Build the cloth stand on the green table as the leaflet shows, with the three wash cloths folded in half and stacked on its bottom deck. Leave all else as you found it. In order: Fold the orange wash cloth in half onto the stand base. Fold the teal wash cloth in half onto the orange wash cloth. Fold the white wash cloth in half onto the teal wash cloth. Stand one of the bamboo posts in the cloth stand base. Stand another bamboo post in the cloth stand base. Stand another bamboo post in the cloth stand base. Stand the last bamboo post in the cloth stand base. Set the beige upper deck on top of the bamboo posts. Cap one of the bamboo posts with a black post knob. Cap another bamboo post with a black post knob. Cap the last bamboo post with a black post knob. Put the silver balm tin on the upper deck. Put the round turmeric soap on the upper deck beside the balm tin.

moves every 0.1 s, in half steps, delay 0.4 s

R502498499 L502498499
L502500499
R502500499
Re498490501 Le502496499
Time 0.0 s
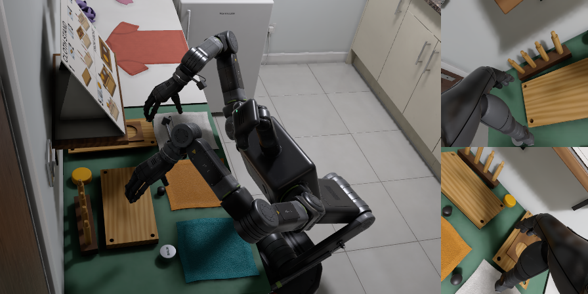C543 R486770580500600500411500455096t515488623i521606624m504606625r487607622l472604602e536744662 L480769492500600500589500545096t515512623i521394624m504394625r487393622l472396602e558753456

Re501482502 L504498498e504490498
Re502474504 Le506486499
Re500474504 L504504498e505488497
Re500468504 Le506484499
R501502497e502464504 Le508482498
Re502460504 L502500499e509478500
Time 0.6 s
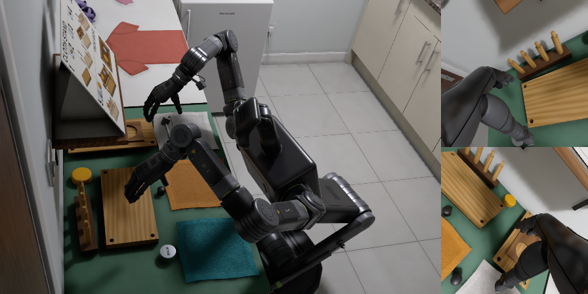C543 R486770580500600500411500455096t515488623i521606624m504606625r487607622l472604602e536742663 L480769492500600500589500545096t515512623i521394624m504394625r487393622l472396602e558751456

Re502456504 Le509478500
Re502452504 Le510474502
Re501450502 Le512472501
Re500448500 Le513472503
Re500446500 Le511472504
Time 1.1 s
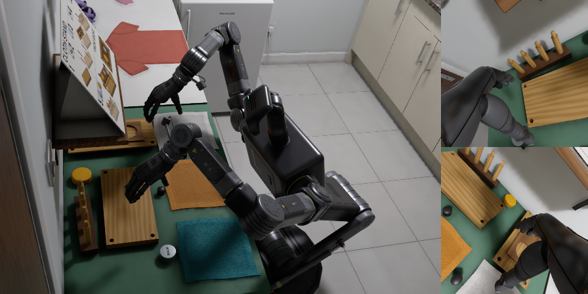C543 R486771580500600500411500455096t515488623i521606624m504606625r487607622l472604602e537734664 L480770492500600500589500545096t515512623i521394624m504394625r487393622l472396602e561747456

Re499444498 Le511472504
Re498444496 Le512472505
Re497444495 Le512472505
R503498501e496446493 Le510472506
Re495446491 Le510472506
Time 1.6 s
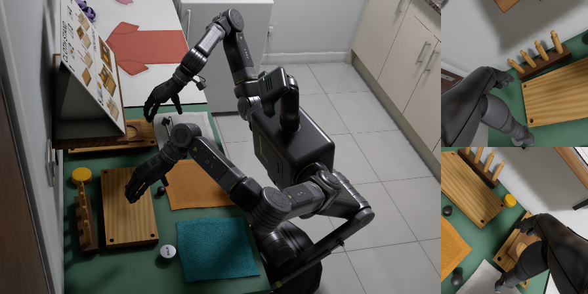C543 R486771580501600500411500455096t515488623i521606624m504606625r487607622l472604602e538721665 L480770492500600500589500545096t515512623i521394624m504394625r487393622l472396602e564739456

Re493448490 Le508472507
R504496498e490450489 Le508474507
Re489450488 Le508472507
Re489452488 Le508472507
Re487456488 L504496500e506474508
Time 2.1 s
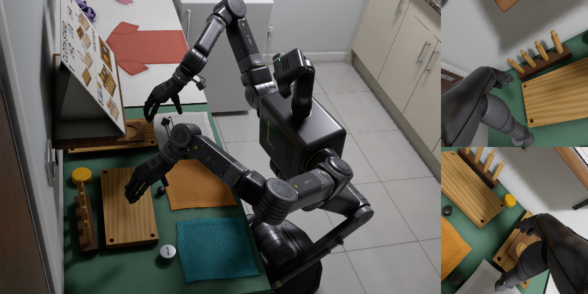C543 R486771580501600500411501455096t515488623i521606624m504606625r487607622l472604602e537706664 L480770492500600500589500545096t515512623i521394624m504394625r487393622l472396602e567732457

Re486460489 Le505476506
Re486462489 Le505474506
Re484464490 Le504476507
Re485470492 Le504478507
Re487476493 L502496499e503482505
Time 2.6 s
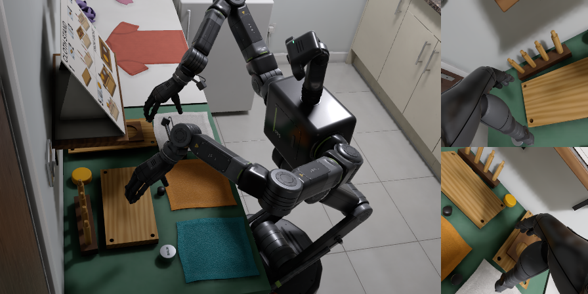C543 R486771580501600500411501455096t515488623i521606624m504606625r487607622l472604602e535694661 L480770492500600500589500545096t515512623i521394624m504394625r487393622l472396602e569725459

R504496500e491484496 Le502486504
Re492488497 Le502488504
R502494499 L503494501
Re495494498 Le501494502
hold
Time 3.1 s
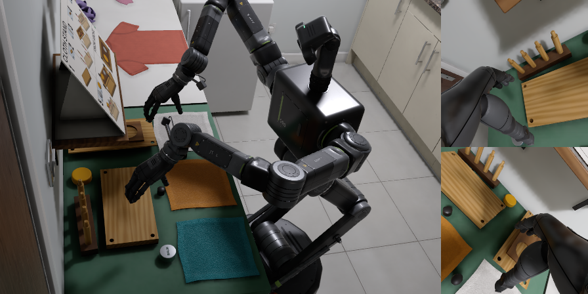C543 R486771580500600500411500455096t515488623i521606624m504606625r487607622l472604602e531686658 L480770492500600500589500545096t515512623i521394624m504394625r487393622l472396602e570719461

R504494498
hold
hold
hold
hold
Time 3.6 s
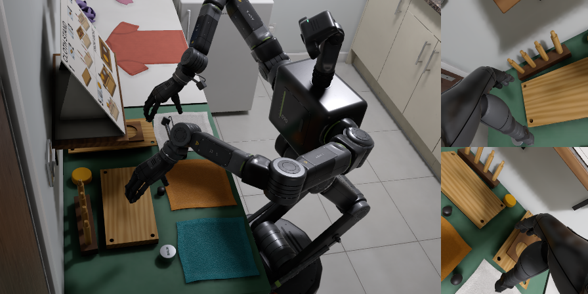C543 R486770580500600500411500455096t515488623i521606624m504606625r487607622l472604602e529683657 L480769493500600500589500545096t515512623i521394624m504394625r487393622l472396602e570717461

L504496498
B498502493
B494506478
B490511459
B487514445
B485516441
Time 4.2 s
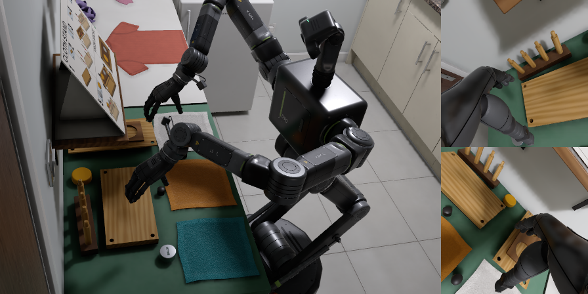C543 R486770580500600500411500455096t515488623i521606624m504606625r487607622l472604602e529684658 L480769493500600500589500545096t515512623i521394624m504394625r487393622l472396602e570717461

B486515445
B489512456
B494507473
hold
hold
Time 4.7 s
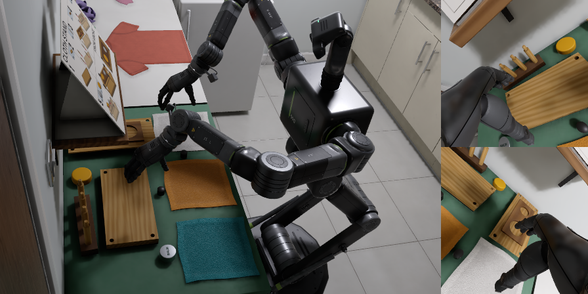C543 R499770598500600500405500470096t515488623i521606624m504606625r487607622l472604602e551683666 L478769512500600500595500530096t515512623i521394624m504394625r487393622l472396602e562717465

hold
hold
hold
hold
hold
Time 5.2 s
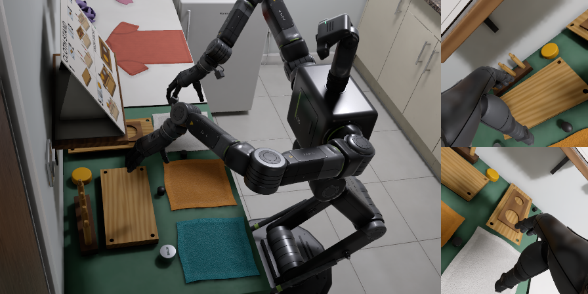C543 R503770604500600500403500477096t515488623i521606624m504606625r487607622l472604602e564684669 L477770520500600500597500524096t515512623i521394624m504394625r487393622l472396602e558717469

hold
hold
hold
hold
Rr500499500
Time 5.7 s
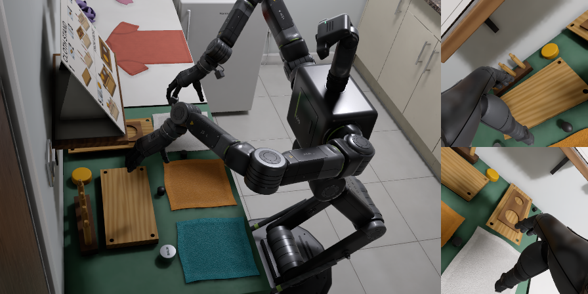C543 R504770604500600500403500477096t515488623i521606624m504606625r487607622l472604602e563683669 L478769520500600500597500524096t515512623i521394624m504394625r487393622l472396602e558717469

Ri501500500m501500500r500482501l500495503
Ri502500500r501452490l503467506
Ri502500500m502500500r502438461l507440489
Rr502456449l507443460
Rl502471455
Rr501498481
Rl500501489
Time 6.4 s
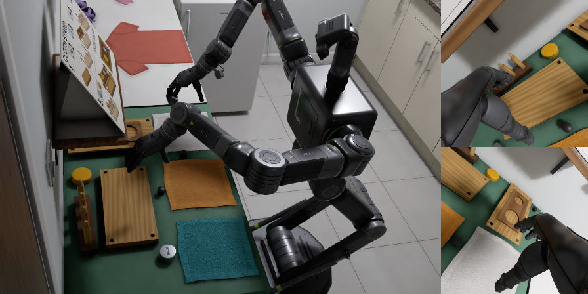C543 R504770604500600500403500477096t515488623i522605624m505606625r488584622l473594607e564683669 L478769520500600500597500524096t515512623i521394624m504394625r487393622l472396602e558717469

Rr500500495l501500495
Lr500501500
Li501500500m501500500r500518501l500505503
Li502500500r501548490l503533506
Li502500500m502500500r502562461l507560489
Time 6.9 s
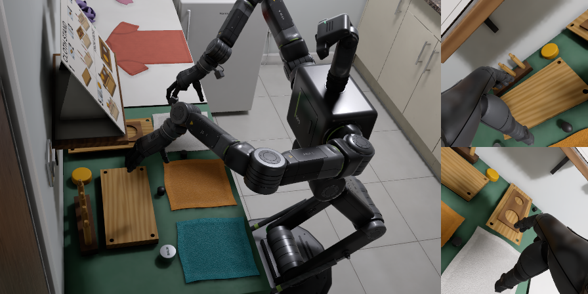C543 R504770604500600500403500477096t515488623i523606624m506606625r490540569l478539562e564683669 L478769520500600500597500524096t515512623i521394624m504394625r487393622l472396602e558717469

Lr502544449l507557460
Lr501517458l502529455
Ll501505470
Lr501500494l501499489
Lr501500498l501500496
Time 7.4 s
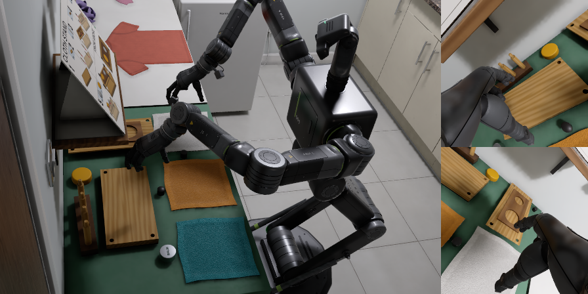C543 R504770604500600500403500477096t515488623i523606624m506606625r490540566l479539559e564683669 L478769520500600500597500524096t515512623i523395624m505394625r488443609l476431608e558717469

R503498501 Lr500500498
R500496509500504500500 Lr500500499l500500499
R499494521499508503500
R497492533499510503500
R497492542497514504500
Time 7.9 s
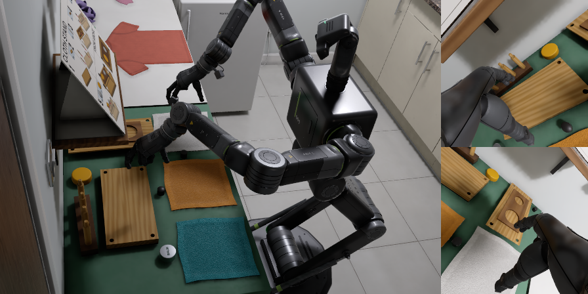C543 R504770604500600500403500477096t515488623i523606624m506606625r490540566l479539559e564683669 L478769520500600500597500524096t515512623i523394624m506394625r490460567l479461561e558717469

R495494552497518504500
R499498559497520504500
R500502563495522503500
R505508563492524502500
R509514558491524500500e538556544
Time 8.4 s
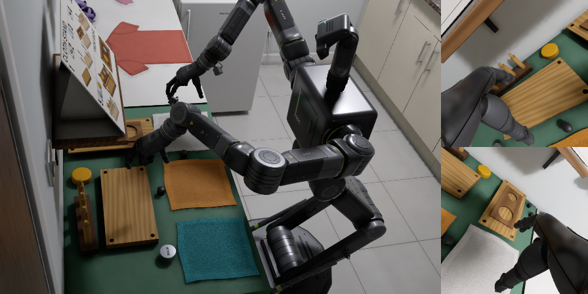C543 R502769610499600499401499483096t515488623i523606624m506606625r490540566l479539559e567686674 L478769520500600500597500524096t515512623i523394624m506394625r490460566l479461560e558717469

R513522552490522498500e535568543
R515530537489520496500e530576541
R516540523487518496500e523586536
R517546503486514494500e509594527
R516548483485508492500e498600519
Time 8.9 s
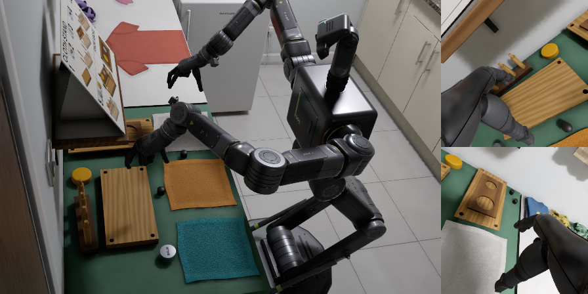C543 R502771626496600493400497504096t515488623i523606624m506606625r490540566l479539559e578697685 L478769520500600500597500524096t515512623i523394624m506394625r490460566l479461560e558717469

R515548463487504491500e488600513
R512546444487498491500
R512542427487494493500e461594489
R510534414490488494500e452584480
R511524402494484496500e439574468
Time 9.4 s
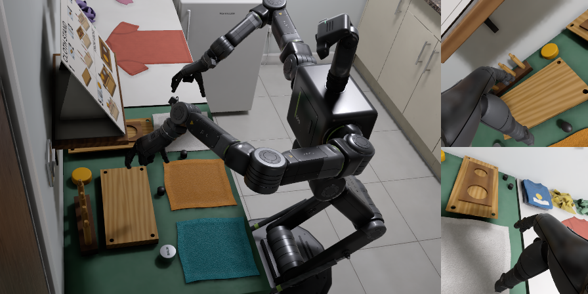C543 R506782630500598481402503517096t515488623i523606624m506606625r490540566l479539559e582719693 L478769520500600500597500524096t515512623i523394624m506394625r490460566l479461560e558717469

R513520397498480496500e432564463
R515510396500478500500e427548454
R515502401504476503500e425532450
R517496406506476504500e425520446
R517492415510476506500e429508444
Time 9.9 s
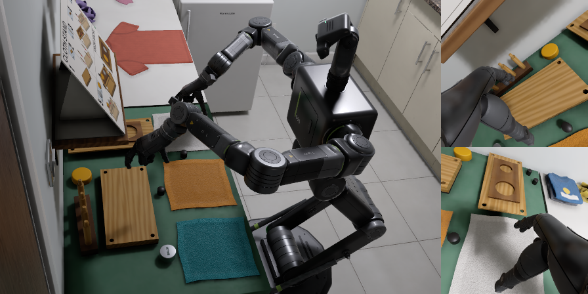C543 R509792611508596471401511510096t515488623i523606624m506606625r490540566l479539559e571742690 L478769520500600500597500524096t515512623i523394624m506394625r490460566l479461560e558717469

R517490424511476508500e434498446
R518488430512478510500e440492448
R516488443512480510500e448486450
R514488453510482511500e457480455
R512490462510486511500e464482464
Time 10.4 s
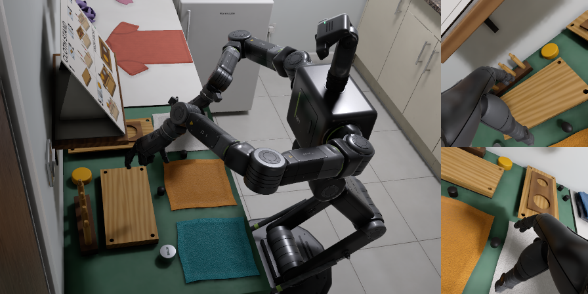C543 R512793586511597478401509489096t515488623i523606624m506606625r490540566l479539559e552750677 L478769520500600500597500524096t515512623i523394624m506394625r490460566l479461560e558717469

R511490470509488509500e470484468
R509492478508492507500e477488473
R506494486506494504500e485492483
R504496491504496503500e491494491
R503498496
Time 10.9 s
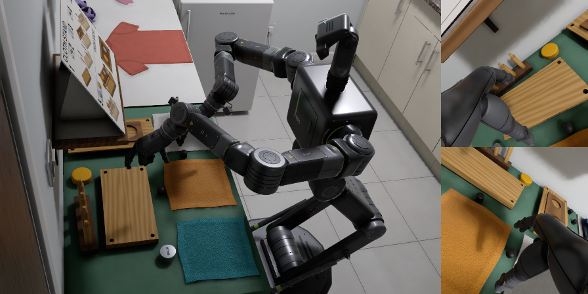C543 R515791573505599489404502473096t515488623i523606624m506606625r490540566l479539559e539747664 L478769520500600500597500524096t515512623i523394624m506394625r490460566l479461560e558717469

hold
hold
hold
hold
hold
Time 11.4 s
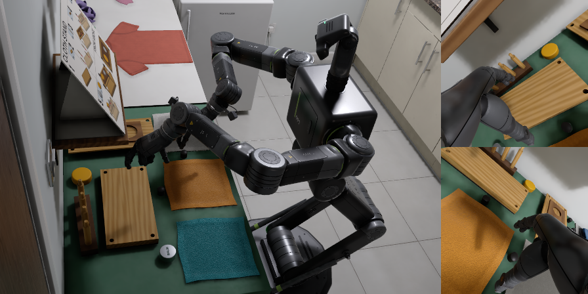C543 R516791570502600494405500468096t515488623i523606624m506606625r490540566l479539559e536745660 L478769520500600500597500524096t515512623i523394624m506394625r490460566l479461560e558717469

R504496498
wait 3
R502500499t500504501i500493501m500496500 L513502500t500496501i501507501m500504500
R502502499t500509501i500487501m500491500 L527506500501502502500t500491501i501513501m500509500
R504504500t500511501i501486501m500488500 L535510498503504501500t500489501i500514501m500512500
R504504498t500513500i501488500m500488500 L539510498t500487500i500512500m500512500
R502504499t500512500i500489500m500488500 L542512499502502499500t500488500i500511500m500512500
R502504499t500513500i500489500m500488500 L547514499502504499500t500487500i500511500m500512500
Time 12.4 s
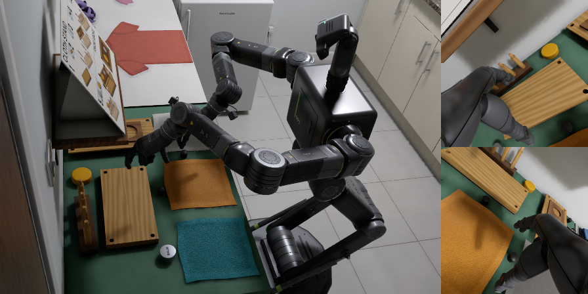C543 R516790570502600494405500468096t515489623i523604625m506606625r490540566l479539559e536745660 L478769520500600500597500524096t515511623i523396625m506395625r490460566l479461560e558717468

R502506499t500507500i500496500m500488500 L549516500503504501500t500493500i500504500m500511500
R504508498t500505500i500496500m500495500 L552516501503504501500t500495500i500504500m500505500e520500472
R502508499t500504500m500496500 L555518501503504501500t500496500m500504500
R503506501t500499500i500499500m500499500 L556518501502506499500t499500500i500501500m500501500
R503506501t500508499i500496499m500495499r500500499l500500499 L558518500502506499500t500492499i500504499m500505499r500500499l500500499
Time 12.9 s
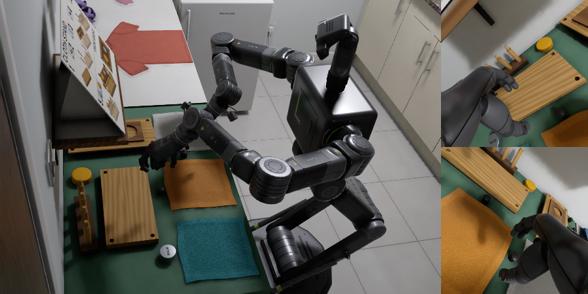C543 R517792570502600494405500468062t515508624i524583626m506586625r490540566l479539559e536745660 L488773520500600501598500521062t515492624i524417626m506414625r490460566l479461560e562718462

R504508498t500502500i500499500m500499500r500500501l501500500 L558518500503504501500t500499500i500501500m500501500r499500500
R502510499t500507500i500497500m500497500r500500499 L558520500504504500500t501493500i500503500m500503500r500500499
R502510499t500498500i500502500m500502500r500500501l500500501 L558522500504506498500t500502500i500498500m500499500r500500501
R502510499 L555524499502506499500e519510479
R502512499i500502500 L552526501503504501500i500498500e519510479
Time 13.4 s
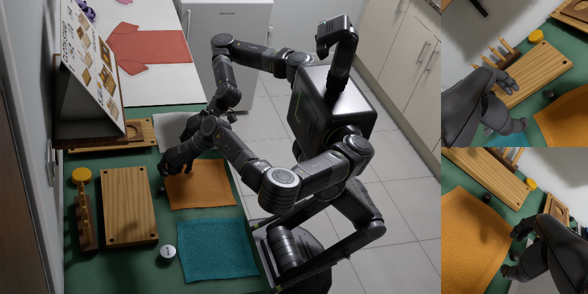C543 R517794570502600494405500468051t515513624i524579625m506579625r490540566l479539559e536747660 L501778520499600503599500517050t515486624i524421625m506421625r490460566l479461560e567720454

R503514501 L546532502503504501500
R503516501 L541536502l500500501
R502520499 L533544503
R500522500 L526546503
R500524500498500501500 L520548503r500500499
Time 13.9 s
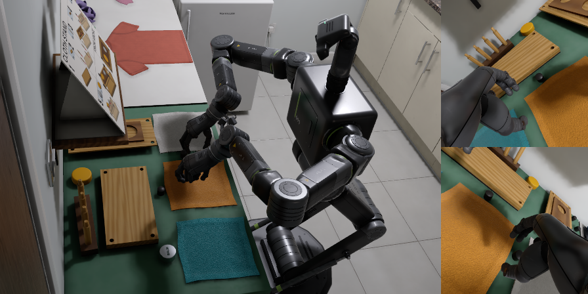C543 R517797569502600494405500468049t515515624i524579625m506579625r490540566l478539560e537748660 L515784520499600506599500513048t515485624i524421625m506422625r490460566l478461559e572723448

R503524501 L516546501l501500500e498526501
R503522501 L514546502e498526501
R503520501 L513544503e497526504
R502520499 L510542502e497526504
R502520499 L510538502e497522504
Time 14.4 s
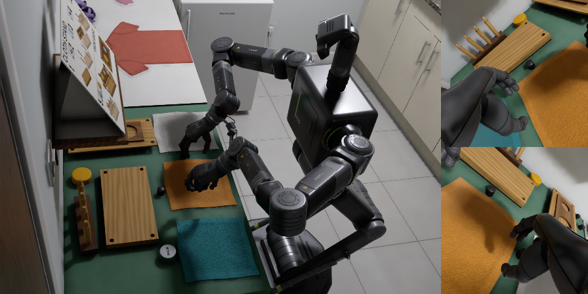C543 R517803570502600493405500468050t515515624i524579625m506579625r490540566l478539560e538751660 L523796521499600507599500511049t515485624i524421625m506422625r490460567l478461560e573731447

R502516499 L510534502
R502514499 L508528503
L504516500
hold
L502498499
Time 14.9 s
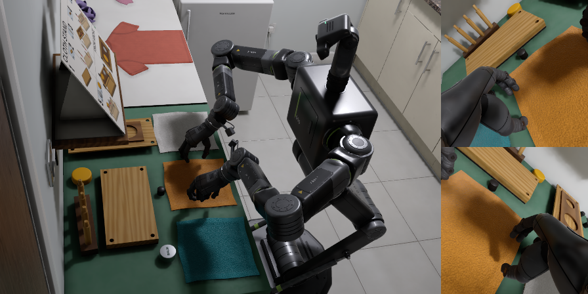C543 R517809570502600493405500468050t515515624i524579625m506579625r490540566l478539560e538754660 L526807521499600507599500511049t515485624i524421625m506422625r490460566l479461560e573737447

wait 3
R503498501
L502496499
hold
L504496500
hold
hold
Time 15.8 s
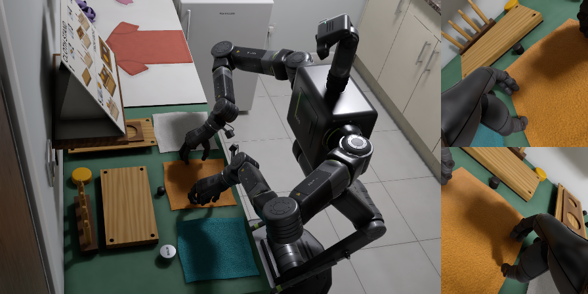C543 R517811569502600493405500468050t515515624i524579625m506579625r490540566l478539560e539755660 L526811522499600507599500511049t515485624i524421625m506422625r490460566l479461560e572740448

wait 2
R502502499 L500502500
R502504499 L500504500
R502504499 L502504499
R502504499 L503504501
R502504499 L503504501
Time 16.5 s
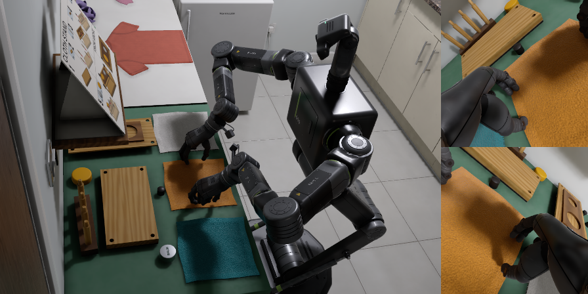C543 R517811570502600493405500468050t515515624i524579625m506579625r490540566l478539560e539755660 L527811522499600507599500511049t515485624i524421625m506422625r490460566l479461560e573740448

R502504499 L503504501
R502504499 L502504499
R502504499 L502504499
R502504499 L500504500
R503504501 L501504502
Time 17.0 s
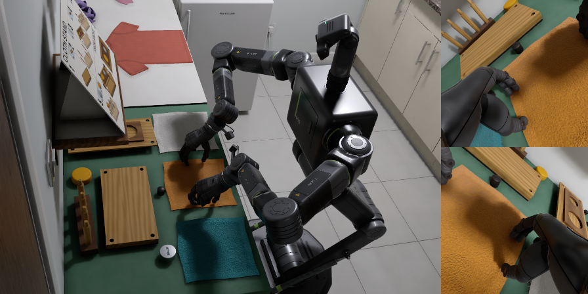C543 R517813569502600493405500468050t515515624i524579625m506579625r490540566l478539560e539756660 L527812522499600507599500511049t515485624i524421625m506422625r490460566l479461560e572741448

R504504500 L503504501
R504506498 L503504501
R502504499t500500501m501500501 Lt500500501m501499501
Rt500501501
hold
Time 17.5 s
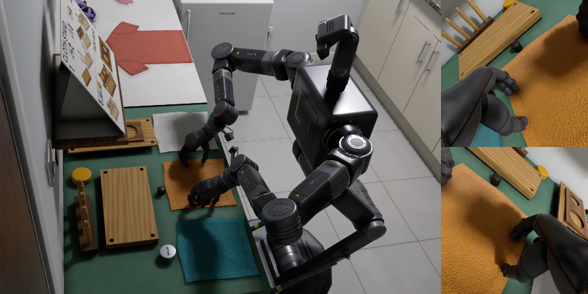C543 R517814569502600493405500468050t515514624i524579625m506579625r490540566l478539560e539757660 L527814522499600507599500511049t515486624i524421625m506422625r490460566l479461560e572742448

hold
Rt500505500i500495500m500495500 Lt500495500i500505500m500505500
hold
Ri500495500 Lt500494500i500505500
Rt500506500i500495500m500499500 Li500505500m500505500
R504502500t500501500i500495500 L502504499i500505500m500505500
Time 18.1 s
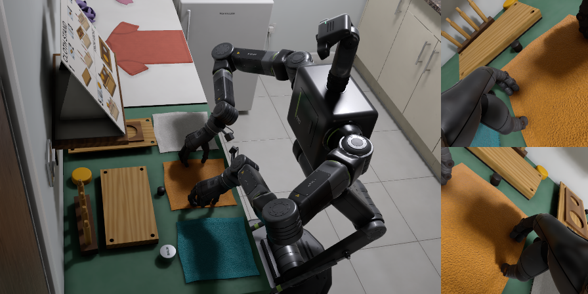C543 R517814569502600493405499469049t515515625i524579625m506579625r490540566l478539560e539757660 L527814522499600507599500512048t515485625i524421625m506422625r490460566l479461560e572742448

Ri500495500 Lt501499499i500505500m500505500
R502504499i500495500m500499500 Li500506500m500506500
Ri500495500 Li500506500
Ri500495500 Li500506500m500506500
Ri500495500 Lt500499500i500506499m500501499
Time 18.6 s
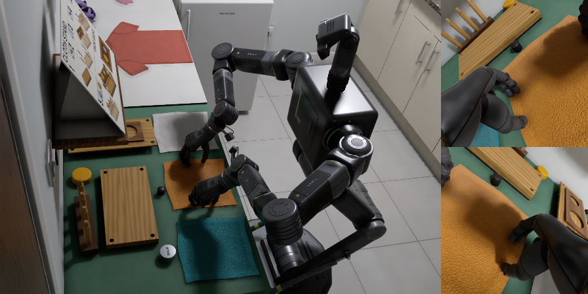C543 R517814569502600493405499469044t515516625i524571625m506579626r490540566l478539560e539757660 L527814522499600507599500511042t514484625i524428626m506426626r490460566l479461560e572742448

Ri500494500 Li500507499
Ri500494500 Li500506500
Ri500493500 Lm500501500
Ri500493499 Li499505500m499500500
Ri500493499 L504504500i499507499
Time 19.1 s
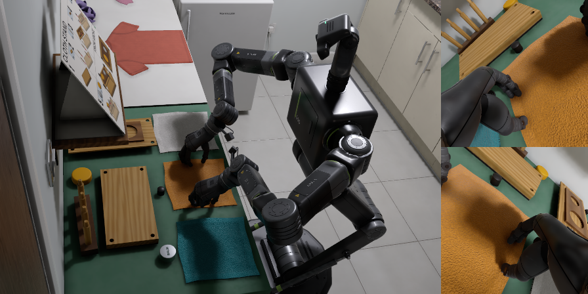C543 R517814569502600493405499469041t515515625i524564626m506578625r490540566l478539560e539757660 L526814522498600507599501511038t515485624i524436625m507428626r490460566l479461560e572742448

Ri499493499 Li500507499
Ri499494500 Li500507499
Ri500495500 Li500506499
Ri500494499 Li499507499
Rt501520496i498492496m500492498r500500498l501500499 L504506500t500497500i499503499
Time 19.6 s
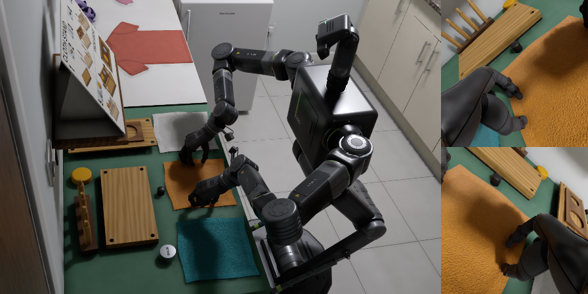C543 R517814569502600493405499469037t515515625i524555625m506578625r490540566l478539560e539757660 L526814522499600507599501511035t515484624i524442626m506427625r490460566l479461560e572742448

Rt503537489i495486493m500483495r500500497l501500497 Lt502480497i497510496m500508498r500500499l500500498
Rt505549480i494483490m499476492 L504504500t503463489i495518491m500516494r500500497l500500497
Rt504536483i495486492m499481493r500500497l501500497 Lt505453481i494523488m500522492l501500497
R501502502t505527486i493484491m500488496r500500497l501500497 Lt504464483i495519491m499517494r500500497l501499497
Rt506525487m500490497 Li494521490m499510497r500500497
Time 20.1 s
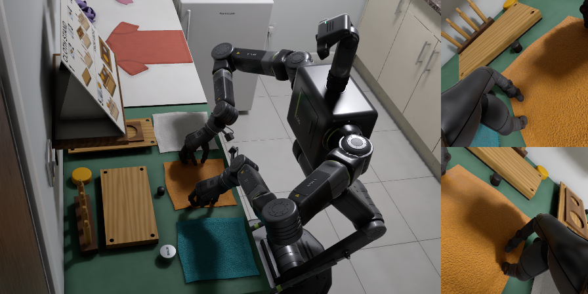C543 R517814569502600493405499468022t515523624i523544623m506575625r490540565l479539559e539757660 L526814522498600507599501511033t514484624i524445626m506427625r490460566l479461560e572742448

R499504503t507526486m500489496r500500497l500500498 L502504499t504466482i492523488m500506499l500500498
Rt507528485m499487496l500500498 Lt504463481i492523488m500507499r500500497l500500498
Rt507529484m499487495r500501497l500500498 Lt504462480m500508498l500500498
Rm499486495l500501498 Lt504461479m499508497r500499497l500499498
Rt507529483m500486493r500501498 Lt504459478m499510496l500499498
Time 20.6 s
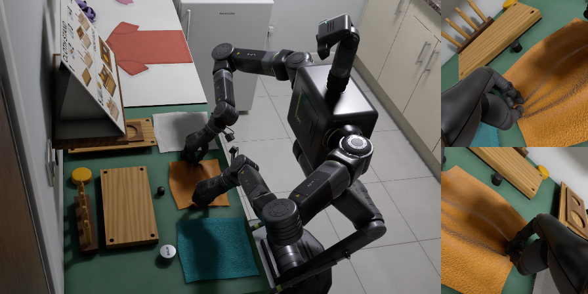C543 R517814569502600493405499468000t513543619i523543623m506559621r490540561l479539555e539757660 L527814522499600507599500511001t516466622i523451625m505449618r490460561l479460555e572742448

Rr500501498l500501499 Lr500499498
Rl500501499 L504504498m500509495l500499499
Rr499501499 Lt505458477m498509495r499499499l500499499
Rr499502499l500501499
Lr499499499
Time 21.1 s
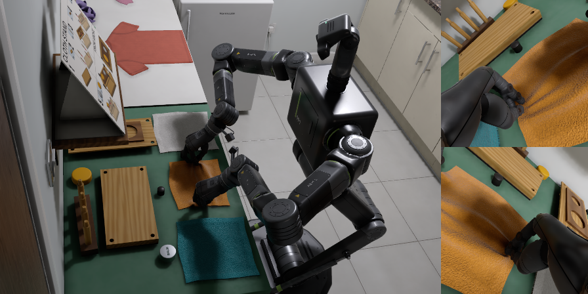C543 R517814569502600493405499468000t513544620i522542623m505559622r490541558l479540552e539757660 L526814522499600507599501512000t517465623i525452625m506452620r490459558l479459552e572742448

Lr500499499
Lm497510494
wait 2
Lm498510494
hold
L502504499
hold
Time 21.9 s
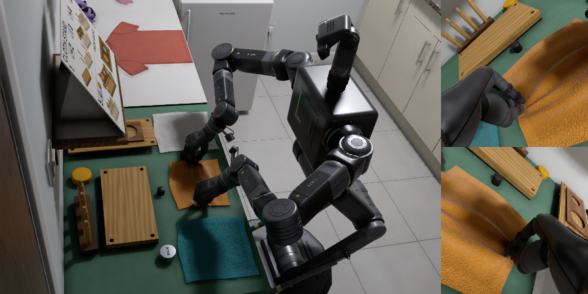C543 R517814569502600493405499468000t513544620i522542623m505559622r490543556l478542551e539757660 L527814522499600507599500511000t517465623i525451625m507452620r490458556l478458551e572742448

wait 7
R499498503 L502500499
R499492503 L502492499
R499484503 L502486499
R498478501 L501480497
R500474500m500485493 L501476497t506473482i492519489
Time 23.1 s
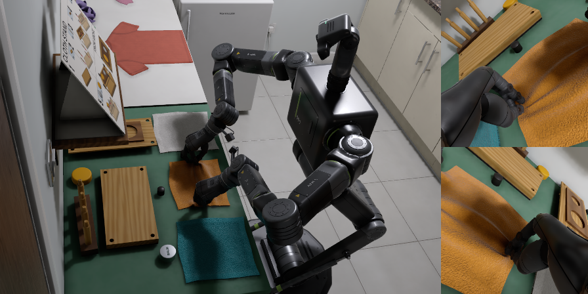C543 R517814569502600493405499468000t513544620i522542623m505559622r490543556l478542551e539757660 L527814522499600507599500511000t517464623i525451625m505453620r490458556l478458551e572742448

R501472502502500499500t507529483 L502474499
R501470502 L502472499500502500500r500499500
R500470500 L503472501
R502480499 L502480499
Li494516490
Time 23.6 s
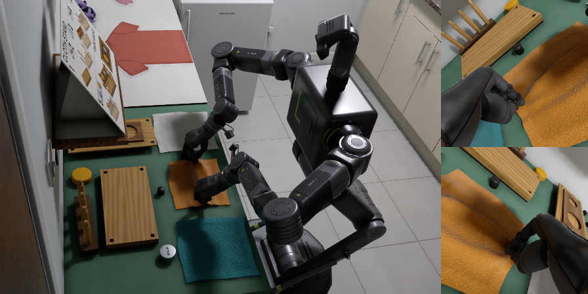C543 R517811569502600493405500468000t513544620i522542623m506559622r490543556l478542551e539756660 L526810522499600507599500511000t515452620i524455624m505455619r490458556l478458551e573740448

hold
Lt505474484i494516491m500506497r500500499l500500499
Lt503484489i497511494m500503498r500499498l500499499
Lt502486491i499507497m499502499l500499499
Lt500502500i503489503m499490505r500504504l501501501
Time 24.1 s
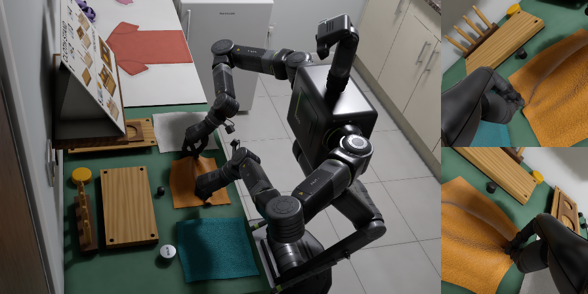C543 R517806570503600494405500469000t514545620i522542623m507559622r490543556l478542551e538753660 L527805522499600507599500511000t515452619i523454624m505455619r490457556l478458551e573737447

Lt498527506i506464503m499471510r500506532l504508515
Lt495551506i499449501m499453510r497477562l502500543
Lt498555502i497456496m500448502r496439560l496466556
Lt501538497r497432533l492434537
Lt503518497i498490497l493439509
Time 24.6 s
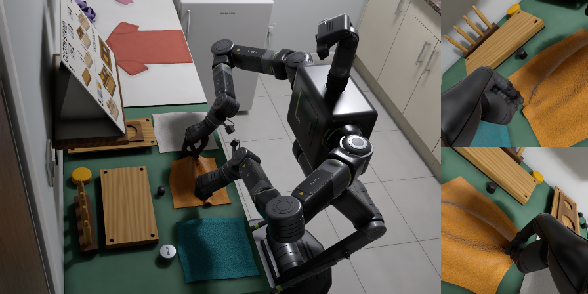C543 R516806570503600494405500469000t514545620i522542623m507559622r490543556l478542551e538753660 L526805522499600507599500511000t515451618i525450625m504454619r490457555l478458550e573737447

Lt503507499i499494498r501484498l495471496
Lt502501500r501495499l499491496
Lt500501500i499499499l499495497
Lt500500501i499500500m501500500
Li499500500l500498499
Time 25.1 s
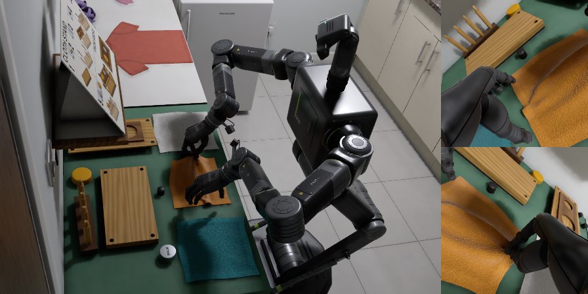C543 R516806570503600494405500468000t514545620i522542623m507559622r490543556l478542551e538753660 L526806522499600507599500511096t513511623i523398625m503394626r487398623l473407607e573737447

Lt500492502i499505501m501502500r500501500
Lt500487502i500512501m500508500r500507500l501505503
L501500502t500485502i500512501m500512500r500511500l500508504
L501504502i500512500m500511500r500511500l500507504
L501506502i500512500m500511500r500511500l500508504
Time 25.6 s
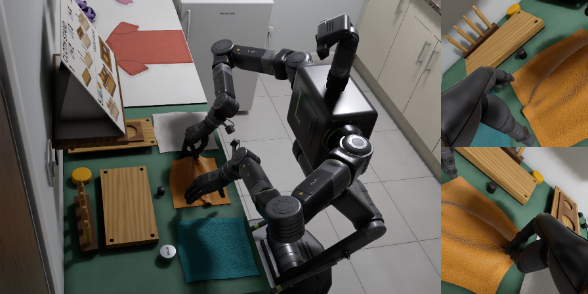C543 R516806570503600494405500468000t514545620i522542623m507559622r490543556l478542551e538753660 L527806522499600507599500511096t515513622i521394624m504393626r488394622l472396602e573737447

L501506502t500496500i500512500m500512500r500511500l501507503
L501506502t500500498i500505500m500512500r500511500l501509502
L500506504t500500498i500505500m500506500r500510500l500511501
L500506504498502501500t500494499m500505500r500505500l500505500
L499506503t500494500i500501500m500501500r500503500l500504500
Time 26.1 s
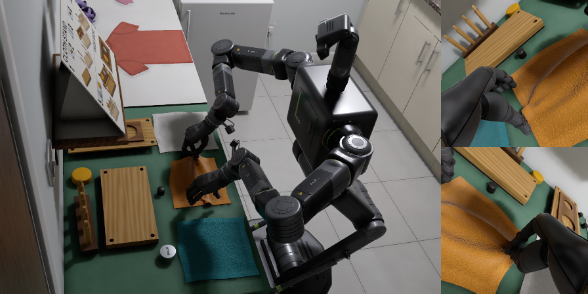C543 R516806570503600494405500468000t514545620i522542623m507559622r490543556l478542551e538753660 L526806522499600507599500511072t515497626i521412625m504407626r488407622l472404607e573738447

L501506502t500492500i500505499m500504499
L501506502t500499500i500501500m500502500l500501500
L499506503t500496500l500501500
L499508503t501485498i500506499m500504499
L500508504t500499500i500499500m500500499
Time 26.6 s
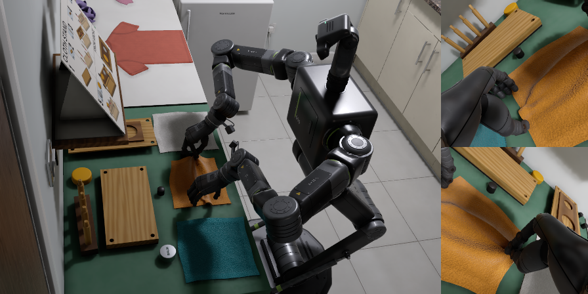C543 R516806570503600494405500469000t514545620i522542623m507559622r490543556l478542551e538753660 L526808523499600506600500510056t515491624i521421625m504419626r488420622l473417609e572739448

L502506504t500501500m500499500
L501504502
L501502502498500501500
L501502502
hold
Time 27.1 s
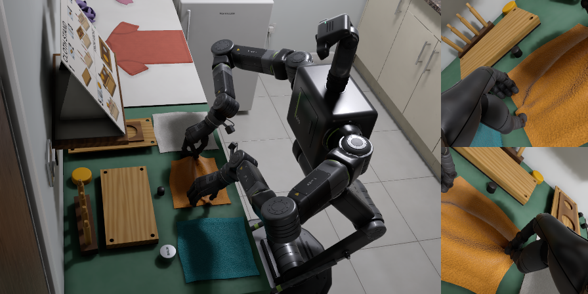C543 R516806570503600494405500468000t514545620i522542623m507559622r490543556l478542551e538753660 L525811523499600506600500510040t516479624i521426625m504423625r488420622l473419609e571741449

L502500499
hold
hold
hold
L502500499
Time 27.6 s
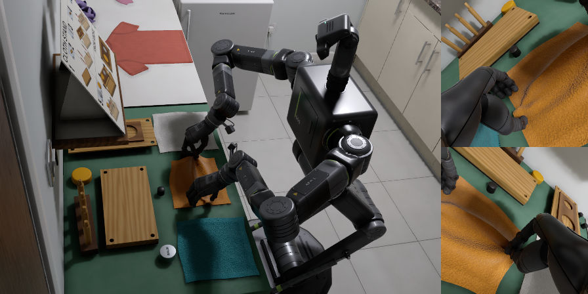C543 R516806570503600494405500468000t514545620i522542623m507559622r490543556l478542551e538753660 L525812524499600505600500510048t515485624i521421625m504421625r488420622l473419609e571742450

L502502499
L503504501
L501504502
L501504502
L502504499
L502504499
L502504499
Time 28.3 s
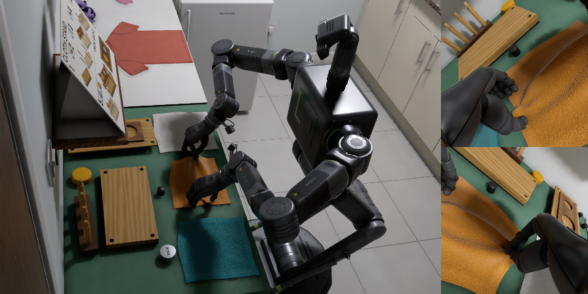C543 R516806570503600494405500468000t514545620i522542623m507559622r490543556l478542551e538753660 L525813524499600505600500510048t515485624i521421625m504421625r488420622l473419609e571742450

L502504499
hold
hold
hold
Lt500501500
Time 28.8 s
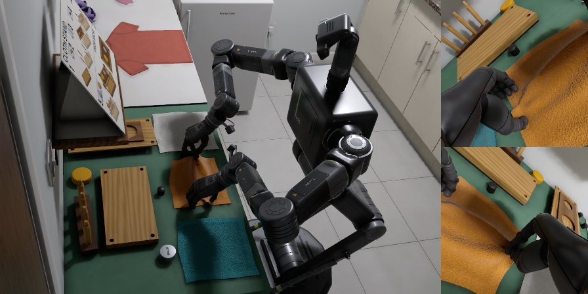C543 R517806570502600494405500468000t514545620i522542623m507559622r490543556l478542551e538753660 L525814524499600505600501510048t515485624i521421625m504421625r488420622l473419609e571743450

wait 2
L503504501t500496500i500504500m500504500r500505500l500504500
Lt500495500i500505500
Lm500504500r500505500l500504500
Li500505500m500505500r500506500l500504500
Lt500495500i500505500r500506500l500504500
Li500505500m500505500r500506500l500504500
L504502498t500494500i500505500m500505500r500506500l500505500
Li500505500m500505500r499506500l500505500
L504504498t500493500i500506500m500500499r499506500l500505500
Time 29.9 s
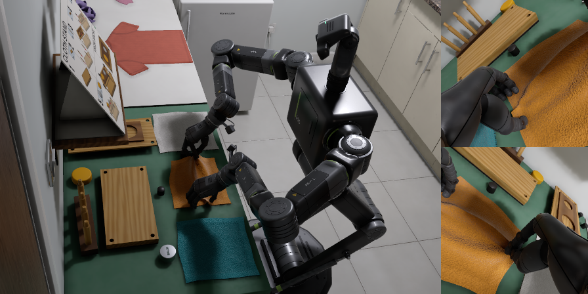C543 R517806570502600494405500468000t514545620i522542623m507559622r490543556l478542551e538753660 L525814524499600505600501510045t515485624i521426625m504423625r488427622l473424609e571743450

Lt500493500i500506500m500499500r500506500l500505500
Lt500493500i500506500r500506500l500505500
Lt500498499i500507499r500506500l500505500
Li500508499r500506500l500505500
Li500508499r500506499l500505500
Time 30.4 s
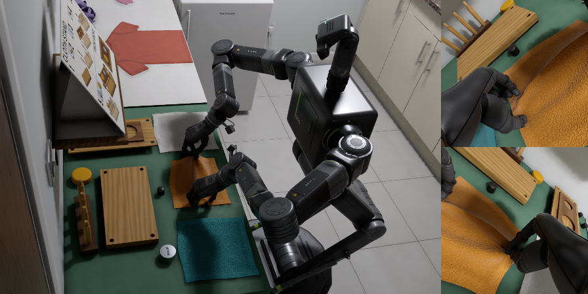C543 R517806570503600494405500468000t514545620i522542623m507559622r490543556l478542551e538753660 L525814524499600505600501510038t515482625i521433626m504426625r487436622l472431609e571743450

L502502499r500506499l500505500
Li500507499r500506500l500506500
L504504500t500494500i499504499m500501500r500493500l500496500
Lt501486498i499508497m500503499r500490500l500495500
Lt502478496i499512496m500506499r500491500
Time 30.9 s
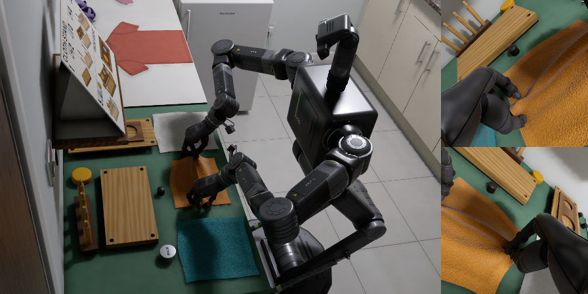C543 R517806570503600494405500468000t514545620i522542623m507559622r490543556l478542551e538753660 L525814524499600505600501510035t515482624i521439626m504425625r487446622l472439609e571743450

Lt502476494i499514495m500507499r500498500l501500500
L502502499m500506499r500502500l501502500
Lt501487496i499511497m500505500r500503500l500504500
L504502498t501487496r500503500
L504504498t501486495i500511496m500504499r500503500l500503500
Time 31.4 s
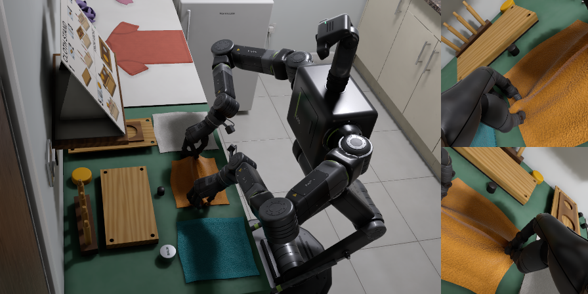C543 R517806570503600494405500468000t514545620i522542623m507559622r490543556l478542551e538753660 L525814524499600505600501510020t515472623i521445625m504428624r487441622l472438609e571744450

Lt501484495i500512496m500505499r500503500l500503500
Lr500503500
Li499512496l500502500
Lt501482494i498513495m500503500r500503500l500503500
Lt501481494i498514495
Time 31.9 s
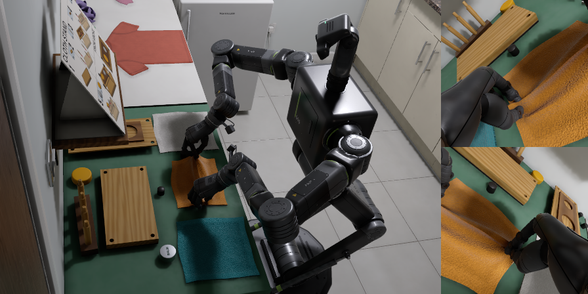C543 R517806570503600494405500468000t514545620i522542623m507559622r490543556l478542551e538753660 L525814524498600505600501510009t516466623i520449625m504434624r487444622l472442609e571744450

L504502500i498514494m500503500r500503500l500503500
Lt502480493i499515494m500503500
L504504500t502479493r500502500l501502500
L504504498499500498500
Lm500502499r500501500
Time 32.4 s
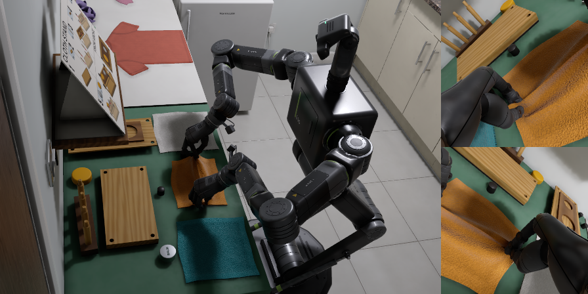C543 R517806570503600494405500468000t514545620i522542623m507559622r490543556l478542551e538753660 L525814524498600506600501510006t516466624i521450625m504440624r487448622l472446610e571744450

Lt504479493r500501500l500501500
hold
hold
hold
hold
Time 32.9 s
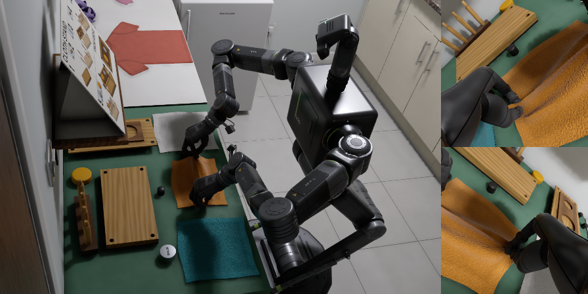C543 R517806570503600494405500468000t514545620i522542623m507559622r490543556l478542551e538753660 L525814525499600506600500509005t513466624i517449626m504442624r487451622l473449610e571744450

hold
R502494499 L503498496
R500490500 L503492496
R500486500 L503484496
R500486500 L502480499t504479492m500501500r500501500l500501500
R502484499 L502476499m500501500
R502484499 L502472499
R500482500 L502470499
R500482500 L502470499
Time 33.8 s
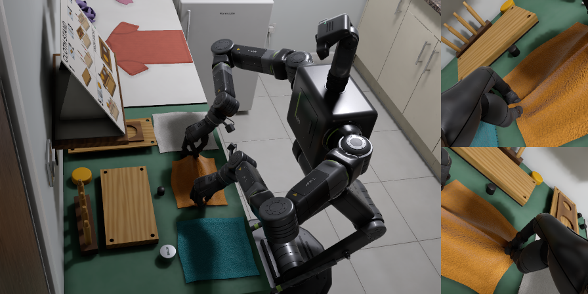C543 R516804570502600494405500468000t514545620i522542623m507559623r490543556l478542551e538753660 L525812524499600505600500510004t513465624i517449626m504443623r487452622l472450610e571743450

R500480500 L502468499
R502480499 L502468499e499474498
R500478500 L500466500
R497476499 L500466500
R495472498 L497466499
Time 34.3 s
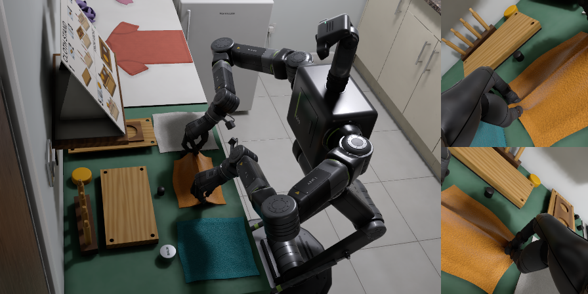C543 R516800569503600494405500469000t514545620i522542623m507559623r490543556l478542551e537751660 L525806524500600505600500510004t513465624i517449626m504444623r487452622l472451610e571739449

R495472498 L495468498
R495472498 L495468498
R495472498 L495468498
R494472496 L496468497
R495474498 L496470497
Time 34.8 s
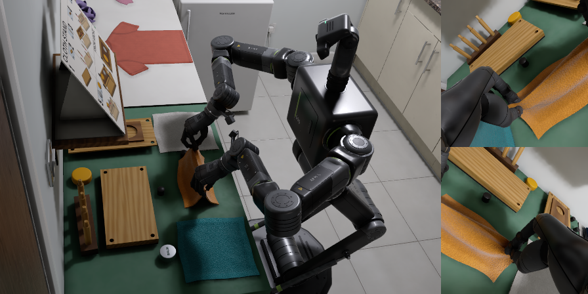C543 R515794569502600494405500469000t514545620i522542623m507559623r490543556l478542551e537749660 L524797524500600505600500510004t513465624i517449626m504444623r487452622l472451610e571734449

R495474498 L497470499
R495476498 L497472499
R495478498 L497474499
R495480498 L496478497e502480499
R496482497 L496480497
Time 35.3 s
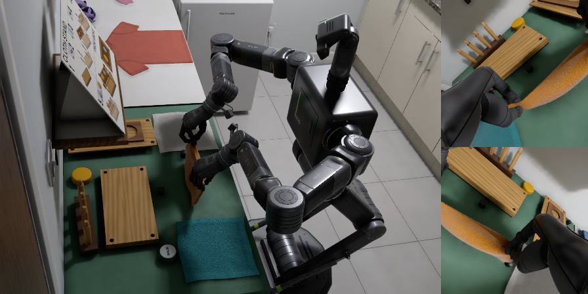C543 R513788569503600494405500468000t514545620i522542623m507559623r490543556l478542551e535746659 L523790524500600505600500510004t513465624i517449626m504444623r487452622l472451610e571730448

R499484498 L499482498
R500490500 L500488500
hold
hold
hold
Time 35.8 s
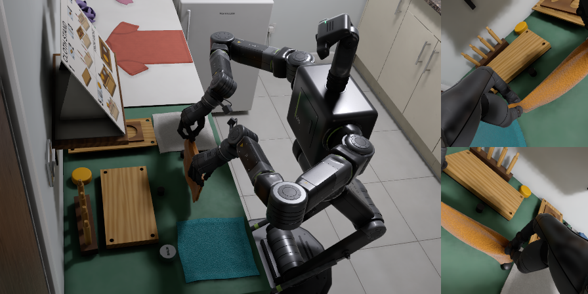C543 R511783568503600494405500469000t514545620i522542623m507559623r490543556l478542551e535743659 L521784523500600505600500510004t513465624i517448626m504444623r487452622l472451610e572725448

hold
hold
hold
hold
hold
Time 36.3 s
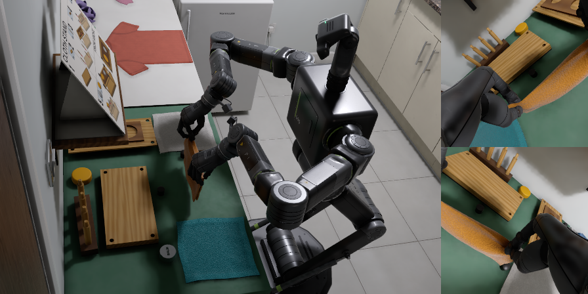C543 R511783568503600494405500468000t514545620i522542623m507559623r490543556l478542551e534743659 L521783523500600505600500510004t513465624i517448626m504444623r487452622l472451610e572725448

hold
hold
hold
hold
hold
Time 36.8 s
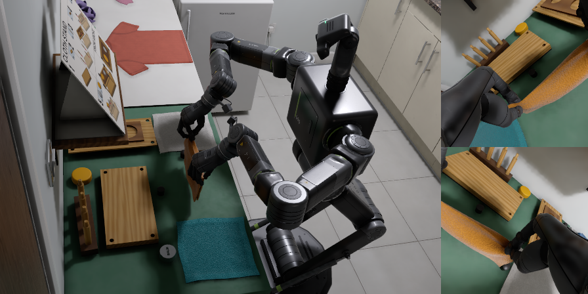C543 R511783568503600494405500468000t514545620i522542623m507559623r490543556l478542551e534743659 L521784523500600505600500510004t513465624i517448626m504444623r487452622l472451610e572725448

hold
hold
hold
hold
hold
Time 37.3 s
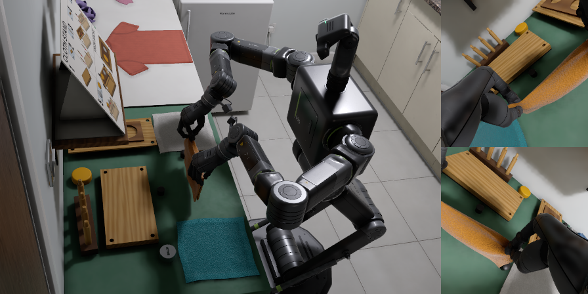C543 R511783568503600494405500468000t514545620i522542623m507559623r490543556l478542551e534743659 L521784523500600505600500510004t513465624i517448626m504444623r487452622l472451610e572725448

hold
hold
hold
hold
hold
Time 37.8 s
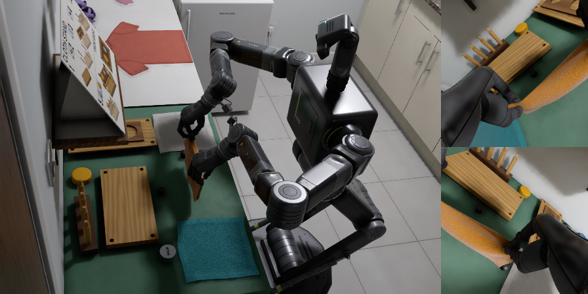C543 R511783568503600494405500468000t514545620i522542623m507559623r490543556l478542551e534743659 L521784523500600505600500510004t513465624i517448626m504444623r487452622l472451610e572725448

hold
hold
R498496496499500503500 L498496496
R492496493 L492496493499500503500
R488496490500500504500e494494492 L487496491498500505500
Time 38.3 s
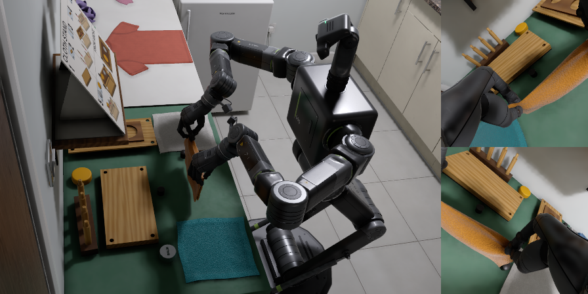C543 R511783568503600494405500468000t514545620i522542623m507559623r490543556l478542551e534743659 L521784523500600505600500510004t513465624i517448626m504444623r487452622l472451610e572725448

R486496489498500505500 L486498489498500505500
R483496488498500505500 L485496488498500505500
R480496488498500505500 L481494485498500505500
R477496485499500507500 L479494486499500507500
R476494483497500508500 L477494485499500507500
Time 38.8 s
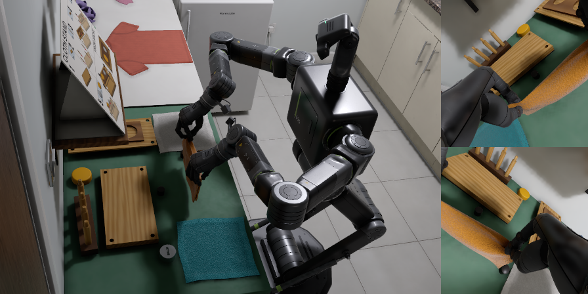C543 R509782567500600493405498468000t514545620i522542623m507559623r490543556l478542551e534743658 L519783522497600504600502509004t513465624i517448626m504443623r487452622l472451610e572725448

R475494481497500508500 L473494482497500508500
R473494482498500510500 L472494480498500510500
R470496481498500510500 L470494481498500510500
R469496480498500510500 L469494480498500510500
R467494479496500511500 L469494480498500510500e504498496
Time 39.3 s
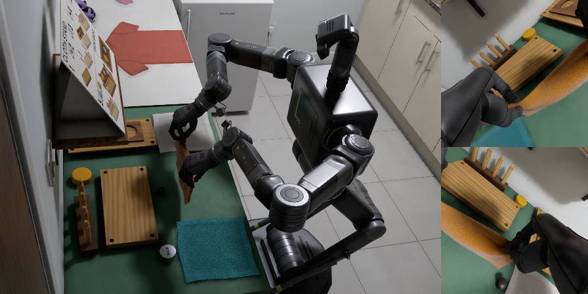C543 R503782563495600492405492469000t514545620i522542623m507559623r490543556l478542551e532743655 L513782518492600503599507509004t513465624i517448626m504443623r487452622l472451610e573726447

R467494479496500511500e490498480 L467494479498500510500
R464494478496500511500 L465492480496500511500
R463492476497500513500 L464492478496500511500
R465494475496500511500 L466494477496500511500
R463494476496500511500 L463494476497500513500
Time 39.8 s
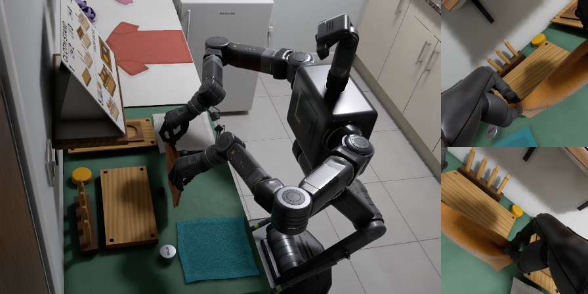C543 R494781558486599490406484469000t514545620i522542623m507559623r490543556l478542551e530744650 L504782513484599501598516509004t513465624i517448626m504443623r487452622l472451610e575726446

R463494476497500513500 L463494476497500513500
R461496477497500513500 L461494477499500512500
R461496477498500510500 L461494477498500510500e500502500
R460496478497500508500 L460496478498500510500e496500504
R458496479497500508500 L458498479497500508500
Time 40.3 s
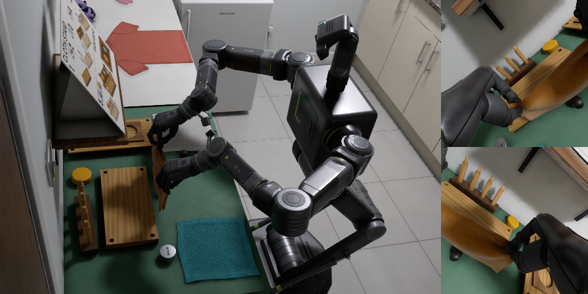C543 R483780552477597487408474469000t514545620i522542623m507559623r490543556l478542551e528745645 L494780507475597499596525508004t513464624i517448626m504443623r487452622l472451610e575727445

R459500481497500508500 L459500481499500507500
R459500481499500507500 L459498481499500507500
R460500482499500507500e492498475 L461498481499500507500
R459498481499500507500e493496472 L459498481496500506500
R461498481498500505500m498484492e494500474 L461500481498500505500
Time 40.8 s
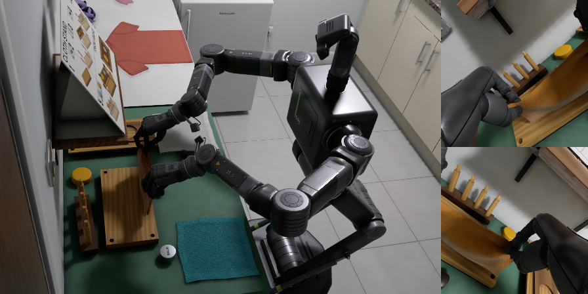C543 R472780545470594486411467470000t514545620i522542623m507559623r490543556l478542551e526746639 L483780501467595497594533508004t513464624i517448626m504443623r487452622l472451610e574729446

R461498481496500506500e495502473 L462500483499500507500
R463502485498500505500 L464502482499500507500
R463498485499500507500 L462498483498500505500
R465500484498500505500t508524485 L465500484498500505500
R466500486498502505500 L468498485498500505500
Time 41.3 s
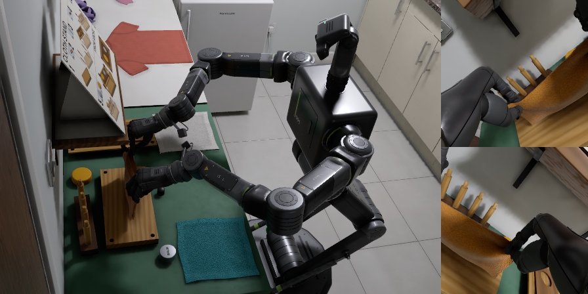C543 R461780540465593485412462470000t512546619i522541622m504559623r490543556l478542551e524746632 L472780496463593496592537507004t513464623i517448626m504443623r487452622l472451610e572730448

R470498486498500505500 L469498484498500505500
R471498488498500505500 L470498486498500505500e488500513
R472498489498500505500 L473498487500500504500
R475498490 L476498488500500504500
R477496489498500505500 L477496489498500505500
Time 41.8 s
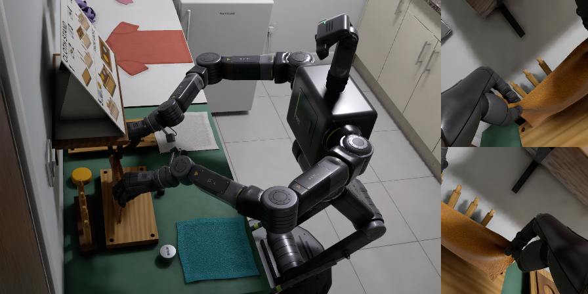C543 R451781536461591484414458471000t512549618i522540622m502559623r490543556l478542551e523747625 L462781492459591495591542507004t513464623i517448626m504443623r487452622l472451610e569733451

R480498492 L479498490
R483500493 L482498491499500503500
R486498494499502503500e499494480 L486500494499500503500
R488498495 L489500496
L495498498
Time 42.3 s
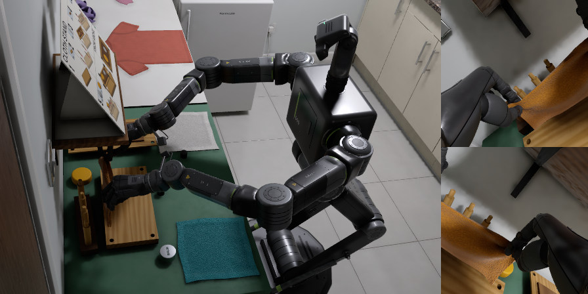C543 R444781533458589483416454471000t512549618i522540622m502559624r490543556l478542551e523748619 L454781488455589495589545506004t513464623i517448626m504443623r487452622l472451610e566733454

hold
R501498502
L503496501
hold
hold
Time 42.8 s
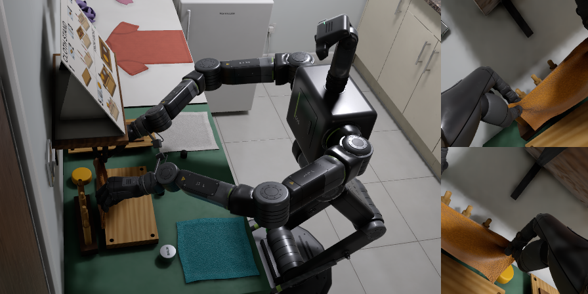C543 R441781531456588483416453472000t512549618i522540622m502559624r490543556l478542551e522747615 L451781487454589494589546506004t513464623i517448626m504443623r487452622l472451610e565734456

hold
hold
hold
hold
hold
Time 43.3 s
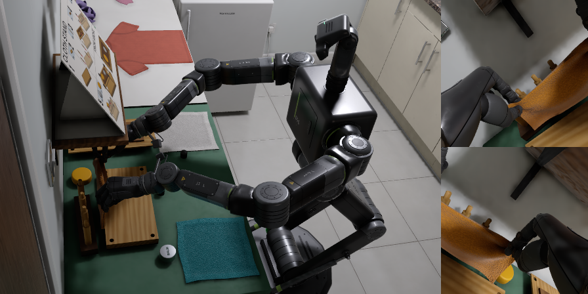C543 R441781531456588483416453472000t512549618i522540622m502559624r490543556l478542551e522747615 L451781487454589494589546506004t513464623i517448626m504443623r487452622l472451610e565734456

hold
hold
hold
hold
hold
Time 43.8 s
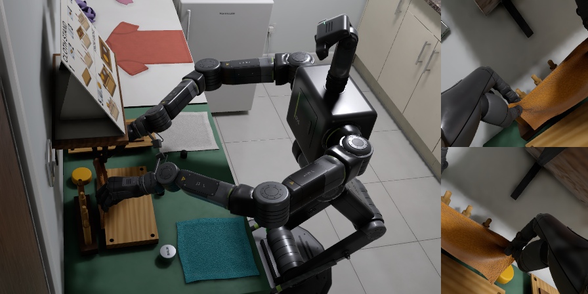C543 R441781531456588483416453472000t512549618i522540622m502559624r490543556l478542551e522747615 L451781487454589494589546506004t513464623i517448626m504443623r487452622l472451610e565734456

hold
hold
hold
hold
hold
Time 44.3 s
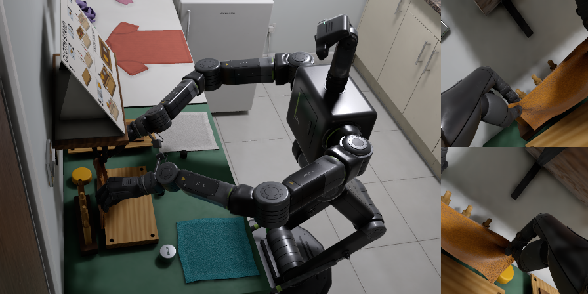C543 R441781531456588483416453472000t512549618i522540622m502559624r490543556l478542551e522747615 L451781487454589494589546506004t513464623i517448626m504443623r487452622l472451610e565734456

hold
hold
hold
hold
hold
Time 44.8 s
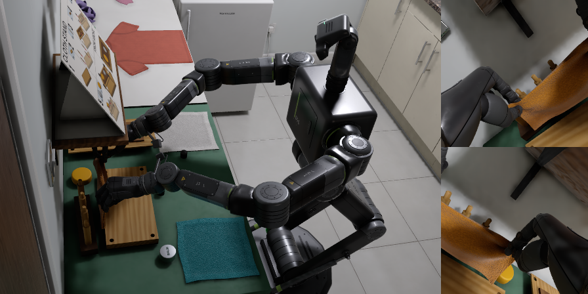C543 R441781531456588483416453472000t512549618i522540622m502559624r490543556l478542551e522747615 L451781487454589494589546506004t513464623i517448626m504443623r487452622l472451610e565734456

R504500503 L505500502
R506502504 L507502501501500502500
R509506504 L507506501
R509506504 L508506503
R509508504 L509508504
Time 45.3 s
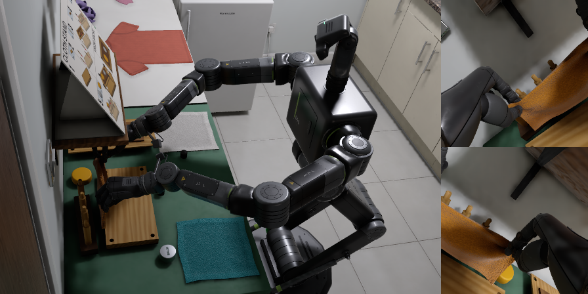C543 R441781531456588483416453472000t512549618i522540622m502559624r490543556l478542551e522747615 L451781487454589494589546506004t513464623i517448626m504443623r487452622l472451610e565734456

R509508504 L511508504
R509510504 L511508504500498500500
R509510504500498500500 L511508504
R512510505 L513510503
R513512507 L513512503501500502500
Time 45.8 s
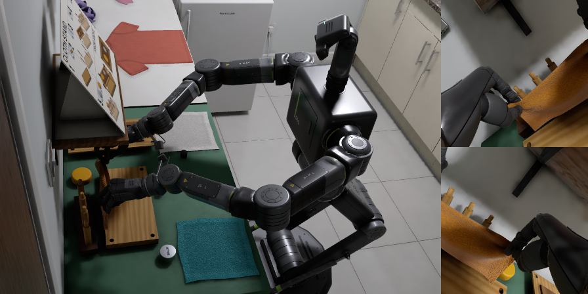C543 R442783532456588483416453472000t512549618i522540622m502559624r490543556l478542551e523749617 L453783487454588495588547506004t513464623i517448626m504443623r487452622l472451610e566736455

R514512506 L513512504
R513512504501500502500 L515512503
R513510504 L515510503
R516512505 L515512503499500503500
R516512505 L515512503
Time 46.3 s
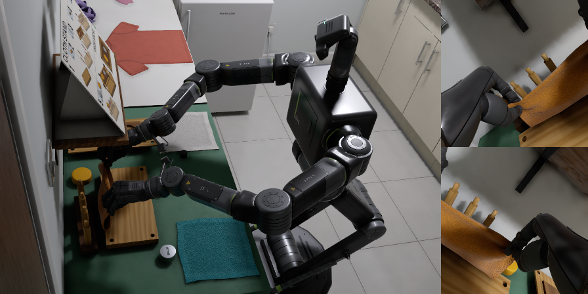C543 R445787532457588482417453471000t512549618i522540622m502559624r490543556l478542551e523751619 L455787488453588495588547507004t513464623i517448626m504443623r487452622l472451610e567739454

R516512505499502503500 L518512504e504506496
R516512505 L518512504
R517514507 L518514504499500503500
R517512507 L518514504
R516514505499500503500 L516512505
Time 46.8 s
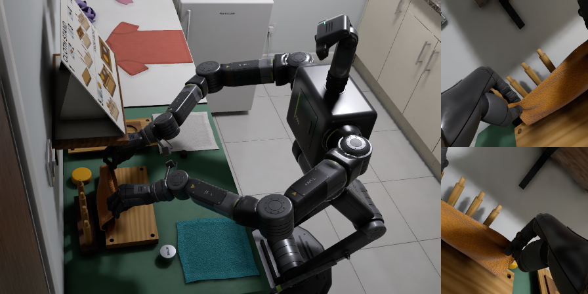C543 R448790533456588482417452470000t512549618i522540622m502559624r490543556l478542551e524754621 L459790489452588494587548507004t513464623i517448626m504443623r487452622l472451610e569742452

R516514505e504506507 L516512505
R517514507 L518514504
R517510507 L518512504499500503500
R519514506 L518512504
R518512504499500503500 L518512504
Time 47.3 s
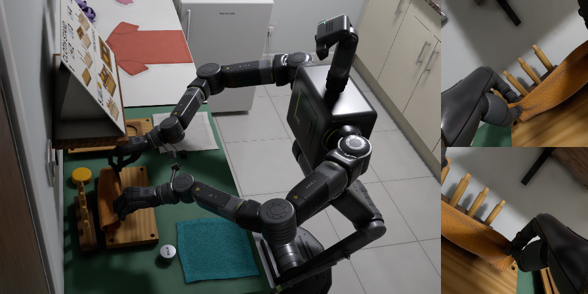C543 R452794534454587482418451471000t512549618i522540622m502559624r490543556l478542551e526757623 L462794490451587494587549507004t513464623i517448626m504443623r487452622l472451610e571744451

R518512504 L518510504
R518510504 L518510504499500503500
R519510506 L521510505
R519508506499500503500 L518510504
R516508505 L516508505
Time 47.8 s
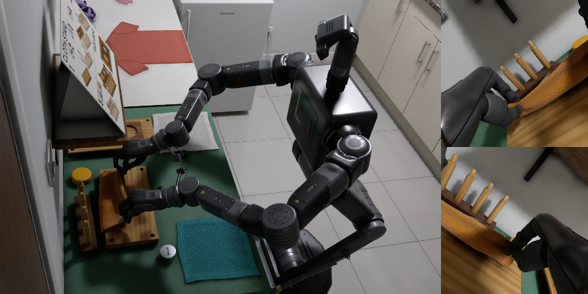C543 R456798535453586482419450471000t512550618i522540622m502559624r490543556l478542551e527760625 L467798491450586494586550507004t513464623i517448626m504443623r487452622l472451610e573748449

R516510505 L516510505
R514510506 L518508504499500503500
R514508506 L515508503
R515506503501500502500 L515508503e504502498
R515506503 L513506503
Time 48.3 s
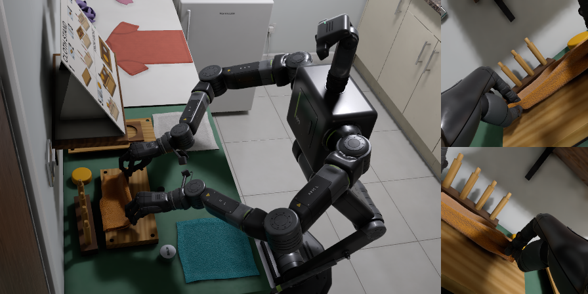C543 R460801536452586481419448472000t512550618i522540622m502559624r490543556l478542551e528763627 L471801492449586493586551507004t513464623i517448626m504443623r487452622l472451610e575750448

R513506504 L513504503
R512506505498500501500 L513508503
R511504504 L513506503499500503500
R509504504 L511504504
R508504503 L508502503
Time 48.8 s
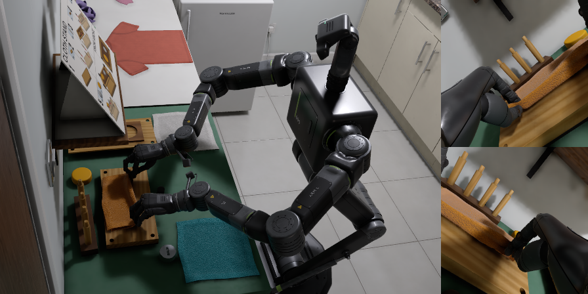C543 R464804537451585482420448471000t512550618i522540622m502559624r490543556l478542551e530765629 L474803493448585493585552506004t513464623i517448626m504443623r487452622l472451610e577752447

L505500502
hold
hold
hold
R504498504 L505498502
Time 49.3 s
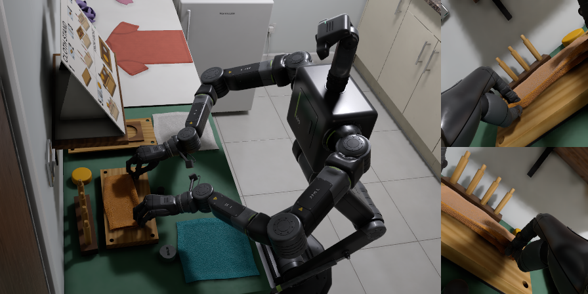C543 R466805538451585481420447472000t512550618i522540622m502559624r490543556l478542551e531766630 L476805493447585493585553506004t513464623i517448626m504443623r487452622l472451610e578754447

R507498505 L508498503
R511498504 L511498504
R511498504 L511498504
R512498505e497496504 L513498503
R512498505 L513498503
R511496504501502502500 L511498504
R511498504 L510498502499502498500
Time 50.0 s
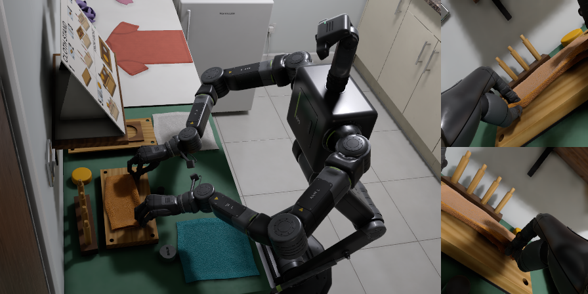C543 R467805538451585481420447472000t512550618i522540622m502559624r490543556l478542551e531767631 L477805493447585493585553506004t513464623i517447626m504443623r487452622l472451610e579754446

hold
L503498501500500500500
hold
hold
hold
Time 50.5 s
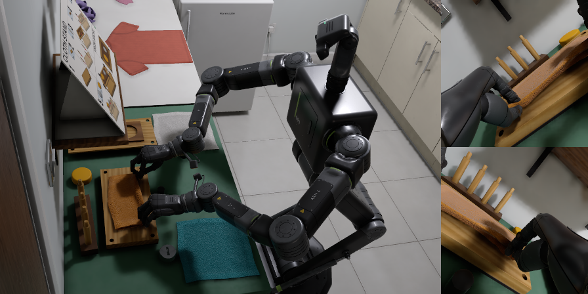C543 R469805539450585482420447472000t512550618i522540622m502559624r490543556l478542551e531767632 L480806494448585493585553506004t513464623i517447626m504443623r487452622l472451610e580754445

Rt507520488i496490494m503486492r500500501l500500501 Lt504483494i503516494r500498500l500498500
Rt505504498i500503500m503493496r500499504l500500503 Lt503493498i504505498m500496501r500491501l498492501
Rt503484505i503520503m503504500r500498508l501498506 Lt501505500i502490500m500491502r499484500l499484500
Rt502477506i503526504m502508501r500499506l501498505 Lt499510501i500485500m500490502r500483500l500481500
Rt503473507i502520504m503509502r500500503 Lt499512501i499483499r501489499l501488499
Rt502482504i500513502m502506502r500500502l500500502 Lt500507501i500491499r501494500l501494499
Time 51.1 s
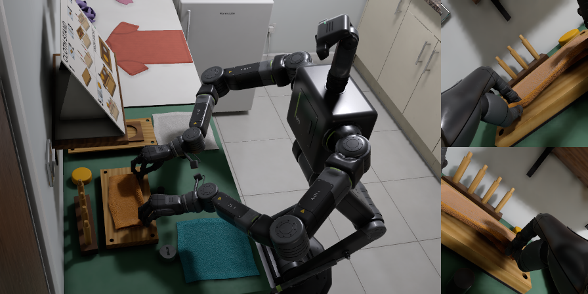C543 R469805539450585482420447472000t513550618i522541622m503559624r490543556l478542551e531767632 L480806494448585493585553506004t515464624i520448626m504443623r487451622l472450610e580754445

Rt500495501i499504500m501502501r500500502 Lt500505501i500498500
R503500501m500499500l500500502 L503498501t500505501i500502500r500499500
Rr500500501
Rr500499501 Lt500505501
Rt500497500l501499501 Lt500506501
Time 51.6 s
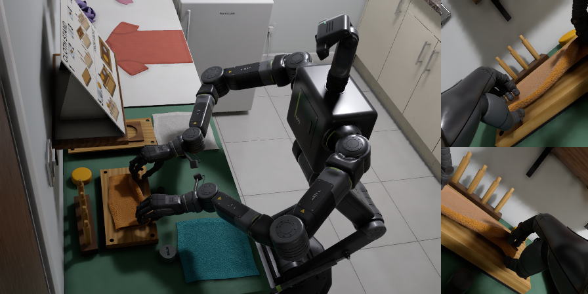C543 R469805539450585482420447472025t515527624i524566626m507568626r490541564l478540557e531767632 L480805494448585493585553506025t515471624i521431625m504433626r488433622l472431609e580754445

Ri500502499
hold
Rt500496501m499498499 Lt500507501
hold
Ri501501501
Rt499496501m500499500
Lt499507501
Rt499495501m501500500
Ri499499500m501501500 Lt499508501
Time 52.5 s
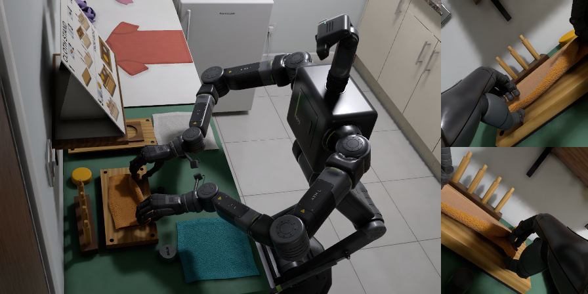C543 R469805539450585482420447472025t515527624i524568625m506567625r490540566l479539560e531767632 L480805494448585493585553506025t515473624i521432626m504432626r487432622l472430609e580754445

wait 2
R506496504 L508498503
R513492504t499495501 L513494504
R516488505499500498500t500495501 L518488504
R518484504 L520486503
R519482506t500501500m499500501 L521482503t500502501e506486490
R522482507t500503499 L521482503t501496500
R522480507t500504499i501500500 L522480504499500498500t501494499
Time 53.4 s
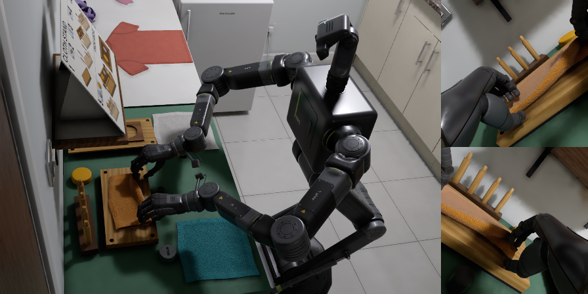C543 R471805539450585482420447472028t514524625i523567625m507567625r490540566l479539560e531767632 L481805494448585493585553506029t515476625i521432626m504432626r487432622l472430609e581754445

R522478507499498498500 L525480505
R521476505499498494500m501500499 L522476500502500495500
R520476503502500490500 L521476498504500489500t500499500
R521474503503500487500i499500500e489476501 L521474498504500487500
R521474503504500487500 L522474495503500485500
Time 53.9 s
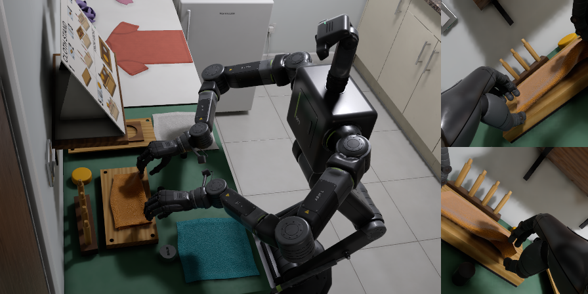C543 R476801541451585481419448472027t515525624i524567625m506567626r490540566l479539560e531766635 L487801495448585493585552506028t515476625i521432626m504432626r487432622l472430609e583752442

R520474503504500487500 L522474495502500486500
R519474502504500487500 L521472496503502487500
R518474504502500486500 L521474496503500487500
R517474503503500487500 L521476496503500487500
R517476503503500487500 L518476495503500487500
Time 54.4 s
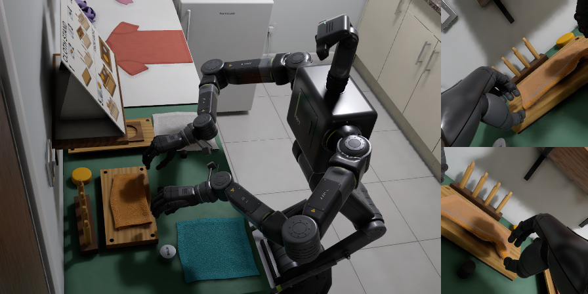C543 R481795541459590483415456471026t515526624i524567625m507567625r490540566l479539560e530762637 L492795494457590495590543507026t515474624i521432626m504432626r487432622l472430609e585746439

R517478503504500489500 L516476496503500487500e507470492
R515480503502500490500 L517478498502500490500e504472496
R515482503502500490500 L517480498502500490500
R513484503503500492500 L515484499503500492500
R512484501503500492500 L511486499501500493500
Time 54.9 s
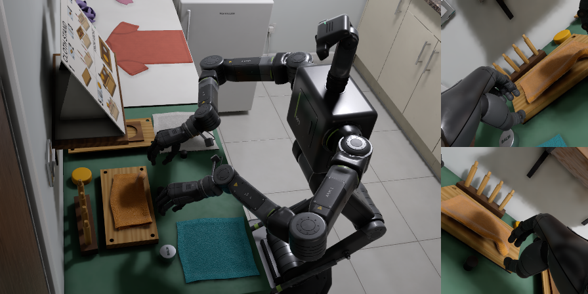C543 R486789542470594485411467470026t515526624i523567625m507567625r490540566l479539560e528757636 L497789493467594498594533508026t515474624i521432626m504432626r487432622l472430609e587740436

R507490501 L506490499500500496500
hold
hold
hold
hold
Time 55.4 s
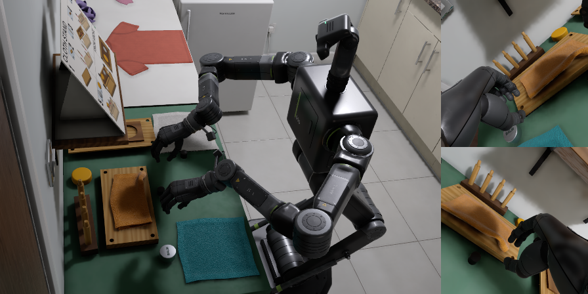C543 R489785542478597487408475469026t515526624i523567625m507567625r490540566l479539560e527754636 L501786492474597499596526508026t515474624i521432626m504432626r487432622l472430609e589734435

hold
R502498504
hold
hold
R501498502
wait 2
Rt500499500i500502500
Rt500491502i500511503m500506502r500499505l500500501
Rt500478502i499525502m499519503r500501525l501498514
Rt500468499i498529499m498526502r497526550l499510538
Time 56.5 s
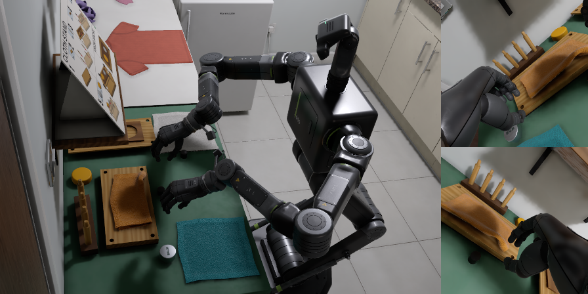C543 R489785543478597487408475469026t515526624i523567625m507567625r490540566l479539560e527754636 L501785492475597499596525508026t515474624i521432626m504432626r487432622l472430609e589734435

Rt500471497i498526496m498529499r496560549l493542546
Rm498522497r497559529l491562528
Rr501542505l495551506
Rr501517498l499528493
hold
R505498497t500509501i500495501m500494500r500495499l500491504 L507498496t500505500i500495500m500495500r500495500l500495500
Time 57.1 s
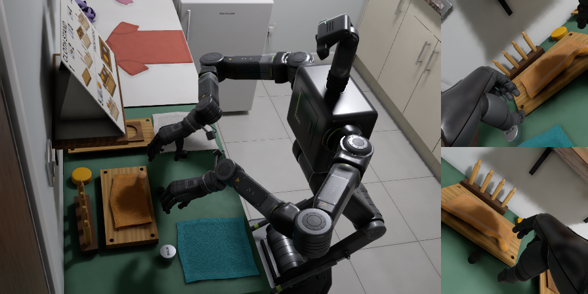C543 R489785543478597487408475469086t515496625i522599626m505594628r487564617l478549599e527754636 L501785492475597499596525508026t515474624i521432626m504432626r487432622l472430609e589734435

R514500488501500497500t500511501i500489501m500488500r500489500l500493503 L515500490501500497500t500511500i500489500m500489500r500489500l501490500
R523500479t500514501i500488501m500487500r500489500l500495503 L520502483502500495500t500512500i500488500m500488500r500488500
R528500472502500495500t500512500i500488500m500488500r500488500l501496502 L524500477502500495500l501493500
R532502470502500495500t500512500i500488500m500488500r500489500l501490502e493498468 L527500473502500495500l500496500
R533502468501500493500t500506500i500489500m500488500r500489500e493498463 L530502471502500495500
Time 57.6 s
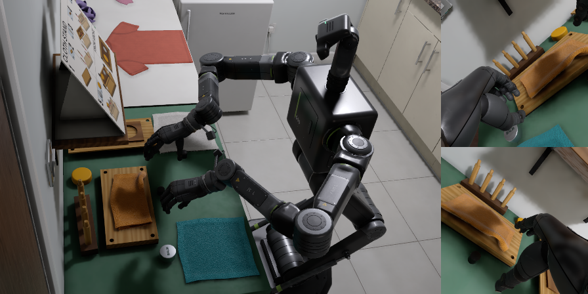C543 R489785543478597487408475469096t515490624i521604625m504605625r487604622l472601604e527754636 L501785492475597499596525508028t515475625i521432626m504431626r487431622l472429609e589734435

R535502467502500495500t500505500i500496500m500495500r500495500l500493501e494500461 L532502470501500493500
R536502466501500493500t500499500r500496500 L534502469501500493500
R539502462503500492500t501511500i500495500m500498500 L536502468501500493500
R541502461503500492500t500501500i500498500l500499500 L539504467503500492500
R542502459503500492500t500506500i500496500 L540502464503500492500
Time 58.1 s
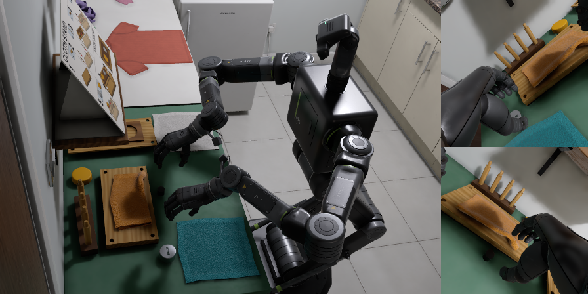C543 R496786535482598488407479469060t515509624i521584626m504584625r487585622l473586609e525754628 L508786486479598501597521509052t515486625i521420626m504420626r487420622l473418609e597733431

R544504458503500492500t500498500i499500500 L540502464502500490500
R545504457503500492500t500499500 L540504464502500490500
R546504459502500490500i500501500e502500447 L539504462502500490500
R544506458502500490500 L541504461502500490500
R544506458503500492500 L541506461502502490500
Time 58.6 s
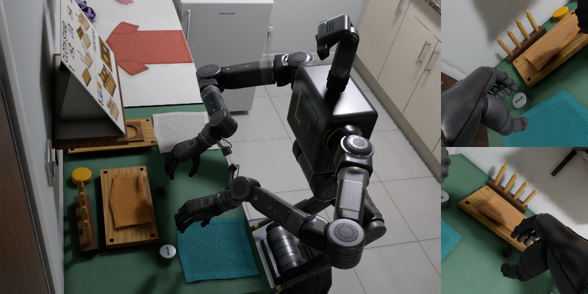C543 R506788525489599491406486469051t515514625i521580626m504581625r487581622l473583609e525755616 L517788477486599502599514509052t515486625i521420626m504419626r487419622l473418609e608732427

R541510461503500492500 L538510465503502492500
R538514465503500492500 L536514468503500492500
R536522468501500493500 L534522474501500493500
R533528472 L530528476
R529534478 L526534480499500498500
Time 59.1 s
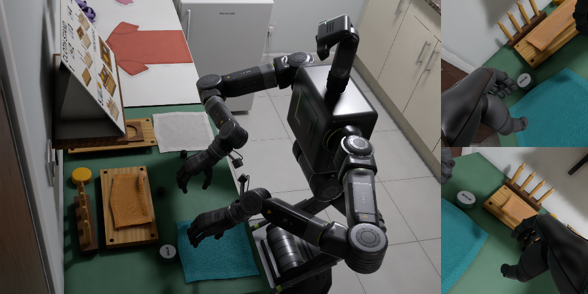C543 R518790514497600493405495469052t515514625i521580626m504580625r487581622l473583609e526756602 L527790467495600504600505508052t515486625i521420626m504419626r487419622l473418609e621732425

R524536481 L523538484
R521542485e513516482 L520542487
R520540486e508508485 L520542490
R518540491e507504487 L518538491
R516538492e510510488 L516536492
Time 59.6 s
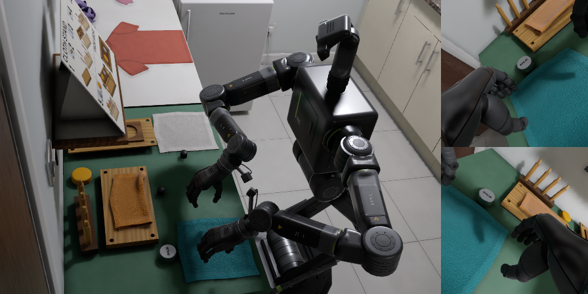C543 R526796505501600494405500469052t515514625i521580626m504580625r487581622l473583609e530760593 L536796460499600505600500508052t515486625i521420626m504419626r487419622l473418609e630733425

R513534491e511514490 L514534493
R512530494 L512530494
R509520495 L509520495
L504508500
R501500502
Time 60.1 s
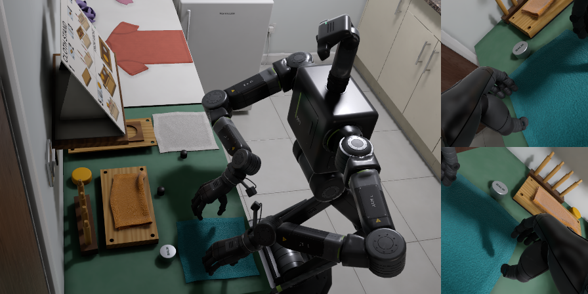C543 R531807502501600494405499469052t515514625i521580626m504580625r487581622l473583609e532763589 L540807456499600505600500508052t515486625i521420626m504419626r487419622l473418609e633734425

hold
R501498502
hold
hold
L499498503
hold
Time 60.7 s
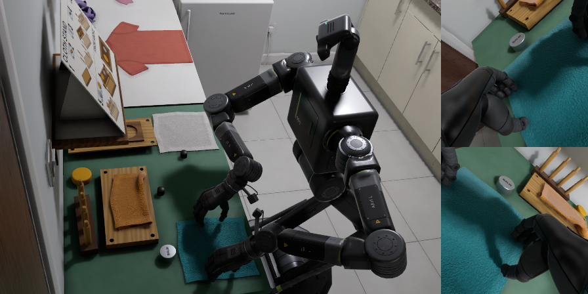C543 R533812500501600494405499469052t515514625i521580626m504580625r487581622l473583609e534766588 L542812455499600505600500508052t515486625i521420626m504419626r487419622l473418609e634735425

L500498504
hold
hold
hold
R501502502 L500500500
R499506503 L498504501
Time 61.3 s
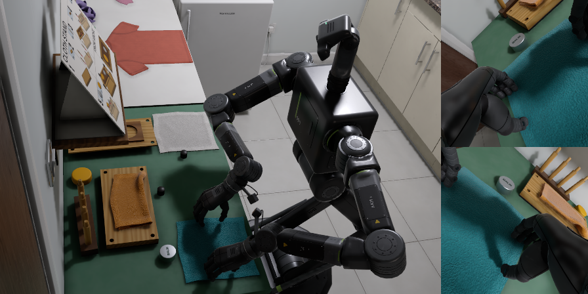C543 R533812500501600494405499469052t515514625i521580626m504580625r487581622l473583609e534766588 L542812455499600505600500508052t515486625i521420626m504419626r487419622l473418609e634735425

R499512503 L498510501
R499512503499500498500 L499510503499500498500
R499510503 L501508502
R499508503 L501506502
L501506502
R501506502502500499500
R501504502
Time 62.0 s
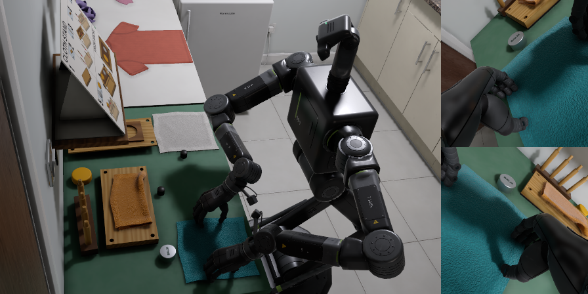C543 R533814500502600494405500469052t515514625i521580626m504580625r487581622l473583609e534767588 L541814455500600505600500508052t515487625i521420626m504420626r487419622l473418609e632736425

hold
L501504502
Rm500501501
Li501499500
hold
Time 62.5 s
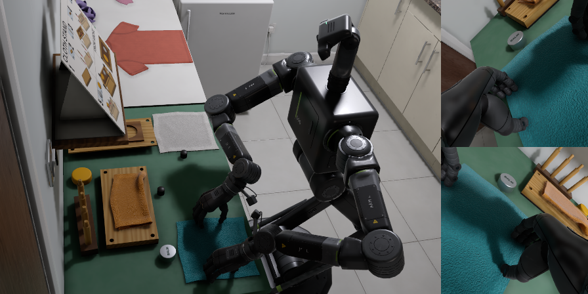C543 R533814500502600494405500469052t515514625i521580626m504580625r487581622l473583609e534767588 L541814455499600505600500508052t515487625i521420625m504420625r487419622l473418609e632736425

hold
Rt500505500i500495500m500495501r500495500l500496500 Lt500494500i500505500m500505500r500505500l500505500
Rm500495500
Ri500495500m500495500r500495500l500496500 Lr500505500l500505500
Rt500505500i500494500m500499500r500495500l500496500 Lt500495500i500505500m500505500r500505500l500505500
Ri500494500r500495500l500496500 Li500505500m500505500r500505500l500505500
Rt500505500i500494500r500494500l500496500 Lt500495500i500506500m500501500r500505500l500505500
Rt500505500i500494500r500494500l500496500 L503504501t500495500i500506500r500505500l500505500
Rt500506500i500494500m500499500r500494500l500496500 Lt500494500i500506500r500505500l500505500
Rt500507500i500493500r500494500l500495500 Lt500493500i500507500r500505500l500505500
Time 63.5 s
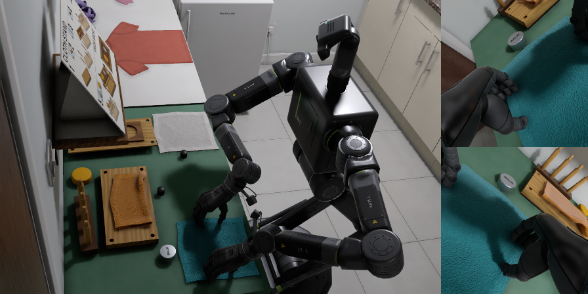C543 R532814500502600494405500468046t515516625i521575626m504579625r487575622l473578609e534767588 L541814455499600505600500508047t515484625i521424626m504422625r487425622l473424609e632736425

Rt500508500i500493500r500494500l500495500 Lt500493499i500508499r500505500l500505500
Rt500509499i500493499m500499500r500494500l500495500 Lt500493499i500509499r500505500l500505500
Rt500504499i500493499r500494500l500495500 L503506501t500493499i500504499r500505500l500505500
R499504503i500493499m500499500r500494500l500495500 Lr500505500l500505500
Rr500494500l500494500 Lt500495500r500505500l500505500
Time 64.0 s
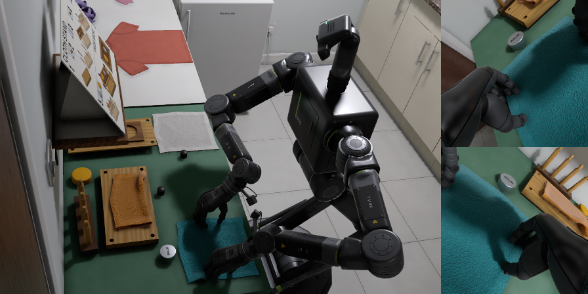C543 R533814500502600494405500468040t515518625i521566626m504580625r487566622l472571609e534767588 L541814455499600505600500508040t515480625i521429626m504422625r488434622l472432609e632736425

Ri500495500r500494500l500494500 L503504501t500495500r500505500l500505500
Ri500495500r500494499l500494500 Lt500494500r500505500l500505500
R501504502i500495500r500494499l500494500 Lt500493500m500501500r500505500l500505500
R501506502i500494499r500494500l501494500 Lt500492499r500505500l500505500
Ri500494499l501494500 Lt501492498i500503499m500502500r500487500l500492501
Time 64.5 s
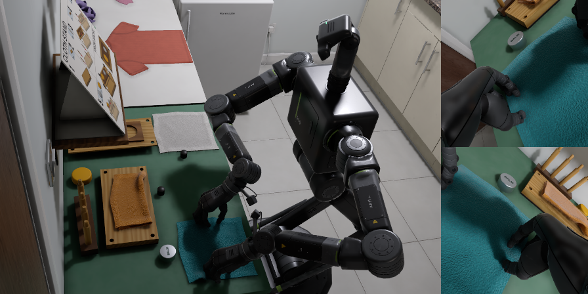C543 R533814500502600494405500468032t515521625i521557625m504580625r487557622l472563609e534767588 L541814455499600505600500508032t515474625i521434625m504421625r487441622l472440609e632736425

Rt500507499i500498499r500507500l499500500 Lt501484495i499508498m500505499r500487500l501486500
R501504502t501515497i499495498m500496500r500512500l500508500 Lt502478493i499512497m500507499
Rt502524494i499491496m500493499r500510500 Lt502481493i499510497m500507499
Rt502524493i499492496m500492499r500504500l501505500 Li500507498m500506499
Ri499492496m500492499r500499500l500500499 Li500508498m500505499r500501500l500501500
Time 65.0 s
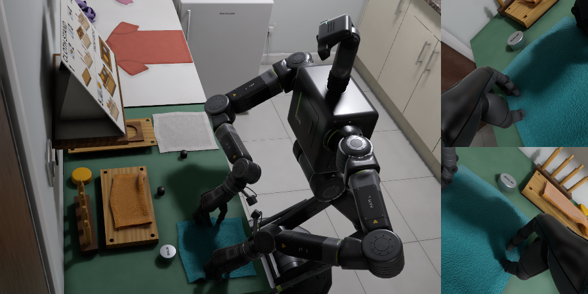C543 R533814500502600494405500468029t515521625i521550625m504580625r487548622l472553610e534767588 L541814455500600505600500508028t515470625i521434625m504421625r487446622l472445610e632736425

Rt501521494i499491496r500498500l500498500 L505504502
R502504504i498490495m500495499r500497500l500497500 Lt501491496
Rt501520494 L504506503m500503500
Rm500495500r500498500l500498500 Lt501491496i499509497
R500506504i498487494
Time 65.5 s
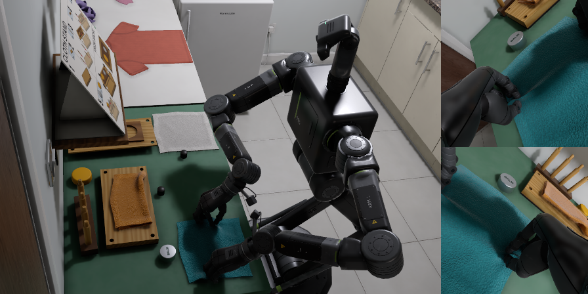C543 R532814500502600494405500468016t516530623i521546624m504575624r487558622l472560609e534767588 L541814455499600505600500508008t516456621i521439624m504426624r487435622l473433609e632736425

L505504502t501490496
Rt503518494r500499500l500499500
R500504504m500497499
Lm500504499
Rr500499500 L505506502
Rm500497499
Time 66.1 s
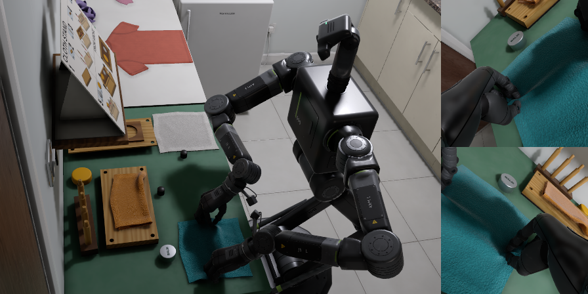C543 R533814500502600494405500468011t515534623i522549625m504571625r487555622l472557609e534767588 L541814455499600505600501508007t515455621i520439624m504427624r487436622l473434609e632736425

R499506503 Lm500503500
hold
Rt502518493
R500504504 Lr500501500l500501500
hold
hold
R499504503l500499500
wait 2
L504504500501498497500
R499502503
R499500503 L505502502
R499498503t502519493 L505500502
R499496503 L505498502
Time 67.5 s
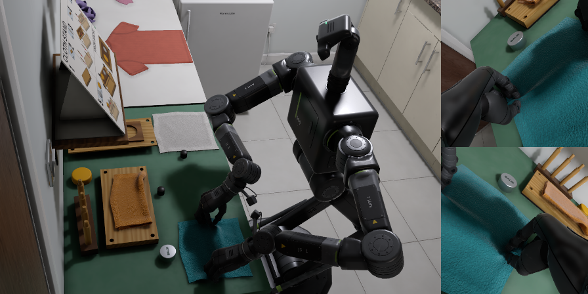C543 R533814500502600494405500468009t515535623i522549625m504568624r487553622l472555609e534767588 L541814455499600505600501508007t515455621i520439624m504427624r487437622l473435609e632736425

Rm500499500 L504496500501500497500i500510497
R500496504501500502500
hold
Rm500499500 Lt502490496m500502499
hold
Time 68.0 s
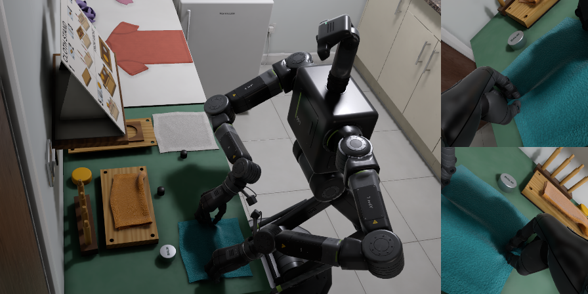C543 R533814500502600494405501468009t515535623i522549625m504568624r487553622l472555609e534767588 L541814455500600505600500509006t515455621i520439624m504428624r487437622l473435609e632736425

Rr500499500
Lr500501500l500501500
Lm500501500
Li500511497
hold
R501496502 L501496502t501489496
R501490502 L501490502m500501500
R501484502t503517494 L499482503t501488495r500501500l500501500
R501478502 L499476503i499512496m500502500
R501476502 L500474504
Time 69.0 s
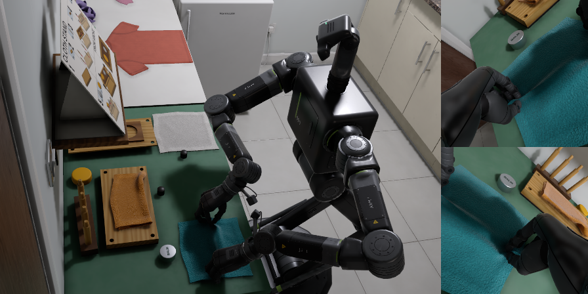C543 R533813500502600495405500468007t514536623i522550625m504567624r487552622l472555609e534767588 L542814455500600506600499509005t516456621i521439625m504431624r487438622l473436609e632736425

R501474502 L502474504t501488495r500501500
R501474502t503516494m500499500 L501472502l500501500
R501472502 L499470503
R501470502497500499500l500499500e493480495 L497468504498500501500i499513496
R501468502e489472496 L499468503
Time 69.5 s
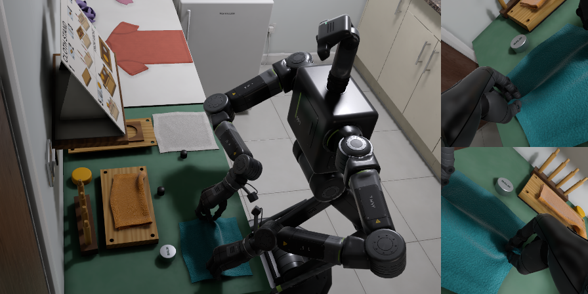C543 R533809500502600495405500469006t514537623i522550626m504567624r487552622l472555609e534765588 L542809455500600506600499509004t516455622i521439625m504433624r487439622l472437609e634735425

R496468502e487464496 L499468503
R496468502e488464495 L496466502t501487494m500501500r500501500
R495468503e489464496 L493466504
R493466504e487458497 L493466504
R489466505e487458497 L492468506l500501500
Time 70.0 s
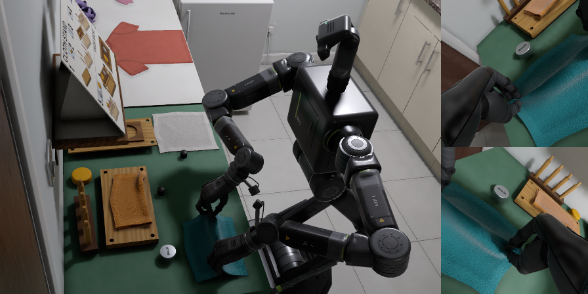C543 R533802500502600494405500468006t514538623i522550626m504567624r487552622l472554609e532761587 L541802455500600505600500509004t516455622i521439626m504433624r488439622l472437609e635734425

R491468505e491470500 L494468505
R491468505e495476498 L491468505
R491470505e495474498 L493470504
R491472505e493468499 L494472505
R493472504e495466498 L494472505
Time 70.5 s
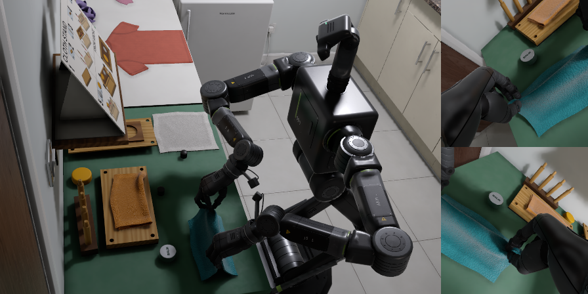C543 R530794501502600494405500469006t513538623i522550626m504567624r487552622l472554609e528751587 L539794456500600505600499509003t516455622i521439626m504434624r488440622l472438609e635733425

R493474504e496470497 L494474505
R495476503 L495474503
R496480504 L495478503
R496480504e497480499 L495480503
R497484504e497476499 L497486504
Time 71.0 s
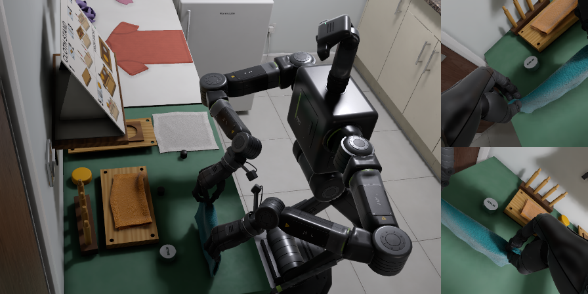C543 R528787501502600494405500469006t513538622i522550626m504567624r487552622l472554609e526744588 L537787456500600505600500509003t516455622i521439626m504434624r488440622l472438609e634732425

Re500486496
R501496502
hold
hold
hold
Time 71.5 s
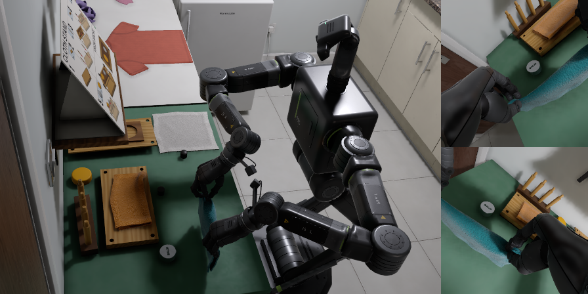C543 R527783501502600494405500469006t513538622i522550626m504567624r487552622l472554609e526739589 L536783457500600505600499509003t516455622i521439626m504434624r488440622l472438609e633731425

hold
hold
hold
hold
hold
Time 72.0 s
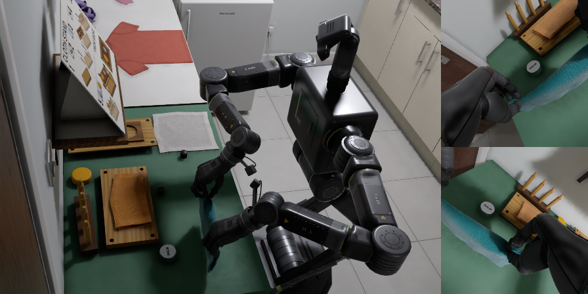C543 R527783501502600494405500469006t513538622i522550626m504567624r487552622l472554609e526738589 L536783457500600505600499509003t516455622i521439626m504434624r488440622l472438609e632731425

hold
hold
hold
hold
hold
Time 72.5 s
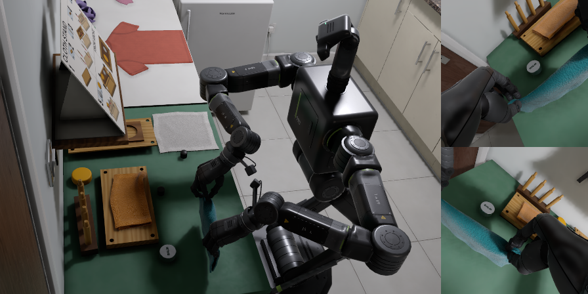C543 R527783501502600494405500469006t513538622i522550626m504567624r487552622l472554609e526738589 L536783457500600505600499509003t516455622i521439626m504434624r488440622l472438609e632731425

hold
hold
hold
hold
hold
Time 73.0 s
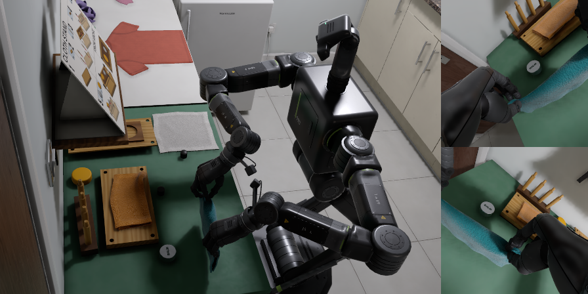C543 R527783501502600494405500469006t513538622i522550626m504567624r487552622l472554609e526738589 L536783457500600505600499509003t516455622i521439626m504434624r488440622l472438609e633731425

hold
hold
hold
hold
hold
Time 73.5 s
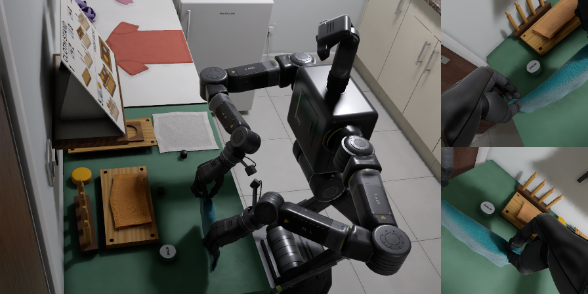C543 R527783501502600494405500469006t513538622i522550626m504567624r487552622l472554609e526738589 L536783457500600505600499509003t516455622i521439626m504434624r488440622l472438609e633731425

hold
hold
hold
hold
hold
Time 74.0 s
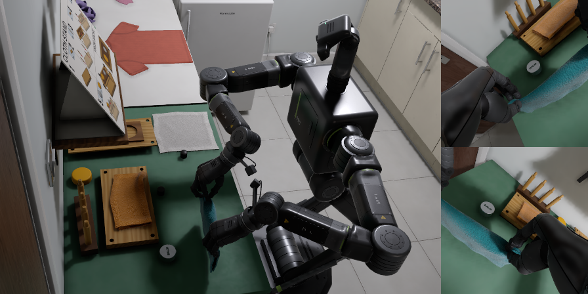C543 R527783501502600494405500469006t513538622i522550626m504567624r487552622l472554609e526738589 L536783457500600505600499509003t516455622i521439626m504434624r488440622l472438609e633731425

hold
hold
R496496506 L496496506
R491496509499500503500 L491494509499500503500
R486494512500500504500 L486494512498500505500
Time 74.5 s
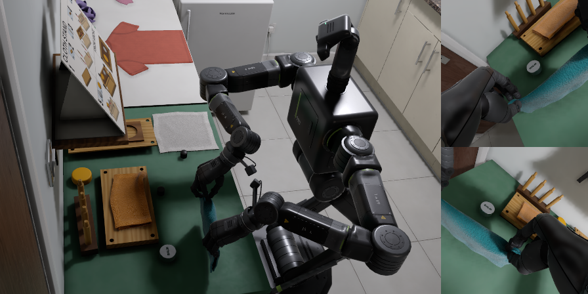C543 R527783501502600494405500469006t513538622i522550626m504567624r487552622l472554609e526738589 L536783457500600505600499509003t516455622i521439626m504434624r488440622l472438609e632731425

R483496515500500504500 L485494514
R481494516498500505500 L484494517498500505500
R480494517498500505500 L480494517498500505500
R476494519498500505500 L478494518498500505500
R474494520498500505500 L476492519499500507500
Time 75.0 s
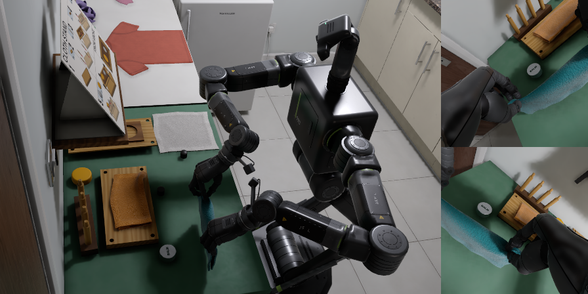C543 R525782503500600494405498468006t513538622i522550626m504567624r487552622l472554609e525738590 L534782458498600505600502509003t516455622i521439626m504434624r488440622l472438609e631731425

R472492521499498507500 L475492522499500507500
R472492523499498507500 L472492523499500507500
R470492524497500508500 L470492524497500508500
R468492525497500508500 L468490525497500508500
R468492525497500508500 L469490527498500510500
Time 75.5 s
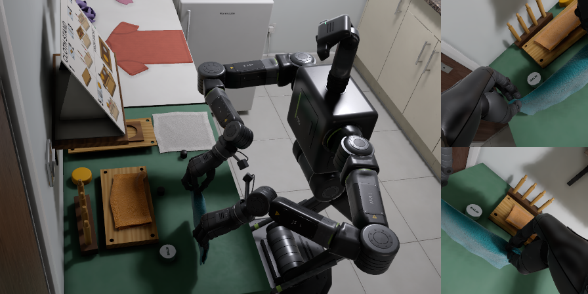C543 R518782507496600492405493468005t514538622i522550626m504567624r487552622l472554609e524738595 L528781462493600504599507509003t516455622i521439626m504434624r488440622l472438609e625731425

R466490526498500510500 L468490525498498510500e465496506
R463490528498500510500 L467492528498498510500e462496508
R463490528498498510500 L463490530498500510500
R461492529498498510500 L463492530498500510500
R461492529498500510500 L461490529496500511500
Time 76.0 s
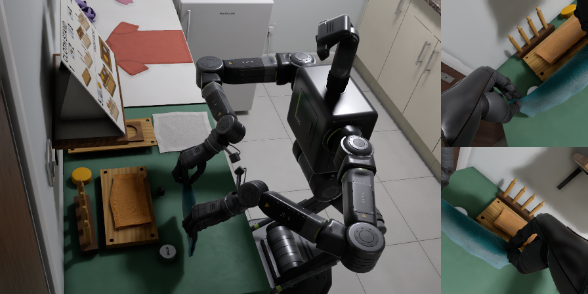C543 R509780512489599491406486468005t514538622i522550626m504567624r487552622l472554609e522737602 L519780468486599502599514509003t516455622i521439626m504434624r488440622l472438609e617732425

R461490529498500510500e497492530 L463490528496498511500
R461490529496498511500e498490532 L461490529498498510500
R459490530496498511500 L461490529498500510500
R456492529496500511500 L459490530496500511500
R455494527498500510500 L458494528496500511500
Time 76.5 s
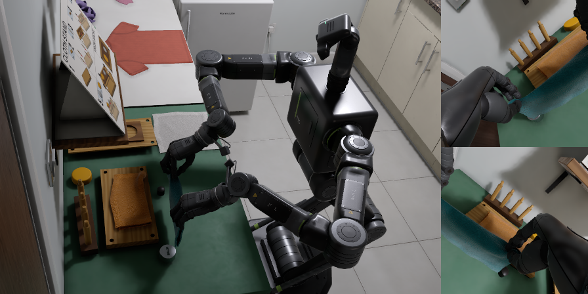C543 R499778519480597490408478468005t513539622i522551626m504567624r487552622l472554609e521736611 L509778475477597500597522509003t516455622i521439626m504434624r488440622l472438609e607732428

R455496525498500510500 L456494524497500513500e460504518
R455496521498500510500 L455496521499500512500
R452496520496500511500 L454496519498500510500
R453498517496500511500 L454498519496500511500
R451500518496500511500e502502517 L453498517496500511500
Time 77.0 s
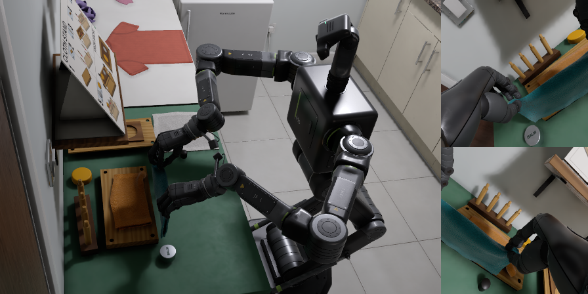C543 R487776526472595487411469467004t513539622i523551626m504566624r487552622l472554609e521735619 L498776481469595498595531509003t516455622i521439626m504434624r488440622l472438609e596734431

R454498516496500511500 L453498517496500511500
R454496516498500510500 L454498515498500510500
R456498515498500510500 L456498515498500510500
R454500516498500510500 L455498514498500510500
R457500513496500511500 L457498513496500511500e468508525
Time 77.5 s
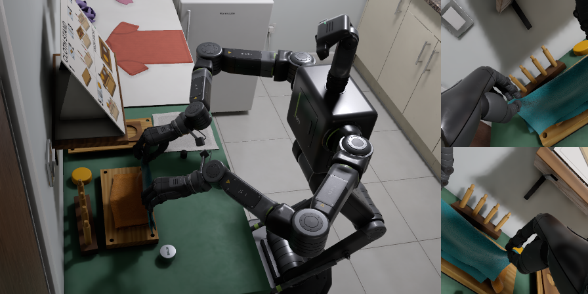C543 R474777530463592485414460468004t513539622i523551626m504566624r487552622l472554609e522737624 L485776485461592496591540509003t516454621i521439626m504434624r488440622l472438609e587736436

R458500510497500508500 L460500509498500510500e472506523
R461500506496500506500 L461500506499500507500
R462500504498500505500 L462502504498500505500
R465502502 L463502503
R464502500t504514495e498498483 L464502500
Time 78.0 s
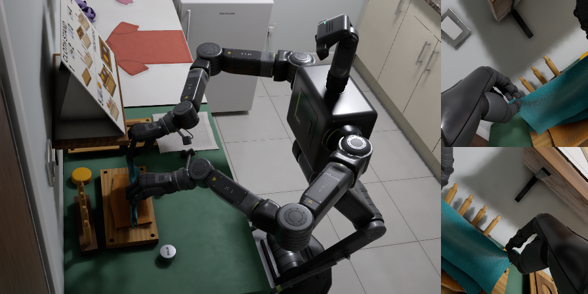C543 R462777533456588483418453469004t513540622i523551626m504566624r487552622l472554609e522738626 L473777488453588494588547508003t516454621i521439626m504434624r488440622l472438609e579739442

R466504499e498496483 L466500499
R470502497r500499500 L470502499
R474502497m500499500 L472502498
R475500499 L474502497
R477502498 L479500497
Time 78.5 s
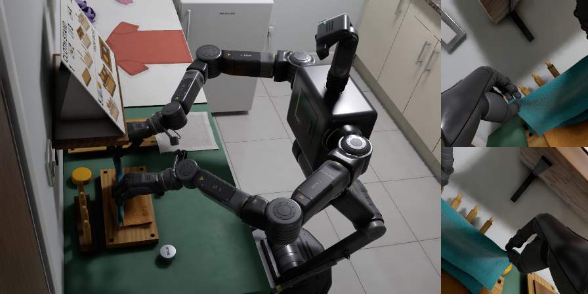C543 R451778533453587483419450469004t513540622i523551626m504566624r487552622l472554609e522739624 L462778489451587494586550507003t516454621i521439626m504434624r488440622l472438609e573740448

R481502498t504514495 L481500498
R484502499 L483500497
R487500500l501499500 L486500498
R493498499
L498498501
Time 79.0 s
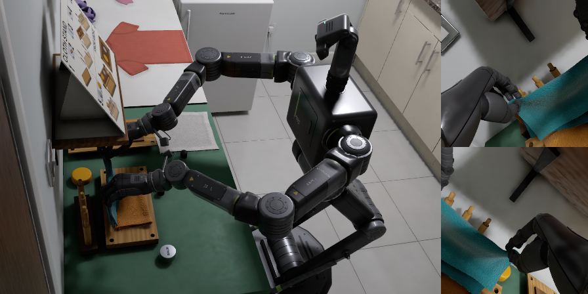C543 R444779533454587483419450469003t513540622i523551626m504565624r487551622l472554609e521739620 L455779488451587494586550507003t516454621i521439626m504434624r488440622l472438609e568741452

hold
hold
hold
hold
hold
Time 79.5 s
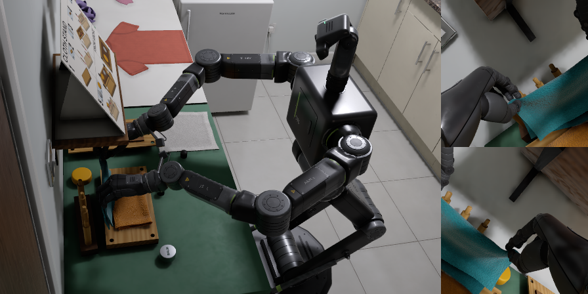C543 R442779532453587483419450469003t513540622i523551626m504565624r487551622l473553609e521740618 L452779488451587494586550507003t516454621i521439626m504434624r488440622l472438609e567741454

L504498500
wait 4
R501494502 L501494502
R498492501 L498492501
R497488499 L498488501
R497486499 L497488499
R497484499 L496488500500498500500
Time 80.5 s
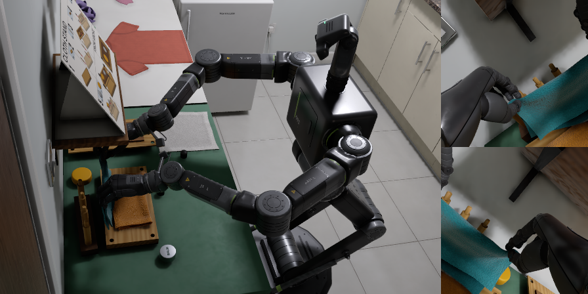C543 R442779532453587483419450469003t513540622i523551626m504565624r487551622l473553609e521740618 L452779488450587494586550507003t516454621i521439626m504434624r488440622l472438609e567741454

R497484499 L496488500
R497486499 L496488502
R498488501 L498490501
R500492500 L500494500
hold
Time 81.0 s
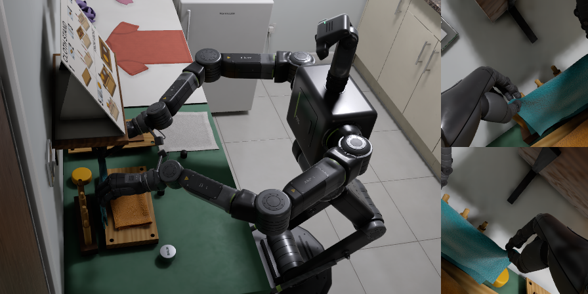C543 R441777532453587483419450469003t513540622i523551626m504565624r487551622l473553609e521739617 L451778487451587494586550508003t516454621i521439626m504434624r488440622l472438609e566740455

hold
hold
hold
hold
hold
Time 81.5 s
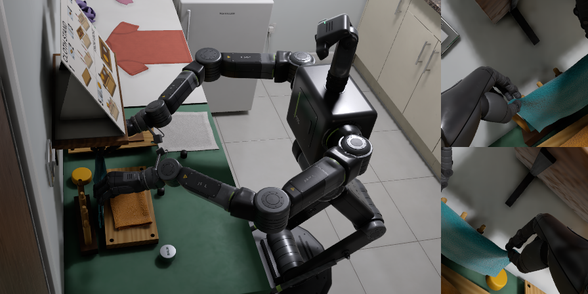C543 R440775531453587483419450469003t513540622i523551626m504565624r487551622l473553609e521738617 L450776487451587494586550508003t516454621i521439626m504434624r488440622l472438609e566739455

hold
hold
hold
hold
hold
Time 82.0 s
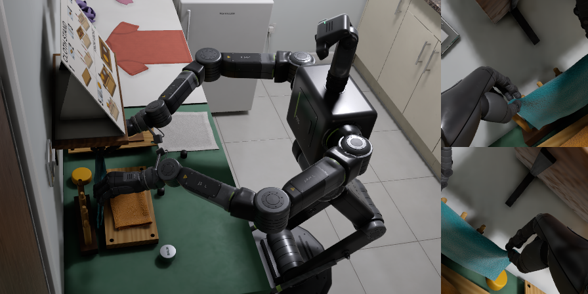C543 R440775531453587483419450469003t513540622i523551626m504565624r487551622l473553609e521738617 L450776487451587493586550508003t516454621i521439626m504434624r488440622l472438609e566739455

hold
hold
hold
hold
hold
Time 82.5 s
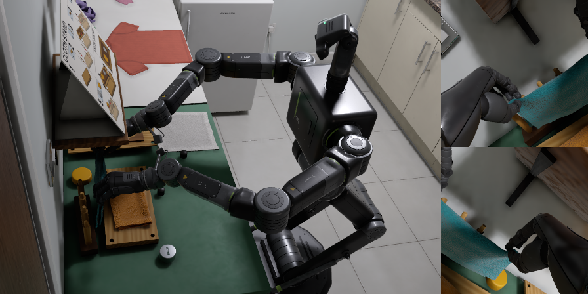C543 R440775531453587483419450469003t513540622i523551626m504565624r487551622l473553609e521738617 L450776487451587493586550508003t516454621i521439626m504434624r488440622l472438609e566739455

hold
hold
hold
hold
hold
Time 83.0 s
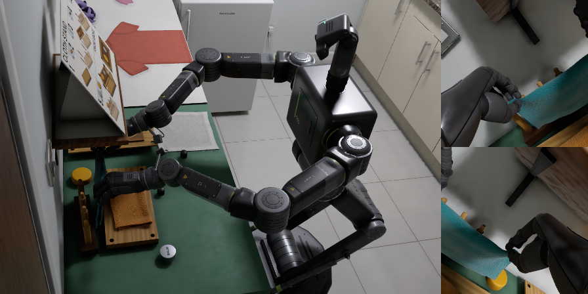C543 R440775531453587483419450469003t513540622i523551626m504565624r487551622l473553609e521738617 L450776487451587493586550508003t516454621i521439626m504434624r488440622l472438609e566739455

hold
hold
hold
hold
hold
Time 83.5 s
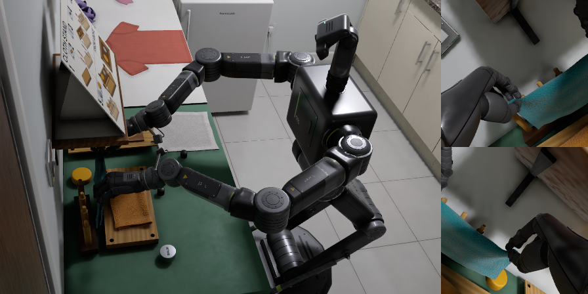C543 R440775531453587483419450469003t513540622i523551626m504565624r487551622l473553609e521738617 L450776487451587493586550508003t516454621i521439626m504434624r488440622l472438609e566739455

hold
hold
hold
R504500503 L504500503e498494501
R505504502 L505504502
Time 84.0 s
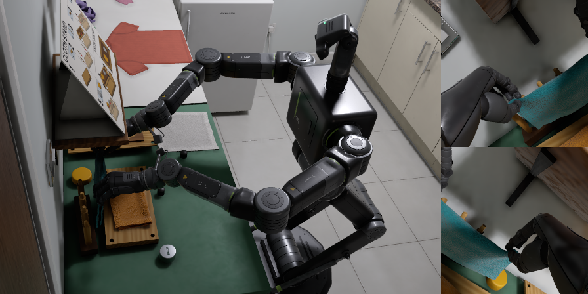C543 R440775531453587483419450469003t513540622i523551626m504565624r487551622l473553609e521738617 L450776487451587493586550508003t516454621i521439626m504434624r488440622l472438609e566739455

R506508504 L506508504
R506508504e500500500 L508508503
R508510503 L508510503
R508510503 L507510501
R508514503 L508514503
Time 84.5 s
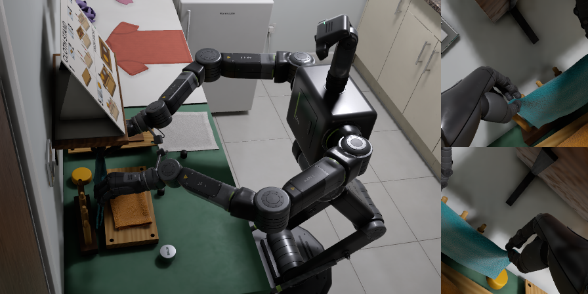C543 R440776532453587483419450469003t513540622i523551626m504565624r487551622l473553609e521738617 L451777487451587493586550508003t516454621i521439626m504434624r488440622l472438609e566739455

R509514504 L508514503
R511514504 L511512504
R511514504 L511512504
R513514503 L513514504
R515514503 L513514503
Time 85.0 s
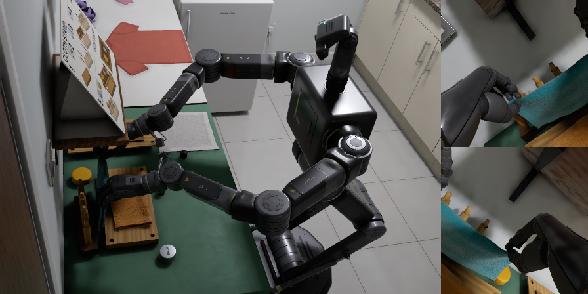C543 R442780532453587483419450469003t513540622i523551626m504565624r487551622l473553609e521740618 L452781488451587493586550508003t516454621i521439626m504434624r488440622l472438609e566741455

R516512505 L515512503
R516512505 L516512505
R518514504 L518514504
R519514506 L518512504
R519512506 L518512504
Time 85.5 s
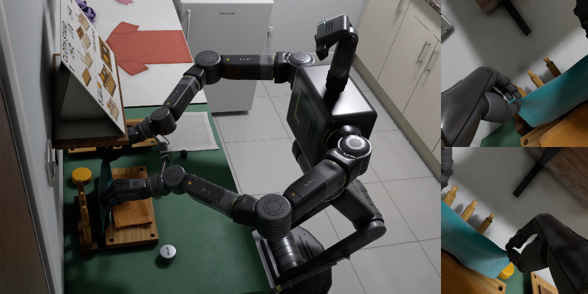C543 R444784533453587483419450469003t513541622i523551626m504565624r487551622l473553609e522742619 L455785488451587493586550508003t516454621i521439626m504434624r488440622l472438609e568744454

R519514506 L518512504502500499500
R520514503e503504505 L519514506
R521514505 L519512506
R519512506 L519514506
R519516506 L520514503
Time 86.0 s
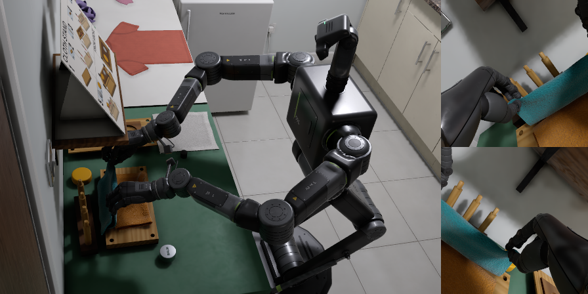C543 R449788534453587483419450469003t513541622i523551626m504565624r487551622l473553609e522745622 L459789489451587494586550508003t516454621i521439626m504434624r488440622l472438609e570746452

R521514505 L521512505
R521512505 L519512506
R521512505 L519512506
R521510505 L519510506e506502495
R521510505 L521508505
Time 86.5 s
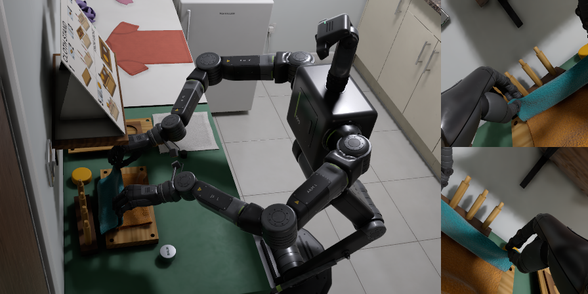C543 R453792535453587483419450469003t513541622i523551626m504565624r487551622l473553609e523747624 L463792490451587494587549509003t516454621i521439626m504434624r488440622l472438609e572749450

R522510507 L521508505
R522510507 L521510505
R521508505 L519508506
R520508503 L519508506
R519508506e500502504 L518508504
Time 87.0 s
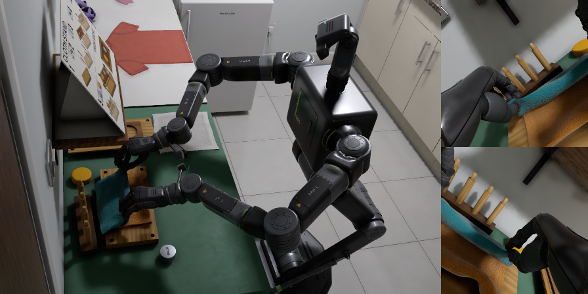C543 R458796536453587483419450469003t513541622i523551626m504565624r487551622l473553609e524750626 L468796492451587494586549509003t516454621i521439626m504434624r488440622l472438609e575751449

R519508506 L520508503
R519508506 L518506504
R518508504 L516506505
R518506504 L516506505
R515506503 L515504503
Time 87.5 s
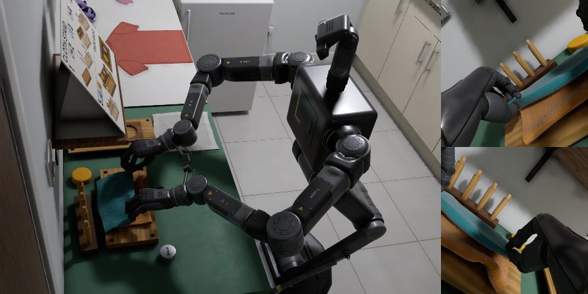C543 R463798537453587483419450469003t513541622i523551626m504565624r487551622l473553609e525752629 L473799493451587494586549509003t516454621i521439626m504434624r488440622l472438609e577753447

R515506503 L513504504
R513506504 L513506504
R513504504 L513504504
R511504504 L511502504
R510502502 L510502502
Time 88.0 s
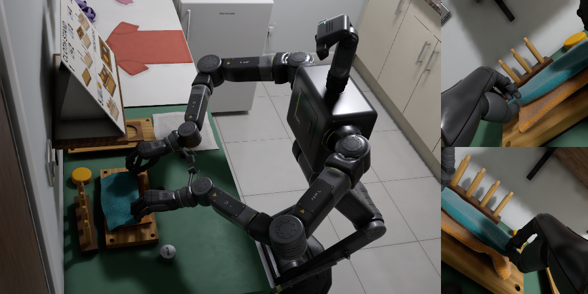C543 R467801538453587483419450469003t513541622i523551626m504565624r487551622l473553609e525753630 L476801493451587494586549509003t516454621i521439626m504434624r488440622l472438609e579755446

hold
R504498503
hold
hold
hold
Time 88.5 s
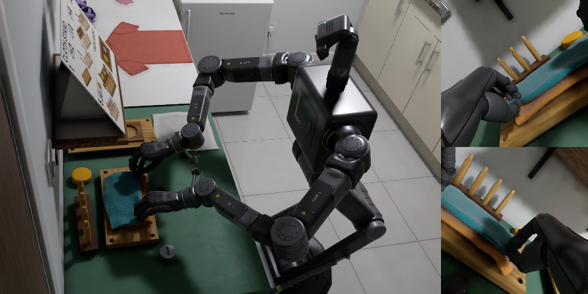C543 R469802539453587483419450469003t513541622i523551626m504565624r487551622l473553609e526755631 L479802494451587494587549509003t516454621i521439626m504434624r488440622l472438609e580756446

R505498502 L504496503e497492499
R508498503 L509496504
R508498503 L512496505498502501500
R508496503 L513498504
R508496503 L511498504
R508496503 L509498504
L506498504
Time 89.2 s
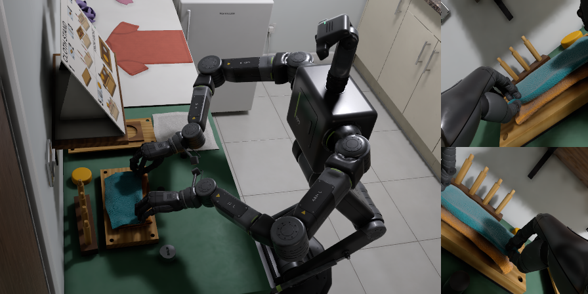C543 R470802539453587483419450469003t513541622i523551626m504565624r487551622l473553609e526755632 L479802494451587494587549509003t516454621i521439626m504434624r488440622l472438609e580755445

hold
R503498501
hold
hold
hold
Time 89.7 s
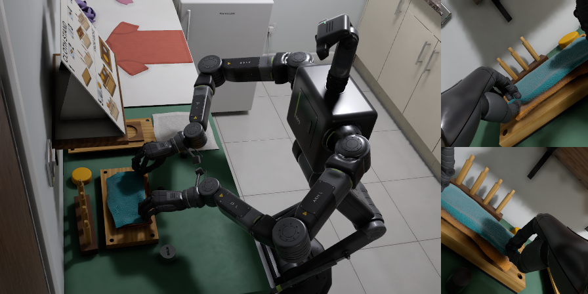C543 R471802539453587483419450469003t513541622i523551626m504565624r487551622l473553609e526755632 L482802495451587494586550507003t516454621i521439626m504434624r488440622l472438609e582756445

Lt501488495
Rt503507497i498492496m500501500r500504500l499505500 Lt500496498i499509497m500500501r500498500l500497500
Rt502494501i499507500m500503501r500509500l499512500 Lt499510502i500499499m500498501r500493500l500493500
Rt502485502i498512499m500504501r500513500l500513500 Lt499520503i500493500m500497502r500491500l500491500
Rt503482503i499518500r501509499l500513500 Lt499522503i500491500m500497501r500492500l500493500
Ri499514500m500502501r500510500l501509500 Lt500514501r500496500l500496500
Rt500495501i500507500 Li500497500
Lt500501500
Rr500502500
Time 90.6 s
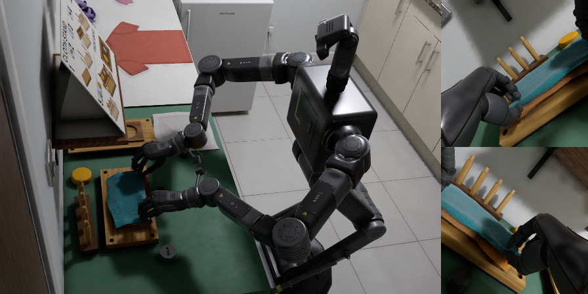C543 R472802539453587483419450469017t515532623i521559625m504568625r487562622l472565609e526755632 L482802495451587494586550508019t515467624i521435625m504432625r487433622l472431609e582756444

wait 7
R506494504 L508492503
R512488505e498488505 L513488503
R517484507 L517484503
R519482506 L520482503
R522482507 L522482504
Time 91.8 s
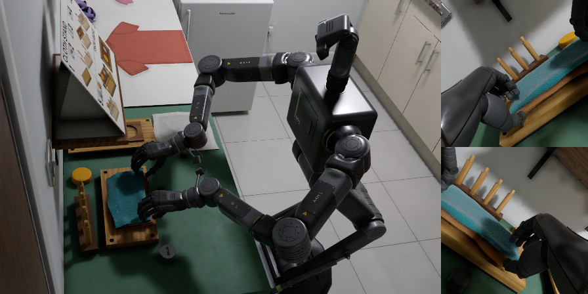C543 R472802539453587483419450469031t515524625i521570625m504570625r487570621l473572609e526755632 L482802495451587494586550508031t515476624i521430626m504430625r487430622l472428609e582756444

R521478510 L523480506
R522478512502500499500 L522478507499498498500
R520476512503500496500 L521476510500498496500
R519474515503500492500 L520474512501500493500
R518474518502500490500 L519474515502500490500
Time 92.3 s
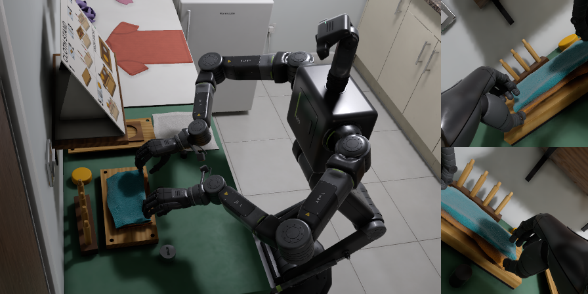C543 R475799540453587483419450469031t515524625i521570625m504570625r487570621l473572609e526753634 L486799496451587494586550508031t515476624i521430626m504430625r487430622l472428609e584754443

R518474518502500490500 L517472516503500487500e490472498
R516472519504500489500 L518472518503500487500e488472499
R514472520503500487500 L517472516502500490500e491476500
R516474519503500487500 L518474518504500489500
R516472519502500490500 L517472516504500489500
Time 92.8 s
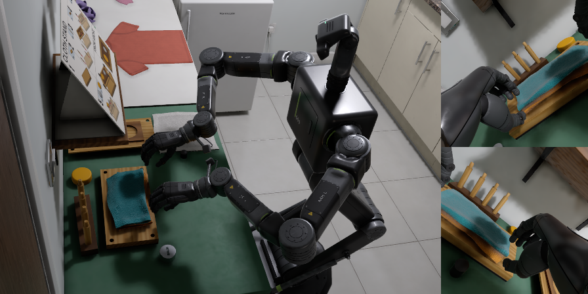C543 R480793544457589484417454469031t515524625i521570625m504570625r487570621l473572609e527750638 L491793498455589494589546508031t515476624i521430626m504430625r487430622l472428609e584751441

R518474518504500489500e500472513 L517474516502500490500
R514474518504500489500 L516474514502500490500
R513478516502500490500 L515476512502500490500
R513480513503500492500 L514478511502500490500
R513480513503500492500 L513480512503500492500
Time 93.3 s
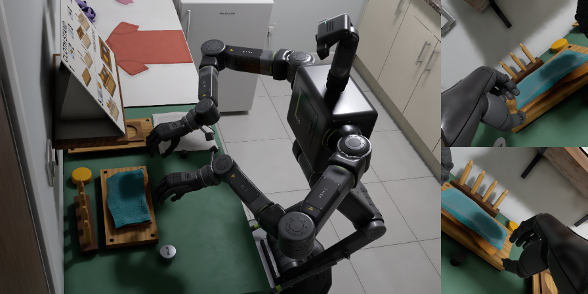C543 R484787549466593486413464468031t515524625i521570625m504570625r487570621l473572609e527744643 L495787502464593497593536510031t515476624i521430626m504430625r487430622l472428609e582745441

R511482512501500493500 L512482510501500493500
R510486511502500495500 L511486508502500495500
R507490505501500497500 L505490506501500497500
hold
hold
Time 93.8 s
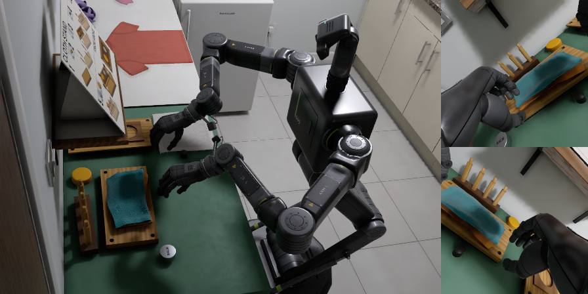C543 R488782553474596488410472467031t515524625i521570625m504570625r487570621l473572609e527738646 L499782505472596498595528510031t515476624i521430626m504430625r487430622l472428609e580741442

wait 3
Rt500497500i500505501m500496498r500499500
Rt500486501i498517502m501483486r501489495l501494498
Rt500473500i496528500m501477469r502472475l505476488
Rt500469498i495528497m502481460r502473458l507467469
Rt500477497i496519496m501491466r502484455l504477459
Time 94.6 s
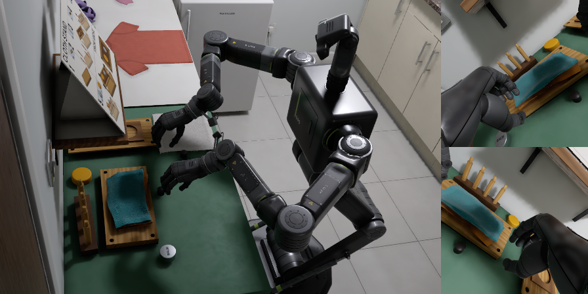C543 R489780554477597489409474467031t515524625i521570625m504570625r487570621l473572609e528737647 L500780507474597499596526510031t515476624i521430626m504430625r487430622l472428609e579740442

Rm501498484r501496473l501492466
Rm500498493r500500490l500501484
Rm500500496r500500498l501500496
Rr500501496l500500496
Rl500499497
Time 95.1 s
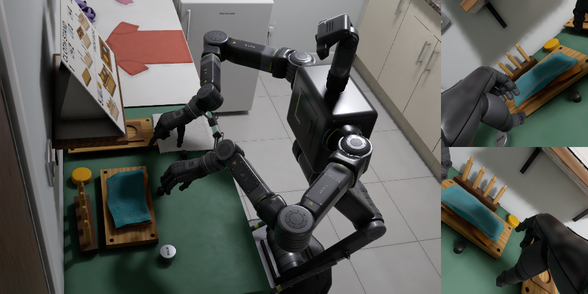C543 R489780554477597489409474467067t515491624i516602624m506544583r490540580l479539579e528737647 L500780507474597499596526510031t515476624i521430626m504430625r487430622l472428609e579740442

Rr500500498l500500498
Rl500500499
Li500499500
Lt500506501i499492501m500507495r500503499
Lt500518502i497479502m501521480r501517489l502510497
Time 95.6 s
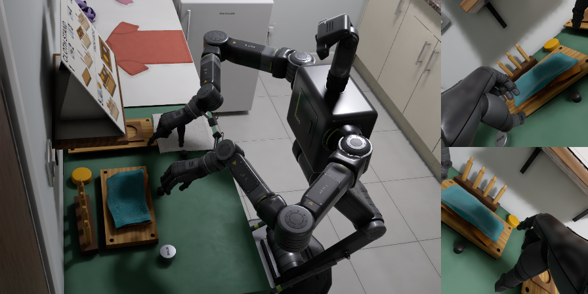C543 R489780554477597489409474467072t515487623i515605623m506544574r490540567l479539561e528737647 L500780507474597499596526510031t515476624i521430626m504430625r487430622l472428609e579740442

Lt500529500i495472500m502523465r502528470l505525485
Lt500529497i495474496m502516459r502525452l507532463
Lm501507473r502512462l505521456
Lm500500486r501501477
Lm500500494r500499492
Lr500499496l500499497
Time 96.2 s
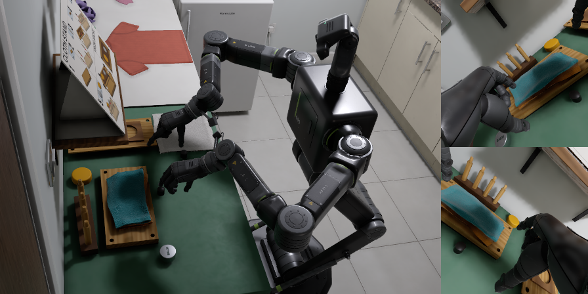C543 R489780554477597489409474467072t515487623i515605623m506544574r490540567l478539560e528737647 L500780507474597499596526510054t515498626i517405627m505454597r489455600l476448600e579740442

Lr500500498l500500499
Ll500500499
Ll500500499
hold
hold
hold
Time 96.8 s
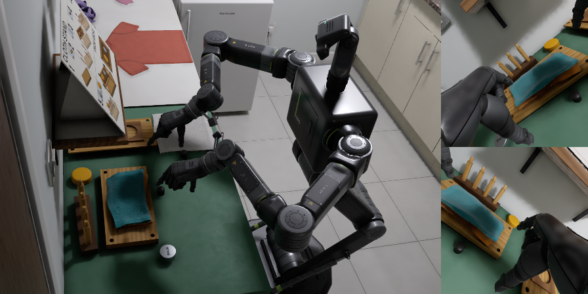C543 R489780554477597489409474467072t515487623i515605623m506544574r490540567l478539560e528737647 L500780507474597499596526510069t515512623i515399625m506456574r490460567l479462560e579740442

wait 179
R495498498503496501500t500502501i500493502
R490500494505490502500t500508502i500485502
R487502491508486503500t500511501i500483501
R486502489508486503500t500512500i500487500
R483502488509486504500t500511500i500488500
R482502487509484504500t500511500i500487500
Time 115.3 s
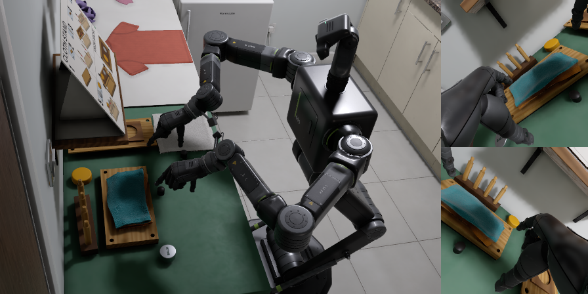C543 R488780554476597490410474465069t515489623i515601625m506544574r490540567l478539560e528737647 L500780507474597499596526510070t515512623i515396624m506456574r490460566l479461560e579740442

R480504488511482504500t500513500i500488500
R479504486511480504500t500511500i500494500e495486489
R478504484512480505500t500511500i500496500
R478502484512480505500t500510500i500496500
R477504485512480505500t500500499r500501499
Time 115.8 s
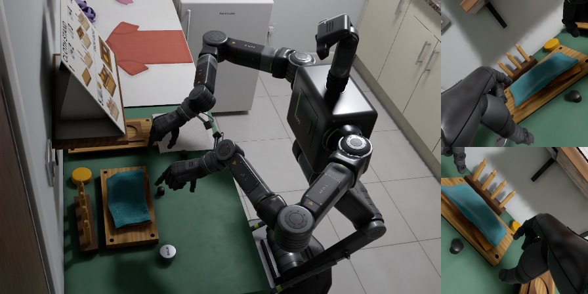C543 R484782551475597494416475451039t515507624i515578625m506544574r490540567l478539560e527736645 L500780507474597499596526510070t515512623i515396624m506456574r490460566l479461560e579740442

R477504485512478505500t501506499i501489498m500500498r500501498l500500498
R476504483513478504500t500503500i499499500m500499500r500501500l501500500
R474504484513478504500t500507499i500496499r500500499l501500500
R473504482514476506500t500499501i499505501m500500501r500500501l500500501
R473506482513476507500t500500501
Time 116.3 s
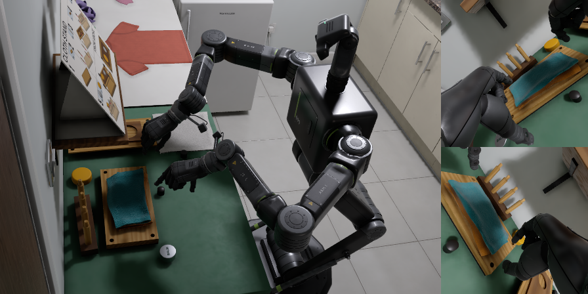C543 R477783547472596500428479434023t515519624i516571625m506544574r490540566l478539560e525733641 L500780507474597499596526510070t515512623i515396624m506456574r490460566l479461560e579740442

R475506481514476506500t500499501
R474506484513476504500
R473508482513474504500e494484465
R471510483513474507500e494492467
R473512482509476509500e495504473 L503498501
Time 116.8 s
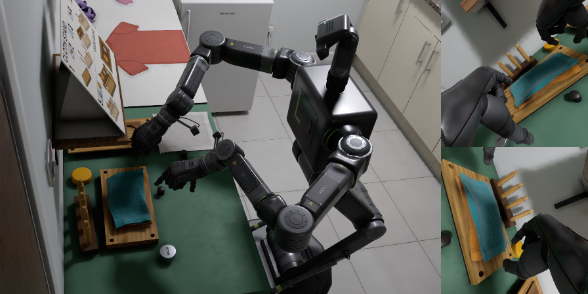C543 R470785542467594505444485418019t515523625i515570625m506543574r490541566l478539560e523731635 L500780507474597499596526510070t515512623i515396624m506456574r490460566l479461560e579740442

R474518484506474508500e496512475 L503498501
R473520487506474508500
R473516487505474509500
R475522486505474509500
R475520486505474509500
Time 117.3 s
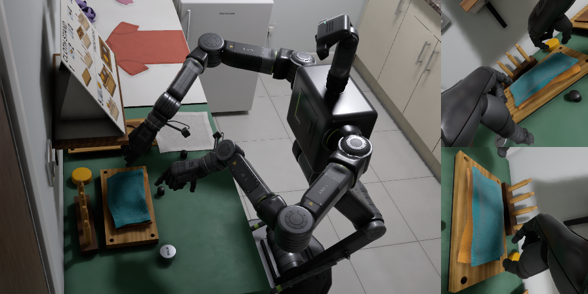C543 R462788537461592507464492407019t515523625i515571625m506544574r490541566l478539560e522729627 L500780507474597499596526510070t515512623i515396624m506456574r490460566l479461560e579740442

R475518486506476508500
R478518487506476508500
R478518488505478509500
R479520490505478509500
R482520491504480507500
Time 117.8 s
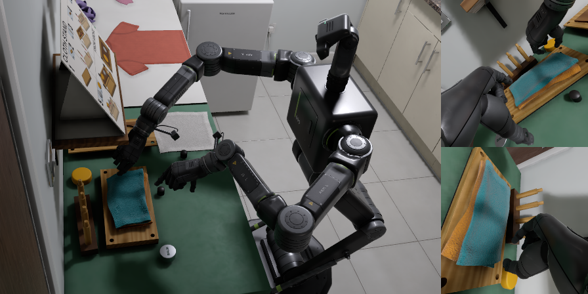C543 R455794533453589501487495401019t515523625i515571625m506544574r490541566l478539560e521734620 L500780506474597499596526510070t515512623i515396624m506456574r490460566l479461560e579740442

R485522492505482506500
R487522496
R488520495501496502500
R492522497
R494520496
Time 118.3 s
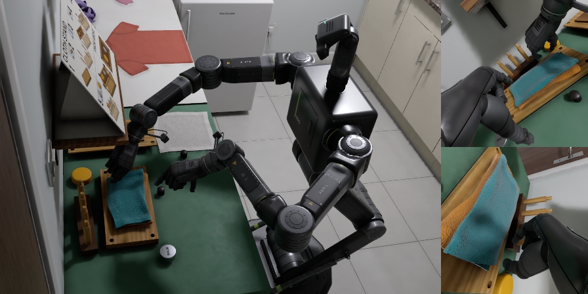C543 R449799530449586496506499400019t515523625i515571625m506544574r490541566l478539560e522743612 L500780506474597499596526510070t515512623i515396624m506456574r490460566l479461560e579740442

hold
R501502502
hold
hold
hold
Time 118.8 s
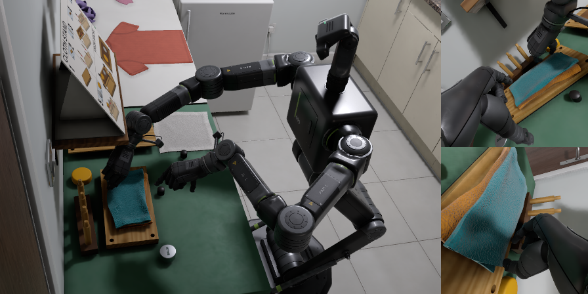C543 R446805528448585495509500400019t515523625i515571625m506544574r490541566l478539560e523748605 L500780506474597499596526510070t515512623i515396624m506456574r490460566l479461560e579740442

hold
hold
R503494501
hold
hold
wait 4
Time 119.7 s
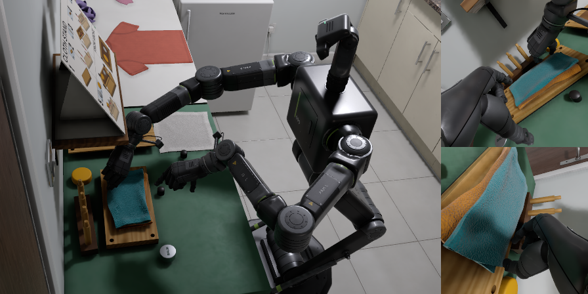C543 R446805528448585495509500400019t515523625i515571625m506544574r490541566l478539560e524748605 L500780506474597499596526510070t515512623i515396624m506456574r490460566l479461560e579740442

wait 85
R501500502
R501506502
R501510502
R500510500501498502500
R500508500
R501506502
hold
hold
R502504504
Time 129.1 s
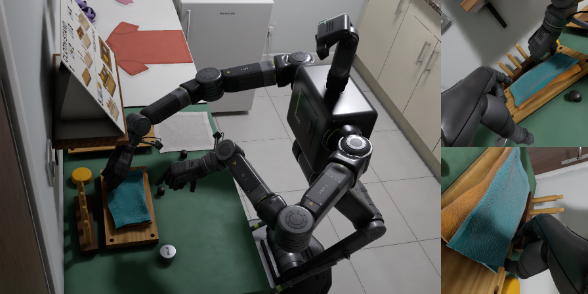C543 R445807528447585495509500400019t515523625i515571625m506544574r490541566l478539560e524750603 L500780506474597499596526510070t515512623i515396624m506456574r490460566l479461560e579740442

hold
hold
Rt500500499
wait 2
R502502504t500501500
Ri500499500
Rt501505500i501494499m500500499r500500499l501500499
Rt501510499i501489498m500500497r500500497l501500497
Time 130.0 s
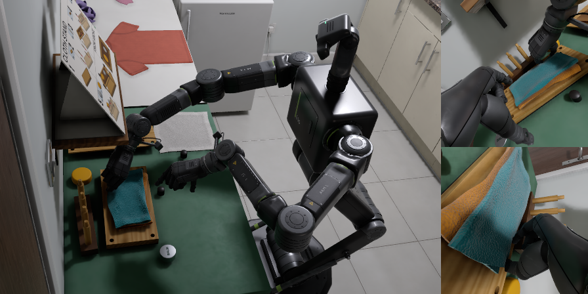C543 R445807528447585495510500400019t515523624i515570625m506544574r490541566l478539560e524750602 L500780506474597499596526510070t515512623i515396624m506456574r490460566l479461560e579740442

Rt501511498i501488497
Rt501507499i501493499m500500497r500500497l501500497
Rt501502500i500498500m500500497r500500497l501500497
Rt501499501i500501501m500500497r500500497
Rm500500497l500501498
Rm500500499r500501499l499501500
Rm500500501r500501500
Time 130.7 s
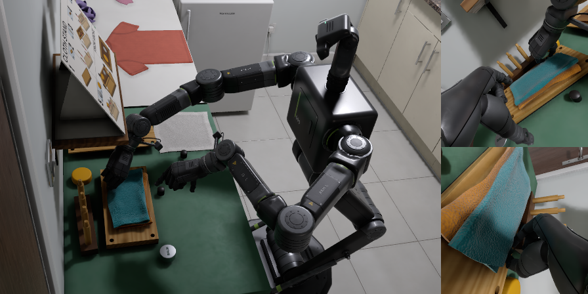C543 R445808528447585495510500400007t515530623i516561623m506543571r490540563l479539557e524750603 L500780506474597499596526510070t515512623i515396624m506456574r490460566l479461560e579740442

Rm500500502r500500502l500500502
Ri499502501m500500503
Rr500500502l501499502
Rm500500502
Rm500500502r500500502l500500502
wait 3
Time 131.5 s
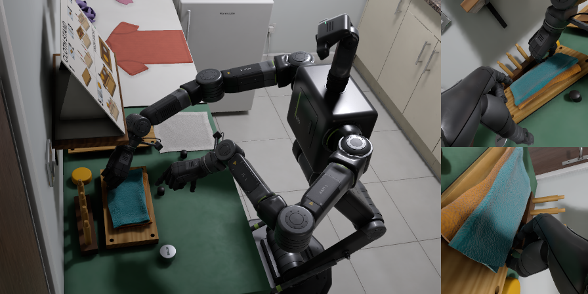C543 R445808528447585495510500400007t515530624i515562625m506543570r491541563l479539557e524750603 L500780506474597499596526510070t515512623i515396624m506456574r490460566l479461560e579740442

hold
Rm500500501
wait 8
R502502504497502499500
R502502504490502498500
R502504504490500498500
hold
hold
R503504501499500498500
hold
hold
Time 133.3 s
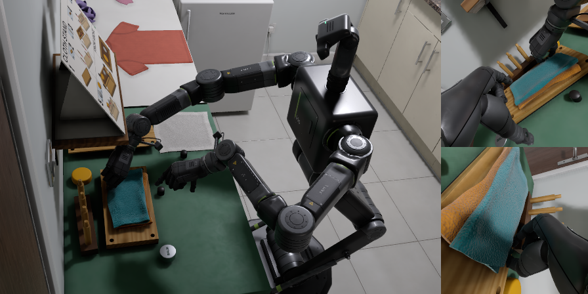C543 R445807528447585491509496401008t514530624i515562625m507543573r491541564l479540558e524751604 L500780506474597499596526510070t515512623i515396624m506456574r490460566l479461560e579740442

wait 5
Rt501504499i500496499
Rt502510498i502490497m500500498r499500498l500500498
Rt502516496i502485495m500500497r499500497
Ri502487496m500500497l501501498
Rt503512496m500500497r500500497l501501498
Ri501492497m500500497l501501498
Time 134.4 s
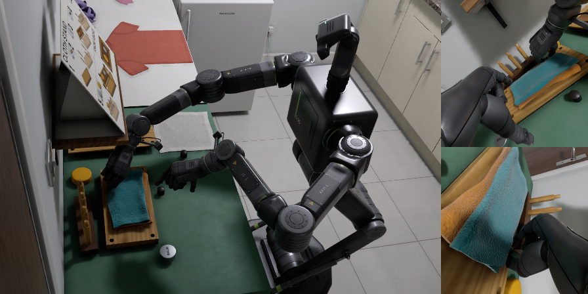C543 R445807528448585491509495401008t514530624i515562625m507543573r491541564l479540558e524752604 L500780506474597499596526510070t515512623i515396624m506456574r490460566l479461560e579740442

Rt503511497i501491497m500500497r500501497l500500498
R504504503m500500497r500501497l500500498
Rt503512497m500500497l500500498
Rt503513496i502490496m500500497r500501498l500501498
Rm500501498r500501498l500501498
Ri502489496
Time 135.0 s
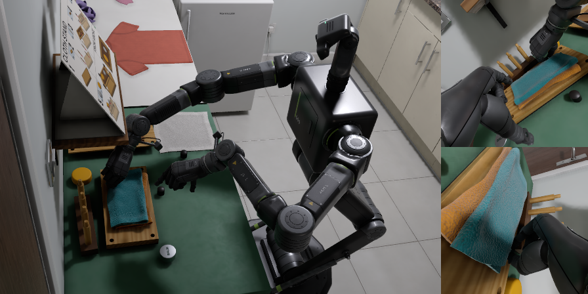C543 R445808528448585491509495401000t513537623i517553623m507543567r490541559l479541554e524752604 L500780506474597499596526510070t515512623i515396624m506456574r490460566l479461560e579740442

Rm500501499r500501499
hold
Rt503514496
hold
Rt503514495
Rt503514495i502488495
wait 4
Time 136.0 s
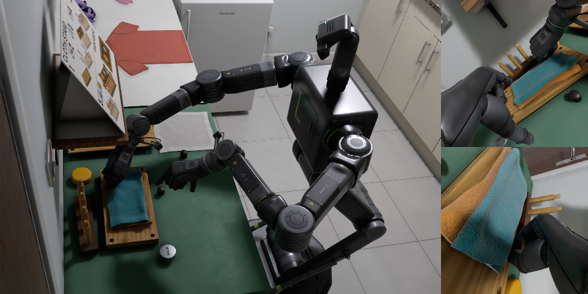C543 R445808528448585491509495401000t513538623i517553624m507545563r490543556l478542551e524752604 L500780506474597499596526510070t515512623i515396624m506456574r490460566l479461560e579740442

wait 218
R503498501
R504496503
R505494502
R506490504
R506484504
R506482504
R507482505
R509484504
R512484505
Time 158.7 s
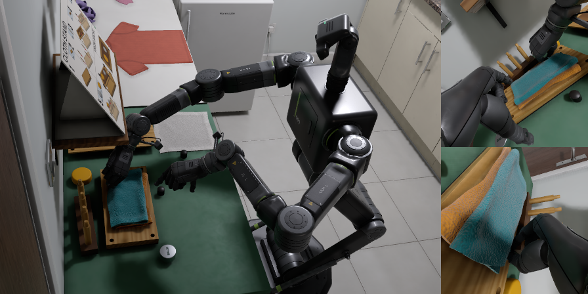C543 R445807528448585491509495401000t513538623i517553624m507545563r490543556l478542551e524751605 L500780506474597499596526510070t515512623i515396624m506456574r490460566l479461560e579740442

R514486506
R514488506
R513488504
R512488505
R510488506
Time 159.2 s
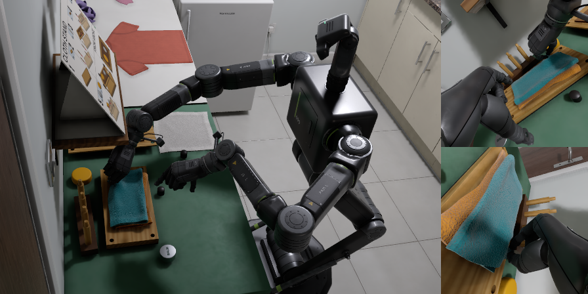C543 R447803529448585491509495401000t513538623i517553624m507545563r490543556l478542551e523749609 L500780506474597499596526510070t515512623i515396624m506456574r490460566l479461560e579740442

R509490504
R510490502
hold
R504496503
hold
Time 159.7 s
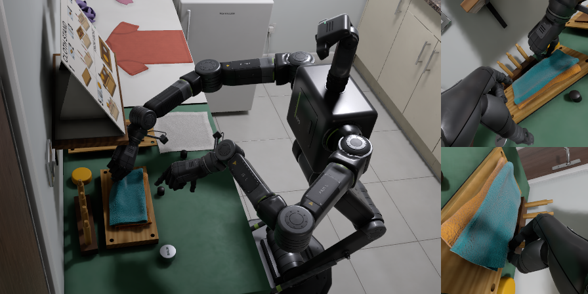C543 R449801530448585491509495401000t513538623i517553624m507545563r490543556l478542551e523747614 L500780506474597499596526510070t515512623i515396624m506456574r490460566l479461560e579740442

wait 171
R501500502
R501502502
R501504502
R501504502
R501506502
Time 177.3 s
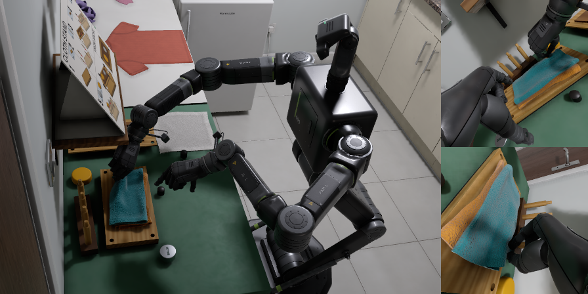C543 R450800530448585491509495401000t513538623i517553624m507545563r490543556l478542551e522747615 L500780506474597499596526510070t515512623i515396624m506456574r490460566l479461560e579740442

R501508502
R501508502
R501506502
R503504501
R503502501
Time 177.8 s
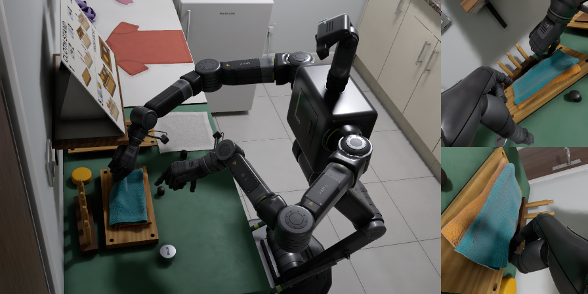C543 R450802531448585491509495401000t513538623i517553624m507545563r490543556l478542551e523748615 L500780506474597499596526510070t515512623i515396624m506456574r490460566l479461560e579740442

hold
hold
hold
hold
hold
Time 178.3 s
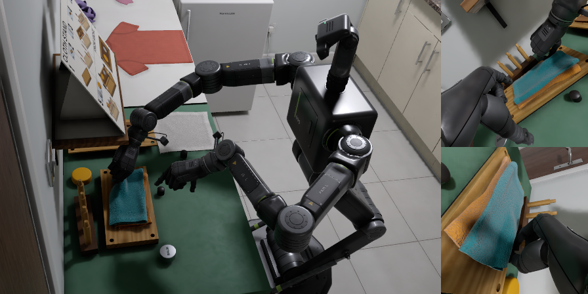C543 R450804531448585491509495401000t513538623i517553624m507545563r490543556l478542551e523749614 L500780506474597499596526510070t515512623i515396624m506456574r490460566l479461560e579740442

hold
Rt503512496i502490496m500500501r500500501l500500501
Rt502503498i500500499m500498503r500499504
Rt502492500i499510501m499499507r500498508l501498504
Rt502489501i498514502r500499506l501498507
Rt501487502i498514502m500500504l501498506
Rt500493501i499507501m500500502r500500502
Rm500500502r500500502l500500502
Ri500499500m500500502
Rm500500502r500499501l500500501
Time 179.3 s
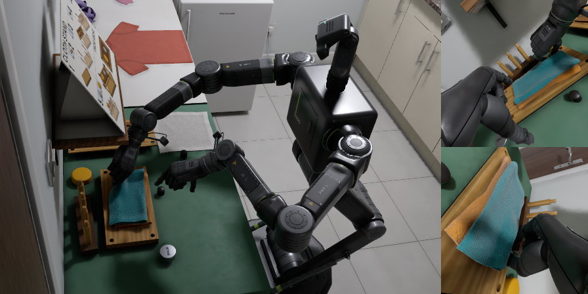C543 R450804531448585491509495401009t515530624i516564625m506543570r490541563l479540557e523749614 L500780506474597499596526510070t515512623i515396624m506456574r490460566l479461560e579740442

Rm500500502r500499501
Rt500501500m500500502
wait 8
R504490503
R504480504
R505472506
R506470508500502500500
R511470512499506498500e494474519
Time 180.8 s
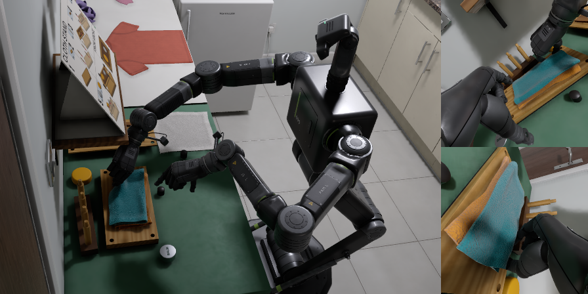C543 R450804531448585491509495401014t515526624i515568626m506543574r490540566l478539560e523749614 L500780506474597499596526510070t515512623i515396624m506456574r490460566l479461560e579740442

R513472516497508495500e496472522
R514476522496514493500
R515480526495518491500
R517482529495522489500
R518482531495524487500
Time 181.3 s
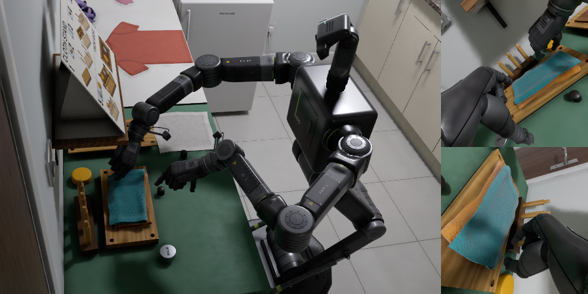C543 R451797532449585492507495400014t515526624i515568626m506543574r490540566l478539560e522745618 L500780506474597499596526510070t515512623i515396624m506456574r490460566l479461560e579740442

R520484535495524487500
R518482536495524489500
R519482537495524489500
R520480535495524487500
R520482535495524487500
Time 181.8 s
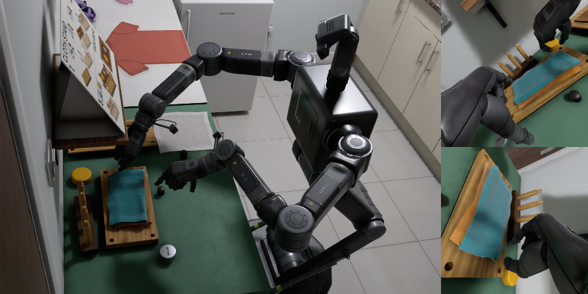C543 R455793540456590497488491401014t515526624i515568626m506543574r490540566l478539560e522738626 L500780507474597499596526510070t515512623i515396624m506456574r490460566l479461560e579740442

R519482533495524487500
R520484535495524489500
R519482533495522489500e508482529
R517482534495522489500
R516484532496522488500
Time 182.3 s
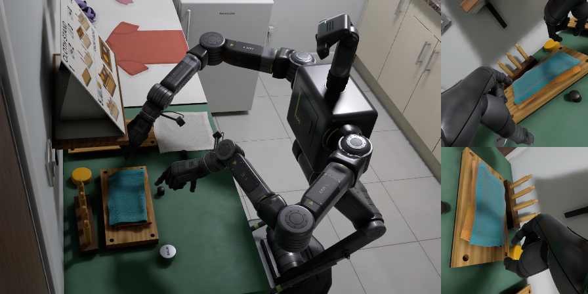C543 R460789549465594501467489406014t515526624i515568626m506543574r490540566l478539560e524733636 L500780507474597499596526510070t515512623i515396624m506456574r490460566l479461560e579740442

R517484529496520488500
R516486528497518490500
R515486526495518491500
R514488522495516491500
R511488521498514492500
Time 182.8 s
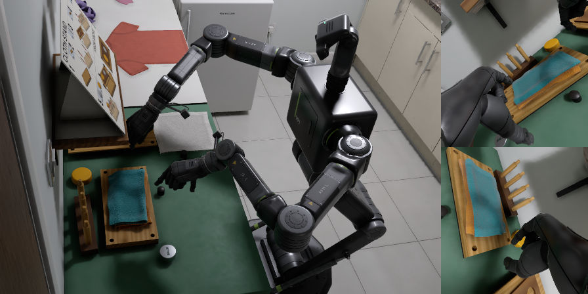C543 R465786557475597503448489415014t515526624i515568626m506543574r490540566l478539560e526729644 L500780507474597499596526510070t515512623i515396624m506456574r490460566l479461560e579740442

R509490518499512494500
R508492512
hold
hold
hold
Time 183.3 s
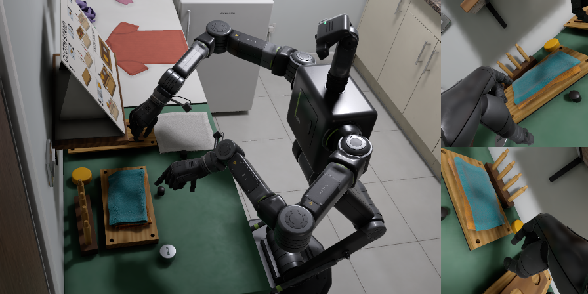C543 R468783564483599503435491424014t515526624i515568626m506543574r490540566l478539560e528728649 L500780507474597499596526510070t515512623i515396624m506456574r490460566l479461560e579740442

hold
hold
R502500499
hold
hold
R502498499
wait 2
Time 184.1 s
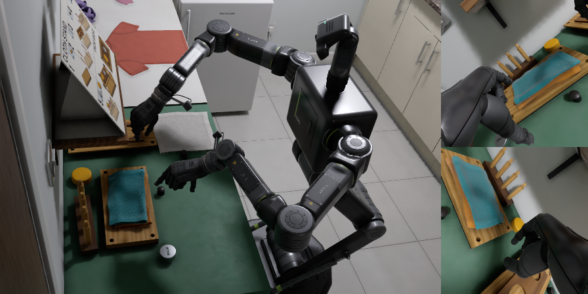C543 R469783564484599503434492425014t515526624i515568626m506543574r490540566l478539560e529728650 L500780507474597499596526510070t515512623i515396624m506456574r490460566l479461560e579740442

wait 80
R506496512499504498500t500494500i500505500 L504498512501500497500t500488502i500505501
R513496525498506496500t500489500i500511500 L504498525t500483502i500511501
R515496535498508496500t500487500i500513500 L506496538501500497500t500484501i500512500
R516498537498508496500 L505498540501500497500t500488500
R518498540498510496500 L507498544503500496500t500495500i500508499
R519498542497510495500 L507498544504498496500t500494500
R523498545497510495500e525494537 L506496546503498496500i500506500e469496531
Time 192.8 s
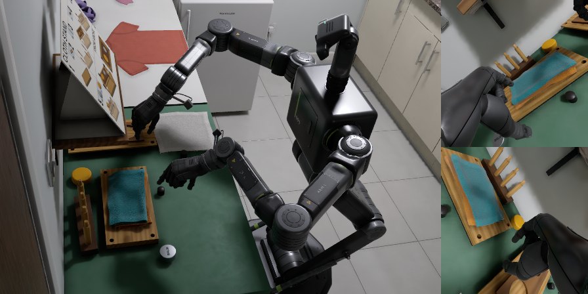C543 R470783567486599503432492427025t515519624i515575626m506543574r490540566l478539560e530728652 L501780510475597499596525511053t515499625i515406626m506456574r490460566l479461560e578740444

R522498547497510495500 L506498551503500496500
R523496549497512495500 L507498555502500495500t501491499i501510500m500500498r500499498l500499498
R524498553496512493500 L508500556504498494500t501500500i500503500m500501500r500500499l500499500
R525498554496512493500 L507496557504498496500t501492499i501510499m500500498r500500498l500500499
R524498557496512493500 L507498559504500496500t500504500i500496500m500500501r500500501l500500501
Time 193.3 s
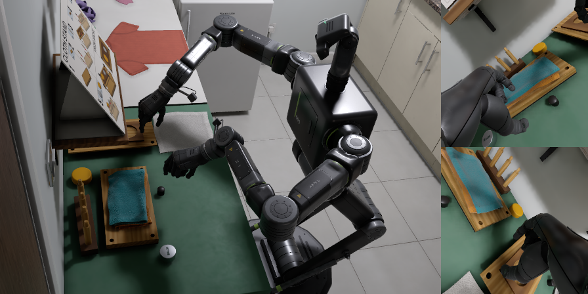C543 R475783578490599502425493434035t515512624i515582626m506543574r490540566l478539560e535728661 L502780521479598501597521512037t515489624i515416625m506456574r490460566l479461560e570741450

R524498557498514492500 L508498561504500494500e466498548
R526498556498514492500 L508500561504500494500i499494501e468498552
R526498556496514493500 L507500562504498494500e470496551
R525500559496514493500 L508502563504498494500
R526504556497514495500 L509506563504500494500
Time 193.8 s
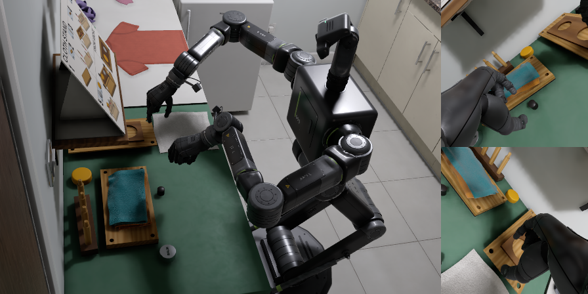C543 R480783593496600499418496443035t515512624i515582626m506543574r490540566l478539560e544728672 L503780537484599504598516513030t516484624i516422625m506456573r490460565l478461559e562742461

R525506554497512495500 L509510563504500496500
R524510553496510497500 L508514561503500496500
R524514551496510497500 L509518563502500495500
R524516548497510499500 L509518563502500495500
R522514547497512499500 L508520561502498495500e487508558
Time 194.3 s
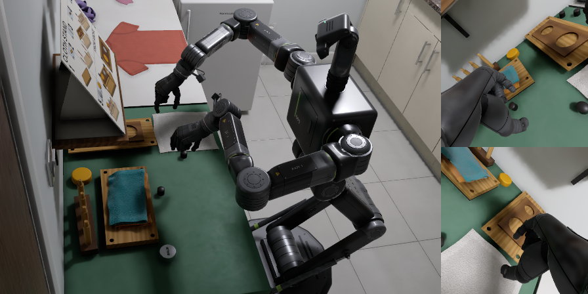C543 R487784607501600496412499453035t515512624i515582626m506543574r490540566l479539560e555729682 L505782553490599507599509514035t515488624i515419626m506456574r490460566l478461560e554742475

R522516547497510499500 L507522557502498495500e490508559
R521518545496510497500 L508522556503500496500e492510555
R521520541496510497500 L509524554503500496500
R519524537497510499500 L509526549503500496500
R519528533497508499500 L508530543502500495500
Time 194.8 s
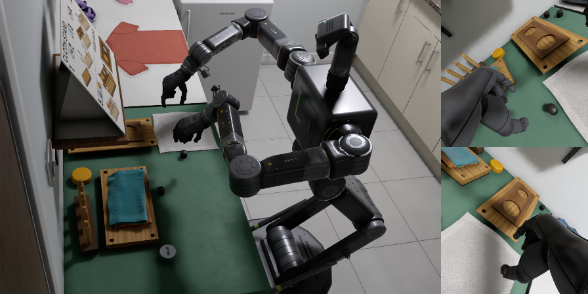C543 R492788621502600493407499462035t515512624i515582626m506543574r490540566l478539560e567731689 L507787570494599508599504515035t515488624i515419626m506456574r490460566l478461560e550745489

R516530528499506498500 L507534537
R514532522 L506536530
R512538519 L506538526
R512540514 L506538521
R510538511 L506540517
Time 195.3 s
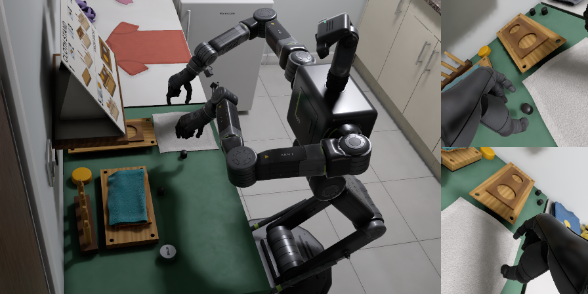C543 R497795631503599490405500470035t515512624i515582626m506543574r490540566l479539560e577732693 L509794583499600510599500515035t515488624i515419626m506456574r490460566l478461560e549749502

R507536510 L507538514e505514520
R506534508 L505536511
R507532505 L505532509e510526515
R506528504 L505528509e514538515
R503516501 L504516504e511528512
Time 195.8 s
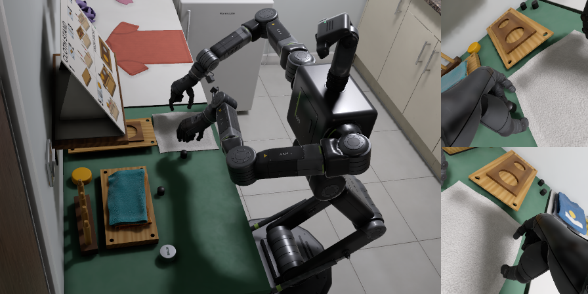C543 R499805635503599490405500470035t515512624i515582626m506543574r490540566l479539560e580732694 L510805589499600510599500515035t515488624i515419626m506456574r490460566l478461560e551755509

R502504499 L503504501
hold
hold
hold
L501498497
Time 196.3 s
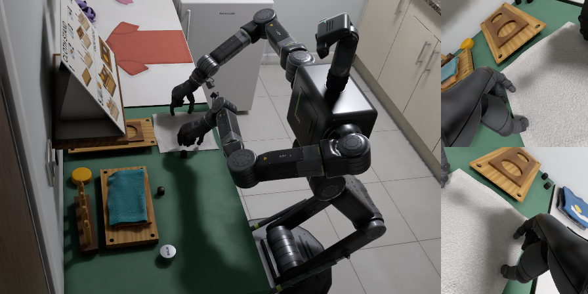C543 R500812637503599490405500470035t515512624i515582626m506543574r490540566l478539560e579733693 L511812592499599510599500515035t515488624i515419626m506456574r490460566l478461560e553761512

L500498496
R501496497
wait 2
R501498497
hold
R499502498 L502500499
R499506498499500503500 L502506499501500502500
R499510498 L500512500
R500512500499500503500 L499512498500498504500
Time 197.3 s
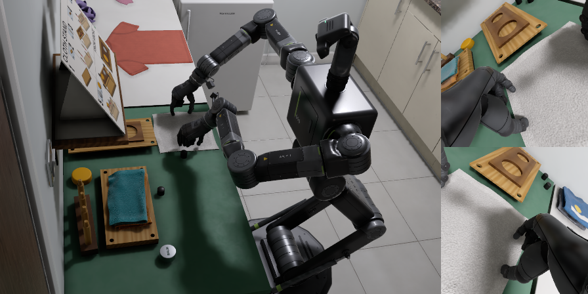C543 R500812637503599490405500470035t515512624i515582626m506543574r490540566l479539560e579733693 L511812591499599510599500515035t515488624i515419626m506456574r490460566l478461560e553761512

R501512497 L500508500
R502508499 L500506500
R502506499 L500506500
hold
L500504500t500499501
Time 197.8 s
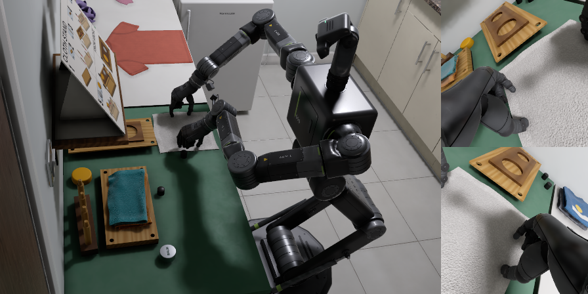C543 R500814637502599489405498470035t515512624i515582626m506543574r490540566l478539560e578733693 L510814591496599510599502516036t515488624i515419626m506456574r490460566l478461560e554762512

Rt501500501i500499500
R502504499 Lt501499501
L501504497i501500499
R502504499
Rt502500500
Lt502500500
Li500500501
hold
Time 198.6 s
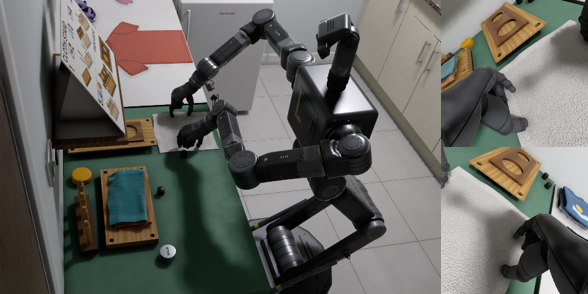C543 R500814637502599489405498470035t514512625i515582626m506543574r490540566l479539560e578733693 L510814592497599510599502516035t514487625i515419625m506456574r490460566l478461560e554763513

Rt501502500i500497500 Lt501498500i499503501
Rt501505500i500495500 Lt501495500i500505500
hold
Ri500495500 Li500505500
Ri500495500 Li500505500
R499502498i500494500 Li500505500
Rt501500500i500494500 L498502496t501500500i500506500
Ri500494500 Li500507500
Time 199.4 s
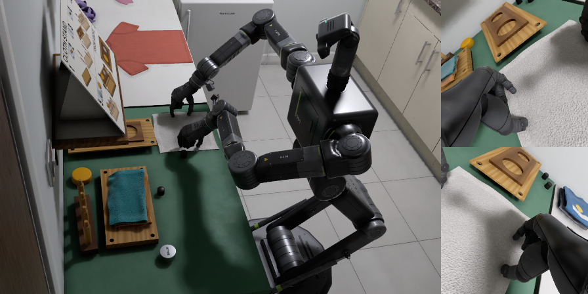C543 R500814637502599489405498470033t515513625i515579626m506543574r490540566l479539560e578733693 L511814592497599510599502516033t514487625i515422626m506456574r490460566l478461560e554763512

R502504499i500493500 L499504498i500507500
R502504499i500492500 Li500508500
Ri500491499 Li500508499
Ri501490499 L501504497t501499500i501509499
Ri501490499 Li501509499
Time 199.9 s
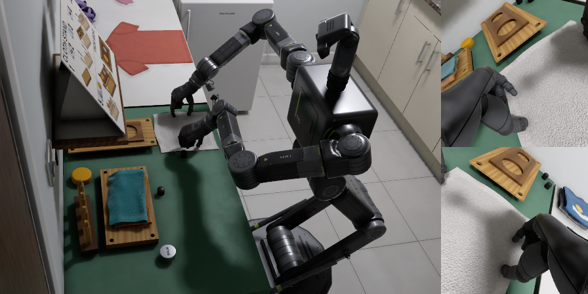C543 R500814637502599489405498470032t515512625i515574626m506543574r490540566l479539560e578733693 L510814592497599510599502516031t514488625i515428626m506456574r490460566l478461560e554763512

hold
Ri501493500 Li500507500
Ri501493500 Li500507500
Ri501492499 Li501508499
Rt501507499i501491497 Lt501497500
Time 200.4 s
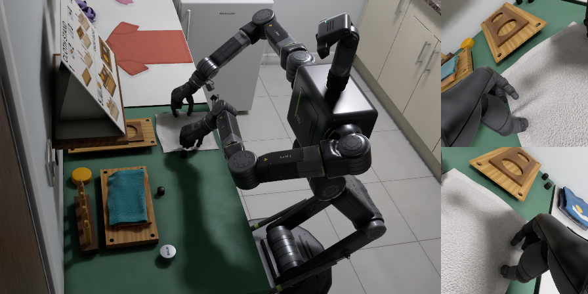C543 R499814636501599489405498470027t514512625i515565626m506543574r490540566l479539560e578733693 L510814592496599510599502516027t514488624i516437626m506456574r490460566l478461560e554763512

Rt501519498i503481494m500500498r500500498l500500498 Lt501486499i502514496m500500499r500500499l501500499
Rt502528495i504475489m500500497r500500497l501500497 Lt502476496i504521491m500500497r500500497l501500497
Rt503530494i504478490m500500497 Lt503469494i505525488
Rt502524494i502486493m500500497r500500497l501501497 Lt502474494i502518491m500500497r500500497l501500497
Rm500500497r500500497 Lt502481495m500500497r500500497l500500498
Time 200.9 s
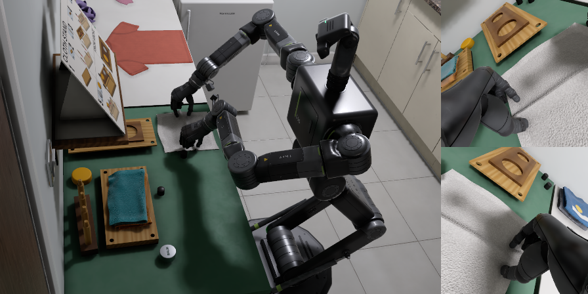C543 R499814637501599489405498470023t515512624i516558625m506543574r490540566l478539560e578733693 L510814592496599510599502516024t514488624i516443626m506456574r490460566l478461560e554763512

Rt502522494i503486494m500500497l500500498 L496504497t502479494i502515493m500500497l500500498
Rt502523493i503485493m500500497r500500497l500500498 Lt502478494i503516492m500500497r500500497l500500498
Rt502525493i503484492m500500497l500500498 Lt502476493i503516491m500500497r500500497l500499498
Rt502527492i503483491m500500497r500501497l500501498 Lt502472492i503517490m500500497l500499498
R499504498m500500497l500501498 Lm500500497r500499498l500499498
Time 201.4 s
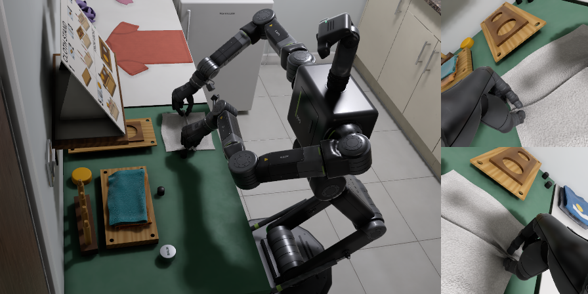C543 R500814637502599489404499470004t515524624i519543621m506543569r490540561l479540555e578733693 L511814592496599510599502516002t515475623i519459621m506456570r490460562l479461556e554763512

Rt502528492i503482490m500501498 Lt503472491m500500497r499499498l500499498
R499504498t503531490i504482489r499501499l500501499 Lt503471491m500499498
Rm500501499l500501499 L498504496m500499498r499499499l500499499
Rm500501499r499501499
Rr500502499 Lr500498499
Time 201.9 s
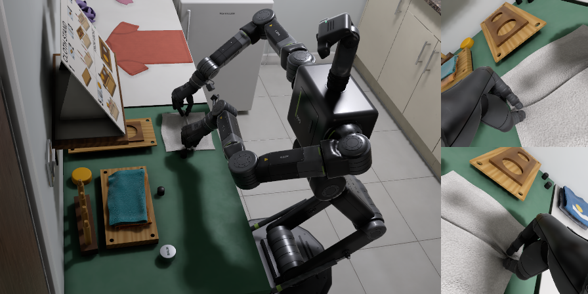C543 R500814637502599489405498470004t515524624i519541622m506543564r491541557l479541552e578733693 L510814592496599510599502516001t515474624i519460622m506456565r491459558l479459552e554763513

R499502498
hold
R499504498
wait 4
L498500496500500500500t503474492i503514492m500500501
Lt501486496i499497500m500501505r500502503l501501503
L498500496501500497500t500499499i497477503m500502508r500501505l501503505
L500498496t500504500i497470503m500500506r500502506l500502504
L500496496500500496500t500507501i497471502m500500506
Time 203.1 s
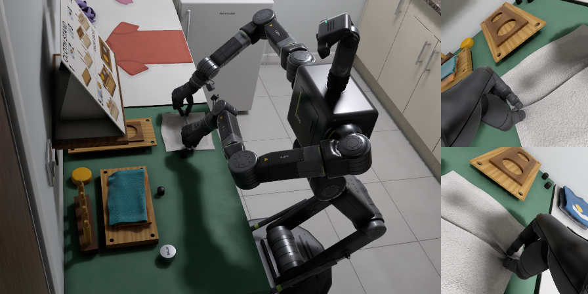C543 R500814637502599489405498470004t515524624i518541622m506545563r490543556l478542551e578733693 L511814592497599510599502516002t515474625i519459622m506455563r490457556l478458551e554763513

L501494497500502496500t500508501m500500505r500500502l500500502
L502494499t500506500i499491500m500501503r500500502
L502494499t500502500m500500502r500500502
Lt500499500i500501500r500500502l501500502
L502496499i500504500r500500502
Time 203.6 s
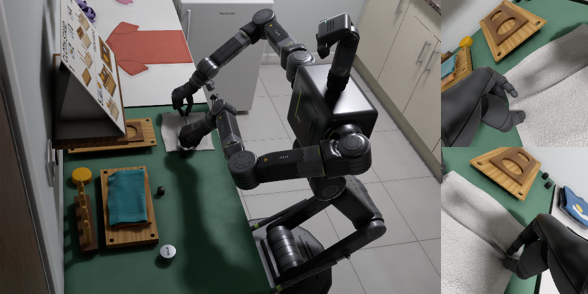C543 R500814637502599489405499470004t515524624i518541622m506545563r490543556l478542551e578733693 L511814591499599510599499516019t515476624i515429625m506456572r490460562l478461556e554763512

L502498499i500505500
Ll500500501
hold
hold
hold
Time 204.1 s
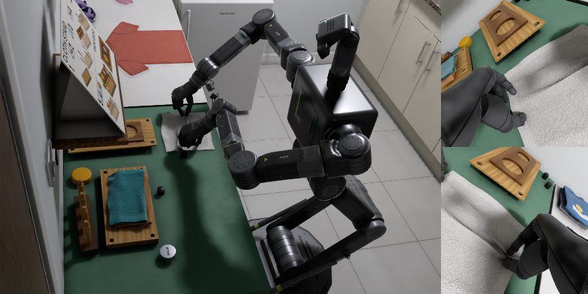C543 R500814637502599489405499470004t515524624i518541622m506545563r490543556l478542551e578733693 L511813592500599510599499515022t515479625i515426625m506457575r490459565l479461559e554762512

hold
L499500498
L497500499
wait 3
L502498499499500507500
L504498498497500515500e506512504
L506498499496500522500e513526507
L506498499495498525500e515534508
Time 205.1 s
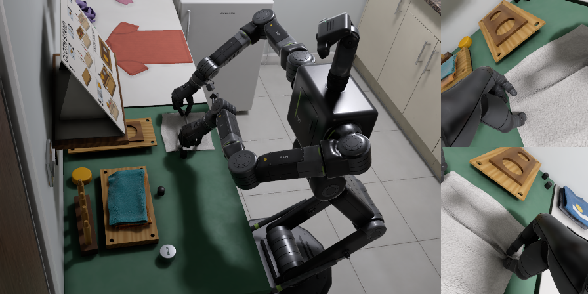C543 R500814637502599489405499470004t515524624i518541622m506545563r490543556l478542551e578733693 L511813592500599510599499515021t515478625i515428625m506457575r490459566l479461559e554762512

L504498500495498525500e516534510
L504498500497500520500e518532509
L502498499497500513500
hold
hold
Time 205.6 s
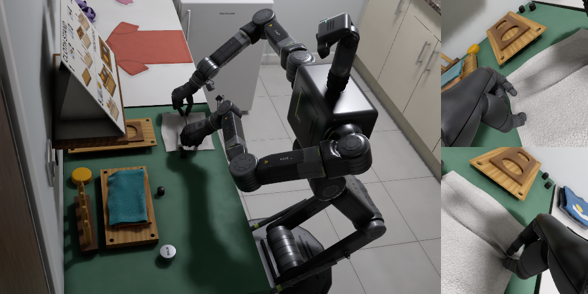C543 R500814637502599489405499470004t515524624i518541622m506545563r490543556l478542551e578733693 L511813592486599507598513515021t515478625i515428625m506457575r490459566l479461559e556767513

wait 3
L499500498t500499500
hold
L499502498
hold
L499502498
L501502497
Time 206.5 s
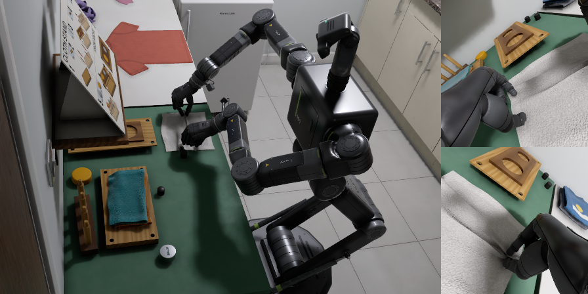C543 R500814637502599489405499470004t515524624i518541622m506545563r490543556l478542551e578733693 L512812592476597505596523515021t515478625i515428625m506457575r490459566l479461559e558771514

L504502498
L506502499
L509502500
L512500501
L513500503t500503500
L514500502t500505500
L514500502
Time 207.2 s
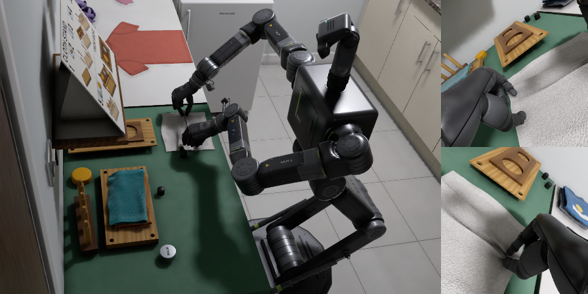C543 R500814637502599489405499470004t515524624i518541622m506545563r490543556l478542551e578733693 L513813592476597505596523515018t515475624i515428625m506457575r490459566l479461559e558771514

L513500500t500505500
L512500501t499505500
L512500501t499505501
L512500501t499505501
L512502501499500498500t499505501
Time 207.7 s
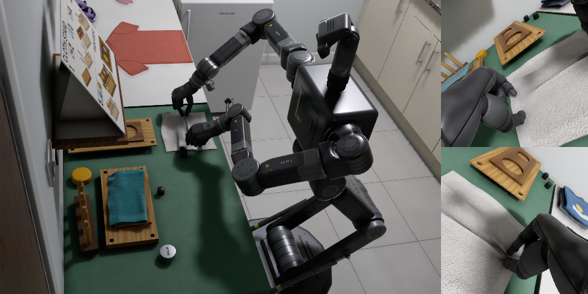C543 R500814637502599489405499470004t515524624i518541622m506545563r490543556l478542551e578733693 L516813593476597505596523515018t515476624i515428625m506457575r490459566l479461559e559772514

L509502500t499506501
L506500499
hold
L502500499t499507501
hold
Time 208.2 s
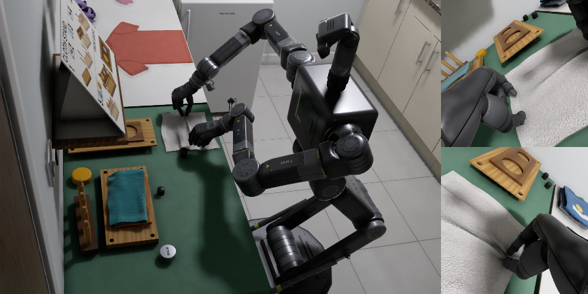C543 R500814637502599489405499470004t515524624i518541622m506545563r490543556l478542551e578733693 L519813593477597505596522515018t515476624i515428625m506457575r490459566l479461559e559773515

Lt499508501
L499498498t499512501i500497500
L497496499501500497500t499514501i500496500
L497492499502502495500t499514501
L495490498504502494500
L492488497503502492500t500507500
L489490496503500492500t500502500
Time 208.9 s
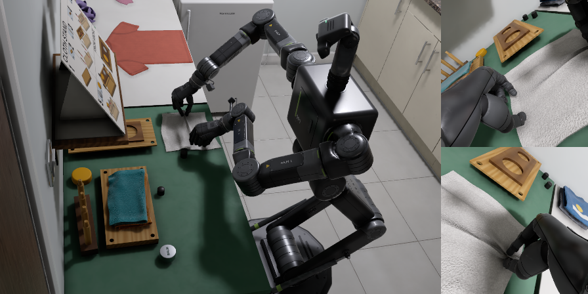C543 R500814637502599489405499470004t515524624i518541622m506545563r490543556l478542551e578733693 L519813593477597505596522515022t515479624i515427625m506457575r490459566l479461559e559773515

L487492496502500490500t501494499
L487496496504500489500t501492499
L487496496504500489500
L487498496503500487500t500496500
L484498495503500487500
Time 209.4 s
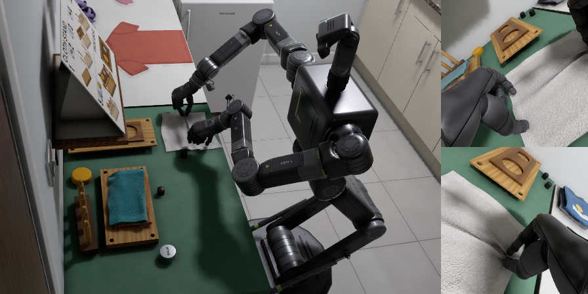C543 R500814637502599489405499470004t515524624i518541622m506545563r490543556l478542551e578733693 L518811593484598507598515515036t514491625i515424625m506457575r490459566l479461559e559772514

L487500496504500489500e494488501
L488502495502500490500e490482498
L489506496501500493500e491482500
L492510497502500495500e494488501
L496512497e496494502
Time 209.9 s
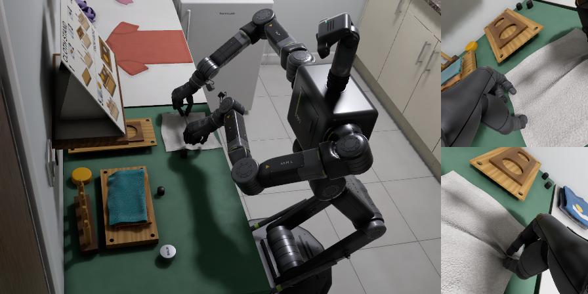C543 R500814637502599489405499470004t515524624i518541622m506545563r490543556l478542551e578733693 L515810593494599509599504515027t515483624i515424625m506457575r490459566l479461559e558771514

L498512496
hold
L500502500
hold
hold
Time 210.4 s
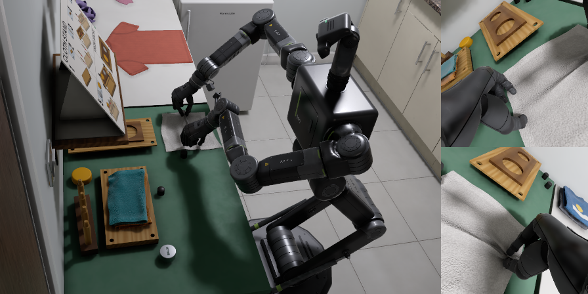C543 R500814637502599489405499470004t515524624i518541622m506545563r490543556l478542551e578733693 L513813592499599511599499515027t515482624i515424625m506457575r490459566l479461559e556768513

hold
L499500498
L499502498
L499504498
L499506498
L499506498
hold
Li500499500
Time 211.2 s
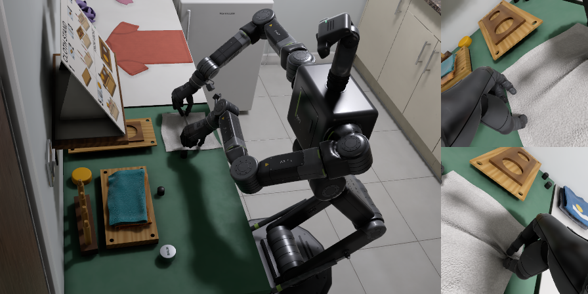C543 R500814637502599489405499470004t515524624i518541622m506545563r490543556l478542551e578733693 L513814592499599511599499515027t515482624i515424625m506457575r490459566l479461559e557768513

Li500499501
L499506498
hold
Li500498500
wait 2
Lt500495500i500505500
L499504498
hold
Lt501494500i501507500
hold
Lt501494500i501505500
Lt500494499i500502499
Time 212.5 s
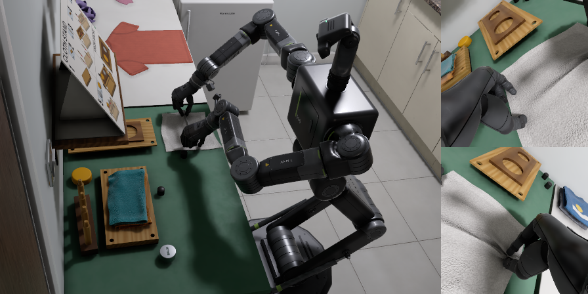C543 R500814637502599489405498470004t515524624i518541622m506545563r490543556l478542551e578733693 L513814593499599511599500515026t514482625i514425626m506457575r490459566l479461559e557769513

L501504497t500493499
hold
L501504497t500495500i500502500
Lt500495500i500501500
hold
L499506498t501494500
Li501502500
L498504496t501497499i501503500
Lt501487497i502513498m500500498r500500499l500500499
Lt502478493i503522495m500500497r500500497l501500497
Lt503473491i504527492m500500497
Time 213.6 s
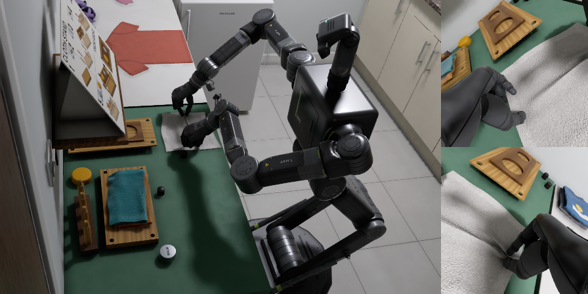C543 R500814637502599489405498470004t515524624i518541622m506545563r490543556l478542551e578733693 L513814593499599511599500515020t514476625i514425626m506457575r490459566l479461559e557769513

L501504497t502480492m500500497r500500497l501499497
Lt501486495i502515495m500500497r500500497l501500498
L501504497m500500497l500500498
Lt500486495i501516494m500500497r500500497l500500498
Lt501485494i502517493m500500497l500500498
L501506497i502518493m500500497r500499497l500499498
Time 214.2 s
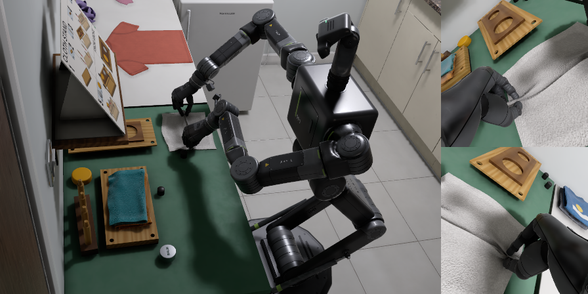C543 R500814637502599489405499470004t515524624i518541622m506545563r490543556l478542551e578733693 L513814593499599511599500515000t517458620i517440623m506457571r490460563l479461556e557769513

Lt501484494m500500497l500499498
Lm500500497r500499498
Lt501484493i503519492m500499498l500499499
Lt501484493r499499499l500499499
Lm500499499
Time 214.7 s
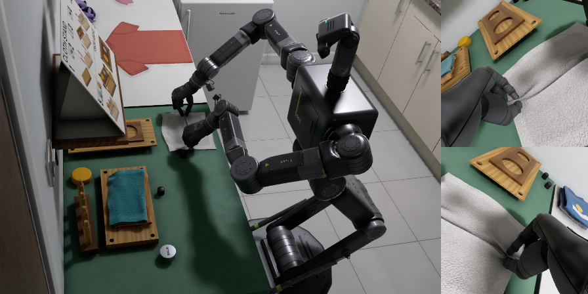C543 R500814637502599489404499470004t515524624i518541622m506545563r490543556l478542551e578733693 L513814593499599511599500515000t517457621i517440624m506457566r490459559l479460553e557769513

Lr500499499
Lr500499499
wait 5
R499500498 L499502494499498498500
R499496498501500502500 L499498494498498496500
R499490498 L500492496
R499486498 L500488496499498498500
R501482497 L501482497
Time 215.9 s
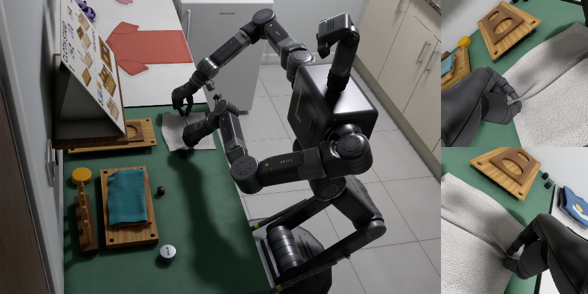C543 R500814637502599489405499470004t515524624i518541622m506545563r490543556l478542551e578733693 L513814593498599511599500514000t517456622i516440624m507455563r490457556l478458551e557769513

R501478497t503531490 L501478497
R501476497 L501474497
R501474497 L499474498
R502474499 L500474500e490480503
R501472497 L502472499e487472502
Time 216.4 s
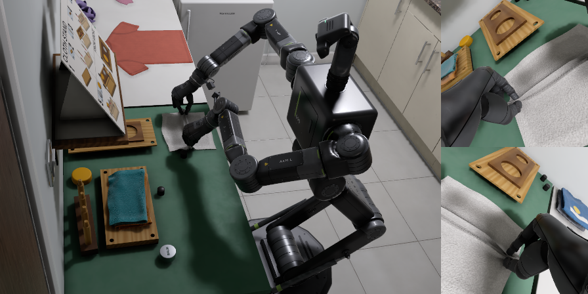C543 R500811636501599490405498470004t515524624i518542622m506545563r490543556l478542551e579733693 L513812592500599510599498516000t517456622i516440624m507455563r490457556l478458551e556768513

R501470497 L501470497e487470502
R501468497 L499470498e487470502
R499470498 L498470496e487470502
R497468495 L498468496e488468499
R496468493 L496468493e487464497
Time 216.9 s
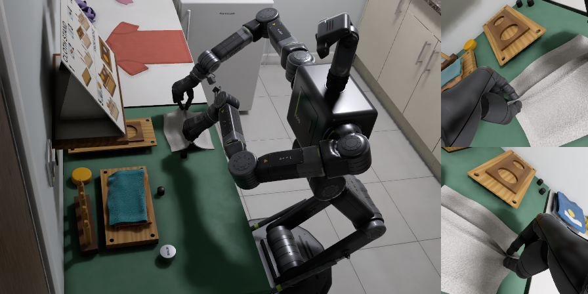C543 R500805636501599489405498470004t515525625i518542622m506545563r490543556l478542551e581732694 L513805593500599510599498516000t517456622i516440624m507455563r490457556l478458551e554764513

R496468493 L495470494e490468498
R495470494 L494470492e491470500
R495470494 L495468494e493470499
R494470492 L496470493e492468497
R495468491 L495470494e493468499
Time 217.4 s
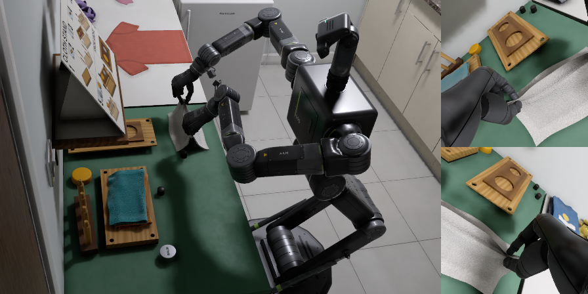C543 R499797636501599490405498470004t515525625i518542622m506545563r490543556l478542551e582732694 L512798592500599510599498516000t517456622i516440624m507455563r490457556l478458551e551756512

R496470493 L495472494e493468499
R496472493 L496472493e493468499
R495474494 L496474493e495470498
R496474493 L496474493e496472500
R496476493 L497476495e496478502
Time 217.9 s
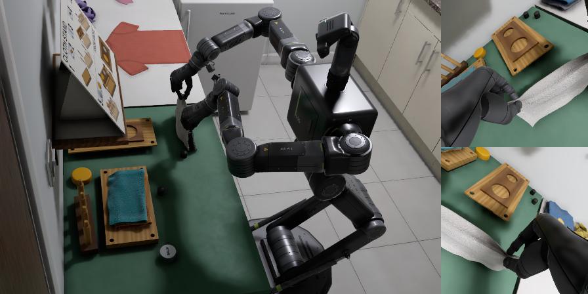C543 R497790634501599489405498470004t515525625i518542622m506545563r490543556l478542551e582731694 L510791591500599510599498516000t517456622i516440624m507455563r490457556l478458551e549748511

R497478495 L497478495
R497480495 L497480495
R498482496 L497482495
R498486496 L500486496e499486503
R498488496 L498488496e499480503
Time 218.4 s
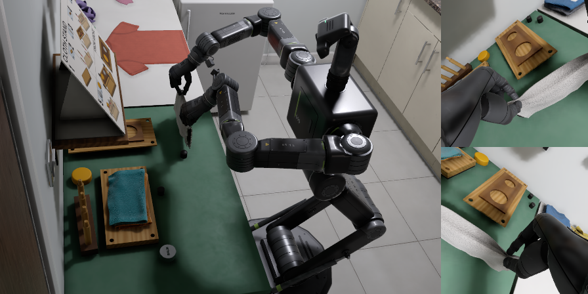C543 R496784633501599489405498470004t515525625i518542622m506545563r490543556l478542551e580731694 L509785589500599510599498516000t517456622i516440624m507455563r490457556l478458551e548741510

R501492497 Le499486503
L501496497
hold
hold
hold
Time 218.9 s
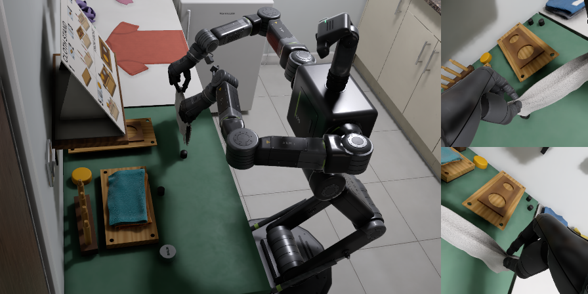C543 R495781633501599489405498470004t515525625i518542622m506545563r490543556l478542551e579731694 L508781589500599510599498516000t517456622i516440624m507455563r490457556l478458551e548737509

hold
hold
L504498498
hold
hold
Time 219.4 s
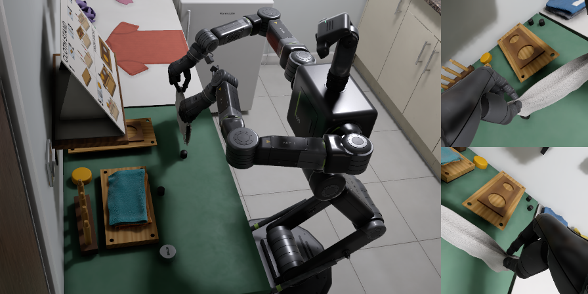C543 R495781633501599489405498470004t515525625i518542622m506545563r490543556l478542551e579731694 L508781589500599510599498516000t517456622i516440624m507455563r490457556l478458551e547737509

hold
hold
hold
hold
hold
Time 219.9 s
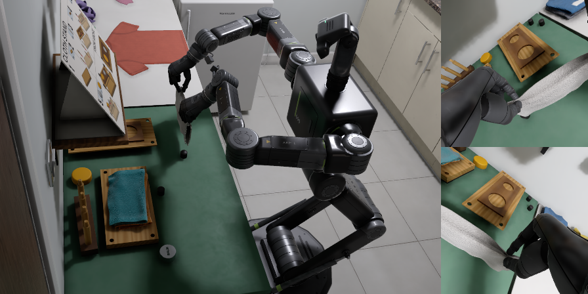C543 R495781633501599489405498470004t515525625i518542622m506545563r490543556l478542551e579731694 L508781589500599510599498516000t517456622i516440624m507455563r490457556l478458551e547737509

hold
hold
hold
hold
hold
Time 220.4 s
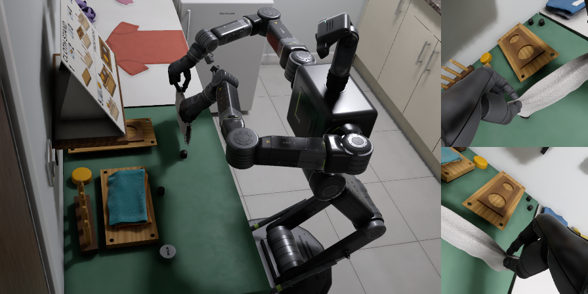C543 R495781633501599489405498470004t515525625i518542622m506545563r490543556l478542551e579731694 L508781589500599510599498516000t517456622i516440624m507455563r490457556l478458551e547737509

hold
hold
hold
hold
hold
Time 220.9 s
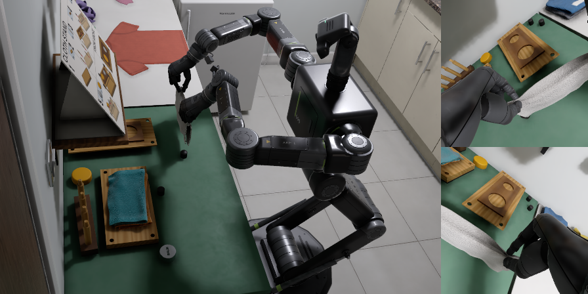C543 R495781633501599489405498470004t515525625i518542622m506545563r490543556l478542551e579731694 L508781589500599510599498516000t517456622i516440624m507455563r490457556l478458551e547737509

hold
hold
hold
R501496493 L501496493
R499496485499500503500 L500496487
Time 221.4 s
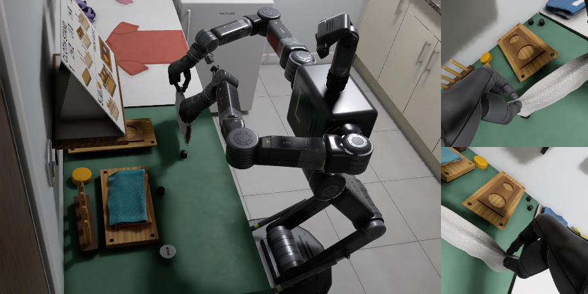C543 R495781633501599489405498470004t515525625i518542622m506545563r490543556l478542551e579731694 L508781589500599510599498516000t517456622i516440624m507455563r490457556l478458551e547737509

R499496480 L499496480499500503500
R498496479499500503500 L498496479
R497494477499500503500 L497496477500500504500
R496494475500500504500t503531490 L496494475500500504500
R494494471 L497496472500500504500
R495494469500500504500 L496494471498500505500
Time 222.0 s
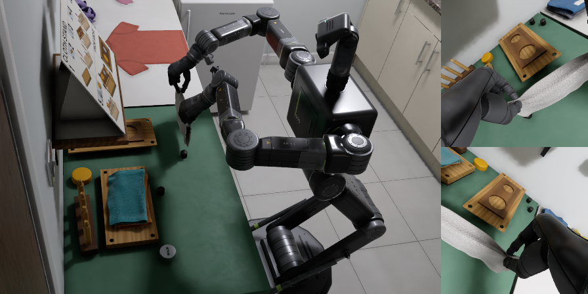C543 R495781630500599489405497470004t515525625i518542622m506545563r490543556l478542551e578731693 L508781587500600510599499516000t517456622i516440624m507455563r490457556l478458551e547737507

R494494467500500504500 L495494469
R495492464498500505500 L496494466498500505500
R493492463498500505500 L495494464
R494492462498500505500 L494494462498500505500e504492469
R494492461500500504500 L494494461499500507500e504490469
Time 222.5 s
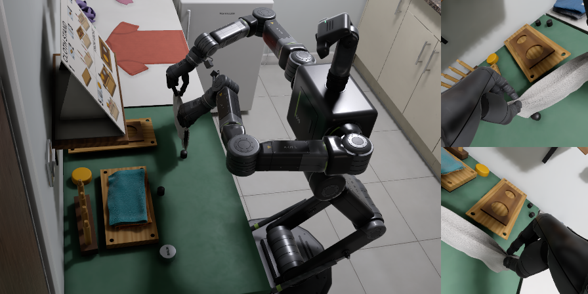C543 R493780624497599489405494471003t515526625i518543623m506545563r490543556l478542551e574731692 L506780580496599509599503516000t517456622i516440624m507455563r490457556l478458551e548737501

R494492458498500505500 L494494458499500507500
R493492456499500507500 L493494456498500505500
R493490454499500507500 L493492456498500505500
R493492454499500507500 L493492456499500507500
R492492453498500505500 L492494453499500507500
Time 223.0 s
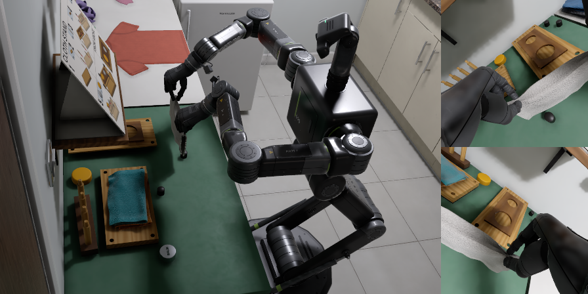C543 R491778615493599488405490471003t515526625i518543623m506545563r490543556l478542551e568731689 L504779571491599508599508515000t517456622i516440624m507455563r490457556l478458551e549735493

R492492453498500505500e467496479 L493494452497500508500
R491490451499500507500e465494475 L493492450497500508500
R490490449499500507500e461496472 L493492452497500508500i504520492
R492494448499500507500 L493494450499500507500e515498459
R492492448497500508500 L492494448499500507500e518496455
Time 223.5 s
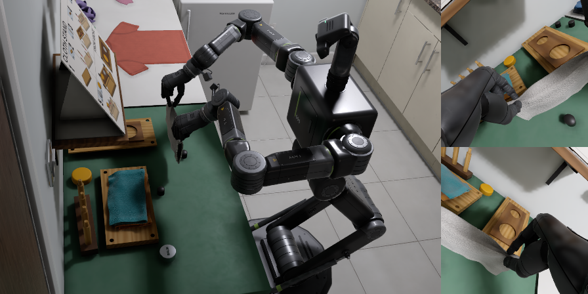C543 R488777604488598486406484471003t515526625i518543623m506545563r490543556l478542551e559731684 L502778560486599507598513515000t516456621i516440624m507455563r490457556l478458551e551735482

R491486446497498508500 L491488446498500510500t500484493e521492458
R491492446499500507500 L492494448497500508500e520500461
R489490447499500507500 L490492449499500507500e522498460
R489494447497500508500 L489494447499500507500e523500461
R487492448497500508500 L487494448498500510500e525500461
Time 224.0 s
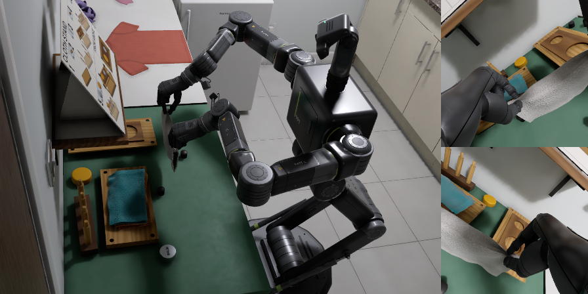C543 R485775591482597485407478471003t515526625i518544623m506545563r490543556l478542551e550730677 L499776548479598506597520515000t518456622i518440624m507455563r490457556l478458551e555734472

R485494449498500510500 L487496448498500510500
R483494448498500510500 L484496447498500510500i502521491
R481494449498500510500 L481496449498500510500
R481496449498500510500 L480498452496500511500i500521491
R480496452496500511500 L479500450496500511500
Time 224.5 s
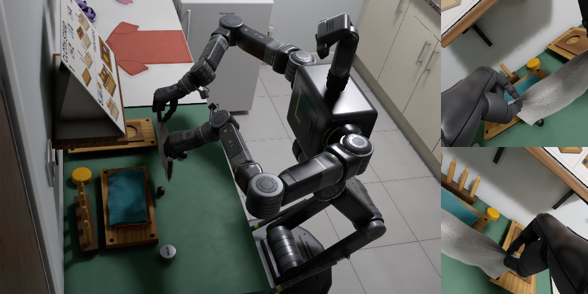C543 R481774577476596483408472471003t515527625i518544623m506545563r490543556l478542551e540731668 L495775534472596504595527515000t518456622i518440624m507455563r490457556l478458551e561734461

R480496452497500513500 L477498451496500511500
R480496452497500513500 L477498451499500512500t503482492e520500478
R478496453498500510500 L478498453499500512500
R477496455498500510500 L478498453498500510500
R477496455496500511500 L477498455498500510500i504521492
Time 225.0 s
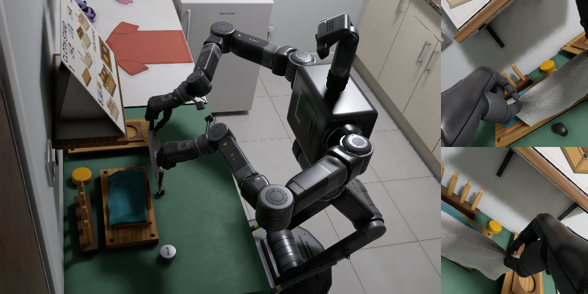C543 R475773564468593482411464472003t515527625i518544623m506545563r490543556l478542551e533734657 L490775522464593502592536514000t515456622i516441624m507455563r490457556l478458551e567735453

R478498457496500511500 L477498458498500510500
R477498460498500510500 L476500461496500511500i503521491
R475498463498500510500e487504462 L475500463496500511500t501481491i501521490
R474498466498500510500 L473500464498500510500t501480491
R471498470 L471498470i504521491
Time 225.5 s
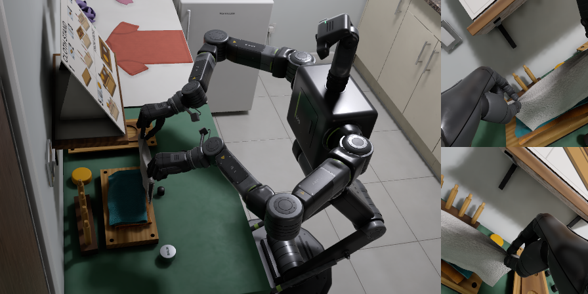C543 R469773552459589480415455473003t515527625i518545623m506545563r490543556l478542551e527737646 L483775509455590501589544513000t515456622i516441624m507455563r490457556l478458551e573736447

R470498472 L469500473
R467498479499500503500 L468498476e492494506
R468500481 L467498479499500503500e490494507
R469500482 L466498481
R469498482 L468500485
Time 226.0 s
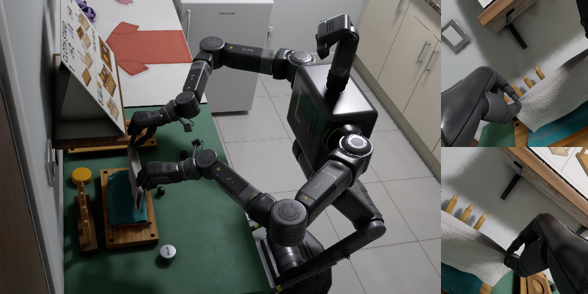C543 R461773543453586479418449473002t515528625i518545623m506545563r490543556l478542551e524739637 L475776500449586499585551512000t515457622i516441624m507455563r490457556l478458551e575738445

R468498485498500501500 L469498484
R470498486e495496473 L470498486
R474500489 L473498487
R474496489499500503500 L474498489
R477498489 L477498489
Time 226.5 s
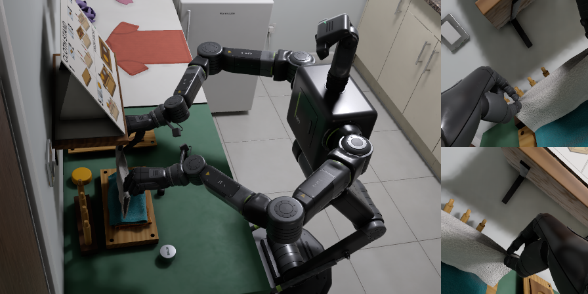C543 R452773537452585479419448473002t515528625i518545624m506545563r490543556l478542551e523739629 L466776494448585499585552512000t515457622i516441625m507455563r490457556l478458551e573738447

R478498491 L478498491499500503500
R480498492 L482498491
R483498493 L482500491
R487498493 L486498494
R488498495 L488498495
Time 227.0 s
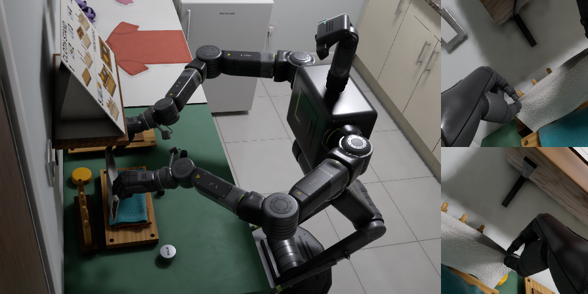C543 R445773534452585478419447474002t515528625i518545624m506545563r490543556l478542551e522739623 L459776491448585499585552512000t515457622i516441625m507455563r490457556l478458551e570738450

hold
hold
hold
hold
R501498502 L500498500
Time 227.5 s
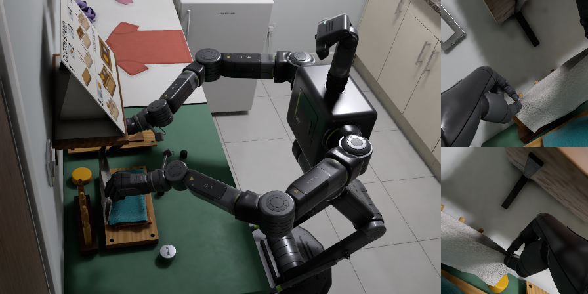C543 R440774532452585478419447474002t515528625i518545624m506545563r490543556l478542551e521740619 L454777489447585499584552512000t515457622i516441625m507455563r490457556l478458551e568738452

hold
hold
hold
hold
hold
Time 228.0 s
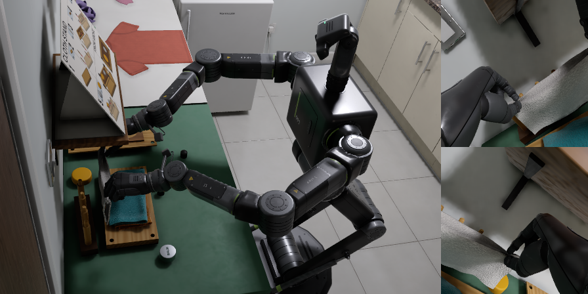C543 R440774531452585478419447474002t515528625i518545624m506545563r490543556l478542551e521740618 L454777488447585499584553512000t515457622i516441625m507455563r490457556l478458551e568739452

hold
R502502504 L504500503
R504506503 L504504503
R504508503 L504506503e497500504
R505508502 L504508503
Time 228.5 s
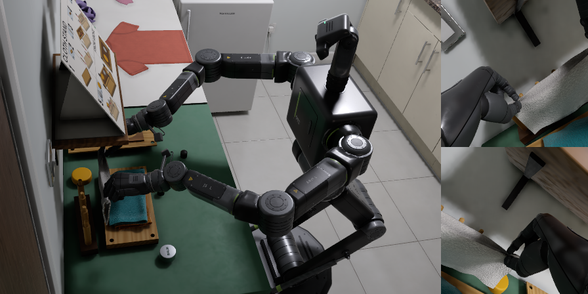C543 R440774531452585478419447474002t515528625i518545624m506545563r490543556l478542551e521740618 L454777488447585499584553512000t515457622i516441625m507455563r490457556l478458551e568739452

R506510504 L504508503
R506512504 L506512504500498500500
R504512504 L506510504
R506514504 L506512504
R509516504 L506512504
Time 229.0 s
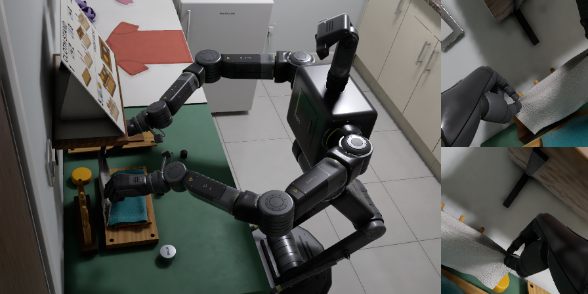C543 R440776532452585478419447474002t515528625i518545624m506545563r490543556l478542551e522741618 L454778489447585498584553512000t515457622i516441625m507455563r490457556l478458551e568739453

R509514504e501504502 L508512503
R511514504 L511512504
R513512504 L512512505
R516514505 L513512504
R516512505 L515512503
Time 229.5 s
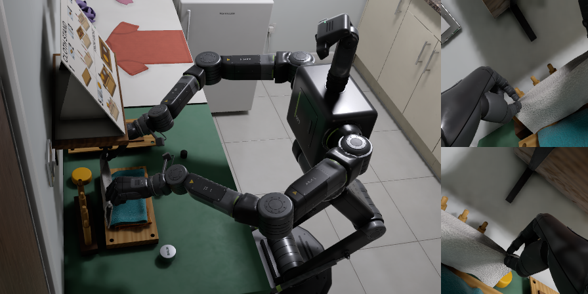C543 R441780532452585478419447474002t515528625i518545624m506545563r490543556l478542551e522743619 L455782489447585498584553512000t515457622i516441625m507455563r490457556l478458551e568741453

R518512504 L518512504
R519512506 L519512506
R521512505 L521512505
R521512505 L521512505
R521512505 L521512505
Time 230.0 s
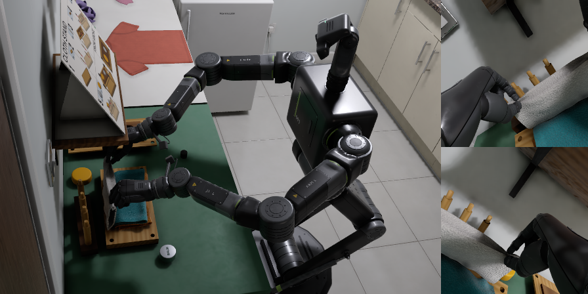C543 R444784533452585478419447474002t515528625i518545624m506545563r490543556l478542551e523745621 L458786490447585498584553512000t515457622i516441625m507455563r490457556l478458551e570744452

R519514506 L519512506e506506495
R519514506 L521514505e506506495
R521512505 L522512507e506506495
R522510507 L522512507
R522512507e502504508 L522512507
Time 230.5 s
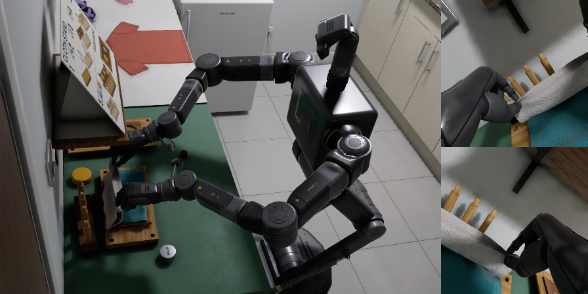C543 R449788534452585478419447474002t515528625i518545624m506545563r490543556l478542551e523748624 L462789491447585498584553512000t515457622i516441625m507455563r490457556l478458551e572747450

R521510505 L521510505
R522508504 L521508505
R521508505 L521508505
R521510505 L521508505
R521508505 L521508505
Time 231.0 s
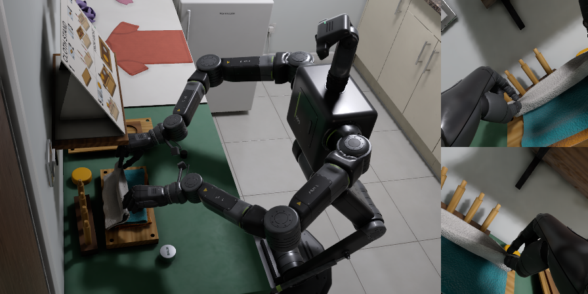C543 R454791536452585478419447474002t515528625i518545624m506545563r490543556l478542551e524751627 L467793492447585498584553512000t515457622i516441625m507455563r490457556l478458551e575749448

R522508507 L521508505
R519506506 L521506505
R519506506 L519506506
R518506504 L518506504
R518506504 L516506505
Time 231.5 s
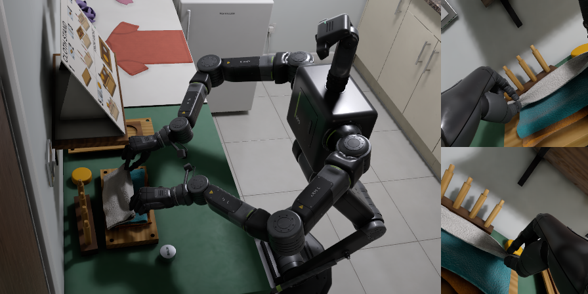C543 R459794537452585478419447474002t515528625i518545624m506545563r490543556l478542551e525753629 L472796493447585498584553512000t515457622i516441625m507455563r490457556l478458551e577751447

R515506503 L516504505
R515504503 L515504503
R513504504e499498503 L515504503e504498498
R513504504 L513504504
R512502505 L511502504
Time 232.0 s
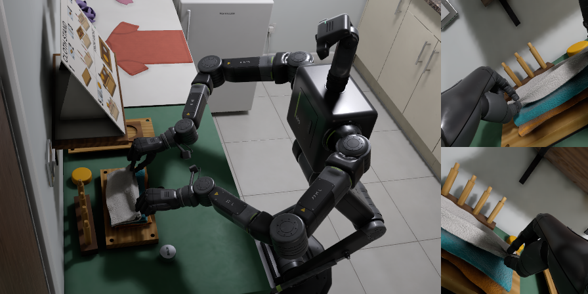C543 R463796538452585478419447474002t515528625i518545624m506545563r490543556l478542551e526755631 L476798494447585498584553512000t515457622i516441625m507455563r490457556l478458551e579753445

R511502504 L511502504
hold
hold
R503498501
hold
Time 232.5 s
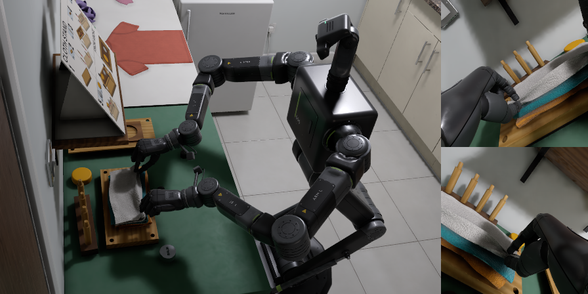C543 R466798538452585478419447474002t515528625i518545624m506545563r490543556l478542551e527755632 L480800495447585498584553512000t515457622i516441625m507455563r490457556l478458551e581753445

hold
hold
L501498502
R502498504 L502498504
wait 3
R504498503 L504498503
R506496504 L506496504
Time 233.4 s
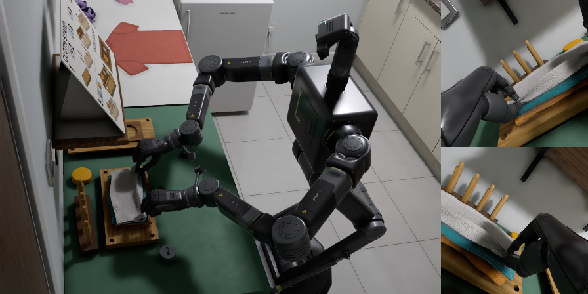C543 R467798539452585478419447474002t515528625i518545624m506545563r490543556l478542551e527755632 L480800496447585498584553512000t515457622i516441625m507455563r490457556l478458551e581754444

R508496503 L506496504
R508496503 L508496503
R508496503 L508498503501500502500
R508496503 L507498501
hold
L503496501
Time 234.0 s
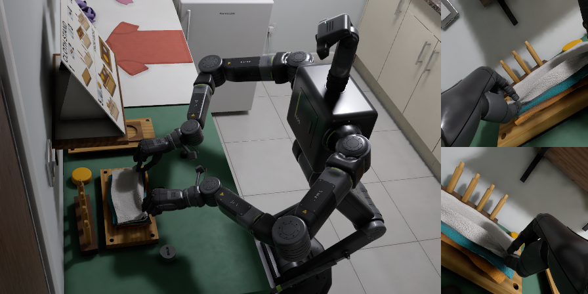C543 R468798539452585478419447474002t515528625i518545624m506545563r490543556l478542551e527755633 L481800496447585498584553512000t515457622i516441625m507455563r490457556l478458551e581754444

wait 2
Rt503528490
Rt502521493i502488493m500499502r500499502l500499501 Lt502489495i502515494m500500502r500501502l500501501
Rt501508498i499508501m500499506r500499504l501499503 Lt501506500i500501499m500501507r500501503l500501503
Rt500498500i497522502m500497509r500496507l501497506 Lt500517502i499491501r500502508l501503506
Rt500495500i496523501m500499508r500498508l501498507 Lt500518502i499489501m500501509r500501505l501502507
Ri497519500m500500506 Lt500515501i499490501
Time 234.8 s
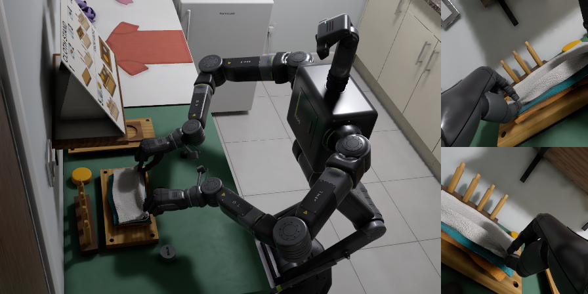C543 R469798539452585478419447474002t515528625i518545624m506545563r490543556l478542551e527756634 L482800496447585499584553512000t515457622i516441625m507455563r490457556l478458551e582754444

Ri499507500m500500502 Lt500506500i500496500r500500502
Rt500499500i500500501m500501501r500500501l500500501 Lt500501500r500500502l500500501
Ri500498500 Lr500500502
Lr500500502
hold
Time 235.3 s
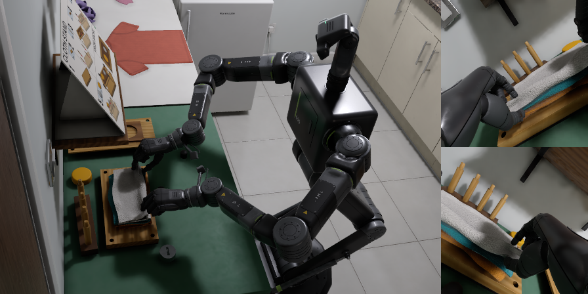C543 R469798539452585478419447474016t515525624i515569625m507543573r490540565l479539558e527756634 L482800496447585498584553512015t515475624i515432625m507457573r490459563l479461558e582754444

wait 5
R506494504 L508494503
R512488505 L513490503
R515484508 L517484503
R517484507 L518482504497502499500
R520484508 L521482505
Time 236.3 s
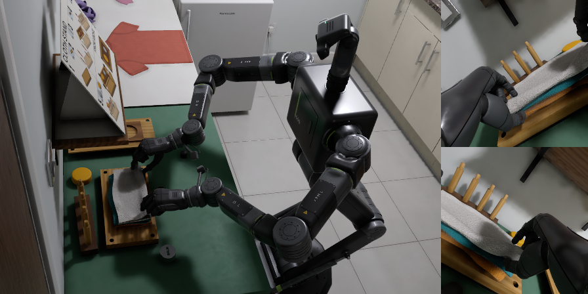C543 R469798539452585478419447474017t515524624i515569625m507544574r490540566l479539559e527756634 L482800496447585498584553512017t515476624i515431625m507457574r490459566l478461559e582754444

R522482509 L520482503
R522480512 L521478501
R521478510e499484512 L521476503502500499500
R520476512501500497500 L521474498501500497500
R520476512502500495500 L521474494500500496500
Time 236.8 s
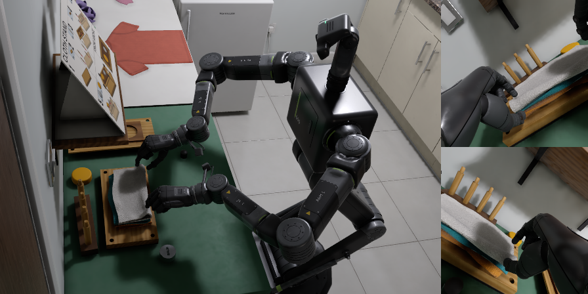C543 R473795541452585478419447474017t515524624i515569625m507544574r490540566l479539559e527755636 L486797497447585498584553511017t515476624i515431625m507457574r490459566l478461559e583753442

R519476515502500495500 L521472494502500495500e509474487
R520474512502500495500 L520472495502500495500
R519474515502500495500 L519472493502500495500
R519474515502500495500 L519472493501500493500
R518476513502500495500 L519472493
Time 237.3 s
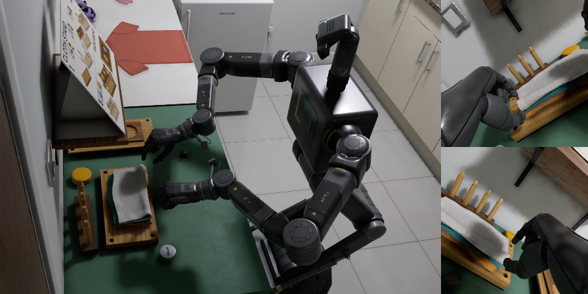C543 R478790544454586479418449474017t515524624i515569625m507544574r490540566l479539559e527751640 L491791496449586498585551511017t515476624i515431625m507457574r490459566l478461559e586750439

R520476512 L520474495500500496500
R518478513500500496500 L519476493502500495500
R515478512500500496500 L517476494502500495500
R514480511502500495500 L516478496500500496500
R514480511e500480509 L514480497500500496500
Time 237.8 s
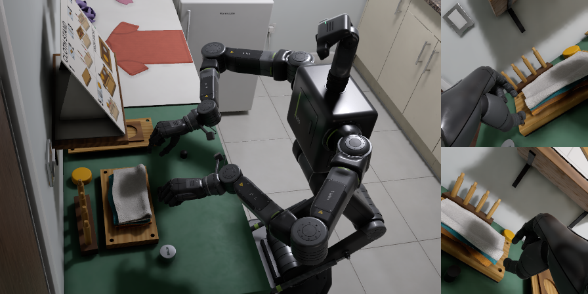C543 R482784547457588480416453473017t515524624i515569625m507544574r490540566l479539559e528747643 L496784495453588499588547512017t515476624i515431625m507457574r490459566l478461559e589744436

R513482509501500497500 L512482496
R511486508501500497500 L510484497501500497500
R507492505 L508490498
hold
hold
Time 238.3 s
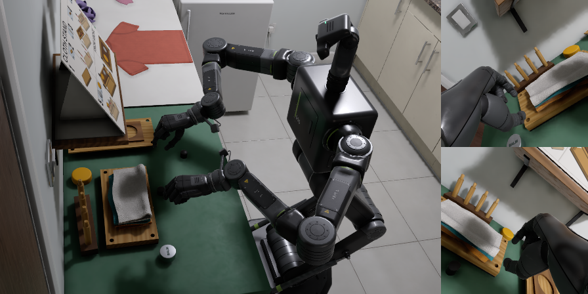C543 R486779550460590480414456472017t515524624i515569625m507544574r490540566l479539559e528744646 L500779493457590500589543513017t515476624i515431625m507457574r490459566l478461559e592740434

hold
B504500500
B514500500
L498498501 B528500500
R493502499 B541500500
B549500500
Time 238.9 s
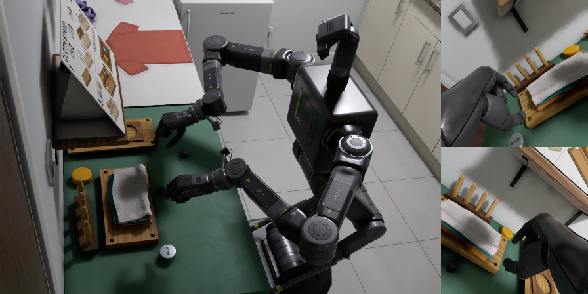C543 R487778551461590481414457472017t515524624i515569625m507544574r490540566l479539559e528742647 L501778492458591500590542513017t515476624i515431625m507457574r490459566l478461559e593739433

B551500499
B547500499
B538500500
B525500500
hold
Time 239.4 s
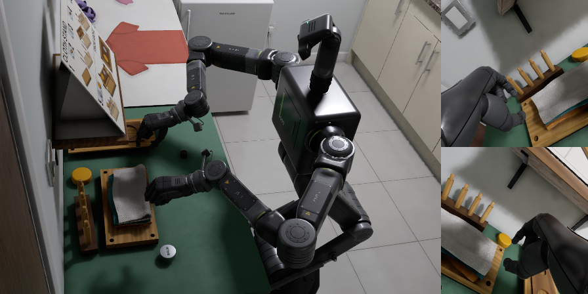C543 R469778547462590481414457472017t515524624i515569625m507544574r490540566l479539559e513742643 L483778488458591500590542513017t515476624i515431625m507457574r490459566l478461559e578739430

hold
hold
hold
hold
hold
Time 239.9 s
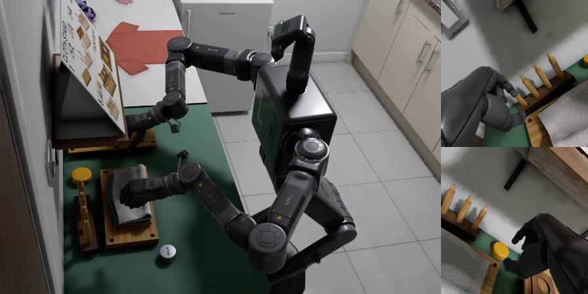C543 R455778543462590481414458472017t515524624i515569625m507544574r490540566l479539559e497742640 L469778485458591501590542513017t515476624i515431625m507457574r490459566l478461559e562739425

hold
hold
hold
hold
hold
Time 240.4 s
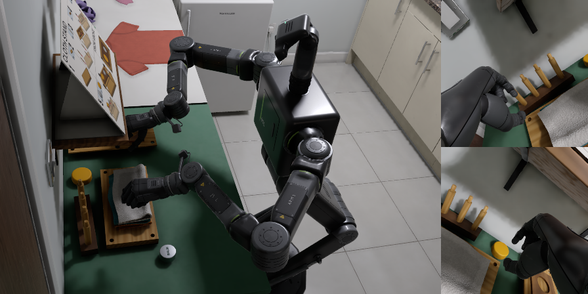C543 R456778544462590481414457472017t515524624i515569625m507544574r490540566l479539559e498742640 L470778485458591500590542513017t515476624i515431625m507457574r490459566l478461559e562739426

Lt500501501i500498501m499500502
Lt500509502i501488502m499499513
Lt500522501i503476501m498483536
Lt500531499i506471499m499453547
Lt500527497i506477497m500442535
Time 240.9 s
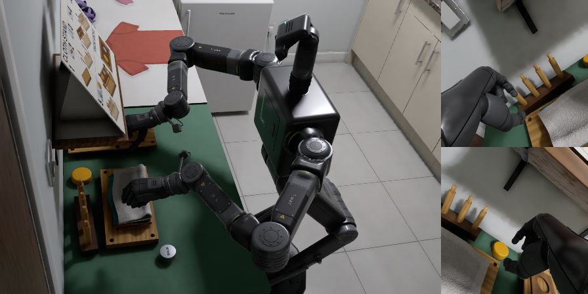C543 R456778544461590481414457472017t515524624i515569625m507544574r490540566l479539559e497742640 L470778485458591500590542513017t515476624i515431625m507457574r490459566l478461559e562739426

Li505487498m502458514
Lm502477501
hold
Li501500500m500500499
L497498499499500498500t500494501i501509501m500509500
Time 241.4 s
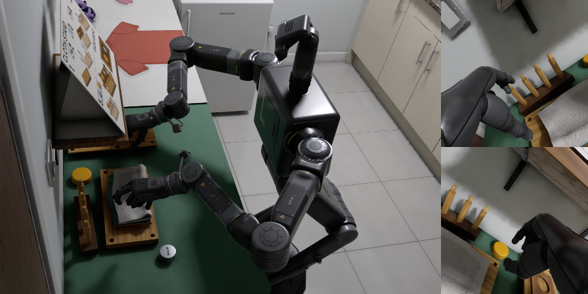C543 R456778544461590481414457472017t515524624i515569625m507544574r490540566l479539559e497742640 L470778485458591500590542513091t515508624i521398625m505408626r490459566l478461559e562739426

L491496496500502496500t500489501i500515501m500512500
L487494491498504492500t500487501i500514501m500513501
L483494488497504490500t500488500i500512500m500512500
L480494488499506489500t500488500i500512500m500512500
L478494488499506489500t500488500i500511500m500512500
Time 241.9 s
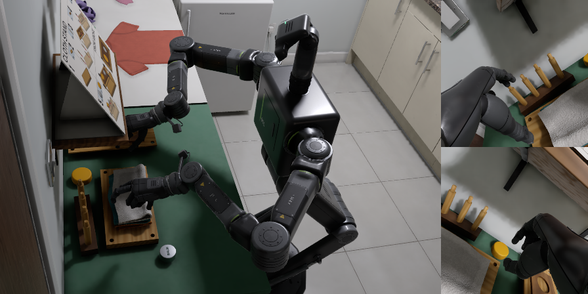C543 R456778544461590481414457472017t515524624i515569625m507544574r490540566l479539559e497742640 L469778485458591500590541512092t515508624i524401625m506401625r490459566l478461559e562739426

L478492487498506487500t500488500i500512500m500512500
L475490486498506487500t500489500i500505500m500507500
L473490482497506486500t500491500i500505500m500505500
L473492482497506486500t500499500
L471494483497506486500t501491498i499509499m500508498r500500498l501499499
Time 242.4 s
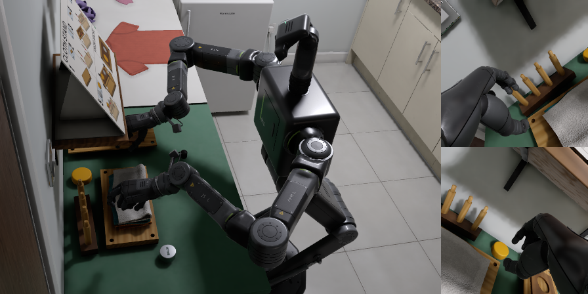C543 R456778544461590481414457472017t515524624i515569625m507544574r490540566l479539559e497742640 L464777482467594501594533508053t515489624i524421626m506420626r490459566l478461559e560735427

L471494483499506485500t500500499i500501500m500501500r500501500l501500500
L469494484497506486500t501491499i500504499m500504499r500500499l500500499e473478518
L469494484498508487500t500502501i501497500m500498501r500500501l500500501
L470498489499508489500
L470502489500506491500
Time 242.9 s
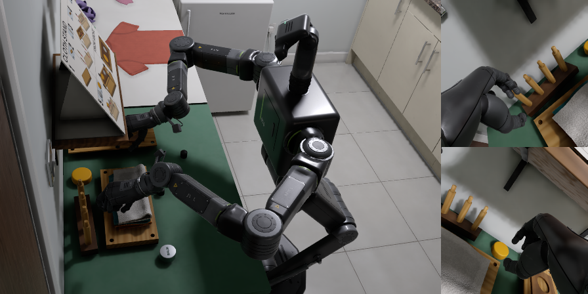C543 R456778544461590481414457472017t515524624i515569625m507544574r490540566l479539559e497742640 L457776477480598501598520502031t515477624i523431625m506430625r490459565l479461559e555731429

L468502489498506492500m500499500
L469502491498506492500
L470502493498506492500
L471502492499506494500
L473504491499506494500
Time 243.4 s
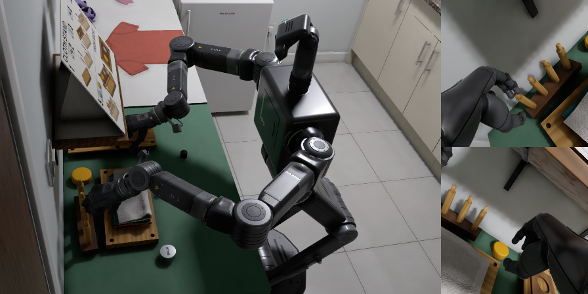C543 R456778544461590481414457472017t515524624i515569625m507544574r490540566l479539559e498742640 L449776473491600501599510496034t515478624i524429625m506429625r490460566l479461560e549728434

L478504493499504494500
L482508496499504494500
L487510497
L493512499
L497512499
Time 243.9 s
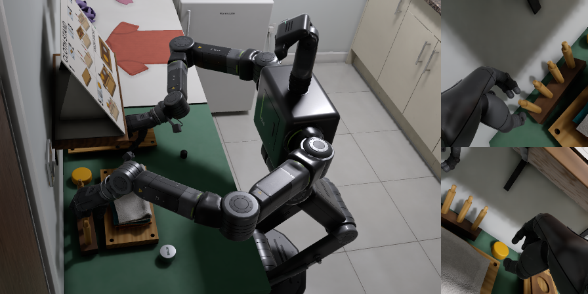C543 R456778544461590481414457472017t515524624i515569625m507544574r490540566l479539559e498742640 L442778471498600500599502490034t515478624i524429625m506429625r490460566l479461560e541729440

L499508498
L502502499500500500500
hold
hold
hold
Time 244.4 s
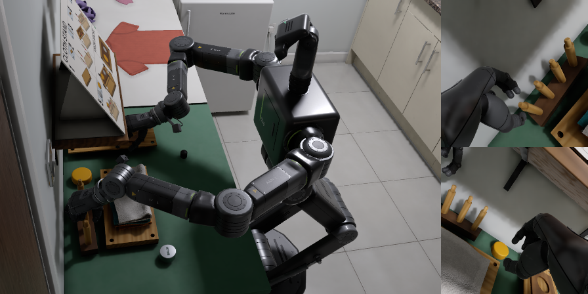C543 R456778544461590481414457472017t515524624i515569625m507544574r490540566l479539559e498742640 L439781470500600500599500488034t515478624i524429625m506429625r490460566l479461560e538730443

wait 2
L503504501
L503512501
L503520501
L500522500
L500524500
L503524501e496506502
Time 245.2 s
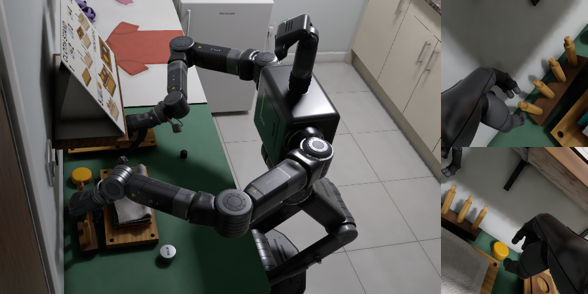C543 R456778544461590481414457472017t515524624i515569625m507544574r490540566l479539559e498742640 L439782470500600500599500488034t515478624i524429625m506429625r490460566l479461560e538731443

L503524501
L503522501
L503520501
L503516501
L503510501
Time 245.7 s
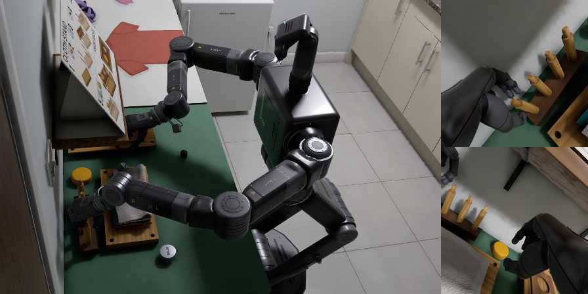C543 R456778544461590481414457472017t515524624i515569625m507544574r490540566l479539559e497742640 L439789470500600500599500488034t515478624i524429625m506429625r490460566l479461560e538733444

hold
hold
hold
Lt500495500i500504500m500505500
hold
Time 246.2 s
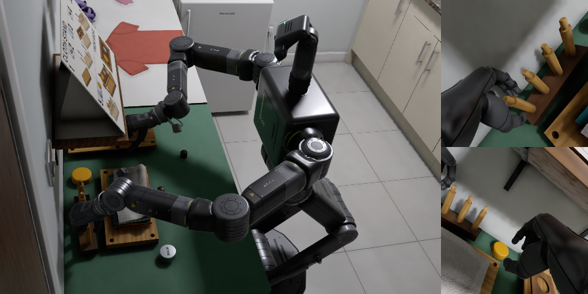C543 R456778544461590481414457472017t515524624i515569625m507544574r490540566l479539559e497742640 L439793470500600500599500488034t515478624i524429625m506429625r490460566l479461560e538736444

Lt500495500i500504500m500505500
Lt500496500i500504500m500505500
Lt500496500i500504500m500505500
Lt500496500i500504500m500505500
Lt500496500i500504500m500505500
Lt499496500i500504500m500505500
Lt499500500i500504500m500501500
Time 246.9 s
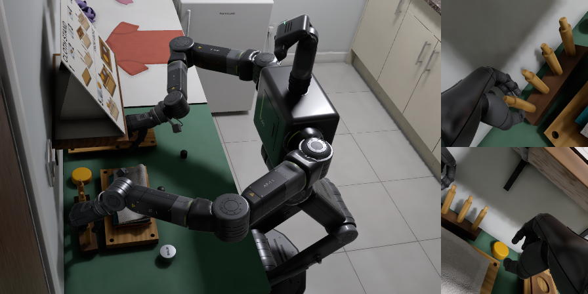C543 R456778544461590481414457472017t515524624i515569625m507544574r490540566l479539559e497742640 L439793470500600500599500488023t515472624i524433625m506435625r490460566l479461560e538736444

Li500505500
Lt500497499i499500500m500503499
Lt502479494i498506498m499510496r500500499l500500499
Lt504467486i497513494m499516492r500500497l501500497
Lt504466485i497515494m499516492
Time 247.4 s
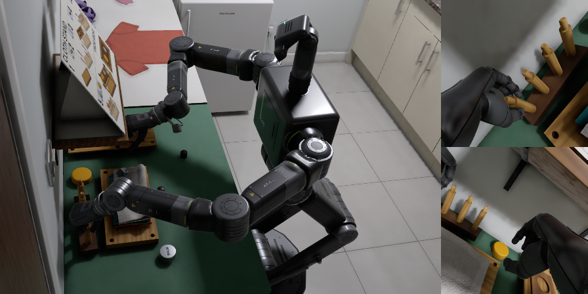C543 R456778544461590481414457472017t515524624i515569625m507544574r490540566l479539559e497742640 L439793470500600500599500488015t515469625i524439625m506440626r490460566l479461560e538736444

Lt504467485i497517493m499518491r500500497
Lr500500497l501500497
Lt504466484
Lm498519490r500500497
Lt504465483i497518493r500500497l500500498
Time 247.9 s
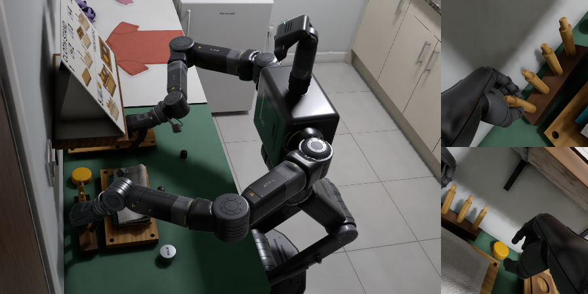C543 R456778544461590481414457472017t515524624i515569625m507544574r490540566l479539559e497742640 L439793470500600500599500488011t515466624i524440625m506441626r490460564l479461557e538736444

Lt504464482i497518492m497520489l500500498
Lt505461480i497518492m496522488r500499497l500499498
Lt505461479i496518492m495522487
Lt506460479i496518492m496523487l500499499
Lt507461478i495520491r499499499l500499499
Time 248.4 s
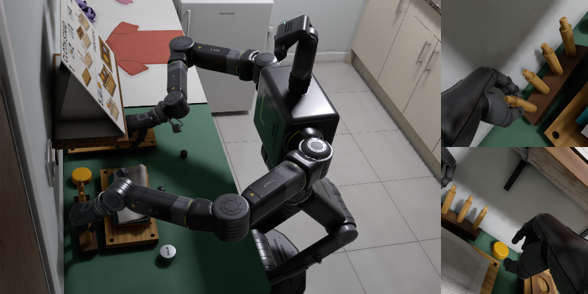C543 R456778544461590481414457472017t515524624i515569625m507544574r490540566l479539559e497742640 L439793470500600500599500488011t515467624i524441625m509440626r490460560l479461554e538736444

hold
Lt507460477i495521490r499498499l500499499
Lt506459477i496523489m498523486
Li494522490
Lt507461478
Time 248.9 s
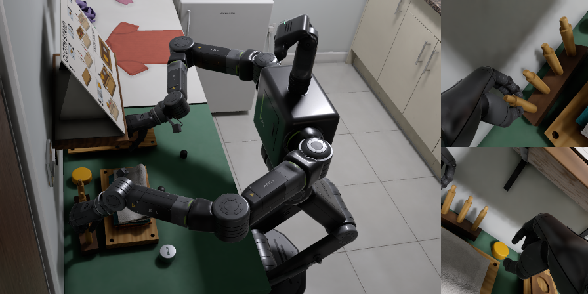C543 R456778544461590481414457472017t515524624i515569625m507544574r490540566l479539559e497742640 L439793470500600500599500488009t515465624i525441625m507441626r490459557l479459552e538736444

Li495526488
hold
L500494500
L500490500
L501486502
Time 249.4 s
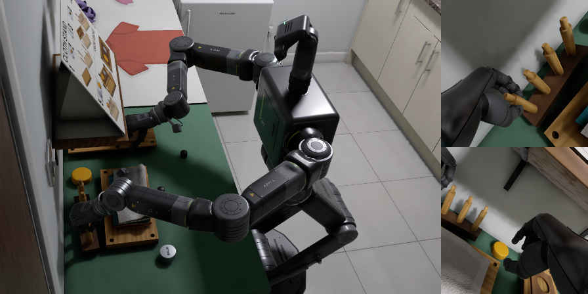C543 R456778544461590481414457472017t515524624i515569625m507544574r490540566l479539559e497742640 L439793470500600500599500488008t515463623i526439625m506443626r490457556l478458551e538736444

L503484501
L503484501
L503484501
L503486501
L503486501
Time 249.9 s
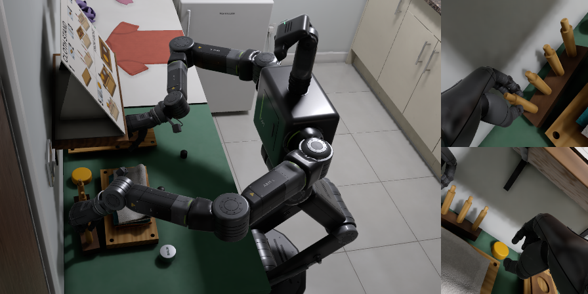C543 R456778544461590481414457472017t515524624i515569625m507544574r490540566l479539559e497742640 L439792470500600500599500488008t516464623i526439625m506443625r490457556l478458551e538735444

L503484501
L501484502
L500484500
L502486499
L503484501
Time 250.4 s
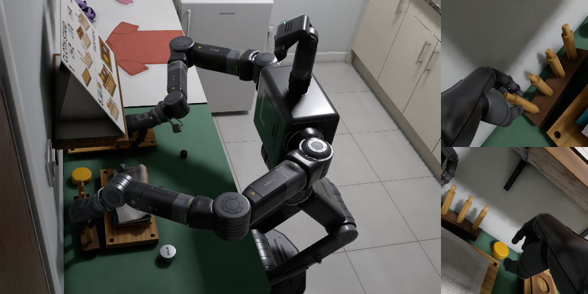C543 R456778544461590481414457472017t515524624i515569625m507544574r490540566l479539559e497742640 L439789470500600500599500488008t516464623i526439625m506443625r490457556l478458551e538734443

L503486501t506462479i493526488
L503488501
L503492501
hold
hold
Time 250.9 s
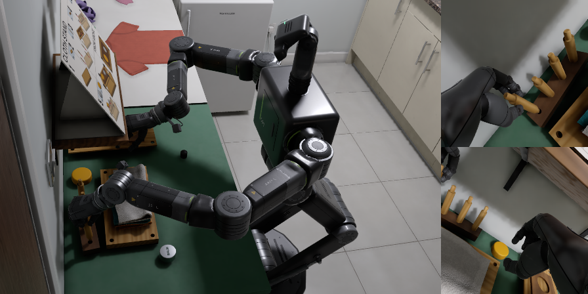C543 R456778544461590481414457472017t515524624i515569625m507544574r490540566l479539559e497742640 L439785470500600500599500488008t516464623i526439625m506443625r490457556l478458551e538732443

L508496503i494527487m499521487
L515496503
L521496503
L524496503
L528496506
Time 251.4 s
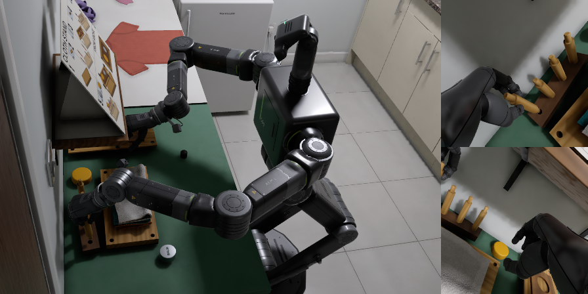C543 R456778544461590481414457472017t515524624i515569625m507544574r490540566l479539559e497742640 L439784470500600500599500488008t517464623i525438626m506443625r490457556l478458551e538732443

L530496505t503462479i494528486m500519488e520490483
L530496505
L530496505
L530502507
L530504505
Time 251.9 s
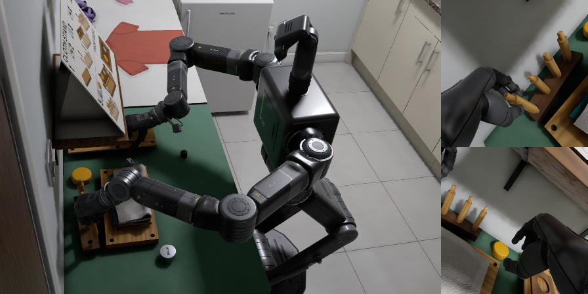C543 R456778544461590481414457472017t515524624i515569625m507544574r490540566l479539559e497742640 L444784471500600500599500488007t517464623i525438626m505444625r490457556l478458551e541731440

L528504506502500499500
L525504505
L522502507
L518500504
L513500503
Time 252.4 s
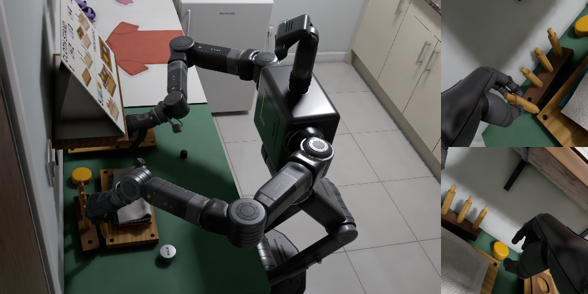C543 R456778544461590481414457472017t515524624i515569625m507544574r490540566l479539559e498742640 L451784472500600500599500488007t516464623i526439625m505444625r490457556l478458551e546730435

L505498502
hold
hold
L501498502499500503500
L502500499
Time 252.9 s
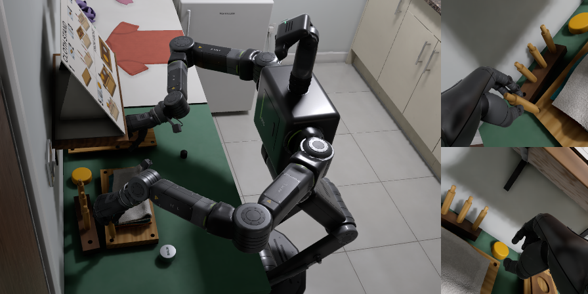C543 R456778544461590481414457472017t515524624i515569625m507544574r490540566l479539559e498742640 L456785473500600501599500489007t516464623i526439625m505444625r490457556l478458551e549731433

L504502498500500504500t503463480i493528486
L504502498501500506500
L504502498501500506500
L502502499500500504500
L502502499500500504500
L502502499500500504500
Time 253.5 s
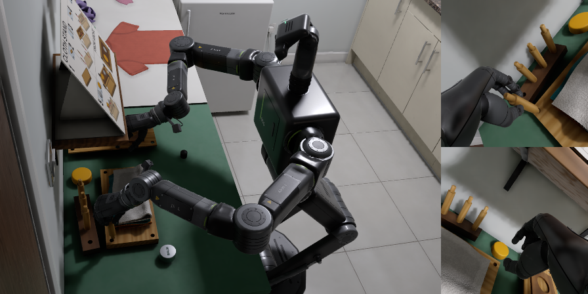C543 R456778544461590481414457472017t515524624i515569625m507544574r490540566l479539559e498742640 L456786473498600500599502488007t516464623i526439625m505444625r490457556l478458551e550731433

hold
hold
Lt502463480i494529485
hold
hold
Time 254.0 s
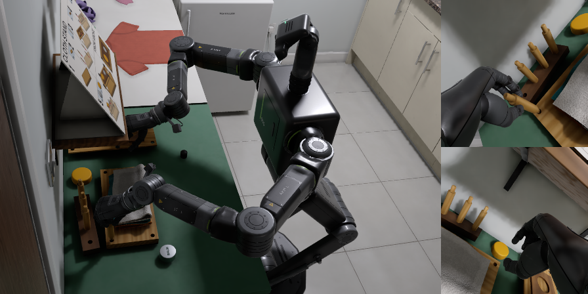C543 R456778544461590481414457472017t515524624i515569625m507544574r490540566l479539559e498742640 L456787472494600501599506489007t516464623i525439625m505444625r490457556l478458551e552732431

L503498501
L503500501
L503504501
L503504501
L503504501
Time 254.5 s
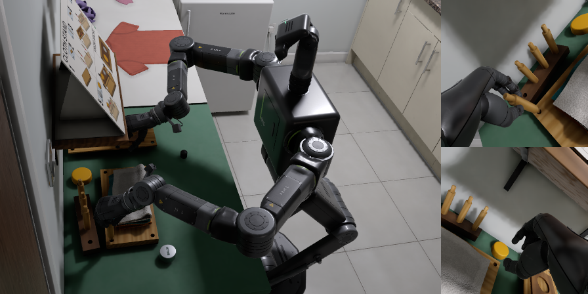C543 R456778544461590481414457472017t515524624i515569625m507544574r490540566l479539559e498742640 L456787472494600501599507489007t516464623i524438626m505445625r490457556l478458551e552733431

L503504501
L503504501
L503504501t501463481
L503504501
L501504502
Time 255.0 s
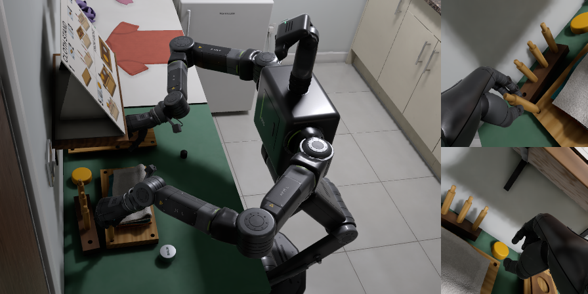C543 R456778544461590481414457472017t515524624i515569625m507544574r490540566l479539559e498742640 L456788472493600501599507488007t516464623i524438626m505445625r490457556l478458551e552733431

L501504502
L501504502
L503504501
L503502501
L503502501
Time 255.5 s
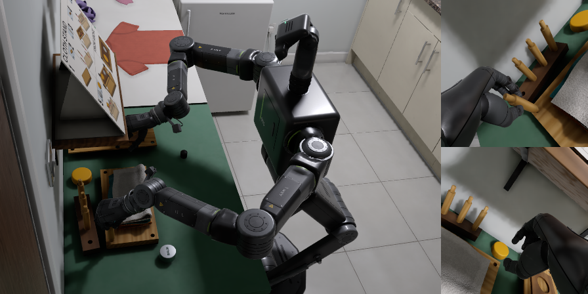C543 R456778544461590481414457472017t515524624i515569625m507544574r490540566l479539559e498742640 L456790472494600501599507489008t515464624i524439625m505445625r490457556l478458551e552734431

L501504502
L501504502
L501504502
L503504501e496494502
L503504501t500463481e496494502
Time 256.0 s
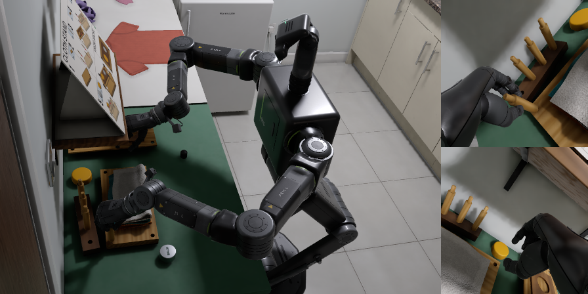C543 R456778544461590481414457472017t515524624i515569625m507544574r490540566l479539559e498742640 L456791472494600501599506488008t515464624i524439625m505445625r490457556l478458551e552735431

Le496498502
L501500502
hold
hold
L503502501
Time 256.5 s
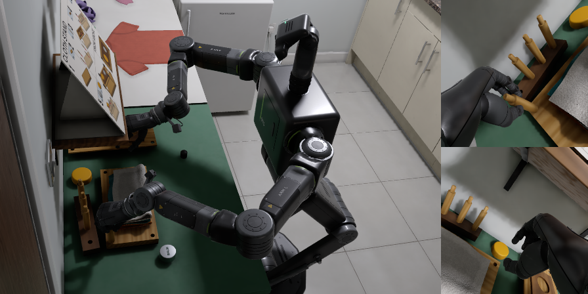C543 R456778544461590481414457472017t515524624i515569625m507544574r490540566l479539559e498742640 L456793472494600501599506489008t515464624i524439625m505445625r490457556l478458551e552734431

L503508501
L503514501
L503518501
L502522499499500498500i495530484
L502526499
L504526498
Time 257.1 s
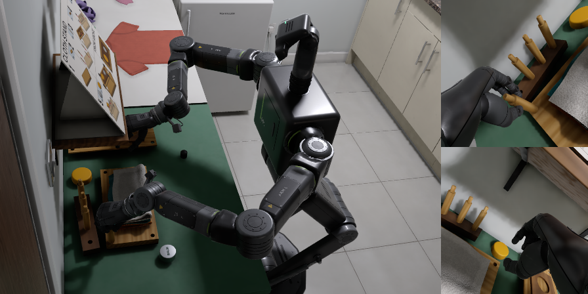C543 R456778544461590481414457472017t515524624i515569625m507544574r490540566l479539559e497742640 L456793472493600501599507488008t515464624i524439625m504445625r490457556l478458551e552735431

L504528498t507459476i496522491
hold
L504518500t513465479i494518492m499515492
L512516501t510469481i492513494
L514516502t509471482m499519490
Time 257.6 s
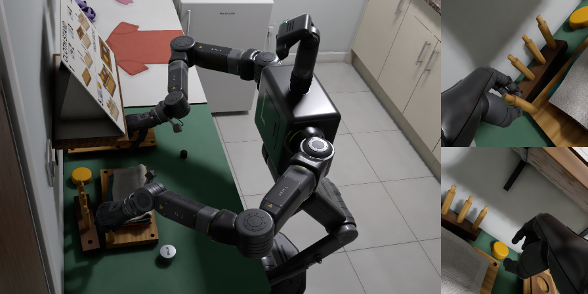C543 R457778544461590481414457472017t515524624i515569625m507544574r490540566l479539559e498742640 L456794473492600500599508488003t508463623i524441624m505448623r490457556l478458551e551735432

L513520503t509471482i491515493m497520488
L511524504t508472483i492517492m498521488
L508526503i492519492
L508520507i495519491
L511514508m499522488
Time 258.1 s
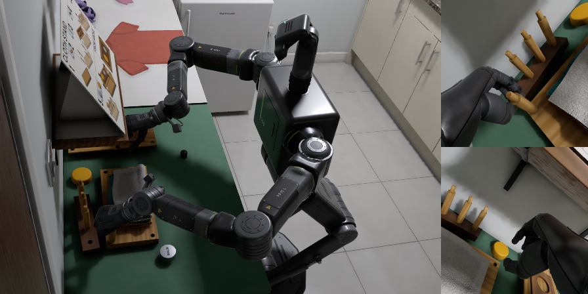C543 R456778544461590481414457472017t515524624i515569625m507544574r490540566l479539559e497742640 L455797472492600501599508489000t512450618i528445624m506445625r490457556l478458551e551736432

hold
Lt503486491m499507497
Lt503488492i493516493
hold
Lm499506496
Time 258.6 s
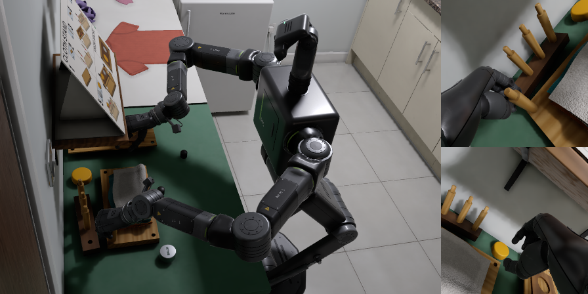C543 R456778543461590481414457472017t515524624i515569625m507544574r490540566l479539559e497742640 L455800471492600501599508489000t517436612i526449623m505461616r490457556l478458551e551738432

L505506502t503487491i494517492
L504504498
L502502495
L498498492t504487490i495518491
L496496488
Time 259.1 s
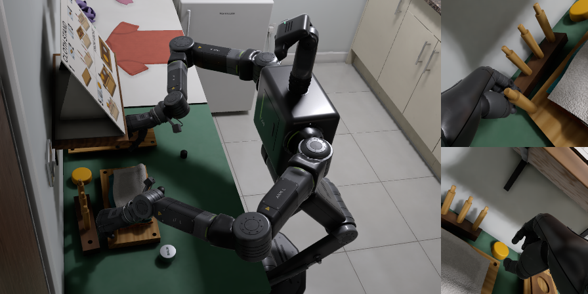C543 R456778544461590481414457472017t515524624i515569625m507544574r490540566l479539559e498742640 L455800472493600501599507489000t517436613i525449624m505462617r490457556l478458551e551738432

L494492488t504490493i496516492m500504498
L495486489t504486490i495516492m499505497
L499486494
L501490497i496517491
L502496499
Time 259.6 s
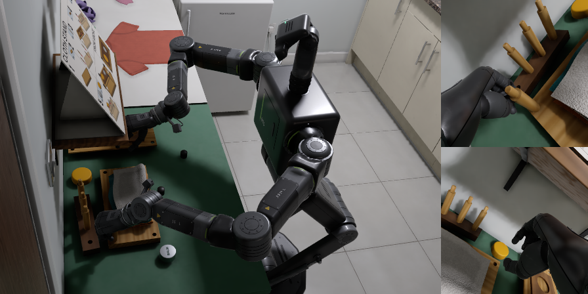C543 R456778544461590481414457472017t515524624i515569625m507544574r490540566l479539559e498742640 L454800469494600500599506488000t517436613i524451623m505462617r490457556l478458551e551738432

Lm499506497
Lt503490493i497514492m499503497r500499498l500499499
Lt502496498i498510494m499500499l500499498
Lt500503503i500506496m499496501r500499498
Lt499511507i501502498m499492504r500499498l500499498
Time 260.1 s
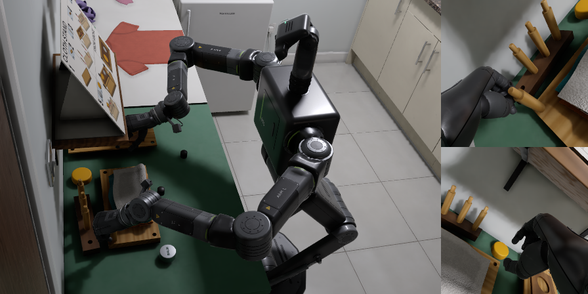C543 R456778544461590481414457472017t515524624i515569625m507544574r490540566l479539559e498742640 L454798468494600500599506488000t516436613i523451623m505463617r490457556l478458551e551737432

Lt496519510i500496500m499490505r500499498
L503494501t498520510i501494502m499490505r500500501l500500501
L502488499r500501503l501502504
L501480497t497515506r500501505l501502505
L500476496i501497501r500502504l501502504
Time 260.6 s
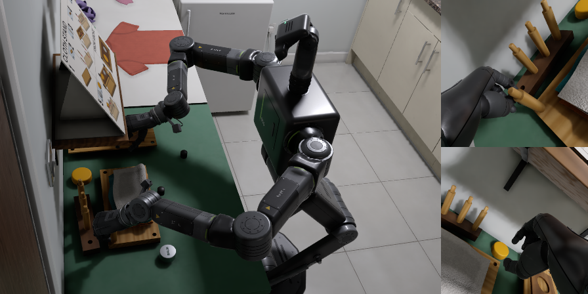C543 R456778544461590481414457472017t515524624i515569625m507544574r490540566l479539559e497742640 L454799468494600500599506488000t515439616i524452621m504458619r490456553l478457548e551737432

L500472496i502497501r500501503l501501503
L498470496t496515504r500501502
L500468500499500498500
L500466500500500496500t496515504r500500501
L501466502500500496500
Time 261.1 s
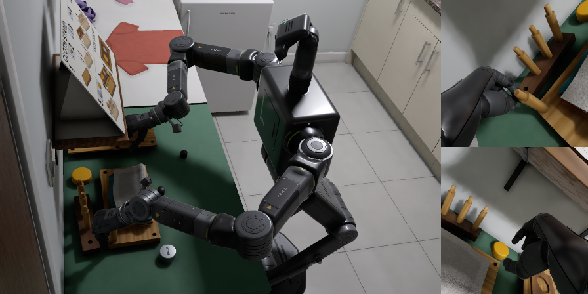C543 R456778544461590481414457472017t515524624i515569625m507544574r490540566l479539559e497742640 L454795467494600500599506488000t515442620i525449622m504455621r490458558l478459553e552736432

L503468501500500496500
L503468501500500496500t495514505i502497502
L501468502500500496500
L501472502500500496500
L501476502498500496500
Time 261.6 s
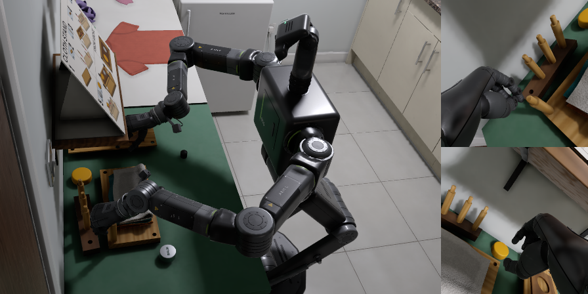C543 R456778544461590481414457472017t515524624i515569625m507544574r490540566l479539559e497742640 L453787467496600500599504489000t516444619i526449622m504455620r490458560l479459554e551733432

L503480501t495513504
L503490501
hold
hold
hold
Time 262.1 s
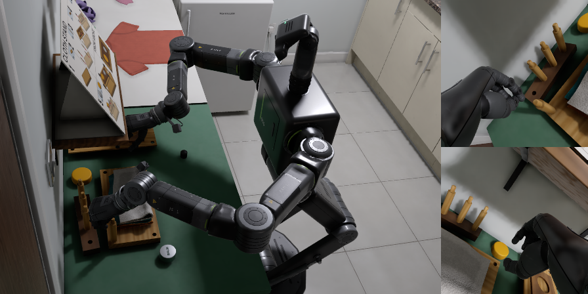C543 R456778544461590481414457472017t515524624i515569625m507544574r490540566l479539559e498742640 L453781467500600500599500488000t516445620i527448624m504455620r490458560l479459554e550730433

L503496505i501499500
L505496509t495515505i502496501m500491504r500500501l500501501
L506494512t494525505i502488501m499483504r500501503l500500502
L508496512t494531504i501482501m499476504r500501505l500500502
L509494513t495526502i500484500m499479502r500501505l500500502e500490500
L509494513t500513500i499490500m501487501r500500502
L508494516i498497500r500500501l500500502
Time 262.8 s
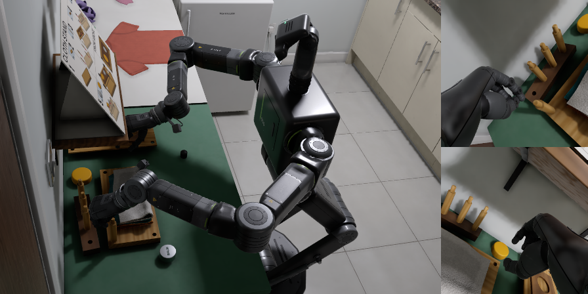C543 R456778544461590481414457472017t515524624i515569625m507544574r490540566l479539559e498742640 L454780467500600500599500489000t516448621i528447624m504455620r490458560l479460555e550729433

L510496515502500499500t502501499i497500500m502498500
L509496513t502499500i497500500m501500500
L507494514t502499500i498500500l500501501
L506494512l501501501
L505494511
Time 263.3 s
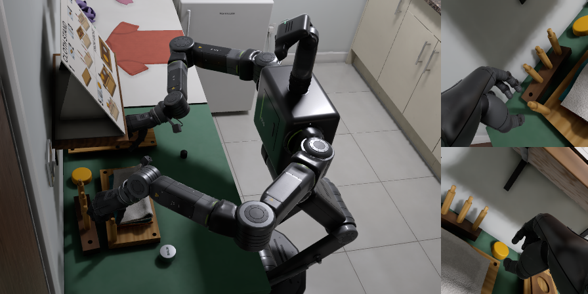C543 R456778544461590481414457472017t515524624i515569625m507544574r490540566l479539559e497742640 L455779471500600500599500489037t511480625i528427625m504428625r490460565l478460558e550728432

Lt501499500i499501501m501500501
L504498503
Li499501500
Lt501499500m500501500
hold
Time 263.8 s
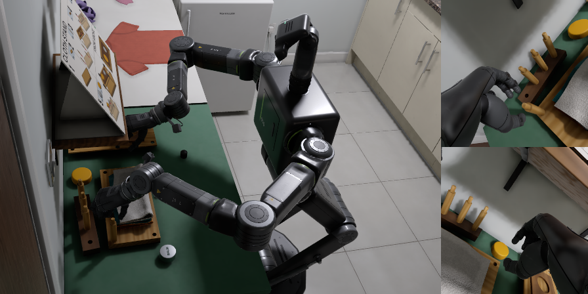C543 R456778544461590481414457472017t515524624i515569625m507544574r490540566l479539559e497742640 L457779474500600501599500488036t513479625i525427625m505428625r490460566l479461559e550728432

Lt501500500
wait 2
L503500501
L501504502
L501508502
L501510502
L503510501
L503510501
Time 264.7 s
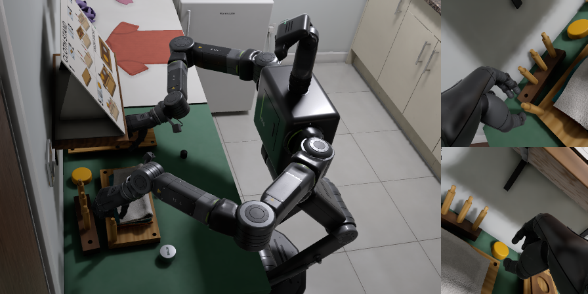C543 R456778544461590481414457472017t515524624i515569625m507544574r490540566l479539559e497742640 L457779474500600501599500488034t515478625i524429625m506428625r490460566l479461559e550728432

L503510501
L503510501
L503510501
L501510502
L501510502
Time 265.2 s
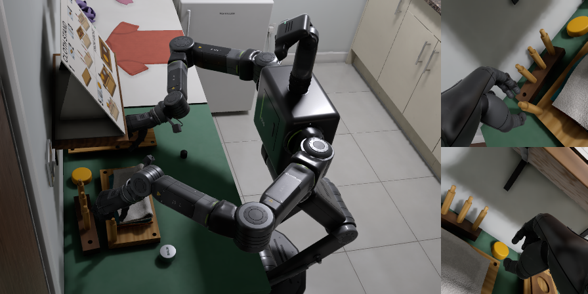C543 R456778544461590481414457472017t515524624i515569625m507544574r490540566l479539559e497742640 L457782474500600501599500488034t515478625i524429625m506428625r490460566l479461559e550729432

L503510501
L503510501
L503508501
L501508502
L501510502498500501500
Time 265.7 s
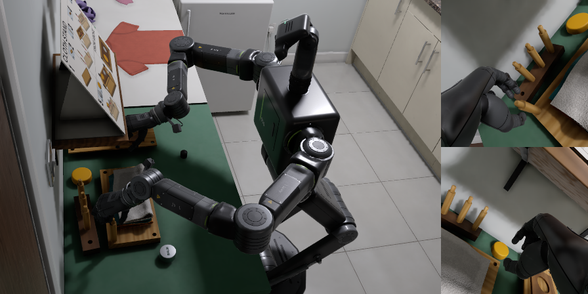C543 R456778544461590481414457472017t515524624i515569625m507544574r490540566l479539559e497742640 L457785474500600500599500488034t515478625i524429625m506428625r490460566l479461559e550731433

L501510502
L503510501
L503510501
L503510501
L501508502
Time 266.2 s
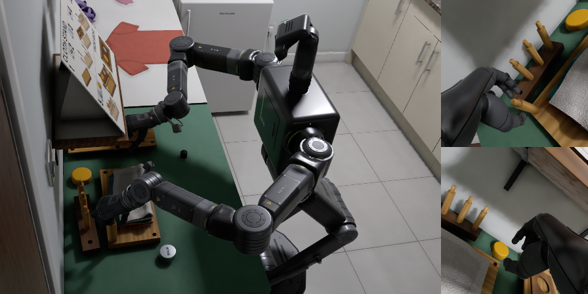C543 R456778544461590481414457472017t515524624i515569625m507544574r490540566l479539559e497742640 L457788474500600500599500488034t515478625i524429625m506428625r490460566l479461559e550732433

L501508502
L502510499
hold
L503502501
hold
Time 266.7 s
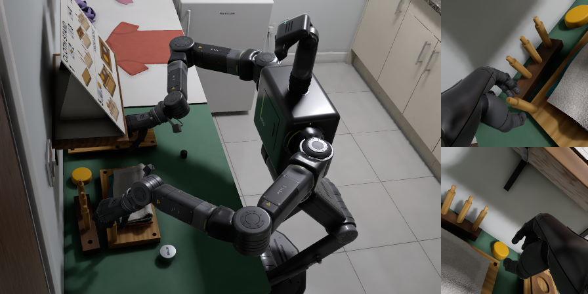C543 R456778544461590481414457472017t515524624i515569625m507544574r490540566l479539559e497742640 L457791474500600500599500489034t515478625i524429625m506428625r490460566l479461559e550733433

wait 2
Lt500495500i500504500m500504500
Lt500494500i500505500m500505500
Lt500494500m500505500
Lt500494500i500505500m500505500
Lt500495500i500505500m500505500
Lt500495500i500505500m500505500
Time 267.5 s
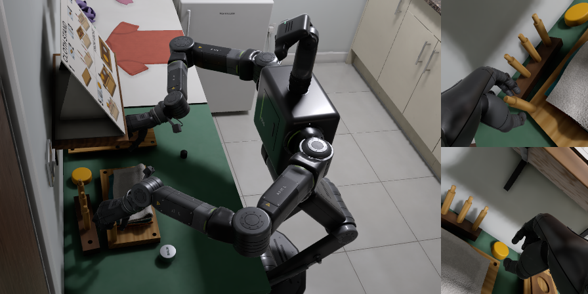C543 R456778544461590481414457472017t515524624i515569625m507544574r490540566l479539559e497742640 L457793474500600500599500488033t515477625i524429625m506429625r490460566l479461559e550734433

Lt500495500i500505500m500505500
Lt500497500i500505500m500506500
Lt500496499i499501500m500502499
Lt501488496i499504498m500504497r500500498l500500499
Lt502479493i498507497m500507496r500500497l500500497
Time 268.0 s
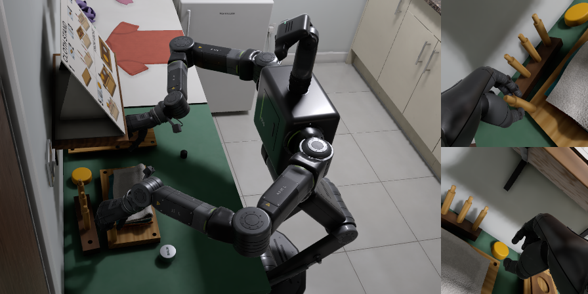C543 R456778544461590481414457472017t515524624i515569625m507544574r490540566l479539559e497742640 L457793474500600500599500488016t515468625i524437625m506438626r490460566l479461559e550734433

Lt502478491i498510496m500510495
Lt502479492i498511496m499511495r500500497l501500497
Lr500500497
Ll501499498
Li498512496m500510496r500500497l500500498
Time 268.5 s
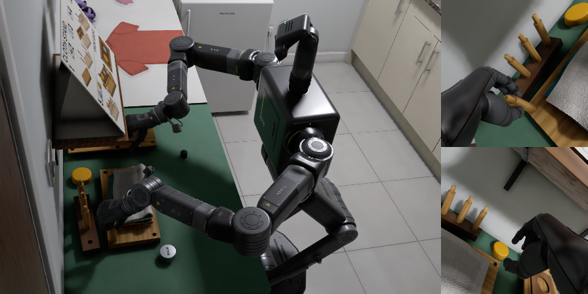C543 R456778544461590481414457472017t515524624i515569625m507544574r490540566l479539559e497742640 L457793474500600500599500488012t515466624i524439625m506439625r490460564l479461558e550734433

hold
Lm501509496r500499497l500500498
hold
hold
Lt501480492r499499498l500499499
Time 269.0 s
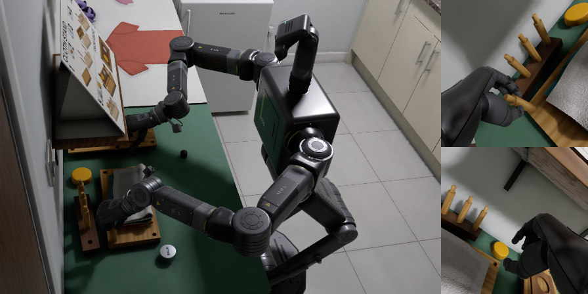C543 R456778544461590481414457472017t515524624i515569625m507544574r490540566l479539559e497742640 L457793474500600500599500488010t515465624i524439625m505441625r491460560l479460554e550734433

hold
hold
Lr500498499l500499499
hold
hold
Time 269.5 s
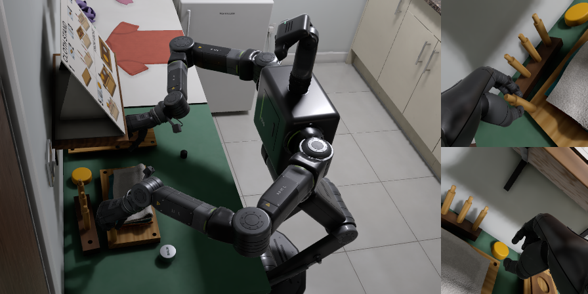C543 R456778544461590481414457472017t515524624i515569625m507544574r490540566l479539559e497742640 L457793474500600500599500488010t516465624i525439625m506441625r490459557l479460552e550734433

hold
L501496502
hold
L501494502
L503494501
L503492501
hold
L501494502
hold
L501494502
L503494501
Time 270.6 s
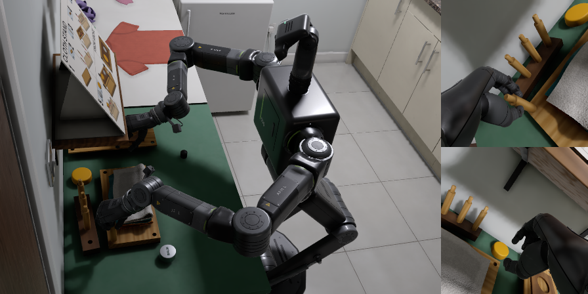C543 R456778544461590481414457472017t515524624i515569625m507544574r490540566l479539559e497742640 L457792474500600500599500488010t516465624i525439625m506441625r490457556l478458551e550734433

hold
hold
hold
hold
hold
L501500502
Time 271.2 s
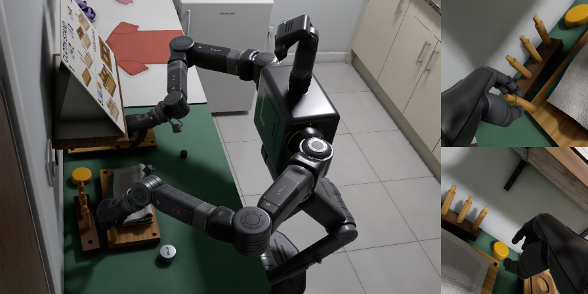C543 R456778544461590481414457472017t515524624i515569625m507544574r490540566l479539559e497742640 L457792474500600500599500488010t516465624i525439625m506441625r490457556l478458551e550734433

L501502502
L503504501
L503504501e498496501
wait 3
Lt501485495i497510497m500507497
Lt500495499i499503499m500502499
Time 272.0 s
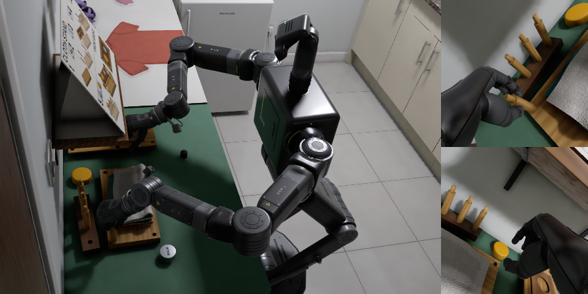C543 R456778544461590481414457472017t515524624i515569625m507544574r490540566l479539559e497742640 L457793474500600500599500488010t516465624i525439625m506441625r490457556l478458551e550734433

Lt500501500i500499500m500499500
Lt500501500i500499500m500499500
Lt500501500i500498500m500498500
Lt500502500i500498500m500498500
Lt500506500i500495500m500494500r500501501l500501501
Lt500510500i499491500m500490500r500501502
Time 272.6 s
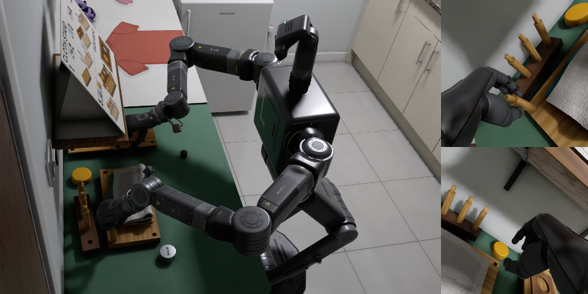C543 R456778544461590481414457472017t515524624i515569625m507544574r490540566l479539559e497742640 L457793474500600500599500488013t515467624i525437626m506439625r490457556l478458551e550733433

Li499494500m500492500r500502506l501502505
Lr500501504l501501504
Lr500503504l501502504
Lr500501505l500500504
Ll500500504
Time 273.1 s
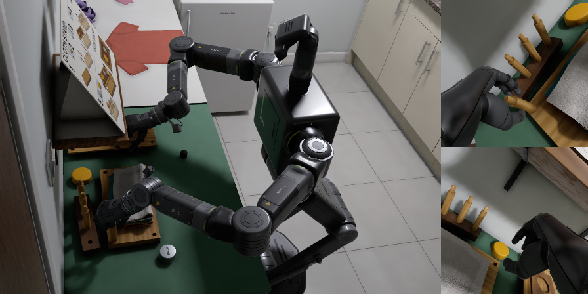C543 R456778544461590481414457472017t515524624i515569625m507544574r490540566l479539559e497742640 L457793474500600500599500488029t515475625i525430626m506431625r490458557l478459552e550733433

Lr500499503
hold
Lr500500501
hold
hold
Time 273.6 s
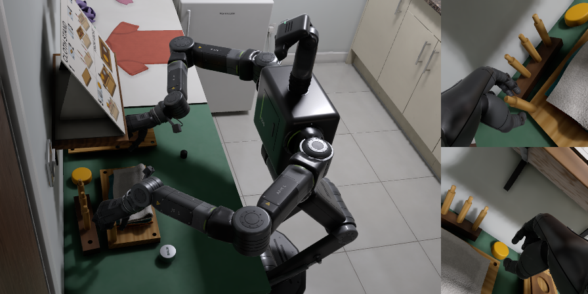C543 R456778544461590481414457472017t515524624i515569625m507544574r490540566l479539559e497742640 L457793474500600500599500488034t515478624i524429626m506429625r490460565l479461559e550733433

L503490501
L503478501
L501468502
L501464502
L503464501
L503460501
L501460502
L501464502
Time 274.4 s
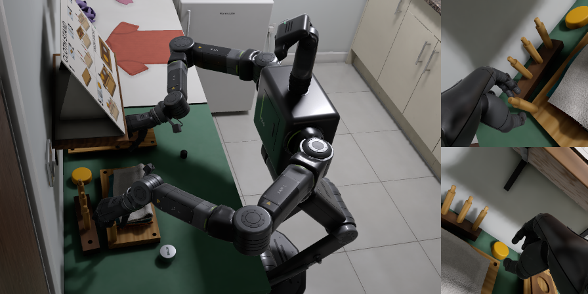C543 R456778544461590481414457472017t515524624i515569625m507544574r490540566l479539559e497742640 L457789474500600500599500488034t515478624i524429626m506429625r490460566l479461560e550732433

L501468502
L503472501
L503484501
L503492501
hold
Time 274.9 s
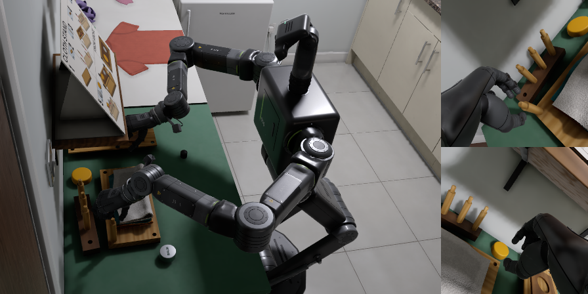C543 R456778544461590481414457472017t515524624i515569625m507544574r490540566l479539559e497742640 L457780474500600500599500488034t515478624i524429626m506429625r490460566l479461560e550729432

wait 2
Lt504498500i500496500m500499500
Lt527486498i501477499m500487503r500501505l500500501
Lt547465486i502455492m500459502r498491535l499500516
Lt547447469i502439476m499441492r494449553l493478540
Lt521439457i501453474m498440478r492404530l482435536
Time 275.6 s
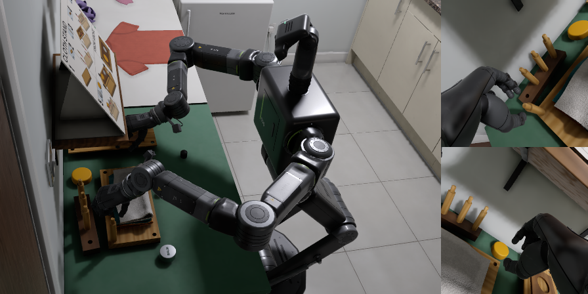C543 R456778544461590481414457472017t515524624i515569625m507544574r490540566l479539559e497742640 L457777474500600500599500488034t515478624i524429626m506429625r490460566l479461560e550727432

Lt495449461i500477483m498463480r495411501l482420509
Lt485470477i500494494r498449482l485441486
Lt488488492i500496495m499492493r500487490l497479487
Lt494497499m500493494r500492492l500493493
L501500502501500502500m500495495r500493493l501496496
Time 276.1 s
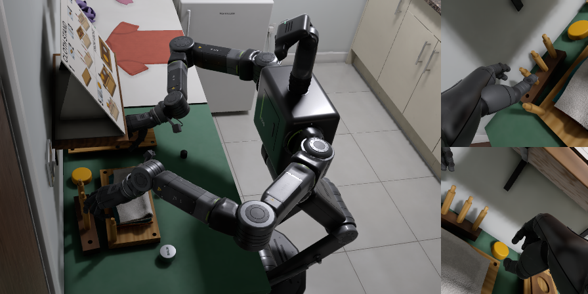C543 R456778544461590481414457472017t515524624i515569625m507544574r490540566l479539559e497742640 L457777474500600500599500488044t571426597i527366607m506369620r485412621l473438601e550727432

L498504501500498504500
L498508501499496507500
L498510501499496507500e502500499
L501510502500496509500
L499508503500496509500
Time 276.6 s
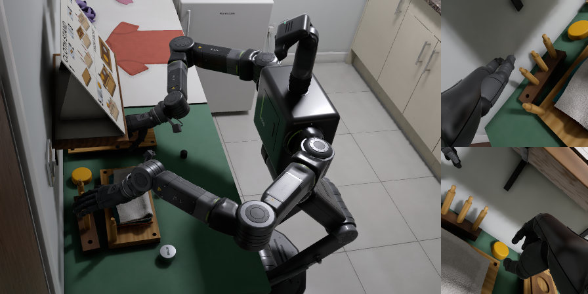C543 R456778544461590481414457472017t515524624i515569625m507544574r490540566l479539559e497742640 L457777474500600500599500488030t556396574i527357597m504347603r483357599l460378586e550728432

L499512503500496509500
L498508501500496509500
L498508501499496507500
L499508503499496507500
L499510503500496509500
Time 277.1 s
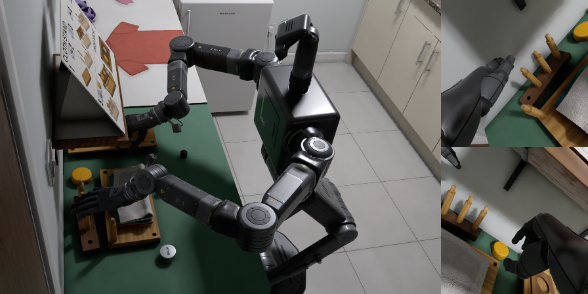C543 R456778544461590481414457472017t515524624i515569625m507544574r490540566l479539559e498742640 L456780474493600500599507492030t556396574i527357596m504347602r483355597l460377585e552729431

L498510501500496509500
L498508501500496509500
L499508503500496509500
L499508503500496509500
L499510503499496507500
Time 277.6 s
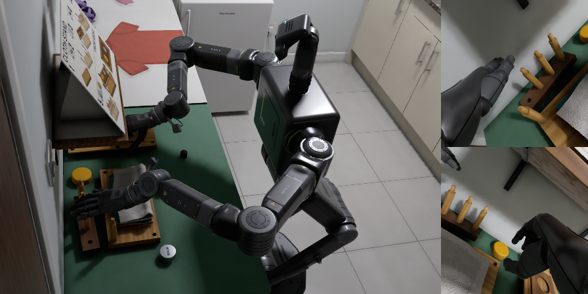C543 R456778544461590481414457472017t515524624i515569625m507544574r490540566l479539559e498742640 L455783474486599499599514496030t556396574i527357596m504347602r483355597l460377585e553731431

L498510501499496507500
L498510501499496507500
L498510501500496509500
L499510503500498509500
L499508503500498509500
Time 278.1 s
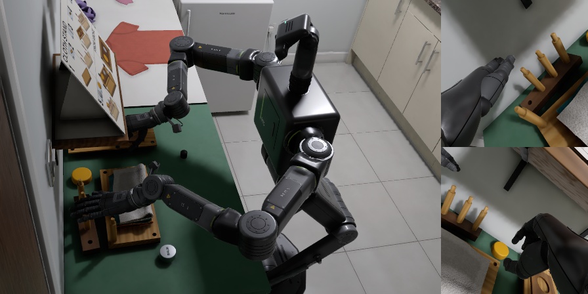C543 R456778544461590481414457472017t515524624i515569625m507544574r490540566l479539559e498742640 L454786474479598499598521499030t556396574i527357596m504347602r483355597l460377585e553734430

L499508503501496506500
L499508503500496509500
L499510503500496509500
L498510501500496509500
L498510501499496507500e497510504
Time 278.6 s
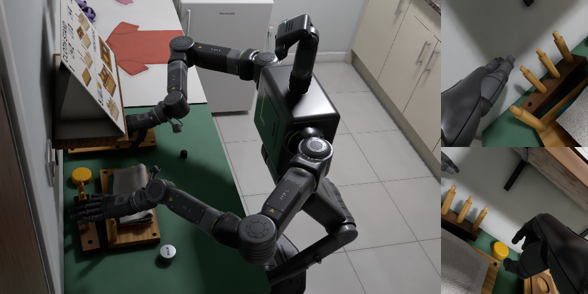C543 R456778544461590481414457472017t515524624i515569625m507544574r490540566l479539559e498742640 L453789474472596498596528502030t556396574i527357596m504347602r483355597l460377585e554738430

L497508504499496507500
L497508504500496509500
L498510501500496509500
L498510501500496509500
L499510503499496507500
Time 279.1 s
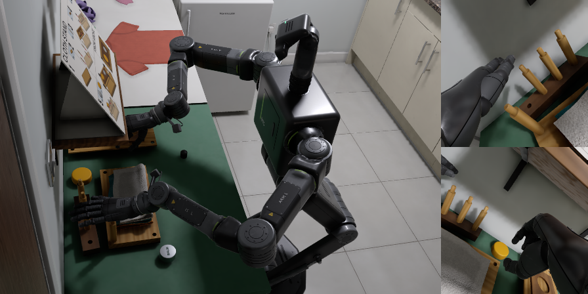C543 R456778544461590481414457472017t515524624i515569625m507544574r490540566l479539559e498742640 L452791474465594497594535505030t556396574i527357596m504347602r483355597l460377585e555742431

L499510503499496507500
L498510501500496509500
L498510501500496509500
L498508501499496507500
L500502500500498504500
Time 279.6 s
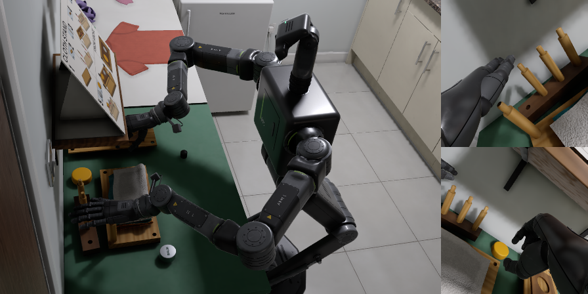C543 R456778544461590481414457472017t515524624i515569625m507544574r490540566l479539559e498742640 L450794475459591495591542509030t556396574i527357596m504347602r483355597l460377585e555747431

hold
L503498501
hold
hold
hold
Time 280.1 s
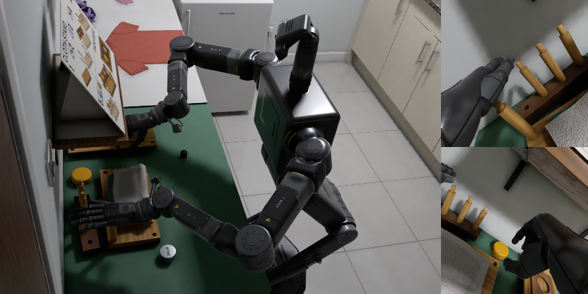C543 R456778544461590481414457472017t515524624i515569625m507544574r490540566l479539559e498742640 L450797475453588494588547511030t556396574i527357596m504347602r483355597l460377585e555751432

hold
L501500502
L501502502
L501504502
L503504501
L503504501
L503502501
L500502500
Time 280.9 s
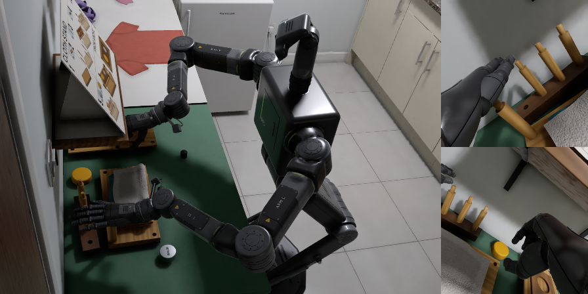C543 R456778544461590481414457472017t515524624i515569625m507544574r490540566l479539559e498742640 L450798475453588494587547511030t556396574i527357596m504347602r483355597l460377585e555751432

L501504502
L501504502
L503502501
L503502501
L503504501
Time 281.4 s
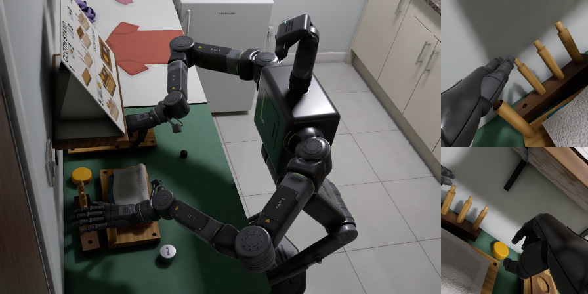C543 R456778544461590481414457472017t515524624i515569625m507544574r490540566l479539559e498742640 L449799475453588494587547511030t556396574i527357596m504347602r483355597l460377585e555752433

L501504502
L500502500
L501502502
L503504501
L503504501
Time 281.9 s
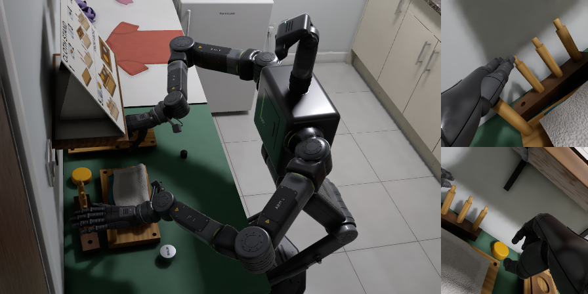C543 R456778544461590481414457472017t515524624i515569625m507544574r490540566l479539559e498742640 L450801475453588494587547511030t556396574i527357596m504347602r483355597l460377585e555753433

L502502499
hold
hold
L501498502
L501500502
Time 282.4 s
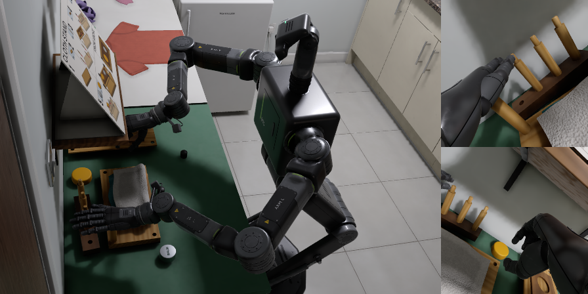C543 R456778544461590481414457472017t515524624i515569625m507544574r490540566l479539559e498742640 L450802475453588494587547511030t556396574i527357596m504347602r483355597l460377585e555754433

hold
L503502501
L503502501
L503504501
hold
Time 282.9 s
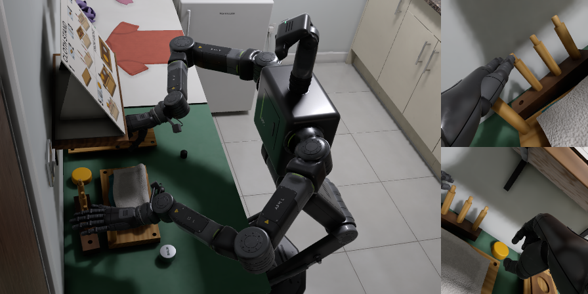C543 R456778544461590481414457472017t515524624i515569625m507544574r490540566l479539559e498742640 L449802475453588494587547511030t556396574i527357596m504347602r483355597l460377585e555754433

L501498502
hold
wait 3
L502498499
hold
L502500499
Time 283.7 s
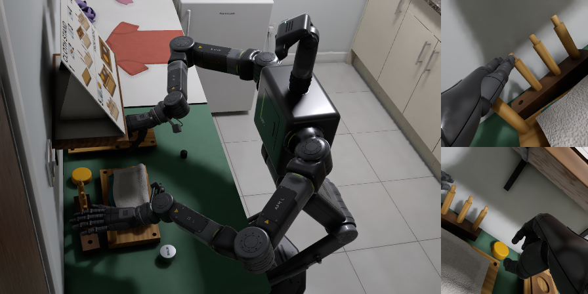C543 R456778544461590481414457472017t515524624i515569625m507544574r490540566l479539559e498742640 L450802475453588494588547511030t556396574i527357596m504347602r483355597l460377585e555754433

hold
L503502501
hold
L501504502
hold
L503506501
L503506501
L502508499
hold
L503510501
hold
L503512501
hold
L503514501
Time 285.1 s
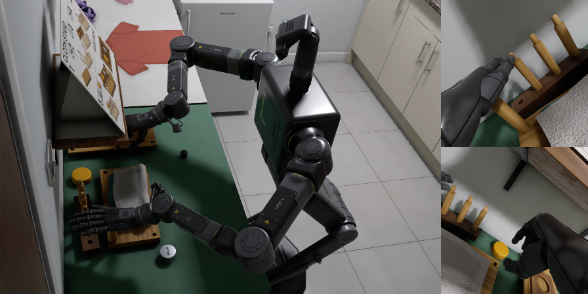C543 R456778544461590481414457472017t515524624i515569625m507544574r490540566l479539559e498742640 L450803475453588494588547511030t556396574i527357596m504347602r483355597l460377585e555755434

hold
L502516499
L502518499
hold
L503520501
hold
L502522499
L502518499
L504518500
L504520500
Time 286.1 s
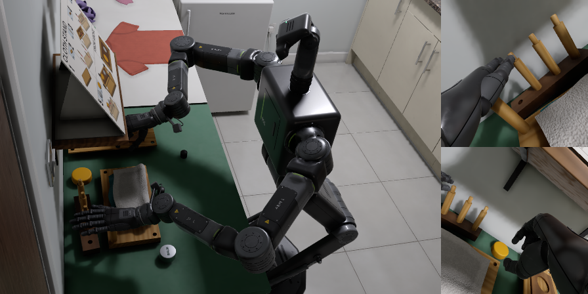C543 R456778544461590481414457472017t515524624i515569625m507544574r490540566l479539559e498742640 L450803475453588494587547511030t556396574i527357596m504347602r483355597l460377585e555755434

hold
L502522499
L504524498
hold
L504526498
hold
L504528498
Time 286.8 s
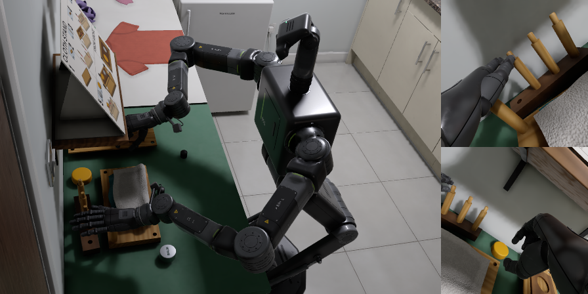C543 R456778544461590481414457472017t515524624i515569625m507544574r490540566l479539559e498742640 L449804475454588494588547511030t556396574i527357596m504347602r483355597l460377585e555755434

hold
L504530500
L504532498
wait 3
L504534500
hold
L504536500
L504538498
hold
L504540498
L506542499
hold
L505544497
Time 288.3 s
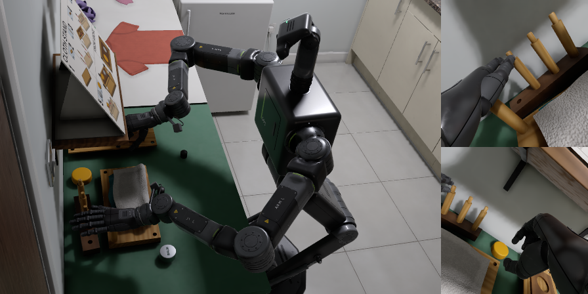C543 R457777544461590481414457472017t515524624i515569625m507544574r490540566l479539559e498742640 L449804475454589494588546511030t556396574i527357596m504347602r483355597l460377585e555755434

L504546498
L504548498
hold
L505550497
hold
L505552497
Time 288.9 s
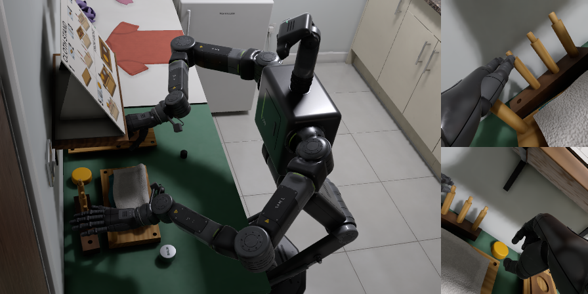C543 R457777544461590481414457472017t515524624i515569625m507544574r490540566l479539559e498742640 L449804475454589494588546511030t556396574i527357596m504347602r483355597l460377585e555755434

L506554499
hold
L504556498
L504558498
L496502497500500500500
L501502497
hold
L503506501
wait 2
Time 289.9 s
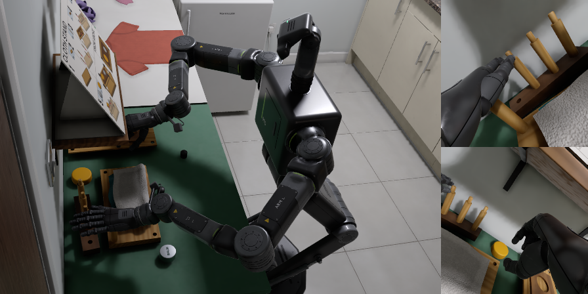C543 R457777544461590481414457472017t515524624i515569625m507544574r490540566l479539559e498742640 L450804475457590494589543510030t556396574i527357596m504347602r483355597l460377585e554754434

hold
L504492500500498504500
L507478501501498506500
L507464501
L506454499502500504500
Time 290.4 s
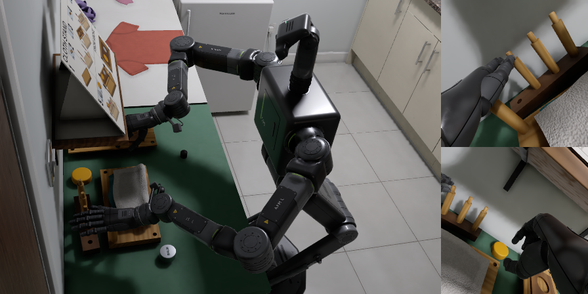C543 R456777544461590481414457472017t515524624i515569625m507544574r490540566l479539559e498742640 L449804475455589494588545511030t556396574i527357596m504347602r483355597l460377585e555755434

L507454501501502497500e501468488
L508458498500506491500e498458487
L508462498501510484500
L510466497501510479500
L513468498499510476500
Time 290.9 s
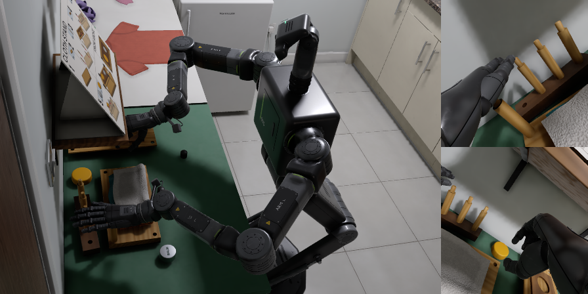C543 R456778544461590481414457472017t515524624i515569625m507544574r490540566l479539559e498742640 L450798475453588494587548512030t556396574i527357596m504347602r483355597l460377585e556754432

L513468498499512476500
L513468498499512476500
L513468498501512475500
L512470501502512477500
L512472501501510479500
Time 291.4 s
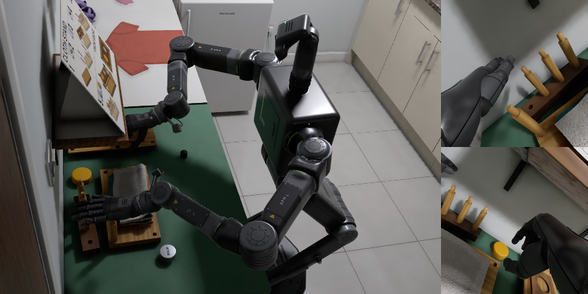C543 R456778544461590481414457472017t515524624i515569625m507544574r490540566l479539559e497742640 L453789474465594497594535505030t556396574i527357596m504347602r483355597l460377585e556742430

L512474501499510480500
L509474500500510482500
L507478501501508484500
L507482501500506487500
Le492484506
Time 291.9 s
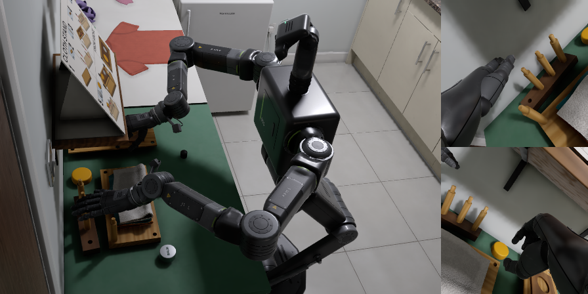C543 R456778544461590481414457472017t515524624i515569625m507544574r490540566l479539559e497742640 L456782474485599500599515495030t556396574i527357596m504347602r483355597l460377585e554732430

L503494501
hold
hold
hold
hold
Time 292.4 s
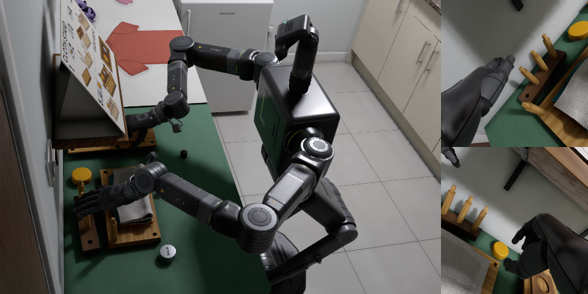C543 R456778544461590481414457472017t515524624i515569625m507544574r490540566l479539559e498742640 L458778474498600500599502489030t556396574i527357596m504347602r483355597l460377585e552728431

L503498501i500500501
Lt510508504i500505506m500502502r500502502
Lt523532521i499512513m501513511r501525518l501508507
Lt514562538i498527522m502525518r503570520l506540519
Lt480585545i498527519m502538519r506596485l515575502
Lt441586530m501534512r506575452l517572469
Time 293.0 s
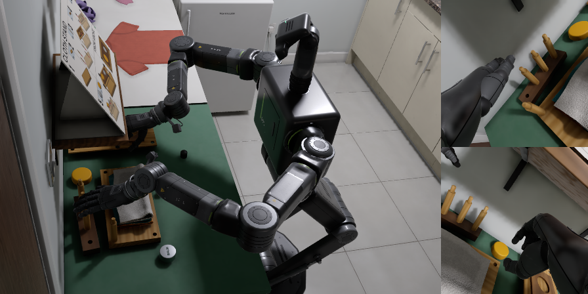C543 R456778544461590481414457472017t515524624i515569625m507544574r490540566l479539559e498742640 L458777474497600500599503489030t556397574i527356597m504347602r483355597l460377585e552727431

Lt446556512i499514506r503534451l505542459
Lt467530499r501506476l506510471
Lt489511497r501500493
Lt495504498l502500496
Lt497497501i500508502m500503500r500500498
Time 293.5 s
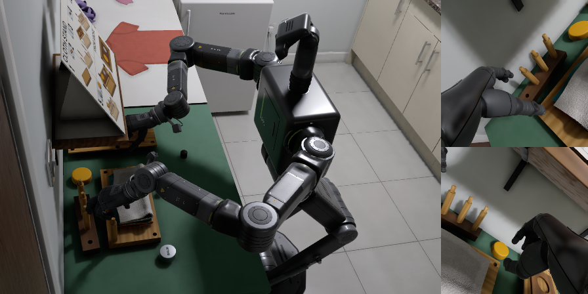C543 R456778544461590481414457472017t515524624i515569625m507544574r490540566l479539559e498742640 L458777474497600500599503489091t537494626i524388621m506390625r489459581l473460578e552727431

L501500502t498490501i500514502m500508500r500500499
L501504502501500497500t500485501i500516501m500512500
L499506503i500512500m500512500
L499506503i500511500m500512500
L499508503499502498500i500512500m500512500
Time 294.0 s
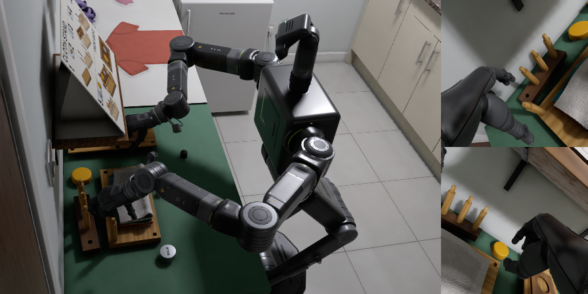C543 R456778544461590481414457472017t515524624i515569625m507544574r490540566l479539559e498742640 L458777474497600500599503489096t515510623i524399625m506395625r490460566l479461560e552727431

L501508502t499498498i500512500m500512500
L501508502t499493500i500510500m500512500
L499508503499500498500t500488500i500505500m500512500
L499510503t500488500i500503500m500505500
L501510502t500489500m500504500
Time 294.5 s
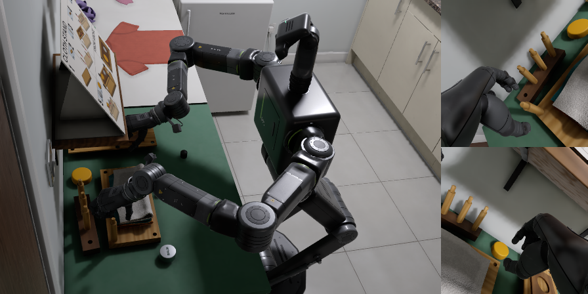C543 R456778544461590481414457472017t515524624i515569625m507544574r490540566l479539559e498742640 L458780474500600500599500488063t515496624i524420625m506415625r490460566l479461559e551728432

L503510501t500499500i500503500m500502500
L503510501t500501500i500501500m500501500
L503510501t500497500m500501500
L503510501t501491499i500503499m500503499r500500499l500499499
L503510501t500498500i500499500m500501500r499500500l500499500
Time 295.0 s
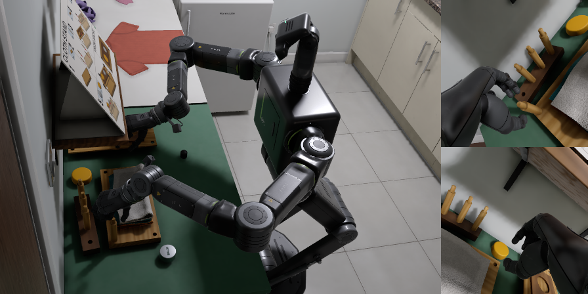C543 R456778544461590481414457472017t515524624i515569625m507544574r490540566l479539559e498742640 L457783474501600500599499488039t515481625i524428625m506427625r490460566l479461559e550729433

L503510501t500499500i500499500r500500501
L501510502r500500501
L501510502m500499500
L501510502
L503510501
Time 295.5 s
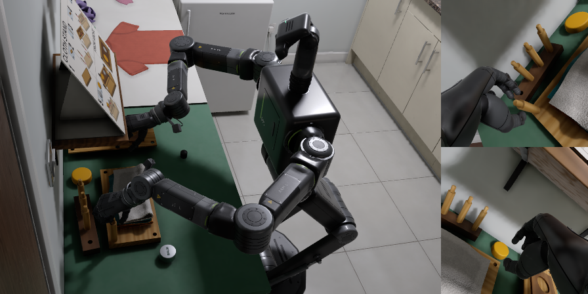C543 R456778544461590481414457472017t515524624i515569625m507544574r490540566l479539559e498742640 L458786474501600500599499488033t515478624i524430625m506430625r490460566l478461559e550731433

L503508501
L503508501
L501508502
L501510502
L501508502
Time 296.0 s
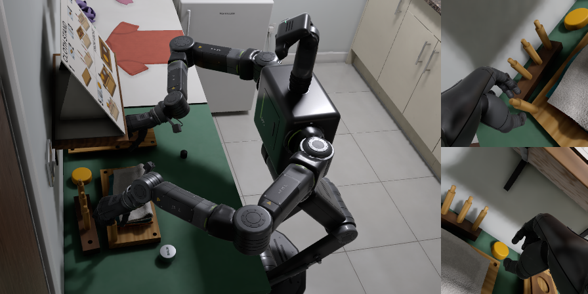C543 R456778544461590481414457472017t515524624i515569625m507544574r490540566l479539559e498742640 L458789474501600500599499488035t515478624i524429625m506429625r490460566l478461559e550732433

L502506499
L502504499
L503504501
hold
hold
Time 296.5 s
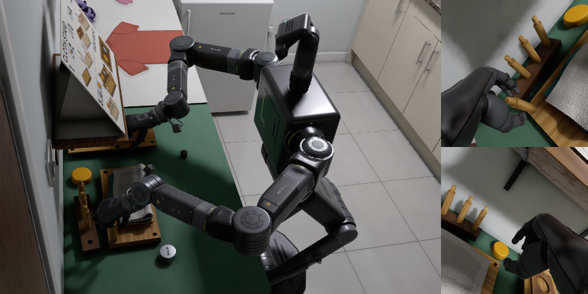C543 R456778544461590481414457472017t515524624i515569625m507544574r490540566l479539559e498742640 L457792474501600500599499488035t515478624i524429625m506429625r490460566l478461559e550734433

hold
Lt500495500i500505500m500505500
hold
Lt500495500i500505500m500505500
Lt500496500i500505500m500505500
Lt500496500i500505500m500505500
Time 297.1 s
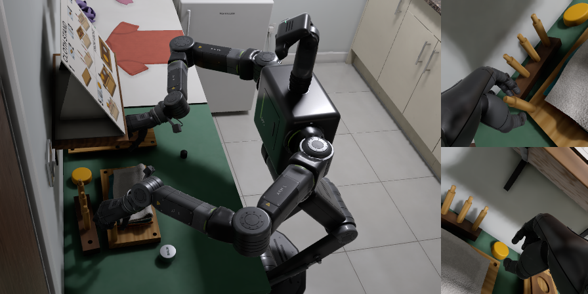C543 R456778544461590481414457472017t515524624i515569625m507544574r490540566l479539559e498742640 L458793474501600500599499488034t515478624i524429625m506429625r490460566l478461559e550734433

Lt500496500i500505500m500505500
Lt500496500i500505500m500505500
Lt499496500i500505500m500505500
Lt499500500i500506500m501500500
Lt500492498i499503499m500503499r500500499
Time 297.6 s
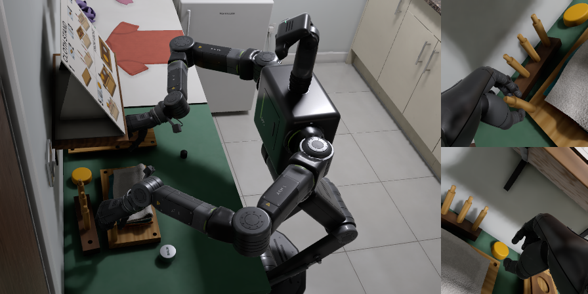C543 R456778544461590481414457472017t515524624i515569625m507544574r490540566l479539559e498742640 L458793474501600500599499488018t515471624i524438625m506437625r490460566l478461559e550734433

Lt502483495i498505498m500506497r500500497l501500498
Lt503479493i498506497m499509496
Lt502482494i499508497r500500497l501500497
Lt502481494i499511496m499511496r500500497
Lr500500497l501500498
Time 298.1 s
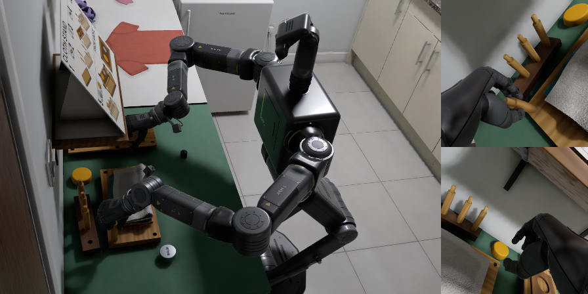C543 R456778544461590481414457472017t515524624i515569625m507544574r490540566l479539559e498742640 L458793474501600500599499488013t515469625i524442626m506440626r490460566l478461559e550734433

Lt501481493m500511495r500500497l500500498
Lt501480493r500500497l500500498
Li497510496l500500498
Lt501479492r500499497l500499498
Li497511496l500499498
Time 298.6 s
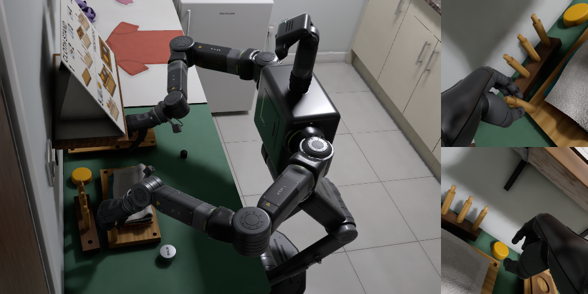C543 R456778544461590481414457472017t515524624i515569625m507544574r490540566l479539559e498742640 L458793474501600500599499488011t516467624i525442625m506441626r490460561l479460556e550734433

L501496502
L501494502
L501492502r500499499l500499499
L503492501
L503492501
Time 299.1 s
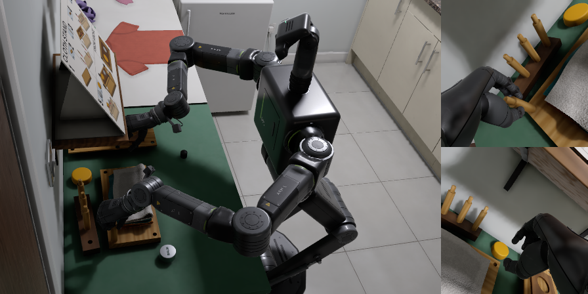C543 R456778544461590481414457472017t515524624i515569625m507544574r490540566l479539559e498742640 L458793474501600500599499488011t516467624i524442625m506441625r490459557l478459552e550734433

Lm499511495r499498499
hold
hold
hold
hold
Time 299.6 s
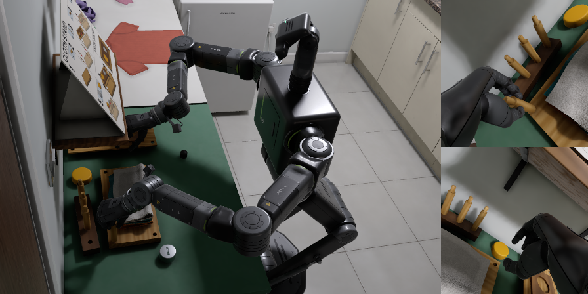C543 R456778544461590481414457472017t515524624i515569625m507544574r490540566l479539559e498742640 L458792474501600500599499488011t516467624i524441625m506441625r490458556l478458551e550734433

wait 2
L500498500
L500500500
L502502499
L502502499
L502502499
hold
L500502500501500502500
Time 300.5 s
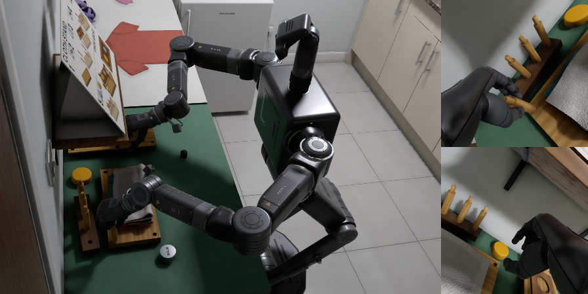C543 R456778544461590481414457472017t515524624i515569625m507544574r490540566l479539559e498742640 L457792474501600500599499488011t516467624i524441625m506441625r490457556l478458551e550734433

hold
hold
hold
hold
Lt500483495i498509497m500509496
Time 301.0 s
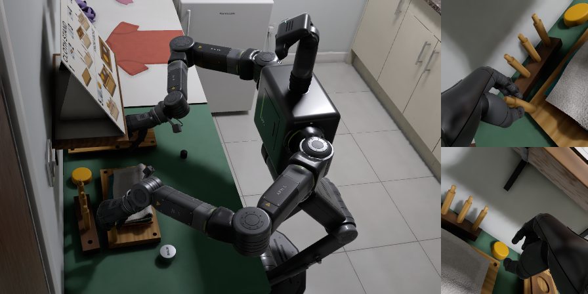C543 R456778544461590481414457472017t515524624i515569625m507544574r490540566l479539559e498742640 L457793474500600500599500488011t516467624i524441625m506441625r490457556l478458551e550734433

Lt500494498i499503499m500504498
Lt500501500i500499500m500499500
Lt500501500
Lt500501500i500498500m500498500
Lt500502500i500498500m500498500
Lt500504500i500494500m500494500r500501501l500500501
Lt500509500i500489500m500490500r500502504l501502503
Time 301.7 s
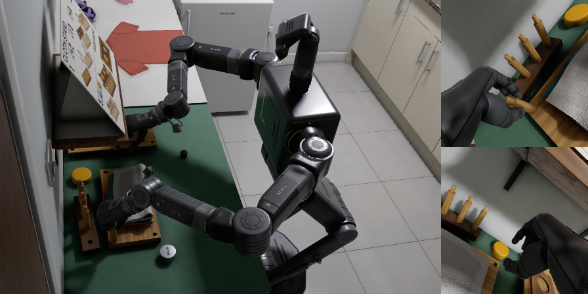C543 R456778544461590481414457472017t515524624i515569625m507544574r490540566l479539559e498742640 L457793474500600501599500488014t516469624i524440626m506440626r490457556l478458551e550735433

Lt499507500i500491500r500501503l501502505
Lr500501506l500501503
Lr500501505l500500502
Lr500500504l500500502
Lr500500502
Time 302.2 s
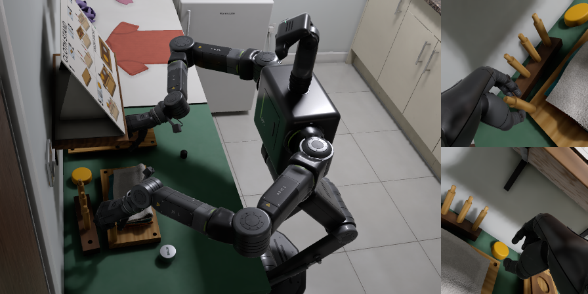C543 R456778544461590481414457472017t515524624i515569625m507544574r490540566l479539559e498742640 L457793474500600501599500488029t516475625i524431626m506431626r490459558l478460553e550735433

Lr500500502l500500502
hold
Lr500500502l501500502
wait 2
L503490501l500501501
L503480501
L501474502
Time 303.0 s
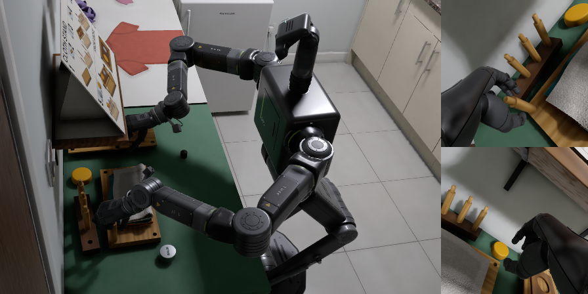C543 R456778544461590481414457472017t515524624i515569625m507544574r490540566l479539559e498742640 L457793474500600501599500488035t515478625i524428626m506428626r490459566l479460559e550735433

L501472502
L501470502
L503468501e498480501
L503466501498500501500
L501462502
L499464503
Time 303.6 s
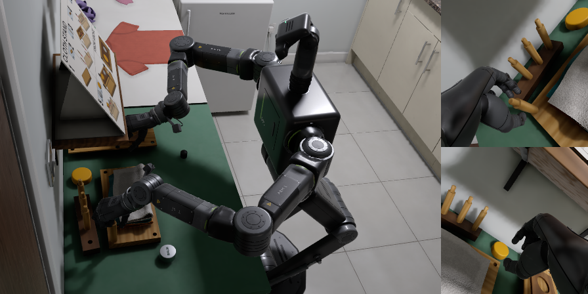C543 R456778544461590481414457472017t515524624i515569625m507544574r490540566l479539559e498742640 L457789474500600501599500488035t515478625i524428626m506428626r490459566l478461560e550733433

L497464504
L490474507499506498500
L481480512499512498500
L472488516500516500500
L466492517501518502500
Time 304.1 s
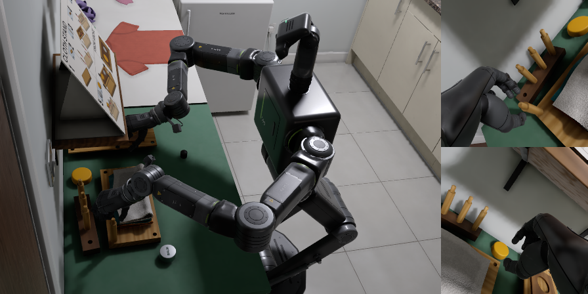C543 R456778544461590481414457472017t515524624i515569625m507544574r490540566l479539559e498742640 L457781474499600500599501488035t515478625i524428626m506428626r490459566l478461560e550729433

L464496518500520500500
L463496519500520500500
L463498521500520500500
L465498520500520500500
L464496518501520502500
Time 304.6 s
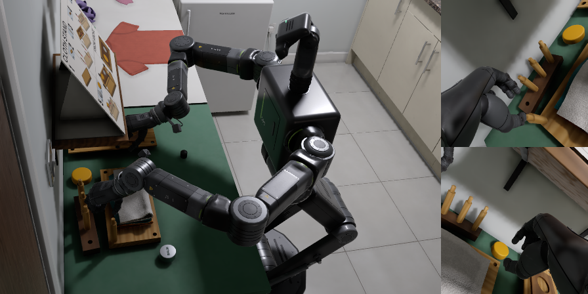C543 R456778544461590481414457472017t515524624i515569625m507544574r490540566l479539559e498742640 L451777477500600500598500478035t515478625i524428626m506428626r490459566l478461560e545728436

L466498517499518503500
L471502514498516501500
L478510514500514500500
L488518506
L495528503
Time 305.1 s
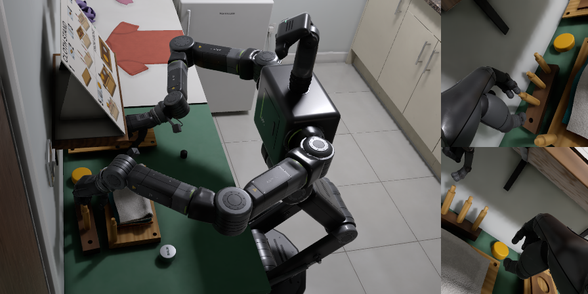C543 R456778544461590481414457472017t515524624i515569625m507544574r490540566l479539559e498742640 L441776481501600500592500461035t515478625i524428626m506428626r490459566l478461560e537730445

L500532500
L503532501
L503530501e498510501
L503530501
L502526499
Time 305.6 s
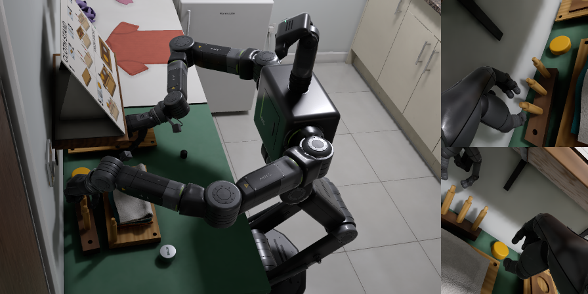C543 R456778544461590481414457472017t515524624i515569625m507544574r490540566l479539559e498742640 L436780484500600500588500452035t515478625i524428626m506428626r490459566l478461560e531733452

L502524499
L503522501
L503518501
L503510501
hold
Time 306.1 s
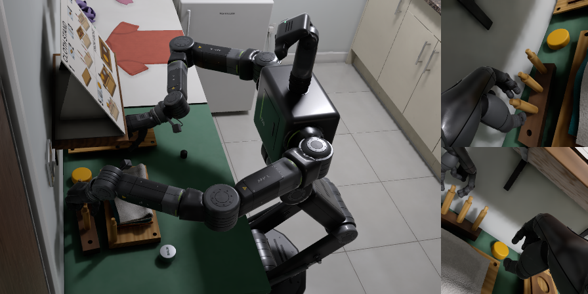C543 R456778544461590481414457472017t515524624i515569625m507544574r490540566l479539559e498742640 L436789484500600500588500453035t515478625i524428626m506428626r490459566l478461560e531737452

hold
hold
Lt500494500i500506500m500505500
hold
Li500506500m500506500
Lt500495500i500506500m500506500
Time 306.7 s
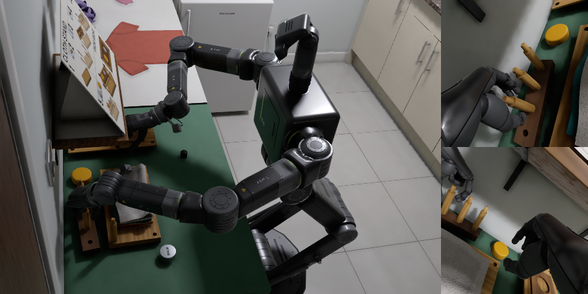C543 R456778544461590481414457472017t515524624i515569625m507544574r490540566l479539559e498742640 L436793484500600500588500453035t515478625i524428626m506428626r490459566l478461560e531739452

Lt500496500i500506500m500506500
Lt500496500i500506500m500506500
Lt500495500i500507500m500506500
Lt500500499i500507500m500501500
Lt500495499i499503499m500503499
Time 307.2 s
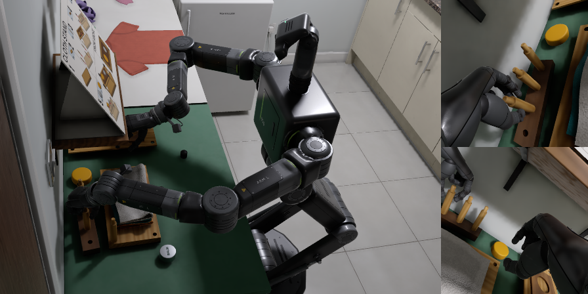C543 R456778544461590481414457472017t515524624i515569625m507544574r490540566l479539559e498742640 L436793484500600500588500453019t515471625i524437626m506436626r490459566l478461560e531739452

Lt501487496i499505497m500506497r500500498l501499498
Lt502481495i498506497m500508496r500500497
Lt502483495l501499497
Li498507497m500508496r500500497
Lt501485495m500509496r500500497l501500498
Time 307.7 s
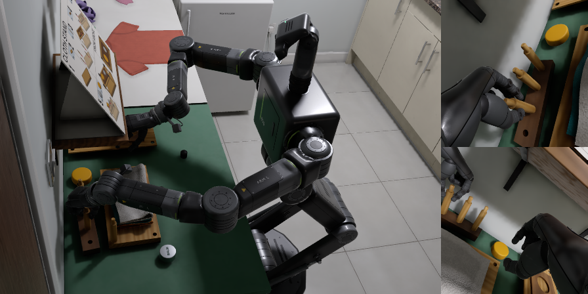C543 R456778544461590481414457472017t515524624i515569625m507544574r490540566l479539559e498742640 L436793484500600500588500453013t515470625i524443626m506440626r490459566l478461560e531739452

Lr500500497l500500498
hold
Lr500500497l500500498
hold
Li499507498r500499497l500499498
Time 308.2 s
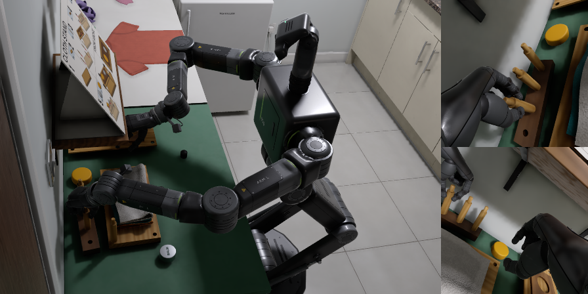C543 R456778544461590481414457472017t515524624i515569625m507544574r490540566l479539559e498742640 L436793484500600500588500453011t516468624i524443625m506440626r490459562l479460556e531739452

hold
L503492501
L503488501r500499498l500499498
L503484501
L503484501500502500500
L503484501
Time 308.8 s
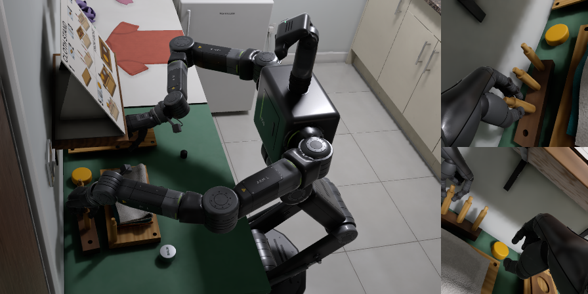C543 R456778544461590481414457472017t515524624i515569625m507544574r490540566l479539559e498742640 L436793484500600500588500453011t516468624i524443625m507440626r490459558l478459553e531739452

L502486499
L503486501
L502484499
L503484501
L503484501
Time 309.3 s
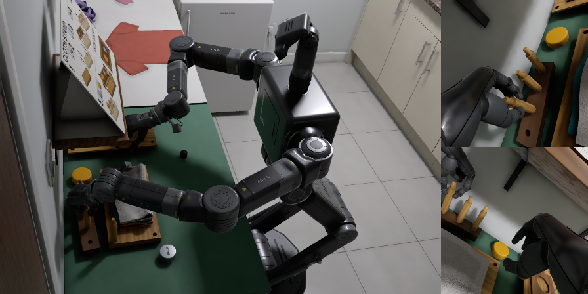C543 R456778544461590481414457472017t515524624i515569625m507544574r490540566l479539559e498742640 L436790484500600500588500452011t516468624i524443625m507440626r490458556l478458551e531738452

L503486501
L502486499
L502486499
L503484501
L503484501
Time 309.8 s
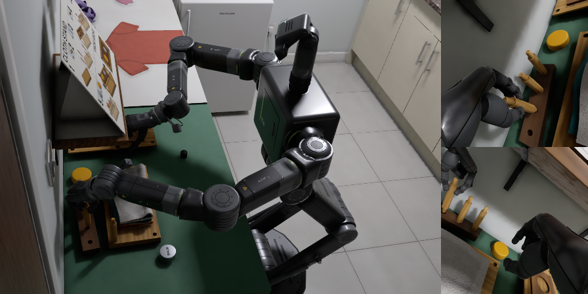C543 R456778544461590481414457472017t515524624i515569625m507544574r490540566l479539559e498742640 L436787484500600500588500452011t516468624i524443625m507440626r490458556l478458551e532736452

L503486501
L503486501
L503488501
hold
hold
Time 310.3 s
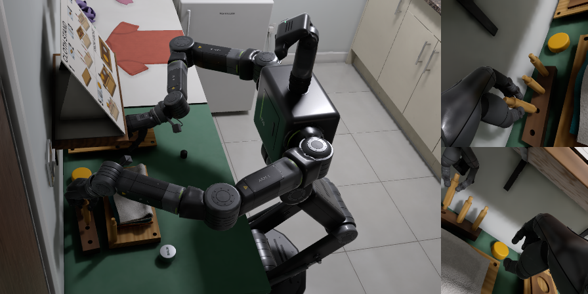C543 R456778544461590481414457472017t515524624i515569625m507544574r490540566l479539559e498742640 L436783484500600500588500452011t516468624i524443625m507440626r490458556l478458551e532735452

hold
L507490501
L514480502
L519474502
L523474502e513482482
L529478503
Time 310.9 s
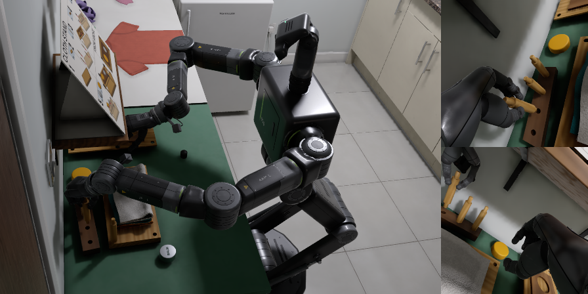C543 R456778544461590481414457472017t515524624i515569625m507544574r490540566l479539559e498742640 L436782484500600500588500452011t516468624i524443625m507440626r490458556l478458551e532734451

L533480503
L539486502
L544490502
L550492502
L553494502
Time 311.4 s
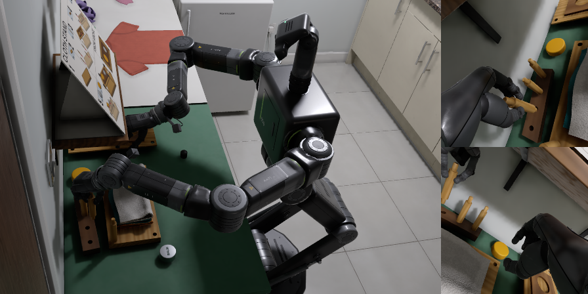C543 R456778544461590481414457472017t515524624i515569625m507544574r490540566l479539559e498742640 L441776484500600500588500452011t516468624i524443625m507440626r490458556l478458551e535731447

L552494501t502482494i498508497m499510495r499499500
L553496498t502480493i498509497m499511495
L554498495t502479493e537492470
L555500493t501483494i498508497m500510496
L555500493t501485495i498507497m500509496
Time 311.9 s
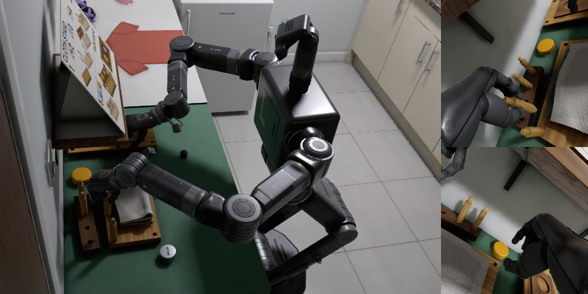C543 R456778544461590481414457472017t515524624i515569625m507544574r490540566l479539559e498742640 L453775485500600500588500452011t516468624i524443625m507440626r490458556l478458551e543730439

L554500491
L554502491i498507498
L555502493
L551504494
L550506497
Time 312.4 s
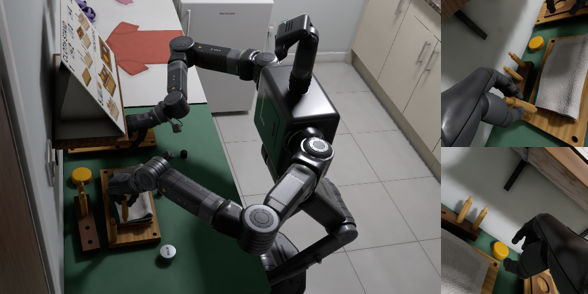C543 R456778544461590481414457472017t515524624i515569625m507544574r490540566l479539559e498742640 L466775483500600500588500452011t516467624i524443625m506440626r489457556l478458551e553729431

L547510499
L544512502
L540514504
L533516503e522500491
L524520503e515500495
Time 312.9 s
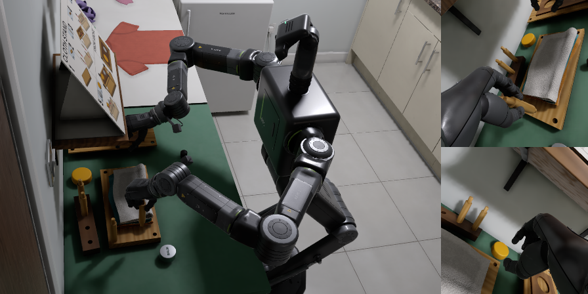C543 R456778544461590481414457472017t515524624i515569625m507544574r490540566l479539559e498742640 L479777481500600500588500452011t516467624i524443626m506440626r489457556l478458551e563730425

L515522503
L511524504
L505522502
L503512501
hold
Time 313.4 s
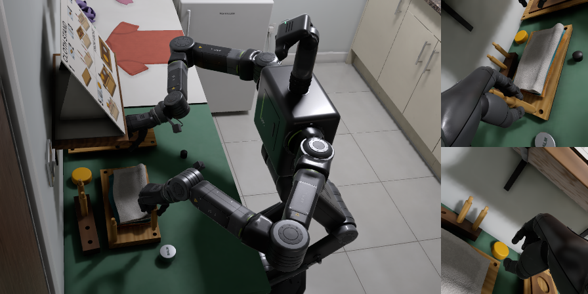C543 R456778544461590481414457472017t515524624i515569625m507544574r490540566l479539559e497742640 L487782482500600500588500452011t516467624i524443626m506440626r489457556l478458551e570731422

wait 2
L502500504
L502504504
L503506505
L502504504
L502504504
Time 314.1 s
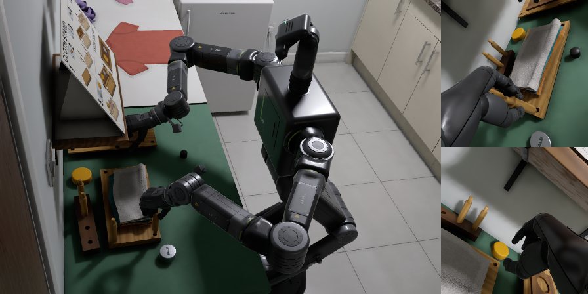C543 R456778544461590481414457472017t515524624i515569625m507544574r490540566l479539559e498742640 L488785482500600500588500452011t516467624i524443626m506440626r489457556l478458551e571732422

L503506501
L503506501
L503504501
L501504502
L501504502
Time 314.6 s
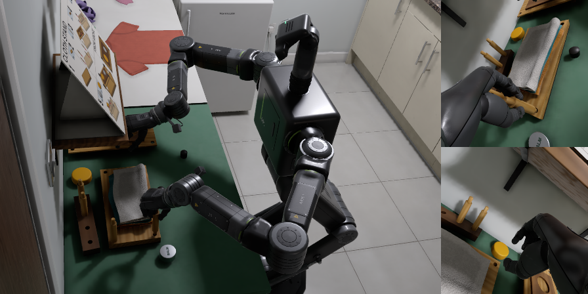C543 R456778544461590481414457472017t515524624i515569625m507544574r490540566l479539559e498742640 L488787482500600500588500452011t516467624i524443626m506440626r489457556l478458551e570733422

L501506502
L501506502
L503506501
L503504501
L503504501
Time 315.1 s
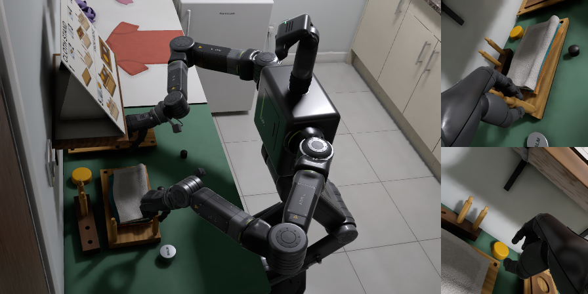C543 R456778544461590481414457472017t515524624i515569625m507544574r490540566l479539559e498742640 L488789482500600500588500452011t516467624i524443626m506440626r489457556l478458551e570734422

L501504502
L501506502
L501506502
L501504502
L501504502
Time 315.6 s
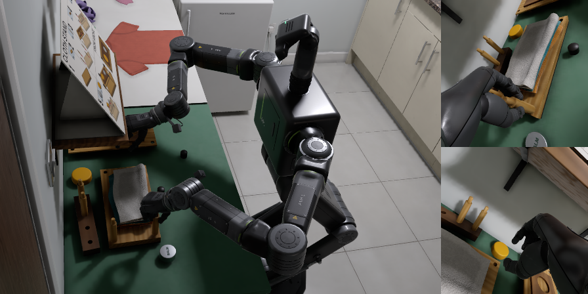C543 R456778544461590481414457472017t515524624i515569625m507544574r490540566l479539559e498742640 L488791482500600500588500452011t516467624i524443626m506440626r489457556l478458551e570734422

L503504501
L503504501
L503502501
Lt500484495
Lt500482494i498508497m499511496
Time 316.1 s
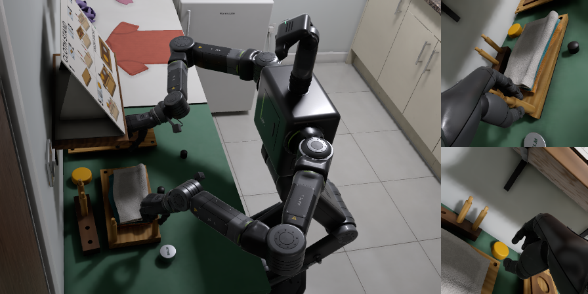C543 R456778544461590481414457472017t515524624i515569625m507544574r490540566l479539559e498742640 L488793482500600500588500452011t516467624i524443626m506440626r489457556l478458551e570735422

Lt501480493i498509496m499512495
L501498502t501479492i498510496
hold
L503498501
hold
hold
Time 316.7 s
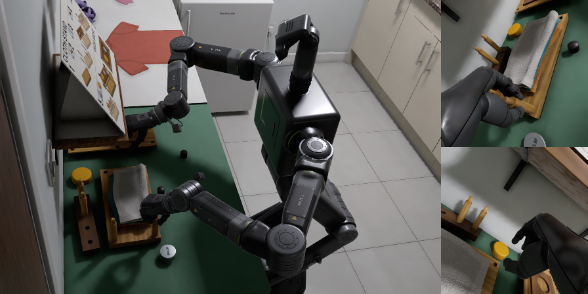C543 R456778544461590481414457472017t515524624i515569625m507544574r490540566l479539559e498742640 L488793482500600500588500452010t515467624i524443625m506441626r489457556l478458551e570735422

hold
Lt501480493i498508497
Lt500490498i499504499m500506498
Lt500501500i500499500m500500501
Lm500499500
Lt500501500i500498500m500498500
Lt500501500i500498500m500498499
Lt500503500i500497500m500497500
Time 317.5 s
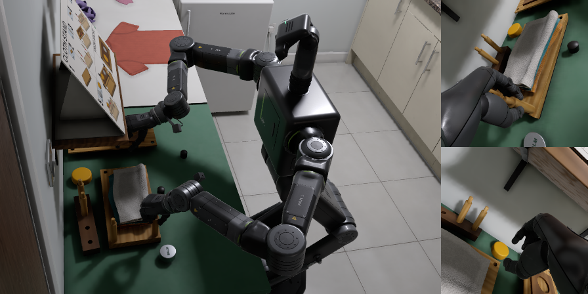C543 R456778544461590481414457472017t515524624i515569625m507544574r490540566l479539559e498742640 L488793482500600500588500452010t515467624i525443625m505440626r489457556l478458551e570735422

Lt500508500i500488500m500491499r500501504l500501501
Lt500509500i499488500m501491500l501502505
Lt500506500r501503504l500501504
Lm501498500r500501505l501502504
Lr500501505l501502503
Ll501501503
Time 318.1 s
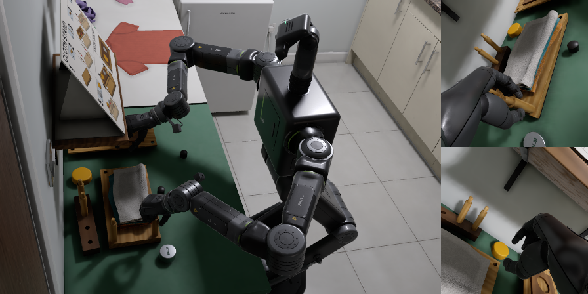C543 R456778544461590481414457472017t515524624i515569625m507544574r490540566l479539559e498742640 L488793482500600500588500452021t515472625i525437625m505435626r490458557l478458551e570735422

Lr500500502
Lr500500501l500500501
Lr500500501l500500501
hold
Ll500499501
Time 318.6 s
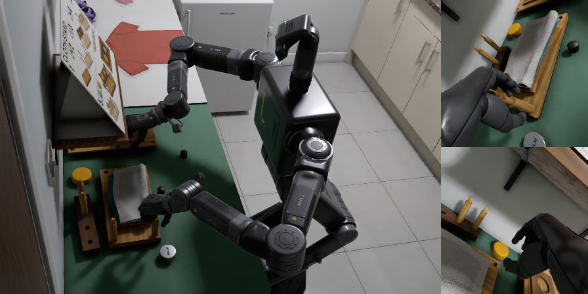C543 R456778544461590481414457472017t515524624i515569625m507544574r490540566l479539559e498742640 L488793482500600500588500452035t515478625i524428625m507429626r490460565l479462558e570735422

hold
Rt500496501i501506502m499500506
Rt500484502i501516502m498506525
Rt500472501i504526501m498530545
Rt500469498i508528498m497551542
Ri506520497m498551525
Ri505510497m503536506
Rm503517500
hold
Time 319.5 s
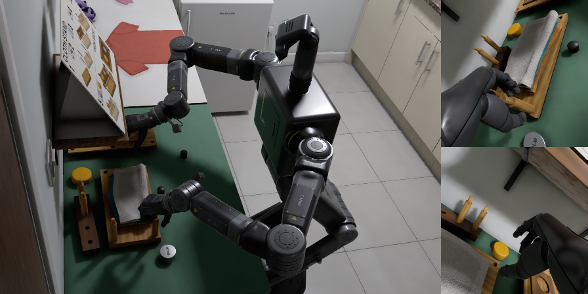C543 R456778544461590481414457472057t515503626i517591627m503559611r490540566l479539559e498742640 L488793482500600500588500452035t515478625i524428625m507429626r490460566l478461560e570735422

Rt501499500
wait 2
R502498499t500503501i500499500m500496500 L501486502
R500498496t500508501i500493500m500491500 L501476502
R499498494t500513501i500492499m500488500 L501466502
R501498493t500512500i500494499m500488500 L503464501
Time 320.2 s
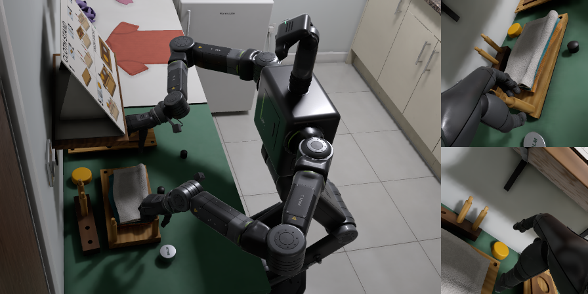C543 R456778544461590481414457472096t515488623i523602626m506606625r490540566l479539559e498742640 L488793482500600500588500452035t515478625i524428625m507429626r490460566l478461560e570735422

R501498493t499511500i500492499m500488500 L503464501
R501498493t499512500i500488500m500488500 L503462501
R501498493t500514500i500489500m500488500 L501460502
R500498491t500512500i500488500m500488500 L503462501
R498498487504498503500t500510500i500489500m500489500 L502468499500502500500
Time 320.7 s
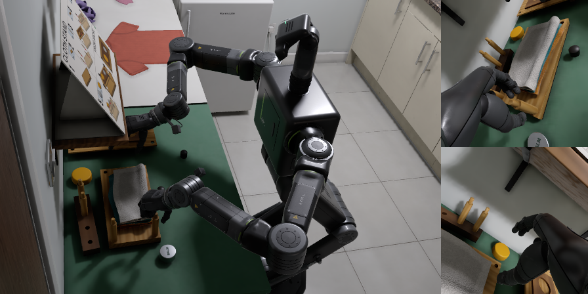C543 R456778542461590481414457472078t516500624i523593625m506594625r490540566l479539559e497742638 L488788482500600500588500452035t515478625i524428625m507429626r490460566l478461560e571734422

R499498485509494504500t500501500i500498500m500499500 L503472496500504500500
R499498480514492506500t501510498i500495499m500495498r500500498l500501498 L501480493500506500500
R498500479517490507500t500502500i500498500m500498500r500500501l500500501 L502488490500508500500
R498502479520488508500i500498500m500498500r500500501l500500501 L502492490500508500500
R497500477521486510500t501509498i500494499m500495499r500501499l500500499 L504494489500508500500
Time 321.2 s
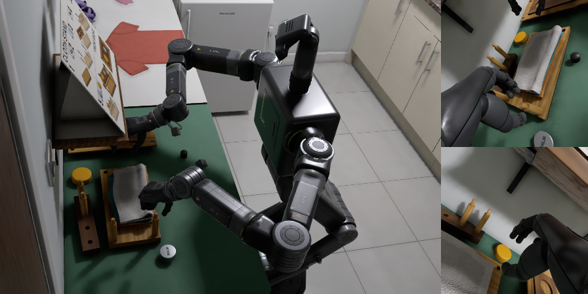C543 R455778540461590482414457472042t515518624i523575626m506575625r490540566l479539559e496743635 L488779482500600500587500451035t515478625i524428625m507429626r490460566l478461560e571731422

R497500477521486510500t500502500i500499500m500499500r500501500l501500500e490480471 L504494489500510500500
R496500475521488510500t501510498i500495499m500496499r500500498l501500498 L503496487500510500500
R496500475522488509500t499495501i500503500m501502501r500499501l500500501 L503496487500510500500
R496502475522486509500i500502501l500500501 L503496487500510500500
R498502474522486509500m500503501r500500501 L503496487500510500500
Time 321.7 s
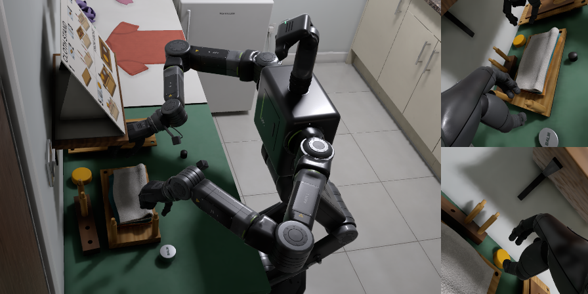C543 R454778534457590492420457457033t515523624i523571625m506571625r490540566l478539559e493740629 L489776479500600500584500446035t515478625i524428625m507429626r490460566l478461560e572730421

R499502476522486509500 L503496487500510500500
R496500475522486512500 L504496489498510501500
R496500475522486512500 L504496489498510501500
R496504475523486511500 L503496487500510500500
R496502475522486509500e497478463 L503496487500510500500
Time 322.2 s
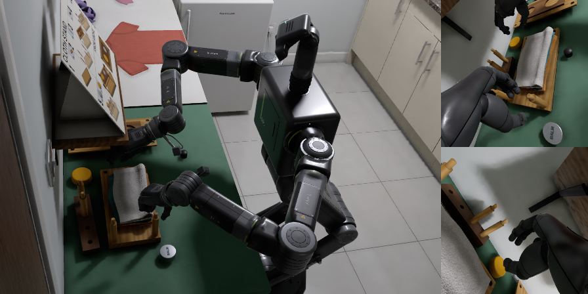C543 R453779528450586504430462440033t515523624i523571626m507571625r490540566l479539560e491736620 L489775476500600500579500438035t515478625i524428625m507429626r490460566l478461560e574731421

R496502475522486509500 L501494488500510500500
R499500476522486509500 L504494489500510500500
R499502476523486511500 L504496489500510500500
R497502477521486510500 L503496487500510500500
R497502477521486510500 L501496488500510500500
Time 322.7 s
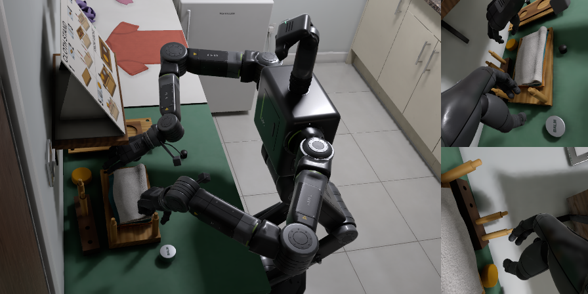C543 R451780521441580514441470425034t515523624i523571626m506572625r490540566l479539560e490732611 L489775472500600500573500431035t515478625i524428625m507429626r490460566l478461560e575731420

R497502477521486510500 L502496490500510500500
R498502479521488510500 L504496489500510500500
R497502477521488510500 L504496489500510500500e500494500
R497504477520488508500 L504496489500508500500
R495504478520488508500 L503494492498508501500
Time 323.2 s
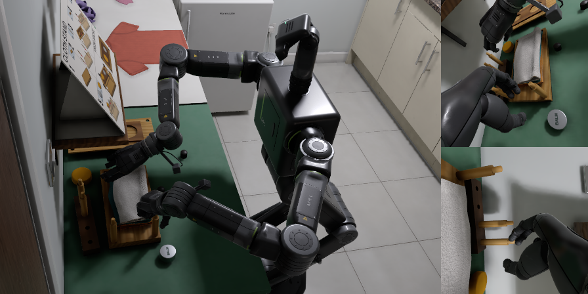C543 R450781514433571521454482413034t515523624i523571626m506572625r490540566l479539560e490729602 L489774468500600500566500425035t515478625i524428625m507429626r490460566l478461560e575732420

R493504477517490507500 L502496495498508501500
R490506476512492505500 L501496497500506500500
R486508473e507504465 L501496497
R484510472e508506467 L502496499
R481510471
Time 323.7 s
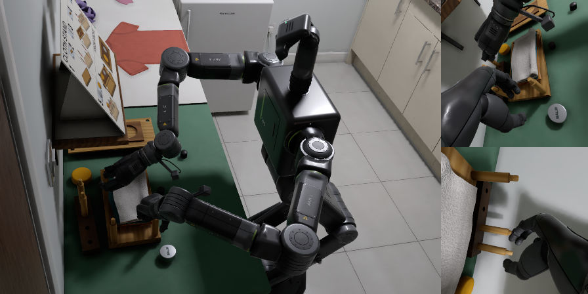C543 R448782508425561526464496407034t515523624i523571626m506572625r490540566l479539560e491727593 L490774465500600500560500420035t515478625i524428625m507429626r490460566l478461560e575731420

R483510475
R485510474e508530476
R486508476e508534476
R485508479e509536478
R486506482e508528480
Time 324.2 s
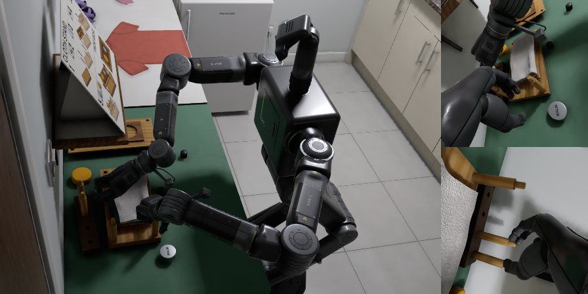C543 R444784501423557527467500405034t515523624i523571626m506572625r490540566l479539560e493728585 L490774464500600500558500418035t515478625i524428625m507429626r490460566l478461560e575731420

Re505518488
hold
R501496502
hold
hold
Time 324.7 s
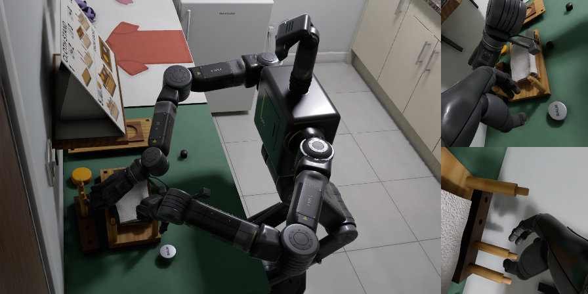C543 R440787494423558527467500405034t515523624i523571626m506572625r490540566l479539560e495735579 L490774464500600500558500418035t515478625i524428625m507429626r490460566l478461560e575731420

R499498503
R497502504e501512502
R496504504e501520502
R494506505e502520504
R492504506501498502500e501516502
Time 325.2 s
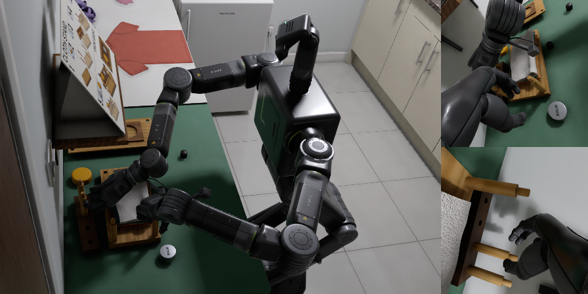C543 R439788494423558526468500405034t515523624i523571626m506572625r490540566l479539560e495736579 L490774464500600500558500418035t515478625i524428625m507429626r490460566l478461560e575731420

R492506506e502514504
R492506506e502514499
R494506505e503514501
R494506505e502514499
R494506505500500500500e503514501
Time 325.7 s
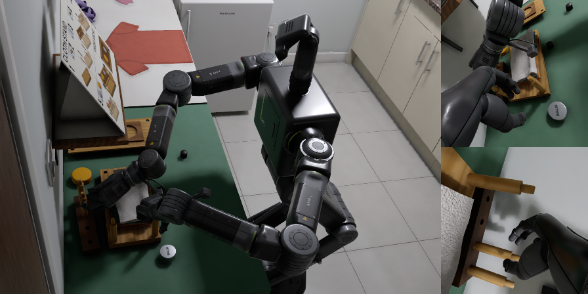C543 R438789494422557526468500405034t515523624i523571626m506572625r490540566l479539560e495740580 L490774464500600500558500418035t515478625i524428625m507429626r490460566l478461560e575731420

R494506505e504514498
R494504505e504514498
R492502506e502512499
R490504507e502514499
R489502505e504514498
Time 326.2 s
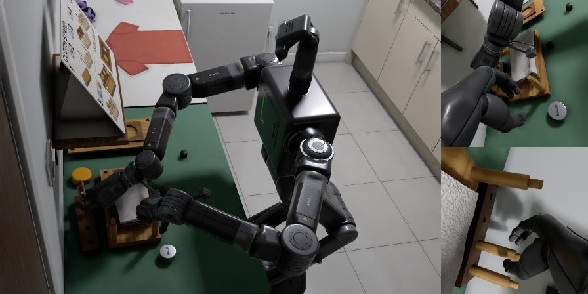C543 R435792495422557526468500405034t515523624i523571626m506572625r490540566l479539560e496743581 L490774464500600500558500418035t515478625i524428625m507429626r490460566l478461560e575731420

R491500505e504514498
R496500504e504510498
Re502506499
hold
R501498502
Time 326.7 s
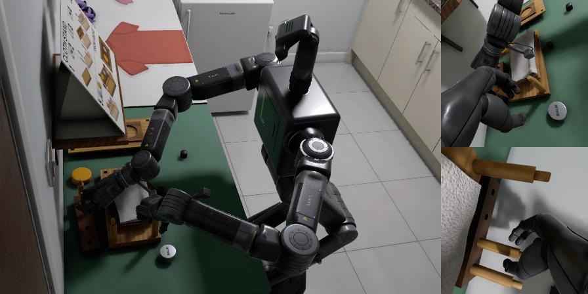C543 R433793496422557526468500405034t515523624i523571626m506572625r490540566l479539560e496747581 L490774464500600500558500418035t515478625i524428625m507429626r490460566l478461560e575731420

R501496502
Rt500503500i500495499m500497500
Rt500505500i500493499m500495500
hold
Rt500504500i500496500m500495500
Rt500503500i500497500m500495500
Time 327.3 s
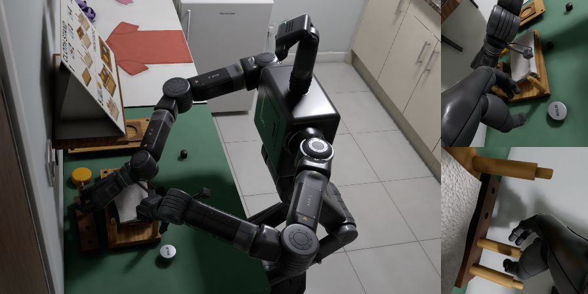C543 R432793496422557526468500405034t515523624i523571626m506572625r490540566l479539560e496748581 L490774464500600500558500418035t515478625i524428625m507429626r490460566l478461560e575731420

Rt500503500i500497500m500495500
Rt500504500i500496500m500495500
Ri500496500m500495500
Rt500499500i500496500m501500500
Rt501505499i500499500m500498499
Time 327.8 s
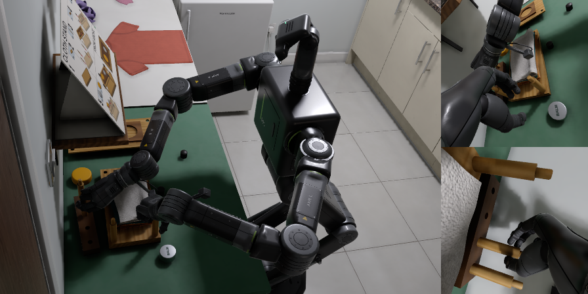C543 R432793496422557526468500405020t515529624i523563625m506564625r490540566l479539560e496748581 L490774464500600500558500418035t515478625i524428625m507429626r490460566l478461560e575731420

Rt501513496i499497498m500495497r500500498l500500498
Rt502521493i499494497m499491496r500500497
Rt501517495m499492497l501500497
Ri499492498r500500497
Rr500500497l501501497
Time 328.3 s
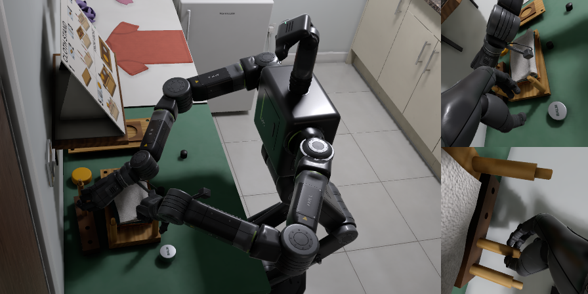C543 R432793496422557526468500405016t515530624i524560626m506561625r490540566l479539560e496748581 L490774464500600500558500418035t515478625i524428625m507429626r490460566l478461560e575731420

Rt501515495m500491496r500500497
Rr500500497l500500498
Rr500500497l500500498
hold
Rr500501498l500501498
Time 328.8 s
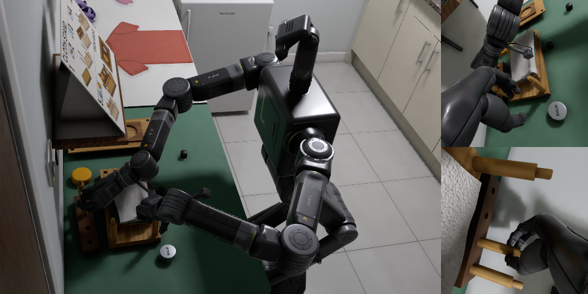C543 R432793496422557526468500405014t515532624i524560625m506561625r490540561l479540555e496748581 L490774464500600500558500418035t515478625i524428625m507429626r490460566l478461560e575731420

R501494502
R501492502e502506499
R502488504r499501499l500501499e502510499
R502486504e503510501
R501482502e502504499
R501486502r500502499
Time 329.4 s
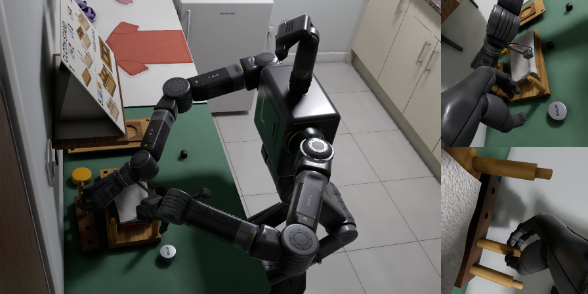C543 R432793496422557526468500405013t515532624i524560625m506561625r491541557l479541552e496748581 L490774464500600500558500418035t515478625i524428625m507429626r490460566l478461560e575731420

R502486504
R502484504
R501484502
R501484502
R501484502
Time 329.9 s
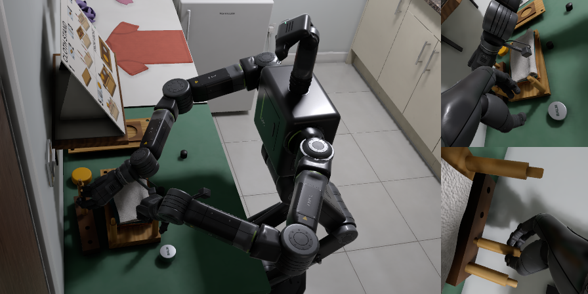C543 R432790496422557526468500405013t515532624i524560625m506561625r490542556l478542551e497749582 L490774464500600500558500418035t515478625i524428625m507429626r490460566l478461560e575731420

R502486504
R502488504
R502490504
hold
hold
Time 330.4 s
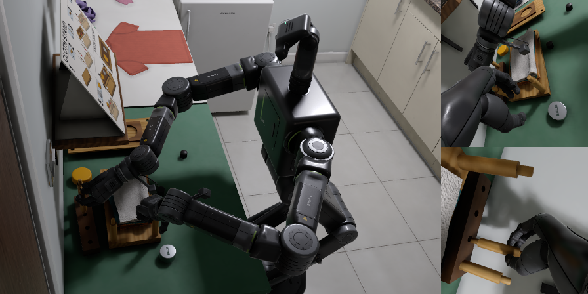C543 R432787496422557526468500405013t515532624i524560625m506561625r490543556l478542551e496748582 L490774464500600500558500418035t515478625i524428625m507429626r490460566l478461560e575731420

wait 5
R508494507
R517492512
R521490514
R523490515499502498500
R524488517
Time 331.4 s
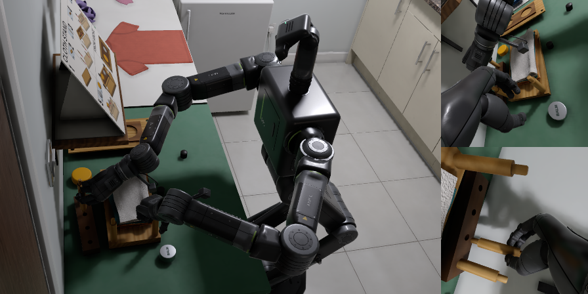C543 R432786496422557526468500405013t515532624i524560625m506561625r490543556l478542551e496747582 L490774464500600500558500418035t515478625i524428625m507429626r490460566l478461560e575731420

R524488517
R522488520
R515490526
R507492532
R499494538e492494533
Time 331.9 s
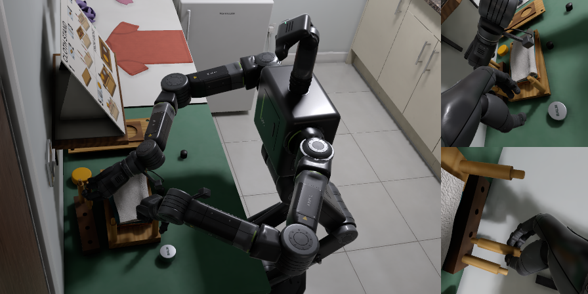C543 R437784499423558526468500405013t515532624i524560625m506561625r490543556l478542551e495747587 L490774464500600500558500418035t515478625i524428625m507429626r490460566l478461560e575731420

R496496540e492490538
R495496543
R493496544
R493496544
R493496544
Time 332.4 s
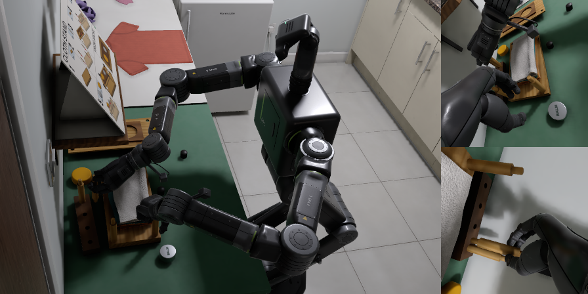C543 R440782506423558526468500405013t515532624i524560625m506561625r490543556l478542551e493747594 L490774464500600500558500418035t515478625i524428625m507429626r490460566l478461560e575731420

R494496546
R492496547
R492496547
R494496546
R494496546
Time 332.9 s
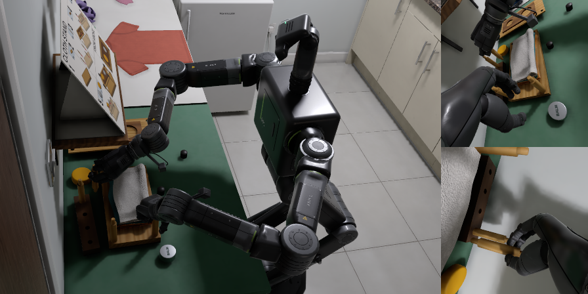C543 R438782516423558526468500405013t515532624i524560625m506561625r490543556l478542551e492746604 L490774464500600500558500418035t515478625i524428625m507429626r490460566l478461560e575731420

R493496544t500515496i499492497m500492497
R495496543e503490537
R498496541
R500496540
R509498536
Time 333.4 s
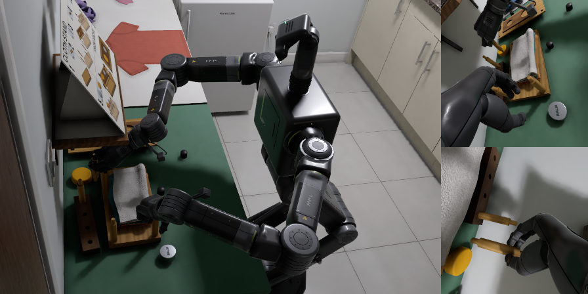C543 R436781528423558526468500405013t515532624i524560625m506561625r490543556l478542551e492746615 L490774464500600500558500418035t515478625i524428625m507429626r490460566l478461560e575731420

R516498532
R518500527
R517502525
R516508519
R514512515t502516495
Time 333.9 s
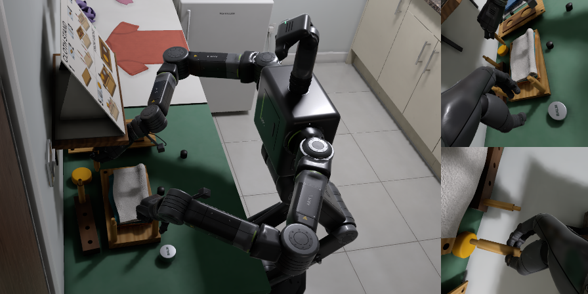C543 R435781538423558526468500405013t514532624i524559625m507561625r490543556l478542551e493744625 L490774464500600500558500418035t515478625i524428625m507429626r490460566l478461560e575731420

R512514510
R508514507
R504508504
hold
hold
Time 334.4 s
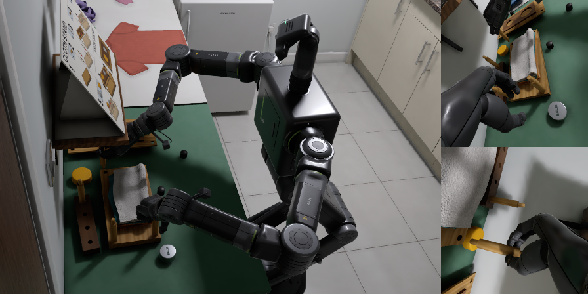C543 R439783543423558526468500405013t514532624i524559625m507561625r490543556l478542551e495746630 L490774464500600500558500418035t515478625i524428625m507429626r490460566l478461560e575731420

hold
R501500502
R501502502
R501504502497500499500
R502504504496500497500
R502504504
R501504502499500498500
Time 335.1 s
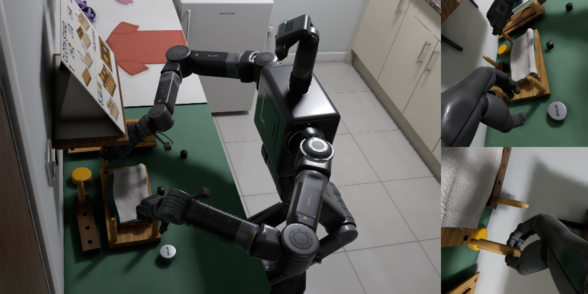C543 R440785543423558527468500405013t514532624i524559625m507561625r490543556l478542551e495747631 L490774464500600500558500418035t515478625i524428625m507429626r490460566l478461560e575731420

R501504502499500498500t503516494
R501502502
R502500504497500499500
hold
hold
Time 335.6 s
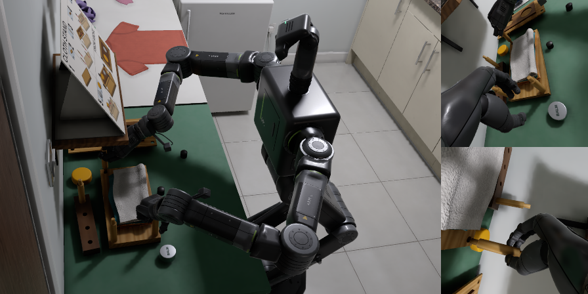C543 R440787543424559526468499405013t514532624i524559625m507561625r490543556l478542551e496748631 L490774464500600500558500418035t515478625i524428625m507429626r490460566l478461560e575731420

hold
R501498502
R501500502
R501504502
R501506502
R501504502
R501504502
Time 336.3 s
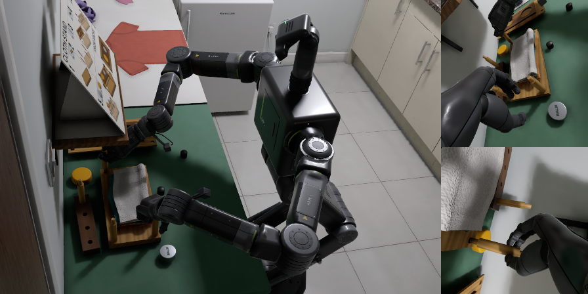C543 R440788543424560525468498405013t515532624i524559625m507561625r490543556l478542551e496748632 L490774464500600500558500418035t515478625i524428625m507429626r490460566l478461560e575731420

R501504502
R501506502
R502504504
R504504503
R501504502
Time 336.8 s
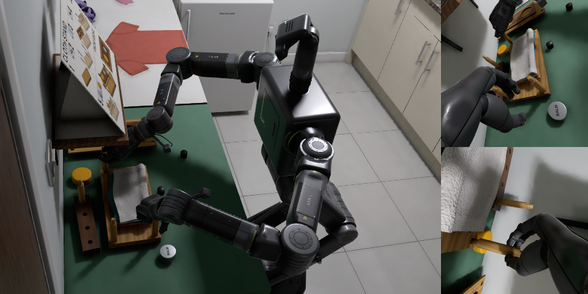C543 R440789543424560525468498405013t515532624i524559625m507561625r490543556l478542551e496749631 L490774464500600500558500418035t515478625i524428625m507429626r490460566l478461560e575731420

R501504502
R501504502
R501504502
R501504502
R502504504
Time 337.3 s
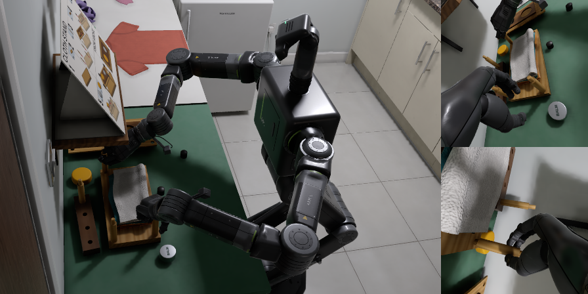C543 R440791543424560525468498405013t515532624i524559625m507561625r490543556l478542551e496750631 L490774464500600500558500418035t515478625i524428625m507429626r490460566l478461560e575731420

R504504503
R501506502502500499500
R501504502e497496495
R501502502e497494499
Rt503517495i498492497m499491496
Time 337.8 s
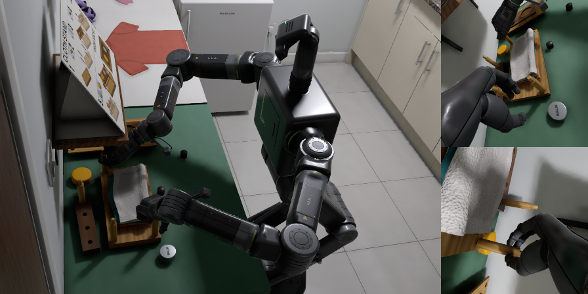C543 R440792543424560525468498405013t515532624i524559625m507561625r490543556l478542551e496751631 L490774464500600500558500418035t515478625i524428625m507429626r490460566l478461560e575731420

Rt503518494i498491497m499490495
R501498502
hold
hold
hold
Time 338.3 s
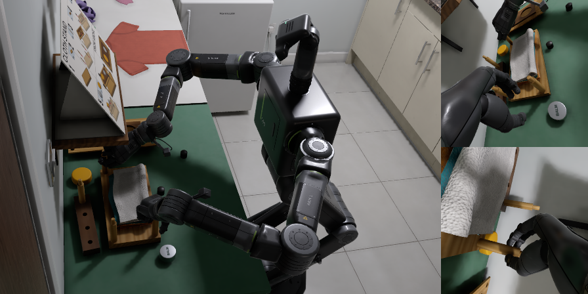C543 R440793543424560525468499405013t515532624i523559625m506560625r490543556l478542551e496751631 L490774464500600500558500418035t515478625i524428625m507429626r490460566l478461560e575731420

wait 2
Rt501510497i499495498m500495498
Rt500501500i500499500m500499500
Rt500499500i500501500m500501500
Rt500499500i500502500m500502500
Rt500499500i500503500m500502500
Rt500498500i500503500m500503500
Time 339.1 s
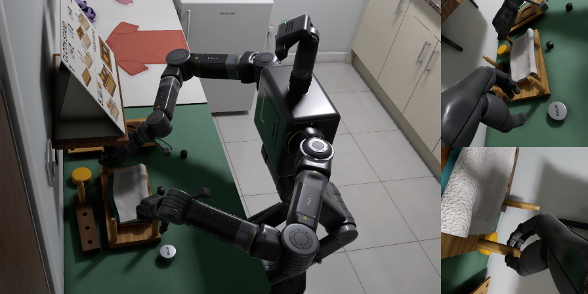C543 R440793543425560526468500405014t515531624i523559625m506560625r490543556l478542551e496751631 L490774464500600500558500418035t515478625i524428625m507429626r490460566l478461560e575731420

R502498504t500492500i500509500m500508500r500499502l500499502
Rt500493500i500509500m500508500r500498506l500499503
Rm500506500r500499504l501497504
Rr500497504l501499505
Rt501500500r500498504l500500503
Rl500500503
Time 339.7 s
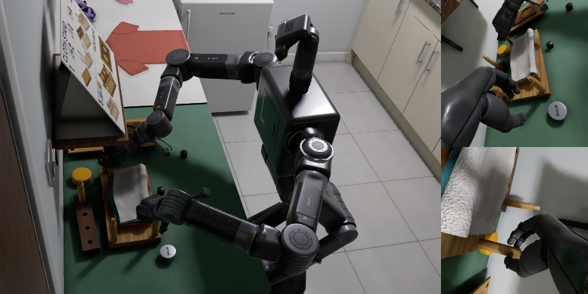C543 R440793543425560526468500405023t514527624i523564625m506565625r490543556l478541551e496751631 L490774464500600500558500418035t515478625i524428625m507429626r490460566l478461560e575731420

hold
Rr500501502l500500502
hold
hold
R507494501
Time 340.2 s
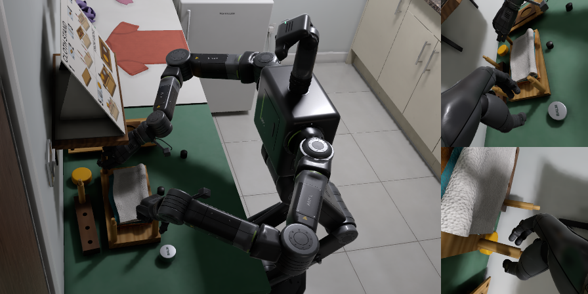C543 R440793543425560526468500405034t515522624i523571625m507571625r490539564l478540557e496751631 L490774464500600500558500418035t515478625i524428625m507429626r490460566l478461560e575731420

R513490498499500503500
R518486495
R520488495501500502500
R521486494502500504500
R523486493
R522486491502498504500
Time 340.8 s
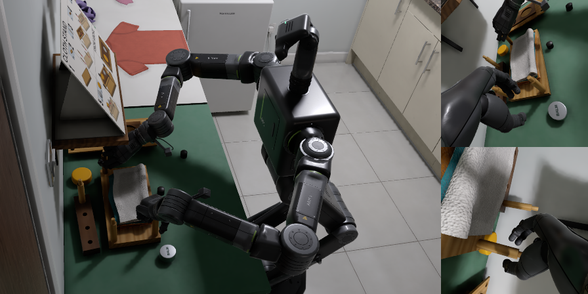C543 R441792543424560525468499405034t515522624i523571625m507571625r490540566l478540559e496751631 L490774464500600500558500418035t515478625i524428625m507429626r490460566l478461560e575731420

R520486490
R512490485
R504492478
R497494472
R492496471
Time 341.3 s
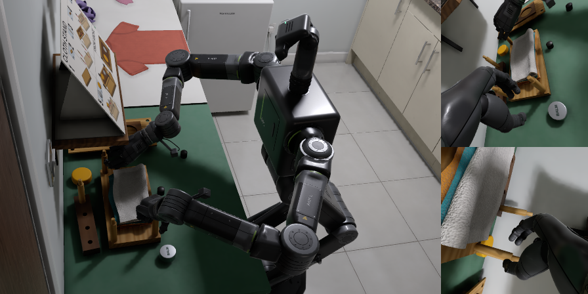C543 R447789540422557525468499405034t515522624i523571625m507571625r490540566l478540559e496751629 L490774464500600500558500418035t515478625i524428625m507429626r490460566l478461560e575731420

R491498469
R490498467
R491496464
R489496465
R489496465e495494460
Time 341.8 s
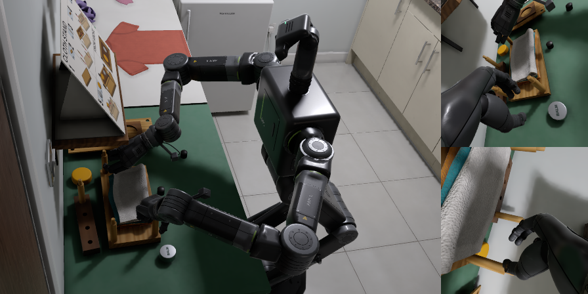C543 R446788534422557526468500405034t515522624i523571625m507571625r490540566l478540559e494751623 L490774464500600500558500418035t515478625i524428625m507429626r490460566l478461560e575731420

R490498467
R491496464
R491498464
R489496465
R490496467
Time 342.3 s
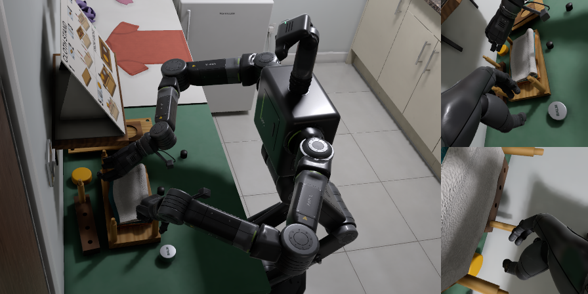C543 R443788524422557526468500405034t515522624i523571625m507571625r490540566l478540559e493751614 L490774464500600500558500418035t515478625i524428625m507429626r490460566l478461560e575731420

R492496466
R492496466
R491496469
R488498472
R486502478
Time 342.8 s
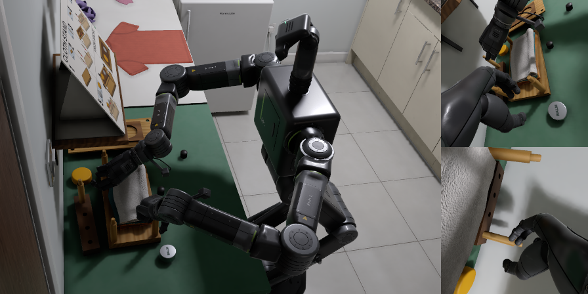C543 R440788515422557526468500405034t515522624i523571625m507571625r490540566l478540559e493751604 L490774464500600500558500418035t515478625i524428625m507429626r490460566l478461560e575731420

R485504488
R481508498
R479510506
R478512509
R480512510e499498498
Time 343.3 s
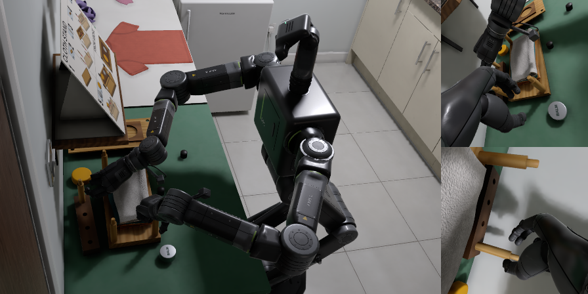C543 R437788507422557526468500405034t515522624i523571625m507571625r490540566l478540559e494751595 L490774464500600500558500418035t515478625i524428625m507429626r490460566l478461560e575731420

R482510509
R482506509
R482504509
R484504508
hold
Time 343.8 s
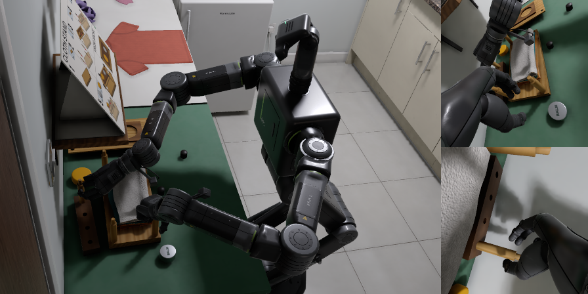C543 R431792508422557526469500405034t515522624i523571625m507571625r490540566l478540559e494751594 L490774464500600500558500418035t515478625i524428625m507429626r490460566l478461560e575731420

hold
hold
hold
Rt500502500i500499500m500497500
Rt500505500i500496500m500495500
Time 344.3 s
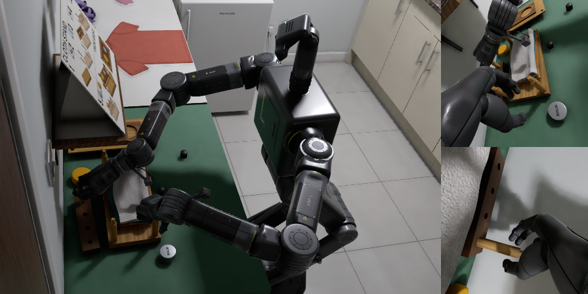C543 R428793509422557526468500405034t515522624i523571625m507571625r490540566l478540559e494751594 L490774464500600500558500418035t515478625i524428625m507429626r490460566l478461560e575731420

Rm500495500
Rt500504500i500497500m500495500
Rt500504500i500497500m500495500
Ri500497500m500495500
Rt500504500i500497500m500495500
Rt500504500i500496500m500495500
Rt500499500m500499499
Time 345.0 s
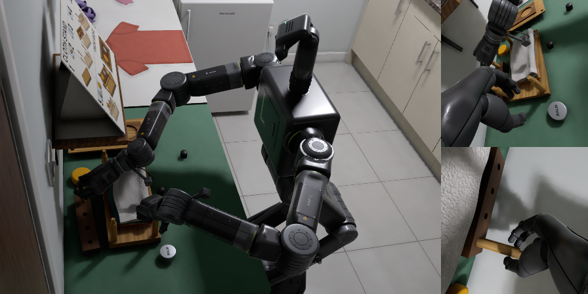C543 R428793509422557526468500405024t515527624i523567625m507565625r490540566l478540559e494751594 L490774464500600500558500418035t515478625i524428625m507429626r490460566l478461560e575731420

Ri500496500m500500499
Ri500496500
Ri500496500
Ri500496500
Rt500505499i500499500m500498500
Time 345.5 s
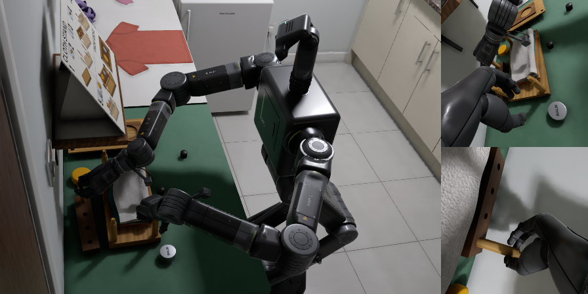C543 R428793509422557526468500405018t515529625i523562625m507561626r490540566l478540559e494751594 L490774464500600500558500418035t515478625i524428625m507429626r490460566l478461560e575731420

Rt501512497i499497498m499496498r500500498l501500498
Ri499498499r500500497
Ri499496498m500496498l501501497
Rt500510497i499494498m500495498r500500497
Rt500512497i499493498m500494498r500500497l500500498
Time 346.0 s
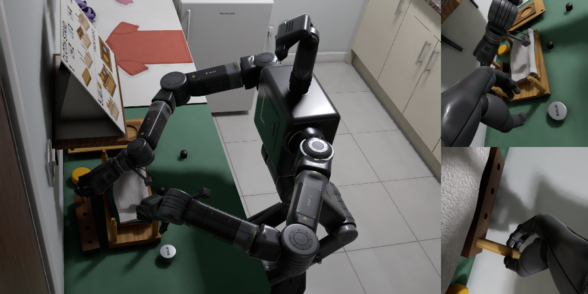C543 R428793509422557526468500405016t515529624i524559626m507560625r490540566l478540559e494751594 L490774464500600500558500418035t515478625i524428625m507429626r490460566l478461560e575731420

Rl500500498
Rt501513497i499493498m500493498r500500497l500500498
Rt501514496m500493497l500501498
Ri499493497r500501497l500501498
Rl500501498
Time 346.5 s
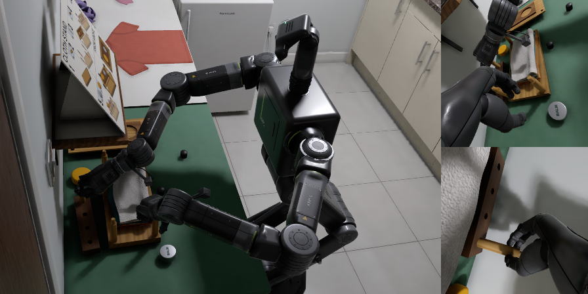C543 R428793509422557526468500405014t515531624i523559625m506560625r490540561l479540556e494751594 L490774464500600500558500418035t515478625i524428625m507429626r490460566l478461560e575731420

R501496502t501515495i499492497m499492496l500501498
R501492502t501516495m499492497r499501499
R501488502
R502486504r500501499
R502486504t502517494m499491496r500502499
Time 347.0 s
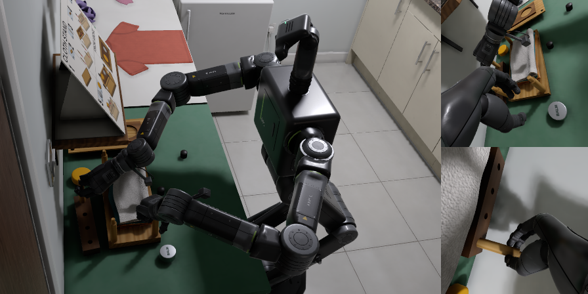C543 R428793509422557526468500405013t515531624i523558625m507560625r490541557l478541552e494751594 L490774464500600500558500418035t515478625i524428625m507429626r490460566l478461560e575731420

R501484502500502500500
R501484502t502518494i498492497
R503486501i498491497
R504486503
R502486504
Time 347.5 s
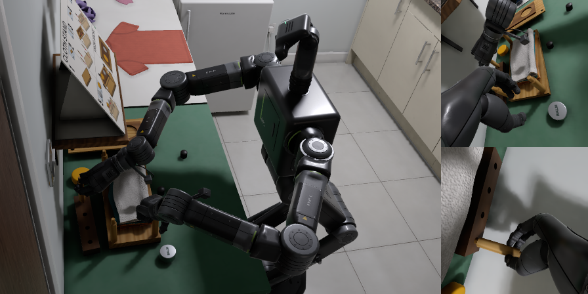C543 R428791509422557526468500405013t515531624i524558625m506560625r490543556l478542551e494751595 L490774464500600500558500418035t515478625i524428625m507429626r490460566l478461560e575731420

R502484504
R501486502
R501486502
R501490502502500499500
hold
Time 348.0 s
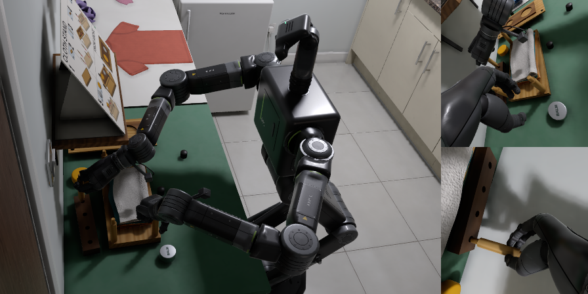C543 R428788509422557526468500405013t515531624i523559625m506560625r490543556l478542551e493749595 L490774464500600500558500418035t515478625i524428625m507429626r490460566l478461560e575731420

hold
hold
R508494507
R515490512
R518484518499500503500
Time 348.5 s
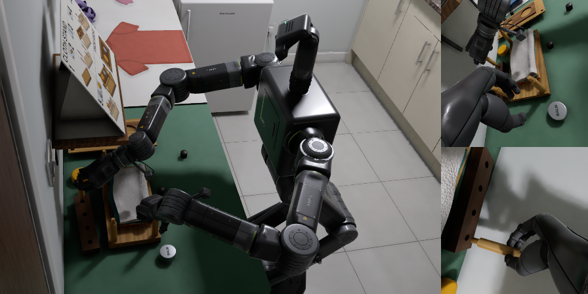C543 R428786509423557527468501405013t515531624i523559625m506560625r490543556l478542551e493748594 L490774464500600500558500418035t515478625i524428625m507429626r490460566l478461560e575731420

R521484519
R522482518
R523482520
R524482521t500518495
R525484523e496488522
R527484527
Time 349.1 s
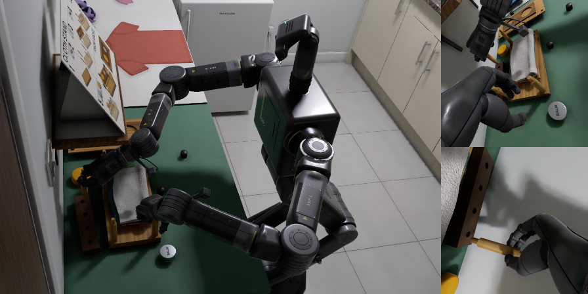C543 R431783512422557526468500405013t515531624i523559625m506560625r490543556l478542551e492747598 L490774464500600500558500418035t515478625i524428625m507429626r490460566l478461560e575731420

R527486531
R528490533
R527494536
R527496536499500498500
R528494537
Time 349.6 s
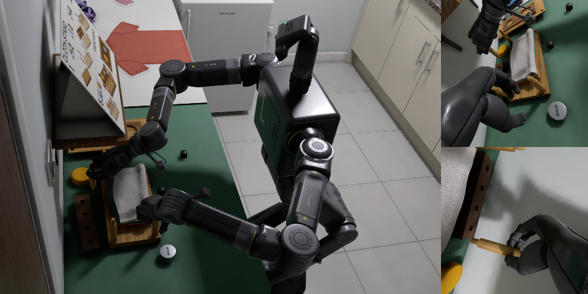C543 R437780517422557526468500405013t515531624i523558625m506560625r490543556l478542551e491745605 L490774464500600500558500418035t515478625i524428625m507429626r490460566l478461560e575731420

R529494539
R530494541
R530496541
R527496540
R525496541e506494539
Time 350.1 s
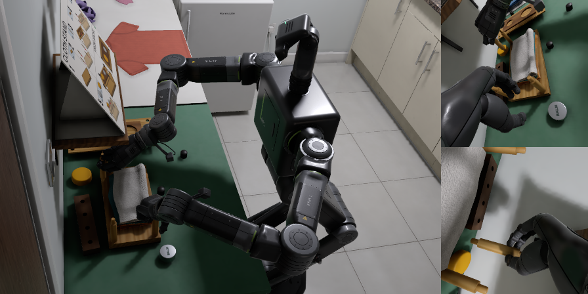C543 R444778525422557526468500405013t514531624i523558625m506560625r490543556l478542551e492746614 L490774464500600500558500418035t515478625i524428625m507429626r490460566l478461560e575731420

R523498545497500499500e508494543
R521498545
R519502546498500496500t502518494
R520500544
R521502541497500499500
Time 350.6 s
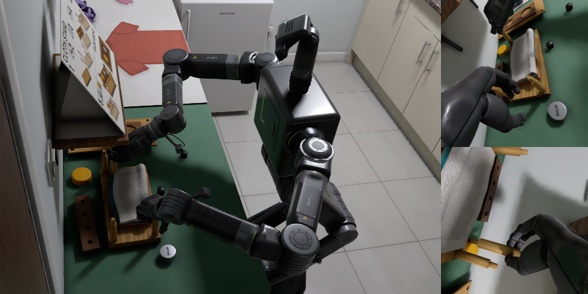C543 R451778535422557526468500405013t514531624i523558625m506560625r490543556l478542551e493746624 L490774464500600500558500418035t515478625i524428625m507429626r490460566l478461560e575731420

R526502534497500499500
R529502526
R534504519
R537506515
R538506512
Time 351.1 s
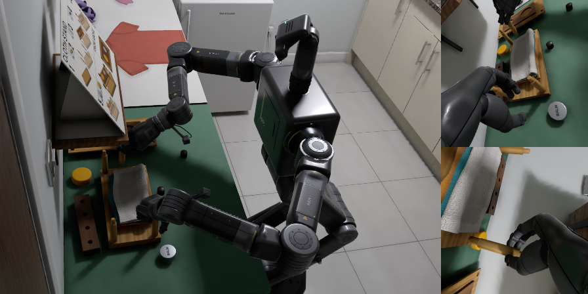C543 R456778546423559525468498405013t515531624i523558625m506560625r490543556l478542551e496746636 L490774464500600500558500418035t515478625i524428625m507429626r490460566l478461560e575731420

R537506511
R531510509e502504499
R526512507
R518514504
R514518502
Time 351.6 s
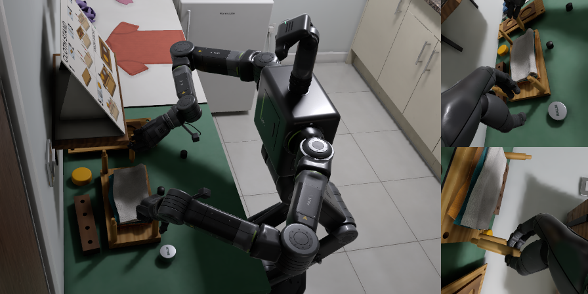C543 R464780550423560524468498405013t515531624i523558625m506560625r490543556l478542551e499748640 L490774464500600500558500418035t515478625i524428625m507429626r490460566l478461560e575731420

R510520502
R507518501
R505512502
hold
hold
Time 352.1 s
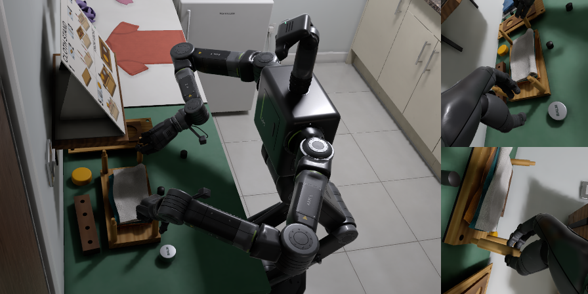C543 R470784552423560524468498405013t515531624i523558625m506560625r490543556l478542551e499750640 L490774464500600500558500418035t515478625i524428625m507429626r490460566l478461560e575731420

hold
R501498502
R501500502500502500500
R503502501
R505504502
R504504503
R504504503
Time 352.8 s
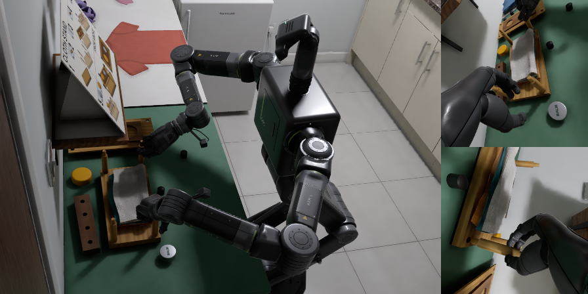C543 R471787552423560524468498405013t515531624i523558625m506560625r490543556l478542551e500752640 L490774464500600500558500418035t515478625i524428625m507429626r490460566l478461560e575731420

R501504502
R501506502
R501504502
R501504502
R501504502
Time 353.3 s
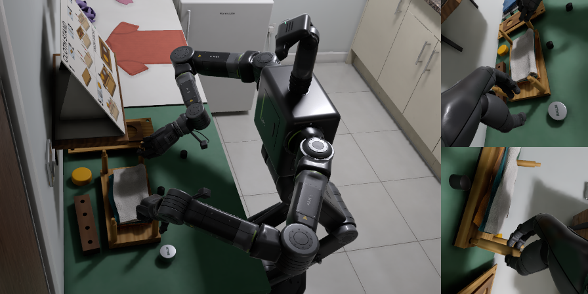C543 R471788551424560525467498405013t515531624i523558625m506560625r490543556l478542551e500753639 L490774464500600500558500418035t515478625i524428625m507429626r490460566l478461560e575731420

R501504502
R503504501
R503504501
R501504502
R501504502
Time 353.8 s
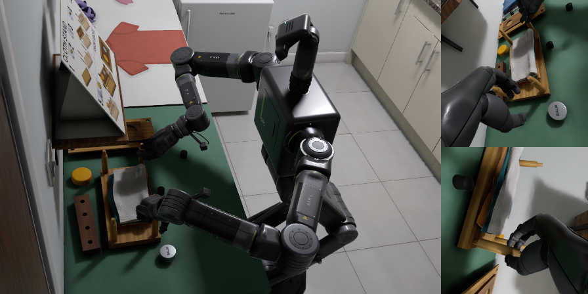C543 R471790551424560525468498405013t515531624i523558625m506560625r490543556l478542551e500754639 L490774464500600500558500418035t515478625i524428625m507429626r490460566l478461560e575731420

R502504504
R502504504
R501504502
R501504502
R503504501
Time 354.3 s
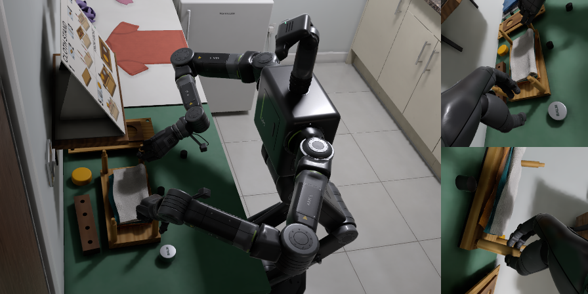C543 R471791551424560525467498405013t515531624i523558625m506560625r490543556l478542551e500755639 L490774464500600500558500418035t515478625i524428625m507429626r490460566l478461560e575731420

R501504502
hold
hold
hold
Rt501509498i499495499m500495498
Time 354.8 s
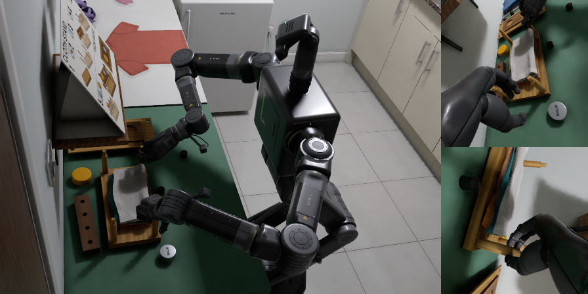C543 R471793551424560525467498405013t515531624i523558625m506560625r490543556l478542551e501756639 L490774464500600500558500418035t515478625i524428625m507429626r490460566l478461560e575731420

Rt500499500i500499500m500499500
Ri500501500m500501500
Rt500499500i500502500m500502500
Rt500499500i500503500m500503500
Rt500498500i500503500m500503500
Rt500493500i500509500m500508500r500498504l501498502
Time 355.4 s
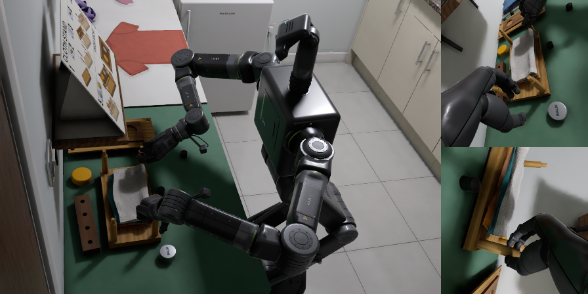C543 R471793551424560525468498405015t514529625i523558625m506560625r490543556l478542551e501756639 L490774464500600500558500418035t515478625i524428625m507429626r490460566l478461560e575731420

Rt501494500i500510500m500508500r500499503l500499503
Rr500498507l501498505
Rl500499504
Rr500500504
Rr500500502l500500502
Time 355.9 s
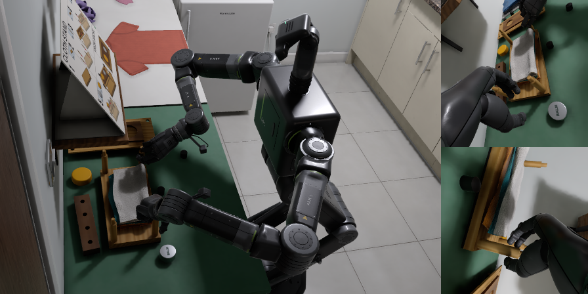C543 R471793551424560525468498405027t514525625i523566625m506567625r490542558l479541552e501756639 L490774464500600500558500418035t515478625i524428625m507429626r490460566l478461560e575731420

Rr500500502
Rl500500502
Rr500500502
hold
Rl501499501
R504498503
R511494499 L503498501500498500500
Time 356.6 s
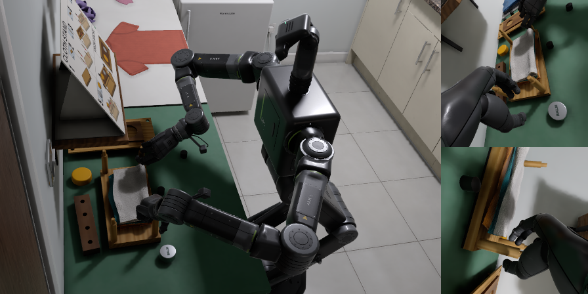C543 R471793551424560525468498405034t515522625i523571625m506571625r490541565l478540559e501756639 L490774464500600500558500418035t515478625i524428625m507429626r490460566l478461560e575731420

R521488496
R528482493503500501500e489494483 L504498498500496500500
R528480493504500503500e489492479 L504498498500496500500
R529478494 L503498496498494501500
R527478500503498501500 L503498496498494501500
R522476509500494496500 L503498496500492500500
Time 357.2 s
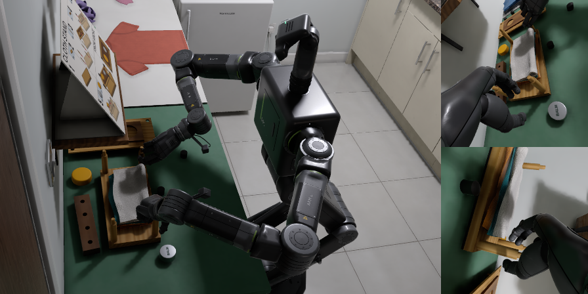C543 R473792551424560525468498405034t515522625i523571625m506571625r490541566l479539560e501756638 L490774464500600500559500419035t515478625i524428625m507429626r490460566l478461560e575731420

R514476518498492487500 L503498496500490500500
R506476529497490481500 L504498496500490500500
R500476536496488479500 L505498493500490500500
R498474539494486479500 L504498491500488500500
R498474539494486479500 L504498491500486500500
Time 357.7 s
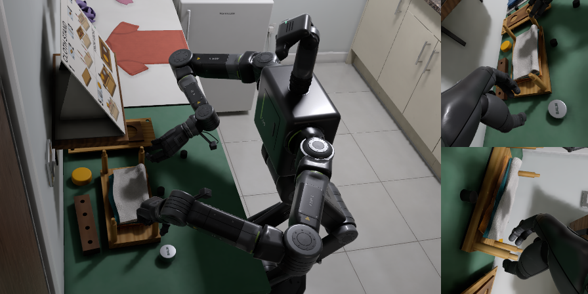C543 R480787550424560524470500405034t515522625i523571625m506571625r490541566l479539560e499754636 L490774462500600500564500423035t515478625i524428625m507429626r490460566l478461560e577731420

R498474541495486478500 L504498491500488500500
R497476542494486476500 L504500491498488501500
R492482542496488475500 L503500492498488501500
R490490541499488476500 L504498494500490500500
R485500541501486475500 L502498495500492500500
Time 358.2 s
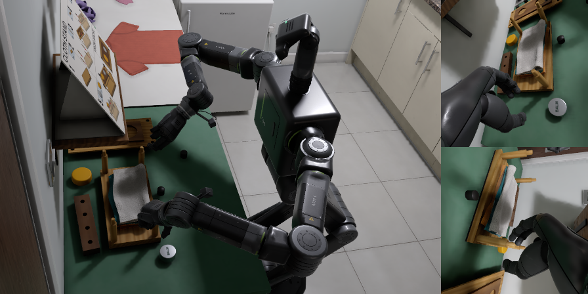C543 R480781559434574513481501402034t515522625i523571625m506571625r490541566l479539560e505745652 L491774460500600500571500430035t515478625i524428625m507429626r490460566l478461560e580731419

R481506539503486474500 L502500495500492500500
R480510539505486475500 L502500495500494500500
R481510539503486476500 L503498496500494500500
R480512539503488476500 L503498496500494500500
R481510539504488478500 L503498496500494500500
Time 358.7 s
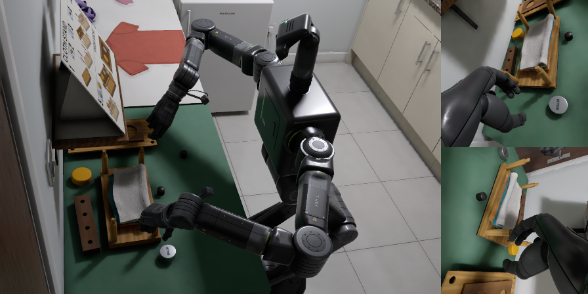C543 R477779569450587505494502400034t515522625i523571625m506571625r490541566l479539560e515736666 L492775458500600500577500437035t515478625i524428625m507429626r490460566l478461560e582731419

R482510536504488478500 L502500495500494500500
R482510536504488478500 L503500496500494500500
R483510533504488478500e493498495 L503498496500494500500
R484510531503488480500e488494490 L503498496500496500500
R485508528504488482500e488500490 L503498496500496500500
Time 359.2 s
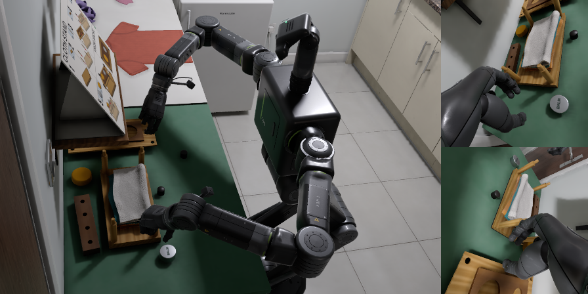C543 R473783578469595504506506400034t515522625i523571625m506571625r490541566l479539560e518734669 L492775456500600500581500441035t515478625i524428625m507429626r490460566l478461560e584731418

R485508528504490482500e487504488 L503498496500496500500
R487508527503492483500 L501498497500496500500
R489508526503492485500 L502498499500496500500
R489506523503492487500 L502498499500496500500
R491506518504494489500 L504498498498496501500
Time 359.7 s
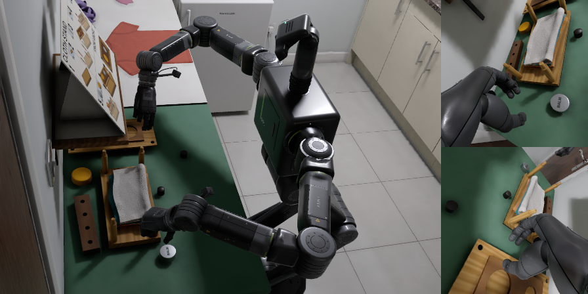C543 R469786586486599505518507402034t515522625i523571625m506571625r490541566l479539560e516734668 L492775455500600500583500445035t515478625i524428625m507429626r490460566l478461560e585731418

R495504512503496492500
R500500504501498497500
hold
hold
hold
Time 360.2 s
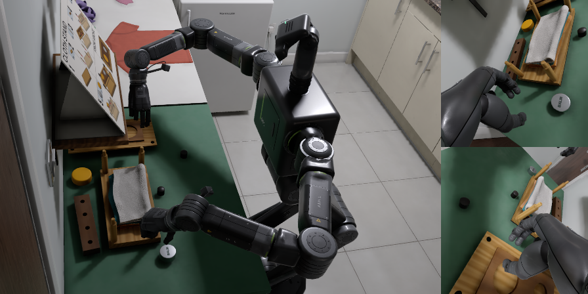C543 R466788592498600506525507403034t515522625i523571625m506571625r490541566l479539560e513736665 L492775455500600500585500447035t515478625i524428625m507429626r490460566l478461560e586731418

hold
hold
R502498499
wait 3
Rt500498500i500503500m500501500
Rt500485501i501519499m500511500r500499505l500500501
Rt499465498i500536495m500529498r498509529l501499513
Rt499452488i498549485m499545490r495543547l497520540
Rt499460483i497535486m498542486r495575536l492562539
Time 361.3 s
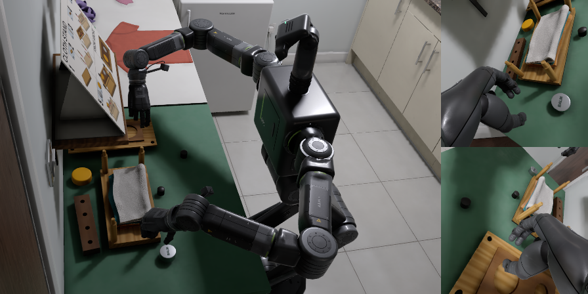C543 R466788592498600506525507403034t515522625i523571625m506571625r490541566l479539560e513736664 L492775454500600500585500448035t515478625i524428625m507429626r490460566l478461560e586731418

Rt498475484i498523487m498531485r497574512l488583510
Rt501489490r502550491l493563487
Ri500505496l498530480
Rt502498498r502510494l501510490
R501502502
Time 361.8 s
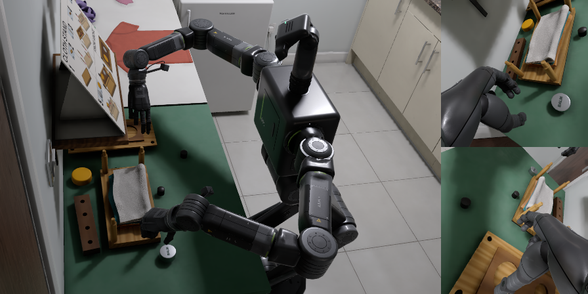C543 R466788592498600506525507403096t514475617i522620614m505615618r485579615l476558601e513736664 L492775454500600500585500448035t515478625i524428625m507429626r490460566l478461560e586731418

R497510504
R496520504
R495526507
R495528507
R495530507
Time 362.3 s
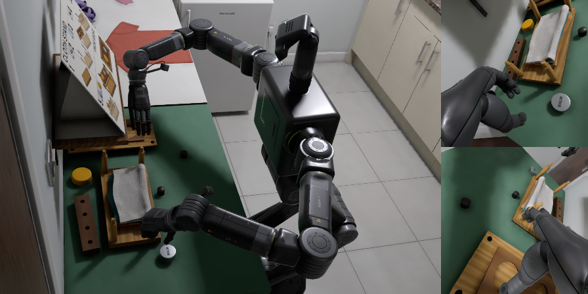C543 R466788592498600506525507403096t515464607i521630607m504630609r487631605l470624585e513736664 L492775454500600500585500448035t515478625i524428625m507429626r490460566l478461560e586731418

R493534508
R491536509
R488534506
R483532502
R475528499
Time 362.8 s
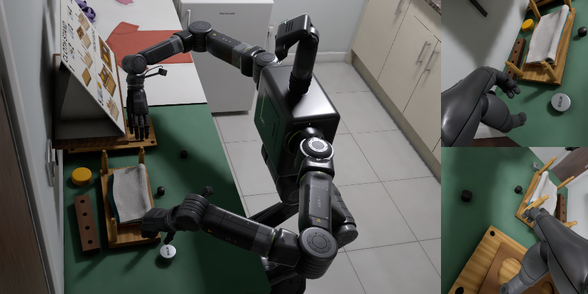C543 R464795593498600506525507403096t515464606i521630607m504630609r487631604l470624585e513738664 L492775454500600500585500448035t515478625i524428625m507429626r490460566l478461560e586731418

R469526496503500501500e479506472
R465520493
R464514491
R464512491
R461504490
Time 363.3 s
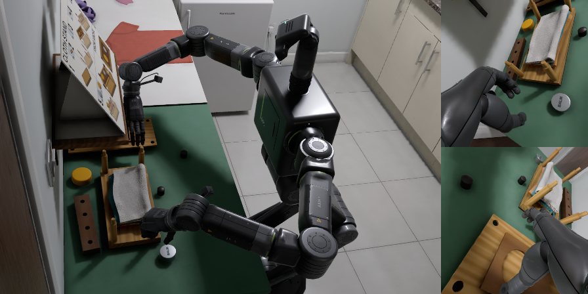C543 R460804594499600506525507403096t515464606i521630607m504630609r488631604l470624585e511742661 L492775455500600500585500448035t515478625i524428625m507429626r490460566l478461560e586731418

R463500489
R464498491
R467500492
R470500493
R474500493
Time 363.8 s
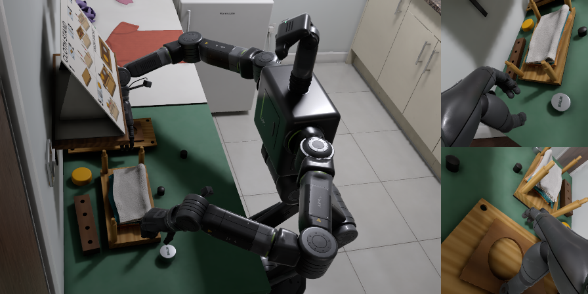C543 R450808592499600508525508403096t515464606i521630607m504630609r488631604l470624585e505744652 L492775454500600500585500448035t515478625i524428625m507429626r490460566l478461560e586731418

R477498494
R482498496
hold
hold
hold
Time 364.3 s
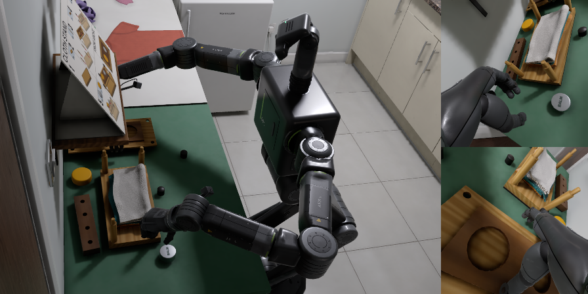C543 R442809590499600507525508403096t515464606i521630607m504630609r488631604l470624585e500746643 L492775454500600500585500448035t515478625i524428625m507429626r490460566l478461560e586731418

hold
R501500502
R501504502
R501506502
R501506502498500501500
R502504504
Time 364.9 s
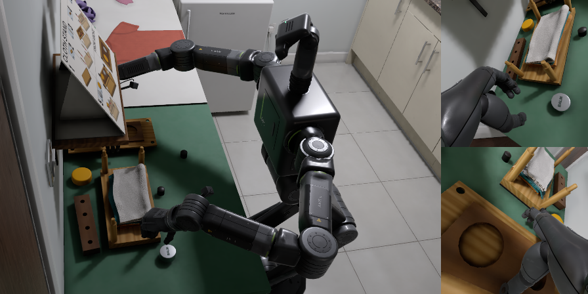C543 R439809589498600508525508404096t515464606i521630607m504630609r488631604l470624585e499746640 L492775454500600500585500448035t515478625i524428625m507429626r490460566l478461560e586731418

R502506504
R502506504
R501506502
R501504502
hold
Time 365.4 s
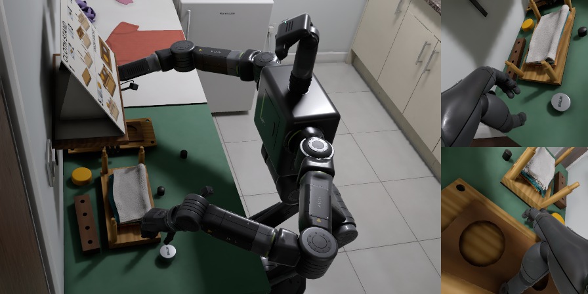C543 R439810589498600507525507403096t515464606i521630607m504630609r488631604l470624585e499747640 L492775454500600500585500448035t515478625i524428625m507429626r490460566l478461560e586731418

hold
R503498501
hold
hold
Rt500504505i500495505m500495504r500495504l501497503
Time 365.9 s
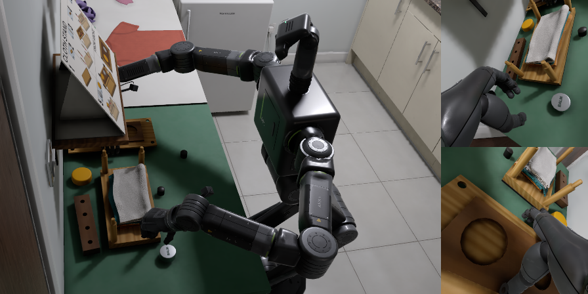C543 R439812590498600507525507403096t515464606i521630607m504630609r488631604l470624585e499747640 L492775454500600500585500448035t515478625i524428625m507429626r490460566l478461560e586731418

Rt500504503i499497502m500498501
Rt500502501i500498502m500498502r500498502
Rt500503501i500497501m500499500r500496504l500499501
Rt500504503i500496503m500498501r500495504l500499501
Ri500497502
Ri500498501r500497502
Rt500504502i500498501m500499501r500498502l500500499
Rm500499501
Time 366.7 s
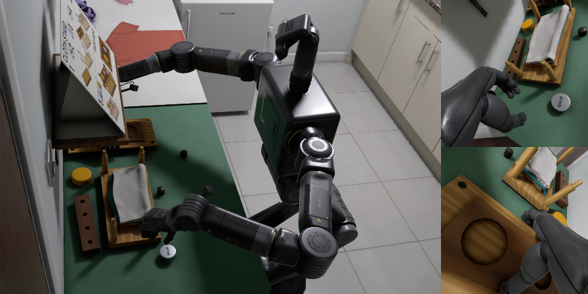C543 R439812590498600507525507403096t515467609i521626610m504627611r488627608l471618591e499747640 L492775454500600500585500448035t515478625i524428625m507429626r490460566l478461560e586731418

Rl500501499
hold
hold
R502496499t500502502i500501500r500500499l499502498
R502490499499498498500t500499499i500504497m500502498r500504496l499504496
R500486500t500495496i500506495m500505496r500506494l498506494e496488497
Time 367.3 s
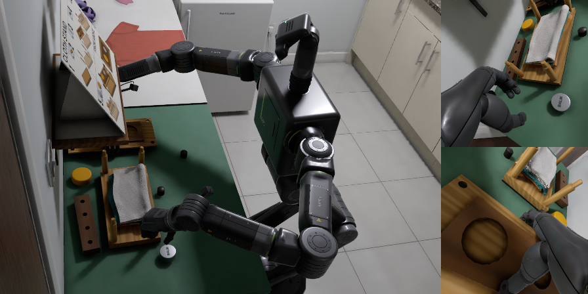C543 R439812590498600507525507403096t515469610i521622613m504625612r488621613l472615594e499747640 L492775454500600500585500448035t515478625i524428625m507429626r490460566l478461560e586731418

R499482503t500494495i500507495m500505496r500509493
R498482505r500506495l499505495
R501484506497500499500l499505494
R501488506496500497500
R499492507497500495500
R499496507496500493500
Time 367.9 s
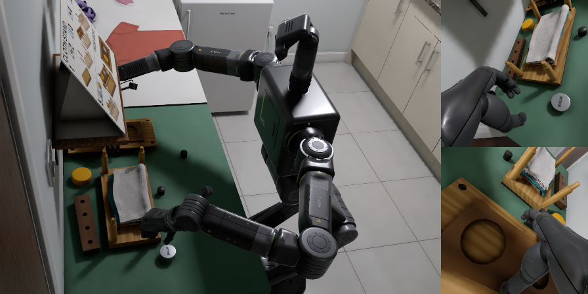C543 R439810590499600507526507404096t515466608i521628608m504629609r488627607l471621589e498746640 L492775454500600500585500448035t515478625i524428625m507429626r490460566l478461560e586731418

R498496505496502493500
R499496507497500495500
R499496507497500495500
R499496507497500495500
hold
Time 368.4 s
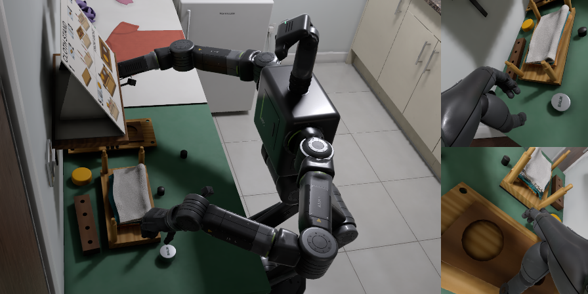C543 R438808591502600504526504404096t515464606i521630607m504630608r488631605l469625583e498745639 L492775454500600500585500448035t515478625i524428625m507429626r490460566l478461560e586731418

R502498504499500498500
R501498502
hold
hold
hold
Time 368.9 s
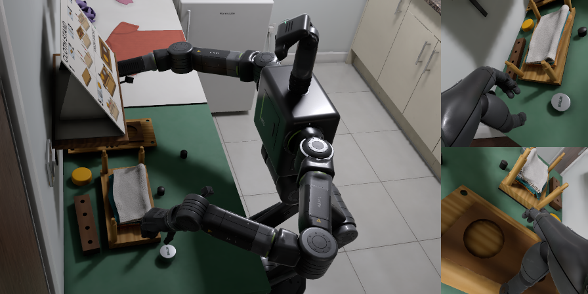C543 R438807592507600502526500403096t515464606i521630607m504630608r488631605l469625583e497746636 L492775454500600500585500448035t515478625i524428625m507429626r490460566l478461560e586731418

Rt500505505i500493506m500495505r500494505l502495506
Rt500511509i500487510m500489509r500489509l503490511
Rt500512509i500486510m500488509r500488510l502490511
Rt500509507i500493505m500492506r500493506l501496504
Rt500506504i500496503m500495504r500495504l500496504
Rt500501502i500499500m500501500
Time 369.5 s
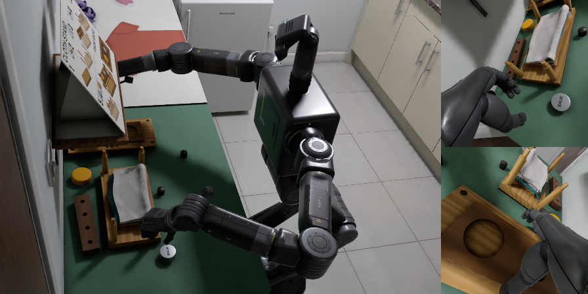C543 R438807592507600502526500403096t515466609i521627610m504628611r488627607l470623586e496746635 L492775454500600500585500448035t515478625i524428625m507429626r490460566l478461560e586731418

Rt500501500i500494503m500497501
Rt500496497i500499501m500498501r500499500
Rt500500499
Rt500506502i500499500m500499500
Rt500516506i500493502m500497501
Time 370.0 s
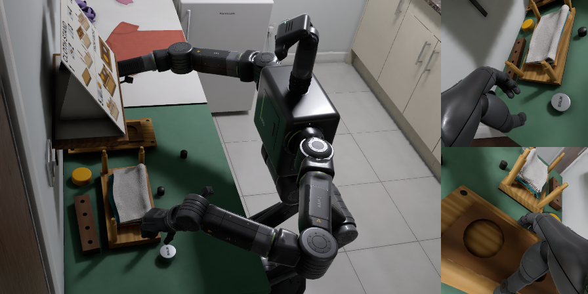C543 R438807592507600502526500403096t515478618i521615618m504618619r488616617l472613596e496746635 L492775454500600500585500448035t515478625i524428625m507429626r490460566l478461560e586731418

Rt500501500i500501499m500500501
Rt500495498m500501500
Rt502493498
Rt500497499
hold
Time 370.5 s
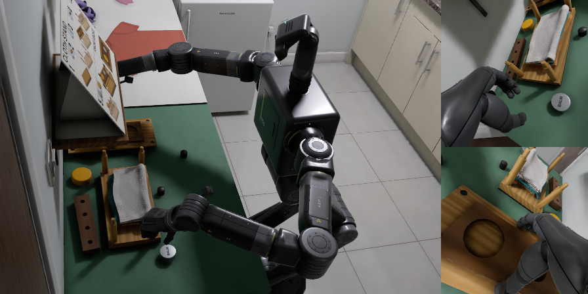C543 R438807592507600502526500403096t515485620i521610621m504614620r488616616l472613596e496746635 L492775454500600500585500448035t515478625i524428625m507429626r490460566l478461560e586731418

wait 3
R503500501
R503502501
hold
R501502502
R503502501
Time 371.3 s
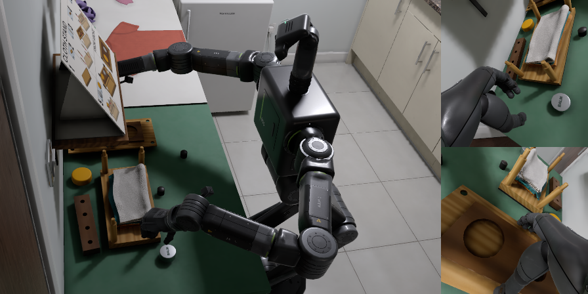C543 R438807592507600502526500403096t516479618i521614619m504615620r488616616l472613596e496746635 L492775454500600500585500448035t515478625i524428625m507429626r490460566l478461560e586731418

R503502501
hold
hold
Rt500505503i500496503m500495504r500495503l500495503
Rt500509506i500491506m500490506
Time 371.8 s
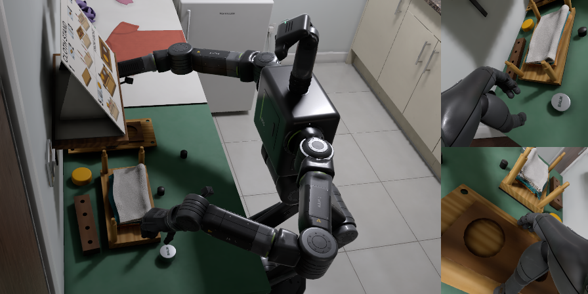C543 R438808592507600502526500403096t515479618i521614619m504615620r488616616l472613596e497746635 L492775454500600500585500448035t515478625i524428625m507429626r490460566l478461560e586731418

Rt500507502i500498500m500498500l500496503
Rt500518504i500492502m500493501r500495503l500496503
Rt500529504i500488502m500490501
Rt500531505i500487504m500489503
Rt500529504i499487504r500495501
Ri499486504r500493502
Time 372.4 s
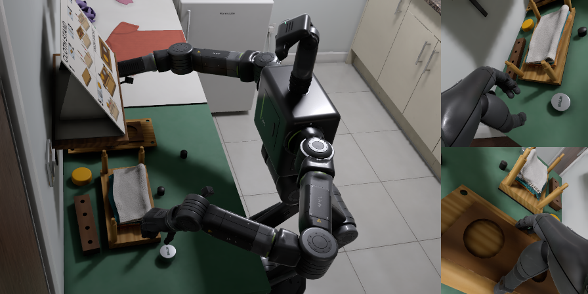C543 R438808592507600501526499403096t515484621i521609622m504613622r488611619l472608600e497746635 L492775454500600500585500448035t515478625i524428625m507429626r490460566l478461560e586731418

Ri499485504
Rr500494501
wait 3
Rt500525503i500489503m500496501r500497501
Rt499515503i500493502m500499501r500498501
R504506498500502500500t499509501i500496501m500500501r500498501
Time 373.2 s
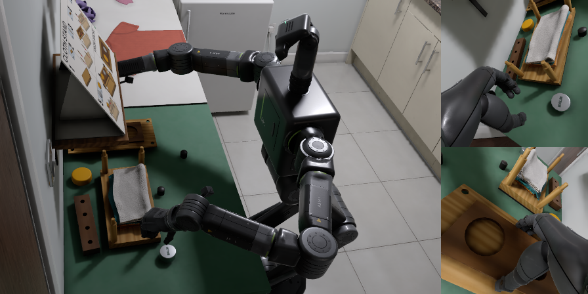C543 R438808593507600501526499403096t515488623i521608623m504609622r488608621l472605602e497746635 L492775455500600500585500448035t515478625i524428625m507429626r490460566l478461560e586731418

Rt499505500i500497500m500501500
Rt499502500i500498500
Ri500495502r500495501
Rt500513502i500490503m500497501r500494502
Rt500526503i500485504m500495501
Rt500529504i499485504m500494502
Rt500529503i499484504m500493502r501493502l500499501
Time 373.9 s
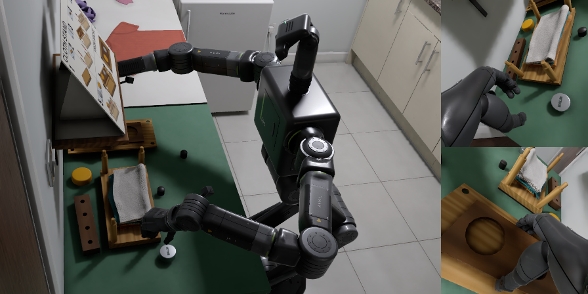C543 R438808593507600501525499403096t515488622i521609621m504610622r487609621l472605602e497747636 L492775455500600500585500448035t515478625i524428625m507429626r490460566l478461560e586731418

hold
hold
hold
hold
hold
R502504499
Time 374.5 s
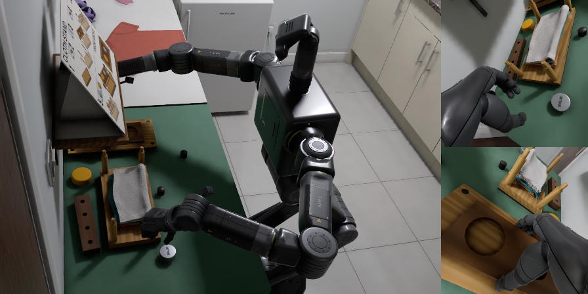C543 R438807592507600500525499403096t515489623i521608622m504609623r488608621l472604603e497746636 L492775454500600500585500448035t515478625i524428625m507429626r490460566l478461560e586731418

hold
R502502499
R504500500502500499500t499527502i500483504r500491502
R504498498
R502496499
R502494499
R503492501501500502500
R503490501
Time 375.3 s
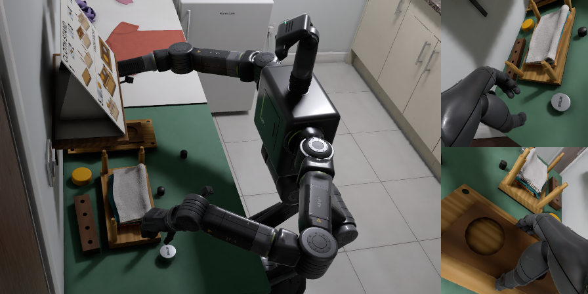C543 R438807592507600502525500403096t516490623i521608622m504609623r488608621l472604603e497746636 L492775454500600500585500448035t515478625i524428625m507429626r490460566l478461560e586731418

R503496501t497526503i500485504m501485503
R502500499t500524502i500488503m500484502r500498500l500496502
Rt501519499i500485500m500475501l501491504
R502504499t501517497i500486498m500479500l501487506
Rt500512498i500491498m500486500l501485504
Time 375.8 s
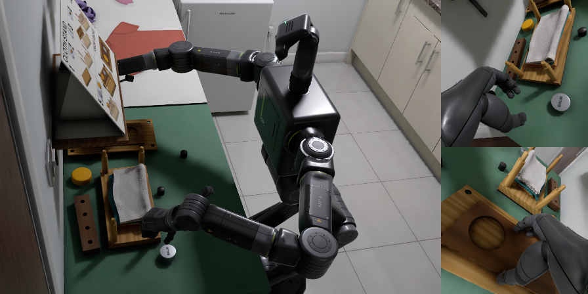C543 R438805592507600501525500403086t515502625i521597625m504608623r488602623l472604603e497745637 L492775455500600500585500448035t515478625i524428625m507429626r490460566l478461560e586731418

R502506499t500508499i500498500r500501500l500488502
Rt500502500i500502501m500499501l500495500
Rt499491500i500505500r500487500l500504500
Rt499485499i500511499m499508501r500492500l500510499
Rt500482500i500515499m499515501r500498499l500512497
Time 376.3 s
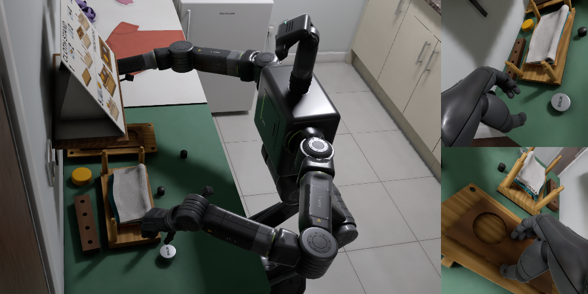C543 R438805592507600501525499403052t515516624i521580625m504586624r488602622l473587609e497745637 L492775454500600500585500448035t515478625i524428625m507429626r490460566l478461560e586731418

Rt500484500i500512500m499519500r500508499l500511495
Ri500506501m500520500
R501498502500500500500i500504500m500518499
Rm500513500
Rm500504500
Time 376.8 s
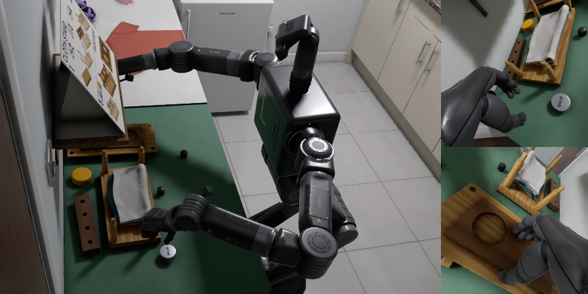C543 R438805592506600501525500403079t515499625i521595625m504590625r488596622l472596607e497745636 L492775454500600500585500448035t515478625i524428625m507429626r490460566l478461560e586731418

Rm500493501
R503496501m500490501
Ri500499500m500497501r500498500l499498501 Lm500499500
R511496504t500504500i500495500m500496500r500495500l499497502 L500498509t500506500i500494500m500493500
R522494507i500495500m500491500r500495500 L498498519t500512500i500488500m500488500
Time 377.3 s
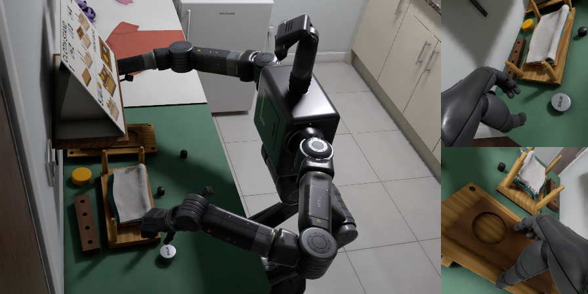C543 R438805592507600501525499403096t515492624i521601625m504611624r488601621l473597606e497745637 L492775454500600500585500448035t515478625i524428625m507429626r490460566l478461560e586731418

R532494511t500504500i500495500m500488500r500495500 L497498530t500516500i500484500m500484500
R538492512t500504500i500496500m500495500r500496500 L498498537500498500500t500515500i500486500m500486500
R540492513501502502500t500504500m500496500 L498498541500496500500i500491500
R542492512499504503500t500501500i500499500m500499500 L497498542500492500500
R546492515499506503500t500506501i500497501m500497500 L497498547500488500500
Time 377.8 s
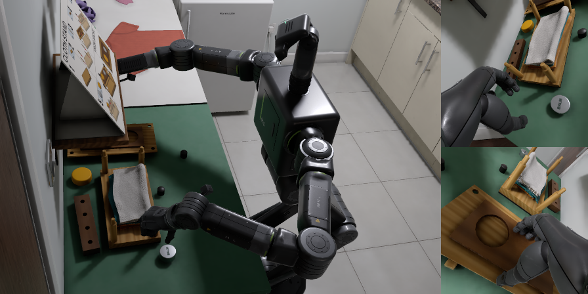C543 R440804593506600501525500403086t515496625i521596625m504598625r488596621l472594607e498745640 L492775457500600500585500448051t515486625i524420626m507420626r490460566l478461560e585731418

R548490516499506503500t500501500i500499500m500499500 L495498552500488500500
R551490517499506503500t500505500i500497500m500499500e539486554 L495498556501488502500
R553490516497508504500t500510500i500495500m500497500 L496498558501486502500
R555490515498508505500t500499500i500502500m500501500 L495498561500484500500
R555490515498506505500m500501500 L494498564500486500500e455490514
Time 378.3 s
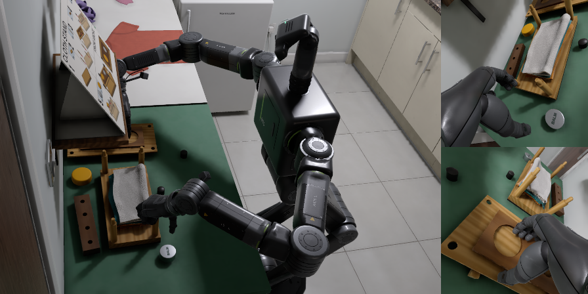C543 R451803596504600502522500403075t515502625i521591626m504592625r488593621l472594607e505744653 L491775467500600500588500453075t515498625i524408626m507408626r490460566l478461560e581731419

R553488516497508504500 L492498564500486500500
R548486516495512503500t500497499 L492498564500484500500
R543482514492514502500 L491498567500484500500
R538482512491516500500 L491500565500484500500
R535480511489518501500 L489500566500484500500
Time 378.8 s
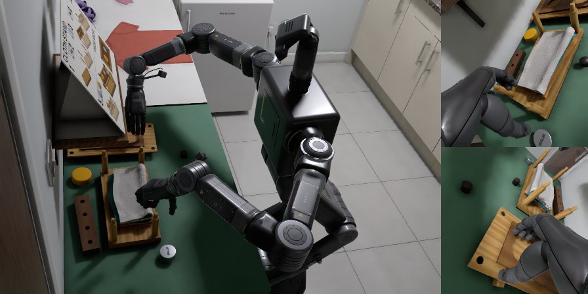C543 R464801600500600500516500401074t515503625i521592626m504592625r488593621l472594607e516741667 L489775483500600500593500464075t515499625i524408626m507408626r490460566l478461560e572730421

R534480510489520501500 L488500564500482500500
R534478510487520502500 L486500565500482500500
R534480510489518501500 L488500564500482500500
R534480510489518501500 L489500566501484502500e439492551
R533480508489518501500 L488500564501484502500
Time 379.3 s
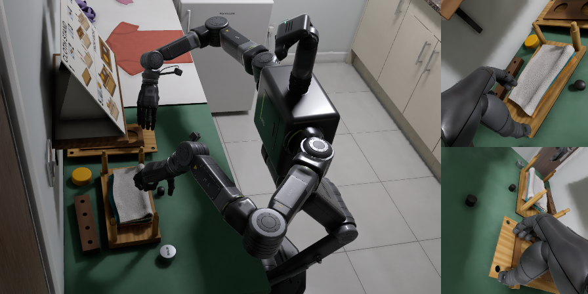C543 R474796603498600493502493400076t515501624i521592626m504592625r488593621l472594607e529738677 L486775500500600500598500478075t515499625i524408626m507408626r490460566l478461560e557730428

R533480508490518503500 L487500563500484500500
R533480508490518503500 L489498562500484500500
R531480509489518501500 L490498559500486500500
R530480507489518501500 L490500556501486502500
R529482508489516501500 L490500555501486502500
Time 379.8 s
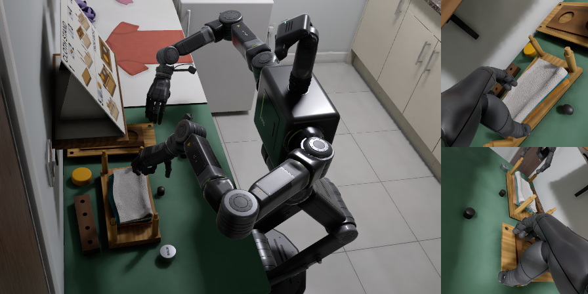C543 R482792606495599484485483403076t515501624i521592626m504592625r488593621l472594607e542734684 L482776517500600500600500494075t515498625i524408626m507408626r490460566l478461560e540729441

R528484506492514502500 L490500552500486500500e464492561
R528484506492514502500 L490498550500488500500
R525484505492514502500 L490498547498488501500
R522486504492514502500 L492500542500488500500
R522486504494512501500 L493500539500490500500
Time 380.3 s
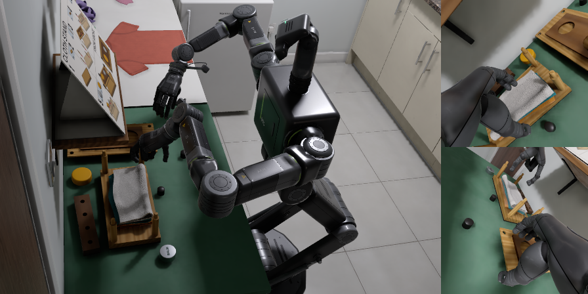C543 R489787608490597476471474408076t515501624i521592626m504592625r488593621l472594607e556729688 L479776533500600500600500507075t515498625i524408626m507408626r490460566l478461560e528729456

R520488503494510501500 L493500535501490502500
R517488503494508501500 L494498532501492502500
R512492501496506500500 L496498522500494500500
hold
hold
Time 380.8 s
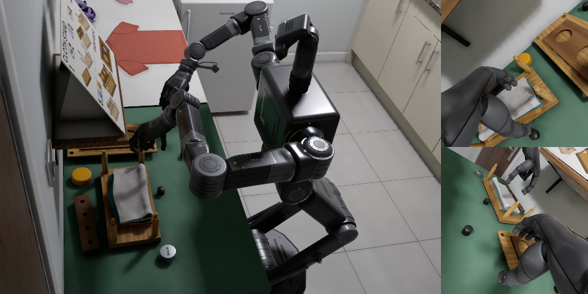C543 R495784610486595471461468414076t515501624i521592626m504592625r488593621l472594607e567724689 L476776544500600500599500517075t515498625i524408626m507408626r490460566l478461560e521728470

hold
hold
hold
R501498497 L500500496
hold
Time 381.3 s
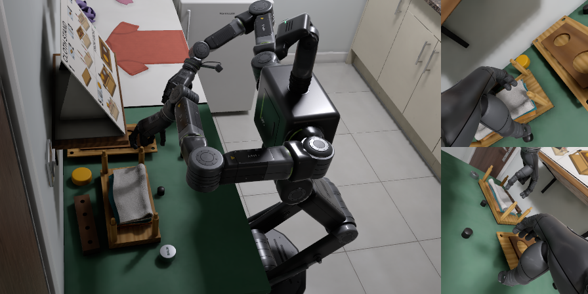C543 R497783610484594469458466416076t515501624i521592626m504592625r488593621l472594607e571723689 L475776548500600499598500521075t515498625i524408626m507408626r490460566l478461560e519728476

hold
hold
B500499500
R501498497 B500491500
B500479500
B500466500
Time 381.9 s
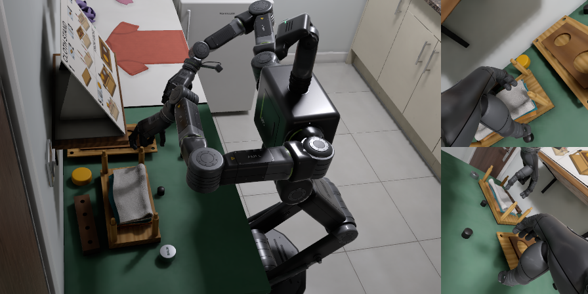C543 R497783610485594469458466416076t515501624i521592626m504592625r488593621l472594607e571723689 L475776548500600500598500520075t515498625i524408626m507408626r490460566l478461560e519728476

B500457500
B500450500
B500448500
B500451500
B500458499
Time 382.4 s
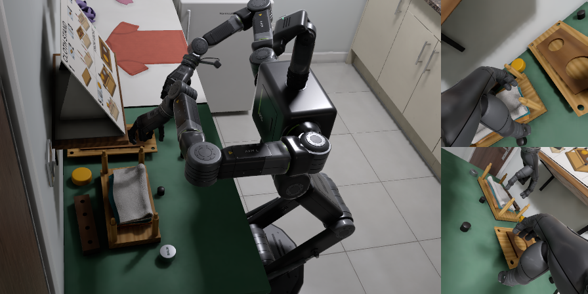C543 R495782618484594470458466416076t515501624i521592626m504592625r488593621l472594607e570723696 L473776557500600500598500520075t515498625i524408626m507408626r490460566l478461560e518728483

B500468499
B500480500
hold
hold
hold
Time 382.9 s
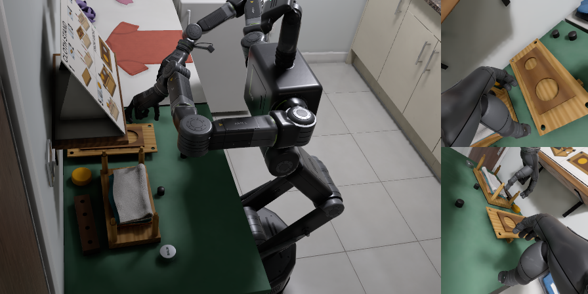C543 R489783644484594469458465416076t515501624i521592626m504592625r488593621l472594607e564723721 L467777582500600499598500520075t515498625i524408626m507408626r490460566l478461560e512728507

hold
hold
hold
hold
hold
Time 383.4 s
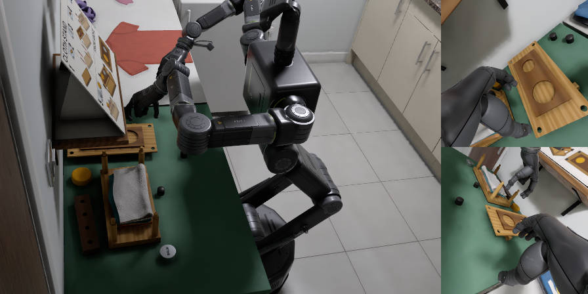C543 R488782645484594470458466416076t515501624i521592626m504592625r488593621l472594607e562723726 L467776583500600500598500520075t515498625i524408626m507408626r490460566l478461560e511728511

hold
hold
L493504499m500501500
L487512500
L479518499t500495500i500502500m500503499r500500499l501500499
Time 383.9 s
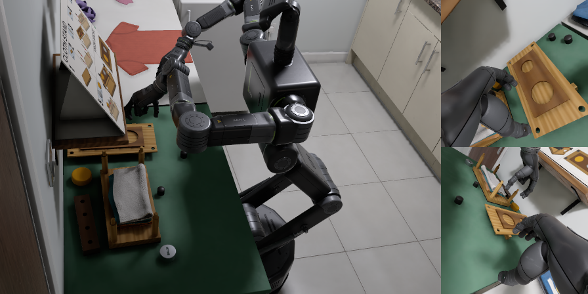C543 R488783647484594469458466416076t515501624i521592626m504592625r488593621l472594607e563723726 L467777585500600499598500520075t515498625i524408626m507408626r490460566l478461560e511728512

L478518500t500499500i500501500m500502500r500500501l501500500
L475520499t500498500r500500501
L473522500t500491500i500505500m500505500r500500498l500500499
L470524499t500500499i500499500m500501500r500500499l500500501
L469526500t500494500i500503500m500503499r500500499l500500499
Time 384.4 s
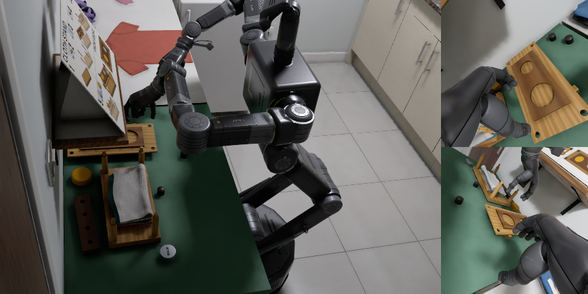C543 R488783647485594469458466416076t515501624i521592626m504592625r488593621l472594607e563723726 L463779585500600499598500520071t515496625i524409626m507410625r490460566l479461559e510730513

L466528499t500504500i500499500m500498500r500500501l500500501
L466528499i500501500
L467528501
L467528501
L464526500
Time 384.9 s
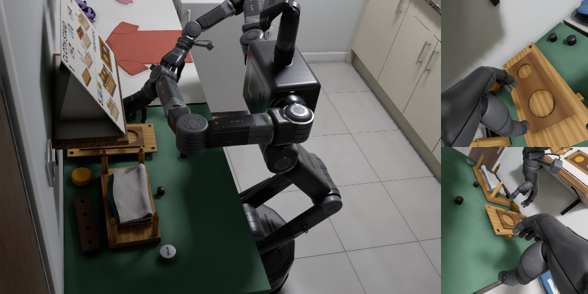C543 R488783647485594469458466416076t515501624i521592626m504592625r488593621l472594607e563723726 L456786585500600500598500520064t515492624i524412626m507414625r490460565l479461559e510734516

L466526499e497510521
L468526498
L469526500e500524522
L473526500e502536521
L477528498
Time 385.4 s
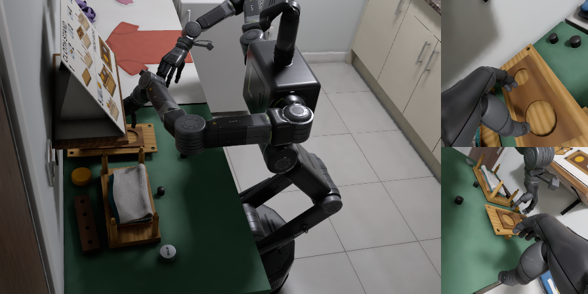C543 R488783647485594469458466416076t515501624i521592626m504592625r488593621l472594607e563723726 L446793586500600499598500520068t515495625i524412626m507412625r490460566l479461560e509738520

L482526500
L486526498
L493524499
L496522497
L499512498
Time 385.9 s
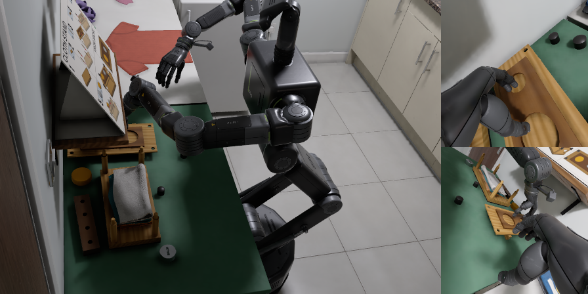C543 R488783647485594469458466416076t515501624i521592626m504592625r488593621l472594607e562722726 L439801586500600500598500520068t515495625i524412626m507412625r490460566l479461560e509744525

hold
hold
hold
L501498497
L501500497
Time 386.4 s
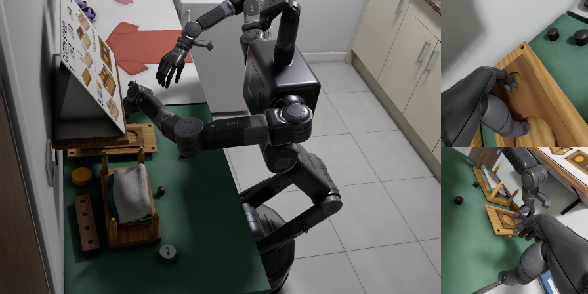C543 R488783647485594469458466416076t515501624i521592626m504592625r488593621l472594607e562722726 L437806586500600500598500520068t515495625i524412626m507412625r490460566l479461560e509747528

hold
L501500497501500502500
L501500497
hold
L504500498
L502500499
L502502499501500502500
hold
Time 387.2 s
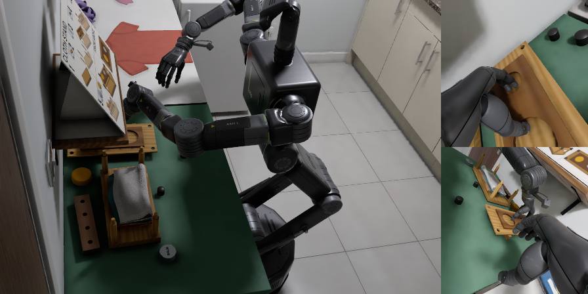C543 R488783647485594469458466416076t515501624i521592626m504592625r488593621l472594607e562723726 L437806586499600500598501520068t515495625i524412626m507412625r490460566l479461560e509748527

hold
L502498499
hold
hold
hold
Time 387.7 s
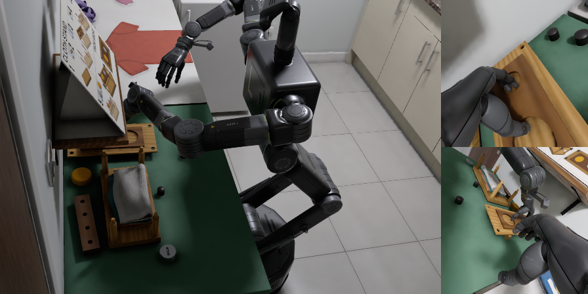C543 R488783647485594469458466416076t515501624i521592626m504592625r488593621l472594607e562722726 L437807586499600500598501520068t515495625i524412626m507412625r490460566l479461560e510748527

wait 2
Lt500496500i500504500m500505500
Lt500490500i500509500
Lt500490500i500509500m500505500
Lt500496500i500504500m500505500
Lt500497500i500500499m500505500
Lt500496500i500503500m500502500l500500499
Lt501489499i499506499m500504499r500500497l500500497
Lt501483497i499509499m500506498l501500497
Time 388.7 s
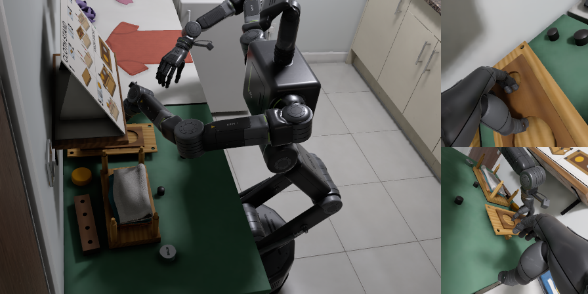C543 R488783647485594469458466416076t515501624i521592626m504592625r488593621l472594607e562722726 L437807586499600500598501520055t515488625i524419626m507417625r490460566l479461560e510748527

Lt501484498r500500497
Lt501482497i499511499m499509498r500500497l501499498
Ll501500498
Lr500500497l500500498
Lr500500497l500500498
hold
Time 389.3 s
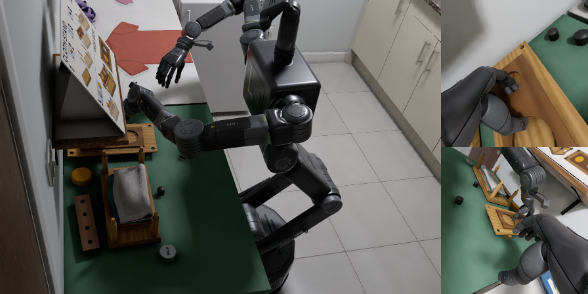C543 R488783647485594469458466416076t515501624i521592626m504592625r488593621l472594607e562723726 L437807586499600500598501520051t515486624i523420625m506420625r490460562l479460556e510748527

Lt501483498i500510499m500508499r500499497l500499498
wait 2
L501498497t501484498i499509499m500507499r500499499l500499499
Lt501486498i499508499m500506499
L501496497t500487499r500499499l500499499
L501494497r499499499
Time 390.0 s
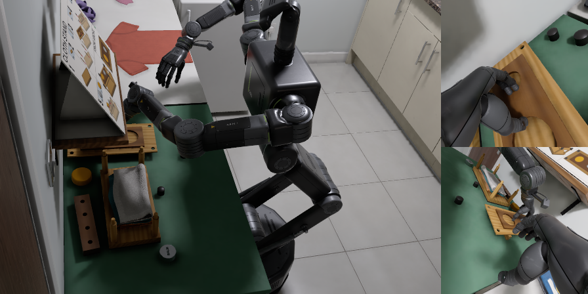C543 R488783647485594469458466416076t515501624i521592626m504592625r488593621l472594607e562722726 L437807586498600500598501520051t515486624i524421625m506420625r490459557l478459552e510748527

L502492499t500488499i499507500m500505499r499498499
L502492499
L501496497t501494499i500502500m500501500r500499500
L501498497t501496500i500503500m500504500r500500501
L501496497t501498500i500502500m500503500l501501501
Lt500499500i500501500m500502500r500501502l501501502
L502496499t500501500m500501500r500501503l501501503
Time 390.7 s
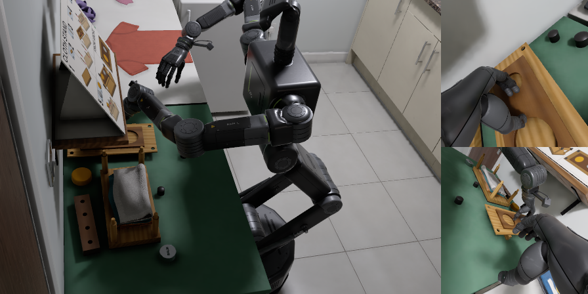C543 R488783647484594469458466416076t515501624i521592626m504592625r488593621l472594607e562722726 L437805586498600500598502520040t515479624i523426625m506423625r490457556l478458551e510747527

L502496499498500501500r500501503
Lt500501500r500501503l500501503
Lt500503500i500497500m500499500
Lt500504500i500495500m500497500r500500502
Lr500500502l500500502
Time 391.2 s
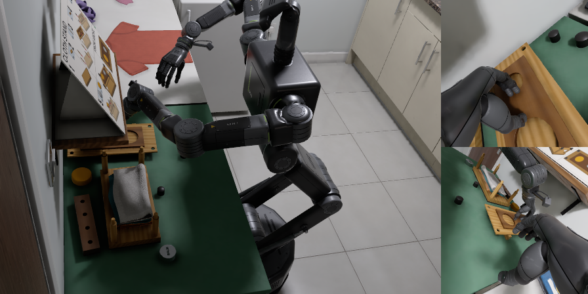C543 R488783647485594469458466416076t515501624i521592626m504592625r488593621l472594607e562723726 L437805586499600500598501520040t515480624i523426625m507424625r490458559l479459554e509747527

Lr500500502
Lr500500502
Lr500500502l500500502
Rt500498500i500503500m500501500r500497500 Lr500500502
Rt500494500i501505500m501505500r500481495l501488503 Ll501500501
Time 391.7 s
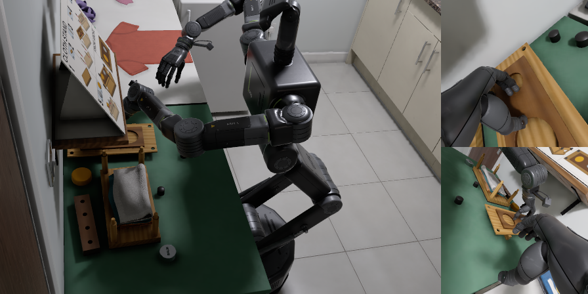C543 R488783647485594469458466416076t515501624i521592626m504592625r488593621l472594607e562722726 L437805586498600499598502520047t515484624i523422625m507422625r490459563l478460557e509747527

Rt500490500i502511499m502510500r501456478l505462498 Lr500501501
Rt501491500i502507500m502512500r502453454l508446475 Lr500501501l501501501
Rt500493499m501509500r502470453l505460454
Rt500496499i501503499m501505500r501490472l502485459
Rr501499489l499500477
Rr500500495l500501494
R498498496t500504501i500494501m500496500l500500496 L504494498
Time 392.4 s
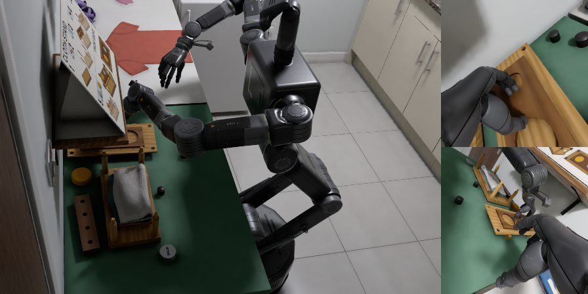C543 R488783647485594469458466416096t515492624i523603625m506602626r489549598l477554604e562722726 L437805586498600499598502520048t515484624i523422625m507422625r490460566l479460559e509747527

R492500493t500510501i500488501m500490499 L507484496
R484502490t500511501i500485501m500489500 L511474495
R478504488t500513500i500488500m500488500 L514470493
R474506489t500512500i500489500m500487500 L516468492
R471506488496496502500t500512500i500489500m500488500 L520466490502504499500
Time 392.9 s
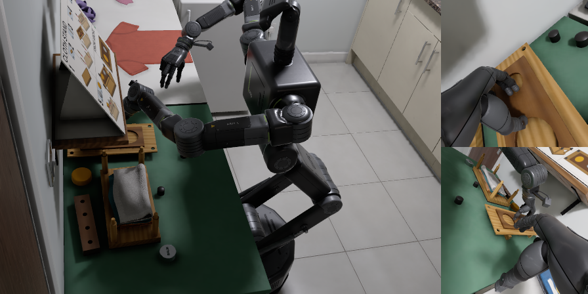C543 R488783646485594469458466416096t515489623i524604625m506606626r490540566l479539561e562723726 L437805586498600499598502520048t515484624i523422625m507422625r490460566l479461560e509747527

R469506487493490504500t500513500i500489500m500488500 L523464488502508499500
R465508484490488503500t500510500i500495500m500490500 L528464484500510500500
R461510481490488503500t500503500i500496500m500495500 L531464482499510498500
R459512481488486504500t500502500m500496500 L535466480499510498500
R457512481489486505500t500503500i500497500 L536464477501510497500e509476460
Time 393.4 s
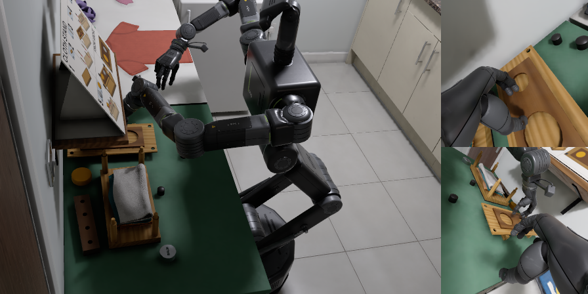C543 R482784644485594468459465416062t515508624i524583626m506586625r490540566l478539560e555725726 L441798585498600500598502519048t515484624i523422625m507422625r490460566l479461560e509744522

R455514482489486505500t500499500i500499500m500499500 L537462477500510500500
R455514482488484504500t500501500i500501500 L539462476500512500500
R452516481488484504500i500501500 L541462475499512498500
R452512480487484505500 L540462473501512497500
R455514478487484505500e448542473 L540464468501512497500
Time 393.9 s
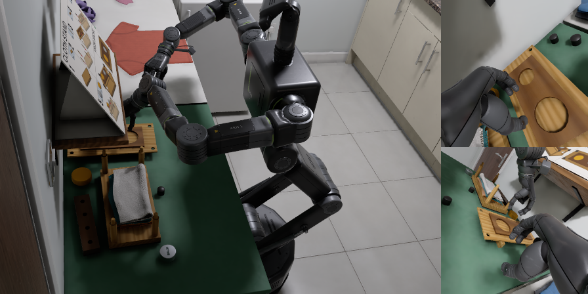C543 R471787640486590458470456416044t515517624i524575626m506576625r490540566l478539560e542731723 L448789580499600500599501511048t515484624i523422625m507422625r490460566l479461560e511740512

R460514478488486504500e457550473 L537470463501512497500
R467514479492490502500e464546473 L533476454500514500500
R471510479495492503500e469536475 L530482449500514500500
R478510478496494502500e475532477 L526488440500512500500
R479510477498496501500e478532478 L523494439500512500500
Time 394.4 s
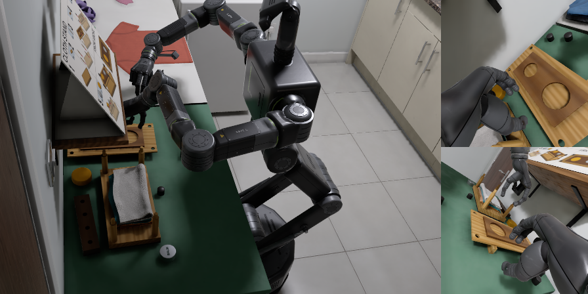C543 R459791634490584446484445418043t515518624i524576626m506576625r490540566l478539560e527739717 L458780574500600500600500500048t515484624i523422625m507422625r490460566l479461560e516735500

R482508478498496501500e479532477 L521496435500514500500
R484508477498494501500e481534476 L521498435499514498500
R485508479497494499500e480534474 L519494436500514500500
R482510478497496499500e481534471 L519496436502514499500
R482510478496496502500e481530471 L521496435502512499500
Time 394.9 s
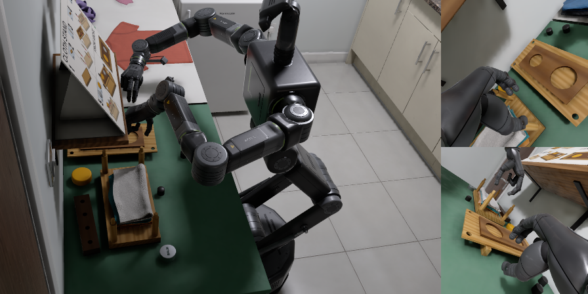C543 R451795629493581441491441420043t515518624i524576626m506576625r490540566l478539560e519749711 L465776560499600500599501489048t515484624i523422625m507422625r490460566l479461560e525734485

R482508478496496502500e481526471 L520496434500512500500
R483510480498494501500e478524471 L521498435500512500500
R483508480498494501500e480522470 L520494438500514500500
R485508479498496501500e482522469 L518496439500514500500
R485508479497496499500e484522468 L519496441500512500500
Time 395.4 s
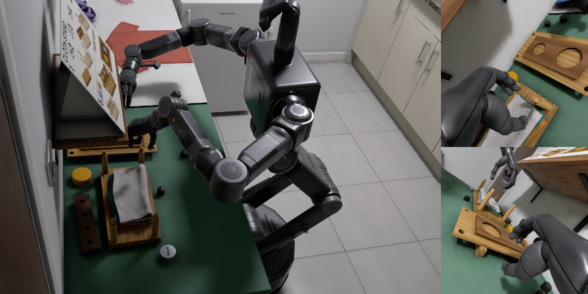C543 R447798623496579439494439421043t515518624i524576626m506576625r490540566l478539560e514757704 L470775544500600501597500477048t515484624i523422625m507422625r490460566l479461560e538734472

R486508480496496500500e481520467 L520496443500510500500
R486508480496496502500e481520467 L518496444500512500500
R485506483498496501500e484518468 L517496444500512500500
R486506482498496501500e483518466 L516498447500510500500
R486506482498496501500e483516466 L518498451499510498500
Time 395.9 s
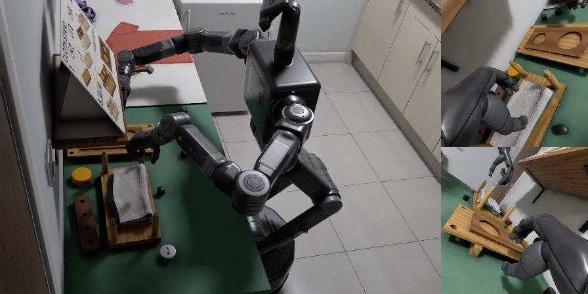C543 R442801618499578437498437422043t515518624i524576626m506576625r490540566l478539560e509763696 L474775528500600500594500466048t515484624i523422625m507422625r490460566l479461560e552733463

R487506484498496501500e484512468 L517496453500510500500
R488506486497496499500 L514496457500510500500
R491504487 L512496458500508500500
R491504487498496501500 L513496460500508500500
R490504489 L513498464500508500500
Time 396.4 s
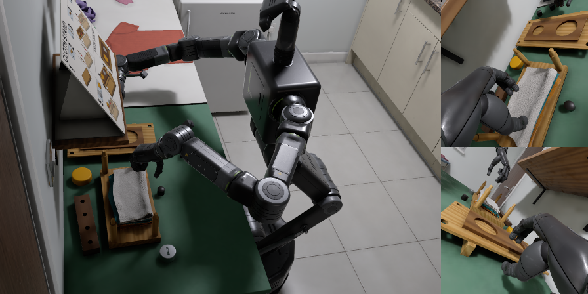C543 R438803613501576435501435424043t515518624i524576626m506576625r490540566l478539560e505768687 L478775514500600500590500457048t515484624i523422625m507422625r490460566l479461560e563733458

R490504489 L512496467500506500500
R494504492500498500500 L509498473500506500500
L506498486
hold
hold
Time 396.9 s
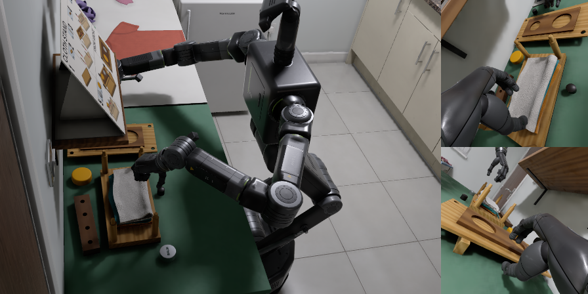C543 R435805610503575434504433425043t515518624i524576626m506576625r490540566l478539560e501769680 L481774504500600500586501450048t515484624i523422625m507422625r490460566l479461560e571733456

hold
hold
hold
R502498504 L502496504
hold
hold
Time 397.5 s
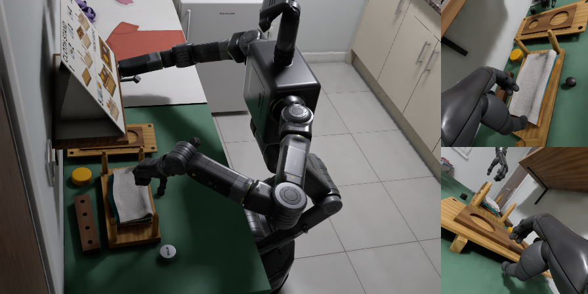C543 R434805609504575434504434425043t515518624i524576626m506576625r490540566l478539560e499769678 L482774500500600500585500447048t515484624i523422625m507422625r490460566l479461560e573734455

L504498503
hold
hold
R502498499
R501500497498500501500
R502504495
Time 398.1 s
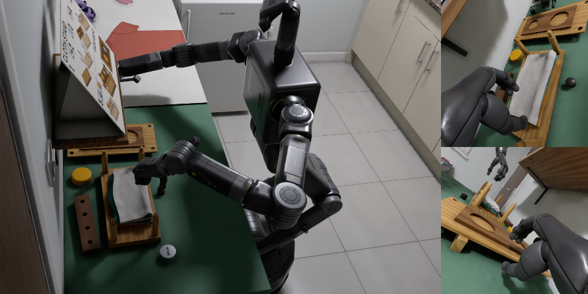C543 R434805609504575434504434425043t515518624i524576626m506576625r490540566l478539560e499769678 L483774501500600500585500447048t515484624i523422625m507422625r490460566l479461560e573734455

R502504495e503514487
R504506494499500498500
R504506494497500499500
R501506493
R500506491
R502506490
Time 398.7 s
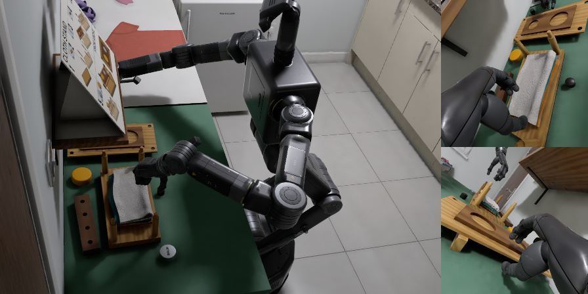C543 R434806608504574433505433426043t515518624i524576626m506576625r490540566l478539560e499770677 L483774501500600500585500447048t515484624i523422625m507422625r490460566l479461560e573734455

R503506492498500501500
R503504492
R502502490
R503498487
R504498489
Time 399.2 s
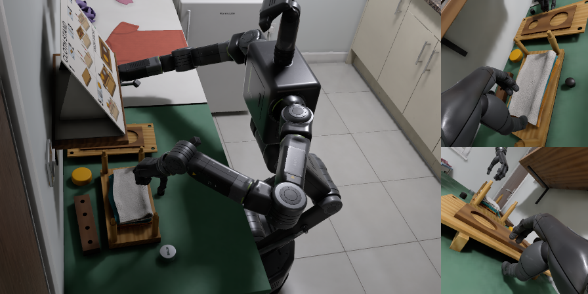C543 R434808606504573432504432427043t515518624i524576626m506576625r490540566l478539560e499772674 L483774501500600500585500447048t515484624i523422625m507422625r490460566l479461560e573733455

R504498489
R504498489
R502498490
R502498490
R503498492
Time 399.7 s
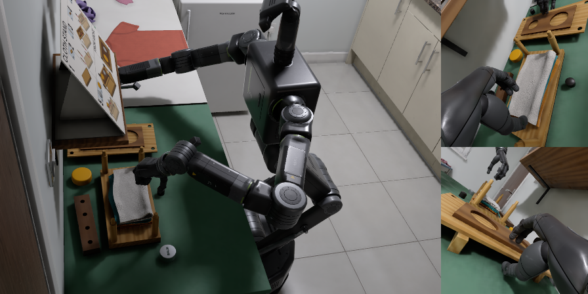C543 R434809603504573432505431427043t515518624i524576626m506576625r490540566l478539560e499773672 L483774501500600500585500447048t515484624i523422625m507422625r490460566l479461560e573733455

R503498492
hold
R501498497
hold
hold
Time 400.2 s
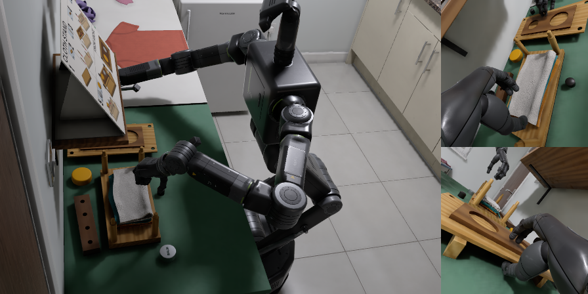C543 R435809600504573432505431427043t515518624i524576626m506576625r490540566l478539560e499774671 L483774501500600500585500447048t515484624i523422625m507422625r490460566l479461560e573733455

hold
R503496501
R503494501498500501500
R503492501496500502500
R504490500496500502500
R504488500496500502500t500501500
R504488500495500503500
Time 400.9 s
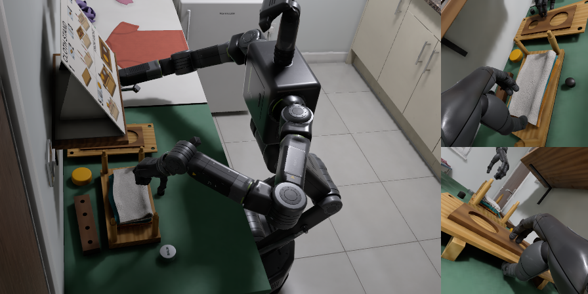C543 R435809599504573432505431427043t515518624i524576626m506576625r490540566l478539560e499774671 L483774501500600500585500447048t515484624i523422625m507422625r490460566l479461560e573733455

R504490498494500501500
R503490496494500501500t500502500
R503488496495500503500
R503488496495498503500
R503490496495498503500t500502500
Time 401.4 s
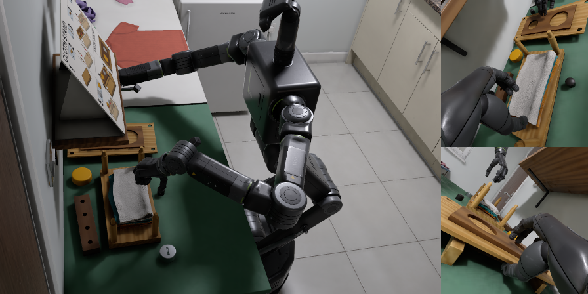C543 R435807599502570429506429430044t515517624i524576626m506576625r490540566l478539560e500774672 L483774501500600500585500447048t515484624i523422625m507422625r490460566l479461560e573733455

R503490496495500503500
R503492496
R503490496496500502500
R503492496
hold
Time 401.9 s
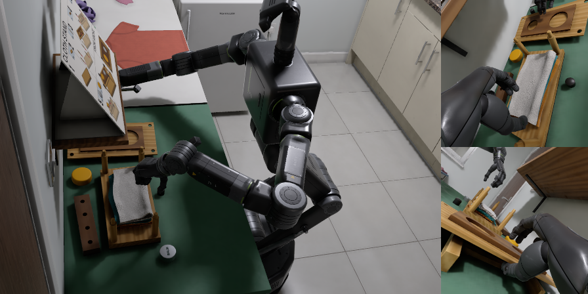C543 R435805598502567426508426434043t515518625i524576626m506576625r490540566l478539560e500775671 L483774501500600500585500447048t515484624i523422625m507422625r490460566l479461560e573733455

R503498501498500501500
hold
hold
L497498513500496500500
L493498526500492500500
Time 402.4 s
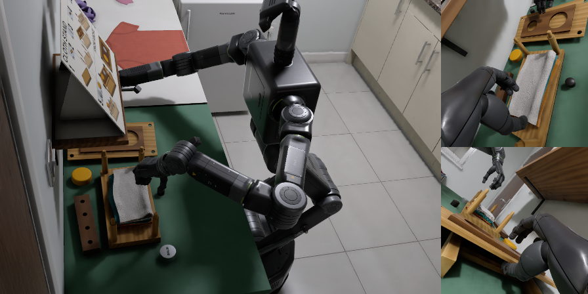C543 R435804597501565424508424435043t515518625i524576626m506576625r490540566l478539560e500776671 L483774501500600500585500447048t515484624i523422625m507422625r490460566l479461560e573733455

L489498537500488500500
L490498539500486500500
Rt499501499 L490498541500486500500e471492508
L487498545498484501500
L487498549498484501500
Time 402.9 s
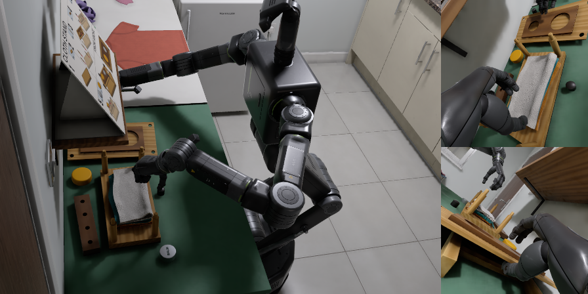C543 R436804597501565424508424436042t515518625i524576626m506576625r490540566l478539560e501776671 L482774504500600501587500450048t515484624i523422625m507422625r490460566l479461560e572734456

L486500552500482500500
L484498553500482500500
L484498557500482500500
Rt500500501 L484498557500480500500
L483498560500480500500
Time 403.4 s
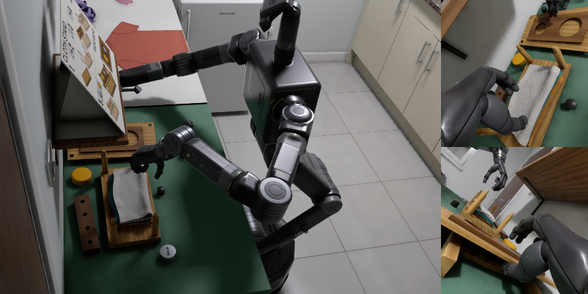C543 R436804597501565424508424436042t514519624i524576626m506576625r490540566l478539560e501776671 L478774515500600500593500463048t515484624i523422625m507422625r490460566l479461560e564733458

Rt501500501 L482500561500480500500
Rt501501500 L480500562500480500500e435494540
R502496499 L475502562500480500500e433492545
L473502561498480501500
L473502561498480501500
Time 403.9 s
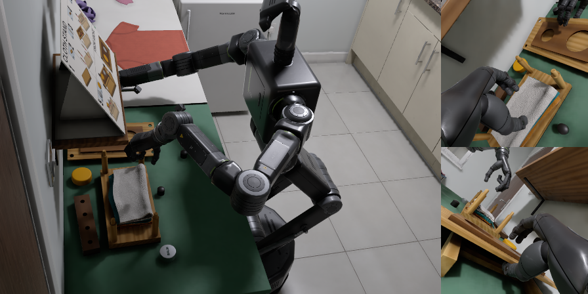C543 R435804597501565424508424436043t514518625i524576626m506576625r490540566l478539560e501776671 L473774529500600500598500479048t515484624i523422625m507422625r490460566l479461560e550733464

L472504559500482500500
L472504559500482500500
L472506559500482500500
L472504559501482502500
L473506557501482502500
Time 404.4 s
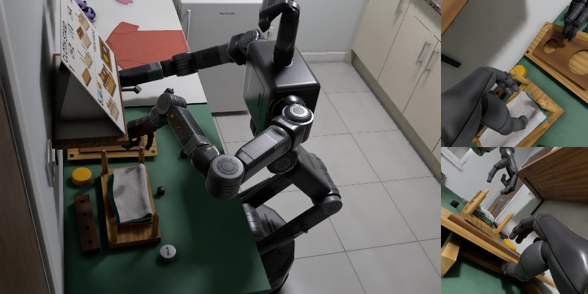C543 R435804597501565424508424436043t515518625i524576626m506576625r490540566l478539560e501776671 L466775545501600499600499497048t515484624i523422625m507422625r490460566l479461560e534732475

L474510551500482500500e460500563
L477518543498484501500e468502557
L480526531499490503500e476510546
L483538520501494502500e486520530
L485546510
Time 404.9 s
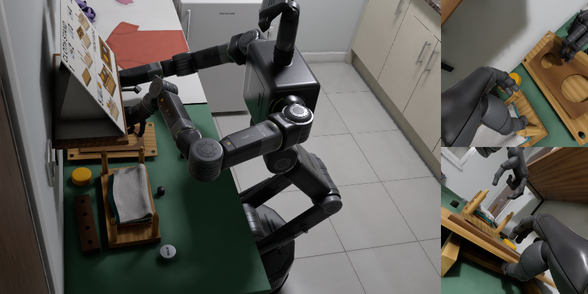C543 R435804597501565424508424436043t515518625i524576626m506576625r490540566l478539560e501776671 L458778561501600500599499513048t515484624i523422625m507422625r490460566l479461560e520734491

L487550505
L489550501
L491550500
L495546498
L496546497
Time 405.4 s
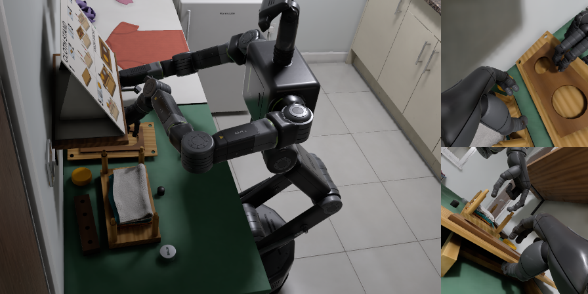C543 R435804597501565424508424436043t515518625i524576626m506576625r490540566l478539560e501776671 L453787567500600500598500520048t515484624i523422625m507422625r490460566l479461560e515737501

Rt499501499 L497542499
L499538498e501516506
L501534497
Rt500501500 L501528497
L502518499
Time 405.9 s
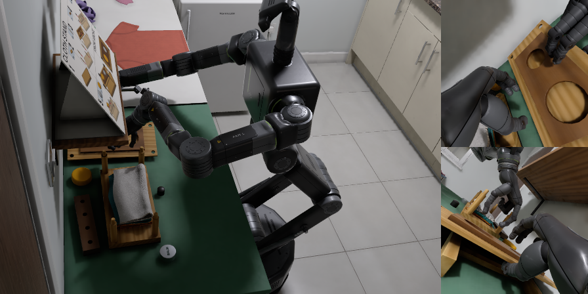C543 R435804597501565424508424436043t515518625i524576626m506576625r490540566l478539560e501776671 L450800567500600500598500520048t515484624i523422625m507422625r490460566l479461560e515744503

hold
hold
hold
hold
Rt500500501
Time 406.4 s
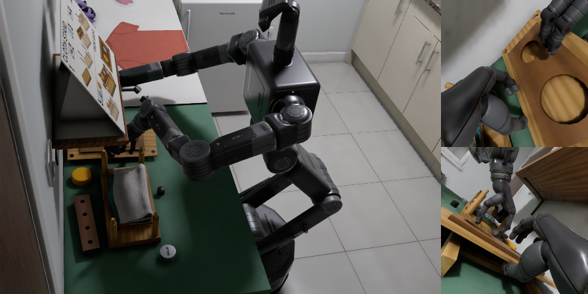C543 R435804597501565424508424436042t515519624i524576626m506576625r490540566l478539560e501776671 L450807567500600500598500520048t515484624i523422625m507422625r490460566l479461560e516748504

L503496496
hold
Rt501501500
hold
Rt501502500
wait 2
Rt500501499 L504502498
L504504498
L502504499
L501502497
L502502499
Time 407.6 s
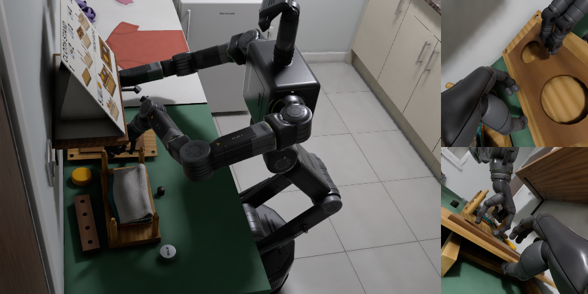C543 R435804597501565424508424436042t515518625i524576626m506576625r490540566l478539560e501776671 L450807567500600500598500520048t515484624i523422625m507422625r490460566l479461560e516748504

L502504499
L502504499
L502504499
Rt500500501 L504504498i501500500
L504504498
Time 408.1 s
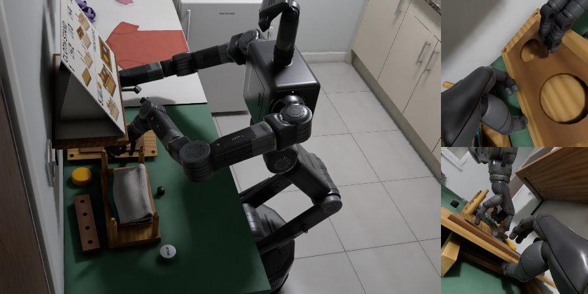C543 R435804597501565424508424436042t515519624i524576626m506576625r490540566l478539560e501776671 L450808567500600500598500520048t515484624i523422625m507422625r490460566l479461560e516749504

R502498499t500499500 L502504499
L502506499
L503506501500502500500
L503504501
L502504499
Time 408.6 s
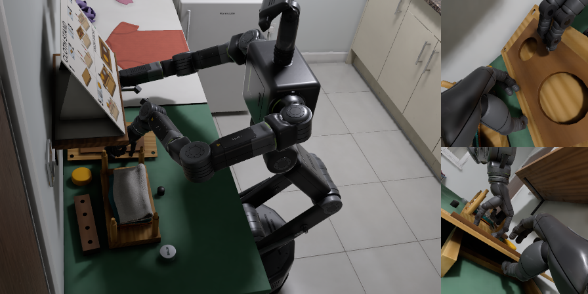C543 R435804597501565424508424436042t515519625i524576626m506576625r490540566l478539560e501776671 L450810567500600500598500520048t515484624i524422625m507422625r490460566l479461560e516750504

L502504499
L504506498
L502498499
Li500499501
L502498499
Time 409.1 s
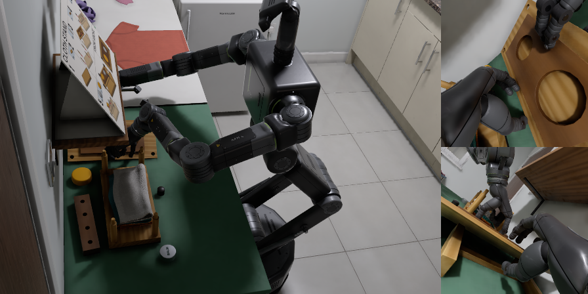C543 R435804597501565424508424436043t515518624i524576626m506576625r490540566l478539560e501776671 L450811567500600500598500519047t515484624i524422625m507422625r490460566l479461560e516750504

hold
hold
Li500499500
hold
L504500498
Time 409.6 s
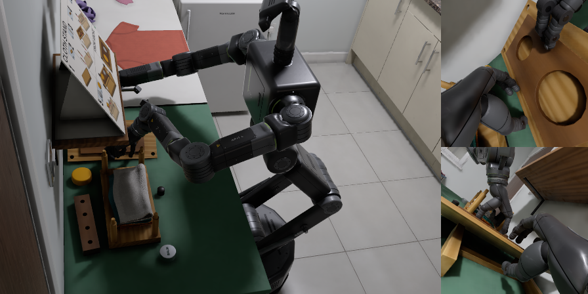C543 R435804597501565424508424436043t515518624i524576626m506576625r490540566l478539560e501776671 L450811567500600500598500519047t515484624i524422626m507422625r490460566l479461560e516750504

L504502498
L502504499
L502504499
L502498499500500500500i500499500
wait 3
Li500498500
hold
hold
L504498498501500497500
R505498497499502503500 Li501499500
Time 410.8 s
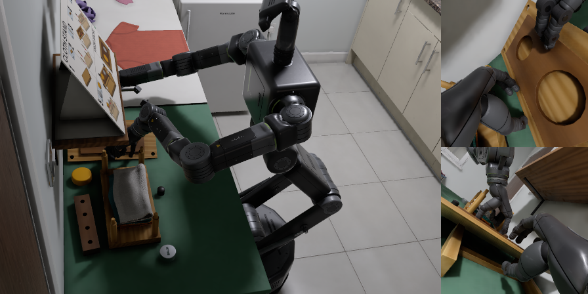C543 R435804597501565424508424436043t515518624i524576626m506576625r490540566l478539560e501776671 L450811567500600500598501519048t515484624i523422625m507422625r490460566l479461560e516751504

R504498496497504504500
R506498495497504504500
R504496496498504505500
R507498496498504505500
R507498496496504506500
R504498496 Li500501500
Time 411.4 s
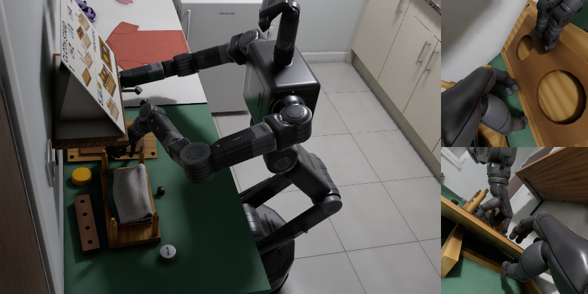C543 R436804597499564423508423436043t515518624i524576626m506576625r490540566l478539560e502777672 L450811567501600500598499519048t515484624i524421625m507422625r490460566l479461560e516750504

R504498496496504504500
R506498495496504504500
R506498495498504505500
R506496495498504505500
R506498495496504506500e513514498 Li500501500
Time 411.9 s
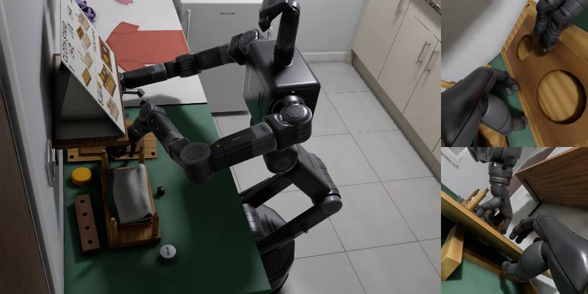C543 R436804596494562422510422438043t515518624i524576626m506576625r490540566l478539560e504779674 L450811567501600500598499519048t515484624i524421625m507422625r490460566l479461560e516750504

R506498495496504504500e512518494
R506498495497504504500e512516494
R505498493498504505500e510512497 Li500502500
R506500490e505508497
R504502489e500504496
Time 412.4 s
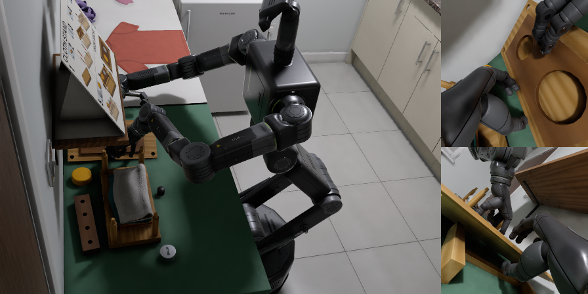C543 R437804595488559420511421440043t515518624i524576626m506576625r490540566l478539560e507781675 L450811567501600500598499519048t515484624i524421625m507422625r490460566l479461560e516750504

R503502487
R503502487
R504502487
R503502487
R503502487
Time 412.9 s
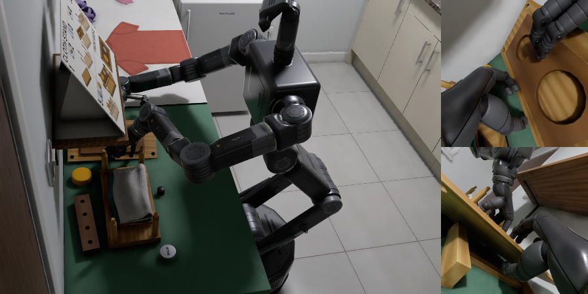C543 R438804593485558420512420441043t515518624i524576626m506576625r490540566l478539560e509784674 L450811567501600500598499519048t515484624i524422625m507422625r490460566l479461560e516751504

R504502489
R503500492
hold
hold
hold
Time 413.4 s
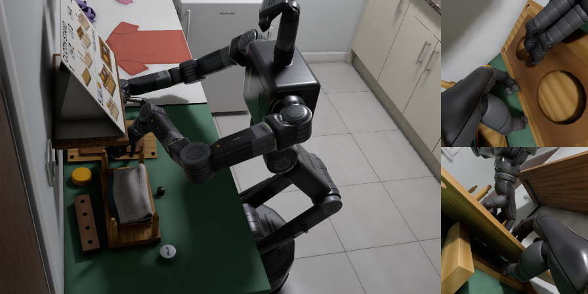C543 R438805590485558420512420441043t515518624i524576626m506576625r490540566l478539560e509785672 L450811567501600500598499519047t515484624i524422625m507422625r490460566l479461560e516750504

hold
hold
R503498496 Li500500499
Li500500499
Li501500500
Li500500501
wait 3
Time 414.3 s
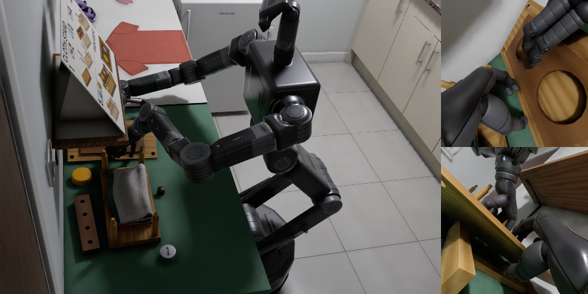C543 R438806589485558420512420441043t515518624i524576626m506576625r490540566l478539560e508785671 L450811567501600500598499519048t515484624i524422625m507422625r490460566l479461560e516750504

R503498496
R504498494
R504498494498500501500
hold
R503498496
R502498495
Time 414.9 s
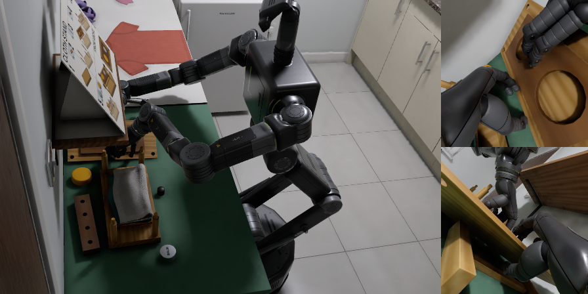C543 R438806589485558420512420441043t515518624i524576626m506576625r490540566l478539560e508785671 L450811567501600500598499519047t515484624i523422625m507422625r490460566l479461560e516750504

R504500494
R504500494
hold
R502498499 L502498499i501499500
Rr500501501
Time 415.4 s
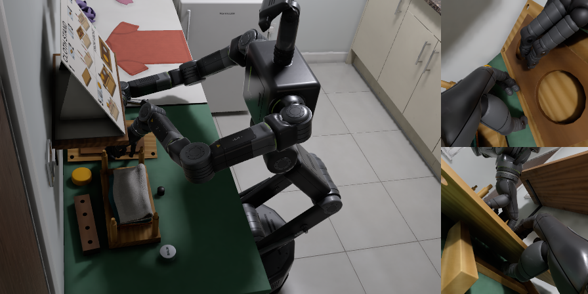C543 R438806588485557419512420441043t515518624i524576626m506576625r490540566l478539560e509786670 L450811567501600500598499519047t515484624i523422625m507422625r490460566l479461560e516750504

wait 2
Rr500500501
hold
R502496499t500503500i500496500m500497500
Rt500504500i500494500m500495500
R504494498t500504500i500494500m500495500
Rt500504500i500494500m500495500r500500499
Rt500499500i500494500m500495500
Ri500494500m500495500
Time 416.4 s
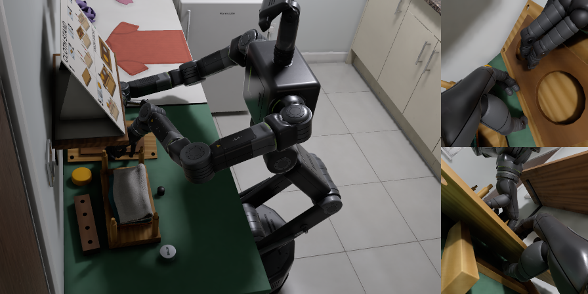C543 R438806587485557419512420441040t515519624i524574626m506574625r490540567l478539560e509786670 L450811567501600500598499519048t515484624i524422625m507422625r490460566l479461560e516750504

Ri500494500m500495500
R501498497i500494500m500495500
Ri500494500m500495500
Ri500498500m500495500
Rm500495500
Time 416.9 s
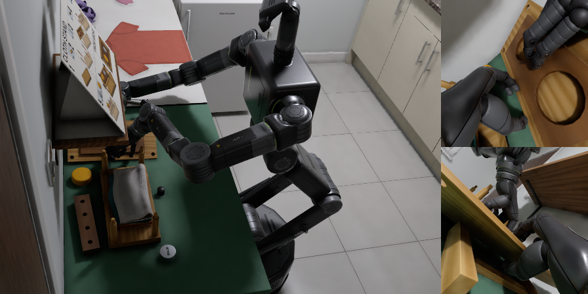C543 R438806587485557419512420441030t515521624i524564626m506566625r490540566l478539559e509786671 L450811567501600500598499519048t515484624i524422625m507422625r490460566l479461560e516750504

Rm500495500
Rt500503500i500496499m500499499
Rt501521496i498488496m499492496r500500499l501500499
Rt503536488i496480492m499484491r500500497l501500497 L502490499
Rt505541481i495475488m499479487 L502478499
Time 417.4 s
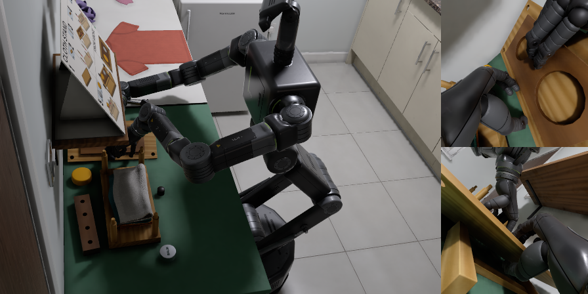C543 R438806587485557419512420441025t515520624i524561626m506559626r490540566l478539559e509786670 L450811567501600500598499519048t515484624i524422625m507422625r490460566l479461560e516750504

Rt504530485i495474487m498479487r500500497l501500497 L501464497
Rt504532485i495472487m498476487r500500497l501501497 L503460496
Rm499476487 L503456496
Rr500500497l500500498 L504452498501500502500i499500500
Rt504534483l500500498 L506448499
Rr500501497l500500498 L508446498e496468493
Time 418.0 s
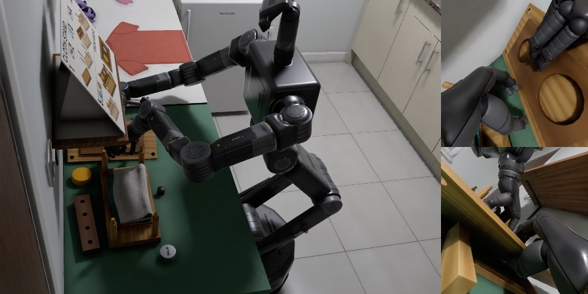C543 R438805587485556419512419442009t516534622i523558626m506557624r490540563l479539556e508786670 L450807567501600500598499519048t515484624i524421625m507422625r490460566l479461560e516749504

L513444498
L514442497
Rr499501498l500501499 L516440496
L517440494
L519446488500502500500
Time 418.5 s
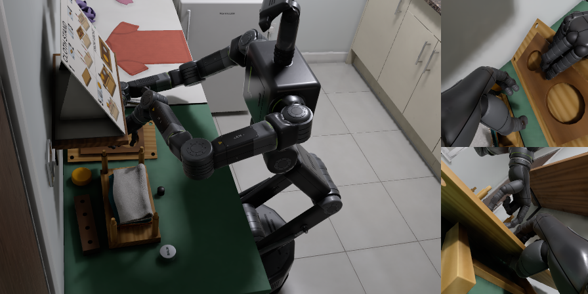C543 R438805587485555418513419443009t516532623i524557626m506556625r490540559l479540553e508786670 L451795567500600501598500519048t515484624i523421625m507422625r490460566l479461560e516743502

Rt503534483r500502499l500501499 L521454480500506500500
L526466467500512500500
L529478452500516500500e533486445
L532488443500520500500e542490436
L532492439500522500500
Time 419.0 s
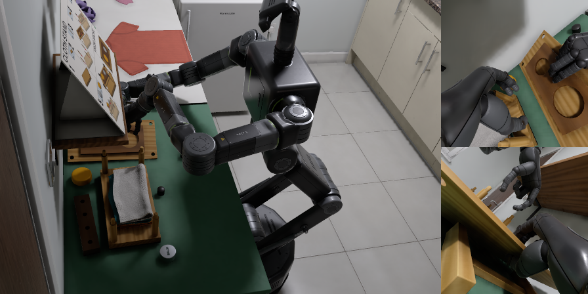C543 R438805587485555418513419443009t516532623i524557626m506556625r490542556l478541551e508786670 L455781565500600500598500519048t515484624i523421625m507422625r490460566l479461560e516736499

L532494439499522498500
L534494438499522498500
L533492441500522500500
L531492442500520500500
L531494442500520500500
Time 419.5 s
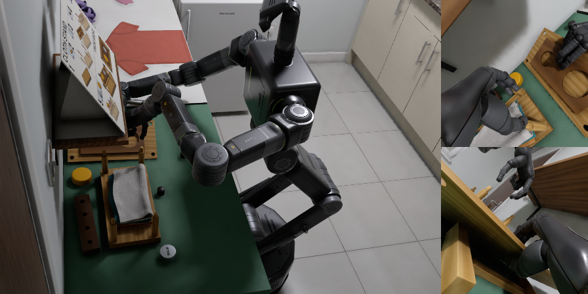C543 R438805587485556418512419443009t516532623i524557626m506556625r490543556l478542551e508786670 L462776554499600500600501504048t515484624i523421625m507422625r490460566l479461560e525733485

L529496443500522500500
L527496443500522500500e563494457
Rt503533484i494473486m499478486 L523496444500522500500
L520496447502522499500
L518496448502522499500
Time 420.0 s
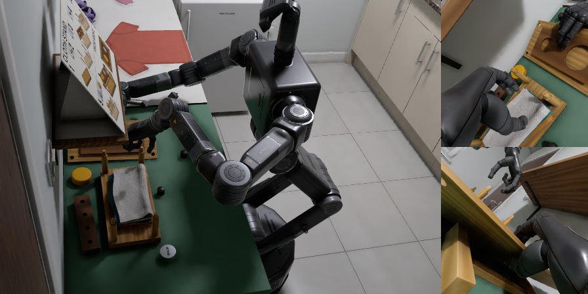C543 R438805587485556418512419443009t516532623i524557626m506556625r490543556l478542551e508786670 L470774538500600500599500486048t515484624i523421625m507422625r490460566l479461560e540734470

L518498451500522500500
L517498453500520500500
L517500458500518500500
L516498461500518500500
L515498463499516498500
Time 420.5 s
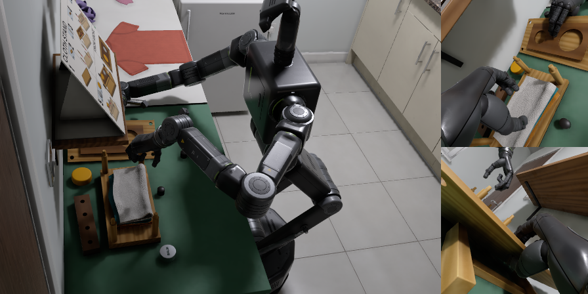C543 R438805587485556418513419443009t515532623i523557626m506556625r490543556l478542551e508786670 L475774524500600501594500466048t515484624i523421625m507422625r490460566l479461560e555733461

L512498467500514500500
L509498478500510500500
L504498489
R501504502
L501500502
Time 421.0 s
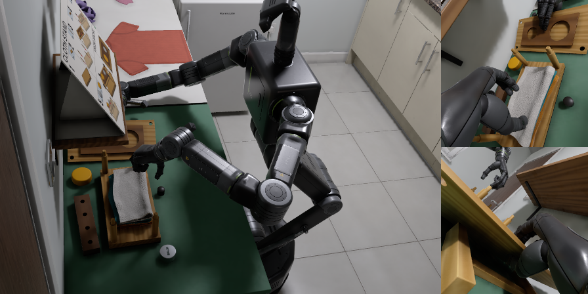C543 R439805587485556418513419443009t515532623i523557626m506556625r490543556l478542551e508786670 L479774513500600501587500451048t515484624i523421625m507422625r490460566l479461560e564734458

hold
hold
Rt502533485
L502498504
L500498504
hold
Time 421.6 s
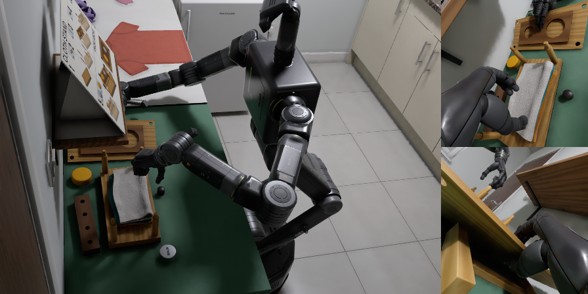C543 R439805587485556418513419443009t515532623i523557626m506556625r490543556l478542551e508786670 L480774510500600501585500447048t515484624i523421625m507422625r490460566l479461560e567734457

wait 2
R501498502
R501492502504502500500
R502486504
R501480506504502500500
R501476506
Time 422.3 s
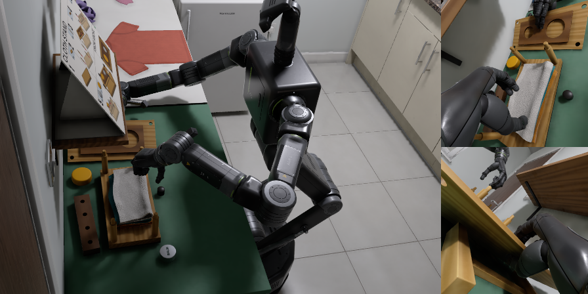C543 R439805587485556418513419443009t515532623i523556626m506556625r490543556l478542551e508786670 L480774510500600501585500447048t515484624i523421625m507422625r490460566l479461560e566734457

R502474504t503535483i495476487m499481487
R504476503497502499500
R502478504493502499500
R502480504490500498500t503538482i495479488m499483489
R504482503490500498500
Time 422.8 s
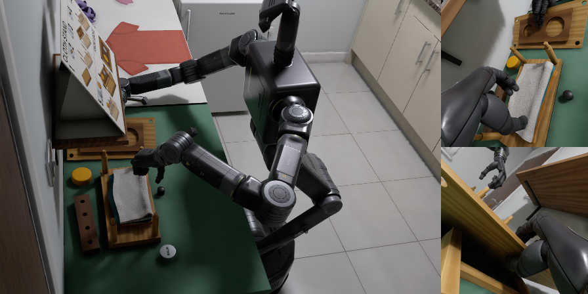C543 R438802588485558420512421440008t514530623i523553625m506553624r490543556l478542551e509785672 L480774510500600501585500447048t515484624i523421625m507422625r490460566l479461560e566734457

R504484503490500498500
R504484503490500498500
R502484504490500498500
R504486503490500498500
R504486503491500500500
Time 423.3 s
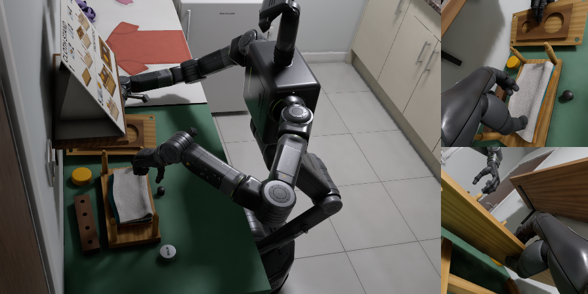C543 R439797588485554417510417445008t514529623i523552625m506552623r490544556l478542551e509785673 L480774510500600501585500447048t515484624i523421625m507422625r490460566l479461560e566734457

R504486503493500499500
R504488503495500498500
R503490501495500498500e504508487
hold
hold
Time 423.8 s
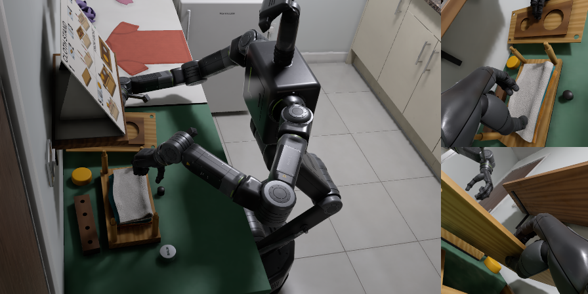C543 R439794588485547413509413452008t514529623i523552625m506552623r490544556l478542551e510787672 L480774510500600501585500447048t515484624i523421625m507422625r490460566l479461560e567734457

hold
hold
hold
hold
Rt505538481i496480489m499484490
hold
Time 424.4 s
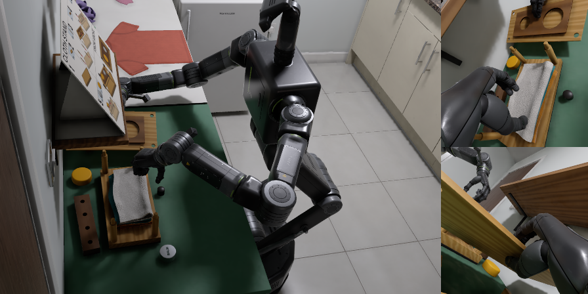C543 R439793588486545412508412454008t514529623i523552625m506552623r490544556l478542551e511788671 L480774510500600501585500447048t515484624i523421625m507422625r490460566l479461560e567734457

hold
hold
R502496504
hold
R502496504
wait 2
R508486503
R514476502499502498500
R521468501501504497500
R522466500501506497500
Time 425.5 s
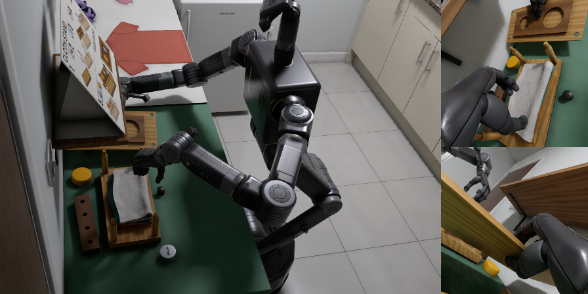C543 R439793589486545412508412454008t514529623i523552625m506552623r490544556l478542551e511788671 L480774510500600501585500447048t515484624i523421625m507422625r490460566l479461560e567734457

R523462502501506497500
R523462502501506497500
R522460500501506497500
R524460499499506498500
R524462499499508498500
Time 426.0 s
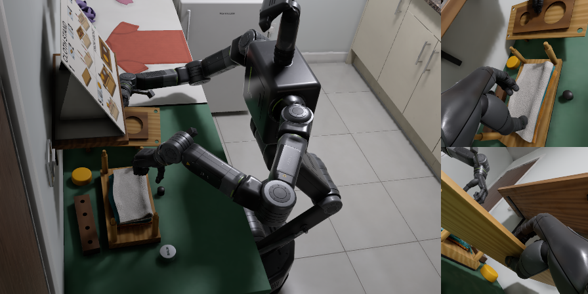C543 R443787589484546413505412453008t514529623i523552625m506552623r490544556l478542551e514788675 L480774510500600501585500447048t515484624i523421625m507422625r490460566l479461560e567734457

R526462498499512498500e515490535
R523464497502516499500
R523466497502518499500
R522466495500520500500t506539481m499485491
R521468494500522500500
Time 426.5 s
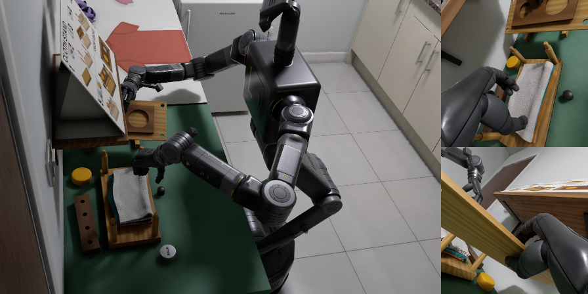C543 R448778588479547414500412452008t514529623i523552625m506552623r490544556l478542550e518787682 L480774510500600501585500447048t515484624i523421625m507422625r490460566l479461560e567734457

R521472494500522500500
R522472491501522502500
R521474492501522502500
R520478490498522501500
R518482491498522501500
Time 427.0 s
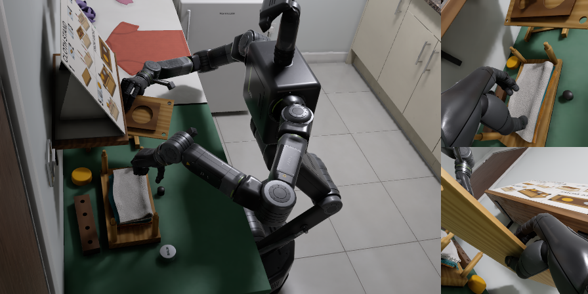C543 R453770587465548420491413451008t514529623i523552625m505552623r490544556l478542550e522783692 L480774510500600501585500447048t515484624i523421625m507422625r490460566l479461560e566734457

R515486490498522501500
R513488491500524500500
R513490491500524500500
R513490491500524500500
R515492490500524500500
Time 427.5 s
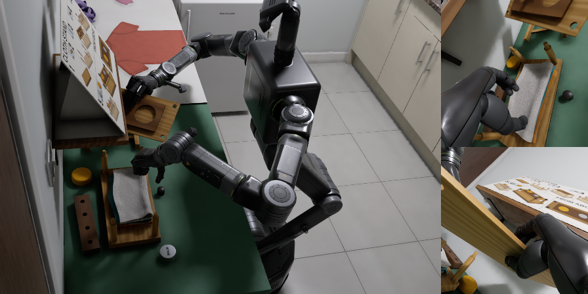C543 R457765585450548428482413454008t514529623i523552625m505552623r490544556l478542550e518770700 L480774510500600501585500447048t515484624i523421625m507422625r490460566l479461560e566734457

R514494488500524500500
R514494488500524500500
R514496488498524501500
R514496488499524503500
R512500487497524504500
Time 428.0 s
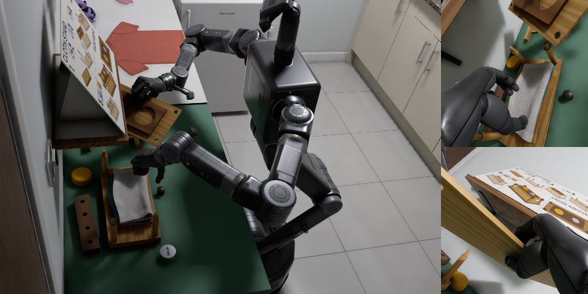C543 R460764582436549440472413459008t514529623i523552625m505552623r490544556l478542550e511762700 L480774510500600501585500447048t515484624i523421625m507422625r490460566l479461560e566734457

R512498487496522506500
R512500487496522506500
R512502487496522506500
R512502487496522504500
R512504487496522504500
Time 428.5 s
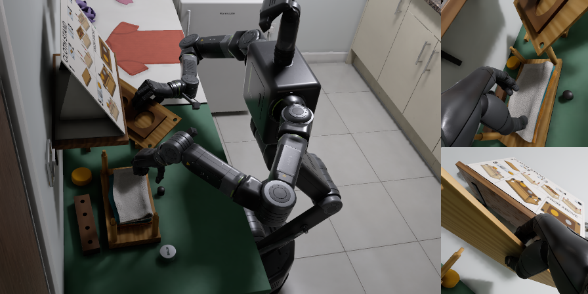C543 R462764579424547455466412467008t514529623i523552625m505552623r490544556l478542550e507768690 L480774510500600501585500447048t515484624i523421625m507422625r490460566l479461560e566734457

R510502488498520505500m500486492
R510504488498520505500
R510500488496520504500
R510502488496520504500
R509502491497520504500
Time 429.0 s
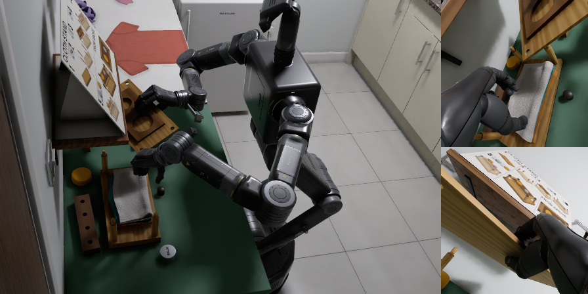C543 R464765576415542469464410476008t514529623i523552625m505552623r490544556l478542550e506779677 L480774510500600501585500447048t515484624i523421625m507422625r490460566l479461560e566734457

R509502491498518505500
R509502491498516505500
R507502492497516504500
R507500492497516504500
R507500492497516504500
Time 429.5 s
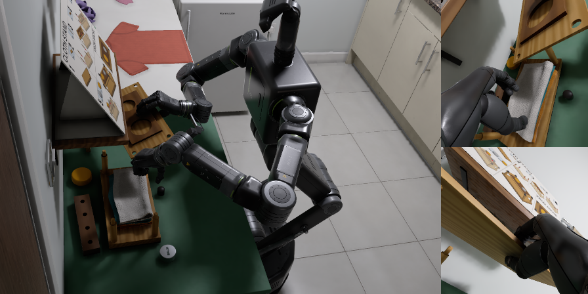C543 R466766574409539484464408485008t514529623i523552625m506552624r490544556l478542551e507787664 L480774510500600501585500447048t515484624i523421625m507422625r490460566l479461560e566734457

R506502495497514504500
R506500495497512504500
R506500495497512504500 L502498504
R506500495497510504500
R505498497498506501500
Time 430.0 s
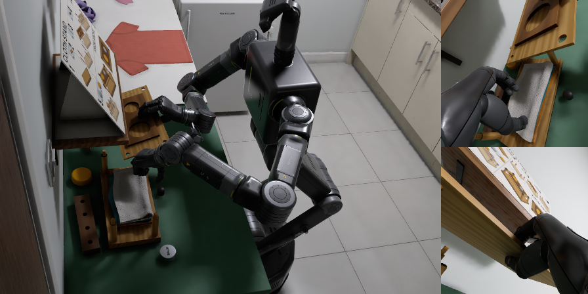C543 R467767571407535496465407491008t514529623i523552625m506552624r490544556l478542551e509791653 L480774510500600501585500447048t515484624i523421625m507422625r490460566l479461560e566734457

hold
hold
hold
hold
hold
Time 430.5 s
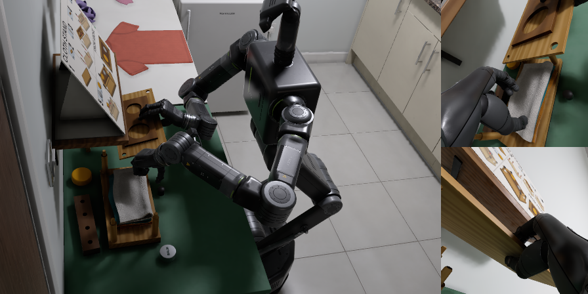C543 R468768570406534503466406496008t514529623i523552625m506552624r490544556l478542551e511794647 L480774510500600501585500447048t515484624i523421625m507422625r490460566l479461560e566734457

R500498504
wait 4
B500506500
Rt506540480i496481490 B500517500
R504496498501500502500 B500529499
B500540499
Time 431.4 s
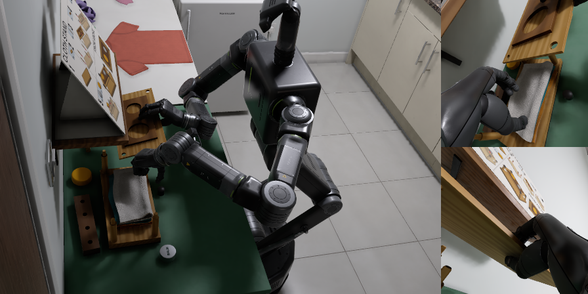C543 R468768571406534503466406496008t514529623i523552625m506552624r490544556l478542551e511793647 L480774510500600501585500447048t515484624i523421625m507422625r490460566l479461560e566734457

R504496491 B500549499
B500555499
B500558499
B500558499
B500555499
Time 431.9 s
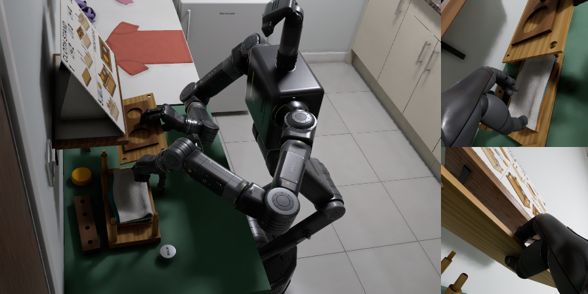C543 R470768561406533503466406496008t514529623i523552625m506552624r490544556l478542551e513793637 L482774501500600500585500447048t515484624i523421625m507422625r490460566l479461560e569734447

B500550499
B500543499
B500533499
B500522499
B500510500
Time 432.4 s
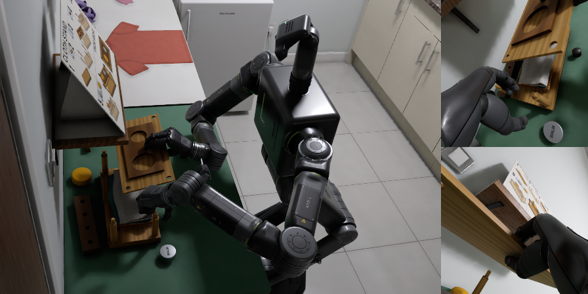C543 R477768532406533504467406495008t514529623i523552625m506552624r490544556l478542551e520793608 L489775471500600501585500447048t515484624i523421625m507422625r490460566l479461560e575734418

hold
hold
hold
hold
hold
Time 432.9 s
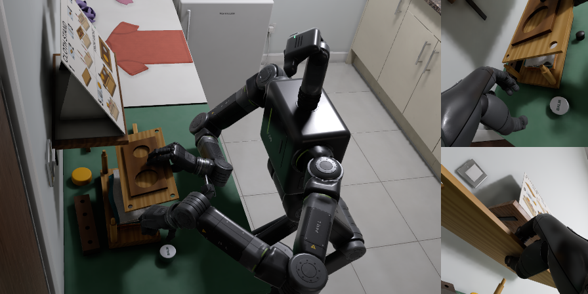C543 R480768517406533504466406495008t514529623i523552625m506552624r490544556l478542551e524793594 L492774457500600501585500447048t515484624i523421625m507422625r490460566l479461560e577734403

hold
hold
Rm499486493
hold
hold
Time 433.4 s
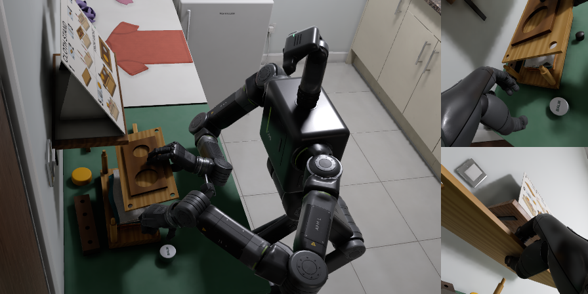C543 R480768517406533504466406496008t514529623i523552625m506552624r490544556l478542551e524793594 L492774457500600501585500447048t515484624i523421625m507422625r490460566l479461560e578734403

R498500501499500503500m502489494
R493502499
R490504498500500504500
R487506497501500506500
R486508498501500506500t504539480i496480489
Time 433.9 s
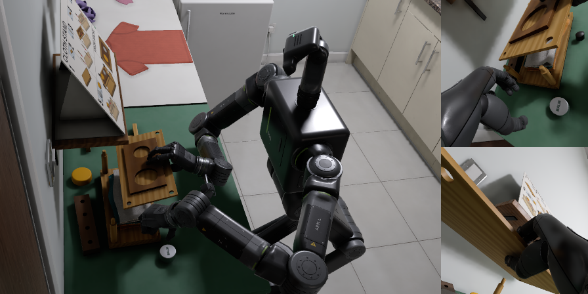C543 R480768518406533504466406496008t515529623i522553625m502551624r490544556l478542551e524793594 L492774457500600501585500447048t515484624i523421625m507422625r490460566l479461560e578734403

R486508498499500507500
R485508497499500507500
R485510497499500507500
R485512497499498507500
R486512498499498507500
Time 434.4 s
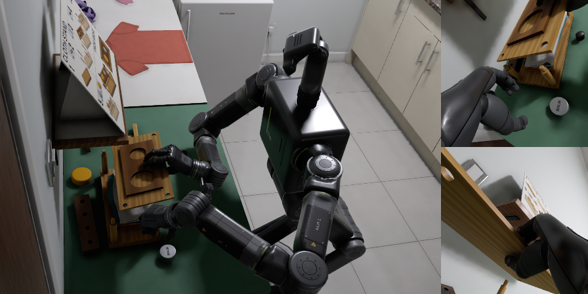C543 R477770517405530504470405495008t515530623i523553625m502552624r490544556l478542551e523793594 L492774457500600501585500447048t515484624i523421625m507422625r490460566l479461560e578734403

R487514500498500505500
R488514499498500505500t503540480i495481490m503488493
R490512498498500505500
R490510498498500505500
R491508500
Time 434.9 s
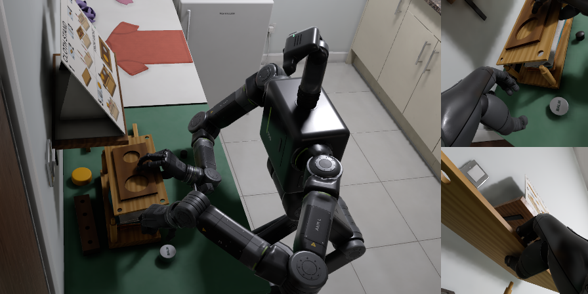C543 R473773515403524503476403496008t515529623i524553625m502552624r490544556l478542551e523793594 L492774457500600501585500447048t515484624i523421625m507422625r490460566l479461560e578734403

R494506501500500504500i496480489
R496504502
hold
hold
hold
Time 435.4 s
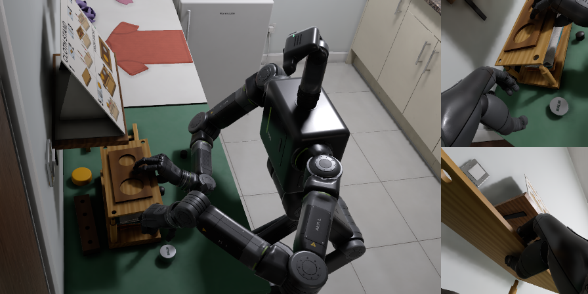C543 R469776514402520503480402497008t515530623i522553625m503552624r490544556l478542551e523793594 L492774457500600501585500447048t515484624i523421625m507422625r490460566l479461560e578734403

hold
R503498501
R503500501499500503500
R503502501
R502502504500500504500
R504502503t502540480m502487493
R503504501502500504500e495496498
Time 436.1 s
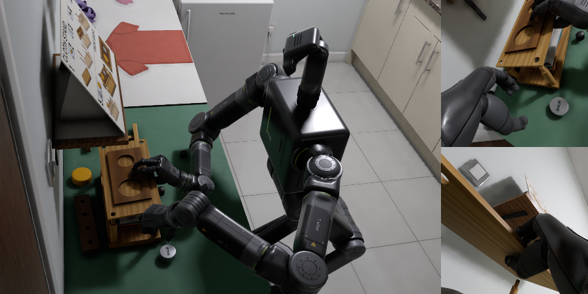C543 R469777514402519503481402497008t515529623i524553625m503552624r490544556l478542551e523793593 L492774457500600501585500447048t515484624i523421625m507422625r490460566l479461560e578734403

R503504501
R501502502500500504500i495481490m498489494
R501502502
R503502501
R503500501501500502500
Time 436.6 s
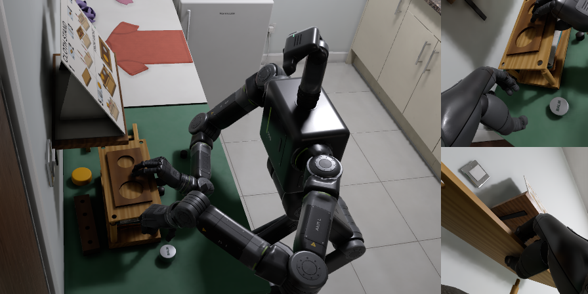C543 R469779514401517503483401496008t514529623i524552624m508552624r490544556l478542551e523793593 L492774457500600501585500447048t515484624i523421625m507422625r490460566l479461560e578734403

R502500504
Rm496488493
hold
hold
hold
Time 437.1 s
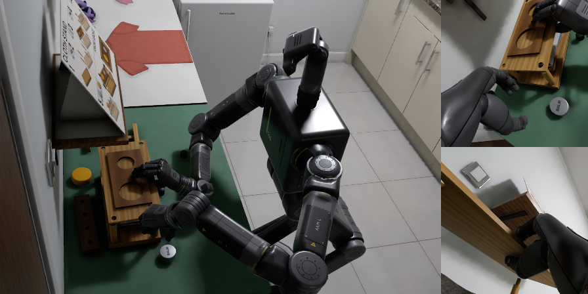C543 R469780514401515503485401496008t514529623i523552625m509553625r490544556l478542551e523793593 L492774457500600501585500447048t515484624i523421625m507422625r490460566l479461560e578734403

Rt504539480m500487493
hold
R501496502
R500496500498500501500
hold
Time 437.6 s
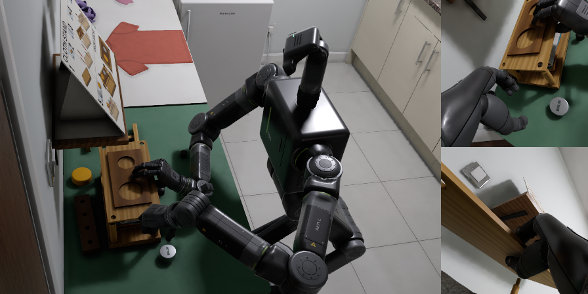C543 R469780514401514503486401496008t513530623i523553625m505553624r490544556l478542550e523793593 L492774457500600501585500447048t515484624i523421625m507422625r490460566l479461560e578734403

hold
R501498502t504540479i496481490
R501500502
R502502504
R504502503
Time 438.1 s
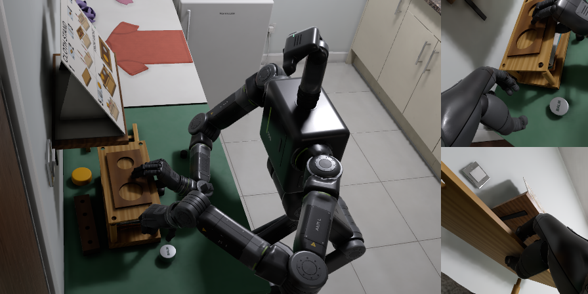C543 R469780514401514503486401496008t514529623i523552625m509553624r490544556l478542550e523793593 L492774457500600501585500447048t515484624i523421625m507422625r490460566l479461560e578734403

R502502504
R501502502t505540479m496486492
R501502502
R503502501
R501504502
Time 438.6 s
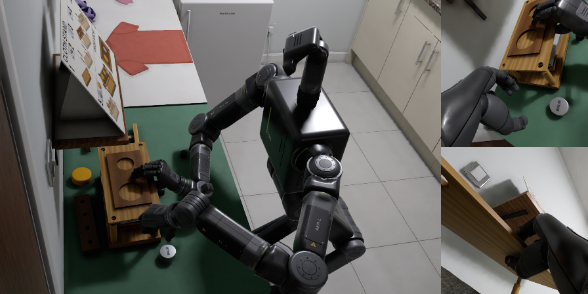C543 R469781514401514503486401496008t514530623i522553625m509553624r490544556l478542550e524793593 L492774457500600501585500447048t515484624i523421625m507422625r490460566l479461560e578734403

R501504502
R501498502500500500500m496485491
hold
hold
hold
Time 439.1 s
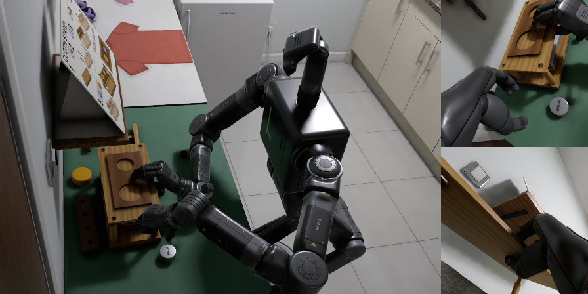C543 R469782514401513503487401497008t515530623i522553625m509553625r490544556l478542550e524794592 L492774457500600501585500447048t515484624i523421625m507422625r490460566l479461560e578734403

R502496504
hold
hold
hold
hold
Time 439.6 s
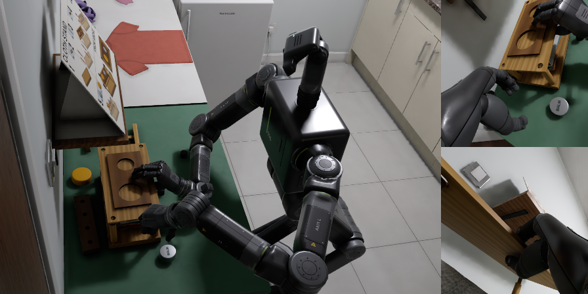C543 R469782514401513503487401497008t514530623i522553625m506553624r490544556l478541550e524794592 L492774457500600501585500447048t515484624i523421625m507422625r490460566l479461560e578734403

R501496502
R501494502
R501490502
hold
R502492504
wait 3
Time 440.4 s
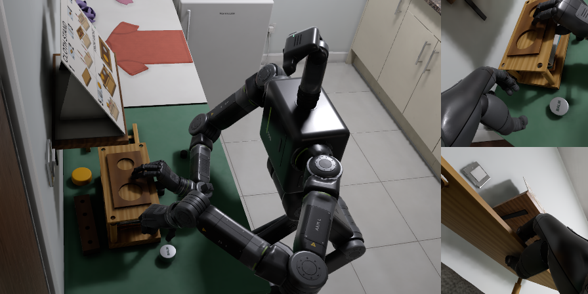C543 R469781514401514503486401496008t514530623i522553625m506553624r490544556l478542550e524794593 L492774457500600501585500447048t515484624i523421625m507422625r490460566l479461560e578734403

R502498504
R502500504
R502502504
R503502501
R503502501
R503502501
R502502504
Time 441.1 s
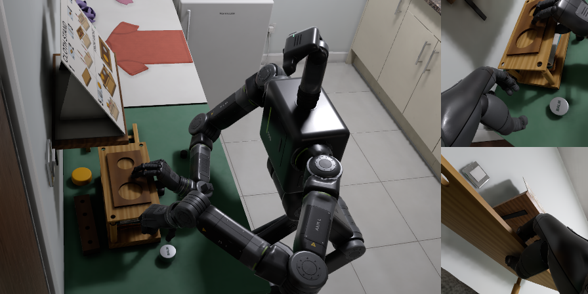C543 R469781514401514503486401496008t514530623i522553625m506553624r490544556l478542550e524793593 L492774457500600501585500447048t515484624i523421625m507422625r490460566l479461560e578734403

R502502504
hold
R501502502
Ri497481490m499486492
R501502502
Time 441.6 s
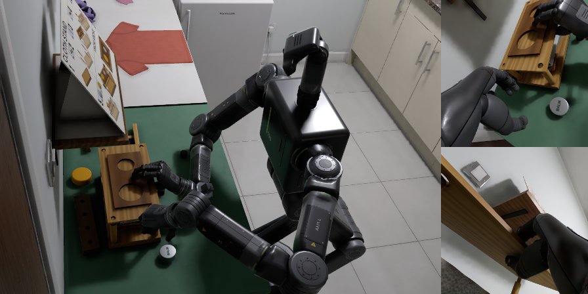C543 R469782514401514503486401497008t514530623i522553625m506553624r490544556l478542550e524794593 L492774457500600501585500447048t515484624i523421625m507422625r490460566l479461560e578734403

hold
R503502501i496483491
R503502501
R502502504i495484492
R502500504i494487494
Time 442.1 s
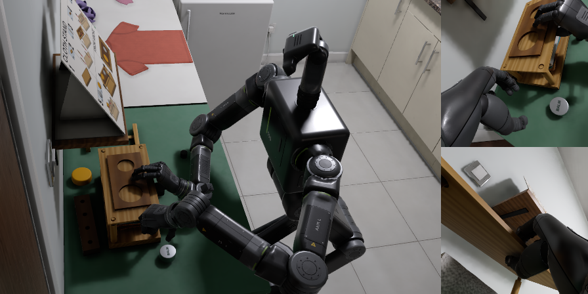C543 R469783514401514503486401496008t514530623i523553625m505553624r490544556l478542550e525794593 L492774457500600501585500447048t515484624i523421625m507422625r490460566l479461560e578734403

Ri493488495m500487493
hold
R501496502500500500500t506540479i494484492
Ri494483491m503489494
hold
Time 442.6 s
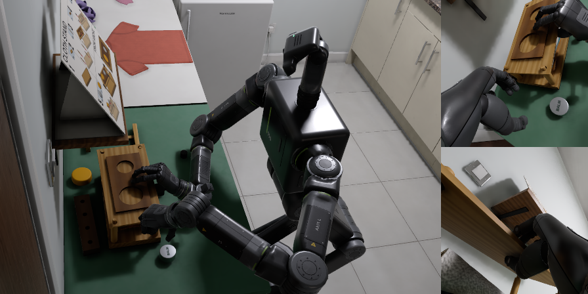C543 R469785514401514503486401497008t515529623i528552624m505552624r490544556l478542550e525794593 L492774457500600501585500447048t515484624i523421625m507422625r490460566l479461560e578734403

R501498502500500500500i493486493
Ri494483492m500487493
R501500502
R504500503499500498500
R504502503t504540479m497486492
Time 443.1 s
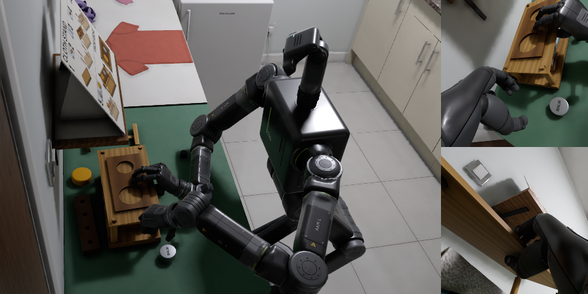C543 R469785514401514503486401496008t515530623i525553625m505552624r490544556l478542550e525795592 L492774457500600501585500447048t515484624i523421625m507422625r490460566l479461560e578734403

hold
R501500502502500499500
R501502502501500497500
hold
R501502502t505540479m496485491
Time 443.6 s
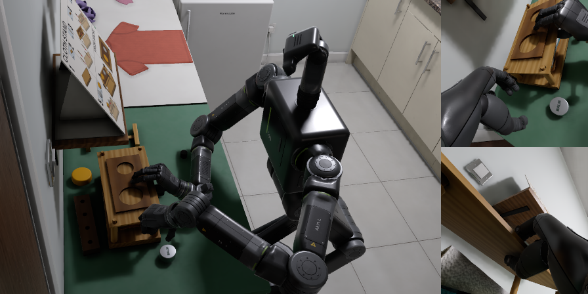C543 R469785514401515503485401497008t516529623i526553625m508552624r490544556l478542550e525795592 L492774457500600501585500447048t515484624i523421625m507422625r490460566l479461560e578734403

hold
hold
Ri493482491m499486492
hold
Rt506538482i494483492m500488494
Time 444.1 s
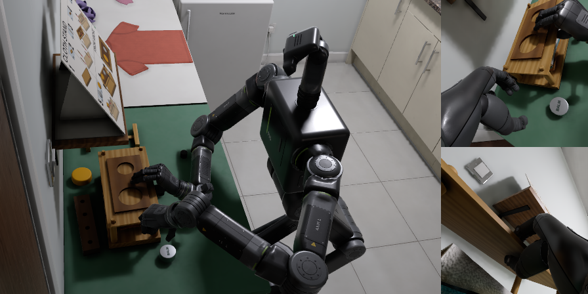C543 R469786514401516503484401496008t516530623i526553625m508553624r490544556l478541550e526795592 L492774457500600501585500447048t515484624i523421625m507422625r490460566l479461560e578734403

Rt503518494i498492497m500494497
Rt501500500i501500500m499500500
Rt500499500i501501500m499501500
Rt500499500i501502500m499502500
Rt500499499i501502500m500502500
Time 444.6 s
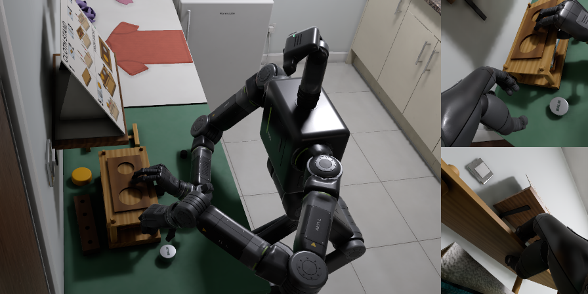C543 R469786514401516503484401496008t515530623i524554625m506553624r490544556l478541550e526795592 L492774457500600501585500447048t515484624i523421625m507422625r490460566l479461560e578734403

Rt500498499i501504500m500504500
Rt500493500i500513500m500512501r500498503l501498502
Rt500488501i500517500m501518501r500499503l500498505
Rt500486501i499515500m501516501r500499505l500499504
Rt500491501i498509500r500499503l500499506
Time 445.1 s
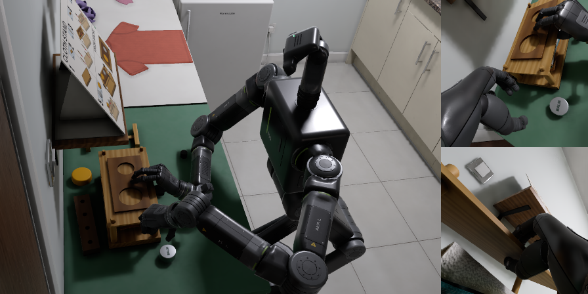C543 R469786514401516503484401496014t515526623i526556625m505555624r490544556l478541550e526795592 L492774457500600501585500447048t515484624i523421625m507422625r490460566l479461560e578734403

Rt500500501r500497504
Rt500505500r500498504l501500504
R506498504t500506500r500499504l501500502
R513498504501500497500t500504500r500500502
R519498506r500500502
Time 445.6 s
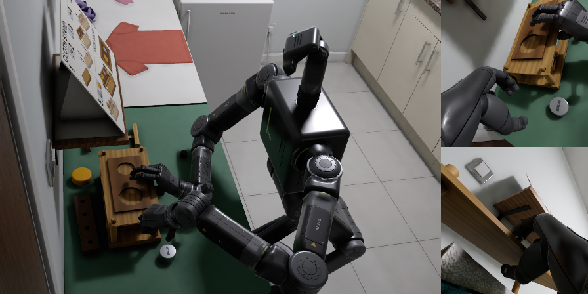C543 R469786514401516503484401496047t515512624i525574625m506574626r490542561l478539555e526795592 L492774457500600501585500447048t515484624i523421625m507422625r490460566l479461560e578734403

R522498507
R522496509499500498500e503502505
R525496510501500497500e504502507
R527496509501500497500e506504508
R530498510501500497500e510506506
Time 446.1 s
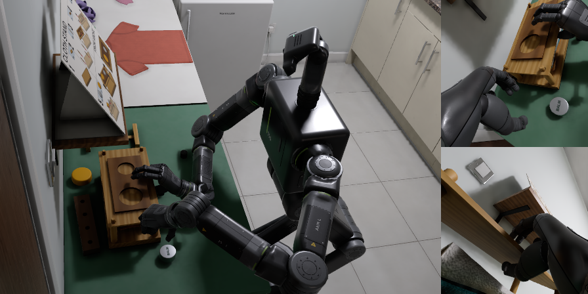C543 R471786514402518503482402496043t515518624i524576625m506575626r490540565l479539560e526796593 L492774457500600501585500447048t515484624i523421625m507422625r490460566l479461560e578734403

R532496511500498496500e509506509
R532494511501496493500
R530494511503496492500
R531494513503494492500
R530494514503494492500
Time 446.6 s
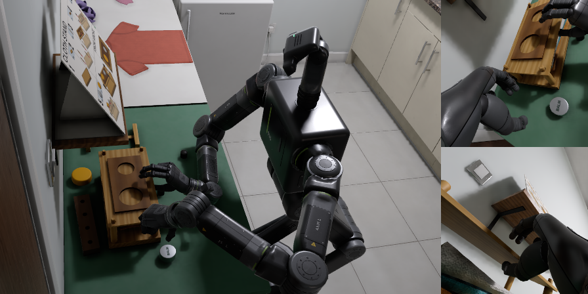C543 R477786516402520503480402495042t515518624i524576625m506575626r490540566l479539560e528797595 L492774457500600501585500447048t515484624i523421625m507422625r490460566l479461560e578734403

R525490514502494490500
R519490515502492490500
R514490515503490492500
R510490515503490492500
R509490513503492492500
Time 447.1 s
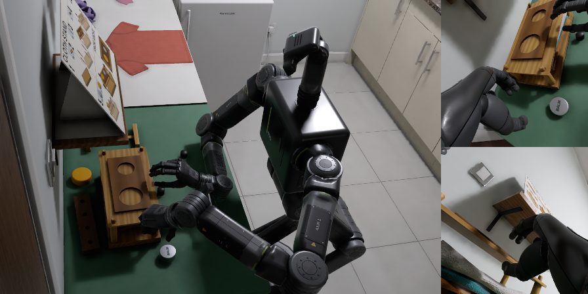C543 R485785518404527499473404492042t515518624i524576625m506575626r490540566l479539560e531798600 L492774457500600501585500447048t515484624i523421625m507422625r490460566l479461560e578734403

R510490515503492492500
R511490512503492492500
R509490513503492492500e491488522
R508492512504492494500
R505494511504494494500
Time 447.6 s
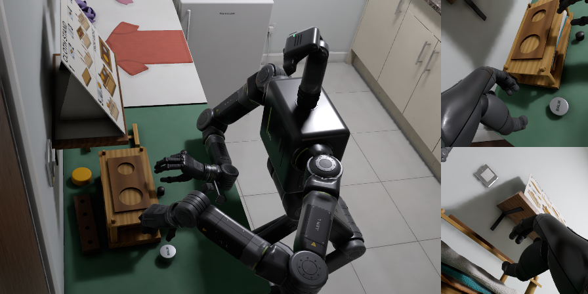C543 R489783521406534493467407488042t515518624i524576625m506575626r490540566l479539560e531797607 L492774457500600501585500447048t515484624i523421625m507422625r490460566l479461560e578734403

R505492509502494495500
hold
R501496506
hold
hold
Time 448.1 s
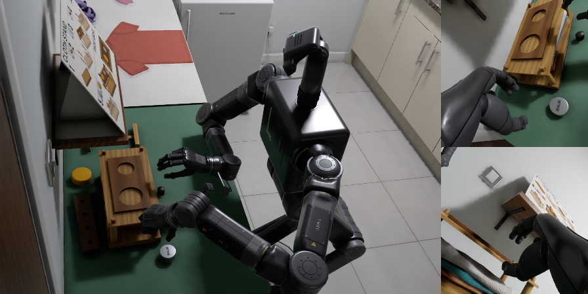C543 R491782524410541488461409482042t515518624i524576625m506575626r490540566l479539560e530795612 L492774457500600501585500447048t515484624i523421625m507422625r490460566l479461560e578734403

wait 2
R500496500498498501500
R497492499497494504500
R495486498496490506500
R494480496496484509500e496488522
R492476493493478513500e497484530
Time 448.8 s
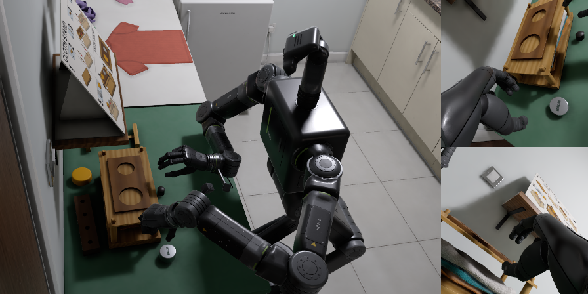C543 R491781524410542486461410482042t515518624i524576625m506575626r490540566l479539560e529794613 L492774457500600501585500447048t515484624i523421625m507422625r490460566l479461560e578734403

R494472492494474514500e494478537
R495468491494470514500e492472542
R499468489496464513500e492468547
R504470489498458514500e493460553
R510476493502454513500e496456558
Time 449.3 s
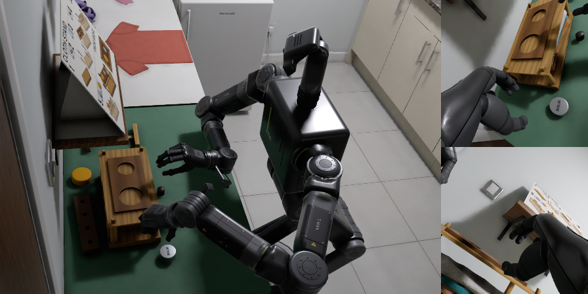C543 R490777522410534473470406481042t515518624i524576625m506575626r490540566l479539560e528791618 L492774457500600501585500447048t515484624i523421625m507422625r490460566l479461560e578734403

R516482496507452510500e499452561
R522492500513450504500e502448562
R526502507518450500500e504444561
R528516515525452496500e508440561
R529528526533454490500e515438560
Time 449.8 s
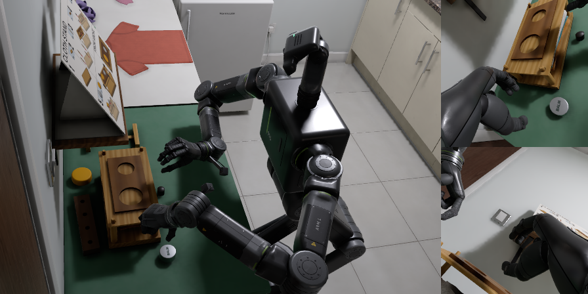C543 R491770518422524443489404474042t515518624i524576625m506575626r490540566l479539560e527782630 L492774457500600501585500447048t515484624i523421625m507422625r490460566l479461560e578734403

R528538537539458485500e521436559
R525548550545466482500e524436555
R521554563549472477500e526436552
R518556576553480476500e531438547
R513556588555488472500e533440544
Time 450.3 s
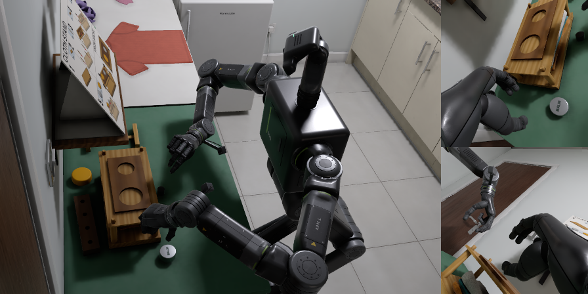C543 R499774521452541423501412452042t515518624i524576625m506575626r490540566l479539560e528768646 L492774457500600501585500447048t515484624i523421625m507422625r490460566l479461560e578734403

R509548594554496473500e535442538
R506546600554502473500e537448533
R504538601551508476500
R505530598547512478500
R502522593544514480500
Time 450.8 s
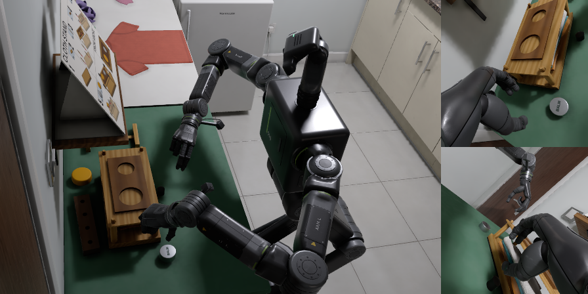C543 R504789540478579443497441419042t515518624i524576625m506575626r490540566l479539560e536752659 L492774457500600501585500447048t515484624i523421625m507422625r490460566l479461560e578734403

R502514584538514483500
R503510572531514486500
R503506559526512489500
R502502544519510493500
R501500529511506495500
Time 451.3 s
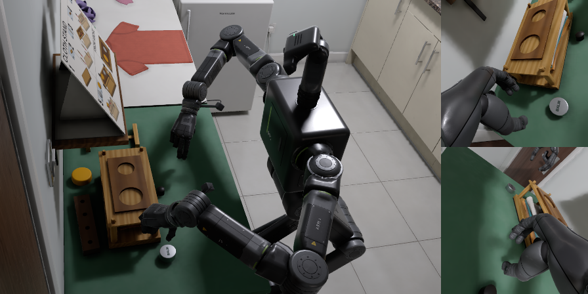C543 R506799566493598482481481404042t515518624i524576625m506575626r490540566l479539560e545740666 L492774458500600501585500447048t515484624i523421625m507422625r490460566l479461560e578734403

R502500513505504497500
hold
R502498499
R500498500
hold
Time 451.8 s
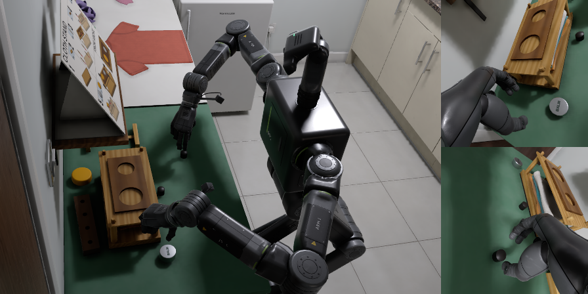C543 R506800579500600499471499404042t515518624i524576625m506575626r490540566l479539560e550735668 L492774458500600501585500447048t515484624i523421625m507422625r490460566l479461560e578734403

hold
hold
R501500497
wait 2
R499498498
R499502498
R500506500
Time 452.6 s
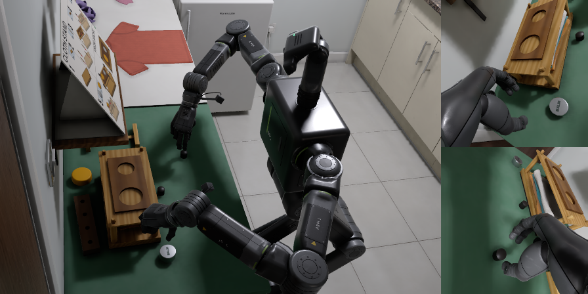C543 R506800579500600500471500404042t515518624i524576625m506575626r490540566l479539560e550735668 L492774458500600500585500447048t515484624i523421625m507422625r490460566l479461560e578734403

R502510499
R502510499
R500510500
R500510500
R500512500
R502512499
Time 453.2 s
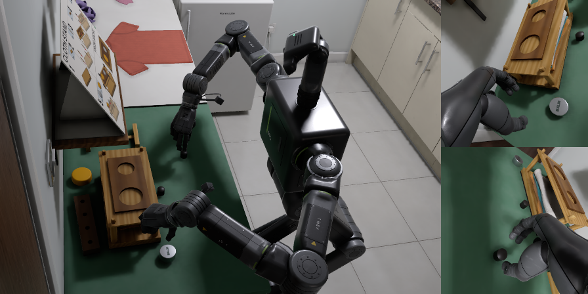C543 R506801579500600500471500404042t515518624i524576625m506575626r490540566l479539560e549735668 L492774458500600500585500447048t515484624i523421625m507422625r490460566l479461560e578734403

R502510499
R500510500
R500510500
R499510498
R499510498
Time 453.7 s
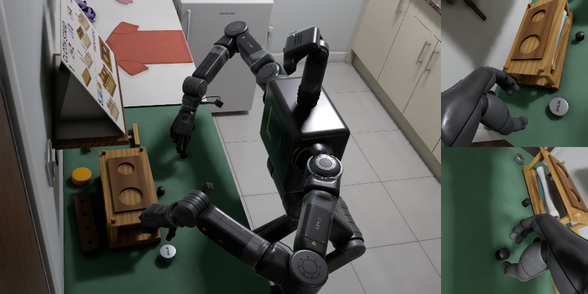C543 R506805579500600500471500404042t515518624i524576625m506575626r490540566l479539560e549737668 L492774458500600500585500447048t515484624i523421625m507422625r490460566l479461560e578734403

R500512500
R500512500
R502510499
R502510499
R500510500
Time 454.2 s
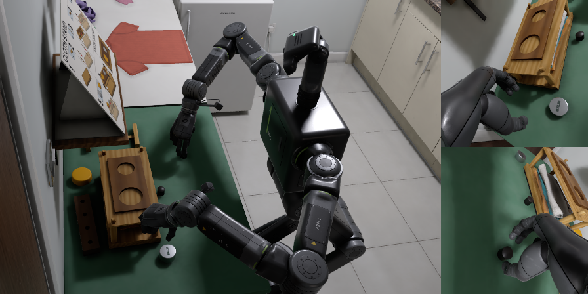C543 R506808579500600500471500404042t515518624i524576625m506575626r490540566l479539560e548738667 L492774458500600500585500447048t515484624i523421625m507422625r490460566l479461560e578734403

R500510500
R500510500
R500512500
R500508500
hold
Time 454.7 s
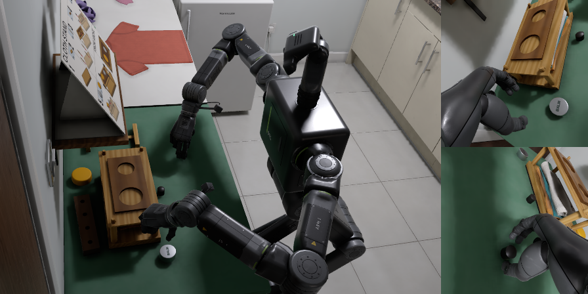C543 R506811579500600500471500404042t515518624i524576625m506575626r490540566l479539560e547739667 L492774458500600500585500447048t515484624i523421625m507422625r490460566l479461560e578734403

hold
Rt500504500i500496500m500496500
Rt500505500i500495500m500494500
Rt500505500i500495500
Rt500505500i500495500m500494500
Rt500504500i500495500m500494500
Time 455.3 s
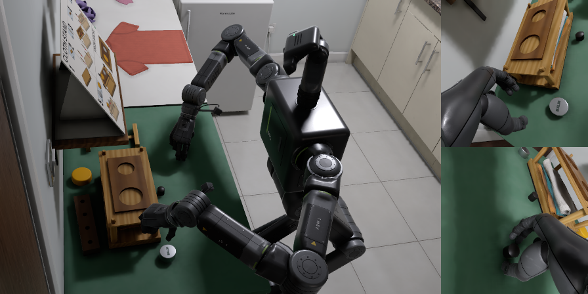C543 R506813579500600500471500404042t515518624i524576625m506575626r490540566l479539560e547740667 L492774458500600500585500447048t515484624i523421625m507422625r490460566l479461560e578734403

Rt500504500i500495500m500494500
Rt500505500i500495500m500494500
Rt500505500i500495500m500494500
Rt500500499i500495500m500499499
Ri500495500
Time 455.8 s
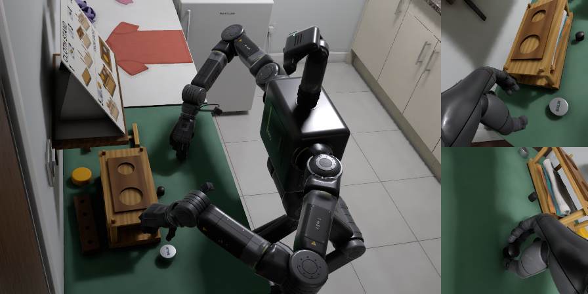C543 R506813579500600500471500404026t515525625i524567625m506565626r490540566l479539560e547740667 L492774458500600500585500447048t515484624i523421625m507422625r490460566l479461560e578734403

Ri500495500
hold
Rt500508499i499498499m500497499r500501499
Rt501515497i498496498m500494498r500500497l500500498
Rl501500497
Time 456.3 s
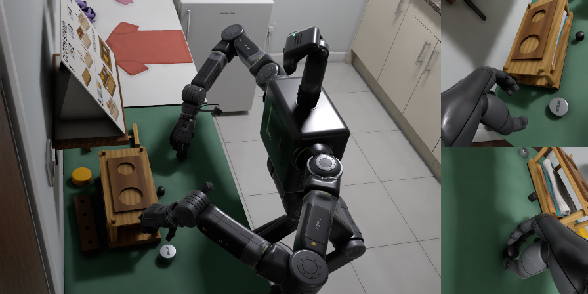C543 R506813579500600500471500404021t515526624i524560626m506563625r490540566l479539560e547740667 L492774458500600501585500447048t515484624i523421625m507422625r490460566l479461560e578734403

Rt501513497i499493498m500493498r500500497
Rt501514496i499492497m499492497r500500497l501501497
Rr500500497
Rr500500497l500500498
Rr500500497l500500498
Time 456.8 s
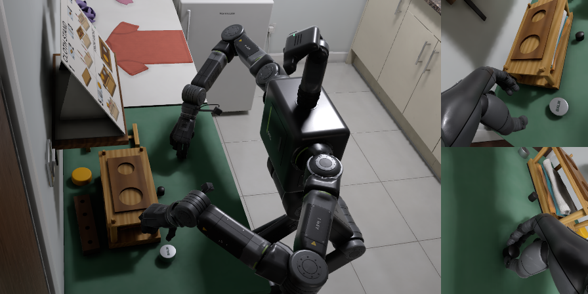C543 R506813579500600500471500404018t515528624i523560625m506563625r490540564l479539557e547740667 L492774458500600500585500447048t515484624i523421625m507422625r490460566l479461560e578734403

R499490498
R499476498r500501498l500501498
R496464497
R496460497
R496454496r499501499l500501499
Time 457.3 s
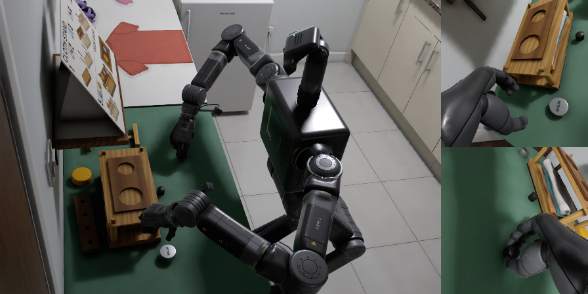C543 R506813579500600500471500404017t515528624i524559625m506562625r490540559l479539554e547740667 L492774458500600500585500447048t515484624i523421625m507422625r490460566l479461560e578734403

R493452495502498499500
R489450492
R485448488r500501499l500501499
R481446485
R478446484
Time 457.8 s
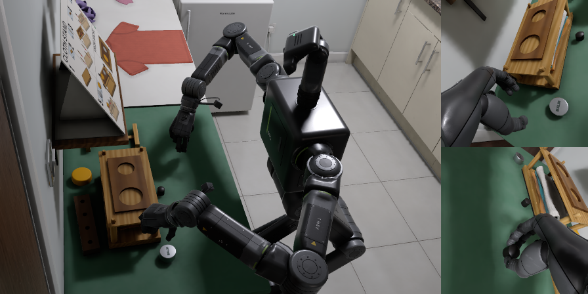C543 R505804578500600500471500404017t515528624i524559625m506562625r490541557l478541552e548738667 L492774458500600500585500447048t515484624i523421625m507422625r490460566l479461560e578734403

R475444481i499494498r500502499
R472444480
R470448477
R467454474
R460460471
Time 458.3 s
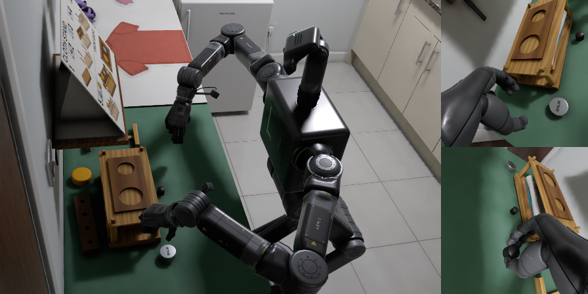C543 R501790575500600500472501404017t515529624i524559625m506562625r490542556l478542551e544738666 L492774458500600500585500447048t515484624i523421625m507422625r490460566l479461560e578734403

R457466468e447508466
R455470464e450506467
R456474466
R456478466
R459484467
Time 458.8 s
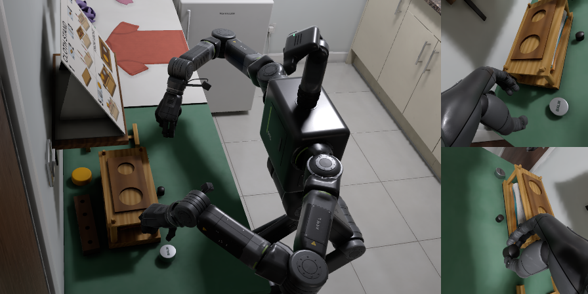C543 R492779568501600500472501404017t515529624i524559625m506562625r490543556l478542551e534741660 L492774458500600500585500447048t515484624i523421625m507422625r490460566l479461560e578734403

R459490467
R461496468
R464498469
R468498472
R470500477
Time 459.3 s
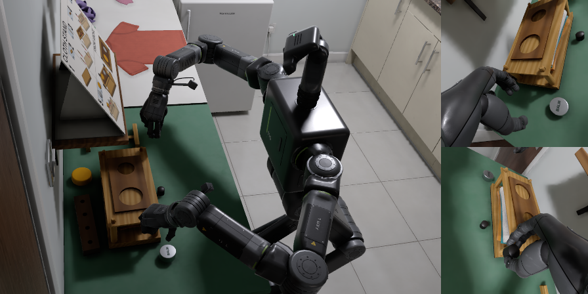C543 R480773559501600501472501404017t515529624i524559625m506562625r490543556l478542551e521743650 L492774457500600500585500447048t515484624i523421625m507422625r490460566l479461560e578734403

R475500481
R485500488
R495498494
hold
hold
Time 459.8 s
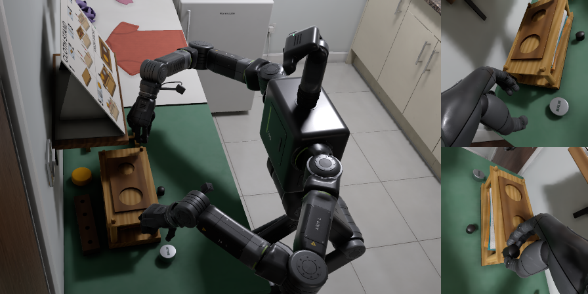C543 R471774552501600501472501404017t515529624i524559625m506562625r490543556l478542551e513745641 L492774457500600501585500447048t515484624i523421625m507422625r490460566l479461560e578734403

Rt500513496m500492496
hold
hold
R504498503
hold
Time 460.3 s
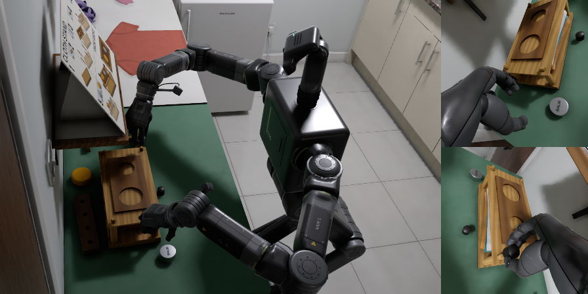C543 R470774551500600501472501404017t515529624i524559625m506562625r490543556l478542551e512745639 L492774457500600501585500447048t515484624i523421625m507422625r490460566l479461560e578734403

hold
hold
R501498502
R499502503
R500506504
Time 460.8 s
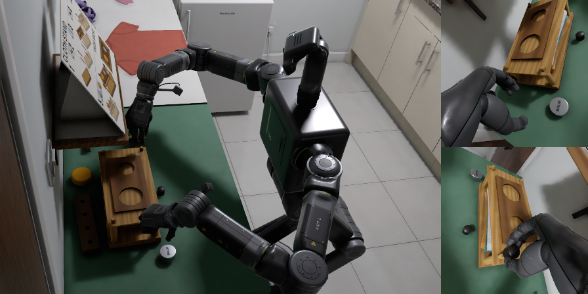C543 R470774551500600501472501404017t515528624i524559625m506562625r490543556l478542551e512745639 L492774457500600501585500447048t515484624i523421625m507422625r490460566l479461560e578734403

R500510504
R502510504
R503510501
R503510501
R502510499
R501508502
R501506502
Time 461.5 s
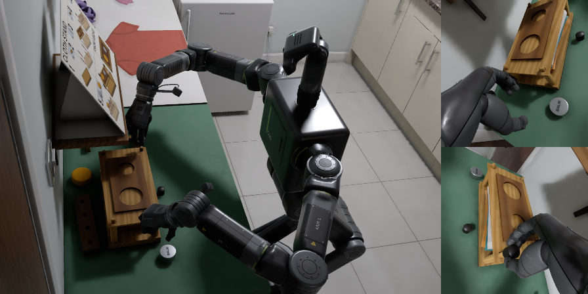C543 R469776552500600501472501404017t515528624i524559625m506562625r490543556l478542551e512746640 L492774457500600501585500447048t515484624i523421625m507422625r490460566l479461560e578734403

R501504502
R503504501
R503504501
R503506501
hold
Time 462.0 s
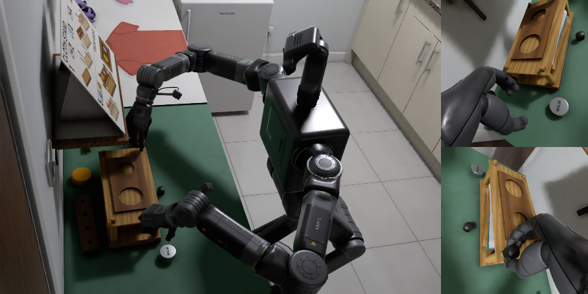C543 R469779552500600501472501404017t515528624i524559625m506562625r490543556l478542551e513747640 L492774457500600501585500447048t515484624i523421625m507422625r490460566l479461560e578734403

R503504501
R502504499
R503504501
R501504502
R501504502
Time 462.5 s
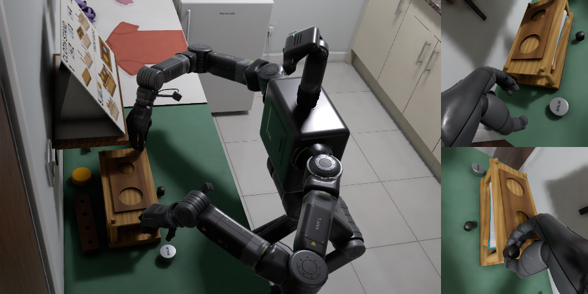C543 R469780552500600501472501404017t515528624i524559625m506562625r490543556l478542551e513747640 L492774457500600501585500447048t515484624i523421625m507422625r490460566l479461560e578734403

R501504502
R503504501
R503504501
R503504501
R501504502
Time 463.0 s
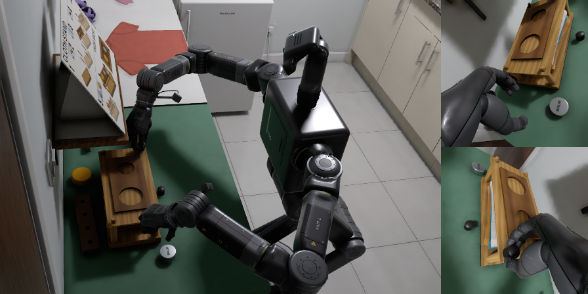C543 R469782552500600501472501404017t515528624i524559625m506562625r490543556l478542551e513748640 L492774457500600501585500447048t515484624i523421625m507422625r490460566l479461560e578734403

R501504502
R503502501
hold
R503500501
hold
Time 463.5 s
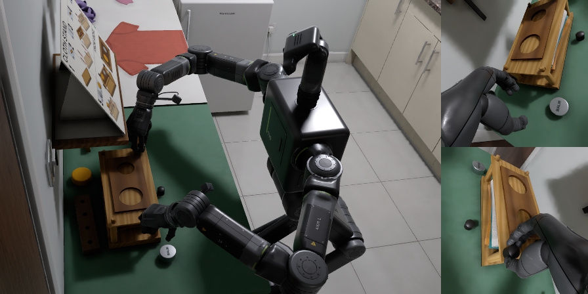C543 R469783552500600501472501404017t515528624i524559625m506562625r490543556l478542551e514749640 L492774457500600501585500447048t515484624i523421625m507422625r490460566l479461560e578734403

hold
R501502502t500520494i498491497m500489496
R501506502t501527490i498488495m500486494
R501510502t502531488i497486495m500485493
R501512502t502532487i497486495m499484493
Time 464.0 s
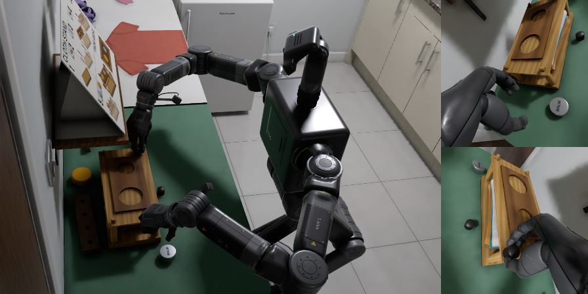C543 R469784552500600501472501404017t515528624i524559625m506562624r490543556l478542551e514749640 L492774457500600501585500447048t515484624i523421625m507422625r490460566l479461560e578734403

R501512502
hold
R501514502t503532487i498486494
hold
R499514503
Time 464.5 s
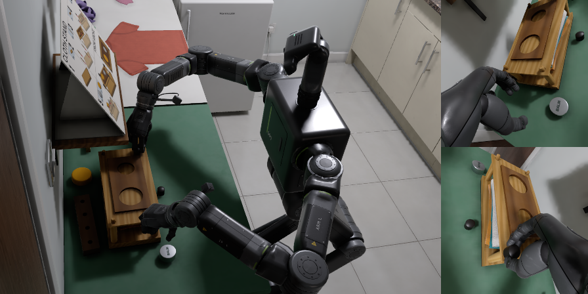C543 R469784551500600500472500404016t515529624i523558625m507561624r490543556l478542551e514749640 L492774457500600501585500447048t515484624i523421625m507422625r490460566l479461560e578734403

R499516503
hold
hold
R499514503
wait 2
R499504503500500500500
R499508503
R499508503
R501506502
R501504502
R499500503
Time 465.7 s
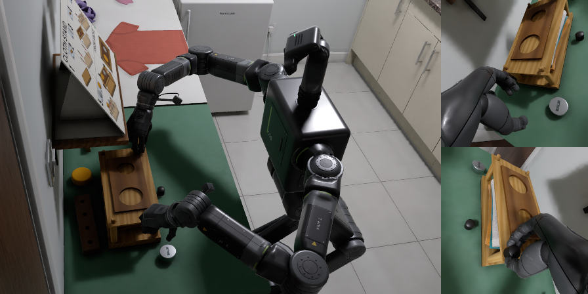C543 R470784552500600500472500404016t514529624i523557625m506561624r490543556l478542551e514749640 L492774457500600501585500447048t515484624i523421625m507422625r490460566l479461560e578734403

R499498503
hold
R501498502
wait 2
Rt502525491i499491497m500487494
Rt502522492i499492497m500488494
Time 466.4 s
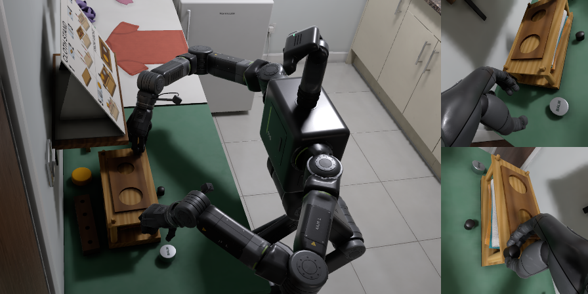C543 R469784552500600500472500404016t514529624i523558625m506561625r490543556l478542551e514749640 L492774457500600501585500447048t515484624i523421625m507422625r490460566l479461560e578734403

hold
hold
R503496501
R503494501
R503492501
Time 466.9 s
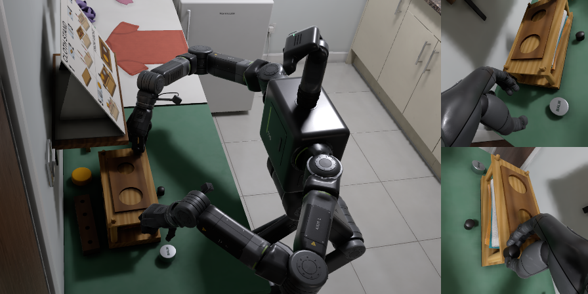C543 R469784552500600500472500404016t514529624i523558625m507561625r490543556l478542551e514749640 L492774457500600501585500447048t515484624i523421625m507422625r490460566l479461560e578734403

R502492499
R500492500
R501494502
R503494501
R503496501
hold
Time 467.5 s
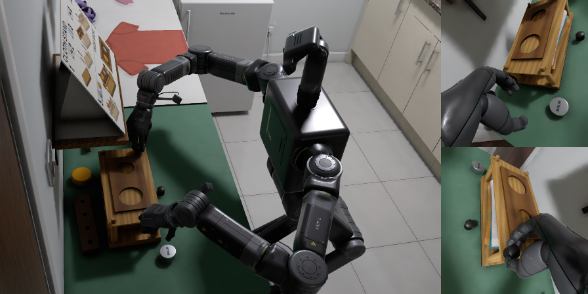C543 R469783552500600500472500404016t514529624i523558625m507562624r490543556l478542551e514749640 L492774457500600501585500447048t515484624i523421625m507422625r490460566l479461560e578734403

hold
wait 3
R503504501t503528490i498489496m498485493
R503512501t504529488i498488495m498484492
R503518501
R501518502t503529489
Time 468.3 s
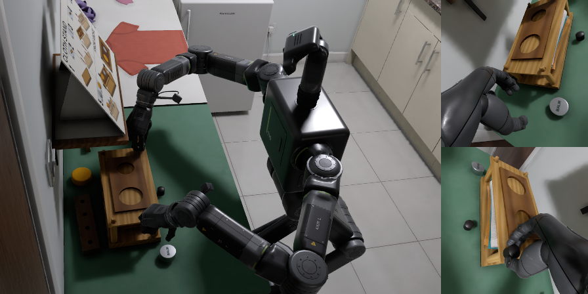C543 R469782552500600500472500404016t514529624i523558625m507561624r490543556l478542551e514749640 L492774457500600501585500447048t515484624i523421625m507422625r490460566l479461560e578734403

R501524502t502531487i498487495
R501530502t503535484i497485494m501483492
R501534502t505539481i496482492m501482492
R501534502503500496500t505541479i496481491m500481491
R502536504
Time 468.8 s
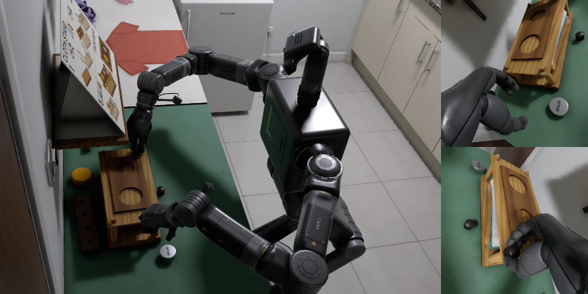C543 R469784552499600500472499404015t516529623i524558625m504560624r490543556l478542551e514750640 L492774457500600501585500447048t515484624i523421625m507422625r490460566l479461560e578734403

R500536504
R498538505
hold
hold
R497540504m505484492
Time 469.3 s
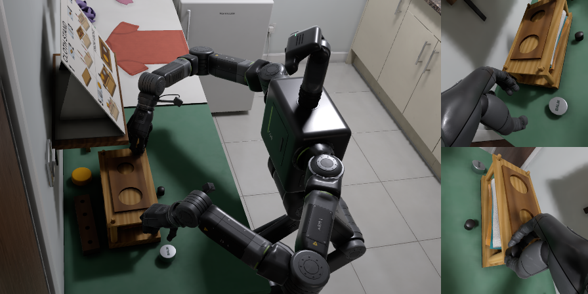C543 R470785551499600499472499404014t515529623i520557624m500559623r490543556l478542551e514750640 L493774457500600501585500447048t515484624i523421625m507422625r490460566l479461560e578734403

hold
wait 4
R498538505
hold
hold
R498540505
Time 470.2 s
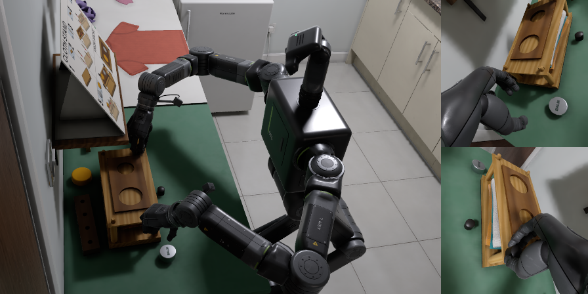C543 R470785551499600500472499404014t516529623i520557624m502559623r490543556l478542551e514750640 L493774457500600501585500447048t515484624i523421625m507422625r490460566l479461560e578734403

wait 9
R497516504501500497500t504536484i500484493m503486494
R498526505t503532487i501486494m503488495
Rt502529489i501487495m503489496
R502522504t500522493i500491497m501492498
R504518503t499520494i498492498m500492498
R504514503503500496500i498492497
R502510504
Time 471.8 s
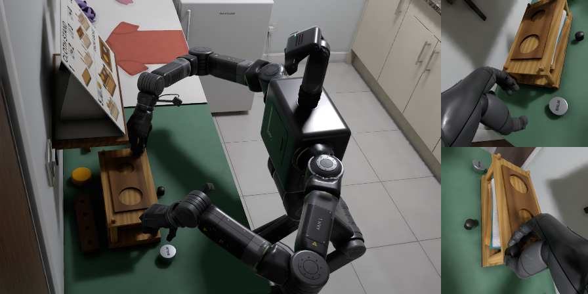C543 R469785551499600499472499404014t518529623i522557624m505559623r490543556l478542551e514750640 L492774457500600501585500447048t515484624i523421625m507422625r490460566l479461560e578734403

R501506502502500499500
R502500504
R504498503
R501496502
R503494501
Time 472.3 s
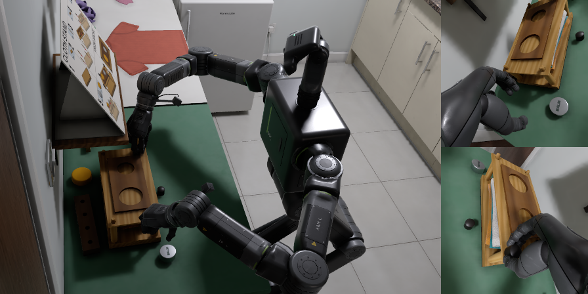C543 R469785551500600500471500404015t518529624i523558624m505560624r490543556l478542551e514750640 L492774457500600501585500447048t515484624i523421625m507422625r490460566l479461560e578734403

R503494501t499514496i499494498m500494497
R503494501
Rt500514496
hold
hold
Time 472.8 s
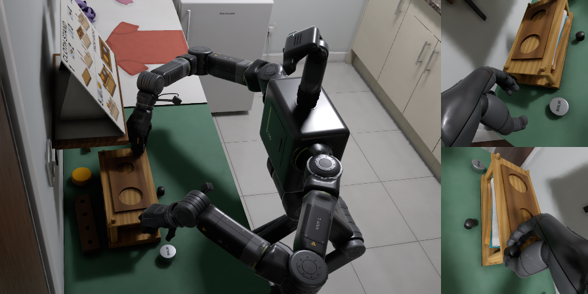C543 R469784552500600501471500404016t517529624i523558624m505561625r490543556l478542551e514750640 L492774457500600501585500447048t515484624i523421625m507422625r490460566l479461560e578734403

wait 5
R503500501
R503502501
R501504502
R501504502
R503504501
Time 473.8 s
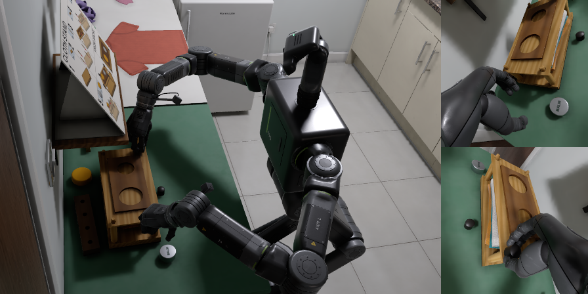C543 R469784552500600500471500404016t517529624i524558625m505561624r490543556l478542551e514750640 L492774457500600501585500447048t515484624i523421625m507422625r490460566l479461560e578734403

R503504501
R501504502t501515496m500493497
R501506502t502518495i498493498m500492497
R503498501t502520494i498491497m500491496
hold
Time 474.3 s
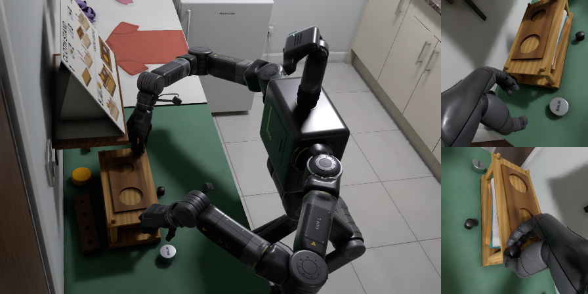C543 R469785552500600500471500404016t517529624i524558625m505561624r490543556l478542551e514750640 L492774457500600501585500447048t515484624i523421625m507422625r490460566l479461560e578734403

Rt501519494
Rt500519494
hold
hold
Rt500510497i499495498m500495498
Rt501500500i500499500m500499500
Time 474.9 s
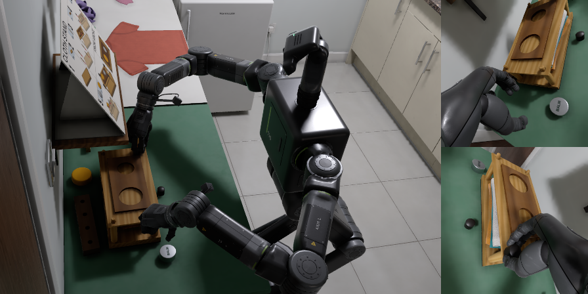C543 R469785552500600500471500404016t518529624i523558625m505561624r490543556l478542551e514750640 L492774457500600501585500447048t515484624i523421625m507422625r490460566l479461560e578734403

Rt500499500i500501500m500501500
Rt500499500i500502500m500502500
Rt500499500i500503500m500503500
Rt500498500i500503500m500503500
Rt498495500i500509500m500506500r500498504l500498503
Rt497496500m501506501r500499503l500499503
Rt497498500r500498507l501498506
Rr500499504l501500503
R500494500m500501500r500500504l500500503
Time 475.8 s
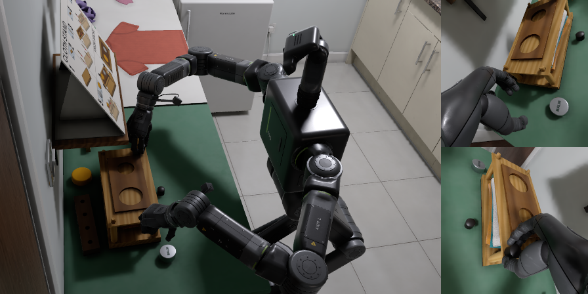C543 R469785552500600501471500404022t519526624i523562625m505564624r490543556l478542551e514750640 L492774457500600501585500447048t515484624i523421625m507422625r490460566l479461560e578734403

R500488500m500501500r500500502l500500502
R503480501r500500502
R503474501r500500502
R503466501r500500502l500500501
R502464499r500499501
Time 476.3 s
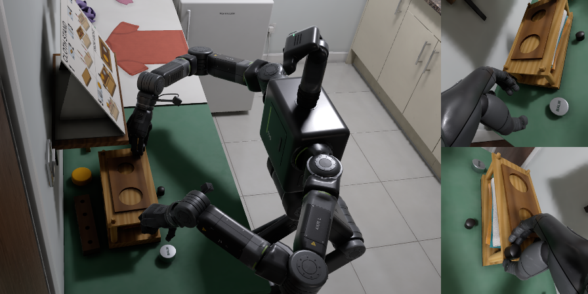C543 R469785552500600500471500404032t516523624i523569625m506570625r490541563l478540556e514750640 L492774457500600501585500447048t515484624i523421625m507422625r490460566l479461560e578734403

R503470501r500499501
Rl501499501
R503494501
hold
hold
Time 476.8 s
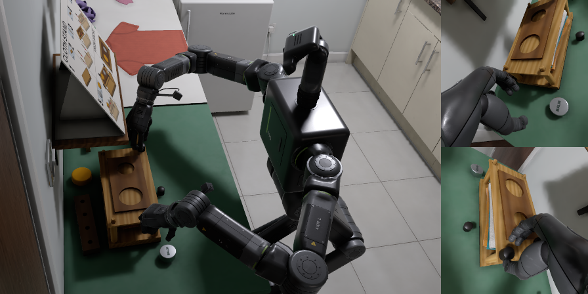C543 R469778552500600500471500404032t516523624i523570625m506570625r490541566l478540559e513748640 L492774457500600501585500447048t515484624i523421625m507422625r490460566l479461560e578734403

R499496512498504501500t499495500i500506500m500505500 L509496513498504501500t500499500m500501500
R496496522498510501500 L516496528496506504500t500491499i500504499m500504499r500500499l500500499
R494496532496514502500 L522496538494508505500t500498500i500502500m500502500r500500501l500500499
R493494535496516502500 L525498541494510505500t500494500i500504500m500504500r500500499
R491492536495516503500 L526498543494510505500t500503500i500501500m500500501r500500501l500500501
R488492538495518503500 L528498546492512506500t500502500
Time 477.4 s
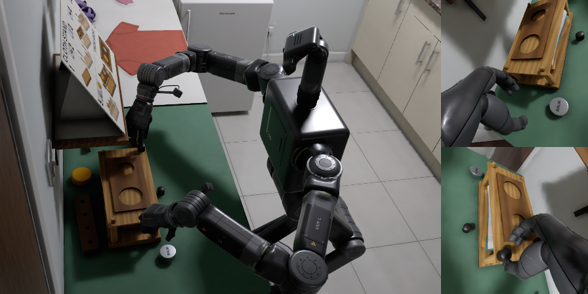C543 R469776552500600500471500404034t515522624i523571625m506572625r490540566l479539560e513747640 L492774458500600500584500446048t515484624i523421625m507422625r490460566l479461560e578734403

R488494542495518503500 L530498550490512507500m500499500
R489496544496520502500 L529498553490512507500
R488496547495520503500 L528500555490512507500
R484498548495520503500 L526502556492514506500
R477504552495522503500 L523506558492514506500
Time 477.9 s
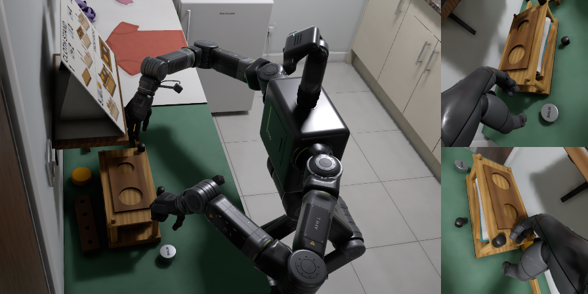C543 R467775561498600497458496409043t515518624i523576625m506575625r490540566l479539560e519746647 L498774468495600495579501439041t515481624i523425625m507425626r490460566l478461560e577734404

R473508552496522504500 L516508559493514508500
R469512554496522504500 L513512561491514509500e453502522
R467514555496522504500 L509516563491514509500e449504524
R464518557496522504500 L507516562494514510500e449508528
R462520557496522506500 L505518563494514510500
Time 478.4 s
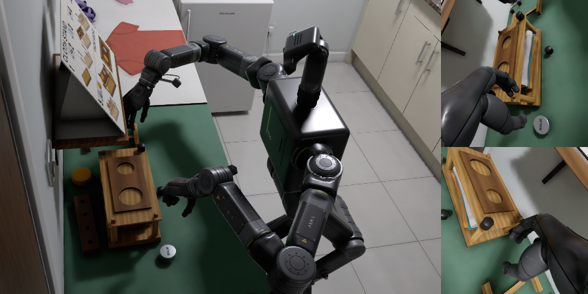C543 R462775573495600493442491419043t515518624i523576625m506575625r490540566l479539560e527744654 L504775482487598487572500430042t515482624i523425625m507424625r490460567l478461560e571735406

R464520557496522506500 L505518563492514511500
R465518558496524504500 L506518564492514511500
R462520557496524504500 L504518561494514510500
R461520556496522506500 L502520557493514508500
R461522551498520505500 L498524550493512508500
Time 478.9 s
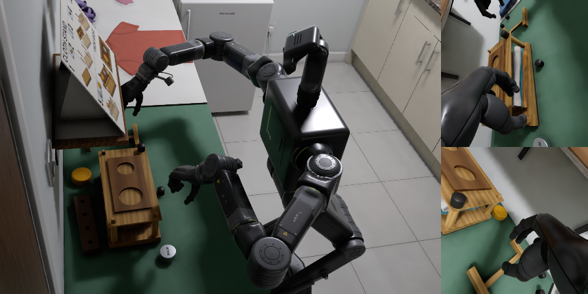C543 R453780587489599490428485432043t515518624i523576625m506575625r490540566l479539560e533743659 L506779498477596483562501422042t515482624i523425625m507424625r490460567l478461560e558737413

R460524549497520504500e500500500 L495526547496510509500
R459524543499518503500 L490528541497510508500
R456522542500516504500 L487530536498508505500
R457524540500516504500 L485530532498508505500
R460526540499516503500 L484530531498506505500
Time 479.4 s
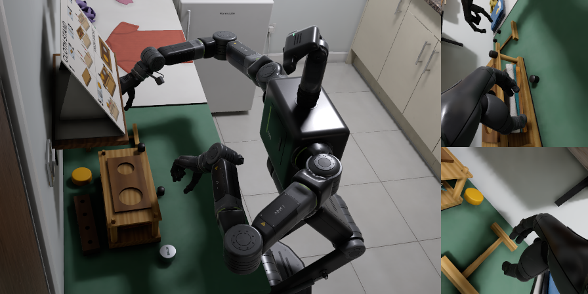C543 R442785602483598489417480449043t515518624i523576625m506575625r490540566l479539560e536744661 L506784514467592479552499415042t515482624i523425625m507424625r490460567l478461560e544741425

R463524537499514503500 L484528531498506505500
R464522536499514503500 L486526530498506505500e483512529
R465520533499514503500 L487526527498506505500
R467518532502514504500 L488524524498506505500
R470518529502512504500 L490522521498506505500
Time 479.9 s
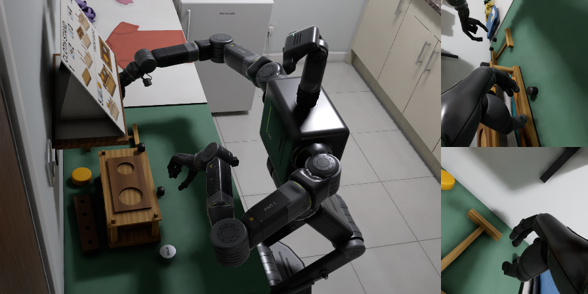C543 R430793613479597491410477462043t515518624i523576625m506575625r490540566l479539560e533746659 L501792523461590480546500411042t515482624i523425625m507424625r490460567l478461560e538748433

R473514527499510503500 L490520521498506505500
R476512523499510503500 L492518520
R480510522501508502500 L493514517499504503500
R488506511 L496508509
hold
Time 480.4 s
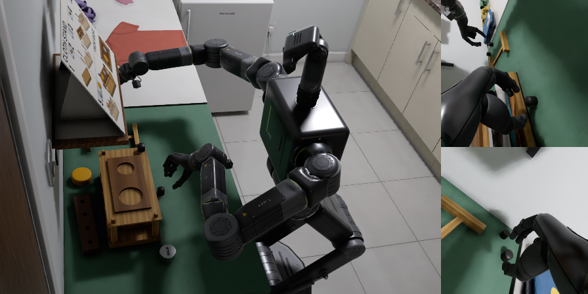C543 R421799622476597493407475473043t515518624i523576625m506575625r490540566l479539560e529750655 L497799531456588480542500409042t515482624i523425625m507424625r490460567l478461560e535751440

hold
hold
hold
hold
R503496496 L503498496
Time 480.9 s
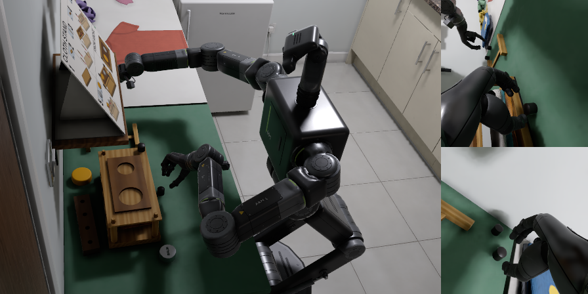C543 R416802627475597494406475477043t515518624i523576625m506575625r490540566l479539560e527752652 L495803534454587480539500408042t515482624i523425625m507424625r490460567l478461560e533754443

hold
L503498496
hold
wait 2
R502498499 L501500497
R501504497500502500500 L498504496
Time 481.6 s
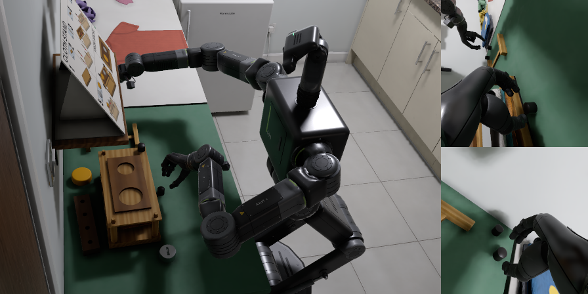C543 R416801626475597494406475477043t515518624i523576625m506575625r490540566l479539560e527752652 L495803534454587480539500408042t515482624i523425625m507424625r490460567l478461560e534754442

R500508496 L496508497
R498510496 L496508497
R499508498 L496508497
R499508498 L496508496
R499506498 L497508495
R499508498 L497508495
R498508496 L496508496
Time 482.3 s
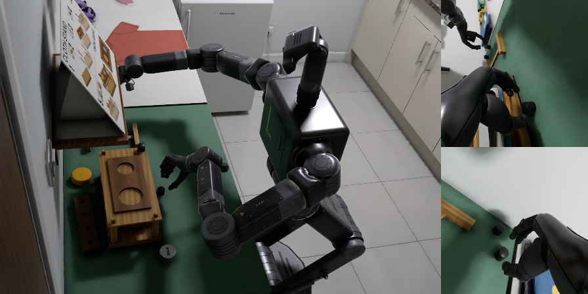C543 R416804626475597494406475478043t515518624i523576625m506575625r490540566l479539560e526753651 L494804533454587480539500408042t515482624i523425625m507424625r490460567l478461560e534754442

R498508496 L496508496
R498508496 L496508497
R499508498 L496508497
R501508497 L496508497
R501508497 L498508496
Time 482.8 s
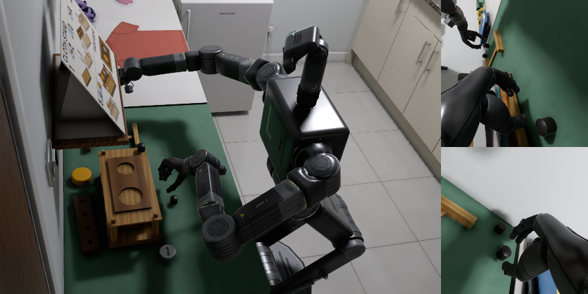C543 R415806626475597494406475478043t515518624i523576625m506575625r490540566l479539560e525754650 L493807533454587480539500408042t515482624i523425625m507424625r490460567l478461560e535756442

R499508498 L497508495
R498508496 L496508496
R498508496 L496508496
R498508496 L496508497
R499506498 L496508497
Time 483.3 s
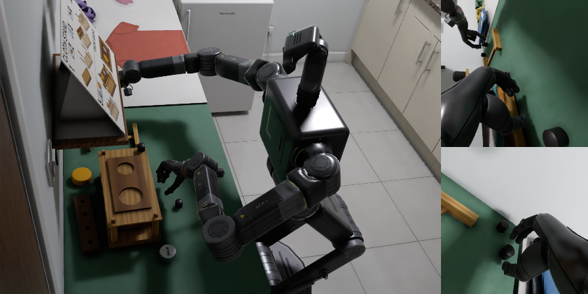C543 R414809626475597494406475478043t515518624i523576625m506575625r490540566l479539560e524756649 L491810532454587480539500408042t515482624i523425625m507424625r490460567l478461560e535757442

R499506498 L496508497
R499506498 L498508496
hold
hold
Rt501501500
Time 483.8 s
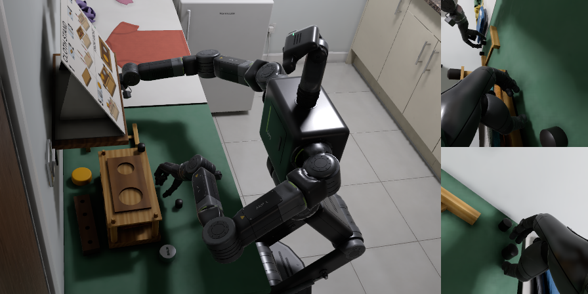C543 R413812625475597494406475478043t515518624i523576625m506575625r490540566l479539560e523757647 L490812532454587480539500408042t515482624i523425625m507424625r490460567l478461560e536758442

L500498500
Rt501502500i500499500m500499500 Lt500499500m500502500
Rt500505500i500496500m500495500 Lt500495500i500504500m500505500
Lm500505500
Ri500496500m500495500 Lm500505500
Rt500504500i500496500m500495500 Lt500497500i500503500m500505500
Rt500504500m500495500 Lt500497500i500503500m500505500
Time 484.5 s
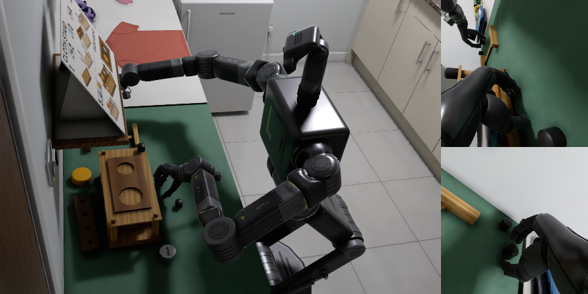C543 R413813626475597494406475478043t515518624i523575625m506575625r490540566l479539560e523757646 L489813531454587480539500408042t515482624i523425625m507425625r490460567l478461560e536759442

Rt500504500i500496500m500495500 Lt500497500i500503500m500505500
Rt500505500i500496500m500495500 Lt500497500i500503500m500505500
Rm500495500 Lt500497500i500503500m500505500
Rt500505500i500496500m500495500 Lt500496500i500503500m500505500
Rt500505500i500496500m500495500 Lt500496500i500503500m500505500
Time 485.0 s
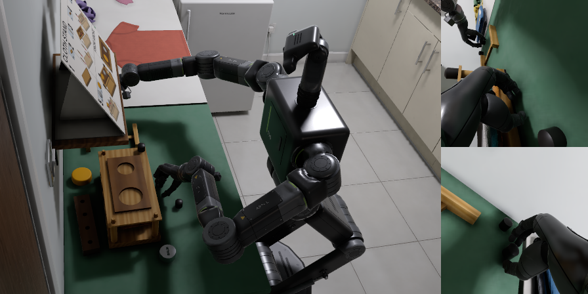C543 R413813625475597494406475478032t515522624i523569625m506567625r490540566l479539560e523758646 L489813531454587480539500408029t515476624i523430625m507433625r490460567l478461560e536759442

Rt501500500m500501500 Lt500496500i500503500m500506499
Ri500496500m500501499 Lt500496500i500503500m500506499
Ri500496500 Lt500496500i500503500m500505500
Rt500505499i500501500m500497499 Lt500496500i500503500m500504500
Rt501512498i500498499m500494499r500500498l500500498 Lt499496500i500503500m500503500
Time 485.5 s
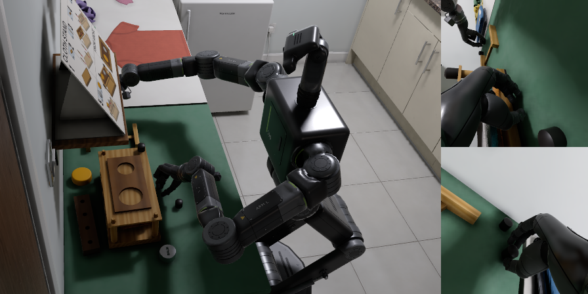C543 R413813625475597494406475478022t515525625i523563625m506561626r490540566l479539560e523758646 L489813531454587480539500408018t515471624i523435625m507441626r490460567l478461560e536759442

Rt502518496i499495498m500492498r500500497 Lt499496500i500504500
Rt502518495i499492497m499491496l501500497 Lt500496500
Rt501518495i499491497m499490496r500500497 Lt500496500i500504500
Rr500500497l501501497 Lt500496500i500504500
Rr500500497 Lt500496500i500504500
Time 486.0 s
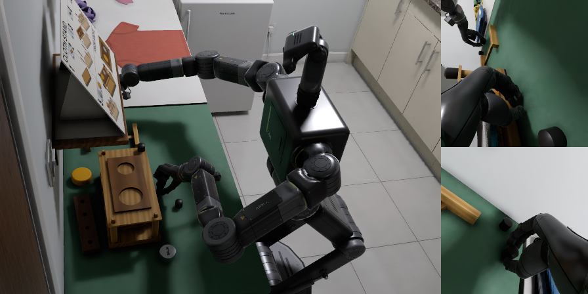C543 R413813625475597494406475478021t515526624i524562625m506562625r490540566l479539559e523758646 L489813531454587480539500408006t515465624i523440625m507448625r490460567l478461560e536759442

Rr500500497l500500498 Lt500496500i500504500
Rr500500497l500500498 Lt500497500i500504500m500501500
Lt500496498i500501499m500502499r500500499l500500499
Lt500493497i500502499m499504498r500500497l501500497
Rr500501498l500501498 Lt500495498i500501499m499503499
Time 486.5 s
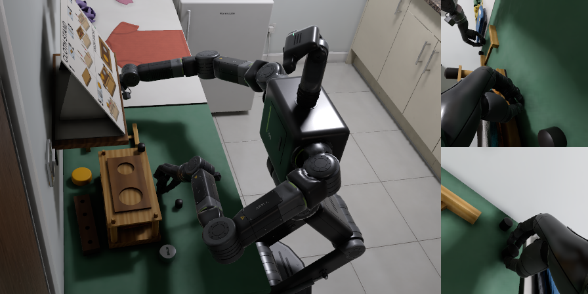C543 R413813625475597494406475478018t515528624i524561625m506561625r490540561l479540555e523758646 L489813531454587480539500408000t515460624i523445625m507449625r490460567l478461560e536759442

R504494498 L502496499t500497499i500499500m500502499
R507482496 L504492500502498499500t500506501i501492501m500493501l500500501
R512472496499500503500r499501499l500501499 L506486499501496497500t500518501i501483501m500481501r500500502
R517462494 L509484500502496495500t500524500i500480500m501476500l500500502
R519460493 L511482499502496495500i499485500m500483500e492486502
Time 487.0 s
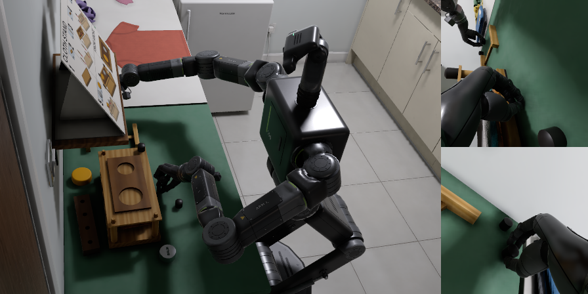C543 R413813625475597494406475478018t515528624i524561625m506561625r491540558l479540552e523758646 L489813531454587480539500408000t515457624i524447625m506449625r490460564l479461558e536759442

R520460487i498493498r500502499 L511480499504494494500e494486501
R520462483 L511480499504494494500
R524462477500498500500 L510480497504494494500
R528464470500496500500 L512482496504494494500
R529464465 L512482494505492493500
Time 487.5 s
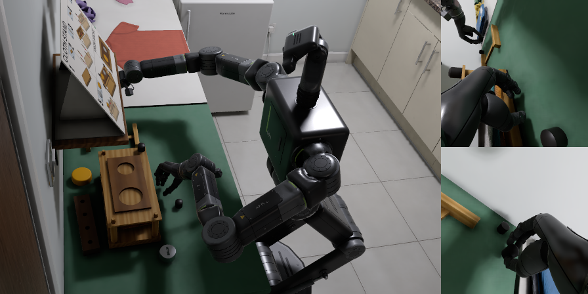C543 R416807625474596494406474478018t515528624i524561625m506561625r490541556l478542551e526755650 L491811532457588480542500409037t515479624i524427625m507427626r490460566l479461559e535757442

R531466460500498500500e512482514 L514482488507490492500
R534466456500498500500 L515482486509490491500
R533466454500496500500 L517484485509490491500
R533466454 L517484485509490491500
R532466452500496500500 L517484485509488491500
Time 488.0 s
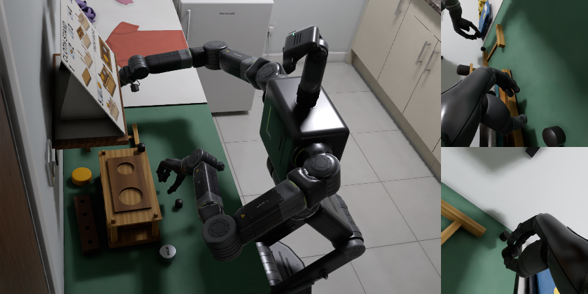C543 R421798619474596494406473477018t515528624i524561625m506561625r490543556l478542551e530751655 L493806531464591481547500412042t515482624i524425626m506425626r490460566l479461559e535755441

R532466448 L517486485510488488500
R531470446500496500500 L519490484510490488500
R527474443 L518494482511490490500
R521476440499496498500 L517498480512490492500
R518478437 L516500478512488492500
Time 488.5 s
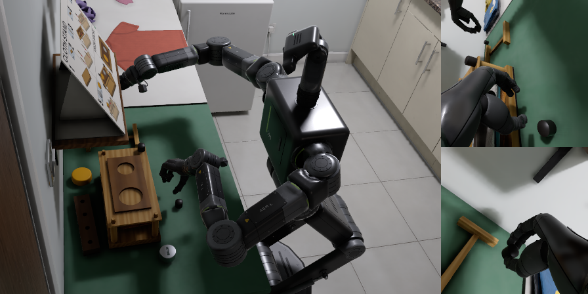C543 R429790607474596493407473475018t515528624i524561625m506561625r490543556l478542551e532748657 L497803528473595485555503417042t515482624i524425626m506425626r490460566l479461559e538755437

R517480436500496500500 L515504477511488490500
R517480436 L518506478511490490500
R516480438500496500500 L517504480510490493500
R516482438e476504479 L515506481510490493500
R516484438500496500500 L512510485510492493500
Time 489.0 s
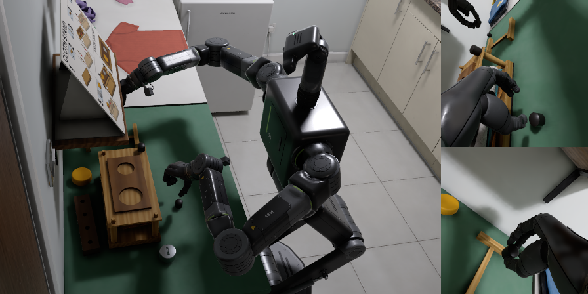C543 R435784593475597492408474472018t515528624i524561625m506561625r490543556l478542551e529749655 L502802524483598493563505423042t515482624i524425626m506425626r490460566l479461559e543756431

R513484442 L508514489
R510488444500498500500 L504518494
R503488445500498500500 L503520496
R501490445500496500500 L501520497
R500494451 L501518497e501504502
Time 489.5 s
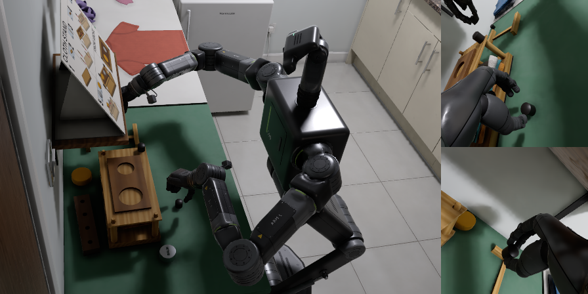C543 R439780577475596491409474469018t515528624i524561625m506561625r490543556l478542551e523751649 L505804519490600500570507429042t515482624i524425626m506425626r490460566l479461559e549759426

R499494453500498500500 L500516500
R498494456500498500500 L500514500
R497494459 L502516499
R499496462501498502500 L502514499
R498496470 L502510499
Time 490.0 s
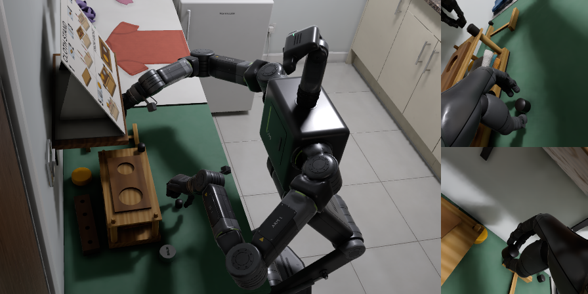C543 R439778563475597491409474467018t515528624i524561625m506561625r490543556l478542551e516753641 L506809518491600501571507430042t515482624i524425626m506425626r490460566l479461559e551761425

R499498485500498500500
hold
hold
R503496501
hold
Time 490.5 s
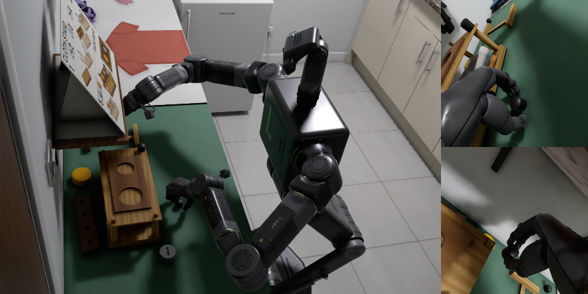C543 R438777553475596491410474466018t515528624i524561625m506561625r490543556l478542551e511755633 L505813518491600501571507430042t515482624i524425626m506425626r490460566l479461559e552763426

R503496496 Lt500495501i500505500m500505500
R503496492 Li500506500m500506500
R504496489 Lt500495500i500506500m500506500
R503498487 Lt500494500i500506500m500506500
R503498487t500517495m500490495 Lt500494500i500506500m500506500
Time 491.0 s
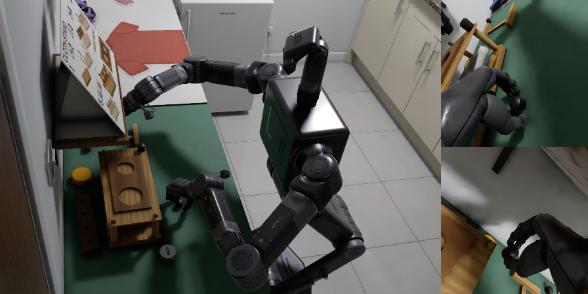C543 R438777553476597491410474465018t515528624i524561625m506561625r490543556l478542551e511755633 L505813518491600501571507430042t515482624i524425626m506425626r490460566l479461559e552763426

R503498487 Li500506500m500506500
R503496487 Lt500495500i500506500m500506500
R503496487e495496494 Lt500499500i500506500m500506500
R503498487e495496494 Lt500495499i500503499m500503499
R503498487 Lt501488496i499504498m500504497r500499498l500500499
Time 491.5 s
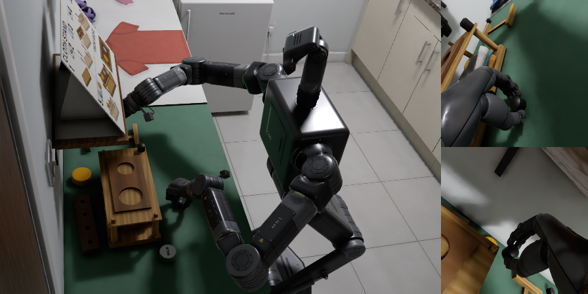C543 R438777550476597491410474465018t515527624i524561625m506560625r490543556l478542551e510756631 L505813518491600501571507430023t515473625i524435626m506435626r490460566l479461559e552763426

R503498487 Lt501480494i499506497m500506496r500500497l501500497
R503498487 Lt501481494i499508497m499508496
R503498487 Li498510497r500500497l501499497
R503498487 Lr500500497l501500497
R503500487 Ll500500498
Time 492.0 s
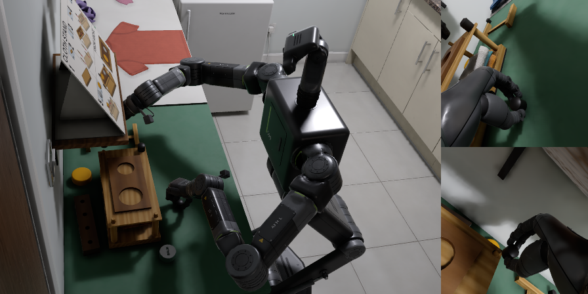C543 R438777547476597491410474465018t514527624i524560625m506560625r490543556l478542551e508755629 L505813518491600501571507430018t516472625i524438626m506438625r490460565l479461559e552763426

R503502492 Lr500500497l500500498
R503504496
R502504499 Lr500499497l500499498
R502504499
R503502501
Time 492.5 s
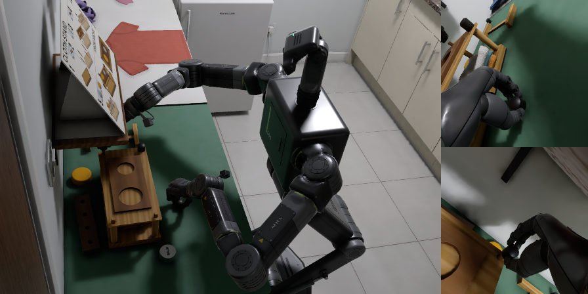C543 R439778544476597491410474465018t514527624i524560625m506560625r490543556l478542551e507756627 L505813518491600501571507430017t515470624i524438625m505438625r490460560l479461554e552763426

R504502500 Lr499499499l500499499
R502504499
R502504499
R502504499 Lr500499499l500499499
R503504501
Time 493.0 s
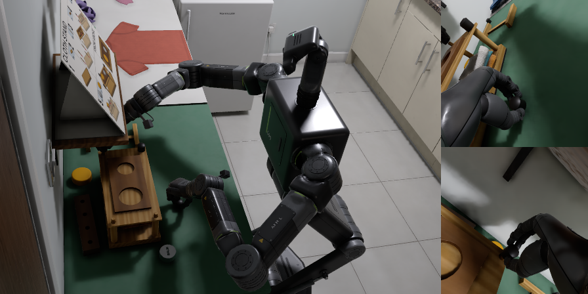C543 R439779544476597491410474465018t514527624i524560625m506560625r490543556l478542551e507757626 L505813518491600501571507430017t515470624i524438625m505438625r490459557l479460552e552763426

R502504499
R502504499
R502504499
R503506501
R503506501
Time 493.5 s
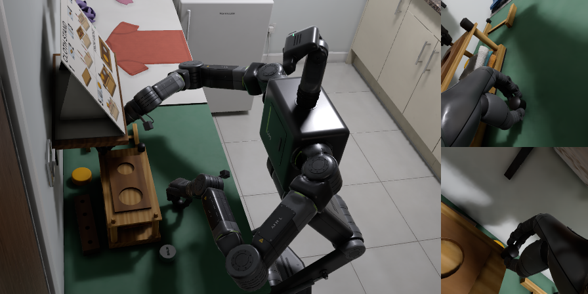C543 R439781544476597491410474465018t514527624i524560625m506560625r490543556l478542551e508757626 L505813518491600501571507430017t515470624i524438625m505438625r490458556l478458551e552763426

R502504499
R502504499
R502504499
R503504501
R503506501
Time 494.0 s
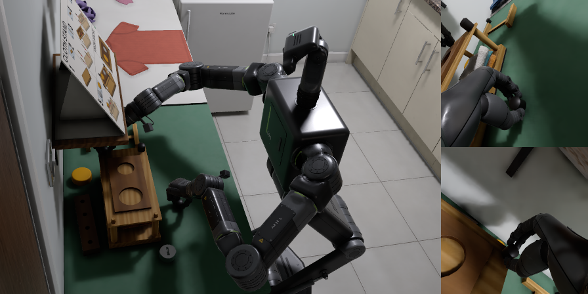C543 R439783544476597491410474465018t514527624i524560625m506560625r490543556l478542551e508758626 L505813518491600501571507430017t515470624i524438625m505438625r490458556l478458551e552763426

R503508501
R502510499
R502498499t502517495i498492497m500490496
hold
hold
hold
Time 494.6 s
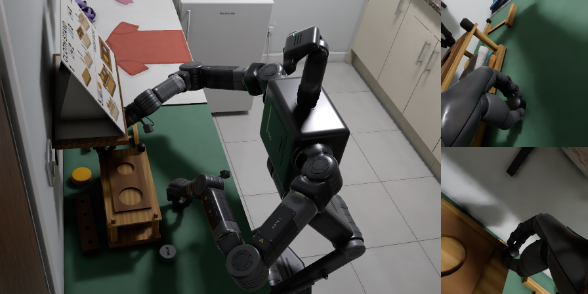C543 R439784544475596490410474465018t514528624i524561625m506561625r490543556l478542551e508759626 L505813518491600501571507430017t515470624i524438625m505438625r490458556l478458551e552763426

R503498501
hold
Rt501511498i499495499m499494498
Rt500502500i500499500m500499500
Rt500499500i500501500m500501500
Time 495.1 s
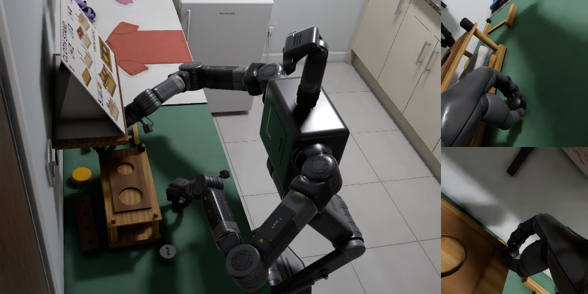C543 R439783544476597491410474465018t514527624i523560625m507561625r490543556l478542551e508759626 L505813518491600501571507430017t515470624i524438625m505438625r490458556l478458551e552763426

Rt500499500i500501500m501501500
Rt500498499i500502499m500502499
Rt500497500i500502500m500502500
Rt500493500i500508500m500509500r500498502l500499502
Rt500493500r500499503l500499503
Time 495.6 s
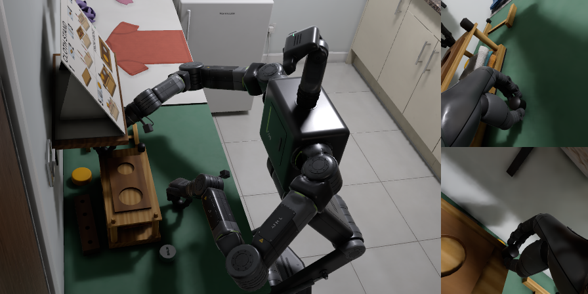C543 R439783544476597491410474465021t514526625i523562625m507562625r490543556l478542551e508759626 L505813518491600501571507430017t515470624i524438625m505438625r490458556l478458551e552763426

Rt501492500m500506500r500498507l501498506
Rl500500504
R503498501r500499503l500500502
R504492500t501495501r500500502l500500502
R504486500r500500502
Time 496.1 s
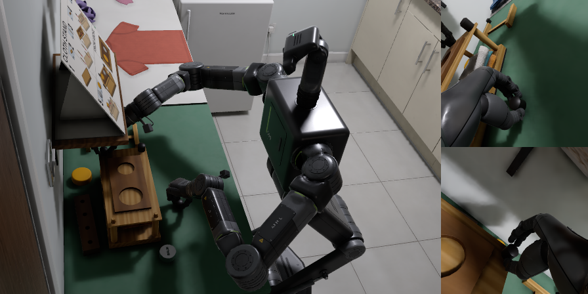C543 R439783544476597491410474465031t514523624i523569625m507570625r490542557l478541552e508759626 L505813518491600501571507430017t515470624i524438625m505438625r490458556l478458551e552763426

R504478498t500499501
R503472501t500504500r500500502l500500502
R504470503t499505500r500500502
R503476505
Rl501499501
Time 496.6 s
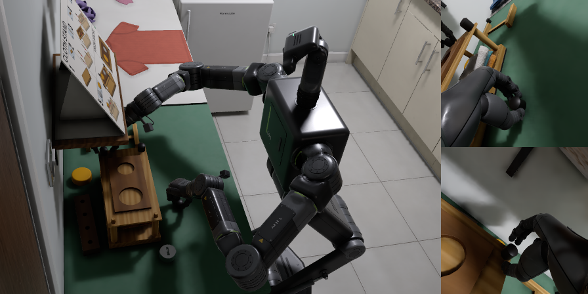C543 R439782544476597491410474465039t516517624i523571625m507572625r490540564l478540557e508758626 L505813518491600501571507430017t515470624i524438625m505438625r490458556l478458551e552763426

Rt500501500
R502496499
Lt500483495i498511496m501508497r500499500
Rt500499500i500503500m499502500
R500498509t500498500m499503500 L502490499
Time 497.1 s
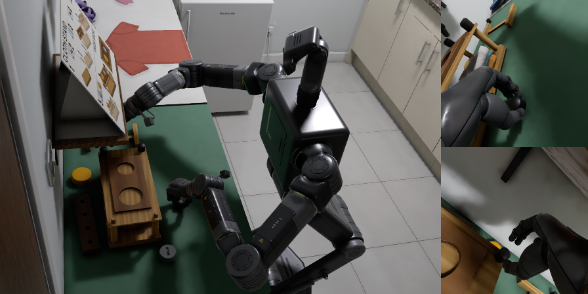C543 R439777545476597491410474465035t515521624i523571625m507572625r490540566l478540559e507756627 L505813518491600501571507430017t515470624i524438625m505438625r490458556l478458551e552763426

R499498521500502500500 L504478498
R497500533t500498500m500501500 L504468498
R497500538500502500500 L504466498
R496500540500502500500 L503464496
R497500542500504500500 L504462496
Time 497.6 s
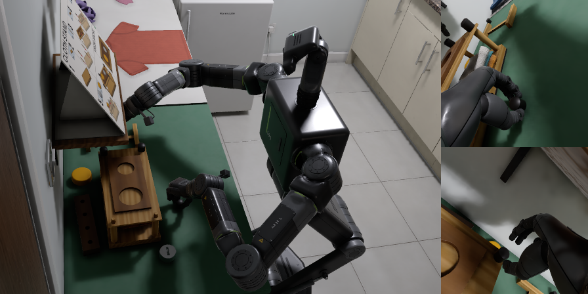C543 R439777546476597491410474465038t515521624i523573625m506574625r490540566l479539560e508756627 L505812518491600501571507430017t514471624i523439625m507438625r490457556l478458551e552763425

R494502546 L504458494
R493502548501504502500 L503460492
R490504550500504500500 L502460490500498500500t503482495i499510497
R490508550e519490529 L504460489
R486510552500504500500e518488527 L504462487500498500500
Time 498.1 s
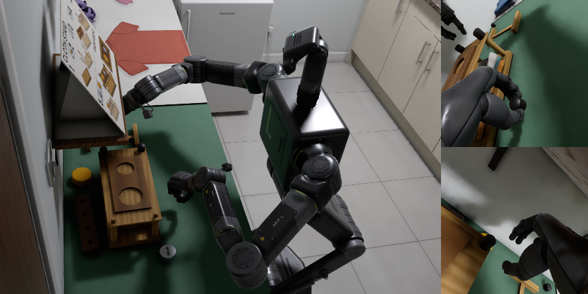C543 R437778556476597491409474468040t515519624i523574625m506574625r490540566l479539560e511755633 L506804518491600501571507430017t514471624i523439625m507438625r490457556l478458551e551758424

R484510553500504500500 L502462486500498500500
R482512554502504499500 L501462484500496500500
R482512556502504499500 L502460481
R482514556500504500500 L502460481500496500500
R482514556500504500500 L502460481
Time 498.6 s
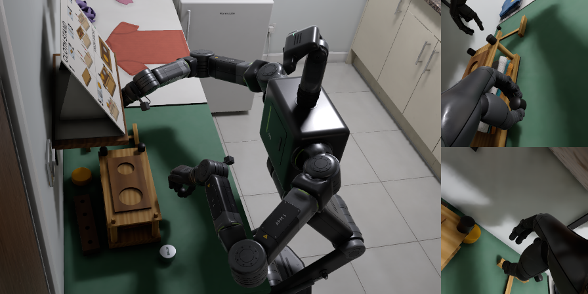C543 R434780569475597492408474471040t515519624i523574625m506574625r490540566l479539560e516754641 L506794515491600501572507431017t515471624i524439625m507438625r490457556l478458551e551753422

R479514556499504498500 L498464479499496498500
R475514553501506497500 L496468475500496500500e511472486
R470518551501506497500 L493472472500496500500
R468518548502506499500 L491476469500496500500
R467520546502506499500 L487478466500494500500
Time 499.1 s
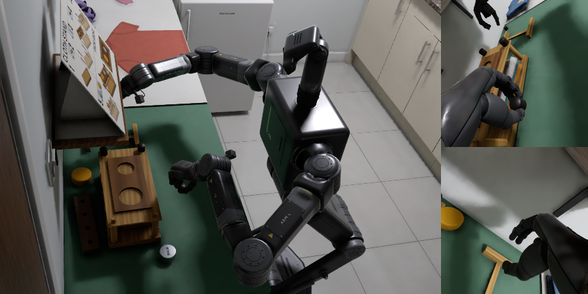C543 R429784584476597493407475473040t515519624i523574625m506574625r490540566l479539560e521753646 L506784510491600501574507433017t515471624i524439625m507438625r490457556l478458551e552747419

R468520543501504497500 L487480466500494500500
R465520542501504497500 L485480467500494500500
R466518540501506497500 L485482467t503482494
R466518540501506497500 L485484465500496500500
R469516536502504499500 L485484467500494500500
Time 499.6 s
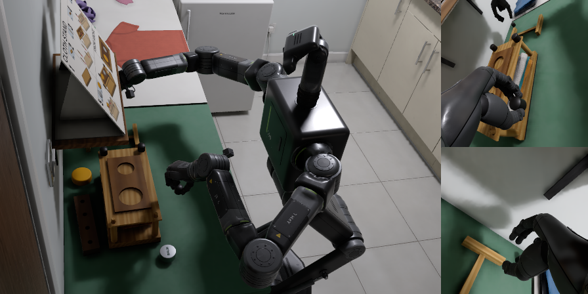C543 R420790597478597495405477478040t515519624i523574625m506574625r490540566l479539560e521753647 L503778503491600500577507436017t515471624i524439625m507438625r490457556l478458551e556742415

R472516532502504499500 L483486466
R472516528 L481492467t502484496m499507498
R474514524500502500500 L478496466t502488497i498508497m499505498
R477514521 L477498464
R480512517 L478498466
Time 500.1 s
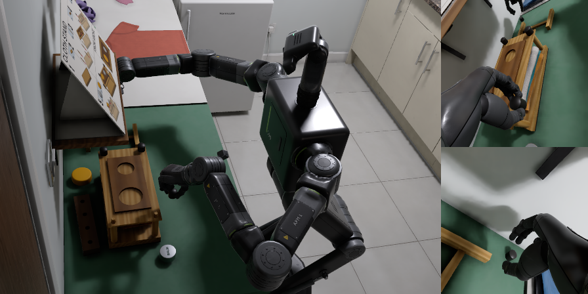C543 R411795607481598496404480481040t515519624i523574625m506574625r490540566l479539560e518754643 L499774495491600500579507440017t516471624i525439625m507438625r490457556l478458551e560739412

R480512514 L477498469501498502500t500487497
R484510513 L479498472
R486510512 L482500473
R492506506 L489500483
hold
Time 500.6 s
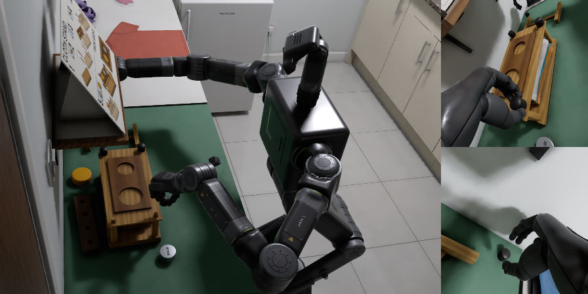C543 R405800613481598496403481483040t515519624i523574625m506574625r490540566l479539560e514755637 L493774486491600500580507440017t517471625i524439625m506439625r490457556l478458551e563738410

R502496499 L502498499
hold
hold
R502498499
R502502499 L498502501
R499504498 L494506501
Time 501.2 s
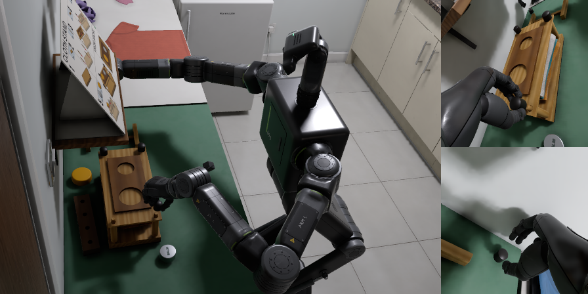C543 R402802615481598496403480483040t515519624i523574625m506574625r490540566l479539560e511755634 L489774482491600500580507440017t516471625i524439625m506439625r490457556l478458551e564739409

R499506498 L496508502
R499506498 L500508500
R500508500 L502508499
R500510500 L504506498
R499510498 L504506498t499487496m501504499
R499510498 L502506499
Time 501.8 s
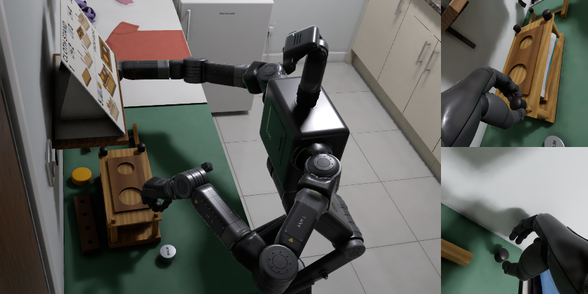C543 R401803615481598496403480483040t515519624i523574625m506574625r490540566l479539560e511756633 L488776482491600500580507440017t516471625i524439625m506439625r490457556l478458551e564739410

R499508498 L502506499
R500508500 L502504499
R500508500 L503504501
R500508500 L502502499
R501508497 L502502499
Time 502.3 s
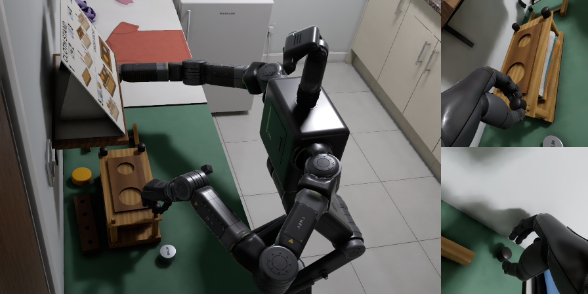C543 R400807615481598496403481483040t515519624i523574625m506574625r490540566l479539560e510757631 L488778482491600500580507441018t515471624i524439625m507438626r490457556l478458551e564740410

R501508497 L502502499
R499508498 L504504498t502487497
R499508498 L504504498
R499508498502500499500 L502504499
R499508498 L503504501
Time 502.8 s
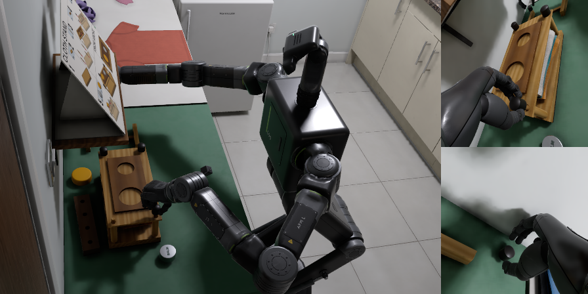C543 R400810615481598496403480483040t515519624i523574625m506574625r490540566l479539560e510758629 L488779482491600500580507440018t515471624i524439625m507438626r490457556l478458551e564741410

R499506498 L503504501
L502504499
L502504499
R503498501 L502506499
L504506500
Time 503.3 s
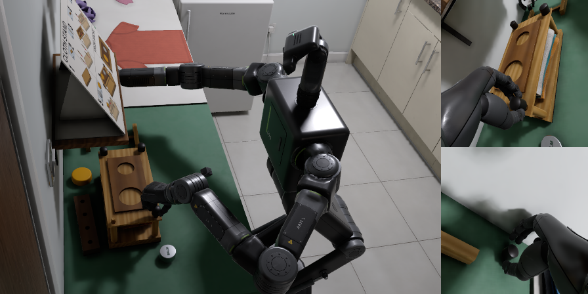C543 R399813615481598497403481483040t515519624i523574625m506574625r490540566l479539560e508758627 L488780482491600500580507440018t515471625i524439625m507438626r490457556l478458551e564742410

L502504499t503486496i498507498
L502504499
L502506499
L502506499
L502504499
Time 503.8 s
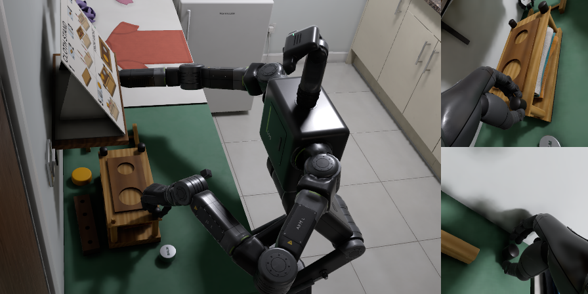C543 R399813615481598497403481483040t515519624i523574625m506574625r490540566l479539560e508759626 L488782482491600500580507440018t515471625i524439625m507438626r490457556l478458551e564743410

L502504499t500487497m499505498
L504504500
L504506500t500486496i498509497e498498501
L502508499t501485495m500506497e496496502
L502498499500500500500t502483495i498511497m500508497
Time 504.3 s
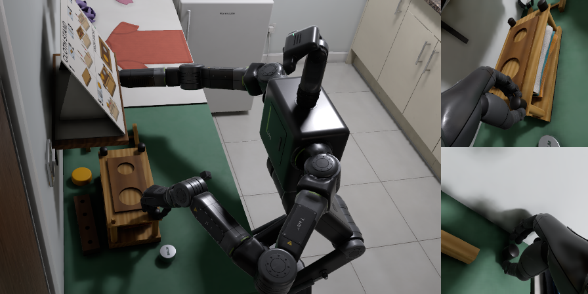C543 R399813615481598497403481483040t515519624i523574625m506574625r490540566l479539560e508759626 L488784482491600500580507440018t517471624i524438625m507438626r490457556l478458551e565743410

Lt502482495
hold
Lm500507497
hold
hold
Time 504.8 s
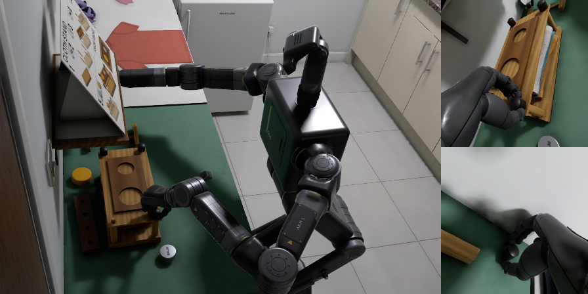C543 R399813615481598497403481483040t515519624i523574625m506574625r490540566l479539560e508759626 L488784483490600500580508440017t516471624i523438626m506439625r490457556l478458551e564742410

Rt500502500m500499500 Lt501484495i499509496m500506497
Rt500506500i500496500m500495500 L502500499499500498500t500493498i499504499m500503499
Lt500501500i500499500m500499500
Rt500505500i500496500m500495500
Rt500505500i500496500m500495500 Lt500502500i500498500m500498500
Rt500504500i500496500m500495500 Lt500502500i500498500m500498500
Rt500505500i500496500m500495500 Lt500504500i499496500m500496500
Rt500505500i500496500m500495500 Lt500506500i500493500m500492500r500502503l500502504
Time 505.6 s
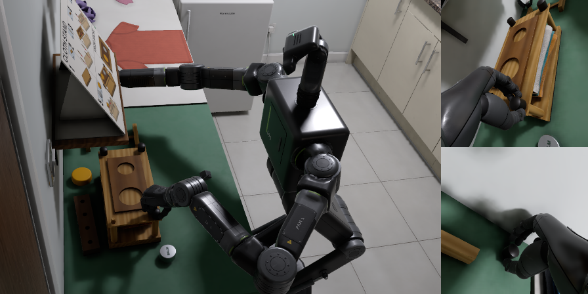C543 R399813615481598497403481483031t515524624i523570625m506570625r490540566l479539560e508759626 L488784482491600500580507440020t516472625i524437626m506438626r490457556l478458551e564742410

Rt500499500i500496500m500500499 Lt500503500m500494500r500502506l500501503
Ri500496500m500500499 Lt499501500r500501504l501502506
Rt500505499i501500500m500497499 Lr500500502l501500503
Rt501513497i500499499m500494499r500500498l500500498 Lr500500502l500500503
Rt501517496i499497499m500493498r500500497 Ll500500502
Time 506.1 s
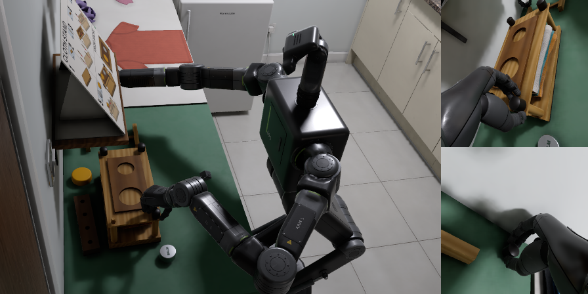C543 R399813615481598497403481483021t515529625i523565625m506565626r490540566l479539560e508759626 L488784482491600500580507440031t516477625i523431626m506431626r490458558l478459553e564742410

Rt501514496i499495498m500492497l501500497 L502494499r500500502
Rr500500497l501501497 L502488499i501498500r500500502
Rr500500497 L502480499r500500502l500500501
Ri499495499r500500497l500500498 L503472501i500500499r500500502
Rr500500497l500500498 L504468500i500501500
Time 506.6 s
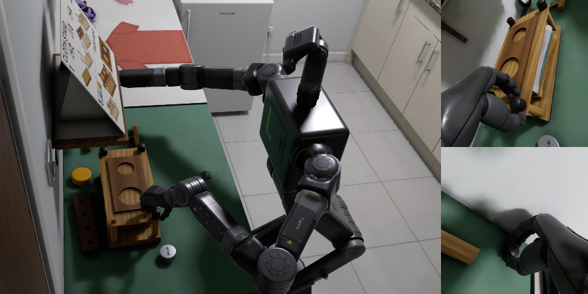C543 R399813615481598497403481483019t515531624i524564625m506565626r490540564l479539558e508759626 L488784482491600500580507440033t515478625i523430626m506429626r490459563l478460558e564742410

L504466498r500501501l501501501
Rr500501497l500501498 L503474496r500501501
hold
L504496498
Rr499501498l500501498
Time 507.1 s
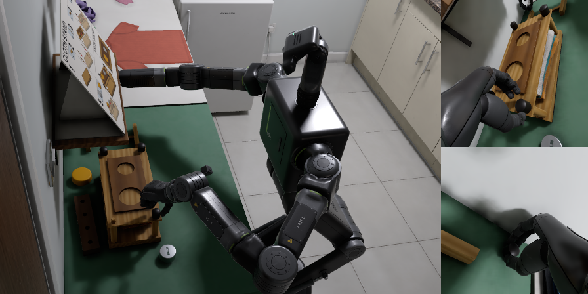C543 R399813615481598497403481483018t515531624i524563625m506564625r490540560l479540554e508759626 L488778482491600500580507440033t515478625i524429625m506429626r490459565l478460559e564740410

hold
R504494500 Lt500503500i500497500m500497500
R513482498m500491497r500502499 L505498493500496500500t500509500i500491500m500491500
R522470495 L508498489502490499500t500514500i500486500m500486500
R528462493 L511496486502488499500t500515500i500486500m500486500
R531462491 L512496483500486500500t500510500
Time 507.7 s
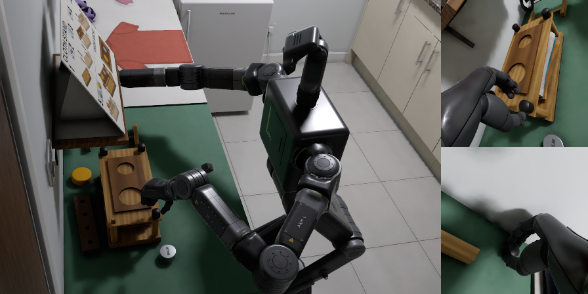C543 R399813615481598497403481483018t515531624i524563625m506564625r490542556l478541551e508759626 L488776482491600500580507440033t515478625i524429626m506429626r490460566l479461560e564739410

R533464490 L511498481499486498500
R537464488500498500500 L512498480499484498500
R539464485500496500500 L512498480501484497500
R544464480498494501500 L514498479501482497500
R546466476498492501500 L514498479501482497500
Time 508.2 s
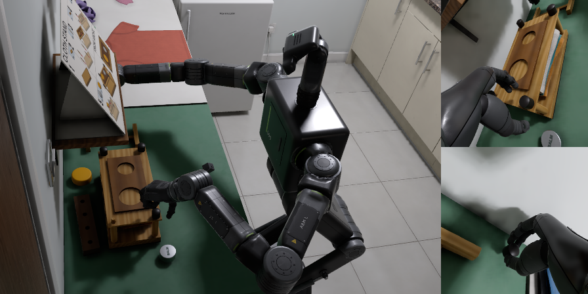C543 R404807614481598497403481483018t515530624i524563625m507564625r490543556l478541551e513758634 L490776480492600500584507447066t515494625i524413626m506413626r490460566l479461560e566739408

R550466475500492500500t501514496 L514500479499480498500
R554468473500492500500t501515495m499491496 L514504479499480498500
R556468469498492501500t501516495i499494498m499490496 L513508482501480497500
R558468468498492501500t501517495 L512512485501480497500
R557466467500492500500 L512516485501478497500
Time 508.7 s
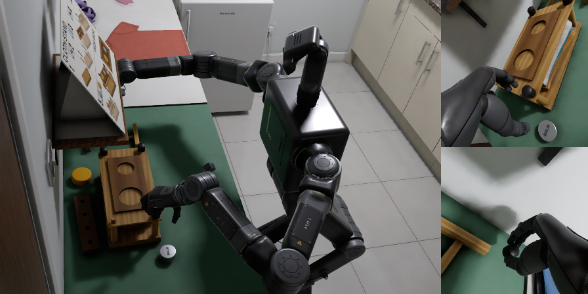C543 R414798610481598496404480479018t515530624i524563625m507564625r490543556l478541551e520755644 L493776475494600499592505460068t515495625i524412626m506412626r490460566l479461560e570738407

R555466463500492500500 L512518487502478499500
R557468458500492500500 L512518487504478498500
R554470452498492501500 L512520487503478496500
R549470446499492498500e504486507 L512520487501478497500
R546472441499492498500 L509524491501480497500
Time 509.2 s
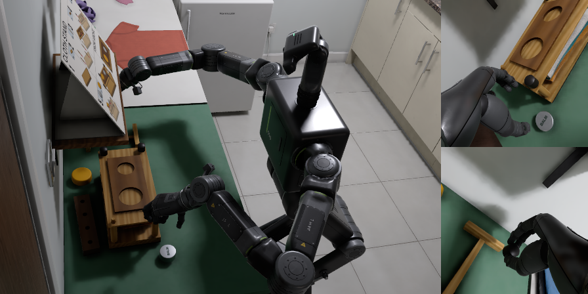C543 R428791602480598495406479473018t516531624i523563625m506564625r490543556l478541551e527752652 L496779470497600498597503478068t515495625i524412626m506412626r490460566l479461560e573739406

R546472436500492500500 L508528494501480497500
R545474434500492500500 L506534495502482499500
R544472433500492500500 L504538498500484500500
R543474431500492500500 L503542501500486500500
R543476429500492500500 L501542502500486500500
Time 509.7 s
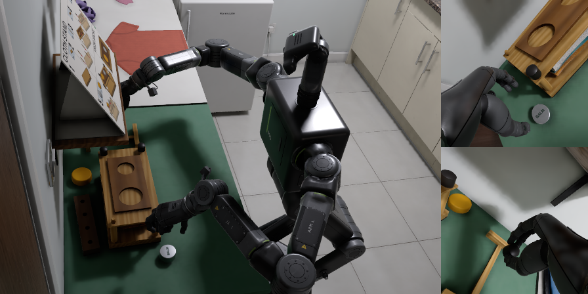C543 R441783589480598493408479466018t516531624i523563625m506564625r490543556l478541551e529749655 L498784467499600500600501497068t515495625i524412626m506412626r490460566l479461560e574742406

R540480428499492498500 L501542502500488500500
R536484426499492498500 L501540502500490500500
R532490421500492500500 L501538502500492500500e494514505
R526494419500492500500t500517495m500489495 L500536500
R524498418500492500500e459514445 L500536500
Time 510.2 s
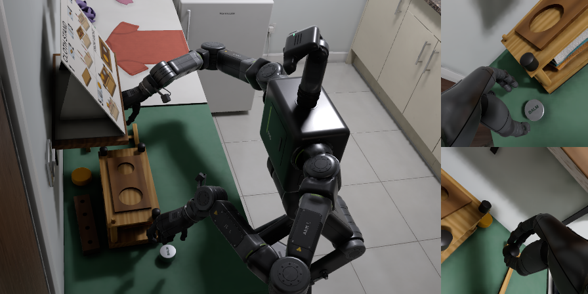C543 R452777572480598492411479460018t516531624i523563625m506564625r490543556l478541551e525751651 L499794467500600501599500512068t515495625i524412626m506412626r490460566l479461560e573747407

R523498417500494500500e459512442 L503534501
R522498419500494500500 L503528501
R522498419500492500500 L503526501
R518498421500492500500 L501524502
R518500421498492501500 L500520500
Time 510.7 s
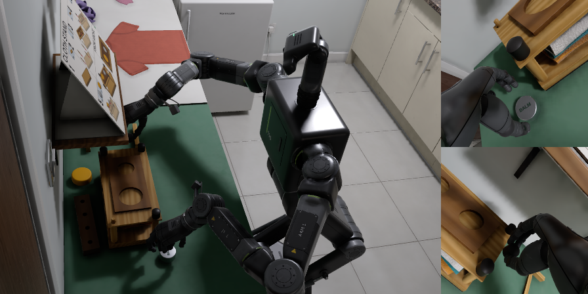C543 R459775552482598490414479454018t516530624i523562624m507563625r490543556l478541551e515755640 L498805467500600501599500517068t515495625i524412626m506412626r490460566l479461560e572751408

R518500421498492501500
R517498422498492501500 L503502501
R514498426500492500500
R513500428500492500500e481496436
R511500429500494500500
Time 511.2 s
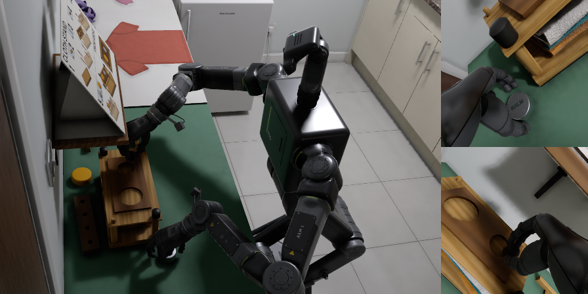C543 R464776531482598489417479449018t516530625i523562624m507563625r490543556l478541551e507759623 L498812467500600501599500517068t515495625i524412626m506412626r490460566l479461560e572754409

R509498430498494501500
R506498432500492500500
R501496435500492500500
R495496437500492500500
R493496441500494500500
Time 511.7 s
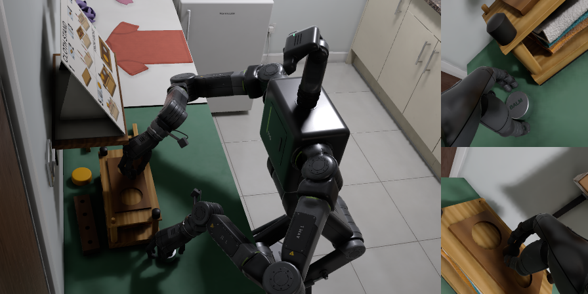C543 R467776511483598488420479443018t516530625i523562624m507563625r490543556l478541551e501759606 L499812467500600501599500517068t515495625i524412626m506412626r490460566l479461560e572754409

R490494445500494500500
R487494448500494500500i500496499m499490496
R485494452500494500500
R482494455500494500500
R479492459e498480461
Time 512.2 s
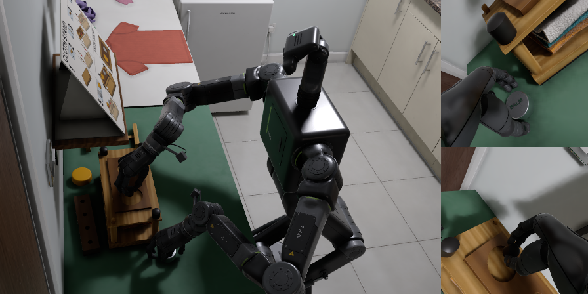C543 R467776494485598488424480438018t516530625i523562624m507563625r490543556l478541551e499758591 L499813467500600501599500517068t515495625i524412626m506412626r490460566l479461560e572754409

R479492463498496501500
R479492468498496501500
R483492475
R491494487
hold
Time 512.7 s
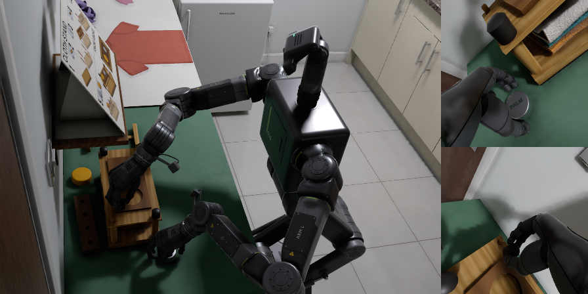C543 R462775481486598488427481434017t516531624i524562625m506563625r490543556l478541551e499754579 L499813467500600501599500517068t515495625i524412626m506412626r490460566l479461560e572754409

hold
hold
hold
hold
R502498504
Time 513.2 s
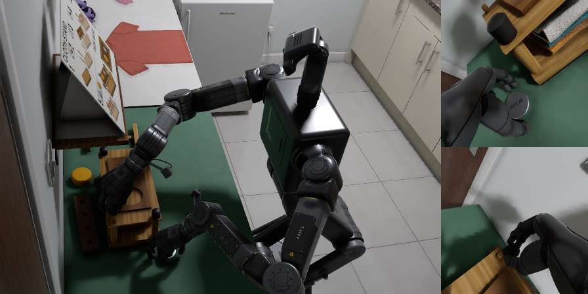C543 R459774475486598487428481433017t516531624i524562625m506563625r490543556l478541551e499752573 L499812467500600501599500517068t515495625i524412626m506412626r490460566l479461560e572754409

R501498506 L500498504
hold
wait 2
R501498502 Lt500497500i500503500m500504500
R501500497 Lt500496500i500504500m500505500
R499502494 Lm500505500
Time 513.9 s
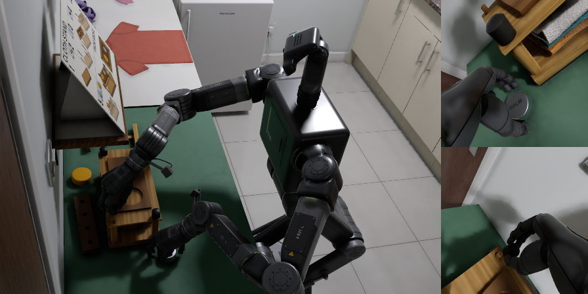C543 R458774476486598487428481433017t516531624i524562625m506563625r490543556l478541551e499752574 L498813468500600501599500517068t515495625i524412626m506412626r490460566l479461560e572755409

R498504492 Lt500496500i500504500m500505500
R500506496 Lt500496500i500504500m500505500
R500508500 Li500504500m500506500
R501508502 Lt500496500i500505500m500506500
R502508504 Lt500496500i500505500m500506500
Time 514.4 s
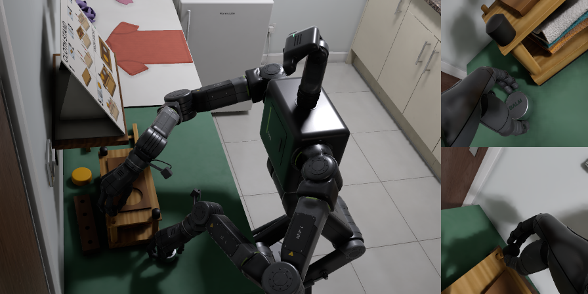C543 R458775475486598487428481433017t516531624i524562625m506563625r490543556l478541551e499752573 L498813468500600501599500517061t515492625i524416626m506417626r490460566l479461560e572755409

R502508504 Lt500496500i500506500m500506500
R501508502 Lt500501500i500506500m500501500
R501506502 Li500506500
R503504501 Lt500498500i499502500m500503499
R502504504 Lt501490499i499503499m500506498r500500499l500500499
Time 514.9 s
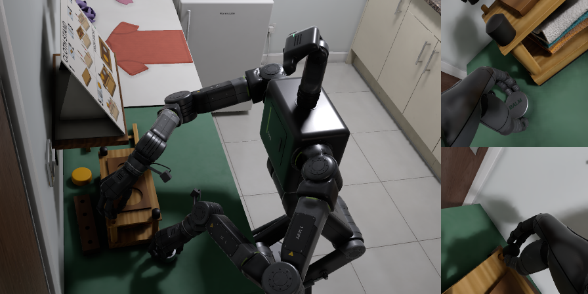C543 R458777474486598487428481433017t516531624i524562625m506563625r490543556l478541551e500753572 L498813468500600501599500517048t515487625i524423626m506425626r490460566l479461560e572755409

R502504504t499517494i499496499 Lt501482498i499506499m500508498r500500497l500500497
R502504504 Lt501480497i499508498m500509497l501500497
R501504502 Lr500500497
R501504502 Lt501481497i499510498m500511497r500500497l501499497
R502504504
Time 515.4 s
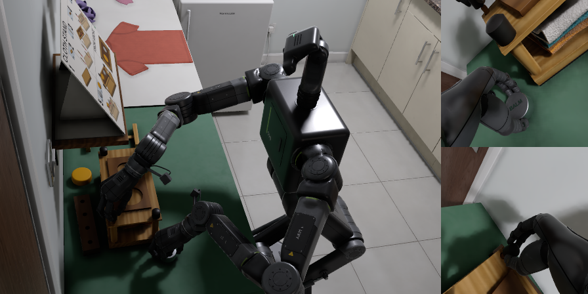C543 R458779474486598487428481433017t516531624i524562625m506563625r490543556l478541551e500755572 L498813468500600501599500517045t515488625i524427626m506427625r490460566l479461559e572755409

R502506504 Lr500500497l500500498
R501506502 Lr500500497l500500498
R501504502
R503504501
R502504504 Lt500481497i499509498r500499498l500499498
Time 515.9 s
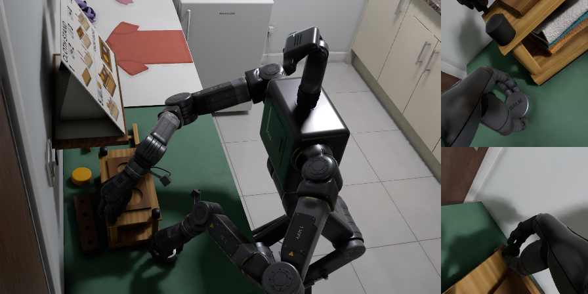C543 R458781474486598487428481433017t515531624i524562625m506563625r490543556l478541551e501756572 L498813468500600501599500517044t515486624i524428625m506428625r490460561l479460555e572755409

R502504504
R501504502
R501504502 Lr499499499l500499499
R501504502
R502506504
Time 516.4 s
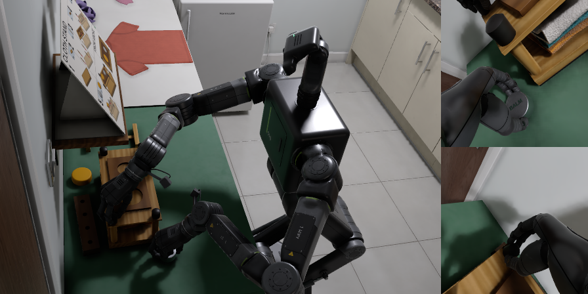C543 R458783474486598487428481433017t515531624i524562625m506563625r490543556l478541551e501757573 L498813468500600501599500517044t515487624i524428625m506428625r491460558l479460552e572755409

R502508504 Lr500498499
Rt500516496m500488495
R501498502
hold
hold
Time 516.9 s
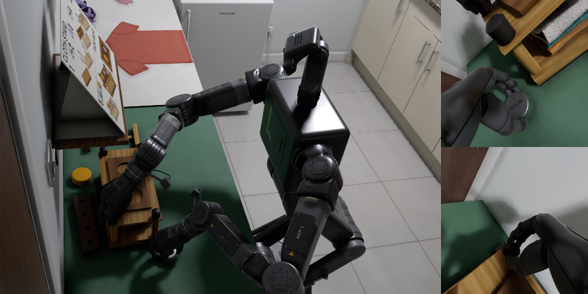C543 R458784474486598487428480433017t515531624i524563625m506564625r490543556l478541551e501757573 L498813468500600501599500517044t515487624i524428625m506428625r490459556l478459551e572755409

hold
hold
hold
Rt501512496i499497499m499491496
R500500504t500504499i500499500m500497499
Rt500499500i500501500m500501500
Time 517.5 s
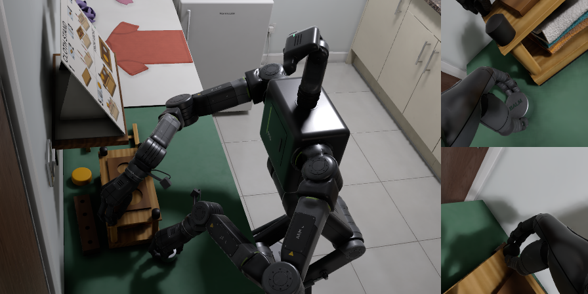C543 R458784474486598487428481433017t514531625i524562625m507564625r490543556l478541551e501757572 L498813468500600501599500517044t515487624i524428625m506428625r490457556l478459551e572755409

Rt500499500i500502500
Rt500498500i500502500m500502500
R501498502t500498500i500502500m500502500
Rt500493500i500505500m500506500r500499501l500499501
Rt500491500i500506500m500506500r500499502l501498503
Rt500491500m500504500r500498506l500498505
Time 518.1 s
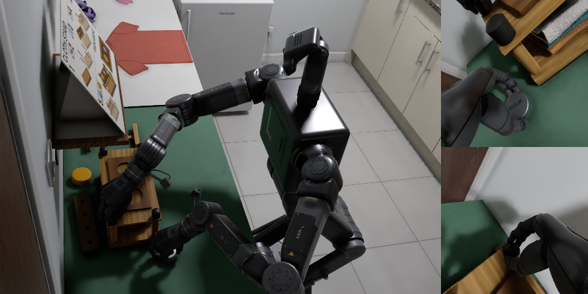C543 R458784474486598487428481433021t515529625i524564625m507566625r490543556l478541551e501757573 L498813468500600501599500517044t515487624i524428625m506428625r490457556l478459551e572755409

Rt500493500m499501500r500499504
Rt500494500r500499506l500500502
R502494504r500499505l500501503
R502486504
R501476502t500499500l501500502
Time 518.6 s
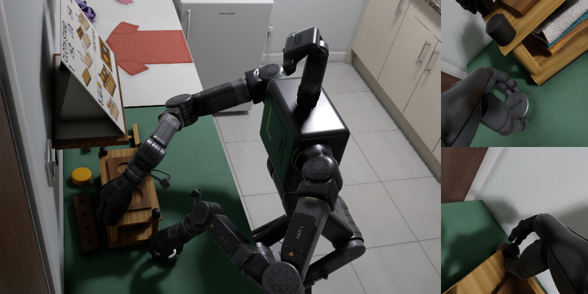C543 R458784474486598487428481433033t515523624i524570625m507572625r490542558l479539554e501757572 L498813468500600501599500517044t515487624i524428625m506428625r490457556l478459551e572755409

R503470501t500503500r500500501l501500501
R505466502t500504500
R504468504l500500501
R504478503
Rl500499501
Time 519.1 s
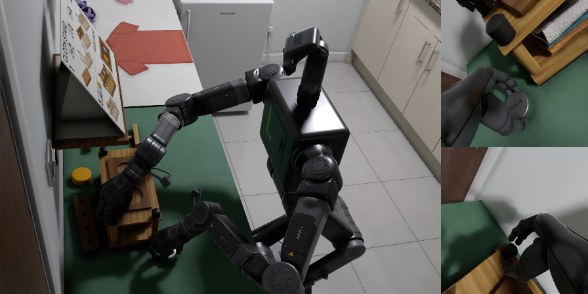C543 R458782474486598487428481433039t515518624i524571625m506572625r490540565l478540558e501756572 L498813468500600501599500517044t515487624i524428625m506428625r490457556l478459551e572755409

R501496502
hold
hold
R513496513t500494500i500507500m500506500
R523494524500502500500t500488500i500513500m500512500
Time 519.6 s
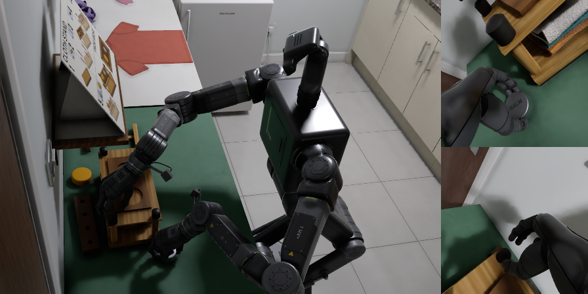C543 R459776474486598487428481433035t515522624i524571625m506572625r490540566l479539559e500754572 L498813468500600501599500517044t515487624i524428625m506428625r490457556l478459551e572755409

R530494532t500484500i500517500m500516500
R532494533500502500500t500482500i500518500m500517500
R534494536500504500500t500484500i500515500m500515500
R533492539498504501500t500490500
R531492543498504501500
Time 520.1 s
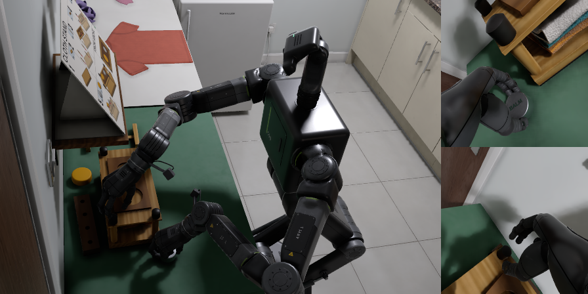C543 R460776476486598487428481433046t515516624i524577625m506578625r490540566l479539560e500755574 L498813468500600501599500517044t515487624i524428625m506428625r490457556l478459551e572755409

R529494548500504500500e497504542
R524496553
R520496557500502500500
R514496563500502500500
R508494565500502500500
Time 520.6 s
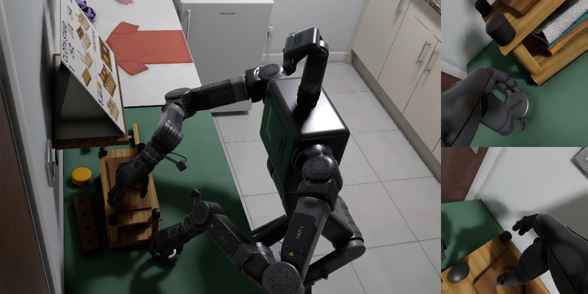C543 R468774485484598486426479436087t515496624i524598625m506598625r490540566l479539560e500758583 L498813468500600501599500517044t515487624i524428625m506428625r490457556l478459551e572755409

R506496569502504499500
R505498572 L501496502
R501496573 L504484500
R495496574e514494571 L507470501
R491498574e517490574 L507462501
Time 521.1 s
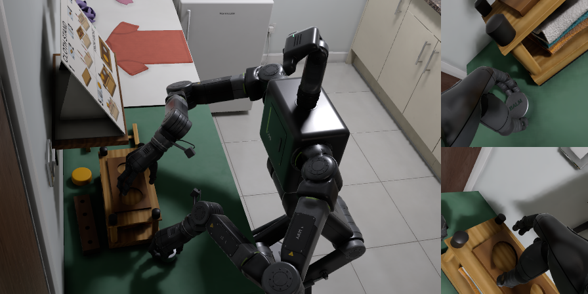C543 R473774500484598487425479438088t515496624i524598625m506598625r490540566l479539560e500759596 L498813468500600501599500517044t515487624i524428625m506428625r490457556l478459551e572755409

R485498577501498497500 L507458501
R483498576 L510454502
R480498580501496497500 L511450504
R482498579 L512450505
R480496580502498499500 L510444506
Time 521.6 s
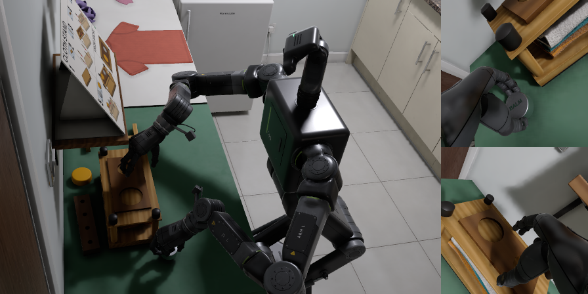C543 R472773519484598488424480439088t515496624i524598625m506598625r490540566l479539560e503759614 L499808467500600501599500517044t515487624i524428625m506428625r490457556l478459551e572753409

R480498580502498499500 L513444512
R478500581502496499500 L512442514
R479508578502496499500 L512442519
R478514576504494498500 L511440521e476474506
R475524571504490498500 L508448529e467476510
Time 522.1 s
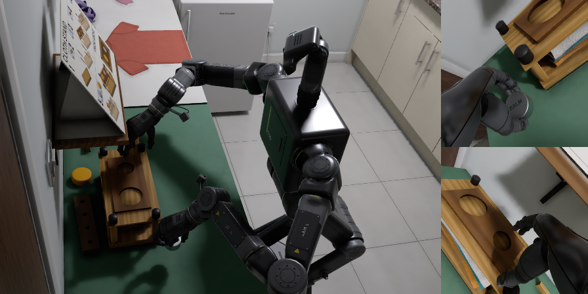C543 R467773538486598488425481437088t515496624i524598625m506598625r490540566l479539560e511756632 L502796468500600501599500517044t515487624i524428625m506428625r490457556l478459551e573748407

R473530570504488500500 L503456537
R473536565507488501500 L493470548
R473540561507486501500 L486480556
R472544555506486499500 L482488563
R469544549506486499500 L482492565
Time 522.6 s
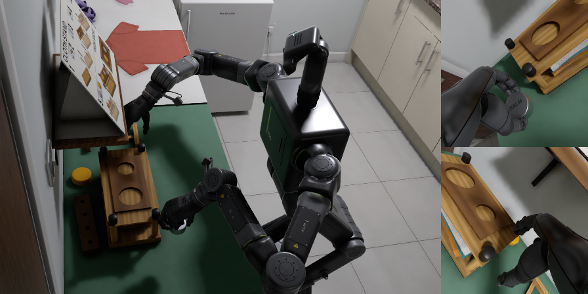C543 R461776558488599489428484432088t515496624i524598625m506598625r490540566l479539560e520753646 L504782473500600501599500517044t515487624i524428625m506428625r490457556l478459551e568743408

R464548539507484501500 L482494567
R457548526507482501500 L482494567e439498556
R453548513509482500500 L477494565e441494557
R448546504509482500500 L474496563
R449542492509482500500 L469498558t502480497m499510498
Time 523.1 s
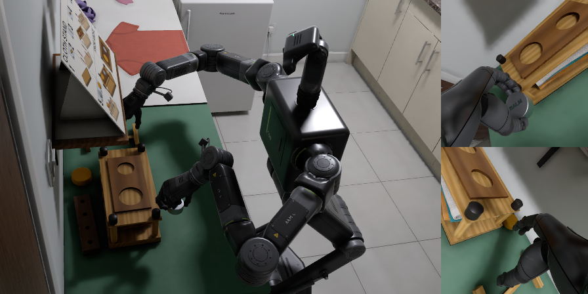C543 R453787574489599493437488423088t515496624i524598625m506598625r490540566l479539560e526753651 L500777488500600501599500517044t515487624i524428625m506428625r490457556l478459551e552743418

R449532483509482500500 L463498555
R450522472507484501500e452504437 L460500549
R448514464505486502500 L457500549
R451508460505486502500 L459500548
R456508457504486500500 L460500545
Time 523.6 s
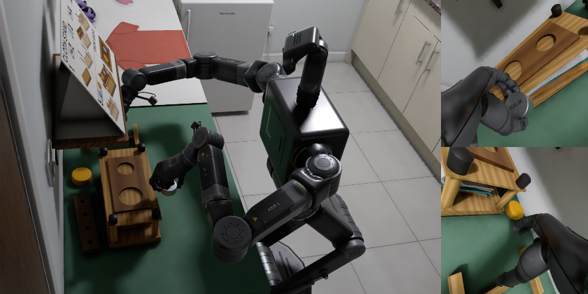C543 R440800577490600498450494414088t515496624i524598625m506598625r490540566l479539560e519758643 L494776505500600500599500517044t515487624i524428625m506428625r490457556l478459551e537742433

R462504452504488500500 L460500540
R468502449504490500500 L458500537
R476500449503492501500 L456500529t500480497i499508499e483492538
R485500449503494501500 L455500521e487490531
R492498448501496502500 L454500515
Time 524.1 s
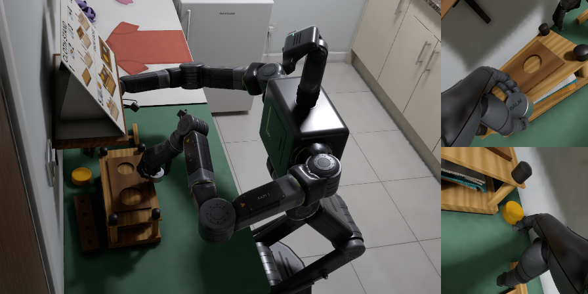C543 R427805569491600502462498407088t515496624i524598625m506598625r490540566l479539560e507758625 L482777517500600500599500517044t516487625i524428625m505428626r490457556l478459551e529742446

R494496449501496502500 L456502511
R496498453 L459502507
R499498453500498500500 L462500508
R500498455500498500500 L465500506
R501498462500496500500 L471500506
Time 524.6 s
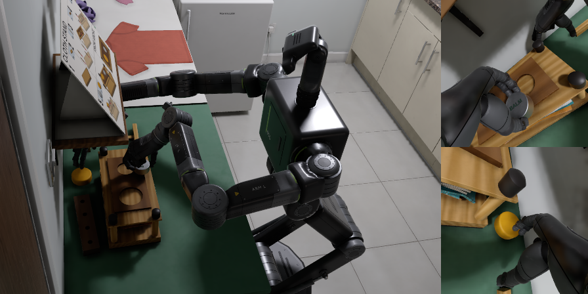C543 R421806556491600504469500405088t515496624i524598625m506598625r490540566l479539560e501756608 L470778525500600500599500517044t516487625i524428626m505428626r490457556l478459551e525741456

R502496477 L483498502
hold
Lt499480497m501510497
L504498500
R504498498
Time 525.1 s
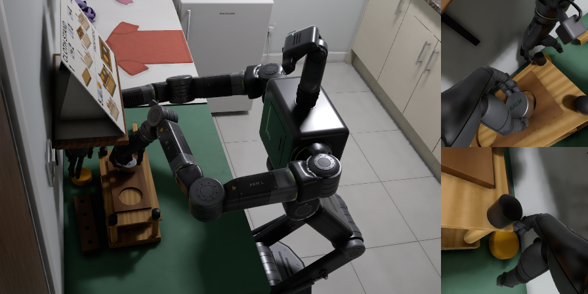C543 R419806545491600503471501404088t515496624i524598625m506598625r490540566l479539560e499754598 L460779527500600500599500517044t515487625i524428626m505428626r490457556l478459551e523741461

hold
hold
R504496496 L504498496
R504496494
hold
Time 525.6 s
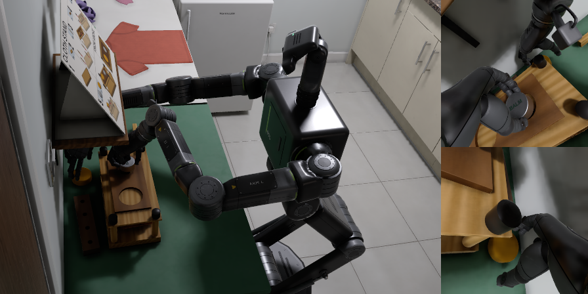C543 R419806544491600503472501404088t515496624i524598625m506598625r490540566l479539560e498754597 L459779527500600501599500517044t514487624i524428626m506428626r490457556l478459551e523741462

hold
hold
R504498498 Lt502480497
R504500496 L499498498
R503500492499502503500 L497498499
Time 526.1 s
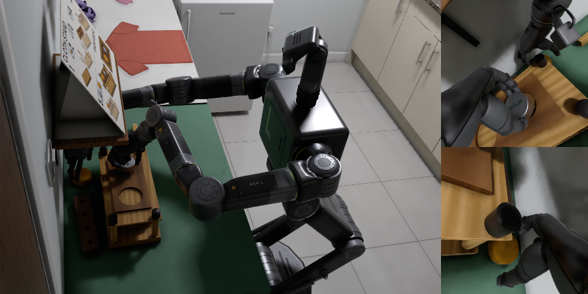C543 R419806543491600503472501404088t515496624i524598625m506598625r490540566l479539560e498754597 L459779527500600501599500517044t514487624i524428626m506428626r490457556l478459551e523741462

R502500490 L497500499
R502502490 L499500498
R504504489 L501502497
R504504489
R503506492 L502502499
R503508496 L502502499
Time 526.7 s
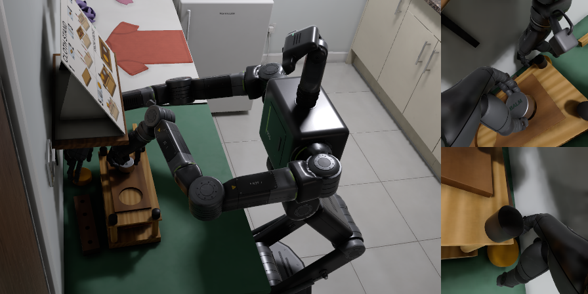C543 R419807542490599503471500404088t515496624i524598625m506598625r490540566l479539560e498755597 L459779527500600501599500517044t515487625i524428626m506428626r490457556l478459551e523741462

R504510498 L502502499
R503510496 L502500499
R503508496 L504500498
R504508498 L504502498
R504508498 L504502498
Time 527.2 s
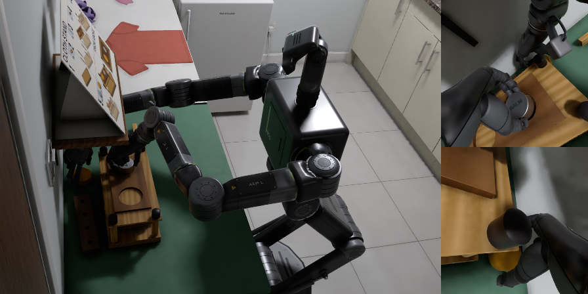C543 R419809540490599503471500404088t515496624i524598625m506598625r490540566l479539560e499755594 L458780527500600501599500517044t515487625i524428626m506428626r490457556l478459551e523741462

R504506498 L502502499
L502502499
L502502499
L502502499
L502502499
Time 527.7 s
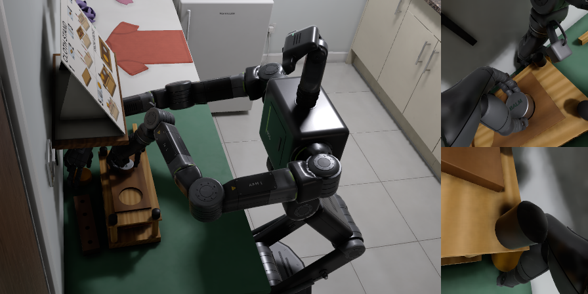C543 R419812540490599503471500404088t515496624i524598625m506598625r490540566l479539560e499756593 L458781527500600501599500517044t515487625i524428626m506428626r490457556l478459551e523742462

R502498499 L504502498
L504502498
L504504498
R504496498
L504498498
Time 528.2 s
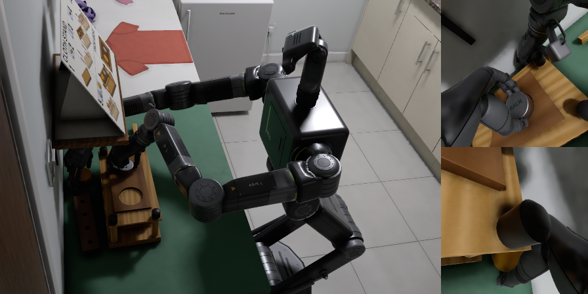C543 R419813540490599503471500404088t515496624i524598625m506598625r490540566l479539560e499757593 L458783527500600501599500517044t515487625i524428626m506428626r490457556l478459551e523743462

hold
hold
L502498499
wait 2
Rt500505500i500495500m500495500 Lt501488499i500505499m499506498
Ri500494500 Lt500498500i500501500m500501500
Rt500505500i500494500m500495500 Lt500501500i500499500m500499500
Rt500505500i500494500m500495500 Lt500501500i500498500m501498500
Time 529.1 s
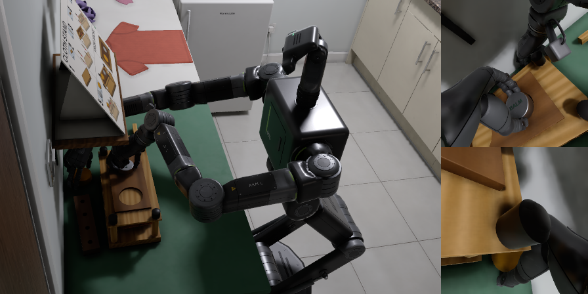C543 R419813540490599503471500404088t515496624i524598625m506598625r490540566l479539560e499756592 L458783527500600500599500517044t515487625i524428626m506428626r490457556l478459551e523743462

Rt500505500i500494500m500495500 Lt500501500i500498500m500498500
Rt500505500i500494500m500495500 Lt500502500i500497500m500497500
Rt500504500i500494500m500495500 Lt500506500i500490500m500489500r500502502l500501501
Rt500505500i500494500m500495500 Lt500507500i499489500m500485500r500501503l500501503
Ri500494500m500495500 Lt500503500m500486499r500502507l501502507
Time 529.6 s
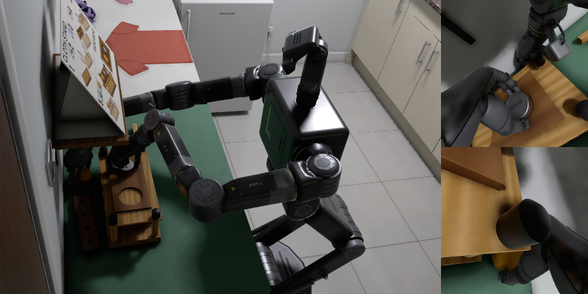C543 R419813540490599503471500404073t515503624i524589625m506591625r490540566l479539560e499756592 L458783527500600501599500517048t515489625i524426626m506426626r490457556l478459551e523743462

Rt500499500i499500500m500495500 Lt500499500m500490499
Rm500495500 Lt500497499m500497499r500501503l500500503
Rt500503500i500499500m501500500 Lm500503500r500500502l500500502
Rt501512500i500495500m500498500r500500499l500500499 Lt500499500m500505501r500500502l500500502
Rt501519499i500492500m500495499r500500497l501500497 Lm500505500
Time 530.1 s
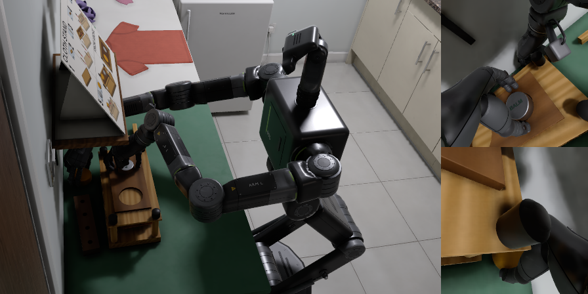C543 R419813540490599503471500404062t515506624i524583625m506583625r490540566l479539560e499756592 L458783527500600501599500517067t515495625i524415626m506411625r490459561l479461556e523743462

Rt501519499i499491500m500492499 L504496498r500500502
Rt501519498i499489499m500491498r500500497l501501497 L504492498
Rr500500497l501501497 L505486497
Rr500500497 L505480497
Rr500500497l500500498 L507478496m500500501
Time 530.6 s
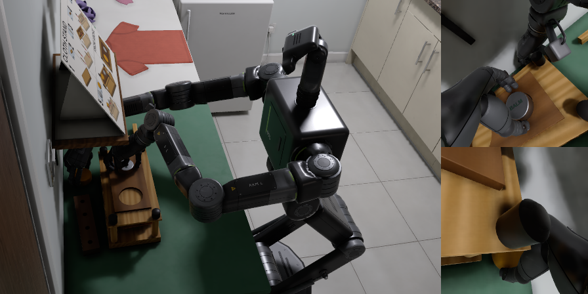C543 R419813540490599503471500404060t515508624i524583625m506583625r490540564l479539558e499756592 L458783527500600501599500517063t515492624i523414626m506414625r490460564l478461559e523743462

L507478492
Rr500501497l500500498 L506482490
L505488493
hold
Rr499501498l500501499
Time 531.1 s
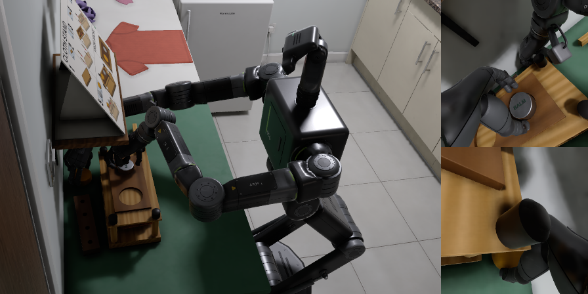C543 R419813540490599503471500404059t515508624i524582625m506582625r490540560l479540554e499756592 L459779527500600501599500517063t515492624i523414626m506414625r490460566l478461559e523741462

hold
hold
hold
Rr500502499l500501499
R503496501
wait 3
R504486507 L509496487
R504478516 L514496475500502500500
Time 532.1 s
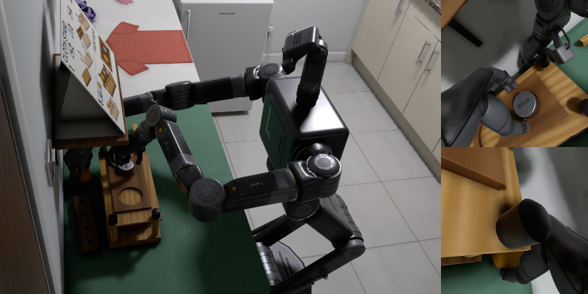C543 R419813540490599503471500404059t515508624i524582625m506582625r490543556l478542551e499756592 L460778526500600501599500517063t515492624i523414626m506414626r490460566l478461559e523741461

R506472524 L520494465500504500500
R507474528500502500500 L524494463500504500500
R506478535 L527494460500504500500
R507484541500504500500 L527494457500504500500
R508488547500504500500 L531492455500508500500e523496448
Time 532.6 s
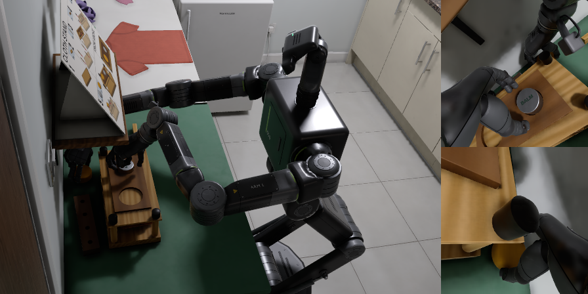C543 R419810542490599503471500404059t515508624i524582625m506582625r490543555l478542551e499756595 L461777523500600500599500516063t515492624i523414626m506414626r490460566l478461559e524741458

R512490550500504500500 L535492453499510498500
R515492551500504500500 L539490453499512498500
R522492552500506500500 L542490454500514500500
R530492550500508500500 L546488454500516500500
R539492545500510500500 L547488451500518500500
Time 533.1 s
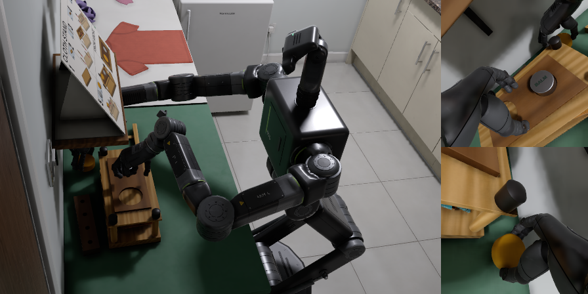C543 R420806553490599503468500405059t515508624i524582625m506582625r490543555l478542551e500757605 L468776512500600500599500511063t515492624i523414626m506414626r490460566l479461559e529742446

R548490541500512500500 L547488451500518500500
R555490537500514500500e538500575 L547488451500516500500
R560488535500514500500 L546488450500516500500
R565488535499514498500 L545488448500516500500
R565482532499514498500 L541490443499518498500e562490446
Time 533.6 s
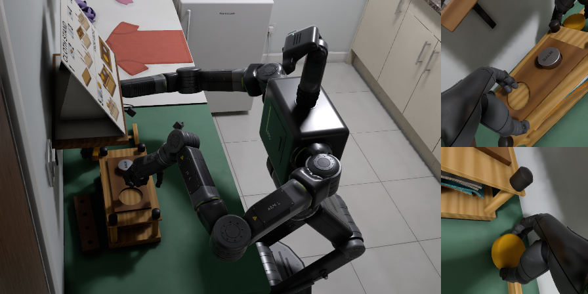C543 R427805565490599504462500407059t515508624i524582625m506582625r490543555l478542551e506759621 L479774500500600500600500497063t515492624i523414626m506414626r490460566l478461559e538741432

R565478527500514500500 L535492442499520498500e564488450
R567472522500514500500 L527494439500520500500
R570470518501514497500 L526496440502520499500
R571464516501512497500 L525496438502520499500
R570464514500512500500 L524496441500518500500
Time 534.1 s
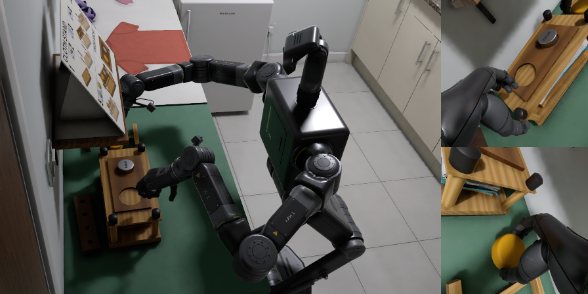C543 R443802574490599505451499413059t515508624i524582625m506582625r490543555l478542551e517759640 L489771487500600500598500482063t515492624i523414626m506414626r490460566l479461559e552741417

R570462509500512500500 L523496444500518500500
R568460501500512500500 L522496446500518500500
R566458489500512500500 L521496449500516500500
R562456477499510498500 L519498452500514500500
R562456467499510498500 L518498455500514500500
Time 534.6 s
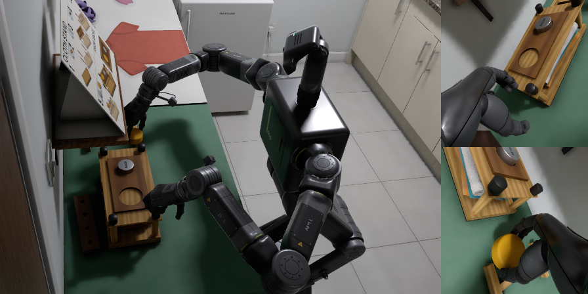C543 R460794579491599506440499420059t515508624i524582625m506582625r490543555l478542551e528753653 L496771472500600500594500465063t515492624i523414626m506414626r490460566l479461559e569739407

R559456461502510499500 L517498458500514500500
R553460455502508499500 L515498463500512500500
R547462451500508500500 L511498470500510500500
R540472442499508498500e452512459 L506498481
R531480433499506498500e441516445
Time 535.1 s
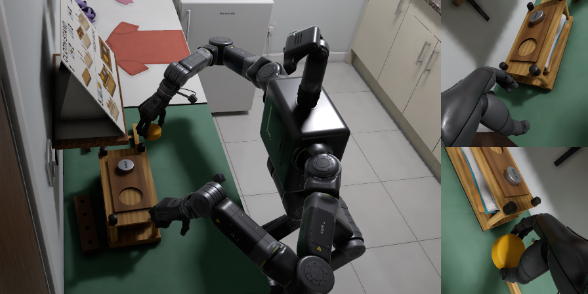C543 R477784574492599507433499426059t515508624i524582625m506582625r490543555l478542551e533748658 L500770459500600500588500452063t515492624i523414626m506414626r490460566l479461559e582738403

R521488427500506500500 L500498500
R517490424500506500500
R515490423500506500500
R515492423500506500500
R511494425500506500500
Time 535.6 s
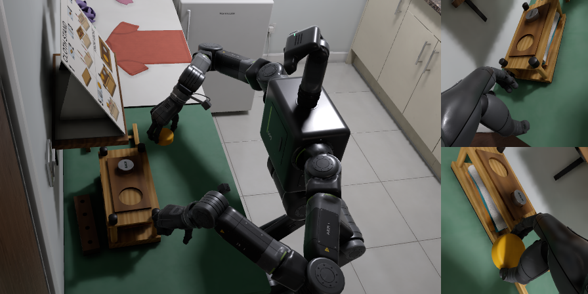C543 R487777560493599507428500431059t515508624i524582625m506582625r490543555l478542551e523750649 L502770454500600500585500447063t515492624i523414626m506414626r490460566l479461559e588737401

R508494427500504500500
R498496429500504500500
R492500430
R486502433498502501500
R483500435498502501500
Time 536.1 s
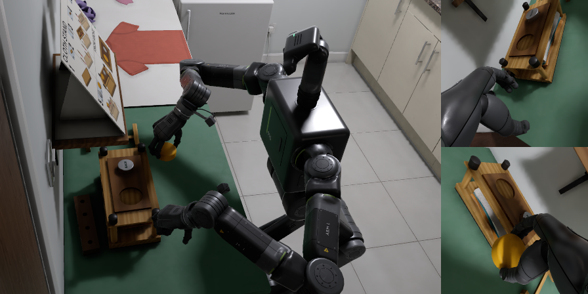C543 R490775540493599508424500435059t515508624i524582625m506582625r490543555l478542551e508756628 L502770454500600500585500448063t515492624i523414626m506414626r490460566l479461559e587737401

R482500437
R481502440500502500500
R481502445
R478500448499502503500
R473500455499502503500
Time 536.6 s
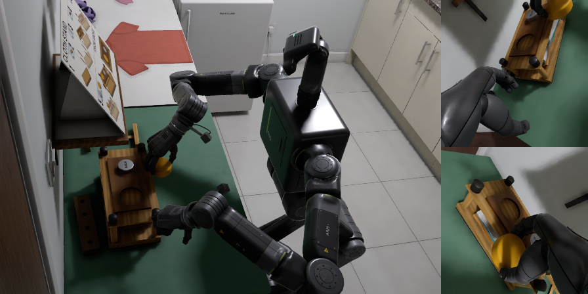C543 R487776522494599508423500437059t515508624i524582625m506582625r490543555l478542551e501757608 L502770454500600500585500448063t515492624i523414626m506414626r490460566l479461559e587737401

R469502462e495490464
R465502466e496488471
R465502471e498490474
R465502475
R465502480
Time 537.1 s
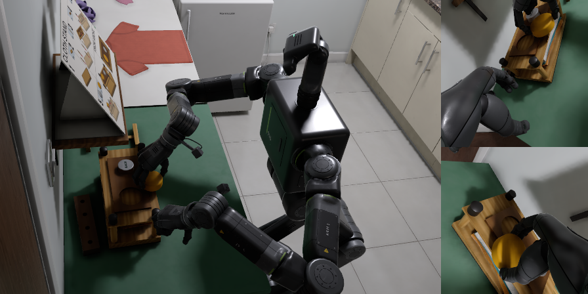C543 R481777508493599509422500438059t515508624i524582625m506582625r490543555l478542551e499756594 L502770454500600500585500448063t515492624i523414626m506414626r490460566l479461559e587737401

R468502481
R471502483
R484500490
R495498498
hold
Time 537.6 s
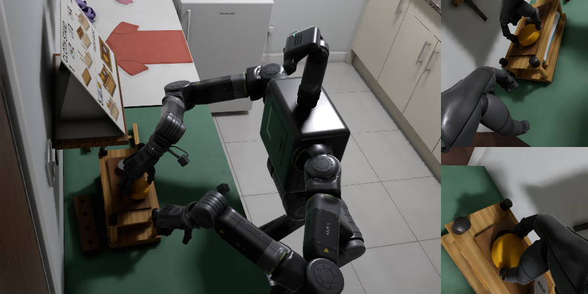C543 R471778500493599509422500438059t515508624i524582625m506582625r490543555l478542551e498754588 L502770454500600500585500448063t515492624i523414626m506414626r490460566l479461559e587737401

hold
hold
hold
R500498504 L500496504
hold
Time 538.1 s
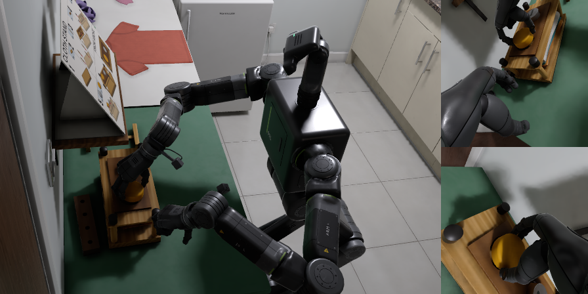C543 R468779498493599509422500438059t515508624i524582625m506582625r490543555l478542551e498753585 L502770454500600500585500448063t515492624i523414626m506414626r490460566l479461559e588737401

hold
L502498504
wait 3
R499498503
R497500504
R497502504
R499502503
R501502502
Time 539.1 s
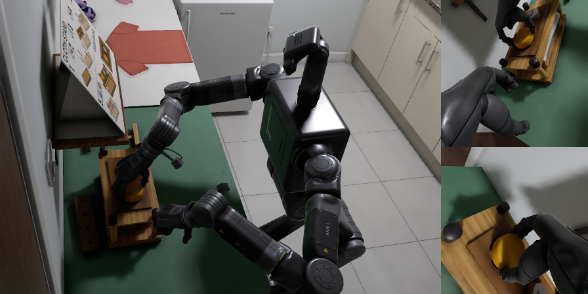C543 R468779498493599509422500438059t515508624i524582625m506582625r490543555l478542551e498753585 L502770454500600500585500448063t515492624i523414626m506414626r490460566l479461559e587737402

R501502502
R501504502
R502504504
R502504504
hold
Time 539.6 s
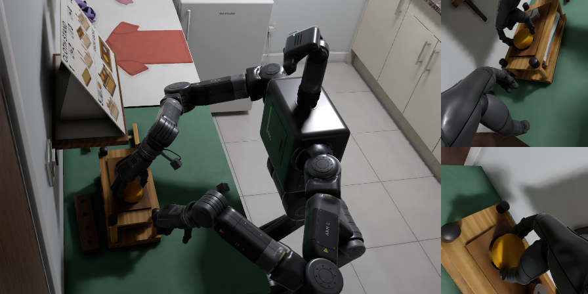C543 R467780498493599509422500438059t515508624i524582625m506582625r490543555l478542551e498754586 L502770454500600500585500448063t515492624i523414626m506414626r490460566l479461559e587737402

R501502502
R501502502
R503502501
R504502503
R502502504
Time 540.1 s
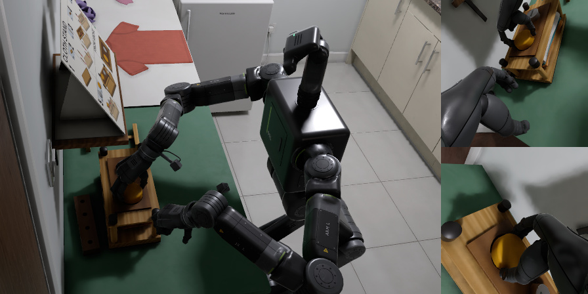C543 R467781499493599509422500438059t515508624i524582625m506582625r490543555l478542551e498755586 L502770454500600500585500448063t515492624i523414626m506414626r490460566l479461559e587737402

R502502504
R501502502
hold
R501504502
hold
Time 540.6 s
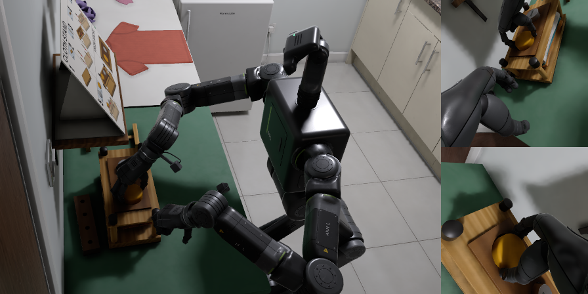C543 R467783499493599509422500438059t515508624i524582625m506582625r490543555l478542551e499755586 L502770454500600500585500448063t515492624i523414626m506414626r490460566l479461559e587737402

R501498502
hold
hold
hold
hold
hold
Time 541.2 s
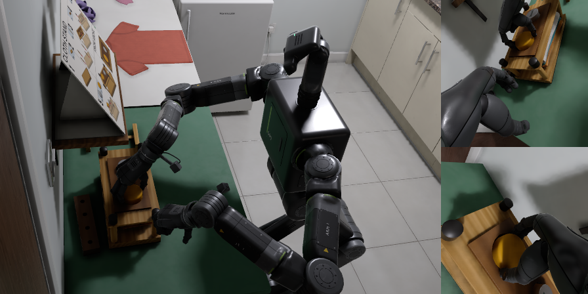C543 R467783498493599509422500438059t514508624i524582625m506582625r490543555l478542551e499756586 L502770454500600500585500448063t515492624i523414626m506414626r490460566l479461559e587737402

R502498504t502515499i499492499m500494499
Rt501506500i500497500m500498500
Rt500499500i500501500m500501500
Ri500501500m500501500
Rt500498500i500502500m500502500
Rt500498500i500502500m500502500
Rt500495500i500506500m500506500r500499501l500500501
Rt500490500i500511500m500511500r500498504l500499504
Rt500489500i500511500m500510500l501497504
Rt500495500i500511500r500498506l500499504
Rt500501500i500508499m500504500r500500504l500500502
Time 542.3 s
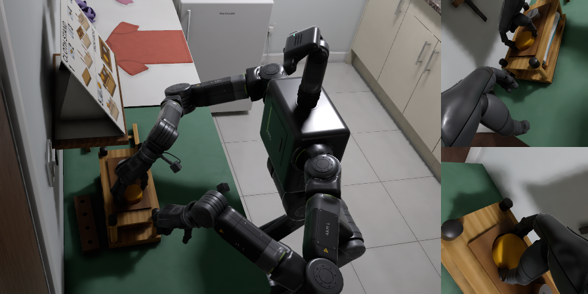C543 R467783499493599509422500438064t515505624i524584625m506584625r490543555l478542551e499756586 L502770454500600500585500448063t515492624i523414626m506414626r490460566l479461559e587737402

R501494502i500507499r500500503l500500502
R498490501t500502500i500507498m500501500r500500502
R498482501r500500502l501500502
R504478503i500498500m500499500r500500502
R506474504r500500502l500500502
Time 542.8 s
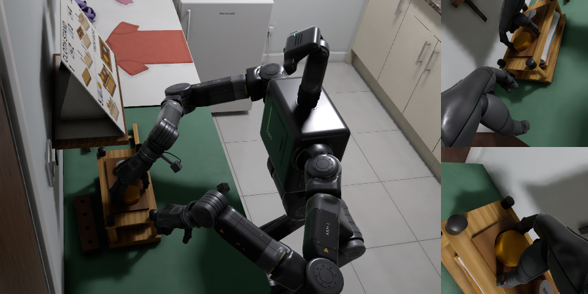C543 R467783499493599508422500438084t515495624i524593626m506596625r490541562l478540556e499756586 L502770454500600500585500448063t515492624i523414626m506414626r490460566l479461559e587737402

R509474504i500496501
R513480509
R522488512l501500501
R528492515
R532492519
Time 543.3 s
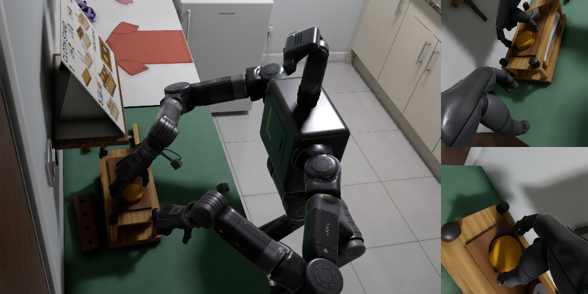C543 R467779499493599509422500438085t515497624i524598625m506596625r490541565l478540558e498754586 L502770454500600500585500448063t515492624i523414626m506414626r490460566l479461559e587737402

R534492523
R535494525l500499500
R537496528497498499500
R536498536496496500500
R534498541496494500500
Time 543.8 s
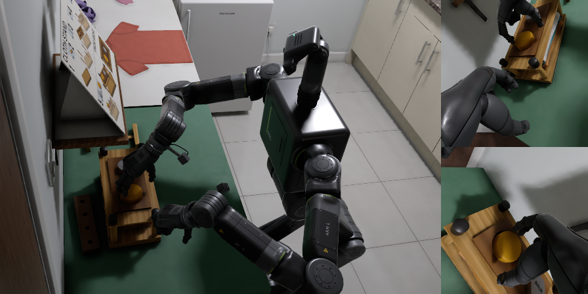C543 R473776501493599508422499438084t515497624i524596625m506596625r490541566l479540559e498754588 L502770454500600500585500448063t515492624i523414626m506414626r490460566l479461559e587737402

R533500544494492501500
R537500546494490501500
R538500548494490501500e511508557
R538502548494492501500e514506558
R536502549494492501500
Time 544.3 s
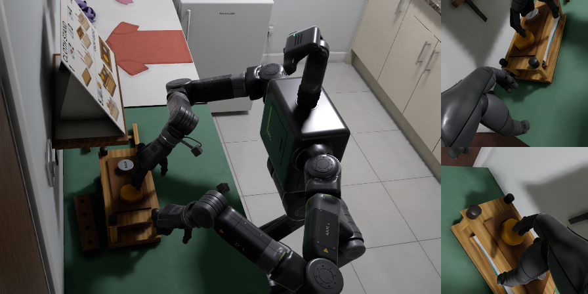C543 R482775509492600506423498436083t515497624i524596625m506596625r490541566l479539559e499756596 L502770454500600500585500448063t515492624i523414626m506414626r490460566l479461559e587737402

R532504551494490501500
R529506553494490501500
R525512554494490501500
R521514554494490501500
R519516555496490500500
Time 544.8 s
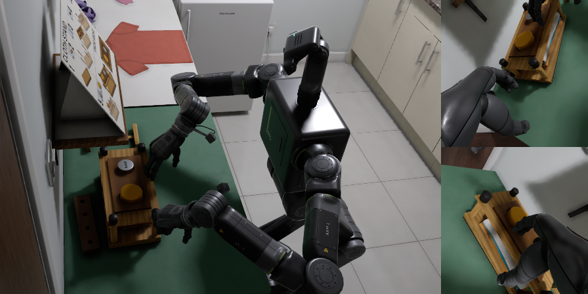C543 R491776520491600499429493430083t515497624i524596625m506596625r490541566l479539559e503759611 L502770454500600500585500448063t515492624i523414626m506414626r490460566l479461559e587737402

R517516556495490503500
R518516554495490503500
R517516552494492501500
R515514548496492500500
R515514546496492500500
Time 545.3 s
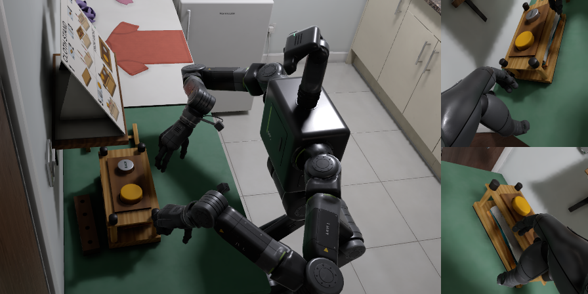C543 R497779533490599493435488425083t515497624i524596625m506596625r490541566l479539559e512762630 L502770455500600500585500448063t515492624i523414626m506414626r490460566l479461559e587737402

R514514545496492500500
R513514543496492502500
R511512539496492502500
R511510535496494500500
R508510534496494500500
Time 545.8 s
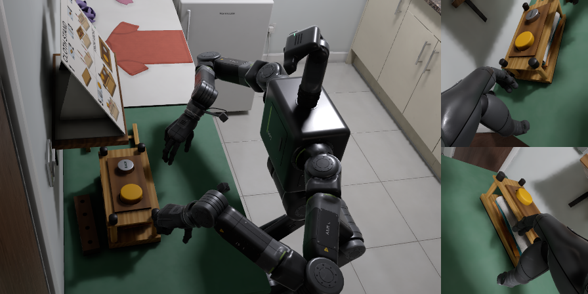C543 R501784546489599488442483421083t515497624i524596625m506596625r490541566l479539559e525758648 L502770455500600500585500448063t515492624i523414626m506414626r490460566l479461559e587737402

R508510529496494500500
R505506518
hold
hold
hold
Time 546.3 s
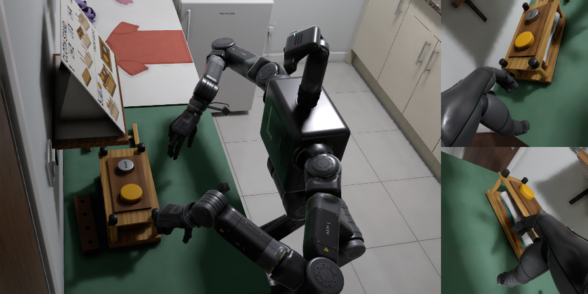C543 R504787556489598483447480418083t515497624i524596625m506596625r490541566l479539559e538749661 L502770455500600500585500448063t515492624i523414626m506414626r490460566l479461559e587737401

hold
hold
hold
hold
hold
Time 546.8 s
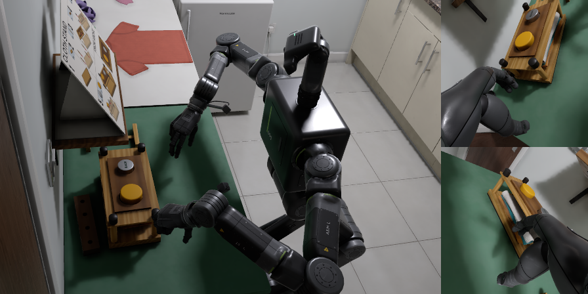C543 R504788558489598482448479417083t515497624i524596625m506596625r490541566l479539559e541747663 L502770455500600500585500448063t515492624i523414626m506414626r490460566l479461559e587737401

hold
hold
hold
hold
hold
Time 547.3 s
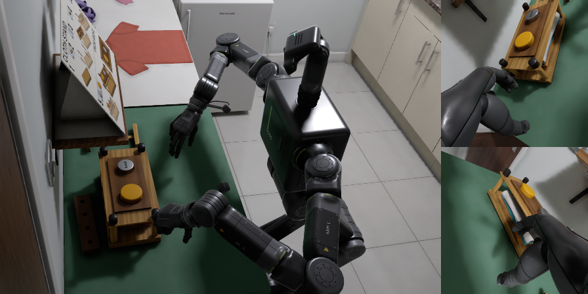C543 R504788558489598482448479417083t515497624i524596625m506596625r490541566l479539559e541747663 L502770455500600500585500448063t515492624i523414626m506414626r490460566l479461559e587737402

hold
hold
hold
hold
hold
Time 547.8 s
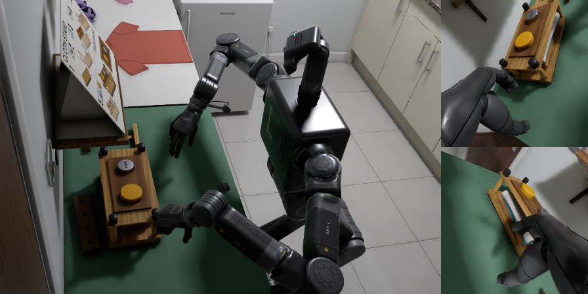C543 R504788558489598482448479417083t515497624i524596625m506596625r490541566l479539559e541747663 L502770455500600500585500448063t515492624i523414626m506414626r490460566l479461559e587737402

done
